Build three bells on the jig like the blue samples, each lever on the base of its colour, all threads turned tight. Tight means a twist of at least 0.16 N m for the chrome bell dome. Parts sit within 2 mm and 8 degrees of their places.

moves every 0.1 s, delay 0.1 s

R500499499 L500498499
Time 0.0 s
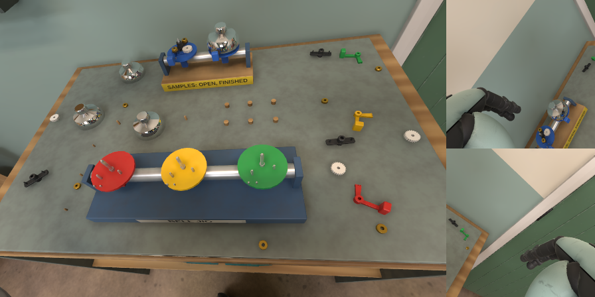C556 R574491284500600500533500594081t513490603i518589604m503590605e607488213 L470498318500600500467500405081t513510603i518411604m503410605e404500288 E521534

B499499505
B495496519
B491492536
B487489550
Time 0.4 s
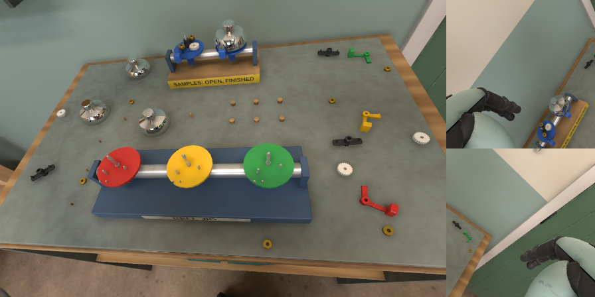C556 R574492284499600499533501594081t513490603i518589604m503590605e607488211 L470498318500600499467499405081t513510603i518411604m503410605e406500289 E521534

R499497496 B485487558
B485486561
B487487556
B489490545
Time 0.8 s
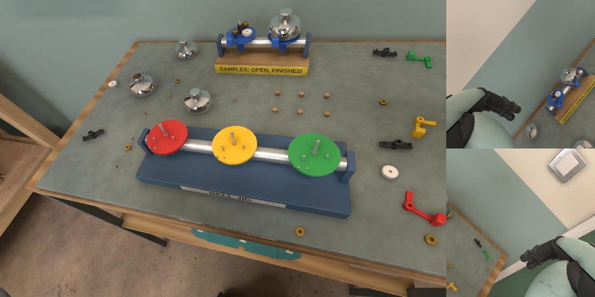C556 R574491283500600500533500594081t513490603i518589604m503590605e607488212 L470498318500600500467500405081t513510603i518411604m503410605e407500291 E521534

B492494530
B497498513
L499499499
hold
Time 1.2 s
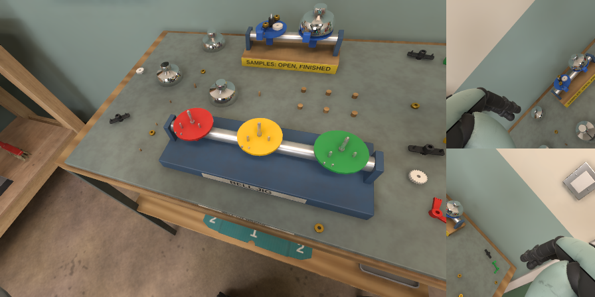C556 R574491284500600500533500594081t513490603i518589604m503590605e607488214 L470498318500600500467500406081t513510603i518411604m503410605e405500289 E521534

hold
hold
hold
hold
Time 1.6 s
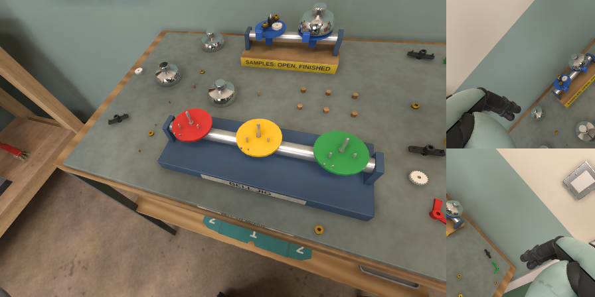C556 R574491283500600500533500594081t513490603i518589604m503590605e607488213 L470498318500600500467500405081t513510603i518411604m503410605e404500288 E521534

hold
R500498499
R499494497 L500500499
R499488496501500500500e498490497 L500500499e497497500
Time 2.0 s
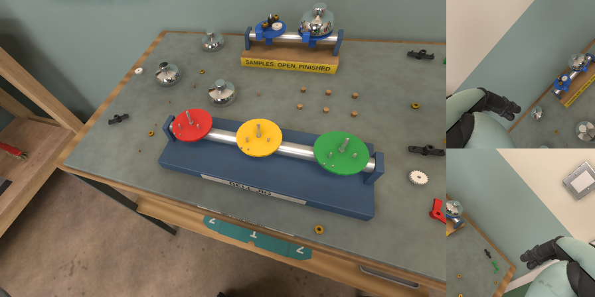C556 R574491283500600500533501594081t513490603i518589604m503590605e607488213 L470498318500600500467500405081t513510603i518411604m503410605e404500288 E521534

R499484496e498483495 Le495492498
R498482496e498479495 Le493490496
R499484498e497481497 Le494491497
R501486501e497482498 L500499500e495491497
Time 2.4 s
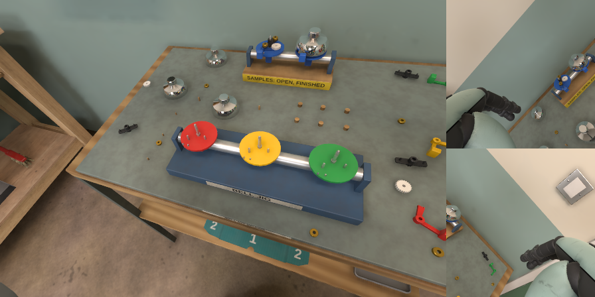C554 R575493287500600501533500594081t513490603i518589604m503590605e607491215 L472508323500600500467500406081t513510603i518411604m503410605e404507292 E521534

R501490503e498486499 L500499500e496492497
R501493502e499490501 L500498499e497494498
R501497501500500500500
R501499500
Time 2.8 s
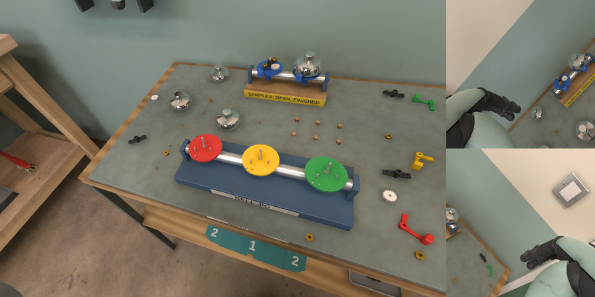C552 R578498292500600500534500594081t513490603i518589604m503590605e608492217 L474516328500600500466500406081t513510603i518411604m503410605e403510295 E521534

hold
R500498499500500500500
hold
E499500
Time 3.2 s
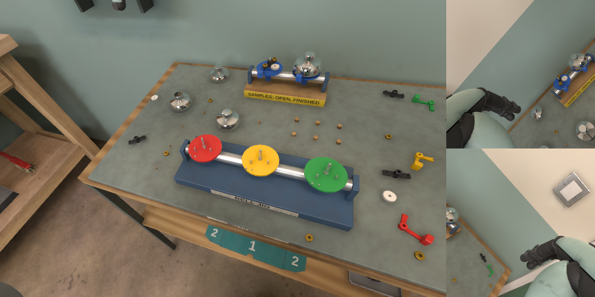C552 R578498292499600500534500594081t513490603i518589604m503590605e607492217 L474516327500600500466500406081t513510603i518411604m503410605e403510294 E521534

E486496
E464489
L500499499 E447484
E448484
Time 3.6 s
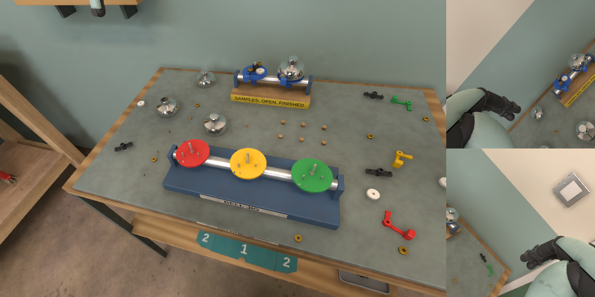C551 R572498298500600500526500597081t513490603i518589604m503590605e608492226 L465516324500600500474500403081t513510603i518411604m503410605e398510286 E516532

hold
hold
hold
hold
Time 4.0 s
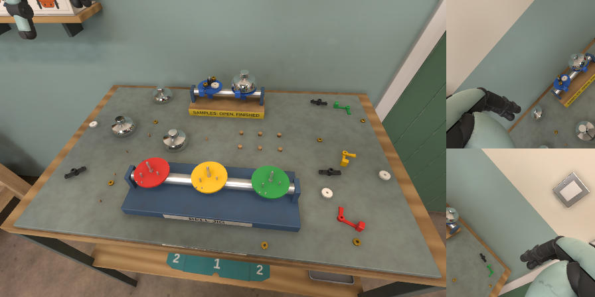C549 R561499306500600500512500599081t513490603i518589604m503590605e607493240 L452517318500600500488500401081t513510603i518411604m503410605e390511270 E507530

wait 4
Ri499500500m500489500
Ri497500500m500467492
Ri496500500m501452473
Ri496500500m502460461
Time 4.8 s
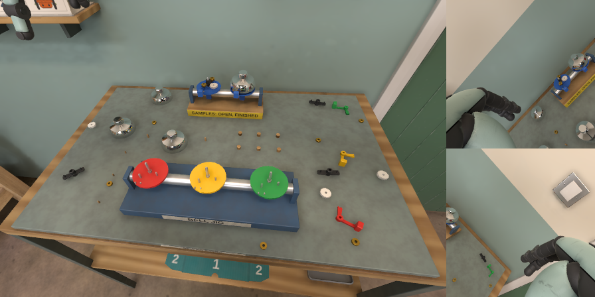C549 R561499306500600500512500599076t513490603i516589604m503568602e606493240 L451517318500600500488500401081t513510603i518411604m503410605e390511270 E507530

Rm502479466
Rm501494481
hold
hold
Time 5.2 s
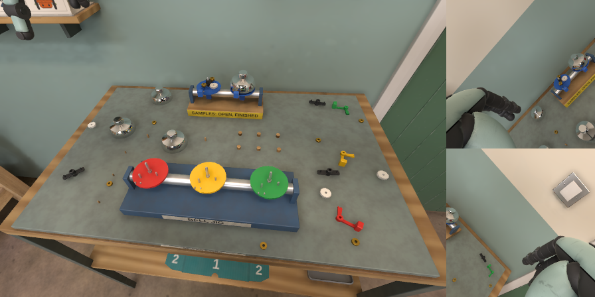C549 R561499306500600500512500599060t513490603i513588604m505537564e606493240 L451517318500600500488500401081t513510603i518411604m503410605e390511270 E507530

Rm500500499
R499500500500501501500
R496502503499501504500
R493505506498502508500e498502505
R490509510497504512500e498502506
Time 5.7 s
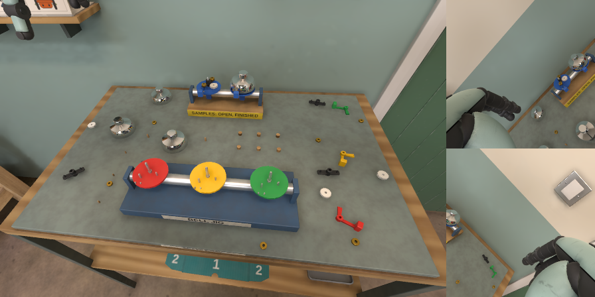C549 R559500308495600499513502599060t513489603i513588604m505537563e606493241 L451517318500600500488500401081t513510603i518411604m503410605e390511270 E507530

R486511513496506516500e498504508
R483513516495508520500e498505510
R480514519494511525500e498507512
R477514522491514530500e498508513
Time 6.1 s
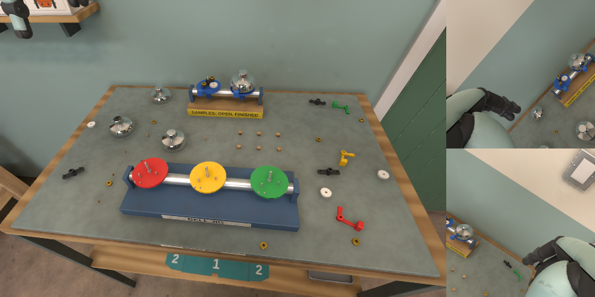C549 R552505314468595493522514597060t513489603i513588604m505537563e606494244 L451516318500600500488500401081t513510603i518411604m503410605e390511270 E507530

R476514524489517534500e498509514
R476512528487521538500e499510514
R479510533483526543500e498512516
R484507538479530547500e498514516
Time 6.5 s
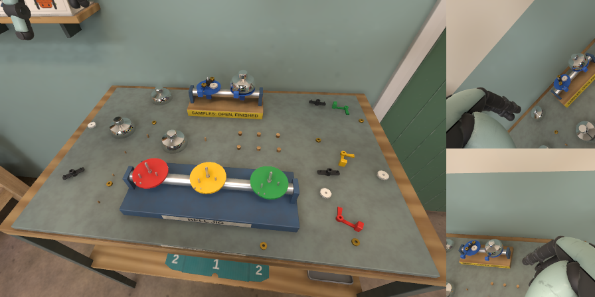C549 R539511327422563494532547582060t513489603i513588604m505537563e605498249 L451517318500600500488500401081t513510603i518411604m503410605e390511270 E507530

R491506545476534550500e498516517
R501506551473538553500e498516517
R513505556470541557500e498518517
R520500557470541561500e497520517
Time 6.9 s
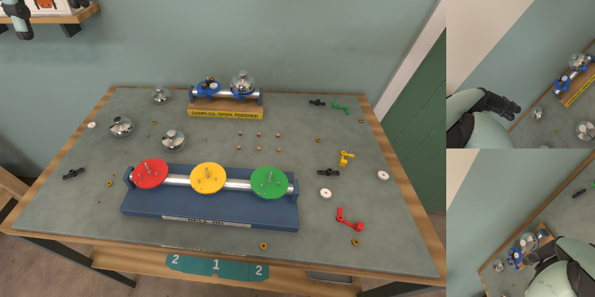C549 R537512349406495533510591540060t513489603i513588604m505537563e604503255 L451517318500600500488500401081t513510603i518411604m503410605e390511270 E507530

R521490552473537564500e495521519
R520482545477531565500e493520518
R523483539479528564500
R528494534477528564500
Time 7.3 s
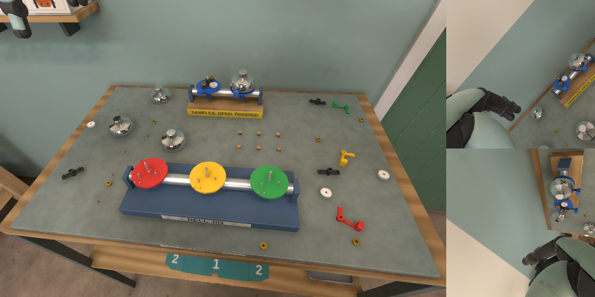C549 R548506373466453582435575516060t513489603i513588604m505537563e602510262 L451516317500600500488500401081t513510603i518411604m503410605e390511269 E507530

R532510530474527563500
R533528524472526561500e491524517
R530544517469525558500e492525515
R525555509467525555500
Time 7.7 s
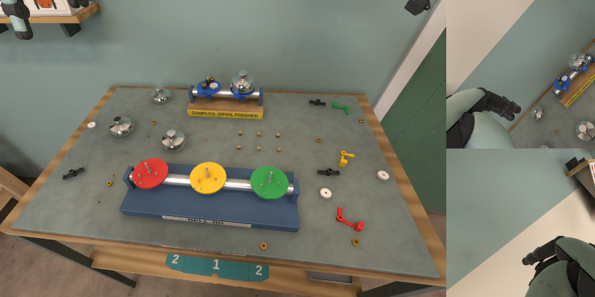C549 R564516387534495594406503535060t513489603i513588604m505537563e599520269 L451517318500600500488500401081t513510603i518411604m503410605e390511270 E507530

R518557500467525551500
R514550492469526547500e489504508
R513541485471528542500e488495506
R511530481474529536500e487491505
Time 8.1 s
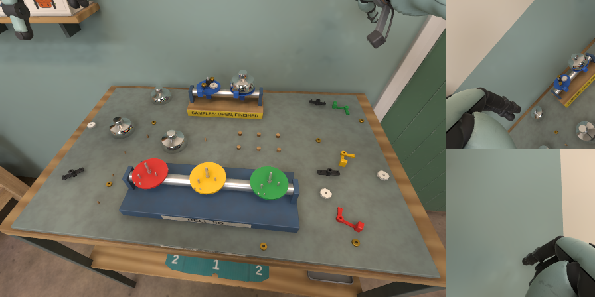C549 R572543386542567561441469575060t513489603i513588604m505537563e596525273 L451517318500600500488500401081t513510603i518411604m503410605e390511269 E507530

R509522480478528531500e487490505
R508514480481527527500e488490504
R506509481484525523500e489492503
R503506482487522519500e490494504
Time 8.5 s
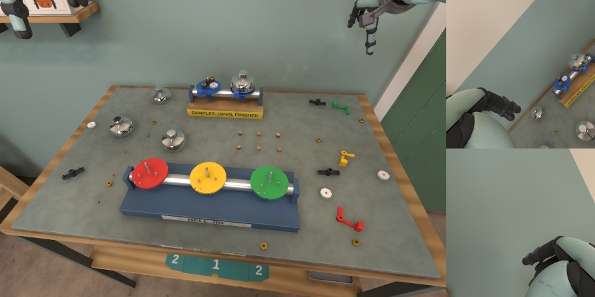C549 R576553376521596520491481598060t513489603i513588604m505537563e592520273 L451516317500600500488500401081t513510603i518411604m503410605e390511269 E507530

R501502484489519515500e490494503
R501500487491515511500
R501499490494510507500
R501499494497506504500
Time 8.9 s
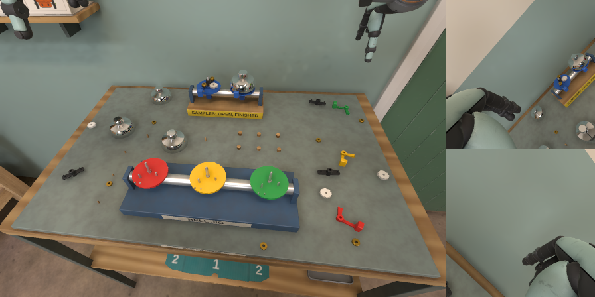C549 R576555370503600502520497598060t513489603i513588604m505537563e590517274 L451516317500600500488500401081t513510603i518411604m503410605e390511270 E507530

R500499497499503502500
hold
hold
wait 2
R501498497
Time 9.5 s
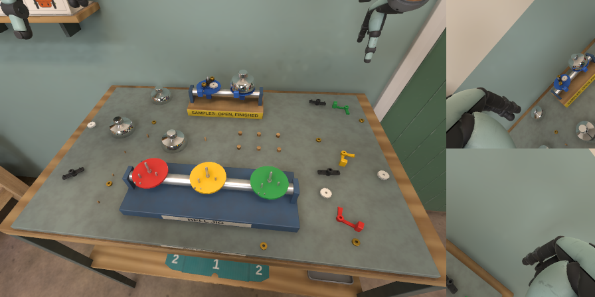C549 R576555369500600500524500597060t513489603i513588604m505537563e590516274 L451516317500600500488500401081t513510603i518411604m503410605e390511270 E507530

R501497496
hold
hold
hold
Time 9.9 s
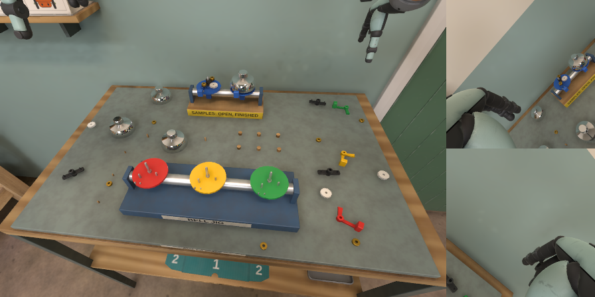C549 R576554369500600500524500597060t513489603i513588604m505537563e590516273 L451516317500600500488500401081t513510603i518411604m503410605e390511270 E507530

R500500499t500505501i500494501
R501502501t500509500i500489495
R502504502t500512495i500488491
R502507504500501500500t500513488i500491488
R503511506t500512487i500492489
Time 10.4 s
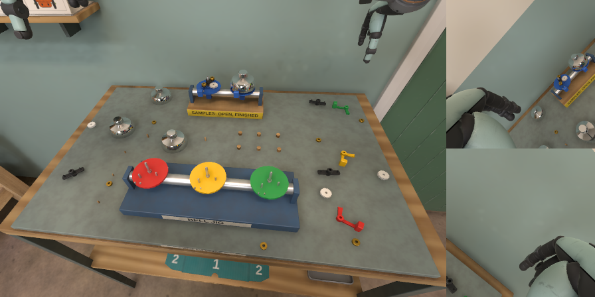C549 R576556369500600500524500597045t513498603i513575602m505537563e590517274 L451516317500600500488500401081t513510603i518411604m503410605e390511270 E507530

R503515507500501500500t500511491i500490494
R503519507500502500500t501511496i501489497
R503521507t501510498i501491499
R503523506500501500500t501505499
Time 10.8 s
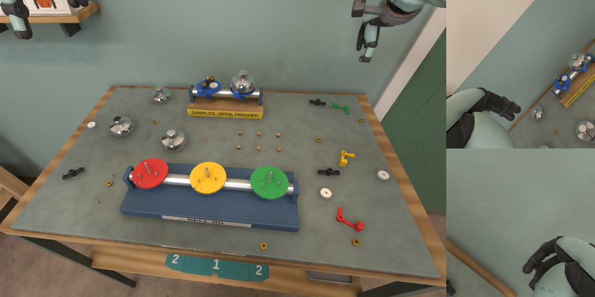C549 R578563373500600500526500597025t513513591i513564592m505537563e587522277 L451516317500600500488500401081t513510603i518411604m503410605e390511270 E507530

R503524505500502500500i501496500
R502523504
R502521502501501500500t500501500i500498500
R501519500501501500500t500503500
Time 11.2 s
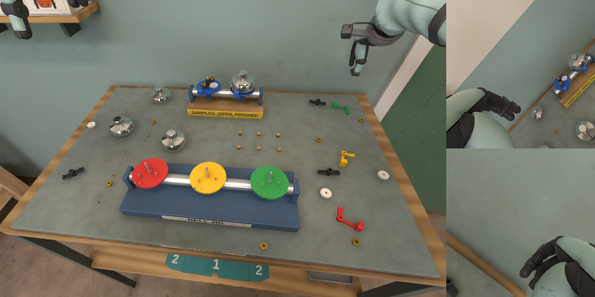C549 R579574376500600499528501596017t514518590i514558592m505537563e584529280 L451516317500600500488500401081t513510603i518411604m503410605e390511269 E507530

R501517499e493510504
R501515499t500503499i501496499m500500499e492509504
R500513499500501500500t500501500i500500501m500499500
R500512498t500502499i500498499m500500499
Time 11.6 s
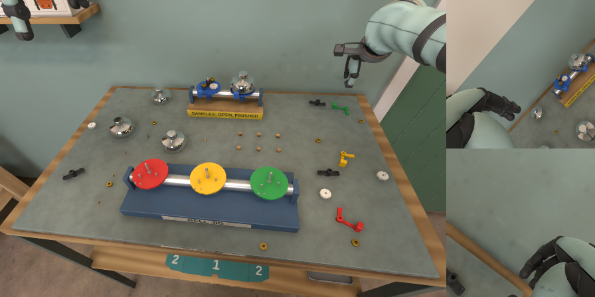C549 R579583378500600500529500596013t514521590i514556591m505537562e583533281 L451517318500600500488500401081t513510603i518411604m503410605e390511270 E507530

R500508498t500500501i499502500m500500501
R500506497i500501500
R500505497
R501503497
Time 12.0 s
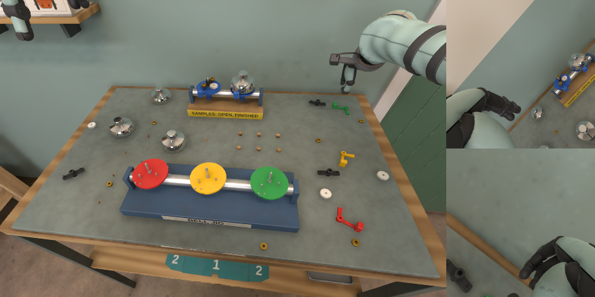C549 R579588378500600500530501595012t514522590i514556591m505537563e582535281 L451517318500600500488500401081t513510603i518411604m503410605e390511270 E507530

R500501498
hold
hold
R500498497
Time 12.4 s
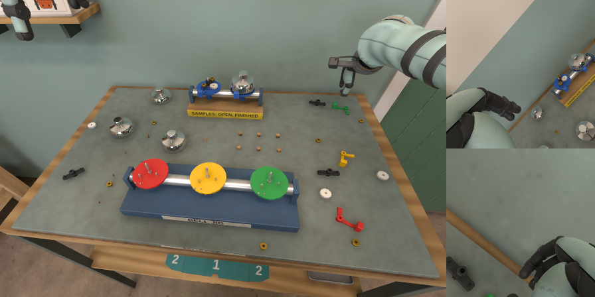C549 R579589378500600499530501595012t514522591i515556592m505537563e582536282 L451517318500600500488500401081t513510603i518411604m503410605e390511270 E507530

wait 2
R499501496
R498506495
R498513495
R499518495
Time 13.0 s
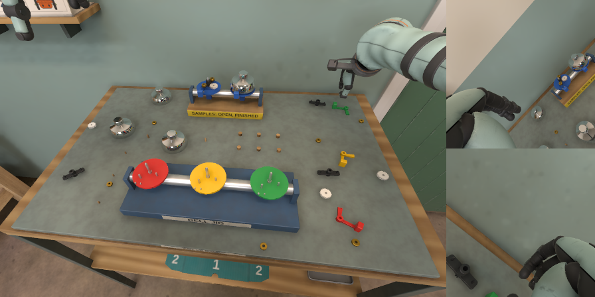C549 R579591377500600500530500595012t514522591i515556592m505537563e583536281 L451517318500600500488500401081t513510603i518411604m503410605e390511270 E507530

R499519496
R500516497
R500511497
R499506497
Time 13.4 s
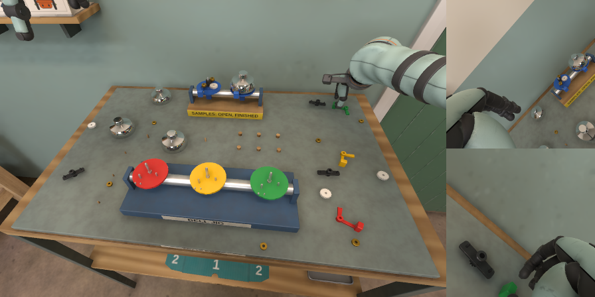C549 R579599377500600499530501595012t514522591i515556592m505537563e583540282 L451517318500600500488500401081t513510603i518411604m503410605e390511270 E507530

hold
hold
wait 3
R500498497
hold
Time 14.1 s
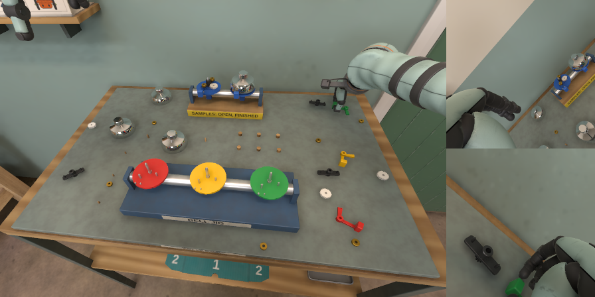C549 R579601377500600500530501595012t514522591i515556592m505537563e583541282 L451517318500600500488500401081t513510603i518411604m503410605e390511270 E507530

hold
R500498498t500503500i500497500
Rt500505500i500495500
R500498498
Ri501495500
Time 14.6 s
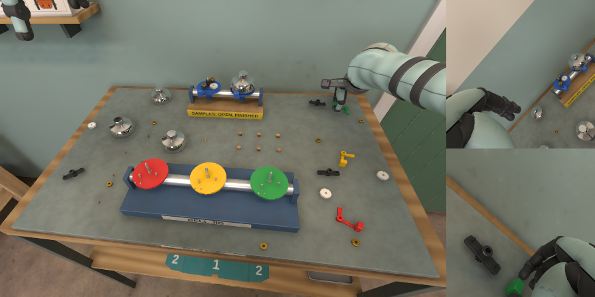C549 R579601377500600500530501595009t514524591i515554592m505537563e583541282 L451517318500600500488500401081t513510603i518411604m503410605e390511270 E507530

Ri501495500
Rt501502500i501495500
Rt500499499i500499499m500500499
Rt500502498i500497498m500500497
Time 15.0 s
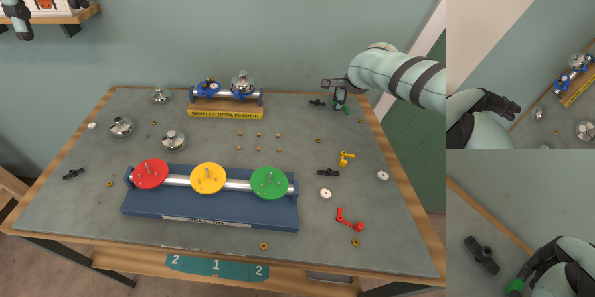C549 R579601377500600500530501595004t514526591i515550592m505537563e583542282 L451517318500600500488500401081t513510603i518411604m503410605e390511270 E507530

Rt501505497i501496497
R500497498m500500497
R500491498t501506498i501494498m500500497
R499485497500499500500
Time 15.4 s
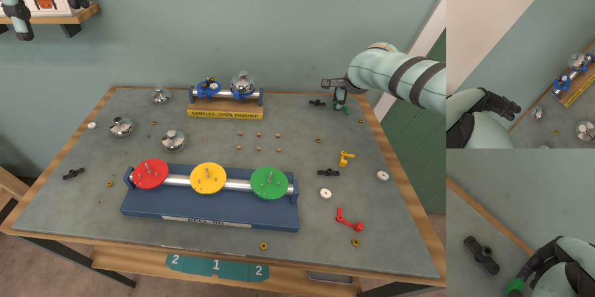C549 R579601377500600500530501595004t515526590i516549591m505537560e583542282 L451517318500600500488500401081t513510603i518411604m503410605e390511270 E507530

R495483494500494500500m500500497
R490484490500488500500i501494497
R484488487500480500500
R479492485500472500500m500500498e515498493
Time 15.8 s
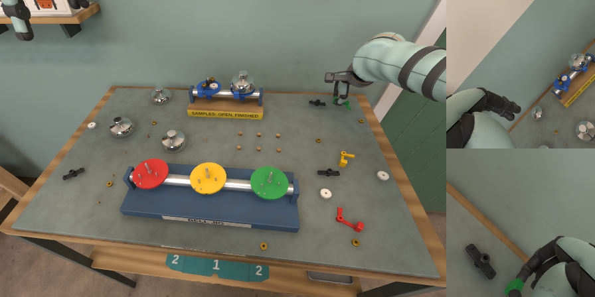C549 R576595375500600499521501598004t515526590i515549592m505537557e587537280 L451517318500600500488500401081t513510603i518411604m503410605e390511270 E507530

R478495483500468500500e514503494
R477496483500467501500
R476498483500466501500m500501498
R476499483500466501500
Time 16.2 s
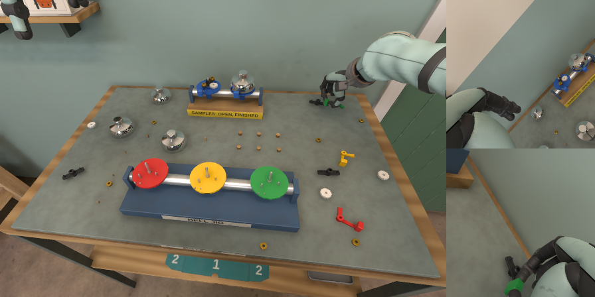C549 R567593369501600500475500597004t515526590i516549592m505537555e594537276 L451516318500600500488500401081t513510603i518411604m503410605e390511270 E507530

R476500483499466501500
R476501483499467500500
R477502484500468500500
R478502484500469501500
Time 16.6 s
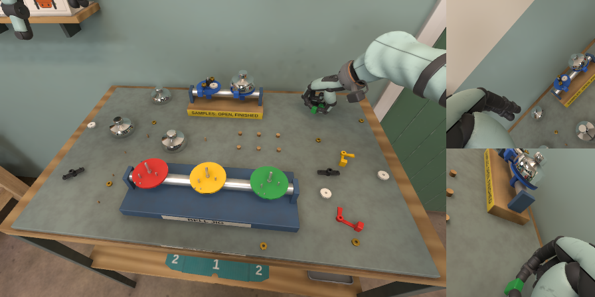C549 R556593362501600500431501572004t515526590i516549592m505538553e594544277 L451516318500600500488500401081t513510603i518411604m503410605e390511270 E507530

R481503485500473501500
R484504488500478500500
R488508491499484500500e482506506
R491511493499490500500
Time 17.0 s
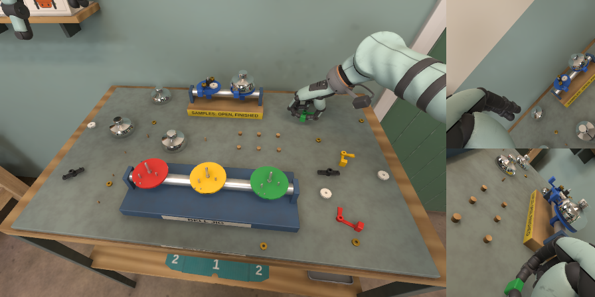C549 R547595357500600501407500538004t515526590i516549592m505538553e589549279 L451516318500600500488500401081t513510603i518411604m503410605e390511270 E507530

R495509495
R499507497500499500500
R501503498
R501500498
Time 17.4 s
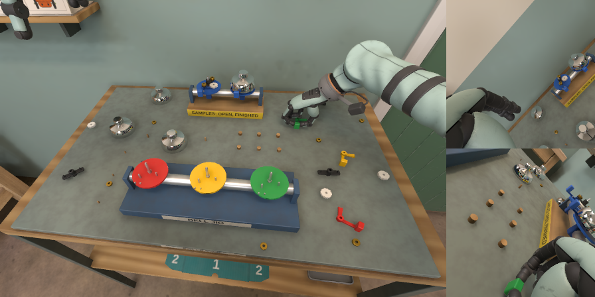C549 R545600355500600500404500529004t515526590i516549592m505538553e586551280 L451516317500600500488500401081t513510603i518411604m503410605e390511270 E507530

hold
hold
Rt501505498i501495497
Rt500502499i500498499
Rt500499500i500501500
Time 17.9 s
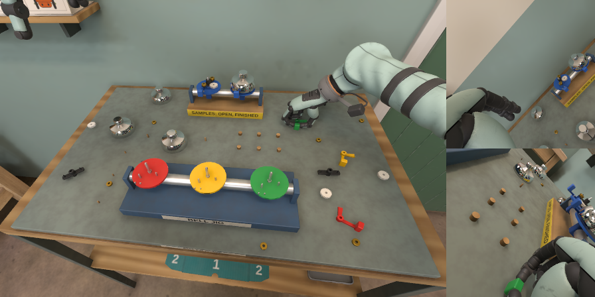C549 R545601355500600500404500529004t515526590i516549592m505538553e586551280 L451516317500600500488500401081t513510603i518411604m503410605e390511270 E507530

R500497498t500498500
R500491498t500498500i500502500
R500485498500502500500t500497500i500503500
R500485498500511500500t499495500i499507500m500500501
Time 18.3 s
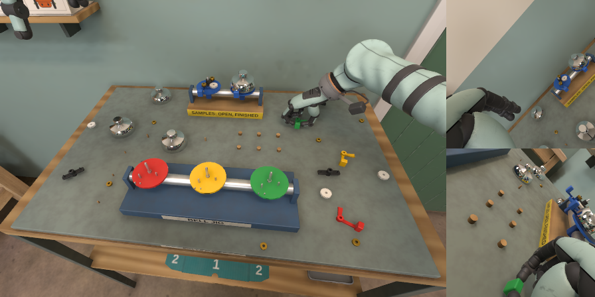C549 R545598355500600500404500529007t515524590i515551592m505538553e586550280 L451516317500600500488500401081t513510603i518411604m503410605e390511269 E507530

R501488498500522500500t500497500m500499504
R501490498501529500500t500499500m500500505
R501492498501532500500t500501500m500500505e517480491
R500494498500533501500m500500505e509476494
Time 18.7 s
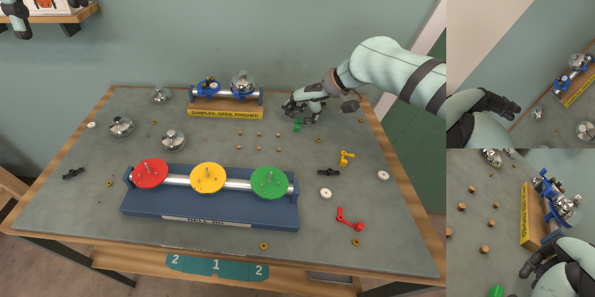C549 R545594355501600500420501561014t514521590i515557592m505537557e594545277 L451516317500600500488500401081t513510603i518411604m503410605e390511270 E507530

R500495498500533501500m500499504
R501494498500533500500
R501494498500534500500
R501494499500534500500m500500501
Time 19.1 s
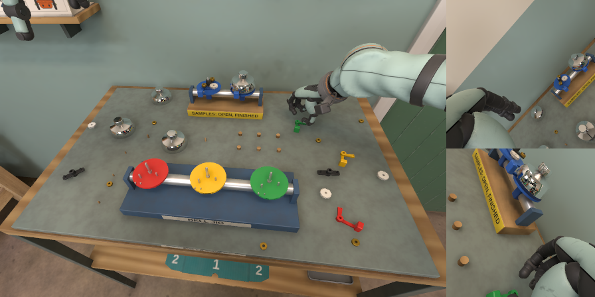C549 R545593355500600500460500592013t514522590i515557592m505536562e597533274 L451517318500600500488500401081t513510603i518411604m503410605e390511270 E507530

R501494499500533500500
R501495498501530500500
R501495498501525500500
R500496499500520500500
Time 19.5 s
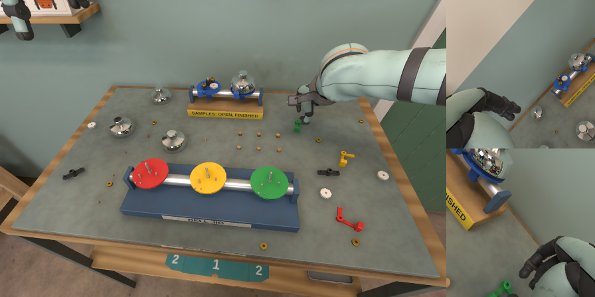C549 R546591355500600500506500600013t514522590i515557592m505536562e592525276 L451517318500600500488500401081t513510603i518411604m503410605e390511270 E507530

R500496499500515500500
R501497498500511500500
R501497498500508500500
hold
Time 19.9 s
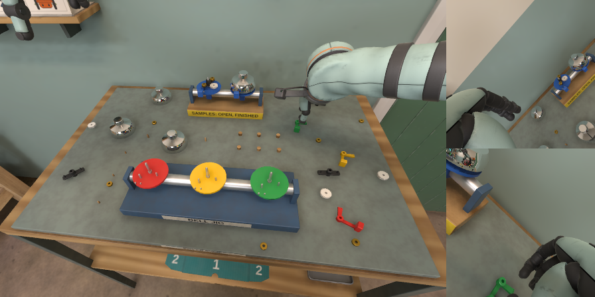C549 R546590354500600500527500596013t514522590i515557592m505536562e588523277 L451517318500600500488500401081t513510603i518411604m503410605e390511270 E507530

R500499499500501500500
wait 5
R501499499
hold
hold
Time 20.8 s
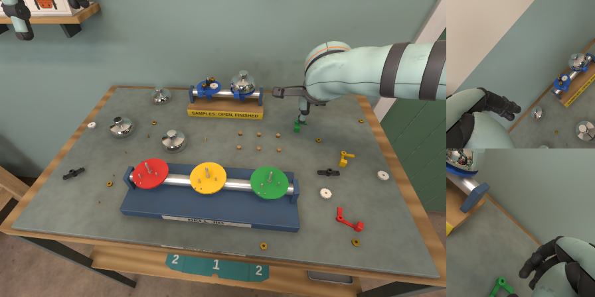C549 R546590355500600500529500596013t514522590i515557592m505536562e587523277 L451517318500600500488500401081t513510603i518411604m503410605e390511270 E507530

hold
R500501497
R500505496e497502502
R500512496500499500500
R500517496
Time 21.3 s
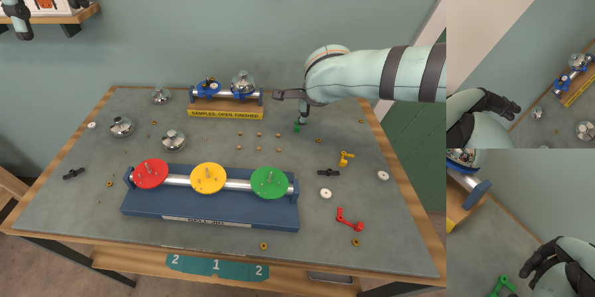C549 R546592354500600500529500596013t514522590i515557592m505536562e587523278 L451517318500600500488500401081t513510603i518411604m503410605e390511270 E507530

R500517497500499500500
R501515498
R501510499
R500505499
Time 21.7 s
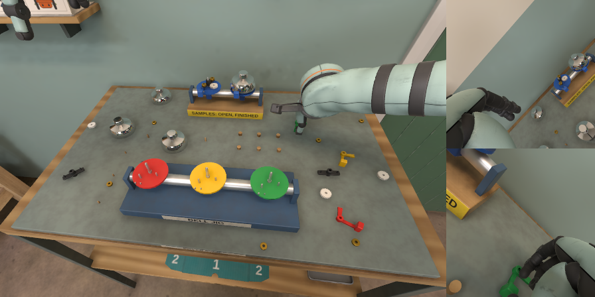C549 R546600353500600500528500596013t514522590i515557592m505536562e586527279 L451517318500600500488500401081t513510603i518411604m503410605e390511270 E507530

hold
hold
hold
R501499499t500505500i500494500
hold
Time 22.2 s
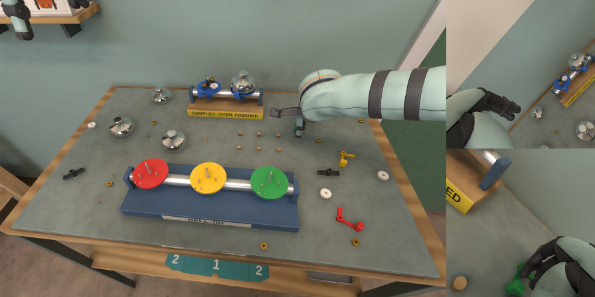C549 R546601353500600500528500596012t514522590i515557592m505536562e586528279 L451517318500600500488500401081t513510603i518411604m503410605e390511270 E507530

hold
Ri501494500
Ri501494500
Rt500501500i501494500
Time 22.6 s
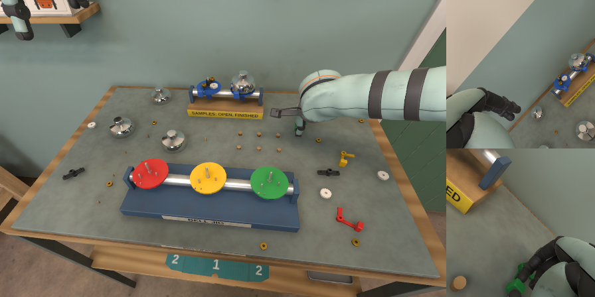C549 R546601353500600500528500596004t514527590i515550592m505536562e586528279 L451517318500600500488500401081t513510603i518411604m503410605e390511270 E507530

Rt501502500i501494499
Rt500499500i500498499
Rt500502498i500497497m500500499
R500497498t501505497i501495496m500500497
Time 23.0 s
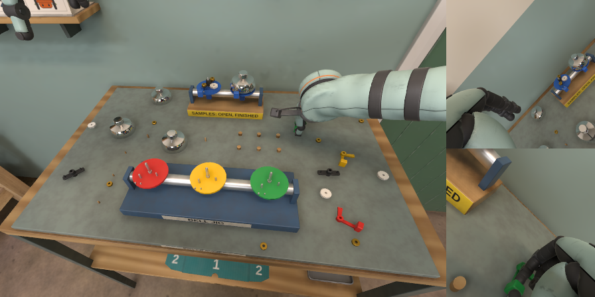C549 R546601353500600500528500596003t514526591i516546592m505536562e586528279 L451517318500600500488500401081t513510603i518411604m503410605e390511270 E507530

R500492498t501506497
R500485498t501507498i501494498m500500497
R498474492i501494497m500500497
R494465485500499501500
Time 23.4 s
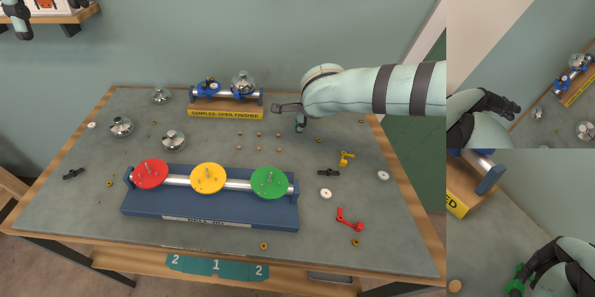C549 R546597353500600500528500596001t515527590i516546592m505537559e587526278 L451517318500600500488500401081t513510603i518411604m503410605e390511270 E507530

R488464473500497500500m500500497e506475489
R483468463500497500500e505473488
R481473457499497500500e503476488
R480478454499496500500m500500498e501479489
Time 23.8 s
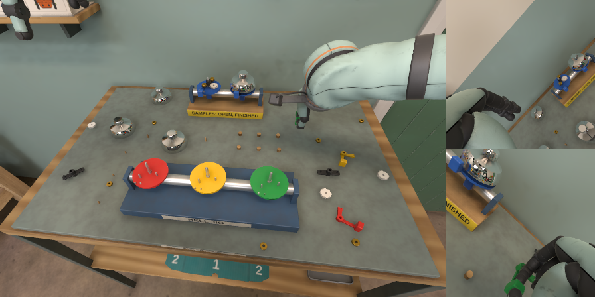C549 R540583340500600501524499597001t515527590i516546592m506537556e590515273 L451517318500600500488500401081t513510603i518411604m503410605e390511270 E507530

R479482453499496500500
R478484453499496500500
R478485453499496500500m500501498
R479487452499497500500
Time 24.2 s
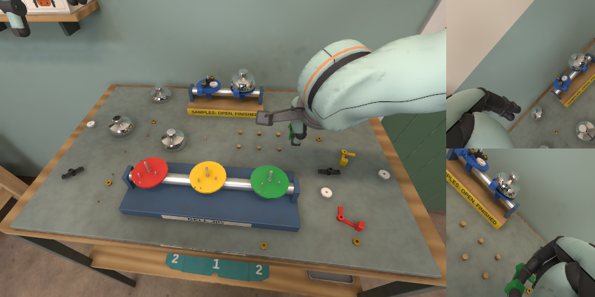C549 R530575319500600501518499598001t515527590i516546592m506537554e590505267 L451516317500600500488500401081t513510603i518411604m503410605e390511270 E507530

R480489456499497500500
R483491462499497500500
R486494470499498500500
R489498476499498500500
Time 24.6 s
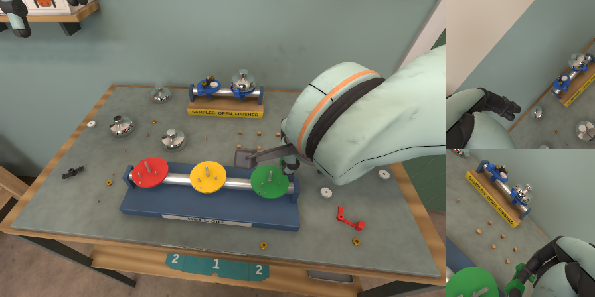C549 R522571302500600501513499599002t515527590i516546592m506538553e587497264 L451516317500600500488500401081t513510603i518411604m503410605e390511270 E507530

R493501484
R497502491
R499501495
hold
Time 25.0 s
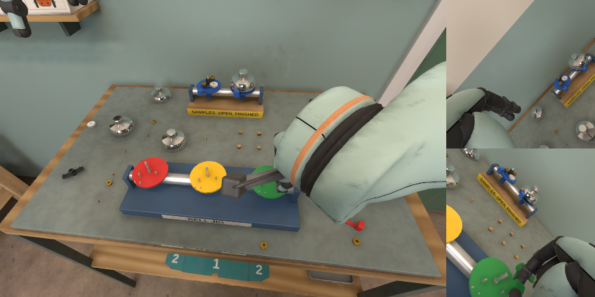C549 R519571296500600500512500599002t515527590i516546592m506538553e583494264 L451516317500600500488500401081t513510603i518411604m503410605e390511270 E507530

hold
hold
R499499498
R497499496
R493500493
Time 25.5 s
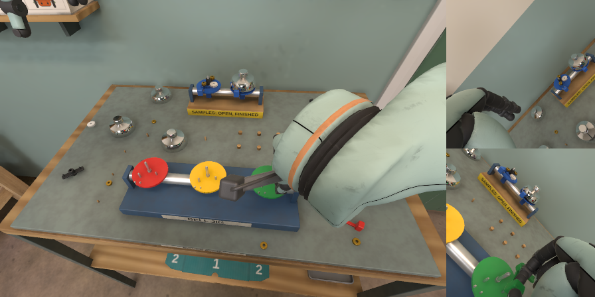C549 R518572296500600500512500599002t515527590i516546592m506538553e583494264 L451516317500600500488500401081t513510603i518411604m503410605e390511270 E507530

R491501491500501500500
R490501490
R491503491500501500500
R495508494
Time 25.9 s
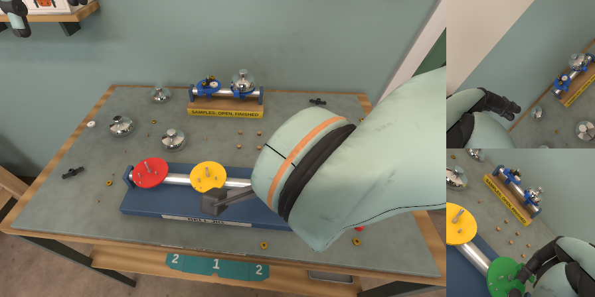C549 R514573292500600500513500599002t515527590i516546592m506538553e577492265 L451516317500600500488500401081t513510603i518411604m503410605e390511270 E507530

R499512497
R501513498
R501511499
R500509499
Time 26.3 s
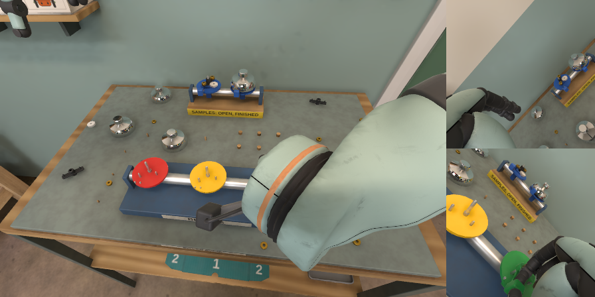C549 R514578291500600500514500599002t515527590i516546592m506538553e574494267 L451516317500600500488500401081t513510603i518411604m503410605e390511270 E507530

R500507499
R501504499
hold
R501500499
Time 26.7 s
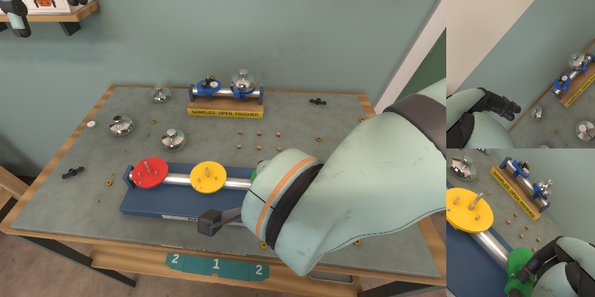C549 R513581291500600500514500599002t515527590i516546592m506538553e573496269 L451516317500600500488500401081t513510603i518411604m503410605e390511270 E507530

hold
hold
hold
Rt500503498i501497498
Rt499500500i500499500
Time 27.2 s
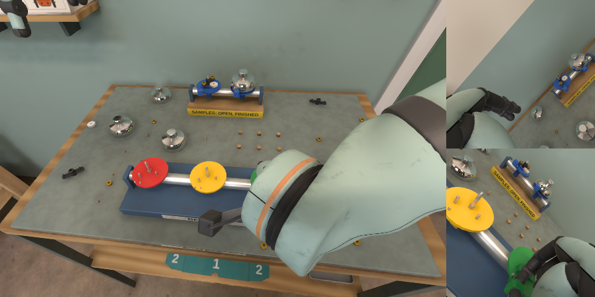C549 R513582291500600500514500599002t515527590i516546592m506538553e572496269 L451516317500600500488500401081t513510603i518411604m503410605e390511270 E507530

Rt500499500i500501500
R501497499t500498500i499502500
R501492498t501498500i500503500
R501486499t500497500i499503500
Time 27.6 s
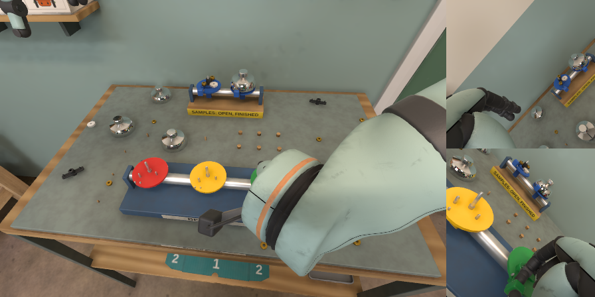C549 R514581291500600500514500599004t514526590i516547592m506538553e573496269 L451516317500600500488500401081t513510603i518411604m503410605e390511270 E507530

R507482501500496500500t500492501i499510499m500499504
R516481504500491500500t499491501i499512499m500499506
R530487508500482500500t499495500m500499507
R541494512500474500500t499500499m500500505 L502498499
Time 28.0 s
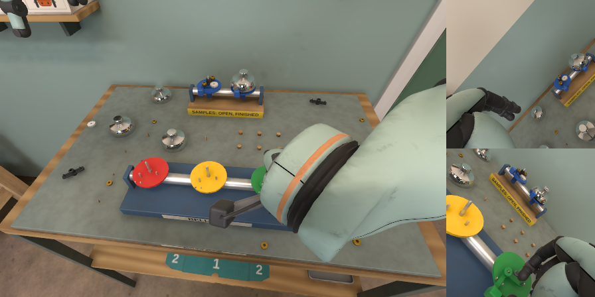C549 R517575293501600500507500600015t514519591i514556592m506537556e581495265 L451516317500600500488500401081t513510603i518411604m503410605e390511270 E507530

R548500514500470501500m500500504
R551504515500468500500t500501500
R551506515500467499500
R550507515500466499500
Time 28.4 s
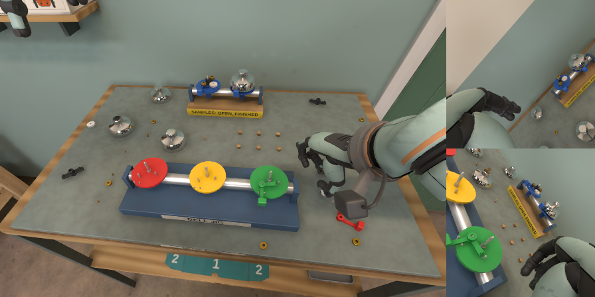C549 R536575299500600499464501593017t514518590i514561591m506536562e612510251 L451516317500600500488500401081t513510603i518411604m503410605e390511270 E507530

R550509516501466500500
R550510517501467500500
R550511517501467499500e506515498
R548513515500468499500e501513508
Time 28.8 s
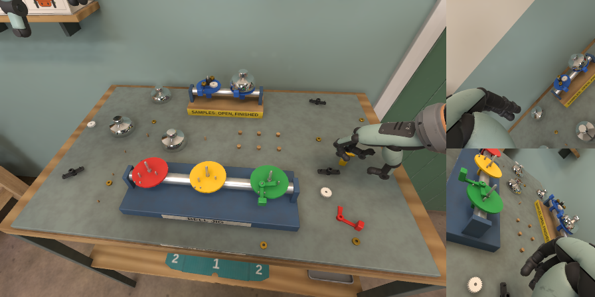C549 R559579306500600499423500564018t514518591i514561591m506536562e624520238 L451516318500600500488500401081t513510603i518411604m503410605e390511270 E507530

R542513512500471500500
R534514510501474500500
R526514508501480500500
R518513506500486500500
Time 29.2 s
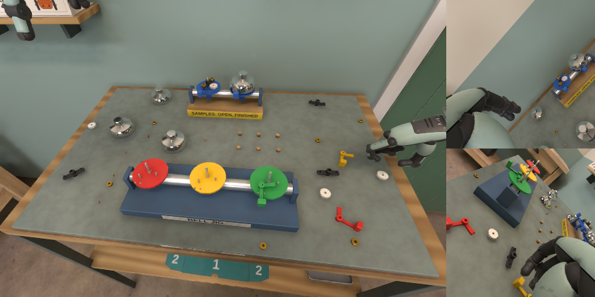C549 R578587313500600500403500525018t514518591i514561591m506536562e624527242 L451517318500600500488500401081t513510603i518411604m503410605e390511270 E507530

R510510503500492499500
R504507500
R501503499
hold
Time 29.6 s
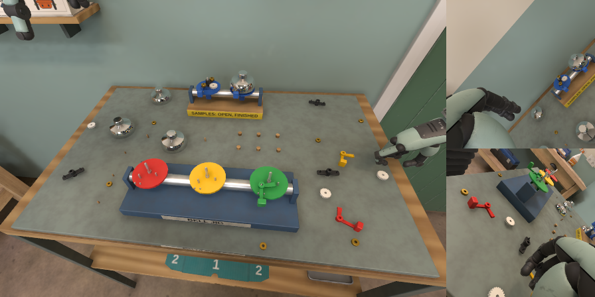C549 R584592315500600500401500512018t514518591i514561591m506536562e623531246 L451517318500600500488500401081t513510603i518411604m503410605e389511270 E507530

hold
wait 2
R499498499
R498498499
hold
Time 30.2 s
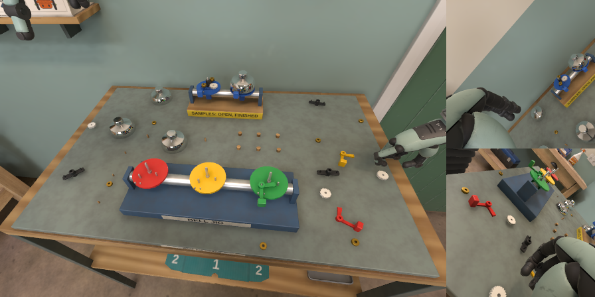C549 R584592315500600500401500512018t514518591i514561591m506536562e623531246 L451517318500600500488500401081t513510603i518411604m503410605e390511270 E507530

hold
hold
R500501500
R499505500
R499511500
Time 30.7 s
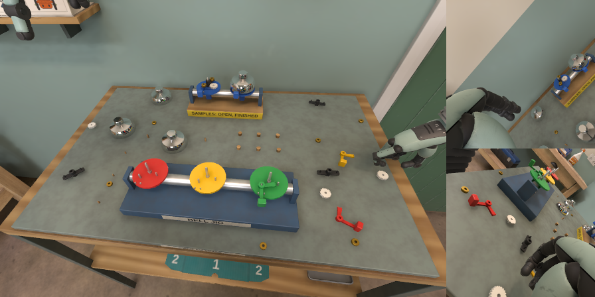C549 R584593315500600500401500512018t514518591i514561591m506536562e623531246 L451517318500600500488500401081t513510603i518411604m503410605e390511270 E507530

R499515501e500516504
R499515500e500517505
R500514499e499510504
R500510499
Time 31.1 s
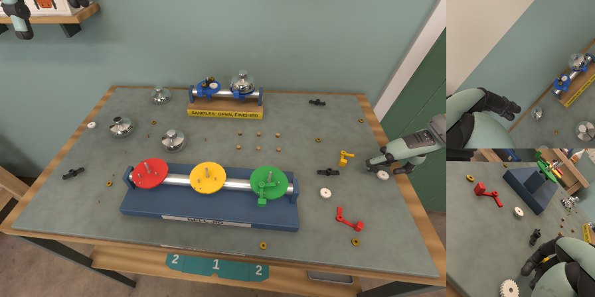C549 R583600315500600499401500512018t514518591i514561591m506536562e623536247 L451516318500600500488500401081t513510603i518411604m503410605e390511270 E507530

R499508499
R499505499
R500502499
R500501499
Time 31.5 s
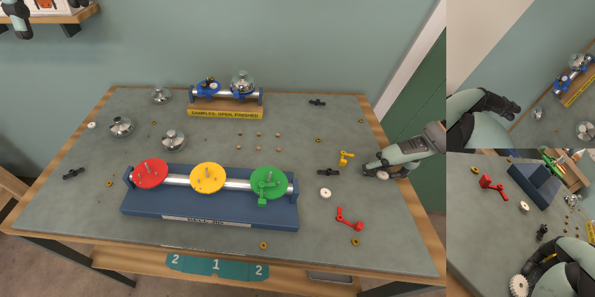C549 R584603316500600500401500512018t514518591i514561591m506536562e623538248 L451516318500600500488500401081t513510603i518411604m503410605e390511270 E507530

Ri499499501
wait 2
R500499500t501505500i500496501
hold
R500499500i501495501
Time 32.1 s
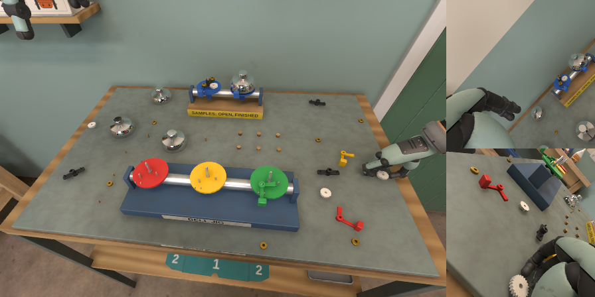C549 R583603316500600500401500512015t514520591i514559591m506536562e623538248 L451517318500600500488500401081t513510603i518411604m503410605e390511270 E507530

Ri500495500
Rt500502500i500495500
Ri500495500
R500499499t500502500i500495500
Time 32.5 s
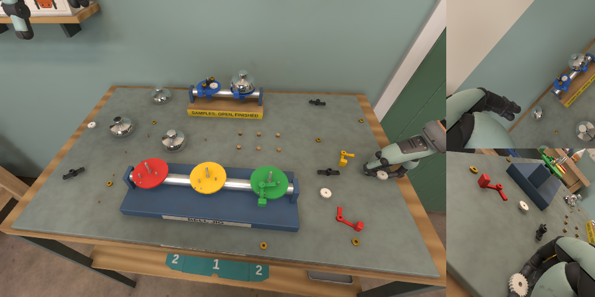C549 R583603316500600500401500512009t514523591i515554592m506536562e623538248 L451516318500600500488500401081t513510603i518411604m503410605e390511270 E507530

Rt500499499i500499499
Rt500502498i500497498m500500499
R500498499t501505497i501495497m500500497
R500492499
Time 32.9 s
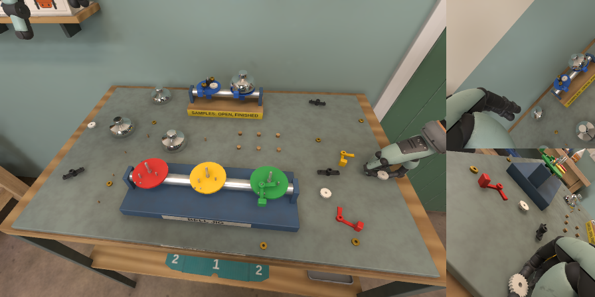C549 R583603316500600500401500512009t514523590i515553591m506536562e623538248 L451516318500600500488500401081t513510603i518411604m503410605e390511270 E507530

R498486498t501505498i501494498m500500497
R491482497500504500500t500505499m500500497
R483480495500510500500
R470479492500519500500m500500497
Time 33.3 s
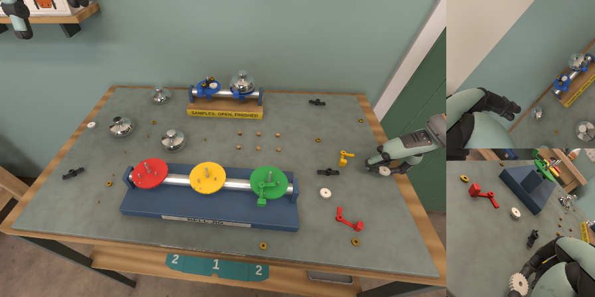C549 R581598315500600500401500517007t515525590i515552591m506536558e623535247 L451516318500600500488500401081t513510603i518411604m503410605e390511270 E507530

R459479489500528500500
R453479487500532500500e498477494 Le501501502
R451479487500532500500m500500498
R451480487500532501500
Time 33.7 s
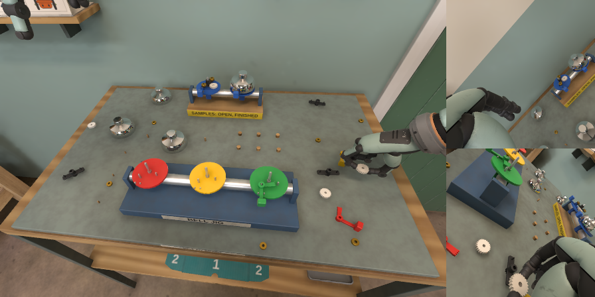C549 R563589311501600499417502556007t515525590i515552591m506536555e624527242 L451517318500600500488500401081t513510603i518411604m503410605e390511270 E507530

R452482487500532501500
R452482487500532501500m500501499
R453482489501532501500
R457483490501530501500e461476535
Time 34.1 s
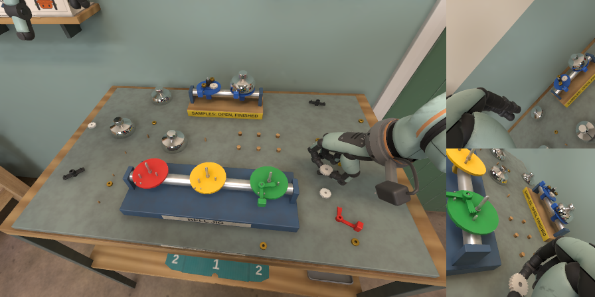C549 R541582305501600499452501588007t515525590i515552591m506537553e617518249 L451517318500600500488500401081t513510603i518411604m503410605e390511270 E507530

R462485490500526501500
R469488492501521501500
R476490493501516501500
R484493495500510501500
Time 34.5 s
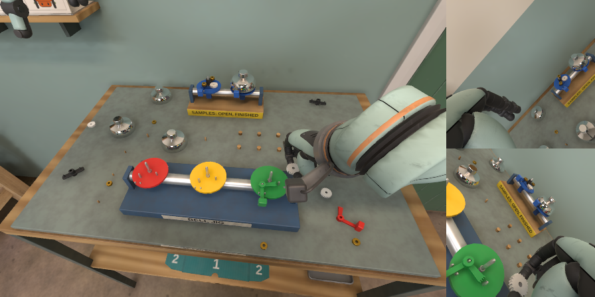C549 R526576302500600500486500599008t515525590i515552591m506537553e600506262 L451516318500600500488500401081t513510603i518411604m503410605e390511270 E507530

R490496496500506500500
R495497498
R499498499
hold
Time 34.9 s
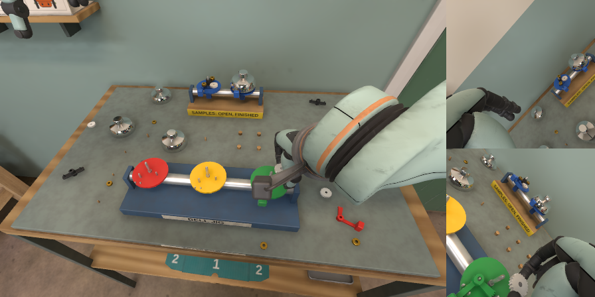C549 R522574301500600500494500600008t515525590i515552591m506537553e592502265 L451516318500600500488500401081t513510603i518411604m503410605e390511270 E507530

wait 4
R501499499
hold
hold
R502500499
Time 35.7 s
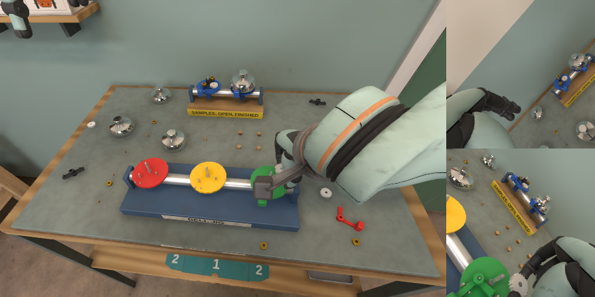C549 R522575301500600500494500600008t515525590i515552591m506537553e592502265 L451516318500600500488500401081t513510603i518411604m503410605e390511270 E507530

R502503498
R501508498
R501512499
R501513499
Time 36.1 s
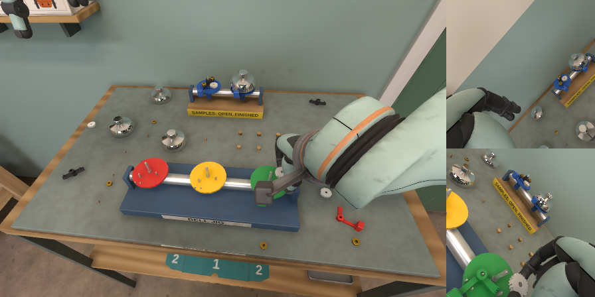C549 R522578301500600500494500600008t515525590i515552591m506537553e592504266 L451516318500600500488500401081t513510603i518411604m503410605e390511270 E507530

R500512499
R500510498
R500507498
R500504499
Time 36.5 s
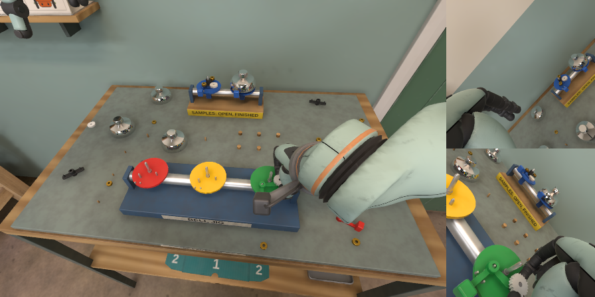C549 R522583300500600500494500600008t515525590i515552591m506537553e591507268 L451516318500600500488500401081t513510603i518411604m503410605e390511270 E507530

R501502499
hold
R500499499
hold
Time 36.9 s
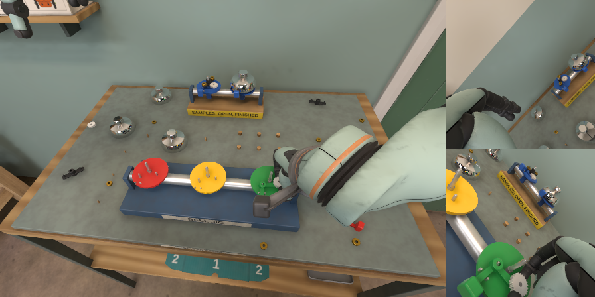C549 R522584300500600500494500600008t515525590i515552591m506537553e591508269 L451516318500600500488500401081t513510603i518411604m503410605e390511270 E507530

hold
R501498499500501500500t501504499i501496499
Rt500501500i500499500
R500499499t500499500i500501500
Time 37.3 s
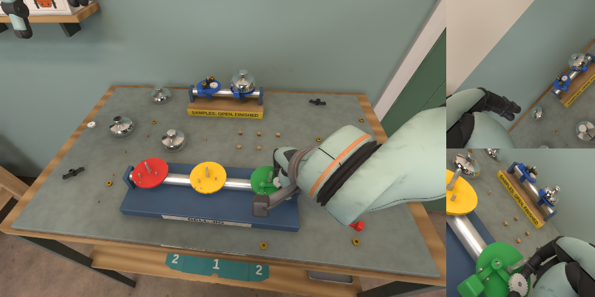C549 R522584301500600500495500600008t515524590i515552591m506537553e591508269 L451516318500600500488500401081t513510603i518411604m503410605e390511270 E507530

R500498499
R500493499t500498500i500502500
R501488499t499497500i499502500
R506487502t499496500i499503500
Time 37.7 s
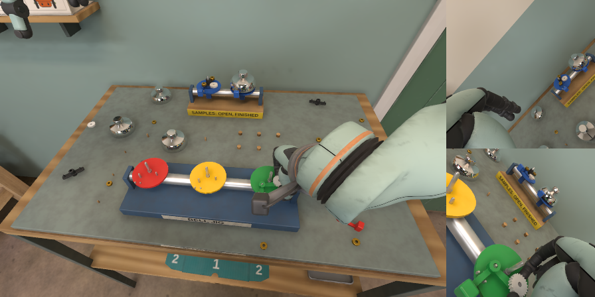C549 R522583300500600500495500600011t515523591i515554592m506537553e591507269 L451516318500600500488500401081t513510603i518411604m503410605e390511270 E507530

R513490505t499498500m500500501
R524498511500502500500i500502500m500499505
R534506517500504500500m500499506
R540512521500504500500i500501500m500499506
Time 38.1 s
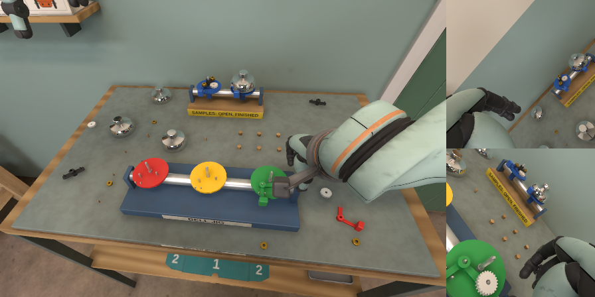C549 R530581305500600500497500600014t514520591i514557592m506537556e597507265 L451516318500600500488500401081t513510603i518411604m503410605e390511270 E507530

R541514522500504500500m500500505
R538514519500504500500e519513489
R533512516501504500500
R526509513501503500500
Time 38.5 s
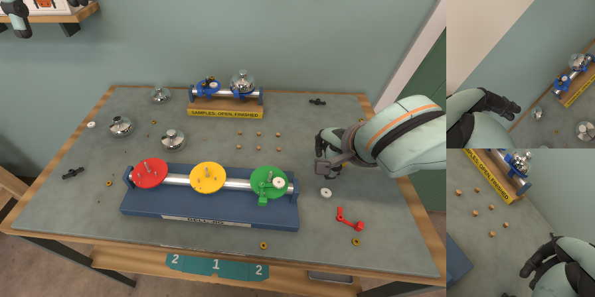C549 R547587314500600500503500600014t514520591i514558592m506536562e608514259 L451516318500600500488500401081t513510603i518411604m503410605e390511270 E507530

R520507510500502500500
R514505507
R508502503
R503500501
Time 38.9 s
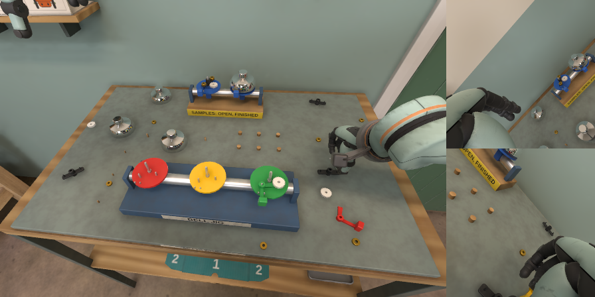C549 R555591318499600500505501600014t514520591i514558592m506536562e612518256 L451516318500600500488500401081t513510603i518411604m503410605e390511270 E507530

hold
hold
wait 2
R500502498t500502500i500498500
R500506498500501500500t500503499i500497499
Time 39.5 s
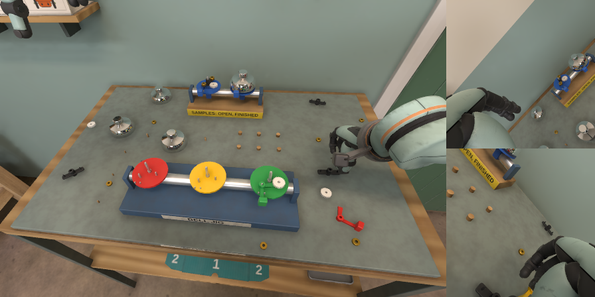C549 R556591319499600500505500600014t514520591i514558592m506536562e612518256 L451516318500600500488500401081t513510603i518411604m503410605e390511270 E507530

R500512498t500502500i500499500
R500517498t500502499i500498499
R501517498t501500500i500501500
R501514499
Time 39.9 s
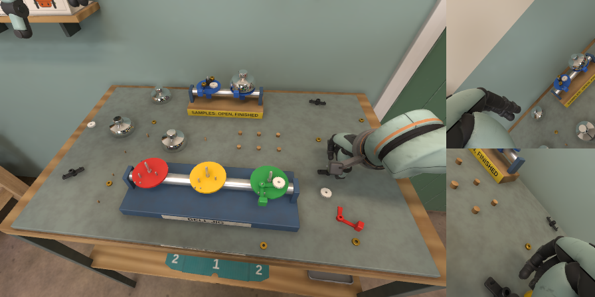C549 R556597318500600500506500600011t514522590i514556591m506536562e612521258 L451516318500600500488500401081t513510603i518411604m503410605e390511270 E507530

R500510499i500501501
R499506499
hold
R500499499
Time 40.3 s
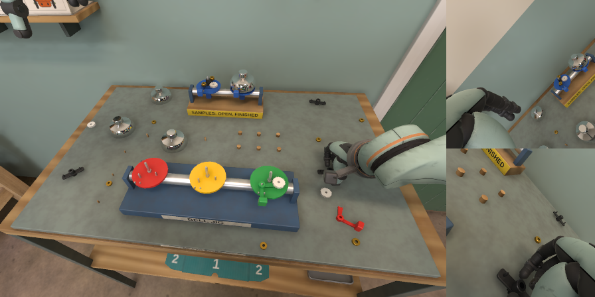C549 R556602318500600500506500600012t515522590i514557592m506536562e612524259 L451516318500600500488500401081t513510603i518411604m503410605e390511270 E507530

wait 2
Rt500502500i500497499
Rt500505501i501495500
Rt500504500i501495500
Rt500503500i501495500
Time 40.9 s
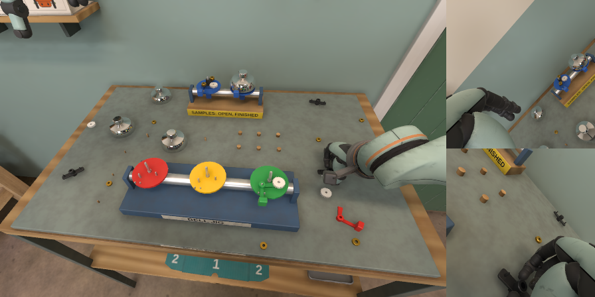C549 R556602318499600500506500600007t515525591i515553592m506536562e612524259 L451516318500600500488500401081t513510603i518411604m503410605e390511270 E507530

Rt500502500i500495500
Ri500495500
Ri500497500
Rt500500499i500498499
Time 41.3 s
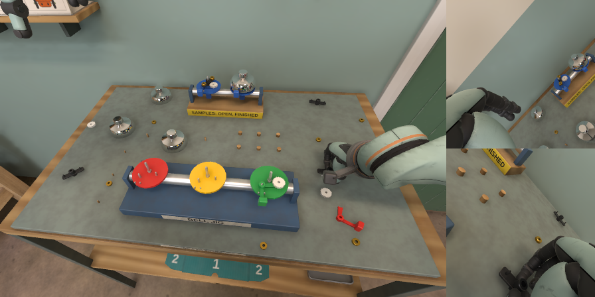C549 R556602318500600500506500600003t515527591i515549592m506536562e612524259 L451516318500600500488500401081t513510603i518411604m503410605e390511270 E507530

Rt500502497i501497497m500500498
R500498499t500505497i501495496m500500497
R500493499i501496497
R500486498t501506498i501495498m500500497
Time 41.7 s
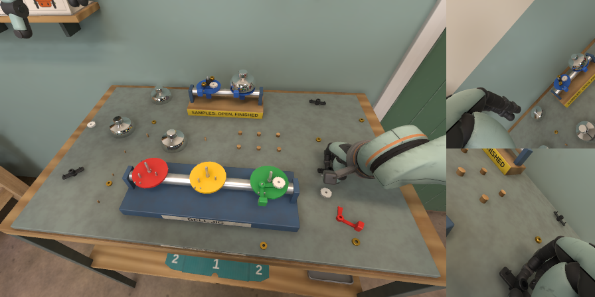C549 R556602318499600500506500600002t515527589i516547590m506536560e612524259 L451516318500600500488500401081t513510603i518411604m503410605e390511270 E507530

R497476497m500500497
R492467496500501500500e496481496
R483463492i501494498m500500497e488477501
R473464488500501500500
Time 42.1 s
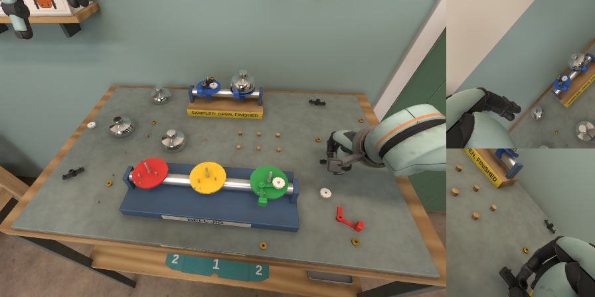C549 R553591317499600500507500600002t515528589i516547591m506537557e611519257 L451516318500600500488500401081t513510603i518411604m503410605e390511270 E507530

R466469485500502500500
R462474484m500500498
R461479483500501500500
R461482482500502500500
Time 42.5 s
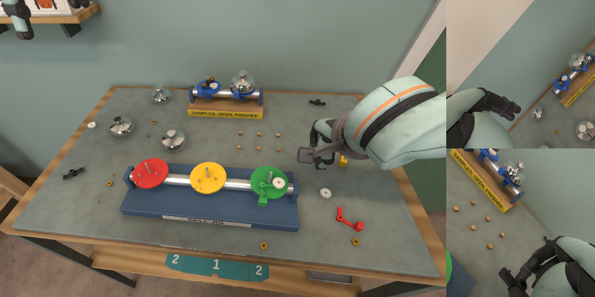C549 R538578311499600500509500600002t515528590i516547592m506537554e603509261 L451517318500600500488500401081t513510603i518411604m503410605e390511270 E507530

R465485484m500501499
R470489487500501500500
R476493489
R482496491
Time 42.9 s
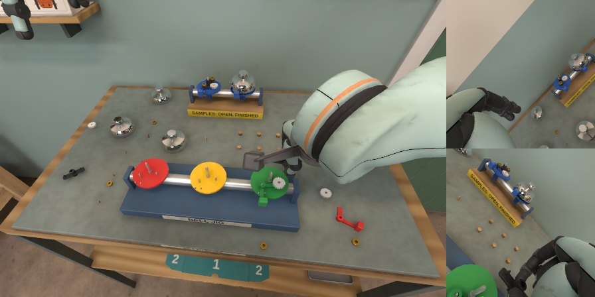C549 R523573305500600500511500599002t515527590i516547592m506537553e590501265 L451517318500600500488500401081t513510603i518411604m503410605e390511270 E507530

R489499494499501501500
R495502497
R499502498500500500500
hold
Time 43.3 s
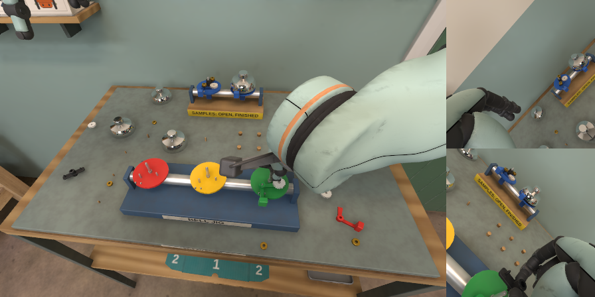C549 R518574303499600499512501599002t515527590i516547592m506538553e584499267 L451517318500600500488500401081t513510603i518411604m503410605e390511270 E507530

hold
R500498499
hold
R501499499500498500500
R501500499500496500500
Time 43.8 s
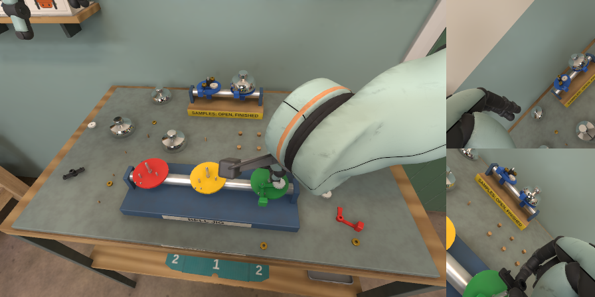C549 R518574303500600500512501599002t515527590i516547592m506538553e583499267 L451517318500600500488500401081t513510603i518411604m503410605e390511270 E507530

R501500500500492500500
R501501500500490500500
R501506499500491500500
R500511499500494501500
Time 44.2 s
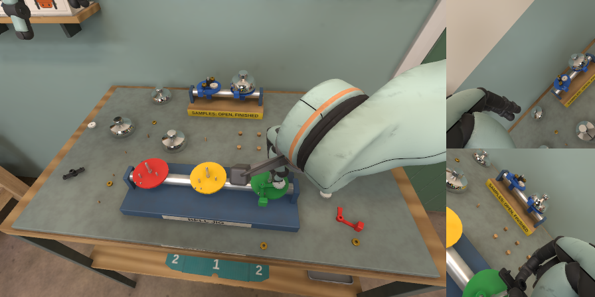C549 R518575303500600499500501600002t515527590i516547592m506538553e587502268 L451517318500600500488500401081t513510603i518411604m503410605e390511270 E507530

R500511499
R500510499
R500509499
R501507499
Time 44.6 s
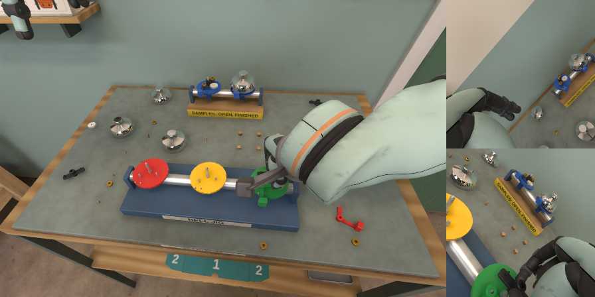C549 R518580303499600499496501600003t515527590i516547591m506538553e588506270 L451517318500600500488500401081t513510603i518411604m503410605e390511270 E507530

R501504499
R500502499
hold
hold
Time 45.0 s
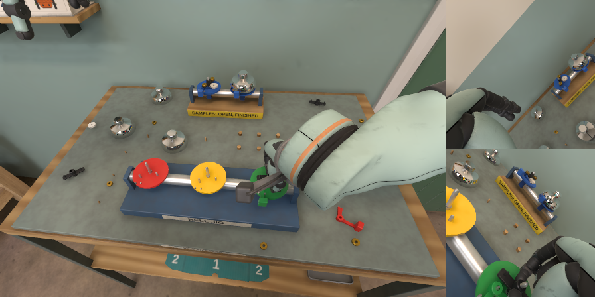C549 R518582303499600499496501600003t515526590i516546591m506538553e588507271 L451517318500600500488500401081t513510603i518411604m503410605e390511270 E507530

Rt500503499i500497499
Rt500499500i500499500
Ri500501500
Rt500498500i500502500
R501493499t500498500i500503500
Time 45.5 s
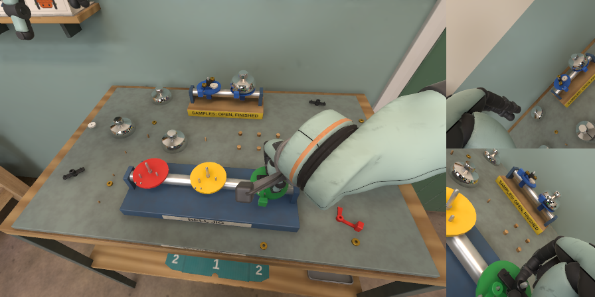C549 R518582303499600499496501600004t515525590i516547591m506538553e588507271 L451517318500600500488500401081t513510603i518411604m503410605e390511270 E507530

R502485500t500497500i500503500
R507480502500501499500t499495500i499508500m500499503
R515481505500504499500t500498500m500499506
R529489511501508500500m500499506
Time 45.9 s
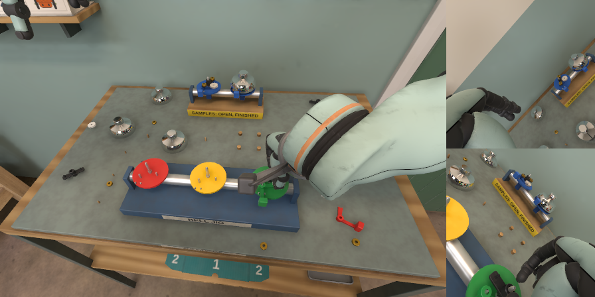C549 R519577304500600499497501600010t515522590i516551591m506537553e589505268 L451517318500600500488500401081t513510603i518411604m503410605e390511270 E507530

R541498517501512500500t500501500m500500505
R547506520500513500500t500501500m500500504
R548511520500514500500e521511490
R547514519500514499500
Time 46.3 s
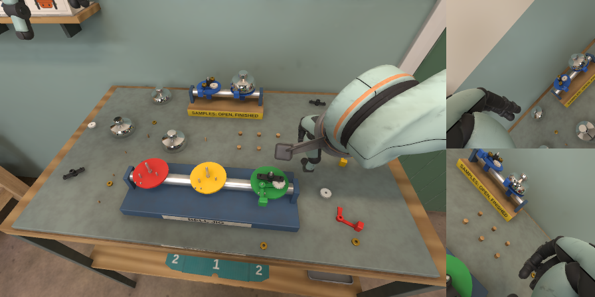C549 R536576311499600499513501599012t514521590i515556591m506536560e599507262 L451517318500600500488500401081t513510603i518411604m503410605e390511270 E507530

R545515519501514499500
R541515517501513500500
R536514515500511500500
R529513512500508499500
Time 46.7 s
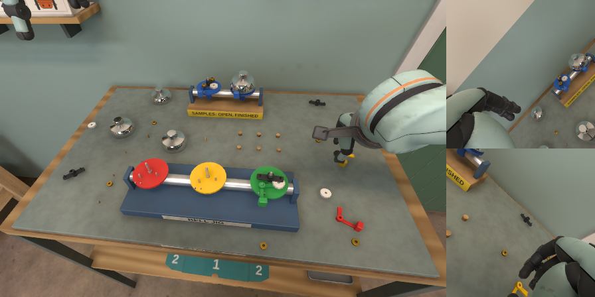C549 R555584320499600500533501594012t514522590i515556591m506536562e607512259 L451517318500600500488500401081t513510603i518411604m503410605e390511270 E507530

R521511508501506499500
R512508504
R506506501
R502503500500501500500
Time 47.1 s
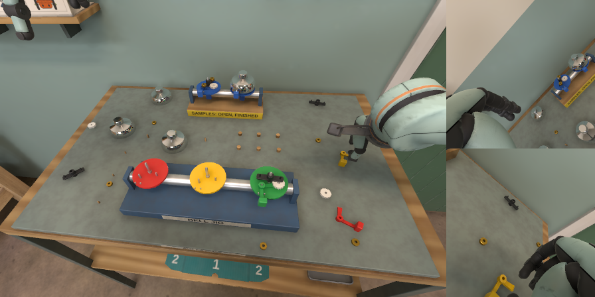C549 R565589324500600500542500591012t514522590i515556591m506536562e609516258 L451517318500600500488500401081t513510603i518411604m503410605e390511270 E507530

hold
hold
hold
R500501499
R500506499
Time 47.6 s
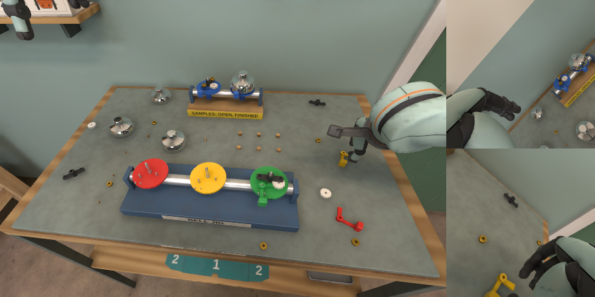C549 R566590324500600500543500590012t514522590i515556591m506536562e609517258 L451517318500600500488500401081t513510603i518411604m503410605e390511270 E507530

R500512499
R500517499
R500517499
R500514500
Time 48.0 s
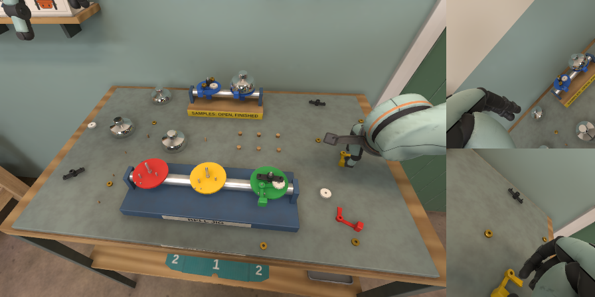C549 R566596324500600500543500590012t514522590i515556591m506536562e609519260 L451517318500600500488500401081t513510603i518411604m503410605e390511270 E507530

R500510499e496504506
R500505499
R500501499
hold
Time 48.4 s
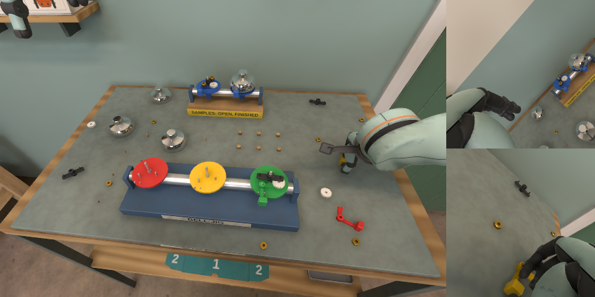C549 R566601324500600500543500590012t514522590i515556591m506536562e608521262 L451516317500600500488500401081t513510603i518411604m503410605e390511270 E507530

hold
hold
Rt500505500i500495500
hold
hold
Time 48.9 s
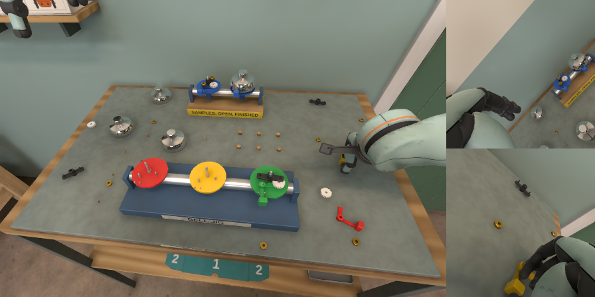C549 R566601324500600500543500591009t514524591i515554591m506536562e608521262 L451516318500600500488500401081t513510603i518411604m503410605e390511270 E507530

Ri500495500
Rt500502500
Ri500495500
Rt500502500i500495500
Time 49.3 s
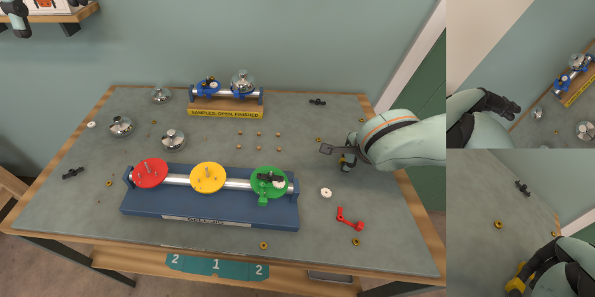C549 R566601324500600500543500591003t514527591i515549592m506536562e608521262 L451516317500600500488500401081t513510603i518411604m503410605e390511270 E507530

Rt500499500i500499500
Rt500501498i500498498
R500498499t501504497i501496497m500500498
R500493499t501506497m500500497
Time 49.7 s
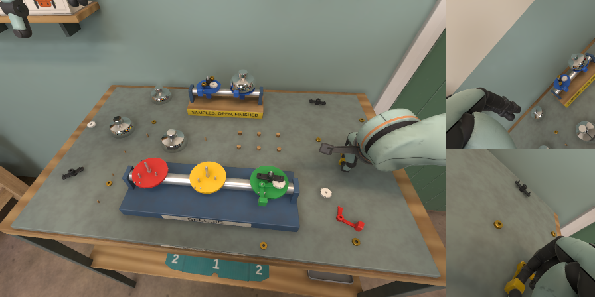C549 R566601324500600500543500591002t514527590i515547591m506536562e608521262 L451516318500600500488500401081t513510603i518411604m503410605e390511270 E507530

R499486499
R494476497500499500500t501506499i501495498m500500497
R487468494500498500500t501506498m500500497
R476467490500497500500i501494497
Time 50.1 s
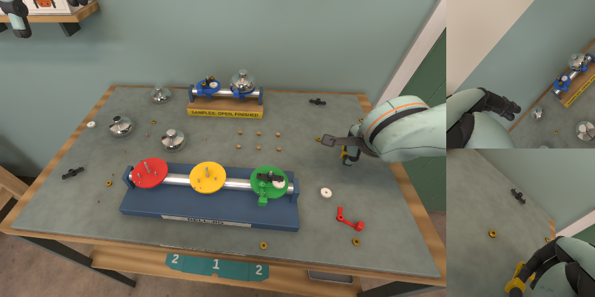C549 R564594323500600500542500591001t515528590i516547591m506536558e608518260 L451516317500600500488500401081t513510603i518411604m503410605e390511270 E507530

R465470488500495500500m500500497
R459474486500495500500
R456478485500495500500
R455481484500494500500m500501498
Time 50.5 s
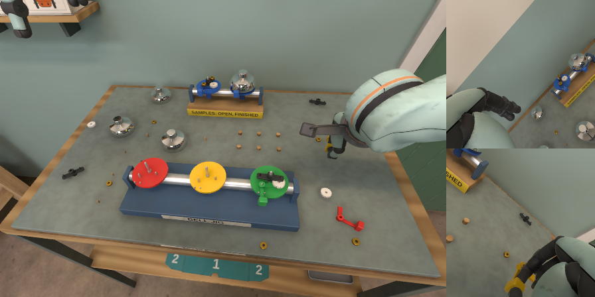C549 R548581318500600500535500594001t515528590i516547592m506536555e603510262 L451516318500600500488500401081t513510603i518411604m503410605e390511270 E507530

R455483484500494500500e468482512
R455484484500495500500e466482511
R454485484499495500500
R454487484499494500500
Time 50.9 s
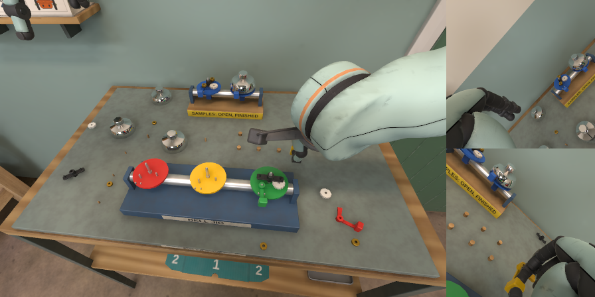C549 R528575312500600500527500596001t515528590i516547592m506537553e589502267 L451517318500600500488500401081t513510603i518411604m503410605e390511270 E507530

R454488484500494501500
R454489484500494501500
R455490484500494501500
R460493486500495501500
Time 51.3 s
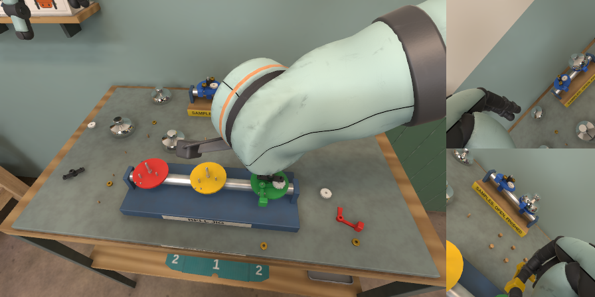C549 R507570305500600500518500598001t515528590i516547592m506537553e573497270 L451517318500600500488500401081t513510603i518411604m503410605e390511270 E507530

R467497488500496500500
R474500490500497500500
R481504492500498501500
R489505495500498501500
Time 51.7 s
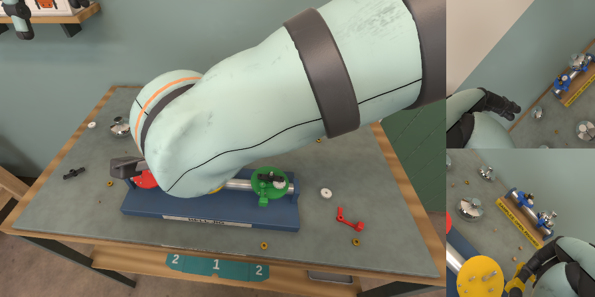C549 R493570300501600500513500599001t515528590i516547592m506537553e559495271 L451517318500600500488500401081t513510603i518411604m503410605e390511270 E507530

R496505497
hold
R501500499
hold
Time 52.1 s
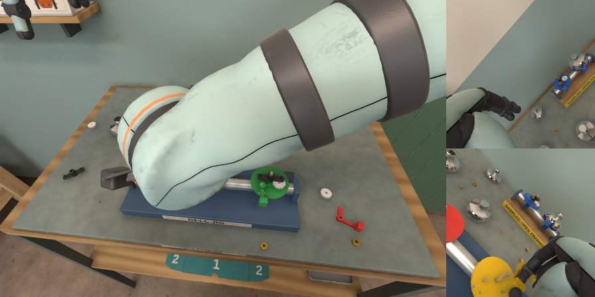C549 R491572300500600499512500599001t515528590i516547592m506537553e556496271 L452517318500600500488500401081t513510603i518411604m503410605e390511270 E507530

hold
R499499497
R497499496
R494499493
R492501491500499500500
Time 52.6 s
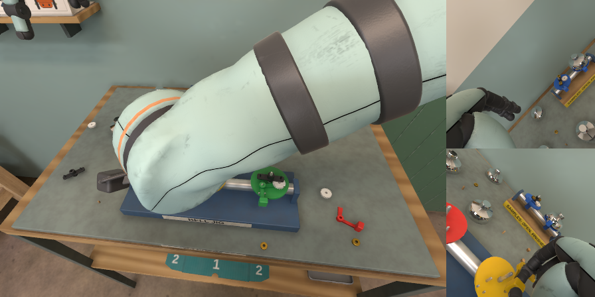C549 R489573299500600499512501599001t515528590i516547592m506537553e555496271 L451517318500600500488500401081t513510603i518411604m503410605e390511270 E507530

R491502490
R492504491
R495508495
R499512497
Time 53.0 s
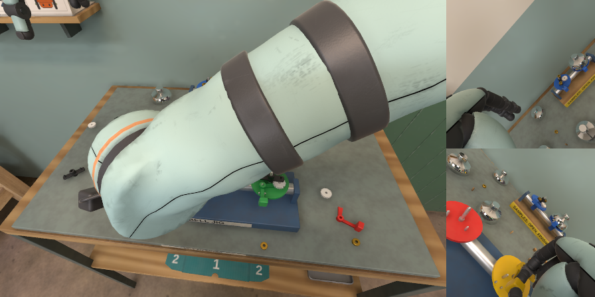C549 R485575295500600499511501599001t515528590i516547592m506537553e550496271 L451517318500600500488500401081t513510603i518411604m503410605e390511270 E507530

R501512499
R501511499
R501509499
R501506499
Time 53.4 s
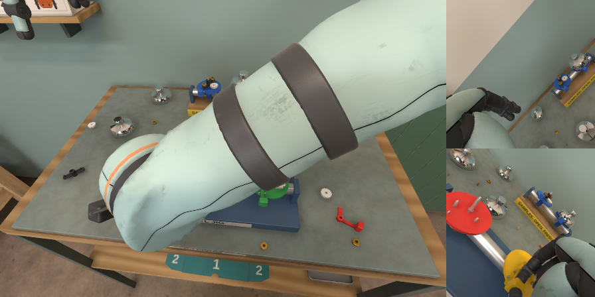C549 R485581295500600499511501599001t515528590i516547591m506537553e548499273 L452517318500600500488500401081t513510603i518411604m503410605e390511270 E507530

R501505499
R501506499
hold
hold
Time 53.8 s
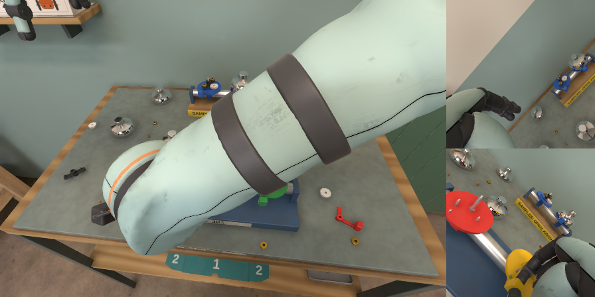C549 R485581296500600501511499599002t515527591i516546591m506537553e547500274 L452517318500600500488500401081t513510603i518411604m503410605e390511271 E507530

R501502499
R501498499498499500500
R501490499
R501482499
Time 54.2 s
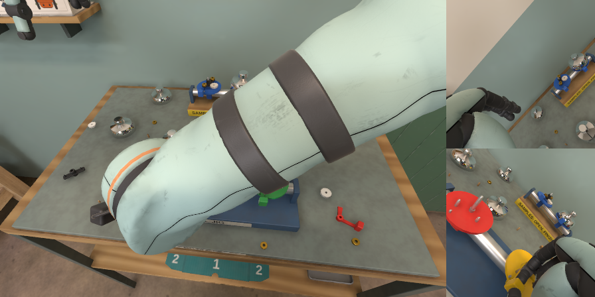C549 R485580295500600500510500600002t515528590i516547591m506537553e548499273 L451517318500600500488500401081t513510603i518411604m503410605e390511270 E507530

R501478498500500500500
R501480498501500500500
R501483499
R501487499
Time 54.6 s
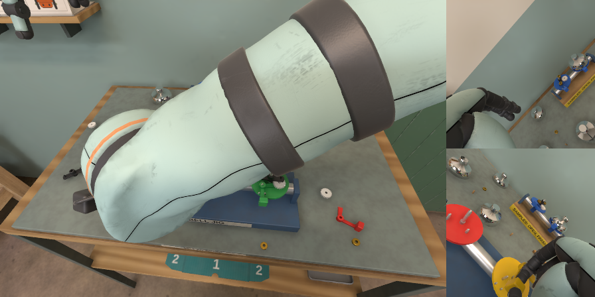C549 R485572295500600501510499600001t515528590i516547591m506537553e550495271 L451516318500600500488500401081t513510603i518411604m503410605e390511270 E507530

R501491499
R501493499
hold
hold
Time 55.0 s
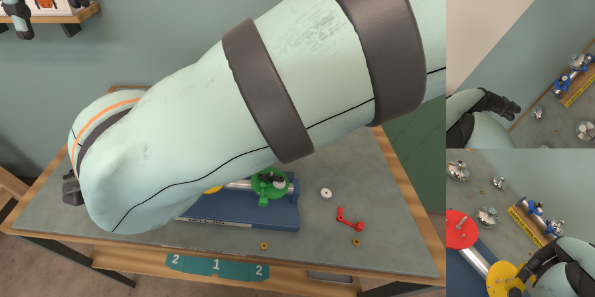C549 R485569295500600500510500600001t515528590i516547591m506537553e551493269 L452517318500600500488500401081t513510603i518411604m503410605e390511270 E507530

hold
R501501499
R501504499500498498500
R501509499499496496500
R501513499499495496500
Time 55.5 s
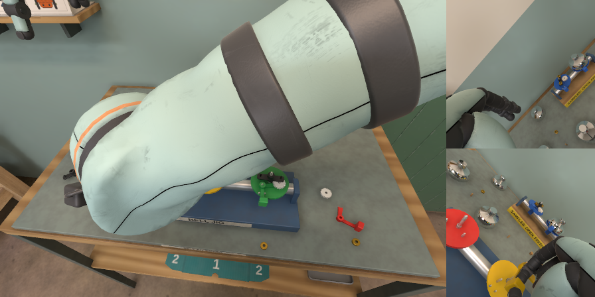C549 R485570295501600500509500600001t515528590i516547591m506537553e550494269 L451517318500600500488500401081t513510603i518411604m503410605e390511270 E507530

R501515499499496498500e499516511
R501516499499498499500
R501514499
R500512499
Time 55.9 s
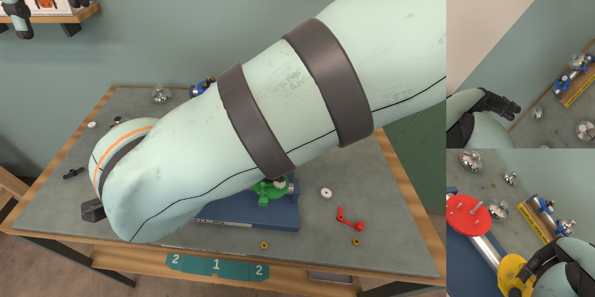C549 R486577295506600499503501600001t515528590i516547591m506537553e549499273 L451516318500600500488500401081t513510603i518411604m503410605e390511270 E507530

R500510498
R501507499
R502507499
R502507499
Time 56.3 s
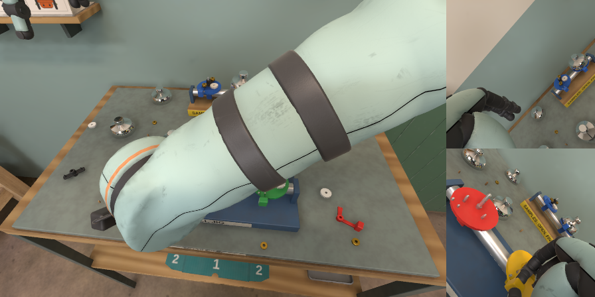C549 R485581296506600500503500600002t515528590i516546591m506537553e548501274 L451516318500600500488500401081t513510603i518411604m503410605e390511270 E507530

hold
hold
hold
R501504499
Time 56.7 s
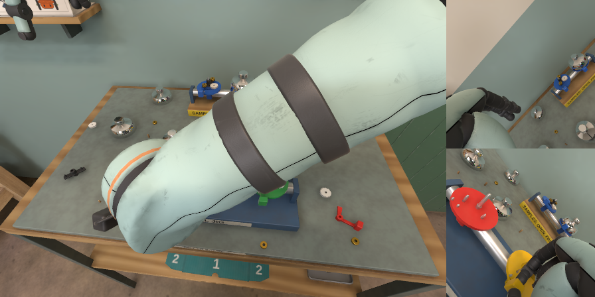C549 R485581296505600501503499600002t515527591i516546590m506537553e548501275 L452517318500600500488500401081t513510603i518411604m503410605e390511271 E507530

R501500499
R502492499
R502484499
R501479498500500500500
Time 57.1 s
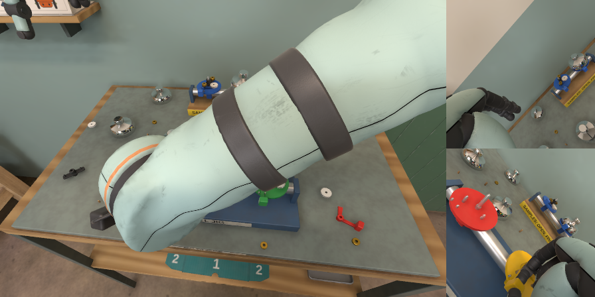C549 R485580295506600499503500600002t515528590i516547591m506537553e548500273 L451517318500600500488500401081t513510603i518411604m503410605e390511270 E507530

R500479497501500500500
R501482498501500500500
R501486499501500500500
R501491499
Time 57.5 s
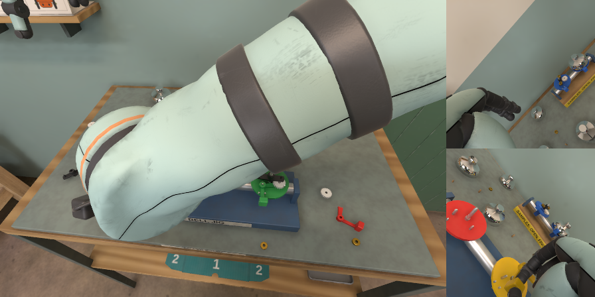C549 R486572295506600500503500600001t515528590i516547591m506537553e550495271 L451516318500600500488500401081t513510603i518411604m503410605e390511270 E507530

R501494499
hold
R500498499
hold
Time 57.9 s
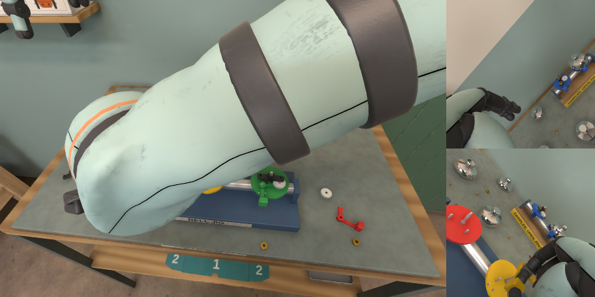C549 R486569295506600501503499600001t515528590i516547591m506537553e551494270 L451516318500600500488500401081t513510603i518411604m503410605e390511270 E507530

hold
R501501499
R502504500500501500500
R502508500
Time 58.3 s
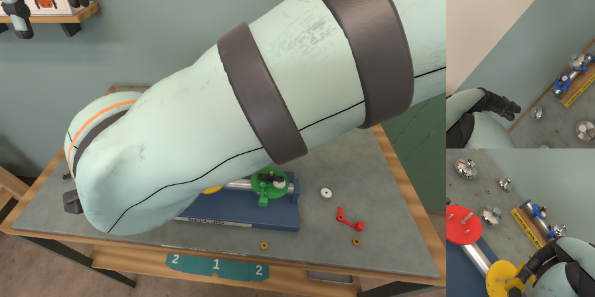C549 R485570295506600501503499600001t515528590i516547591m506537553e550494270 L451516318500600500488500401081t513510603i518411604m503410605e390511270 E507530

R501512499500501500500t500506498i501493496
R501515499
R501516499
R501514499
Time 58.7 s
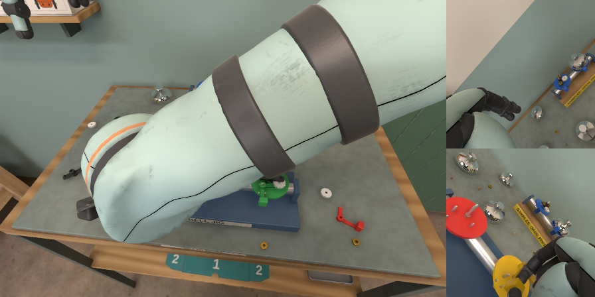C549 R486575295506600500505500600001t515528590i516547591m506537553e549497271 L451516318500600500488500401081t513510603i518411604m503410605e390511270 E507530

R501512499
R501509499
R500507499
R501507499
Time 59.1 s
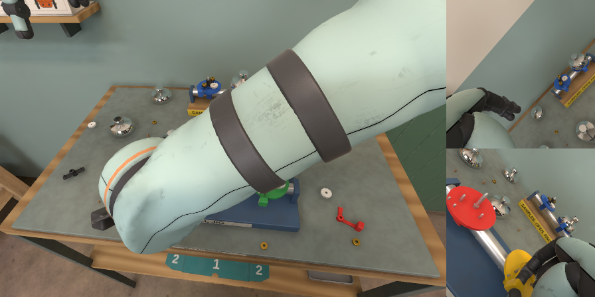C549 R486581295506600501505499600002t515527591i516546591m506537553e547500273 L452516318500600500488500401081t513510603i518411604m503410605e390511270 E507530

R501507499
Ri501495498
hold
hold
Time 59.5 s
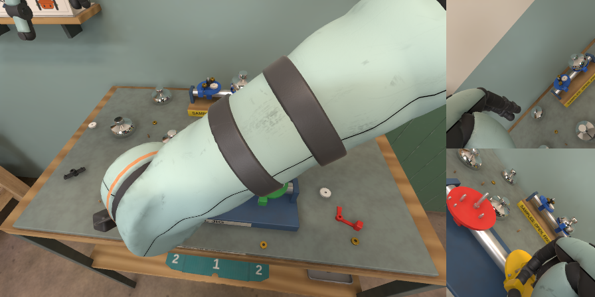C549 R486581296506600502505497600002t515527591i516546591m506537553e546500274 L451517318500600500488500401081t513510603i518411604m503410605e390511271 E507530

R501504499
R501500499
R501492499498500500500
R501484499
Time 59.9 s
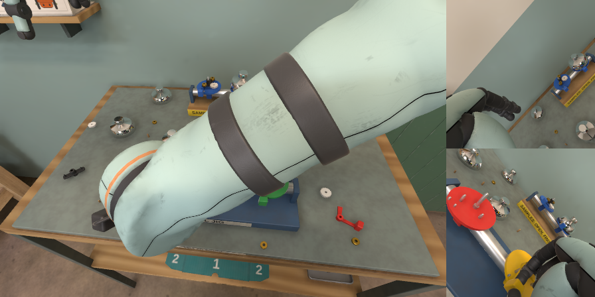C549 R486581296506600502505498600002t515527591i516546591m506537553e547499273 L451517318500600500488500401081t513510603i518411604m503410605e390511270 E507530

R501479498500500500500
R501479497501500500500
R501482498
R501486499501500500500
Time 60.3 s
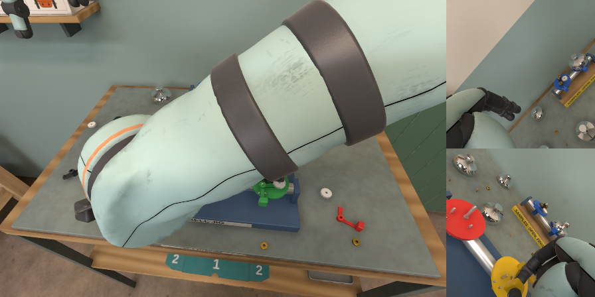C549 R486573295506600502505498600001t515528591i516546592m506537553e549495270 L452516318500600500488500401081t513510603i518411604m503410605e390511270 E507530

R500491499
R500494498
hold
hold
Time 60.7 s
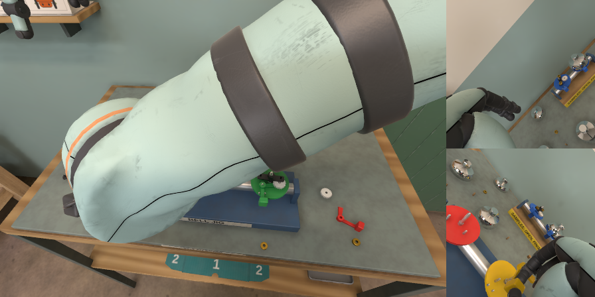C549 R486569295506600503505497600001t515528591i516546592m506537553e550493269 L451516318500600500488500401081t513510603i518411604m503410605e390511270 E507530

Ri501494496
hold
hold
R501501499
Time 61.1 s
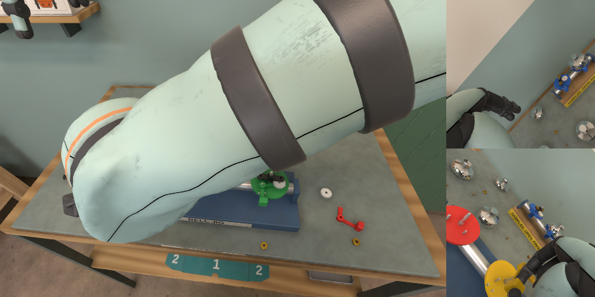C549 R486569295506600503505497600001t515528591i516546592m506537553e549493269 L451516318500600500488500401081t513510603i518411604m503410605e390511270 E507530

R500504499500501500500
R500508498499502499500
R500512498499502499500
R501514499e496513509
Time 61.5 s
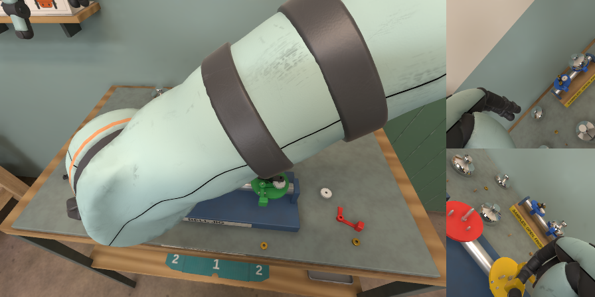C549 R485573295507600501507498600001t515528591i516546592m506537553e548494269 L451516318500600500488500401081t513510603i518411604m503410605e390511270 E507530

R501515499
R501514499
R501512499
R501509499
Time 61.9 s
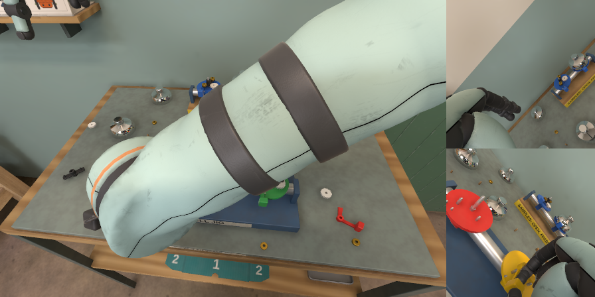C549 R485580295507600501507498600001t515528591i516546592m506537553e546498272 L452517318500600500488500401081t513510603i518411604m503410605e390511270 E507530

R501506499
R501504499
R501502499
hold
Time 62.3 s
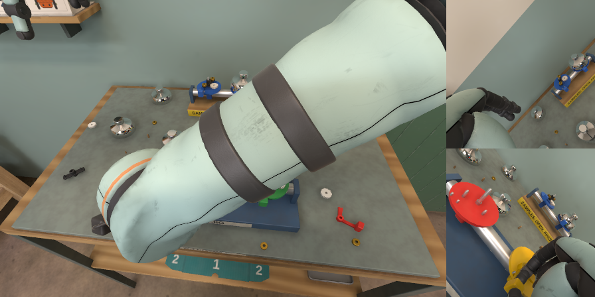C549 R486583295507600501507498600001t515528591i516546591m506537553e545500273 L452517318500600500488500401081t513510603i518411604m503410605e390511270 E507530

hold
Rt501503499i501497498
Rt500499500i500499500
Ri500501500
R500498499t500498500i500502500
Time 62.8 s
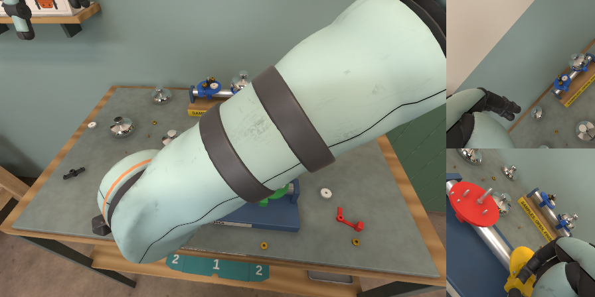C549 R486583295507600501507498600002t515527591i516546591m506537553e545500273 L452517318500600500488500401081t513510603i518411604m503410605e390511270 E507530

R500492499t500498500i500503500
R502485500t500497500i500503500
R508480503t500495500i499508500m500499503
R516478507t500497500m500500505
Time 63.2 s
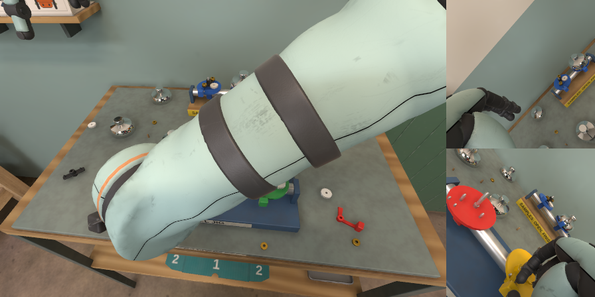C549 R486580295507600501507498600006t515525591i516549591m506537553e546499272 L452517318500600500488500401081t513510603i518411604m503410605e390511270 E507530

R528482515500501501500
R539488523t499500500m499500505
R545495527m499500504
R547499527500500501500m500499504
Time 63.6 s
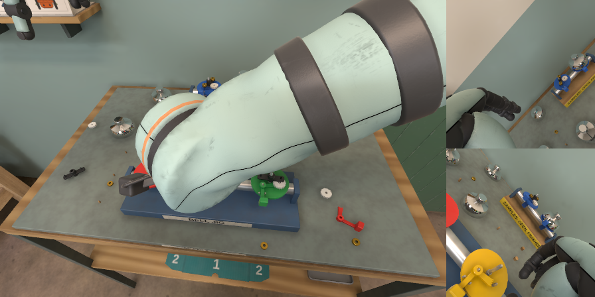C549 R497573302506600501508498600012t515522591i515556591m506537558e560497272 L452517318500600500488500401081t513510603i518411604m503410605e390511270 E507530

R547501526500501501500m500500502
R546503526
R545505527500501500500
R546506527500501501500
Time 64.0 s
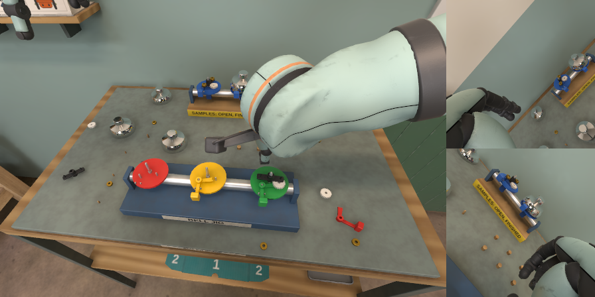C549 R517574314505600501508499600012t514522591i515556591m505537562e581503271 L451517318500600500488500401081t513510603i518411604m503410605e390511270 E507530

R546506527
R546506527
R546507527501501501500
R545508526
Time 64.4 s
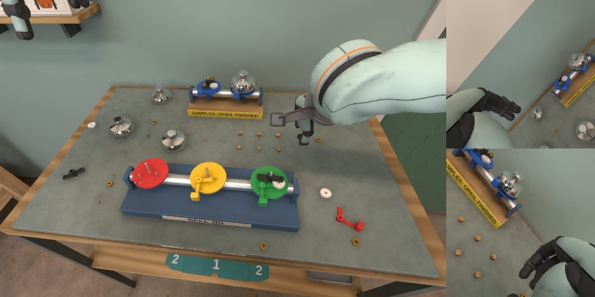C549 R538577327503600500509499600012t514522591i515556591m505537562e596511267 L451517318500600500488500401081t513510603i518411604m503410605e390511270 E507530

R545508526
R545508527500501501500
R545508527
R545509526
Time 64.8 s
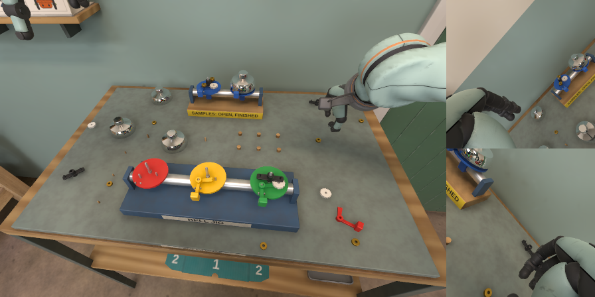C549 R558582340502600500510500599012t514522591i515556591m505537562e605519263 L451517318500600500488500401081t513510603i518411604m503410605e390511270 E507530

R544509526
R543509526501501501500
R539509523
R533508520
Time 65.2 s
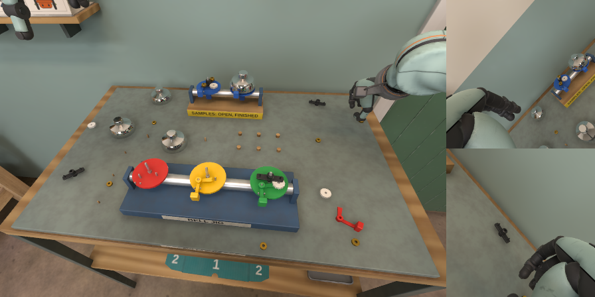C549 R578587352501600500511500599012t514522591i515556591m505537562e609526263 L451517318500600500488500401081t513510603i518411604m503410605e390511270 E507530

R526507516e494512509
R519506512e493509509
R512505507500500500500
R507504503
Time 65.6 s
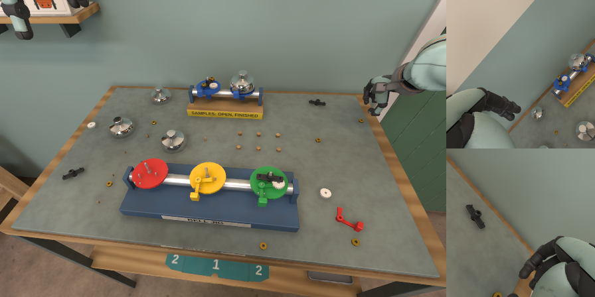C549 R590590359500600500511500599012t514522591i515556591m505537562e607530265 L451516318500600500488500401081t513510603i518411604m503410605e390511270 E507530

R502501501
hold
hold
hold
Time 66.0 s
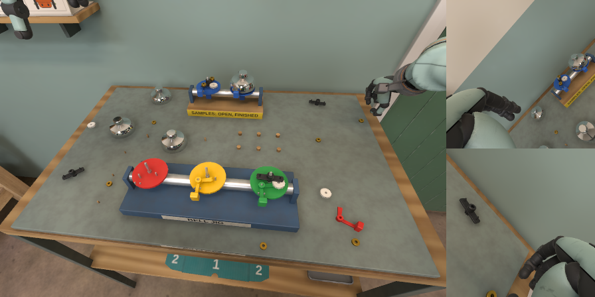C549 R592592361500600500511500599012t514522591i515556591m505537562e607532266 L451516318500600500488500401081t513510603i518411604m503410605e390511270 E507530

hold
hold
R498498498
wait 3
R500502499
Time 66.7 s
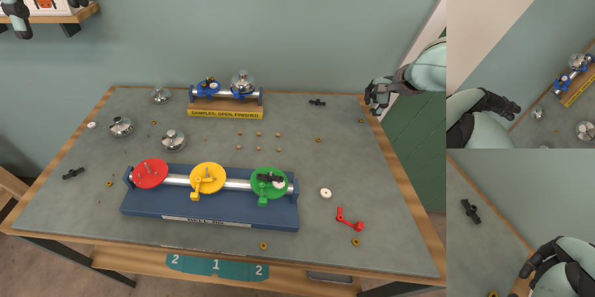C549 R592592361500600500511500599012t514522591i515556591m505537562e607531266 L451516318500600500488500401081t513510603i518411604m503410605e390511270 E507530

R500506500
R499512500
R499517499
R500517499
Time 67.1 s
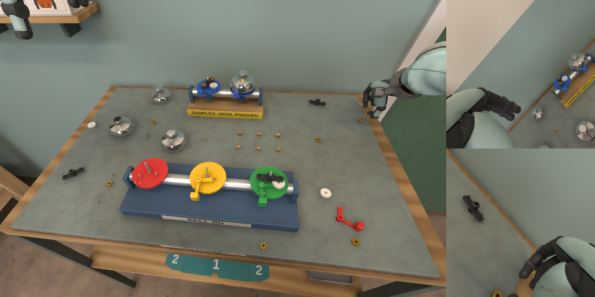C549 R592595361500600500511500599012t514522591i515556591m505537562e606533267 L451516318500600500488500401081t513510603i518411604m503410605e390511270 E507530

R500514499
R500509499
R500505498
R499501498
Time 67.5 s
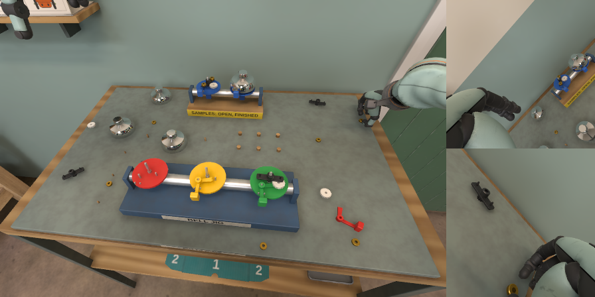C549 R592602361500600500511500599012t514522591i515556591m505537562e606537268 L451516318500600500488500401081t513510603i518411604m503410605e390511270 E507530

hold
hold
Rt501503499i500497500
Rt500505499i500495500
Rt500505500
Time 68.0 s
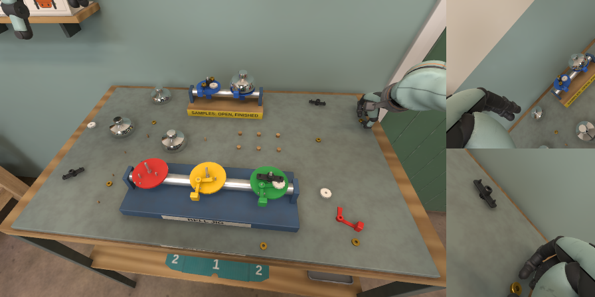C549 R592603361500600500511500599010t514523590i515555591m505537562e606537268 L451516318500600500488500401081t513510603i518411604m503410605e390511270 E507530

Rt500503500i500495500
Ri500495500
Rt500501500i500495500
Rt500502500i500495500
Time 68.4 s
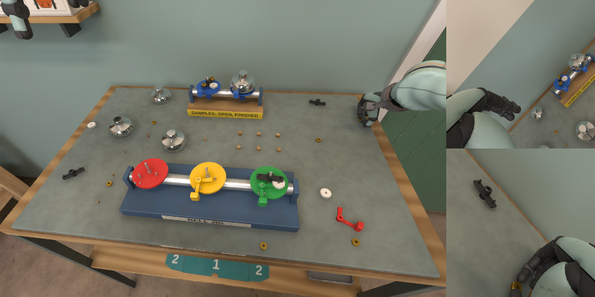C549 R592603361500600500511500599003t514527590i515549592m505537562e606537268 L451516318500600500488500401081t513510603i518411604m503410605e390511270 E507530

Rt500499499i500499499
Rt501501498i501498498m500500499
R500499498500501500500t501502498m500500497
Rt501504499i501497499
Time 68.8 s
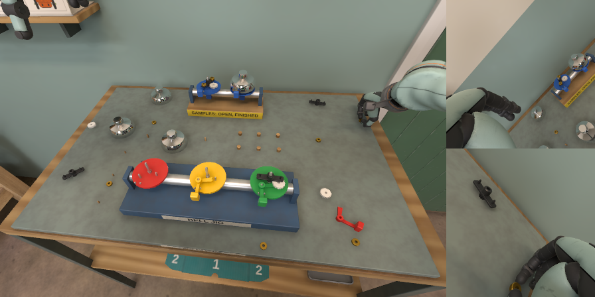C549 R592603361500600500512500599003t515527590i516548591m505537561e606537268 L451516318500600500488500401081t513510603i518411604m503410605e390511270 E507530

R500498499i500496499m500500497
R500493499t500504499m500500497
R499487498t500505499i500495498
R493482494t500506497i501494497m500500497
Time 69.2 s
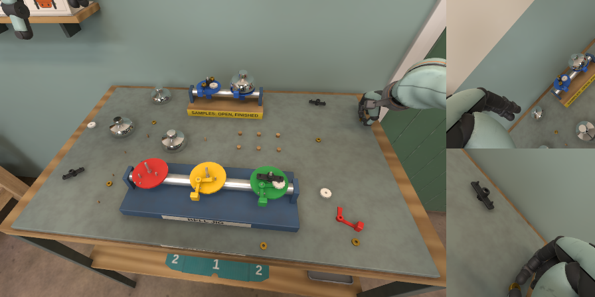C549 R592601361500600500512500599003t515527590i515547592m505537558e606537268 L451516318500600500488500401081t513510603i518411604m503410605e390511270 E507530

R486480488t501507497i501493497
R475478480500501500500
R466478473500502501500m500500498e502478493
R462479470500503500500
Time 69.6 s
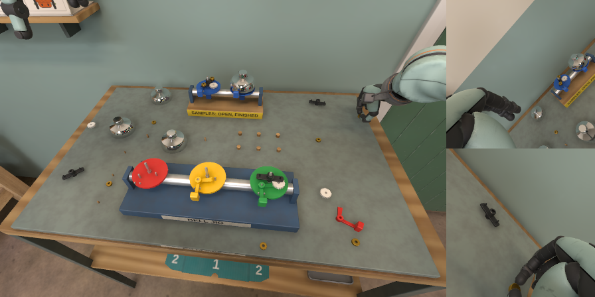C549 R583593355500600500513500599002t515527590i515547592m505537555e608530265 L451516318500600500488500401081t513510603i518411604m503410605e390511270 E507530

R460481469500503500500
R459482469499503500500m500501499
R458483469499502501500
R458483469499502501500
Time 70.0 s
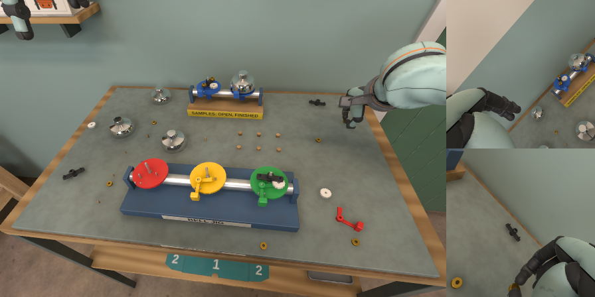C549 R566585342500600501518499598003t515527590i515547592m505537553e608521262 L451517318500600500488500401081t513510603i518411604m503410605e390511270 E507530

R458483468499503500500
R458484468499503500500
R458484468500502500500e479481508
R458485468500502500500e475480509
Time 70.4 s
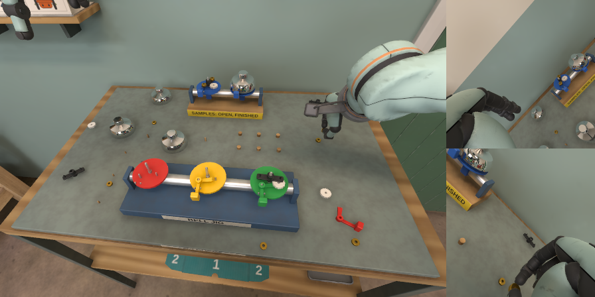C549 R548579328500600501522499598003t515527590i515547592m505538553e603514263 L451517318500600500488500401081t513510603i518411604m503410605e390511270 E507530

R458486468499503500500e472479509
R459487468499503500500e468479509
R460488469499503500500
R463491472
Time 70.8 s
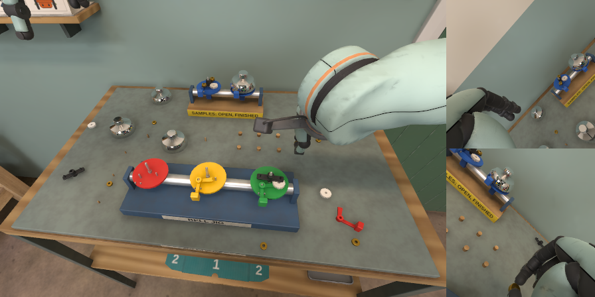C549 R529573315500600501526499597003t515527590i515547592m505538553e591504266 L451517318500600500488500401081t513510603i518411604m503410605e390511270 E507530

R468494475500502501500
R475498480
R481502485499501500500
R489504490
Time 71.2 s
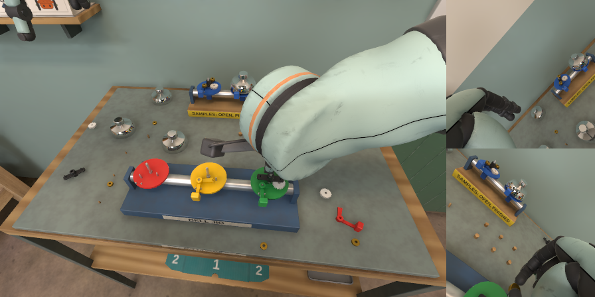C549 R516572305500600501529499596003t515527590i515547592m505538553e578497268 L451517318500600500488500401081t513510603i518411604m503410605e390511270 E507530

R495504495
R499503498
hold
hold
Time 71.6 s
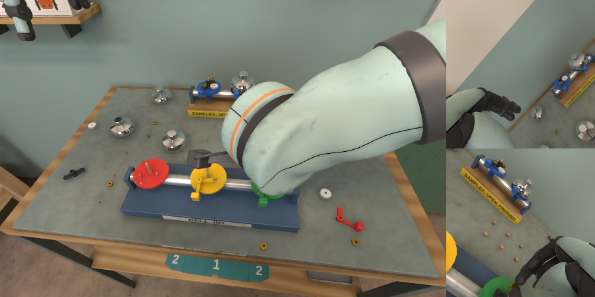C549 R514574303500600500529500596003t515527590i515547592m505538553e573497270 L451517318500600500488500401081t513510603i518411604m503410605e390511270 E507530

hold
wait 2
R502498499
hold
hold
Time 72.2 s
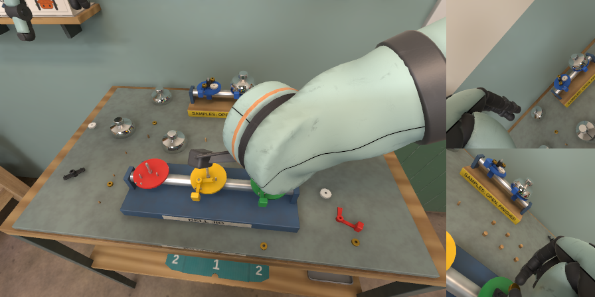C549 R514574303500600500529500596003t515527590i515547592m505538553e574497270 L451517318500600500488500401081t513510603i518411604m503410605e390511270 E507530

R501499499
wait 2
R501500500
R500503501
R500507500
R500510499
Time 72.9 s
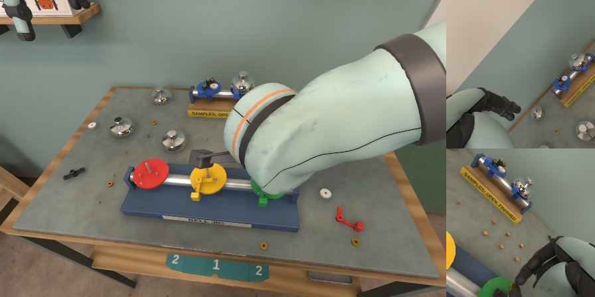C549 R514575304500600500529500596003t515527590i515547592m505538553e574498270 L451517318500600500488500401081t513510603i518411604m503410605e390511270 E507530

R501510499
R501508499
R501505499
R501502499
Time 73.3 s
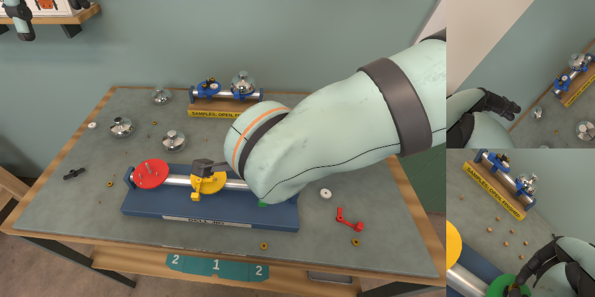C549 R514580304500600500529500596003t515527590i515547592m505538553e572500272 L451517318500600500488500401081t513510603i518411604m503410605e390511270 E507530

R501500498
hold
R500499498
hold
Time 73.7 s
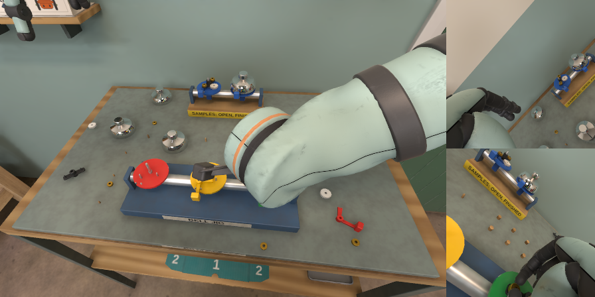C549 R514581304500600500529500596003t515527590i515547592m505538553e572501272 L451517318500600500488500401081t513510603i518411604m503410605e390511270 E507530

hold
Rt500505498i501494496
Rt500502499i500498499
Rt500499500i500501500
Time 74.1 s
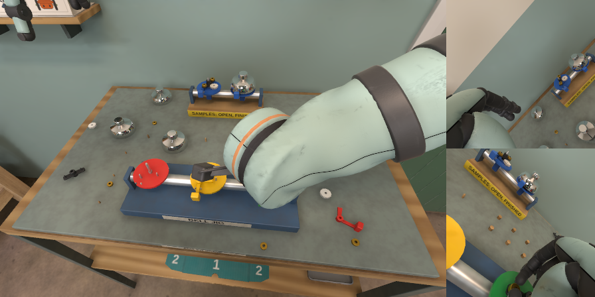C549 R514581304500600500529500596003t515527591i515547592m505538553e572501273 L451517318500600500488500401081t513510603i518411604m503410605e390511270 E507530

R501497499t500499500i500502500
R501492499t500498500i500503500
R502486500t500495500i499507500m500499502
R506482503t500495500i499508500m500500505
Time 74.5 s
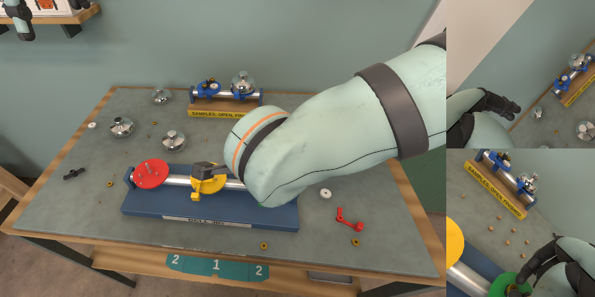C549 R514580304500600500529500596005t515526591i515549592m505538553e572500272 L451517318500600500488500401081t513510603i518411604m503410605e390511270 E507530

R512482508t500497500m500500505
R522489518m500500505
R531498527t500501500m500500504
R537505532m500499504
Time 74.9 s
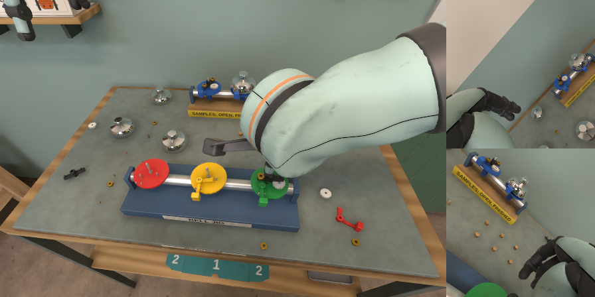C549 R519574308500600500529500596012t515522590i514556592m505537558e580499269 L451517318500600500488500401081t513510603i518411604m503410605e390511270 E507530

R539510533501500500500
R538513533
R538515532
R537516531
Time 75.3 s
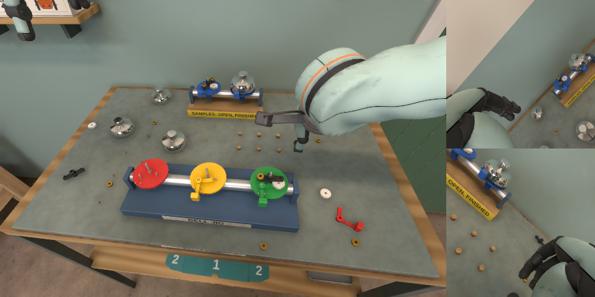C549 R536578323500600500529500596011t515523590i514557592m505536562e592508268 L451517318500600500488500401081t513510603i518411604m503410605e390511270 E507530

R536516531
R532515528
R528514524
R521512519
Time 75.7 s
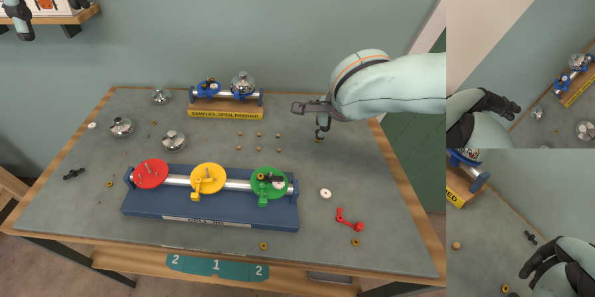C549 R551586337500600500529500596011t515523590i514557592m505536562e599518268 L451517318500600500488500401081t513510603i518411604m503410605e390511270 E507530

R515511514
R509508508
R505505503
R502502500
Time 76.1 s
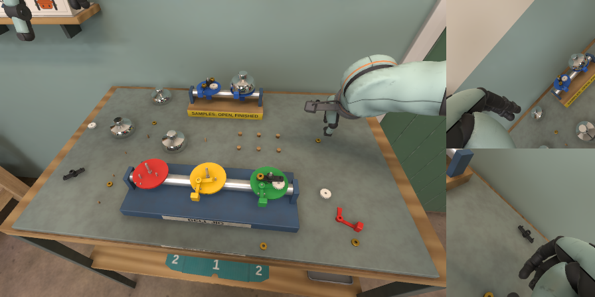C549 R559591344500600500529500596011t515523590i514557592m505536562e601523269 L451517318500600500488500401081t513510603i518411604m503410605e390511270 E507530

hold
hold
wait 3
R499498499
hold
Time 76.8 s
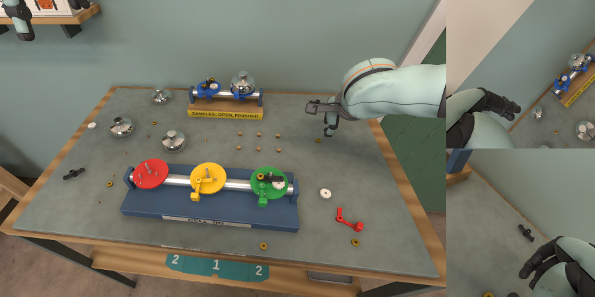C549 R559592345500600500529500596011t515523590i514557592m505536562e601523269 L451517318500600500488500401081t513510603i518411604m503410605e390511270 E507530

hold
hold
R499502498
R498506498
R498512498
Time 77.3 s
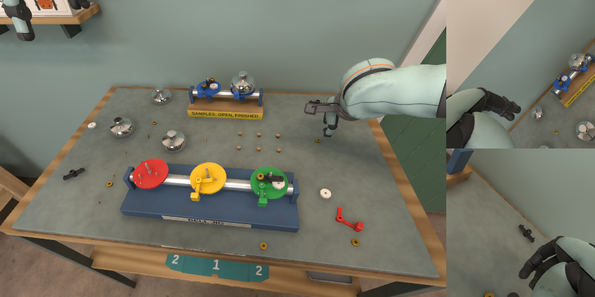C549 R559593344500600500529500596011t515523590i514557592m505536562e601524269 L451517318500600500488500401081t513510603i518411604m503410605e390511270 E507530

R498517499
R499517499
R500515499
R500510499e496505504
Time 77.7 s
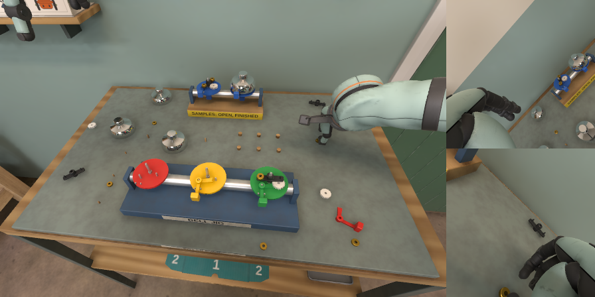C549 R558600344500600500529500596011t515523590i514557592m505536562e600527271 L451517318500600500488500401081t513510603i518411604m503410605e390511270 E507530

R500505498
R500502498
hold
hold
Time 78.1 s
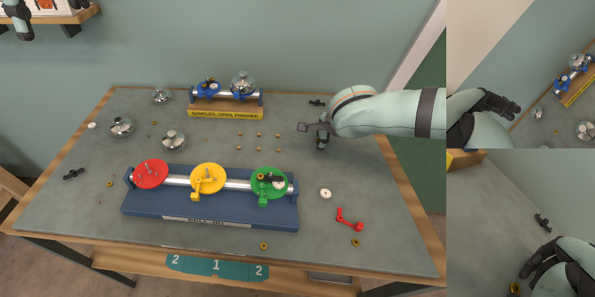C549 R558603344500600500529500596011t515523590i514557592m505536562e599528272 L451517318500600500488500401081t513510603i518411604m503410605e390511270 E507530

Rt500502500i500497500
Rt500505500i501494500
R500498499
Ri501494500
Ri500494500
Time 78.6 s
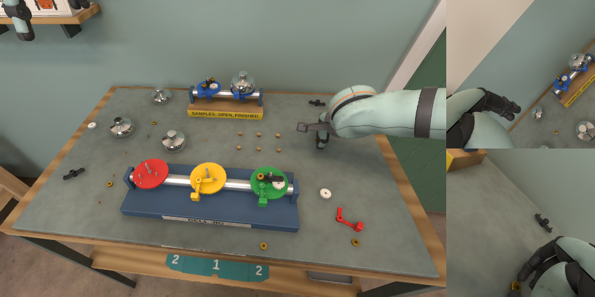C549 R558603344500600500529500596005t515527591i515551592m505536562e599528272 L451517318500600500488500401081t513510603i518411604m503410605e390511270 E507530

Rt500501500i500494500
Rt500498500i500499499
Rt500501498i500498497m500500499
Rt501504497i501496496m500500497
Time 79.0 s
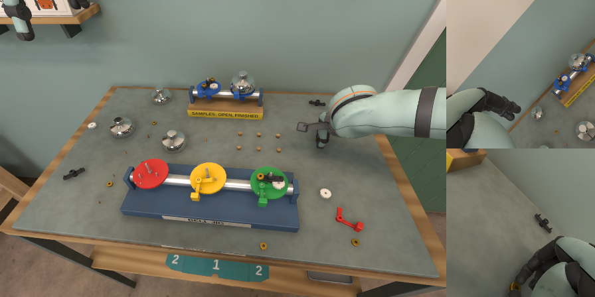C549 R558603344500600500529500596003t514526591i515548592m505536562e599528272 L451517318500600500488500401081t513510603i518411604m503410605e390511270 E507530

Rt500503498i500498498
Rt501504499i501496499m500500497
R500498499m500500497
R500493499t501505499i501495499
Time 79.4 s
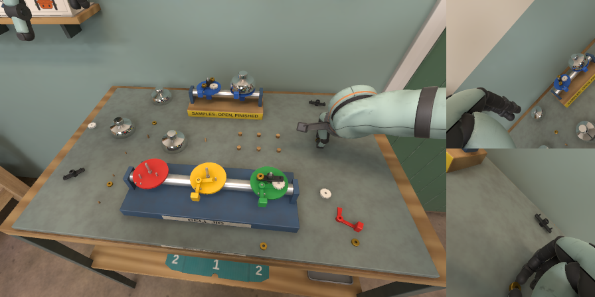C549 R558603344500600500529500596003t515527590i516547591m505536559e599528272 L451517318500600500488500401081t513510603i518411604m503410605e390511270 E507530

R500488498t501506498i501494498m500500497
R497481494t501507497
R492475489
R484474480i501493497m500500498
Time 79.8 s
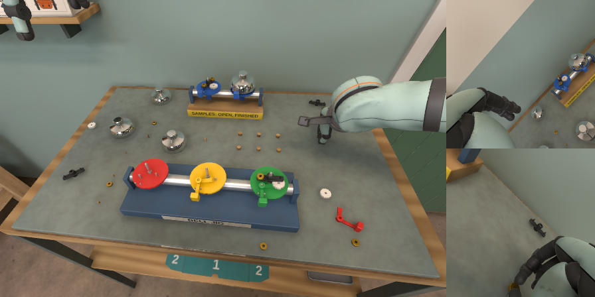C549 R557597343500600500529500596002t515527590i516547592m505536556e600526271 L451517318500600500488500401081t513510603i518411604m503410605e390511270 E507530

R477475471
R474476467
R472478465t500507497i500493496m500501499
R471480464e487478499
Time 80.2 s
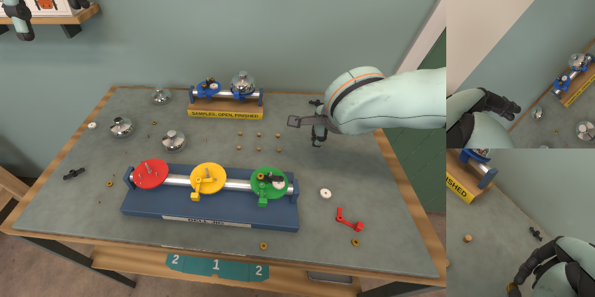C549 R547587331500600501529499596002t515527590i516547593m505536554e599518268 L451517318500600500488500401081t513510603i518411604m503410605e390511270 E507530

R471482464
R471483465
R472484466
R475486469
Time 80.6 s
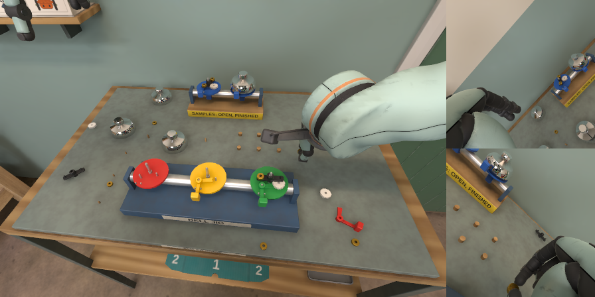C549 R534580315500600501529499596002t514527591i515547593m505537553e593508268 L451517318500600500488500401081t513510603i518411604m503410605e390511270 E507530

R478488473
R483490478
R487492483
R491494488
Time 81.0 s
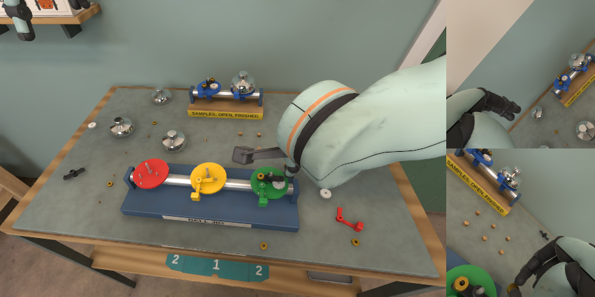C549 R525575305500600501529499596002t514527591i515547593m505537553e586501267 L451517318500600500488500401081t513510603i518411604m503410605e390511270 E507530

R495496493
hold
R500498498
hold
hold
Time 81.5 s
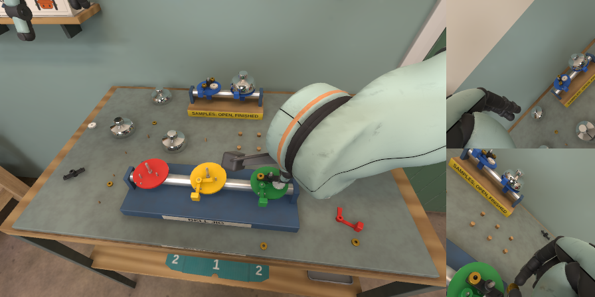C549 R523574302500600500529500596002t514527591i515547593m505537553e583499267 L451517318500600500488500401081t513510603i518411604m503410605e390511270 E507530

R501501499
R501504500
R501507500
R501509499
R500509499
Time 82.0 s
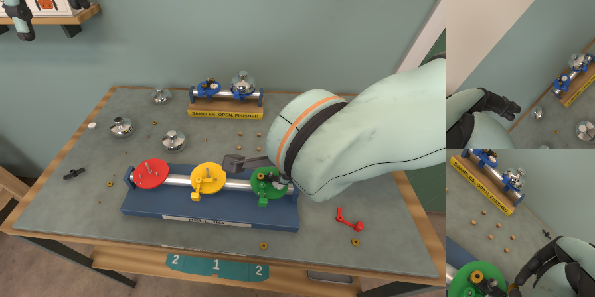C549 R523576303500600500529500596002t514527591i515547593m505537553e583500268 L451517318500600500488500401081t513510603i518411604m503410605e390511270 E507530

R500508499
R501505499
R501502499
hold
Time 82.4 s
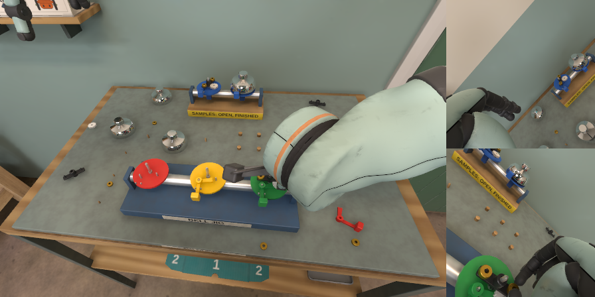C549 R523580303500600500529500596002t514527591i515547593m505537553e582502270 L451517318500600500488500401081t513510603i518411604m503410605e390511270 E507530

hold
hold
hold
R501499499
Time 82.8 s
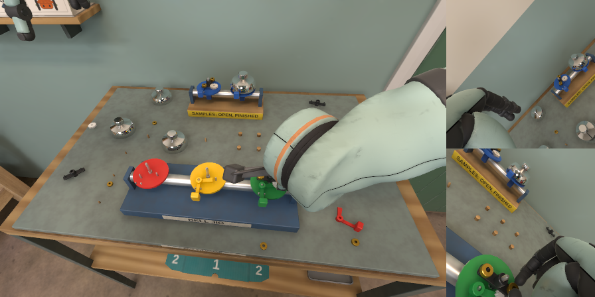C549 R523581303500600500529500596002t514527591i515547593m505537553e582502270 L451517318500600500488500401081t513510603i518411604m503410605e390511270 E507530

hold
hold
Rt501505498i501495496m500501499
Rt501503499i501496497m500500501
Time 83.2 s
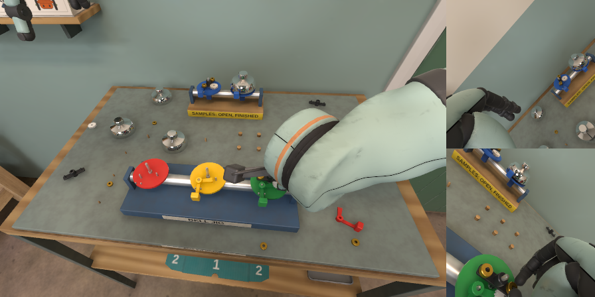C549 R523581303500600500529500596002t514527591i515547593m505537553e582502270 L451517318500600500488500401081t513510603i518411604m503410605e390511270 E507530

hold
Ri501497498m500499502
Rm500500502
hold
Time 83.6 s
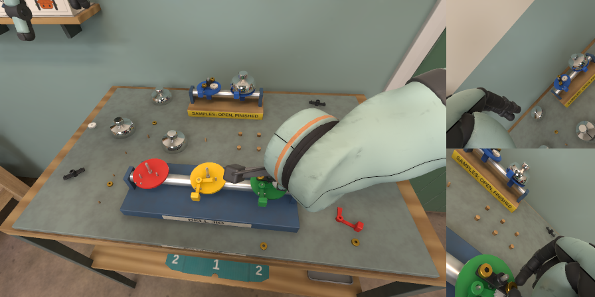C549 R523581303500600500529500596002t515527591i516546592m505537554e582502270 L451517318500600500488500401081t513510603i518411604m503410605e390511270 E507530

hold
hold
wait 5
Rt500503499i500498499
Rt500501500i500499500
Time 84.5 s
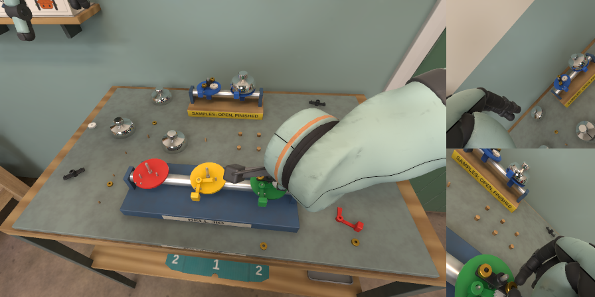C549 R523581303500600500529500596003t515527591i516546592m505537556e582502270 L451517318500600500488500401081t513510603i518411604m503410605e390511270 E507530

Rt500499500i500501500
Rt500498500i500502500
R501493499t500497500i500503500
R501486499t500494501i499508500m500499503
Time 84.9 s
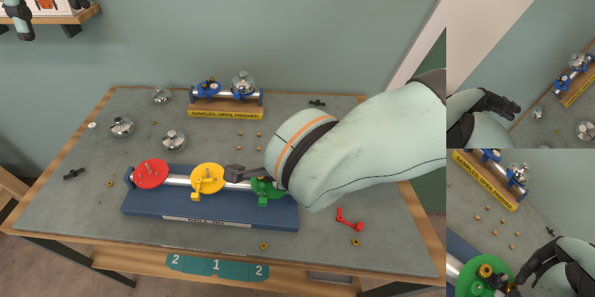C549 R523580303500600500529500596004t515526591i516548592m505537556e582502270 L451517318500600500488500401081t513510603i518411604m503410605e390511270 E507530

R500481498t500496500i499508500m500499504
R500479498t500498500m500500505
R501482499m500500504
R501488499
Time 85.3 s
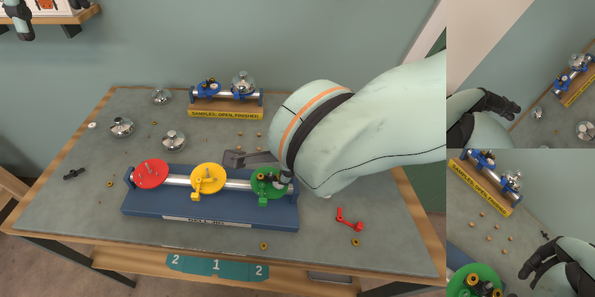C549 R523573303500600500529500596012t515522591i515556592m505537560e583498267 L451517318500600500488500401081t513510603i518411604m503410605e390511270 E507530

hold
hold
R500498499
hold
R501499499
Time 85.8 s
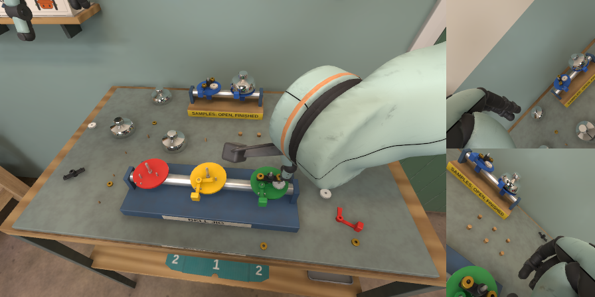C549 R523571303500600500529500596012t515522591i515556592m505537562e584497266 L451517318500600500488500401081t513510603i518411604m503410605e390511270 E507530

R500502500
R499506500
R499512500
R500517499
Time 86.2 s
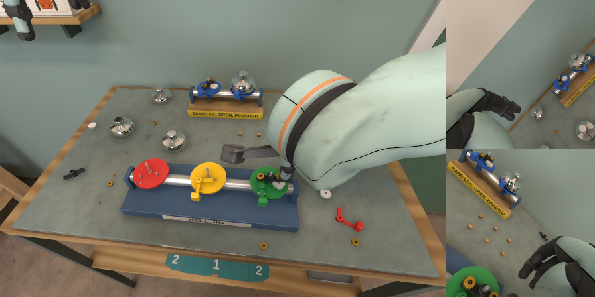C549 R523572303500600500529500596012t515522591i515556592m505537562e583498267 L451517318500600500488500401081t513510603i518411604m503410605e390511270 E507530

R500516499
R501513499
R501508499
R501504499
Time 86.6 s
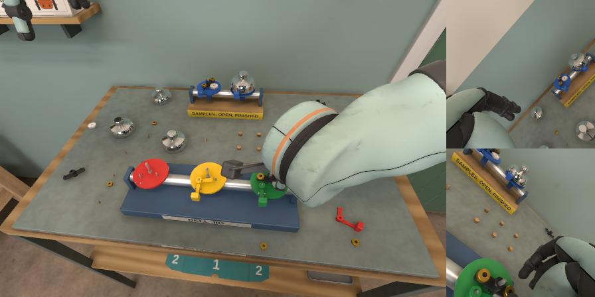C549 R523580303500600500529500596012t515522591i515556592m505537562e582501270 L451517318500600500488500401081t513510603i518411604m503410605e390511270 E507530

hold
hold
hold
Rt500506500i500494500
hold
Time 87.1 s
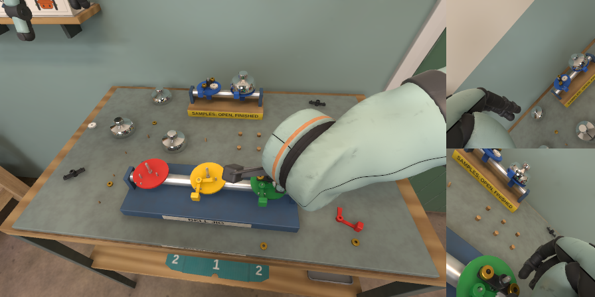C549 R523581303500600500529500596012t515522591i515556592m505537562e582502270 L451517318500600500488500401081t513510603i518411604m503410605e390511270 E507530

hold
Ri501494499
Ri501494499
hold
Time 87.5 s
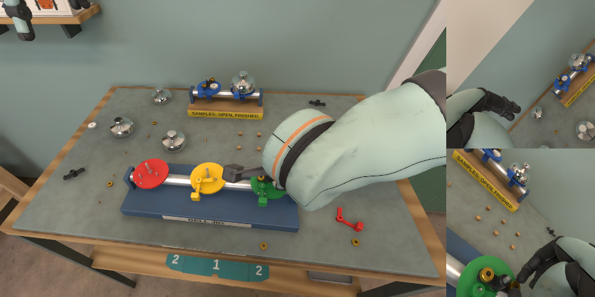C549 R523581303500600500529500596002t515528591i515549592m505537562e582502270 L451517318500600500488500401081t513510603i518411604m503410605e390511270 E507530

Rt500499499i500499499
Rt500502498i500498498m500500499
Rm500500497
Rt501504498i501496498
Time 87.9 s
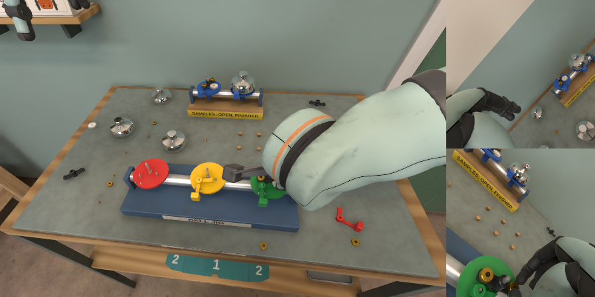C549 R523581303500600500529500596002t515527590i515547591m505537561e582502270 L451517318500600500488500401081t513510603i518411604m503410605e390511270 E507530

Rt501505498i501495498m500500497
R500499498m500500497
Rt501506498i501494498
R501499498i501493497m500500497
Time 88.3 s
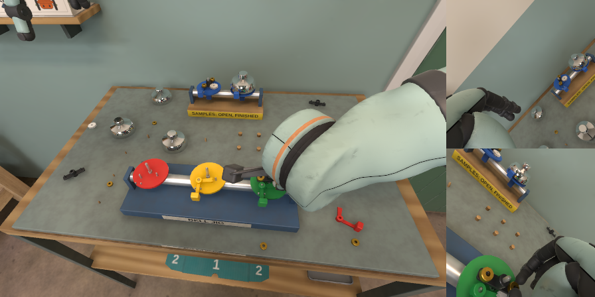C549 R523581303500600500529500596002t515527590i516547592m506537557e581502270 L451517318500600500488500401081t513510603i518411604m503410605e390511270 E507530

hold
hold
Rm500500498
hold
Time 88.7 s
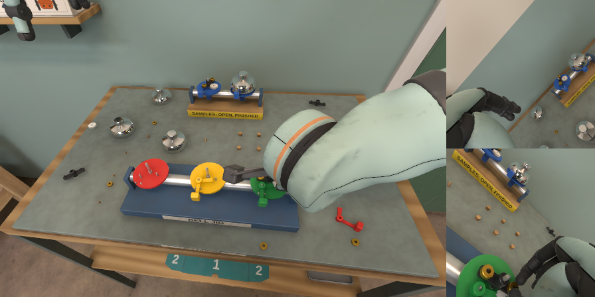C549 R523581303500600500529500596002t515527591i515547592m506537555e582502270 L451517318500600500488500401081t513510603i518411604m503410605e390511270 E507530

hold
hold
Rm500501499
hold
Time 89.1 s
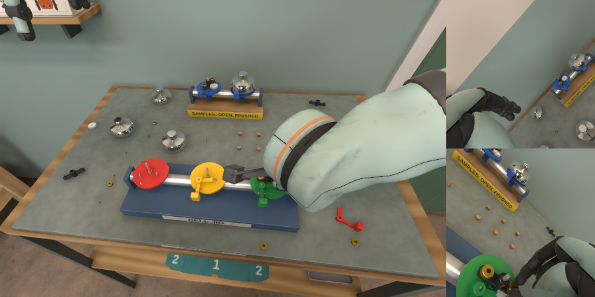C549 R523581303500600500529500596002t515527591i515547592m506537554e582502270 L451517318500600500488500401081t513510603i518411604m503410605e390511270 E507530

hold
hold
hold
Rt500504498i501495497
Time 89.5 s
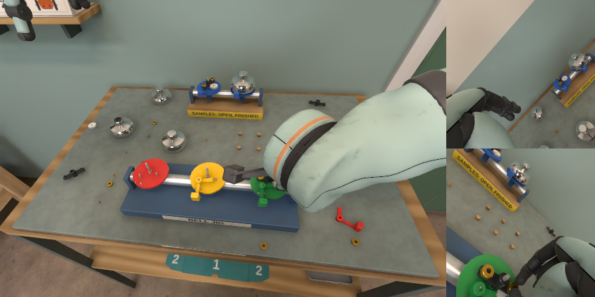C549 R523581303500600500529500596003t515527591i515547592m506538553e582502270 L451517318500600500488500401081t513510603i518411604m503410605e390511270 E507530

Rt500501499i500499499
Rt500499500i500501500
R501498499t500498500i500502500
R501493498t500497500i500503500
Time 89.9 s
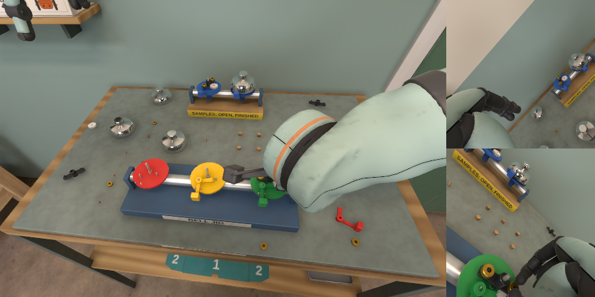C549 R523581303500600500529500596003t515527590i515547592m506538553e582502270 L451517318500600500488500401081t513510603i518411604m503410605e390511270 E507530

R501486498t500495500i499507500m500499502
R500481499i499508500m500499506
R500478499t500498500m500498506
R501482499m500499506
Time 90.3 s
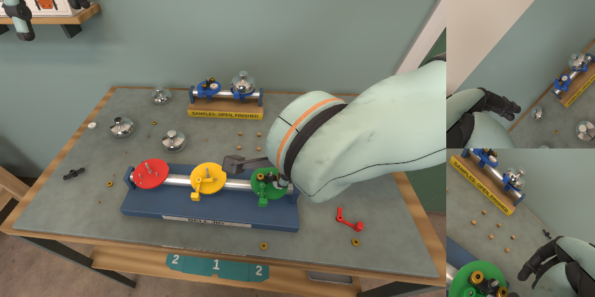C549 R523575303500600500529500596011t515522590i515555592m506536556e583500268 L451517318500600500488500401081t513510603i518411604m503410605e390511270 E507530

R501489499m500500504
R500495499m500501503
R500497499
hold
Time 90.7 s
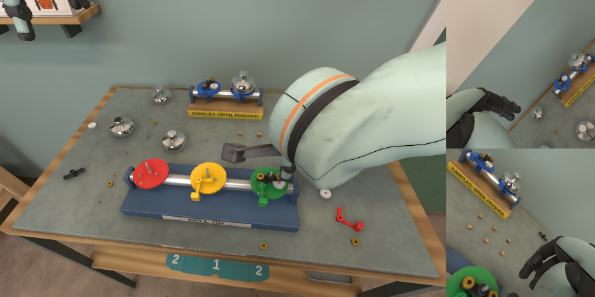C549 R523571303500600500529500596012t515522590i514556592m506536561e584497266 L451517318500600500488500401081t513510603i518411604m503410605e390511270 E507530

hold
R500502499
R500507500
R500512500
R500516500
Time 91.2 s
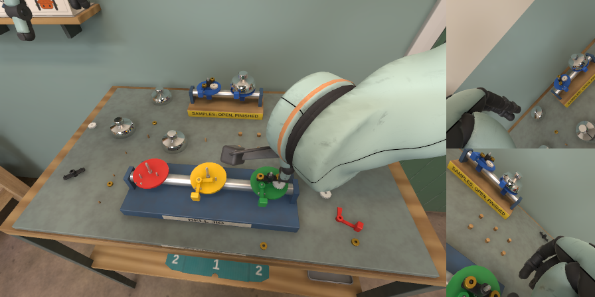C549 R523573303500600500529500596012t515522590i514557592m506537562e583498267 L451517318500600500488500401081t513510603i518411604m503410605e390511270 E507530

R500515500
R501512499
R501508498
R500504498
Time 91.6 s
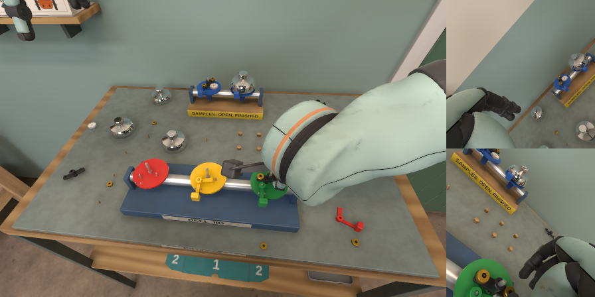C549 R523580303500600500529500596012t515522590i514557592m506537562e582501270 L451517318500600500488500401081t513510603i518411604m503410605e390511270 E507530

R500501499
hold
hold
Rt500502500i500497500
Rt500505500i501495500
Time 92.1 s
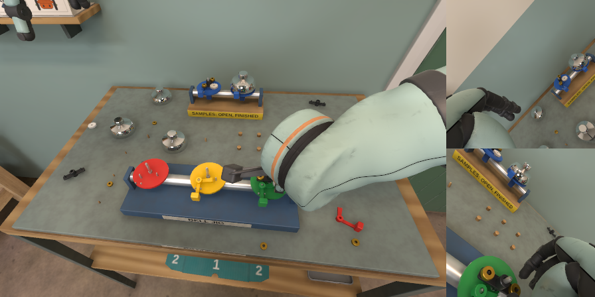C549 R522581303500600500529500596012t515522590i514557592m506537562e581502270 L451517318500600500488500401081t513510603i518411604m503410605e390511270 E507530

Ri501495500
Ri501495500
Ri500495500
Rt500501500i500495500
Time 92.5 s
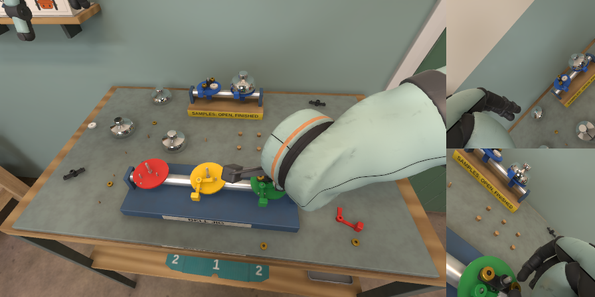C549 R522581303500600500529500596005t515526590i515551592m506537562e581502270 L451517318500600500488500401081t513510603i518411604m503410605e390511270 E507530

Rt500502500i501495500
Rt500498500i500499499
Rt500500499i500498498
R501499499t500502498i500497497m500500498
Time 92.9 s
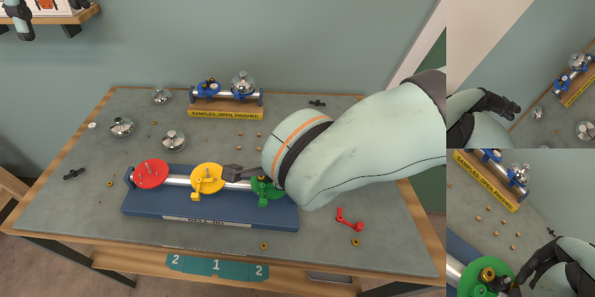C549 R522581303500600500529500596003t515527591i516547592m506537562e581502270 L451517318500600500488500401081t513510603i518411604m503410605e390511270 E507530

Rm500500497
Rt501505498i501495498
R501498498m500500497
Rt500506498i501494498
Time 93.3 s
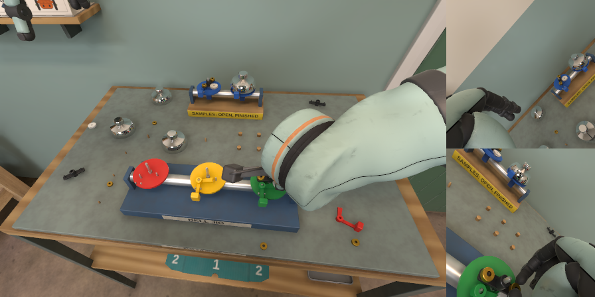C549 R523581303500600500529500596003t515526590i516547591m506537559e581502270 L451517318500600500488500401081t513510603i518411604m503410605e390511270 E507530

R502499498t500507498i501494497m500500497
Ri501493497
R501499498
Rm500500498
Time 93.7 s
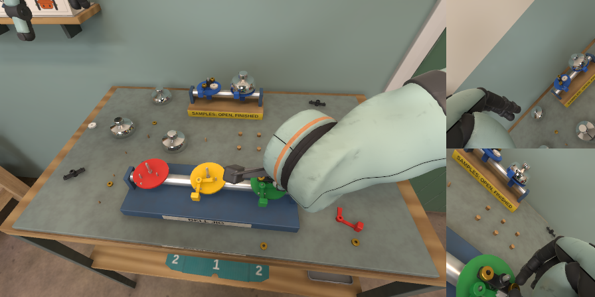C549 R523581303500600500529500596003t515527590i515547592m506537556e582502270 L451517318500600500488500401081t513510603i518411604m503410605e390511270 E507530

hold
hold
Rt500504499i501496498
Rt500500499i500499500m500500501
Rt500499500i500501500
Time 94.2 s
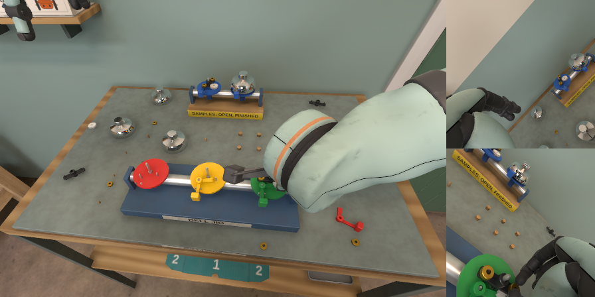C549 R523581303500600500529500596003t515527591i515547592m506537555e582502270 L451517318500600500488500401081t513510603i518411604m503410605e390511270 E507530

R501498499t500498500i500502500
R501493499t500497500i500503500
R500486499t500496500i499506500m500500501
R500480499t500495500i499508500m500500504
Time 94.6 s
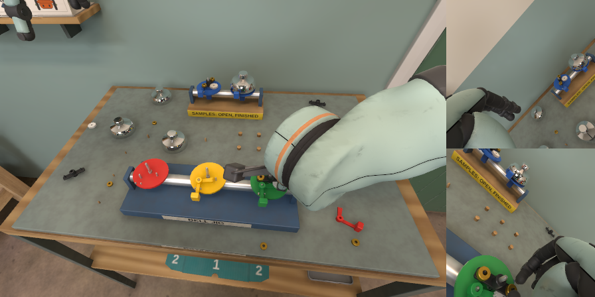C549 R523579303500600500529500596006t515524590i515549592m506537555e582501270 L451517318500600500488500401081t513510603i518411604m503410605e390511270 E507530

R500478499t500498500m500500505
R501483498m500500505
R501489499t500501500i500501499
R501494499
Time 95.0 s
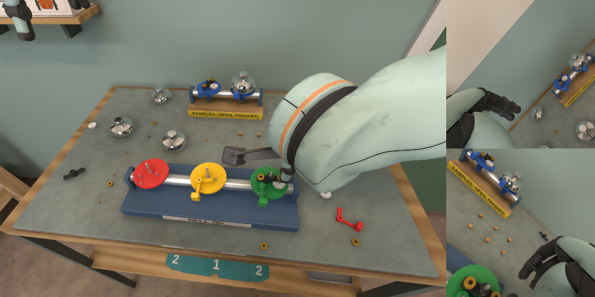C549 R523572303500600500529500596012t515522590i514556592m506537561e583497266 L451517318500600500488500401081t513510603i518411604m503410605e390511270 E507530

R500497499m500500501
hold
hold
R497499499
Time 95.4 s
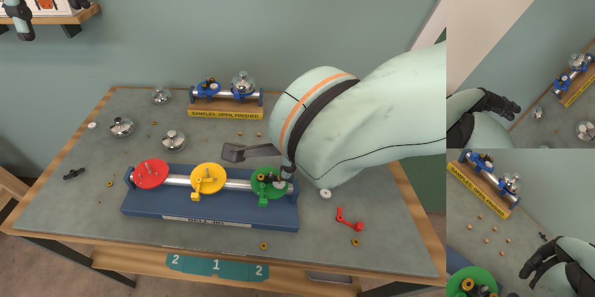C549 R523571303500600500529500596011t515522590i515556591m506537562e583497266 L451517318500600500488500401081t513510603i518411604m503410605e390511270 E507530

R493500499
R486503500
R482506500
R484511500
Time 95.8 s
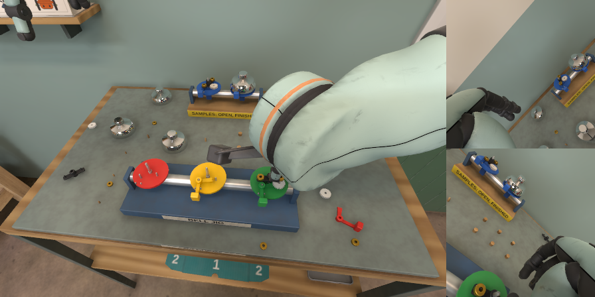C549 R518572303500600500529500596011t515522590i515556591m506537562e579497267 L451517318500600500488500401081t513510603i518411604m503410605e390511270 E507530

R490514500
R496514499
R500512498
R501508499
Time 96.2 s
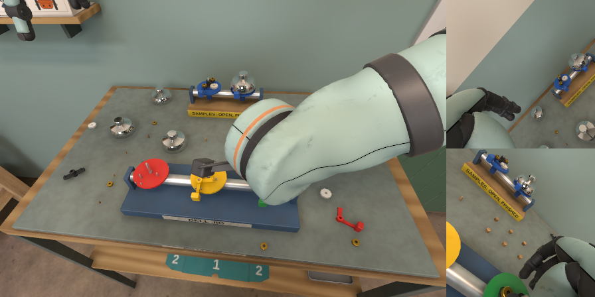C549 R514579303500600500529500596011t515522590i515556591m506537562e573499271 L451517318500600500488500401081t513510603i518411604m503410605e390511270 E507530

R501505499
hold
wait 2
Rt500505500i500495500
hold
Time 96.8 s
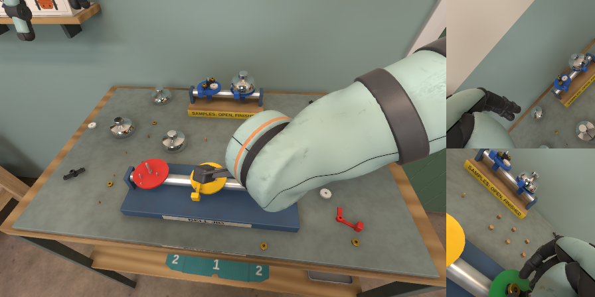C549 R514581303500600500529500596011t515522590i515556591m506537562e573501273 L451517318500600500488500401081t513510603i518411604m503410605e390511270 E507530

hold
Ri501495500
Ri501495500
Rt500502500
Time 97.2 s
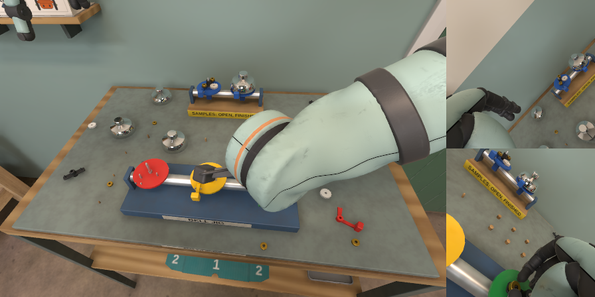C549 R514581303500600500529500596004t515527590i515551591m506537562e573501273 L451517318500600500488500401081t513510603i518411604m503410605e390511270 E507530

Rt500502500i500495500
Rt500500499i500499499
Rt500502498i500497498m500500498
Rm500500497
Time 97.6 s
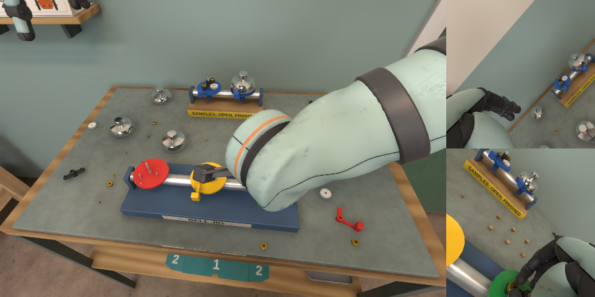C549 R514581303500600500529500596002t515527591i515547592m506537562e573501273 L451517318500600500488500401081t513510603i518411604m503410605e390511270 E507530

Rt501505498i501495498
Rt501506498m500500497
R500499499t501507498i501494498
R500499500t501507497i501494497m500500497
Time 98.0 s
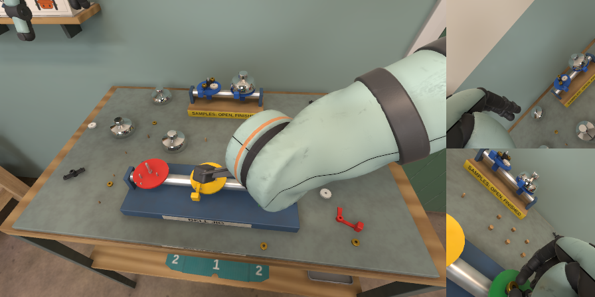C549 R514581303500600500529500596002t515527590i516547591m506537559e573501273 L451517318500600500488500401081t513510603i518411604m503410605e390511270 E507530

R500499501
Rm500500497
hold
hold
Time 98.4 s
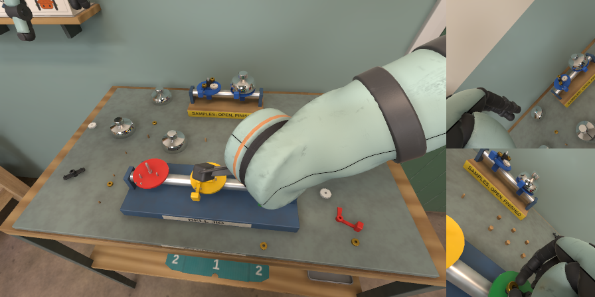C549 R514581304500600500529500596002t514527591i515547592m506537556e572501273 L451517318500600500488500401081t513510603i518411604m503410605e390511270 E507530

Rt501504499i501497499
Rt501500500i500499500m500500501
Rt500499500i500501500
R500498499t500498500i500502500
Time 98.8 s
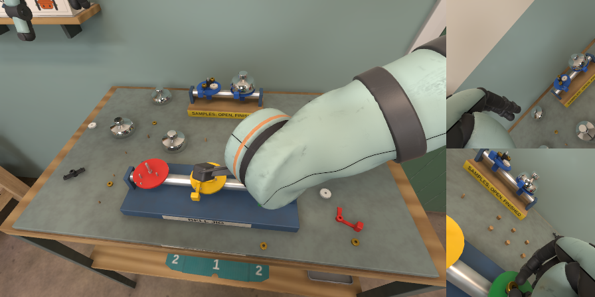C549 R514581304500600500529500596002t515527591i516547592m506537555e572501273 L451517318500600500488500401081t513510603i518411604m503410605e390511270 E507530

R500493499t500497500i500503500
R502486499t500495500i499507500m500500502
R508480498i499508500m500500504
R514479497t500498500m500500505
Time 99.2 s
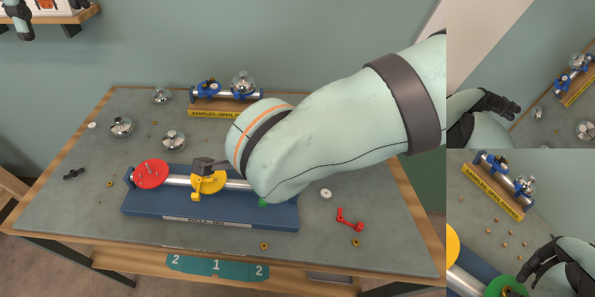C549 R515577304500600500529500596008t515523591i515552592m506537556e573500271 L451517318500600500488500401081t513510603i518411604m503410605e390511270 E507530

R518483497m499500504
R520490496m499500503
R516494497
R510497498
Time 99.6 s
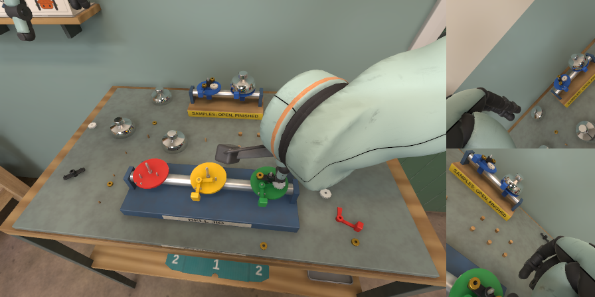C549 R522572303500600500529500596012t515522591i515556592m505537561e582497266 L451517318500600500488500401081t513510603i518411604m503410605e390511270 E507530

R505498499
hold
hold
R505502499500499500500t499498500i499503500
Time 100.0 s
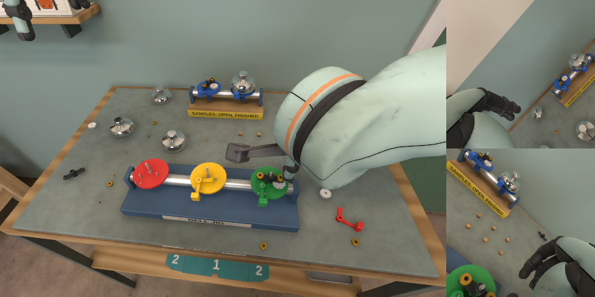C549 R524571303500600500529500596012t515522591i515556592m505537562e584497265 L451517318500600500488500401081t513510603i518411604m503410605e390511270 E507530

R510506499500498500500t499496500i499504500
R518513500500497500500
R526519501500496500500
R531524501500494501500
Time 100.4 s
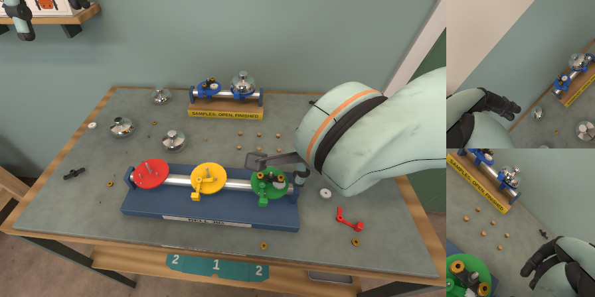C549 R530576303500600500525500597017t514519591i514560592m505537562e589500265 L451517318500600500488500401081t513510603i518411604m503410605e390511270 E507530

R534526501500493500500
R531523501500494500500
R526520501500495500500
R521516501500496500500
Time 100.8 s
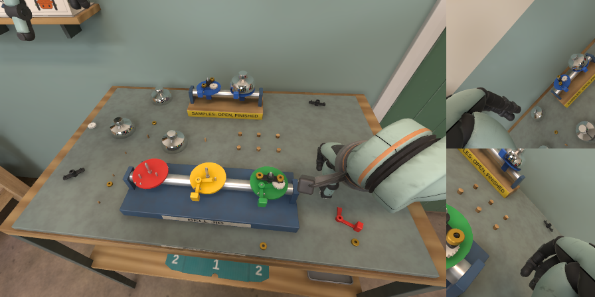C549 R543587304499600500516500599017t514518591i514560592m505537562e604511261 L451517318500600500488500401081t513510603i518411604m503410605e390511270 E507530

R516512500500497500500
R511507500500498500500
R506503500
R503501499
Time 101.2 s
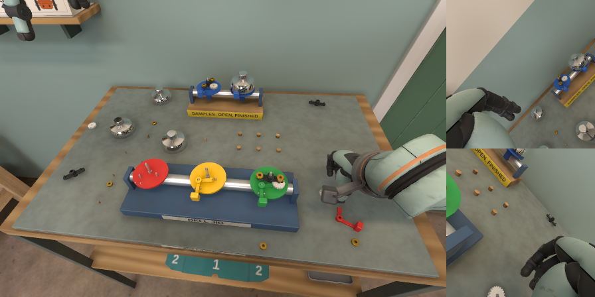C549 R550592305500600500512500599017t514518591i514560592m505537562e611517257 L451517318500600500488500401081t513510603i518411604m503410605e390511270 E507530

hold
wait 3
R499501500
R499506501
R500512500
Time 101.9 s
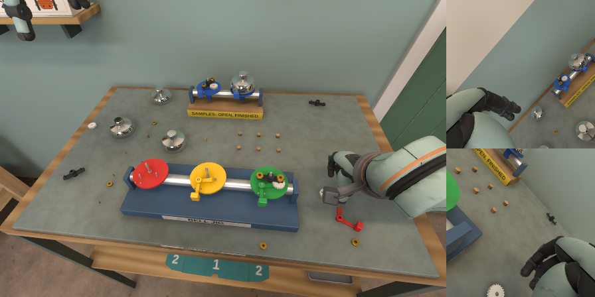C549 R550593305500600500512500599017t514518591i514560592m505537562e611517257 L451517318500600500488500401081t513510603i518411604m503410605e390511270 E507530

R500517500
R500517500
R500515499
R500510499
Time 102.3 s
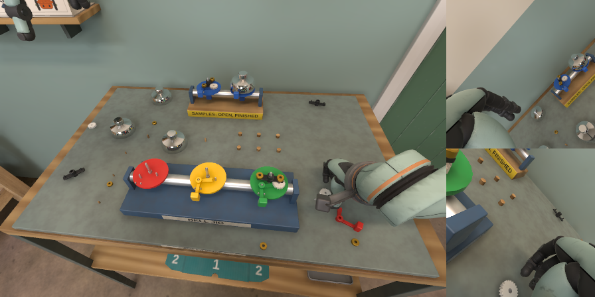C549 R550600305500600500512501599017t514518591i514560592m505537562e610522260 L451517318500600500488500401081t513510603i518411604m503410605e390511270 E507530

R500505499
hold
R500499499
hold
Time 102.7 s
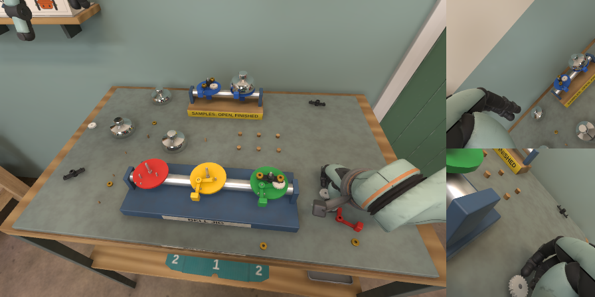C549 R550604305500600500512500599017t514518591i514560592m505537562e610524261 L451517318500600500488500401081t513510603i518411604m503410605e390511270 E507530

hold
Rt501505500i501495500
hold
Ri501495500
Ri500495500
Ri500495500
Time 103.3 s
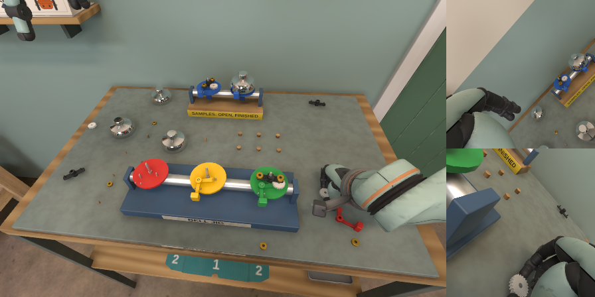C549 R550604305500600500512500599011t514523591i515556592m505537562e610524261 L451517318500600500488500401081t513510603i518411604m503410605e390511270 E507530

R500499499t500502500i500495500
Rt499499499i500499499
Rt500501499i501498499
Rt500504498i501496498m500500497
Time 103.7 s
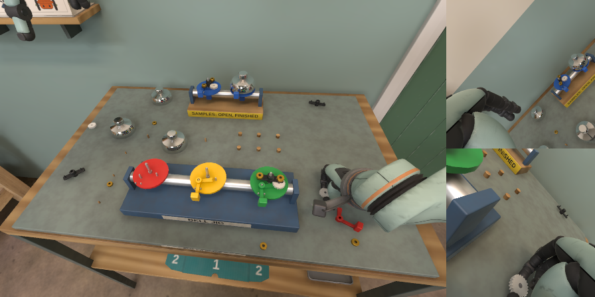C549 R550604305500600500512500599009t514523591i515553592m505536562e610524261 L451517318500600500488500401081t513510603i518411604m503410605e390511270 E507530

R500498499t501505498i501495498
R500492499t501506498i501494498
R500484499i501494498m500500497
R497472499500499500500
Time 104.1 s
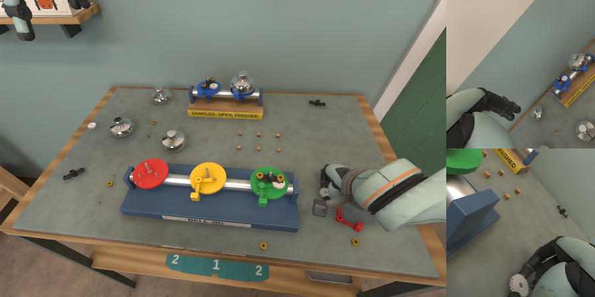C549 R550603305500600500512500599008t514524590i515552591m505537559e610523261 L451517318500600500488500401081t513510603i518411604m503410605e390511270 E507530

R492461499m501500497
R481457498500498500500
R470458498500497500500i501494497m500500498e480473506
R461465498500496500500e470474513
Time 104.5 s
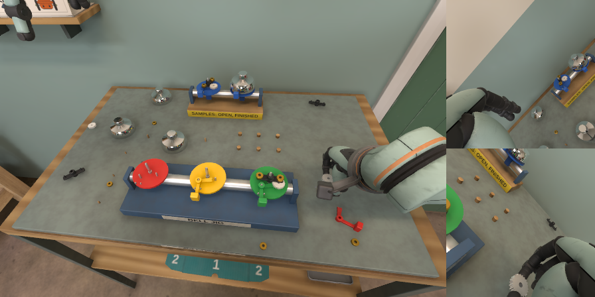C549 R546588305499600500510500600007t515525590i515552592m506537556e609515258 L451517318500600500488500401081t513510603i518411604m503410605e390511270 E507530

R455472498500496500500m500500498
R452478499500496500500
R450483499500496500500
R449487497500495500500m500501499
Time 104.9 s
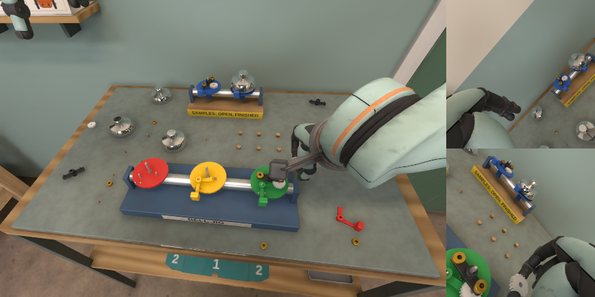C549 R526575305500600500504500600007t515525590i516552591m505537554e594504264 L451516318500600500488500401081t513510603i518411604m503410605e390511270 E507530

R450490497500495501500
R454493498500496501500
R460497498501497501500
R469502498501497501500
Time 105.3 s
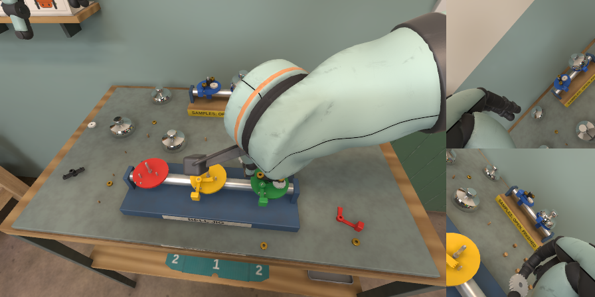C549 R504571304500600499497501600008t515525590i516552591m505537553e575500271 L451516318500600500488500401081t513510603i518411604m503410605e390511270 E507530

R479507498
R489508499500499501500
R496506499
hold
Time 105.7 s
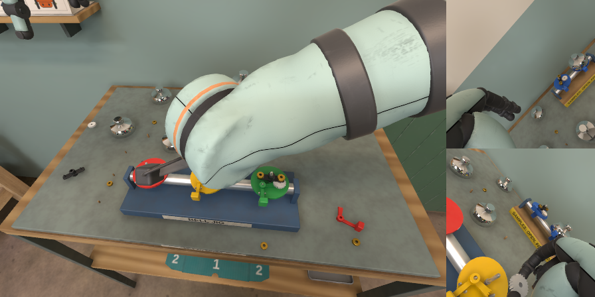C549 R494573304500600499495501600008t515525590i516552591m505538553e565501274 L451517318500600500488500401081t513510603i518411604m503410605e390511270 E507530

R501500499
hold
hold
R501501499
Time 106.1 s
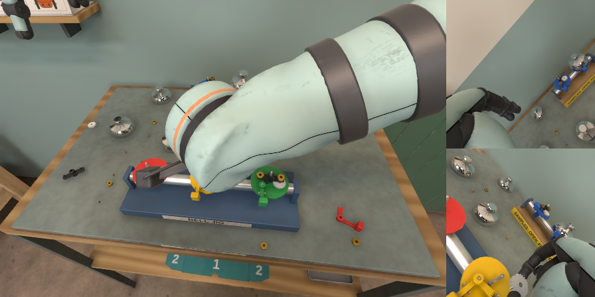C549 R493574304499600500494500600008t515525590i516552591m505538553e564502275 L451516318500600500488500401081t513510603i518411604m503410605e390511270 E507530

R501504499
R501508499
R501512499
R501513498
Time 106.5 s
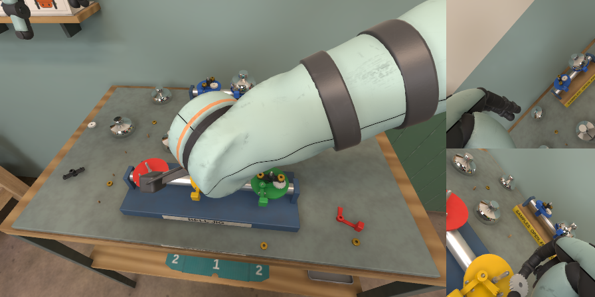C549 R493578304499600500494500600008t515525590i516552591m505538553e564503276 L451517318500600500488500401081t513510603i518411604m503410605e390511270 E507530

R501512498
R501510499
R501507499
R500504499
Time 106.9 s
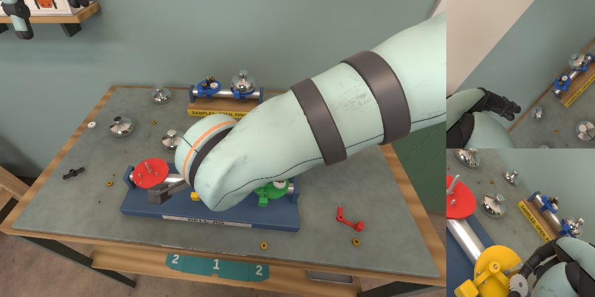C549 R494583304499600499494501600008t515525590i516552591m505538553e563507277 L451516318500600500488500401081t513510603i518411604m503410605e390511270 E507530

R500502499
hold
R501499499
hold
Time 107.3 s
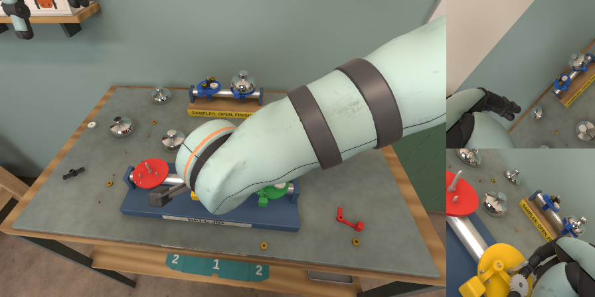C549 R493585304499600500494500600008t515525590i516552591m505538553e563508278 L451516318500600500488500401081t513510603i518411604m503410605e390511270 E507530

Rt501505498
Rt501504499i500495498
Rt500501500i500498500
Rt500499500i500501500
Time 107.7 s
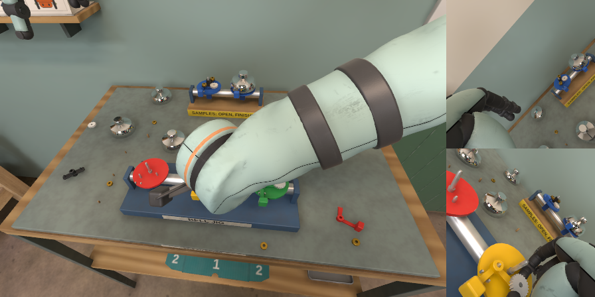C549 R493585304499600500494500600008t515524590i515552591m505538553e563508278 L451517318500600500488500401081t513510603i518411604m503410605e390511270 E507530

Rt499499500
R501498499t499498500i500502500
R501494499t499497500i500502500
R501488499t500496501i500503500
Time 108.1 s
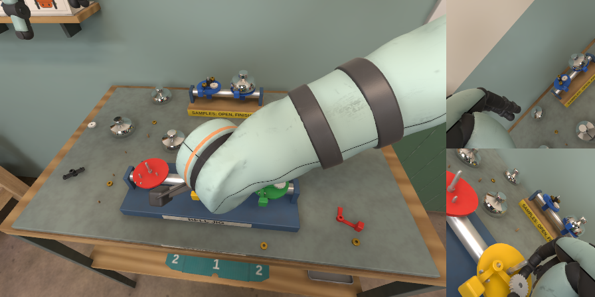C549 R494584304499600499494500600011t514523591i515554591m505538553e563508278 L451517318500600500488500401081t513510603i518411604m503410605e390511270 E507530

R505487503t500498500i500504500m500500501
R511489509500501500500i499503500m500499505
R520494519500503500500m500499506
R527498528500504500500m500499506
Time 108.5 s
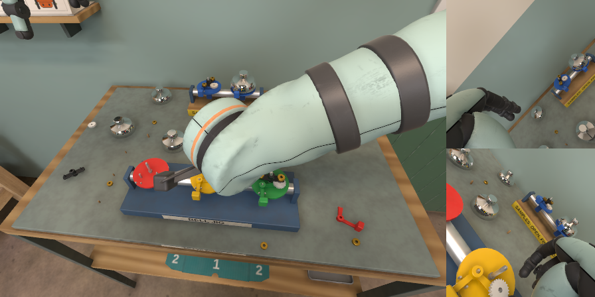C549 R497580307499600499496501600015t514520591i515558591m505537556e566506277 L451516318500600500488500401081t513510603i518411604m503410605e390511270 E507530

R532501533500505500500m500500505
R535502535501505500500
R536503535501505500500
R535503535500506500500
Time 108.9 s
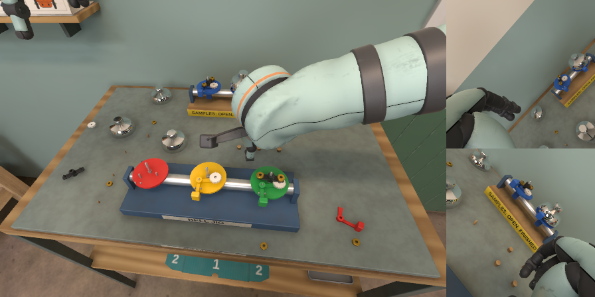C549 R511581323499600500503500600015t514520591i514558591m505536561e577510276 L451517318500600500488500401081t513510603i518411604m503410605e390511270 E507530

R535503535501506499500m500500501
R535504535501505499500
R535505535501505500500
R535505535501506500500
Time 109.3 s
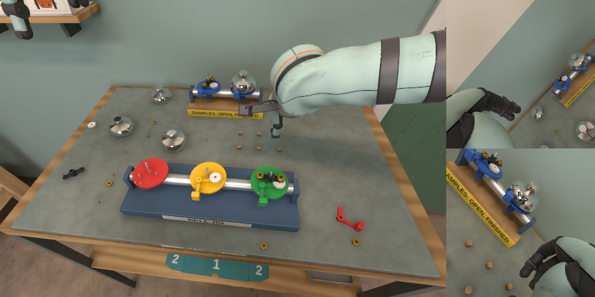C549 R526583339500600499511501599015t514520591i514558591m505536562e584516276 L451516318500600500488500401081t513510603i518411604m503410605e390511270 E507530

R535505535501506500500e502514504
R535504535501505500500
R534504535501505500500
R534505535501505500500
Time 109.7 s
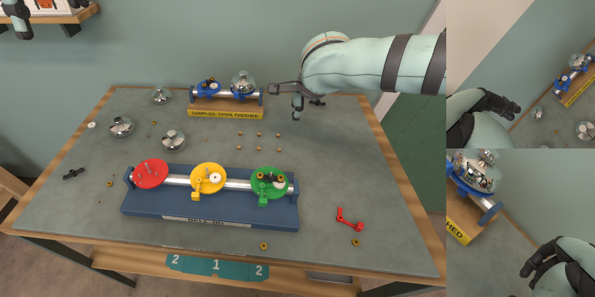C549 R542586355500600499520501598015t514520591i514558591m505536563e587522277 L451517318500600500488500401081t513510603i518411604m503410605e390511270 E507530

R534505535501505500500
R532505534501506500500
R528504530501505500500
R524503526501504499500
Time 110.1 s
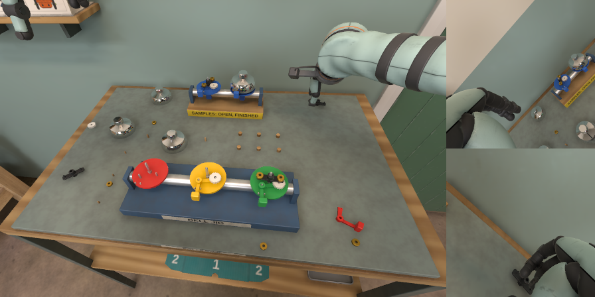C549 R557589371499600499528501596015t514520591i514558591m505536563e583531281 L451517318500600500488500401081t513510603i518411604m503410605e390511270 E507530

R519502521501503499500
R515502515501502500500
R510500509
R505500504501501500500
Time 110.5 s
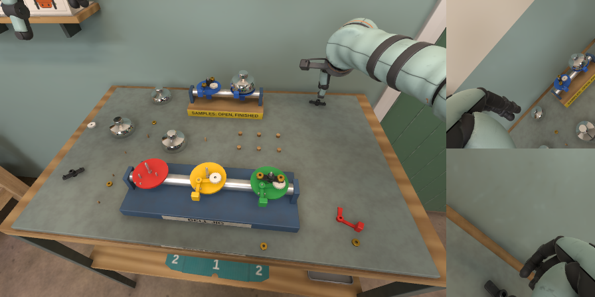C549 R566591380500600499532501595015t514520591i514558591m505536563e574539284 L451517318500600500488500401081t513510603i518411604m503410605e390511270 E507530

hold
R500498498
hold
hold
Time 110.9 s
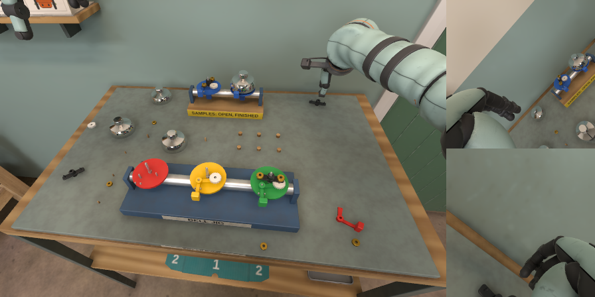C549 R567591381500600500532500595015t514520591i514558591m505536563e571541285 L451517318500600500488500401081t513510603i518411604m503410605e390511270 E507530

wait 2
R500501496t500502500i500499500
R501505495t500504499i500497499m500500499
R502512495500501500500t500501500i500499500m499500500
R502517495t500503499i500497499m500500499
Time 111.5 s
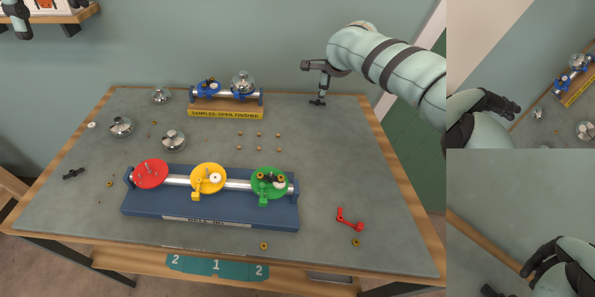C549 R567593381500600500532500595013t514521591i514557591m505536562e571542285 L451517318500600500488500401081t513510603i518411604m503410605e390511270 E507530

R501517496501501500500t500499500i500500501m500500501
R500514497t500502499i500497499m500500499
R500510496t500499501i500501501m500500501
R501505496
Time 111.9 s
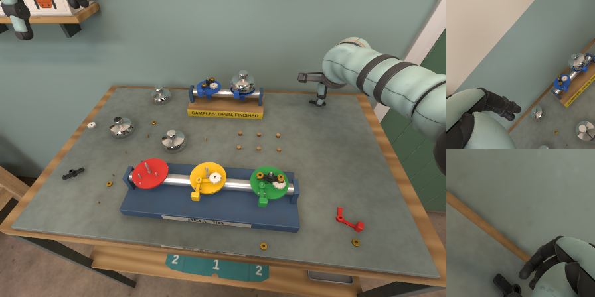C549 R567601381500600500534500594011t514523590i514556591m505536562e571546285 L451517318500600500488500401081t513510603i518411604m503410605e390511270 E507530

hold
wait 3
Rt500503500i500497500
Rt500505500i500495500
Ri500495500
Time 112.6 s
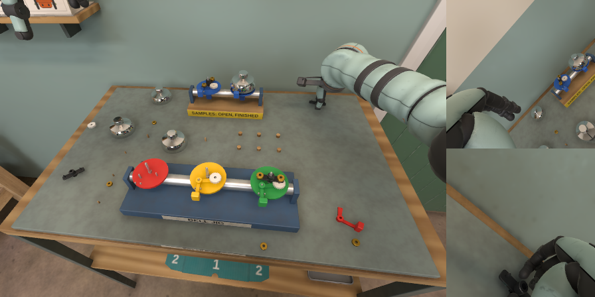C549 R567602381500600500534500594011t514523591i515556592m505536563e571547285 L451517318500600500488500401081t513510603i518411604m503410605e390511270 E507530

Ri501494500
Ri501494500
Rt501501500i501494500
Rt500498499i500499499
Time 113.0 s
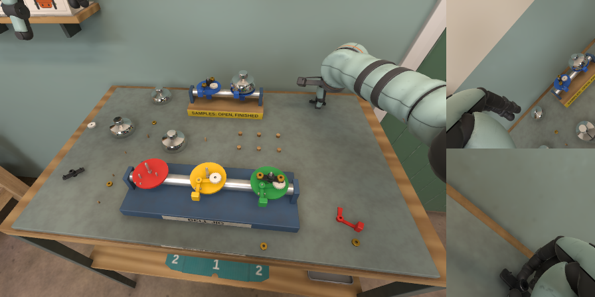C549 R567602381500600500534500594003t514527591i515550592m505536563e571547285 L451517318500600500488500401081t513510603i518411604m503410605e390511270 E507530

Rt500501498i500498498m500500499
Rt500504497i500496497m500500497
Ri501496498
R500492496t501506498i501495498m500500497
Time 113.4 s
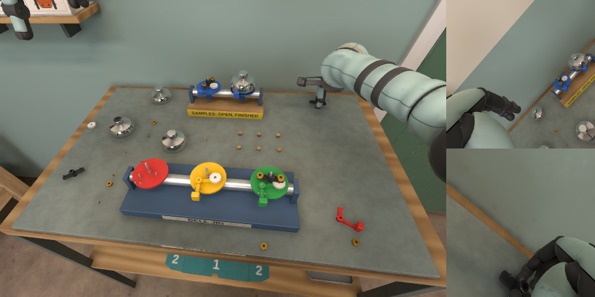C549 R567602381500600500534500594003t514527590i515547591m505536562e571547285 L451517318500600500488500401081t513510603i518411604m503410605e390511270 E507530

R499486496i501495498m500500497
R495483492
R489482486500499500500t501503499i501496499m500500497e514480497
R480481477500498500500t500502499i500497499
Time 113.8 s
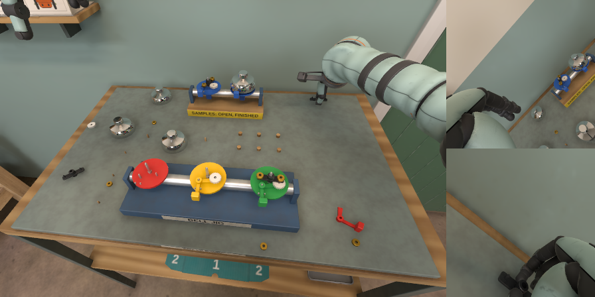C549 R566598380500600501534499594002t515527590i516547592m505536558e574543284 L451517318500600500488500401081t513510603i518411604m503410605e390511270 E507530

R471481468499497500500t500503499m500500498
R467482464499497500500i500496498m500501498
R465484463500497500500t501504498i501495497
R464485463499497500500t501505498m500501498
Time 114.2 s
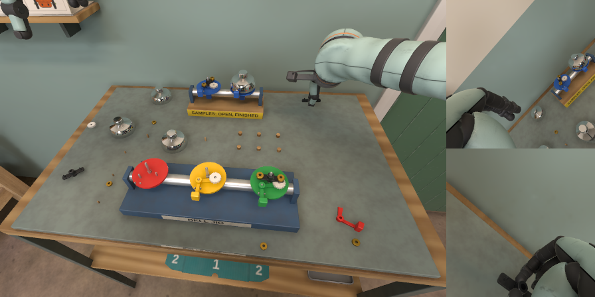C549 R554591368500600501530499595002t514527590i515547592m505537555e583530281 L451516317500600500488500401081t513510603i518411604m503410605e390511270 E507530

R463486463499497501500i501494496
R463486464499497501500t500506498m500500498e494481497
R463486464499497500500
R463487463499497500500
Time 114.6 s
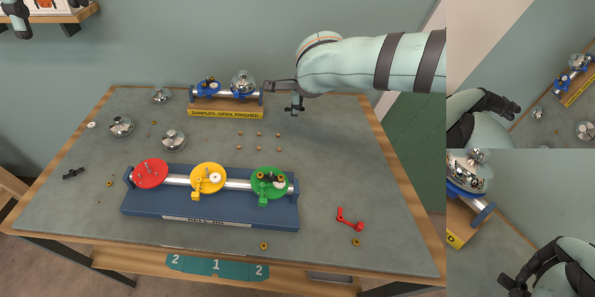C549 R538585352500600501526499597002t515527590i515547592m505538553e584520278 L451516318500600500488500401081t513510603i518411604m503410605e390511270 E507530

R463487463499496500500
R463487463499496500500
R463488463499497501500
R463488464500497501500
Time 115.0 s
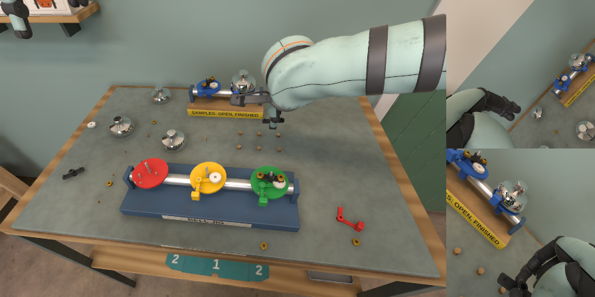C549 R522580337501600501521499598002t515527590i515547592m505537553e579512276 L451516318500600500488500401081t513510603i518411604m503410605e390511270 E507530

R463488464500497500500
R464489464499497500500
R465490465499497500500t501504499
R468491468500497500500i501495497
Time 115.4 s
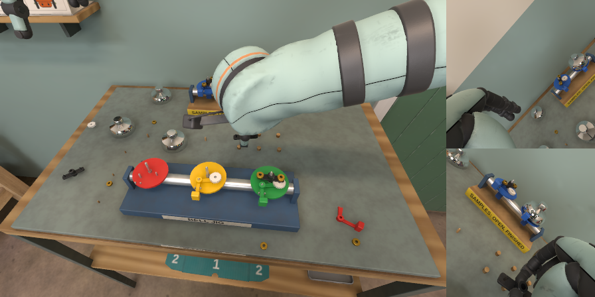C549 R506575321500600501517499599002t515527590i515547592m505537553e569505276 L451516318500600500488500401081t513510603i518411604m503410605e390511270 E507530

R473493472500497500500t501502500i501497498m500500501
R479496477t500502500m500500502
R484498482m500500503
R489500488499499501500
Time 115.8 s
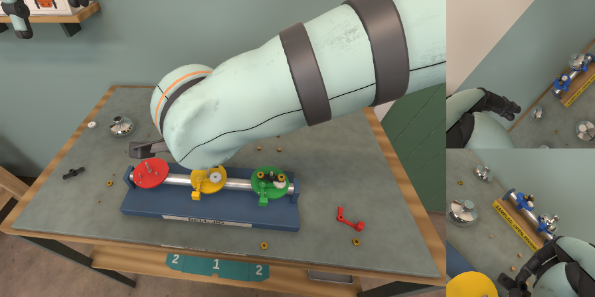C549 R493573309500600501513499599003t515527590i516547592m505537553e559500274 L451516318500600500488500401081t513510603i518411604m503410605e390511270 E507530

R494501493
R498500497500499500500
R501499499
hold
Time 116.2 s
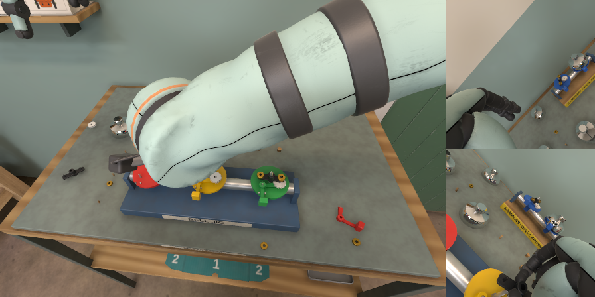C549 R490574305500600500512500599003t515527591i516547592m505537555e555499274 L451516318500600500488500401081t513510603i518411604m503410605e390511270 E507530

hold
R501498499500503500500
R501499499500506500500
R500500500500509500500
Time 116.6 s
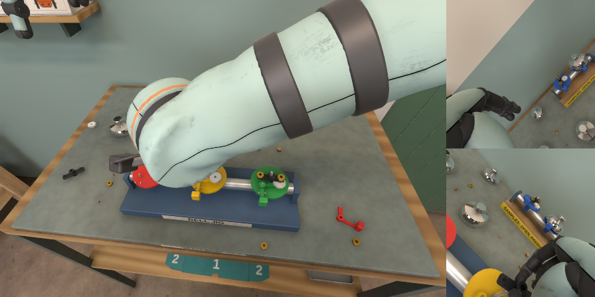C549 R490574306500600500513500599003t515527591i516547592m505537555e555499273 L451516318500600500488500401081t513510603i518411604m503410605e390511270 E507530

R500501500500511500500
R501504500501512500500
R501507500501511500500
R501510499500506500500
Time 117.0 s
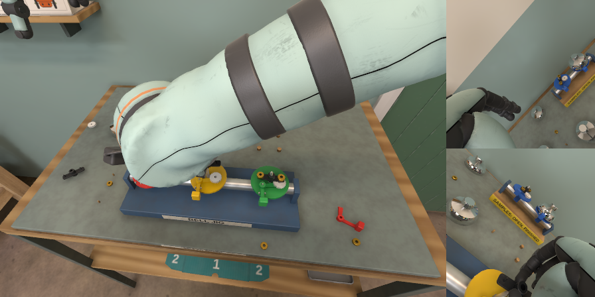C549 R490575306500600500529499596003t515527591i516547592m505537556e549498272 L451516318500600500488500401081t513510603i518411604m503410605e390511270 E507530

R501513499500502500500
R501513499t500504499i500496499
R501509499t500502499i500498499
R501505499t500503498
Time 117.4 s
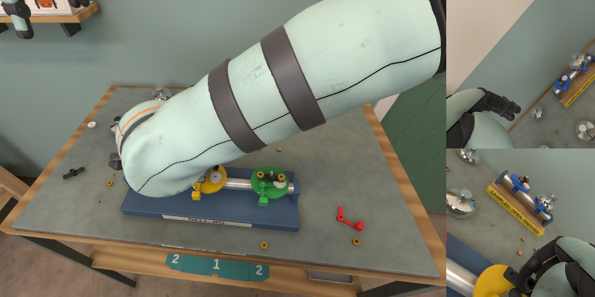C549 R490580306500600501534499594001t515528591i516545591m505538555e546500273 L452516318500600500488500401081t513510603i518411604m503410605e390511270 E507530

R501502499t500504498m500500499
Ri500498499
Rm500500499
Rt500503499i500499500
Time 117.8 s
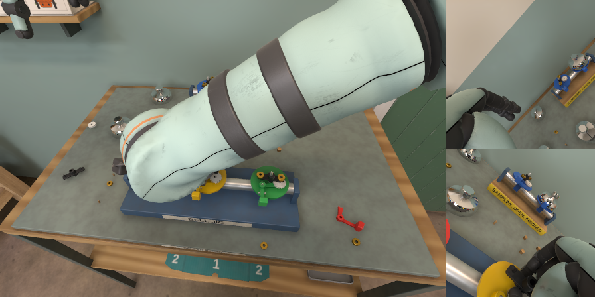C549 R490582306500600501534499594000t515528590i516544590m505538554e546501274 L452516318500600500488500401081t513510603i518411604m503410605e390511270 E507530

Rt500505499i500498500
hold
R501496499
R501492499i501498499
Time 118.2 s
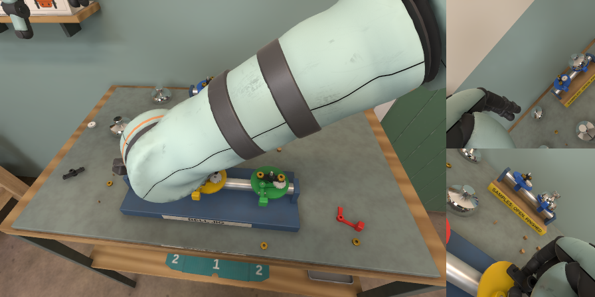C549 R490582306500600501534499594000t516529590i516543591m505538554e546501274 L451516318500600500488500401081t513510603i518411604m503410605e390511270 E507530

R501486499t500505498i501497499m500500499
R501482499t500505497i501497498
R501483499t499506497i500496498
R501486499t500504497
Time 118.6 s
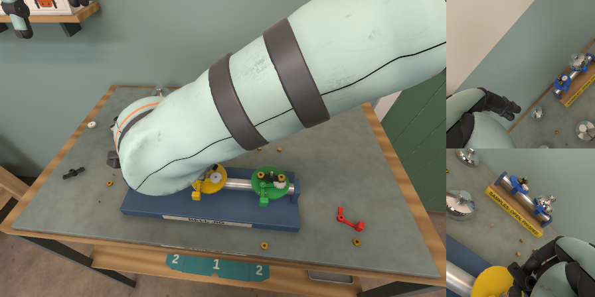C549 R490578306500600501534499594000t516530591i517543591m505538553e547498272 L452516318500600500488500401081t513510603i518411604m503410605e390511270 E507530

R501491499t500502500i500498500
R501494499t500501500i500499500m500499502
Rt500502500i500499500
Rm500499503
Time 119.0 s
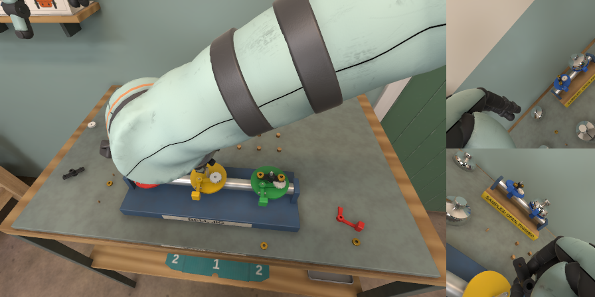C549 R490574306500600501534499594000t515532590i516541590m505538553e548496271 L451516318500600500488500401081t513510603i518411604m503410605e390511270 E507530

hold
Rt500502499
R501498499i501498499
R503498500t500503499
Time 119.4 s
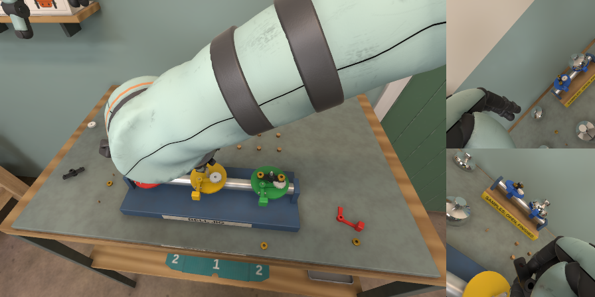C549 R490574306500600501534499594000t515533590i516541591m505537555e548496271 L451516318500600500488500401081t513510603i518411604m503410605e390511270 E507530

R506497502500499500500i501497498
R512495506t500504498i500496498m500500499
R518494509500498500500
R524493512500497500500t500504498
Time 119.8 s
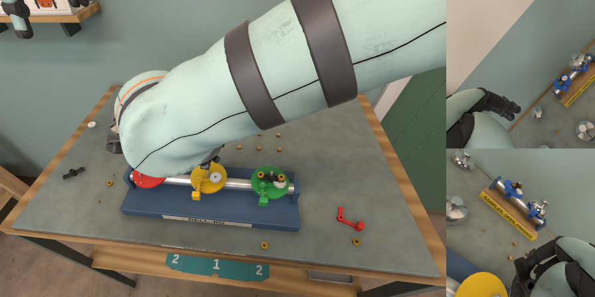C549 R493573308500600500534500594000t515533590i517541591m505537555e551496271 L452516318500600500488500401081t513510603i518411604m503410605e390511270 E507530

R529492514500496500500i500497498m500501499
R532492515500496500500i500498498
R534491515500496500500
R535493514500495500500t501505498i501497498
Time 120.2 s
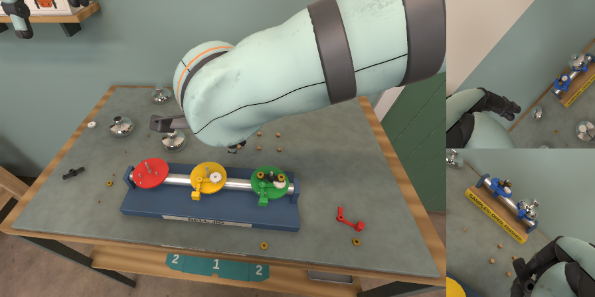C549 R504570314500600500528500596000t515533590i516541591m505538554e565497272 L451516318500600500488500401081t513510603i518411604m503410605e390511270 E507530

R535494513500496500500t501506497i501496497
R535495512500496500500i501495497m500500499
R536496511500496500500
R537497510500496500500
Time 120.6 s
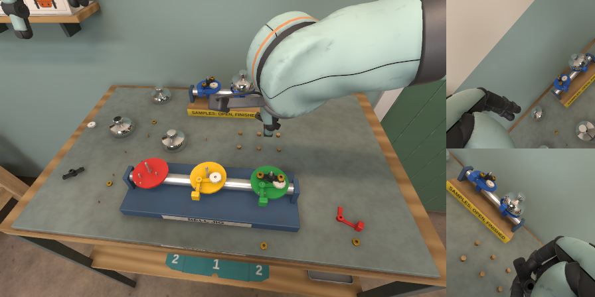C549 R520568321500600500521500598000t515534590i517541591m505538553e581501269 L451516318500600500488500401081t513510603i518411604m503410605e390511270 E507530

R537498508500495500500
R537500506500495499500
R537503504501496499500
R535509503500496500500
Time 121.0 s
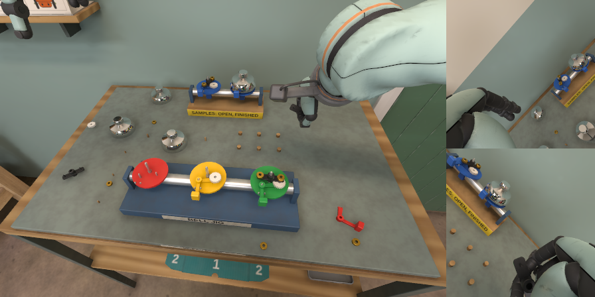C549 R536568325500600500514500599000t515534590i517541591m505538553e596506264 L451516318500600500488500401081t513510603i518411604m503410605e390511270 E507530

R533515503500496500500
R529521503500497500500
R524527502500497500500t500505497i500496497
R518531501500497500500t500504498i500497498
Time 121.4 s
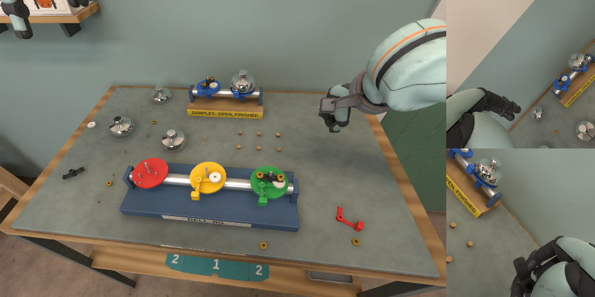C549 R550575327500600500508500600000t515533590i517541591m505538553e607513259 L451516318500600500488500401081t513510603i518411604m503410605e390511270 E507530

R512533500500497500500t500502499i500498499m500500501e505516503
R507532500m500499502
R504529500500499500500
R502526499m500499502
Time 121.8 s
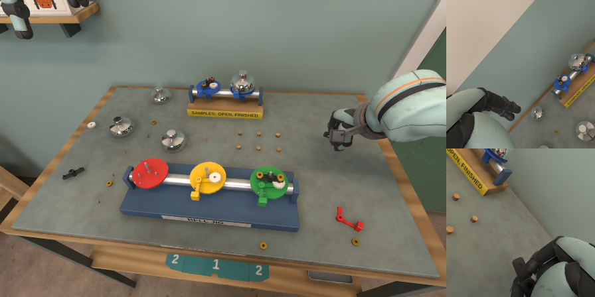C549 R557590328500600500504500600000t515533590i516541591m505538553e610520259 L451516318500600500488500401081t513510603i518411604m503410605e390511270 E507530

R501521499m500500502
R500516499i500497498
R500512499t501503498i501496498
R500508499t501504498
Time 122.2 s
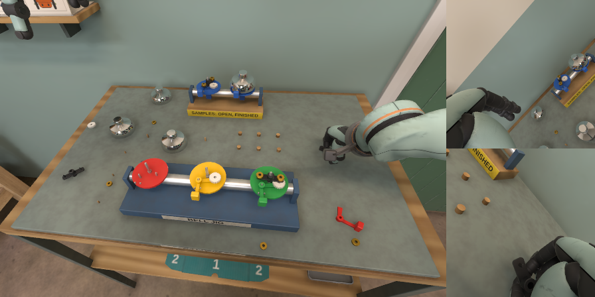C549 R557600328500600499504501600000t515533590i516541591m505537555e610526261 L451516318500600500488500401081t513510603i518411604m503410605e390511270 E507530

R500504499i501495497m500500499
hold
R500499499m500500498
Rt500504498i499498498m500500499
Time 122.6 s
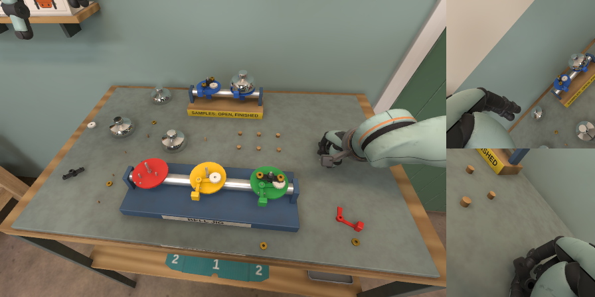C549 R557603328500600499504501600000t515533590i518540591m505537554e610528262 L451516318500600500488500401081t513510603i518411604m503410605e390511270 E507530

Rt500503499i499499499m500500501
Rt500502499
Rt500498500i499504500
Rt499491501i498513501m500501504
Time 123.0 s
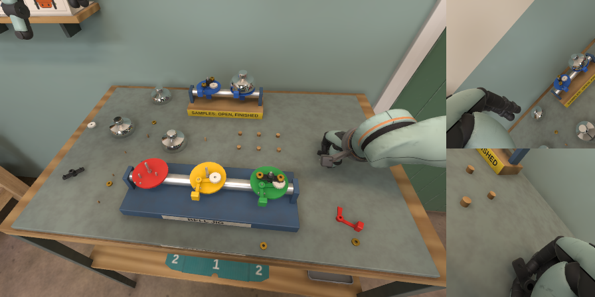C549 R557603328500600499504501600000t515533591i516541591m505537554e610528262 L451516318500600500488500401081t513510603i518411604m503410605e390511270 E507530

Rt499487501i497518500m500500505
Rt499487500i498515500
Rm500500503
Rm500499504
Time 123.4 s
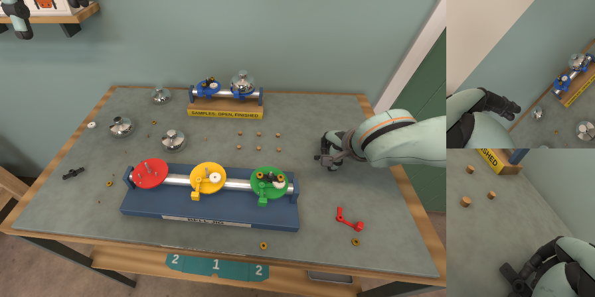C549 R557603328500600499504501600012t514522591i514557592m505537559e610528262 L451516318500600500488500401081t513510603i518411604m503410605e390511270 E507530

hold
hold
hold
hold
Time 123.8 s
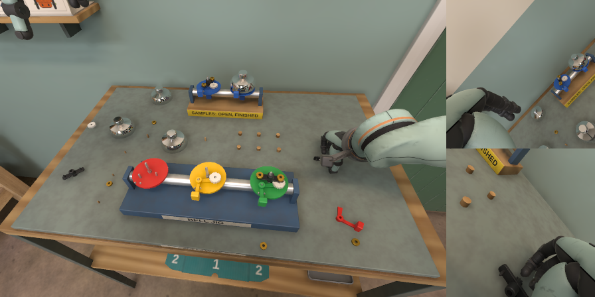C549 R557603328500600499504501600017t513518591i514560591m505536563e610528262 L451516318500600500488500401081t513510603i518411604m503410605e390511270 E507530

hold
R500492499t500495500i499506500
R500485498501498499500t499490501i499511502
R499483497501490495500t499489503i499511503
R497485497501482491500
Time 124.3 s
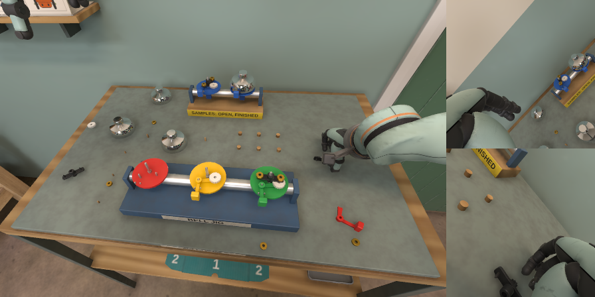C549 R557600328501600500503500600024t513514591i513565592m505536563e611526261 L451516318500600500488500401081t513510603i518411604m503410605e390511270 E507530

R497489497501476488500
R497492496503472486500e500494498
R497494495505471486500i500501500e501495497
R497494495507471487500e502497496
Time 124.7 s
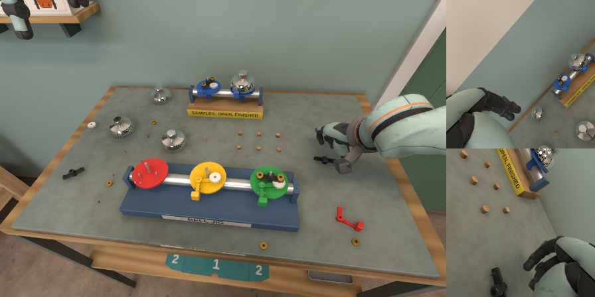C549 R557596327517598506468500595034t512507594i513572594m505536563e611523259 L451516318500600500488500401081t513510603i518411604m503410605e390511270 E507530

R497495494508471487500e504500495
R498496493509471488500
R499496493510471490500
R498496493511472492500
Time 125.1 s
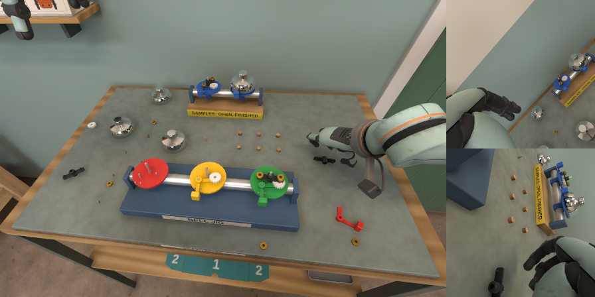C549 R556594325529591529430500571035t512507594i513572594m505536563e614522256 L451517318500600500488500401081t513510603i518411604m503410605e390511270 E507530

R498497494511475493500
R499498495510478495500
R500498495508483497500
R500498496506487498500
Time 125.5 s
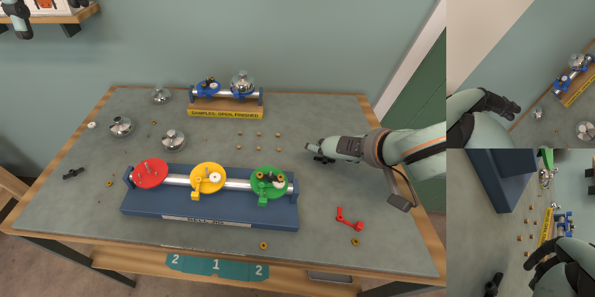C549 R555593324522582553408500539035t512507594i513572594m505536563e618524251 L451516318500600500488500401081t513510603i518411604m503410605e390511270 E507530

R499498497504491498500
R499498498503494499500
R500499498502497500500
hold
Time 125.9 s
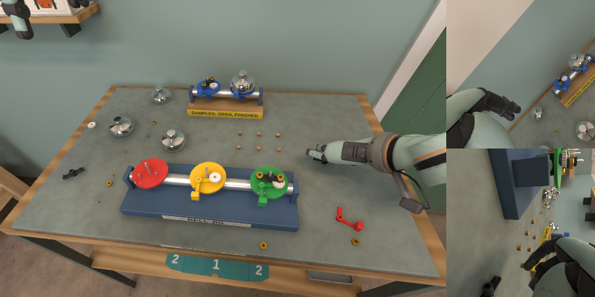C549 R554592323516577562403500524035t512507594i513572594m505536563e620524248 L451516318500600500488500401081t513510603i518411604m503410605e390511270 E507530

hold
hold
R500500501
R500503503
R501507505
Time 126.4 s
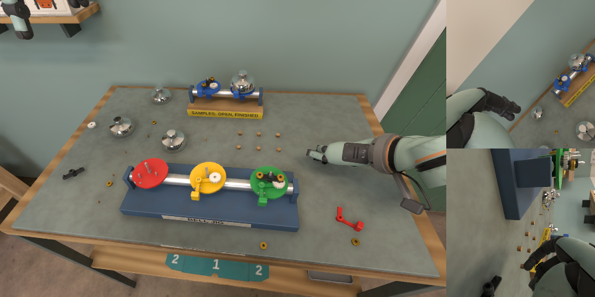C549 R555593324515576563403500524035t512507594i513572594m505536563e620525248 L451516318500600500488500401081t513510603i518411604m503410605e390511270 E507530

R501510507
R501512508
R502512507
R501509505
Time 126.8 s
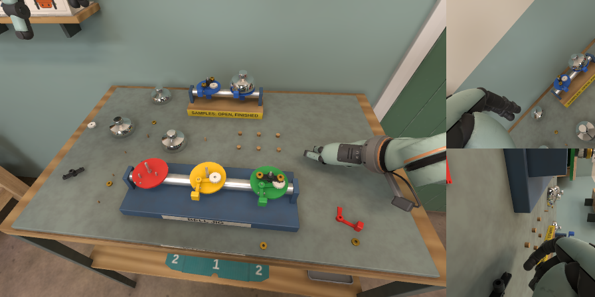C549 R555597327515577563403500524035t512507594i513572594m505536563e619528251 L451516318500600500488500401081t513510603i518411604m503410605e390511270 E507530

R501506504
R501504502
R501502501
R500500500
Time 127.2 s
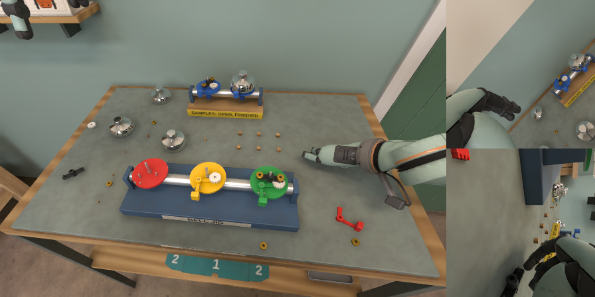C549 R556601329515576563403500524035t512507594i513572594m505536563e618531253 L451516318500600500488500401081t513510603i518411604m503410605e390511270 E507530

hold
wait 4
R499498498
hold
hold
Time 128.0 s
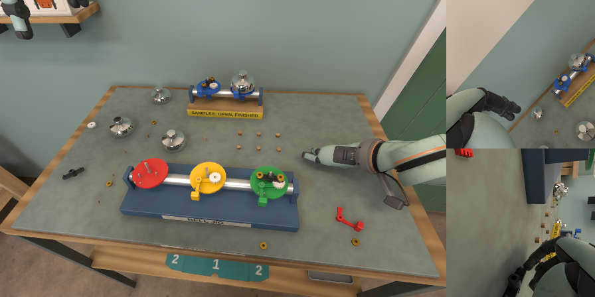C549 R556602329515576563403500524035t512507594i513572594m505536563e618531253 L451516318500600500488500401081t513510603i518411604m503410605e390511270 E507530

hold
Rt500504497i500495497
hold
Rt500504497
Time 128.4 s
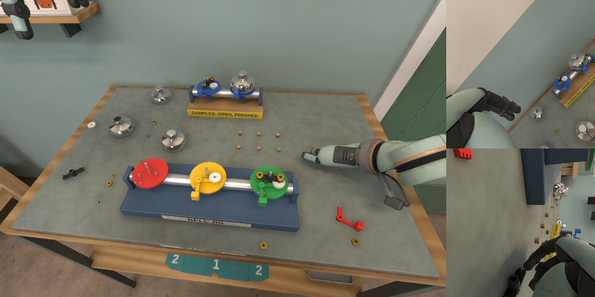C549 R556601329515576563403500524034t512507593i513571594m505536563e618531253 L451516318500600500488500401081t513510603i518411604m503410605e390511270 E507530

Rt501504499i501497499
Rt501506500i501495500
Rt501505500
Ri500495500
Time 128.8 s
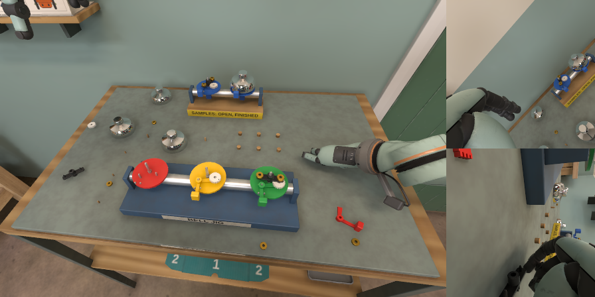C549 R556601329515576563403500524026t513513591i513566591m505536563e618531253 L451516318500600500488500401081t513510603i518411604m503410605e390511270 E507530

R500499499i500495500
Rt500501500i500495500
Rt500501500i500495500
Rt500503500i500495500
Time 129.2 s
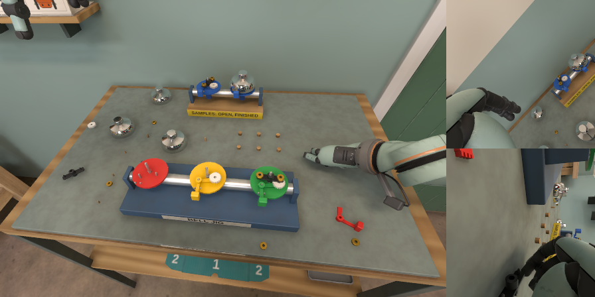C549 R556602329515576563403500524019t514517591i514560591m505536563e618531253 L451516318500600500488500401081t513510603i518411604m503410605e390511270 E507530

R500498499t501504500i501495500
R500495499t501504500i501495500
R500490499t500500499i500499499
R500484500497502500500t500503499i500497499m500500498
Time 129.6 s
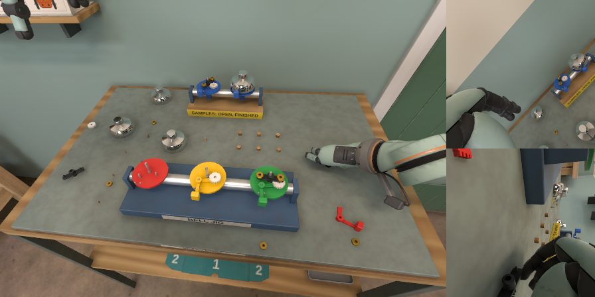C549 R556601329515576563403500524013t514520591i515554592m505536563e618530253 L451516318500600500488500401081t513510603i518411604m503410605e390511270 E507530

R499479500494505501500t500501500i500498500m499500500
R498481500490508503500t500504501i500496501e484468507 Le501501502
R499486500487510504500t500504501i500496501m500500501e480467509
R500488500487512505500t501505500i501495500e481475509
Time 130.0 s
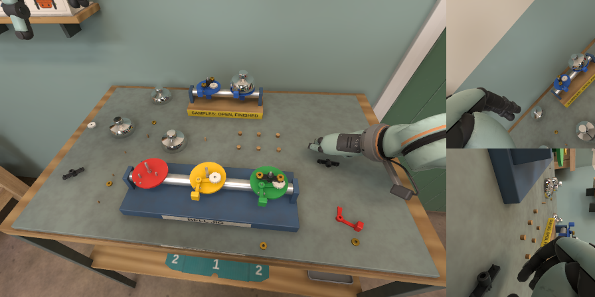C549 R555594329517582554405500530009t514522591i515552591m505536562e615520254 L451516318500600500488500401081t513510603i518411604m503410605e390511270 E507530

R499490500487512506500i501495500e489488506
R498491499487512506500t501504500i501495500e494496505
R499492499487512507500t500503500i500495500
R499493499487511508500t500503500
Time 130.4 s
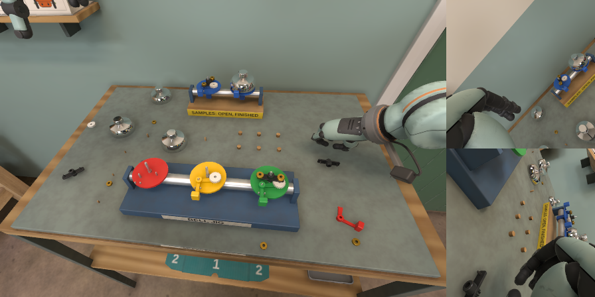C549 R555590329518593534412500547002t515527591i516546592m505536563e610513255 L451516318500600500488500401081t513510603i518411604m503410605e390511270 E507530

R499494499488511508500t499504499
R499495498488512508500t500505499
R499496498489512509500t500505500
R499497498490512510500t500504500
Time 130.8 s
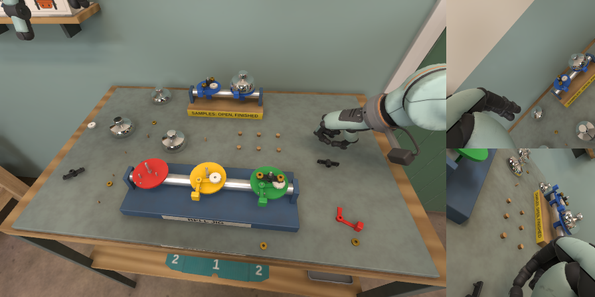C549 R555588328510599512422500562000t514531590i516543592m505536563e609513256 L451517318500600500488500401081t513510603i518411604m503410605e390511270 E507530

R500498498490512510500t500504500
R500498498490511510500t500501499i500497498m500500499
R500499498490511511500t501502499i501496498m500500498
R500501498491512511500m500500497
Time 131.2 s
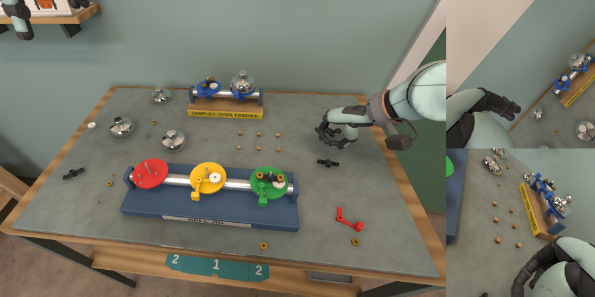C549 R554588328495600496434500575000t514534591i516543592m505536562e610515257 L451517318500600500488500401081t513510603i518411604m503410605e390511270 E507530

R500503498492512512500m500500497
R500503497493511512500
R501504497493511512500t500502498m500500498
R501505498493512513500
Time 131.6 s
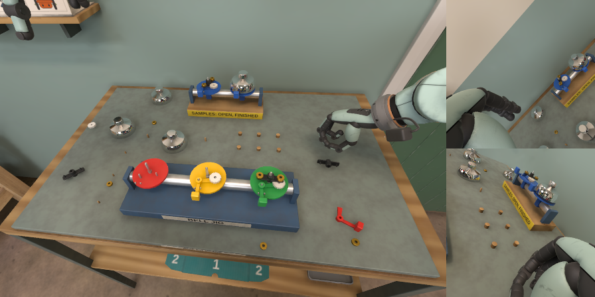C549 R553589327476596486449500586000t515533591i516542592m505536559e613519256 L451517318500600500488500401081t513510603i518411604m503410605e390511270 E507530

R501505498494512513500i500498498
R501506498495512513500m500500499
R501506498495512514500t500502499e510522495
R501507498496511514500e512527493
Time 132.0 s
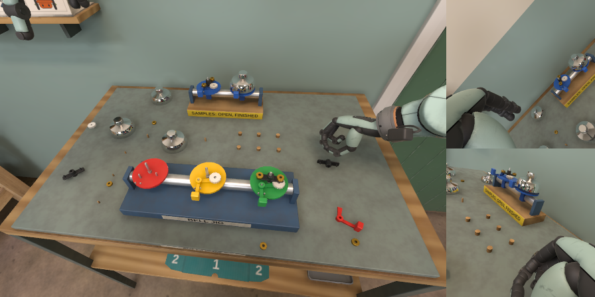C549 R553592326454587483465500594000t515533590i516542591m505536558e616524254 L451517318500600500488500401081t513510603i518411604m503410605e390511270 E507530

R501509498497511513500e511529493
R501510498498510512500e509527493
R500511498498509511500t500501499e507526494
R499513498499506507500e504524497
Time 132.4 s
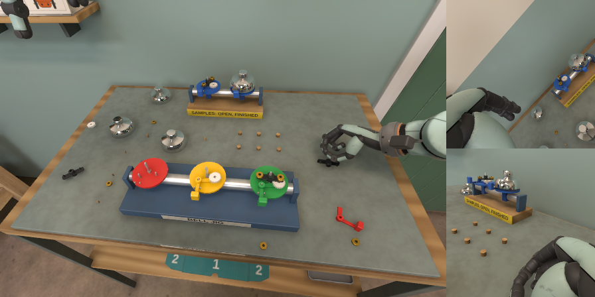C549 R553596326435575488481500598000t514533590i516542591m506537557e621535250 L451516318500600500488500401081t513510603i518411604m503410605e390511270 E507530

R499513498500502503500i501499499
R500509499
R500505499
R499505499t499504499i500496498
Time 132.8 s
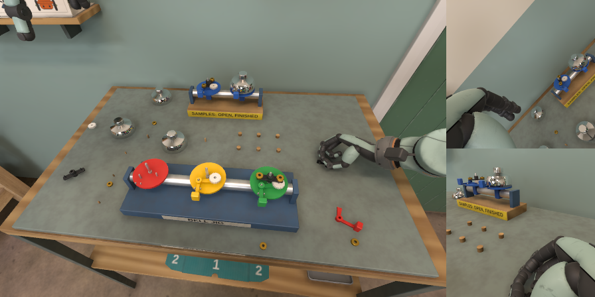C549 R553601326430571491487500599000t516533589i517542591m505536557e622543249 L451517318500600500488500401081t513510603i518411604m503410605e390511270 E507530

Rt500507498i501493497m500501499
Ri501493497m500500498
Rt500507498m500500497
R500499500500500500500
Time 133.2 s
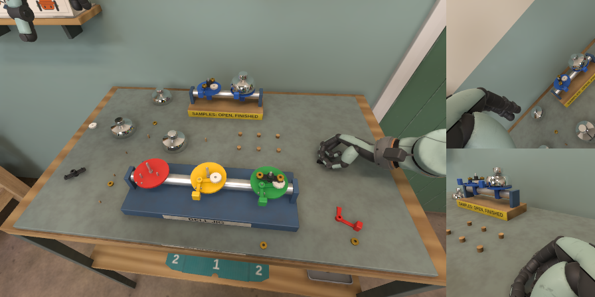C549 R553601327430571491487500599000t516534588i516542590m506537556e623543250 L451517318500600500488500401081t513510603i518411604m503410605e390512271 E507530

hold
Rm500501498
hold
hold
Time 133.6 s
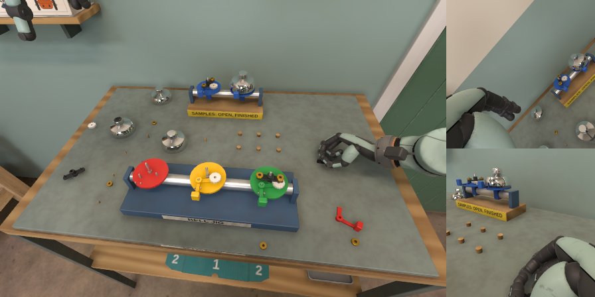C549 R553601327430570491487500599000t516534589i516542591m506537554e622542249 L451517318500600500488500401081t513510603i518411604m503410605e390511270 E507530

R500498499
hold
hold
Rt500506497
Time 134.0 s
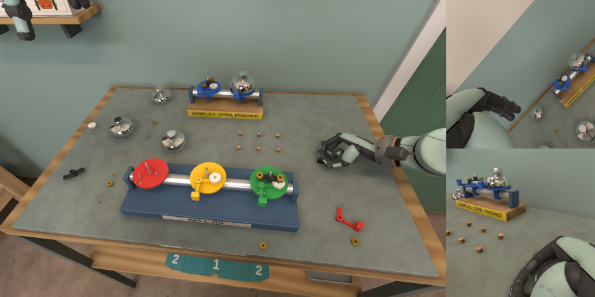C549 R553601327430570491487500599000t515534589i516542591m506538553e622542249 L451517318500600500488500401081t513510603i518411604m503410605e390511270 E507530

Ri501494496
R499500499t500503498i501497497
R499504498t499492503i499509502m500499504
R500505497t498479505i496525504m500500505
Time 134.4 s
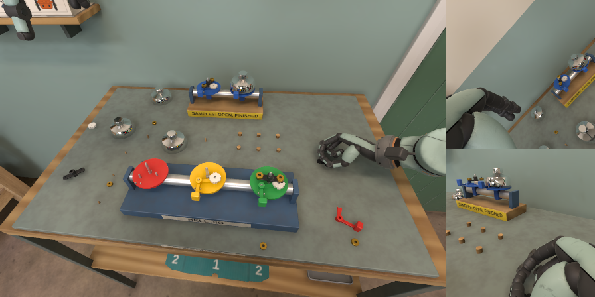C549 R553601327430571491487500599000t515534589i518542591m506538553e622542249 L451517318500600500488500401081t513510603i518411604m503410605e390511270 E507530

R500504498t497473505i496531504m500498507
Rt497476502i496531504m500499506
Ri497516500m500500505
R499497499t499493500i498506500
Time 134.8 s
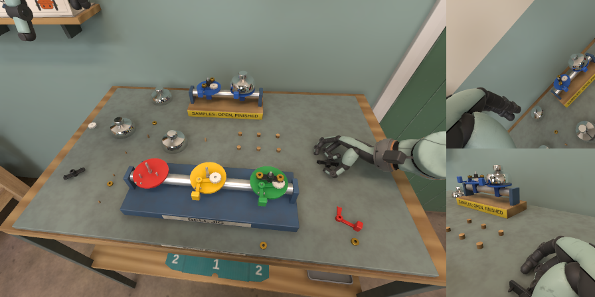C549 R553602326430571491487500599029t514511594i514569595m506536560e622543249 L451517318500600500488500401081t513510603i518411604m503410605e390511270 E507530

R499494499
R500489499500500499500t500499500
R500483499500500497500t500501500i501498500
R498481498500500493500i501497500
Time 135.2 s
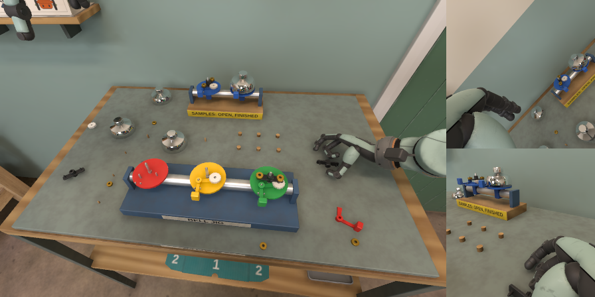C549 R553600326430571491487500599039t513505594i512575595m506537562e622541249 L451517318500600500488500401081t513510603i518411604m503410605e390511270 E507530

R497484498501500488500
R497488499502500484500t500501500
R497491499503500483500
R498492499502500483500
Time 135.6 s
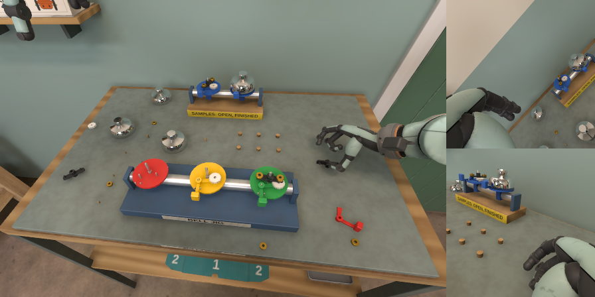C549 R553595326443582492487500599036t513506594i513572595m506537562e618526252 L451517318500600500488500401081t513510603i518411604m503410605e390511270 E507530

R499492499502500485500e478468510
R499492498502500487500e488485505
R499493498501500490500e493494504
R499493499501500493500e496498503
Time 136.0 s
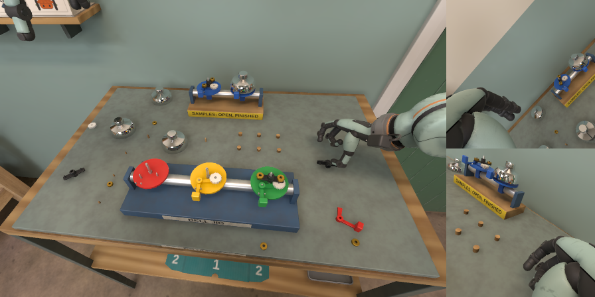C549 R553592326462592495487500599035t513507594i513572595m506537562e610512255 L451517318500600500488500401081t513510603i518411604m503410605e390511270 E507530

R499494499501500496500e498499502
R499496498500500498500e500503502
R500497498e500503502
hold
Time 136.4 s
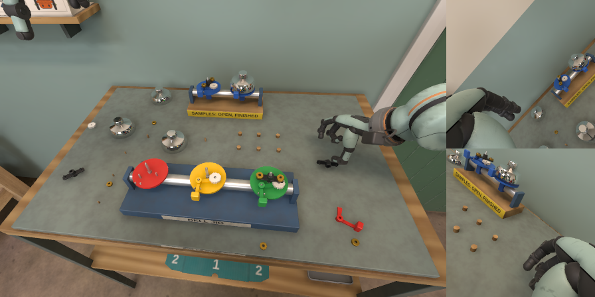C549 R553590326469595496487500599035t513507594i513572595m506537562e610511254 L451517318500600500488500401081t513510603i518411604m503410605e390511270 E507530

hold
R499499499
R499499499500499499500
R500499498501496497500
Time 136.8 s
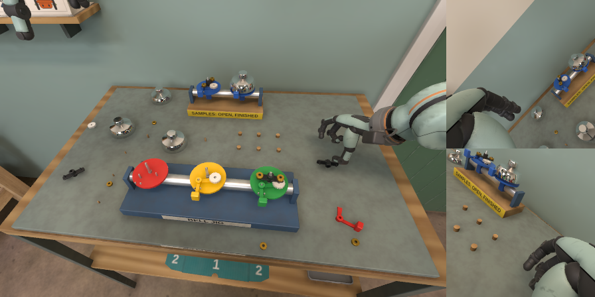C549 R553590326469595496487500599035t513507594i513572595m506537562e610511254 L451517318500600500488500401081t513510603i518411604m503410605e390511270 E507530

R500499497502491493500e500504503
R500498496503485489500
R500498496504480486500
R500498496506477484500
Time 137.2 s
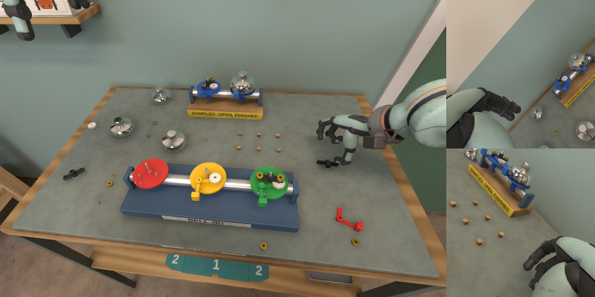C549 R553590325480598495473500596035t513507594i513572595m506537562e610511255 L451517318500600500488500401081t513510603i518411604m503410605e390511270 E507530

R500499495509476483500
R500500494511475484500
R501500494512475485500
R501500494513475486500
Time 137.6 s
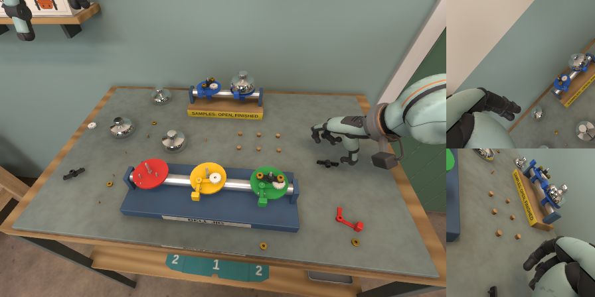C549 R554590324505600505440499580035t513507594i513572595m506537562e610511255 L451517318500600500488500401081t513510603i518411604m503410605e390511270 E507530

R501501494514475487500
R501502494515475489500
R501502494515477491500
R502503494514480494500
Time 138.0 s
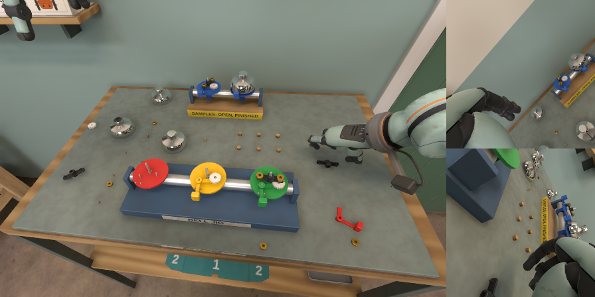C549 R555591323518593531414500551035t513507594i513572595m506537562e613514252 L451517318500600500488500401081t513510603i518411604m503410605e390511270 E507530

R502503495512483496500
R501503496509486497500
R501503497507490498500
R500503498505494499500
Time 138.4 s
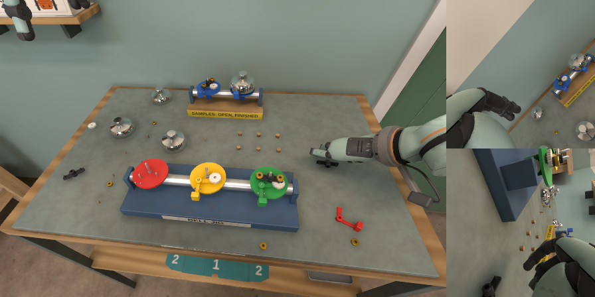C549 R556592322514584552403500526035t513507594i513572595m506537562e617517249 L451517318500600500488500401081t513510603i518411604m503410605e390511270 E507530

R500502498502497499500
hold
hold
R499501500
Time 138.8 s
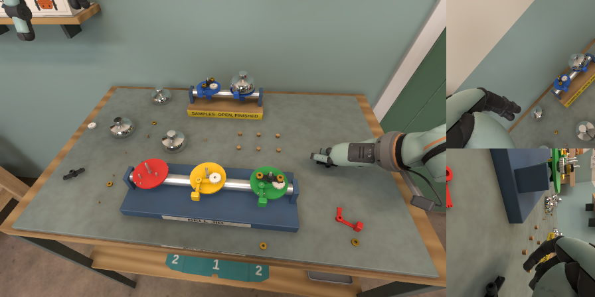C549 R556594322512582557402500520035t513507594i513572595m506537562e618519248 L451517318500600500488500401081t513510603i518411604m503410605e390511270 E507530

R500503502
R500507504
R501511505
R501512505
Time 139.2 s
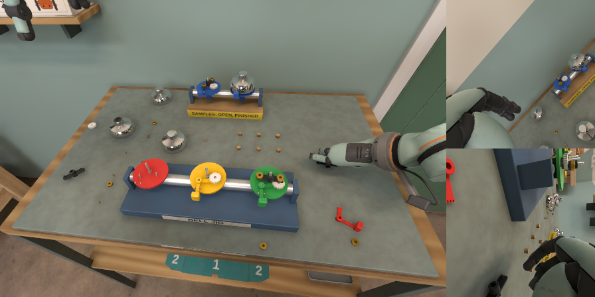C549 R556596323512582557402500520035t513507594i513572595m506537562e617520250 L451517318500600500488500401081t513510603i518411604m503410605e390511270 E507530

R501511505
R501508504
R500506503
R500504501501500500500
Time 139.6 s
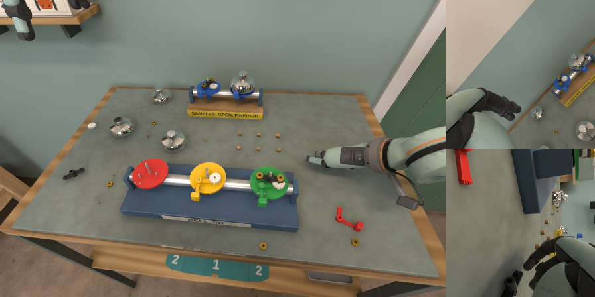C549 R557601326512582556402500520035t513507594i513572595m506537562e617524253 L451517318500600500488500401081t513510603i518411604m503410605e390511270 E507530

R500502500
hold
hold
hold
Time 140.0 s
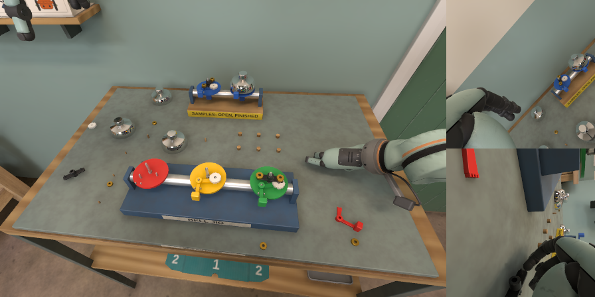C549 R557602327512581557402500520035t513507594i513572595m506537562e617526253 L451517318500600500488500401081t513510603i518411604m503410605e390511270 E507530

Rt500504497i500495497
hold
Rt500505497
Rt500504499i500497499
Rt500501500i500499500
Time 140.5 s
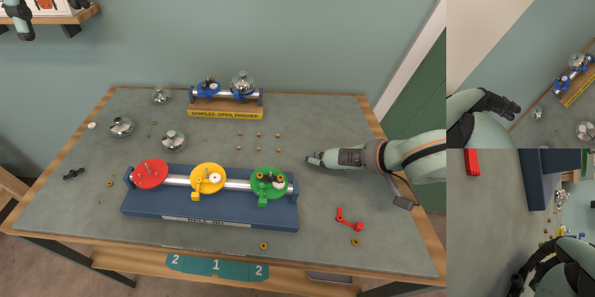C549 R557603326512581557402500520029t513511591i513568592m506537562e617526253 L451517318500600500488500401081t513510603i518411604m503410605e390511270 E507530

Rt500502500i500497499m500500497
Rt501506499i501495498
Ri501495499
Rt501504500i501496501m500500502
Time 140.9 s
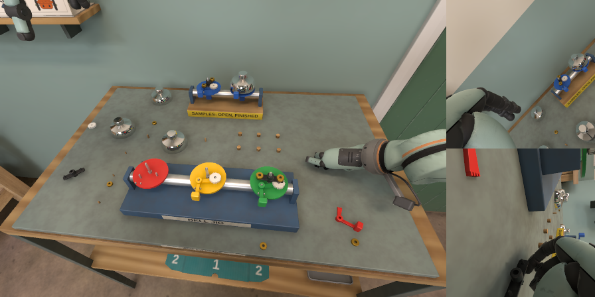C549 R557603327512581557402500520023t513514590i513564591m506537560e617526253 L451517318500600500488500401081t513510603i518411604m503410605e390511270 E507530

Ri500496501
Ri500496501
Rt500501500i500495500
Rt500503500i500495500
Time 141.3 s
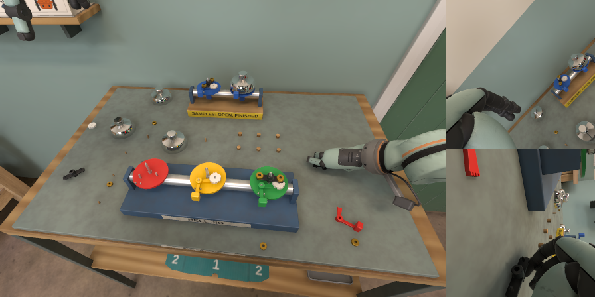C549 R557602327512581557402500520018t514517591i514559592m506537562e617526253 L451517318500600500488500401081t513510603i518411604m503410605e390511270 E507530

Rt501504500i501495500
R500498499t500500499i500499500
R500495499t500502499i500498499m500500499
R499491499499499500500t500503499i501496498m500500497
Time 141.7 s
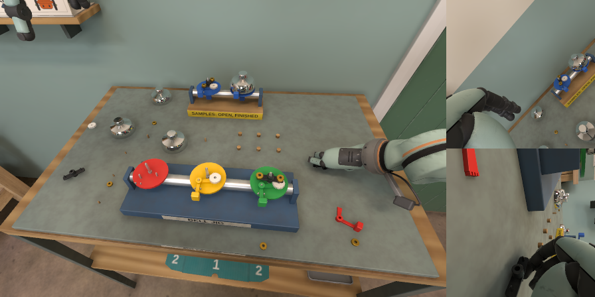C549 R557602327512581557402500520016t514518590i514557592m506537562e617526253 L451517318500600500488500401081t513510603i518411604m503410605e390511270 E507530

R498486498498498500500
R496484498498496501500t500504499i500496498m500500497
R496486497497494501500t500500501i500501501m500499500e459449516
R498487496496493500500t500504501i500497502m500500503e466462512
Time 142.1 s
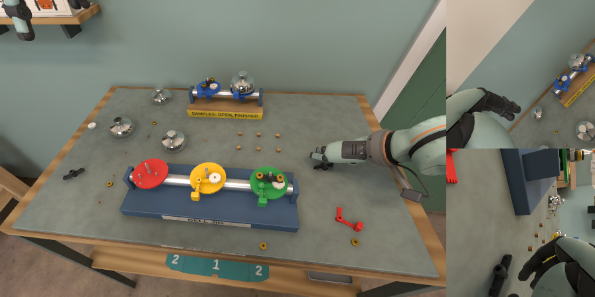C549 R556597326508583555401499515010t514522590i515552590m506537559e612515255 L451517318500600500488500401081t513510603i518411604m503410605e390511270 E507530

R499490495495493500500t500504501e484484505
R498495493494493500500i500496500e494496503
R499497494495495499500t501504500i501495500e496499503
R499497496497497499500t501503500i501495500e495499504
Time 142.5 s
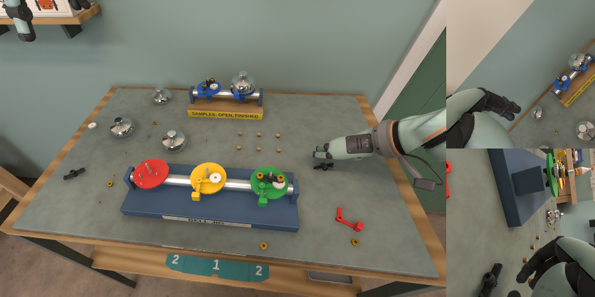C549 R555594324502587550400500505005t514526591i515550592m506537562e604505257 L451517318500600500488500401081t513510603i518411604m503410605e390511270 E507530

Rt500503500i500495500e495499504
Rt500503500i500495500
Rt500504500
Rt500504499i500498499
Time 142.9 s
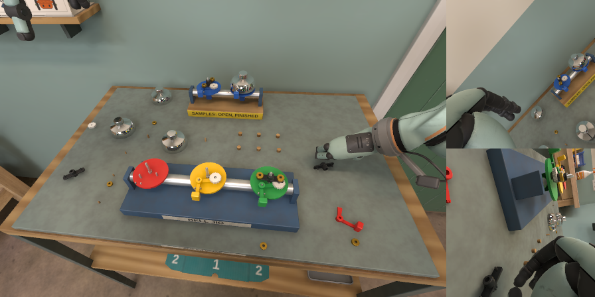C549 R554593323502588548400500503000t515529591i516544592m506537562e603503257 L451517318500600500488500401081t513510603i518411604m503410605e390511270 E507530

Rt500505499
Rt500502501i500502502
Rt500493508i498512510
Rt499477514i496529514
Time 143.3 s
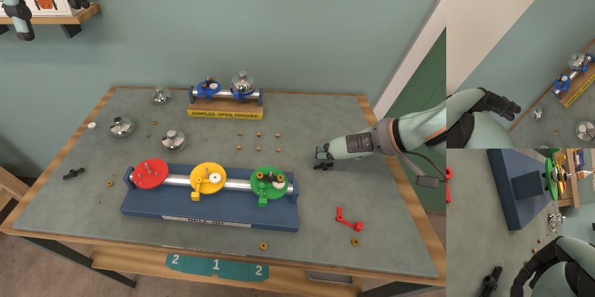C549 R554594323502588548400500503000t515533591i516544593m506537562e602503257 L451517318500600500488500401081t513510603i518411604m503410605e390511270 E507530

Rt499463512i497537510
Rt499467506i499532503
Rt499477500
Rt499489498i501509498
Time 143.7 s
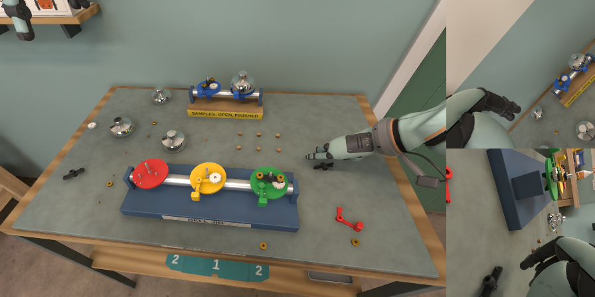C549 R554594323502588548400500503051t514497605i512583605m506537562e602503257 L451517318500600500488500401081t513510603i518411604m503410605e390511270 E507530

hold
hold
R500499499500499500500t500501500i500499500
R499499498500498501500t500507501i500494501
R500500498500496501500t500512501i500489501
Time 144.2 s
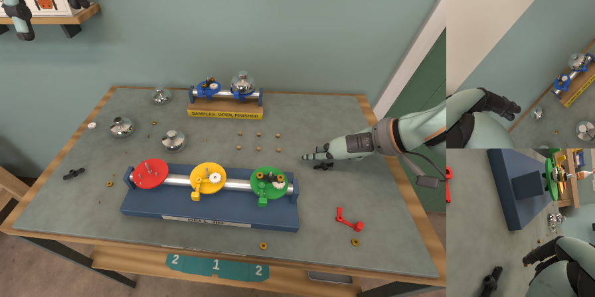C549 R554594323501588548400500502060t513490603i513588604m506537562e602503257 L451517318500600500488500401081t513510603i518411604m503410605e390511270 E507530

R500502498500491500500i500492501e502509505
R500504498500488500500t500505500i500494500
R500506498500488500500t500504500i500495500e503514507
R500507498500490500500t500504500i500495500e504516507
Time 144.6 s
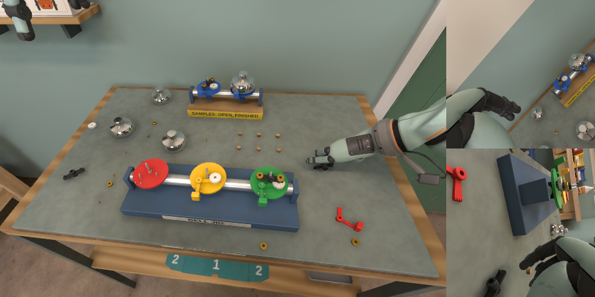C549 R554595323495588548400500490043t513501605i513578605m506537562e603506258 L451517318500600500488500401081t513510603i518411604m503410605e390511270 E507530

R501508498500495500500t500503500i500498500e504515506
R500507499t500504500i500496500e502511505
R500505499t499500500i499500500e502508503
R500502499e501506503
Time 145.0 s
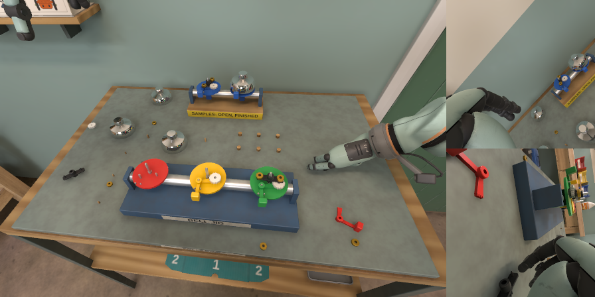C549 R554599323491588547402500481038t513505605i513573605m506537562e605511260 L451517318500600500488500401081t513510603i518411604m503410605e390511270 E507530

Rt500499500e501505502
Ri500501500
hold
hold
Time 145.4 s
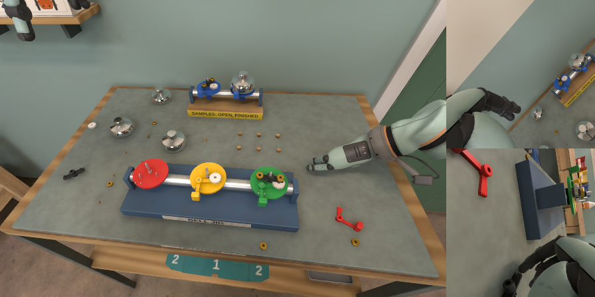C549 R554600323491588547402500481038t512505605i512574605m506537562e606513260 L451517318500600500488500401081t513510603i518411604m503410605e390511270 E507530

Rt500502500i500497500
Rt500504500i500495500
Re501505502
Rt500504500i500495500
Rt500504500i500495500
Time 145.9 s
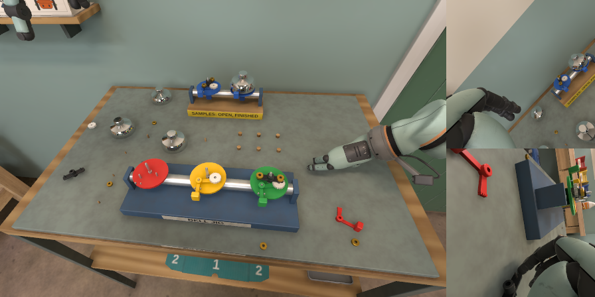C549 R554600323491588547402500481034t512507605i512570605m506537562e607513259 L451517318500600500488500401081t513510603i518411604m503410605e390511270 E507530

Ri500495500e503507501
Rt501504500i501495500
Rt501503500i501497500
Rt501505500i501495500m500500498
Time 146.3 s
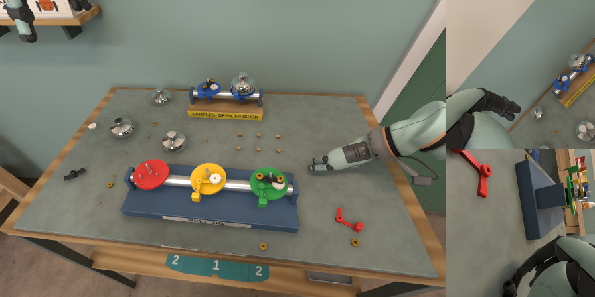C549 R554601323491588547402500481030t512509605i512567605m506537562e608515259 L451517318500600500488500401081t513510603i518411604m503410605e390512270 E507530

Rm500500497
R500498499t501506499i501494499
R500493500499501500500m500500497
R500487500497503500500i500494499m500500497
R499485500491510499500e491488502
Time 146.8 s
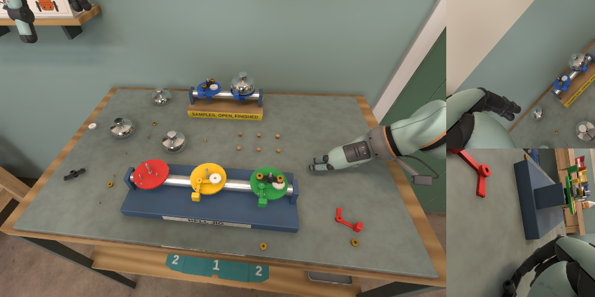C549 R554600323491588546402499482029t513510604i513566605m506537559e608514259 L451517318500600500488500401081t513510603i518411604m503410605e390512270 E507530

R499486501485517498500e486486505
R499488503481521499500e484489508
R499491504480523501500e485493509
R500493504479525503500e489498509
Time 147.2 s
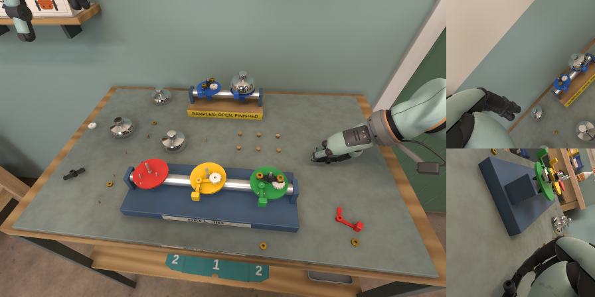C549 R554594323501596528400500505029t513510604i512566605m506537557e603508260 L451517318500600500488500401081t513510603i518411604m503410605e390511270 E507530

R501494503479525505500e495505508
R502495503480525508500e501512507
R502497504480525510500t499506500m500500499e505515505
R503498504481524511500e509518503
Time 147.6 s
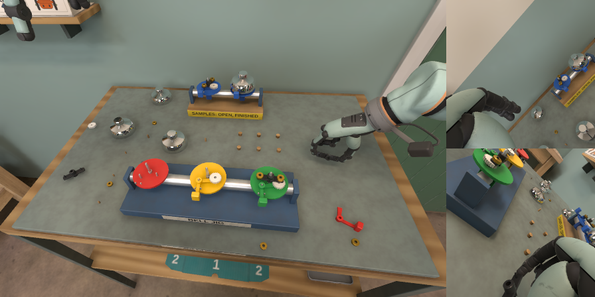C549 R554592324498600496409500542029t513510604i512566605m506537557e601508262 L451517318500600500488500401081t513510603i518411604m503410605e390511270 E507530

R503500503483524513500e513522501
R503502502484525515500
R504503501486525516500
R503504501488524517500
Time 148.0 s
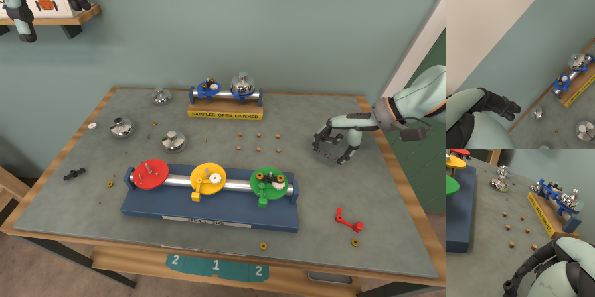C549 R555593326473593474431500573029t512510604i512566605m506537556e606516262 L451517318500600500488500401081t513510603i518411604m503410605e390512270 E507530

R503505500489523518500
R503506499491521517500
R503507499494518515500
R502508499496515512500
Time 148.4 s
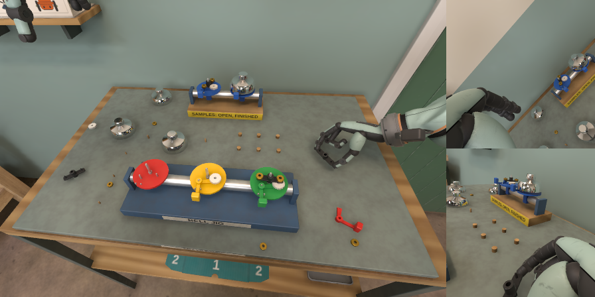C549 R555595326441576475461500592029t512510604i512566605m506537556e612523258 L451517318500600500488500401081t513510603i518411604m503410605e390512270 E507530

R501509499498511509500
R500509498499506505500
R500507499
R499503499
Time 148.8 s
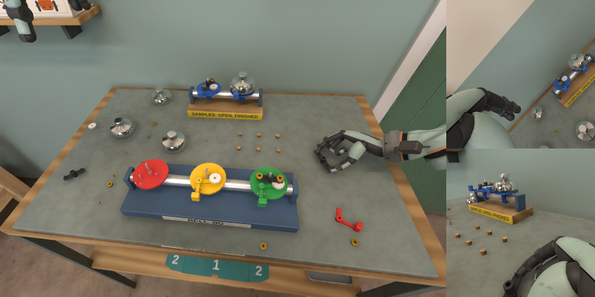C549 R555599327427566483477500597029t512510604i512566605m506537556e617531255 L451517318500600500488500401081t513510603i518411604m503410605e389512270 E507530

hold
hold
Rt500503500i500497500
Rt500499500i500499500
Ri500501500
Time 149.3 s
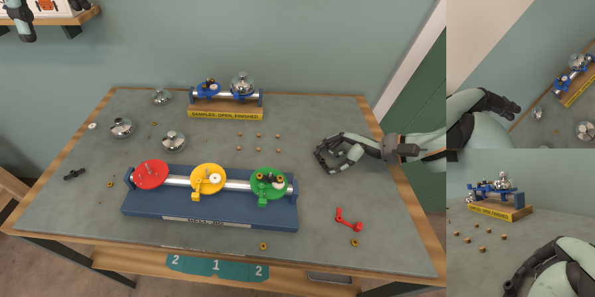C549 R555601327427566483477500597029t512510604i512566605m506537556e617532256 L451517318500600500488500401081t513510603i518411604m503410605e390512270 E507530

Rt500498500i500502500
R500496499500499499500t500497500i500502500
R500492499501497497500t500496500i500503500
R499488498502495495500t500492500i500509500m500500502
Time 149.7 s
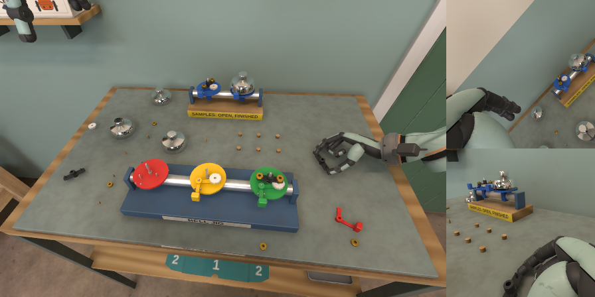C549 R555600327427566482476500597032t512508604i512568605m506537556e616531256 L451517318500600500488500401081t513510603i518411604m503410605e390512270 E507530

R499485498503493492500i500509500m500500504
R499486499503491490500m500500505
R499490499503491490500m500500504
R499493499504491491500t501500500
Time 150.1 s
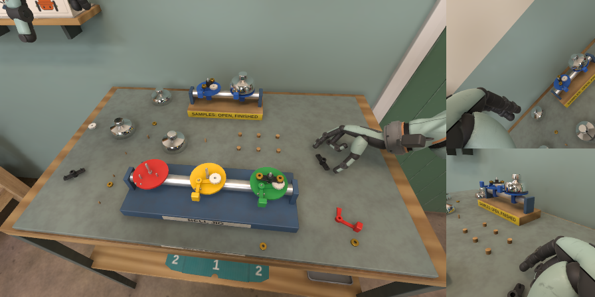C549 R555596326437575478466500594044t512501604i512577605m506537559e614524257 L451517318500600500488500401081t513510603i518411604m503410605e390512270 E507530

R499494499504492492500m500500502
R499494499503494493500
R499494499502496495500
R499495499501497497500
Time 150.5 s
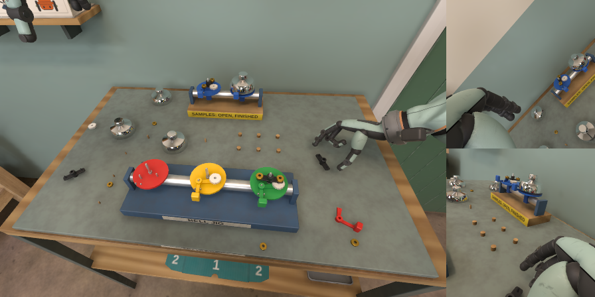C549 R555594326450583475456500590044t513501604i512578605m506537562e611519258 L451517318500600500488500401081t513510603i518411604m503410605e390512270 E507530

R499496498501498498500
hold
R500498499
hold
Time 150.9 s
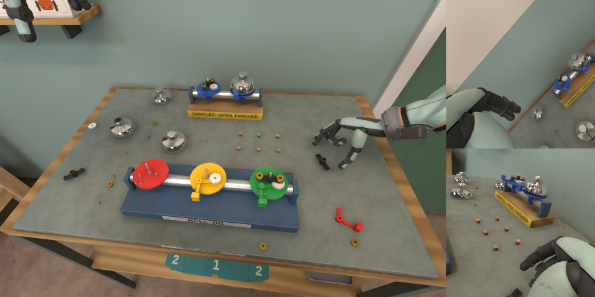C549 R555593326454585475453500588044t513501604i512578605m506537562e610517259 L451517318500600500488500401081t513510603i518411604m503410605e390512270 E507530

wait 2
Rt500499500i501502500
Rt500495500i501506500
Rt500492499i501509499
Rt500491499i500509499
Rt500493499
hold
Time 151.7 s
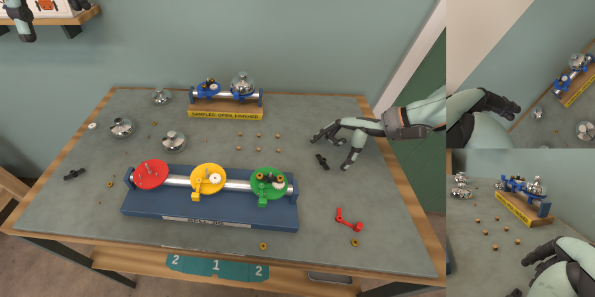C549 R555593326454585475453500588055t513494604i513587604m506537562e610517259 L451517318500600500488500401081t513510603i518411604m503410605e390512270 E507530

hold
hold
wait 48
R500498499502501499500t500506501i500498501
R500497498504503499500t500510499i500493499
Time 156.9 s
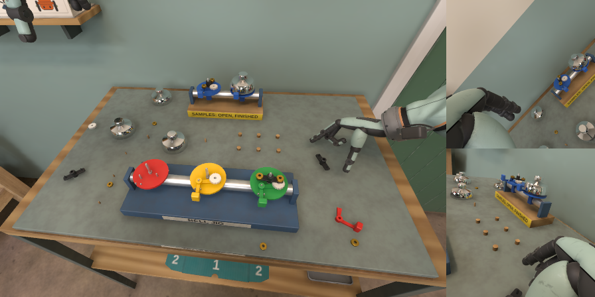C549 R555593326454585475453500588060t513489603i513587604m506537562e610517259 L451517318500600500488500401081t513510603i518411604m503410605e390512270 E507530

R500496498507507498500t500513494i500488493
R499497497509510496500t500513488i500488489
R499496497509513495500t500511488i500489488
R499496497509515494500t500511491i500490492
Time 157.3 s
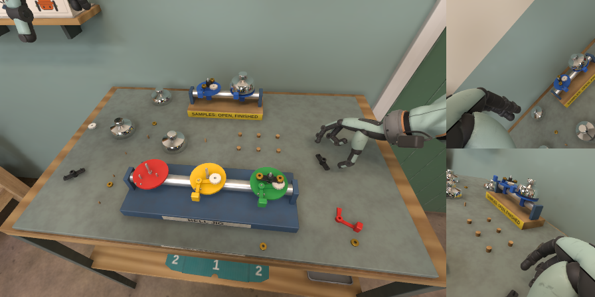C549 R555592326455589488462493592039t513504599i513574599m506537562e612515255 L451517318500600500488500401081t513510603i518411604m503410605e390512270 E507530

R499497497508516493500t501511496i501490496
R498497497507517493500t501509499i501491499
R498497498506517493500t501504500i501495500e488488505
R499497499505517493500t500501500i501495500
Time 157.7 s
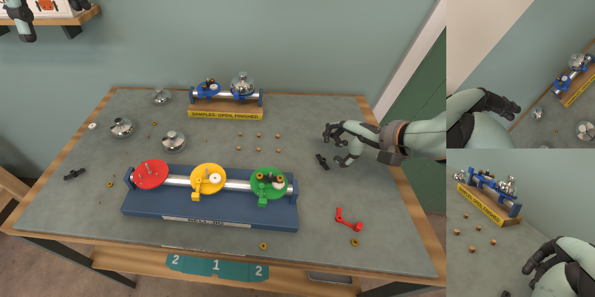C549 R555591326463593509484484597021t514516591i514562591m506537562e608507254 L451517318500600500488500401081t513510603i518411604m503410605e390512270 E507530

R500498498503518493500i501496500e489496509
R499497498502518493500t500501500i500497500e491500510
R499498498501517493500t500503500e490502512
R499498499500517494500t501504500e489504514
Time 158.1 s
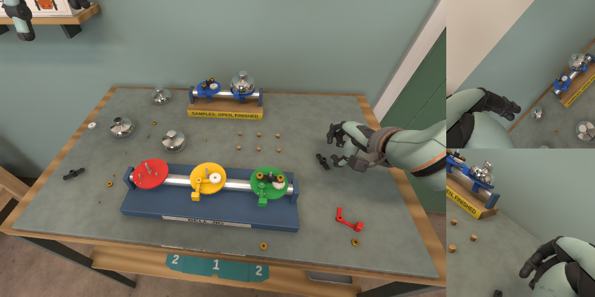C549 R555591326477595522509479597016t514518591i515557592m506537562e605505256 L451517318500600500488500401081t513510603i518411604m503410605e390511270 E507530

R499497499499518495500t500502499i500498499m500500499e488506515
R499497499499518495500t500501500i500499500m499500500e488505515
R499498499498518496500t500500499i500498500e487508516
R499498500497518497500t500502499i500497499m500500498e489509515
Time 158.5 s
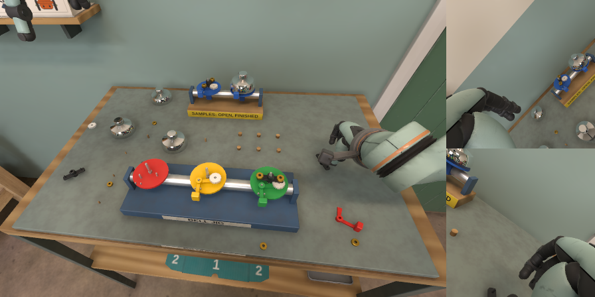C549 R555590326492596525533479592013t514521590i514556591m505537562e600506261 L451517318500600500488500401081t513510603i518411604m503410605e390511270 E507530

R499498500496518498500t500501500i500501500m500500501e486507515
R500498500496518498500m500500501
R500498500496517499500
R500499499495517500500
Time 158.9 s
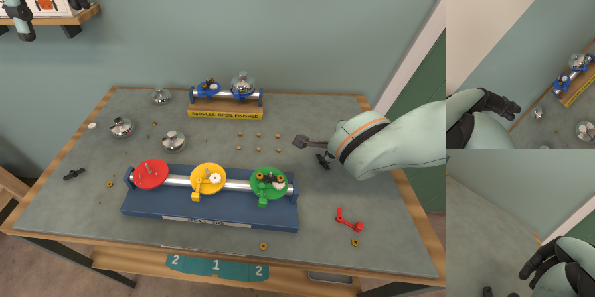C549 R555590326502598520556482581011t514522590i515556591m505537562e594508267 L451517318500600500488500401081t513510603i518411604m503410605e390511270 E507530

R500499500495517500500
R500499500496517501500
R500499500496518501500
R501499500496518502500
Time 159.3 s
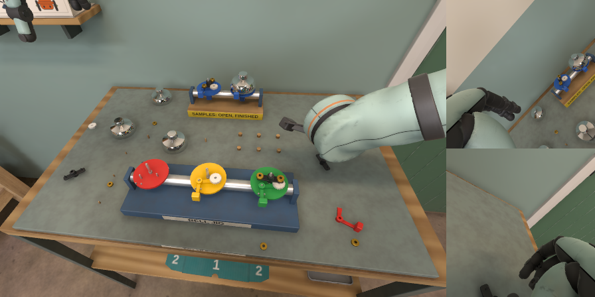C549 R555591326505599512576488564012t514522590i514556591m505537563e585506271 L451517318500600500488500401081t513510603i518411604m503410605e390511270 E507530

R500499499496517503500
R500499499496516503500
R501499500496515502500
R501500500497513502500
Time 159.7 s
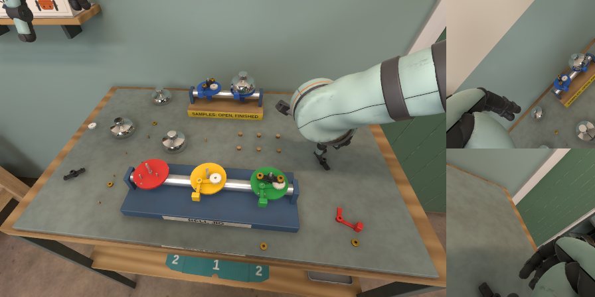C549 R555591326504600505590495542012t514522590i514556591m505537563e579506274 L451517318500600500488500401081t513510603i518411604m503410605e390511270 E507530

R501500499498510502500
R501500499499508502500
R501500499499506502500
hold
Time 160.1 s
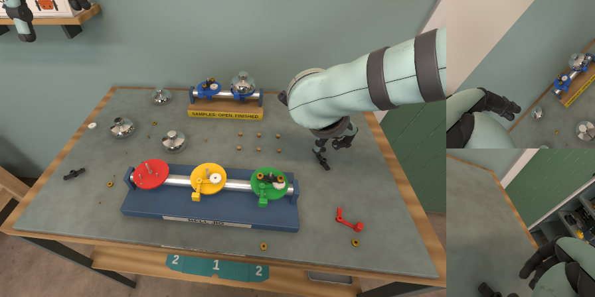C549 R555592326501600501596499527012t514522590i514556591m505537563e576506275 L451517318500600500488500401081t513510603i518411604m503410605e390511270 E507530

R501499499500501500500
R501498499
hold
hold
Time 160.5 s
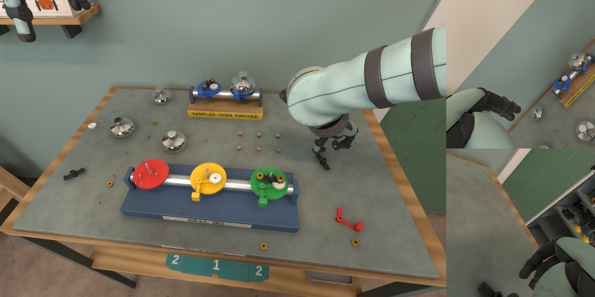C549 R555592326500600500597500524012t514522590i514556591m505537563e575507275 L451517318500600500488500401081t513510603i518411604m503410605e390511270 E507530

hold
hold
R501499499
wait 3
R501502499
R501506498
R501512498
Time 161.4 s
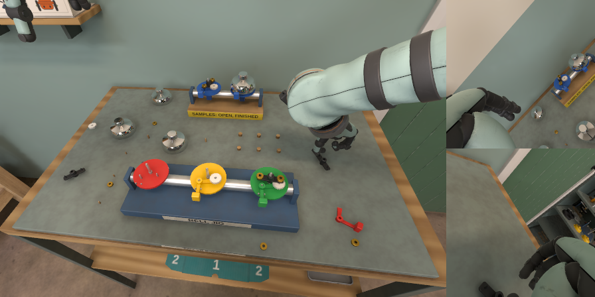C549 R555593326500600500597500524012t514522590i514556591m505537563e575507275 L451517318500600500488500401081t513510603i518411604m503410605e390511270 E507530

R501516499
R500517499
R500515499
R501510498
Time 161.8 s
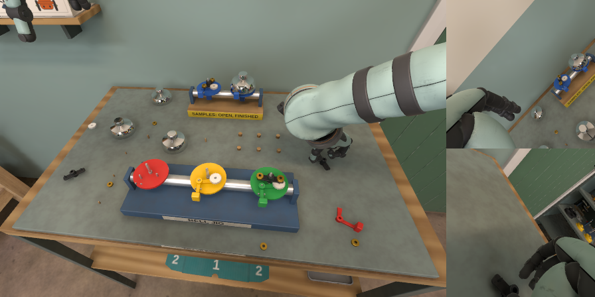C549 R555600326500600500597500524012t514522590i514556591m505537563e575511277 L451517318500600500488500401081t513510603i518411604m503410605e390511270 E507530

R501505498
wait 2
R500499499
hold
Rt500503500i500498500
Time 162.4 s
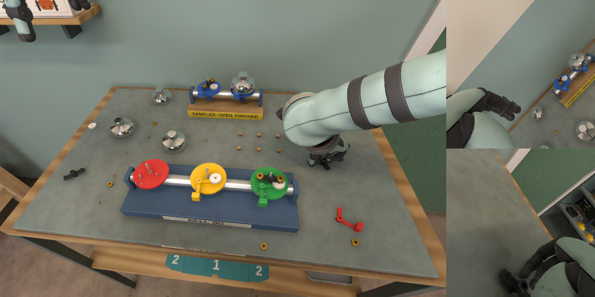C549 R555603326500600500597500524012t514522590i514556591m505537563e574513278 L451517318500600500488500401081t513510603i518411604m503410605e390511270 E507530

Rt500505500i500495500
R501498499
Ri500495500
Ri500495500
Rt500501500i500495500
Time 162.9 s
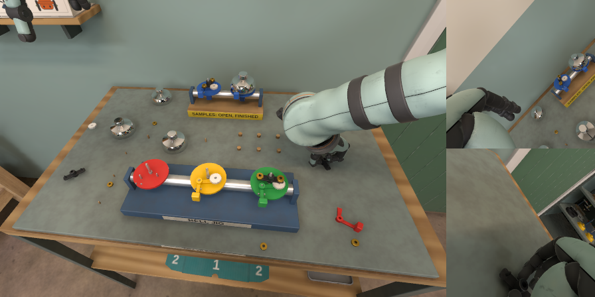C549 R555603326500600500597500524005t514527591i515552592m505537563e574513278 L451517318500600500488500401081t513510603i518411604m503410605e390511270 E507530

Rt500502500i500495500
Rt500499499i500499499
Rt501501498i501498498m500500498
Rt501504497i501496497m500500497
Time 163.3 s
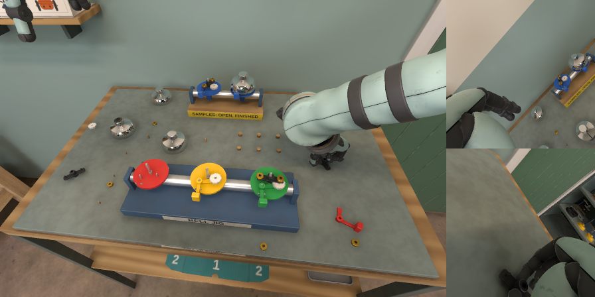C549 R555603326500600500597500524003t514527591i515549592m505537563e574513278 L451517318500600500488500401081t513510603i518411604m503410605e390511270 E507530

R500498499
R500492499t500505498i500495498m500500497
R499484498t500505499m500500497
R493477496500496500500i501495498
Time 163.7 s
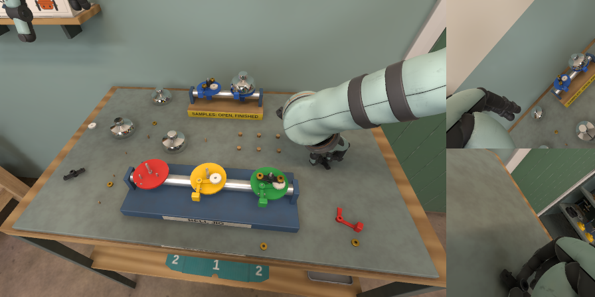C549 R555602326500600500597500524002t515528589i515548591m505537560e574512278 L451517318500600500488500401081t513510603i518411604m503410605e390511270 E507530

R483471494500490500500m500500497
R469470490500482500500t501506498i501494497
R458472486500476500500m500500498
R451475484500473500500m500500498
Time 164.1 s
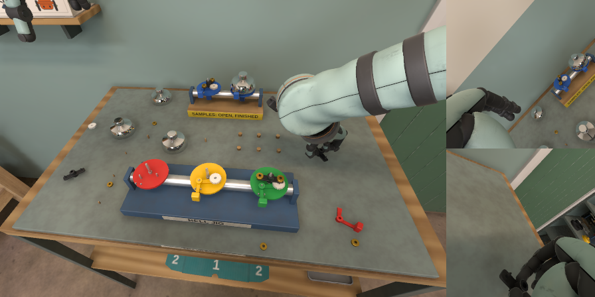C549 R547591323500600500592500539002t515528590i515548591m505537556e573505275 L451517318500600500488500401081t513510603i518411604m503410605e390511270 E507530

R449478484500472500500
R449480484500472501500
R449482483499472501500m500501498e489499501
R449483483499472500500e488502503
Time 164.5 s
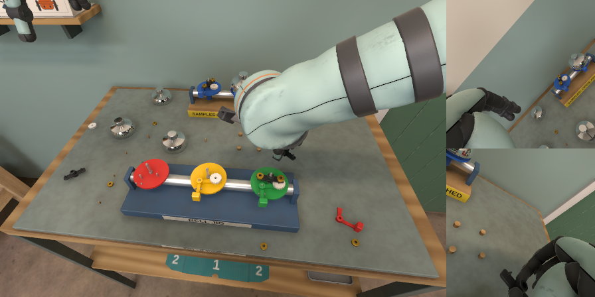C549 R525581317501600501568499573002t515528590i515548591m505537554e567499272 L451517318500600500488500401081t513510603i518411604m503410605e390511270 E507530

R450485484500473500500
R454487485500475501500
R460489487500478501500
R468493489500483501500
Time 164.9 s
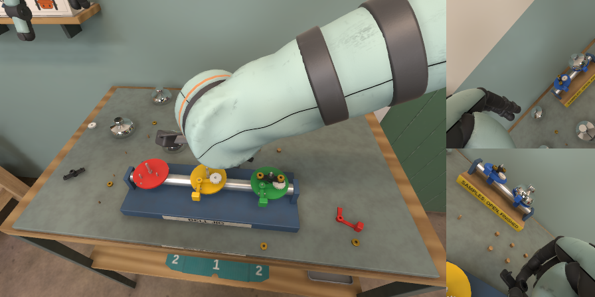C549 R503575310501600500533499594002t515528590i515548591m505538553e561498273 L451517318500600500488500401081t513510603i518411604m503410605e390511270 E507530

R476497492500488501500
R484500494500492501500t500505498
R492501496500496501500t500503499i501496498
R497501498t500502500i500497499m500500502
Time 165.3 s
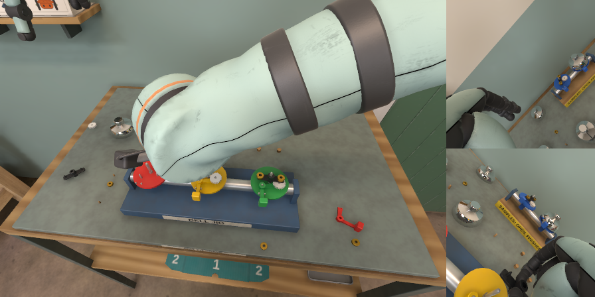C549 R491573306501600501513499599002t515528590i515548591m505538553e556500274 L452517318500600500488500401081t513510603i518411604m503410605e390511270 E507530

Rt500502499
Rm500499503
Rt500503499
hold
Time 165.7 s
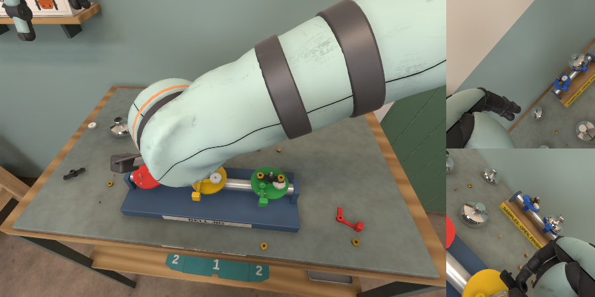C549 R490574306500600500512500599002t515527590i515547592m505537554e556501274 L452517318500600500488500401081t513510603i518411604m503410605e390511270 E507530

R501499499502499500500
R501500499504498499500
R500500498507497498500i501497498
R500501498510496498500t501504498m500501500
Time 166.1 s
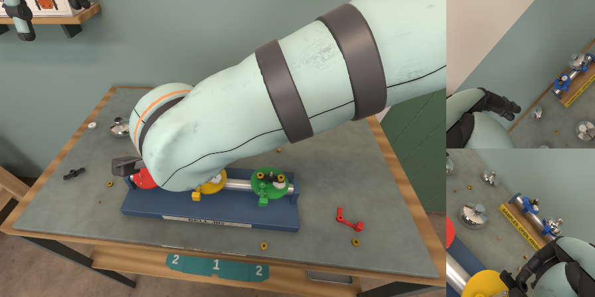C549 R490574306501600503511497599002t515527591i515547592m505537556e556500274 L451517318500600500488500401081t513510603i518411604m503410605e390511270 E507530

R500501499509497498500i501496498m500501499
R499500498507498499500
R500500499506498499500
R501500499
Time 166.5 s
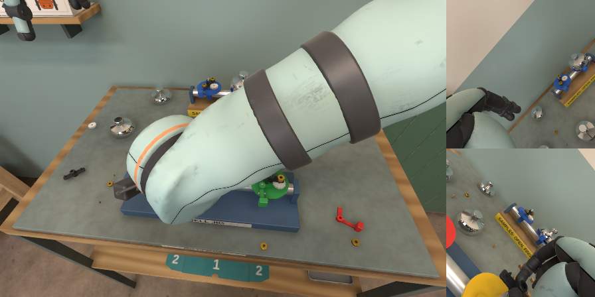C549 R490575306503599516506484598002t515528590i516547592m505538555e553500274 L451517318500600500488500401081t513510603i518411604m503410605e390511270 E507530

hold
R501499499501500500500
hold
hold
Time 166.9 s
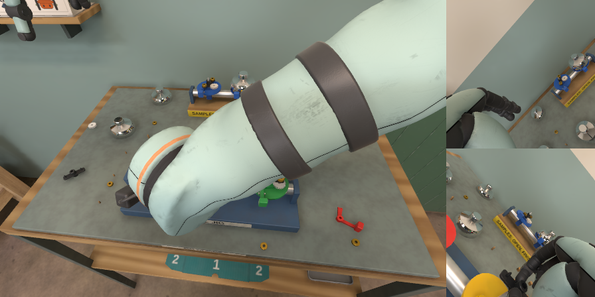C549 R490576307504598520505480598002t515528590i516547592m505538555e552500274 L452517318500600500488500401081t513510603i518411604m503410605e390511270 E507530

R500498498
R499499499
R499500499
R500502499
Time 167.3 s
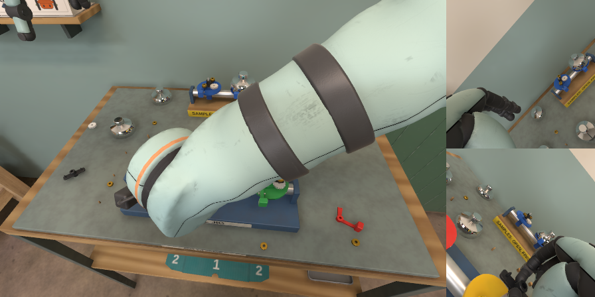C549 R489576307504598520505480598002t515528590i516547592m505538555e551500274 L452517318500600500488500401081t513510603i518411604m503410605e390511270 E507530

R501503499
R501505499
R501507499
R501507499
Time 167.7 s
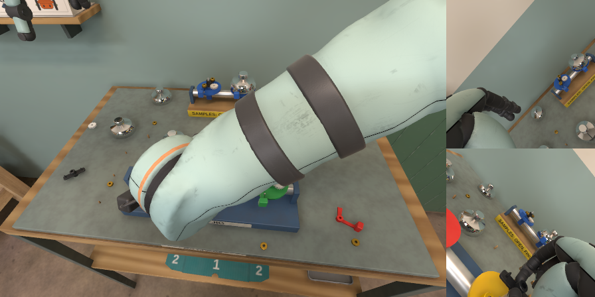C549 R489578307504598520505480598002t515527590i516547592m505538555e551501274 L452517318500600500488500401081t513510603i518411604m503410605e390511270 E507530

R501507499
R501506499
R501504499
R501502499
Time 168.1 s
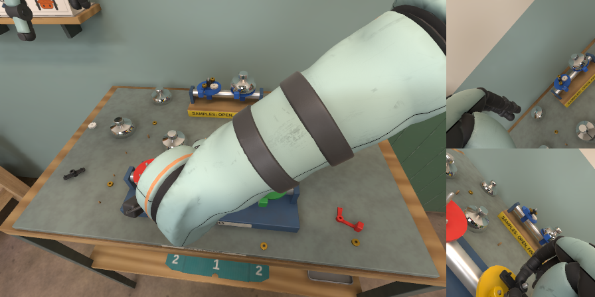C549 R489582307504598520505480598002t515527590i516547591m505538555e550503275 L452517318500600500488500401081t513510603i518411604m503410605e390511270 E507530

hold
hold
Rt500503499i500497499
R500499499t500501500i500499500
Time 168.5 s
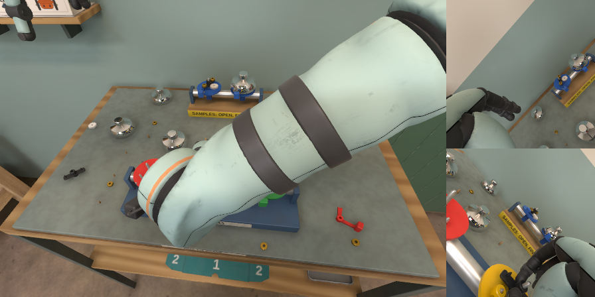C549 R489582307504598520505480598002t515527590i516547592m505538555e550503276 L452517318500600500488500401081t513510603i518411604m503410605e390511270 E507530

Rt500499500i500501500
R501498499t500498500
R501493499t500497500i500502500
R502487498500499500500t500497500i500503500
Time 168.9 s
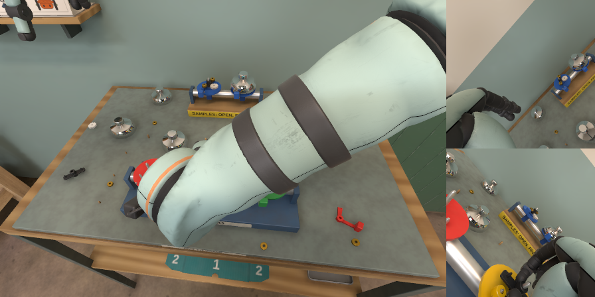C549 R489582307504598520505480598004t515526590i516548592m505538555e549503276 L452517318500600500488500401081t513510603i518411604m503410605e390511270 E507530

R507483497499496500500t499495500i499507500m500500501
R515481497498491500500t500497500i499507500m500499504
R528481496496483500500m500499506
R538482495493476500500
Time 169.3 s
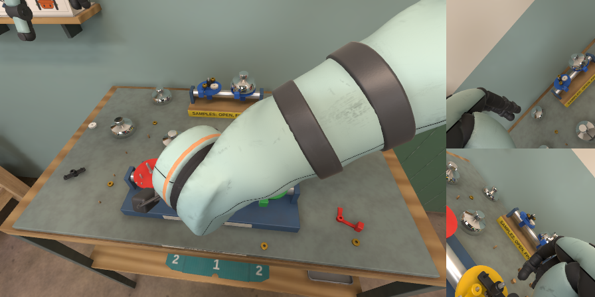C549 R494575306502598518494482598011t515522590i515555592m505537557e558500274 L452517318500600500488500401081t513510603i518411604m503410605e390511270 E507530

R542483494492473500500m500500504
R542485494492472499500
R538488495494474498500
R532489495495477498500
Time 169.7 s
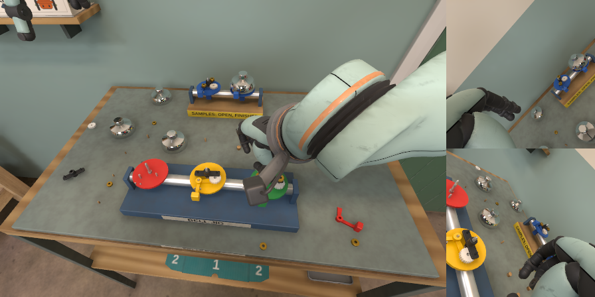C549 R511568303498600507455493589012t515522590i515556592m505537562e590505268 L451517318500600500488500401081t513510603i518411604m503410605e390511270 E507530

R526491496495482498500
R521493497496486498500
R515495498498491499500
R509497498499495500500
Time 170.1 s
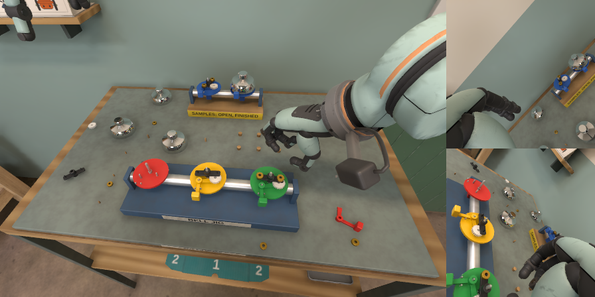C549 R522565302499600501434499575012t515522590i515556592m505537562e606510258 L451517318500600500488500401081t513510603i518411604m503410605e390511270 E507530

R505498498
hold
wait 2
R500499499 L500499499
R500500500 L500500499
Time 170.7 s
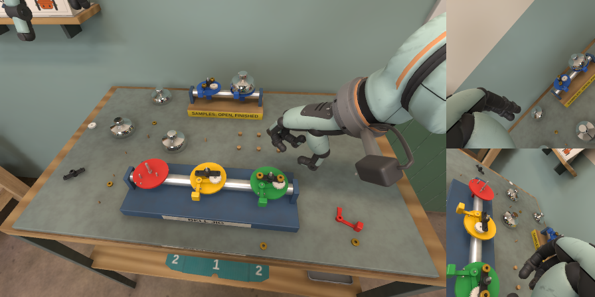C549 R524565302499600500432500573012t515522590i515556592m505537562e608511256 L451517318500600500488500401081t513510603i518411604m503410605e390511270 E507530

Re497495502 Le499497499
Re496491501 L501499499e498493497
Re496490501 Le497490496
Re496492502 Le497491496
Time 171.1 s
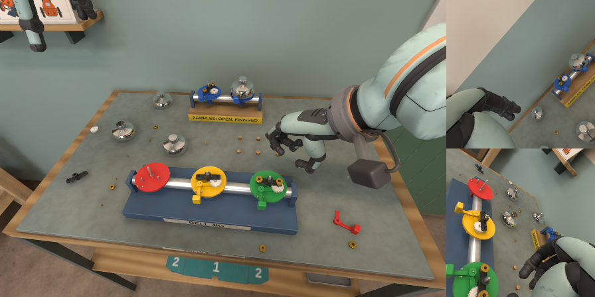C548 R524569304500600500432500573012t515522590i515556592m505537562e608512258 L452521320500600500488500401081t513510603i518411604m503410605e389513271 E507530

Re496490501 Le497489495
Re495490501 Le497489495
Re495490501 L500500500e497488495
Re495490501 Le497488495
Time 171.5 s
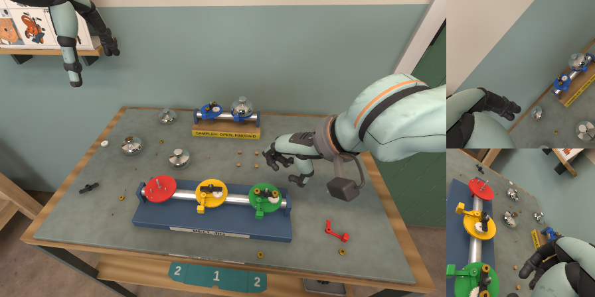C545 R525580310500600500432500573012t515522590i515556592m505537562e607518264 L453532326500600500488500401081t513510603i518411604m503410605e388519274 E507530

Re495489501 Le498486495
Re495490501 L501499498e498486495
Re495491501 Le498488496
R501499499e496493500 Le499490497
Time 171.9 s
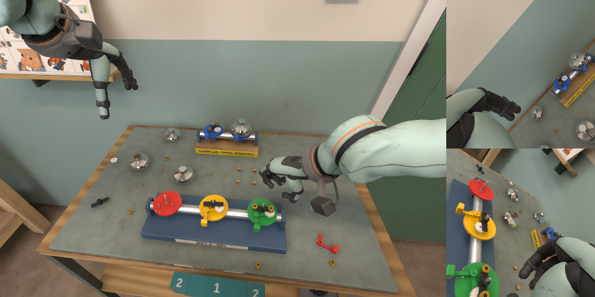C542 R526593317500600500432500573012t515522590i515556592m505537562e606525271 L454545333500600500488500401081t513510603i518411604m503410605e388525279 E507530

R500498499e496494500 L500498499e499491497
Re497495500 Le500493498
R500498498e497496500 Le501495499
R501498499 L500498499
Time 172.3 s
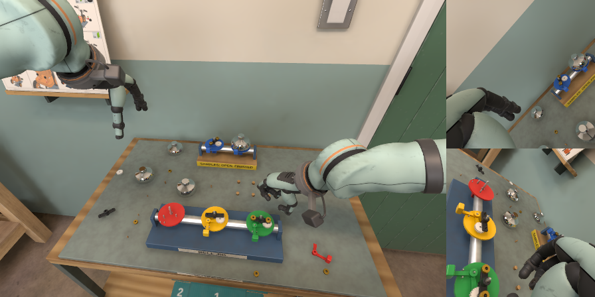C540 R527602322499600500432500573012t515522590i515556592m505537562e605531275 L454554338500600500488500401081t513510603i518411604m503410605e387530281 E507530

hold
hold
hold
hold
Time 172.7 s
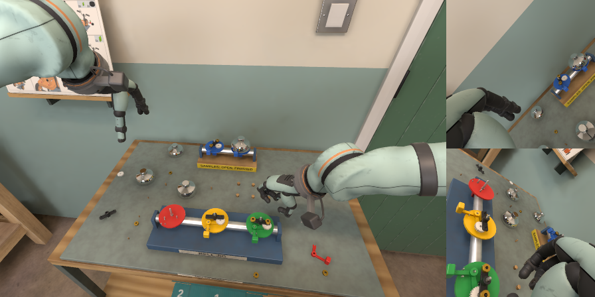C539 R527603322500600500432500573012t515522590i515556592m505537562e605532275 L454555339500600500488500401081t513510603i518411604m503410605e387530282 E507530

R504500496500499500500
R510505494499498501500
R519511492497497503500
R527517489496495504500
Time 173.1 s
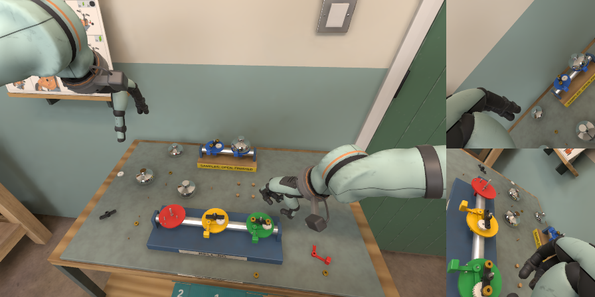C539 R529604321499600499431500572012t515522590i515556592m505537562e607532274 L454555339500600500488500401081t513510603i518411604m503410605e387530282 E507530

R533521486495493505500
R537524485494492506500
R537524485493493506500
R536524485493493505500
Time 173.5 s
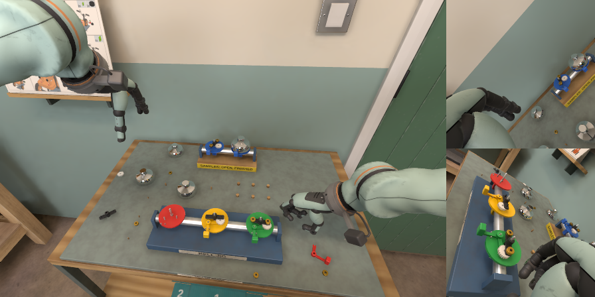C539 R542614316492599491424500565012t515522590i515556592m505537562e616538265 L454554339500600500488500401081t513510603i518411604m503410605e387530282 E507530

R531521487494493504500
R526517489495493503500
R521514490496495503500
R516510492497497502500
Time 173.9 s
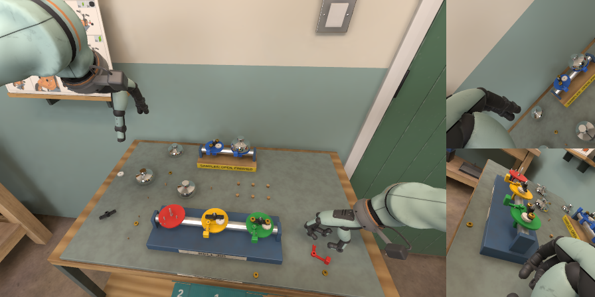C539 R556624310486597481418500558012t515522590i515556592m505537562e623547257 L454554339500600500488500401081t513510603i518411604m503410605e387530282 E507530

R510506495499498501500
R506503497
R503501498499499500500
hold
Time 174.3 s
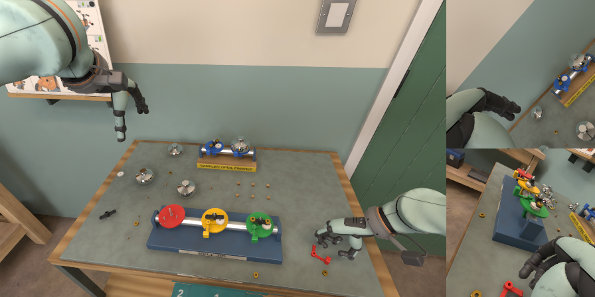C539 R562628308485596478416499555012t515522590i515556592m505537562e625551254 L454554339500600500488500401081t513510603i518411604m503410605e387530282 E507530

hold
R499498499
hold
R499501499
R498506499
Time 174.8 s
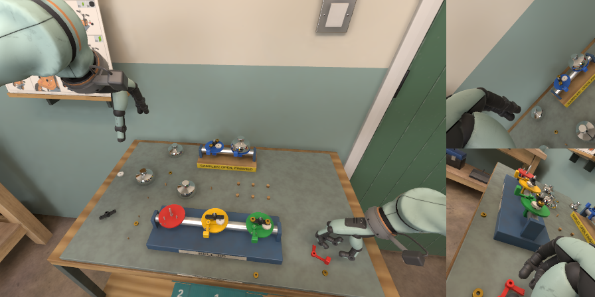C539 R562628308485596477416500554012t515522590i515556592m505537562e625551254 L454554339500600500488500401081t513510603i518411604m503410605e387530282 E507530

R498512499501501500500
R498517499
R499517499
R500515499
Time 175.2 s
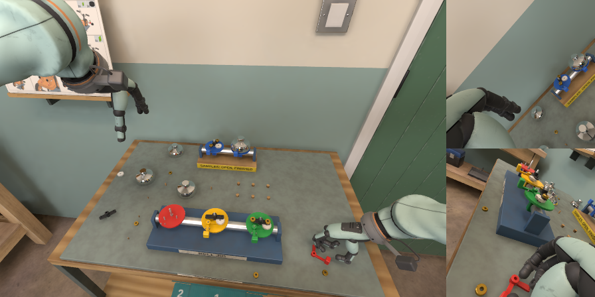C539 R561633308485596477417500555012t515522590i515556592m505537562e624555255 L454554339500600500488500401081t513510603i518411604m503410605e387530282 E507530

R499510499
R500505499
R500501499
hold
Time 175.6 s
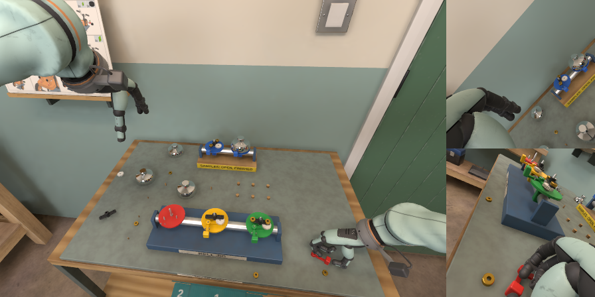C539 R561639308485596477417500555012t515522590i515556592m505537562e624559256 L454554339500600500488500401081t513510603i518411604m503410605e387530282 E507530

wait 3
R499499499
hold
R499498499
hold
hold
R501499499t500503500i500497500
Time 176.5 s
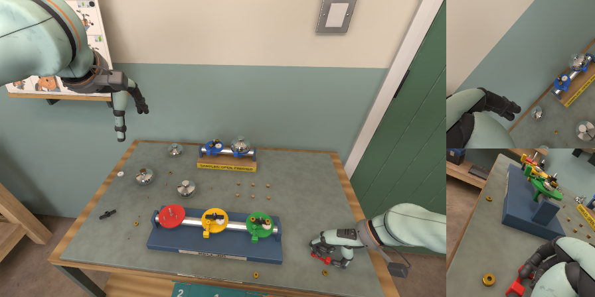C539 R561639308485596477417500555012t515522590i515556592m505537562e624559256 L454554339500600500488500401081t513510603i518411604m503410605e387530282 E507530

Rt500505500i500495500
hold
R500498499i501495500
Rt500502500i501495500
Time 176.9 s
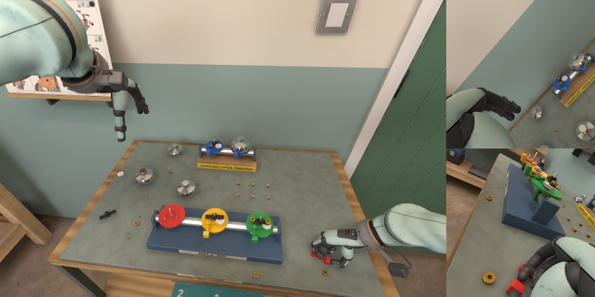C539 R561639308485596477417500555006t515526590i515552592m505537562e624559256 L454554339500600500488500401081t513510603i518411604m503410605e387530282 E507530

Ri501495500
Rt500502500i501495500
Rt500502500i500497500
Rt500500499i500498498
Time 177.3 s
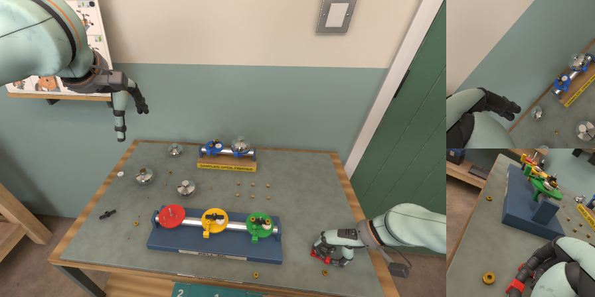C539 R561639308485596477417500555002t515527591i516547593m505537562e624559256 L454554339500600500488500401081t513510603i518411604m503410605e387530282 E507530

R500498499t500502498i500496497m500500498
R500492499t500505497i501495496m500500497
R499484499500501500500e500488501
R497471500500502500500t501506498i501494498m500500497
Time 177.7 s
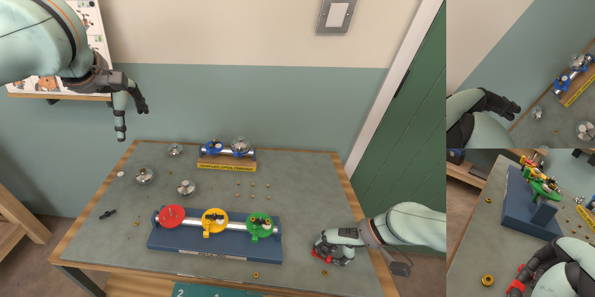C539 R561637308485596477417500555001t515528590i516546591m505537560e624558255 L454554339500600500488500401081t513510603i518411604m503410605e387530282 E507530

R492460500500504500500
R482457501500508500500i501494497m500500497
R472458503500512500500
R462463505500514500500e486468518
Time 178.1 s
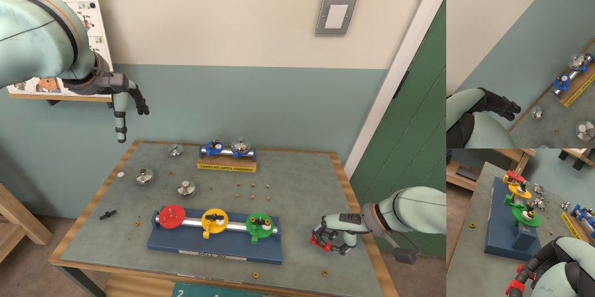C539 R556621309483596479423500563001t515528590i516546592m505537557e624547255 L454555339500600500488500401081t513510603i518411604m503410605e387530282 E507530

R456471507499516500500m500500498e477465527
R452479507499517500500e472472531
R449484506500517500500e471489532
R448490506500518501500m500501498e473509532
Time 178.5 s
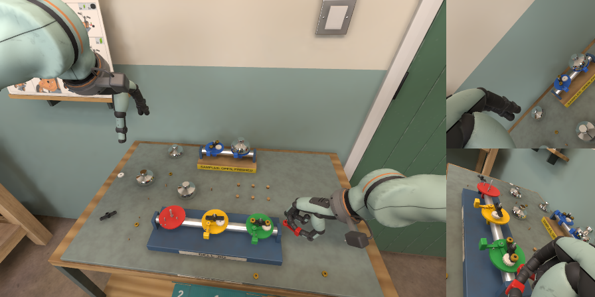C539 R536610312479596483440501580001t515528590i516546592m505537555e616533265 L454555339500600500488500401081t513510603i518411604m503410605e387530282 E507530

R448491509501519501500e469516533
R448494509501519501500e463517534
R448496508501519501500e457515533
R447498507501519501500e448512532
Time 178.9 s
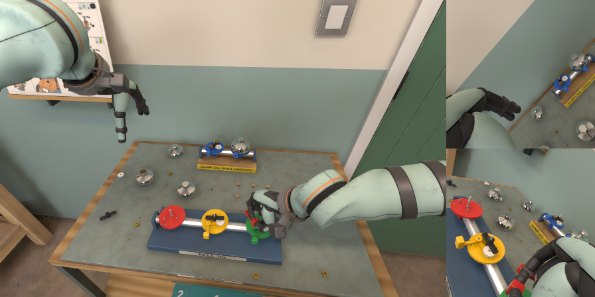C539 R512608316475596490463501593002t515528590i516546592m505538553e602537279 L454555339500600500488500401081t513510603i518411604m503410605e387530282 E507530

R447498508501519501500
R448499508501518500500
R450499507501518500500
R454500506500517501500
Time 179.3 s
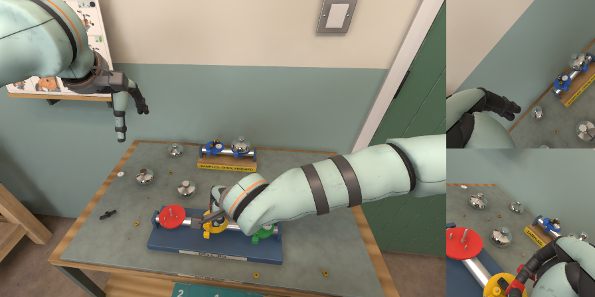C539 R489607320473596498490500599002t515528590i516546592m505538553e577540291 L454555339500600500488500401081t513510603i518411604m503410605e388530282 E507530

R460501505500514501500
R469503504500511500500e457504501
R477503504500509500500
R486504502500506500500
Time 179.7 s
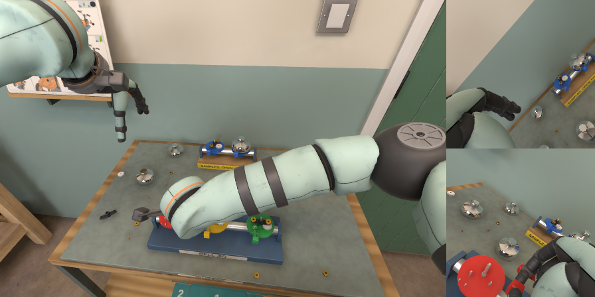C539 R472608323473596503509500600002t515528590i516546592m505538553e555542294 L454555339500600500488500401081t513510603i518411604m503410605e388530282 E507530

R493503500
R498501500
hold
R501499499
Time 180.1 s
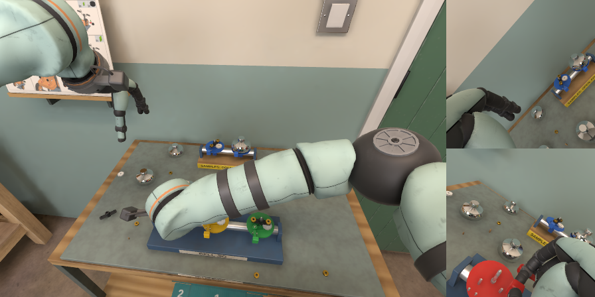C539 R469609324473596504513500599002t515528590i516546592m505538553e548543293 L454555339500600500488500401081t513510603i518411604m503410605e388530282 E507530

hold
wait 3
R502498499
hold
hold
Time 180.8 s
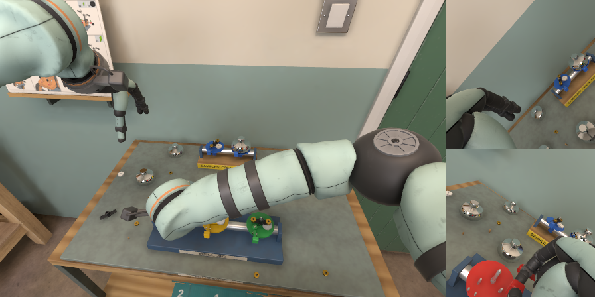C539 R469610324473596504513500599002t515528590i516546592m505538553e549543293 L454555339500600500488500401081t513510603i518411604m503410605e388530282 E507530

hold
R498499497
R495499496
R490499494
R486500493
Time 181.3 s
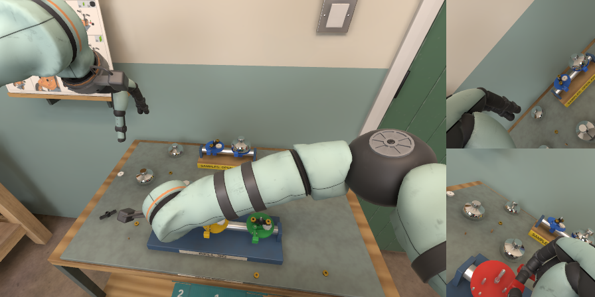C539 R467610323473596504513500599002t515528590i516546592m505538553e547544293 L454555339500600500488500401081t513510603i518411604m503410605e388530282 E507530

R484501492501500500500
R484502492
R489506493
R494510496
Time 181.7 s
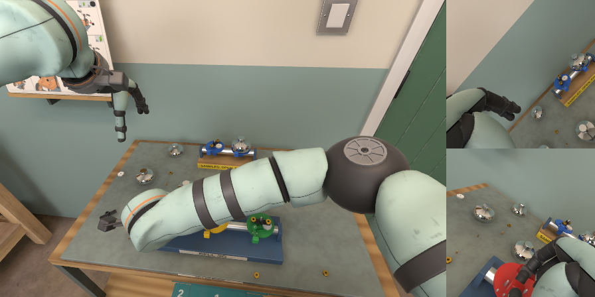C539 R460611320473596504513499599002t515528590i516546592m505538553e541545292 L454555339500600500488500401081t513510603i518411604m503410605e388530282 E507530

R498512498
R501513498
R501511498
R501508499500500500500
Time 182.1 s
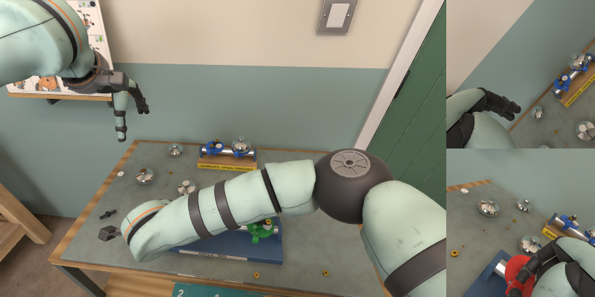C539 R459617319473596504513499599002t515528590i516546592m505538553e538549292 L455555339500600500488500401081t513510603i518411604m503410605e388530282 E507530

R501506499
R501503499
hold
hold
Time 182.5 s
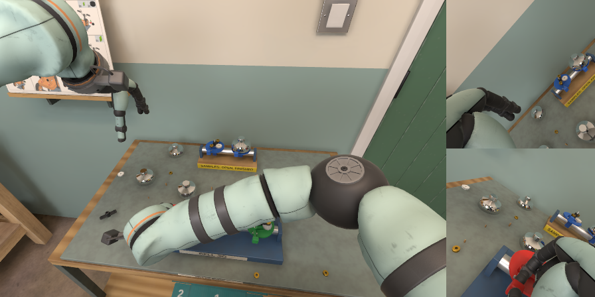C539 R459620319473596504513499599002t515528590i516546592m505538553e538552291 L454555339500600500488500401081t513510603i518411604m503410605e388530282 E507530

hold
Rt500503499i500497499
Rt500499500i500499500
Ri500501500
R501497499t500498500i500502500
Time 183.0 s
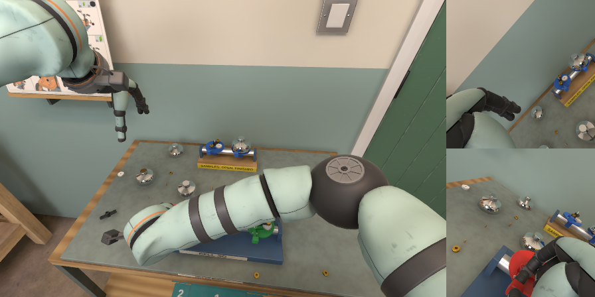C539 R459620319473596504513499599003t515527590i515546592m505538553e538552291 L454555339500600500488500401081t513510603i518411604m503410605e388530282 E507530

R501492499t500498500i500503500
R502486498t500497500i500503500
R508484496500496498500t500495500i499508499m500499503e508486502
R517485493500491496500t500497500m500499506
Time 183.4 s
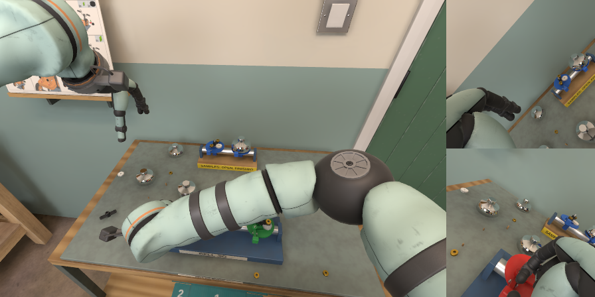C539 R460617319474596504512499599007t515524590i515550592m505538553e539550292 L454555339500600500488500401081t513510603i518411604m503410605e388530282 E507530

R531488490500483492500t500499500m500498506
R542492487500475488500m500500505
R548496485501471487500m500500504 L502498499
R550499483502470486500
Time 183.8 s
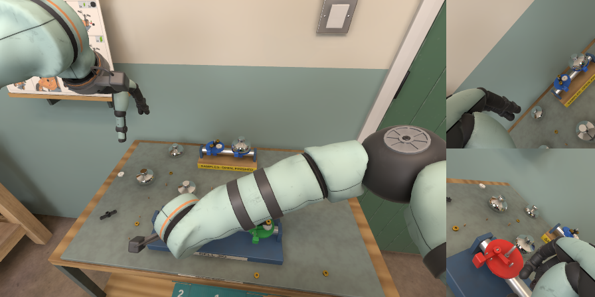C539 R475613315487599499482498598012t515522590i514556591m505536560e552543294 L455555339500600500488500401081t513510603i518411604m503410605e388530282 E507530

R551501482504469486500e547487495
R551504482506469487500e547489492
R550507481507469488500e548495489
R549512482508470489500e546500486
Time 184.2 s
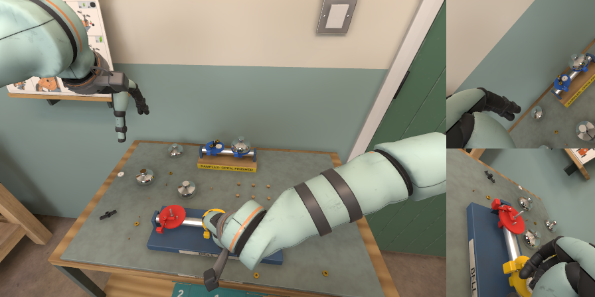C539 R497614308506600506439499579012t515522590i514556591m505536562e573537292 L454555339500600500488500401081t513510603i518411604m503410605e388530282 E507530

R544517484508474491500e540506486
R536522486507478493500e533514487
R524524491505484495500e521516492
R513522494503490497500e511516496
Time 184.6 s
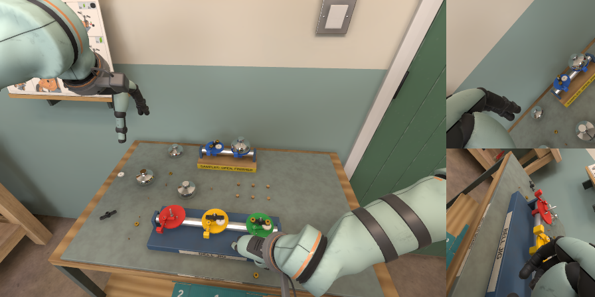C539 R514623302513597522414500551012t515522590i514556591m505536562e591541286 L454555339500600500488500401081t513510603i518411604m503410605e387531282 E507530

R506517497502495499500e504513499
R502510499e501509500
hold
hold
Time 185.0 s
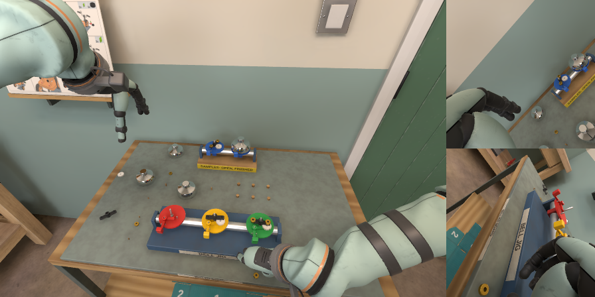C539 R517630301513596525411500545012t515522590i514556591m505536562e595546285 L454555339500600500488500401081t513510603i518411604m503410605e387530282 E507530

hold
R501502499
R500507499
R500513499
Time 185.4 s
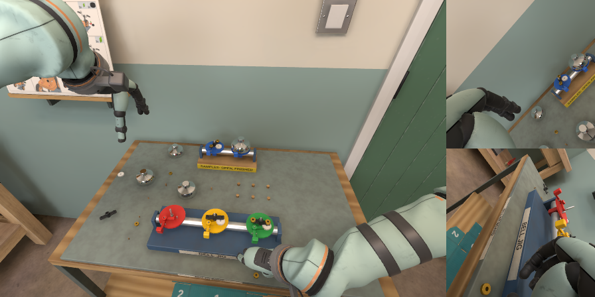C539 R517631301513596525411500545012t515522590i514556591m505536562e595547285 L454555339500600500488500401081t513510603i518411604m503410605e387530282 E507530

R500517499
R501517499
R501514499
R500510499
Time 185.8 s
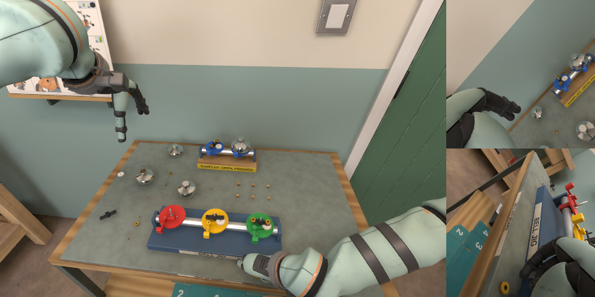C539 R517638301513596525411500545012t515522590i514556591m505536562e594554285 L454555339500600500488500401081t513510603i518411604m503410605e387530282 E507530

R500506498
hold
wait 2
Rt500505500i501495500
hold
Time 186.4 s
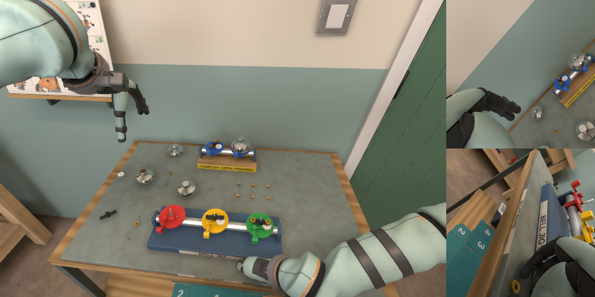C539 R517641301513596525411500545012t515522590i514556591m505536562e594558285 L454555339500600500488500401081t513510603i518411604m503410605e387530282 E507530

hold
Ri500495500
hold
Rt500502500i500495500
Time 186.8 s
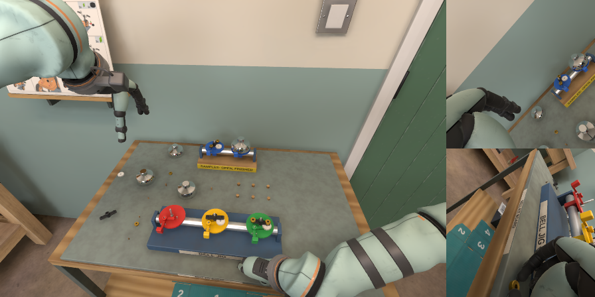C539 R517641301513596525411500545004t515527590i515551591m505536562e594558285 L454555339500600500488500401081t513510603i518411604m503410605e387530282 E507530

Rt500502500i501495500
Rt500499500i500499500
Rt500501499i500498498m500500499
Rt500502498i500497497m500500498
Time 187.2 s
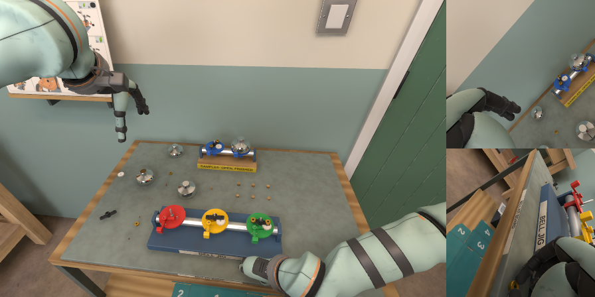C539 R517641301513596525411500545002t515527591i515548592m505536562e594557285 L454555339500600500488500401081t513510603i518411604m503410605e388530282 E507530

Rt501505498i501496498m500500497
R501498499
R500492499i501495499m500500497
R500483500500501500500t501505498i501495498
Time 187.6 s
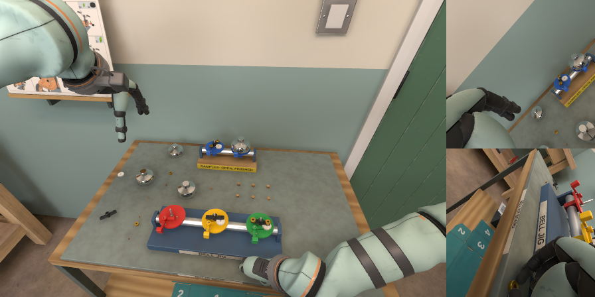C539 R517640301513596525411500545002t515527590i516547591m505536559e594557285 L454555339500600500488500401081t513510603i518411604m503410605e387530282 E507530

R498469501500506500500t500506498i501494497m500500497e496475503
R495458504500513500500e491468505
R489455511500522500500e480470509
R482457518500530500500t501507497i501493496m500500498e467474513
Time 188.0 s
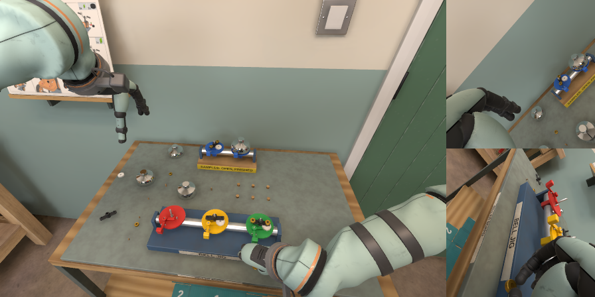C539 R515627303516596523419500558001t515528590i516547592m505536556e593548286 L454555339500600500488500401081t513510603i518411604m503410605e387530282 E507530

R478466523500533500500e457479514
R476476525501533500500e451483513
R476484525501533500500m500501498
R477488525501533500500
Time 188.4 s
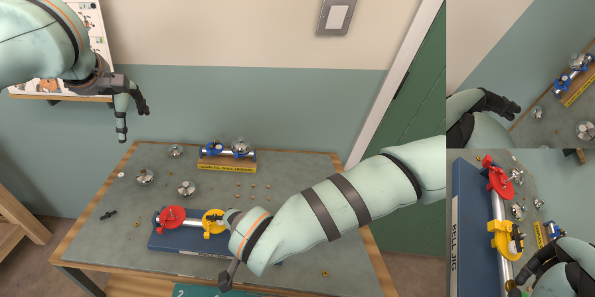C539 R506614314525596512456500590001t515528590i515547592m506536554e575538292 L454555339500600500488500401081t513510603i518411604m503410605e388530282 E507530

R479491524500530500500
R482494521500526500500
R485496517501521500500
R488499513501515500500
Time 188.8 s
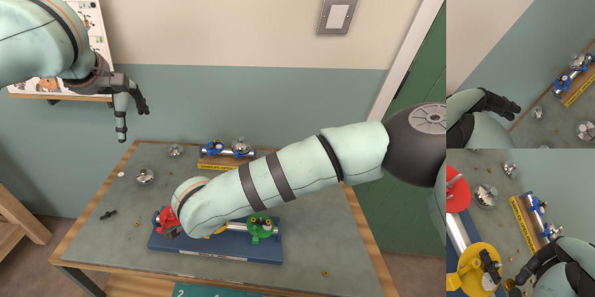C539 R497610323528596500499500600001t515528590i515546592m505537553e555535293 L454555339500600500488500401081t513510603i518411604m503410605e388530282 E507530

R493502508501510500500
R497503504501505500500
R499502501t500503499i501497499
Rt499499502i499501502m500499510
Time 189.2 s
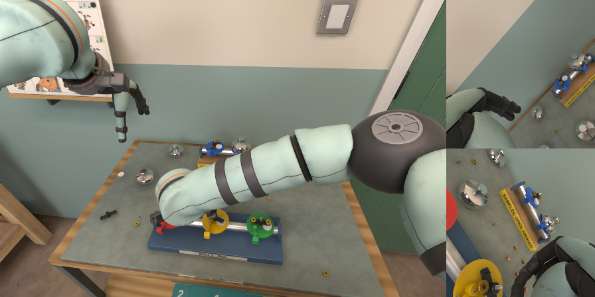C539 R494612327528596497512500599000t516532588i516542589m506537553e546537292 L455555339500600500488500401081t513510603i518411604m503410605e388530282 E507530

Rt499502502i499500502
R501498499t499503502
Rt500500501i500503501m500500502
R500499498500498500500t500494500i499509500m500501501
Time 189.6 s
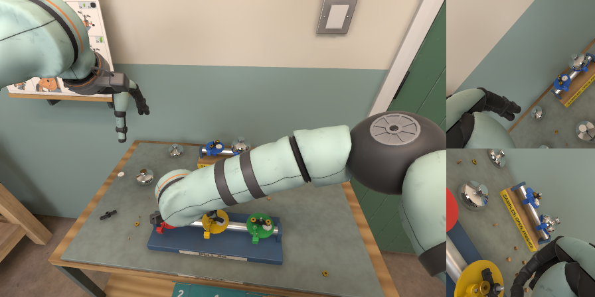C539 R494612327528596497512500599000t514533591i516543592m506536562e546537292 L455555339500600500488500401081t513510603i518411604m503410605e388530282 E507530

R500499498500494501500t500490501i499512500
R499498498500487501500t500491501
R498499497500481502500t500495500i499505500
R498499497500475503500t500498499
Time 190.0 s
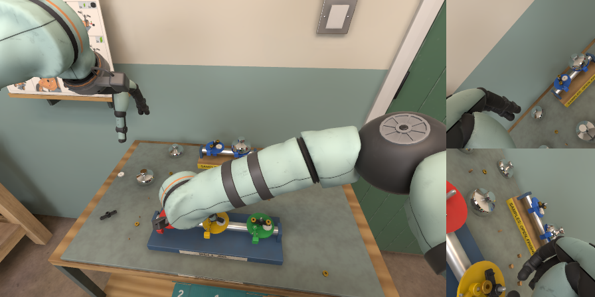C539 R493612327527596501497500600009t514524592i515555592m506537563e549538293 L455555339500600500488500401081t513510603i518411604m503410605e388530282 E507530

R498498498499471503500
R498499497499470503500
R498499497499470503500
R498499498498473502500
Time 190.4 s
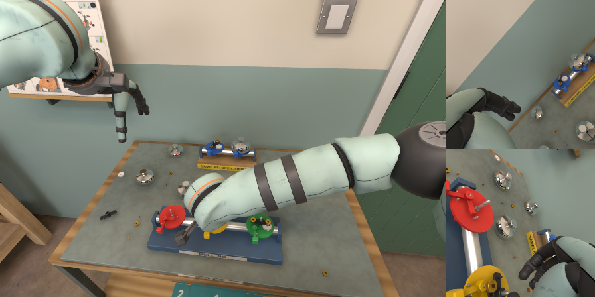C539 R491612326521597510455500589010t514524591i514555592m506537563e561541294 L454555339500600500488500401081t513510603i518411604m503410605e388530282 E507530

R499499498498477502500
R499498498499481502500
R499498498499485502500
R499499498499490501500
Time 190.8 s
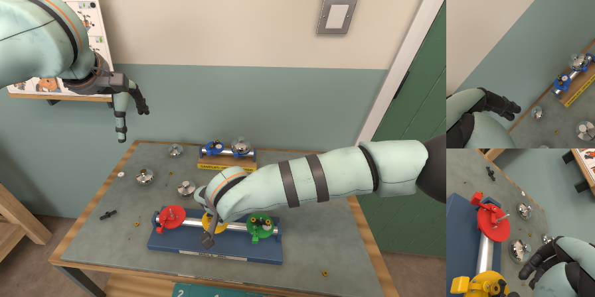C539 R490612326514598514428500570010t514524591i514555592m506537563e570545293 L454555339500600500488500401081t513510603i518411604m503410605e388530282 E507530

R500499498499494500500
R501499499500497500500
hold
hold
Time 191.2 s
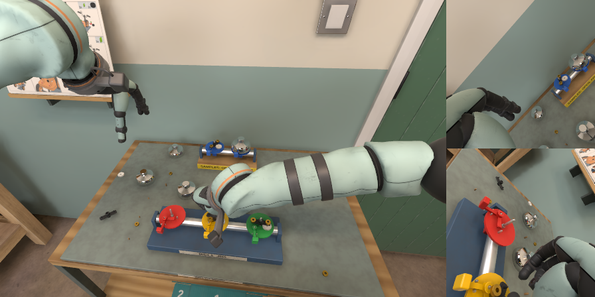C539 R490612326512598515422500563010t514524591i514555592m506537563e572545293 L454555339500600500488500401081t513510603i518411604m503410605e388530282 E507530

R500501499498500501500
R500504498497501503500
R501508498498501503500e500506500
R501511499498501502500e499507500
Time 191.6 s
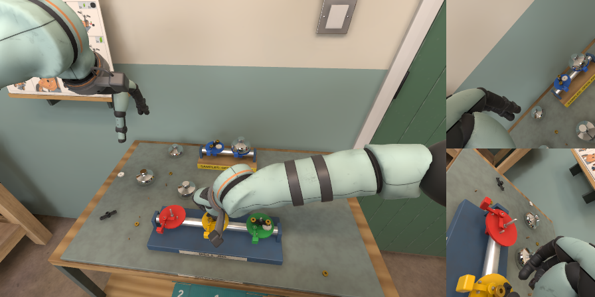C539 R489614326510599512423500564010t514524591i514555592m506537563e573546293 L454555339500600500488500401081t513510603i518411604m503410605e388530282 E507530

R501510499
R501508499
R500505499
R500502498
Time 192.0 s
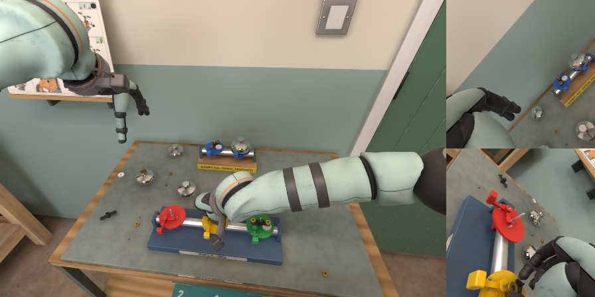C539 R489619326509599510423500564010t514524591i514555592m506537563e572550293 L454555339500600500488500401081t513510603i518411604m503410605e388530282 E507530

R501500498
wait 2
R501499499t500503500i500497500
Rt500505500i500495500
hold
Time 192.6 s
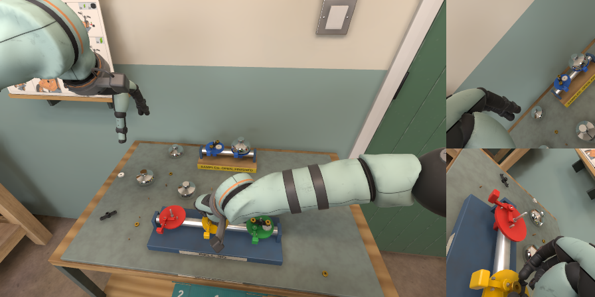C539 R489620326509599510423500564009t514524591i514555592m506537563e572550293 L454555339500600500488500401081t513510603i518411604m503410605e388530282 E507530

Ri501495500
Ri501495500
Rt500497500i500499500
Rt500499498i500498498m500500499
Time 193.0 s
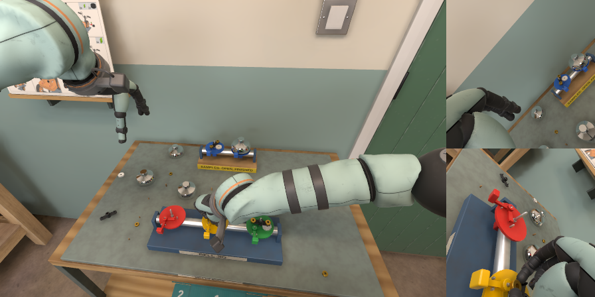C539 R489620326509599510423500564003t514528591i515549592m506537563e572550293 L454555339500600500488500401081t513510603i518411604m503410605e388530282 E507530

Rt501503497i501497497m500500497
Rt501505498i501495497
Rt501504499m500500497
Rt500505499i500494498m500500497
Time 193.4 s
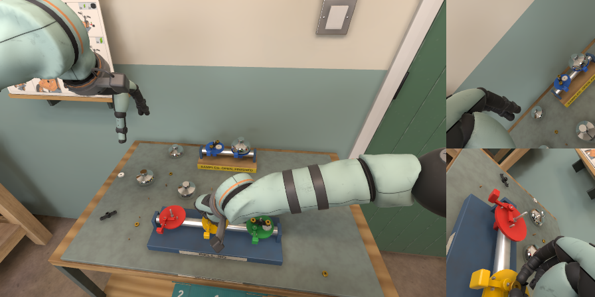C539 R489620326509599510423500564003t515527589i516548591m506537560e572550293 L454555339500600500488500401081t513510603i518411604m503410605e388530282 E507530

Rt500506498i501494498
R500496499500502500500m500500497
R500492498500504500500
R499486498500507500500m500500497
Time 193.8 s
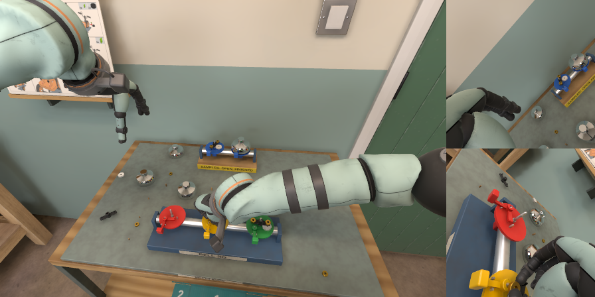C539 R489619326509599510424500565003t515527590i516547592m506537557e572550293 L454555339500600500488500401081t513510603i518411604m503410605e388530282 E507530

R499482498500511500500
R500485499501515500500
R500489500500517500500m500500498
R500492501500517500500
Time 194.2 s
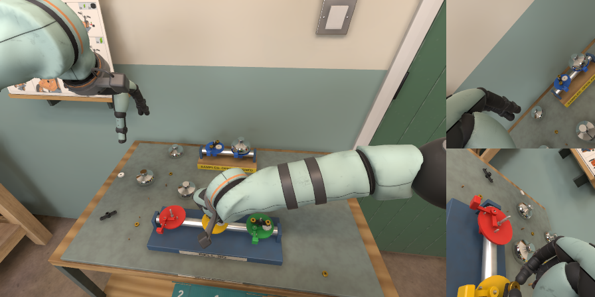C539 R489614326510599509436500577003t515527590i516547592m506537555e570546294 L454555339500600500488500401081t513510603i518411604m503410605e388530282 E507530

R500494502500518500500
R501495502500518500500
R501495501500517500500
R501495501501518500500
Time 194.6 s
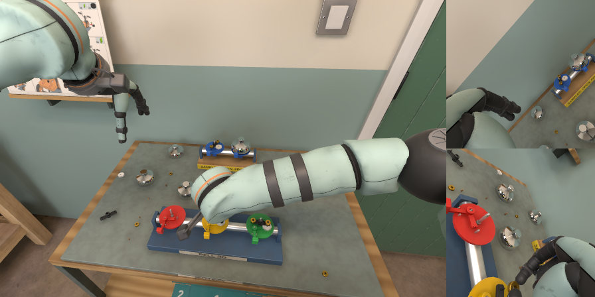C539 R489611327512599505459500591003t515527590i516547592m506537553e564544294 L454555339500600500488500401081t513510603i518411604m503410605e388530282 E507530

R501495502501518500500
R501496502500517500500
R500496502500517500500
R500496502500515500500
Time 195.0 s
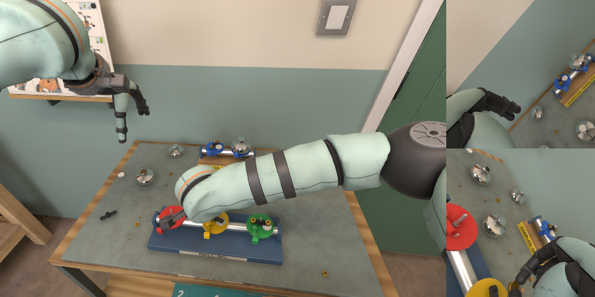C539 R489610328513599502485500599003t515527590i516547592m506537553e557541294 L454555339500600500488500401081t513510603i518411604m503410605e388530282 E507530

R501496502500513500500
R501497501500510500500
R501497500500508500500
R501497500501506499500
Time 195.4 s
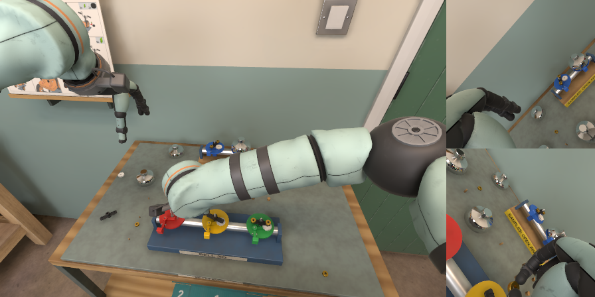C539 R489609329513599499506500600003t515527590i516547592m506537553e552539294 L455555339500600500488500401081t513510603i518411604m503410605e388530282 E507530

R501498500501504500500
R501498500500502500500
hold
hold
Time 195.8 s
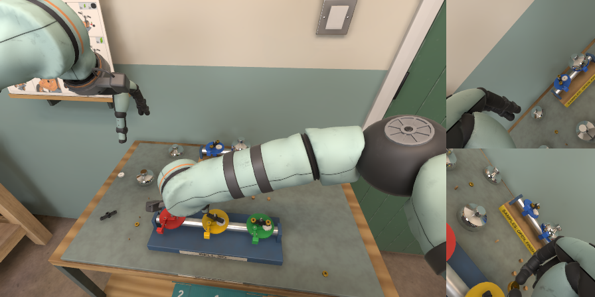C539 R489609330513599498512500599003t515527590i516547592m506537553e550539293 L455555339500600500488500401081t513510603i518411604m503410605e388530282 E507530

R501501498
R502504498
R502509498
R502513498
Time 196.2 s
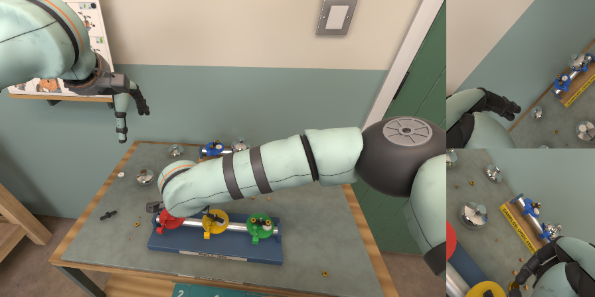C539 R489610329514599498512500599003t515527590i516547592m506537553e550539293 L455555339500600500488500401081t513510603i518411604m503410605e388530282 E507530

R501513498
R501513499
R501510499
R501507499
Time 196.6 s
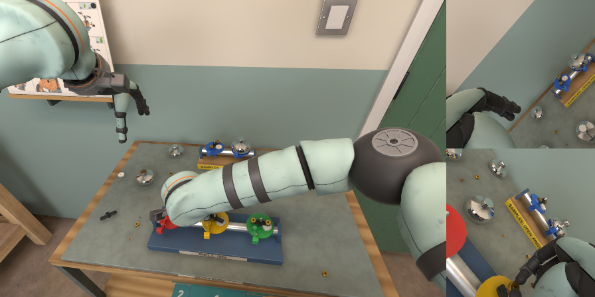C539 R489616329514599498512500599003t515527590i516547592m506537553e549544294 L455555339500600500488500401081t513510603i518411604m503410605e388530282 E507530

R501505499
R501502498
R500500498
R500499497
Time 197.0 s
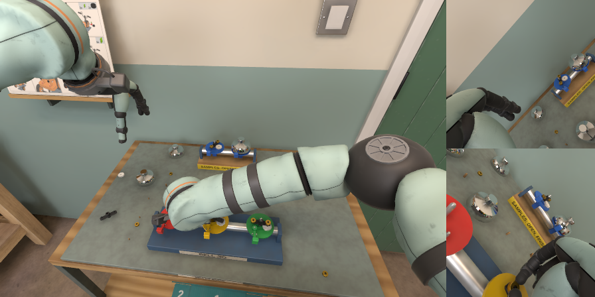C539 R489619329514599498512500599002t514527590i516547592m506537553e549546294 L455555339500600500488500401081t513510603i518411604m503410605e388530282 E507530

R500499496
hold
R500499497
R501499497
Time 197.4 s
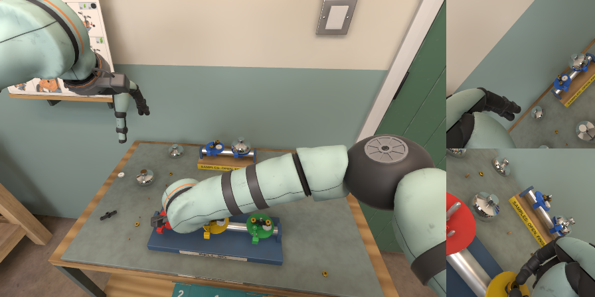C539 R489619328514599498512500599002t514527590i516547592m506537553e548546294 L455555339500600500488500401081t513510603i518411604m503410605e388530282 E507530

R501499497
hold
hold
hold
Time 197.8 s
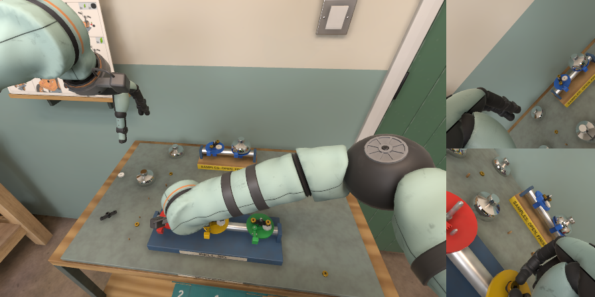C539 R489619328514599498512500599002t514527590i516547592m506537553e548546294 L455555339500600500488500401081t513510603i518411604m503410605e388530282 E507530

hold
hold
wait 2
Rt501504498i501496498
Rt500501499i500499499
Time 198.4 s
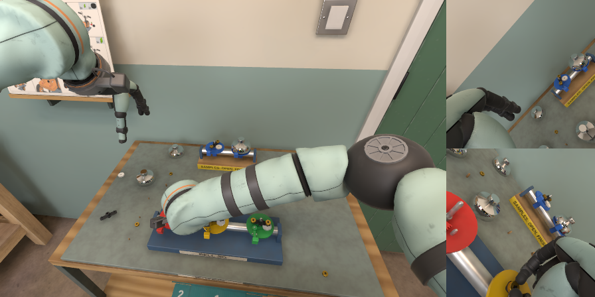C539 R489619328514599498512500599002t514527590i516547592m506537553e548546294 L455555339500600500488500401081t513510603i518411604m503410605e388530282 E507530

Rt500499500i500501500
R501497499t500498500i500502500
R501492499t500497500i500503500
R502487499t500495500i499507500m500500502
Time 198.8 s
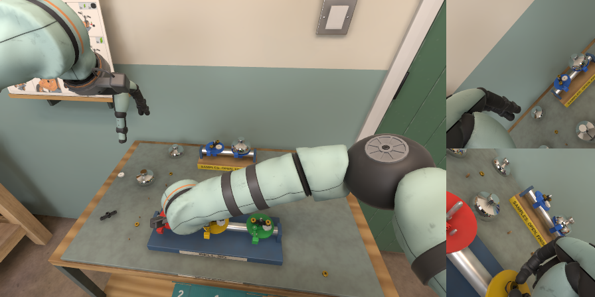C539 R489619328514599498512500599004t514526590i516549592m506537553e548545294 L455555339500600500488500401081t513510603i518411604m503410605e388530282 E507530

R506482496i499507500m500500505
R513480494500500501500t500498501m500500506e514482500
R526483490500500502500m500500505
R539488485500500502500m499500505
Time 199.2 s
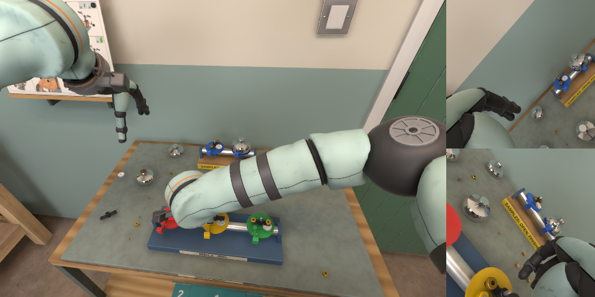C539 R493612326512599499512500599011t514522590i515556592m506537558e552539294 L455555339500600500488500401081t513510603i518411604m503410605e388530282 E507530

R546494483500500502500
R548498482500500502500
R548501481500500502500m500500501
R548503481500500502500
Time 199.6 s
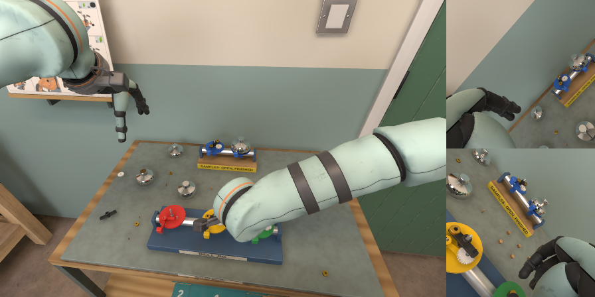C539 R512610319508600500512499599011t514522591i515556592m505537562e571533292 L454555339500600500488500401081t513510603i518411604m503410605e388530282 E507530

R548505482500500502500
R549506482499501502500
R548508482499501502500
R547510482500500502500
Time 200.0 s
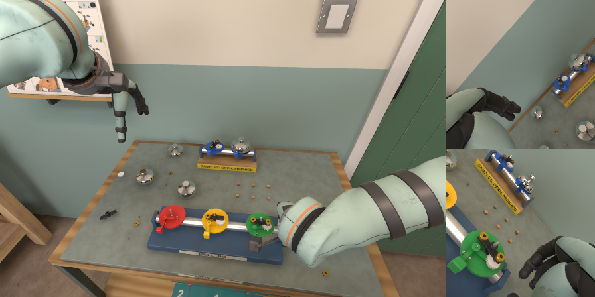C539 R533612311505600500512500599011t514522591i515556592m505537562e593534284 L454555339500600500488500401081t513510603i518411604m503410605e387530282 E507530

R545514483500500502500
R541517484500500502500
R535520486500500502500
R527521489
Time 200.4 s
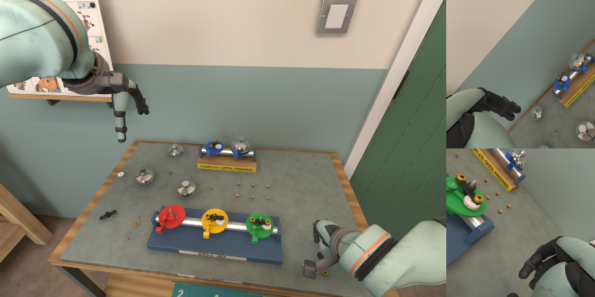C539 R552620304501600500512500599011t514522591i515556592m505537562e612539271 L454555339500600500488500401081t513510603i518411604m503410605e387530282 E507530

R517520493e510510490
R509518496e504510497
R504513498e501509500
R501508499e499506502
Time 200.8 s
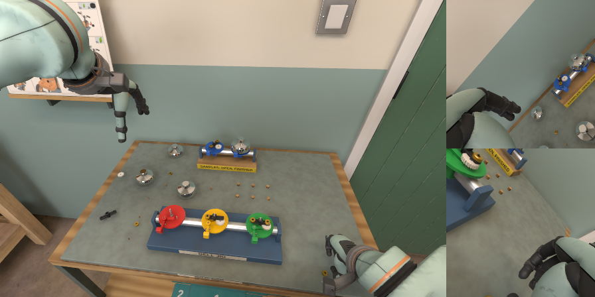C539 R559629302500600500512500599011t514522591i515556592m505537562e618545265 L454555339500600500488500401081t513510603i518411604m503410605e387530282 E507530

R500503499e499503502
Re500501501
hold
hold
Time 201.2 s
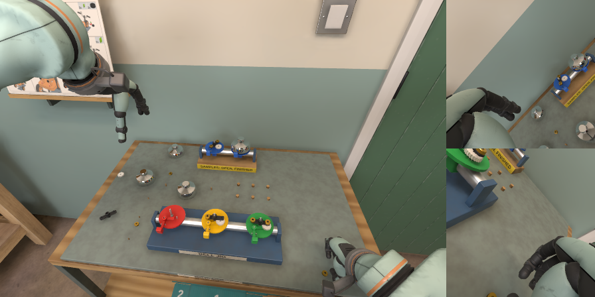C539 R559630302500600500512500599011t514522591i515556592m505537562e618546265 L454555339500600500488500401081t513510603i518411604m503410605e387530282 E507530

hold
R500499499500500501500
R500500499
R500503499
R499509499
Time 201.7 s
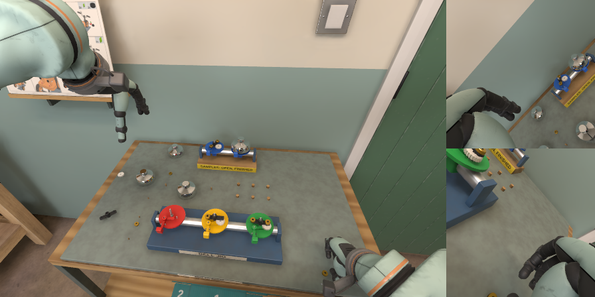C539 R559631302500600500512501599011t514522591i515556592m505537562e618547264 L454555339500600500488500401081t513510603i518411604m503410605e387530282 E507530

R499515499
R500518498
R500517499e496512505
R500512499501500500500e495509505
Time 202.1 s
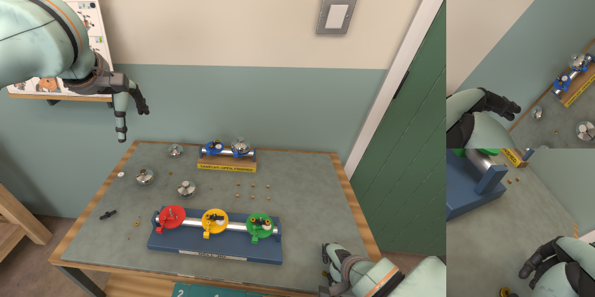C539 R559638302500600499512501599011t514522591i515556592m505537562e618552266 L454555339500600500488500401081t513510603i518411604m503410605e387530282 E507530

R500507498
R500503499
hold
R500499499
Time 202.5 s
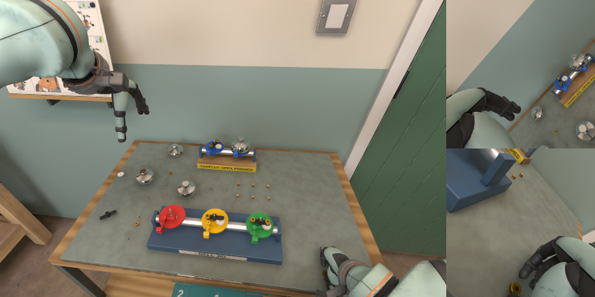C539 R559641302500600500512500599011t514522591i515556592m505537562e617554267 L454555339500600500488500401081t513510603i518411604m503410605e387530282 E507530

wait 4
R499499499
hold
hold
hold
Rt500505500i500495500
R500498499500501500500
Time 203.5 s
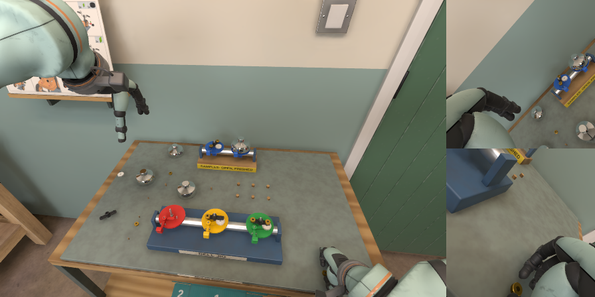C539 R559642302500600500512500599011t514522591i515556592m505537562e616555267 L454555339500600500488500401081t513510603i518411604m503410605e387530282 E507530

Ri500495500
R500499499500500500500i500495500
Rt500501500i500495500
Rt500502500i501495500
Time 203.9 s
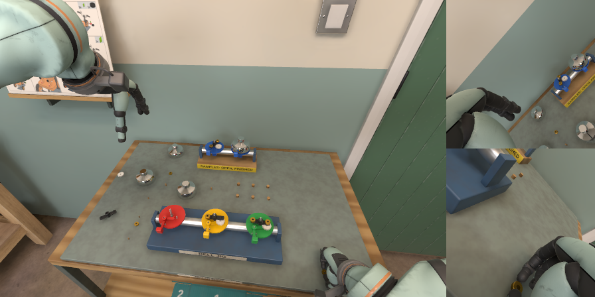C539 R559641302500600500512500599004t514527591i515551592m505537562e616555267 L454555339500600500488500401081t513510603i518411604m503410605e387530282 E507530

Rt500499499i500499499
Rt501501498i501497498m500500499
Rt501504497i501496497m500500497
hold
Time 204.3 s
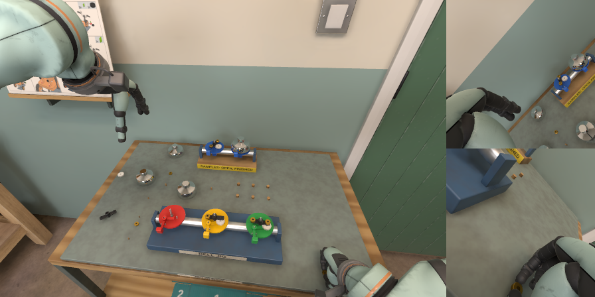C539 R559641302500600500512500599003t514527590i515548592m505537562e616555267 L454555339500600500488500401081t513510603i518411604m503410605e387530282 E507530

Rt501506498i501494498m500500497
R500497499t500504499i500496499m500500497
R500492499t500503499i500497499
R499486500m500500497
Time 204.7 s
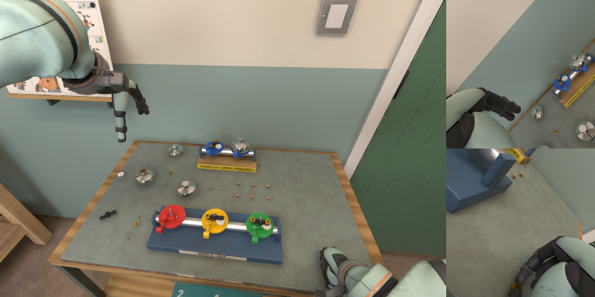C539 R559641302500600500512500599003t515527590i516548592m505537558e616554267 L454555339500600500488500401081t513510603i518411604m503410605e387530282 E507530

R495474501
R490465503500501500500m500500499
R480462507500502500500e486477514
R470464511500503500500e476478524
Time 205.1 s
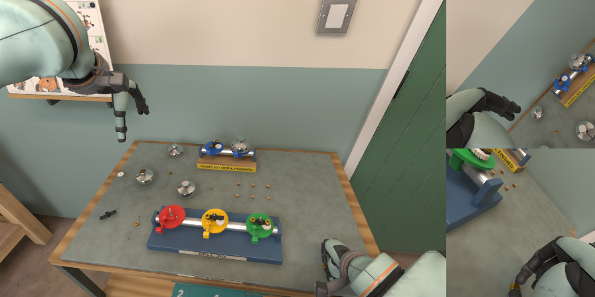C539 R557631303499600500513500599003t515527590i515548592m505537556e616548267 L454555339500600500488500401081t513510603i518411604m503410605e387530282 E507530

R462469515500503500500e468483529
R458475516500503500500e463487530
R456479516500503500500
R455482517500503500500i501496498
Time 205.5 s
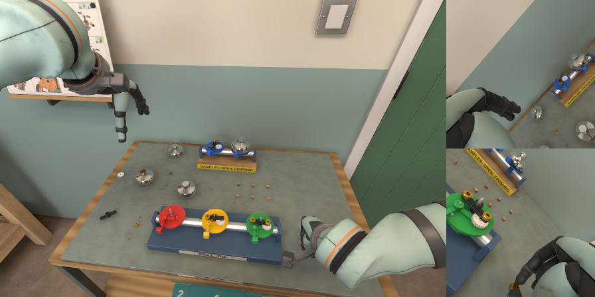C539 R541618309500600500518500598003t515527590i515548592m505537556e604540279 L454555339500600500488500401081t513510603i518411604m503410605e387530282 E507530

R455484517500504500500t501504499m500500499
R455486517501504500500t501505498i501495497m500501498
R455488517501503500500
R456490516500503501500t500506497i501494496m500501498
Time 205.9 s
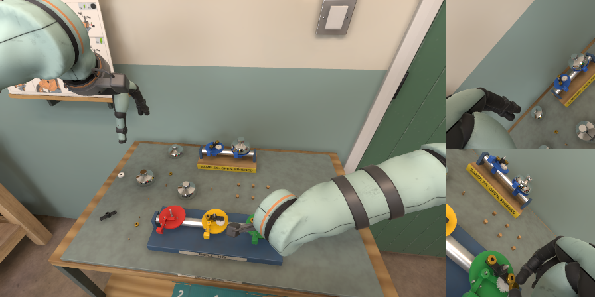C539 R521612317500600500523500597003t515527591i516548592m505537555e583537289 L454555339500600500488500401081t513510603i518411604m503410605e388530282 E507530

R461493515501503501500i501494497
R467497513501503501500t500507497i501493497
R474501510
R482505507501501501500
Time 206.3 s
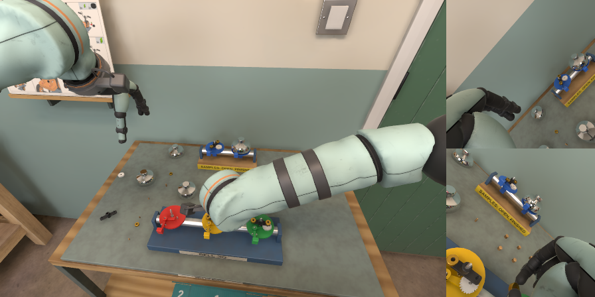C539 R503609324500600500528500596003t515527591i515547592m505538553e566537293 L454555339500600500488500401081t513510603i518411604m503410605e388530282 E507530

R490507503
R497506501t501506498i501494497
R500502500t501504499i501496498
Ri501497498m500499501
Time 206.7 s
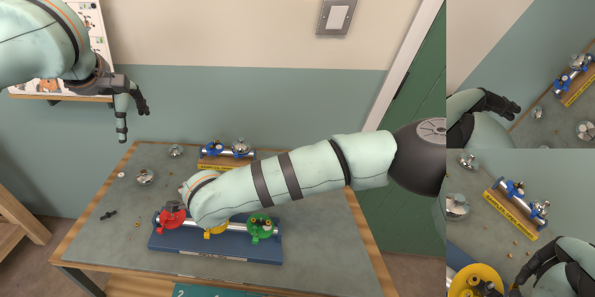C539 R497612327499600500529500596003t515527591i515547592m505538553e560540294 L455555339500600500488500401081t513510603i518411604m503410605e388530282 E507530

Rm500499502
Rt500504498
Rm500500502
hold
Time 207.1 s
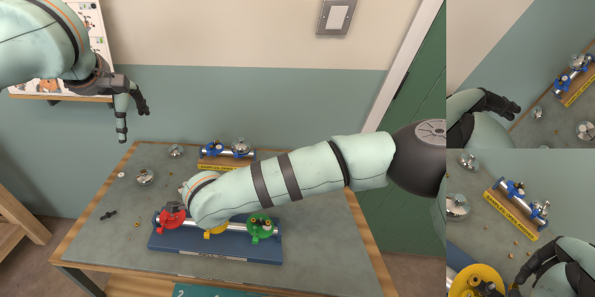C539 R497612327499600500529500596003t515527591i516547592m505537554e560541294 L454555339500600500488500401081t513510603i518411604m503410605e388530282 E507530

R502499498
hold
hold
R501498499
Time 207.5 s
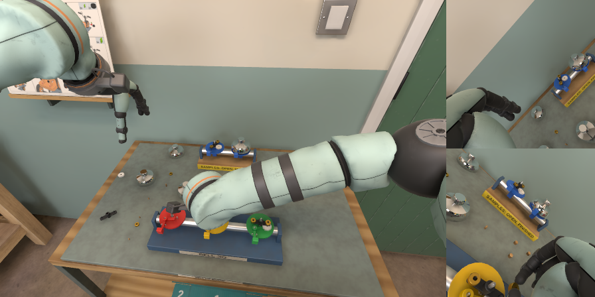C539 R497612327499600500529500596003t515527591i516548592m505537556e560541294 L454555339500600500488500401081t513510603i518411604m503410605e388530282 E507530

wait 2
R502501499
R502504499
R502508499
R501510499
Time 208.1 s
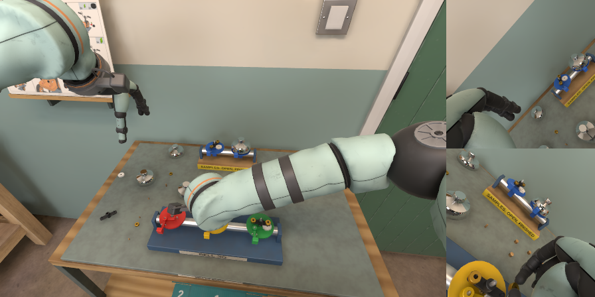C539 R498614327499600500529500596003t515527591i516548592m505537556e560541294 L454555339500600500488500401081t513510603i518411604m503410605e388530282 E507530

R500509499
R501508499
R501505499
R501502499
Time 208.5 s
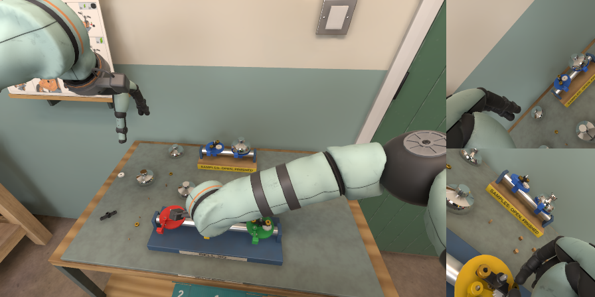C539 R498619327499600500529500596003t515527591i516548592m505537556e560545294 L454555339500600500488500401081t513510603i518411604m503410605e388530282 E507530

hold
hold
hold
hold
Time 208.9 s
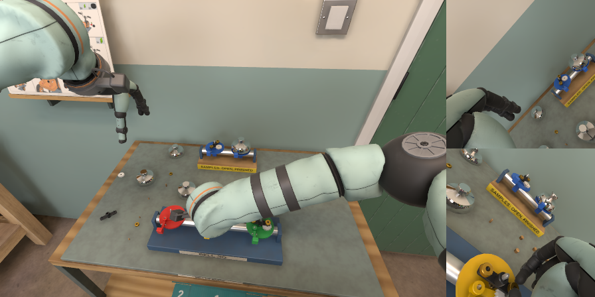C539 R498619327499600500529500596003t515527591i516548592m505537556e559545294 L454555339500600500488500401081t513510603i518411604m503410605e388530282 E507530

hold
hold
hold
hold
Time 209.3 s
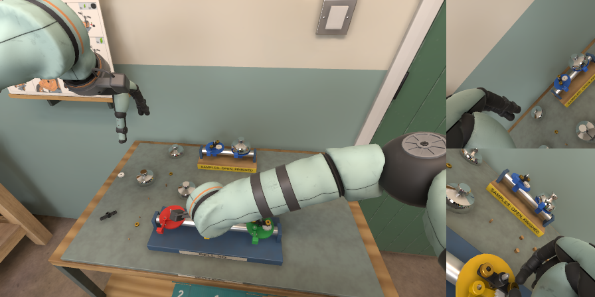C539 R498619327499600500529500596003t515527591i516548592m505537556e559545294 L454555339500600500488500401081t513510603i518411604m503410605e388530282 E507530

hold
hold
hold
hold
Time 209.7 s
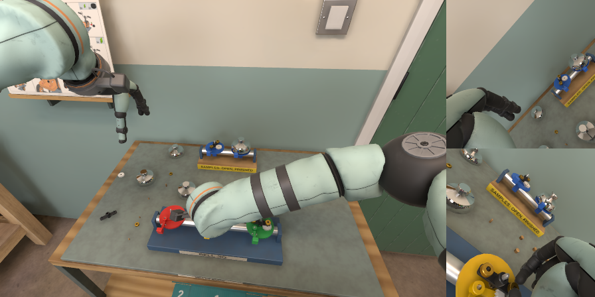C539 R498619327499600500529500596003t515527591i516548592m505537556e559545294 L454555339500600500488500401081t513510603i518411604m503410605e388530282 E507530

hold
Rt500502499i500498498
Rt500501500i500499500
Rt500499500i500501500
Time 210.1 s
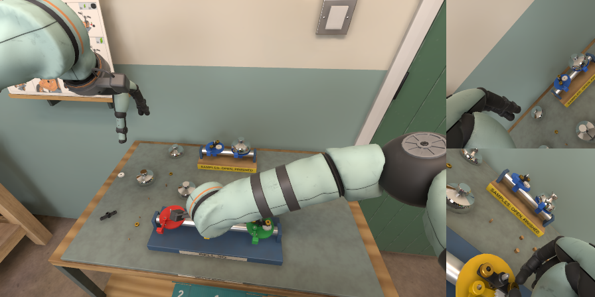C539 R498619327499600500529500596003t515527591i516548592m505537556e559545294 L454555339500600500488500401081t513510603i518411604m503410605e388530282 E507530

R501498498t500498500i500502500
R501493498t500497500i500503500
R501486499t499495500i499507500m500500502
R501480499t500496500i499507500m500499504
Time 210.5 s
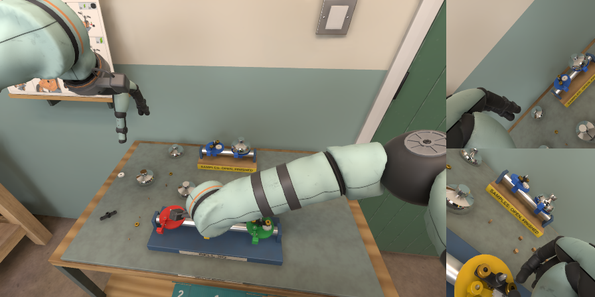C539 R498618327499600500529500596006t515525591i516550592m505537556e560545294 L454555339500600500488500401081t513510603i518411604m503410605e388530282 E507530

R500478499t500498500m500500505
R500482499m500500504
R501489499m500500503
R501494499
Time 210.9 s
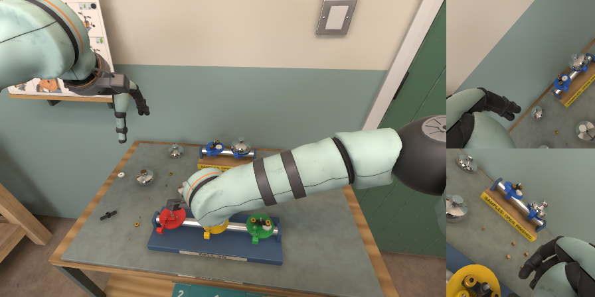C539 R498610327499600500529500596012t515522591i515556592m505537561e560539294 L454555339500600500488500401081t513510603i518411604m503410605e388530282 E507530

hold
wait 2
Li499500500m500506500
Li498500500m500528495
Li496500500m501547477
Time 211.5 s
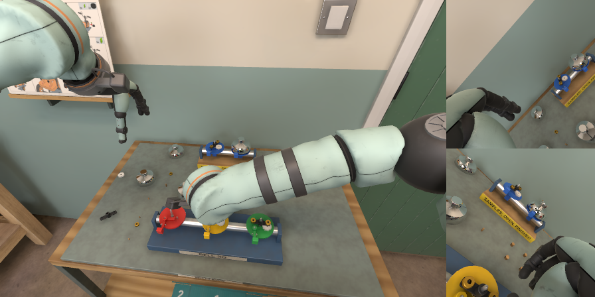C539 R498609327499600500529500596011t515522591i515556592m505537562e561539294 L454555339500600500488500401081t513510603i518411604m503411605e388530282 E507530

Li496500500m501544463
Lm503525466
hold
Lm500502493
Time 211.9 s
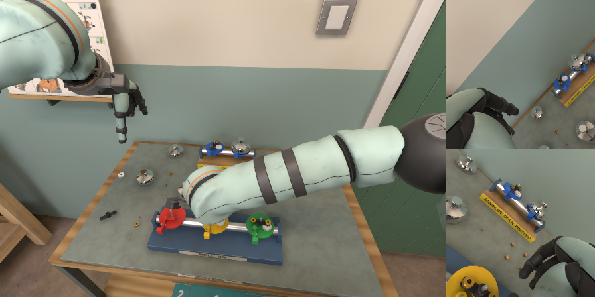C539 R498609327499600500529500596011t515522591i515556592m505537562e561539294 L454555339500600500488500401062t513510603i513412604m505462573e388530282 E507530

Lm500501495
R502498499 L501499499t500498501i500503501
R506497498500499500500 L498503502t500492501i500508499
R512497497500497500500 L493509505500500501500t500489498i500512494
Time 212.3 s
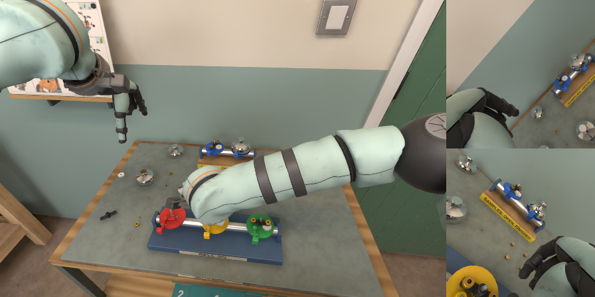C539 R498609327499600500529500596011t515522591i515556592m505537562e561538294 L454555339500600500488500401060t513510603i513413604m505463563e388530282 E507530

R523496496500493500500 L487519511501500502500t500488494i500512489
R534494495500489500500 L481528517501500503500i500510487
R542493493500486500500 L477534521501500504500i500510492
R546493493500484500500 L475537522501500505500t497502492i501510496
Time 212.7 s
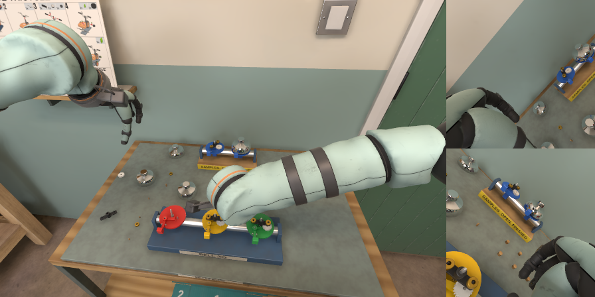C539 R507608326499600501519500598011t515522591i515556592m505537562e573538292 L448564345498600500488500401034t516493603i513429595m505464563e386535281 E507530

R546493493499484499500 L475537523501500505500i501508499
R544493493499485499500 L474538523501500505500t499501488
R539493493500486500500 L473538523501500504500t499494492i500502500
R534494494500488500500 L474538523501500504500t500490495
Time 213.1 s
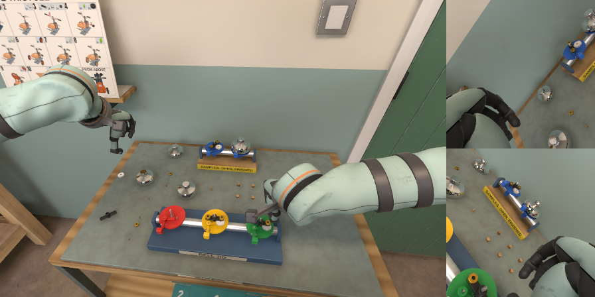C539 R527605323499600500494500600011t515522591i515556592m505537562e598538282 L436582355490600501487499401030t513493596i514439591m505464563e383543280 E507530

R528495496500491499500e525495478 L474538523501500505500t501490497
R521496497500493499500 L474538524502500505500t500497500i501505498m500500499
R514497497499496500500 L473539524502500505500t500502500i500501500m500499500
R509498498499498500500 L473539523501500504500t500498499i500499500m500499500
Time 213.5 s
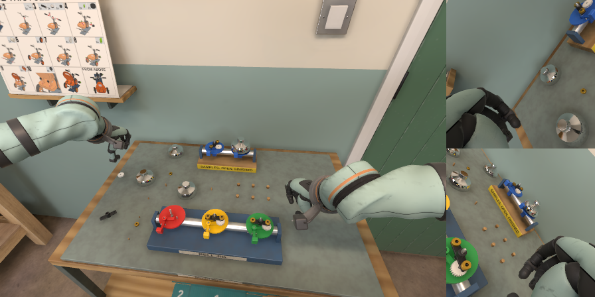C539 R539603321500600501479499598011t515522591i515556592m505537562e611536272 L424599366484599501487499401019t514483591i514440591m505464562e384552282 E507530

L474538523501500504500t500495498i500503499m500500499
L475536523502500505500t500499499i499499500m500501500
L477533521502500505500t501499500i500499501
L480529518502499504500m500500501
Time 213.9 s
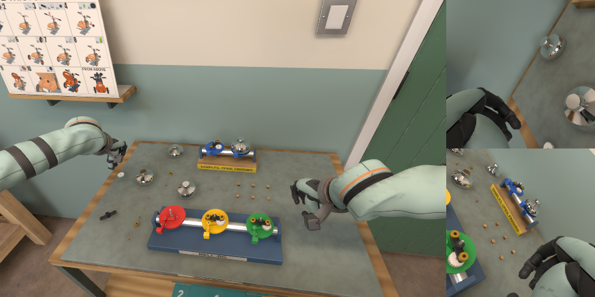C539 R542603321500600500477500597011t515522591i515556592m505537562e613536269 L412617377477597502487499401016t513481590i514443590m505463562e389562286 E507530

L485523515t500499500
L489517511501500502500i500499500
L493510507
L496504504
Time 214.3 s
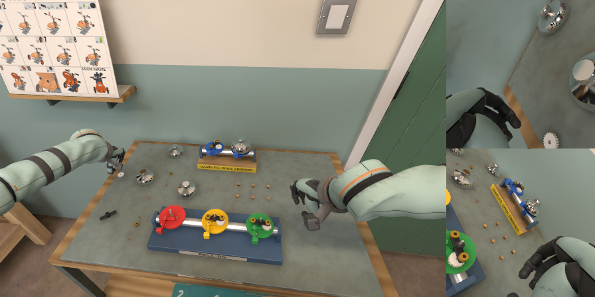C539 R542603321500600500478500597011t515522591i515556592m505537562e613536269 L404629384473596503488499401017t514481590i514440592m505463563e395568290 E507530

L498500502
hold
hold
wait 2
L501498498
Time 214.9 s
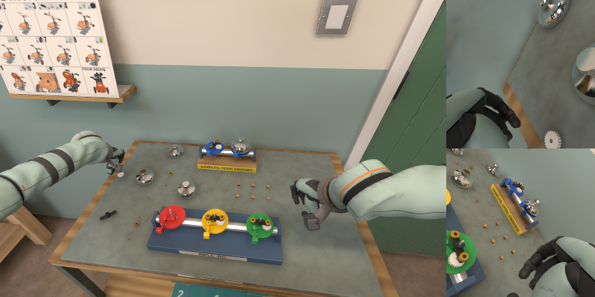C539 R542603321500600500478500597011t515522591i515556592m505537562e613536269 L402630386473596503488500401017t514481590i514440592m505463563e397570291 E507530

L502497498
L501496498
hold
hold
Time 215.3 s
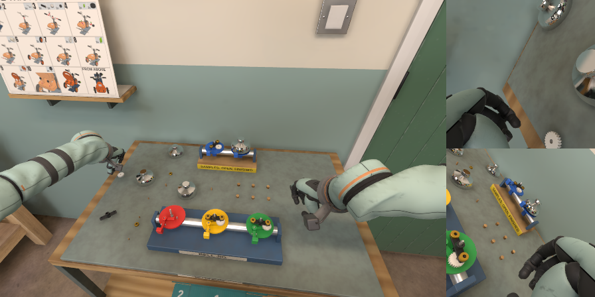C539 R542603321500600500478500597011t515522591i515556592m505537562e613536269 L403630385473596503488500401017t514481590i514440592m505463563e396569291 E507530

L500501498
L500505499
L500511499
L500515499
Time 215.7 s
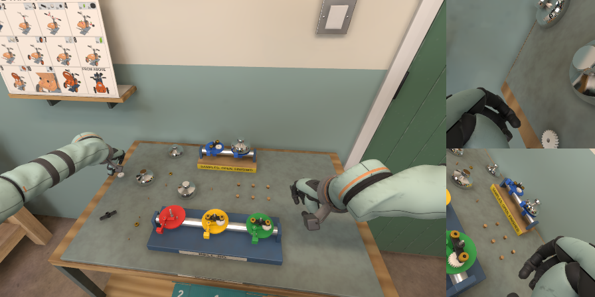C539 R542603321500600500478500597011t515522591i515556592m505537562e613536270 L403632386473596503488500401017t514481590i514440592m505463563e397570291 E507530

L500515499
L501514498
L500511498
L501508498
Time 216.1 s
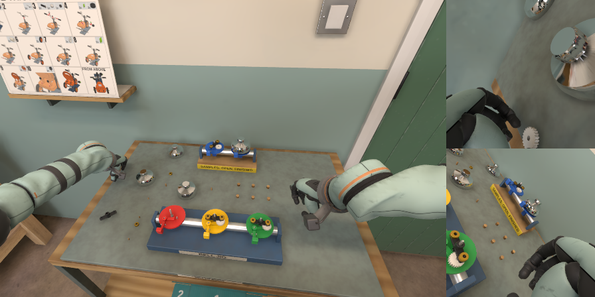C539 R542603321500600500478500597011t515522591i515556592m505537562e613536269 L402640385473596503488500401017t514481590i514440592m505463563e400574291 E507530

L501504498
L500502499
hold
hold
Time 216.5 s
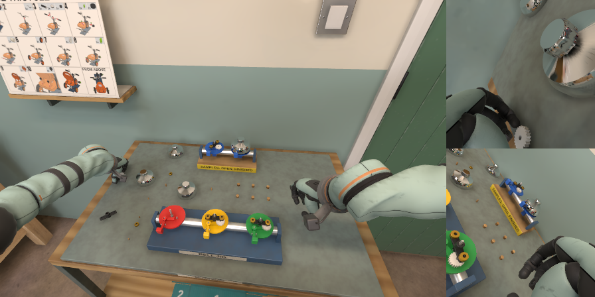C539 R542603321500600500478500597011t515522591i515556592m505537562e612536270 L402642386473596504488500401017t514481590i514440591m505463563e401576292 E507530

hold
L501499498t501495500i500504501
hold
hold
L500499498i500505500
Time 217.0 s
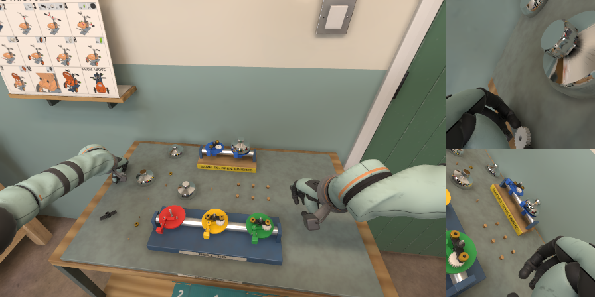C539 R542603321500600500478500597011t515522591i515556592m505537562e612536270 L402641386473596504488500401014t514478590i514441591m505463563e401576292 E507530

Li501505500
Lt500499500i501505500
Lt500498500i501505500
hold
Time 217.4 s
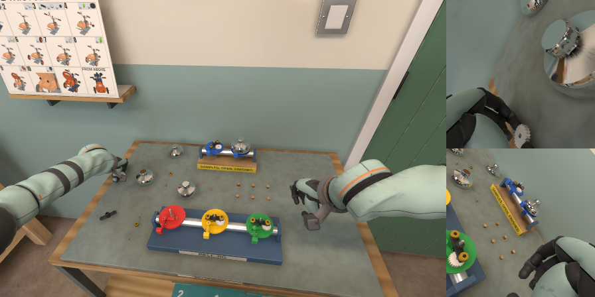C539 R542603321500600500478500597011t515522591i515556592m505537562e612536270 L402641386473596504488500401010t515476590i515444592m505463563e401576292 E507530

Lt500501500i500501500
L501499497t500499499i500503499m500500499
L501493497t500496498i500505497m500500497
L501487497i501506497
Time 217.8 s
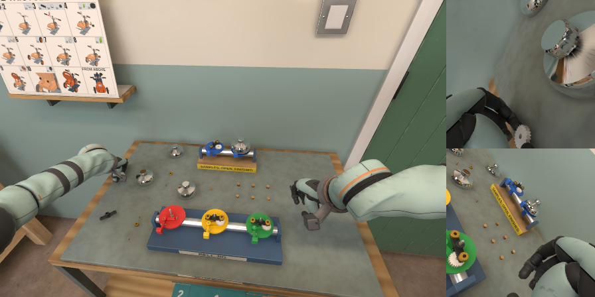C539 R542603321500600500478500597011t515522591i515556592m505537562e613536269 L402641385473596503488500401009t514476590i515446592m505463562e401575292 E507530

L506481494i501505498m500500497e491488498
L514478487t500497500i500503500m500500497
L523477478t500498499i500502500
L531477471t500497499i500503499m500500497
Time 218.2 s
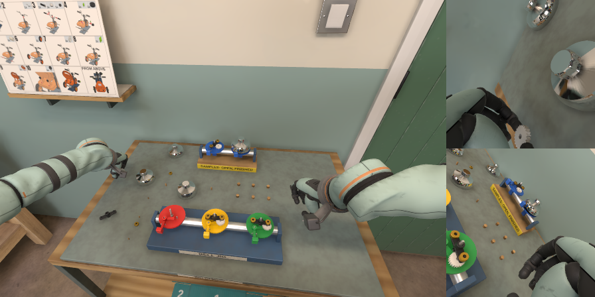C539 R542603321500600500478500597011t515522591i515556592m505537562e613536269 L407633382473596504488500401008t514475590i515447591m505463558e396570289 E507530

L536478467t501496498
L538479465i501504498m500500497
L538480465t501495498i501505498
L538481465m500500498
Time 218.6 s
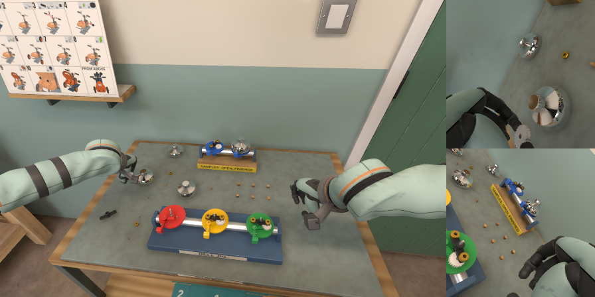C539 R542603321500600500478500597011t515522591i515556592m505537562e613536269 L422624368473596504488501401008t515475590i515447591m505463555e388566285 E507530

L539482465m500499498
L539483465t501494498i501506498
L539483465
L539483465
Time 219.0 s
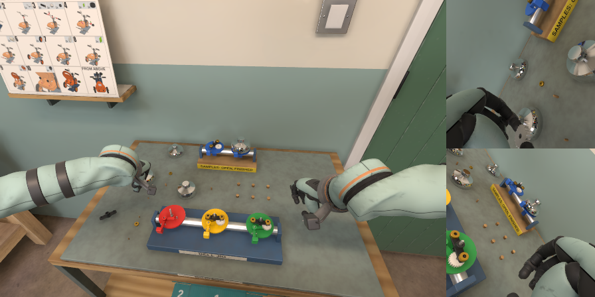C539 R542603321500600500478500597011t515522591i515556592m505537562e613536270 L439617353473596504488501401008t515475590i515447591m505462553e387563284 E507530

L539485465e514498514
L539487465e518498516
L536489468
L531492472
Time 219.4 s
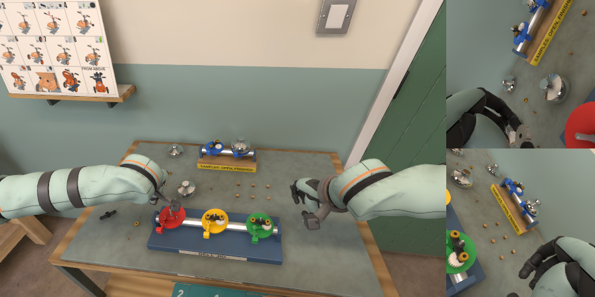C539 R542603321500600500478500597011t515522591i515556592m505537562e612536270 L456611338473596504488501401008t515475590i515447592m505462553e392563289 E507530

L525498477t500495499i501505498
L519502483t500496499i501504498
L511504489
L505504495t500497499i500502499m500500501
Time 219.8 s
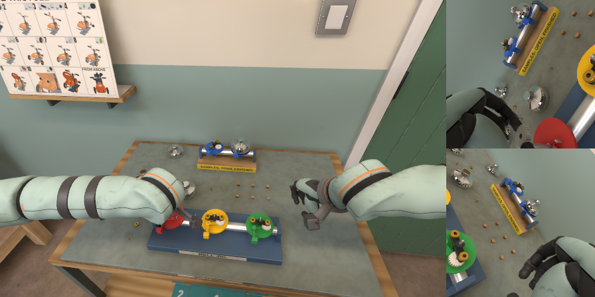C539 R542603321500600500478500597011t515522591i515556592m505537562e612536270 L466612329473596504488500401008t515475590i515447592m505462553e400564295 E507530

L501503498m500500502
hold
Li500503499m500501502
hold
hold
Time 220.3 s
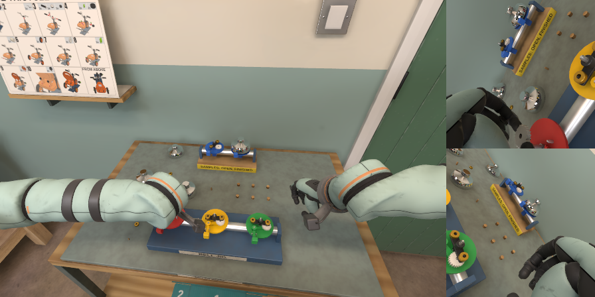C539 R542603321500600500478500597011t515522591i515556592m505537562e612536270 L466613329473596503488500401008t515475590i515447592m505463555e401566295 E507530

hold
hold
hold
L499499499
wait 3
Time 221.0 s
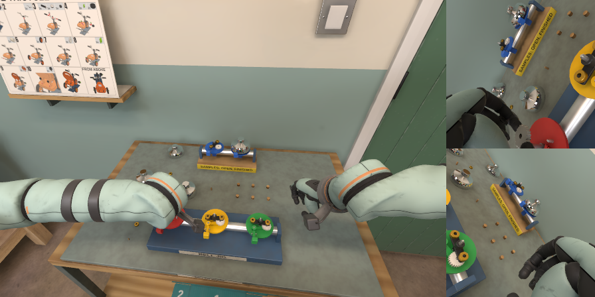C539 R542603321500600500478500597011t515522591i515556592m505537562e612536270 L466613329473596503488500401008t515475590i515447592m505463556e401566295 E507530

L500501499
L499504499
L499508499
L499511499
L500512499
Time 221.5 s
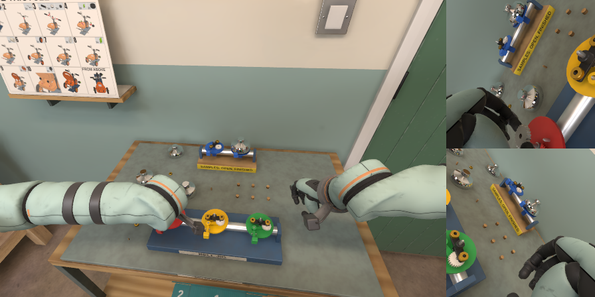C539 R542603321500600500478500597011t515522591i515556592m505537562e612536270 L466616329473596503488500401008t515475590i515447592m505463556e401567294 E507530

L500512499
L500510499
L500507499
L500504499
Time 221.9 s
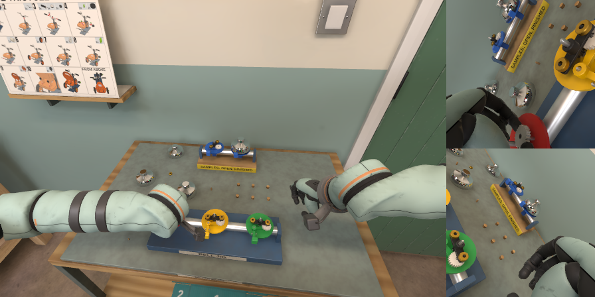C539 R542603321500600500478500597011t515522591i515556592m505537562e612536270 L466621329473596503488500401008t515475590i515447592m505463556e401571294 E507530

L500502499
hold
Li501504499
Lt500496499
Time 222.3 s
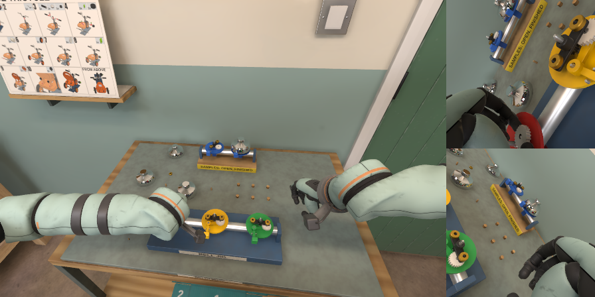C539 R542603321500600500478500597011t515522591i515556592m505537562e612536270 L466623329473596504488500401008t515475590i515447591m505463556e401572293 E507530

Lt500495498i501505498m500499499
L500499499m500499498
hold
Lm500500498
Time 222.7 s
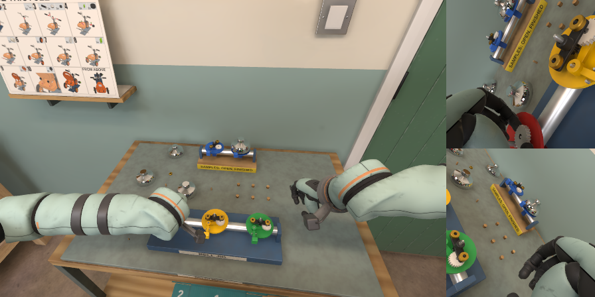C539 R542603321500600500478500597011t515522591i515556592m505537562e612536270 L466623329473596504488500401008t514475590i515447591m505463555e401572293 E507530

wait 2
Lt500498500i500502500
Lt500501500i500499500m500500501
hold
Lt500502500i500498500
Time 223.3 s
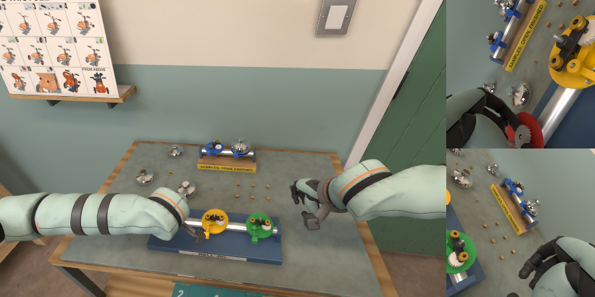C539 R542603321500600500478500597011t515522591i515556592m505537562e612536270 L466623329473596504488500401009t514476590i515447591m505463553e401572293 E507530

L500494499t500503500i500498500
L500488499t500503500i500497500
L494482500500498499500i500497500m500500501
L487480502500496499500m500501504
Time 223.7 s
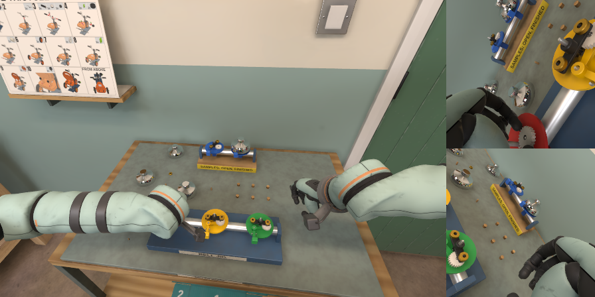C539 R542603321500600500478500597011t515522591i515556592m505537562e612536270 L466621329473596503488500401013t514479590i515444591m505463554e401571294 E507530

L475485506500491497500i499498500m500500505
L462493509500486495500m500500505
L455500510500484494500m500500505
L453505510501484493500
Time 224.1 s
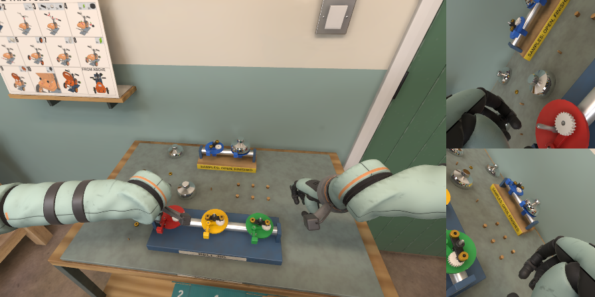C539 R542603321500600500478500597011t515522591i515556592m505537562e612536270 L455615332477597500501500400015t514480590i514442591m505463558e393565289 E507530

L453508511501483494500
L453510511501483494500m500500501
L454511511502483494500
L454512510503483494500
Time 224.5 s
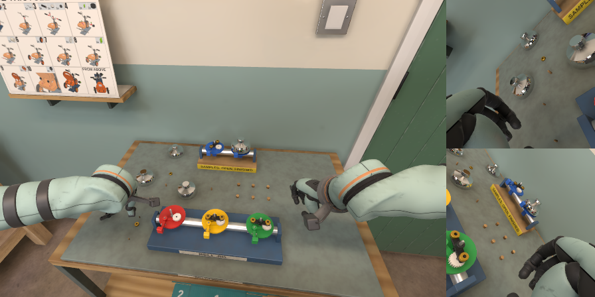C539 R542603321500600500478500597011t515522591i515556592m505537562e613536270 L435619337488599496527499404015t514480590i514442591m505463562e382561278 E507530

L458512509503484495500
L463512507503486496500
L470510506502489497500
L477509505502492498500
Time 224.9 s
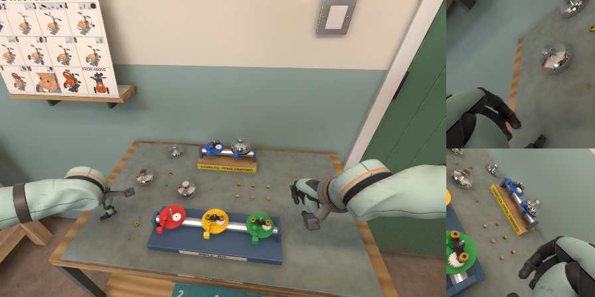C539 R542603321500600500478500597011t515522591i515556592m505537562e613536270 L416625341497600498549500413015t514480590i514442591m505463562e377560271 E507530

L486508502502495499500
L493506500
L498503500
L500500500500500500500
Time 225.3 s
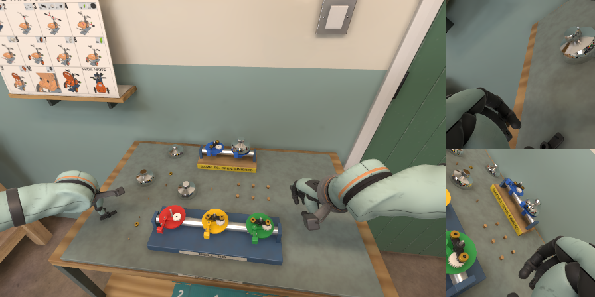C539 R542603321500600500478500597011t515522591i515556592m505537562e613536270 L409630343500600500556500417015t514480590i514442591m505463562e376561269 E507530

hold
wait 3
L501498499
L502498499
hold
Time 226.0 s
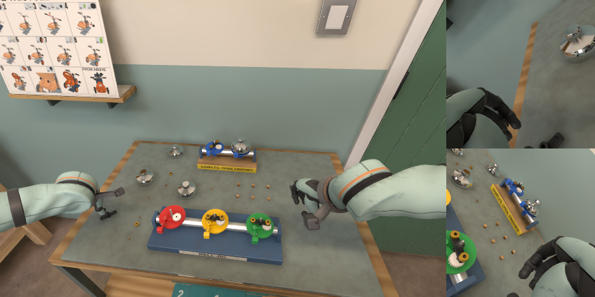C539 R542603321500600500478500597011t515522591i515556592m505537562e613536270 L409630343500600500556500417015t514480590i514442591m505463562e376561269 E507530

hold
L500501499t500498500i500501500
L499505499
L499512499t500496499i500503499m500500498
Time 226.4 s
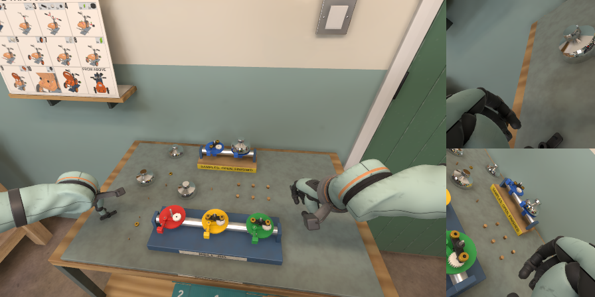C539 R542603321500600500478500597011t515522591i515556592m505537562e613536270 L409630343500600500556500417015t514479590i514442591m505463562e376561269 E507530

L500517498t500501500i500500501m500500501e504508504
L500517499t500498500i500502500m500500499
L500514499t500500501i500500501m500500501
L500510498t500499500i500502500
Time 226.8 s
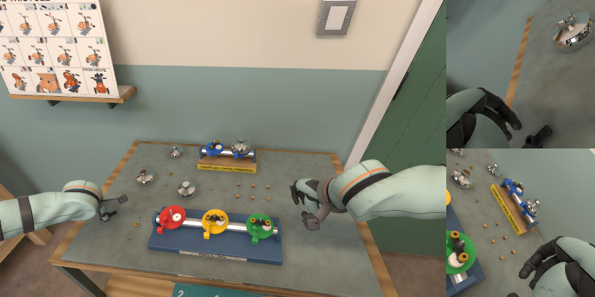C539 R542604321500600500478500597011t515522591i515556592m505537562e613536270 L409638343500600500556500417012t514478590i514443591m505463562e377565270 E507530

L501505499t500501500i500501500
Lt500501500i500501500
Li500499500
L500498499
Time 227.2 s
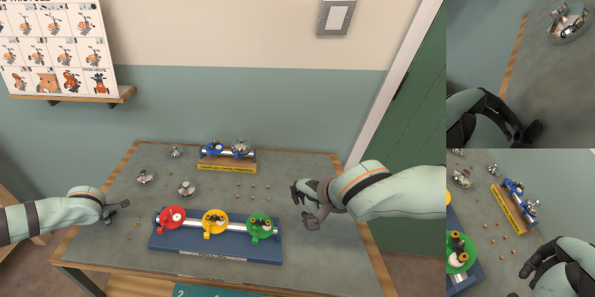C539 R542604321500600500478500597011t515522591i515556592m505537562e613536270 L409641343500600500556500417012t514478591i514443592m505463562e378567271 E507530

hold
Lt500497500i500503500
Lt500495500i500505500
hold
Li501505500
Li501505500
Lt500499500i500505500
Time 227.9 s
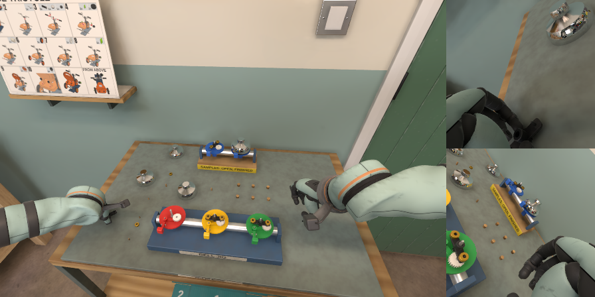C539 R542604321500600500478500597011t515522591i515556592m505537562e613536270 L409641343500600500556500417005t514473591i515448592m505463562e378567271 E507530

Lt500498500i500505500
Lt500500499i500501499
Lt501498498i501503497m500500498
Lt501496497i501504496m500500497
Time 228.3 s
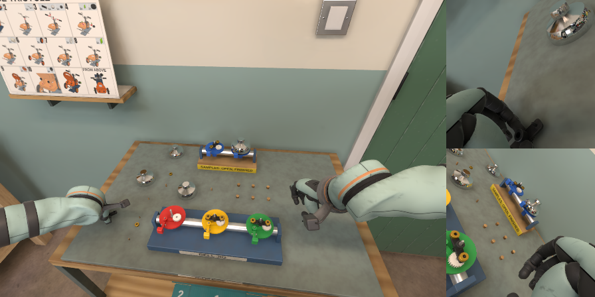C539 R542604321500600500478500597011t515522591i515556592m505537562e613536270 L409641343500600500556500417003t514473591i515452592m505463562e378567271 E507530

L501497499i501504498
L501492499t501495498i501505498m500500497
L501486499i501505499
L505476497500503500500m500500497
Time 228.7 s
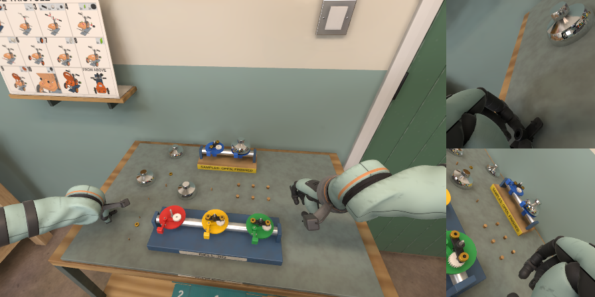C539 R542604321500600500478500597011t515522591i515556592m505537562e613536270 L409640343500600500556500417002t515472589i516452591m505463559e377566270 E507530

L512467496500506500500t500494498i500505498
L524464494500509500500i500506497m500500497
L534466492500513500500i501506497
L541472490500516500500
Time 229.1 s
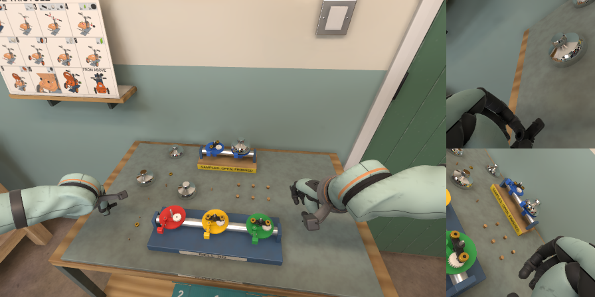C539 R542604321500600500478500597011t515522591i515556592m505537562e613536270 L414628342500600500549500413002t514472590i515453591m505463556e376560270 E507530

L545477490500517500500m500499498
L546481490499518500500
L546484489499518500500
L546486489500517499500
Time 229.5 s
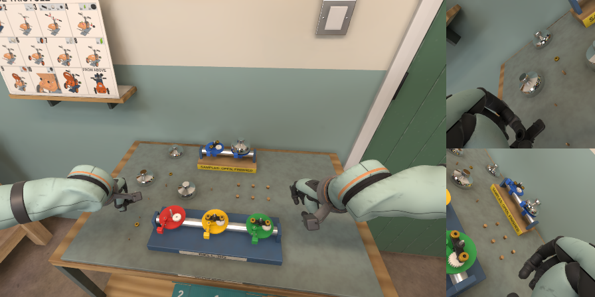C539 R542604321500600500478500597011t515522591i515556592m505537562e613536270 L433618338499600500525500403002t514472590i516453591m505462554e378559274 E507530

L544487489500516499500t501496499i500504498
L539489490500514500500t501497499e515504518
L535491491500513500500i500503499
L528494493500510499500i501503498m500500501
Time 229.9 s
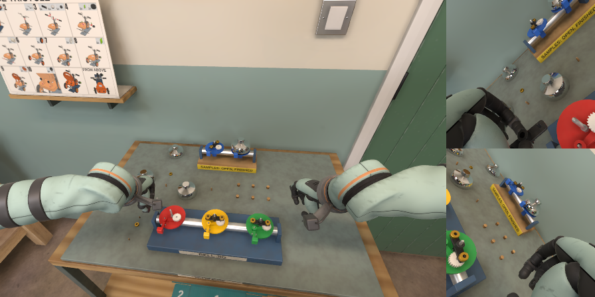C539 R542604321500600500478500597011t515522591i515556592m505537562e612536270 L452612333499600500501500400002t514472590i515453592m505462553e384561281 E507530

L522497494500507499500
L514500496500505500500
L507502497
L503501498
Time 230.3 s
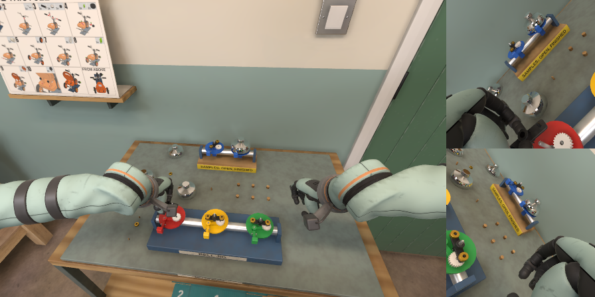C539 R542603321500600500478500597011t515522591i515556592m505537562e612536270 L462611331499600500488500401003t515472590i516453592m505462554e388563285 E507530

L501500499
hold
hold
hold
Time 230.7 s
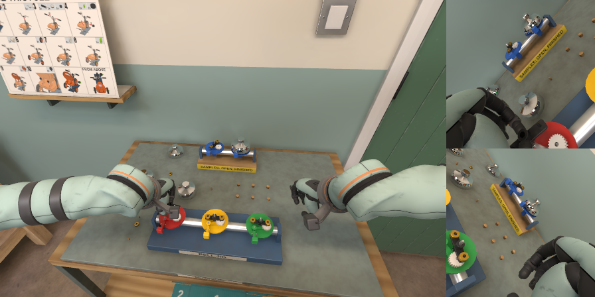C539 R542603321500600500478500597011t515522591i515556592m505537562e612536270 L463612331500600500488500401003t515472590i516453592m505462554e389564286 E507530

hold
L499498499
hold
hold
L500499499
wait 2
L500499499499500498500
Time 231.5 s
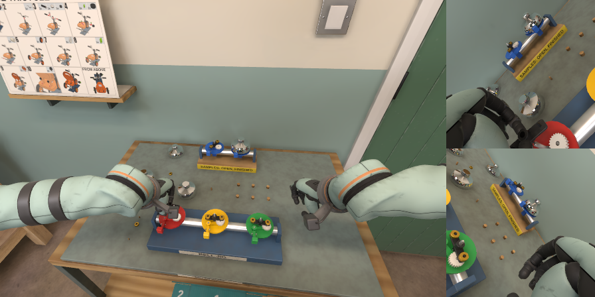C539 R542603321500600500478500597011t515522591i515556592m505537562e612536270 L463612331500600500488500401003t515472590i516453592m505462554e388564285 E507530

L499500499497500495500
L497503499495500493500
L497507500495499492500
L498511499497499495500
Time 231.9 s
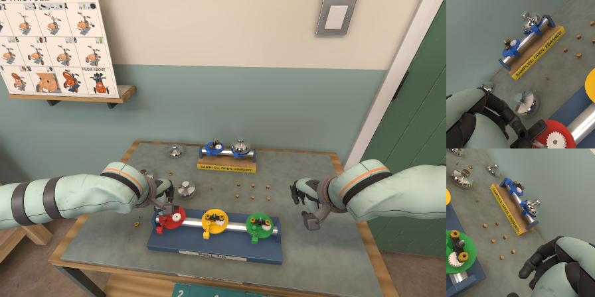C539 R542603321500600500478500597011t515522591i515556592m505537562e612536270 L462614331508600495488496401003t515472590i516453592m505462554e387564283 E507530

L500513499499500498500
L500511499
L500508499
L500505499
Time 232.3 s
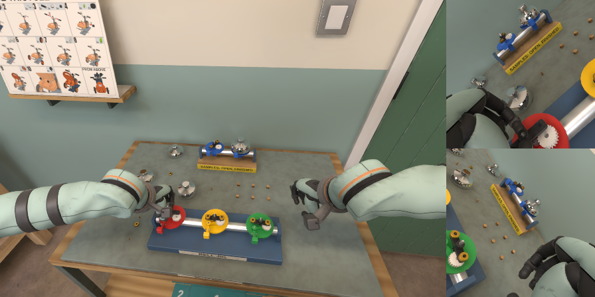C539 R542603321500600500478500597011t515522591i515556592m505537562e612536270 L462619331511599493488494401003t515472590i516453592m505462554e386567282 E507530

L500503499
hold
hold
hold
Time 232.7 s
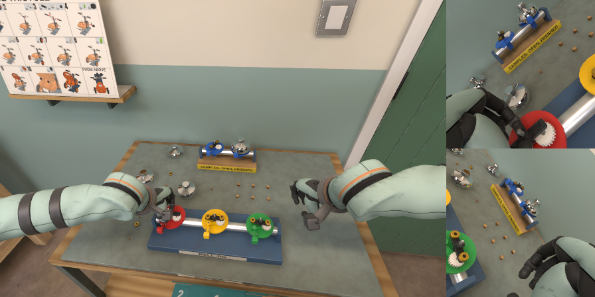C539 R542603321500600500478500597011t515522591i515556592m505537562e612536270 L462621331511599493488494401003t515472590i516453592m505462554e386568282 E507530

Lt500499500i500501500
Lt500501500i500499500
L500498499t500502500
L500492499t500503500i500498500
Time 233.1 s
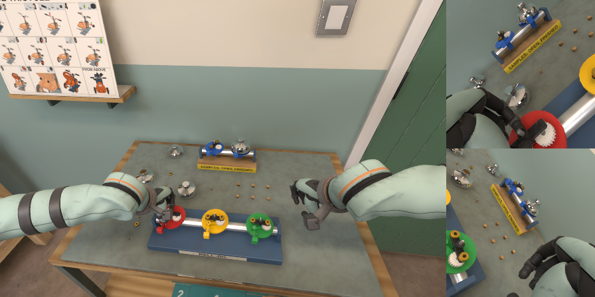C539 R542603321500600500478500597011t515522591i515556592m505537562e612536270 L462621331511599493488494401004t514473590i516452592m505462554e386568282 E507530

L500486499500501500500t500503500i500497500
L495485500500504501500t500505501i499492500m500500502
L487488501501509501500t500503501m500501504
L478497503502518502500m500501506
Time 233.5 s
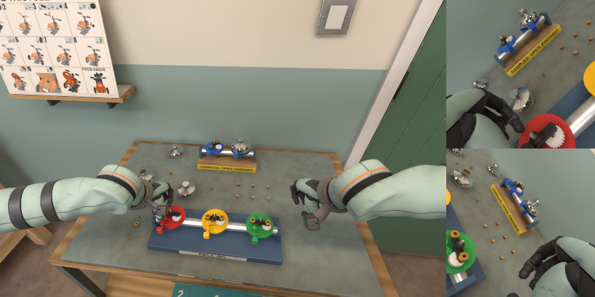C539 R542603321500600500478500597011t515522591i515556592m505537562e612536270 L460616331510599493484494401010t514477590i515447592m505462555e385565281 E507530

L471506504503526503500m500501506
L466512505503530503500
L465515505503532502500
L468516505504530502500m500500501
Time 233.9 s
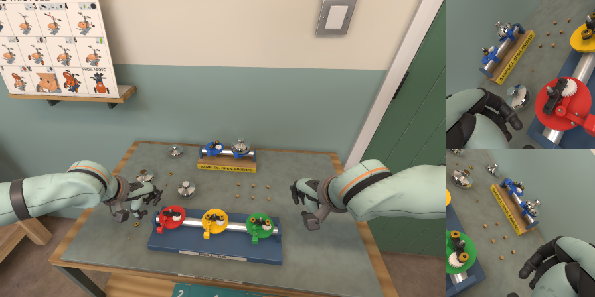C539 R542603321500600500478500597011t515522591i515556592m505537562e613536270 L447620334503600493447496415012t514478591i515443592m505464561e378559273 E507530

L472515505505526502500
L477514503504521501500
L483513502503517500500
L490511501502511500500
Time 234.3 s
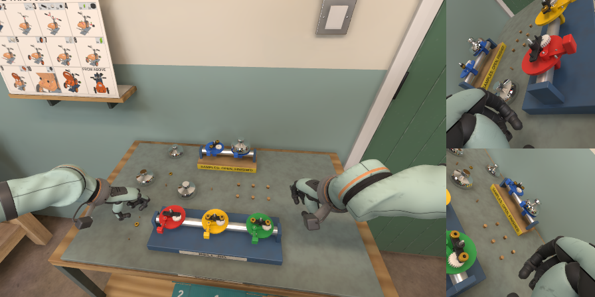C539 R542603321500600500478500597011t515522591i515556592m505537562e613536270 L435627336501600499420500440012t514478591i515443592m505464562e375558268 E507530

L495508499501505501500
hold
hold
L501499499
hold
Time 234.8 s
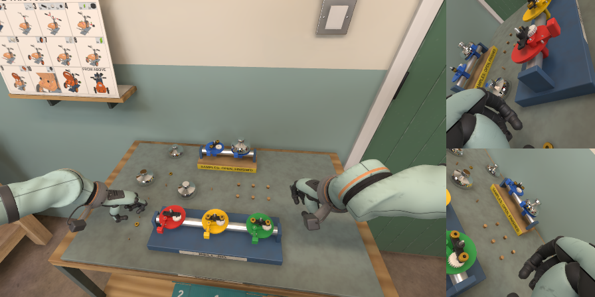C539 R542603321500600500478500597011t515522591i515556592m505537562e613536270 L433630336500600500416500446012t514478591i515443592m505464562e375561268 E507530

hold
L500501499
L501505499
L501512499
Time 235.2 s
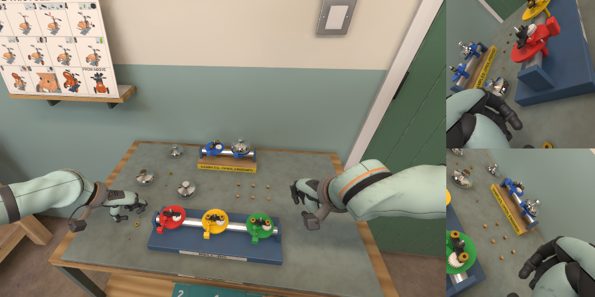C539 R542603321500600500478500597011t515522591i515556592m505537562e613536270 L433631336500600500416500446012t514478591i515443592m505464562e375562268 E507530

L501517499
L501517499
L501514499
L500510498
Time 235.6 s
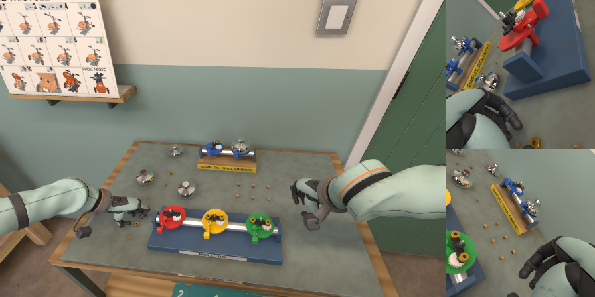C539 R542603321500600500478500597011t515522591i515556592m505537562e613536270 L433638336500600500416500446012t514478591i515443592m505464562e376566269 E507530

L500505498
L500501499
hold
Li499500500
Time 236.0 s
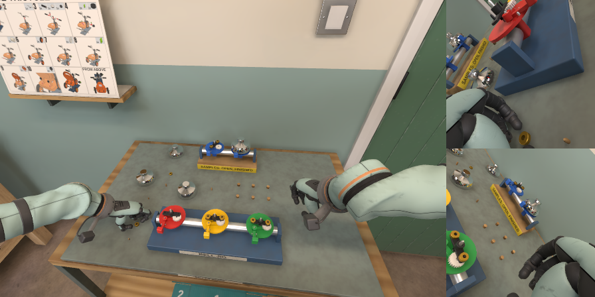C539 R542603321500600500478500597011t515522591i515556592m505537562e613536270 L433642336500600500416500446012t514478591i515443592m505464562e377569269 E507530

hold
Lt500497500i500503500
L501498499t500495499i500505500
hold
Lt500497500i500505500
Li500505500
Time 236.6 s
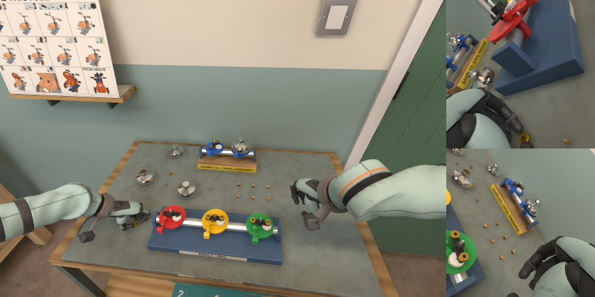C539 R542603321500600500478500597011t515522591i515556592m505537562e613536270 L433642336500600500416500446006t514474590i515448592m505464562e377569269 E507530

Lt500499500i500505500
L501499500t500502500
Lt500500499i500502499
Lt501497498i501503498m500500498
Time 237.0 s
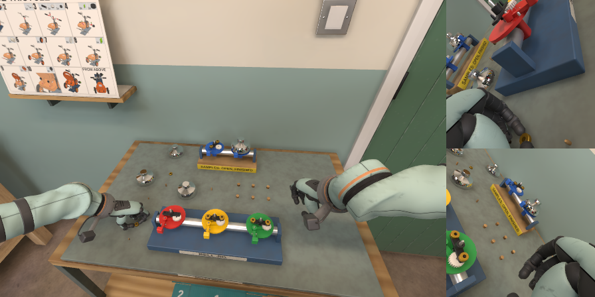C539 R542603321500600500478500597011t515522591i515556592m505537562e613536270 L433642336500600500416500446004t514474591i515452592m505464562e377569269 E507530

Lt501494497i501504497m500500497
hold
Lt501494498i501506497m500500497
L501497498i501505498m500500497
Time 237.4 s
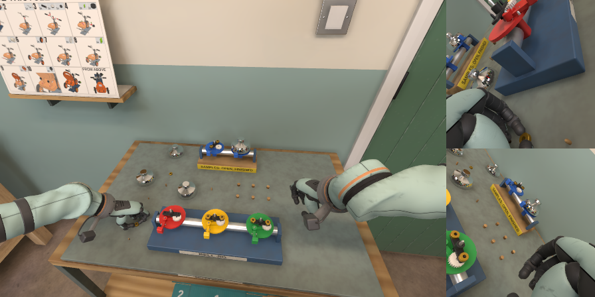C539 R542603321500600500478500597011t515522591i515556592m505537562e613536270 L433642336500600500416500446003t515473589i516452591m505464559e377569269 E507530

L501493498t500497500i500503499
L501487499t500498500m500500497
L503476499500498500500i500502499m500499498
L507466498500496500500t500497499i500503499
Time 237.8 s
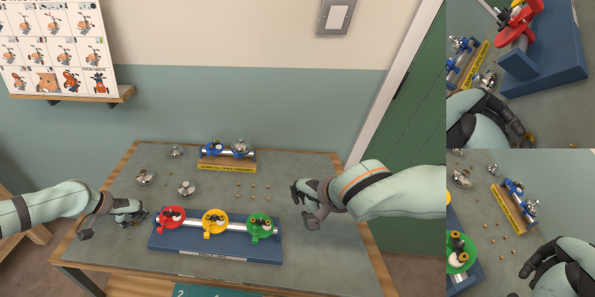C539 R542603321500600500478500597011t515522591i515556592m505537562e613536270 L434638336500600500416500445002t515473590i515453591m505463556e377567269 E507530

L516461496500492500500
L525460495500488500500t500496499i501504499
L533464494500485500500t500495498i501504498
L537469493500484500500i501505498m500500499
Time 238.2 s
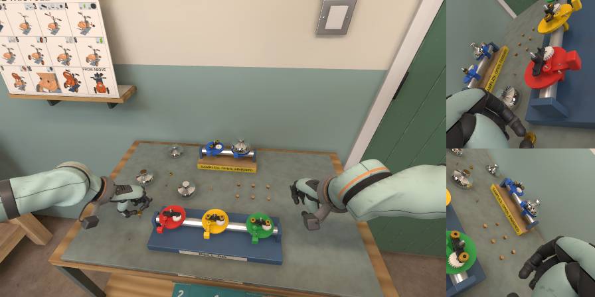C539 R542603321500600500478500597011t515522591i515556592m505537562e613536270 L442622335499600500425500434002t515472591i516453592m505463555e375558269 E507530

L538473493500484499500t501494497i501505497m500500498
L537477493500484499500i501506497
L534483494499486499500
L529488495499488499500t501493497i501507496
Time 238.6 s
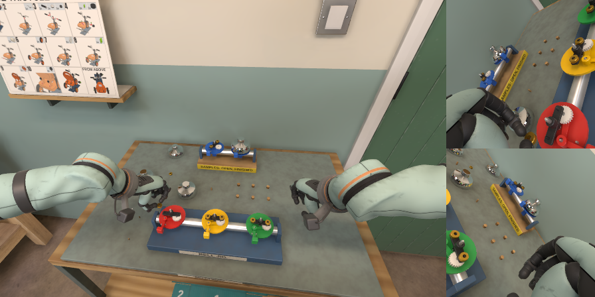C539 R542603321500600500478500597011t515522591i515556592m505537562e613536270 L458611332500600500443500418002t515472591i516453592m505463553e379557276 E507530

L523496495500491499500
L517503495500493500500
L510506497i501506497
L504505499t500496498i501504498
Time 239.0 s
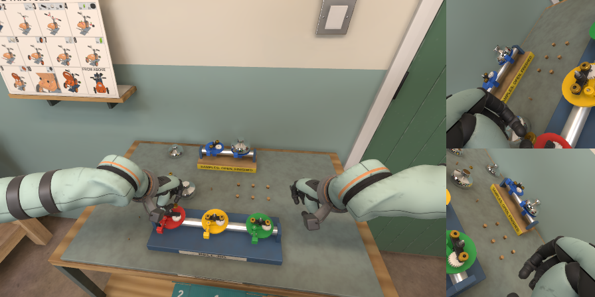C539 R542603321500600500478500597011t515522591i515556592m505537562e612536270 L467611331500600500454500411002t515472591i515453592m505463553e386561283 E507530

L500503499m500500501
Lm500500502
hold
Lm500500502
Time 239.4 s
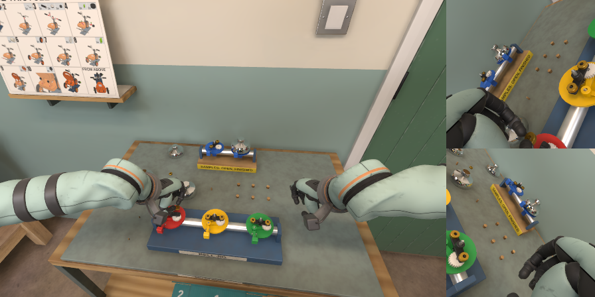C539 R542603321500600500478500597011t515522591i515556592m505537562e613536270 L468612331500600500454500411002t515472591i516453592m505463554e387563284 E507530

hold
L499500499
L498503499500499500500
L499507499
L500510499
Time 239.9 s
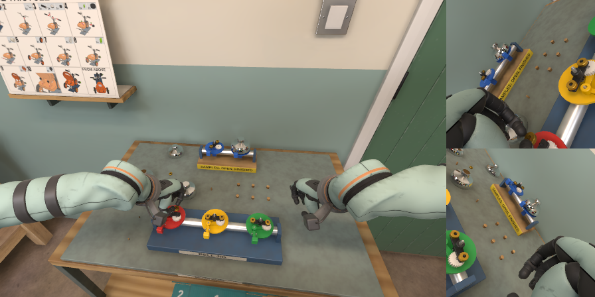C539 R542603321500600500478500597011t515522591i515556592m505537562e612536270 L467614331500600500455500411002t515472591i516453592m505463556e387563284 E507530

L500509499
L500507499
L500504499
L500502499
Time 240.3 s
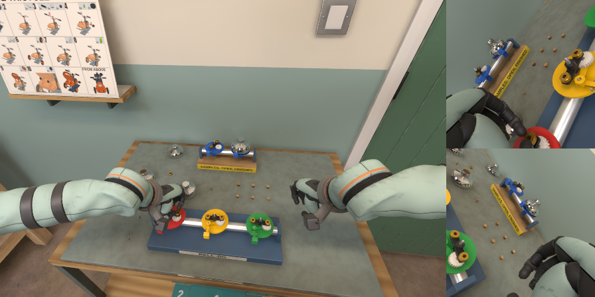C539 R542603321500600500478500597011t515522591i515556592m505537562e612536270 L467618331500600500455500411002t515472591i516453592m505463556e387566283 E507530

hold
hold
hold
Lt500498499i500502499
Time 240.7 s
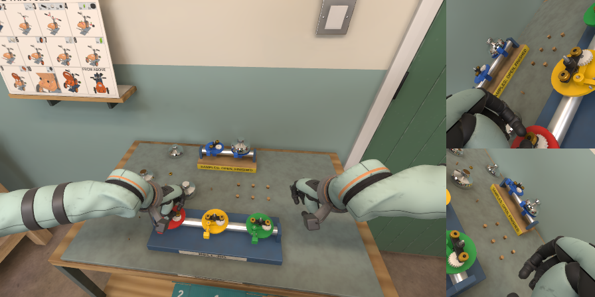C539 R542603321500600500478500597011t515522591i515556592m505537562e612536270 L467619331500600500455500411002t515472591i516453592m505463556e387566283 E507530

Lt500500499i500501500
Lt500501500i500499500
L500497499t500502500i500498500
L500492499t500503501i500497500
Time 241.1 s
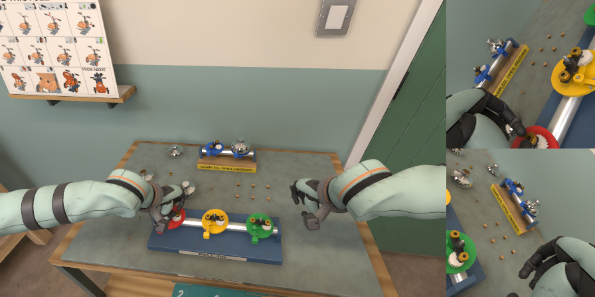C539 R542603321500600500478500597011t515522591i515556592m505537562e612536270 L467619331500600500455500411003t515473590i516453592m505463556e387566283 E507530

L500487500t500507500i499491499m500501503
L498483505t500504500m500501504
L496482512500499500500m500500505
L491489525500498500500m500500504
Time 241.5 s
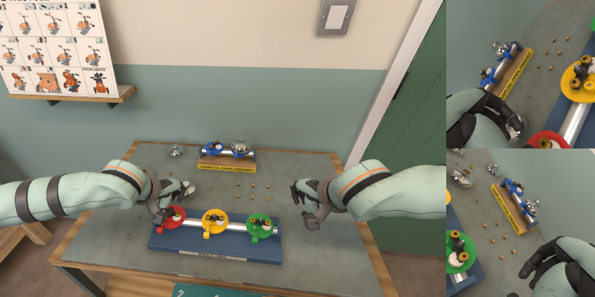C539 R542603321500600500478500597011t515522591i515556592m505537562e612536270 L466613333500600500455500411011t514478590i515445591m505464559e387564284 E507530

L487497537500497500500
L485505544501496500500e510502510
L484510547501495500500
L485513547501495500500
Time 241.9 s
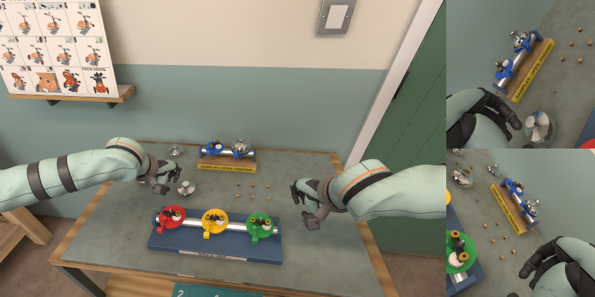C539 R542603321500600500478500597011t515522591i515556592m505537562e613536270 L461613350500600499460500409012t514478590i515443591m505464562e389562286 E507530

L485514546501496500500
L484516545501496500500
L485517543501496501500
L487516539501496501500
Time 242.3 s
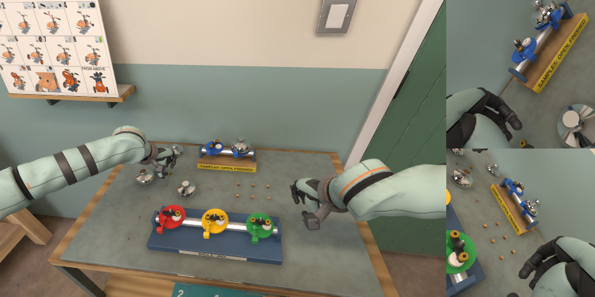C539 R542603321500600500478500597011t515522591i515556592m505537562e613536269 L454620371501600499466499406012t514478590i515443591m505464562e397566292 E507530

L489515533502496500500
L491513526502497500500
L493511519501498501500
L496509511
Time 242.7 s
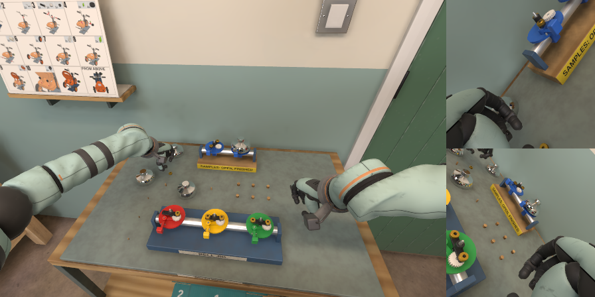C539 R542603321500600500478500597011t515522591i515556592m505537562e612536269 L449627384501600499470499405012t514478590i515443591m505464562e407571297 E507530

L499506504
L500502500
L499499499
hold
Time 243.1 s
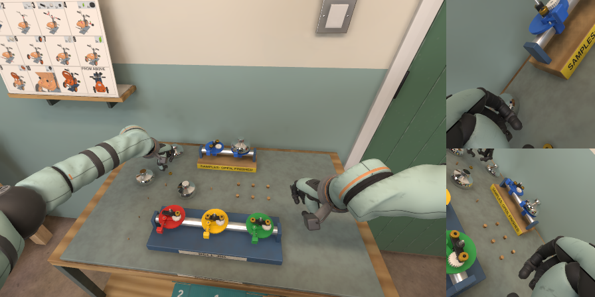C539 R542603321500600500478500597011t515522591i515556592m505537562e613536269 L448630387500600500470500404012t514478590i515443591m505464562e411573298 E507530

hold
L500502499
L500506499
L501512499
L501517499
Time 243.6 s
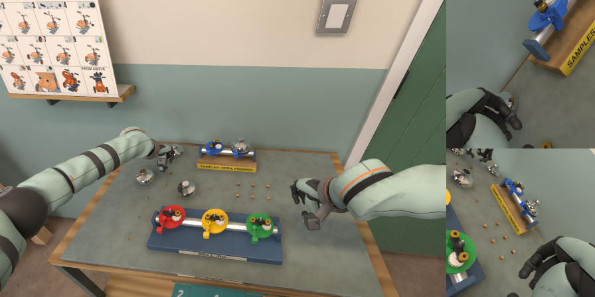C539 R542603321500600500478500597011t515522591i515556592m505537562e613536269 L448632387500600500471500404012t514478590i515443591m505464562e412573298 E507530

L500517499
L500514498
L500509498
L500505498
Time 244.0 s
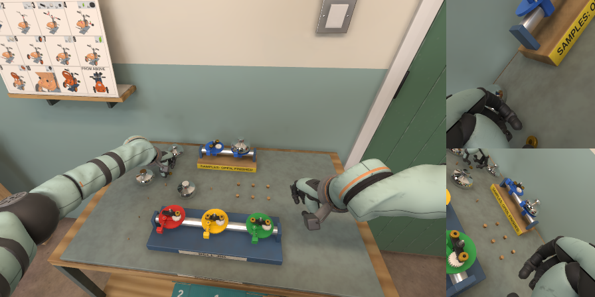C539 R542603321500600500478500597011t515522591i515556592m505537562e612536269 L448640387500600500471500404012t514478590i515443591m505464562e415577298 E507530

hold
hold
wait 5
Lt500495500i500505500
L501498498
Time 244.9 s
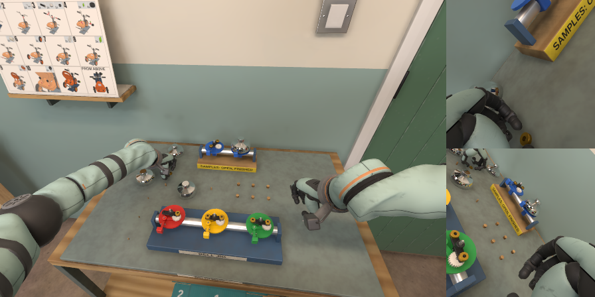C539 R542603321500600500478500597011t515522591i515556592m505537562e612536269 L448641387500600500471500404012t514478590i515443591m505464562e416578298 E507530

hold
Li500505500
Li500505500
Lt500499500i501505500
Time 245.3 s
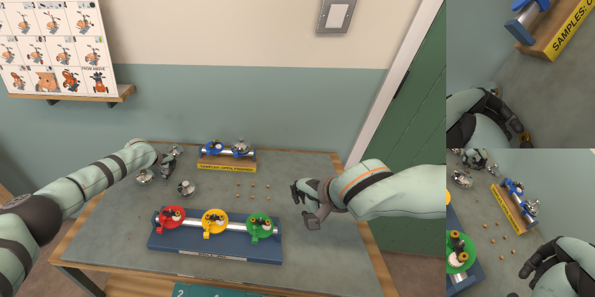C539 R542603321500600500478500597011t515522591i515556592m505537562e612536269 L448641387500600500471500404005t515473591i515448592m505464562e416578298 E507530

Lt500502500i500501500
Lt500500499i500501499
Lt501497498i501503498m500500498
Lt501494497i501505497m500500497
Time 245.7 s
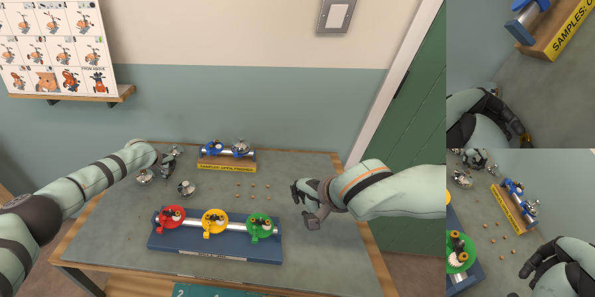C539 R542603321500600500478500597011t515522591i515556592m505537562e612536269 L448641387500600500471500404004t514474591i515451592m505464562e416578298 E507530

Lt501495498
L500497498t501494498i501506497m500500497
L500492498i501506498m500500497
L500487497
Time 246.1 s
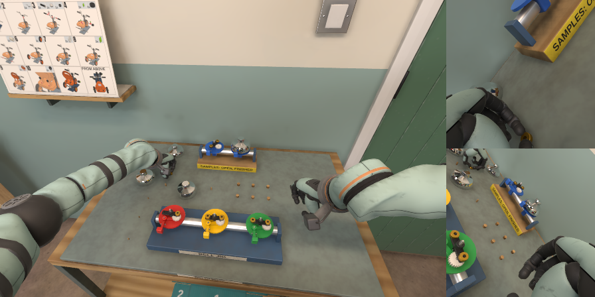C539 R542603321500600500478500597011t515522591i515556592m505537562e612536269 L448641387500600500471500404002t515473590i516452591m506464559e416578298 E507530

L501483492m500500497
L502480485500501500500
L505478473500503499500
L507477462500504499500m500500498e468486486
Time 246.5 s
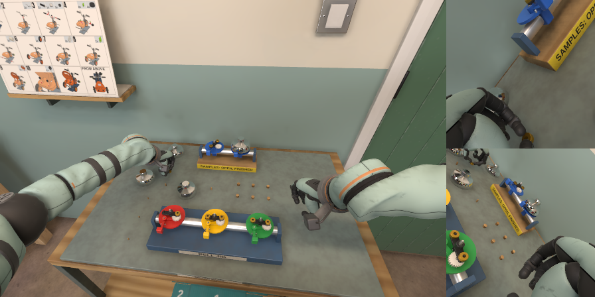C539 R542603321500600500478500597011t515522591i515556592m505537562e612536269 L449635384500600500470500405002t515473590i516453592m506463555e410575297 E507530

L508477456500504500500
L509478453499504500500
L509480453499504500500
L509480453499504500500m500499499
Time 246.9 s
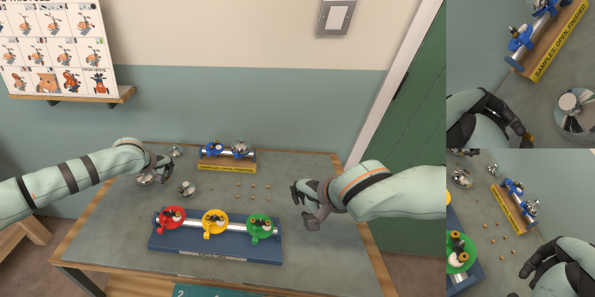C539 R542603321500600500478500597011t515522591i515556592m505537562e613536270 L452626367500600501465501406002t515473590i516453592m506463554e395569290 E507530

L509481454499505500500
L508482455499505500500
L508484459498504499500
L507485465498503499500
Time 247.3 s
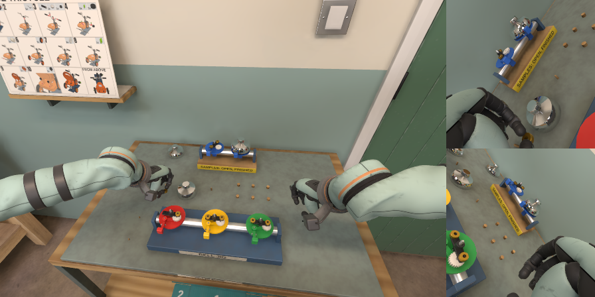C539 R542604321500600500478500597011t515522591i515556592m505537562e613536270 L456618347499600501459501409003t515473590i516453592m506462553e386564282 E507530

L506488472499502500500
L505491478499502500500
L503494485
L502496491500501500500
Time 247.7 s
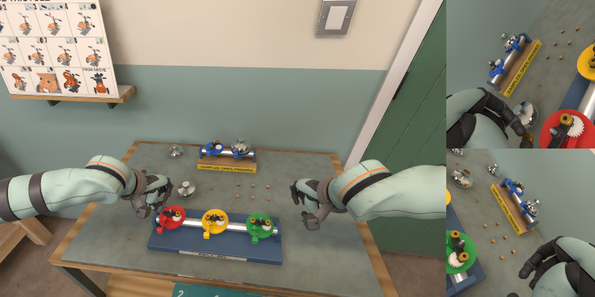C539 R542604321500600500478500597011t515522591i515556592m505537562e612536270 L458613334500600500455500411003t515473590i516453592m506462553e382560279 E507530

L501497495
hold
hold
hold
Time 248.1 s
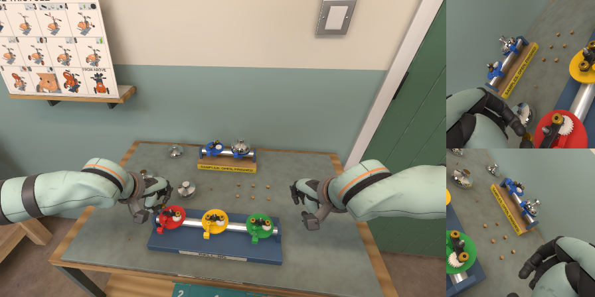C539 R542604321500600500478500597011t515522591i515556592m505537562e613536270 L459612332500600500455500411003t515473590i516453592m506462553e381559278 E507530

hold
hold
hold
L500499499
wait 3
L501501499
L500504499
L500507499
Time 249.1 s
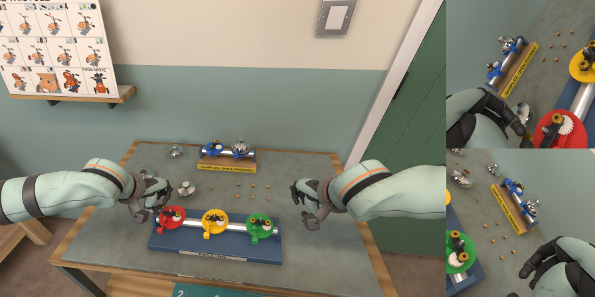C539 R542603321500600500478500597011t515522591i515556592m505537562e613536270 L459613332500600500455500411003t515473590i516453592m506462553e382560278 E507530

L500510499
L501510499
L501507499
L500504499
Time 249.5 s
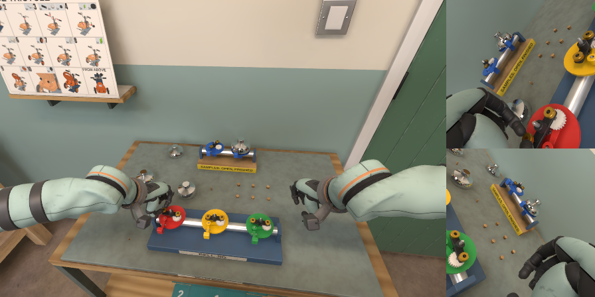C539 R542604321500600500478500597011t515522591i515556592m505537562e613536270 L459617332500600500455500411003t515473590i516453592m506462553e382562278 E507530

L500502499
hold
L500499499
hold
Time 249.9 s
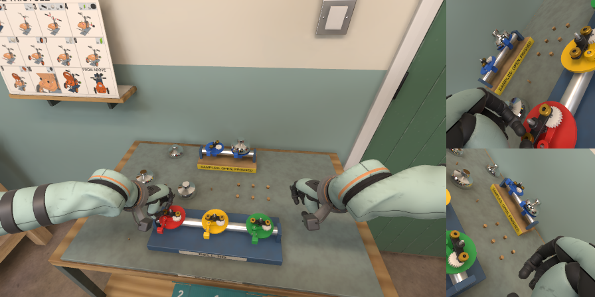C539 R542603321500600500478500597011t515522591i515556592m505537562e613536270 L459619332500600500455500411003t515473590i516453592m506462553e382564278 E507530

hold
hold
hold
hold
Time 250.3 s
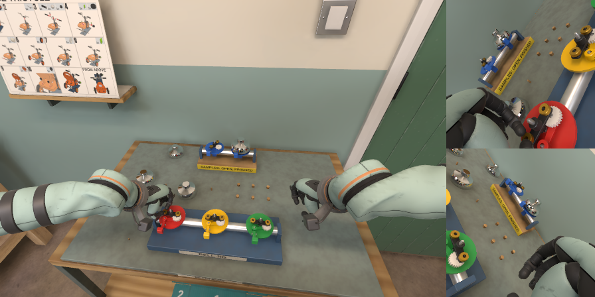C539 R542604321500600500478500597011t515522591i515556592m505537562e613536270 L459619332500600500455500411003t515473590i516453592m506462553e382564278 E507530

hold
hold
hold
Lt500496498i501504497
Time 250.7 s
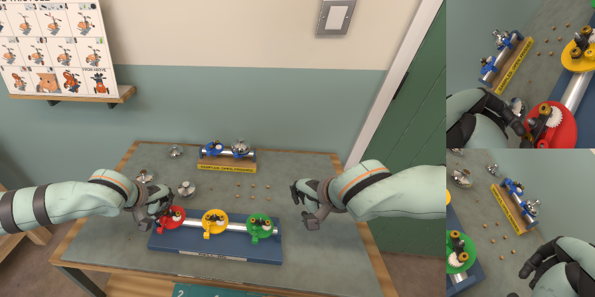C539 R542604321500600500478500597011t515522591i515556592m505537562e613536270 L459619332500600500455500411003t515473590i516453592m506462553e382564278 E507530

Lt500499499i500502499
Lt500501500i500499500
L500498499t500501500i500498500
L500493499t500502500i500497500
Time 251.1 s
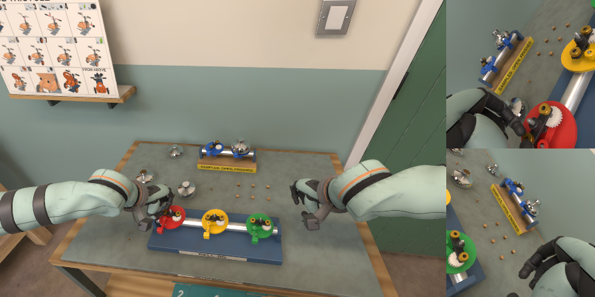C539 R542604321500600500478500597011t515522591i515556592m505537562e613536270 L459619332500600500455500411003t515473590i516453591m506462553e382564278 E507530

L500486499t500506500i499492500m500501503
L500480499t500505500m500500505
L501478499t500503500i499494500m500500506
L501483499m500500505
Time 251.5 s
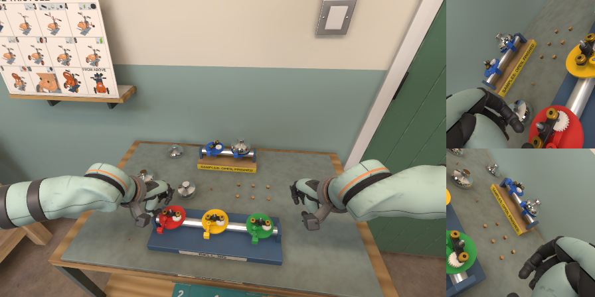C539 R542603321500600500478500597011t515522591i515556592m505537562e613536270 L459614332500600500455500411010t515477590i515446592m506463555e382560278 E507530

L500488499m500500505
hold
hold
hold
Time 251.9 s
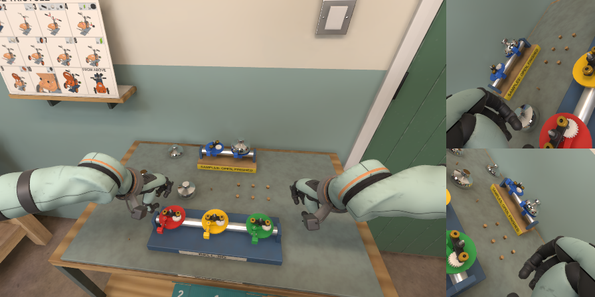C539 R542604321500600500478500597011t515522591i515556592m505537562e612536270 L459609332500600500455500411012t515478590i515444592m506463561e381558278 E507530

Lt500500501i500499502m500500501
Lt500504507i500492509m499500510
Lt500517514i501480514m498491528
Lt499527513i503473510m499465540
Lt500527506i505477503m500454533
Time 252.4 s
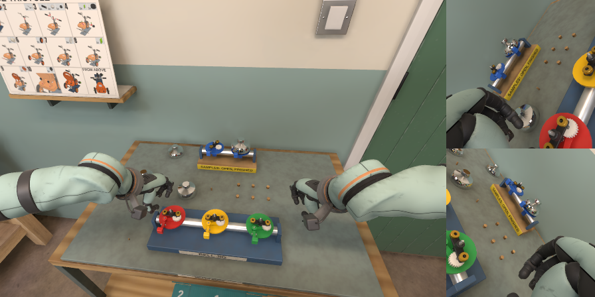C539 R542603321500600500478500597011t515522591i515556592m505537562e612536270 L459609332500600500455500411022t515483597i514434601m505463573e381558278 E507530

Lt498517500i505487499m502457516
Lt498509498m502475502
Lm501488499
hold
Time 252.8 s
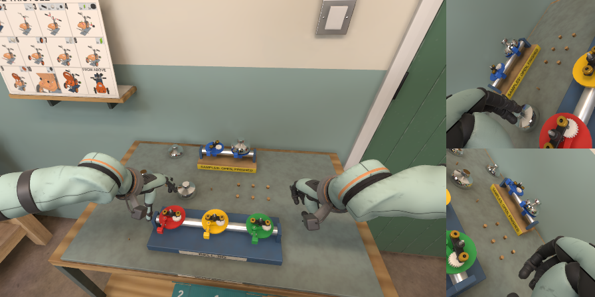C539 R542603321500600500478500597011t515522591i515556592m505537562e613536270 L459609332500600500455500411081t513509604i520411604m505415606e381558278 E507530

hold
L497499504500499500500t500495501i500509501m500507500
L493500510500497500500t500489501i500514501m500512500
L488503519500494500500t500487501i500514501m500512500
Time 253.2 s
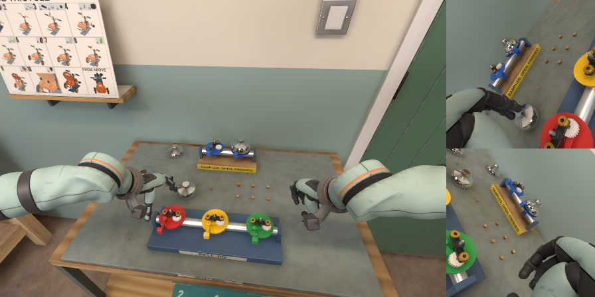C539 R542603321500600500478500597011t515522591i515556592m505537562e612536270 L458610333500600500455500411081t512510603i520413605m506412605e381558278 E507530

L482506529500491500500t500487500i500512500m500512500
L477507536500489500500t500488500i500512500m500512500
L474507539501488500500t500488500i500511500m500512500
L473507540501487500500t500494500i500505500m500507500
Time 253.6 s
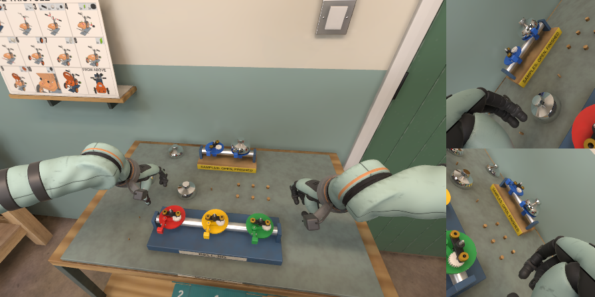C539 R542604321500600500478500597011t515522591i515556592m505537562e613536270 L450612345500600499467499406053t513494604i520430606m505427605e383559280 E507530

L473508540501486501500t500496500i500503500m500505500
L474508540501486501500t500497500m500504500
L475507539501487501500t500496500m500503500
L478506535501489500500t500498500i500502500m500501500e516504515
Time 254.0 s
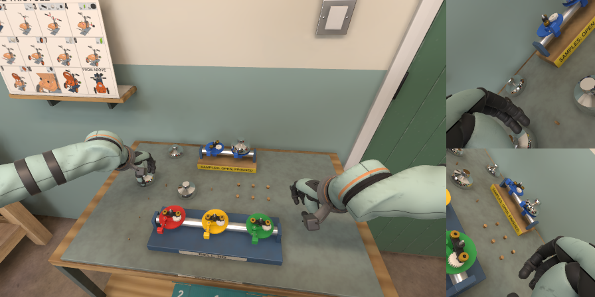C539 R542603321500600500478500597011t515522591i515556592m505537562e613536270 L439617363500600499486499401039t513487604i520437606m505436605e387563284 E507530

L481505530501490500500t501494499i500504499m500503499e516504514
L484503523501492501500t500499500i500501500m500501500
L488502517501494501500i500499500m500499500
L492501512m500499500
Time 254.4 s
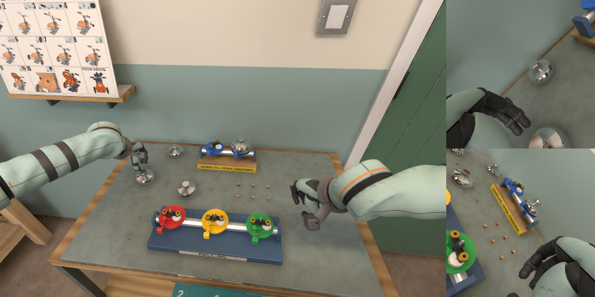C539 R542603321500600500478500597011t515522591i515556592m505537562e613536269 L430619377500600499501499400031t513483604i520439605m505439605e393565289 E507530

L496500507501498500500m500499500
L498499502
hold
hold
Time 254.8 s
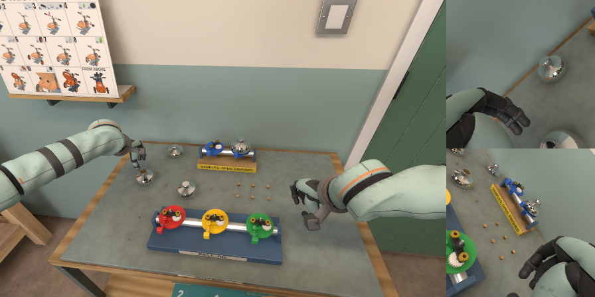C539 R542603321500600500478500597011t515522591i515556592m505537562e613536269 L427620381500600500505500400034t513484604i520438605m505438605e396566291 E507530

L501502499
L501506499
L501511499
L500516499
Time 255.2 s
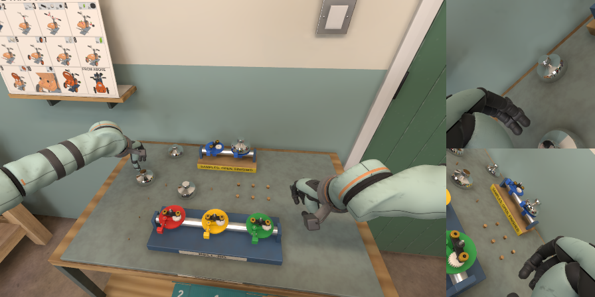C539 R542603321500600500478500597011t515522591i515556592m505537562e613536269 L427622381500600500505500400034t513484604i520438605m505437605e396567291 E507530

L500517499
L500515498
L500510498
L501504499
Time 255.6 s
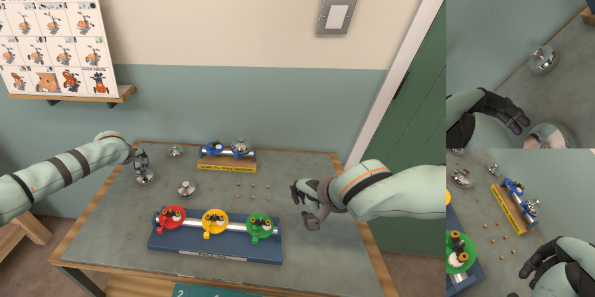C539 R542603321500600500478500597011t515522591i515556592m505537562e613536269 L427630381500600500505500400034t513484604i520438605m505437605e398571291 E507530

L501501499
hold
hold
hold
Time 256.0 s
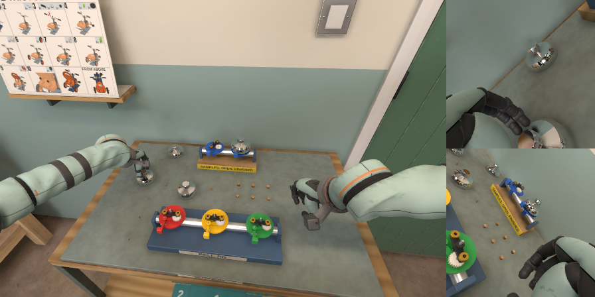C539 R542603321500600500478500597011t515522591i515556592m505537562e613536269 L427632381500600500505500400034t513484604i520438605m505437605e398572291 E507530

Lt500495500i500505500m500504500
L499498498
Lt500495500i500505500m500504500
Lt500496500i500505500m500504500
Lt500496500i500505500m500504500
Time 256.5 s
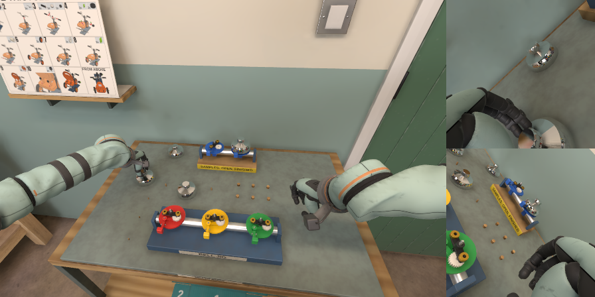C539 R542603321500600500478500597011t515522591i515556592m505537562e613536269 L427632381500600500505500400025t513479605i520443605m505441605e398571291 E507530

Lt500496500i500505500m500504500
Lt500501500i500501500m500504500
Lm500504501
Li500500499m500505500
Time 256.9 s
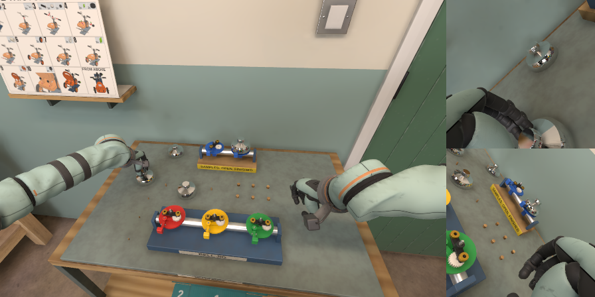C539 R542603321500600500478500597011t515522591i515556592m505537562e613536269 L427632381500600500505500400021t512479605i520445606m505446605e398571291 E507530

L501497499t501493499i500504499m500500499
L501492499t501487497i499506498m500502498
L501485498t501489498i499505499m500500499
L505478492500498500500t501490498i499506499m500503499
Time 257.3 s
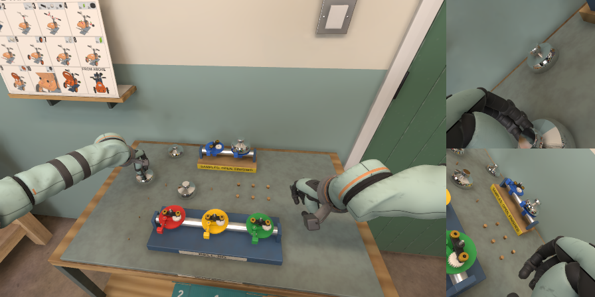C539 R542603321500600500478500597011t515522591i515556592m505537562e613536269 L427630381500600500505500400019t513477604i520446605m505447605e398571291 E507530

L511474484500496500500t501489497i499507498m500504498
L518473473500493500500t501488497i499509498m500505498
L525472465500490500500t501486496
L528473461499488500500t502485495i498510497m499506498
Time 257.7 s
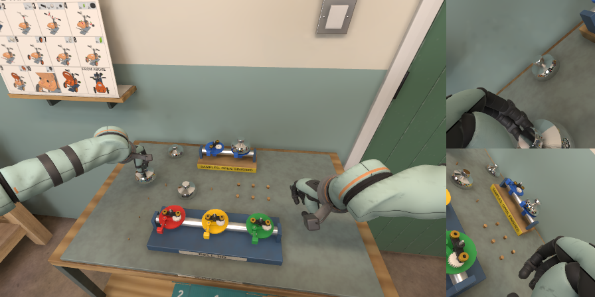C539 R542603321500600500478500597011t515522591i515556592m505537562e613536269 L433619372500600501513501401018t512477604i521446606m506447605e393566289 E507530

L529474460499488500500t502484495
L529475459499488500500e503487505
L530477459499487500500i498511497m500505498e507486509
L530478459499487500500
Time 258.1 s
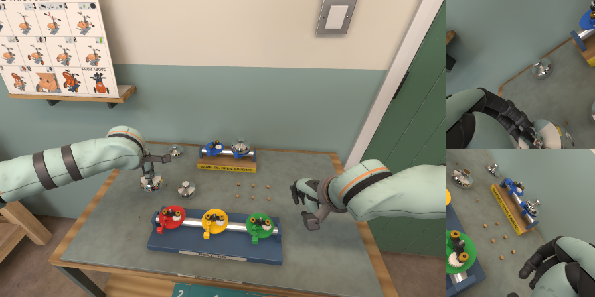C539 R542603321500600500478500597011t515522591i515556592m505537562e613536270 L445609355500600501532501405017t512476604i520446606m505448604e391561288 E507530

L530480459499488500500
L528483462499489500500
L524487466499490500500
L519494472499492500500
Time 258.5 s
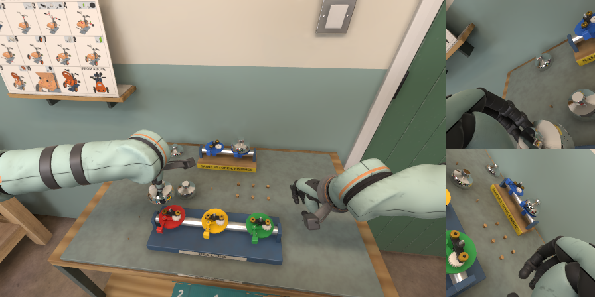C539 R542603321500600500478500597011t515522591i515556592m505537562e612536269 L458601338500600501548501412017t512476604i520446606m505448604e396554293 E507530

L515500478499494501500
L510504486
L504505494500499500500t502487497i499510497m500503499
L501503497t502490497i499509497m500502499
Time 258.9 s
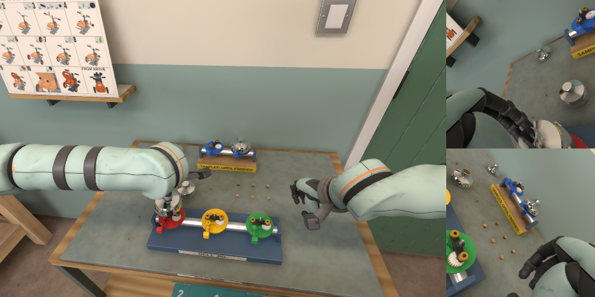C539 R542603321500600500478500597011t515522591i515556592m505537562e612536269 L463602331499600501554501416017t512476604i520446606m505448605e402550298 E507530

hold
hold
hold
L500500499
L500503499
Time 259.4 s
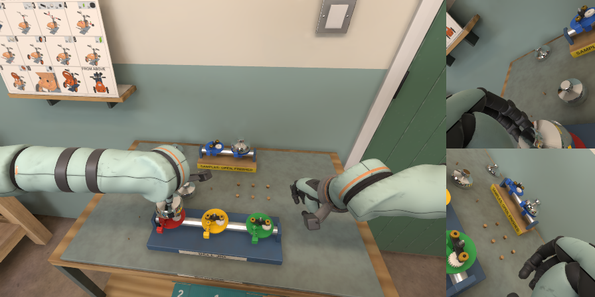C539 R542603321500600500478500597011t515522591i515556592m505537562e612536269 L463603331500600501554501416018t512477604i521446606m505448604e403551298 E507530

L500506499
L500509499
L500510499
L500510499
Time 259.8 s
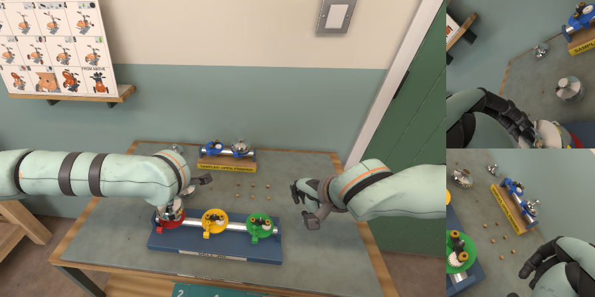C539 R542603321500600500478500597011t515522591i515556592m505537562e612536269 L463606331500600501554501416018t512477604i521446606m505448604e403553298 E507530

L500508499
L500505499
L500503499
hold
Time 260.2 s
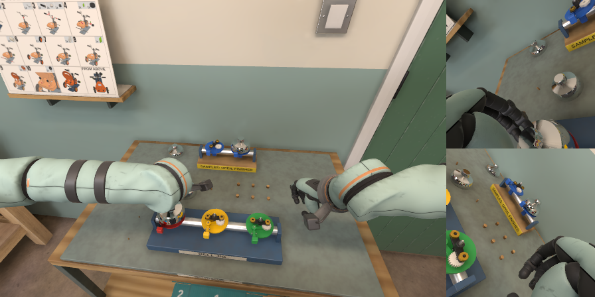C539 R542603321500600500478500597011t515522591i515556592m505537562e612536269 L463610331500600501554501416018t512477604i521446606m505448604e403556298 E507530

L499501498t503487497i498509497
Lt503486496i498510496m500503499
Lt503484496i497511496m500504499
L500501499
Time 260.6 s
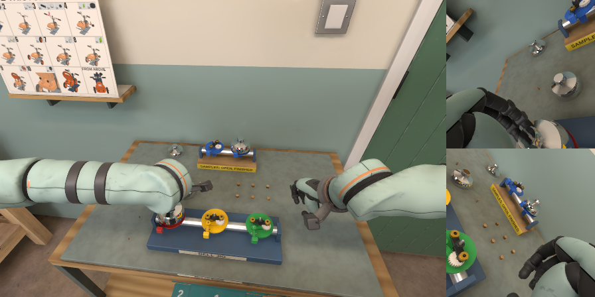C539 R542603321500600500478500597011t515522591i515556592m505537562e612536270 L463610331500600501554501416017t512477604i521446605m505448604e403556298 E507530

L500501499500502500500
L499501499500511500500
L499501499500523500500
L499501499500535500500
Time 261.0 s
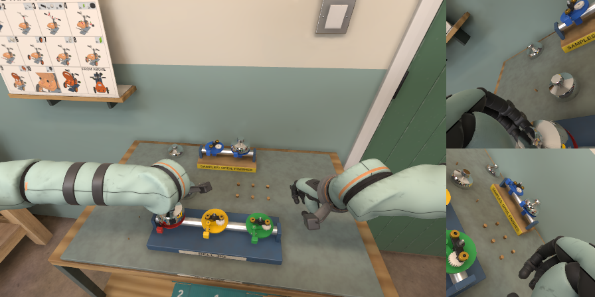C539 R542603321500600500478500597011t515522591i515556592m505537562e612536270 L463610331500600501548501412017t513477604i519446605m505449604e401558297 E507530

L499501499500543500500
L499501499500546500500
L499501499500547500500
L500501499500547500500
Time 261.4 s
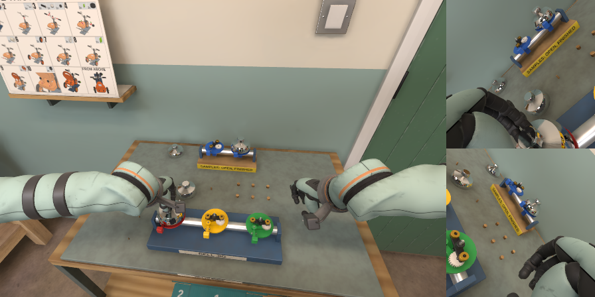C539 R542603321500600500478500597011t515522591i515556592m505537562e612536270 L463610331500600500490500401017t514477604i519446605m505449604e389560287 E507530

L500501499500545500500
L500500499501539499500
L500499499501530499500
L501496499500517500500t501484495m501502499
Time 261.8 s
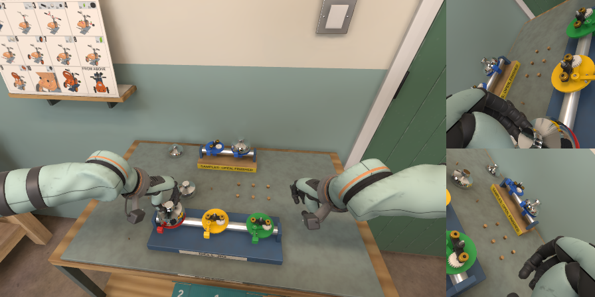C539 R542603321500600500478500597011t515522591i515556592m505537562e613536270 L463611331500600500431500428017t513477604i519446605m505449604e383556280 E507530

L501495498500506500500
Lt500486496i499511497
Lt500485495i499512496
R501498498 Lm500504498
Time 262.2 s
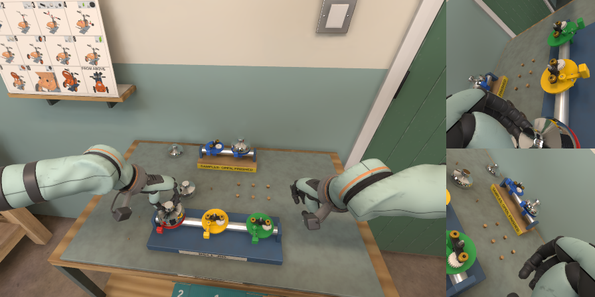C539 R542603321500600500478500597011t515522591i515556592m505537562e613536269 L463610330500600501421500439018t513477604i519446605m505448605e382555279 E507530

hold
hold
L501498498
hold
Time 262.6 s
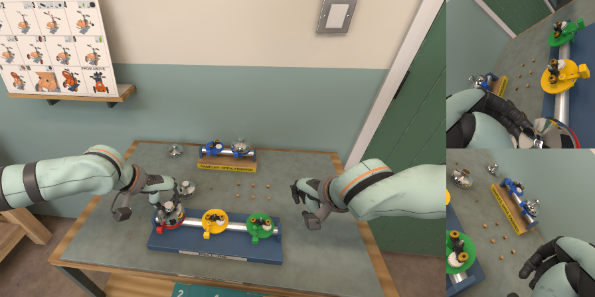C539 R542603321500600500478500597011t515522591i515556592m505537562e613536269 L463610330500600501421500439018t512477604i520446605m505448605e382555279 E507530

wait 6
Lt502485496m500504499
Lt501493499i499505499m500502500
L501496499t500501500i500499500m500499500
L501497499
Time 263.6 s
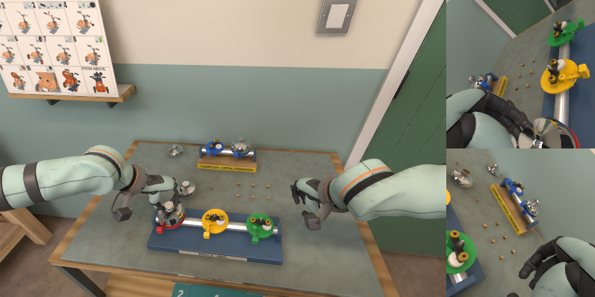C539 R542603321500600500478500597011t515522591i515556592m505537562e613536269 L463611331500600501421500439018t512477604i520446605m505448605e382556279 E507530

Lt500501500i500498500m500498500
L500500498t500501500i500498500m500498500
Lt500503500i500497500m500497500
L500501499t501509500i500491500m500489500
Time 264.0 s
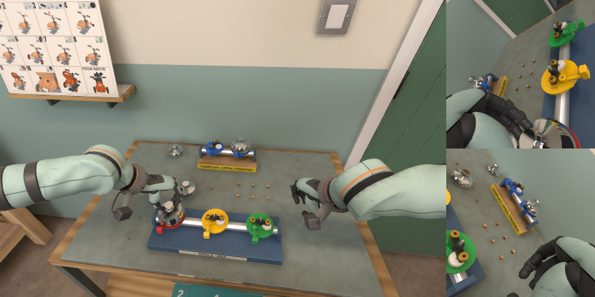C539 R542603321500600500478500597011t515522591i515556592m505537562e613536269 L463610331500600501421500439022t511479605i520444605m505445605e382556279 E507530

L501501500499500500500t501513500i500486500m500484500
L502500500t501517500i500483500m500481500
L503499501t501518500i500482500m500482500
L504498501t500518499i500482499m500482500
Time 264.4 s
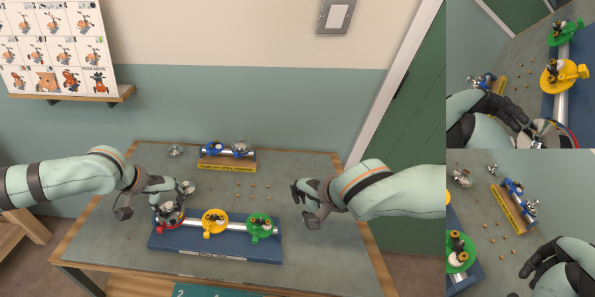C539 R542603321500600500478500597011t515522591i515556592m505537562e613536269 L464611331500600500421500439048t512491605i520430606m505430605e383556280 E507530

L504498502t500513499i500487499m500487500
L504498502
L505499502
L505499502
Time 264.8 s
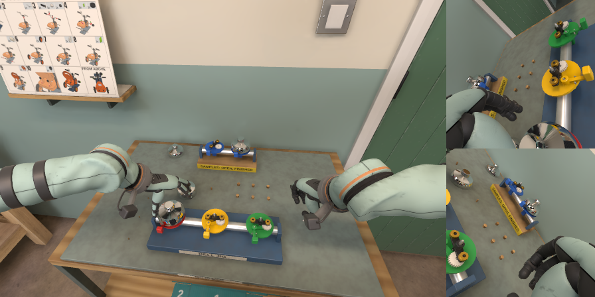C539 R542603321500600500478500597011t515522591i515556592m505537562e613536269 L465611332500600500421500439081t512508604i520412605m506413606e384557281 E507530

L504499502
L504499502
L504501501
L504503501
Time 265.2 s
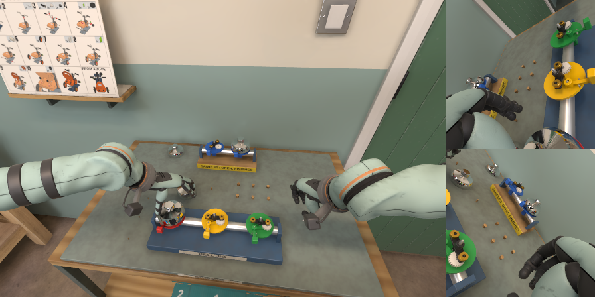C539 R542603321500600500478500597011t515522591i515556592m505537562e613536269 L467612333500600500421500439081t512509604i520412605m506412605e385558283 E507530

L503503501
L503503500
L502503501
L498502504t501497501
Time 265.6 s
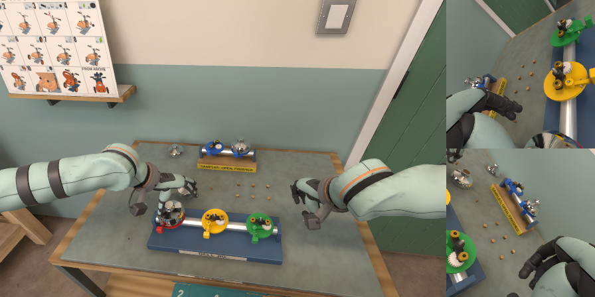C539 R542603321500600500478500597011t515522591i515556592m505537562e613536270 L469613334500600500421500439081t512512603i520412605m506412605e387559285 E507530

L496502508t502495502
L498501513t500494502
L501501517t499492503
L506501516t498490503
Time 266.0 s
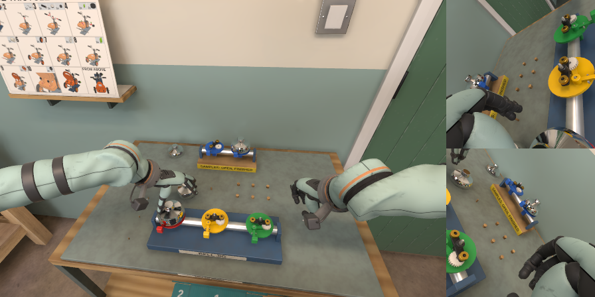C539 R542603321500600500478500597011t515522591i515556592m505537562e613536270 L468613338499600499421499439081t515515602i520412605m506412605e388560286 E507530

L511501513501499499500t499489504
L516501508t499488504
L519501503t501488504
L518501496t503488504
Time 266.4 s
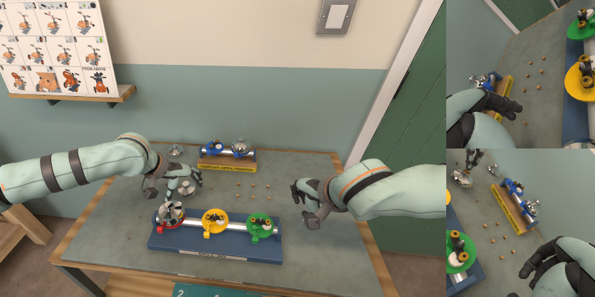C539 R542603321500600500478500597011t515522591i515556592m505537562e613536270 L472613344499600499421499438081t510513602i520412605m506412605e393561290 E507530

L516502490t506488504
L512502485
L507503482t510492503
L501504480t510494502
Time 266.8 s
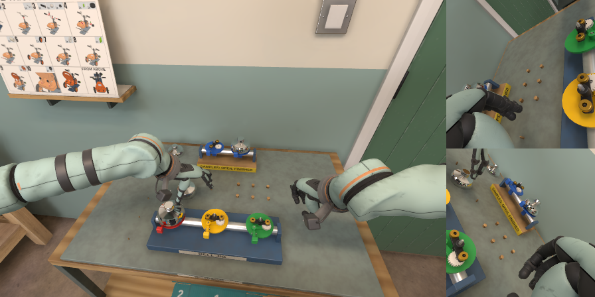C539 R542603321500600500478500597011t515522591i515556592m505537562e612536270 L479613341499600499421499439081t507507604i520412605m506412605e396562292 E507530

L494504481t509496502
L488505484t509498501
L483505488500499498500t506500500
L480504495t502500500
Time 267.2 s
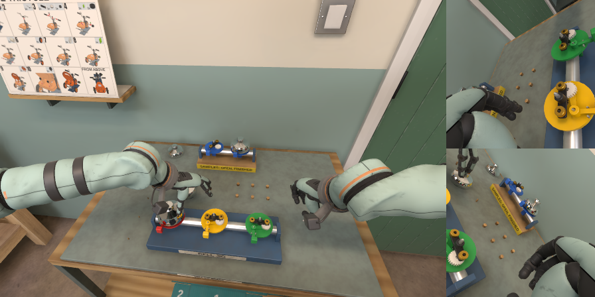C539 R542603321500600500478500597011t515522591i515556592m505537562e612536270 L477613334499600500421499438081t516505605i520412605m506412605e392562290 E507530

L480504500501499499500t499500500
L482504506t496500500
L485503512t494499500
L491502516t493498501
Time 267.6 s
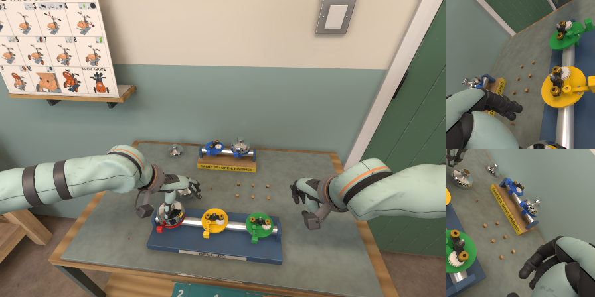C539 R542603321500600500478500597011t515522591i515556592m505537562e612536270 L470613334499600499422499437081t522510604i520412605m506412605e388560286 E507530

L496502519t492495502
L503502518501500499500t490491503
L510502516t491489503
L515501511t494487504
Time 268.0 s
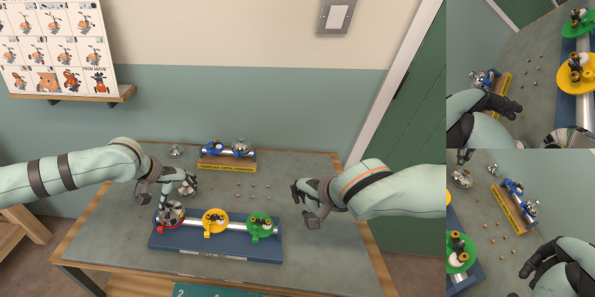C539 R542603321500600500478500597011t515522591i515556592m505537562e613536270 L468614341499600499422499437081t515516601i520412605m506412605e390560287 E507530

L517501505t497487504
L517501499t500488503
L517501493t503489503
L514502487501499499500t506490503
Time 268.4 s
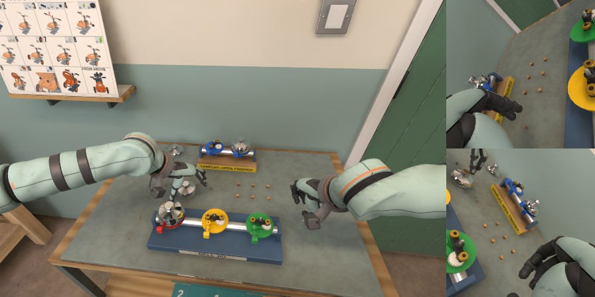C539 R542603321500600500478500597011t515522591i515556592m505537562e613536270 L475614344499600499422499437081t505510602i520412605m506412605e395562292 E507530

L510503483t509492503
L504503481t512495503
L497504480t513497502
L490505482t511499501
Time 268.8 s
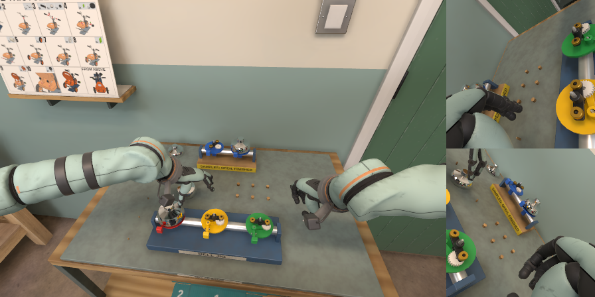C539 R542603321500600500478500597011t515522591i515556592m505537562e612536270 L479613339498600500423498437080t507504605i520412605m506412605e395562292 E507530

L484505486t509502500
L481505492t505503500
L480505498t501502500
L481504504501499498500t498501500
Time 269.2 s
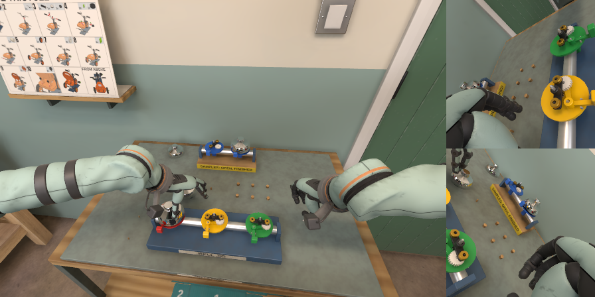C539 R542603321500600500478500597011t515522591i515556592m505537562e612536270 L474613333498600499423498436081t519507605i520412605m506412605e390561288 E507530

L483503510t497500500
L488502514t491498501
L494502517t489495502
L501502519
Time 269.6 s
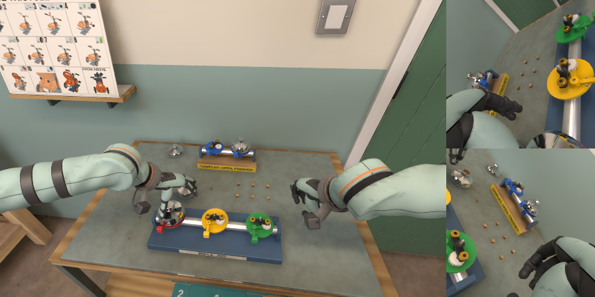C539 R542603321500600500478500597011t515522591i515556592m505537562e613536270 L468614337499600499424499435081t523515602i520412605m506412605e387560286 E507530

L507501518t491489503
L513501513t495488504
L517501507t497488504
L518501501501499499500t500488504
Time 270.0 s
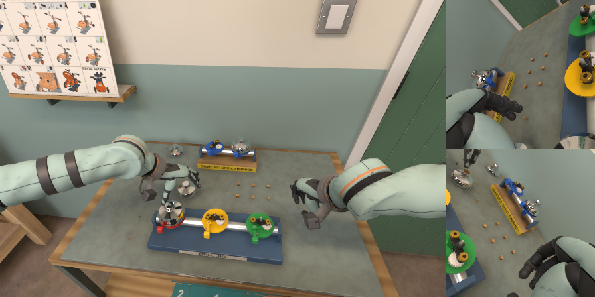C539 R542603321500600500478500597011t515522591i515556592m505537562e613536270 L470614344499600499423499436081t509514602i520412605m506412605e392561289 E507530

L518501495t504488504
L516501489t507490504
L512501485t510492504
L506500481t512495503
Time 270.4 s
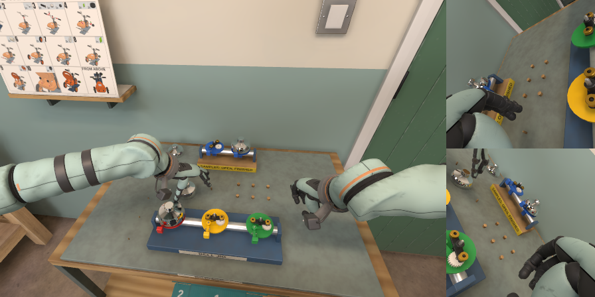C539 R542603321500600500478500597011t515522591i515556592m505537562e613536269 L477613343499600500424499435081t503506603i520412605m506412605e396562292 E507530

L499498480t513497502
L493498481500499499500t511500501
L489498484t508502500
L486498489t505505499
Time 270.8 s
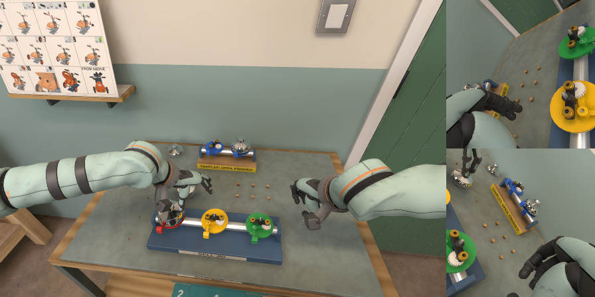C539 R542603321500600500478500597011t515522591i515556592m505537562e612536269 L478612336499600500424499435077t515501606i520412605m506412605e393561290 E507530

L486498494t500506498
L492499497t495506498
L498499498
Lt495503499
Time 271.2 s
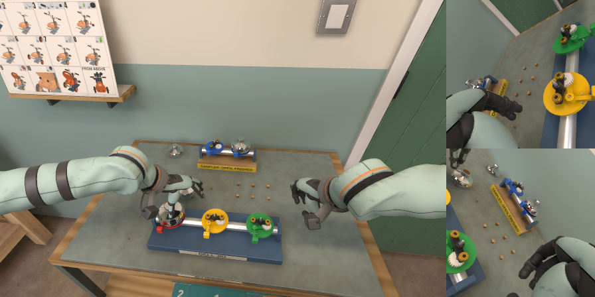C539 R542603321500600500478500597011t515522591i515556592m505537562e613536269 L473612333500600500424500435081t517507604i520412605m506412605e389560286 E507530

hold
L499499498
L492499497
L485499496
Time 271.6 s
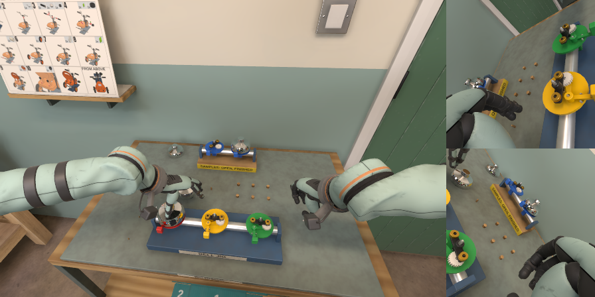C539 R542603321500600500478500597011t515522591i515556592m505537562e613536269 L472612332500600500424500435081t513510603i520412605m506412605e388560286 E507530

L482500494
L481503494
L487508496
L494511498
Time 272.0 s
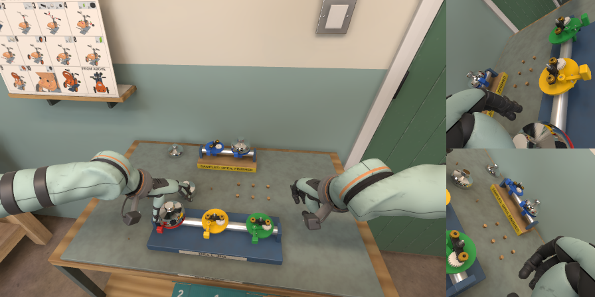C539 R542603321500600500478500597011t515522591i515556592m505537562e613536269 L465614331500600500424500435081t513510603i520412605m506412605e383558281 E507530

L498510499
L500507499
hold
hold
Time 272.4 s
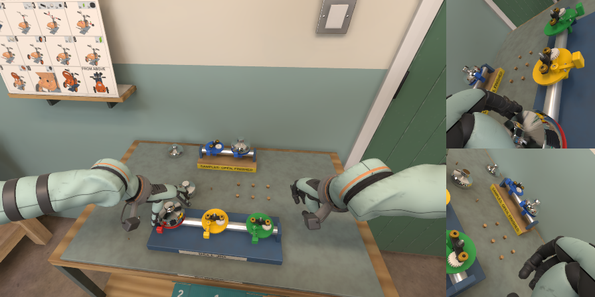C539 R542603321500600500478500597011t515522591i515556592m505537562e613536269 L464618330500600500424500435081t513510603i520412605m506412605e383560280 E507530

hold
Lt500492501i500505501m500504500
hold
Lt500493501i500505501m500504500
Lt500495500i500504500m500505500
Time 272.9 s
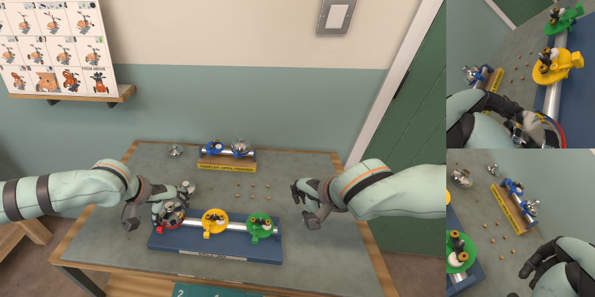C539 R542603321500600500478500597011t515522591i515556592m505537562e613536269 L464618330500600500424500435074t513502605i520417606m506416605e383560280 E507530

Lt500496500
Lt500496500i500503500m500505500
Lt500501500i500503500m500505500
Li500503500m500505500
Li500503500m500505500
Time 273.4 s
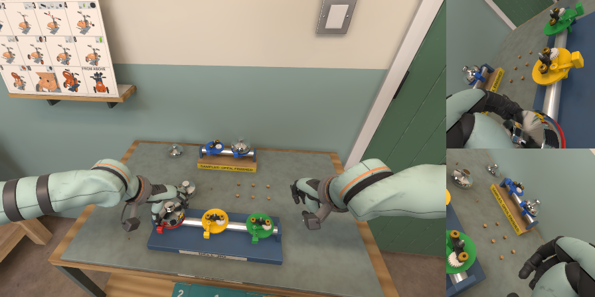C539 R542603321500600500478500597011t515522591i515556592m505537562e613536269 L464618330500600500424500435067t513501604i520421606m505422605e383560280 E507530

Lt500499500i500498500m500500499
L500499499t500490501i500502500m500503500
Lt500481500i499507500m500508499
Lt501474499i499511500m500512499
Lt501476499
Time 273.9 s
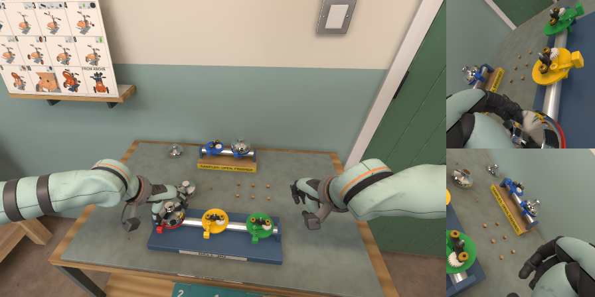C539 R542603321500600500478500597011t515522591i515556592m505537562e613536270 L464618330500600500424500435063t513499605i520423606m505424605e383560280 E507530

L501499500500506500500t501475498i499511500m500513498
L500499499500517500500
L500499499500525500500
L500499500500527500500t500476498
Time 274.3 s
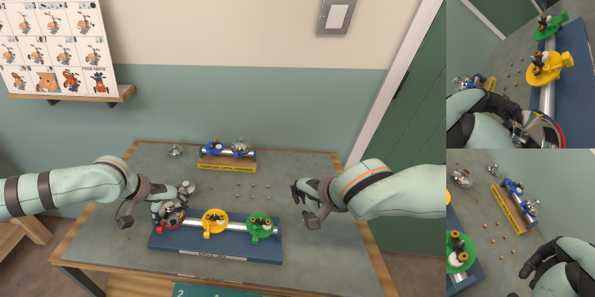C539 R542603321500600500478500597011t515522591i515556592m505537562e613536270 L464619330500600499414499449062t513498605i520423605m505424605e383560280 E507530

L500498500501527500500
L501498499501527500500
L501498499500527500500
L501498500500527500500
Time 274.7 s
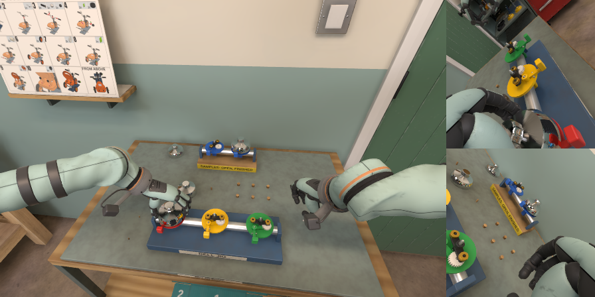C539 R542603321500600500478500597011t515522591i515556592m505537562e613536269 L464618330500600500401500488062t514498605i520423605m505424605e385561283 E507530

L501498500500527500500
L500498499500528500500
L500498499500528500500
L501498499500527500500t497476498
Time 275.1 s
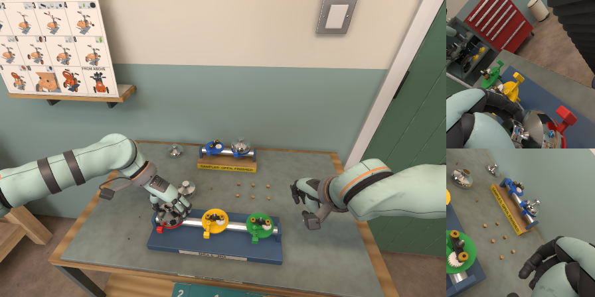C539 R542603321500600500478500597011t515522591i515556592m505537562e613536269 L463618330500600500404500529062t515498605i520423605m505424605e391565287 E507530

L501498499501527500500e520500516
L500498499501528500500t494476498i500511500m501512499
L500498499500524500500
L501499499500517501500t489476498
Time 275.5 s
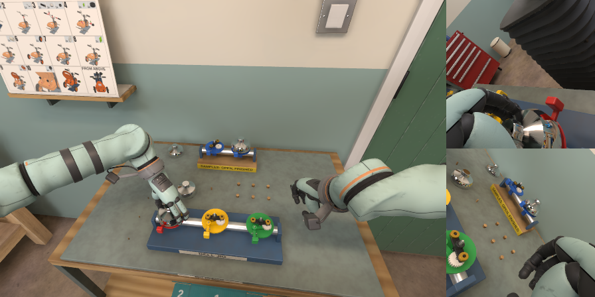C539 R542603321500600500478500597011t515522591i515556592m505537562e613536269 L464618330501600500423501564061t520497605i519424605m504424605e399565293 E507530

L500499499500499500500t485476498
Lt482476497
hold
hold
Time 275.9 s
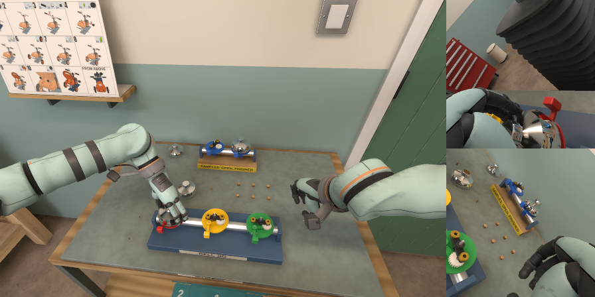C539 R542603321500600500478500597011t515522591i515556592m505537562e613536270 L464618330501600500424501565061t519497605i520424605m504424605e400566294 E507530

Lt484476497i501510501m503513498
L501499499500500500500
hold
hold
Lt483476497
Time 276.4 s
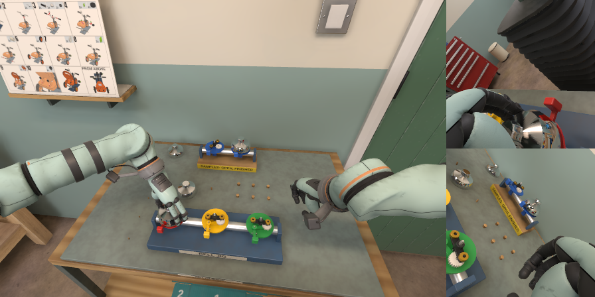C539 R542603321500600500478500597011t515522591i515556592m505537562e613536269 L463618330502600499423502564061t518498605i521424606m505424605e399566294 E507530

hold
L501498499500500500500
hold
hold
hold
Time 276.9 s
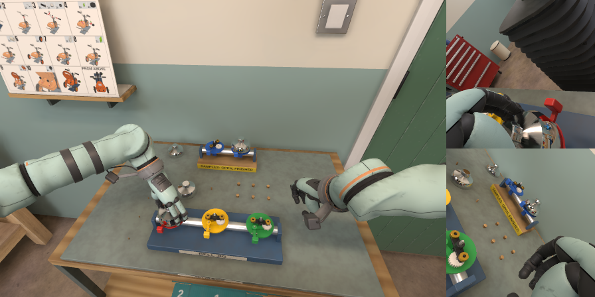C539 R542603321500600500478500597011t515522591i515556592m505537562e613536269 L463618330502600499422502563061t517498605i521425606m505424605e399566293 E507530

L501499500501504501500t494486500i500505500m501508499
L501499501501505501500t498498500i500501500m500501500
Lt500501500i500499500m500499500
L501498500t499501500i500499500m500499500
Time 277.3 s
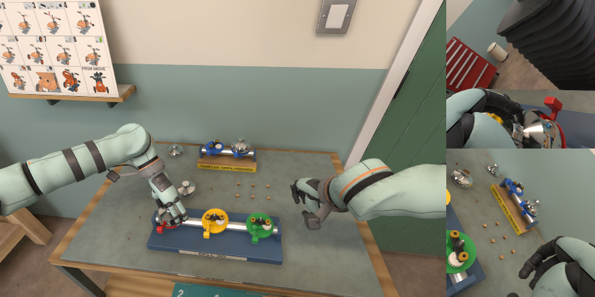C539 R542603321500600500478500597011t515522591i515556592m505537562e613536269 L463618330501600500424501565064t519499605i521423606m505423605e399566294 E507530

L500492499t499501500i500499500m500498500
L500485499500500500500t499502500i500498500m500497500
L500481503500492500500t498507500i500492500m500492500
L501480508500483501500t497506500i499492500
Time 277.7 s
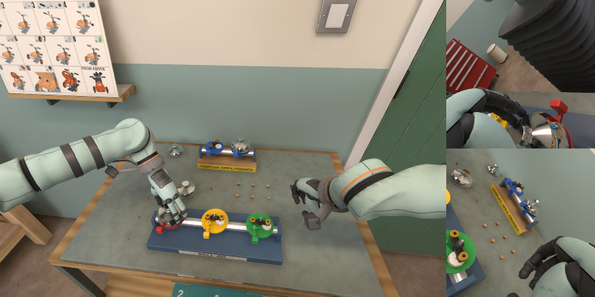C539 R542603321500600500478500597011t515522591i515556592m505537562e613536269 L464614331501600500423501564069t517502605i522421606m505421605e399564294 E507530

L502484512500475501500t497504500m501495500
L502488515500469500500
L501491516501467500500t498500500
L501492516501466500500
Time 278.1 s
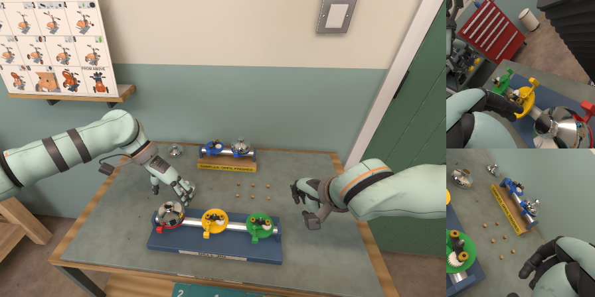C539 R542603321500600500478500597011t515522591i515556592m505537562e613536269 L464608337500600500404500529080t514507604i521414605m505414605e396560292 E507530

L502493516501466499500
L502493516501467500500e494489496
L502494516500467500500e497486499
L502495517500466500500
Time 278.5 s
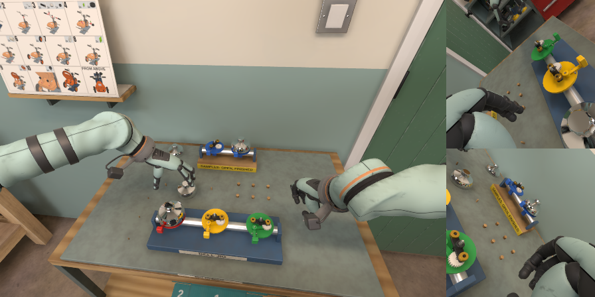C539 R542603321500600500478500597011t515522591i515556592m505537562e613536269 L465606345500600500403500477081t513507604i521414605m506414605e392556289 E507530

L502496517501466500500
L502495516501466500500
L502495516501466500500
L502496516500466500500
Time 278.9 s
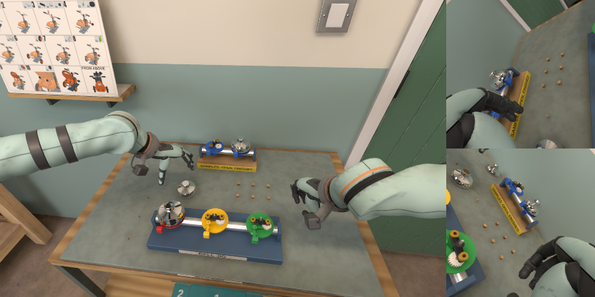C539 R542603321500600500478500597011t515522591i515556592m505537562e613536269 L466604353500600500427500431081t513507604i521414605m506414605e392550290 E507530

L502497516500466500500
L502497516501467501500
L501497516501470501500
L501497514500474500500
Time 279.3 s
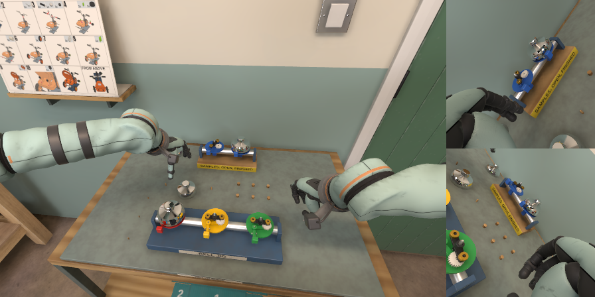C539 R542603321500600500478500597011t515522591i515556592m505537562e613536269 L466603360500600500470500405081t513507604i521414605m506414605e398548294 E507530

L502497511500478500500
L501497509501483501500
L501498506501489501500
L500498503500493500500
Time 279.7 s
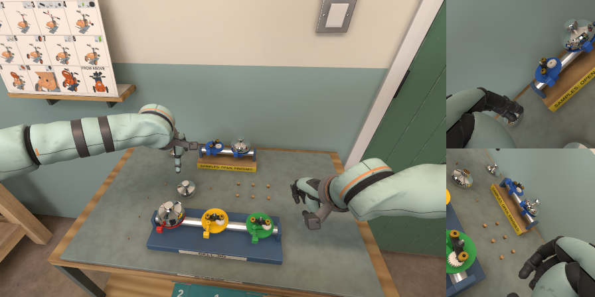C539 R542603321500600500478500597011t515522591i515556592m505537562e612535269 L467603366500600500500500400081t513507604i521414605m506414605e405548299 E507530

L500498501
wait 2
R500498499
hold
R500497499e500502501 L500497499e501503502
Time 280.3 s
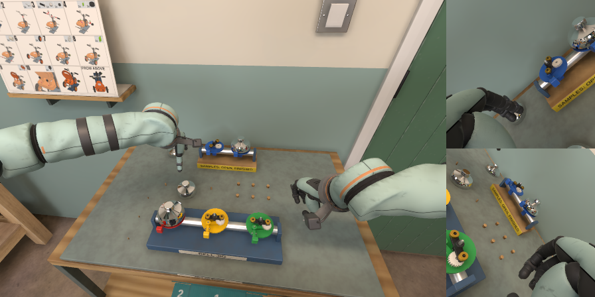C539 R542603321500600500478500597011t515522591i515556592m505537562e613535269 L467603366500600500504500400081t513507604i521414605m506414605e407548300 E507530

Re501504501 Le500505503
Re502506502 Le499507504
Re502507501 L500497499e498508504
Re503509502 Le498510504
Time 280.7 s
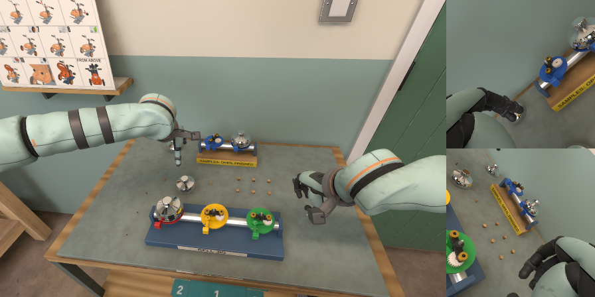C541 R541597318500600500478500597011t515522591i515556592m505537562e613532267 L467598364500600500504500400081t513507604i521414605m506414605e406544298 E507530

Re502509502 Le498510505
R500497498e503511502 Le498512506
Re503512502 Le498513506
Re502512502 L500496499e498512506
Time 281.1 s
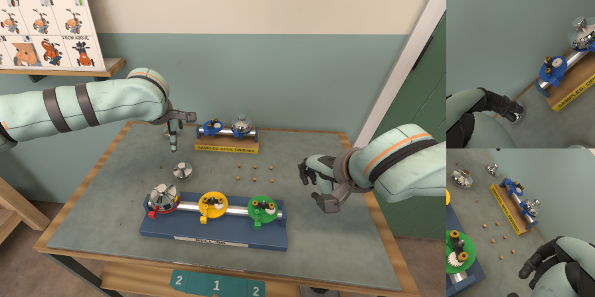C543 R541587312500600500477500597011t515522591i515556592m505537562e614525261 L466587358500600500504500400081t513507604i521414605m506414605e403538294 E507530

Re502513502 Le498514506
R500498499e502515503 Le499515507
Re502514503 L500498499e500513506
R499499499e501512503 Le500512506
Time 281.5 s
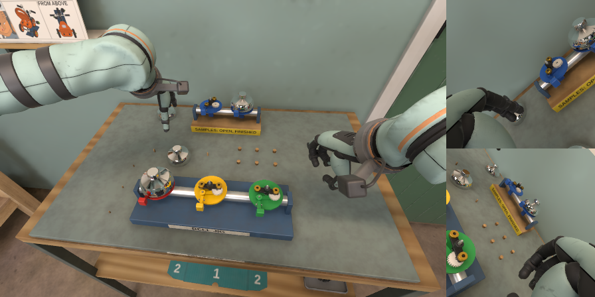C547 R540574305500600500477500597011t515522591i515556592m505537562e614518255 L465574351500600500504500400081t513507604i521414605m506414605e401531289 E507530

R500499498e501510503 L500498498e500511506
R500500498e501511503 Le501511505
Re500508503 L500498499
R500500499
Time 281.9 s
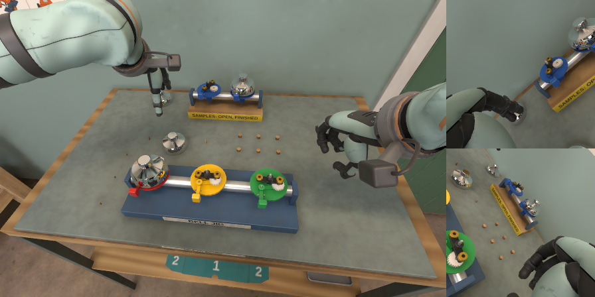C549 R539565300500600500477500597011t515522591i515556592m505537562e614514251 L464565346500600500504500400081t513507604i521414605m506414605e399527285 E507530

hold
hold
hold
hold
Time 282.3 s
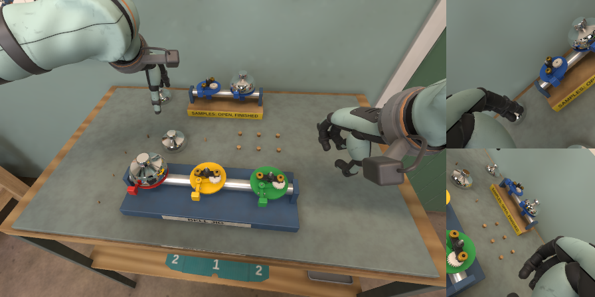C549 R539565300500600500477500597011t515522591i515556592m505537562e615514251 L464564345500600500504500400081t513507604i521414605m506414605e399527285 E507530

R505500503 L500501500t500497500i499502500m500502500
R512499509 L500503500t500492500i499507500m500507500
R522499517 L499506499t500488500i500511500m500512500
R532500524 L499509498t500489500i500511500m500512500
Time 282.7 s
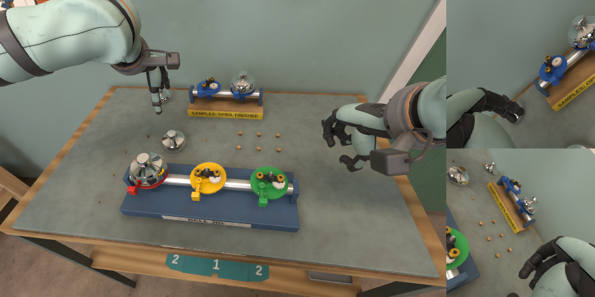C549 R543565303500600500477500597011t515522591i515556592m505537562e616515249 L464566346500600500504500400071t513502605i520419606m505419605e399528285 E507530

R538500529 L499512499t500489500i500511500m500512500
R540499531 L499515499500499500500t500488500i500511500m500512500
R537499529 L499516499t500498500i500499500m500501500
R533499525 L499515499t500493499i500502499m500503499
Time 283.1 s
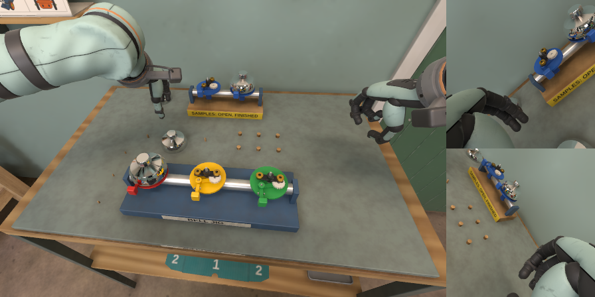C549 R559565316499600499477501597011t515522591i515556592m505537562e620519244 L463572345500600500505500400043t513488605i520433606m505433606e398530285 E507530

R526499520 L499514499t499500500i500503500m500503500
R520499515 L500513498t500496500i500504500m500505500
R513498510 L500510499500499500500i500505500
R507498505 L499508499t501491499m500503499
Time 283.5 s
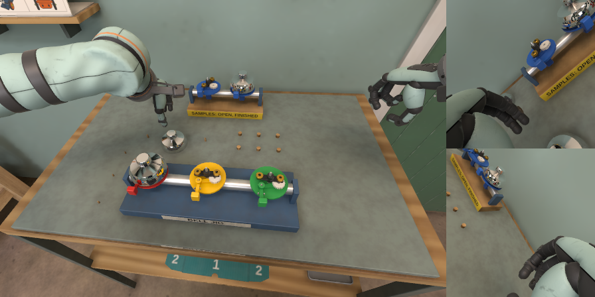C549 R570565325499600500477500597011t515522591i515556592m505537562e622522243 L463579345500600500505500400038t513486605i520434606m505436605e398533286 E507530

R503499502 L499506499t500499500m500501500
L500505499t500495499i500503499m500503499
L500503499t499503500i500501500m500499500
L500501499m500499500
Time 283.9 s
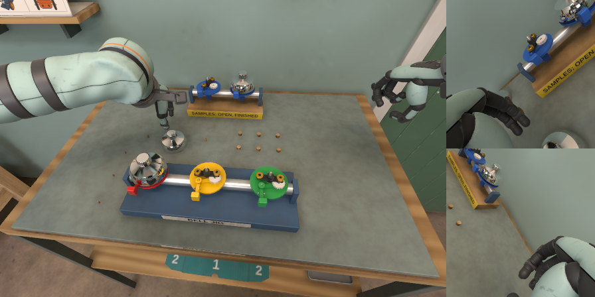C549 R572565326500600500477500597011t515522591i515556592m505537562e622522243 L463582345500600500506500400030t513481604i520438605m505439605e398535286 E507530

Li500499501
hold
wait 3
R498499499
hold
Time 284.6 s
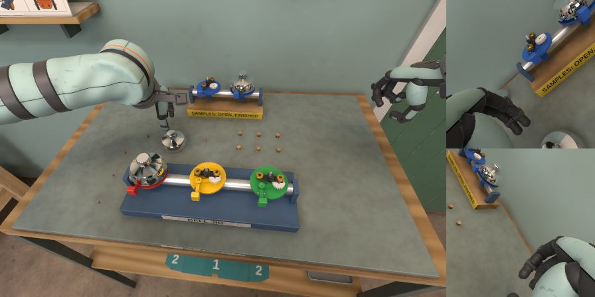C549 R572565326500600500477500597011t515522591i515556592m505537562e622522243 L463582345500600500506500400034t512484604i520437606m505437605e398535286 E507530

R499498499
hold
hold
L499502498
L499506498
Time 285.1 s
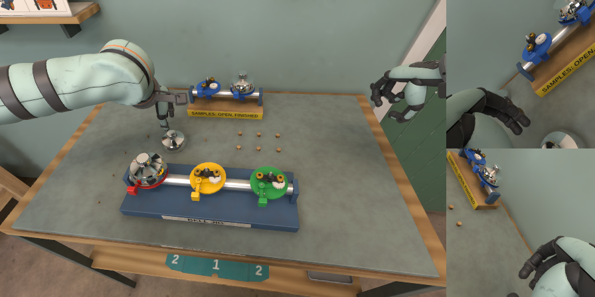C549 R571565326500600500477500597011t515522591i515556592m505537562e622522244 L463582345500600500506500400034t512484604i520437606m505437605e398535286 E507530

L499512498
L500517498
L500517499
L499514499
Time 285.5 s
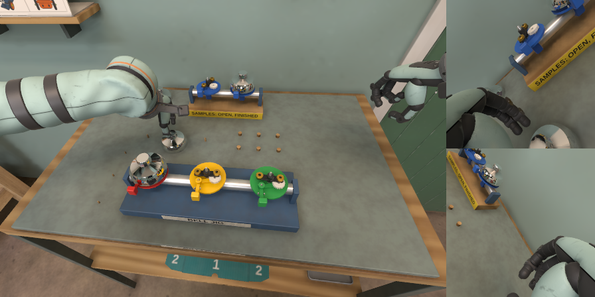C549 R571565326500600500477500597011t515522591i515556592m505537562e622522244 L463589345500600500506500400034t512484604i520437606m505437605e398538286 E507530

L499510499
L500506499
hold
hold
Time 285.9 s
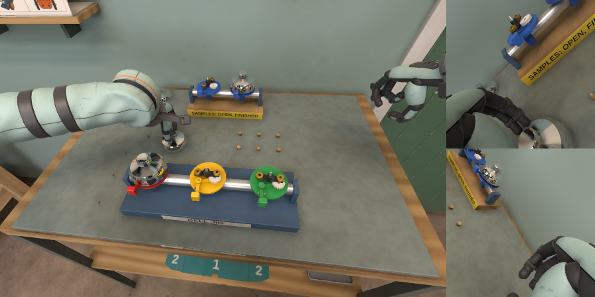C549 R571565326500600500477500597011t515522591i515556592m505537562e622522244 L463593345500600500506500400034t512484604i520437606m505437605e398541286 E507530

hold
L500498499500501500500t500495500i500507499m500504500
hold
Lm500504500
Lt500496500i500504500m500504500
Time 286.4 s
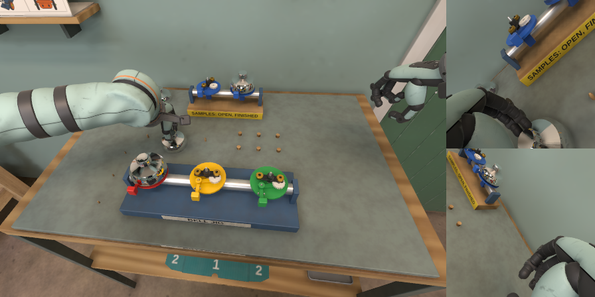C549 R571565326500600500477500597011t515522591i515556592m505537562e622522244 L463593345500600500505500400026t512481604i520443605m505441605e398541286 E507530

Li500504500m500504500
Lt500501500m500504500
Li500499500m500504500
Lm500504500
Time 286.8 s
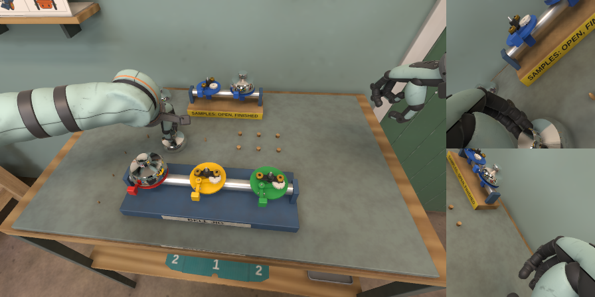C549 R571565326500600500477500597011t515522591i515556592m505537562e622522244 L463593345500600500505500400022t512480604i520446605m505445605e398541286 E507530

Lm500504500
Lt501497500i500501500m500501500
L499493499t501492499i500504499m500502499
L500485498500499500500
L504474493500498500500t500492498i499505499m500503498
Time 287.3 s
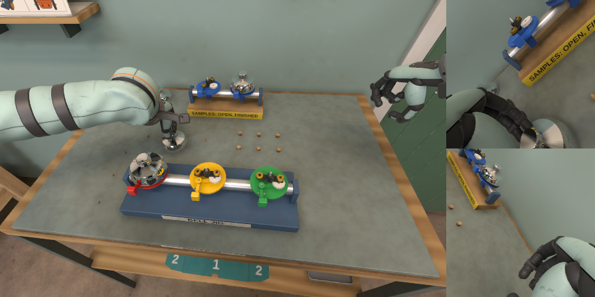C549 R571565326500600500477500597011t515522591i515556592m505537562e622522244 L463592345500600500505500400020t513478604i520445605m505448605e398540286 E507530

L509465486500496500500t500492498i499506499m500504499
L515464476500494500500t500491498
L520466468500492500500t501489497i499507498m500504498
L523469463499490500500t501487497i499508498m499505498e520470506
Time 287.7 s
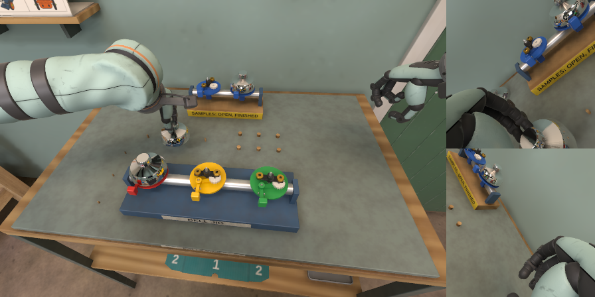C549 R571565326500600500477500597011t515522591i515556592m505537562e622522244 L468578337500600500513500401018t512478604i520446605m506449605e399533287 E507530

L525472461499490501500t502486496
L526474461500490501500t502485496i498509497m499506498
L526477461500490500500t502484496i498511497m500506498
L523481463499491500500t502485496
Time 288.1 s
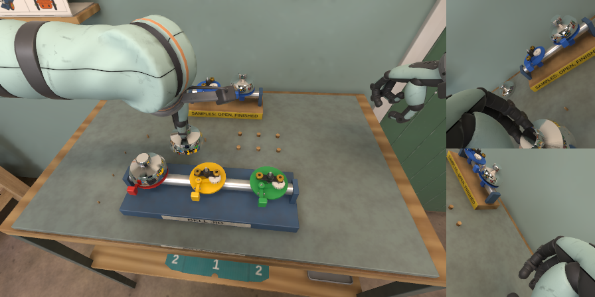C549 R571565326500600500477500597011t515522591i515556592m505537562e621522244 L479566321500600500528500404017t512477604i520446605m505450604e409519289 E507530

L520486467499492500500
L516494473499494500500
L512501480499496500500
L507505488499497500500
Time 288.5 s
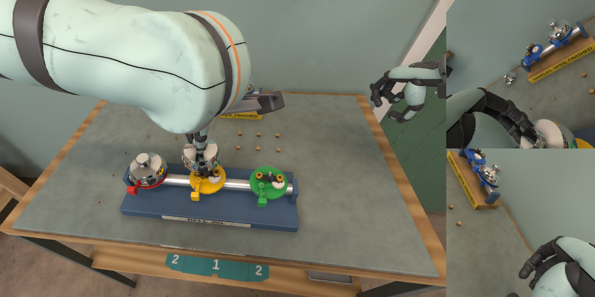C549 R571565326500600500477500597011t515522591i515556592m505537562e621522244 L487563308499600500538500407017t512477604i521446606m505450605e421506288 E507530

L502505495
L500502498
hold
hold
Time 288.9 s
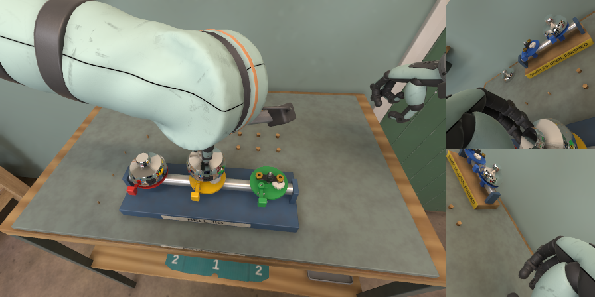C549 R571565326500600500477500597011t515522591i515556592m505537562e621522244 L489565306499600499539499408017t512477604i521446606m505450605e425505288 E507530

hold
L499499499
L498499499
L498499499
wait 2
L498500499
L497502500
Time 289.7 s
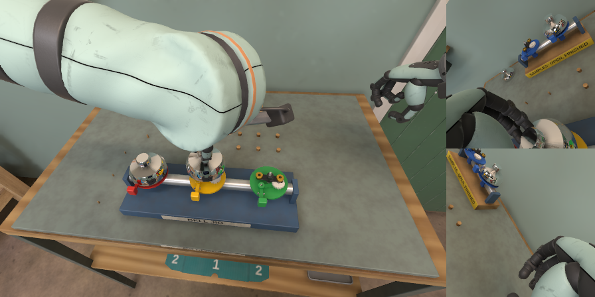C549 R571565326500600500477500597011t515522591i515556592m505537562e621522244 L488565306499600499539499408017t512477604i521446606m505450605e425505288 E507530

L497506500
L498509499
L499510498
L500509499
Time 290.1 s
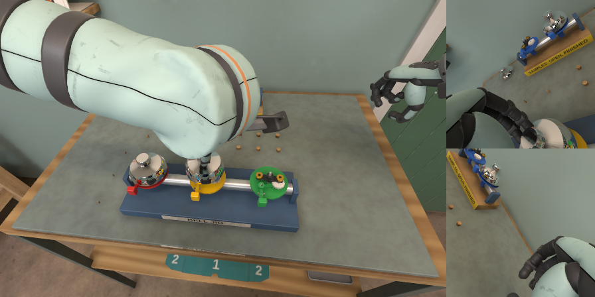C549 R571565326500600500477500597011t515522591i515556592m505537562e621522244 L488568306499600499539499408017t512477604i521446606m505450605e425507289 E507530

L499507499
L499505499
L499503499500500500500
L499502499
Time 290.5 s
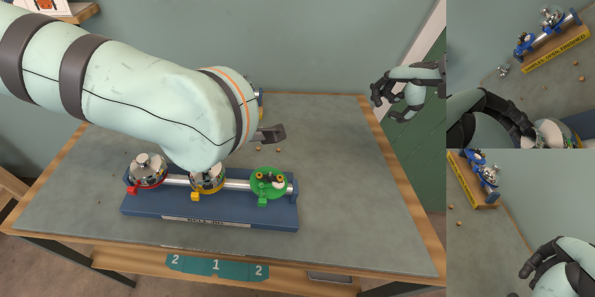C549 R571565326500600500477500597011t515522591i515556592m505537562e621522244 L488572306499600499539499408016t512477604i521447606m505450605e425509290 E507530

Lt503483495m500503499
hold
L499501500
hold
L499501500500502500500e498510504
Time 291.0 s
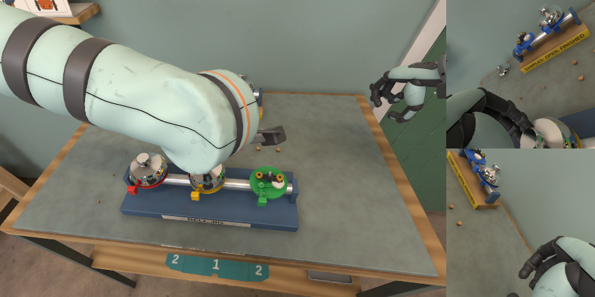C549 R571565327500600500477500597011t515522591i515556592m505537562e621522244 L488572306499600499539499408016t512478604i520447605m505451604e425509291 E507530

L499501500500511500500
L499501500499522500500
L499501500499533500500
L499501500499540499500
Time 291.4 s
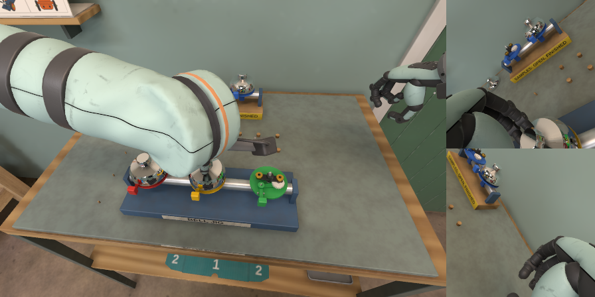C549 R571565327500600500477500597011t515522591i515556592m505537562e621522244 L488572306499600499516499401016t512478604i520447605m505451604e421514292 E507530

L499501499500543499500
L499501499500544499500i498511496
L499501498500544499500
L499501498500543499500
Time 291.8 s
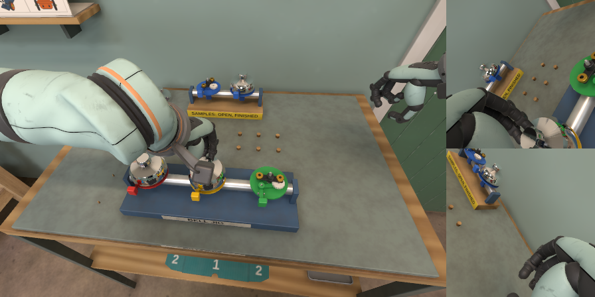C549 R571565326500600500477500597011t515522591i515556592m505537562e621522244 L488572306499600499454498411016t513477604i520446606m505450605e404530289 E507530

L499501498500537499500
L498500498500528499500
L498499498499516500500
L499497498t500486496
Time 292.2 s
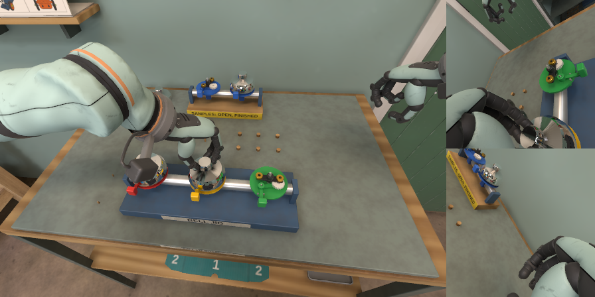C549 R571565326500600500477500597011t515522591i515556592m505537562e621522244 L488572306500600499418499443016t514475604i521444606m505449605e396538285 E507530

hold
Li497515495
hold
hold
L499498499
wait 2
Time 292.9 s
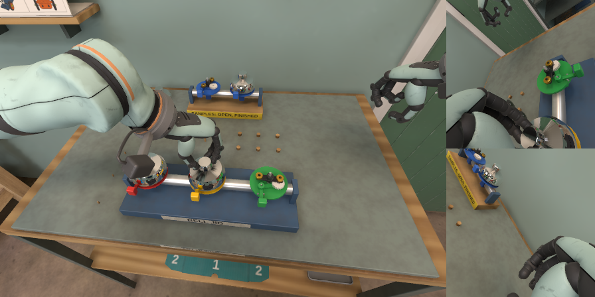C549 R571565326500600500477500597011t515522591i515556592m505537562e621522244 L488572306499600498416499445016t513476604i520445606m505449605e396539285 E507530

hold
L498498498t500492498i499509498m500503499
Lt500499500i500501500m500501500
L498499498t500501500i500499500m500499500
L498500497t500502500i500499500m500498500
L498501498501500500500t500502500i499499500m500498500
L499501498t500503500i499499500m500498500
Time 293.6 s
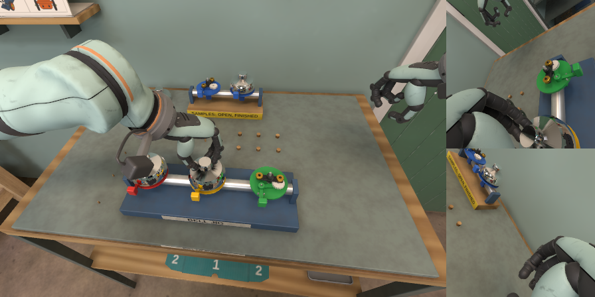C549 R571565326500600500477500597011t515522591i515556592m505537562e621522244 L488572306499600499416499445021t513477604i520442606m505447606e396539285 E507530

L500501499t500507500i499494499m500491499
Lt500512500i500488499m500483499
L501500500t500516500i500484499m500476499
L503500500t500518500i501483500m500480500
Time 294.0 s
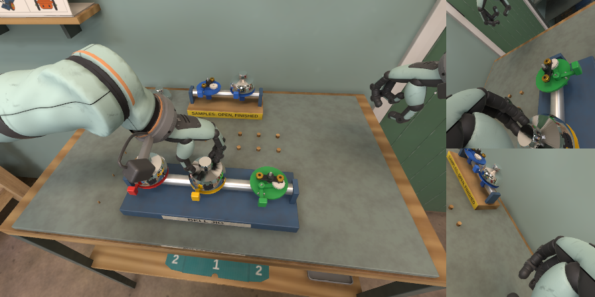C549 R571565326500600500477500597011t515522591i515556592m505537562e622522244 L488573306499600499416499445039t513486605i519433606m505435605e396539285 E507530

L504499500t500519500i501484500m500484500
L504498501501500499500t500516499i500487499m500487500
L504498501i500492499
L504499501m500496500
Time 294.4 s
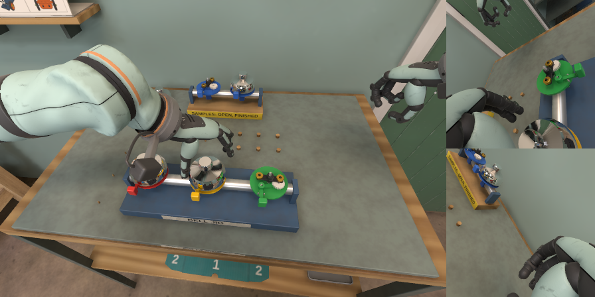C549 R571565326500600500477500597011t515522591i515556592m505537562e621522244 L490573307500600500416500445081t513507604i520414605m505414605e397540286 E507530

L504499501
L505498501
L505499501
L504501501
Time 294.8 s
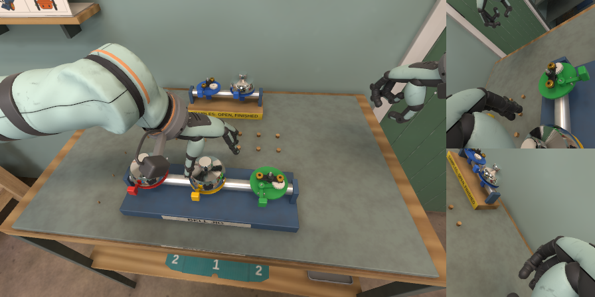C549 R571565326500600500477500597011t515522591i515556592m505537562e621522244 L492573308500600500416500445081t513509604i520412605m505411605e399540287 E507530

L503503501
L502504501
L501504500
L501503500
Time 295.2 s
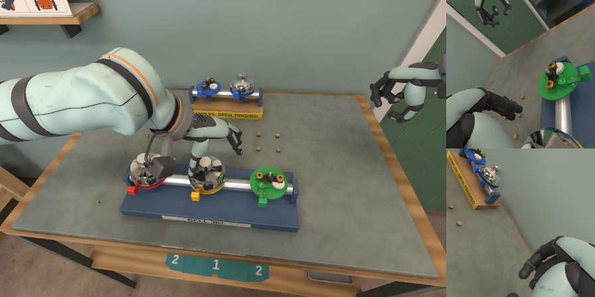C549 R571565326500600500477500597011t515522591i515556592m505537562e621522244 L493575309500600500416500445081t513511603i520412605m505411605e401542289 E507530

L499503504500500500500t500498501
L497503509t500497501
L498502514t499495502
L501501517t498493502
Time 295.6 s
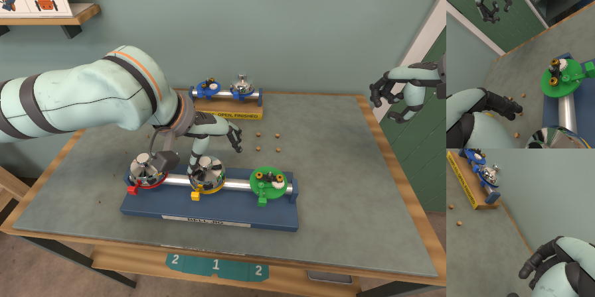C549 R571565327500600500477500597011t515522591i515556592m505537562e621522244 L493576312499600499416499445081t514515602i520412605m505411605e401542289 E507530

L506501516501499499500t498491503
L512501512t498489504
L516501507t500488504
L518501501501499499500t503488504
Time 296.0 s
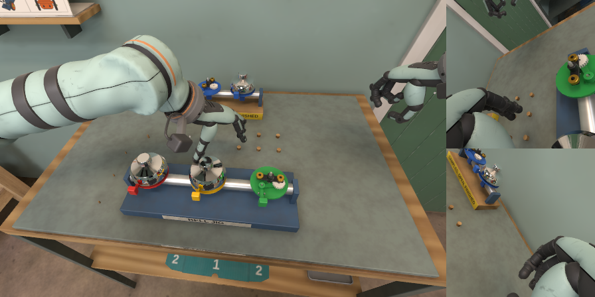C549 R571565327500600500477500597011t515522591i515556592m505537562e622522244 L497576318499600499417498444081t509514601i520412605m505411605e405543291 E507530

L517501495t505488504
L515501490t508488504
L511502484
L506502480501498498500t514492504
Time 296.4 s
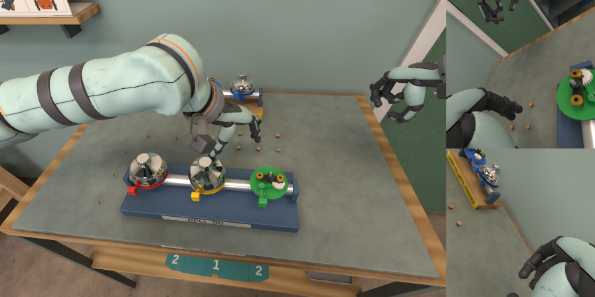C549 R571565326500600500477500597011t515522591i515556592m505537562e621522244 L503575316498600499417498444081t502506602i520412605m505411605e412543294 E507530

L499503479t516497503
L492505481t515500501
L486505486500499498500t512503499
L482505490t509504498
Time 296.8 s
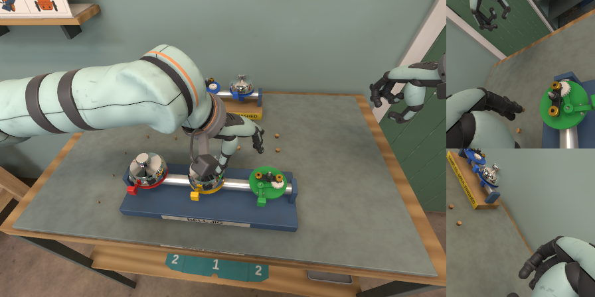C549 R571565327500600500477500597011t515522591i515556592m505537562e621522244 L503575309498600500418499443080t514505604i520412605m505411605e411541295 E507530

L481504496500499499500t506506497
L481502501t500507497
L483500507501499499500t495506498
L486499512
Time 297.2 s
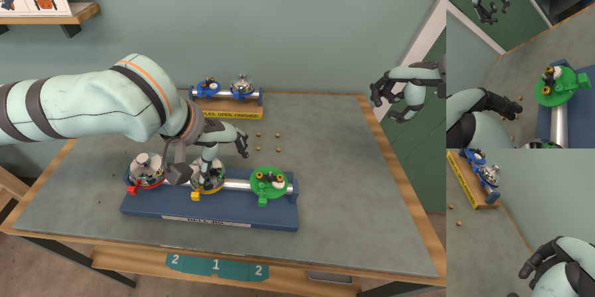C549 R571565326500600500477500597011t515522591i515556592m505537562e621522244 L495576308499600499419499442081t524512600i520412605m505411605e404541291 E507530

L492500516t494500501
L498500518500499499500t497498501
L504499517t494497501
L509500514501499500500t497496502
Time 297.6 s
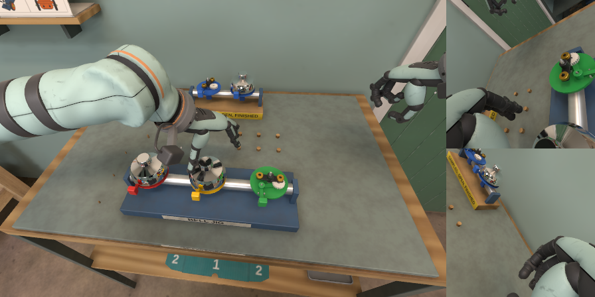C549 R571565327500600500477500597011t515522591i515556592m505537562e622522244 L493576315500600499420499441081t519518598i520412605m505411605e402542289 E507530

L514500510t495495502
L517500505t500495502
L518500498
L518500492501499499500t503494503
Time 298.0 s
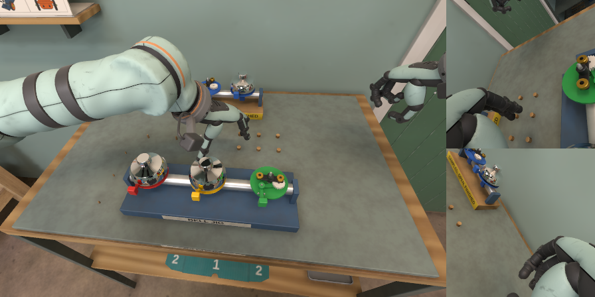C549 R571565326500600500477500597011t515522591i515556592m505537562e622522244 L499576319499600499420499440081t511519598i520412605m505411605e408543292 E507530

L514500486t502495502
L510501482t506496502
L503501479500498499500t511498502
L497501478
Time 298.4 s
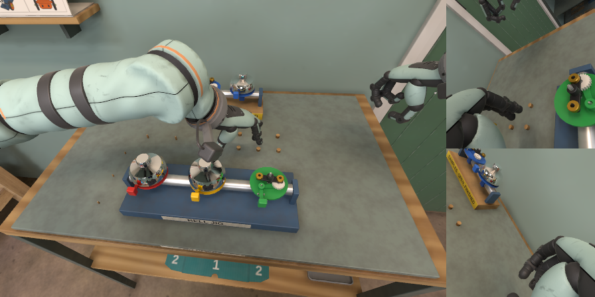C549 R571565326500600500477500597011t515522591i515556592m505537562e621522243 L504576314499600500420499440081t501512599i520412605m505411605e412542294 E507530

L490503480
L483505484
L480504492501498498500t503503499
L480501499t503500500
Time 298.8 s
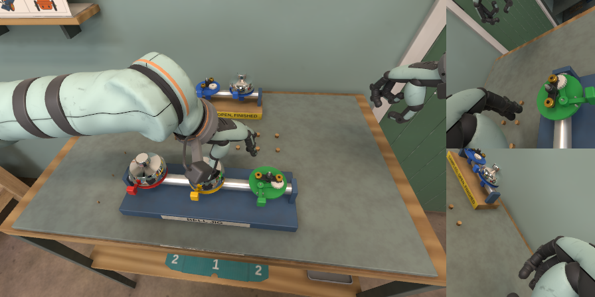C549 R571565326500600500477500597011t515522591i515556592m505537562e621522244 L499576308499600499421498439081t515514600i520412605m505411605e408540293 E507530

L483500505t501499500
L485500509500499499500
L489500513
L494500517
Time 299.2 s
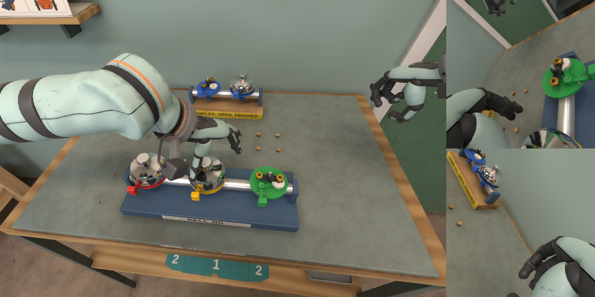C549 R571565327500600500477500597011t515522591i515556592m505537562e621522244 L493576311499600499422499437081t517516599i520412605m505411605e402540289 E507530

L501500517501499500500t497498501
L507500516t499498501
L513500512t498497502
L516500507t501496502
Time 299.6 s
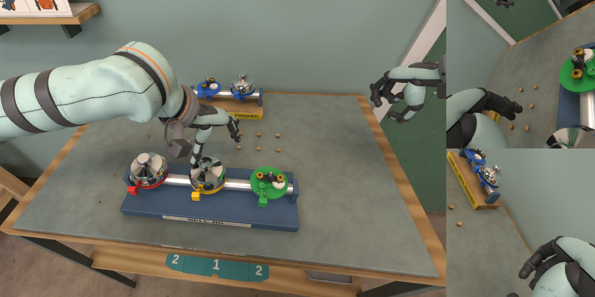C549 R571565327500600500477500597011t515522591i515556592m505537562e622522244 L494577318499600499423499437081t515517598i520412605m505411605e403542290 E507530

L518500501501499499500t502495502
L518500495t502495502
L516501489t501495502
L512501484500498499500t506496503
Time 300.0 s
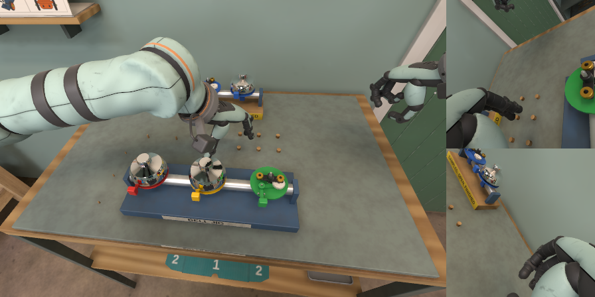C549 R571565326500600500477500597011t515522591i515556592m505537562e622522244 L501576319499600500423499436081t508517598i520412605m505411605e410542293 E507530

L507499480
L502497478
L494497478t514502500
L487498481501498499500t512506498
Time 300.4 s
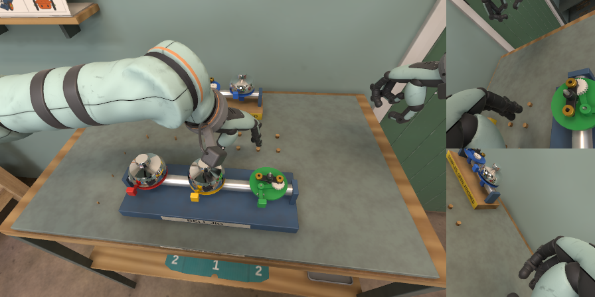C549 R571565326500600500477500597011t515522591i515556592m505537562e621522243 L503575311498600499423498436081t505507603i520412605m505411605e412539294 E507530

L484498488t506504499
L485498495t500499502
L491499498500499499500t500498503
hold
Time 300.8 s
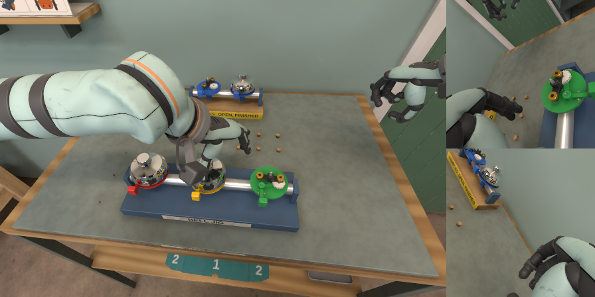C549 R571565326500600500477500597011t515522591i515556592m505537562e622522244 L498575308500600500424500435081t514512602i520412605m505411605e407538292 E507530

Lt501498501
Lt499498500
Lt499499500
hold
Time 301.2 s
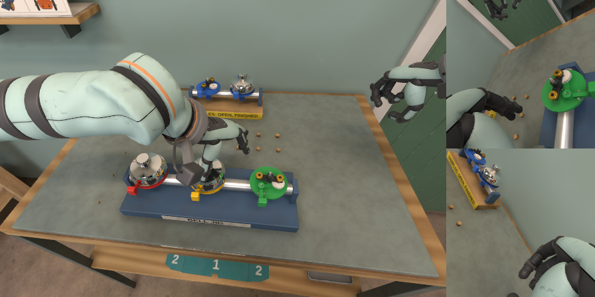C549 R571565326500600500477500597011t515522591i515556592m505537562e621522244 L497575308500600500425500434081t514510603i520412605m505411605e405538291 E507530

L496499498
L489498496
L483499495
L480502494
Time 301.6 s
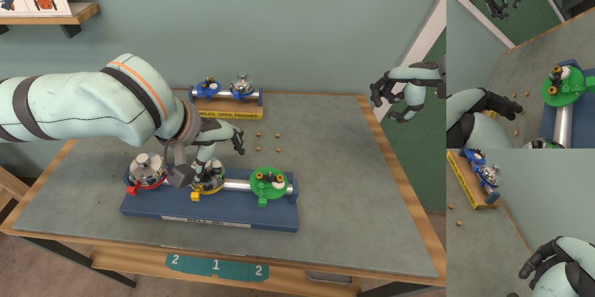C549 R571565326500600500477500597011t515522591i515556592m505537562e621522244 L494575307500600500425500434081t513510603i520412605m505411605e403538290 E507530

L483506495
L490510497
L496511499
L499508499
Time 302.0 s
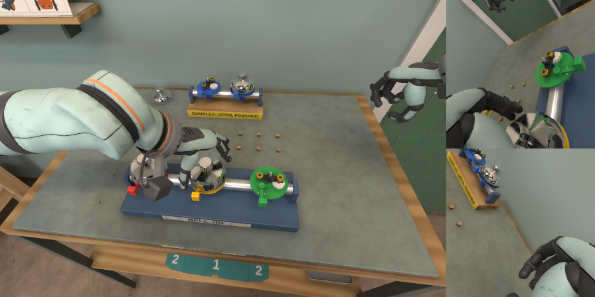C549 R571565326500600500477500597011t515522591i515556592m505537562e622522244 L488578306500600500425500434081t513510603i520412605m505411605e397540286 E507530

L500504499
hold
hold
hold
L500499499
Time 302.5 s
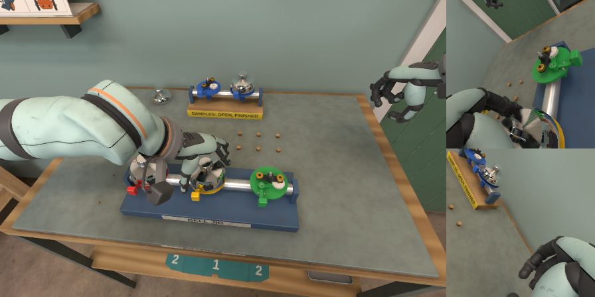C549 R571565326500600500477500597011t515522591i515556592m505537562e622522244 L488580306500600500425500434081t513510603i520412605m505411605e396541286 E507530

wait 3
Lt500491501i500505500m500506500
Li500505500
Lt500492501i500504500
Lt500494500i500496499m500506500
Lt500494500m500505500
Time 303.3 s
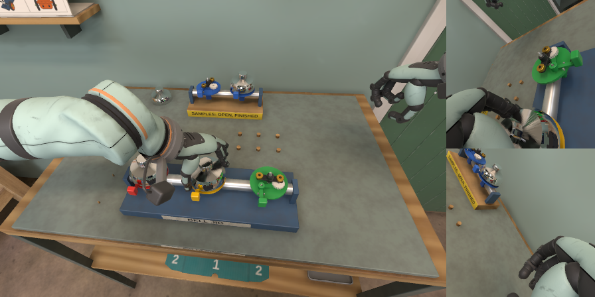C549 R571565326500600500477500597011t515522591i515556592m505537562e621522244 L488580306500600500425500434072t513501604i520418606m505417605e396541286 E507530

Lt500494500m500505500
Lt500498500m500501500
Lt500490500i500504501m500505500
Lt500481499i500509502m500510500
Lt501475498i500511502m500514499
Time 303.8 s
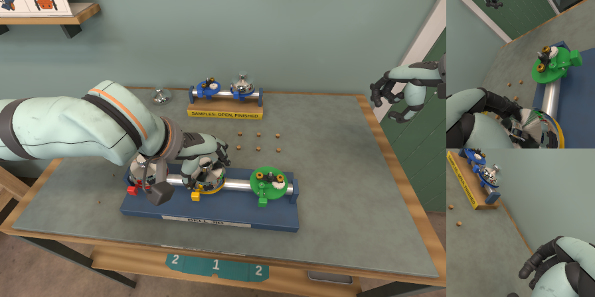C549 R571565326500600500477500597011t515522591i515556592m505537562e622522244 L488581306500600500425500434068t513497604i520414605m505420605e396541286 E507530

L501498499500506500500
L501498499500517500500t501475497i499508501m500516499
L500499499500524500500
L500499499500526500500i500507501e498513499
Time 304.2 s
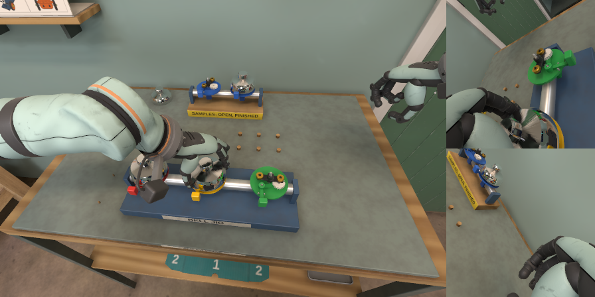C549 R571565326500600500477500597011t515522591i515556592m505537562e622522244 L489580305500600500417500444063t513495605i519420607m505421605e396542285 E507530

L501498499500527500500
L501498499500527499500
L501499499500527499500
L501499498500526500500
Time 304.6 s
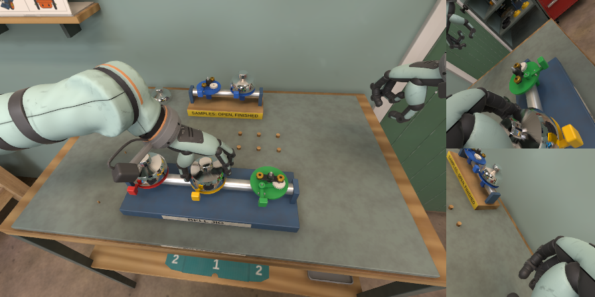C549 R571565326500600500477500597011t515522591i515556592m505537562e622522244 L489580305500600500402500481062t513495605i519420607m505421605e395546285 E507530

L501498498500526500500
L501499498500527500500
L501499498500527500500
L501498498500527500500
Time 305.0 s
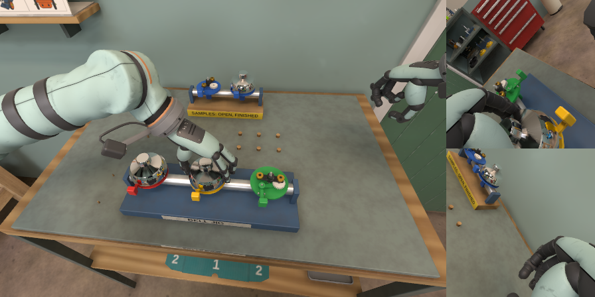C549 R571565326500600500477500597011t515522591i515556592m505537562e622522243 L489580305500600500402500522063t513496604i519421607m505421605e400550287 E507530

L501499498500527500500
L500499498500527500500
L500498497500527500500
L500498497500527501500
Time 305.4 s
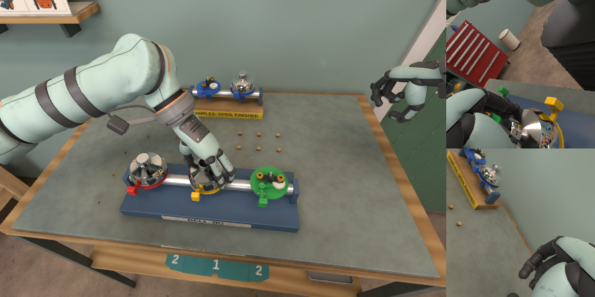C549 R571565326500600500477500597011t515522591i515556592m505537562e622522243 L488580306500600499419501559062t513496604i519421607m505421605e407551291 E507530

L500499497500526501500
L500499497501526500500
L500498497501521500500
L500498497500510501500
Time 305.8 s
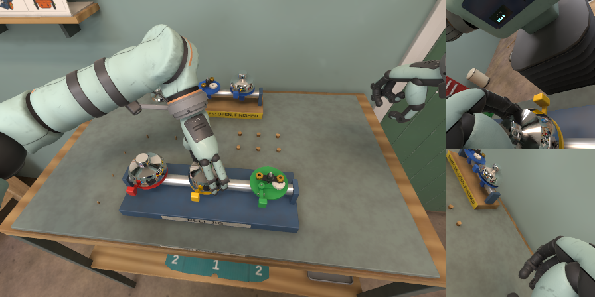C549 R571565326500600500477500597011t515522591i515556592m505537562e621522243 L488580305500600500449500586063t512496604i519421607m505422605e415550295 E507530

hold
hold
L499498498500500500500
hold
hold
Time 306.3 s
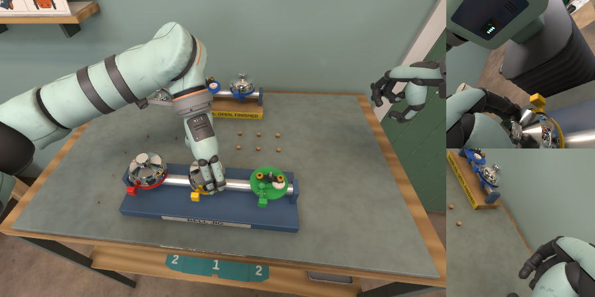C549 R571565326500600500477500597011t515522591i515556592m505537562e622522243 L489580305500600499457501590062t513497604i519421607m505422605e417549296 E507530

hold
Lt501477498i500504501m500511499
L500499497t500490500i500502500m500505500
Lt500501500i500499500m500499500
Lt500501500
Lt500501500i500498500m500498500
L499499499501499501500t500501500i500498500m500497500
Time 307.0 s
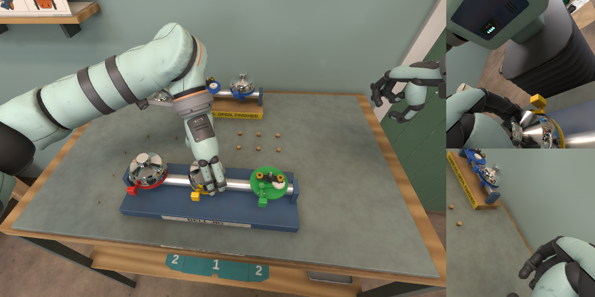C549 R571565326500600500477500597011t515522591i515556592m505537562e622522243 L489580305500600499457501590067t513500604i519420607m504421605e418550296 E507530

L499499499501489501500t500503500i500497499m500495500
L499498499500476500500t500510499i500495499m500491500
L499498499500465500500t500509499i500494498m501494500
L499499499500458500500t500505500i501493498
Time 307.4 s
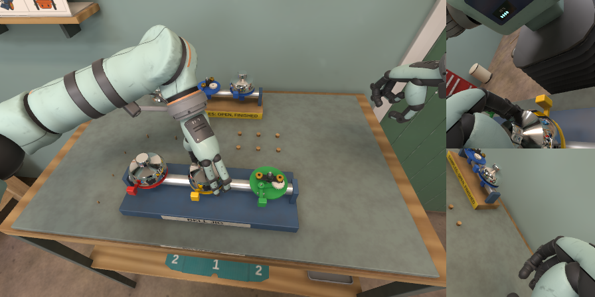C549 R571565326500600500477500597011t515522591i515556592m505537562e621522244 L489580305499600500435500576078t512507604i519418606m504414606e414550295 E507530

L499499499500455499500
L499499499500454500500i501495499
L499498499500454500500
L499498499501454499500i500499500
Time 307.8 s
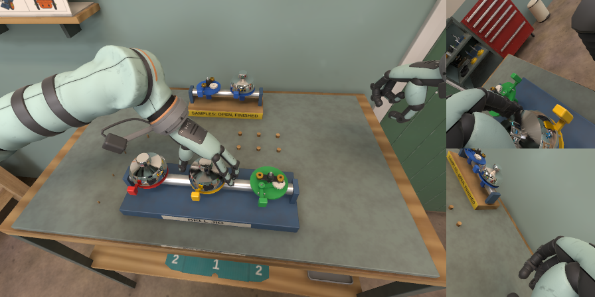C549 R571565326500600500477500597011t515522591i515556592m505537562e622522244 L489581305499600500401499517081t512509604i520412605m505413606e401550288 E507530

L500498499501454500500i499500500
L500498499500456500500
L500498499500462499500
L500498500500470499500
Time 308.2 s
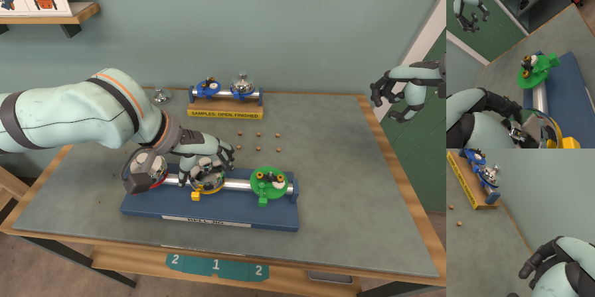C549 R571565326500600500477500597011t515522591i515556592m505537562e622522244 L488580305499600500412499452081t512509604i519412605m505413606e395542285 E507530

L500498500500483499500i501500500
L500499499
hold
hold
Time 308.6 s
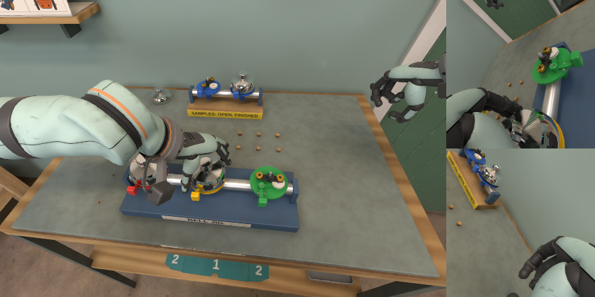C549 R571565326500600500477500597011t515522591i515556592m505537562e621522244 L489580305500600500425500434081t512509604i520413605m505413606e396540286 E507530

Lt500495501i500503501m500502500
Lt500492501i500506501m500504500
hold
Lt500495500m500504500
Lt500497500i500502500m500504500
Lt500496500i500503500m500504500
Lt500496500m500504500
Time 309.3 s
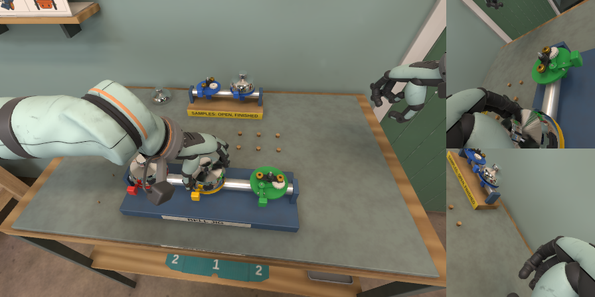C549 R571565326500600500477500597011t515522591i515556592m505537562e622522244 L489580305500600500425500434069t513500605i520419606m505419606e396540286 E507530

Lt500501500i500502499m500505500
Li500497500
Lt500495500i500499500m500501500
Lt500485501i499505501m500505500
Lt501476499i499511501m500510499
L500498499500502500500t501476499i499511501m500512499
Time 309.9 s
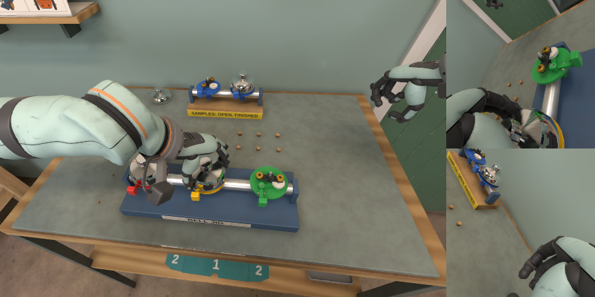C549 R571565326500600500477500597011t515522591i515556592m505537562e622522244 L489580305500600500425500434064t513498605i520421606m505422606e396540286 E507530

L500498499500511500500t501477498m500513499
L500498499500521500500
L500499499500526500500t500477498
L500498499501527500500
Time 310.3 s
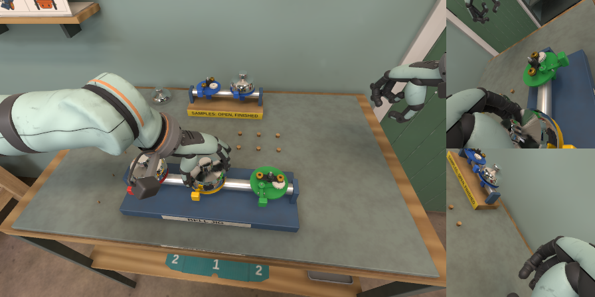C549 R571565326500600500477500597011t515522591i515556592m505537562e622522244 L489580305500600499412500452062t513496605i520422606m505422605e395541285 E507530

L500498499501527500500
L500499499500527500500
L500499499500526500500e508514506
L500498499500526500500
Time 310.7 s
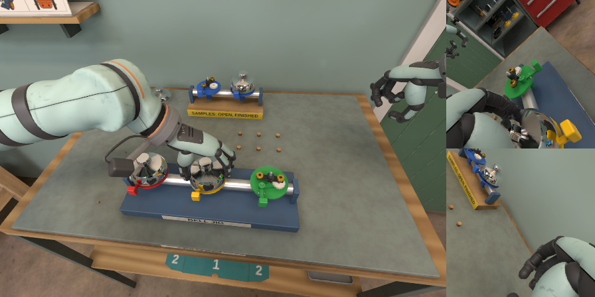C549 R571565326500600500477500597011t515522591i515556592m505537562e622522244 L489580305500600500400500491062t513497605i520422606m505422606e395544285 E507530

L500498499500527500500
L501499499500527500500
L501499498500527500500
L500498498501527500500
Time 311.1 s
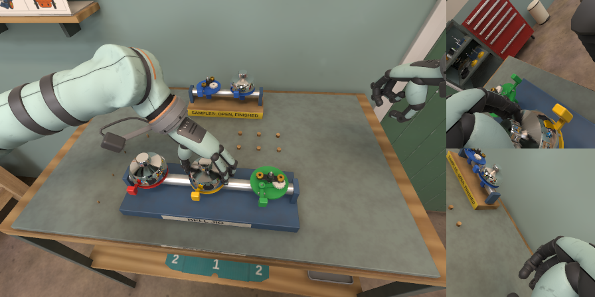C549 R571565326500600500477500597011t515522591i515556592m505537562e622522243 L489580305500600499405500532062t513497605i520422606m505422606e400549288 E507530

L500498499501526500500
L500498499500526501500
L500498498500527501500
L501499498501527500500
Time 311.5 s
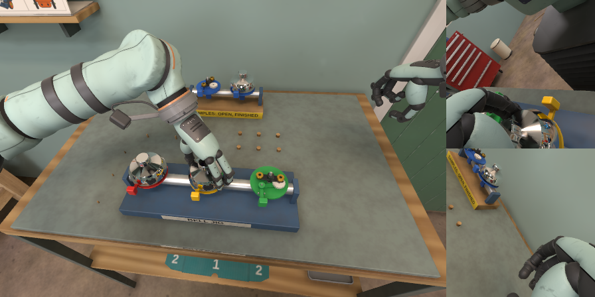C549 R571565326500600500477500597011t515522591i515556592m505537562e622522243 L488580305500600499426500567062t513497605i520423606m505423606e408550292 E507530

L500499498501527500500
L500498498500525501500
L500498498500515501500t497476498
hold
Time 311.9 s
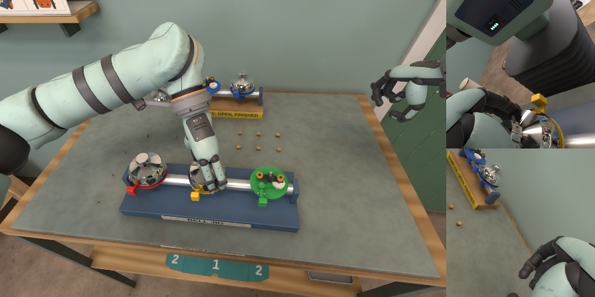C549 R571565326500600500477500597011t515522591i515556592m505537562e621522243 L489580305500600499455501589062t516497605i519423606m504423606e416549296 E507530

L499499498501502500500
Lt494476497i500508500m502510498
hold
Lt495482499i500506500m501508499
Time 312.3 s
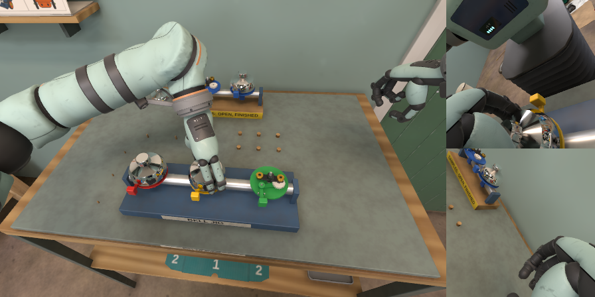C549 R571565326500600500477500597011t515522591i515556592m505537562e622522243 L489580305501600500457500590062t515497605i519423606m504423606e417549296 E507530

Lt499494500i500502500m500503500
Lt501501500i500499500m499500500
Lt501501500m500499500
L499498498t500501501i500498501m500498501
Lt500501501i500497501m500497501
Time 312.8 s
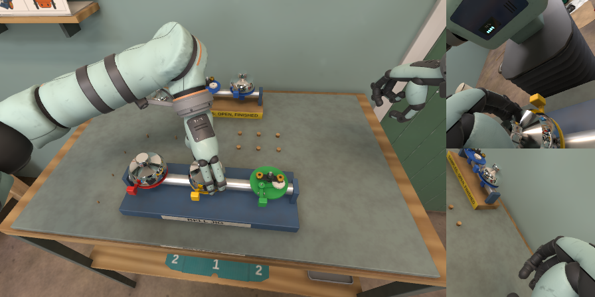C549 R571565326500600500477500597011t515522591i515556592m505537562e621522243 L489580305500600500457500590066t516500604i520422606m504422605e417549296 E507530

L499499499500498500500t500505500i500495500m500493500
L500499499500488500500t498509498i500493498m501492499
L500499499500477500500t498507498
L498499499500466500500t498504499i500497499
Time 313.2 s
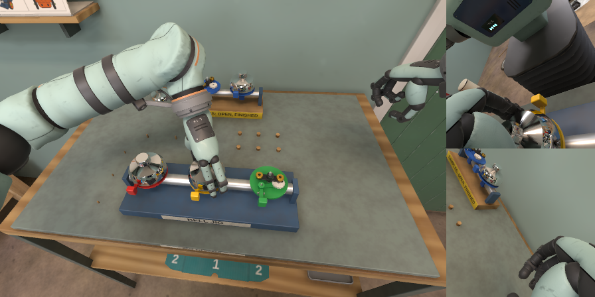C549 R571565326500600500477500597011t515522591i515556592m505537562e621522243 L489580305500600500450500587076t515505605i520416606m504416606e416549296 E507530

L498498499500457500500i500497499
L499498499500454500500t499500500
L499499499500454500500
L500499499500454500500
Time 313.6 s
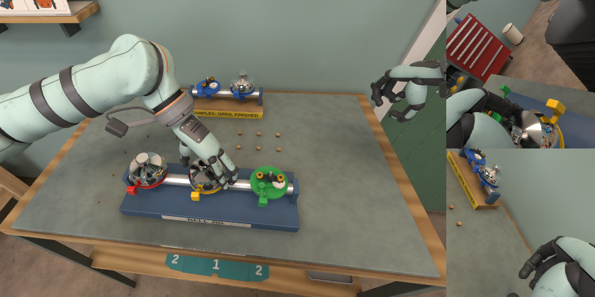C549 R571565326500600500477500597011t515522591i515556592m505537562e622522243 L489580305499600500409499542081t513509604i520415606m505413605e403549290 E507530

L500499499500455500500
L500498499501455500500
L500498499501455499500
L500498499500462499500
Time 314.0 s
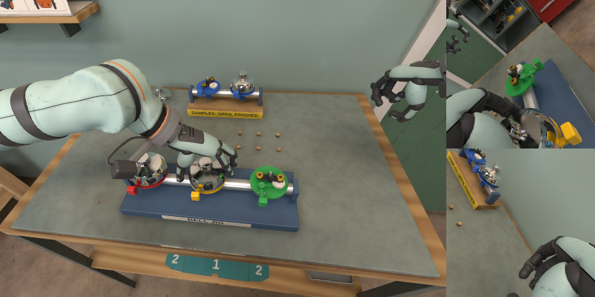C549 R571565326500600500477500597011t515522591i515556592m505537562e622522244 L489580305499600500404499474081t513509604i520415606m505413605e395543285 E507530

L500498499500471499500
L500498500500483500500
L499498500500494500500
L499498499
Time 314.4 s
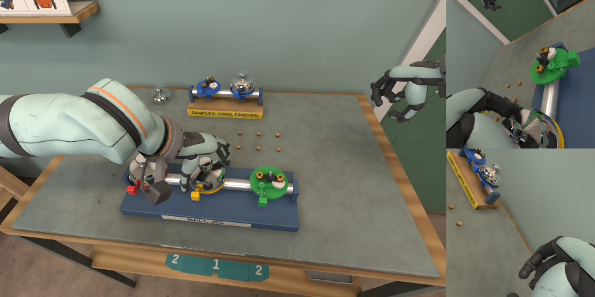C549 R571565326500600500477500597011t515522591i515556592m505537562e621522244 L489580305500600500424500435081t513509604i520414606m505413605e396538286 E507530

hold
Lt500494501i500501500m501503500
Lt500491501i500503500m501505500
L500499499i500502500
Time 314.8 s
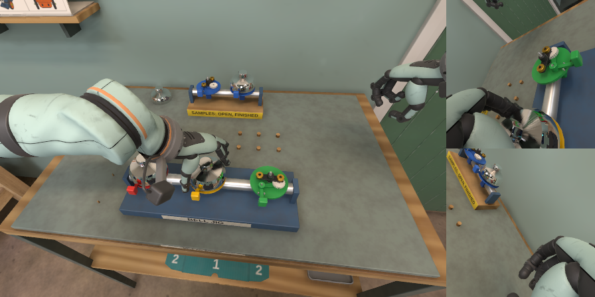C549 R571565326500600500477500597011t515522591i515556592m505537562e622522244 L489580305500600500425500434079t513506604i520416606m505414605e396538285 E507530

Lt499494500i501496499m500505500
Lt499495500m500505500
Lt500495500m500505500
Lt500494500m500505500
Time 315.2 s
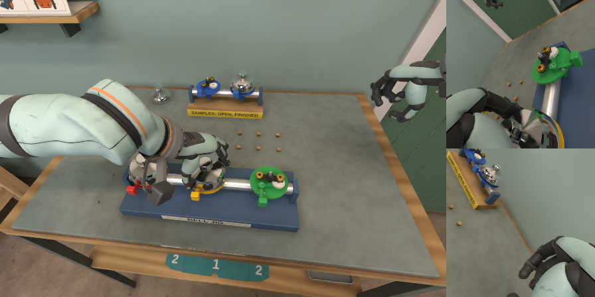C549 R571565326500600500477500597011t515522591i515556592m505537562e621522244 L489580305500600500425500434069t513498604i520414605m506420605e396538285 E507530

Li500501500m500503500
Lt500485500i499506502m500507500
Lt501477498i499511502m499511499
L500498499500502500500t501475498i499510502m499512499
L500498500500511500500t501475497i500508501m499514499
L500499500500521500500m500515499
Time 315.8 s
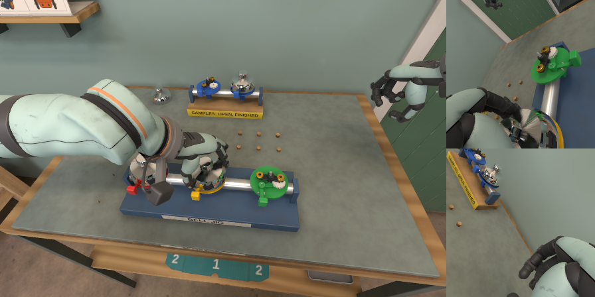C549 R571565326500600500477500597011t515522591i515556592m505537562e622522244 L489580305500600500424500435063t513495605i519419607m505421605e396539285 E507530

L500499499500526500500t498475497
L501498499500526500500t495476497
L500499499500498500500t493476497
hold
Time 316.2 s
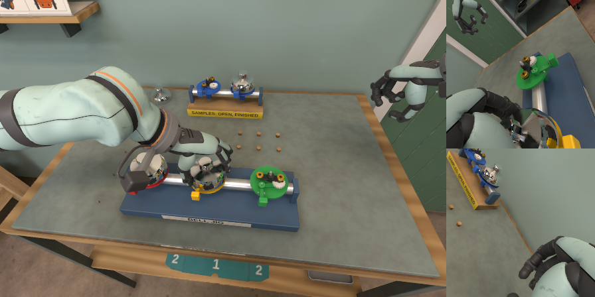C549 R571565326500600500477500597011t515522591i515556592m505537562e622522244 L489580305499600499407499465061t519494605i520421607m503422605e395541284 E507530

Lt493476497
hold
hold
L499499501500505500500
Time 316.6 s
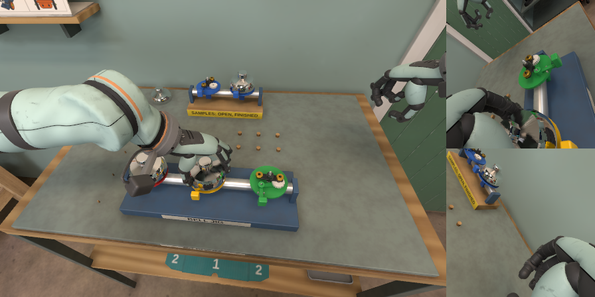C549 R571565326500600500477500597011t515522591i515556592m505537562e621522244 L488580305500600500411499454061t514495605i521421607m505421605e395540285 E507530

L499499501500510500500
L499499501500512500500
L500499500500513500500t492476496m502515498
L500499500500513500500t489476496m503515498
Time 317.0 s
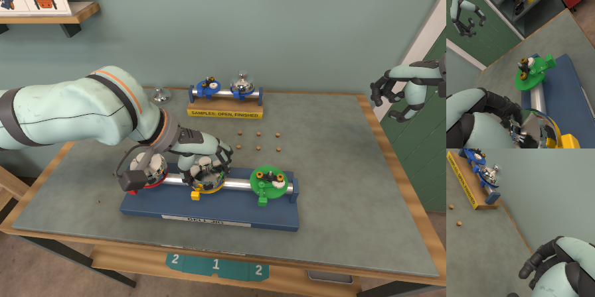C549 R571565326500600500477500597011t515522591i515556592m505537562e621522244 L488580305499600499406499465061t518494605i520421607m503421605e394541284 E507530

L499499499500497500500
L500499499t486476496
hold
hold
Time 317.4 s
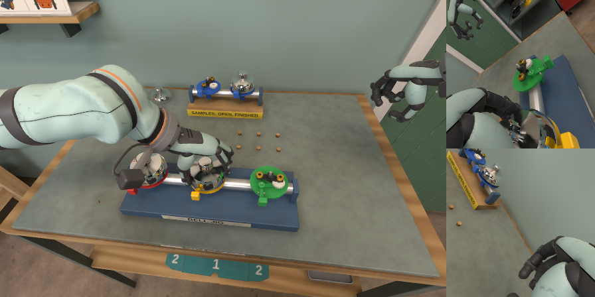C549 R571565326500600500477500597011t515522591i515556592m505537562e621522244 L488580305499600499406499465061t516494605i521421607m504421605e394541284 E507530

Lt488476496m503515499
L500499500500500500500
hold
hold
hold
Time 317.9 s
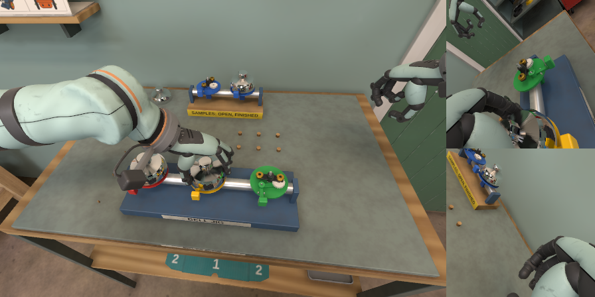C549 R571565326500600500477500597011t515522591i515556592m505537562e622522244 L488580305500600499407499464061t515494605i521421607m505420605e395541284 E507530

L499499500500503500500t493481498i499504501m501513499
Lt496493500i500502500m501505500
L500499501t500501500i500499500m500499500
L500498500t499501500
L499492499t499501500i500498500m500498500
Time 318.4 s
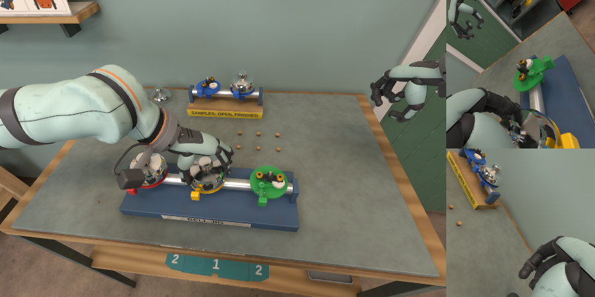C549 R571565326500600500477500597011t515522591i515556592m505537562e621522244 L488580305500600499406499465063t516496605i521420607m505420605e394541284 E507530

L499484499t499501500i500498500m500497500
L500472500501499500500t499505500i500497499m500495500
L499463501501497500500t498511499i499495499m501494500
L495466508500494500500i499495498m501497500
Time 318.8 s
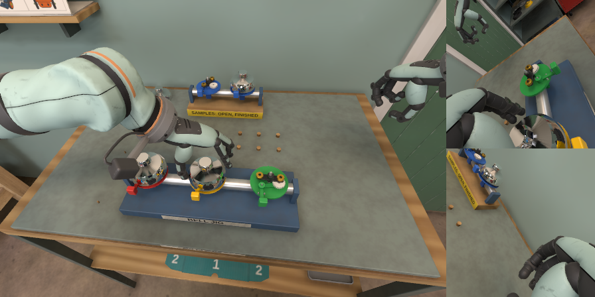C549 R571565326500600500477500597011t515522591i515556592m505537562e622522244 L488573305500600500406499465069t515498605i521417606m505417605e395537284 E507530

L491474517500492500500i500494498
L486487529500488500500t499502500
L481499539500484500500i500497499
L479507544500482500500i500499500
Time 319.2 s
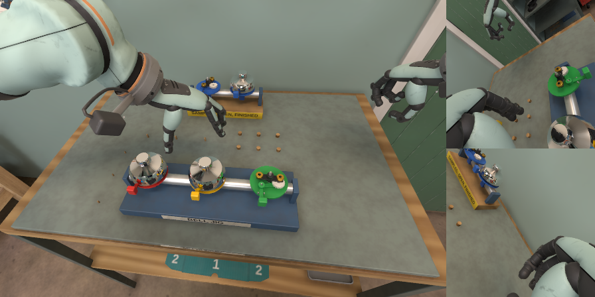C549 R571565326500600500477500597011t515522591i515556592m505537562e621522244 L485563313500600499411499454081t513508604i520415606m506413605e394531283 E507530

L478510545501482500500
L478510546501481500500
L478510546501481500500
L478510546501481501500
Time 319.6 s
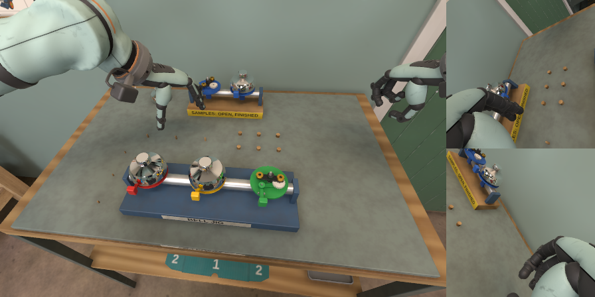C549 R571565326500600500477500597011t515522591i515556592m505537562e622522244 L475566333500600499428499431081t513508604i520415606m506413605e394533283 E507530

L477510546501481501500
L478511546502481500500
L478511546502481500500
L478511546501481501500
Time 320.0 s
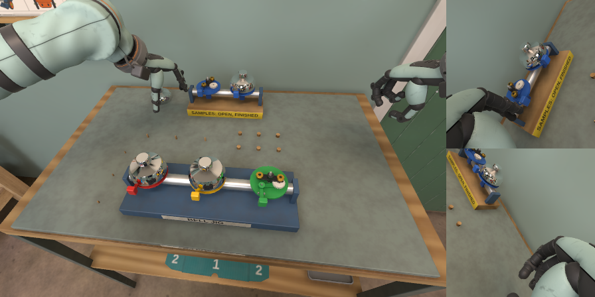C549 R571565326500600500477500597011t515522591i515556592m505537562e622522244 L465571354501600499450499413081t513508604i520414606m506413605e398536286 E507530

L478511546501481501500
L478510546502482501500
L479509545502482501500
L481509541501483500500
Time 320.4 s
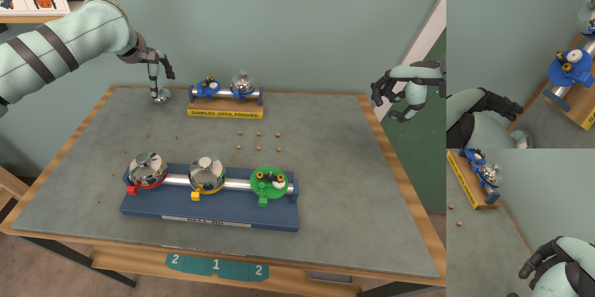C549 R571565326500600500477500597011t515522591i515556592m505537562e622522243 L456576375500600499476499403081t513508604i520414605m506413605e407539292 E507530

L483508535501485501500
L486506528502488501500
L489504522502491501500
L493503514501495501500
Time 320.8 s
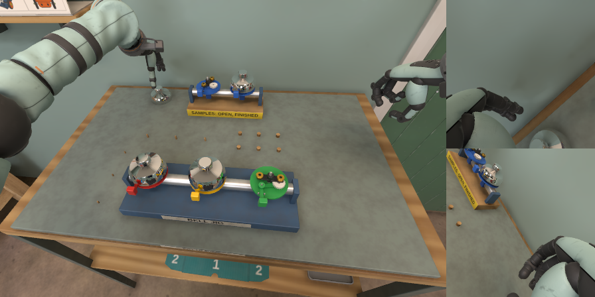C549 R571565326500600500477500597011t515522591i515556592m505537562e622522243 L448580392501600499499499400081t513508604i520414605m506413605e423541298 E507530

L496502506501497501500
L498500501
hold
hold
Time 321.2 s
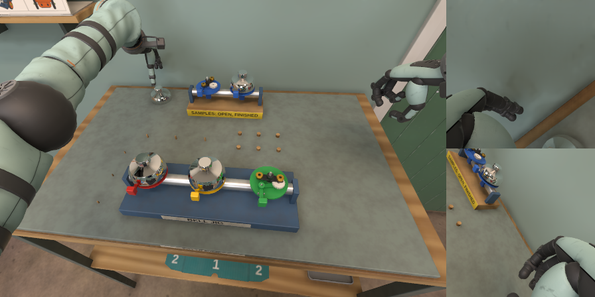C549 R571565326500600500477500597011t515522591i515556592m505537562e621522243 L446581397501600500504500400081t513508604i520414605m506413605e438540300 E507530

hold
hold
L500499495t500496501i500501500m500502500
L499500495t500490501i500506500m500508500
L499500494t500487500i500510500m500512500
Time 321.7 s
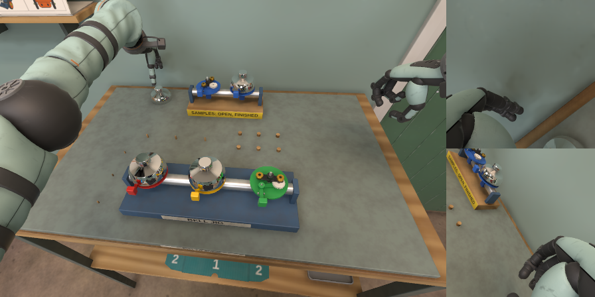C549 R571565326500600500477500597011t515522591i515556592m505537562e621522243 L446581397500600500504500400079t513506605i520415606m506414605e439540300 E507530

L499501493i500510500m500512500
L498502493t499492499i500510499m500512500
L498502494t499490500i500510500m500512500
L498502494500499500500t500493500i500511500m500507500
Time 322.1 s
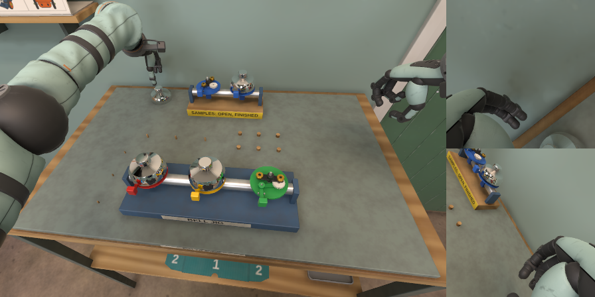C549 R571565326500600500477500597011t515522591i515556592m505537562e622522243 L445583396500600500504500400052t513493604i520428605m506429605e434542300 E507530

L498504494t500495500i500505500m500505500
L499506494t500496500i500504500m500503500
L499506495
L498506496i500503500
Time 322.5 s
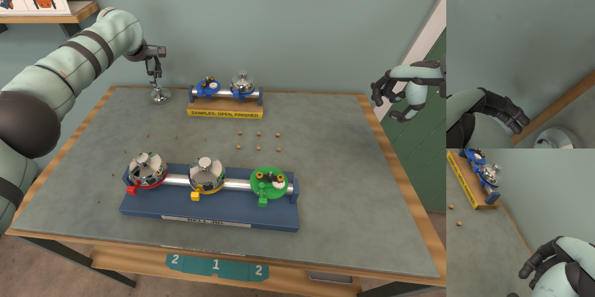C549 R571565326500600500477500597011t515522591i515556592m505537562e622522243 L445585395499600500505500400038t513486605i520436606m506436605e430543299 E507530

L499506496t501490499i500506499m500506499
L499506496t500499500i500501500m500501500
L499506496i500499500
L500505497
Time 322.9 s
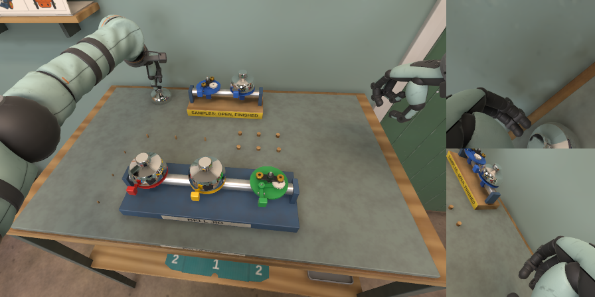C549 R571565326500600500477500597011t515522591i515556592m505537562e622522243 L445589395500600500505500400029t513481604i520440605m506440605e429545299 E507530

L500504497
L500503496i500499500m500499500
L499502496
L499502497500499500500
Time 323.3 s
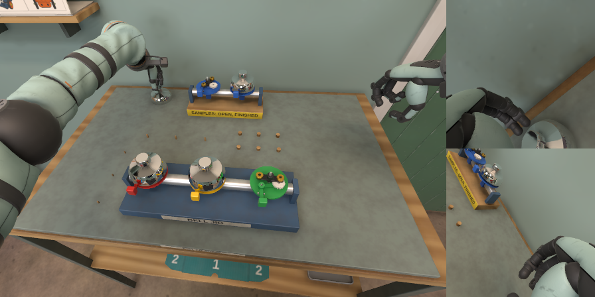C549 R571565326500600500477500597011t515522591i515556592m505537562e621522243 L445591395500600500505500400034t513484605i520438605m506438605e429546299 E507530

L500502497
L500501497
hold
L500499496
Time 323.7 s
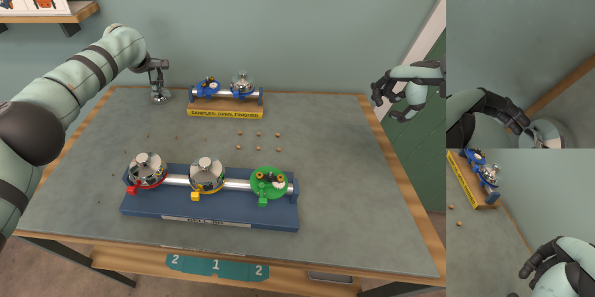C549 R571565326500600500477500597011t515522591i515556592m505537562e622522243 L445593395500600500506500400034t513484605i520437605m506437605e429547299 E507530

L500499496
hold
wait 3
L499498496
L499497495
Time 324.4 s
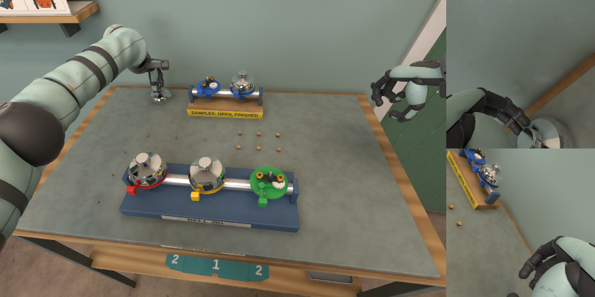C549 R571565326500600500477500597011t515522591i515556592m505537562e622522243 L445593395500600500506500400034t513484605i520437605m506437605e429547299 E507530

hold
L500498496
hold
hold
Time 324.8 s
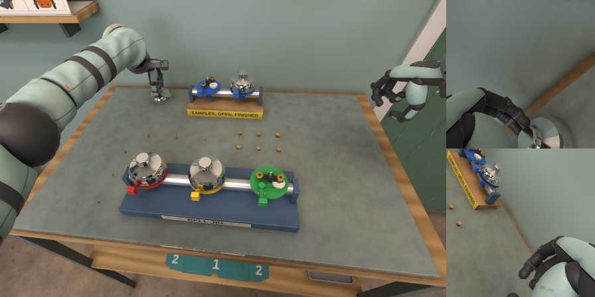C549 R571565326500600500477500597011t515522591i515556592m505537562e622522243 L445593394500600500506500400034t513484605i520437605m506437605e427547299 E507530

L500498498t500496500i500504500m500504500
L499498500t500495500i500505500m500505500
Lt500495500i500505500m500505500
Lt500495500i500505500m500505500
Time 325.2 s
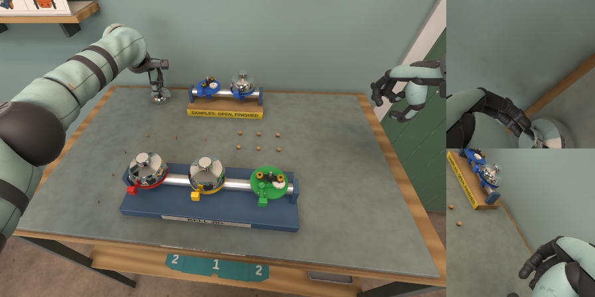C549 R571565326500600500477500597011t515522591i515556592m505537562e622522243 L444593395500600500506500400027t513480605i520441605m506441605e429547299 E507530

Lt500495500i500505500m500505500
Lt500495500i500505500m500505500
Lt500501500i500501500m500506500
Lt500497499i500502499m500501499
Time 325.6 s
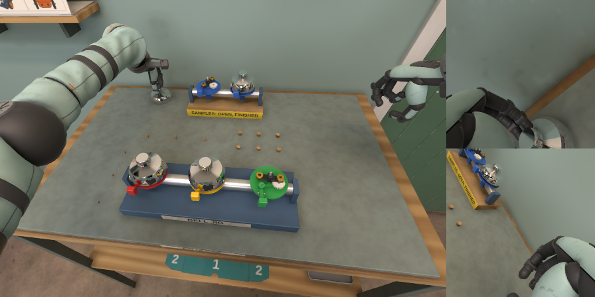C549 R571565326500600500477500597011t515522591i515556592m505537562e622522243 L444593395500600500506500400020t512478605i520445606m506446606e430547299 E507530

Lt501491497i499505498m500503498
L500498497t502484495i499507498m499504497
L500492497t501486496
L501483496t501487497
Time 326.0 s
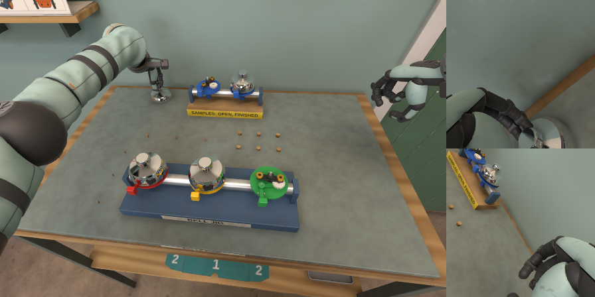C549 R571565326500600500477500597011t515522591i515556592m505537562e622522243 L444592395500600500506500400018t513477604i520445605m505447605e430547299 E507530

L503471492m500505498
L506461487500499500500i499508498e488481498
L513459479500498500500t501486496m500506498e481478495
L520462470500497499500t502484495i498509497e478480493
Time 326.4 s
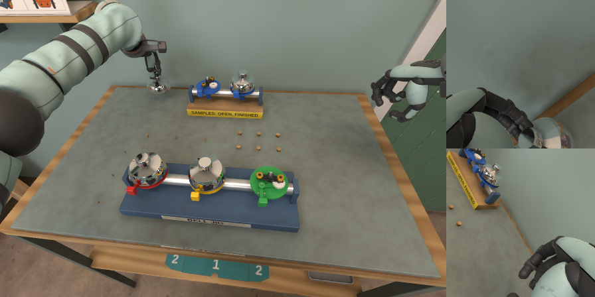C549 R571565326500600500477500597011t515522591i515556592m505537562e622522243 L447579392499600500507500400018t512476604i521445605m505447605e426541298 E507530

L526468464500496499500t502483495m500507497
L529474460500496500500
L530480459499496500500
L531484458499495500500
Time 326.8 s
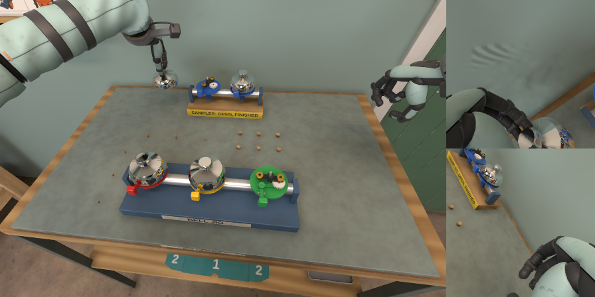C549 R571565326500600500477500597011t515522591i515556592m505537562e622522243 L459567377499600501513501401018t512476604i520445605m505447605e415533295 E507530

L532487457499495500500
L532489457499496500500
L532491457499496500500
L533493457499495500500
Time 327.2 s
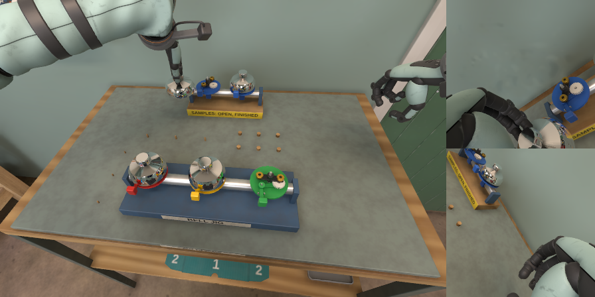C549 R571565326500600500477500597011t515522591i515556592m505537562e622522243 L472562358499600501520501402018t512476604i520445605m505447605e414526293 E507530

L533493457499495499500
L533494456499496499500
L533495456499496500500
L533496456499496500500
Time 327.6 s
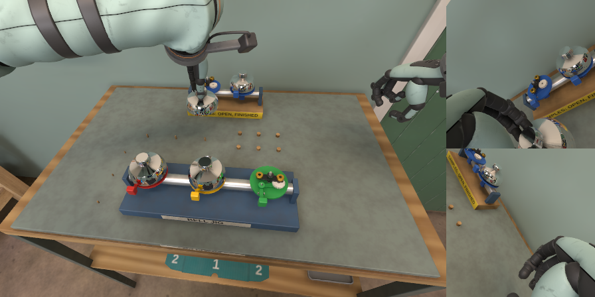C549 R571565326500600500477500597011t515522591i515556592m505537562e621522243 L487560340500600501526501404017t512476604i520445605m505447604e420519293 E507530

L533496456499495500500
L533497456499495500500
L533498457499496500500
L531499458499496500500
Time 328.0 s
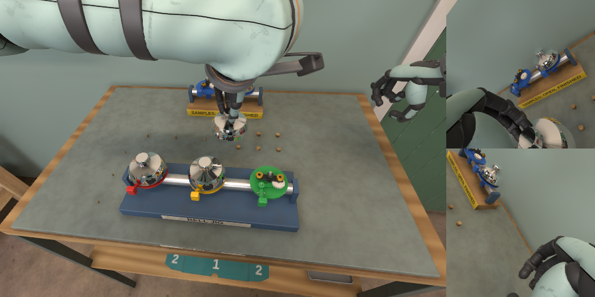C549 R571565326500600500477500597011t515522591i515556592m505537562e621522244 L502560321499600501533501406017t512476604i520445605m505447604e433509292 E507530

L528500462500496500500
L524502467500497500500e533484488
L518505474499498499500t501486496i499509498m500505499e526486488
L513506480499498499500t501485495e520493492
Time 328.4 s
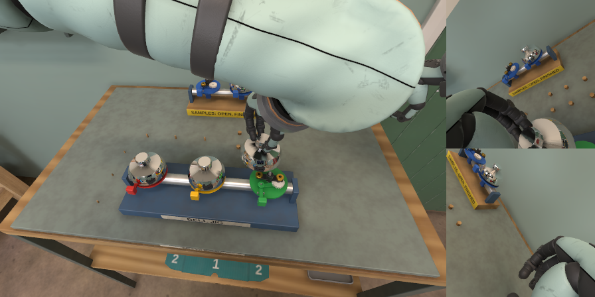C549 R571565326500600500477500597011t515522591i515556592m505537562e621522244 L514561305499600501538501408017t512476604i520445605m505447604e449499287 E507530

L507505488
L503505495t502489497i499508498m500504498
L500503498
hold
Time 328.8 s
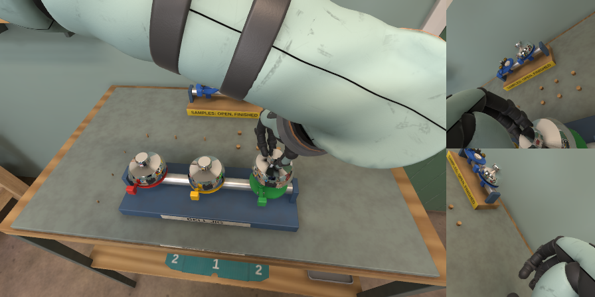C549 R571565326500600500477500597011t515522591i515556592m505537562e621522244 L517564301499600500539500408017t512476604i521445606m505447605e455497284 E507530

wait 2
L499498499
hold
L498498501
hold
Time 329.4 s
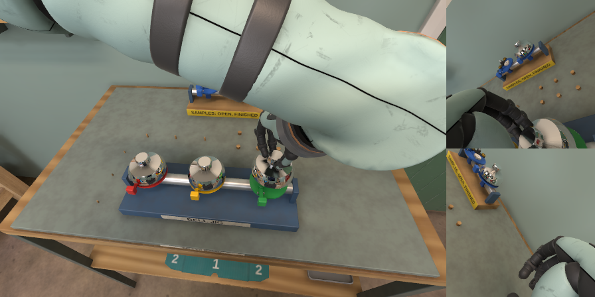C549 R571565326500600500477500597011t515522591i515556592m505537562e621522244 L517564301500600500539500408018t512476604i521445606m505447605e455497284 E507530

L499499500
hold
L499498499
hold
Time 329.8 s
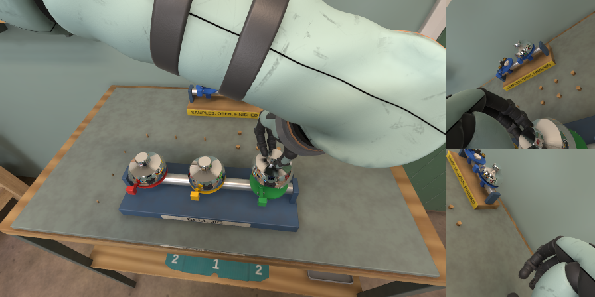C549 R571565326500600500477500597011t515522591i515556592m505537562e621522244 L517564301500600500539500408018t512476604i521445606m505447605e455498284 E507530

L499499500
L499501501
L499505500500499500500
L499508499
L499510499e504503501
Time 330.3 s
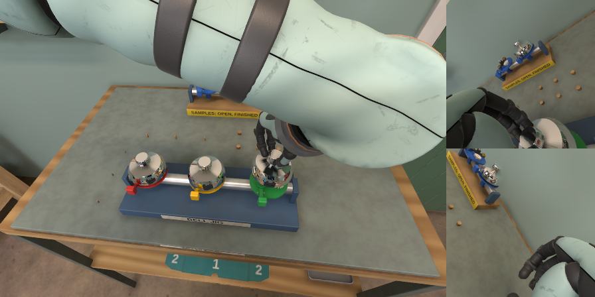C549 R571565326500600500477500597011t515522591i515556592m505537562e621522244 L517566302499600500540500408017t512476604i521445606m505448604e456498285 E507530

L499510499e504501500
L499507499e503502501
L498505499
L498504499t503489497i498509497m500502500
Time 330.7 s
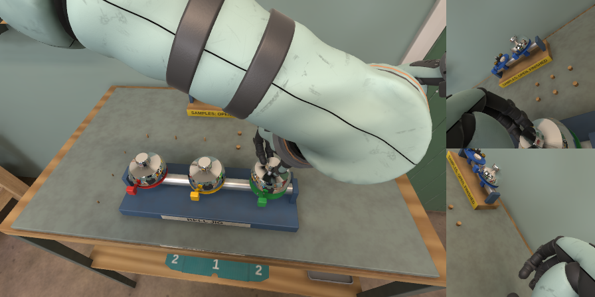C549 R571565326500600500477500597011t515522591i515556592m505537562e621522244 L517571302499600500540500408017t512476604i521445606m505448604e457499285 E507530

L499502499
hold
Lt503486496i498509497m500503499
L500499500t504485495i498510497m500504498
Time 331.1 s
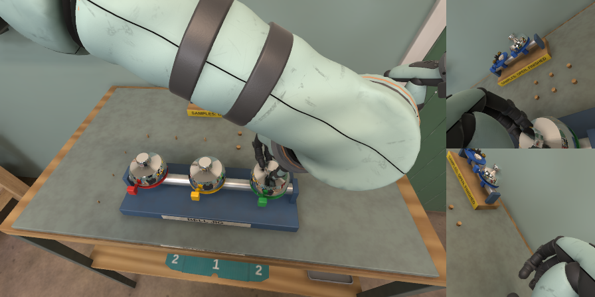C549 R571565326500600500477500597011t515522591i515556592m505537562e621522244 L517572302499600500540500408017t512476604i520445605m505448605e458500285 E507530

Lt504483495m500505498
hold
L500499500500508500500m500504499
L500499500500519500500
L500499500500530499500
L500499500500539499500
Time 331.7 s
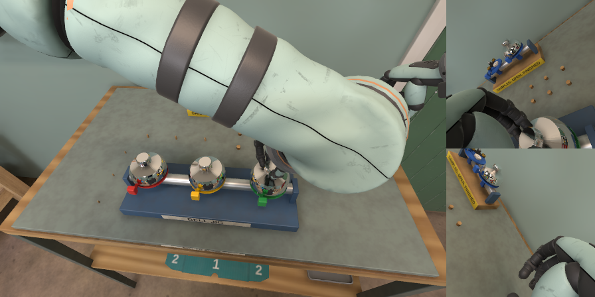C549 R571565326500600500477500597011t515522591i515556592m505537562e621522244 L517572302499600500527500404017t512476604i520445605m505448605e454501288 E507530

L500499499499543500500e458539522
L500499499499543500500
L501499499500544499500
L501499498500544499500
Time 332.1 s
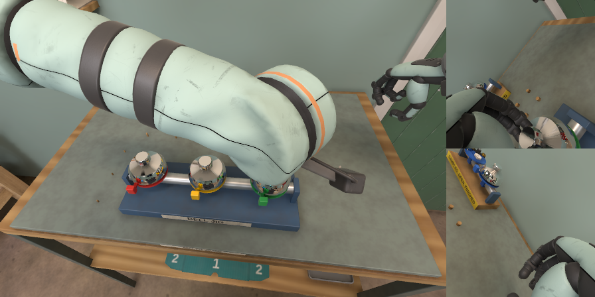C549 R571564326500600500477500597011t515522591i515556592m505537562e622522243 L517571302499600499467499406017t513475604i520445605m505448605e437515294 E507530

L500499498500538500500
L500499498500531500500
L500497497500520499500
L500495497
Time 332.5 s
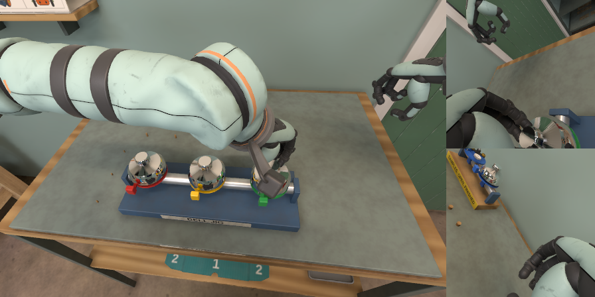C549 R571564326500600500477500597011t515522591i515556592m505537562e622522243 L517571302499600500421499439017t513475604i520444605m505448605e424528296 E507530

L500495497500502500500
L500495497500501500500
hold
hold
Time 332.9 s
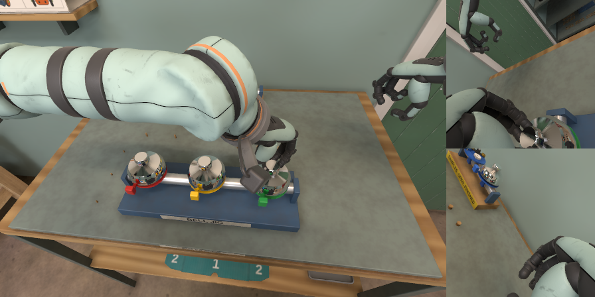C550 R571564325500600500477500597011t515522591i515556592m505537562e621521243 L516571302499600500417500445017t513475604i520444606m505448605e423529296 E507530

L499498498
Lt502485495i498512496m500505498
hold
L500498498500500500500
L499498499
hold
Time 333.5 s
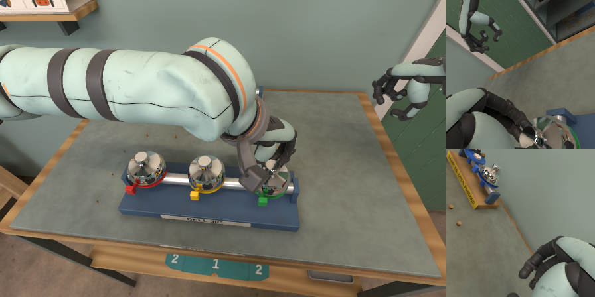C549 R571564326500600500477500597011t515522591i515556592m505537562e621522243 L516571302500600500417500444017t513475604i519444605m505448605e423529296 E507530

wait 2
L500497497t501487496i499510497m500504498
L500496496500501500500t500495499i500504499m500502499
Lt500501500i500499500m500499500
L500498497500500500500m500499500
L500499497t501502500i499498500m500498500
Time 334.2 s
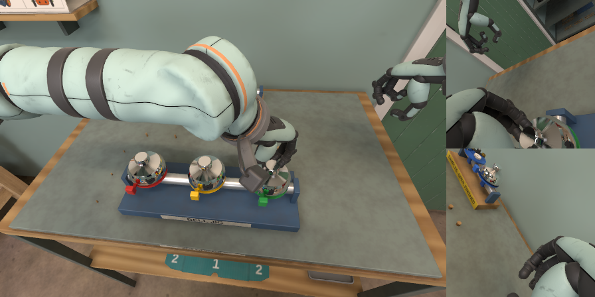C549 R571564326500600500477500597011t515522591i515556592m505537562e621522243 L517571302499600500416500445019t512476605i520443606m505447605e423529296 E507530

Lt501502500i500498500m500498500
L500500498t501505500i500496500m500496500
L500501499t500510500i500491500m500489499
L501500500t500514500i500487500m500481499
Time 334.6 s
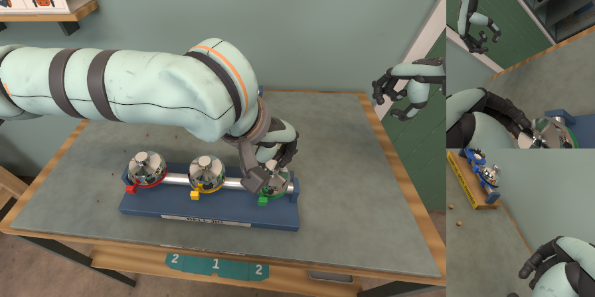C549 R571564326500600500477500597011t515522591i515556592m505537562e621522243 L517571302499600500417500445024t513479605i519440606m505443606e423530297 E507530

L502499501t500517500i500483500m500481500
L502499501t500518500i501482500m500483500
L502499501t500519499i500483498m500484500
L503499502500500499500
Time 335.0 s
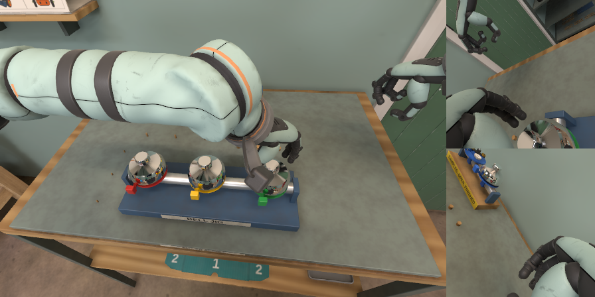C549 R571564326500600500477500597011t515522591i515556592m505537562e621522243 L518572302499600500416499445062t513496605i520422606m505423605e424530297 E507530

L503498502i500495499
L503498502
L504499502
L503500501
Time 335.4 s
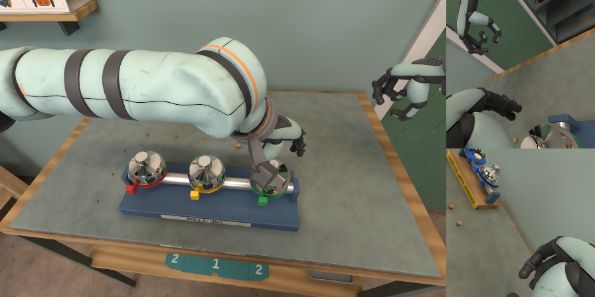C549 R571564326500600500477500597011t515522591i515556592m505537562e621522243 L520572304500600500417500445081t513509604i520411604m505412605e426531297 E507530

L502501501
L502503501
L502504501
L501503500
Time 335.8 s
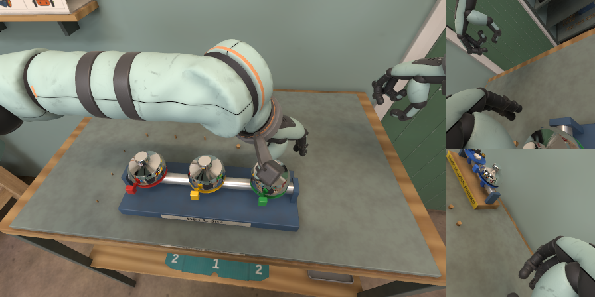C549 R571564326500600500477500597011t515522591i515556592m505537562e621522243 L521573305500600500417500445081t513509604i520411604m505412605e427532298 E507530

L500502501
L498502504
L496501509
L497501514500499500500t499496501
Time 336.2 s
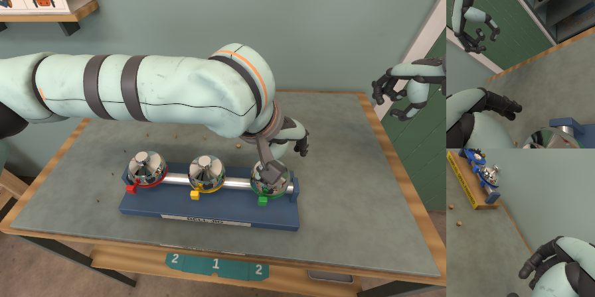C549 R571564326500600500477500597011t515522591i515556592m505537562e621522244 L522574306500600500416500445081t514512603i520411604m505412605e428533298 E507530

L501501517
L507500516t498493502
L511500513501499499500t498492503
L515500507t499491503
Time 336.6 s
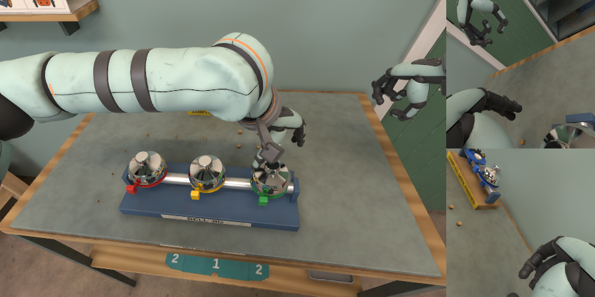C549 R571564326500600500477500597011t515522591i515556592m505537562e622522244 L523574313499600499417499444081t513515602i520411604m505412605e429534299 E507530

L517500501t501490503
L517500495501499499500t503490503
L515501490t506490503
L511502485t510491504
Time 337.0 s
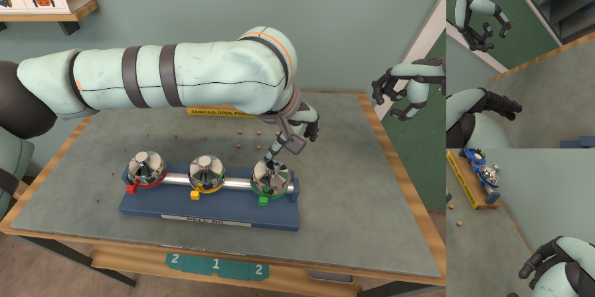C549 R571564326500600500477500597011t515522591i515556592m505537562e621522243 L530574314499600499417499444081t504511602i520411604m505412605e436533299 E507530

L506502481t514493504
L499504479501498498500t517496503
L492505480t517500501
L486505485t513502500
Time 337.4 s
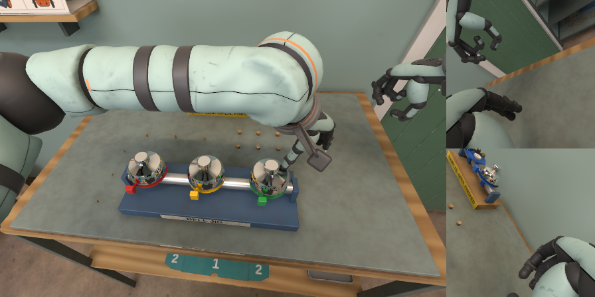C549 R571564326500600500477500597011t515522591i515556592m505537562e621522244 L532573307498600500418498443079t509503605i520411604m505412605e439531299 E507530

L482505491500499498500t509502499
L481504497t505500500
L481503501t502500500
L483502507501499499500t498500500
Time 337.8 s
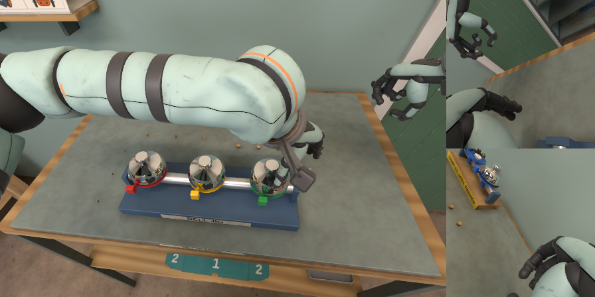C549 R571564326500600500477500597011t515522591i515556592m505537562e621522244 L526574303499600499419499442081t522508604i520411604m505412605e434531299 E507530

L485502512t494500500
L490502516501499499500t492499500
L496501518t490496501
L503501518501499499500t491493502
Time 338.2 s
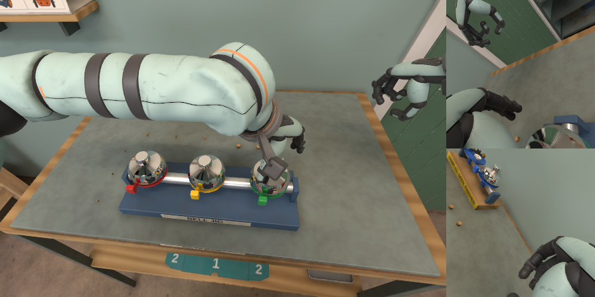C549 R571564326500600500477500597011t515522591i515556592m505537562e621522244 L521574308499600499419499441081t521514602i520411604m505412605e428532298 E507530

L509501515
L514501510t495491502
L517501505501499499500t498490503
L517501499t501490503
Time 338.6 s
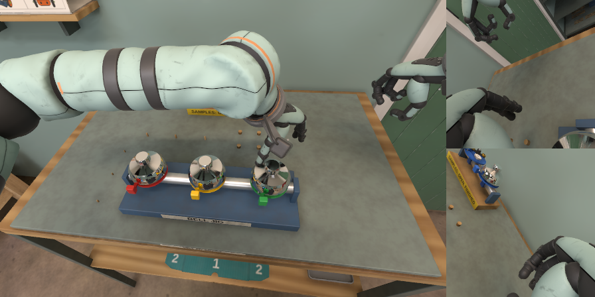C549 R571564326500600500477500597011t515522591i515556592m505537562e622522244 L525574315499600499420499440081t510514602i520411604m505412605e432533299 E507530

L516501493501499499500t505490503
L513501487t509490503
L509502482t513492503
L503503480501498498500t516496502
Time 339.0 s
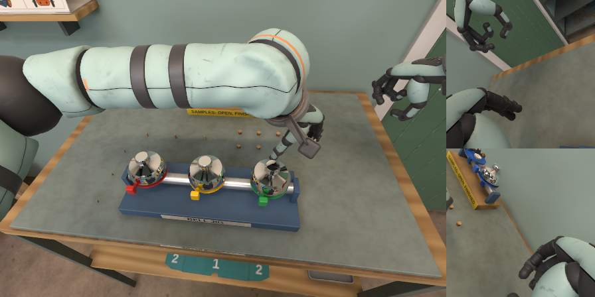C549 R571564326500600500477500597011t515522591i515556592m505537562e621522243 L531574313498600500420499440081t501506602i520411604m505412605e439532299 E507530

L496504480t518501501
L489506483500498498500t515505499
L484506487t511505499
L481505493t508503499
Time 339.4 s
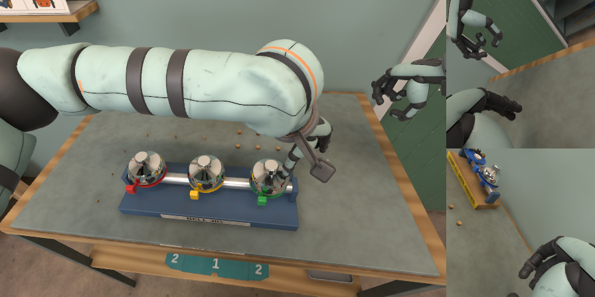C549 R571564326500600500477500597011t515522591i515556592m505537562e621522244 L531574306498600500421499438080t514503604i520411604m505412605e438530299 E507530

L481504498t507500499
L482503504501499499500t504499500
L484501510t500499500
L488501514501499499500t496499501
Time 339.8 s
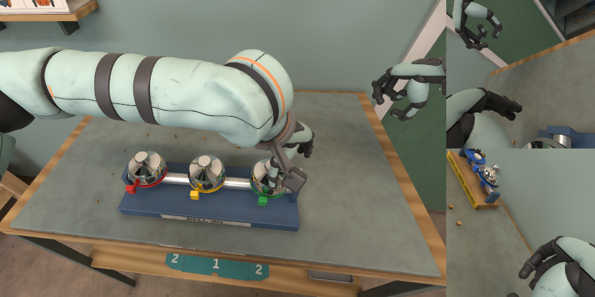C549 R571564326500600500477500597011t515522591i515556592m505537562e621522243 L523575304499600499422499438081t525507602i520411604m505412605e431530298 E507530

L493501518t493498501
L500501519t491496502
L506501518501499499500t491493502
L511501514t492492503
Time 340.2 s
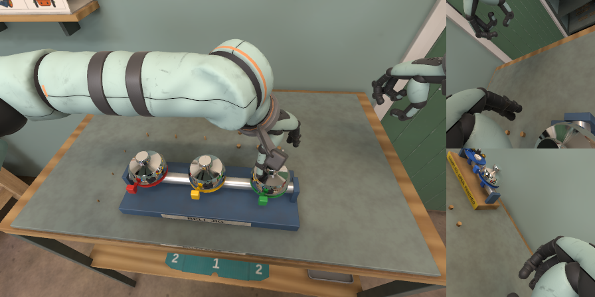C549 R571564326500600500477500597011t515522591i515556592m505537562e622522244 L521575312499600499422499437081t523514601i520411604m505412605e429532299 E507530

L515501508
L517501502501499500500t495491502
L517501496t501492502
L515501490
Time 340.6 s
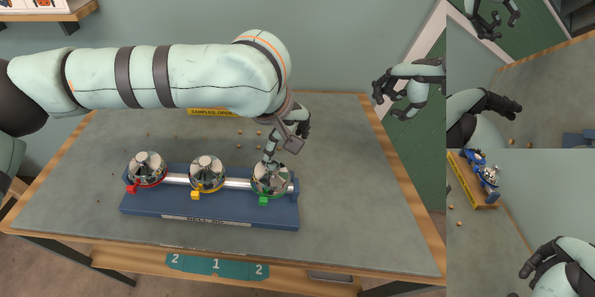C549 R571564326500600500477500597011t515522591i515556592m505537562e622522243 L527575316499600499423498436081t511514601i520411604m505412605e435532299 E507530

L512502485501499498500t508494502
L506501481501498498500
L499499480t509496501
L492498481
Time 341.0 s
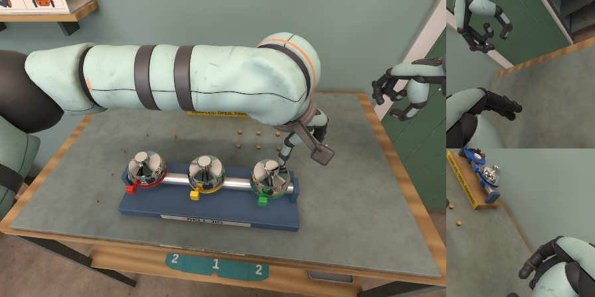C549 R571564326500600500477500597011t515522591i515556592m505537562e621522243 L532574310499600499424498435081t508506603i520411604m505412605e440530299 E507530

L487497484t504500500
L485497490501499499500t500501500
L486497494t496503501
L491498497500499500500t495504501
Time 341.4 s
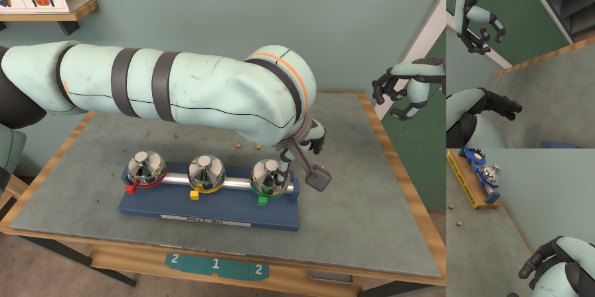C549 R571564326500600500477500597011t515522591i515556592m505537562e621522243 L528573304500600500424500435081t515506603i520411604m505412605e436529298 E507530

hold
L499499499t501502500
Lt502500500
L498499498
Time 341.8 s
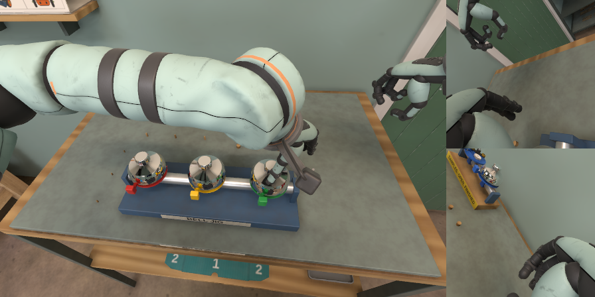C549 R571564326500600500477500597011t515522591i515556592m505537562e621522243 L526573304500600500425500434081t511510603i520411604m505412605e434528298 E507530

L492499497
L485499496
L481501495
L480503495
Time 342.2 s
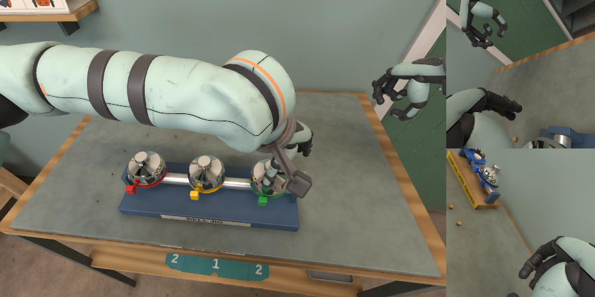C549 R571564326500600500477500597011t515522591i515556592m505537562e621522243 L522573303500600500425500434081t513509604i520411604m505412605e431528298 E507530

L486508496
L493511498
L497510498
L499507499
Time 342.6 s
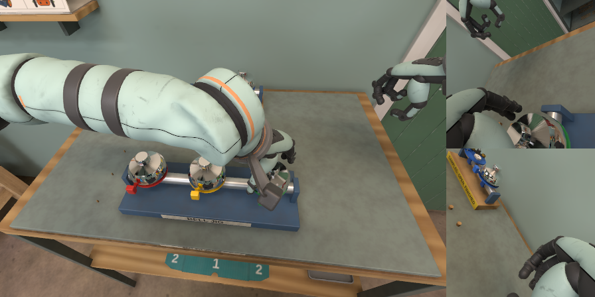C549 R571564326500600500477500597011t515522591i515556592m505537562e622522243 L517577302500600500425500434081t513509603i520411604m505412605e425530297 E507530

hold
L499500499
hold
hold
Le500499500
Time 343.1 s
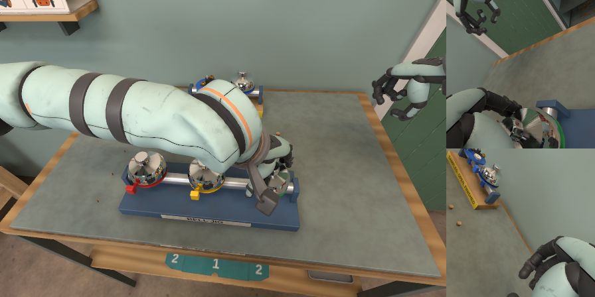C549 R571564326500600500477500597011t515522591i515556592m505537562e621522243 L517579301500600500425500434081t513509603i520411604m505412605e425532297 E507530

Le501478496
Le505457491
Le508449487
Le514449483
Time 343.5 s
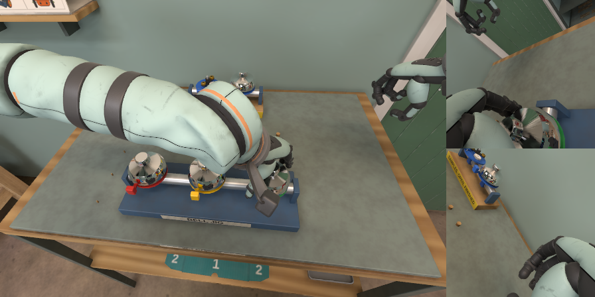C549 R571564326500600500477500597011t515522591i515556592m505537562e621522243 L517580301500600500425500434081t513509603i520411604m505412605e426522295 E507530

L500498499e518450480
Le523453477
Le527456474
Le531460471
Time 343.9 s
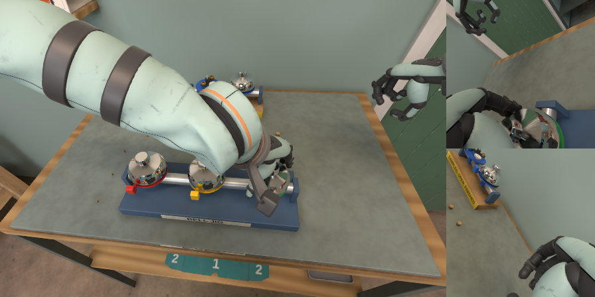C549 R571564326500600500477500597011t515522591i515556592m505537562e621522243 L517579301500600500425500434081t513509603i520411604m505412605e434499286 E507530

L499498499500500500500e534465469
Le535472470
Le533479473
L498499499e522489483
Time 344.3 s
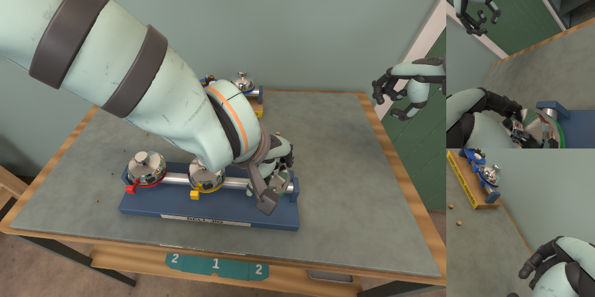C549 R571564326500600500477500597011t515522591i515556592m505537562e621522243 L517579302500600500425500434081t513509603i520411604m505412605e448483273 E507530

hold
hold
hold
hold
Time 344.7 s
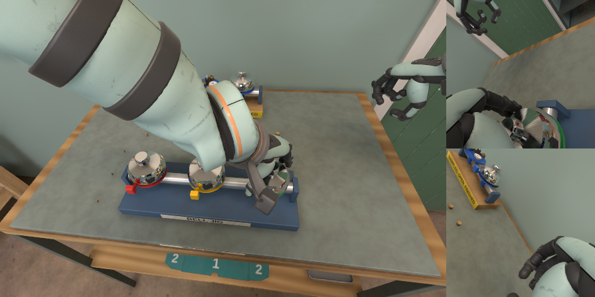C549 R571564326500600500477500597011t515522591i515556592m505537562e621522244 L516579302500600500425500434081t513509603i520411604m505412605e453480268 E507530

Lt500492501i500504501m500505500
L499498498500502500500t500491501i500505501
L499498499500512500500i500506501m500505500
L499499499500522500500t500495500i500505500m500505500
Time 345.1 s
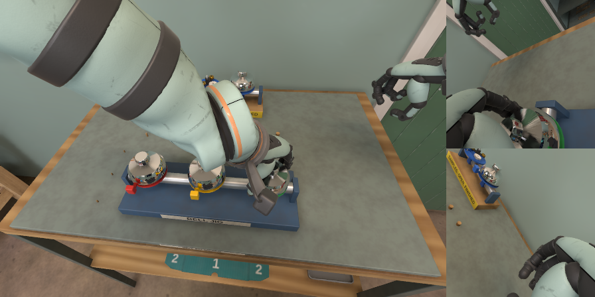C549 R571564326500600500477500597011t515522591i515556592m505537562e621522244 L517579301500600500422500437074t513502605i520416606m505416605e453480268 E507530

L499499499500526500500t500495500i500504500m500505500
L499499499500527500500t500495500i500503500m500505500
L499499499500527500500t500494500i500504500m500505500
L499498499500527500500i500502500m500503500
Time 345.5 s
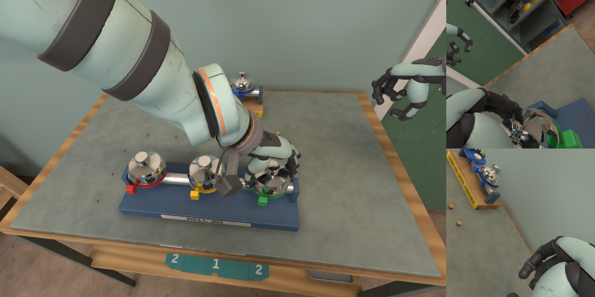C549 R571564326500600500477500597011t515522591i515556592m505537562e621522243 L517579301500600500404500472065t513498604i520420606m505420605e451481270 E507530

L499498499499527499500t500486500i500506501m501507500e498512514
L498499498499527499500t500477498i500510501m501511499e493516519
L498499499500527500500t499475498i499511501m500512499e492518520
L499499500500527500500t498475497i499513500m500513499e494520520
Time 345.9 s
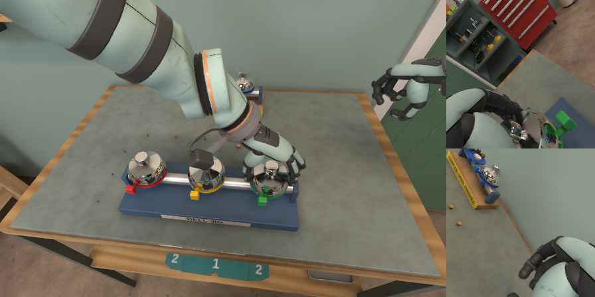C549 R571564326500600500477500597011t515522591i515556592m505537562e621522244 L517579301500600500401500514061t515495605i520421606m505421605e450485275 E507530

L500499499500527500500t497476497m501514499e495522520
L500499499500527500500t496476497e496524520
L499499499500528500500t495475497m502513499e499524519
L499499499500528500500
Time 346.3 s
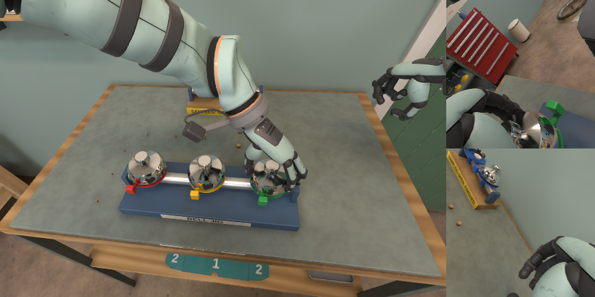C549 R571564326500600500477500597011t515522591i515556592m505537562e621522243 L517579301500600500415500552060t518495605i520423606m504422605e447493282 E507530

L500499500500528500500t491476497
L500499500500527499500t486477496
L500499500500521499500
L502500501500514500500t481478496i500509500
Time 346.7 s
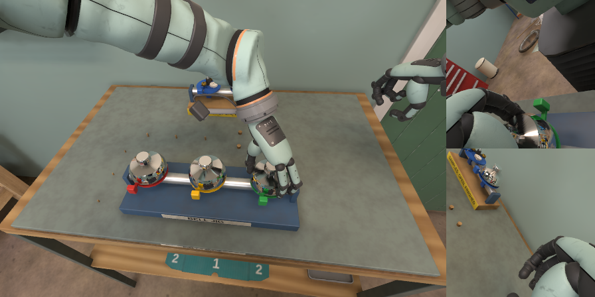C549 R571564326500600500477500597011t515522591i515556592m505537562e622522244 L516579301500600500441500581055t524491605i520425606m505422605e451500288 E507530

L504499502501511500500t480480496m502514498
L504499501501511499500
L504499501501511499500
L504499501501511500500
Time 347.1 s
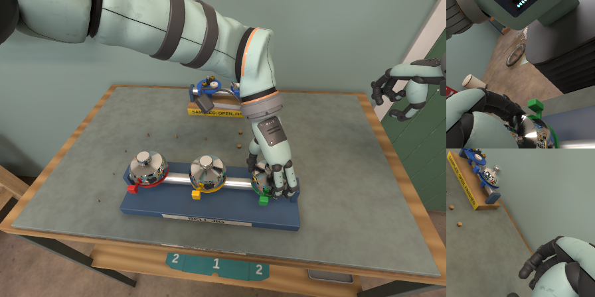C549 R571564326500600500477500597011t515522591i515556592m505537562e622522244 L516579301500600499453500588054t525490604i520426606m504422605e453503289 E507530

L504499501500511500500i501508500
L505499501500512499500t490481497i499508500m499512499
L506499501501512499500
L507499501501511499500
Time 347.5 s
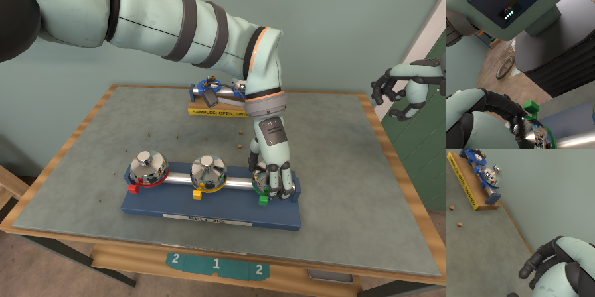C549 R572564326500600500477500597011t515522591i515556592m505537562e622522244 L516579302500600499466500594050t527487604i521427606m506423605e456505289 E507530

L506499500501510499500
L505499500501510500500
L505498500
hold
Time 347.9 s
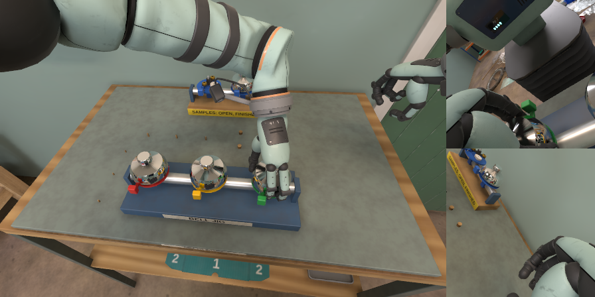C549 R571564326500600500477500597011t515522591i515556592m505537562e622522244 L516579302499600499479500598047t531485603i520427606m504423605e459506289 E507530

L505498499501502499500
hold
hold
hold
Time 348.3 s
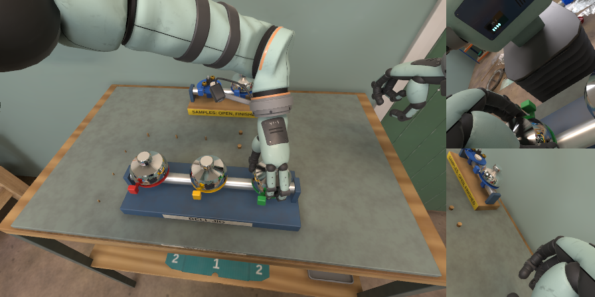C549 R571564326500600500477500597011t515522591i515556592m505537562e622522244 L516579302500600500479500598047t531484603i519427606m504424605e459506289 E507530

hold
L501499499500500500500
hold
Lt487486498
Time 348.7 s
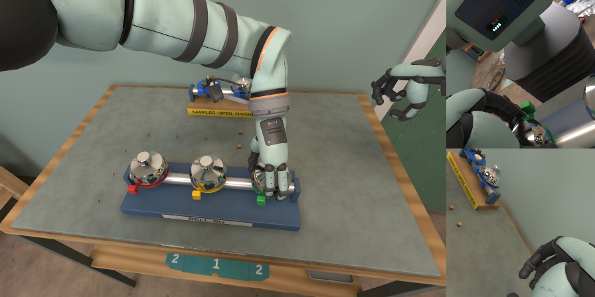C549 R571564326500600500477500597011t515522591i515556592m505537562e622522244 L515580301500600499478501598046t529484603i519428606m504424605e458506289 E507530

hold
L500499499500500500500
hold
hold
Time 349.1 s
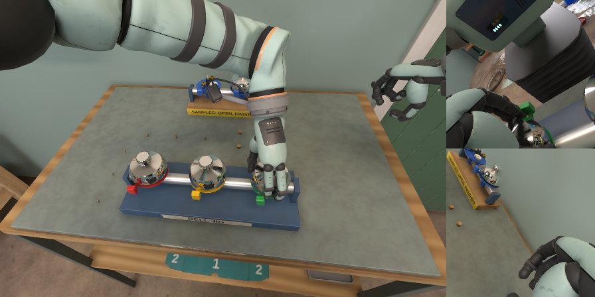C549 R571564326500600500477500597011t515522591i515556592m505537562e622522244 L514580301499600499478501597046t528484603i519428606m504424605e458506289 E507530

hold
L499499499500500500500t490487498
hold
hold
hold
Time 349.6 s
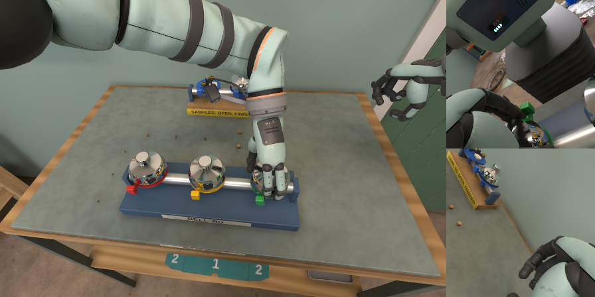C549 R571564326500600500477500597011t515522591i515556592m505537562e621522244 L514579301498600498477501597046t527484604i518428606m504423605e457506289 E507530

Lt492487498m500511499
L502499499501502499500t496493499i501503500m500506499
L507498500501503499500t500499500i500501500m500501500
L509498500501504499500t499501500i500499500m500499500
Lt497502500i499498500m500498500
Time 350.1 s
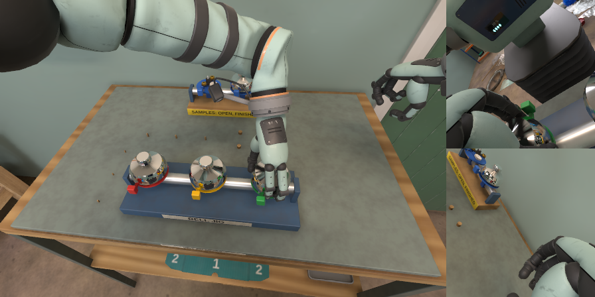C549 R571564326500600500477500597011t515522591i515556592m505537562e622522244 L515579302499600499479501598048t531485603i519427606m504422605e459506289 E507530

L505498499501500499500t496502500i499499500m500498500
L504498499501500499500t496503501i499498500m500498500
L502498498501494499500t490512502i499493500m500493500
L502499498500482500500t488521501i500488499m501490500
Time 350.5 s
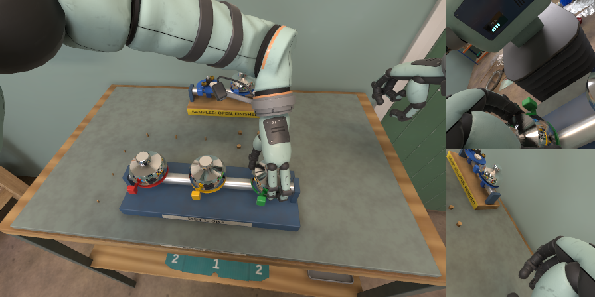C549 R571564326500600500477500597011t515522591i515556592m505537562e621522243 L516579302500600500479500598056t532490603i519423605m504420605e459506289 E507530

L500499498500468500500t480523498i500489498
L499498498501456499500t485515497i501493498
L498498498501450499500t492503499i501499500e473478490
L499497498500448499500t499498501i501501501
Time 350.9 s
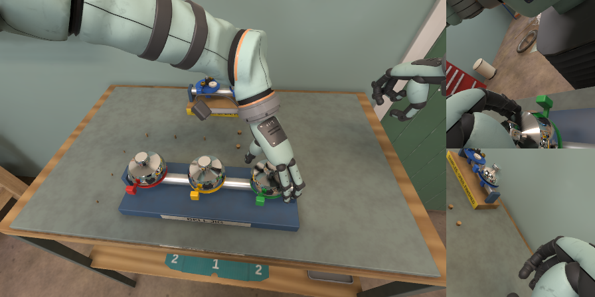C549 R571564326500600500477500597011t515522591i515556592m505537562e621522243 L517579301500600501432499573081t513512603i519411604m505411605e450501288 E507530

L500498499500447499500t501497501m500501500
L500498499500448500500m500502500
L499498499500448500500
L499498499500448500500
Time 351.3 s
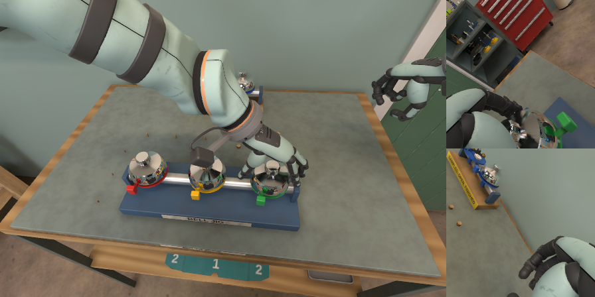C549 R571564326500600500477500597011t515522591i515556592m505537562e621522243 L517579301499600500400499501081t513510603i520412605m505412605e444489279 E507530

L499498499501452500500
L499499499501460500500
L499499500501473500500
L499499500501488500500
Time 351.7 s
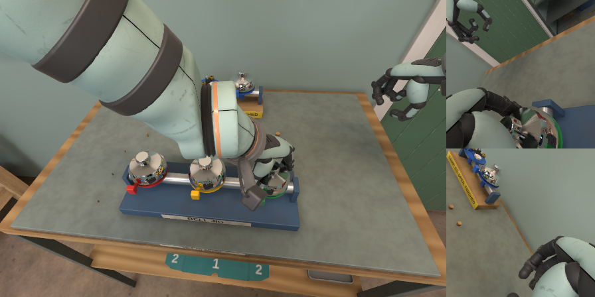C549 R571564326500600500477500597011t515522591i515556592m505537562e621522244 L516579302500600499421500439081t513509603i520412605m505412605e455479266 E507530

hold
hold
L500498499
Lt499495501i500505500m500506500
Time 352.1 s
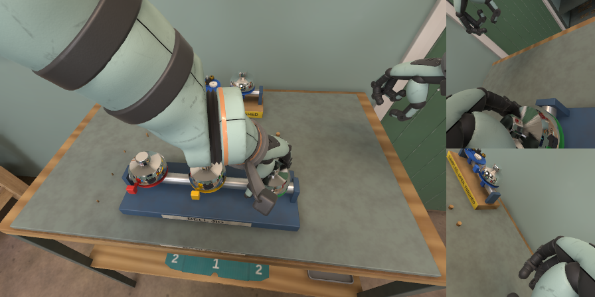C549 R571564326500600500477500597011t515522591i515556592m505537562e621522244 L516579302500600500425500434081t513509603i520412605m505412605e459478263 E507530

hold
Li500505500m500506500
Lt500497500i500505500m500506500
Lt500497500i500506500m500501500
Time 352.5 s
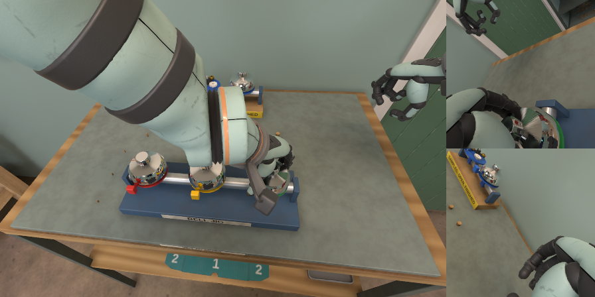C549 R571564326500600500477500597011t515522591i515556592m505537562e621522244 L517579302500600500425500434074t512505604i520418605m505418605e459478263 E507530

Li500501500
Lt500498499
Lt500496500
Lt500495500
Lt500495500
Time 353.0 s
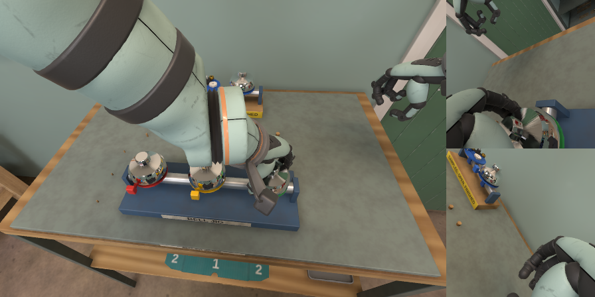C549 R571564326500600500477500597011t515522591i515556592m505537562e621522244 L517579302500600500424500434069t512500605i520418605m505418605e459478263 E507530

Lt500496500
Lt500495500
Lt500497500i500504500m500502500
Lt501488500i500508501m500507500
Lt501480498i499513501m500512500
Lt501476498i499514502m500513500
L499498499500505500500t501475497i499515501m500513500
L499498499500516500500
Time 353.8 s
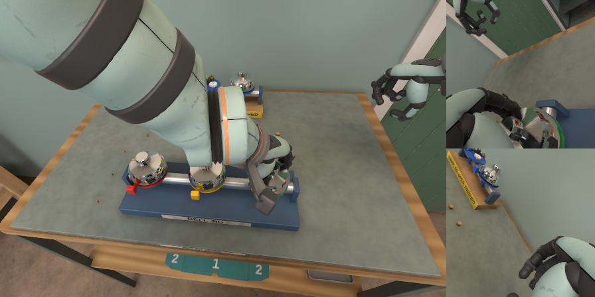C549 R571564326500600500477500597011t515522591i515556592m505537562e621522244 L517579302500600500424500435062t513494605i520420605m505420605e459478263 E507530

L498499498500524500500m500513499
L499499498500528500500t497475496m501512499
L499499498500525500500
L498499499500518500500t490476496
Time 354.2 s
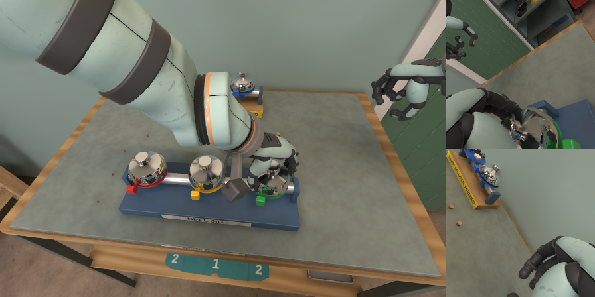C549 R571564326500600500477500597011t515522591i515556592m505537562e621522243 L517579301500600500407500464060t521493605i519421605m503421605e451481270 E507530

L498499500500513500500t487477496i501514500
L499499499500500500500t484477496m504513499
Lt482477496
hold
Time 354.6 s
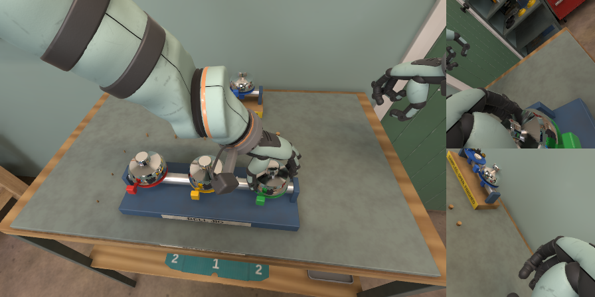C549 R571564326500600500477500597011t515522591i515556592m505537562e621522244 L517579301500600500404500471060t521493605i519421605m503420605e448483272 E507530

Lt483476496i501513501
hold
L499499499500500500500
hold
hold
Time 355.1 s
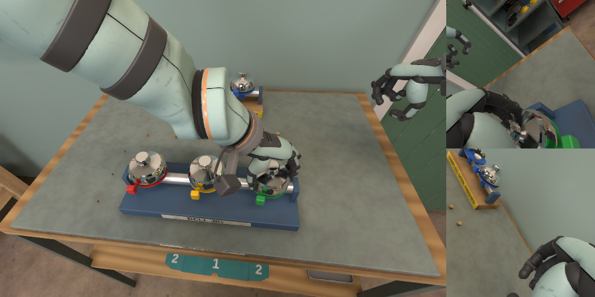C549 R571564326500600500477500597011t515522591i515556592m505537562e621522244 L517579301500600500405500469060t519494605i520422605m503420605e449482272 E507530

L498499500t484475495m505513499
hold
Lt492487499i500507501m503508500
L498499500501505500500t499499500i500501500m499501500
L497499502t501501500i500499500m498500500
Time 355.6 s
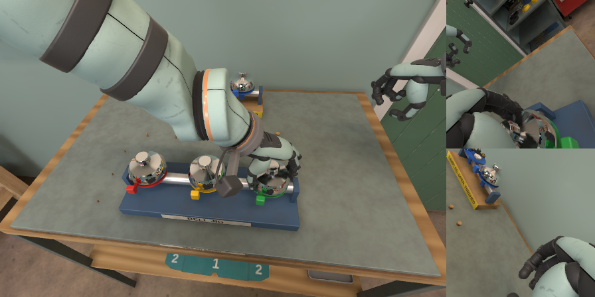C549 R571564326500600500477500597011t515522591i515556592m505537562e621522244 L517579301500600500405500468061t518494605i521422606m506420605e449482272 E507530

Lt500502500i500499500m498499500
L498496501t499502500i500498500m498499500
L499490499t499502500i500498500m499498500
L498481499t497511500i499494500m500492500
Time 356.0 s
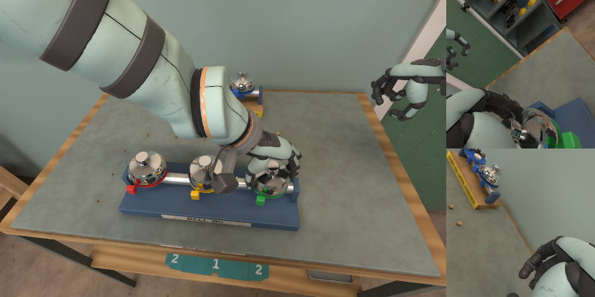C549 R571564326500600500477500597011t515522591i515556592m505537562e621522243 L517579301500600500404500472066t520496605i521419605m504418605e448483272 E507530

L496470501t495512499i499495500m501493500
L490465504t495508499m502496500
L480469509i500501500m502501500e481491489
L470477516t498500500m501503500e468500501
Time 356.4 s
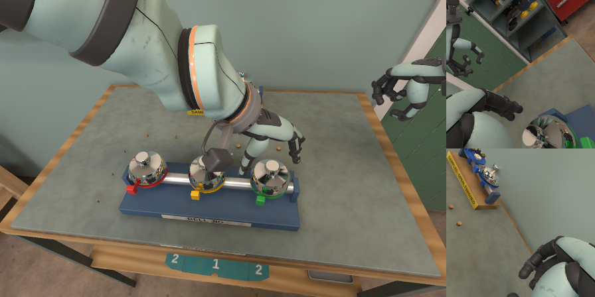C549 R571564326500600500477500597011t515522591i515556592m505537562e621522243 L515568302500600501404500472081t515507604i520413605m504411605e446477264 E507530

L460487522e460508509
L455493525t499500500e458514511
L455494525e458517510
L455494524500500500500e458520510
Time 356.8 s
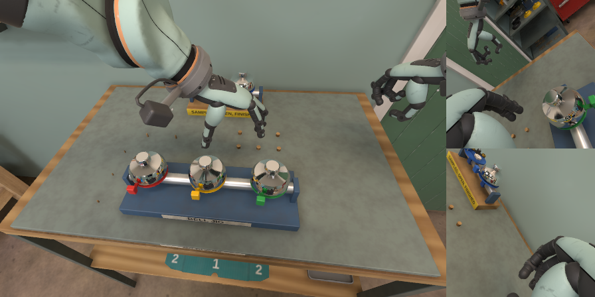C549 R571564326500600500477500597011t515522591i515556592m505537562e621522244 L499561312500600500404500472081t513507604i520414605m505414605e429478266 E507530

L455494524e459523509
L455494524e462526508
L455495525e465528507
L455495525e469529506
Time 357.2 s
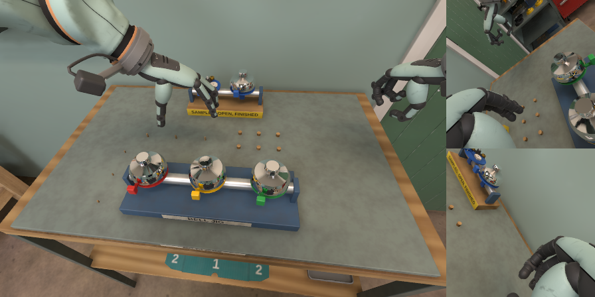C549 R571564326500600500477500597011t515522591i515556592m505537562e622522244 L479559323501600500404501472081t513507604i520414605m505414605e410488268 E507530

L455494524e474528505
L455494524e479528506
L455494524e484526507
L456494524e492519508
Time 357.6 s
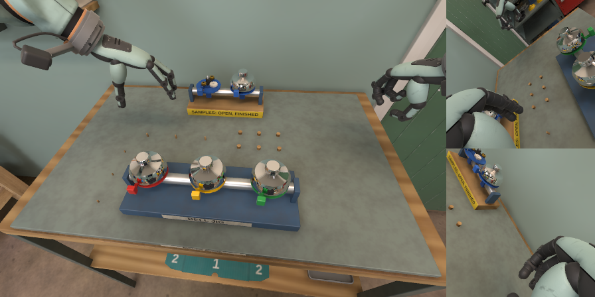C549 R571564326500600500477500597011t515522591i515556592m505537562e622522243 L459557334501600500404501472081t513507604i520414605m505414605e397500269 E507530

L457494524
L460495522
L464495520
L470495517
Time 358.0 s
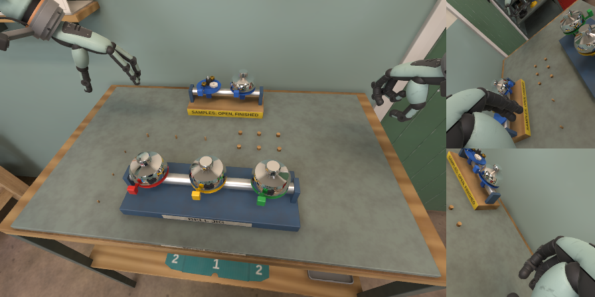C549 R571564326500600500477500597011t515522591i515556592m505537562e622522243 L440556346501600500404501472081t513507604i520414605m505414605e394507272 E507530

L477496512
L483497509
L489497505
L495497502
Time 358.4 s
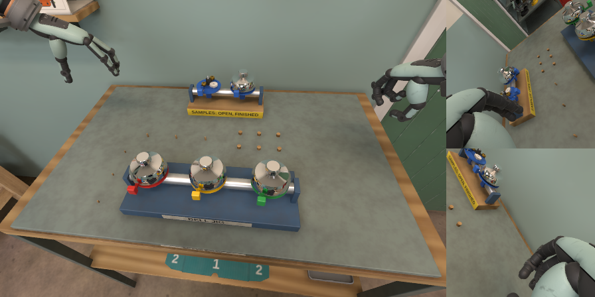C549 R571564326500600500477500597011t515522591i515556592m505537562e622522243 L428555352501600500404501472081t513507604i520414605m505414605e396510275 E507530

hold
hold
hold
hold
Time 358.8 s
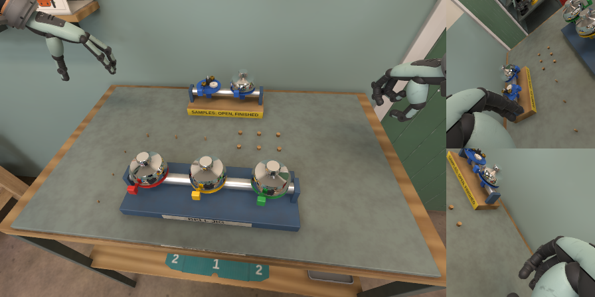C549 R571564326500600500477500597011t515522591i515556592m505537562e622522243 L427554353500600500404500472081t513507604i520414605m505414605e397510276 E507530

hold
L501499498
hold
hold
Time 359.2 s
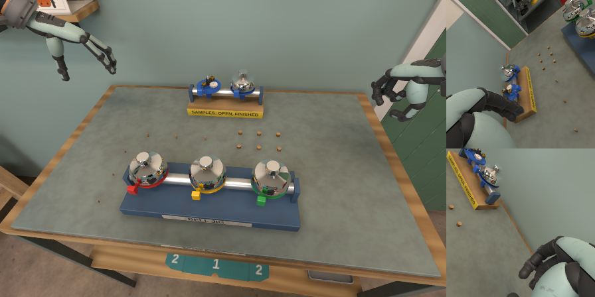C549 R571564326500600500477500597011t515522591i515556592m505537562e622522243 L427554353500600500404500472081t513507604i520414605m505414605e397510276 E507530

hold
hold
hold
hold
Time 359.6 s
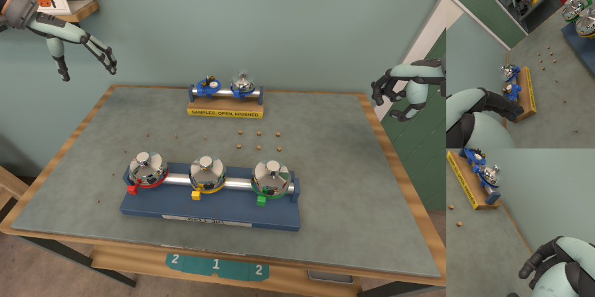C549 R571564326500600500477500597011t515522591i515556592m505537562e622522243 L427554353500600500404500472081t513507604i520414605m505414605e397510276 E507530

done
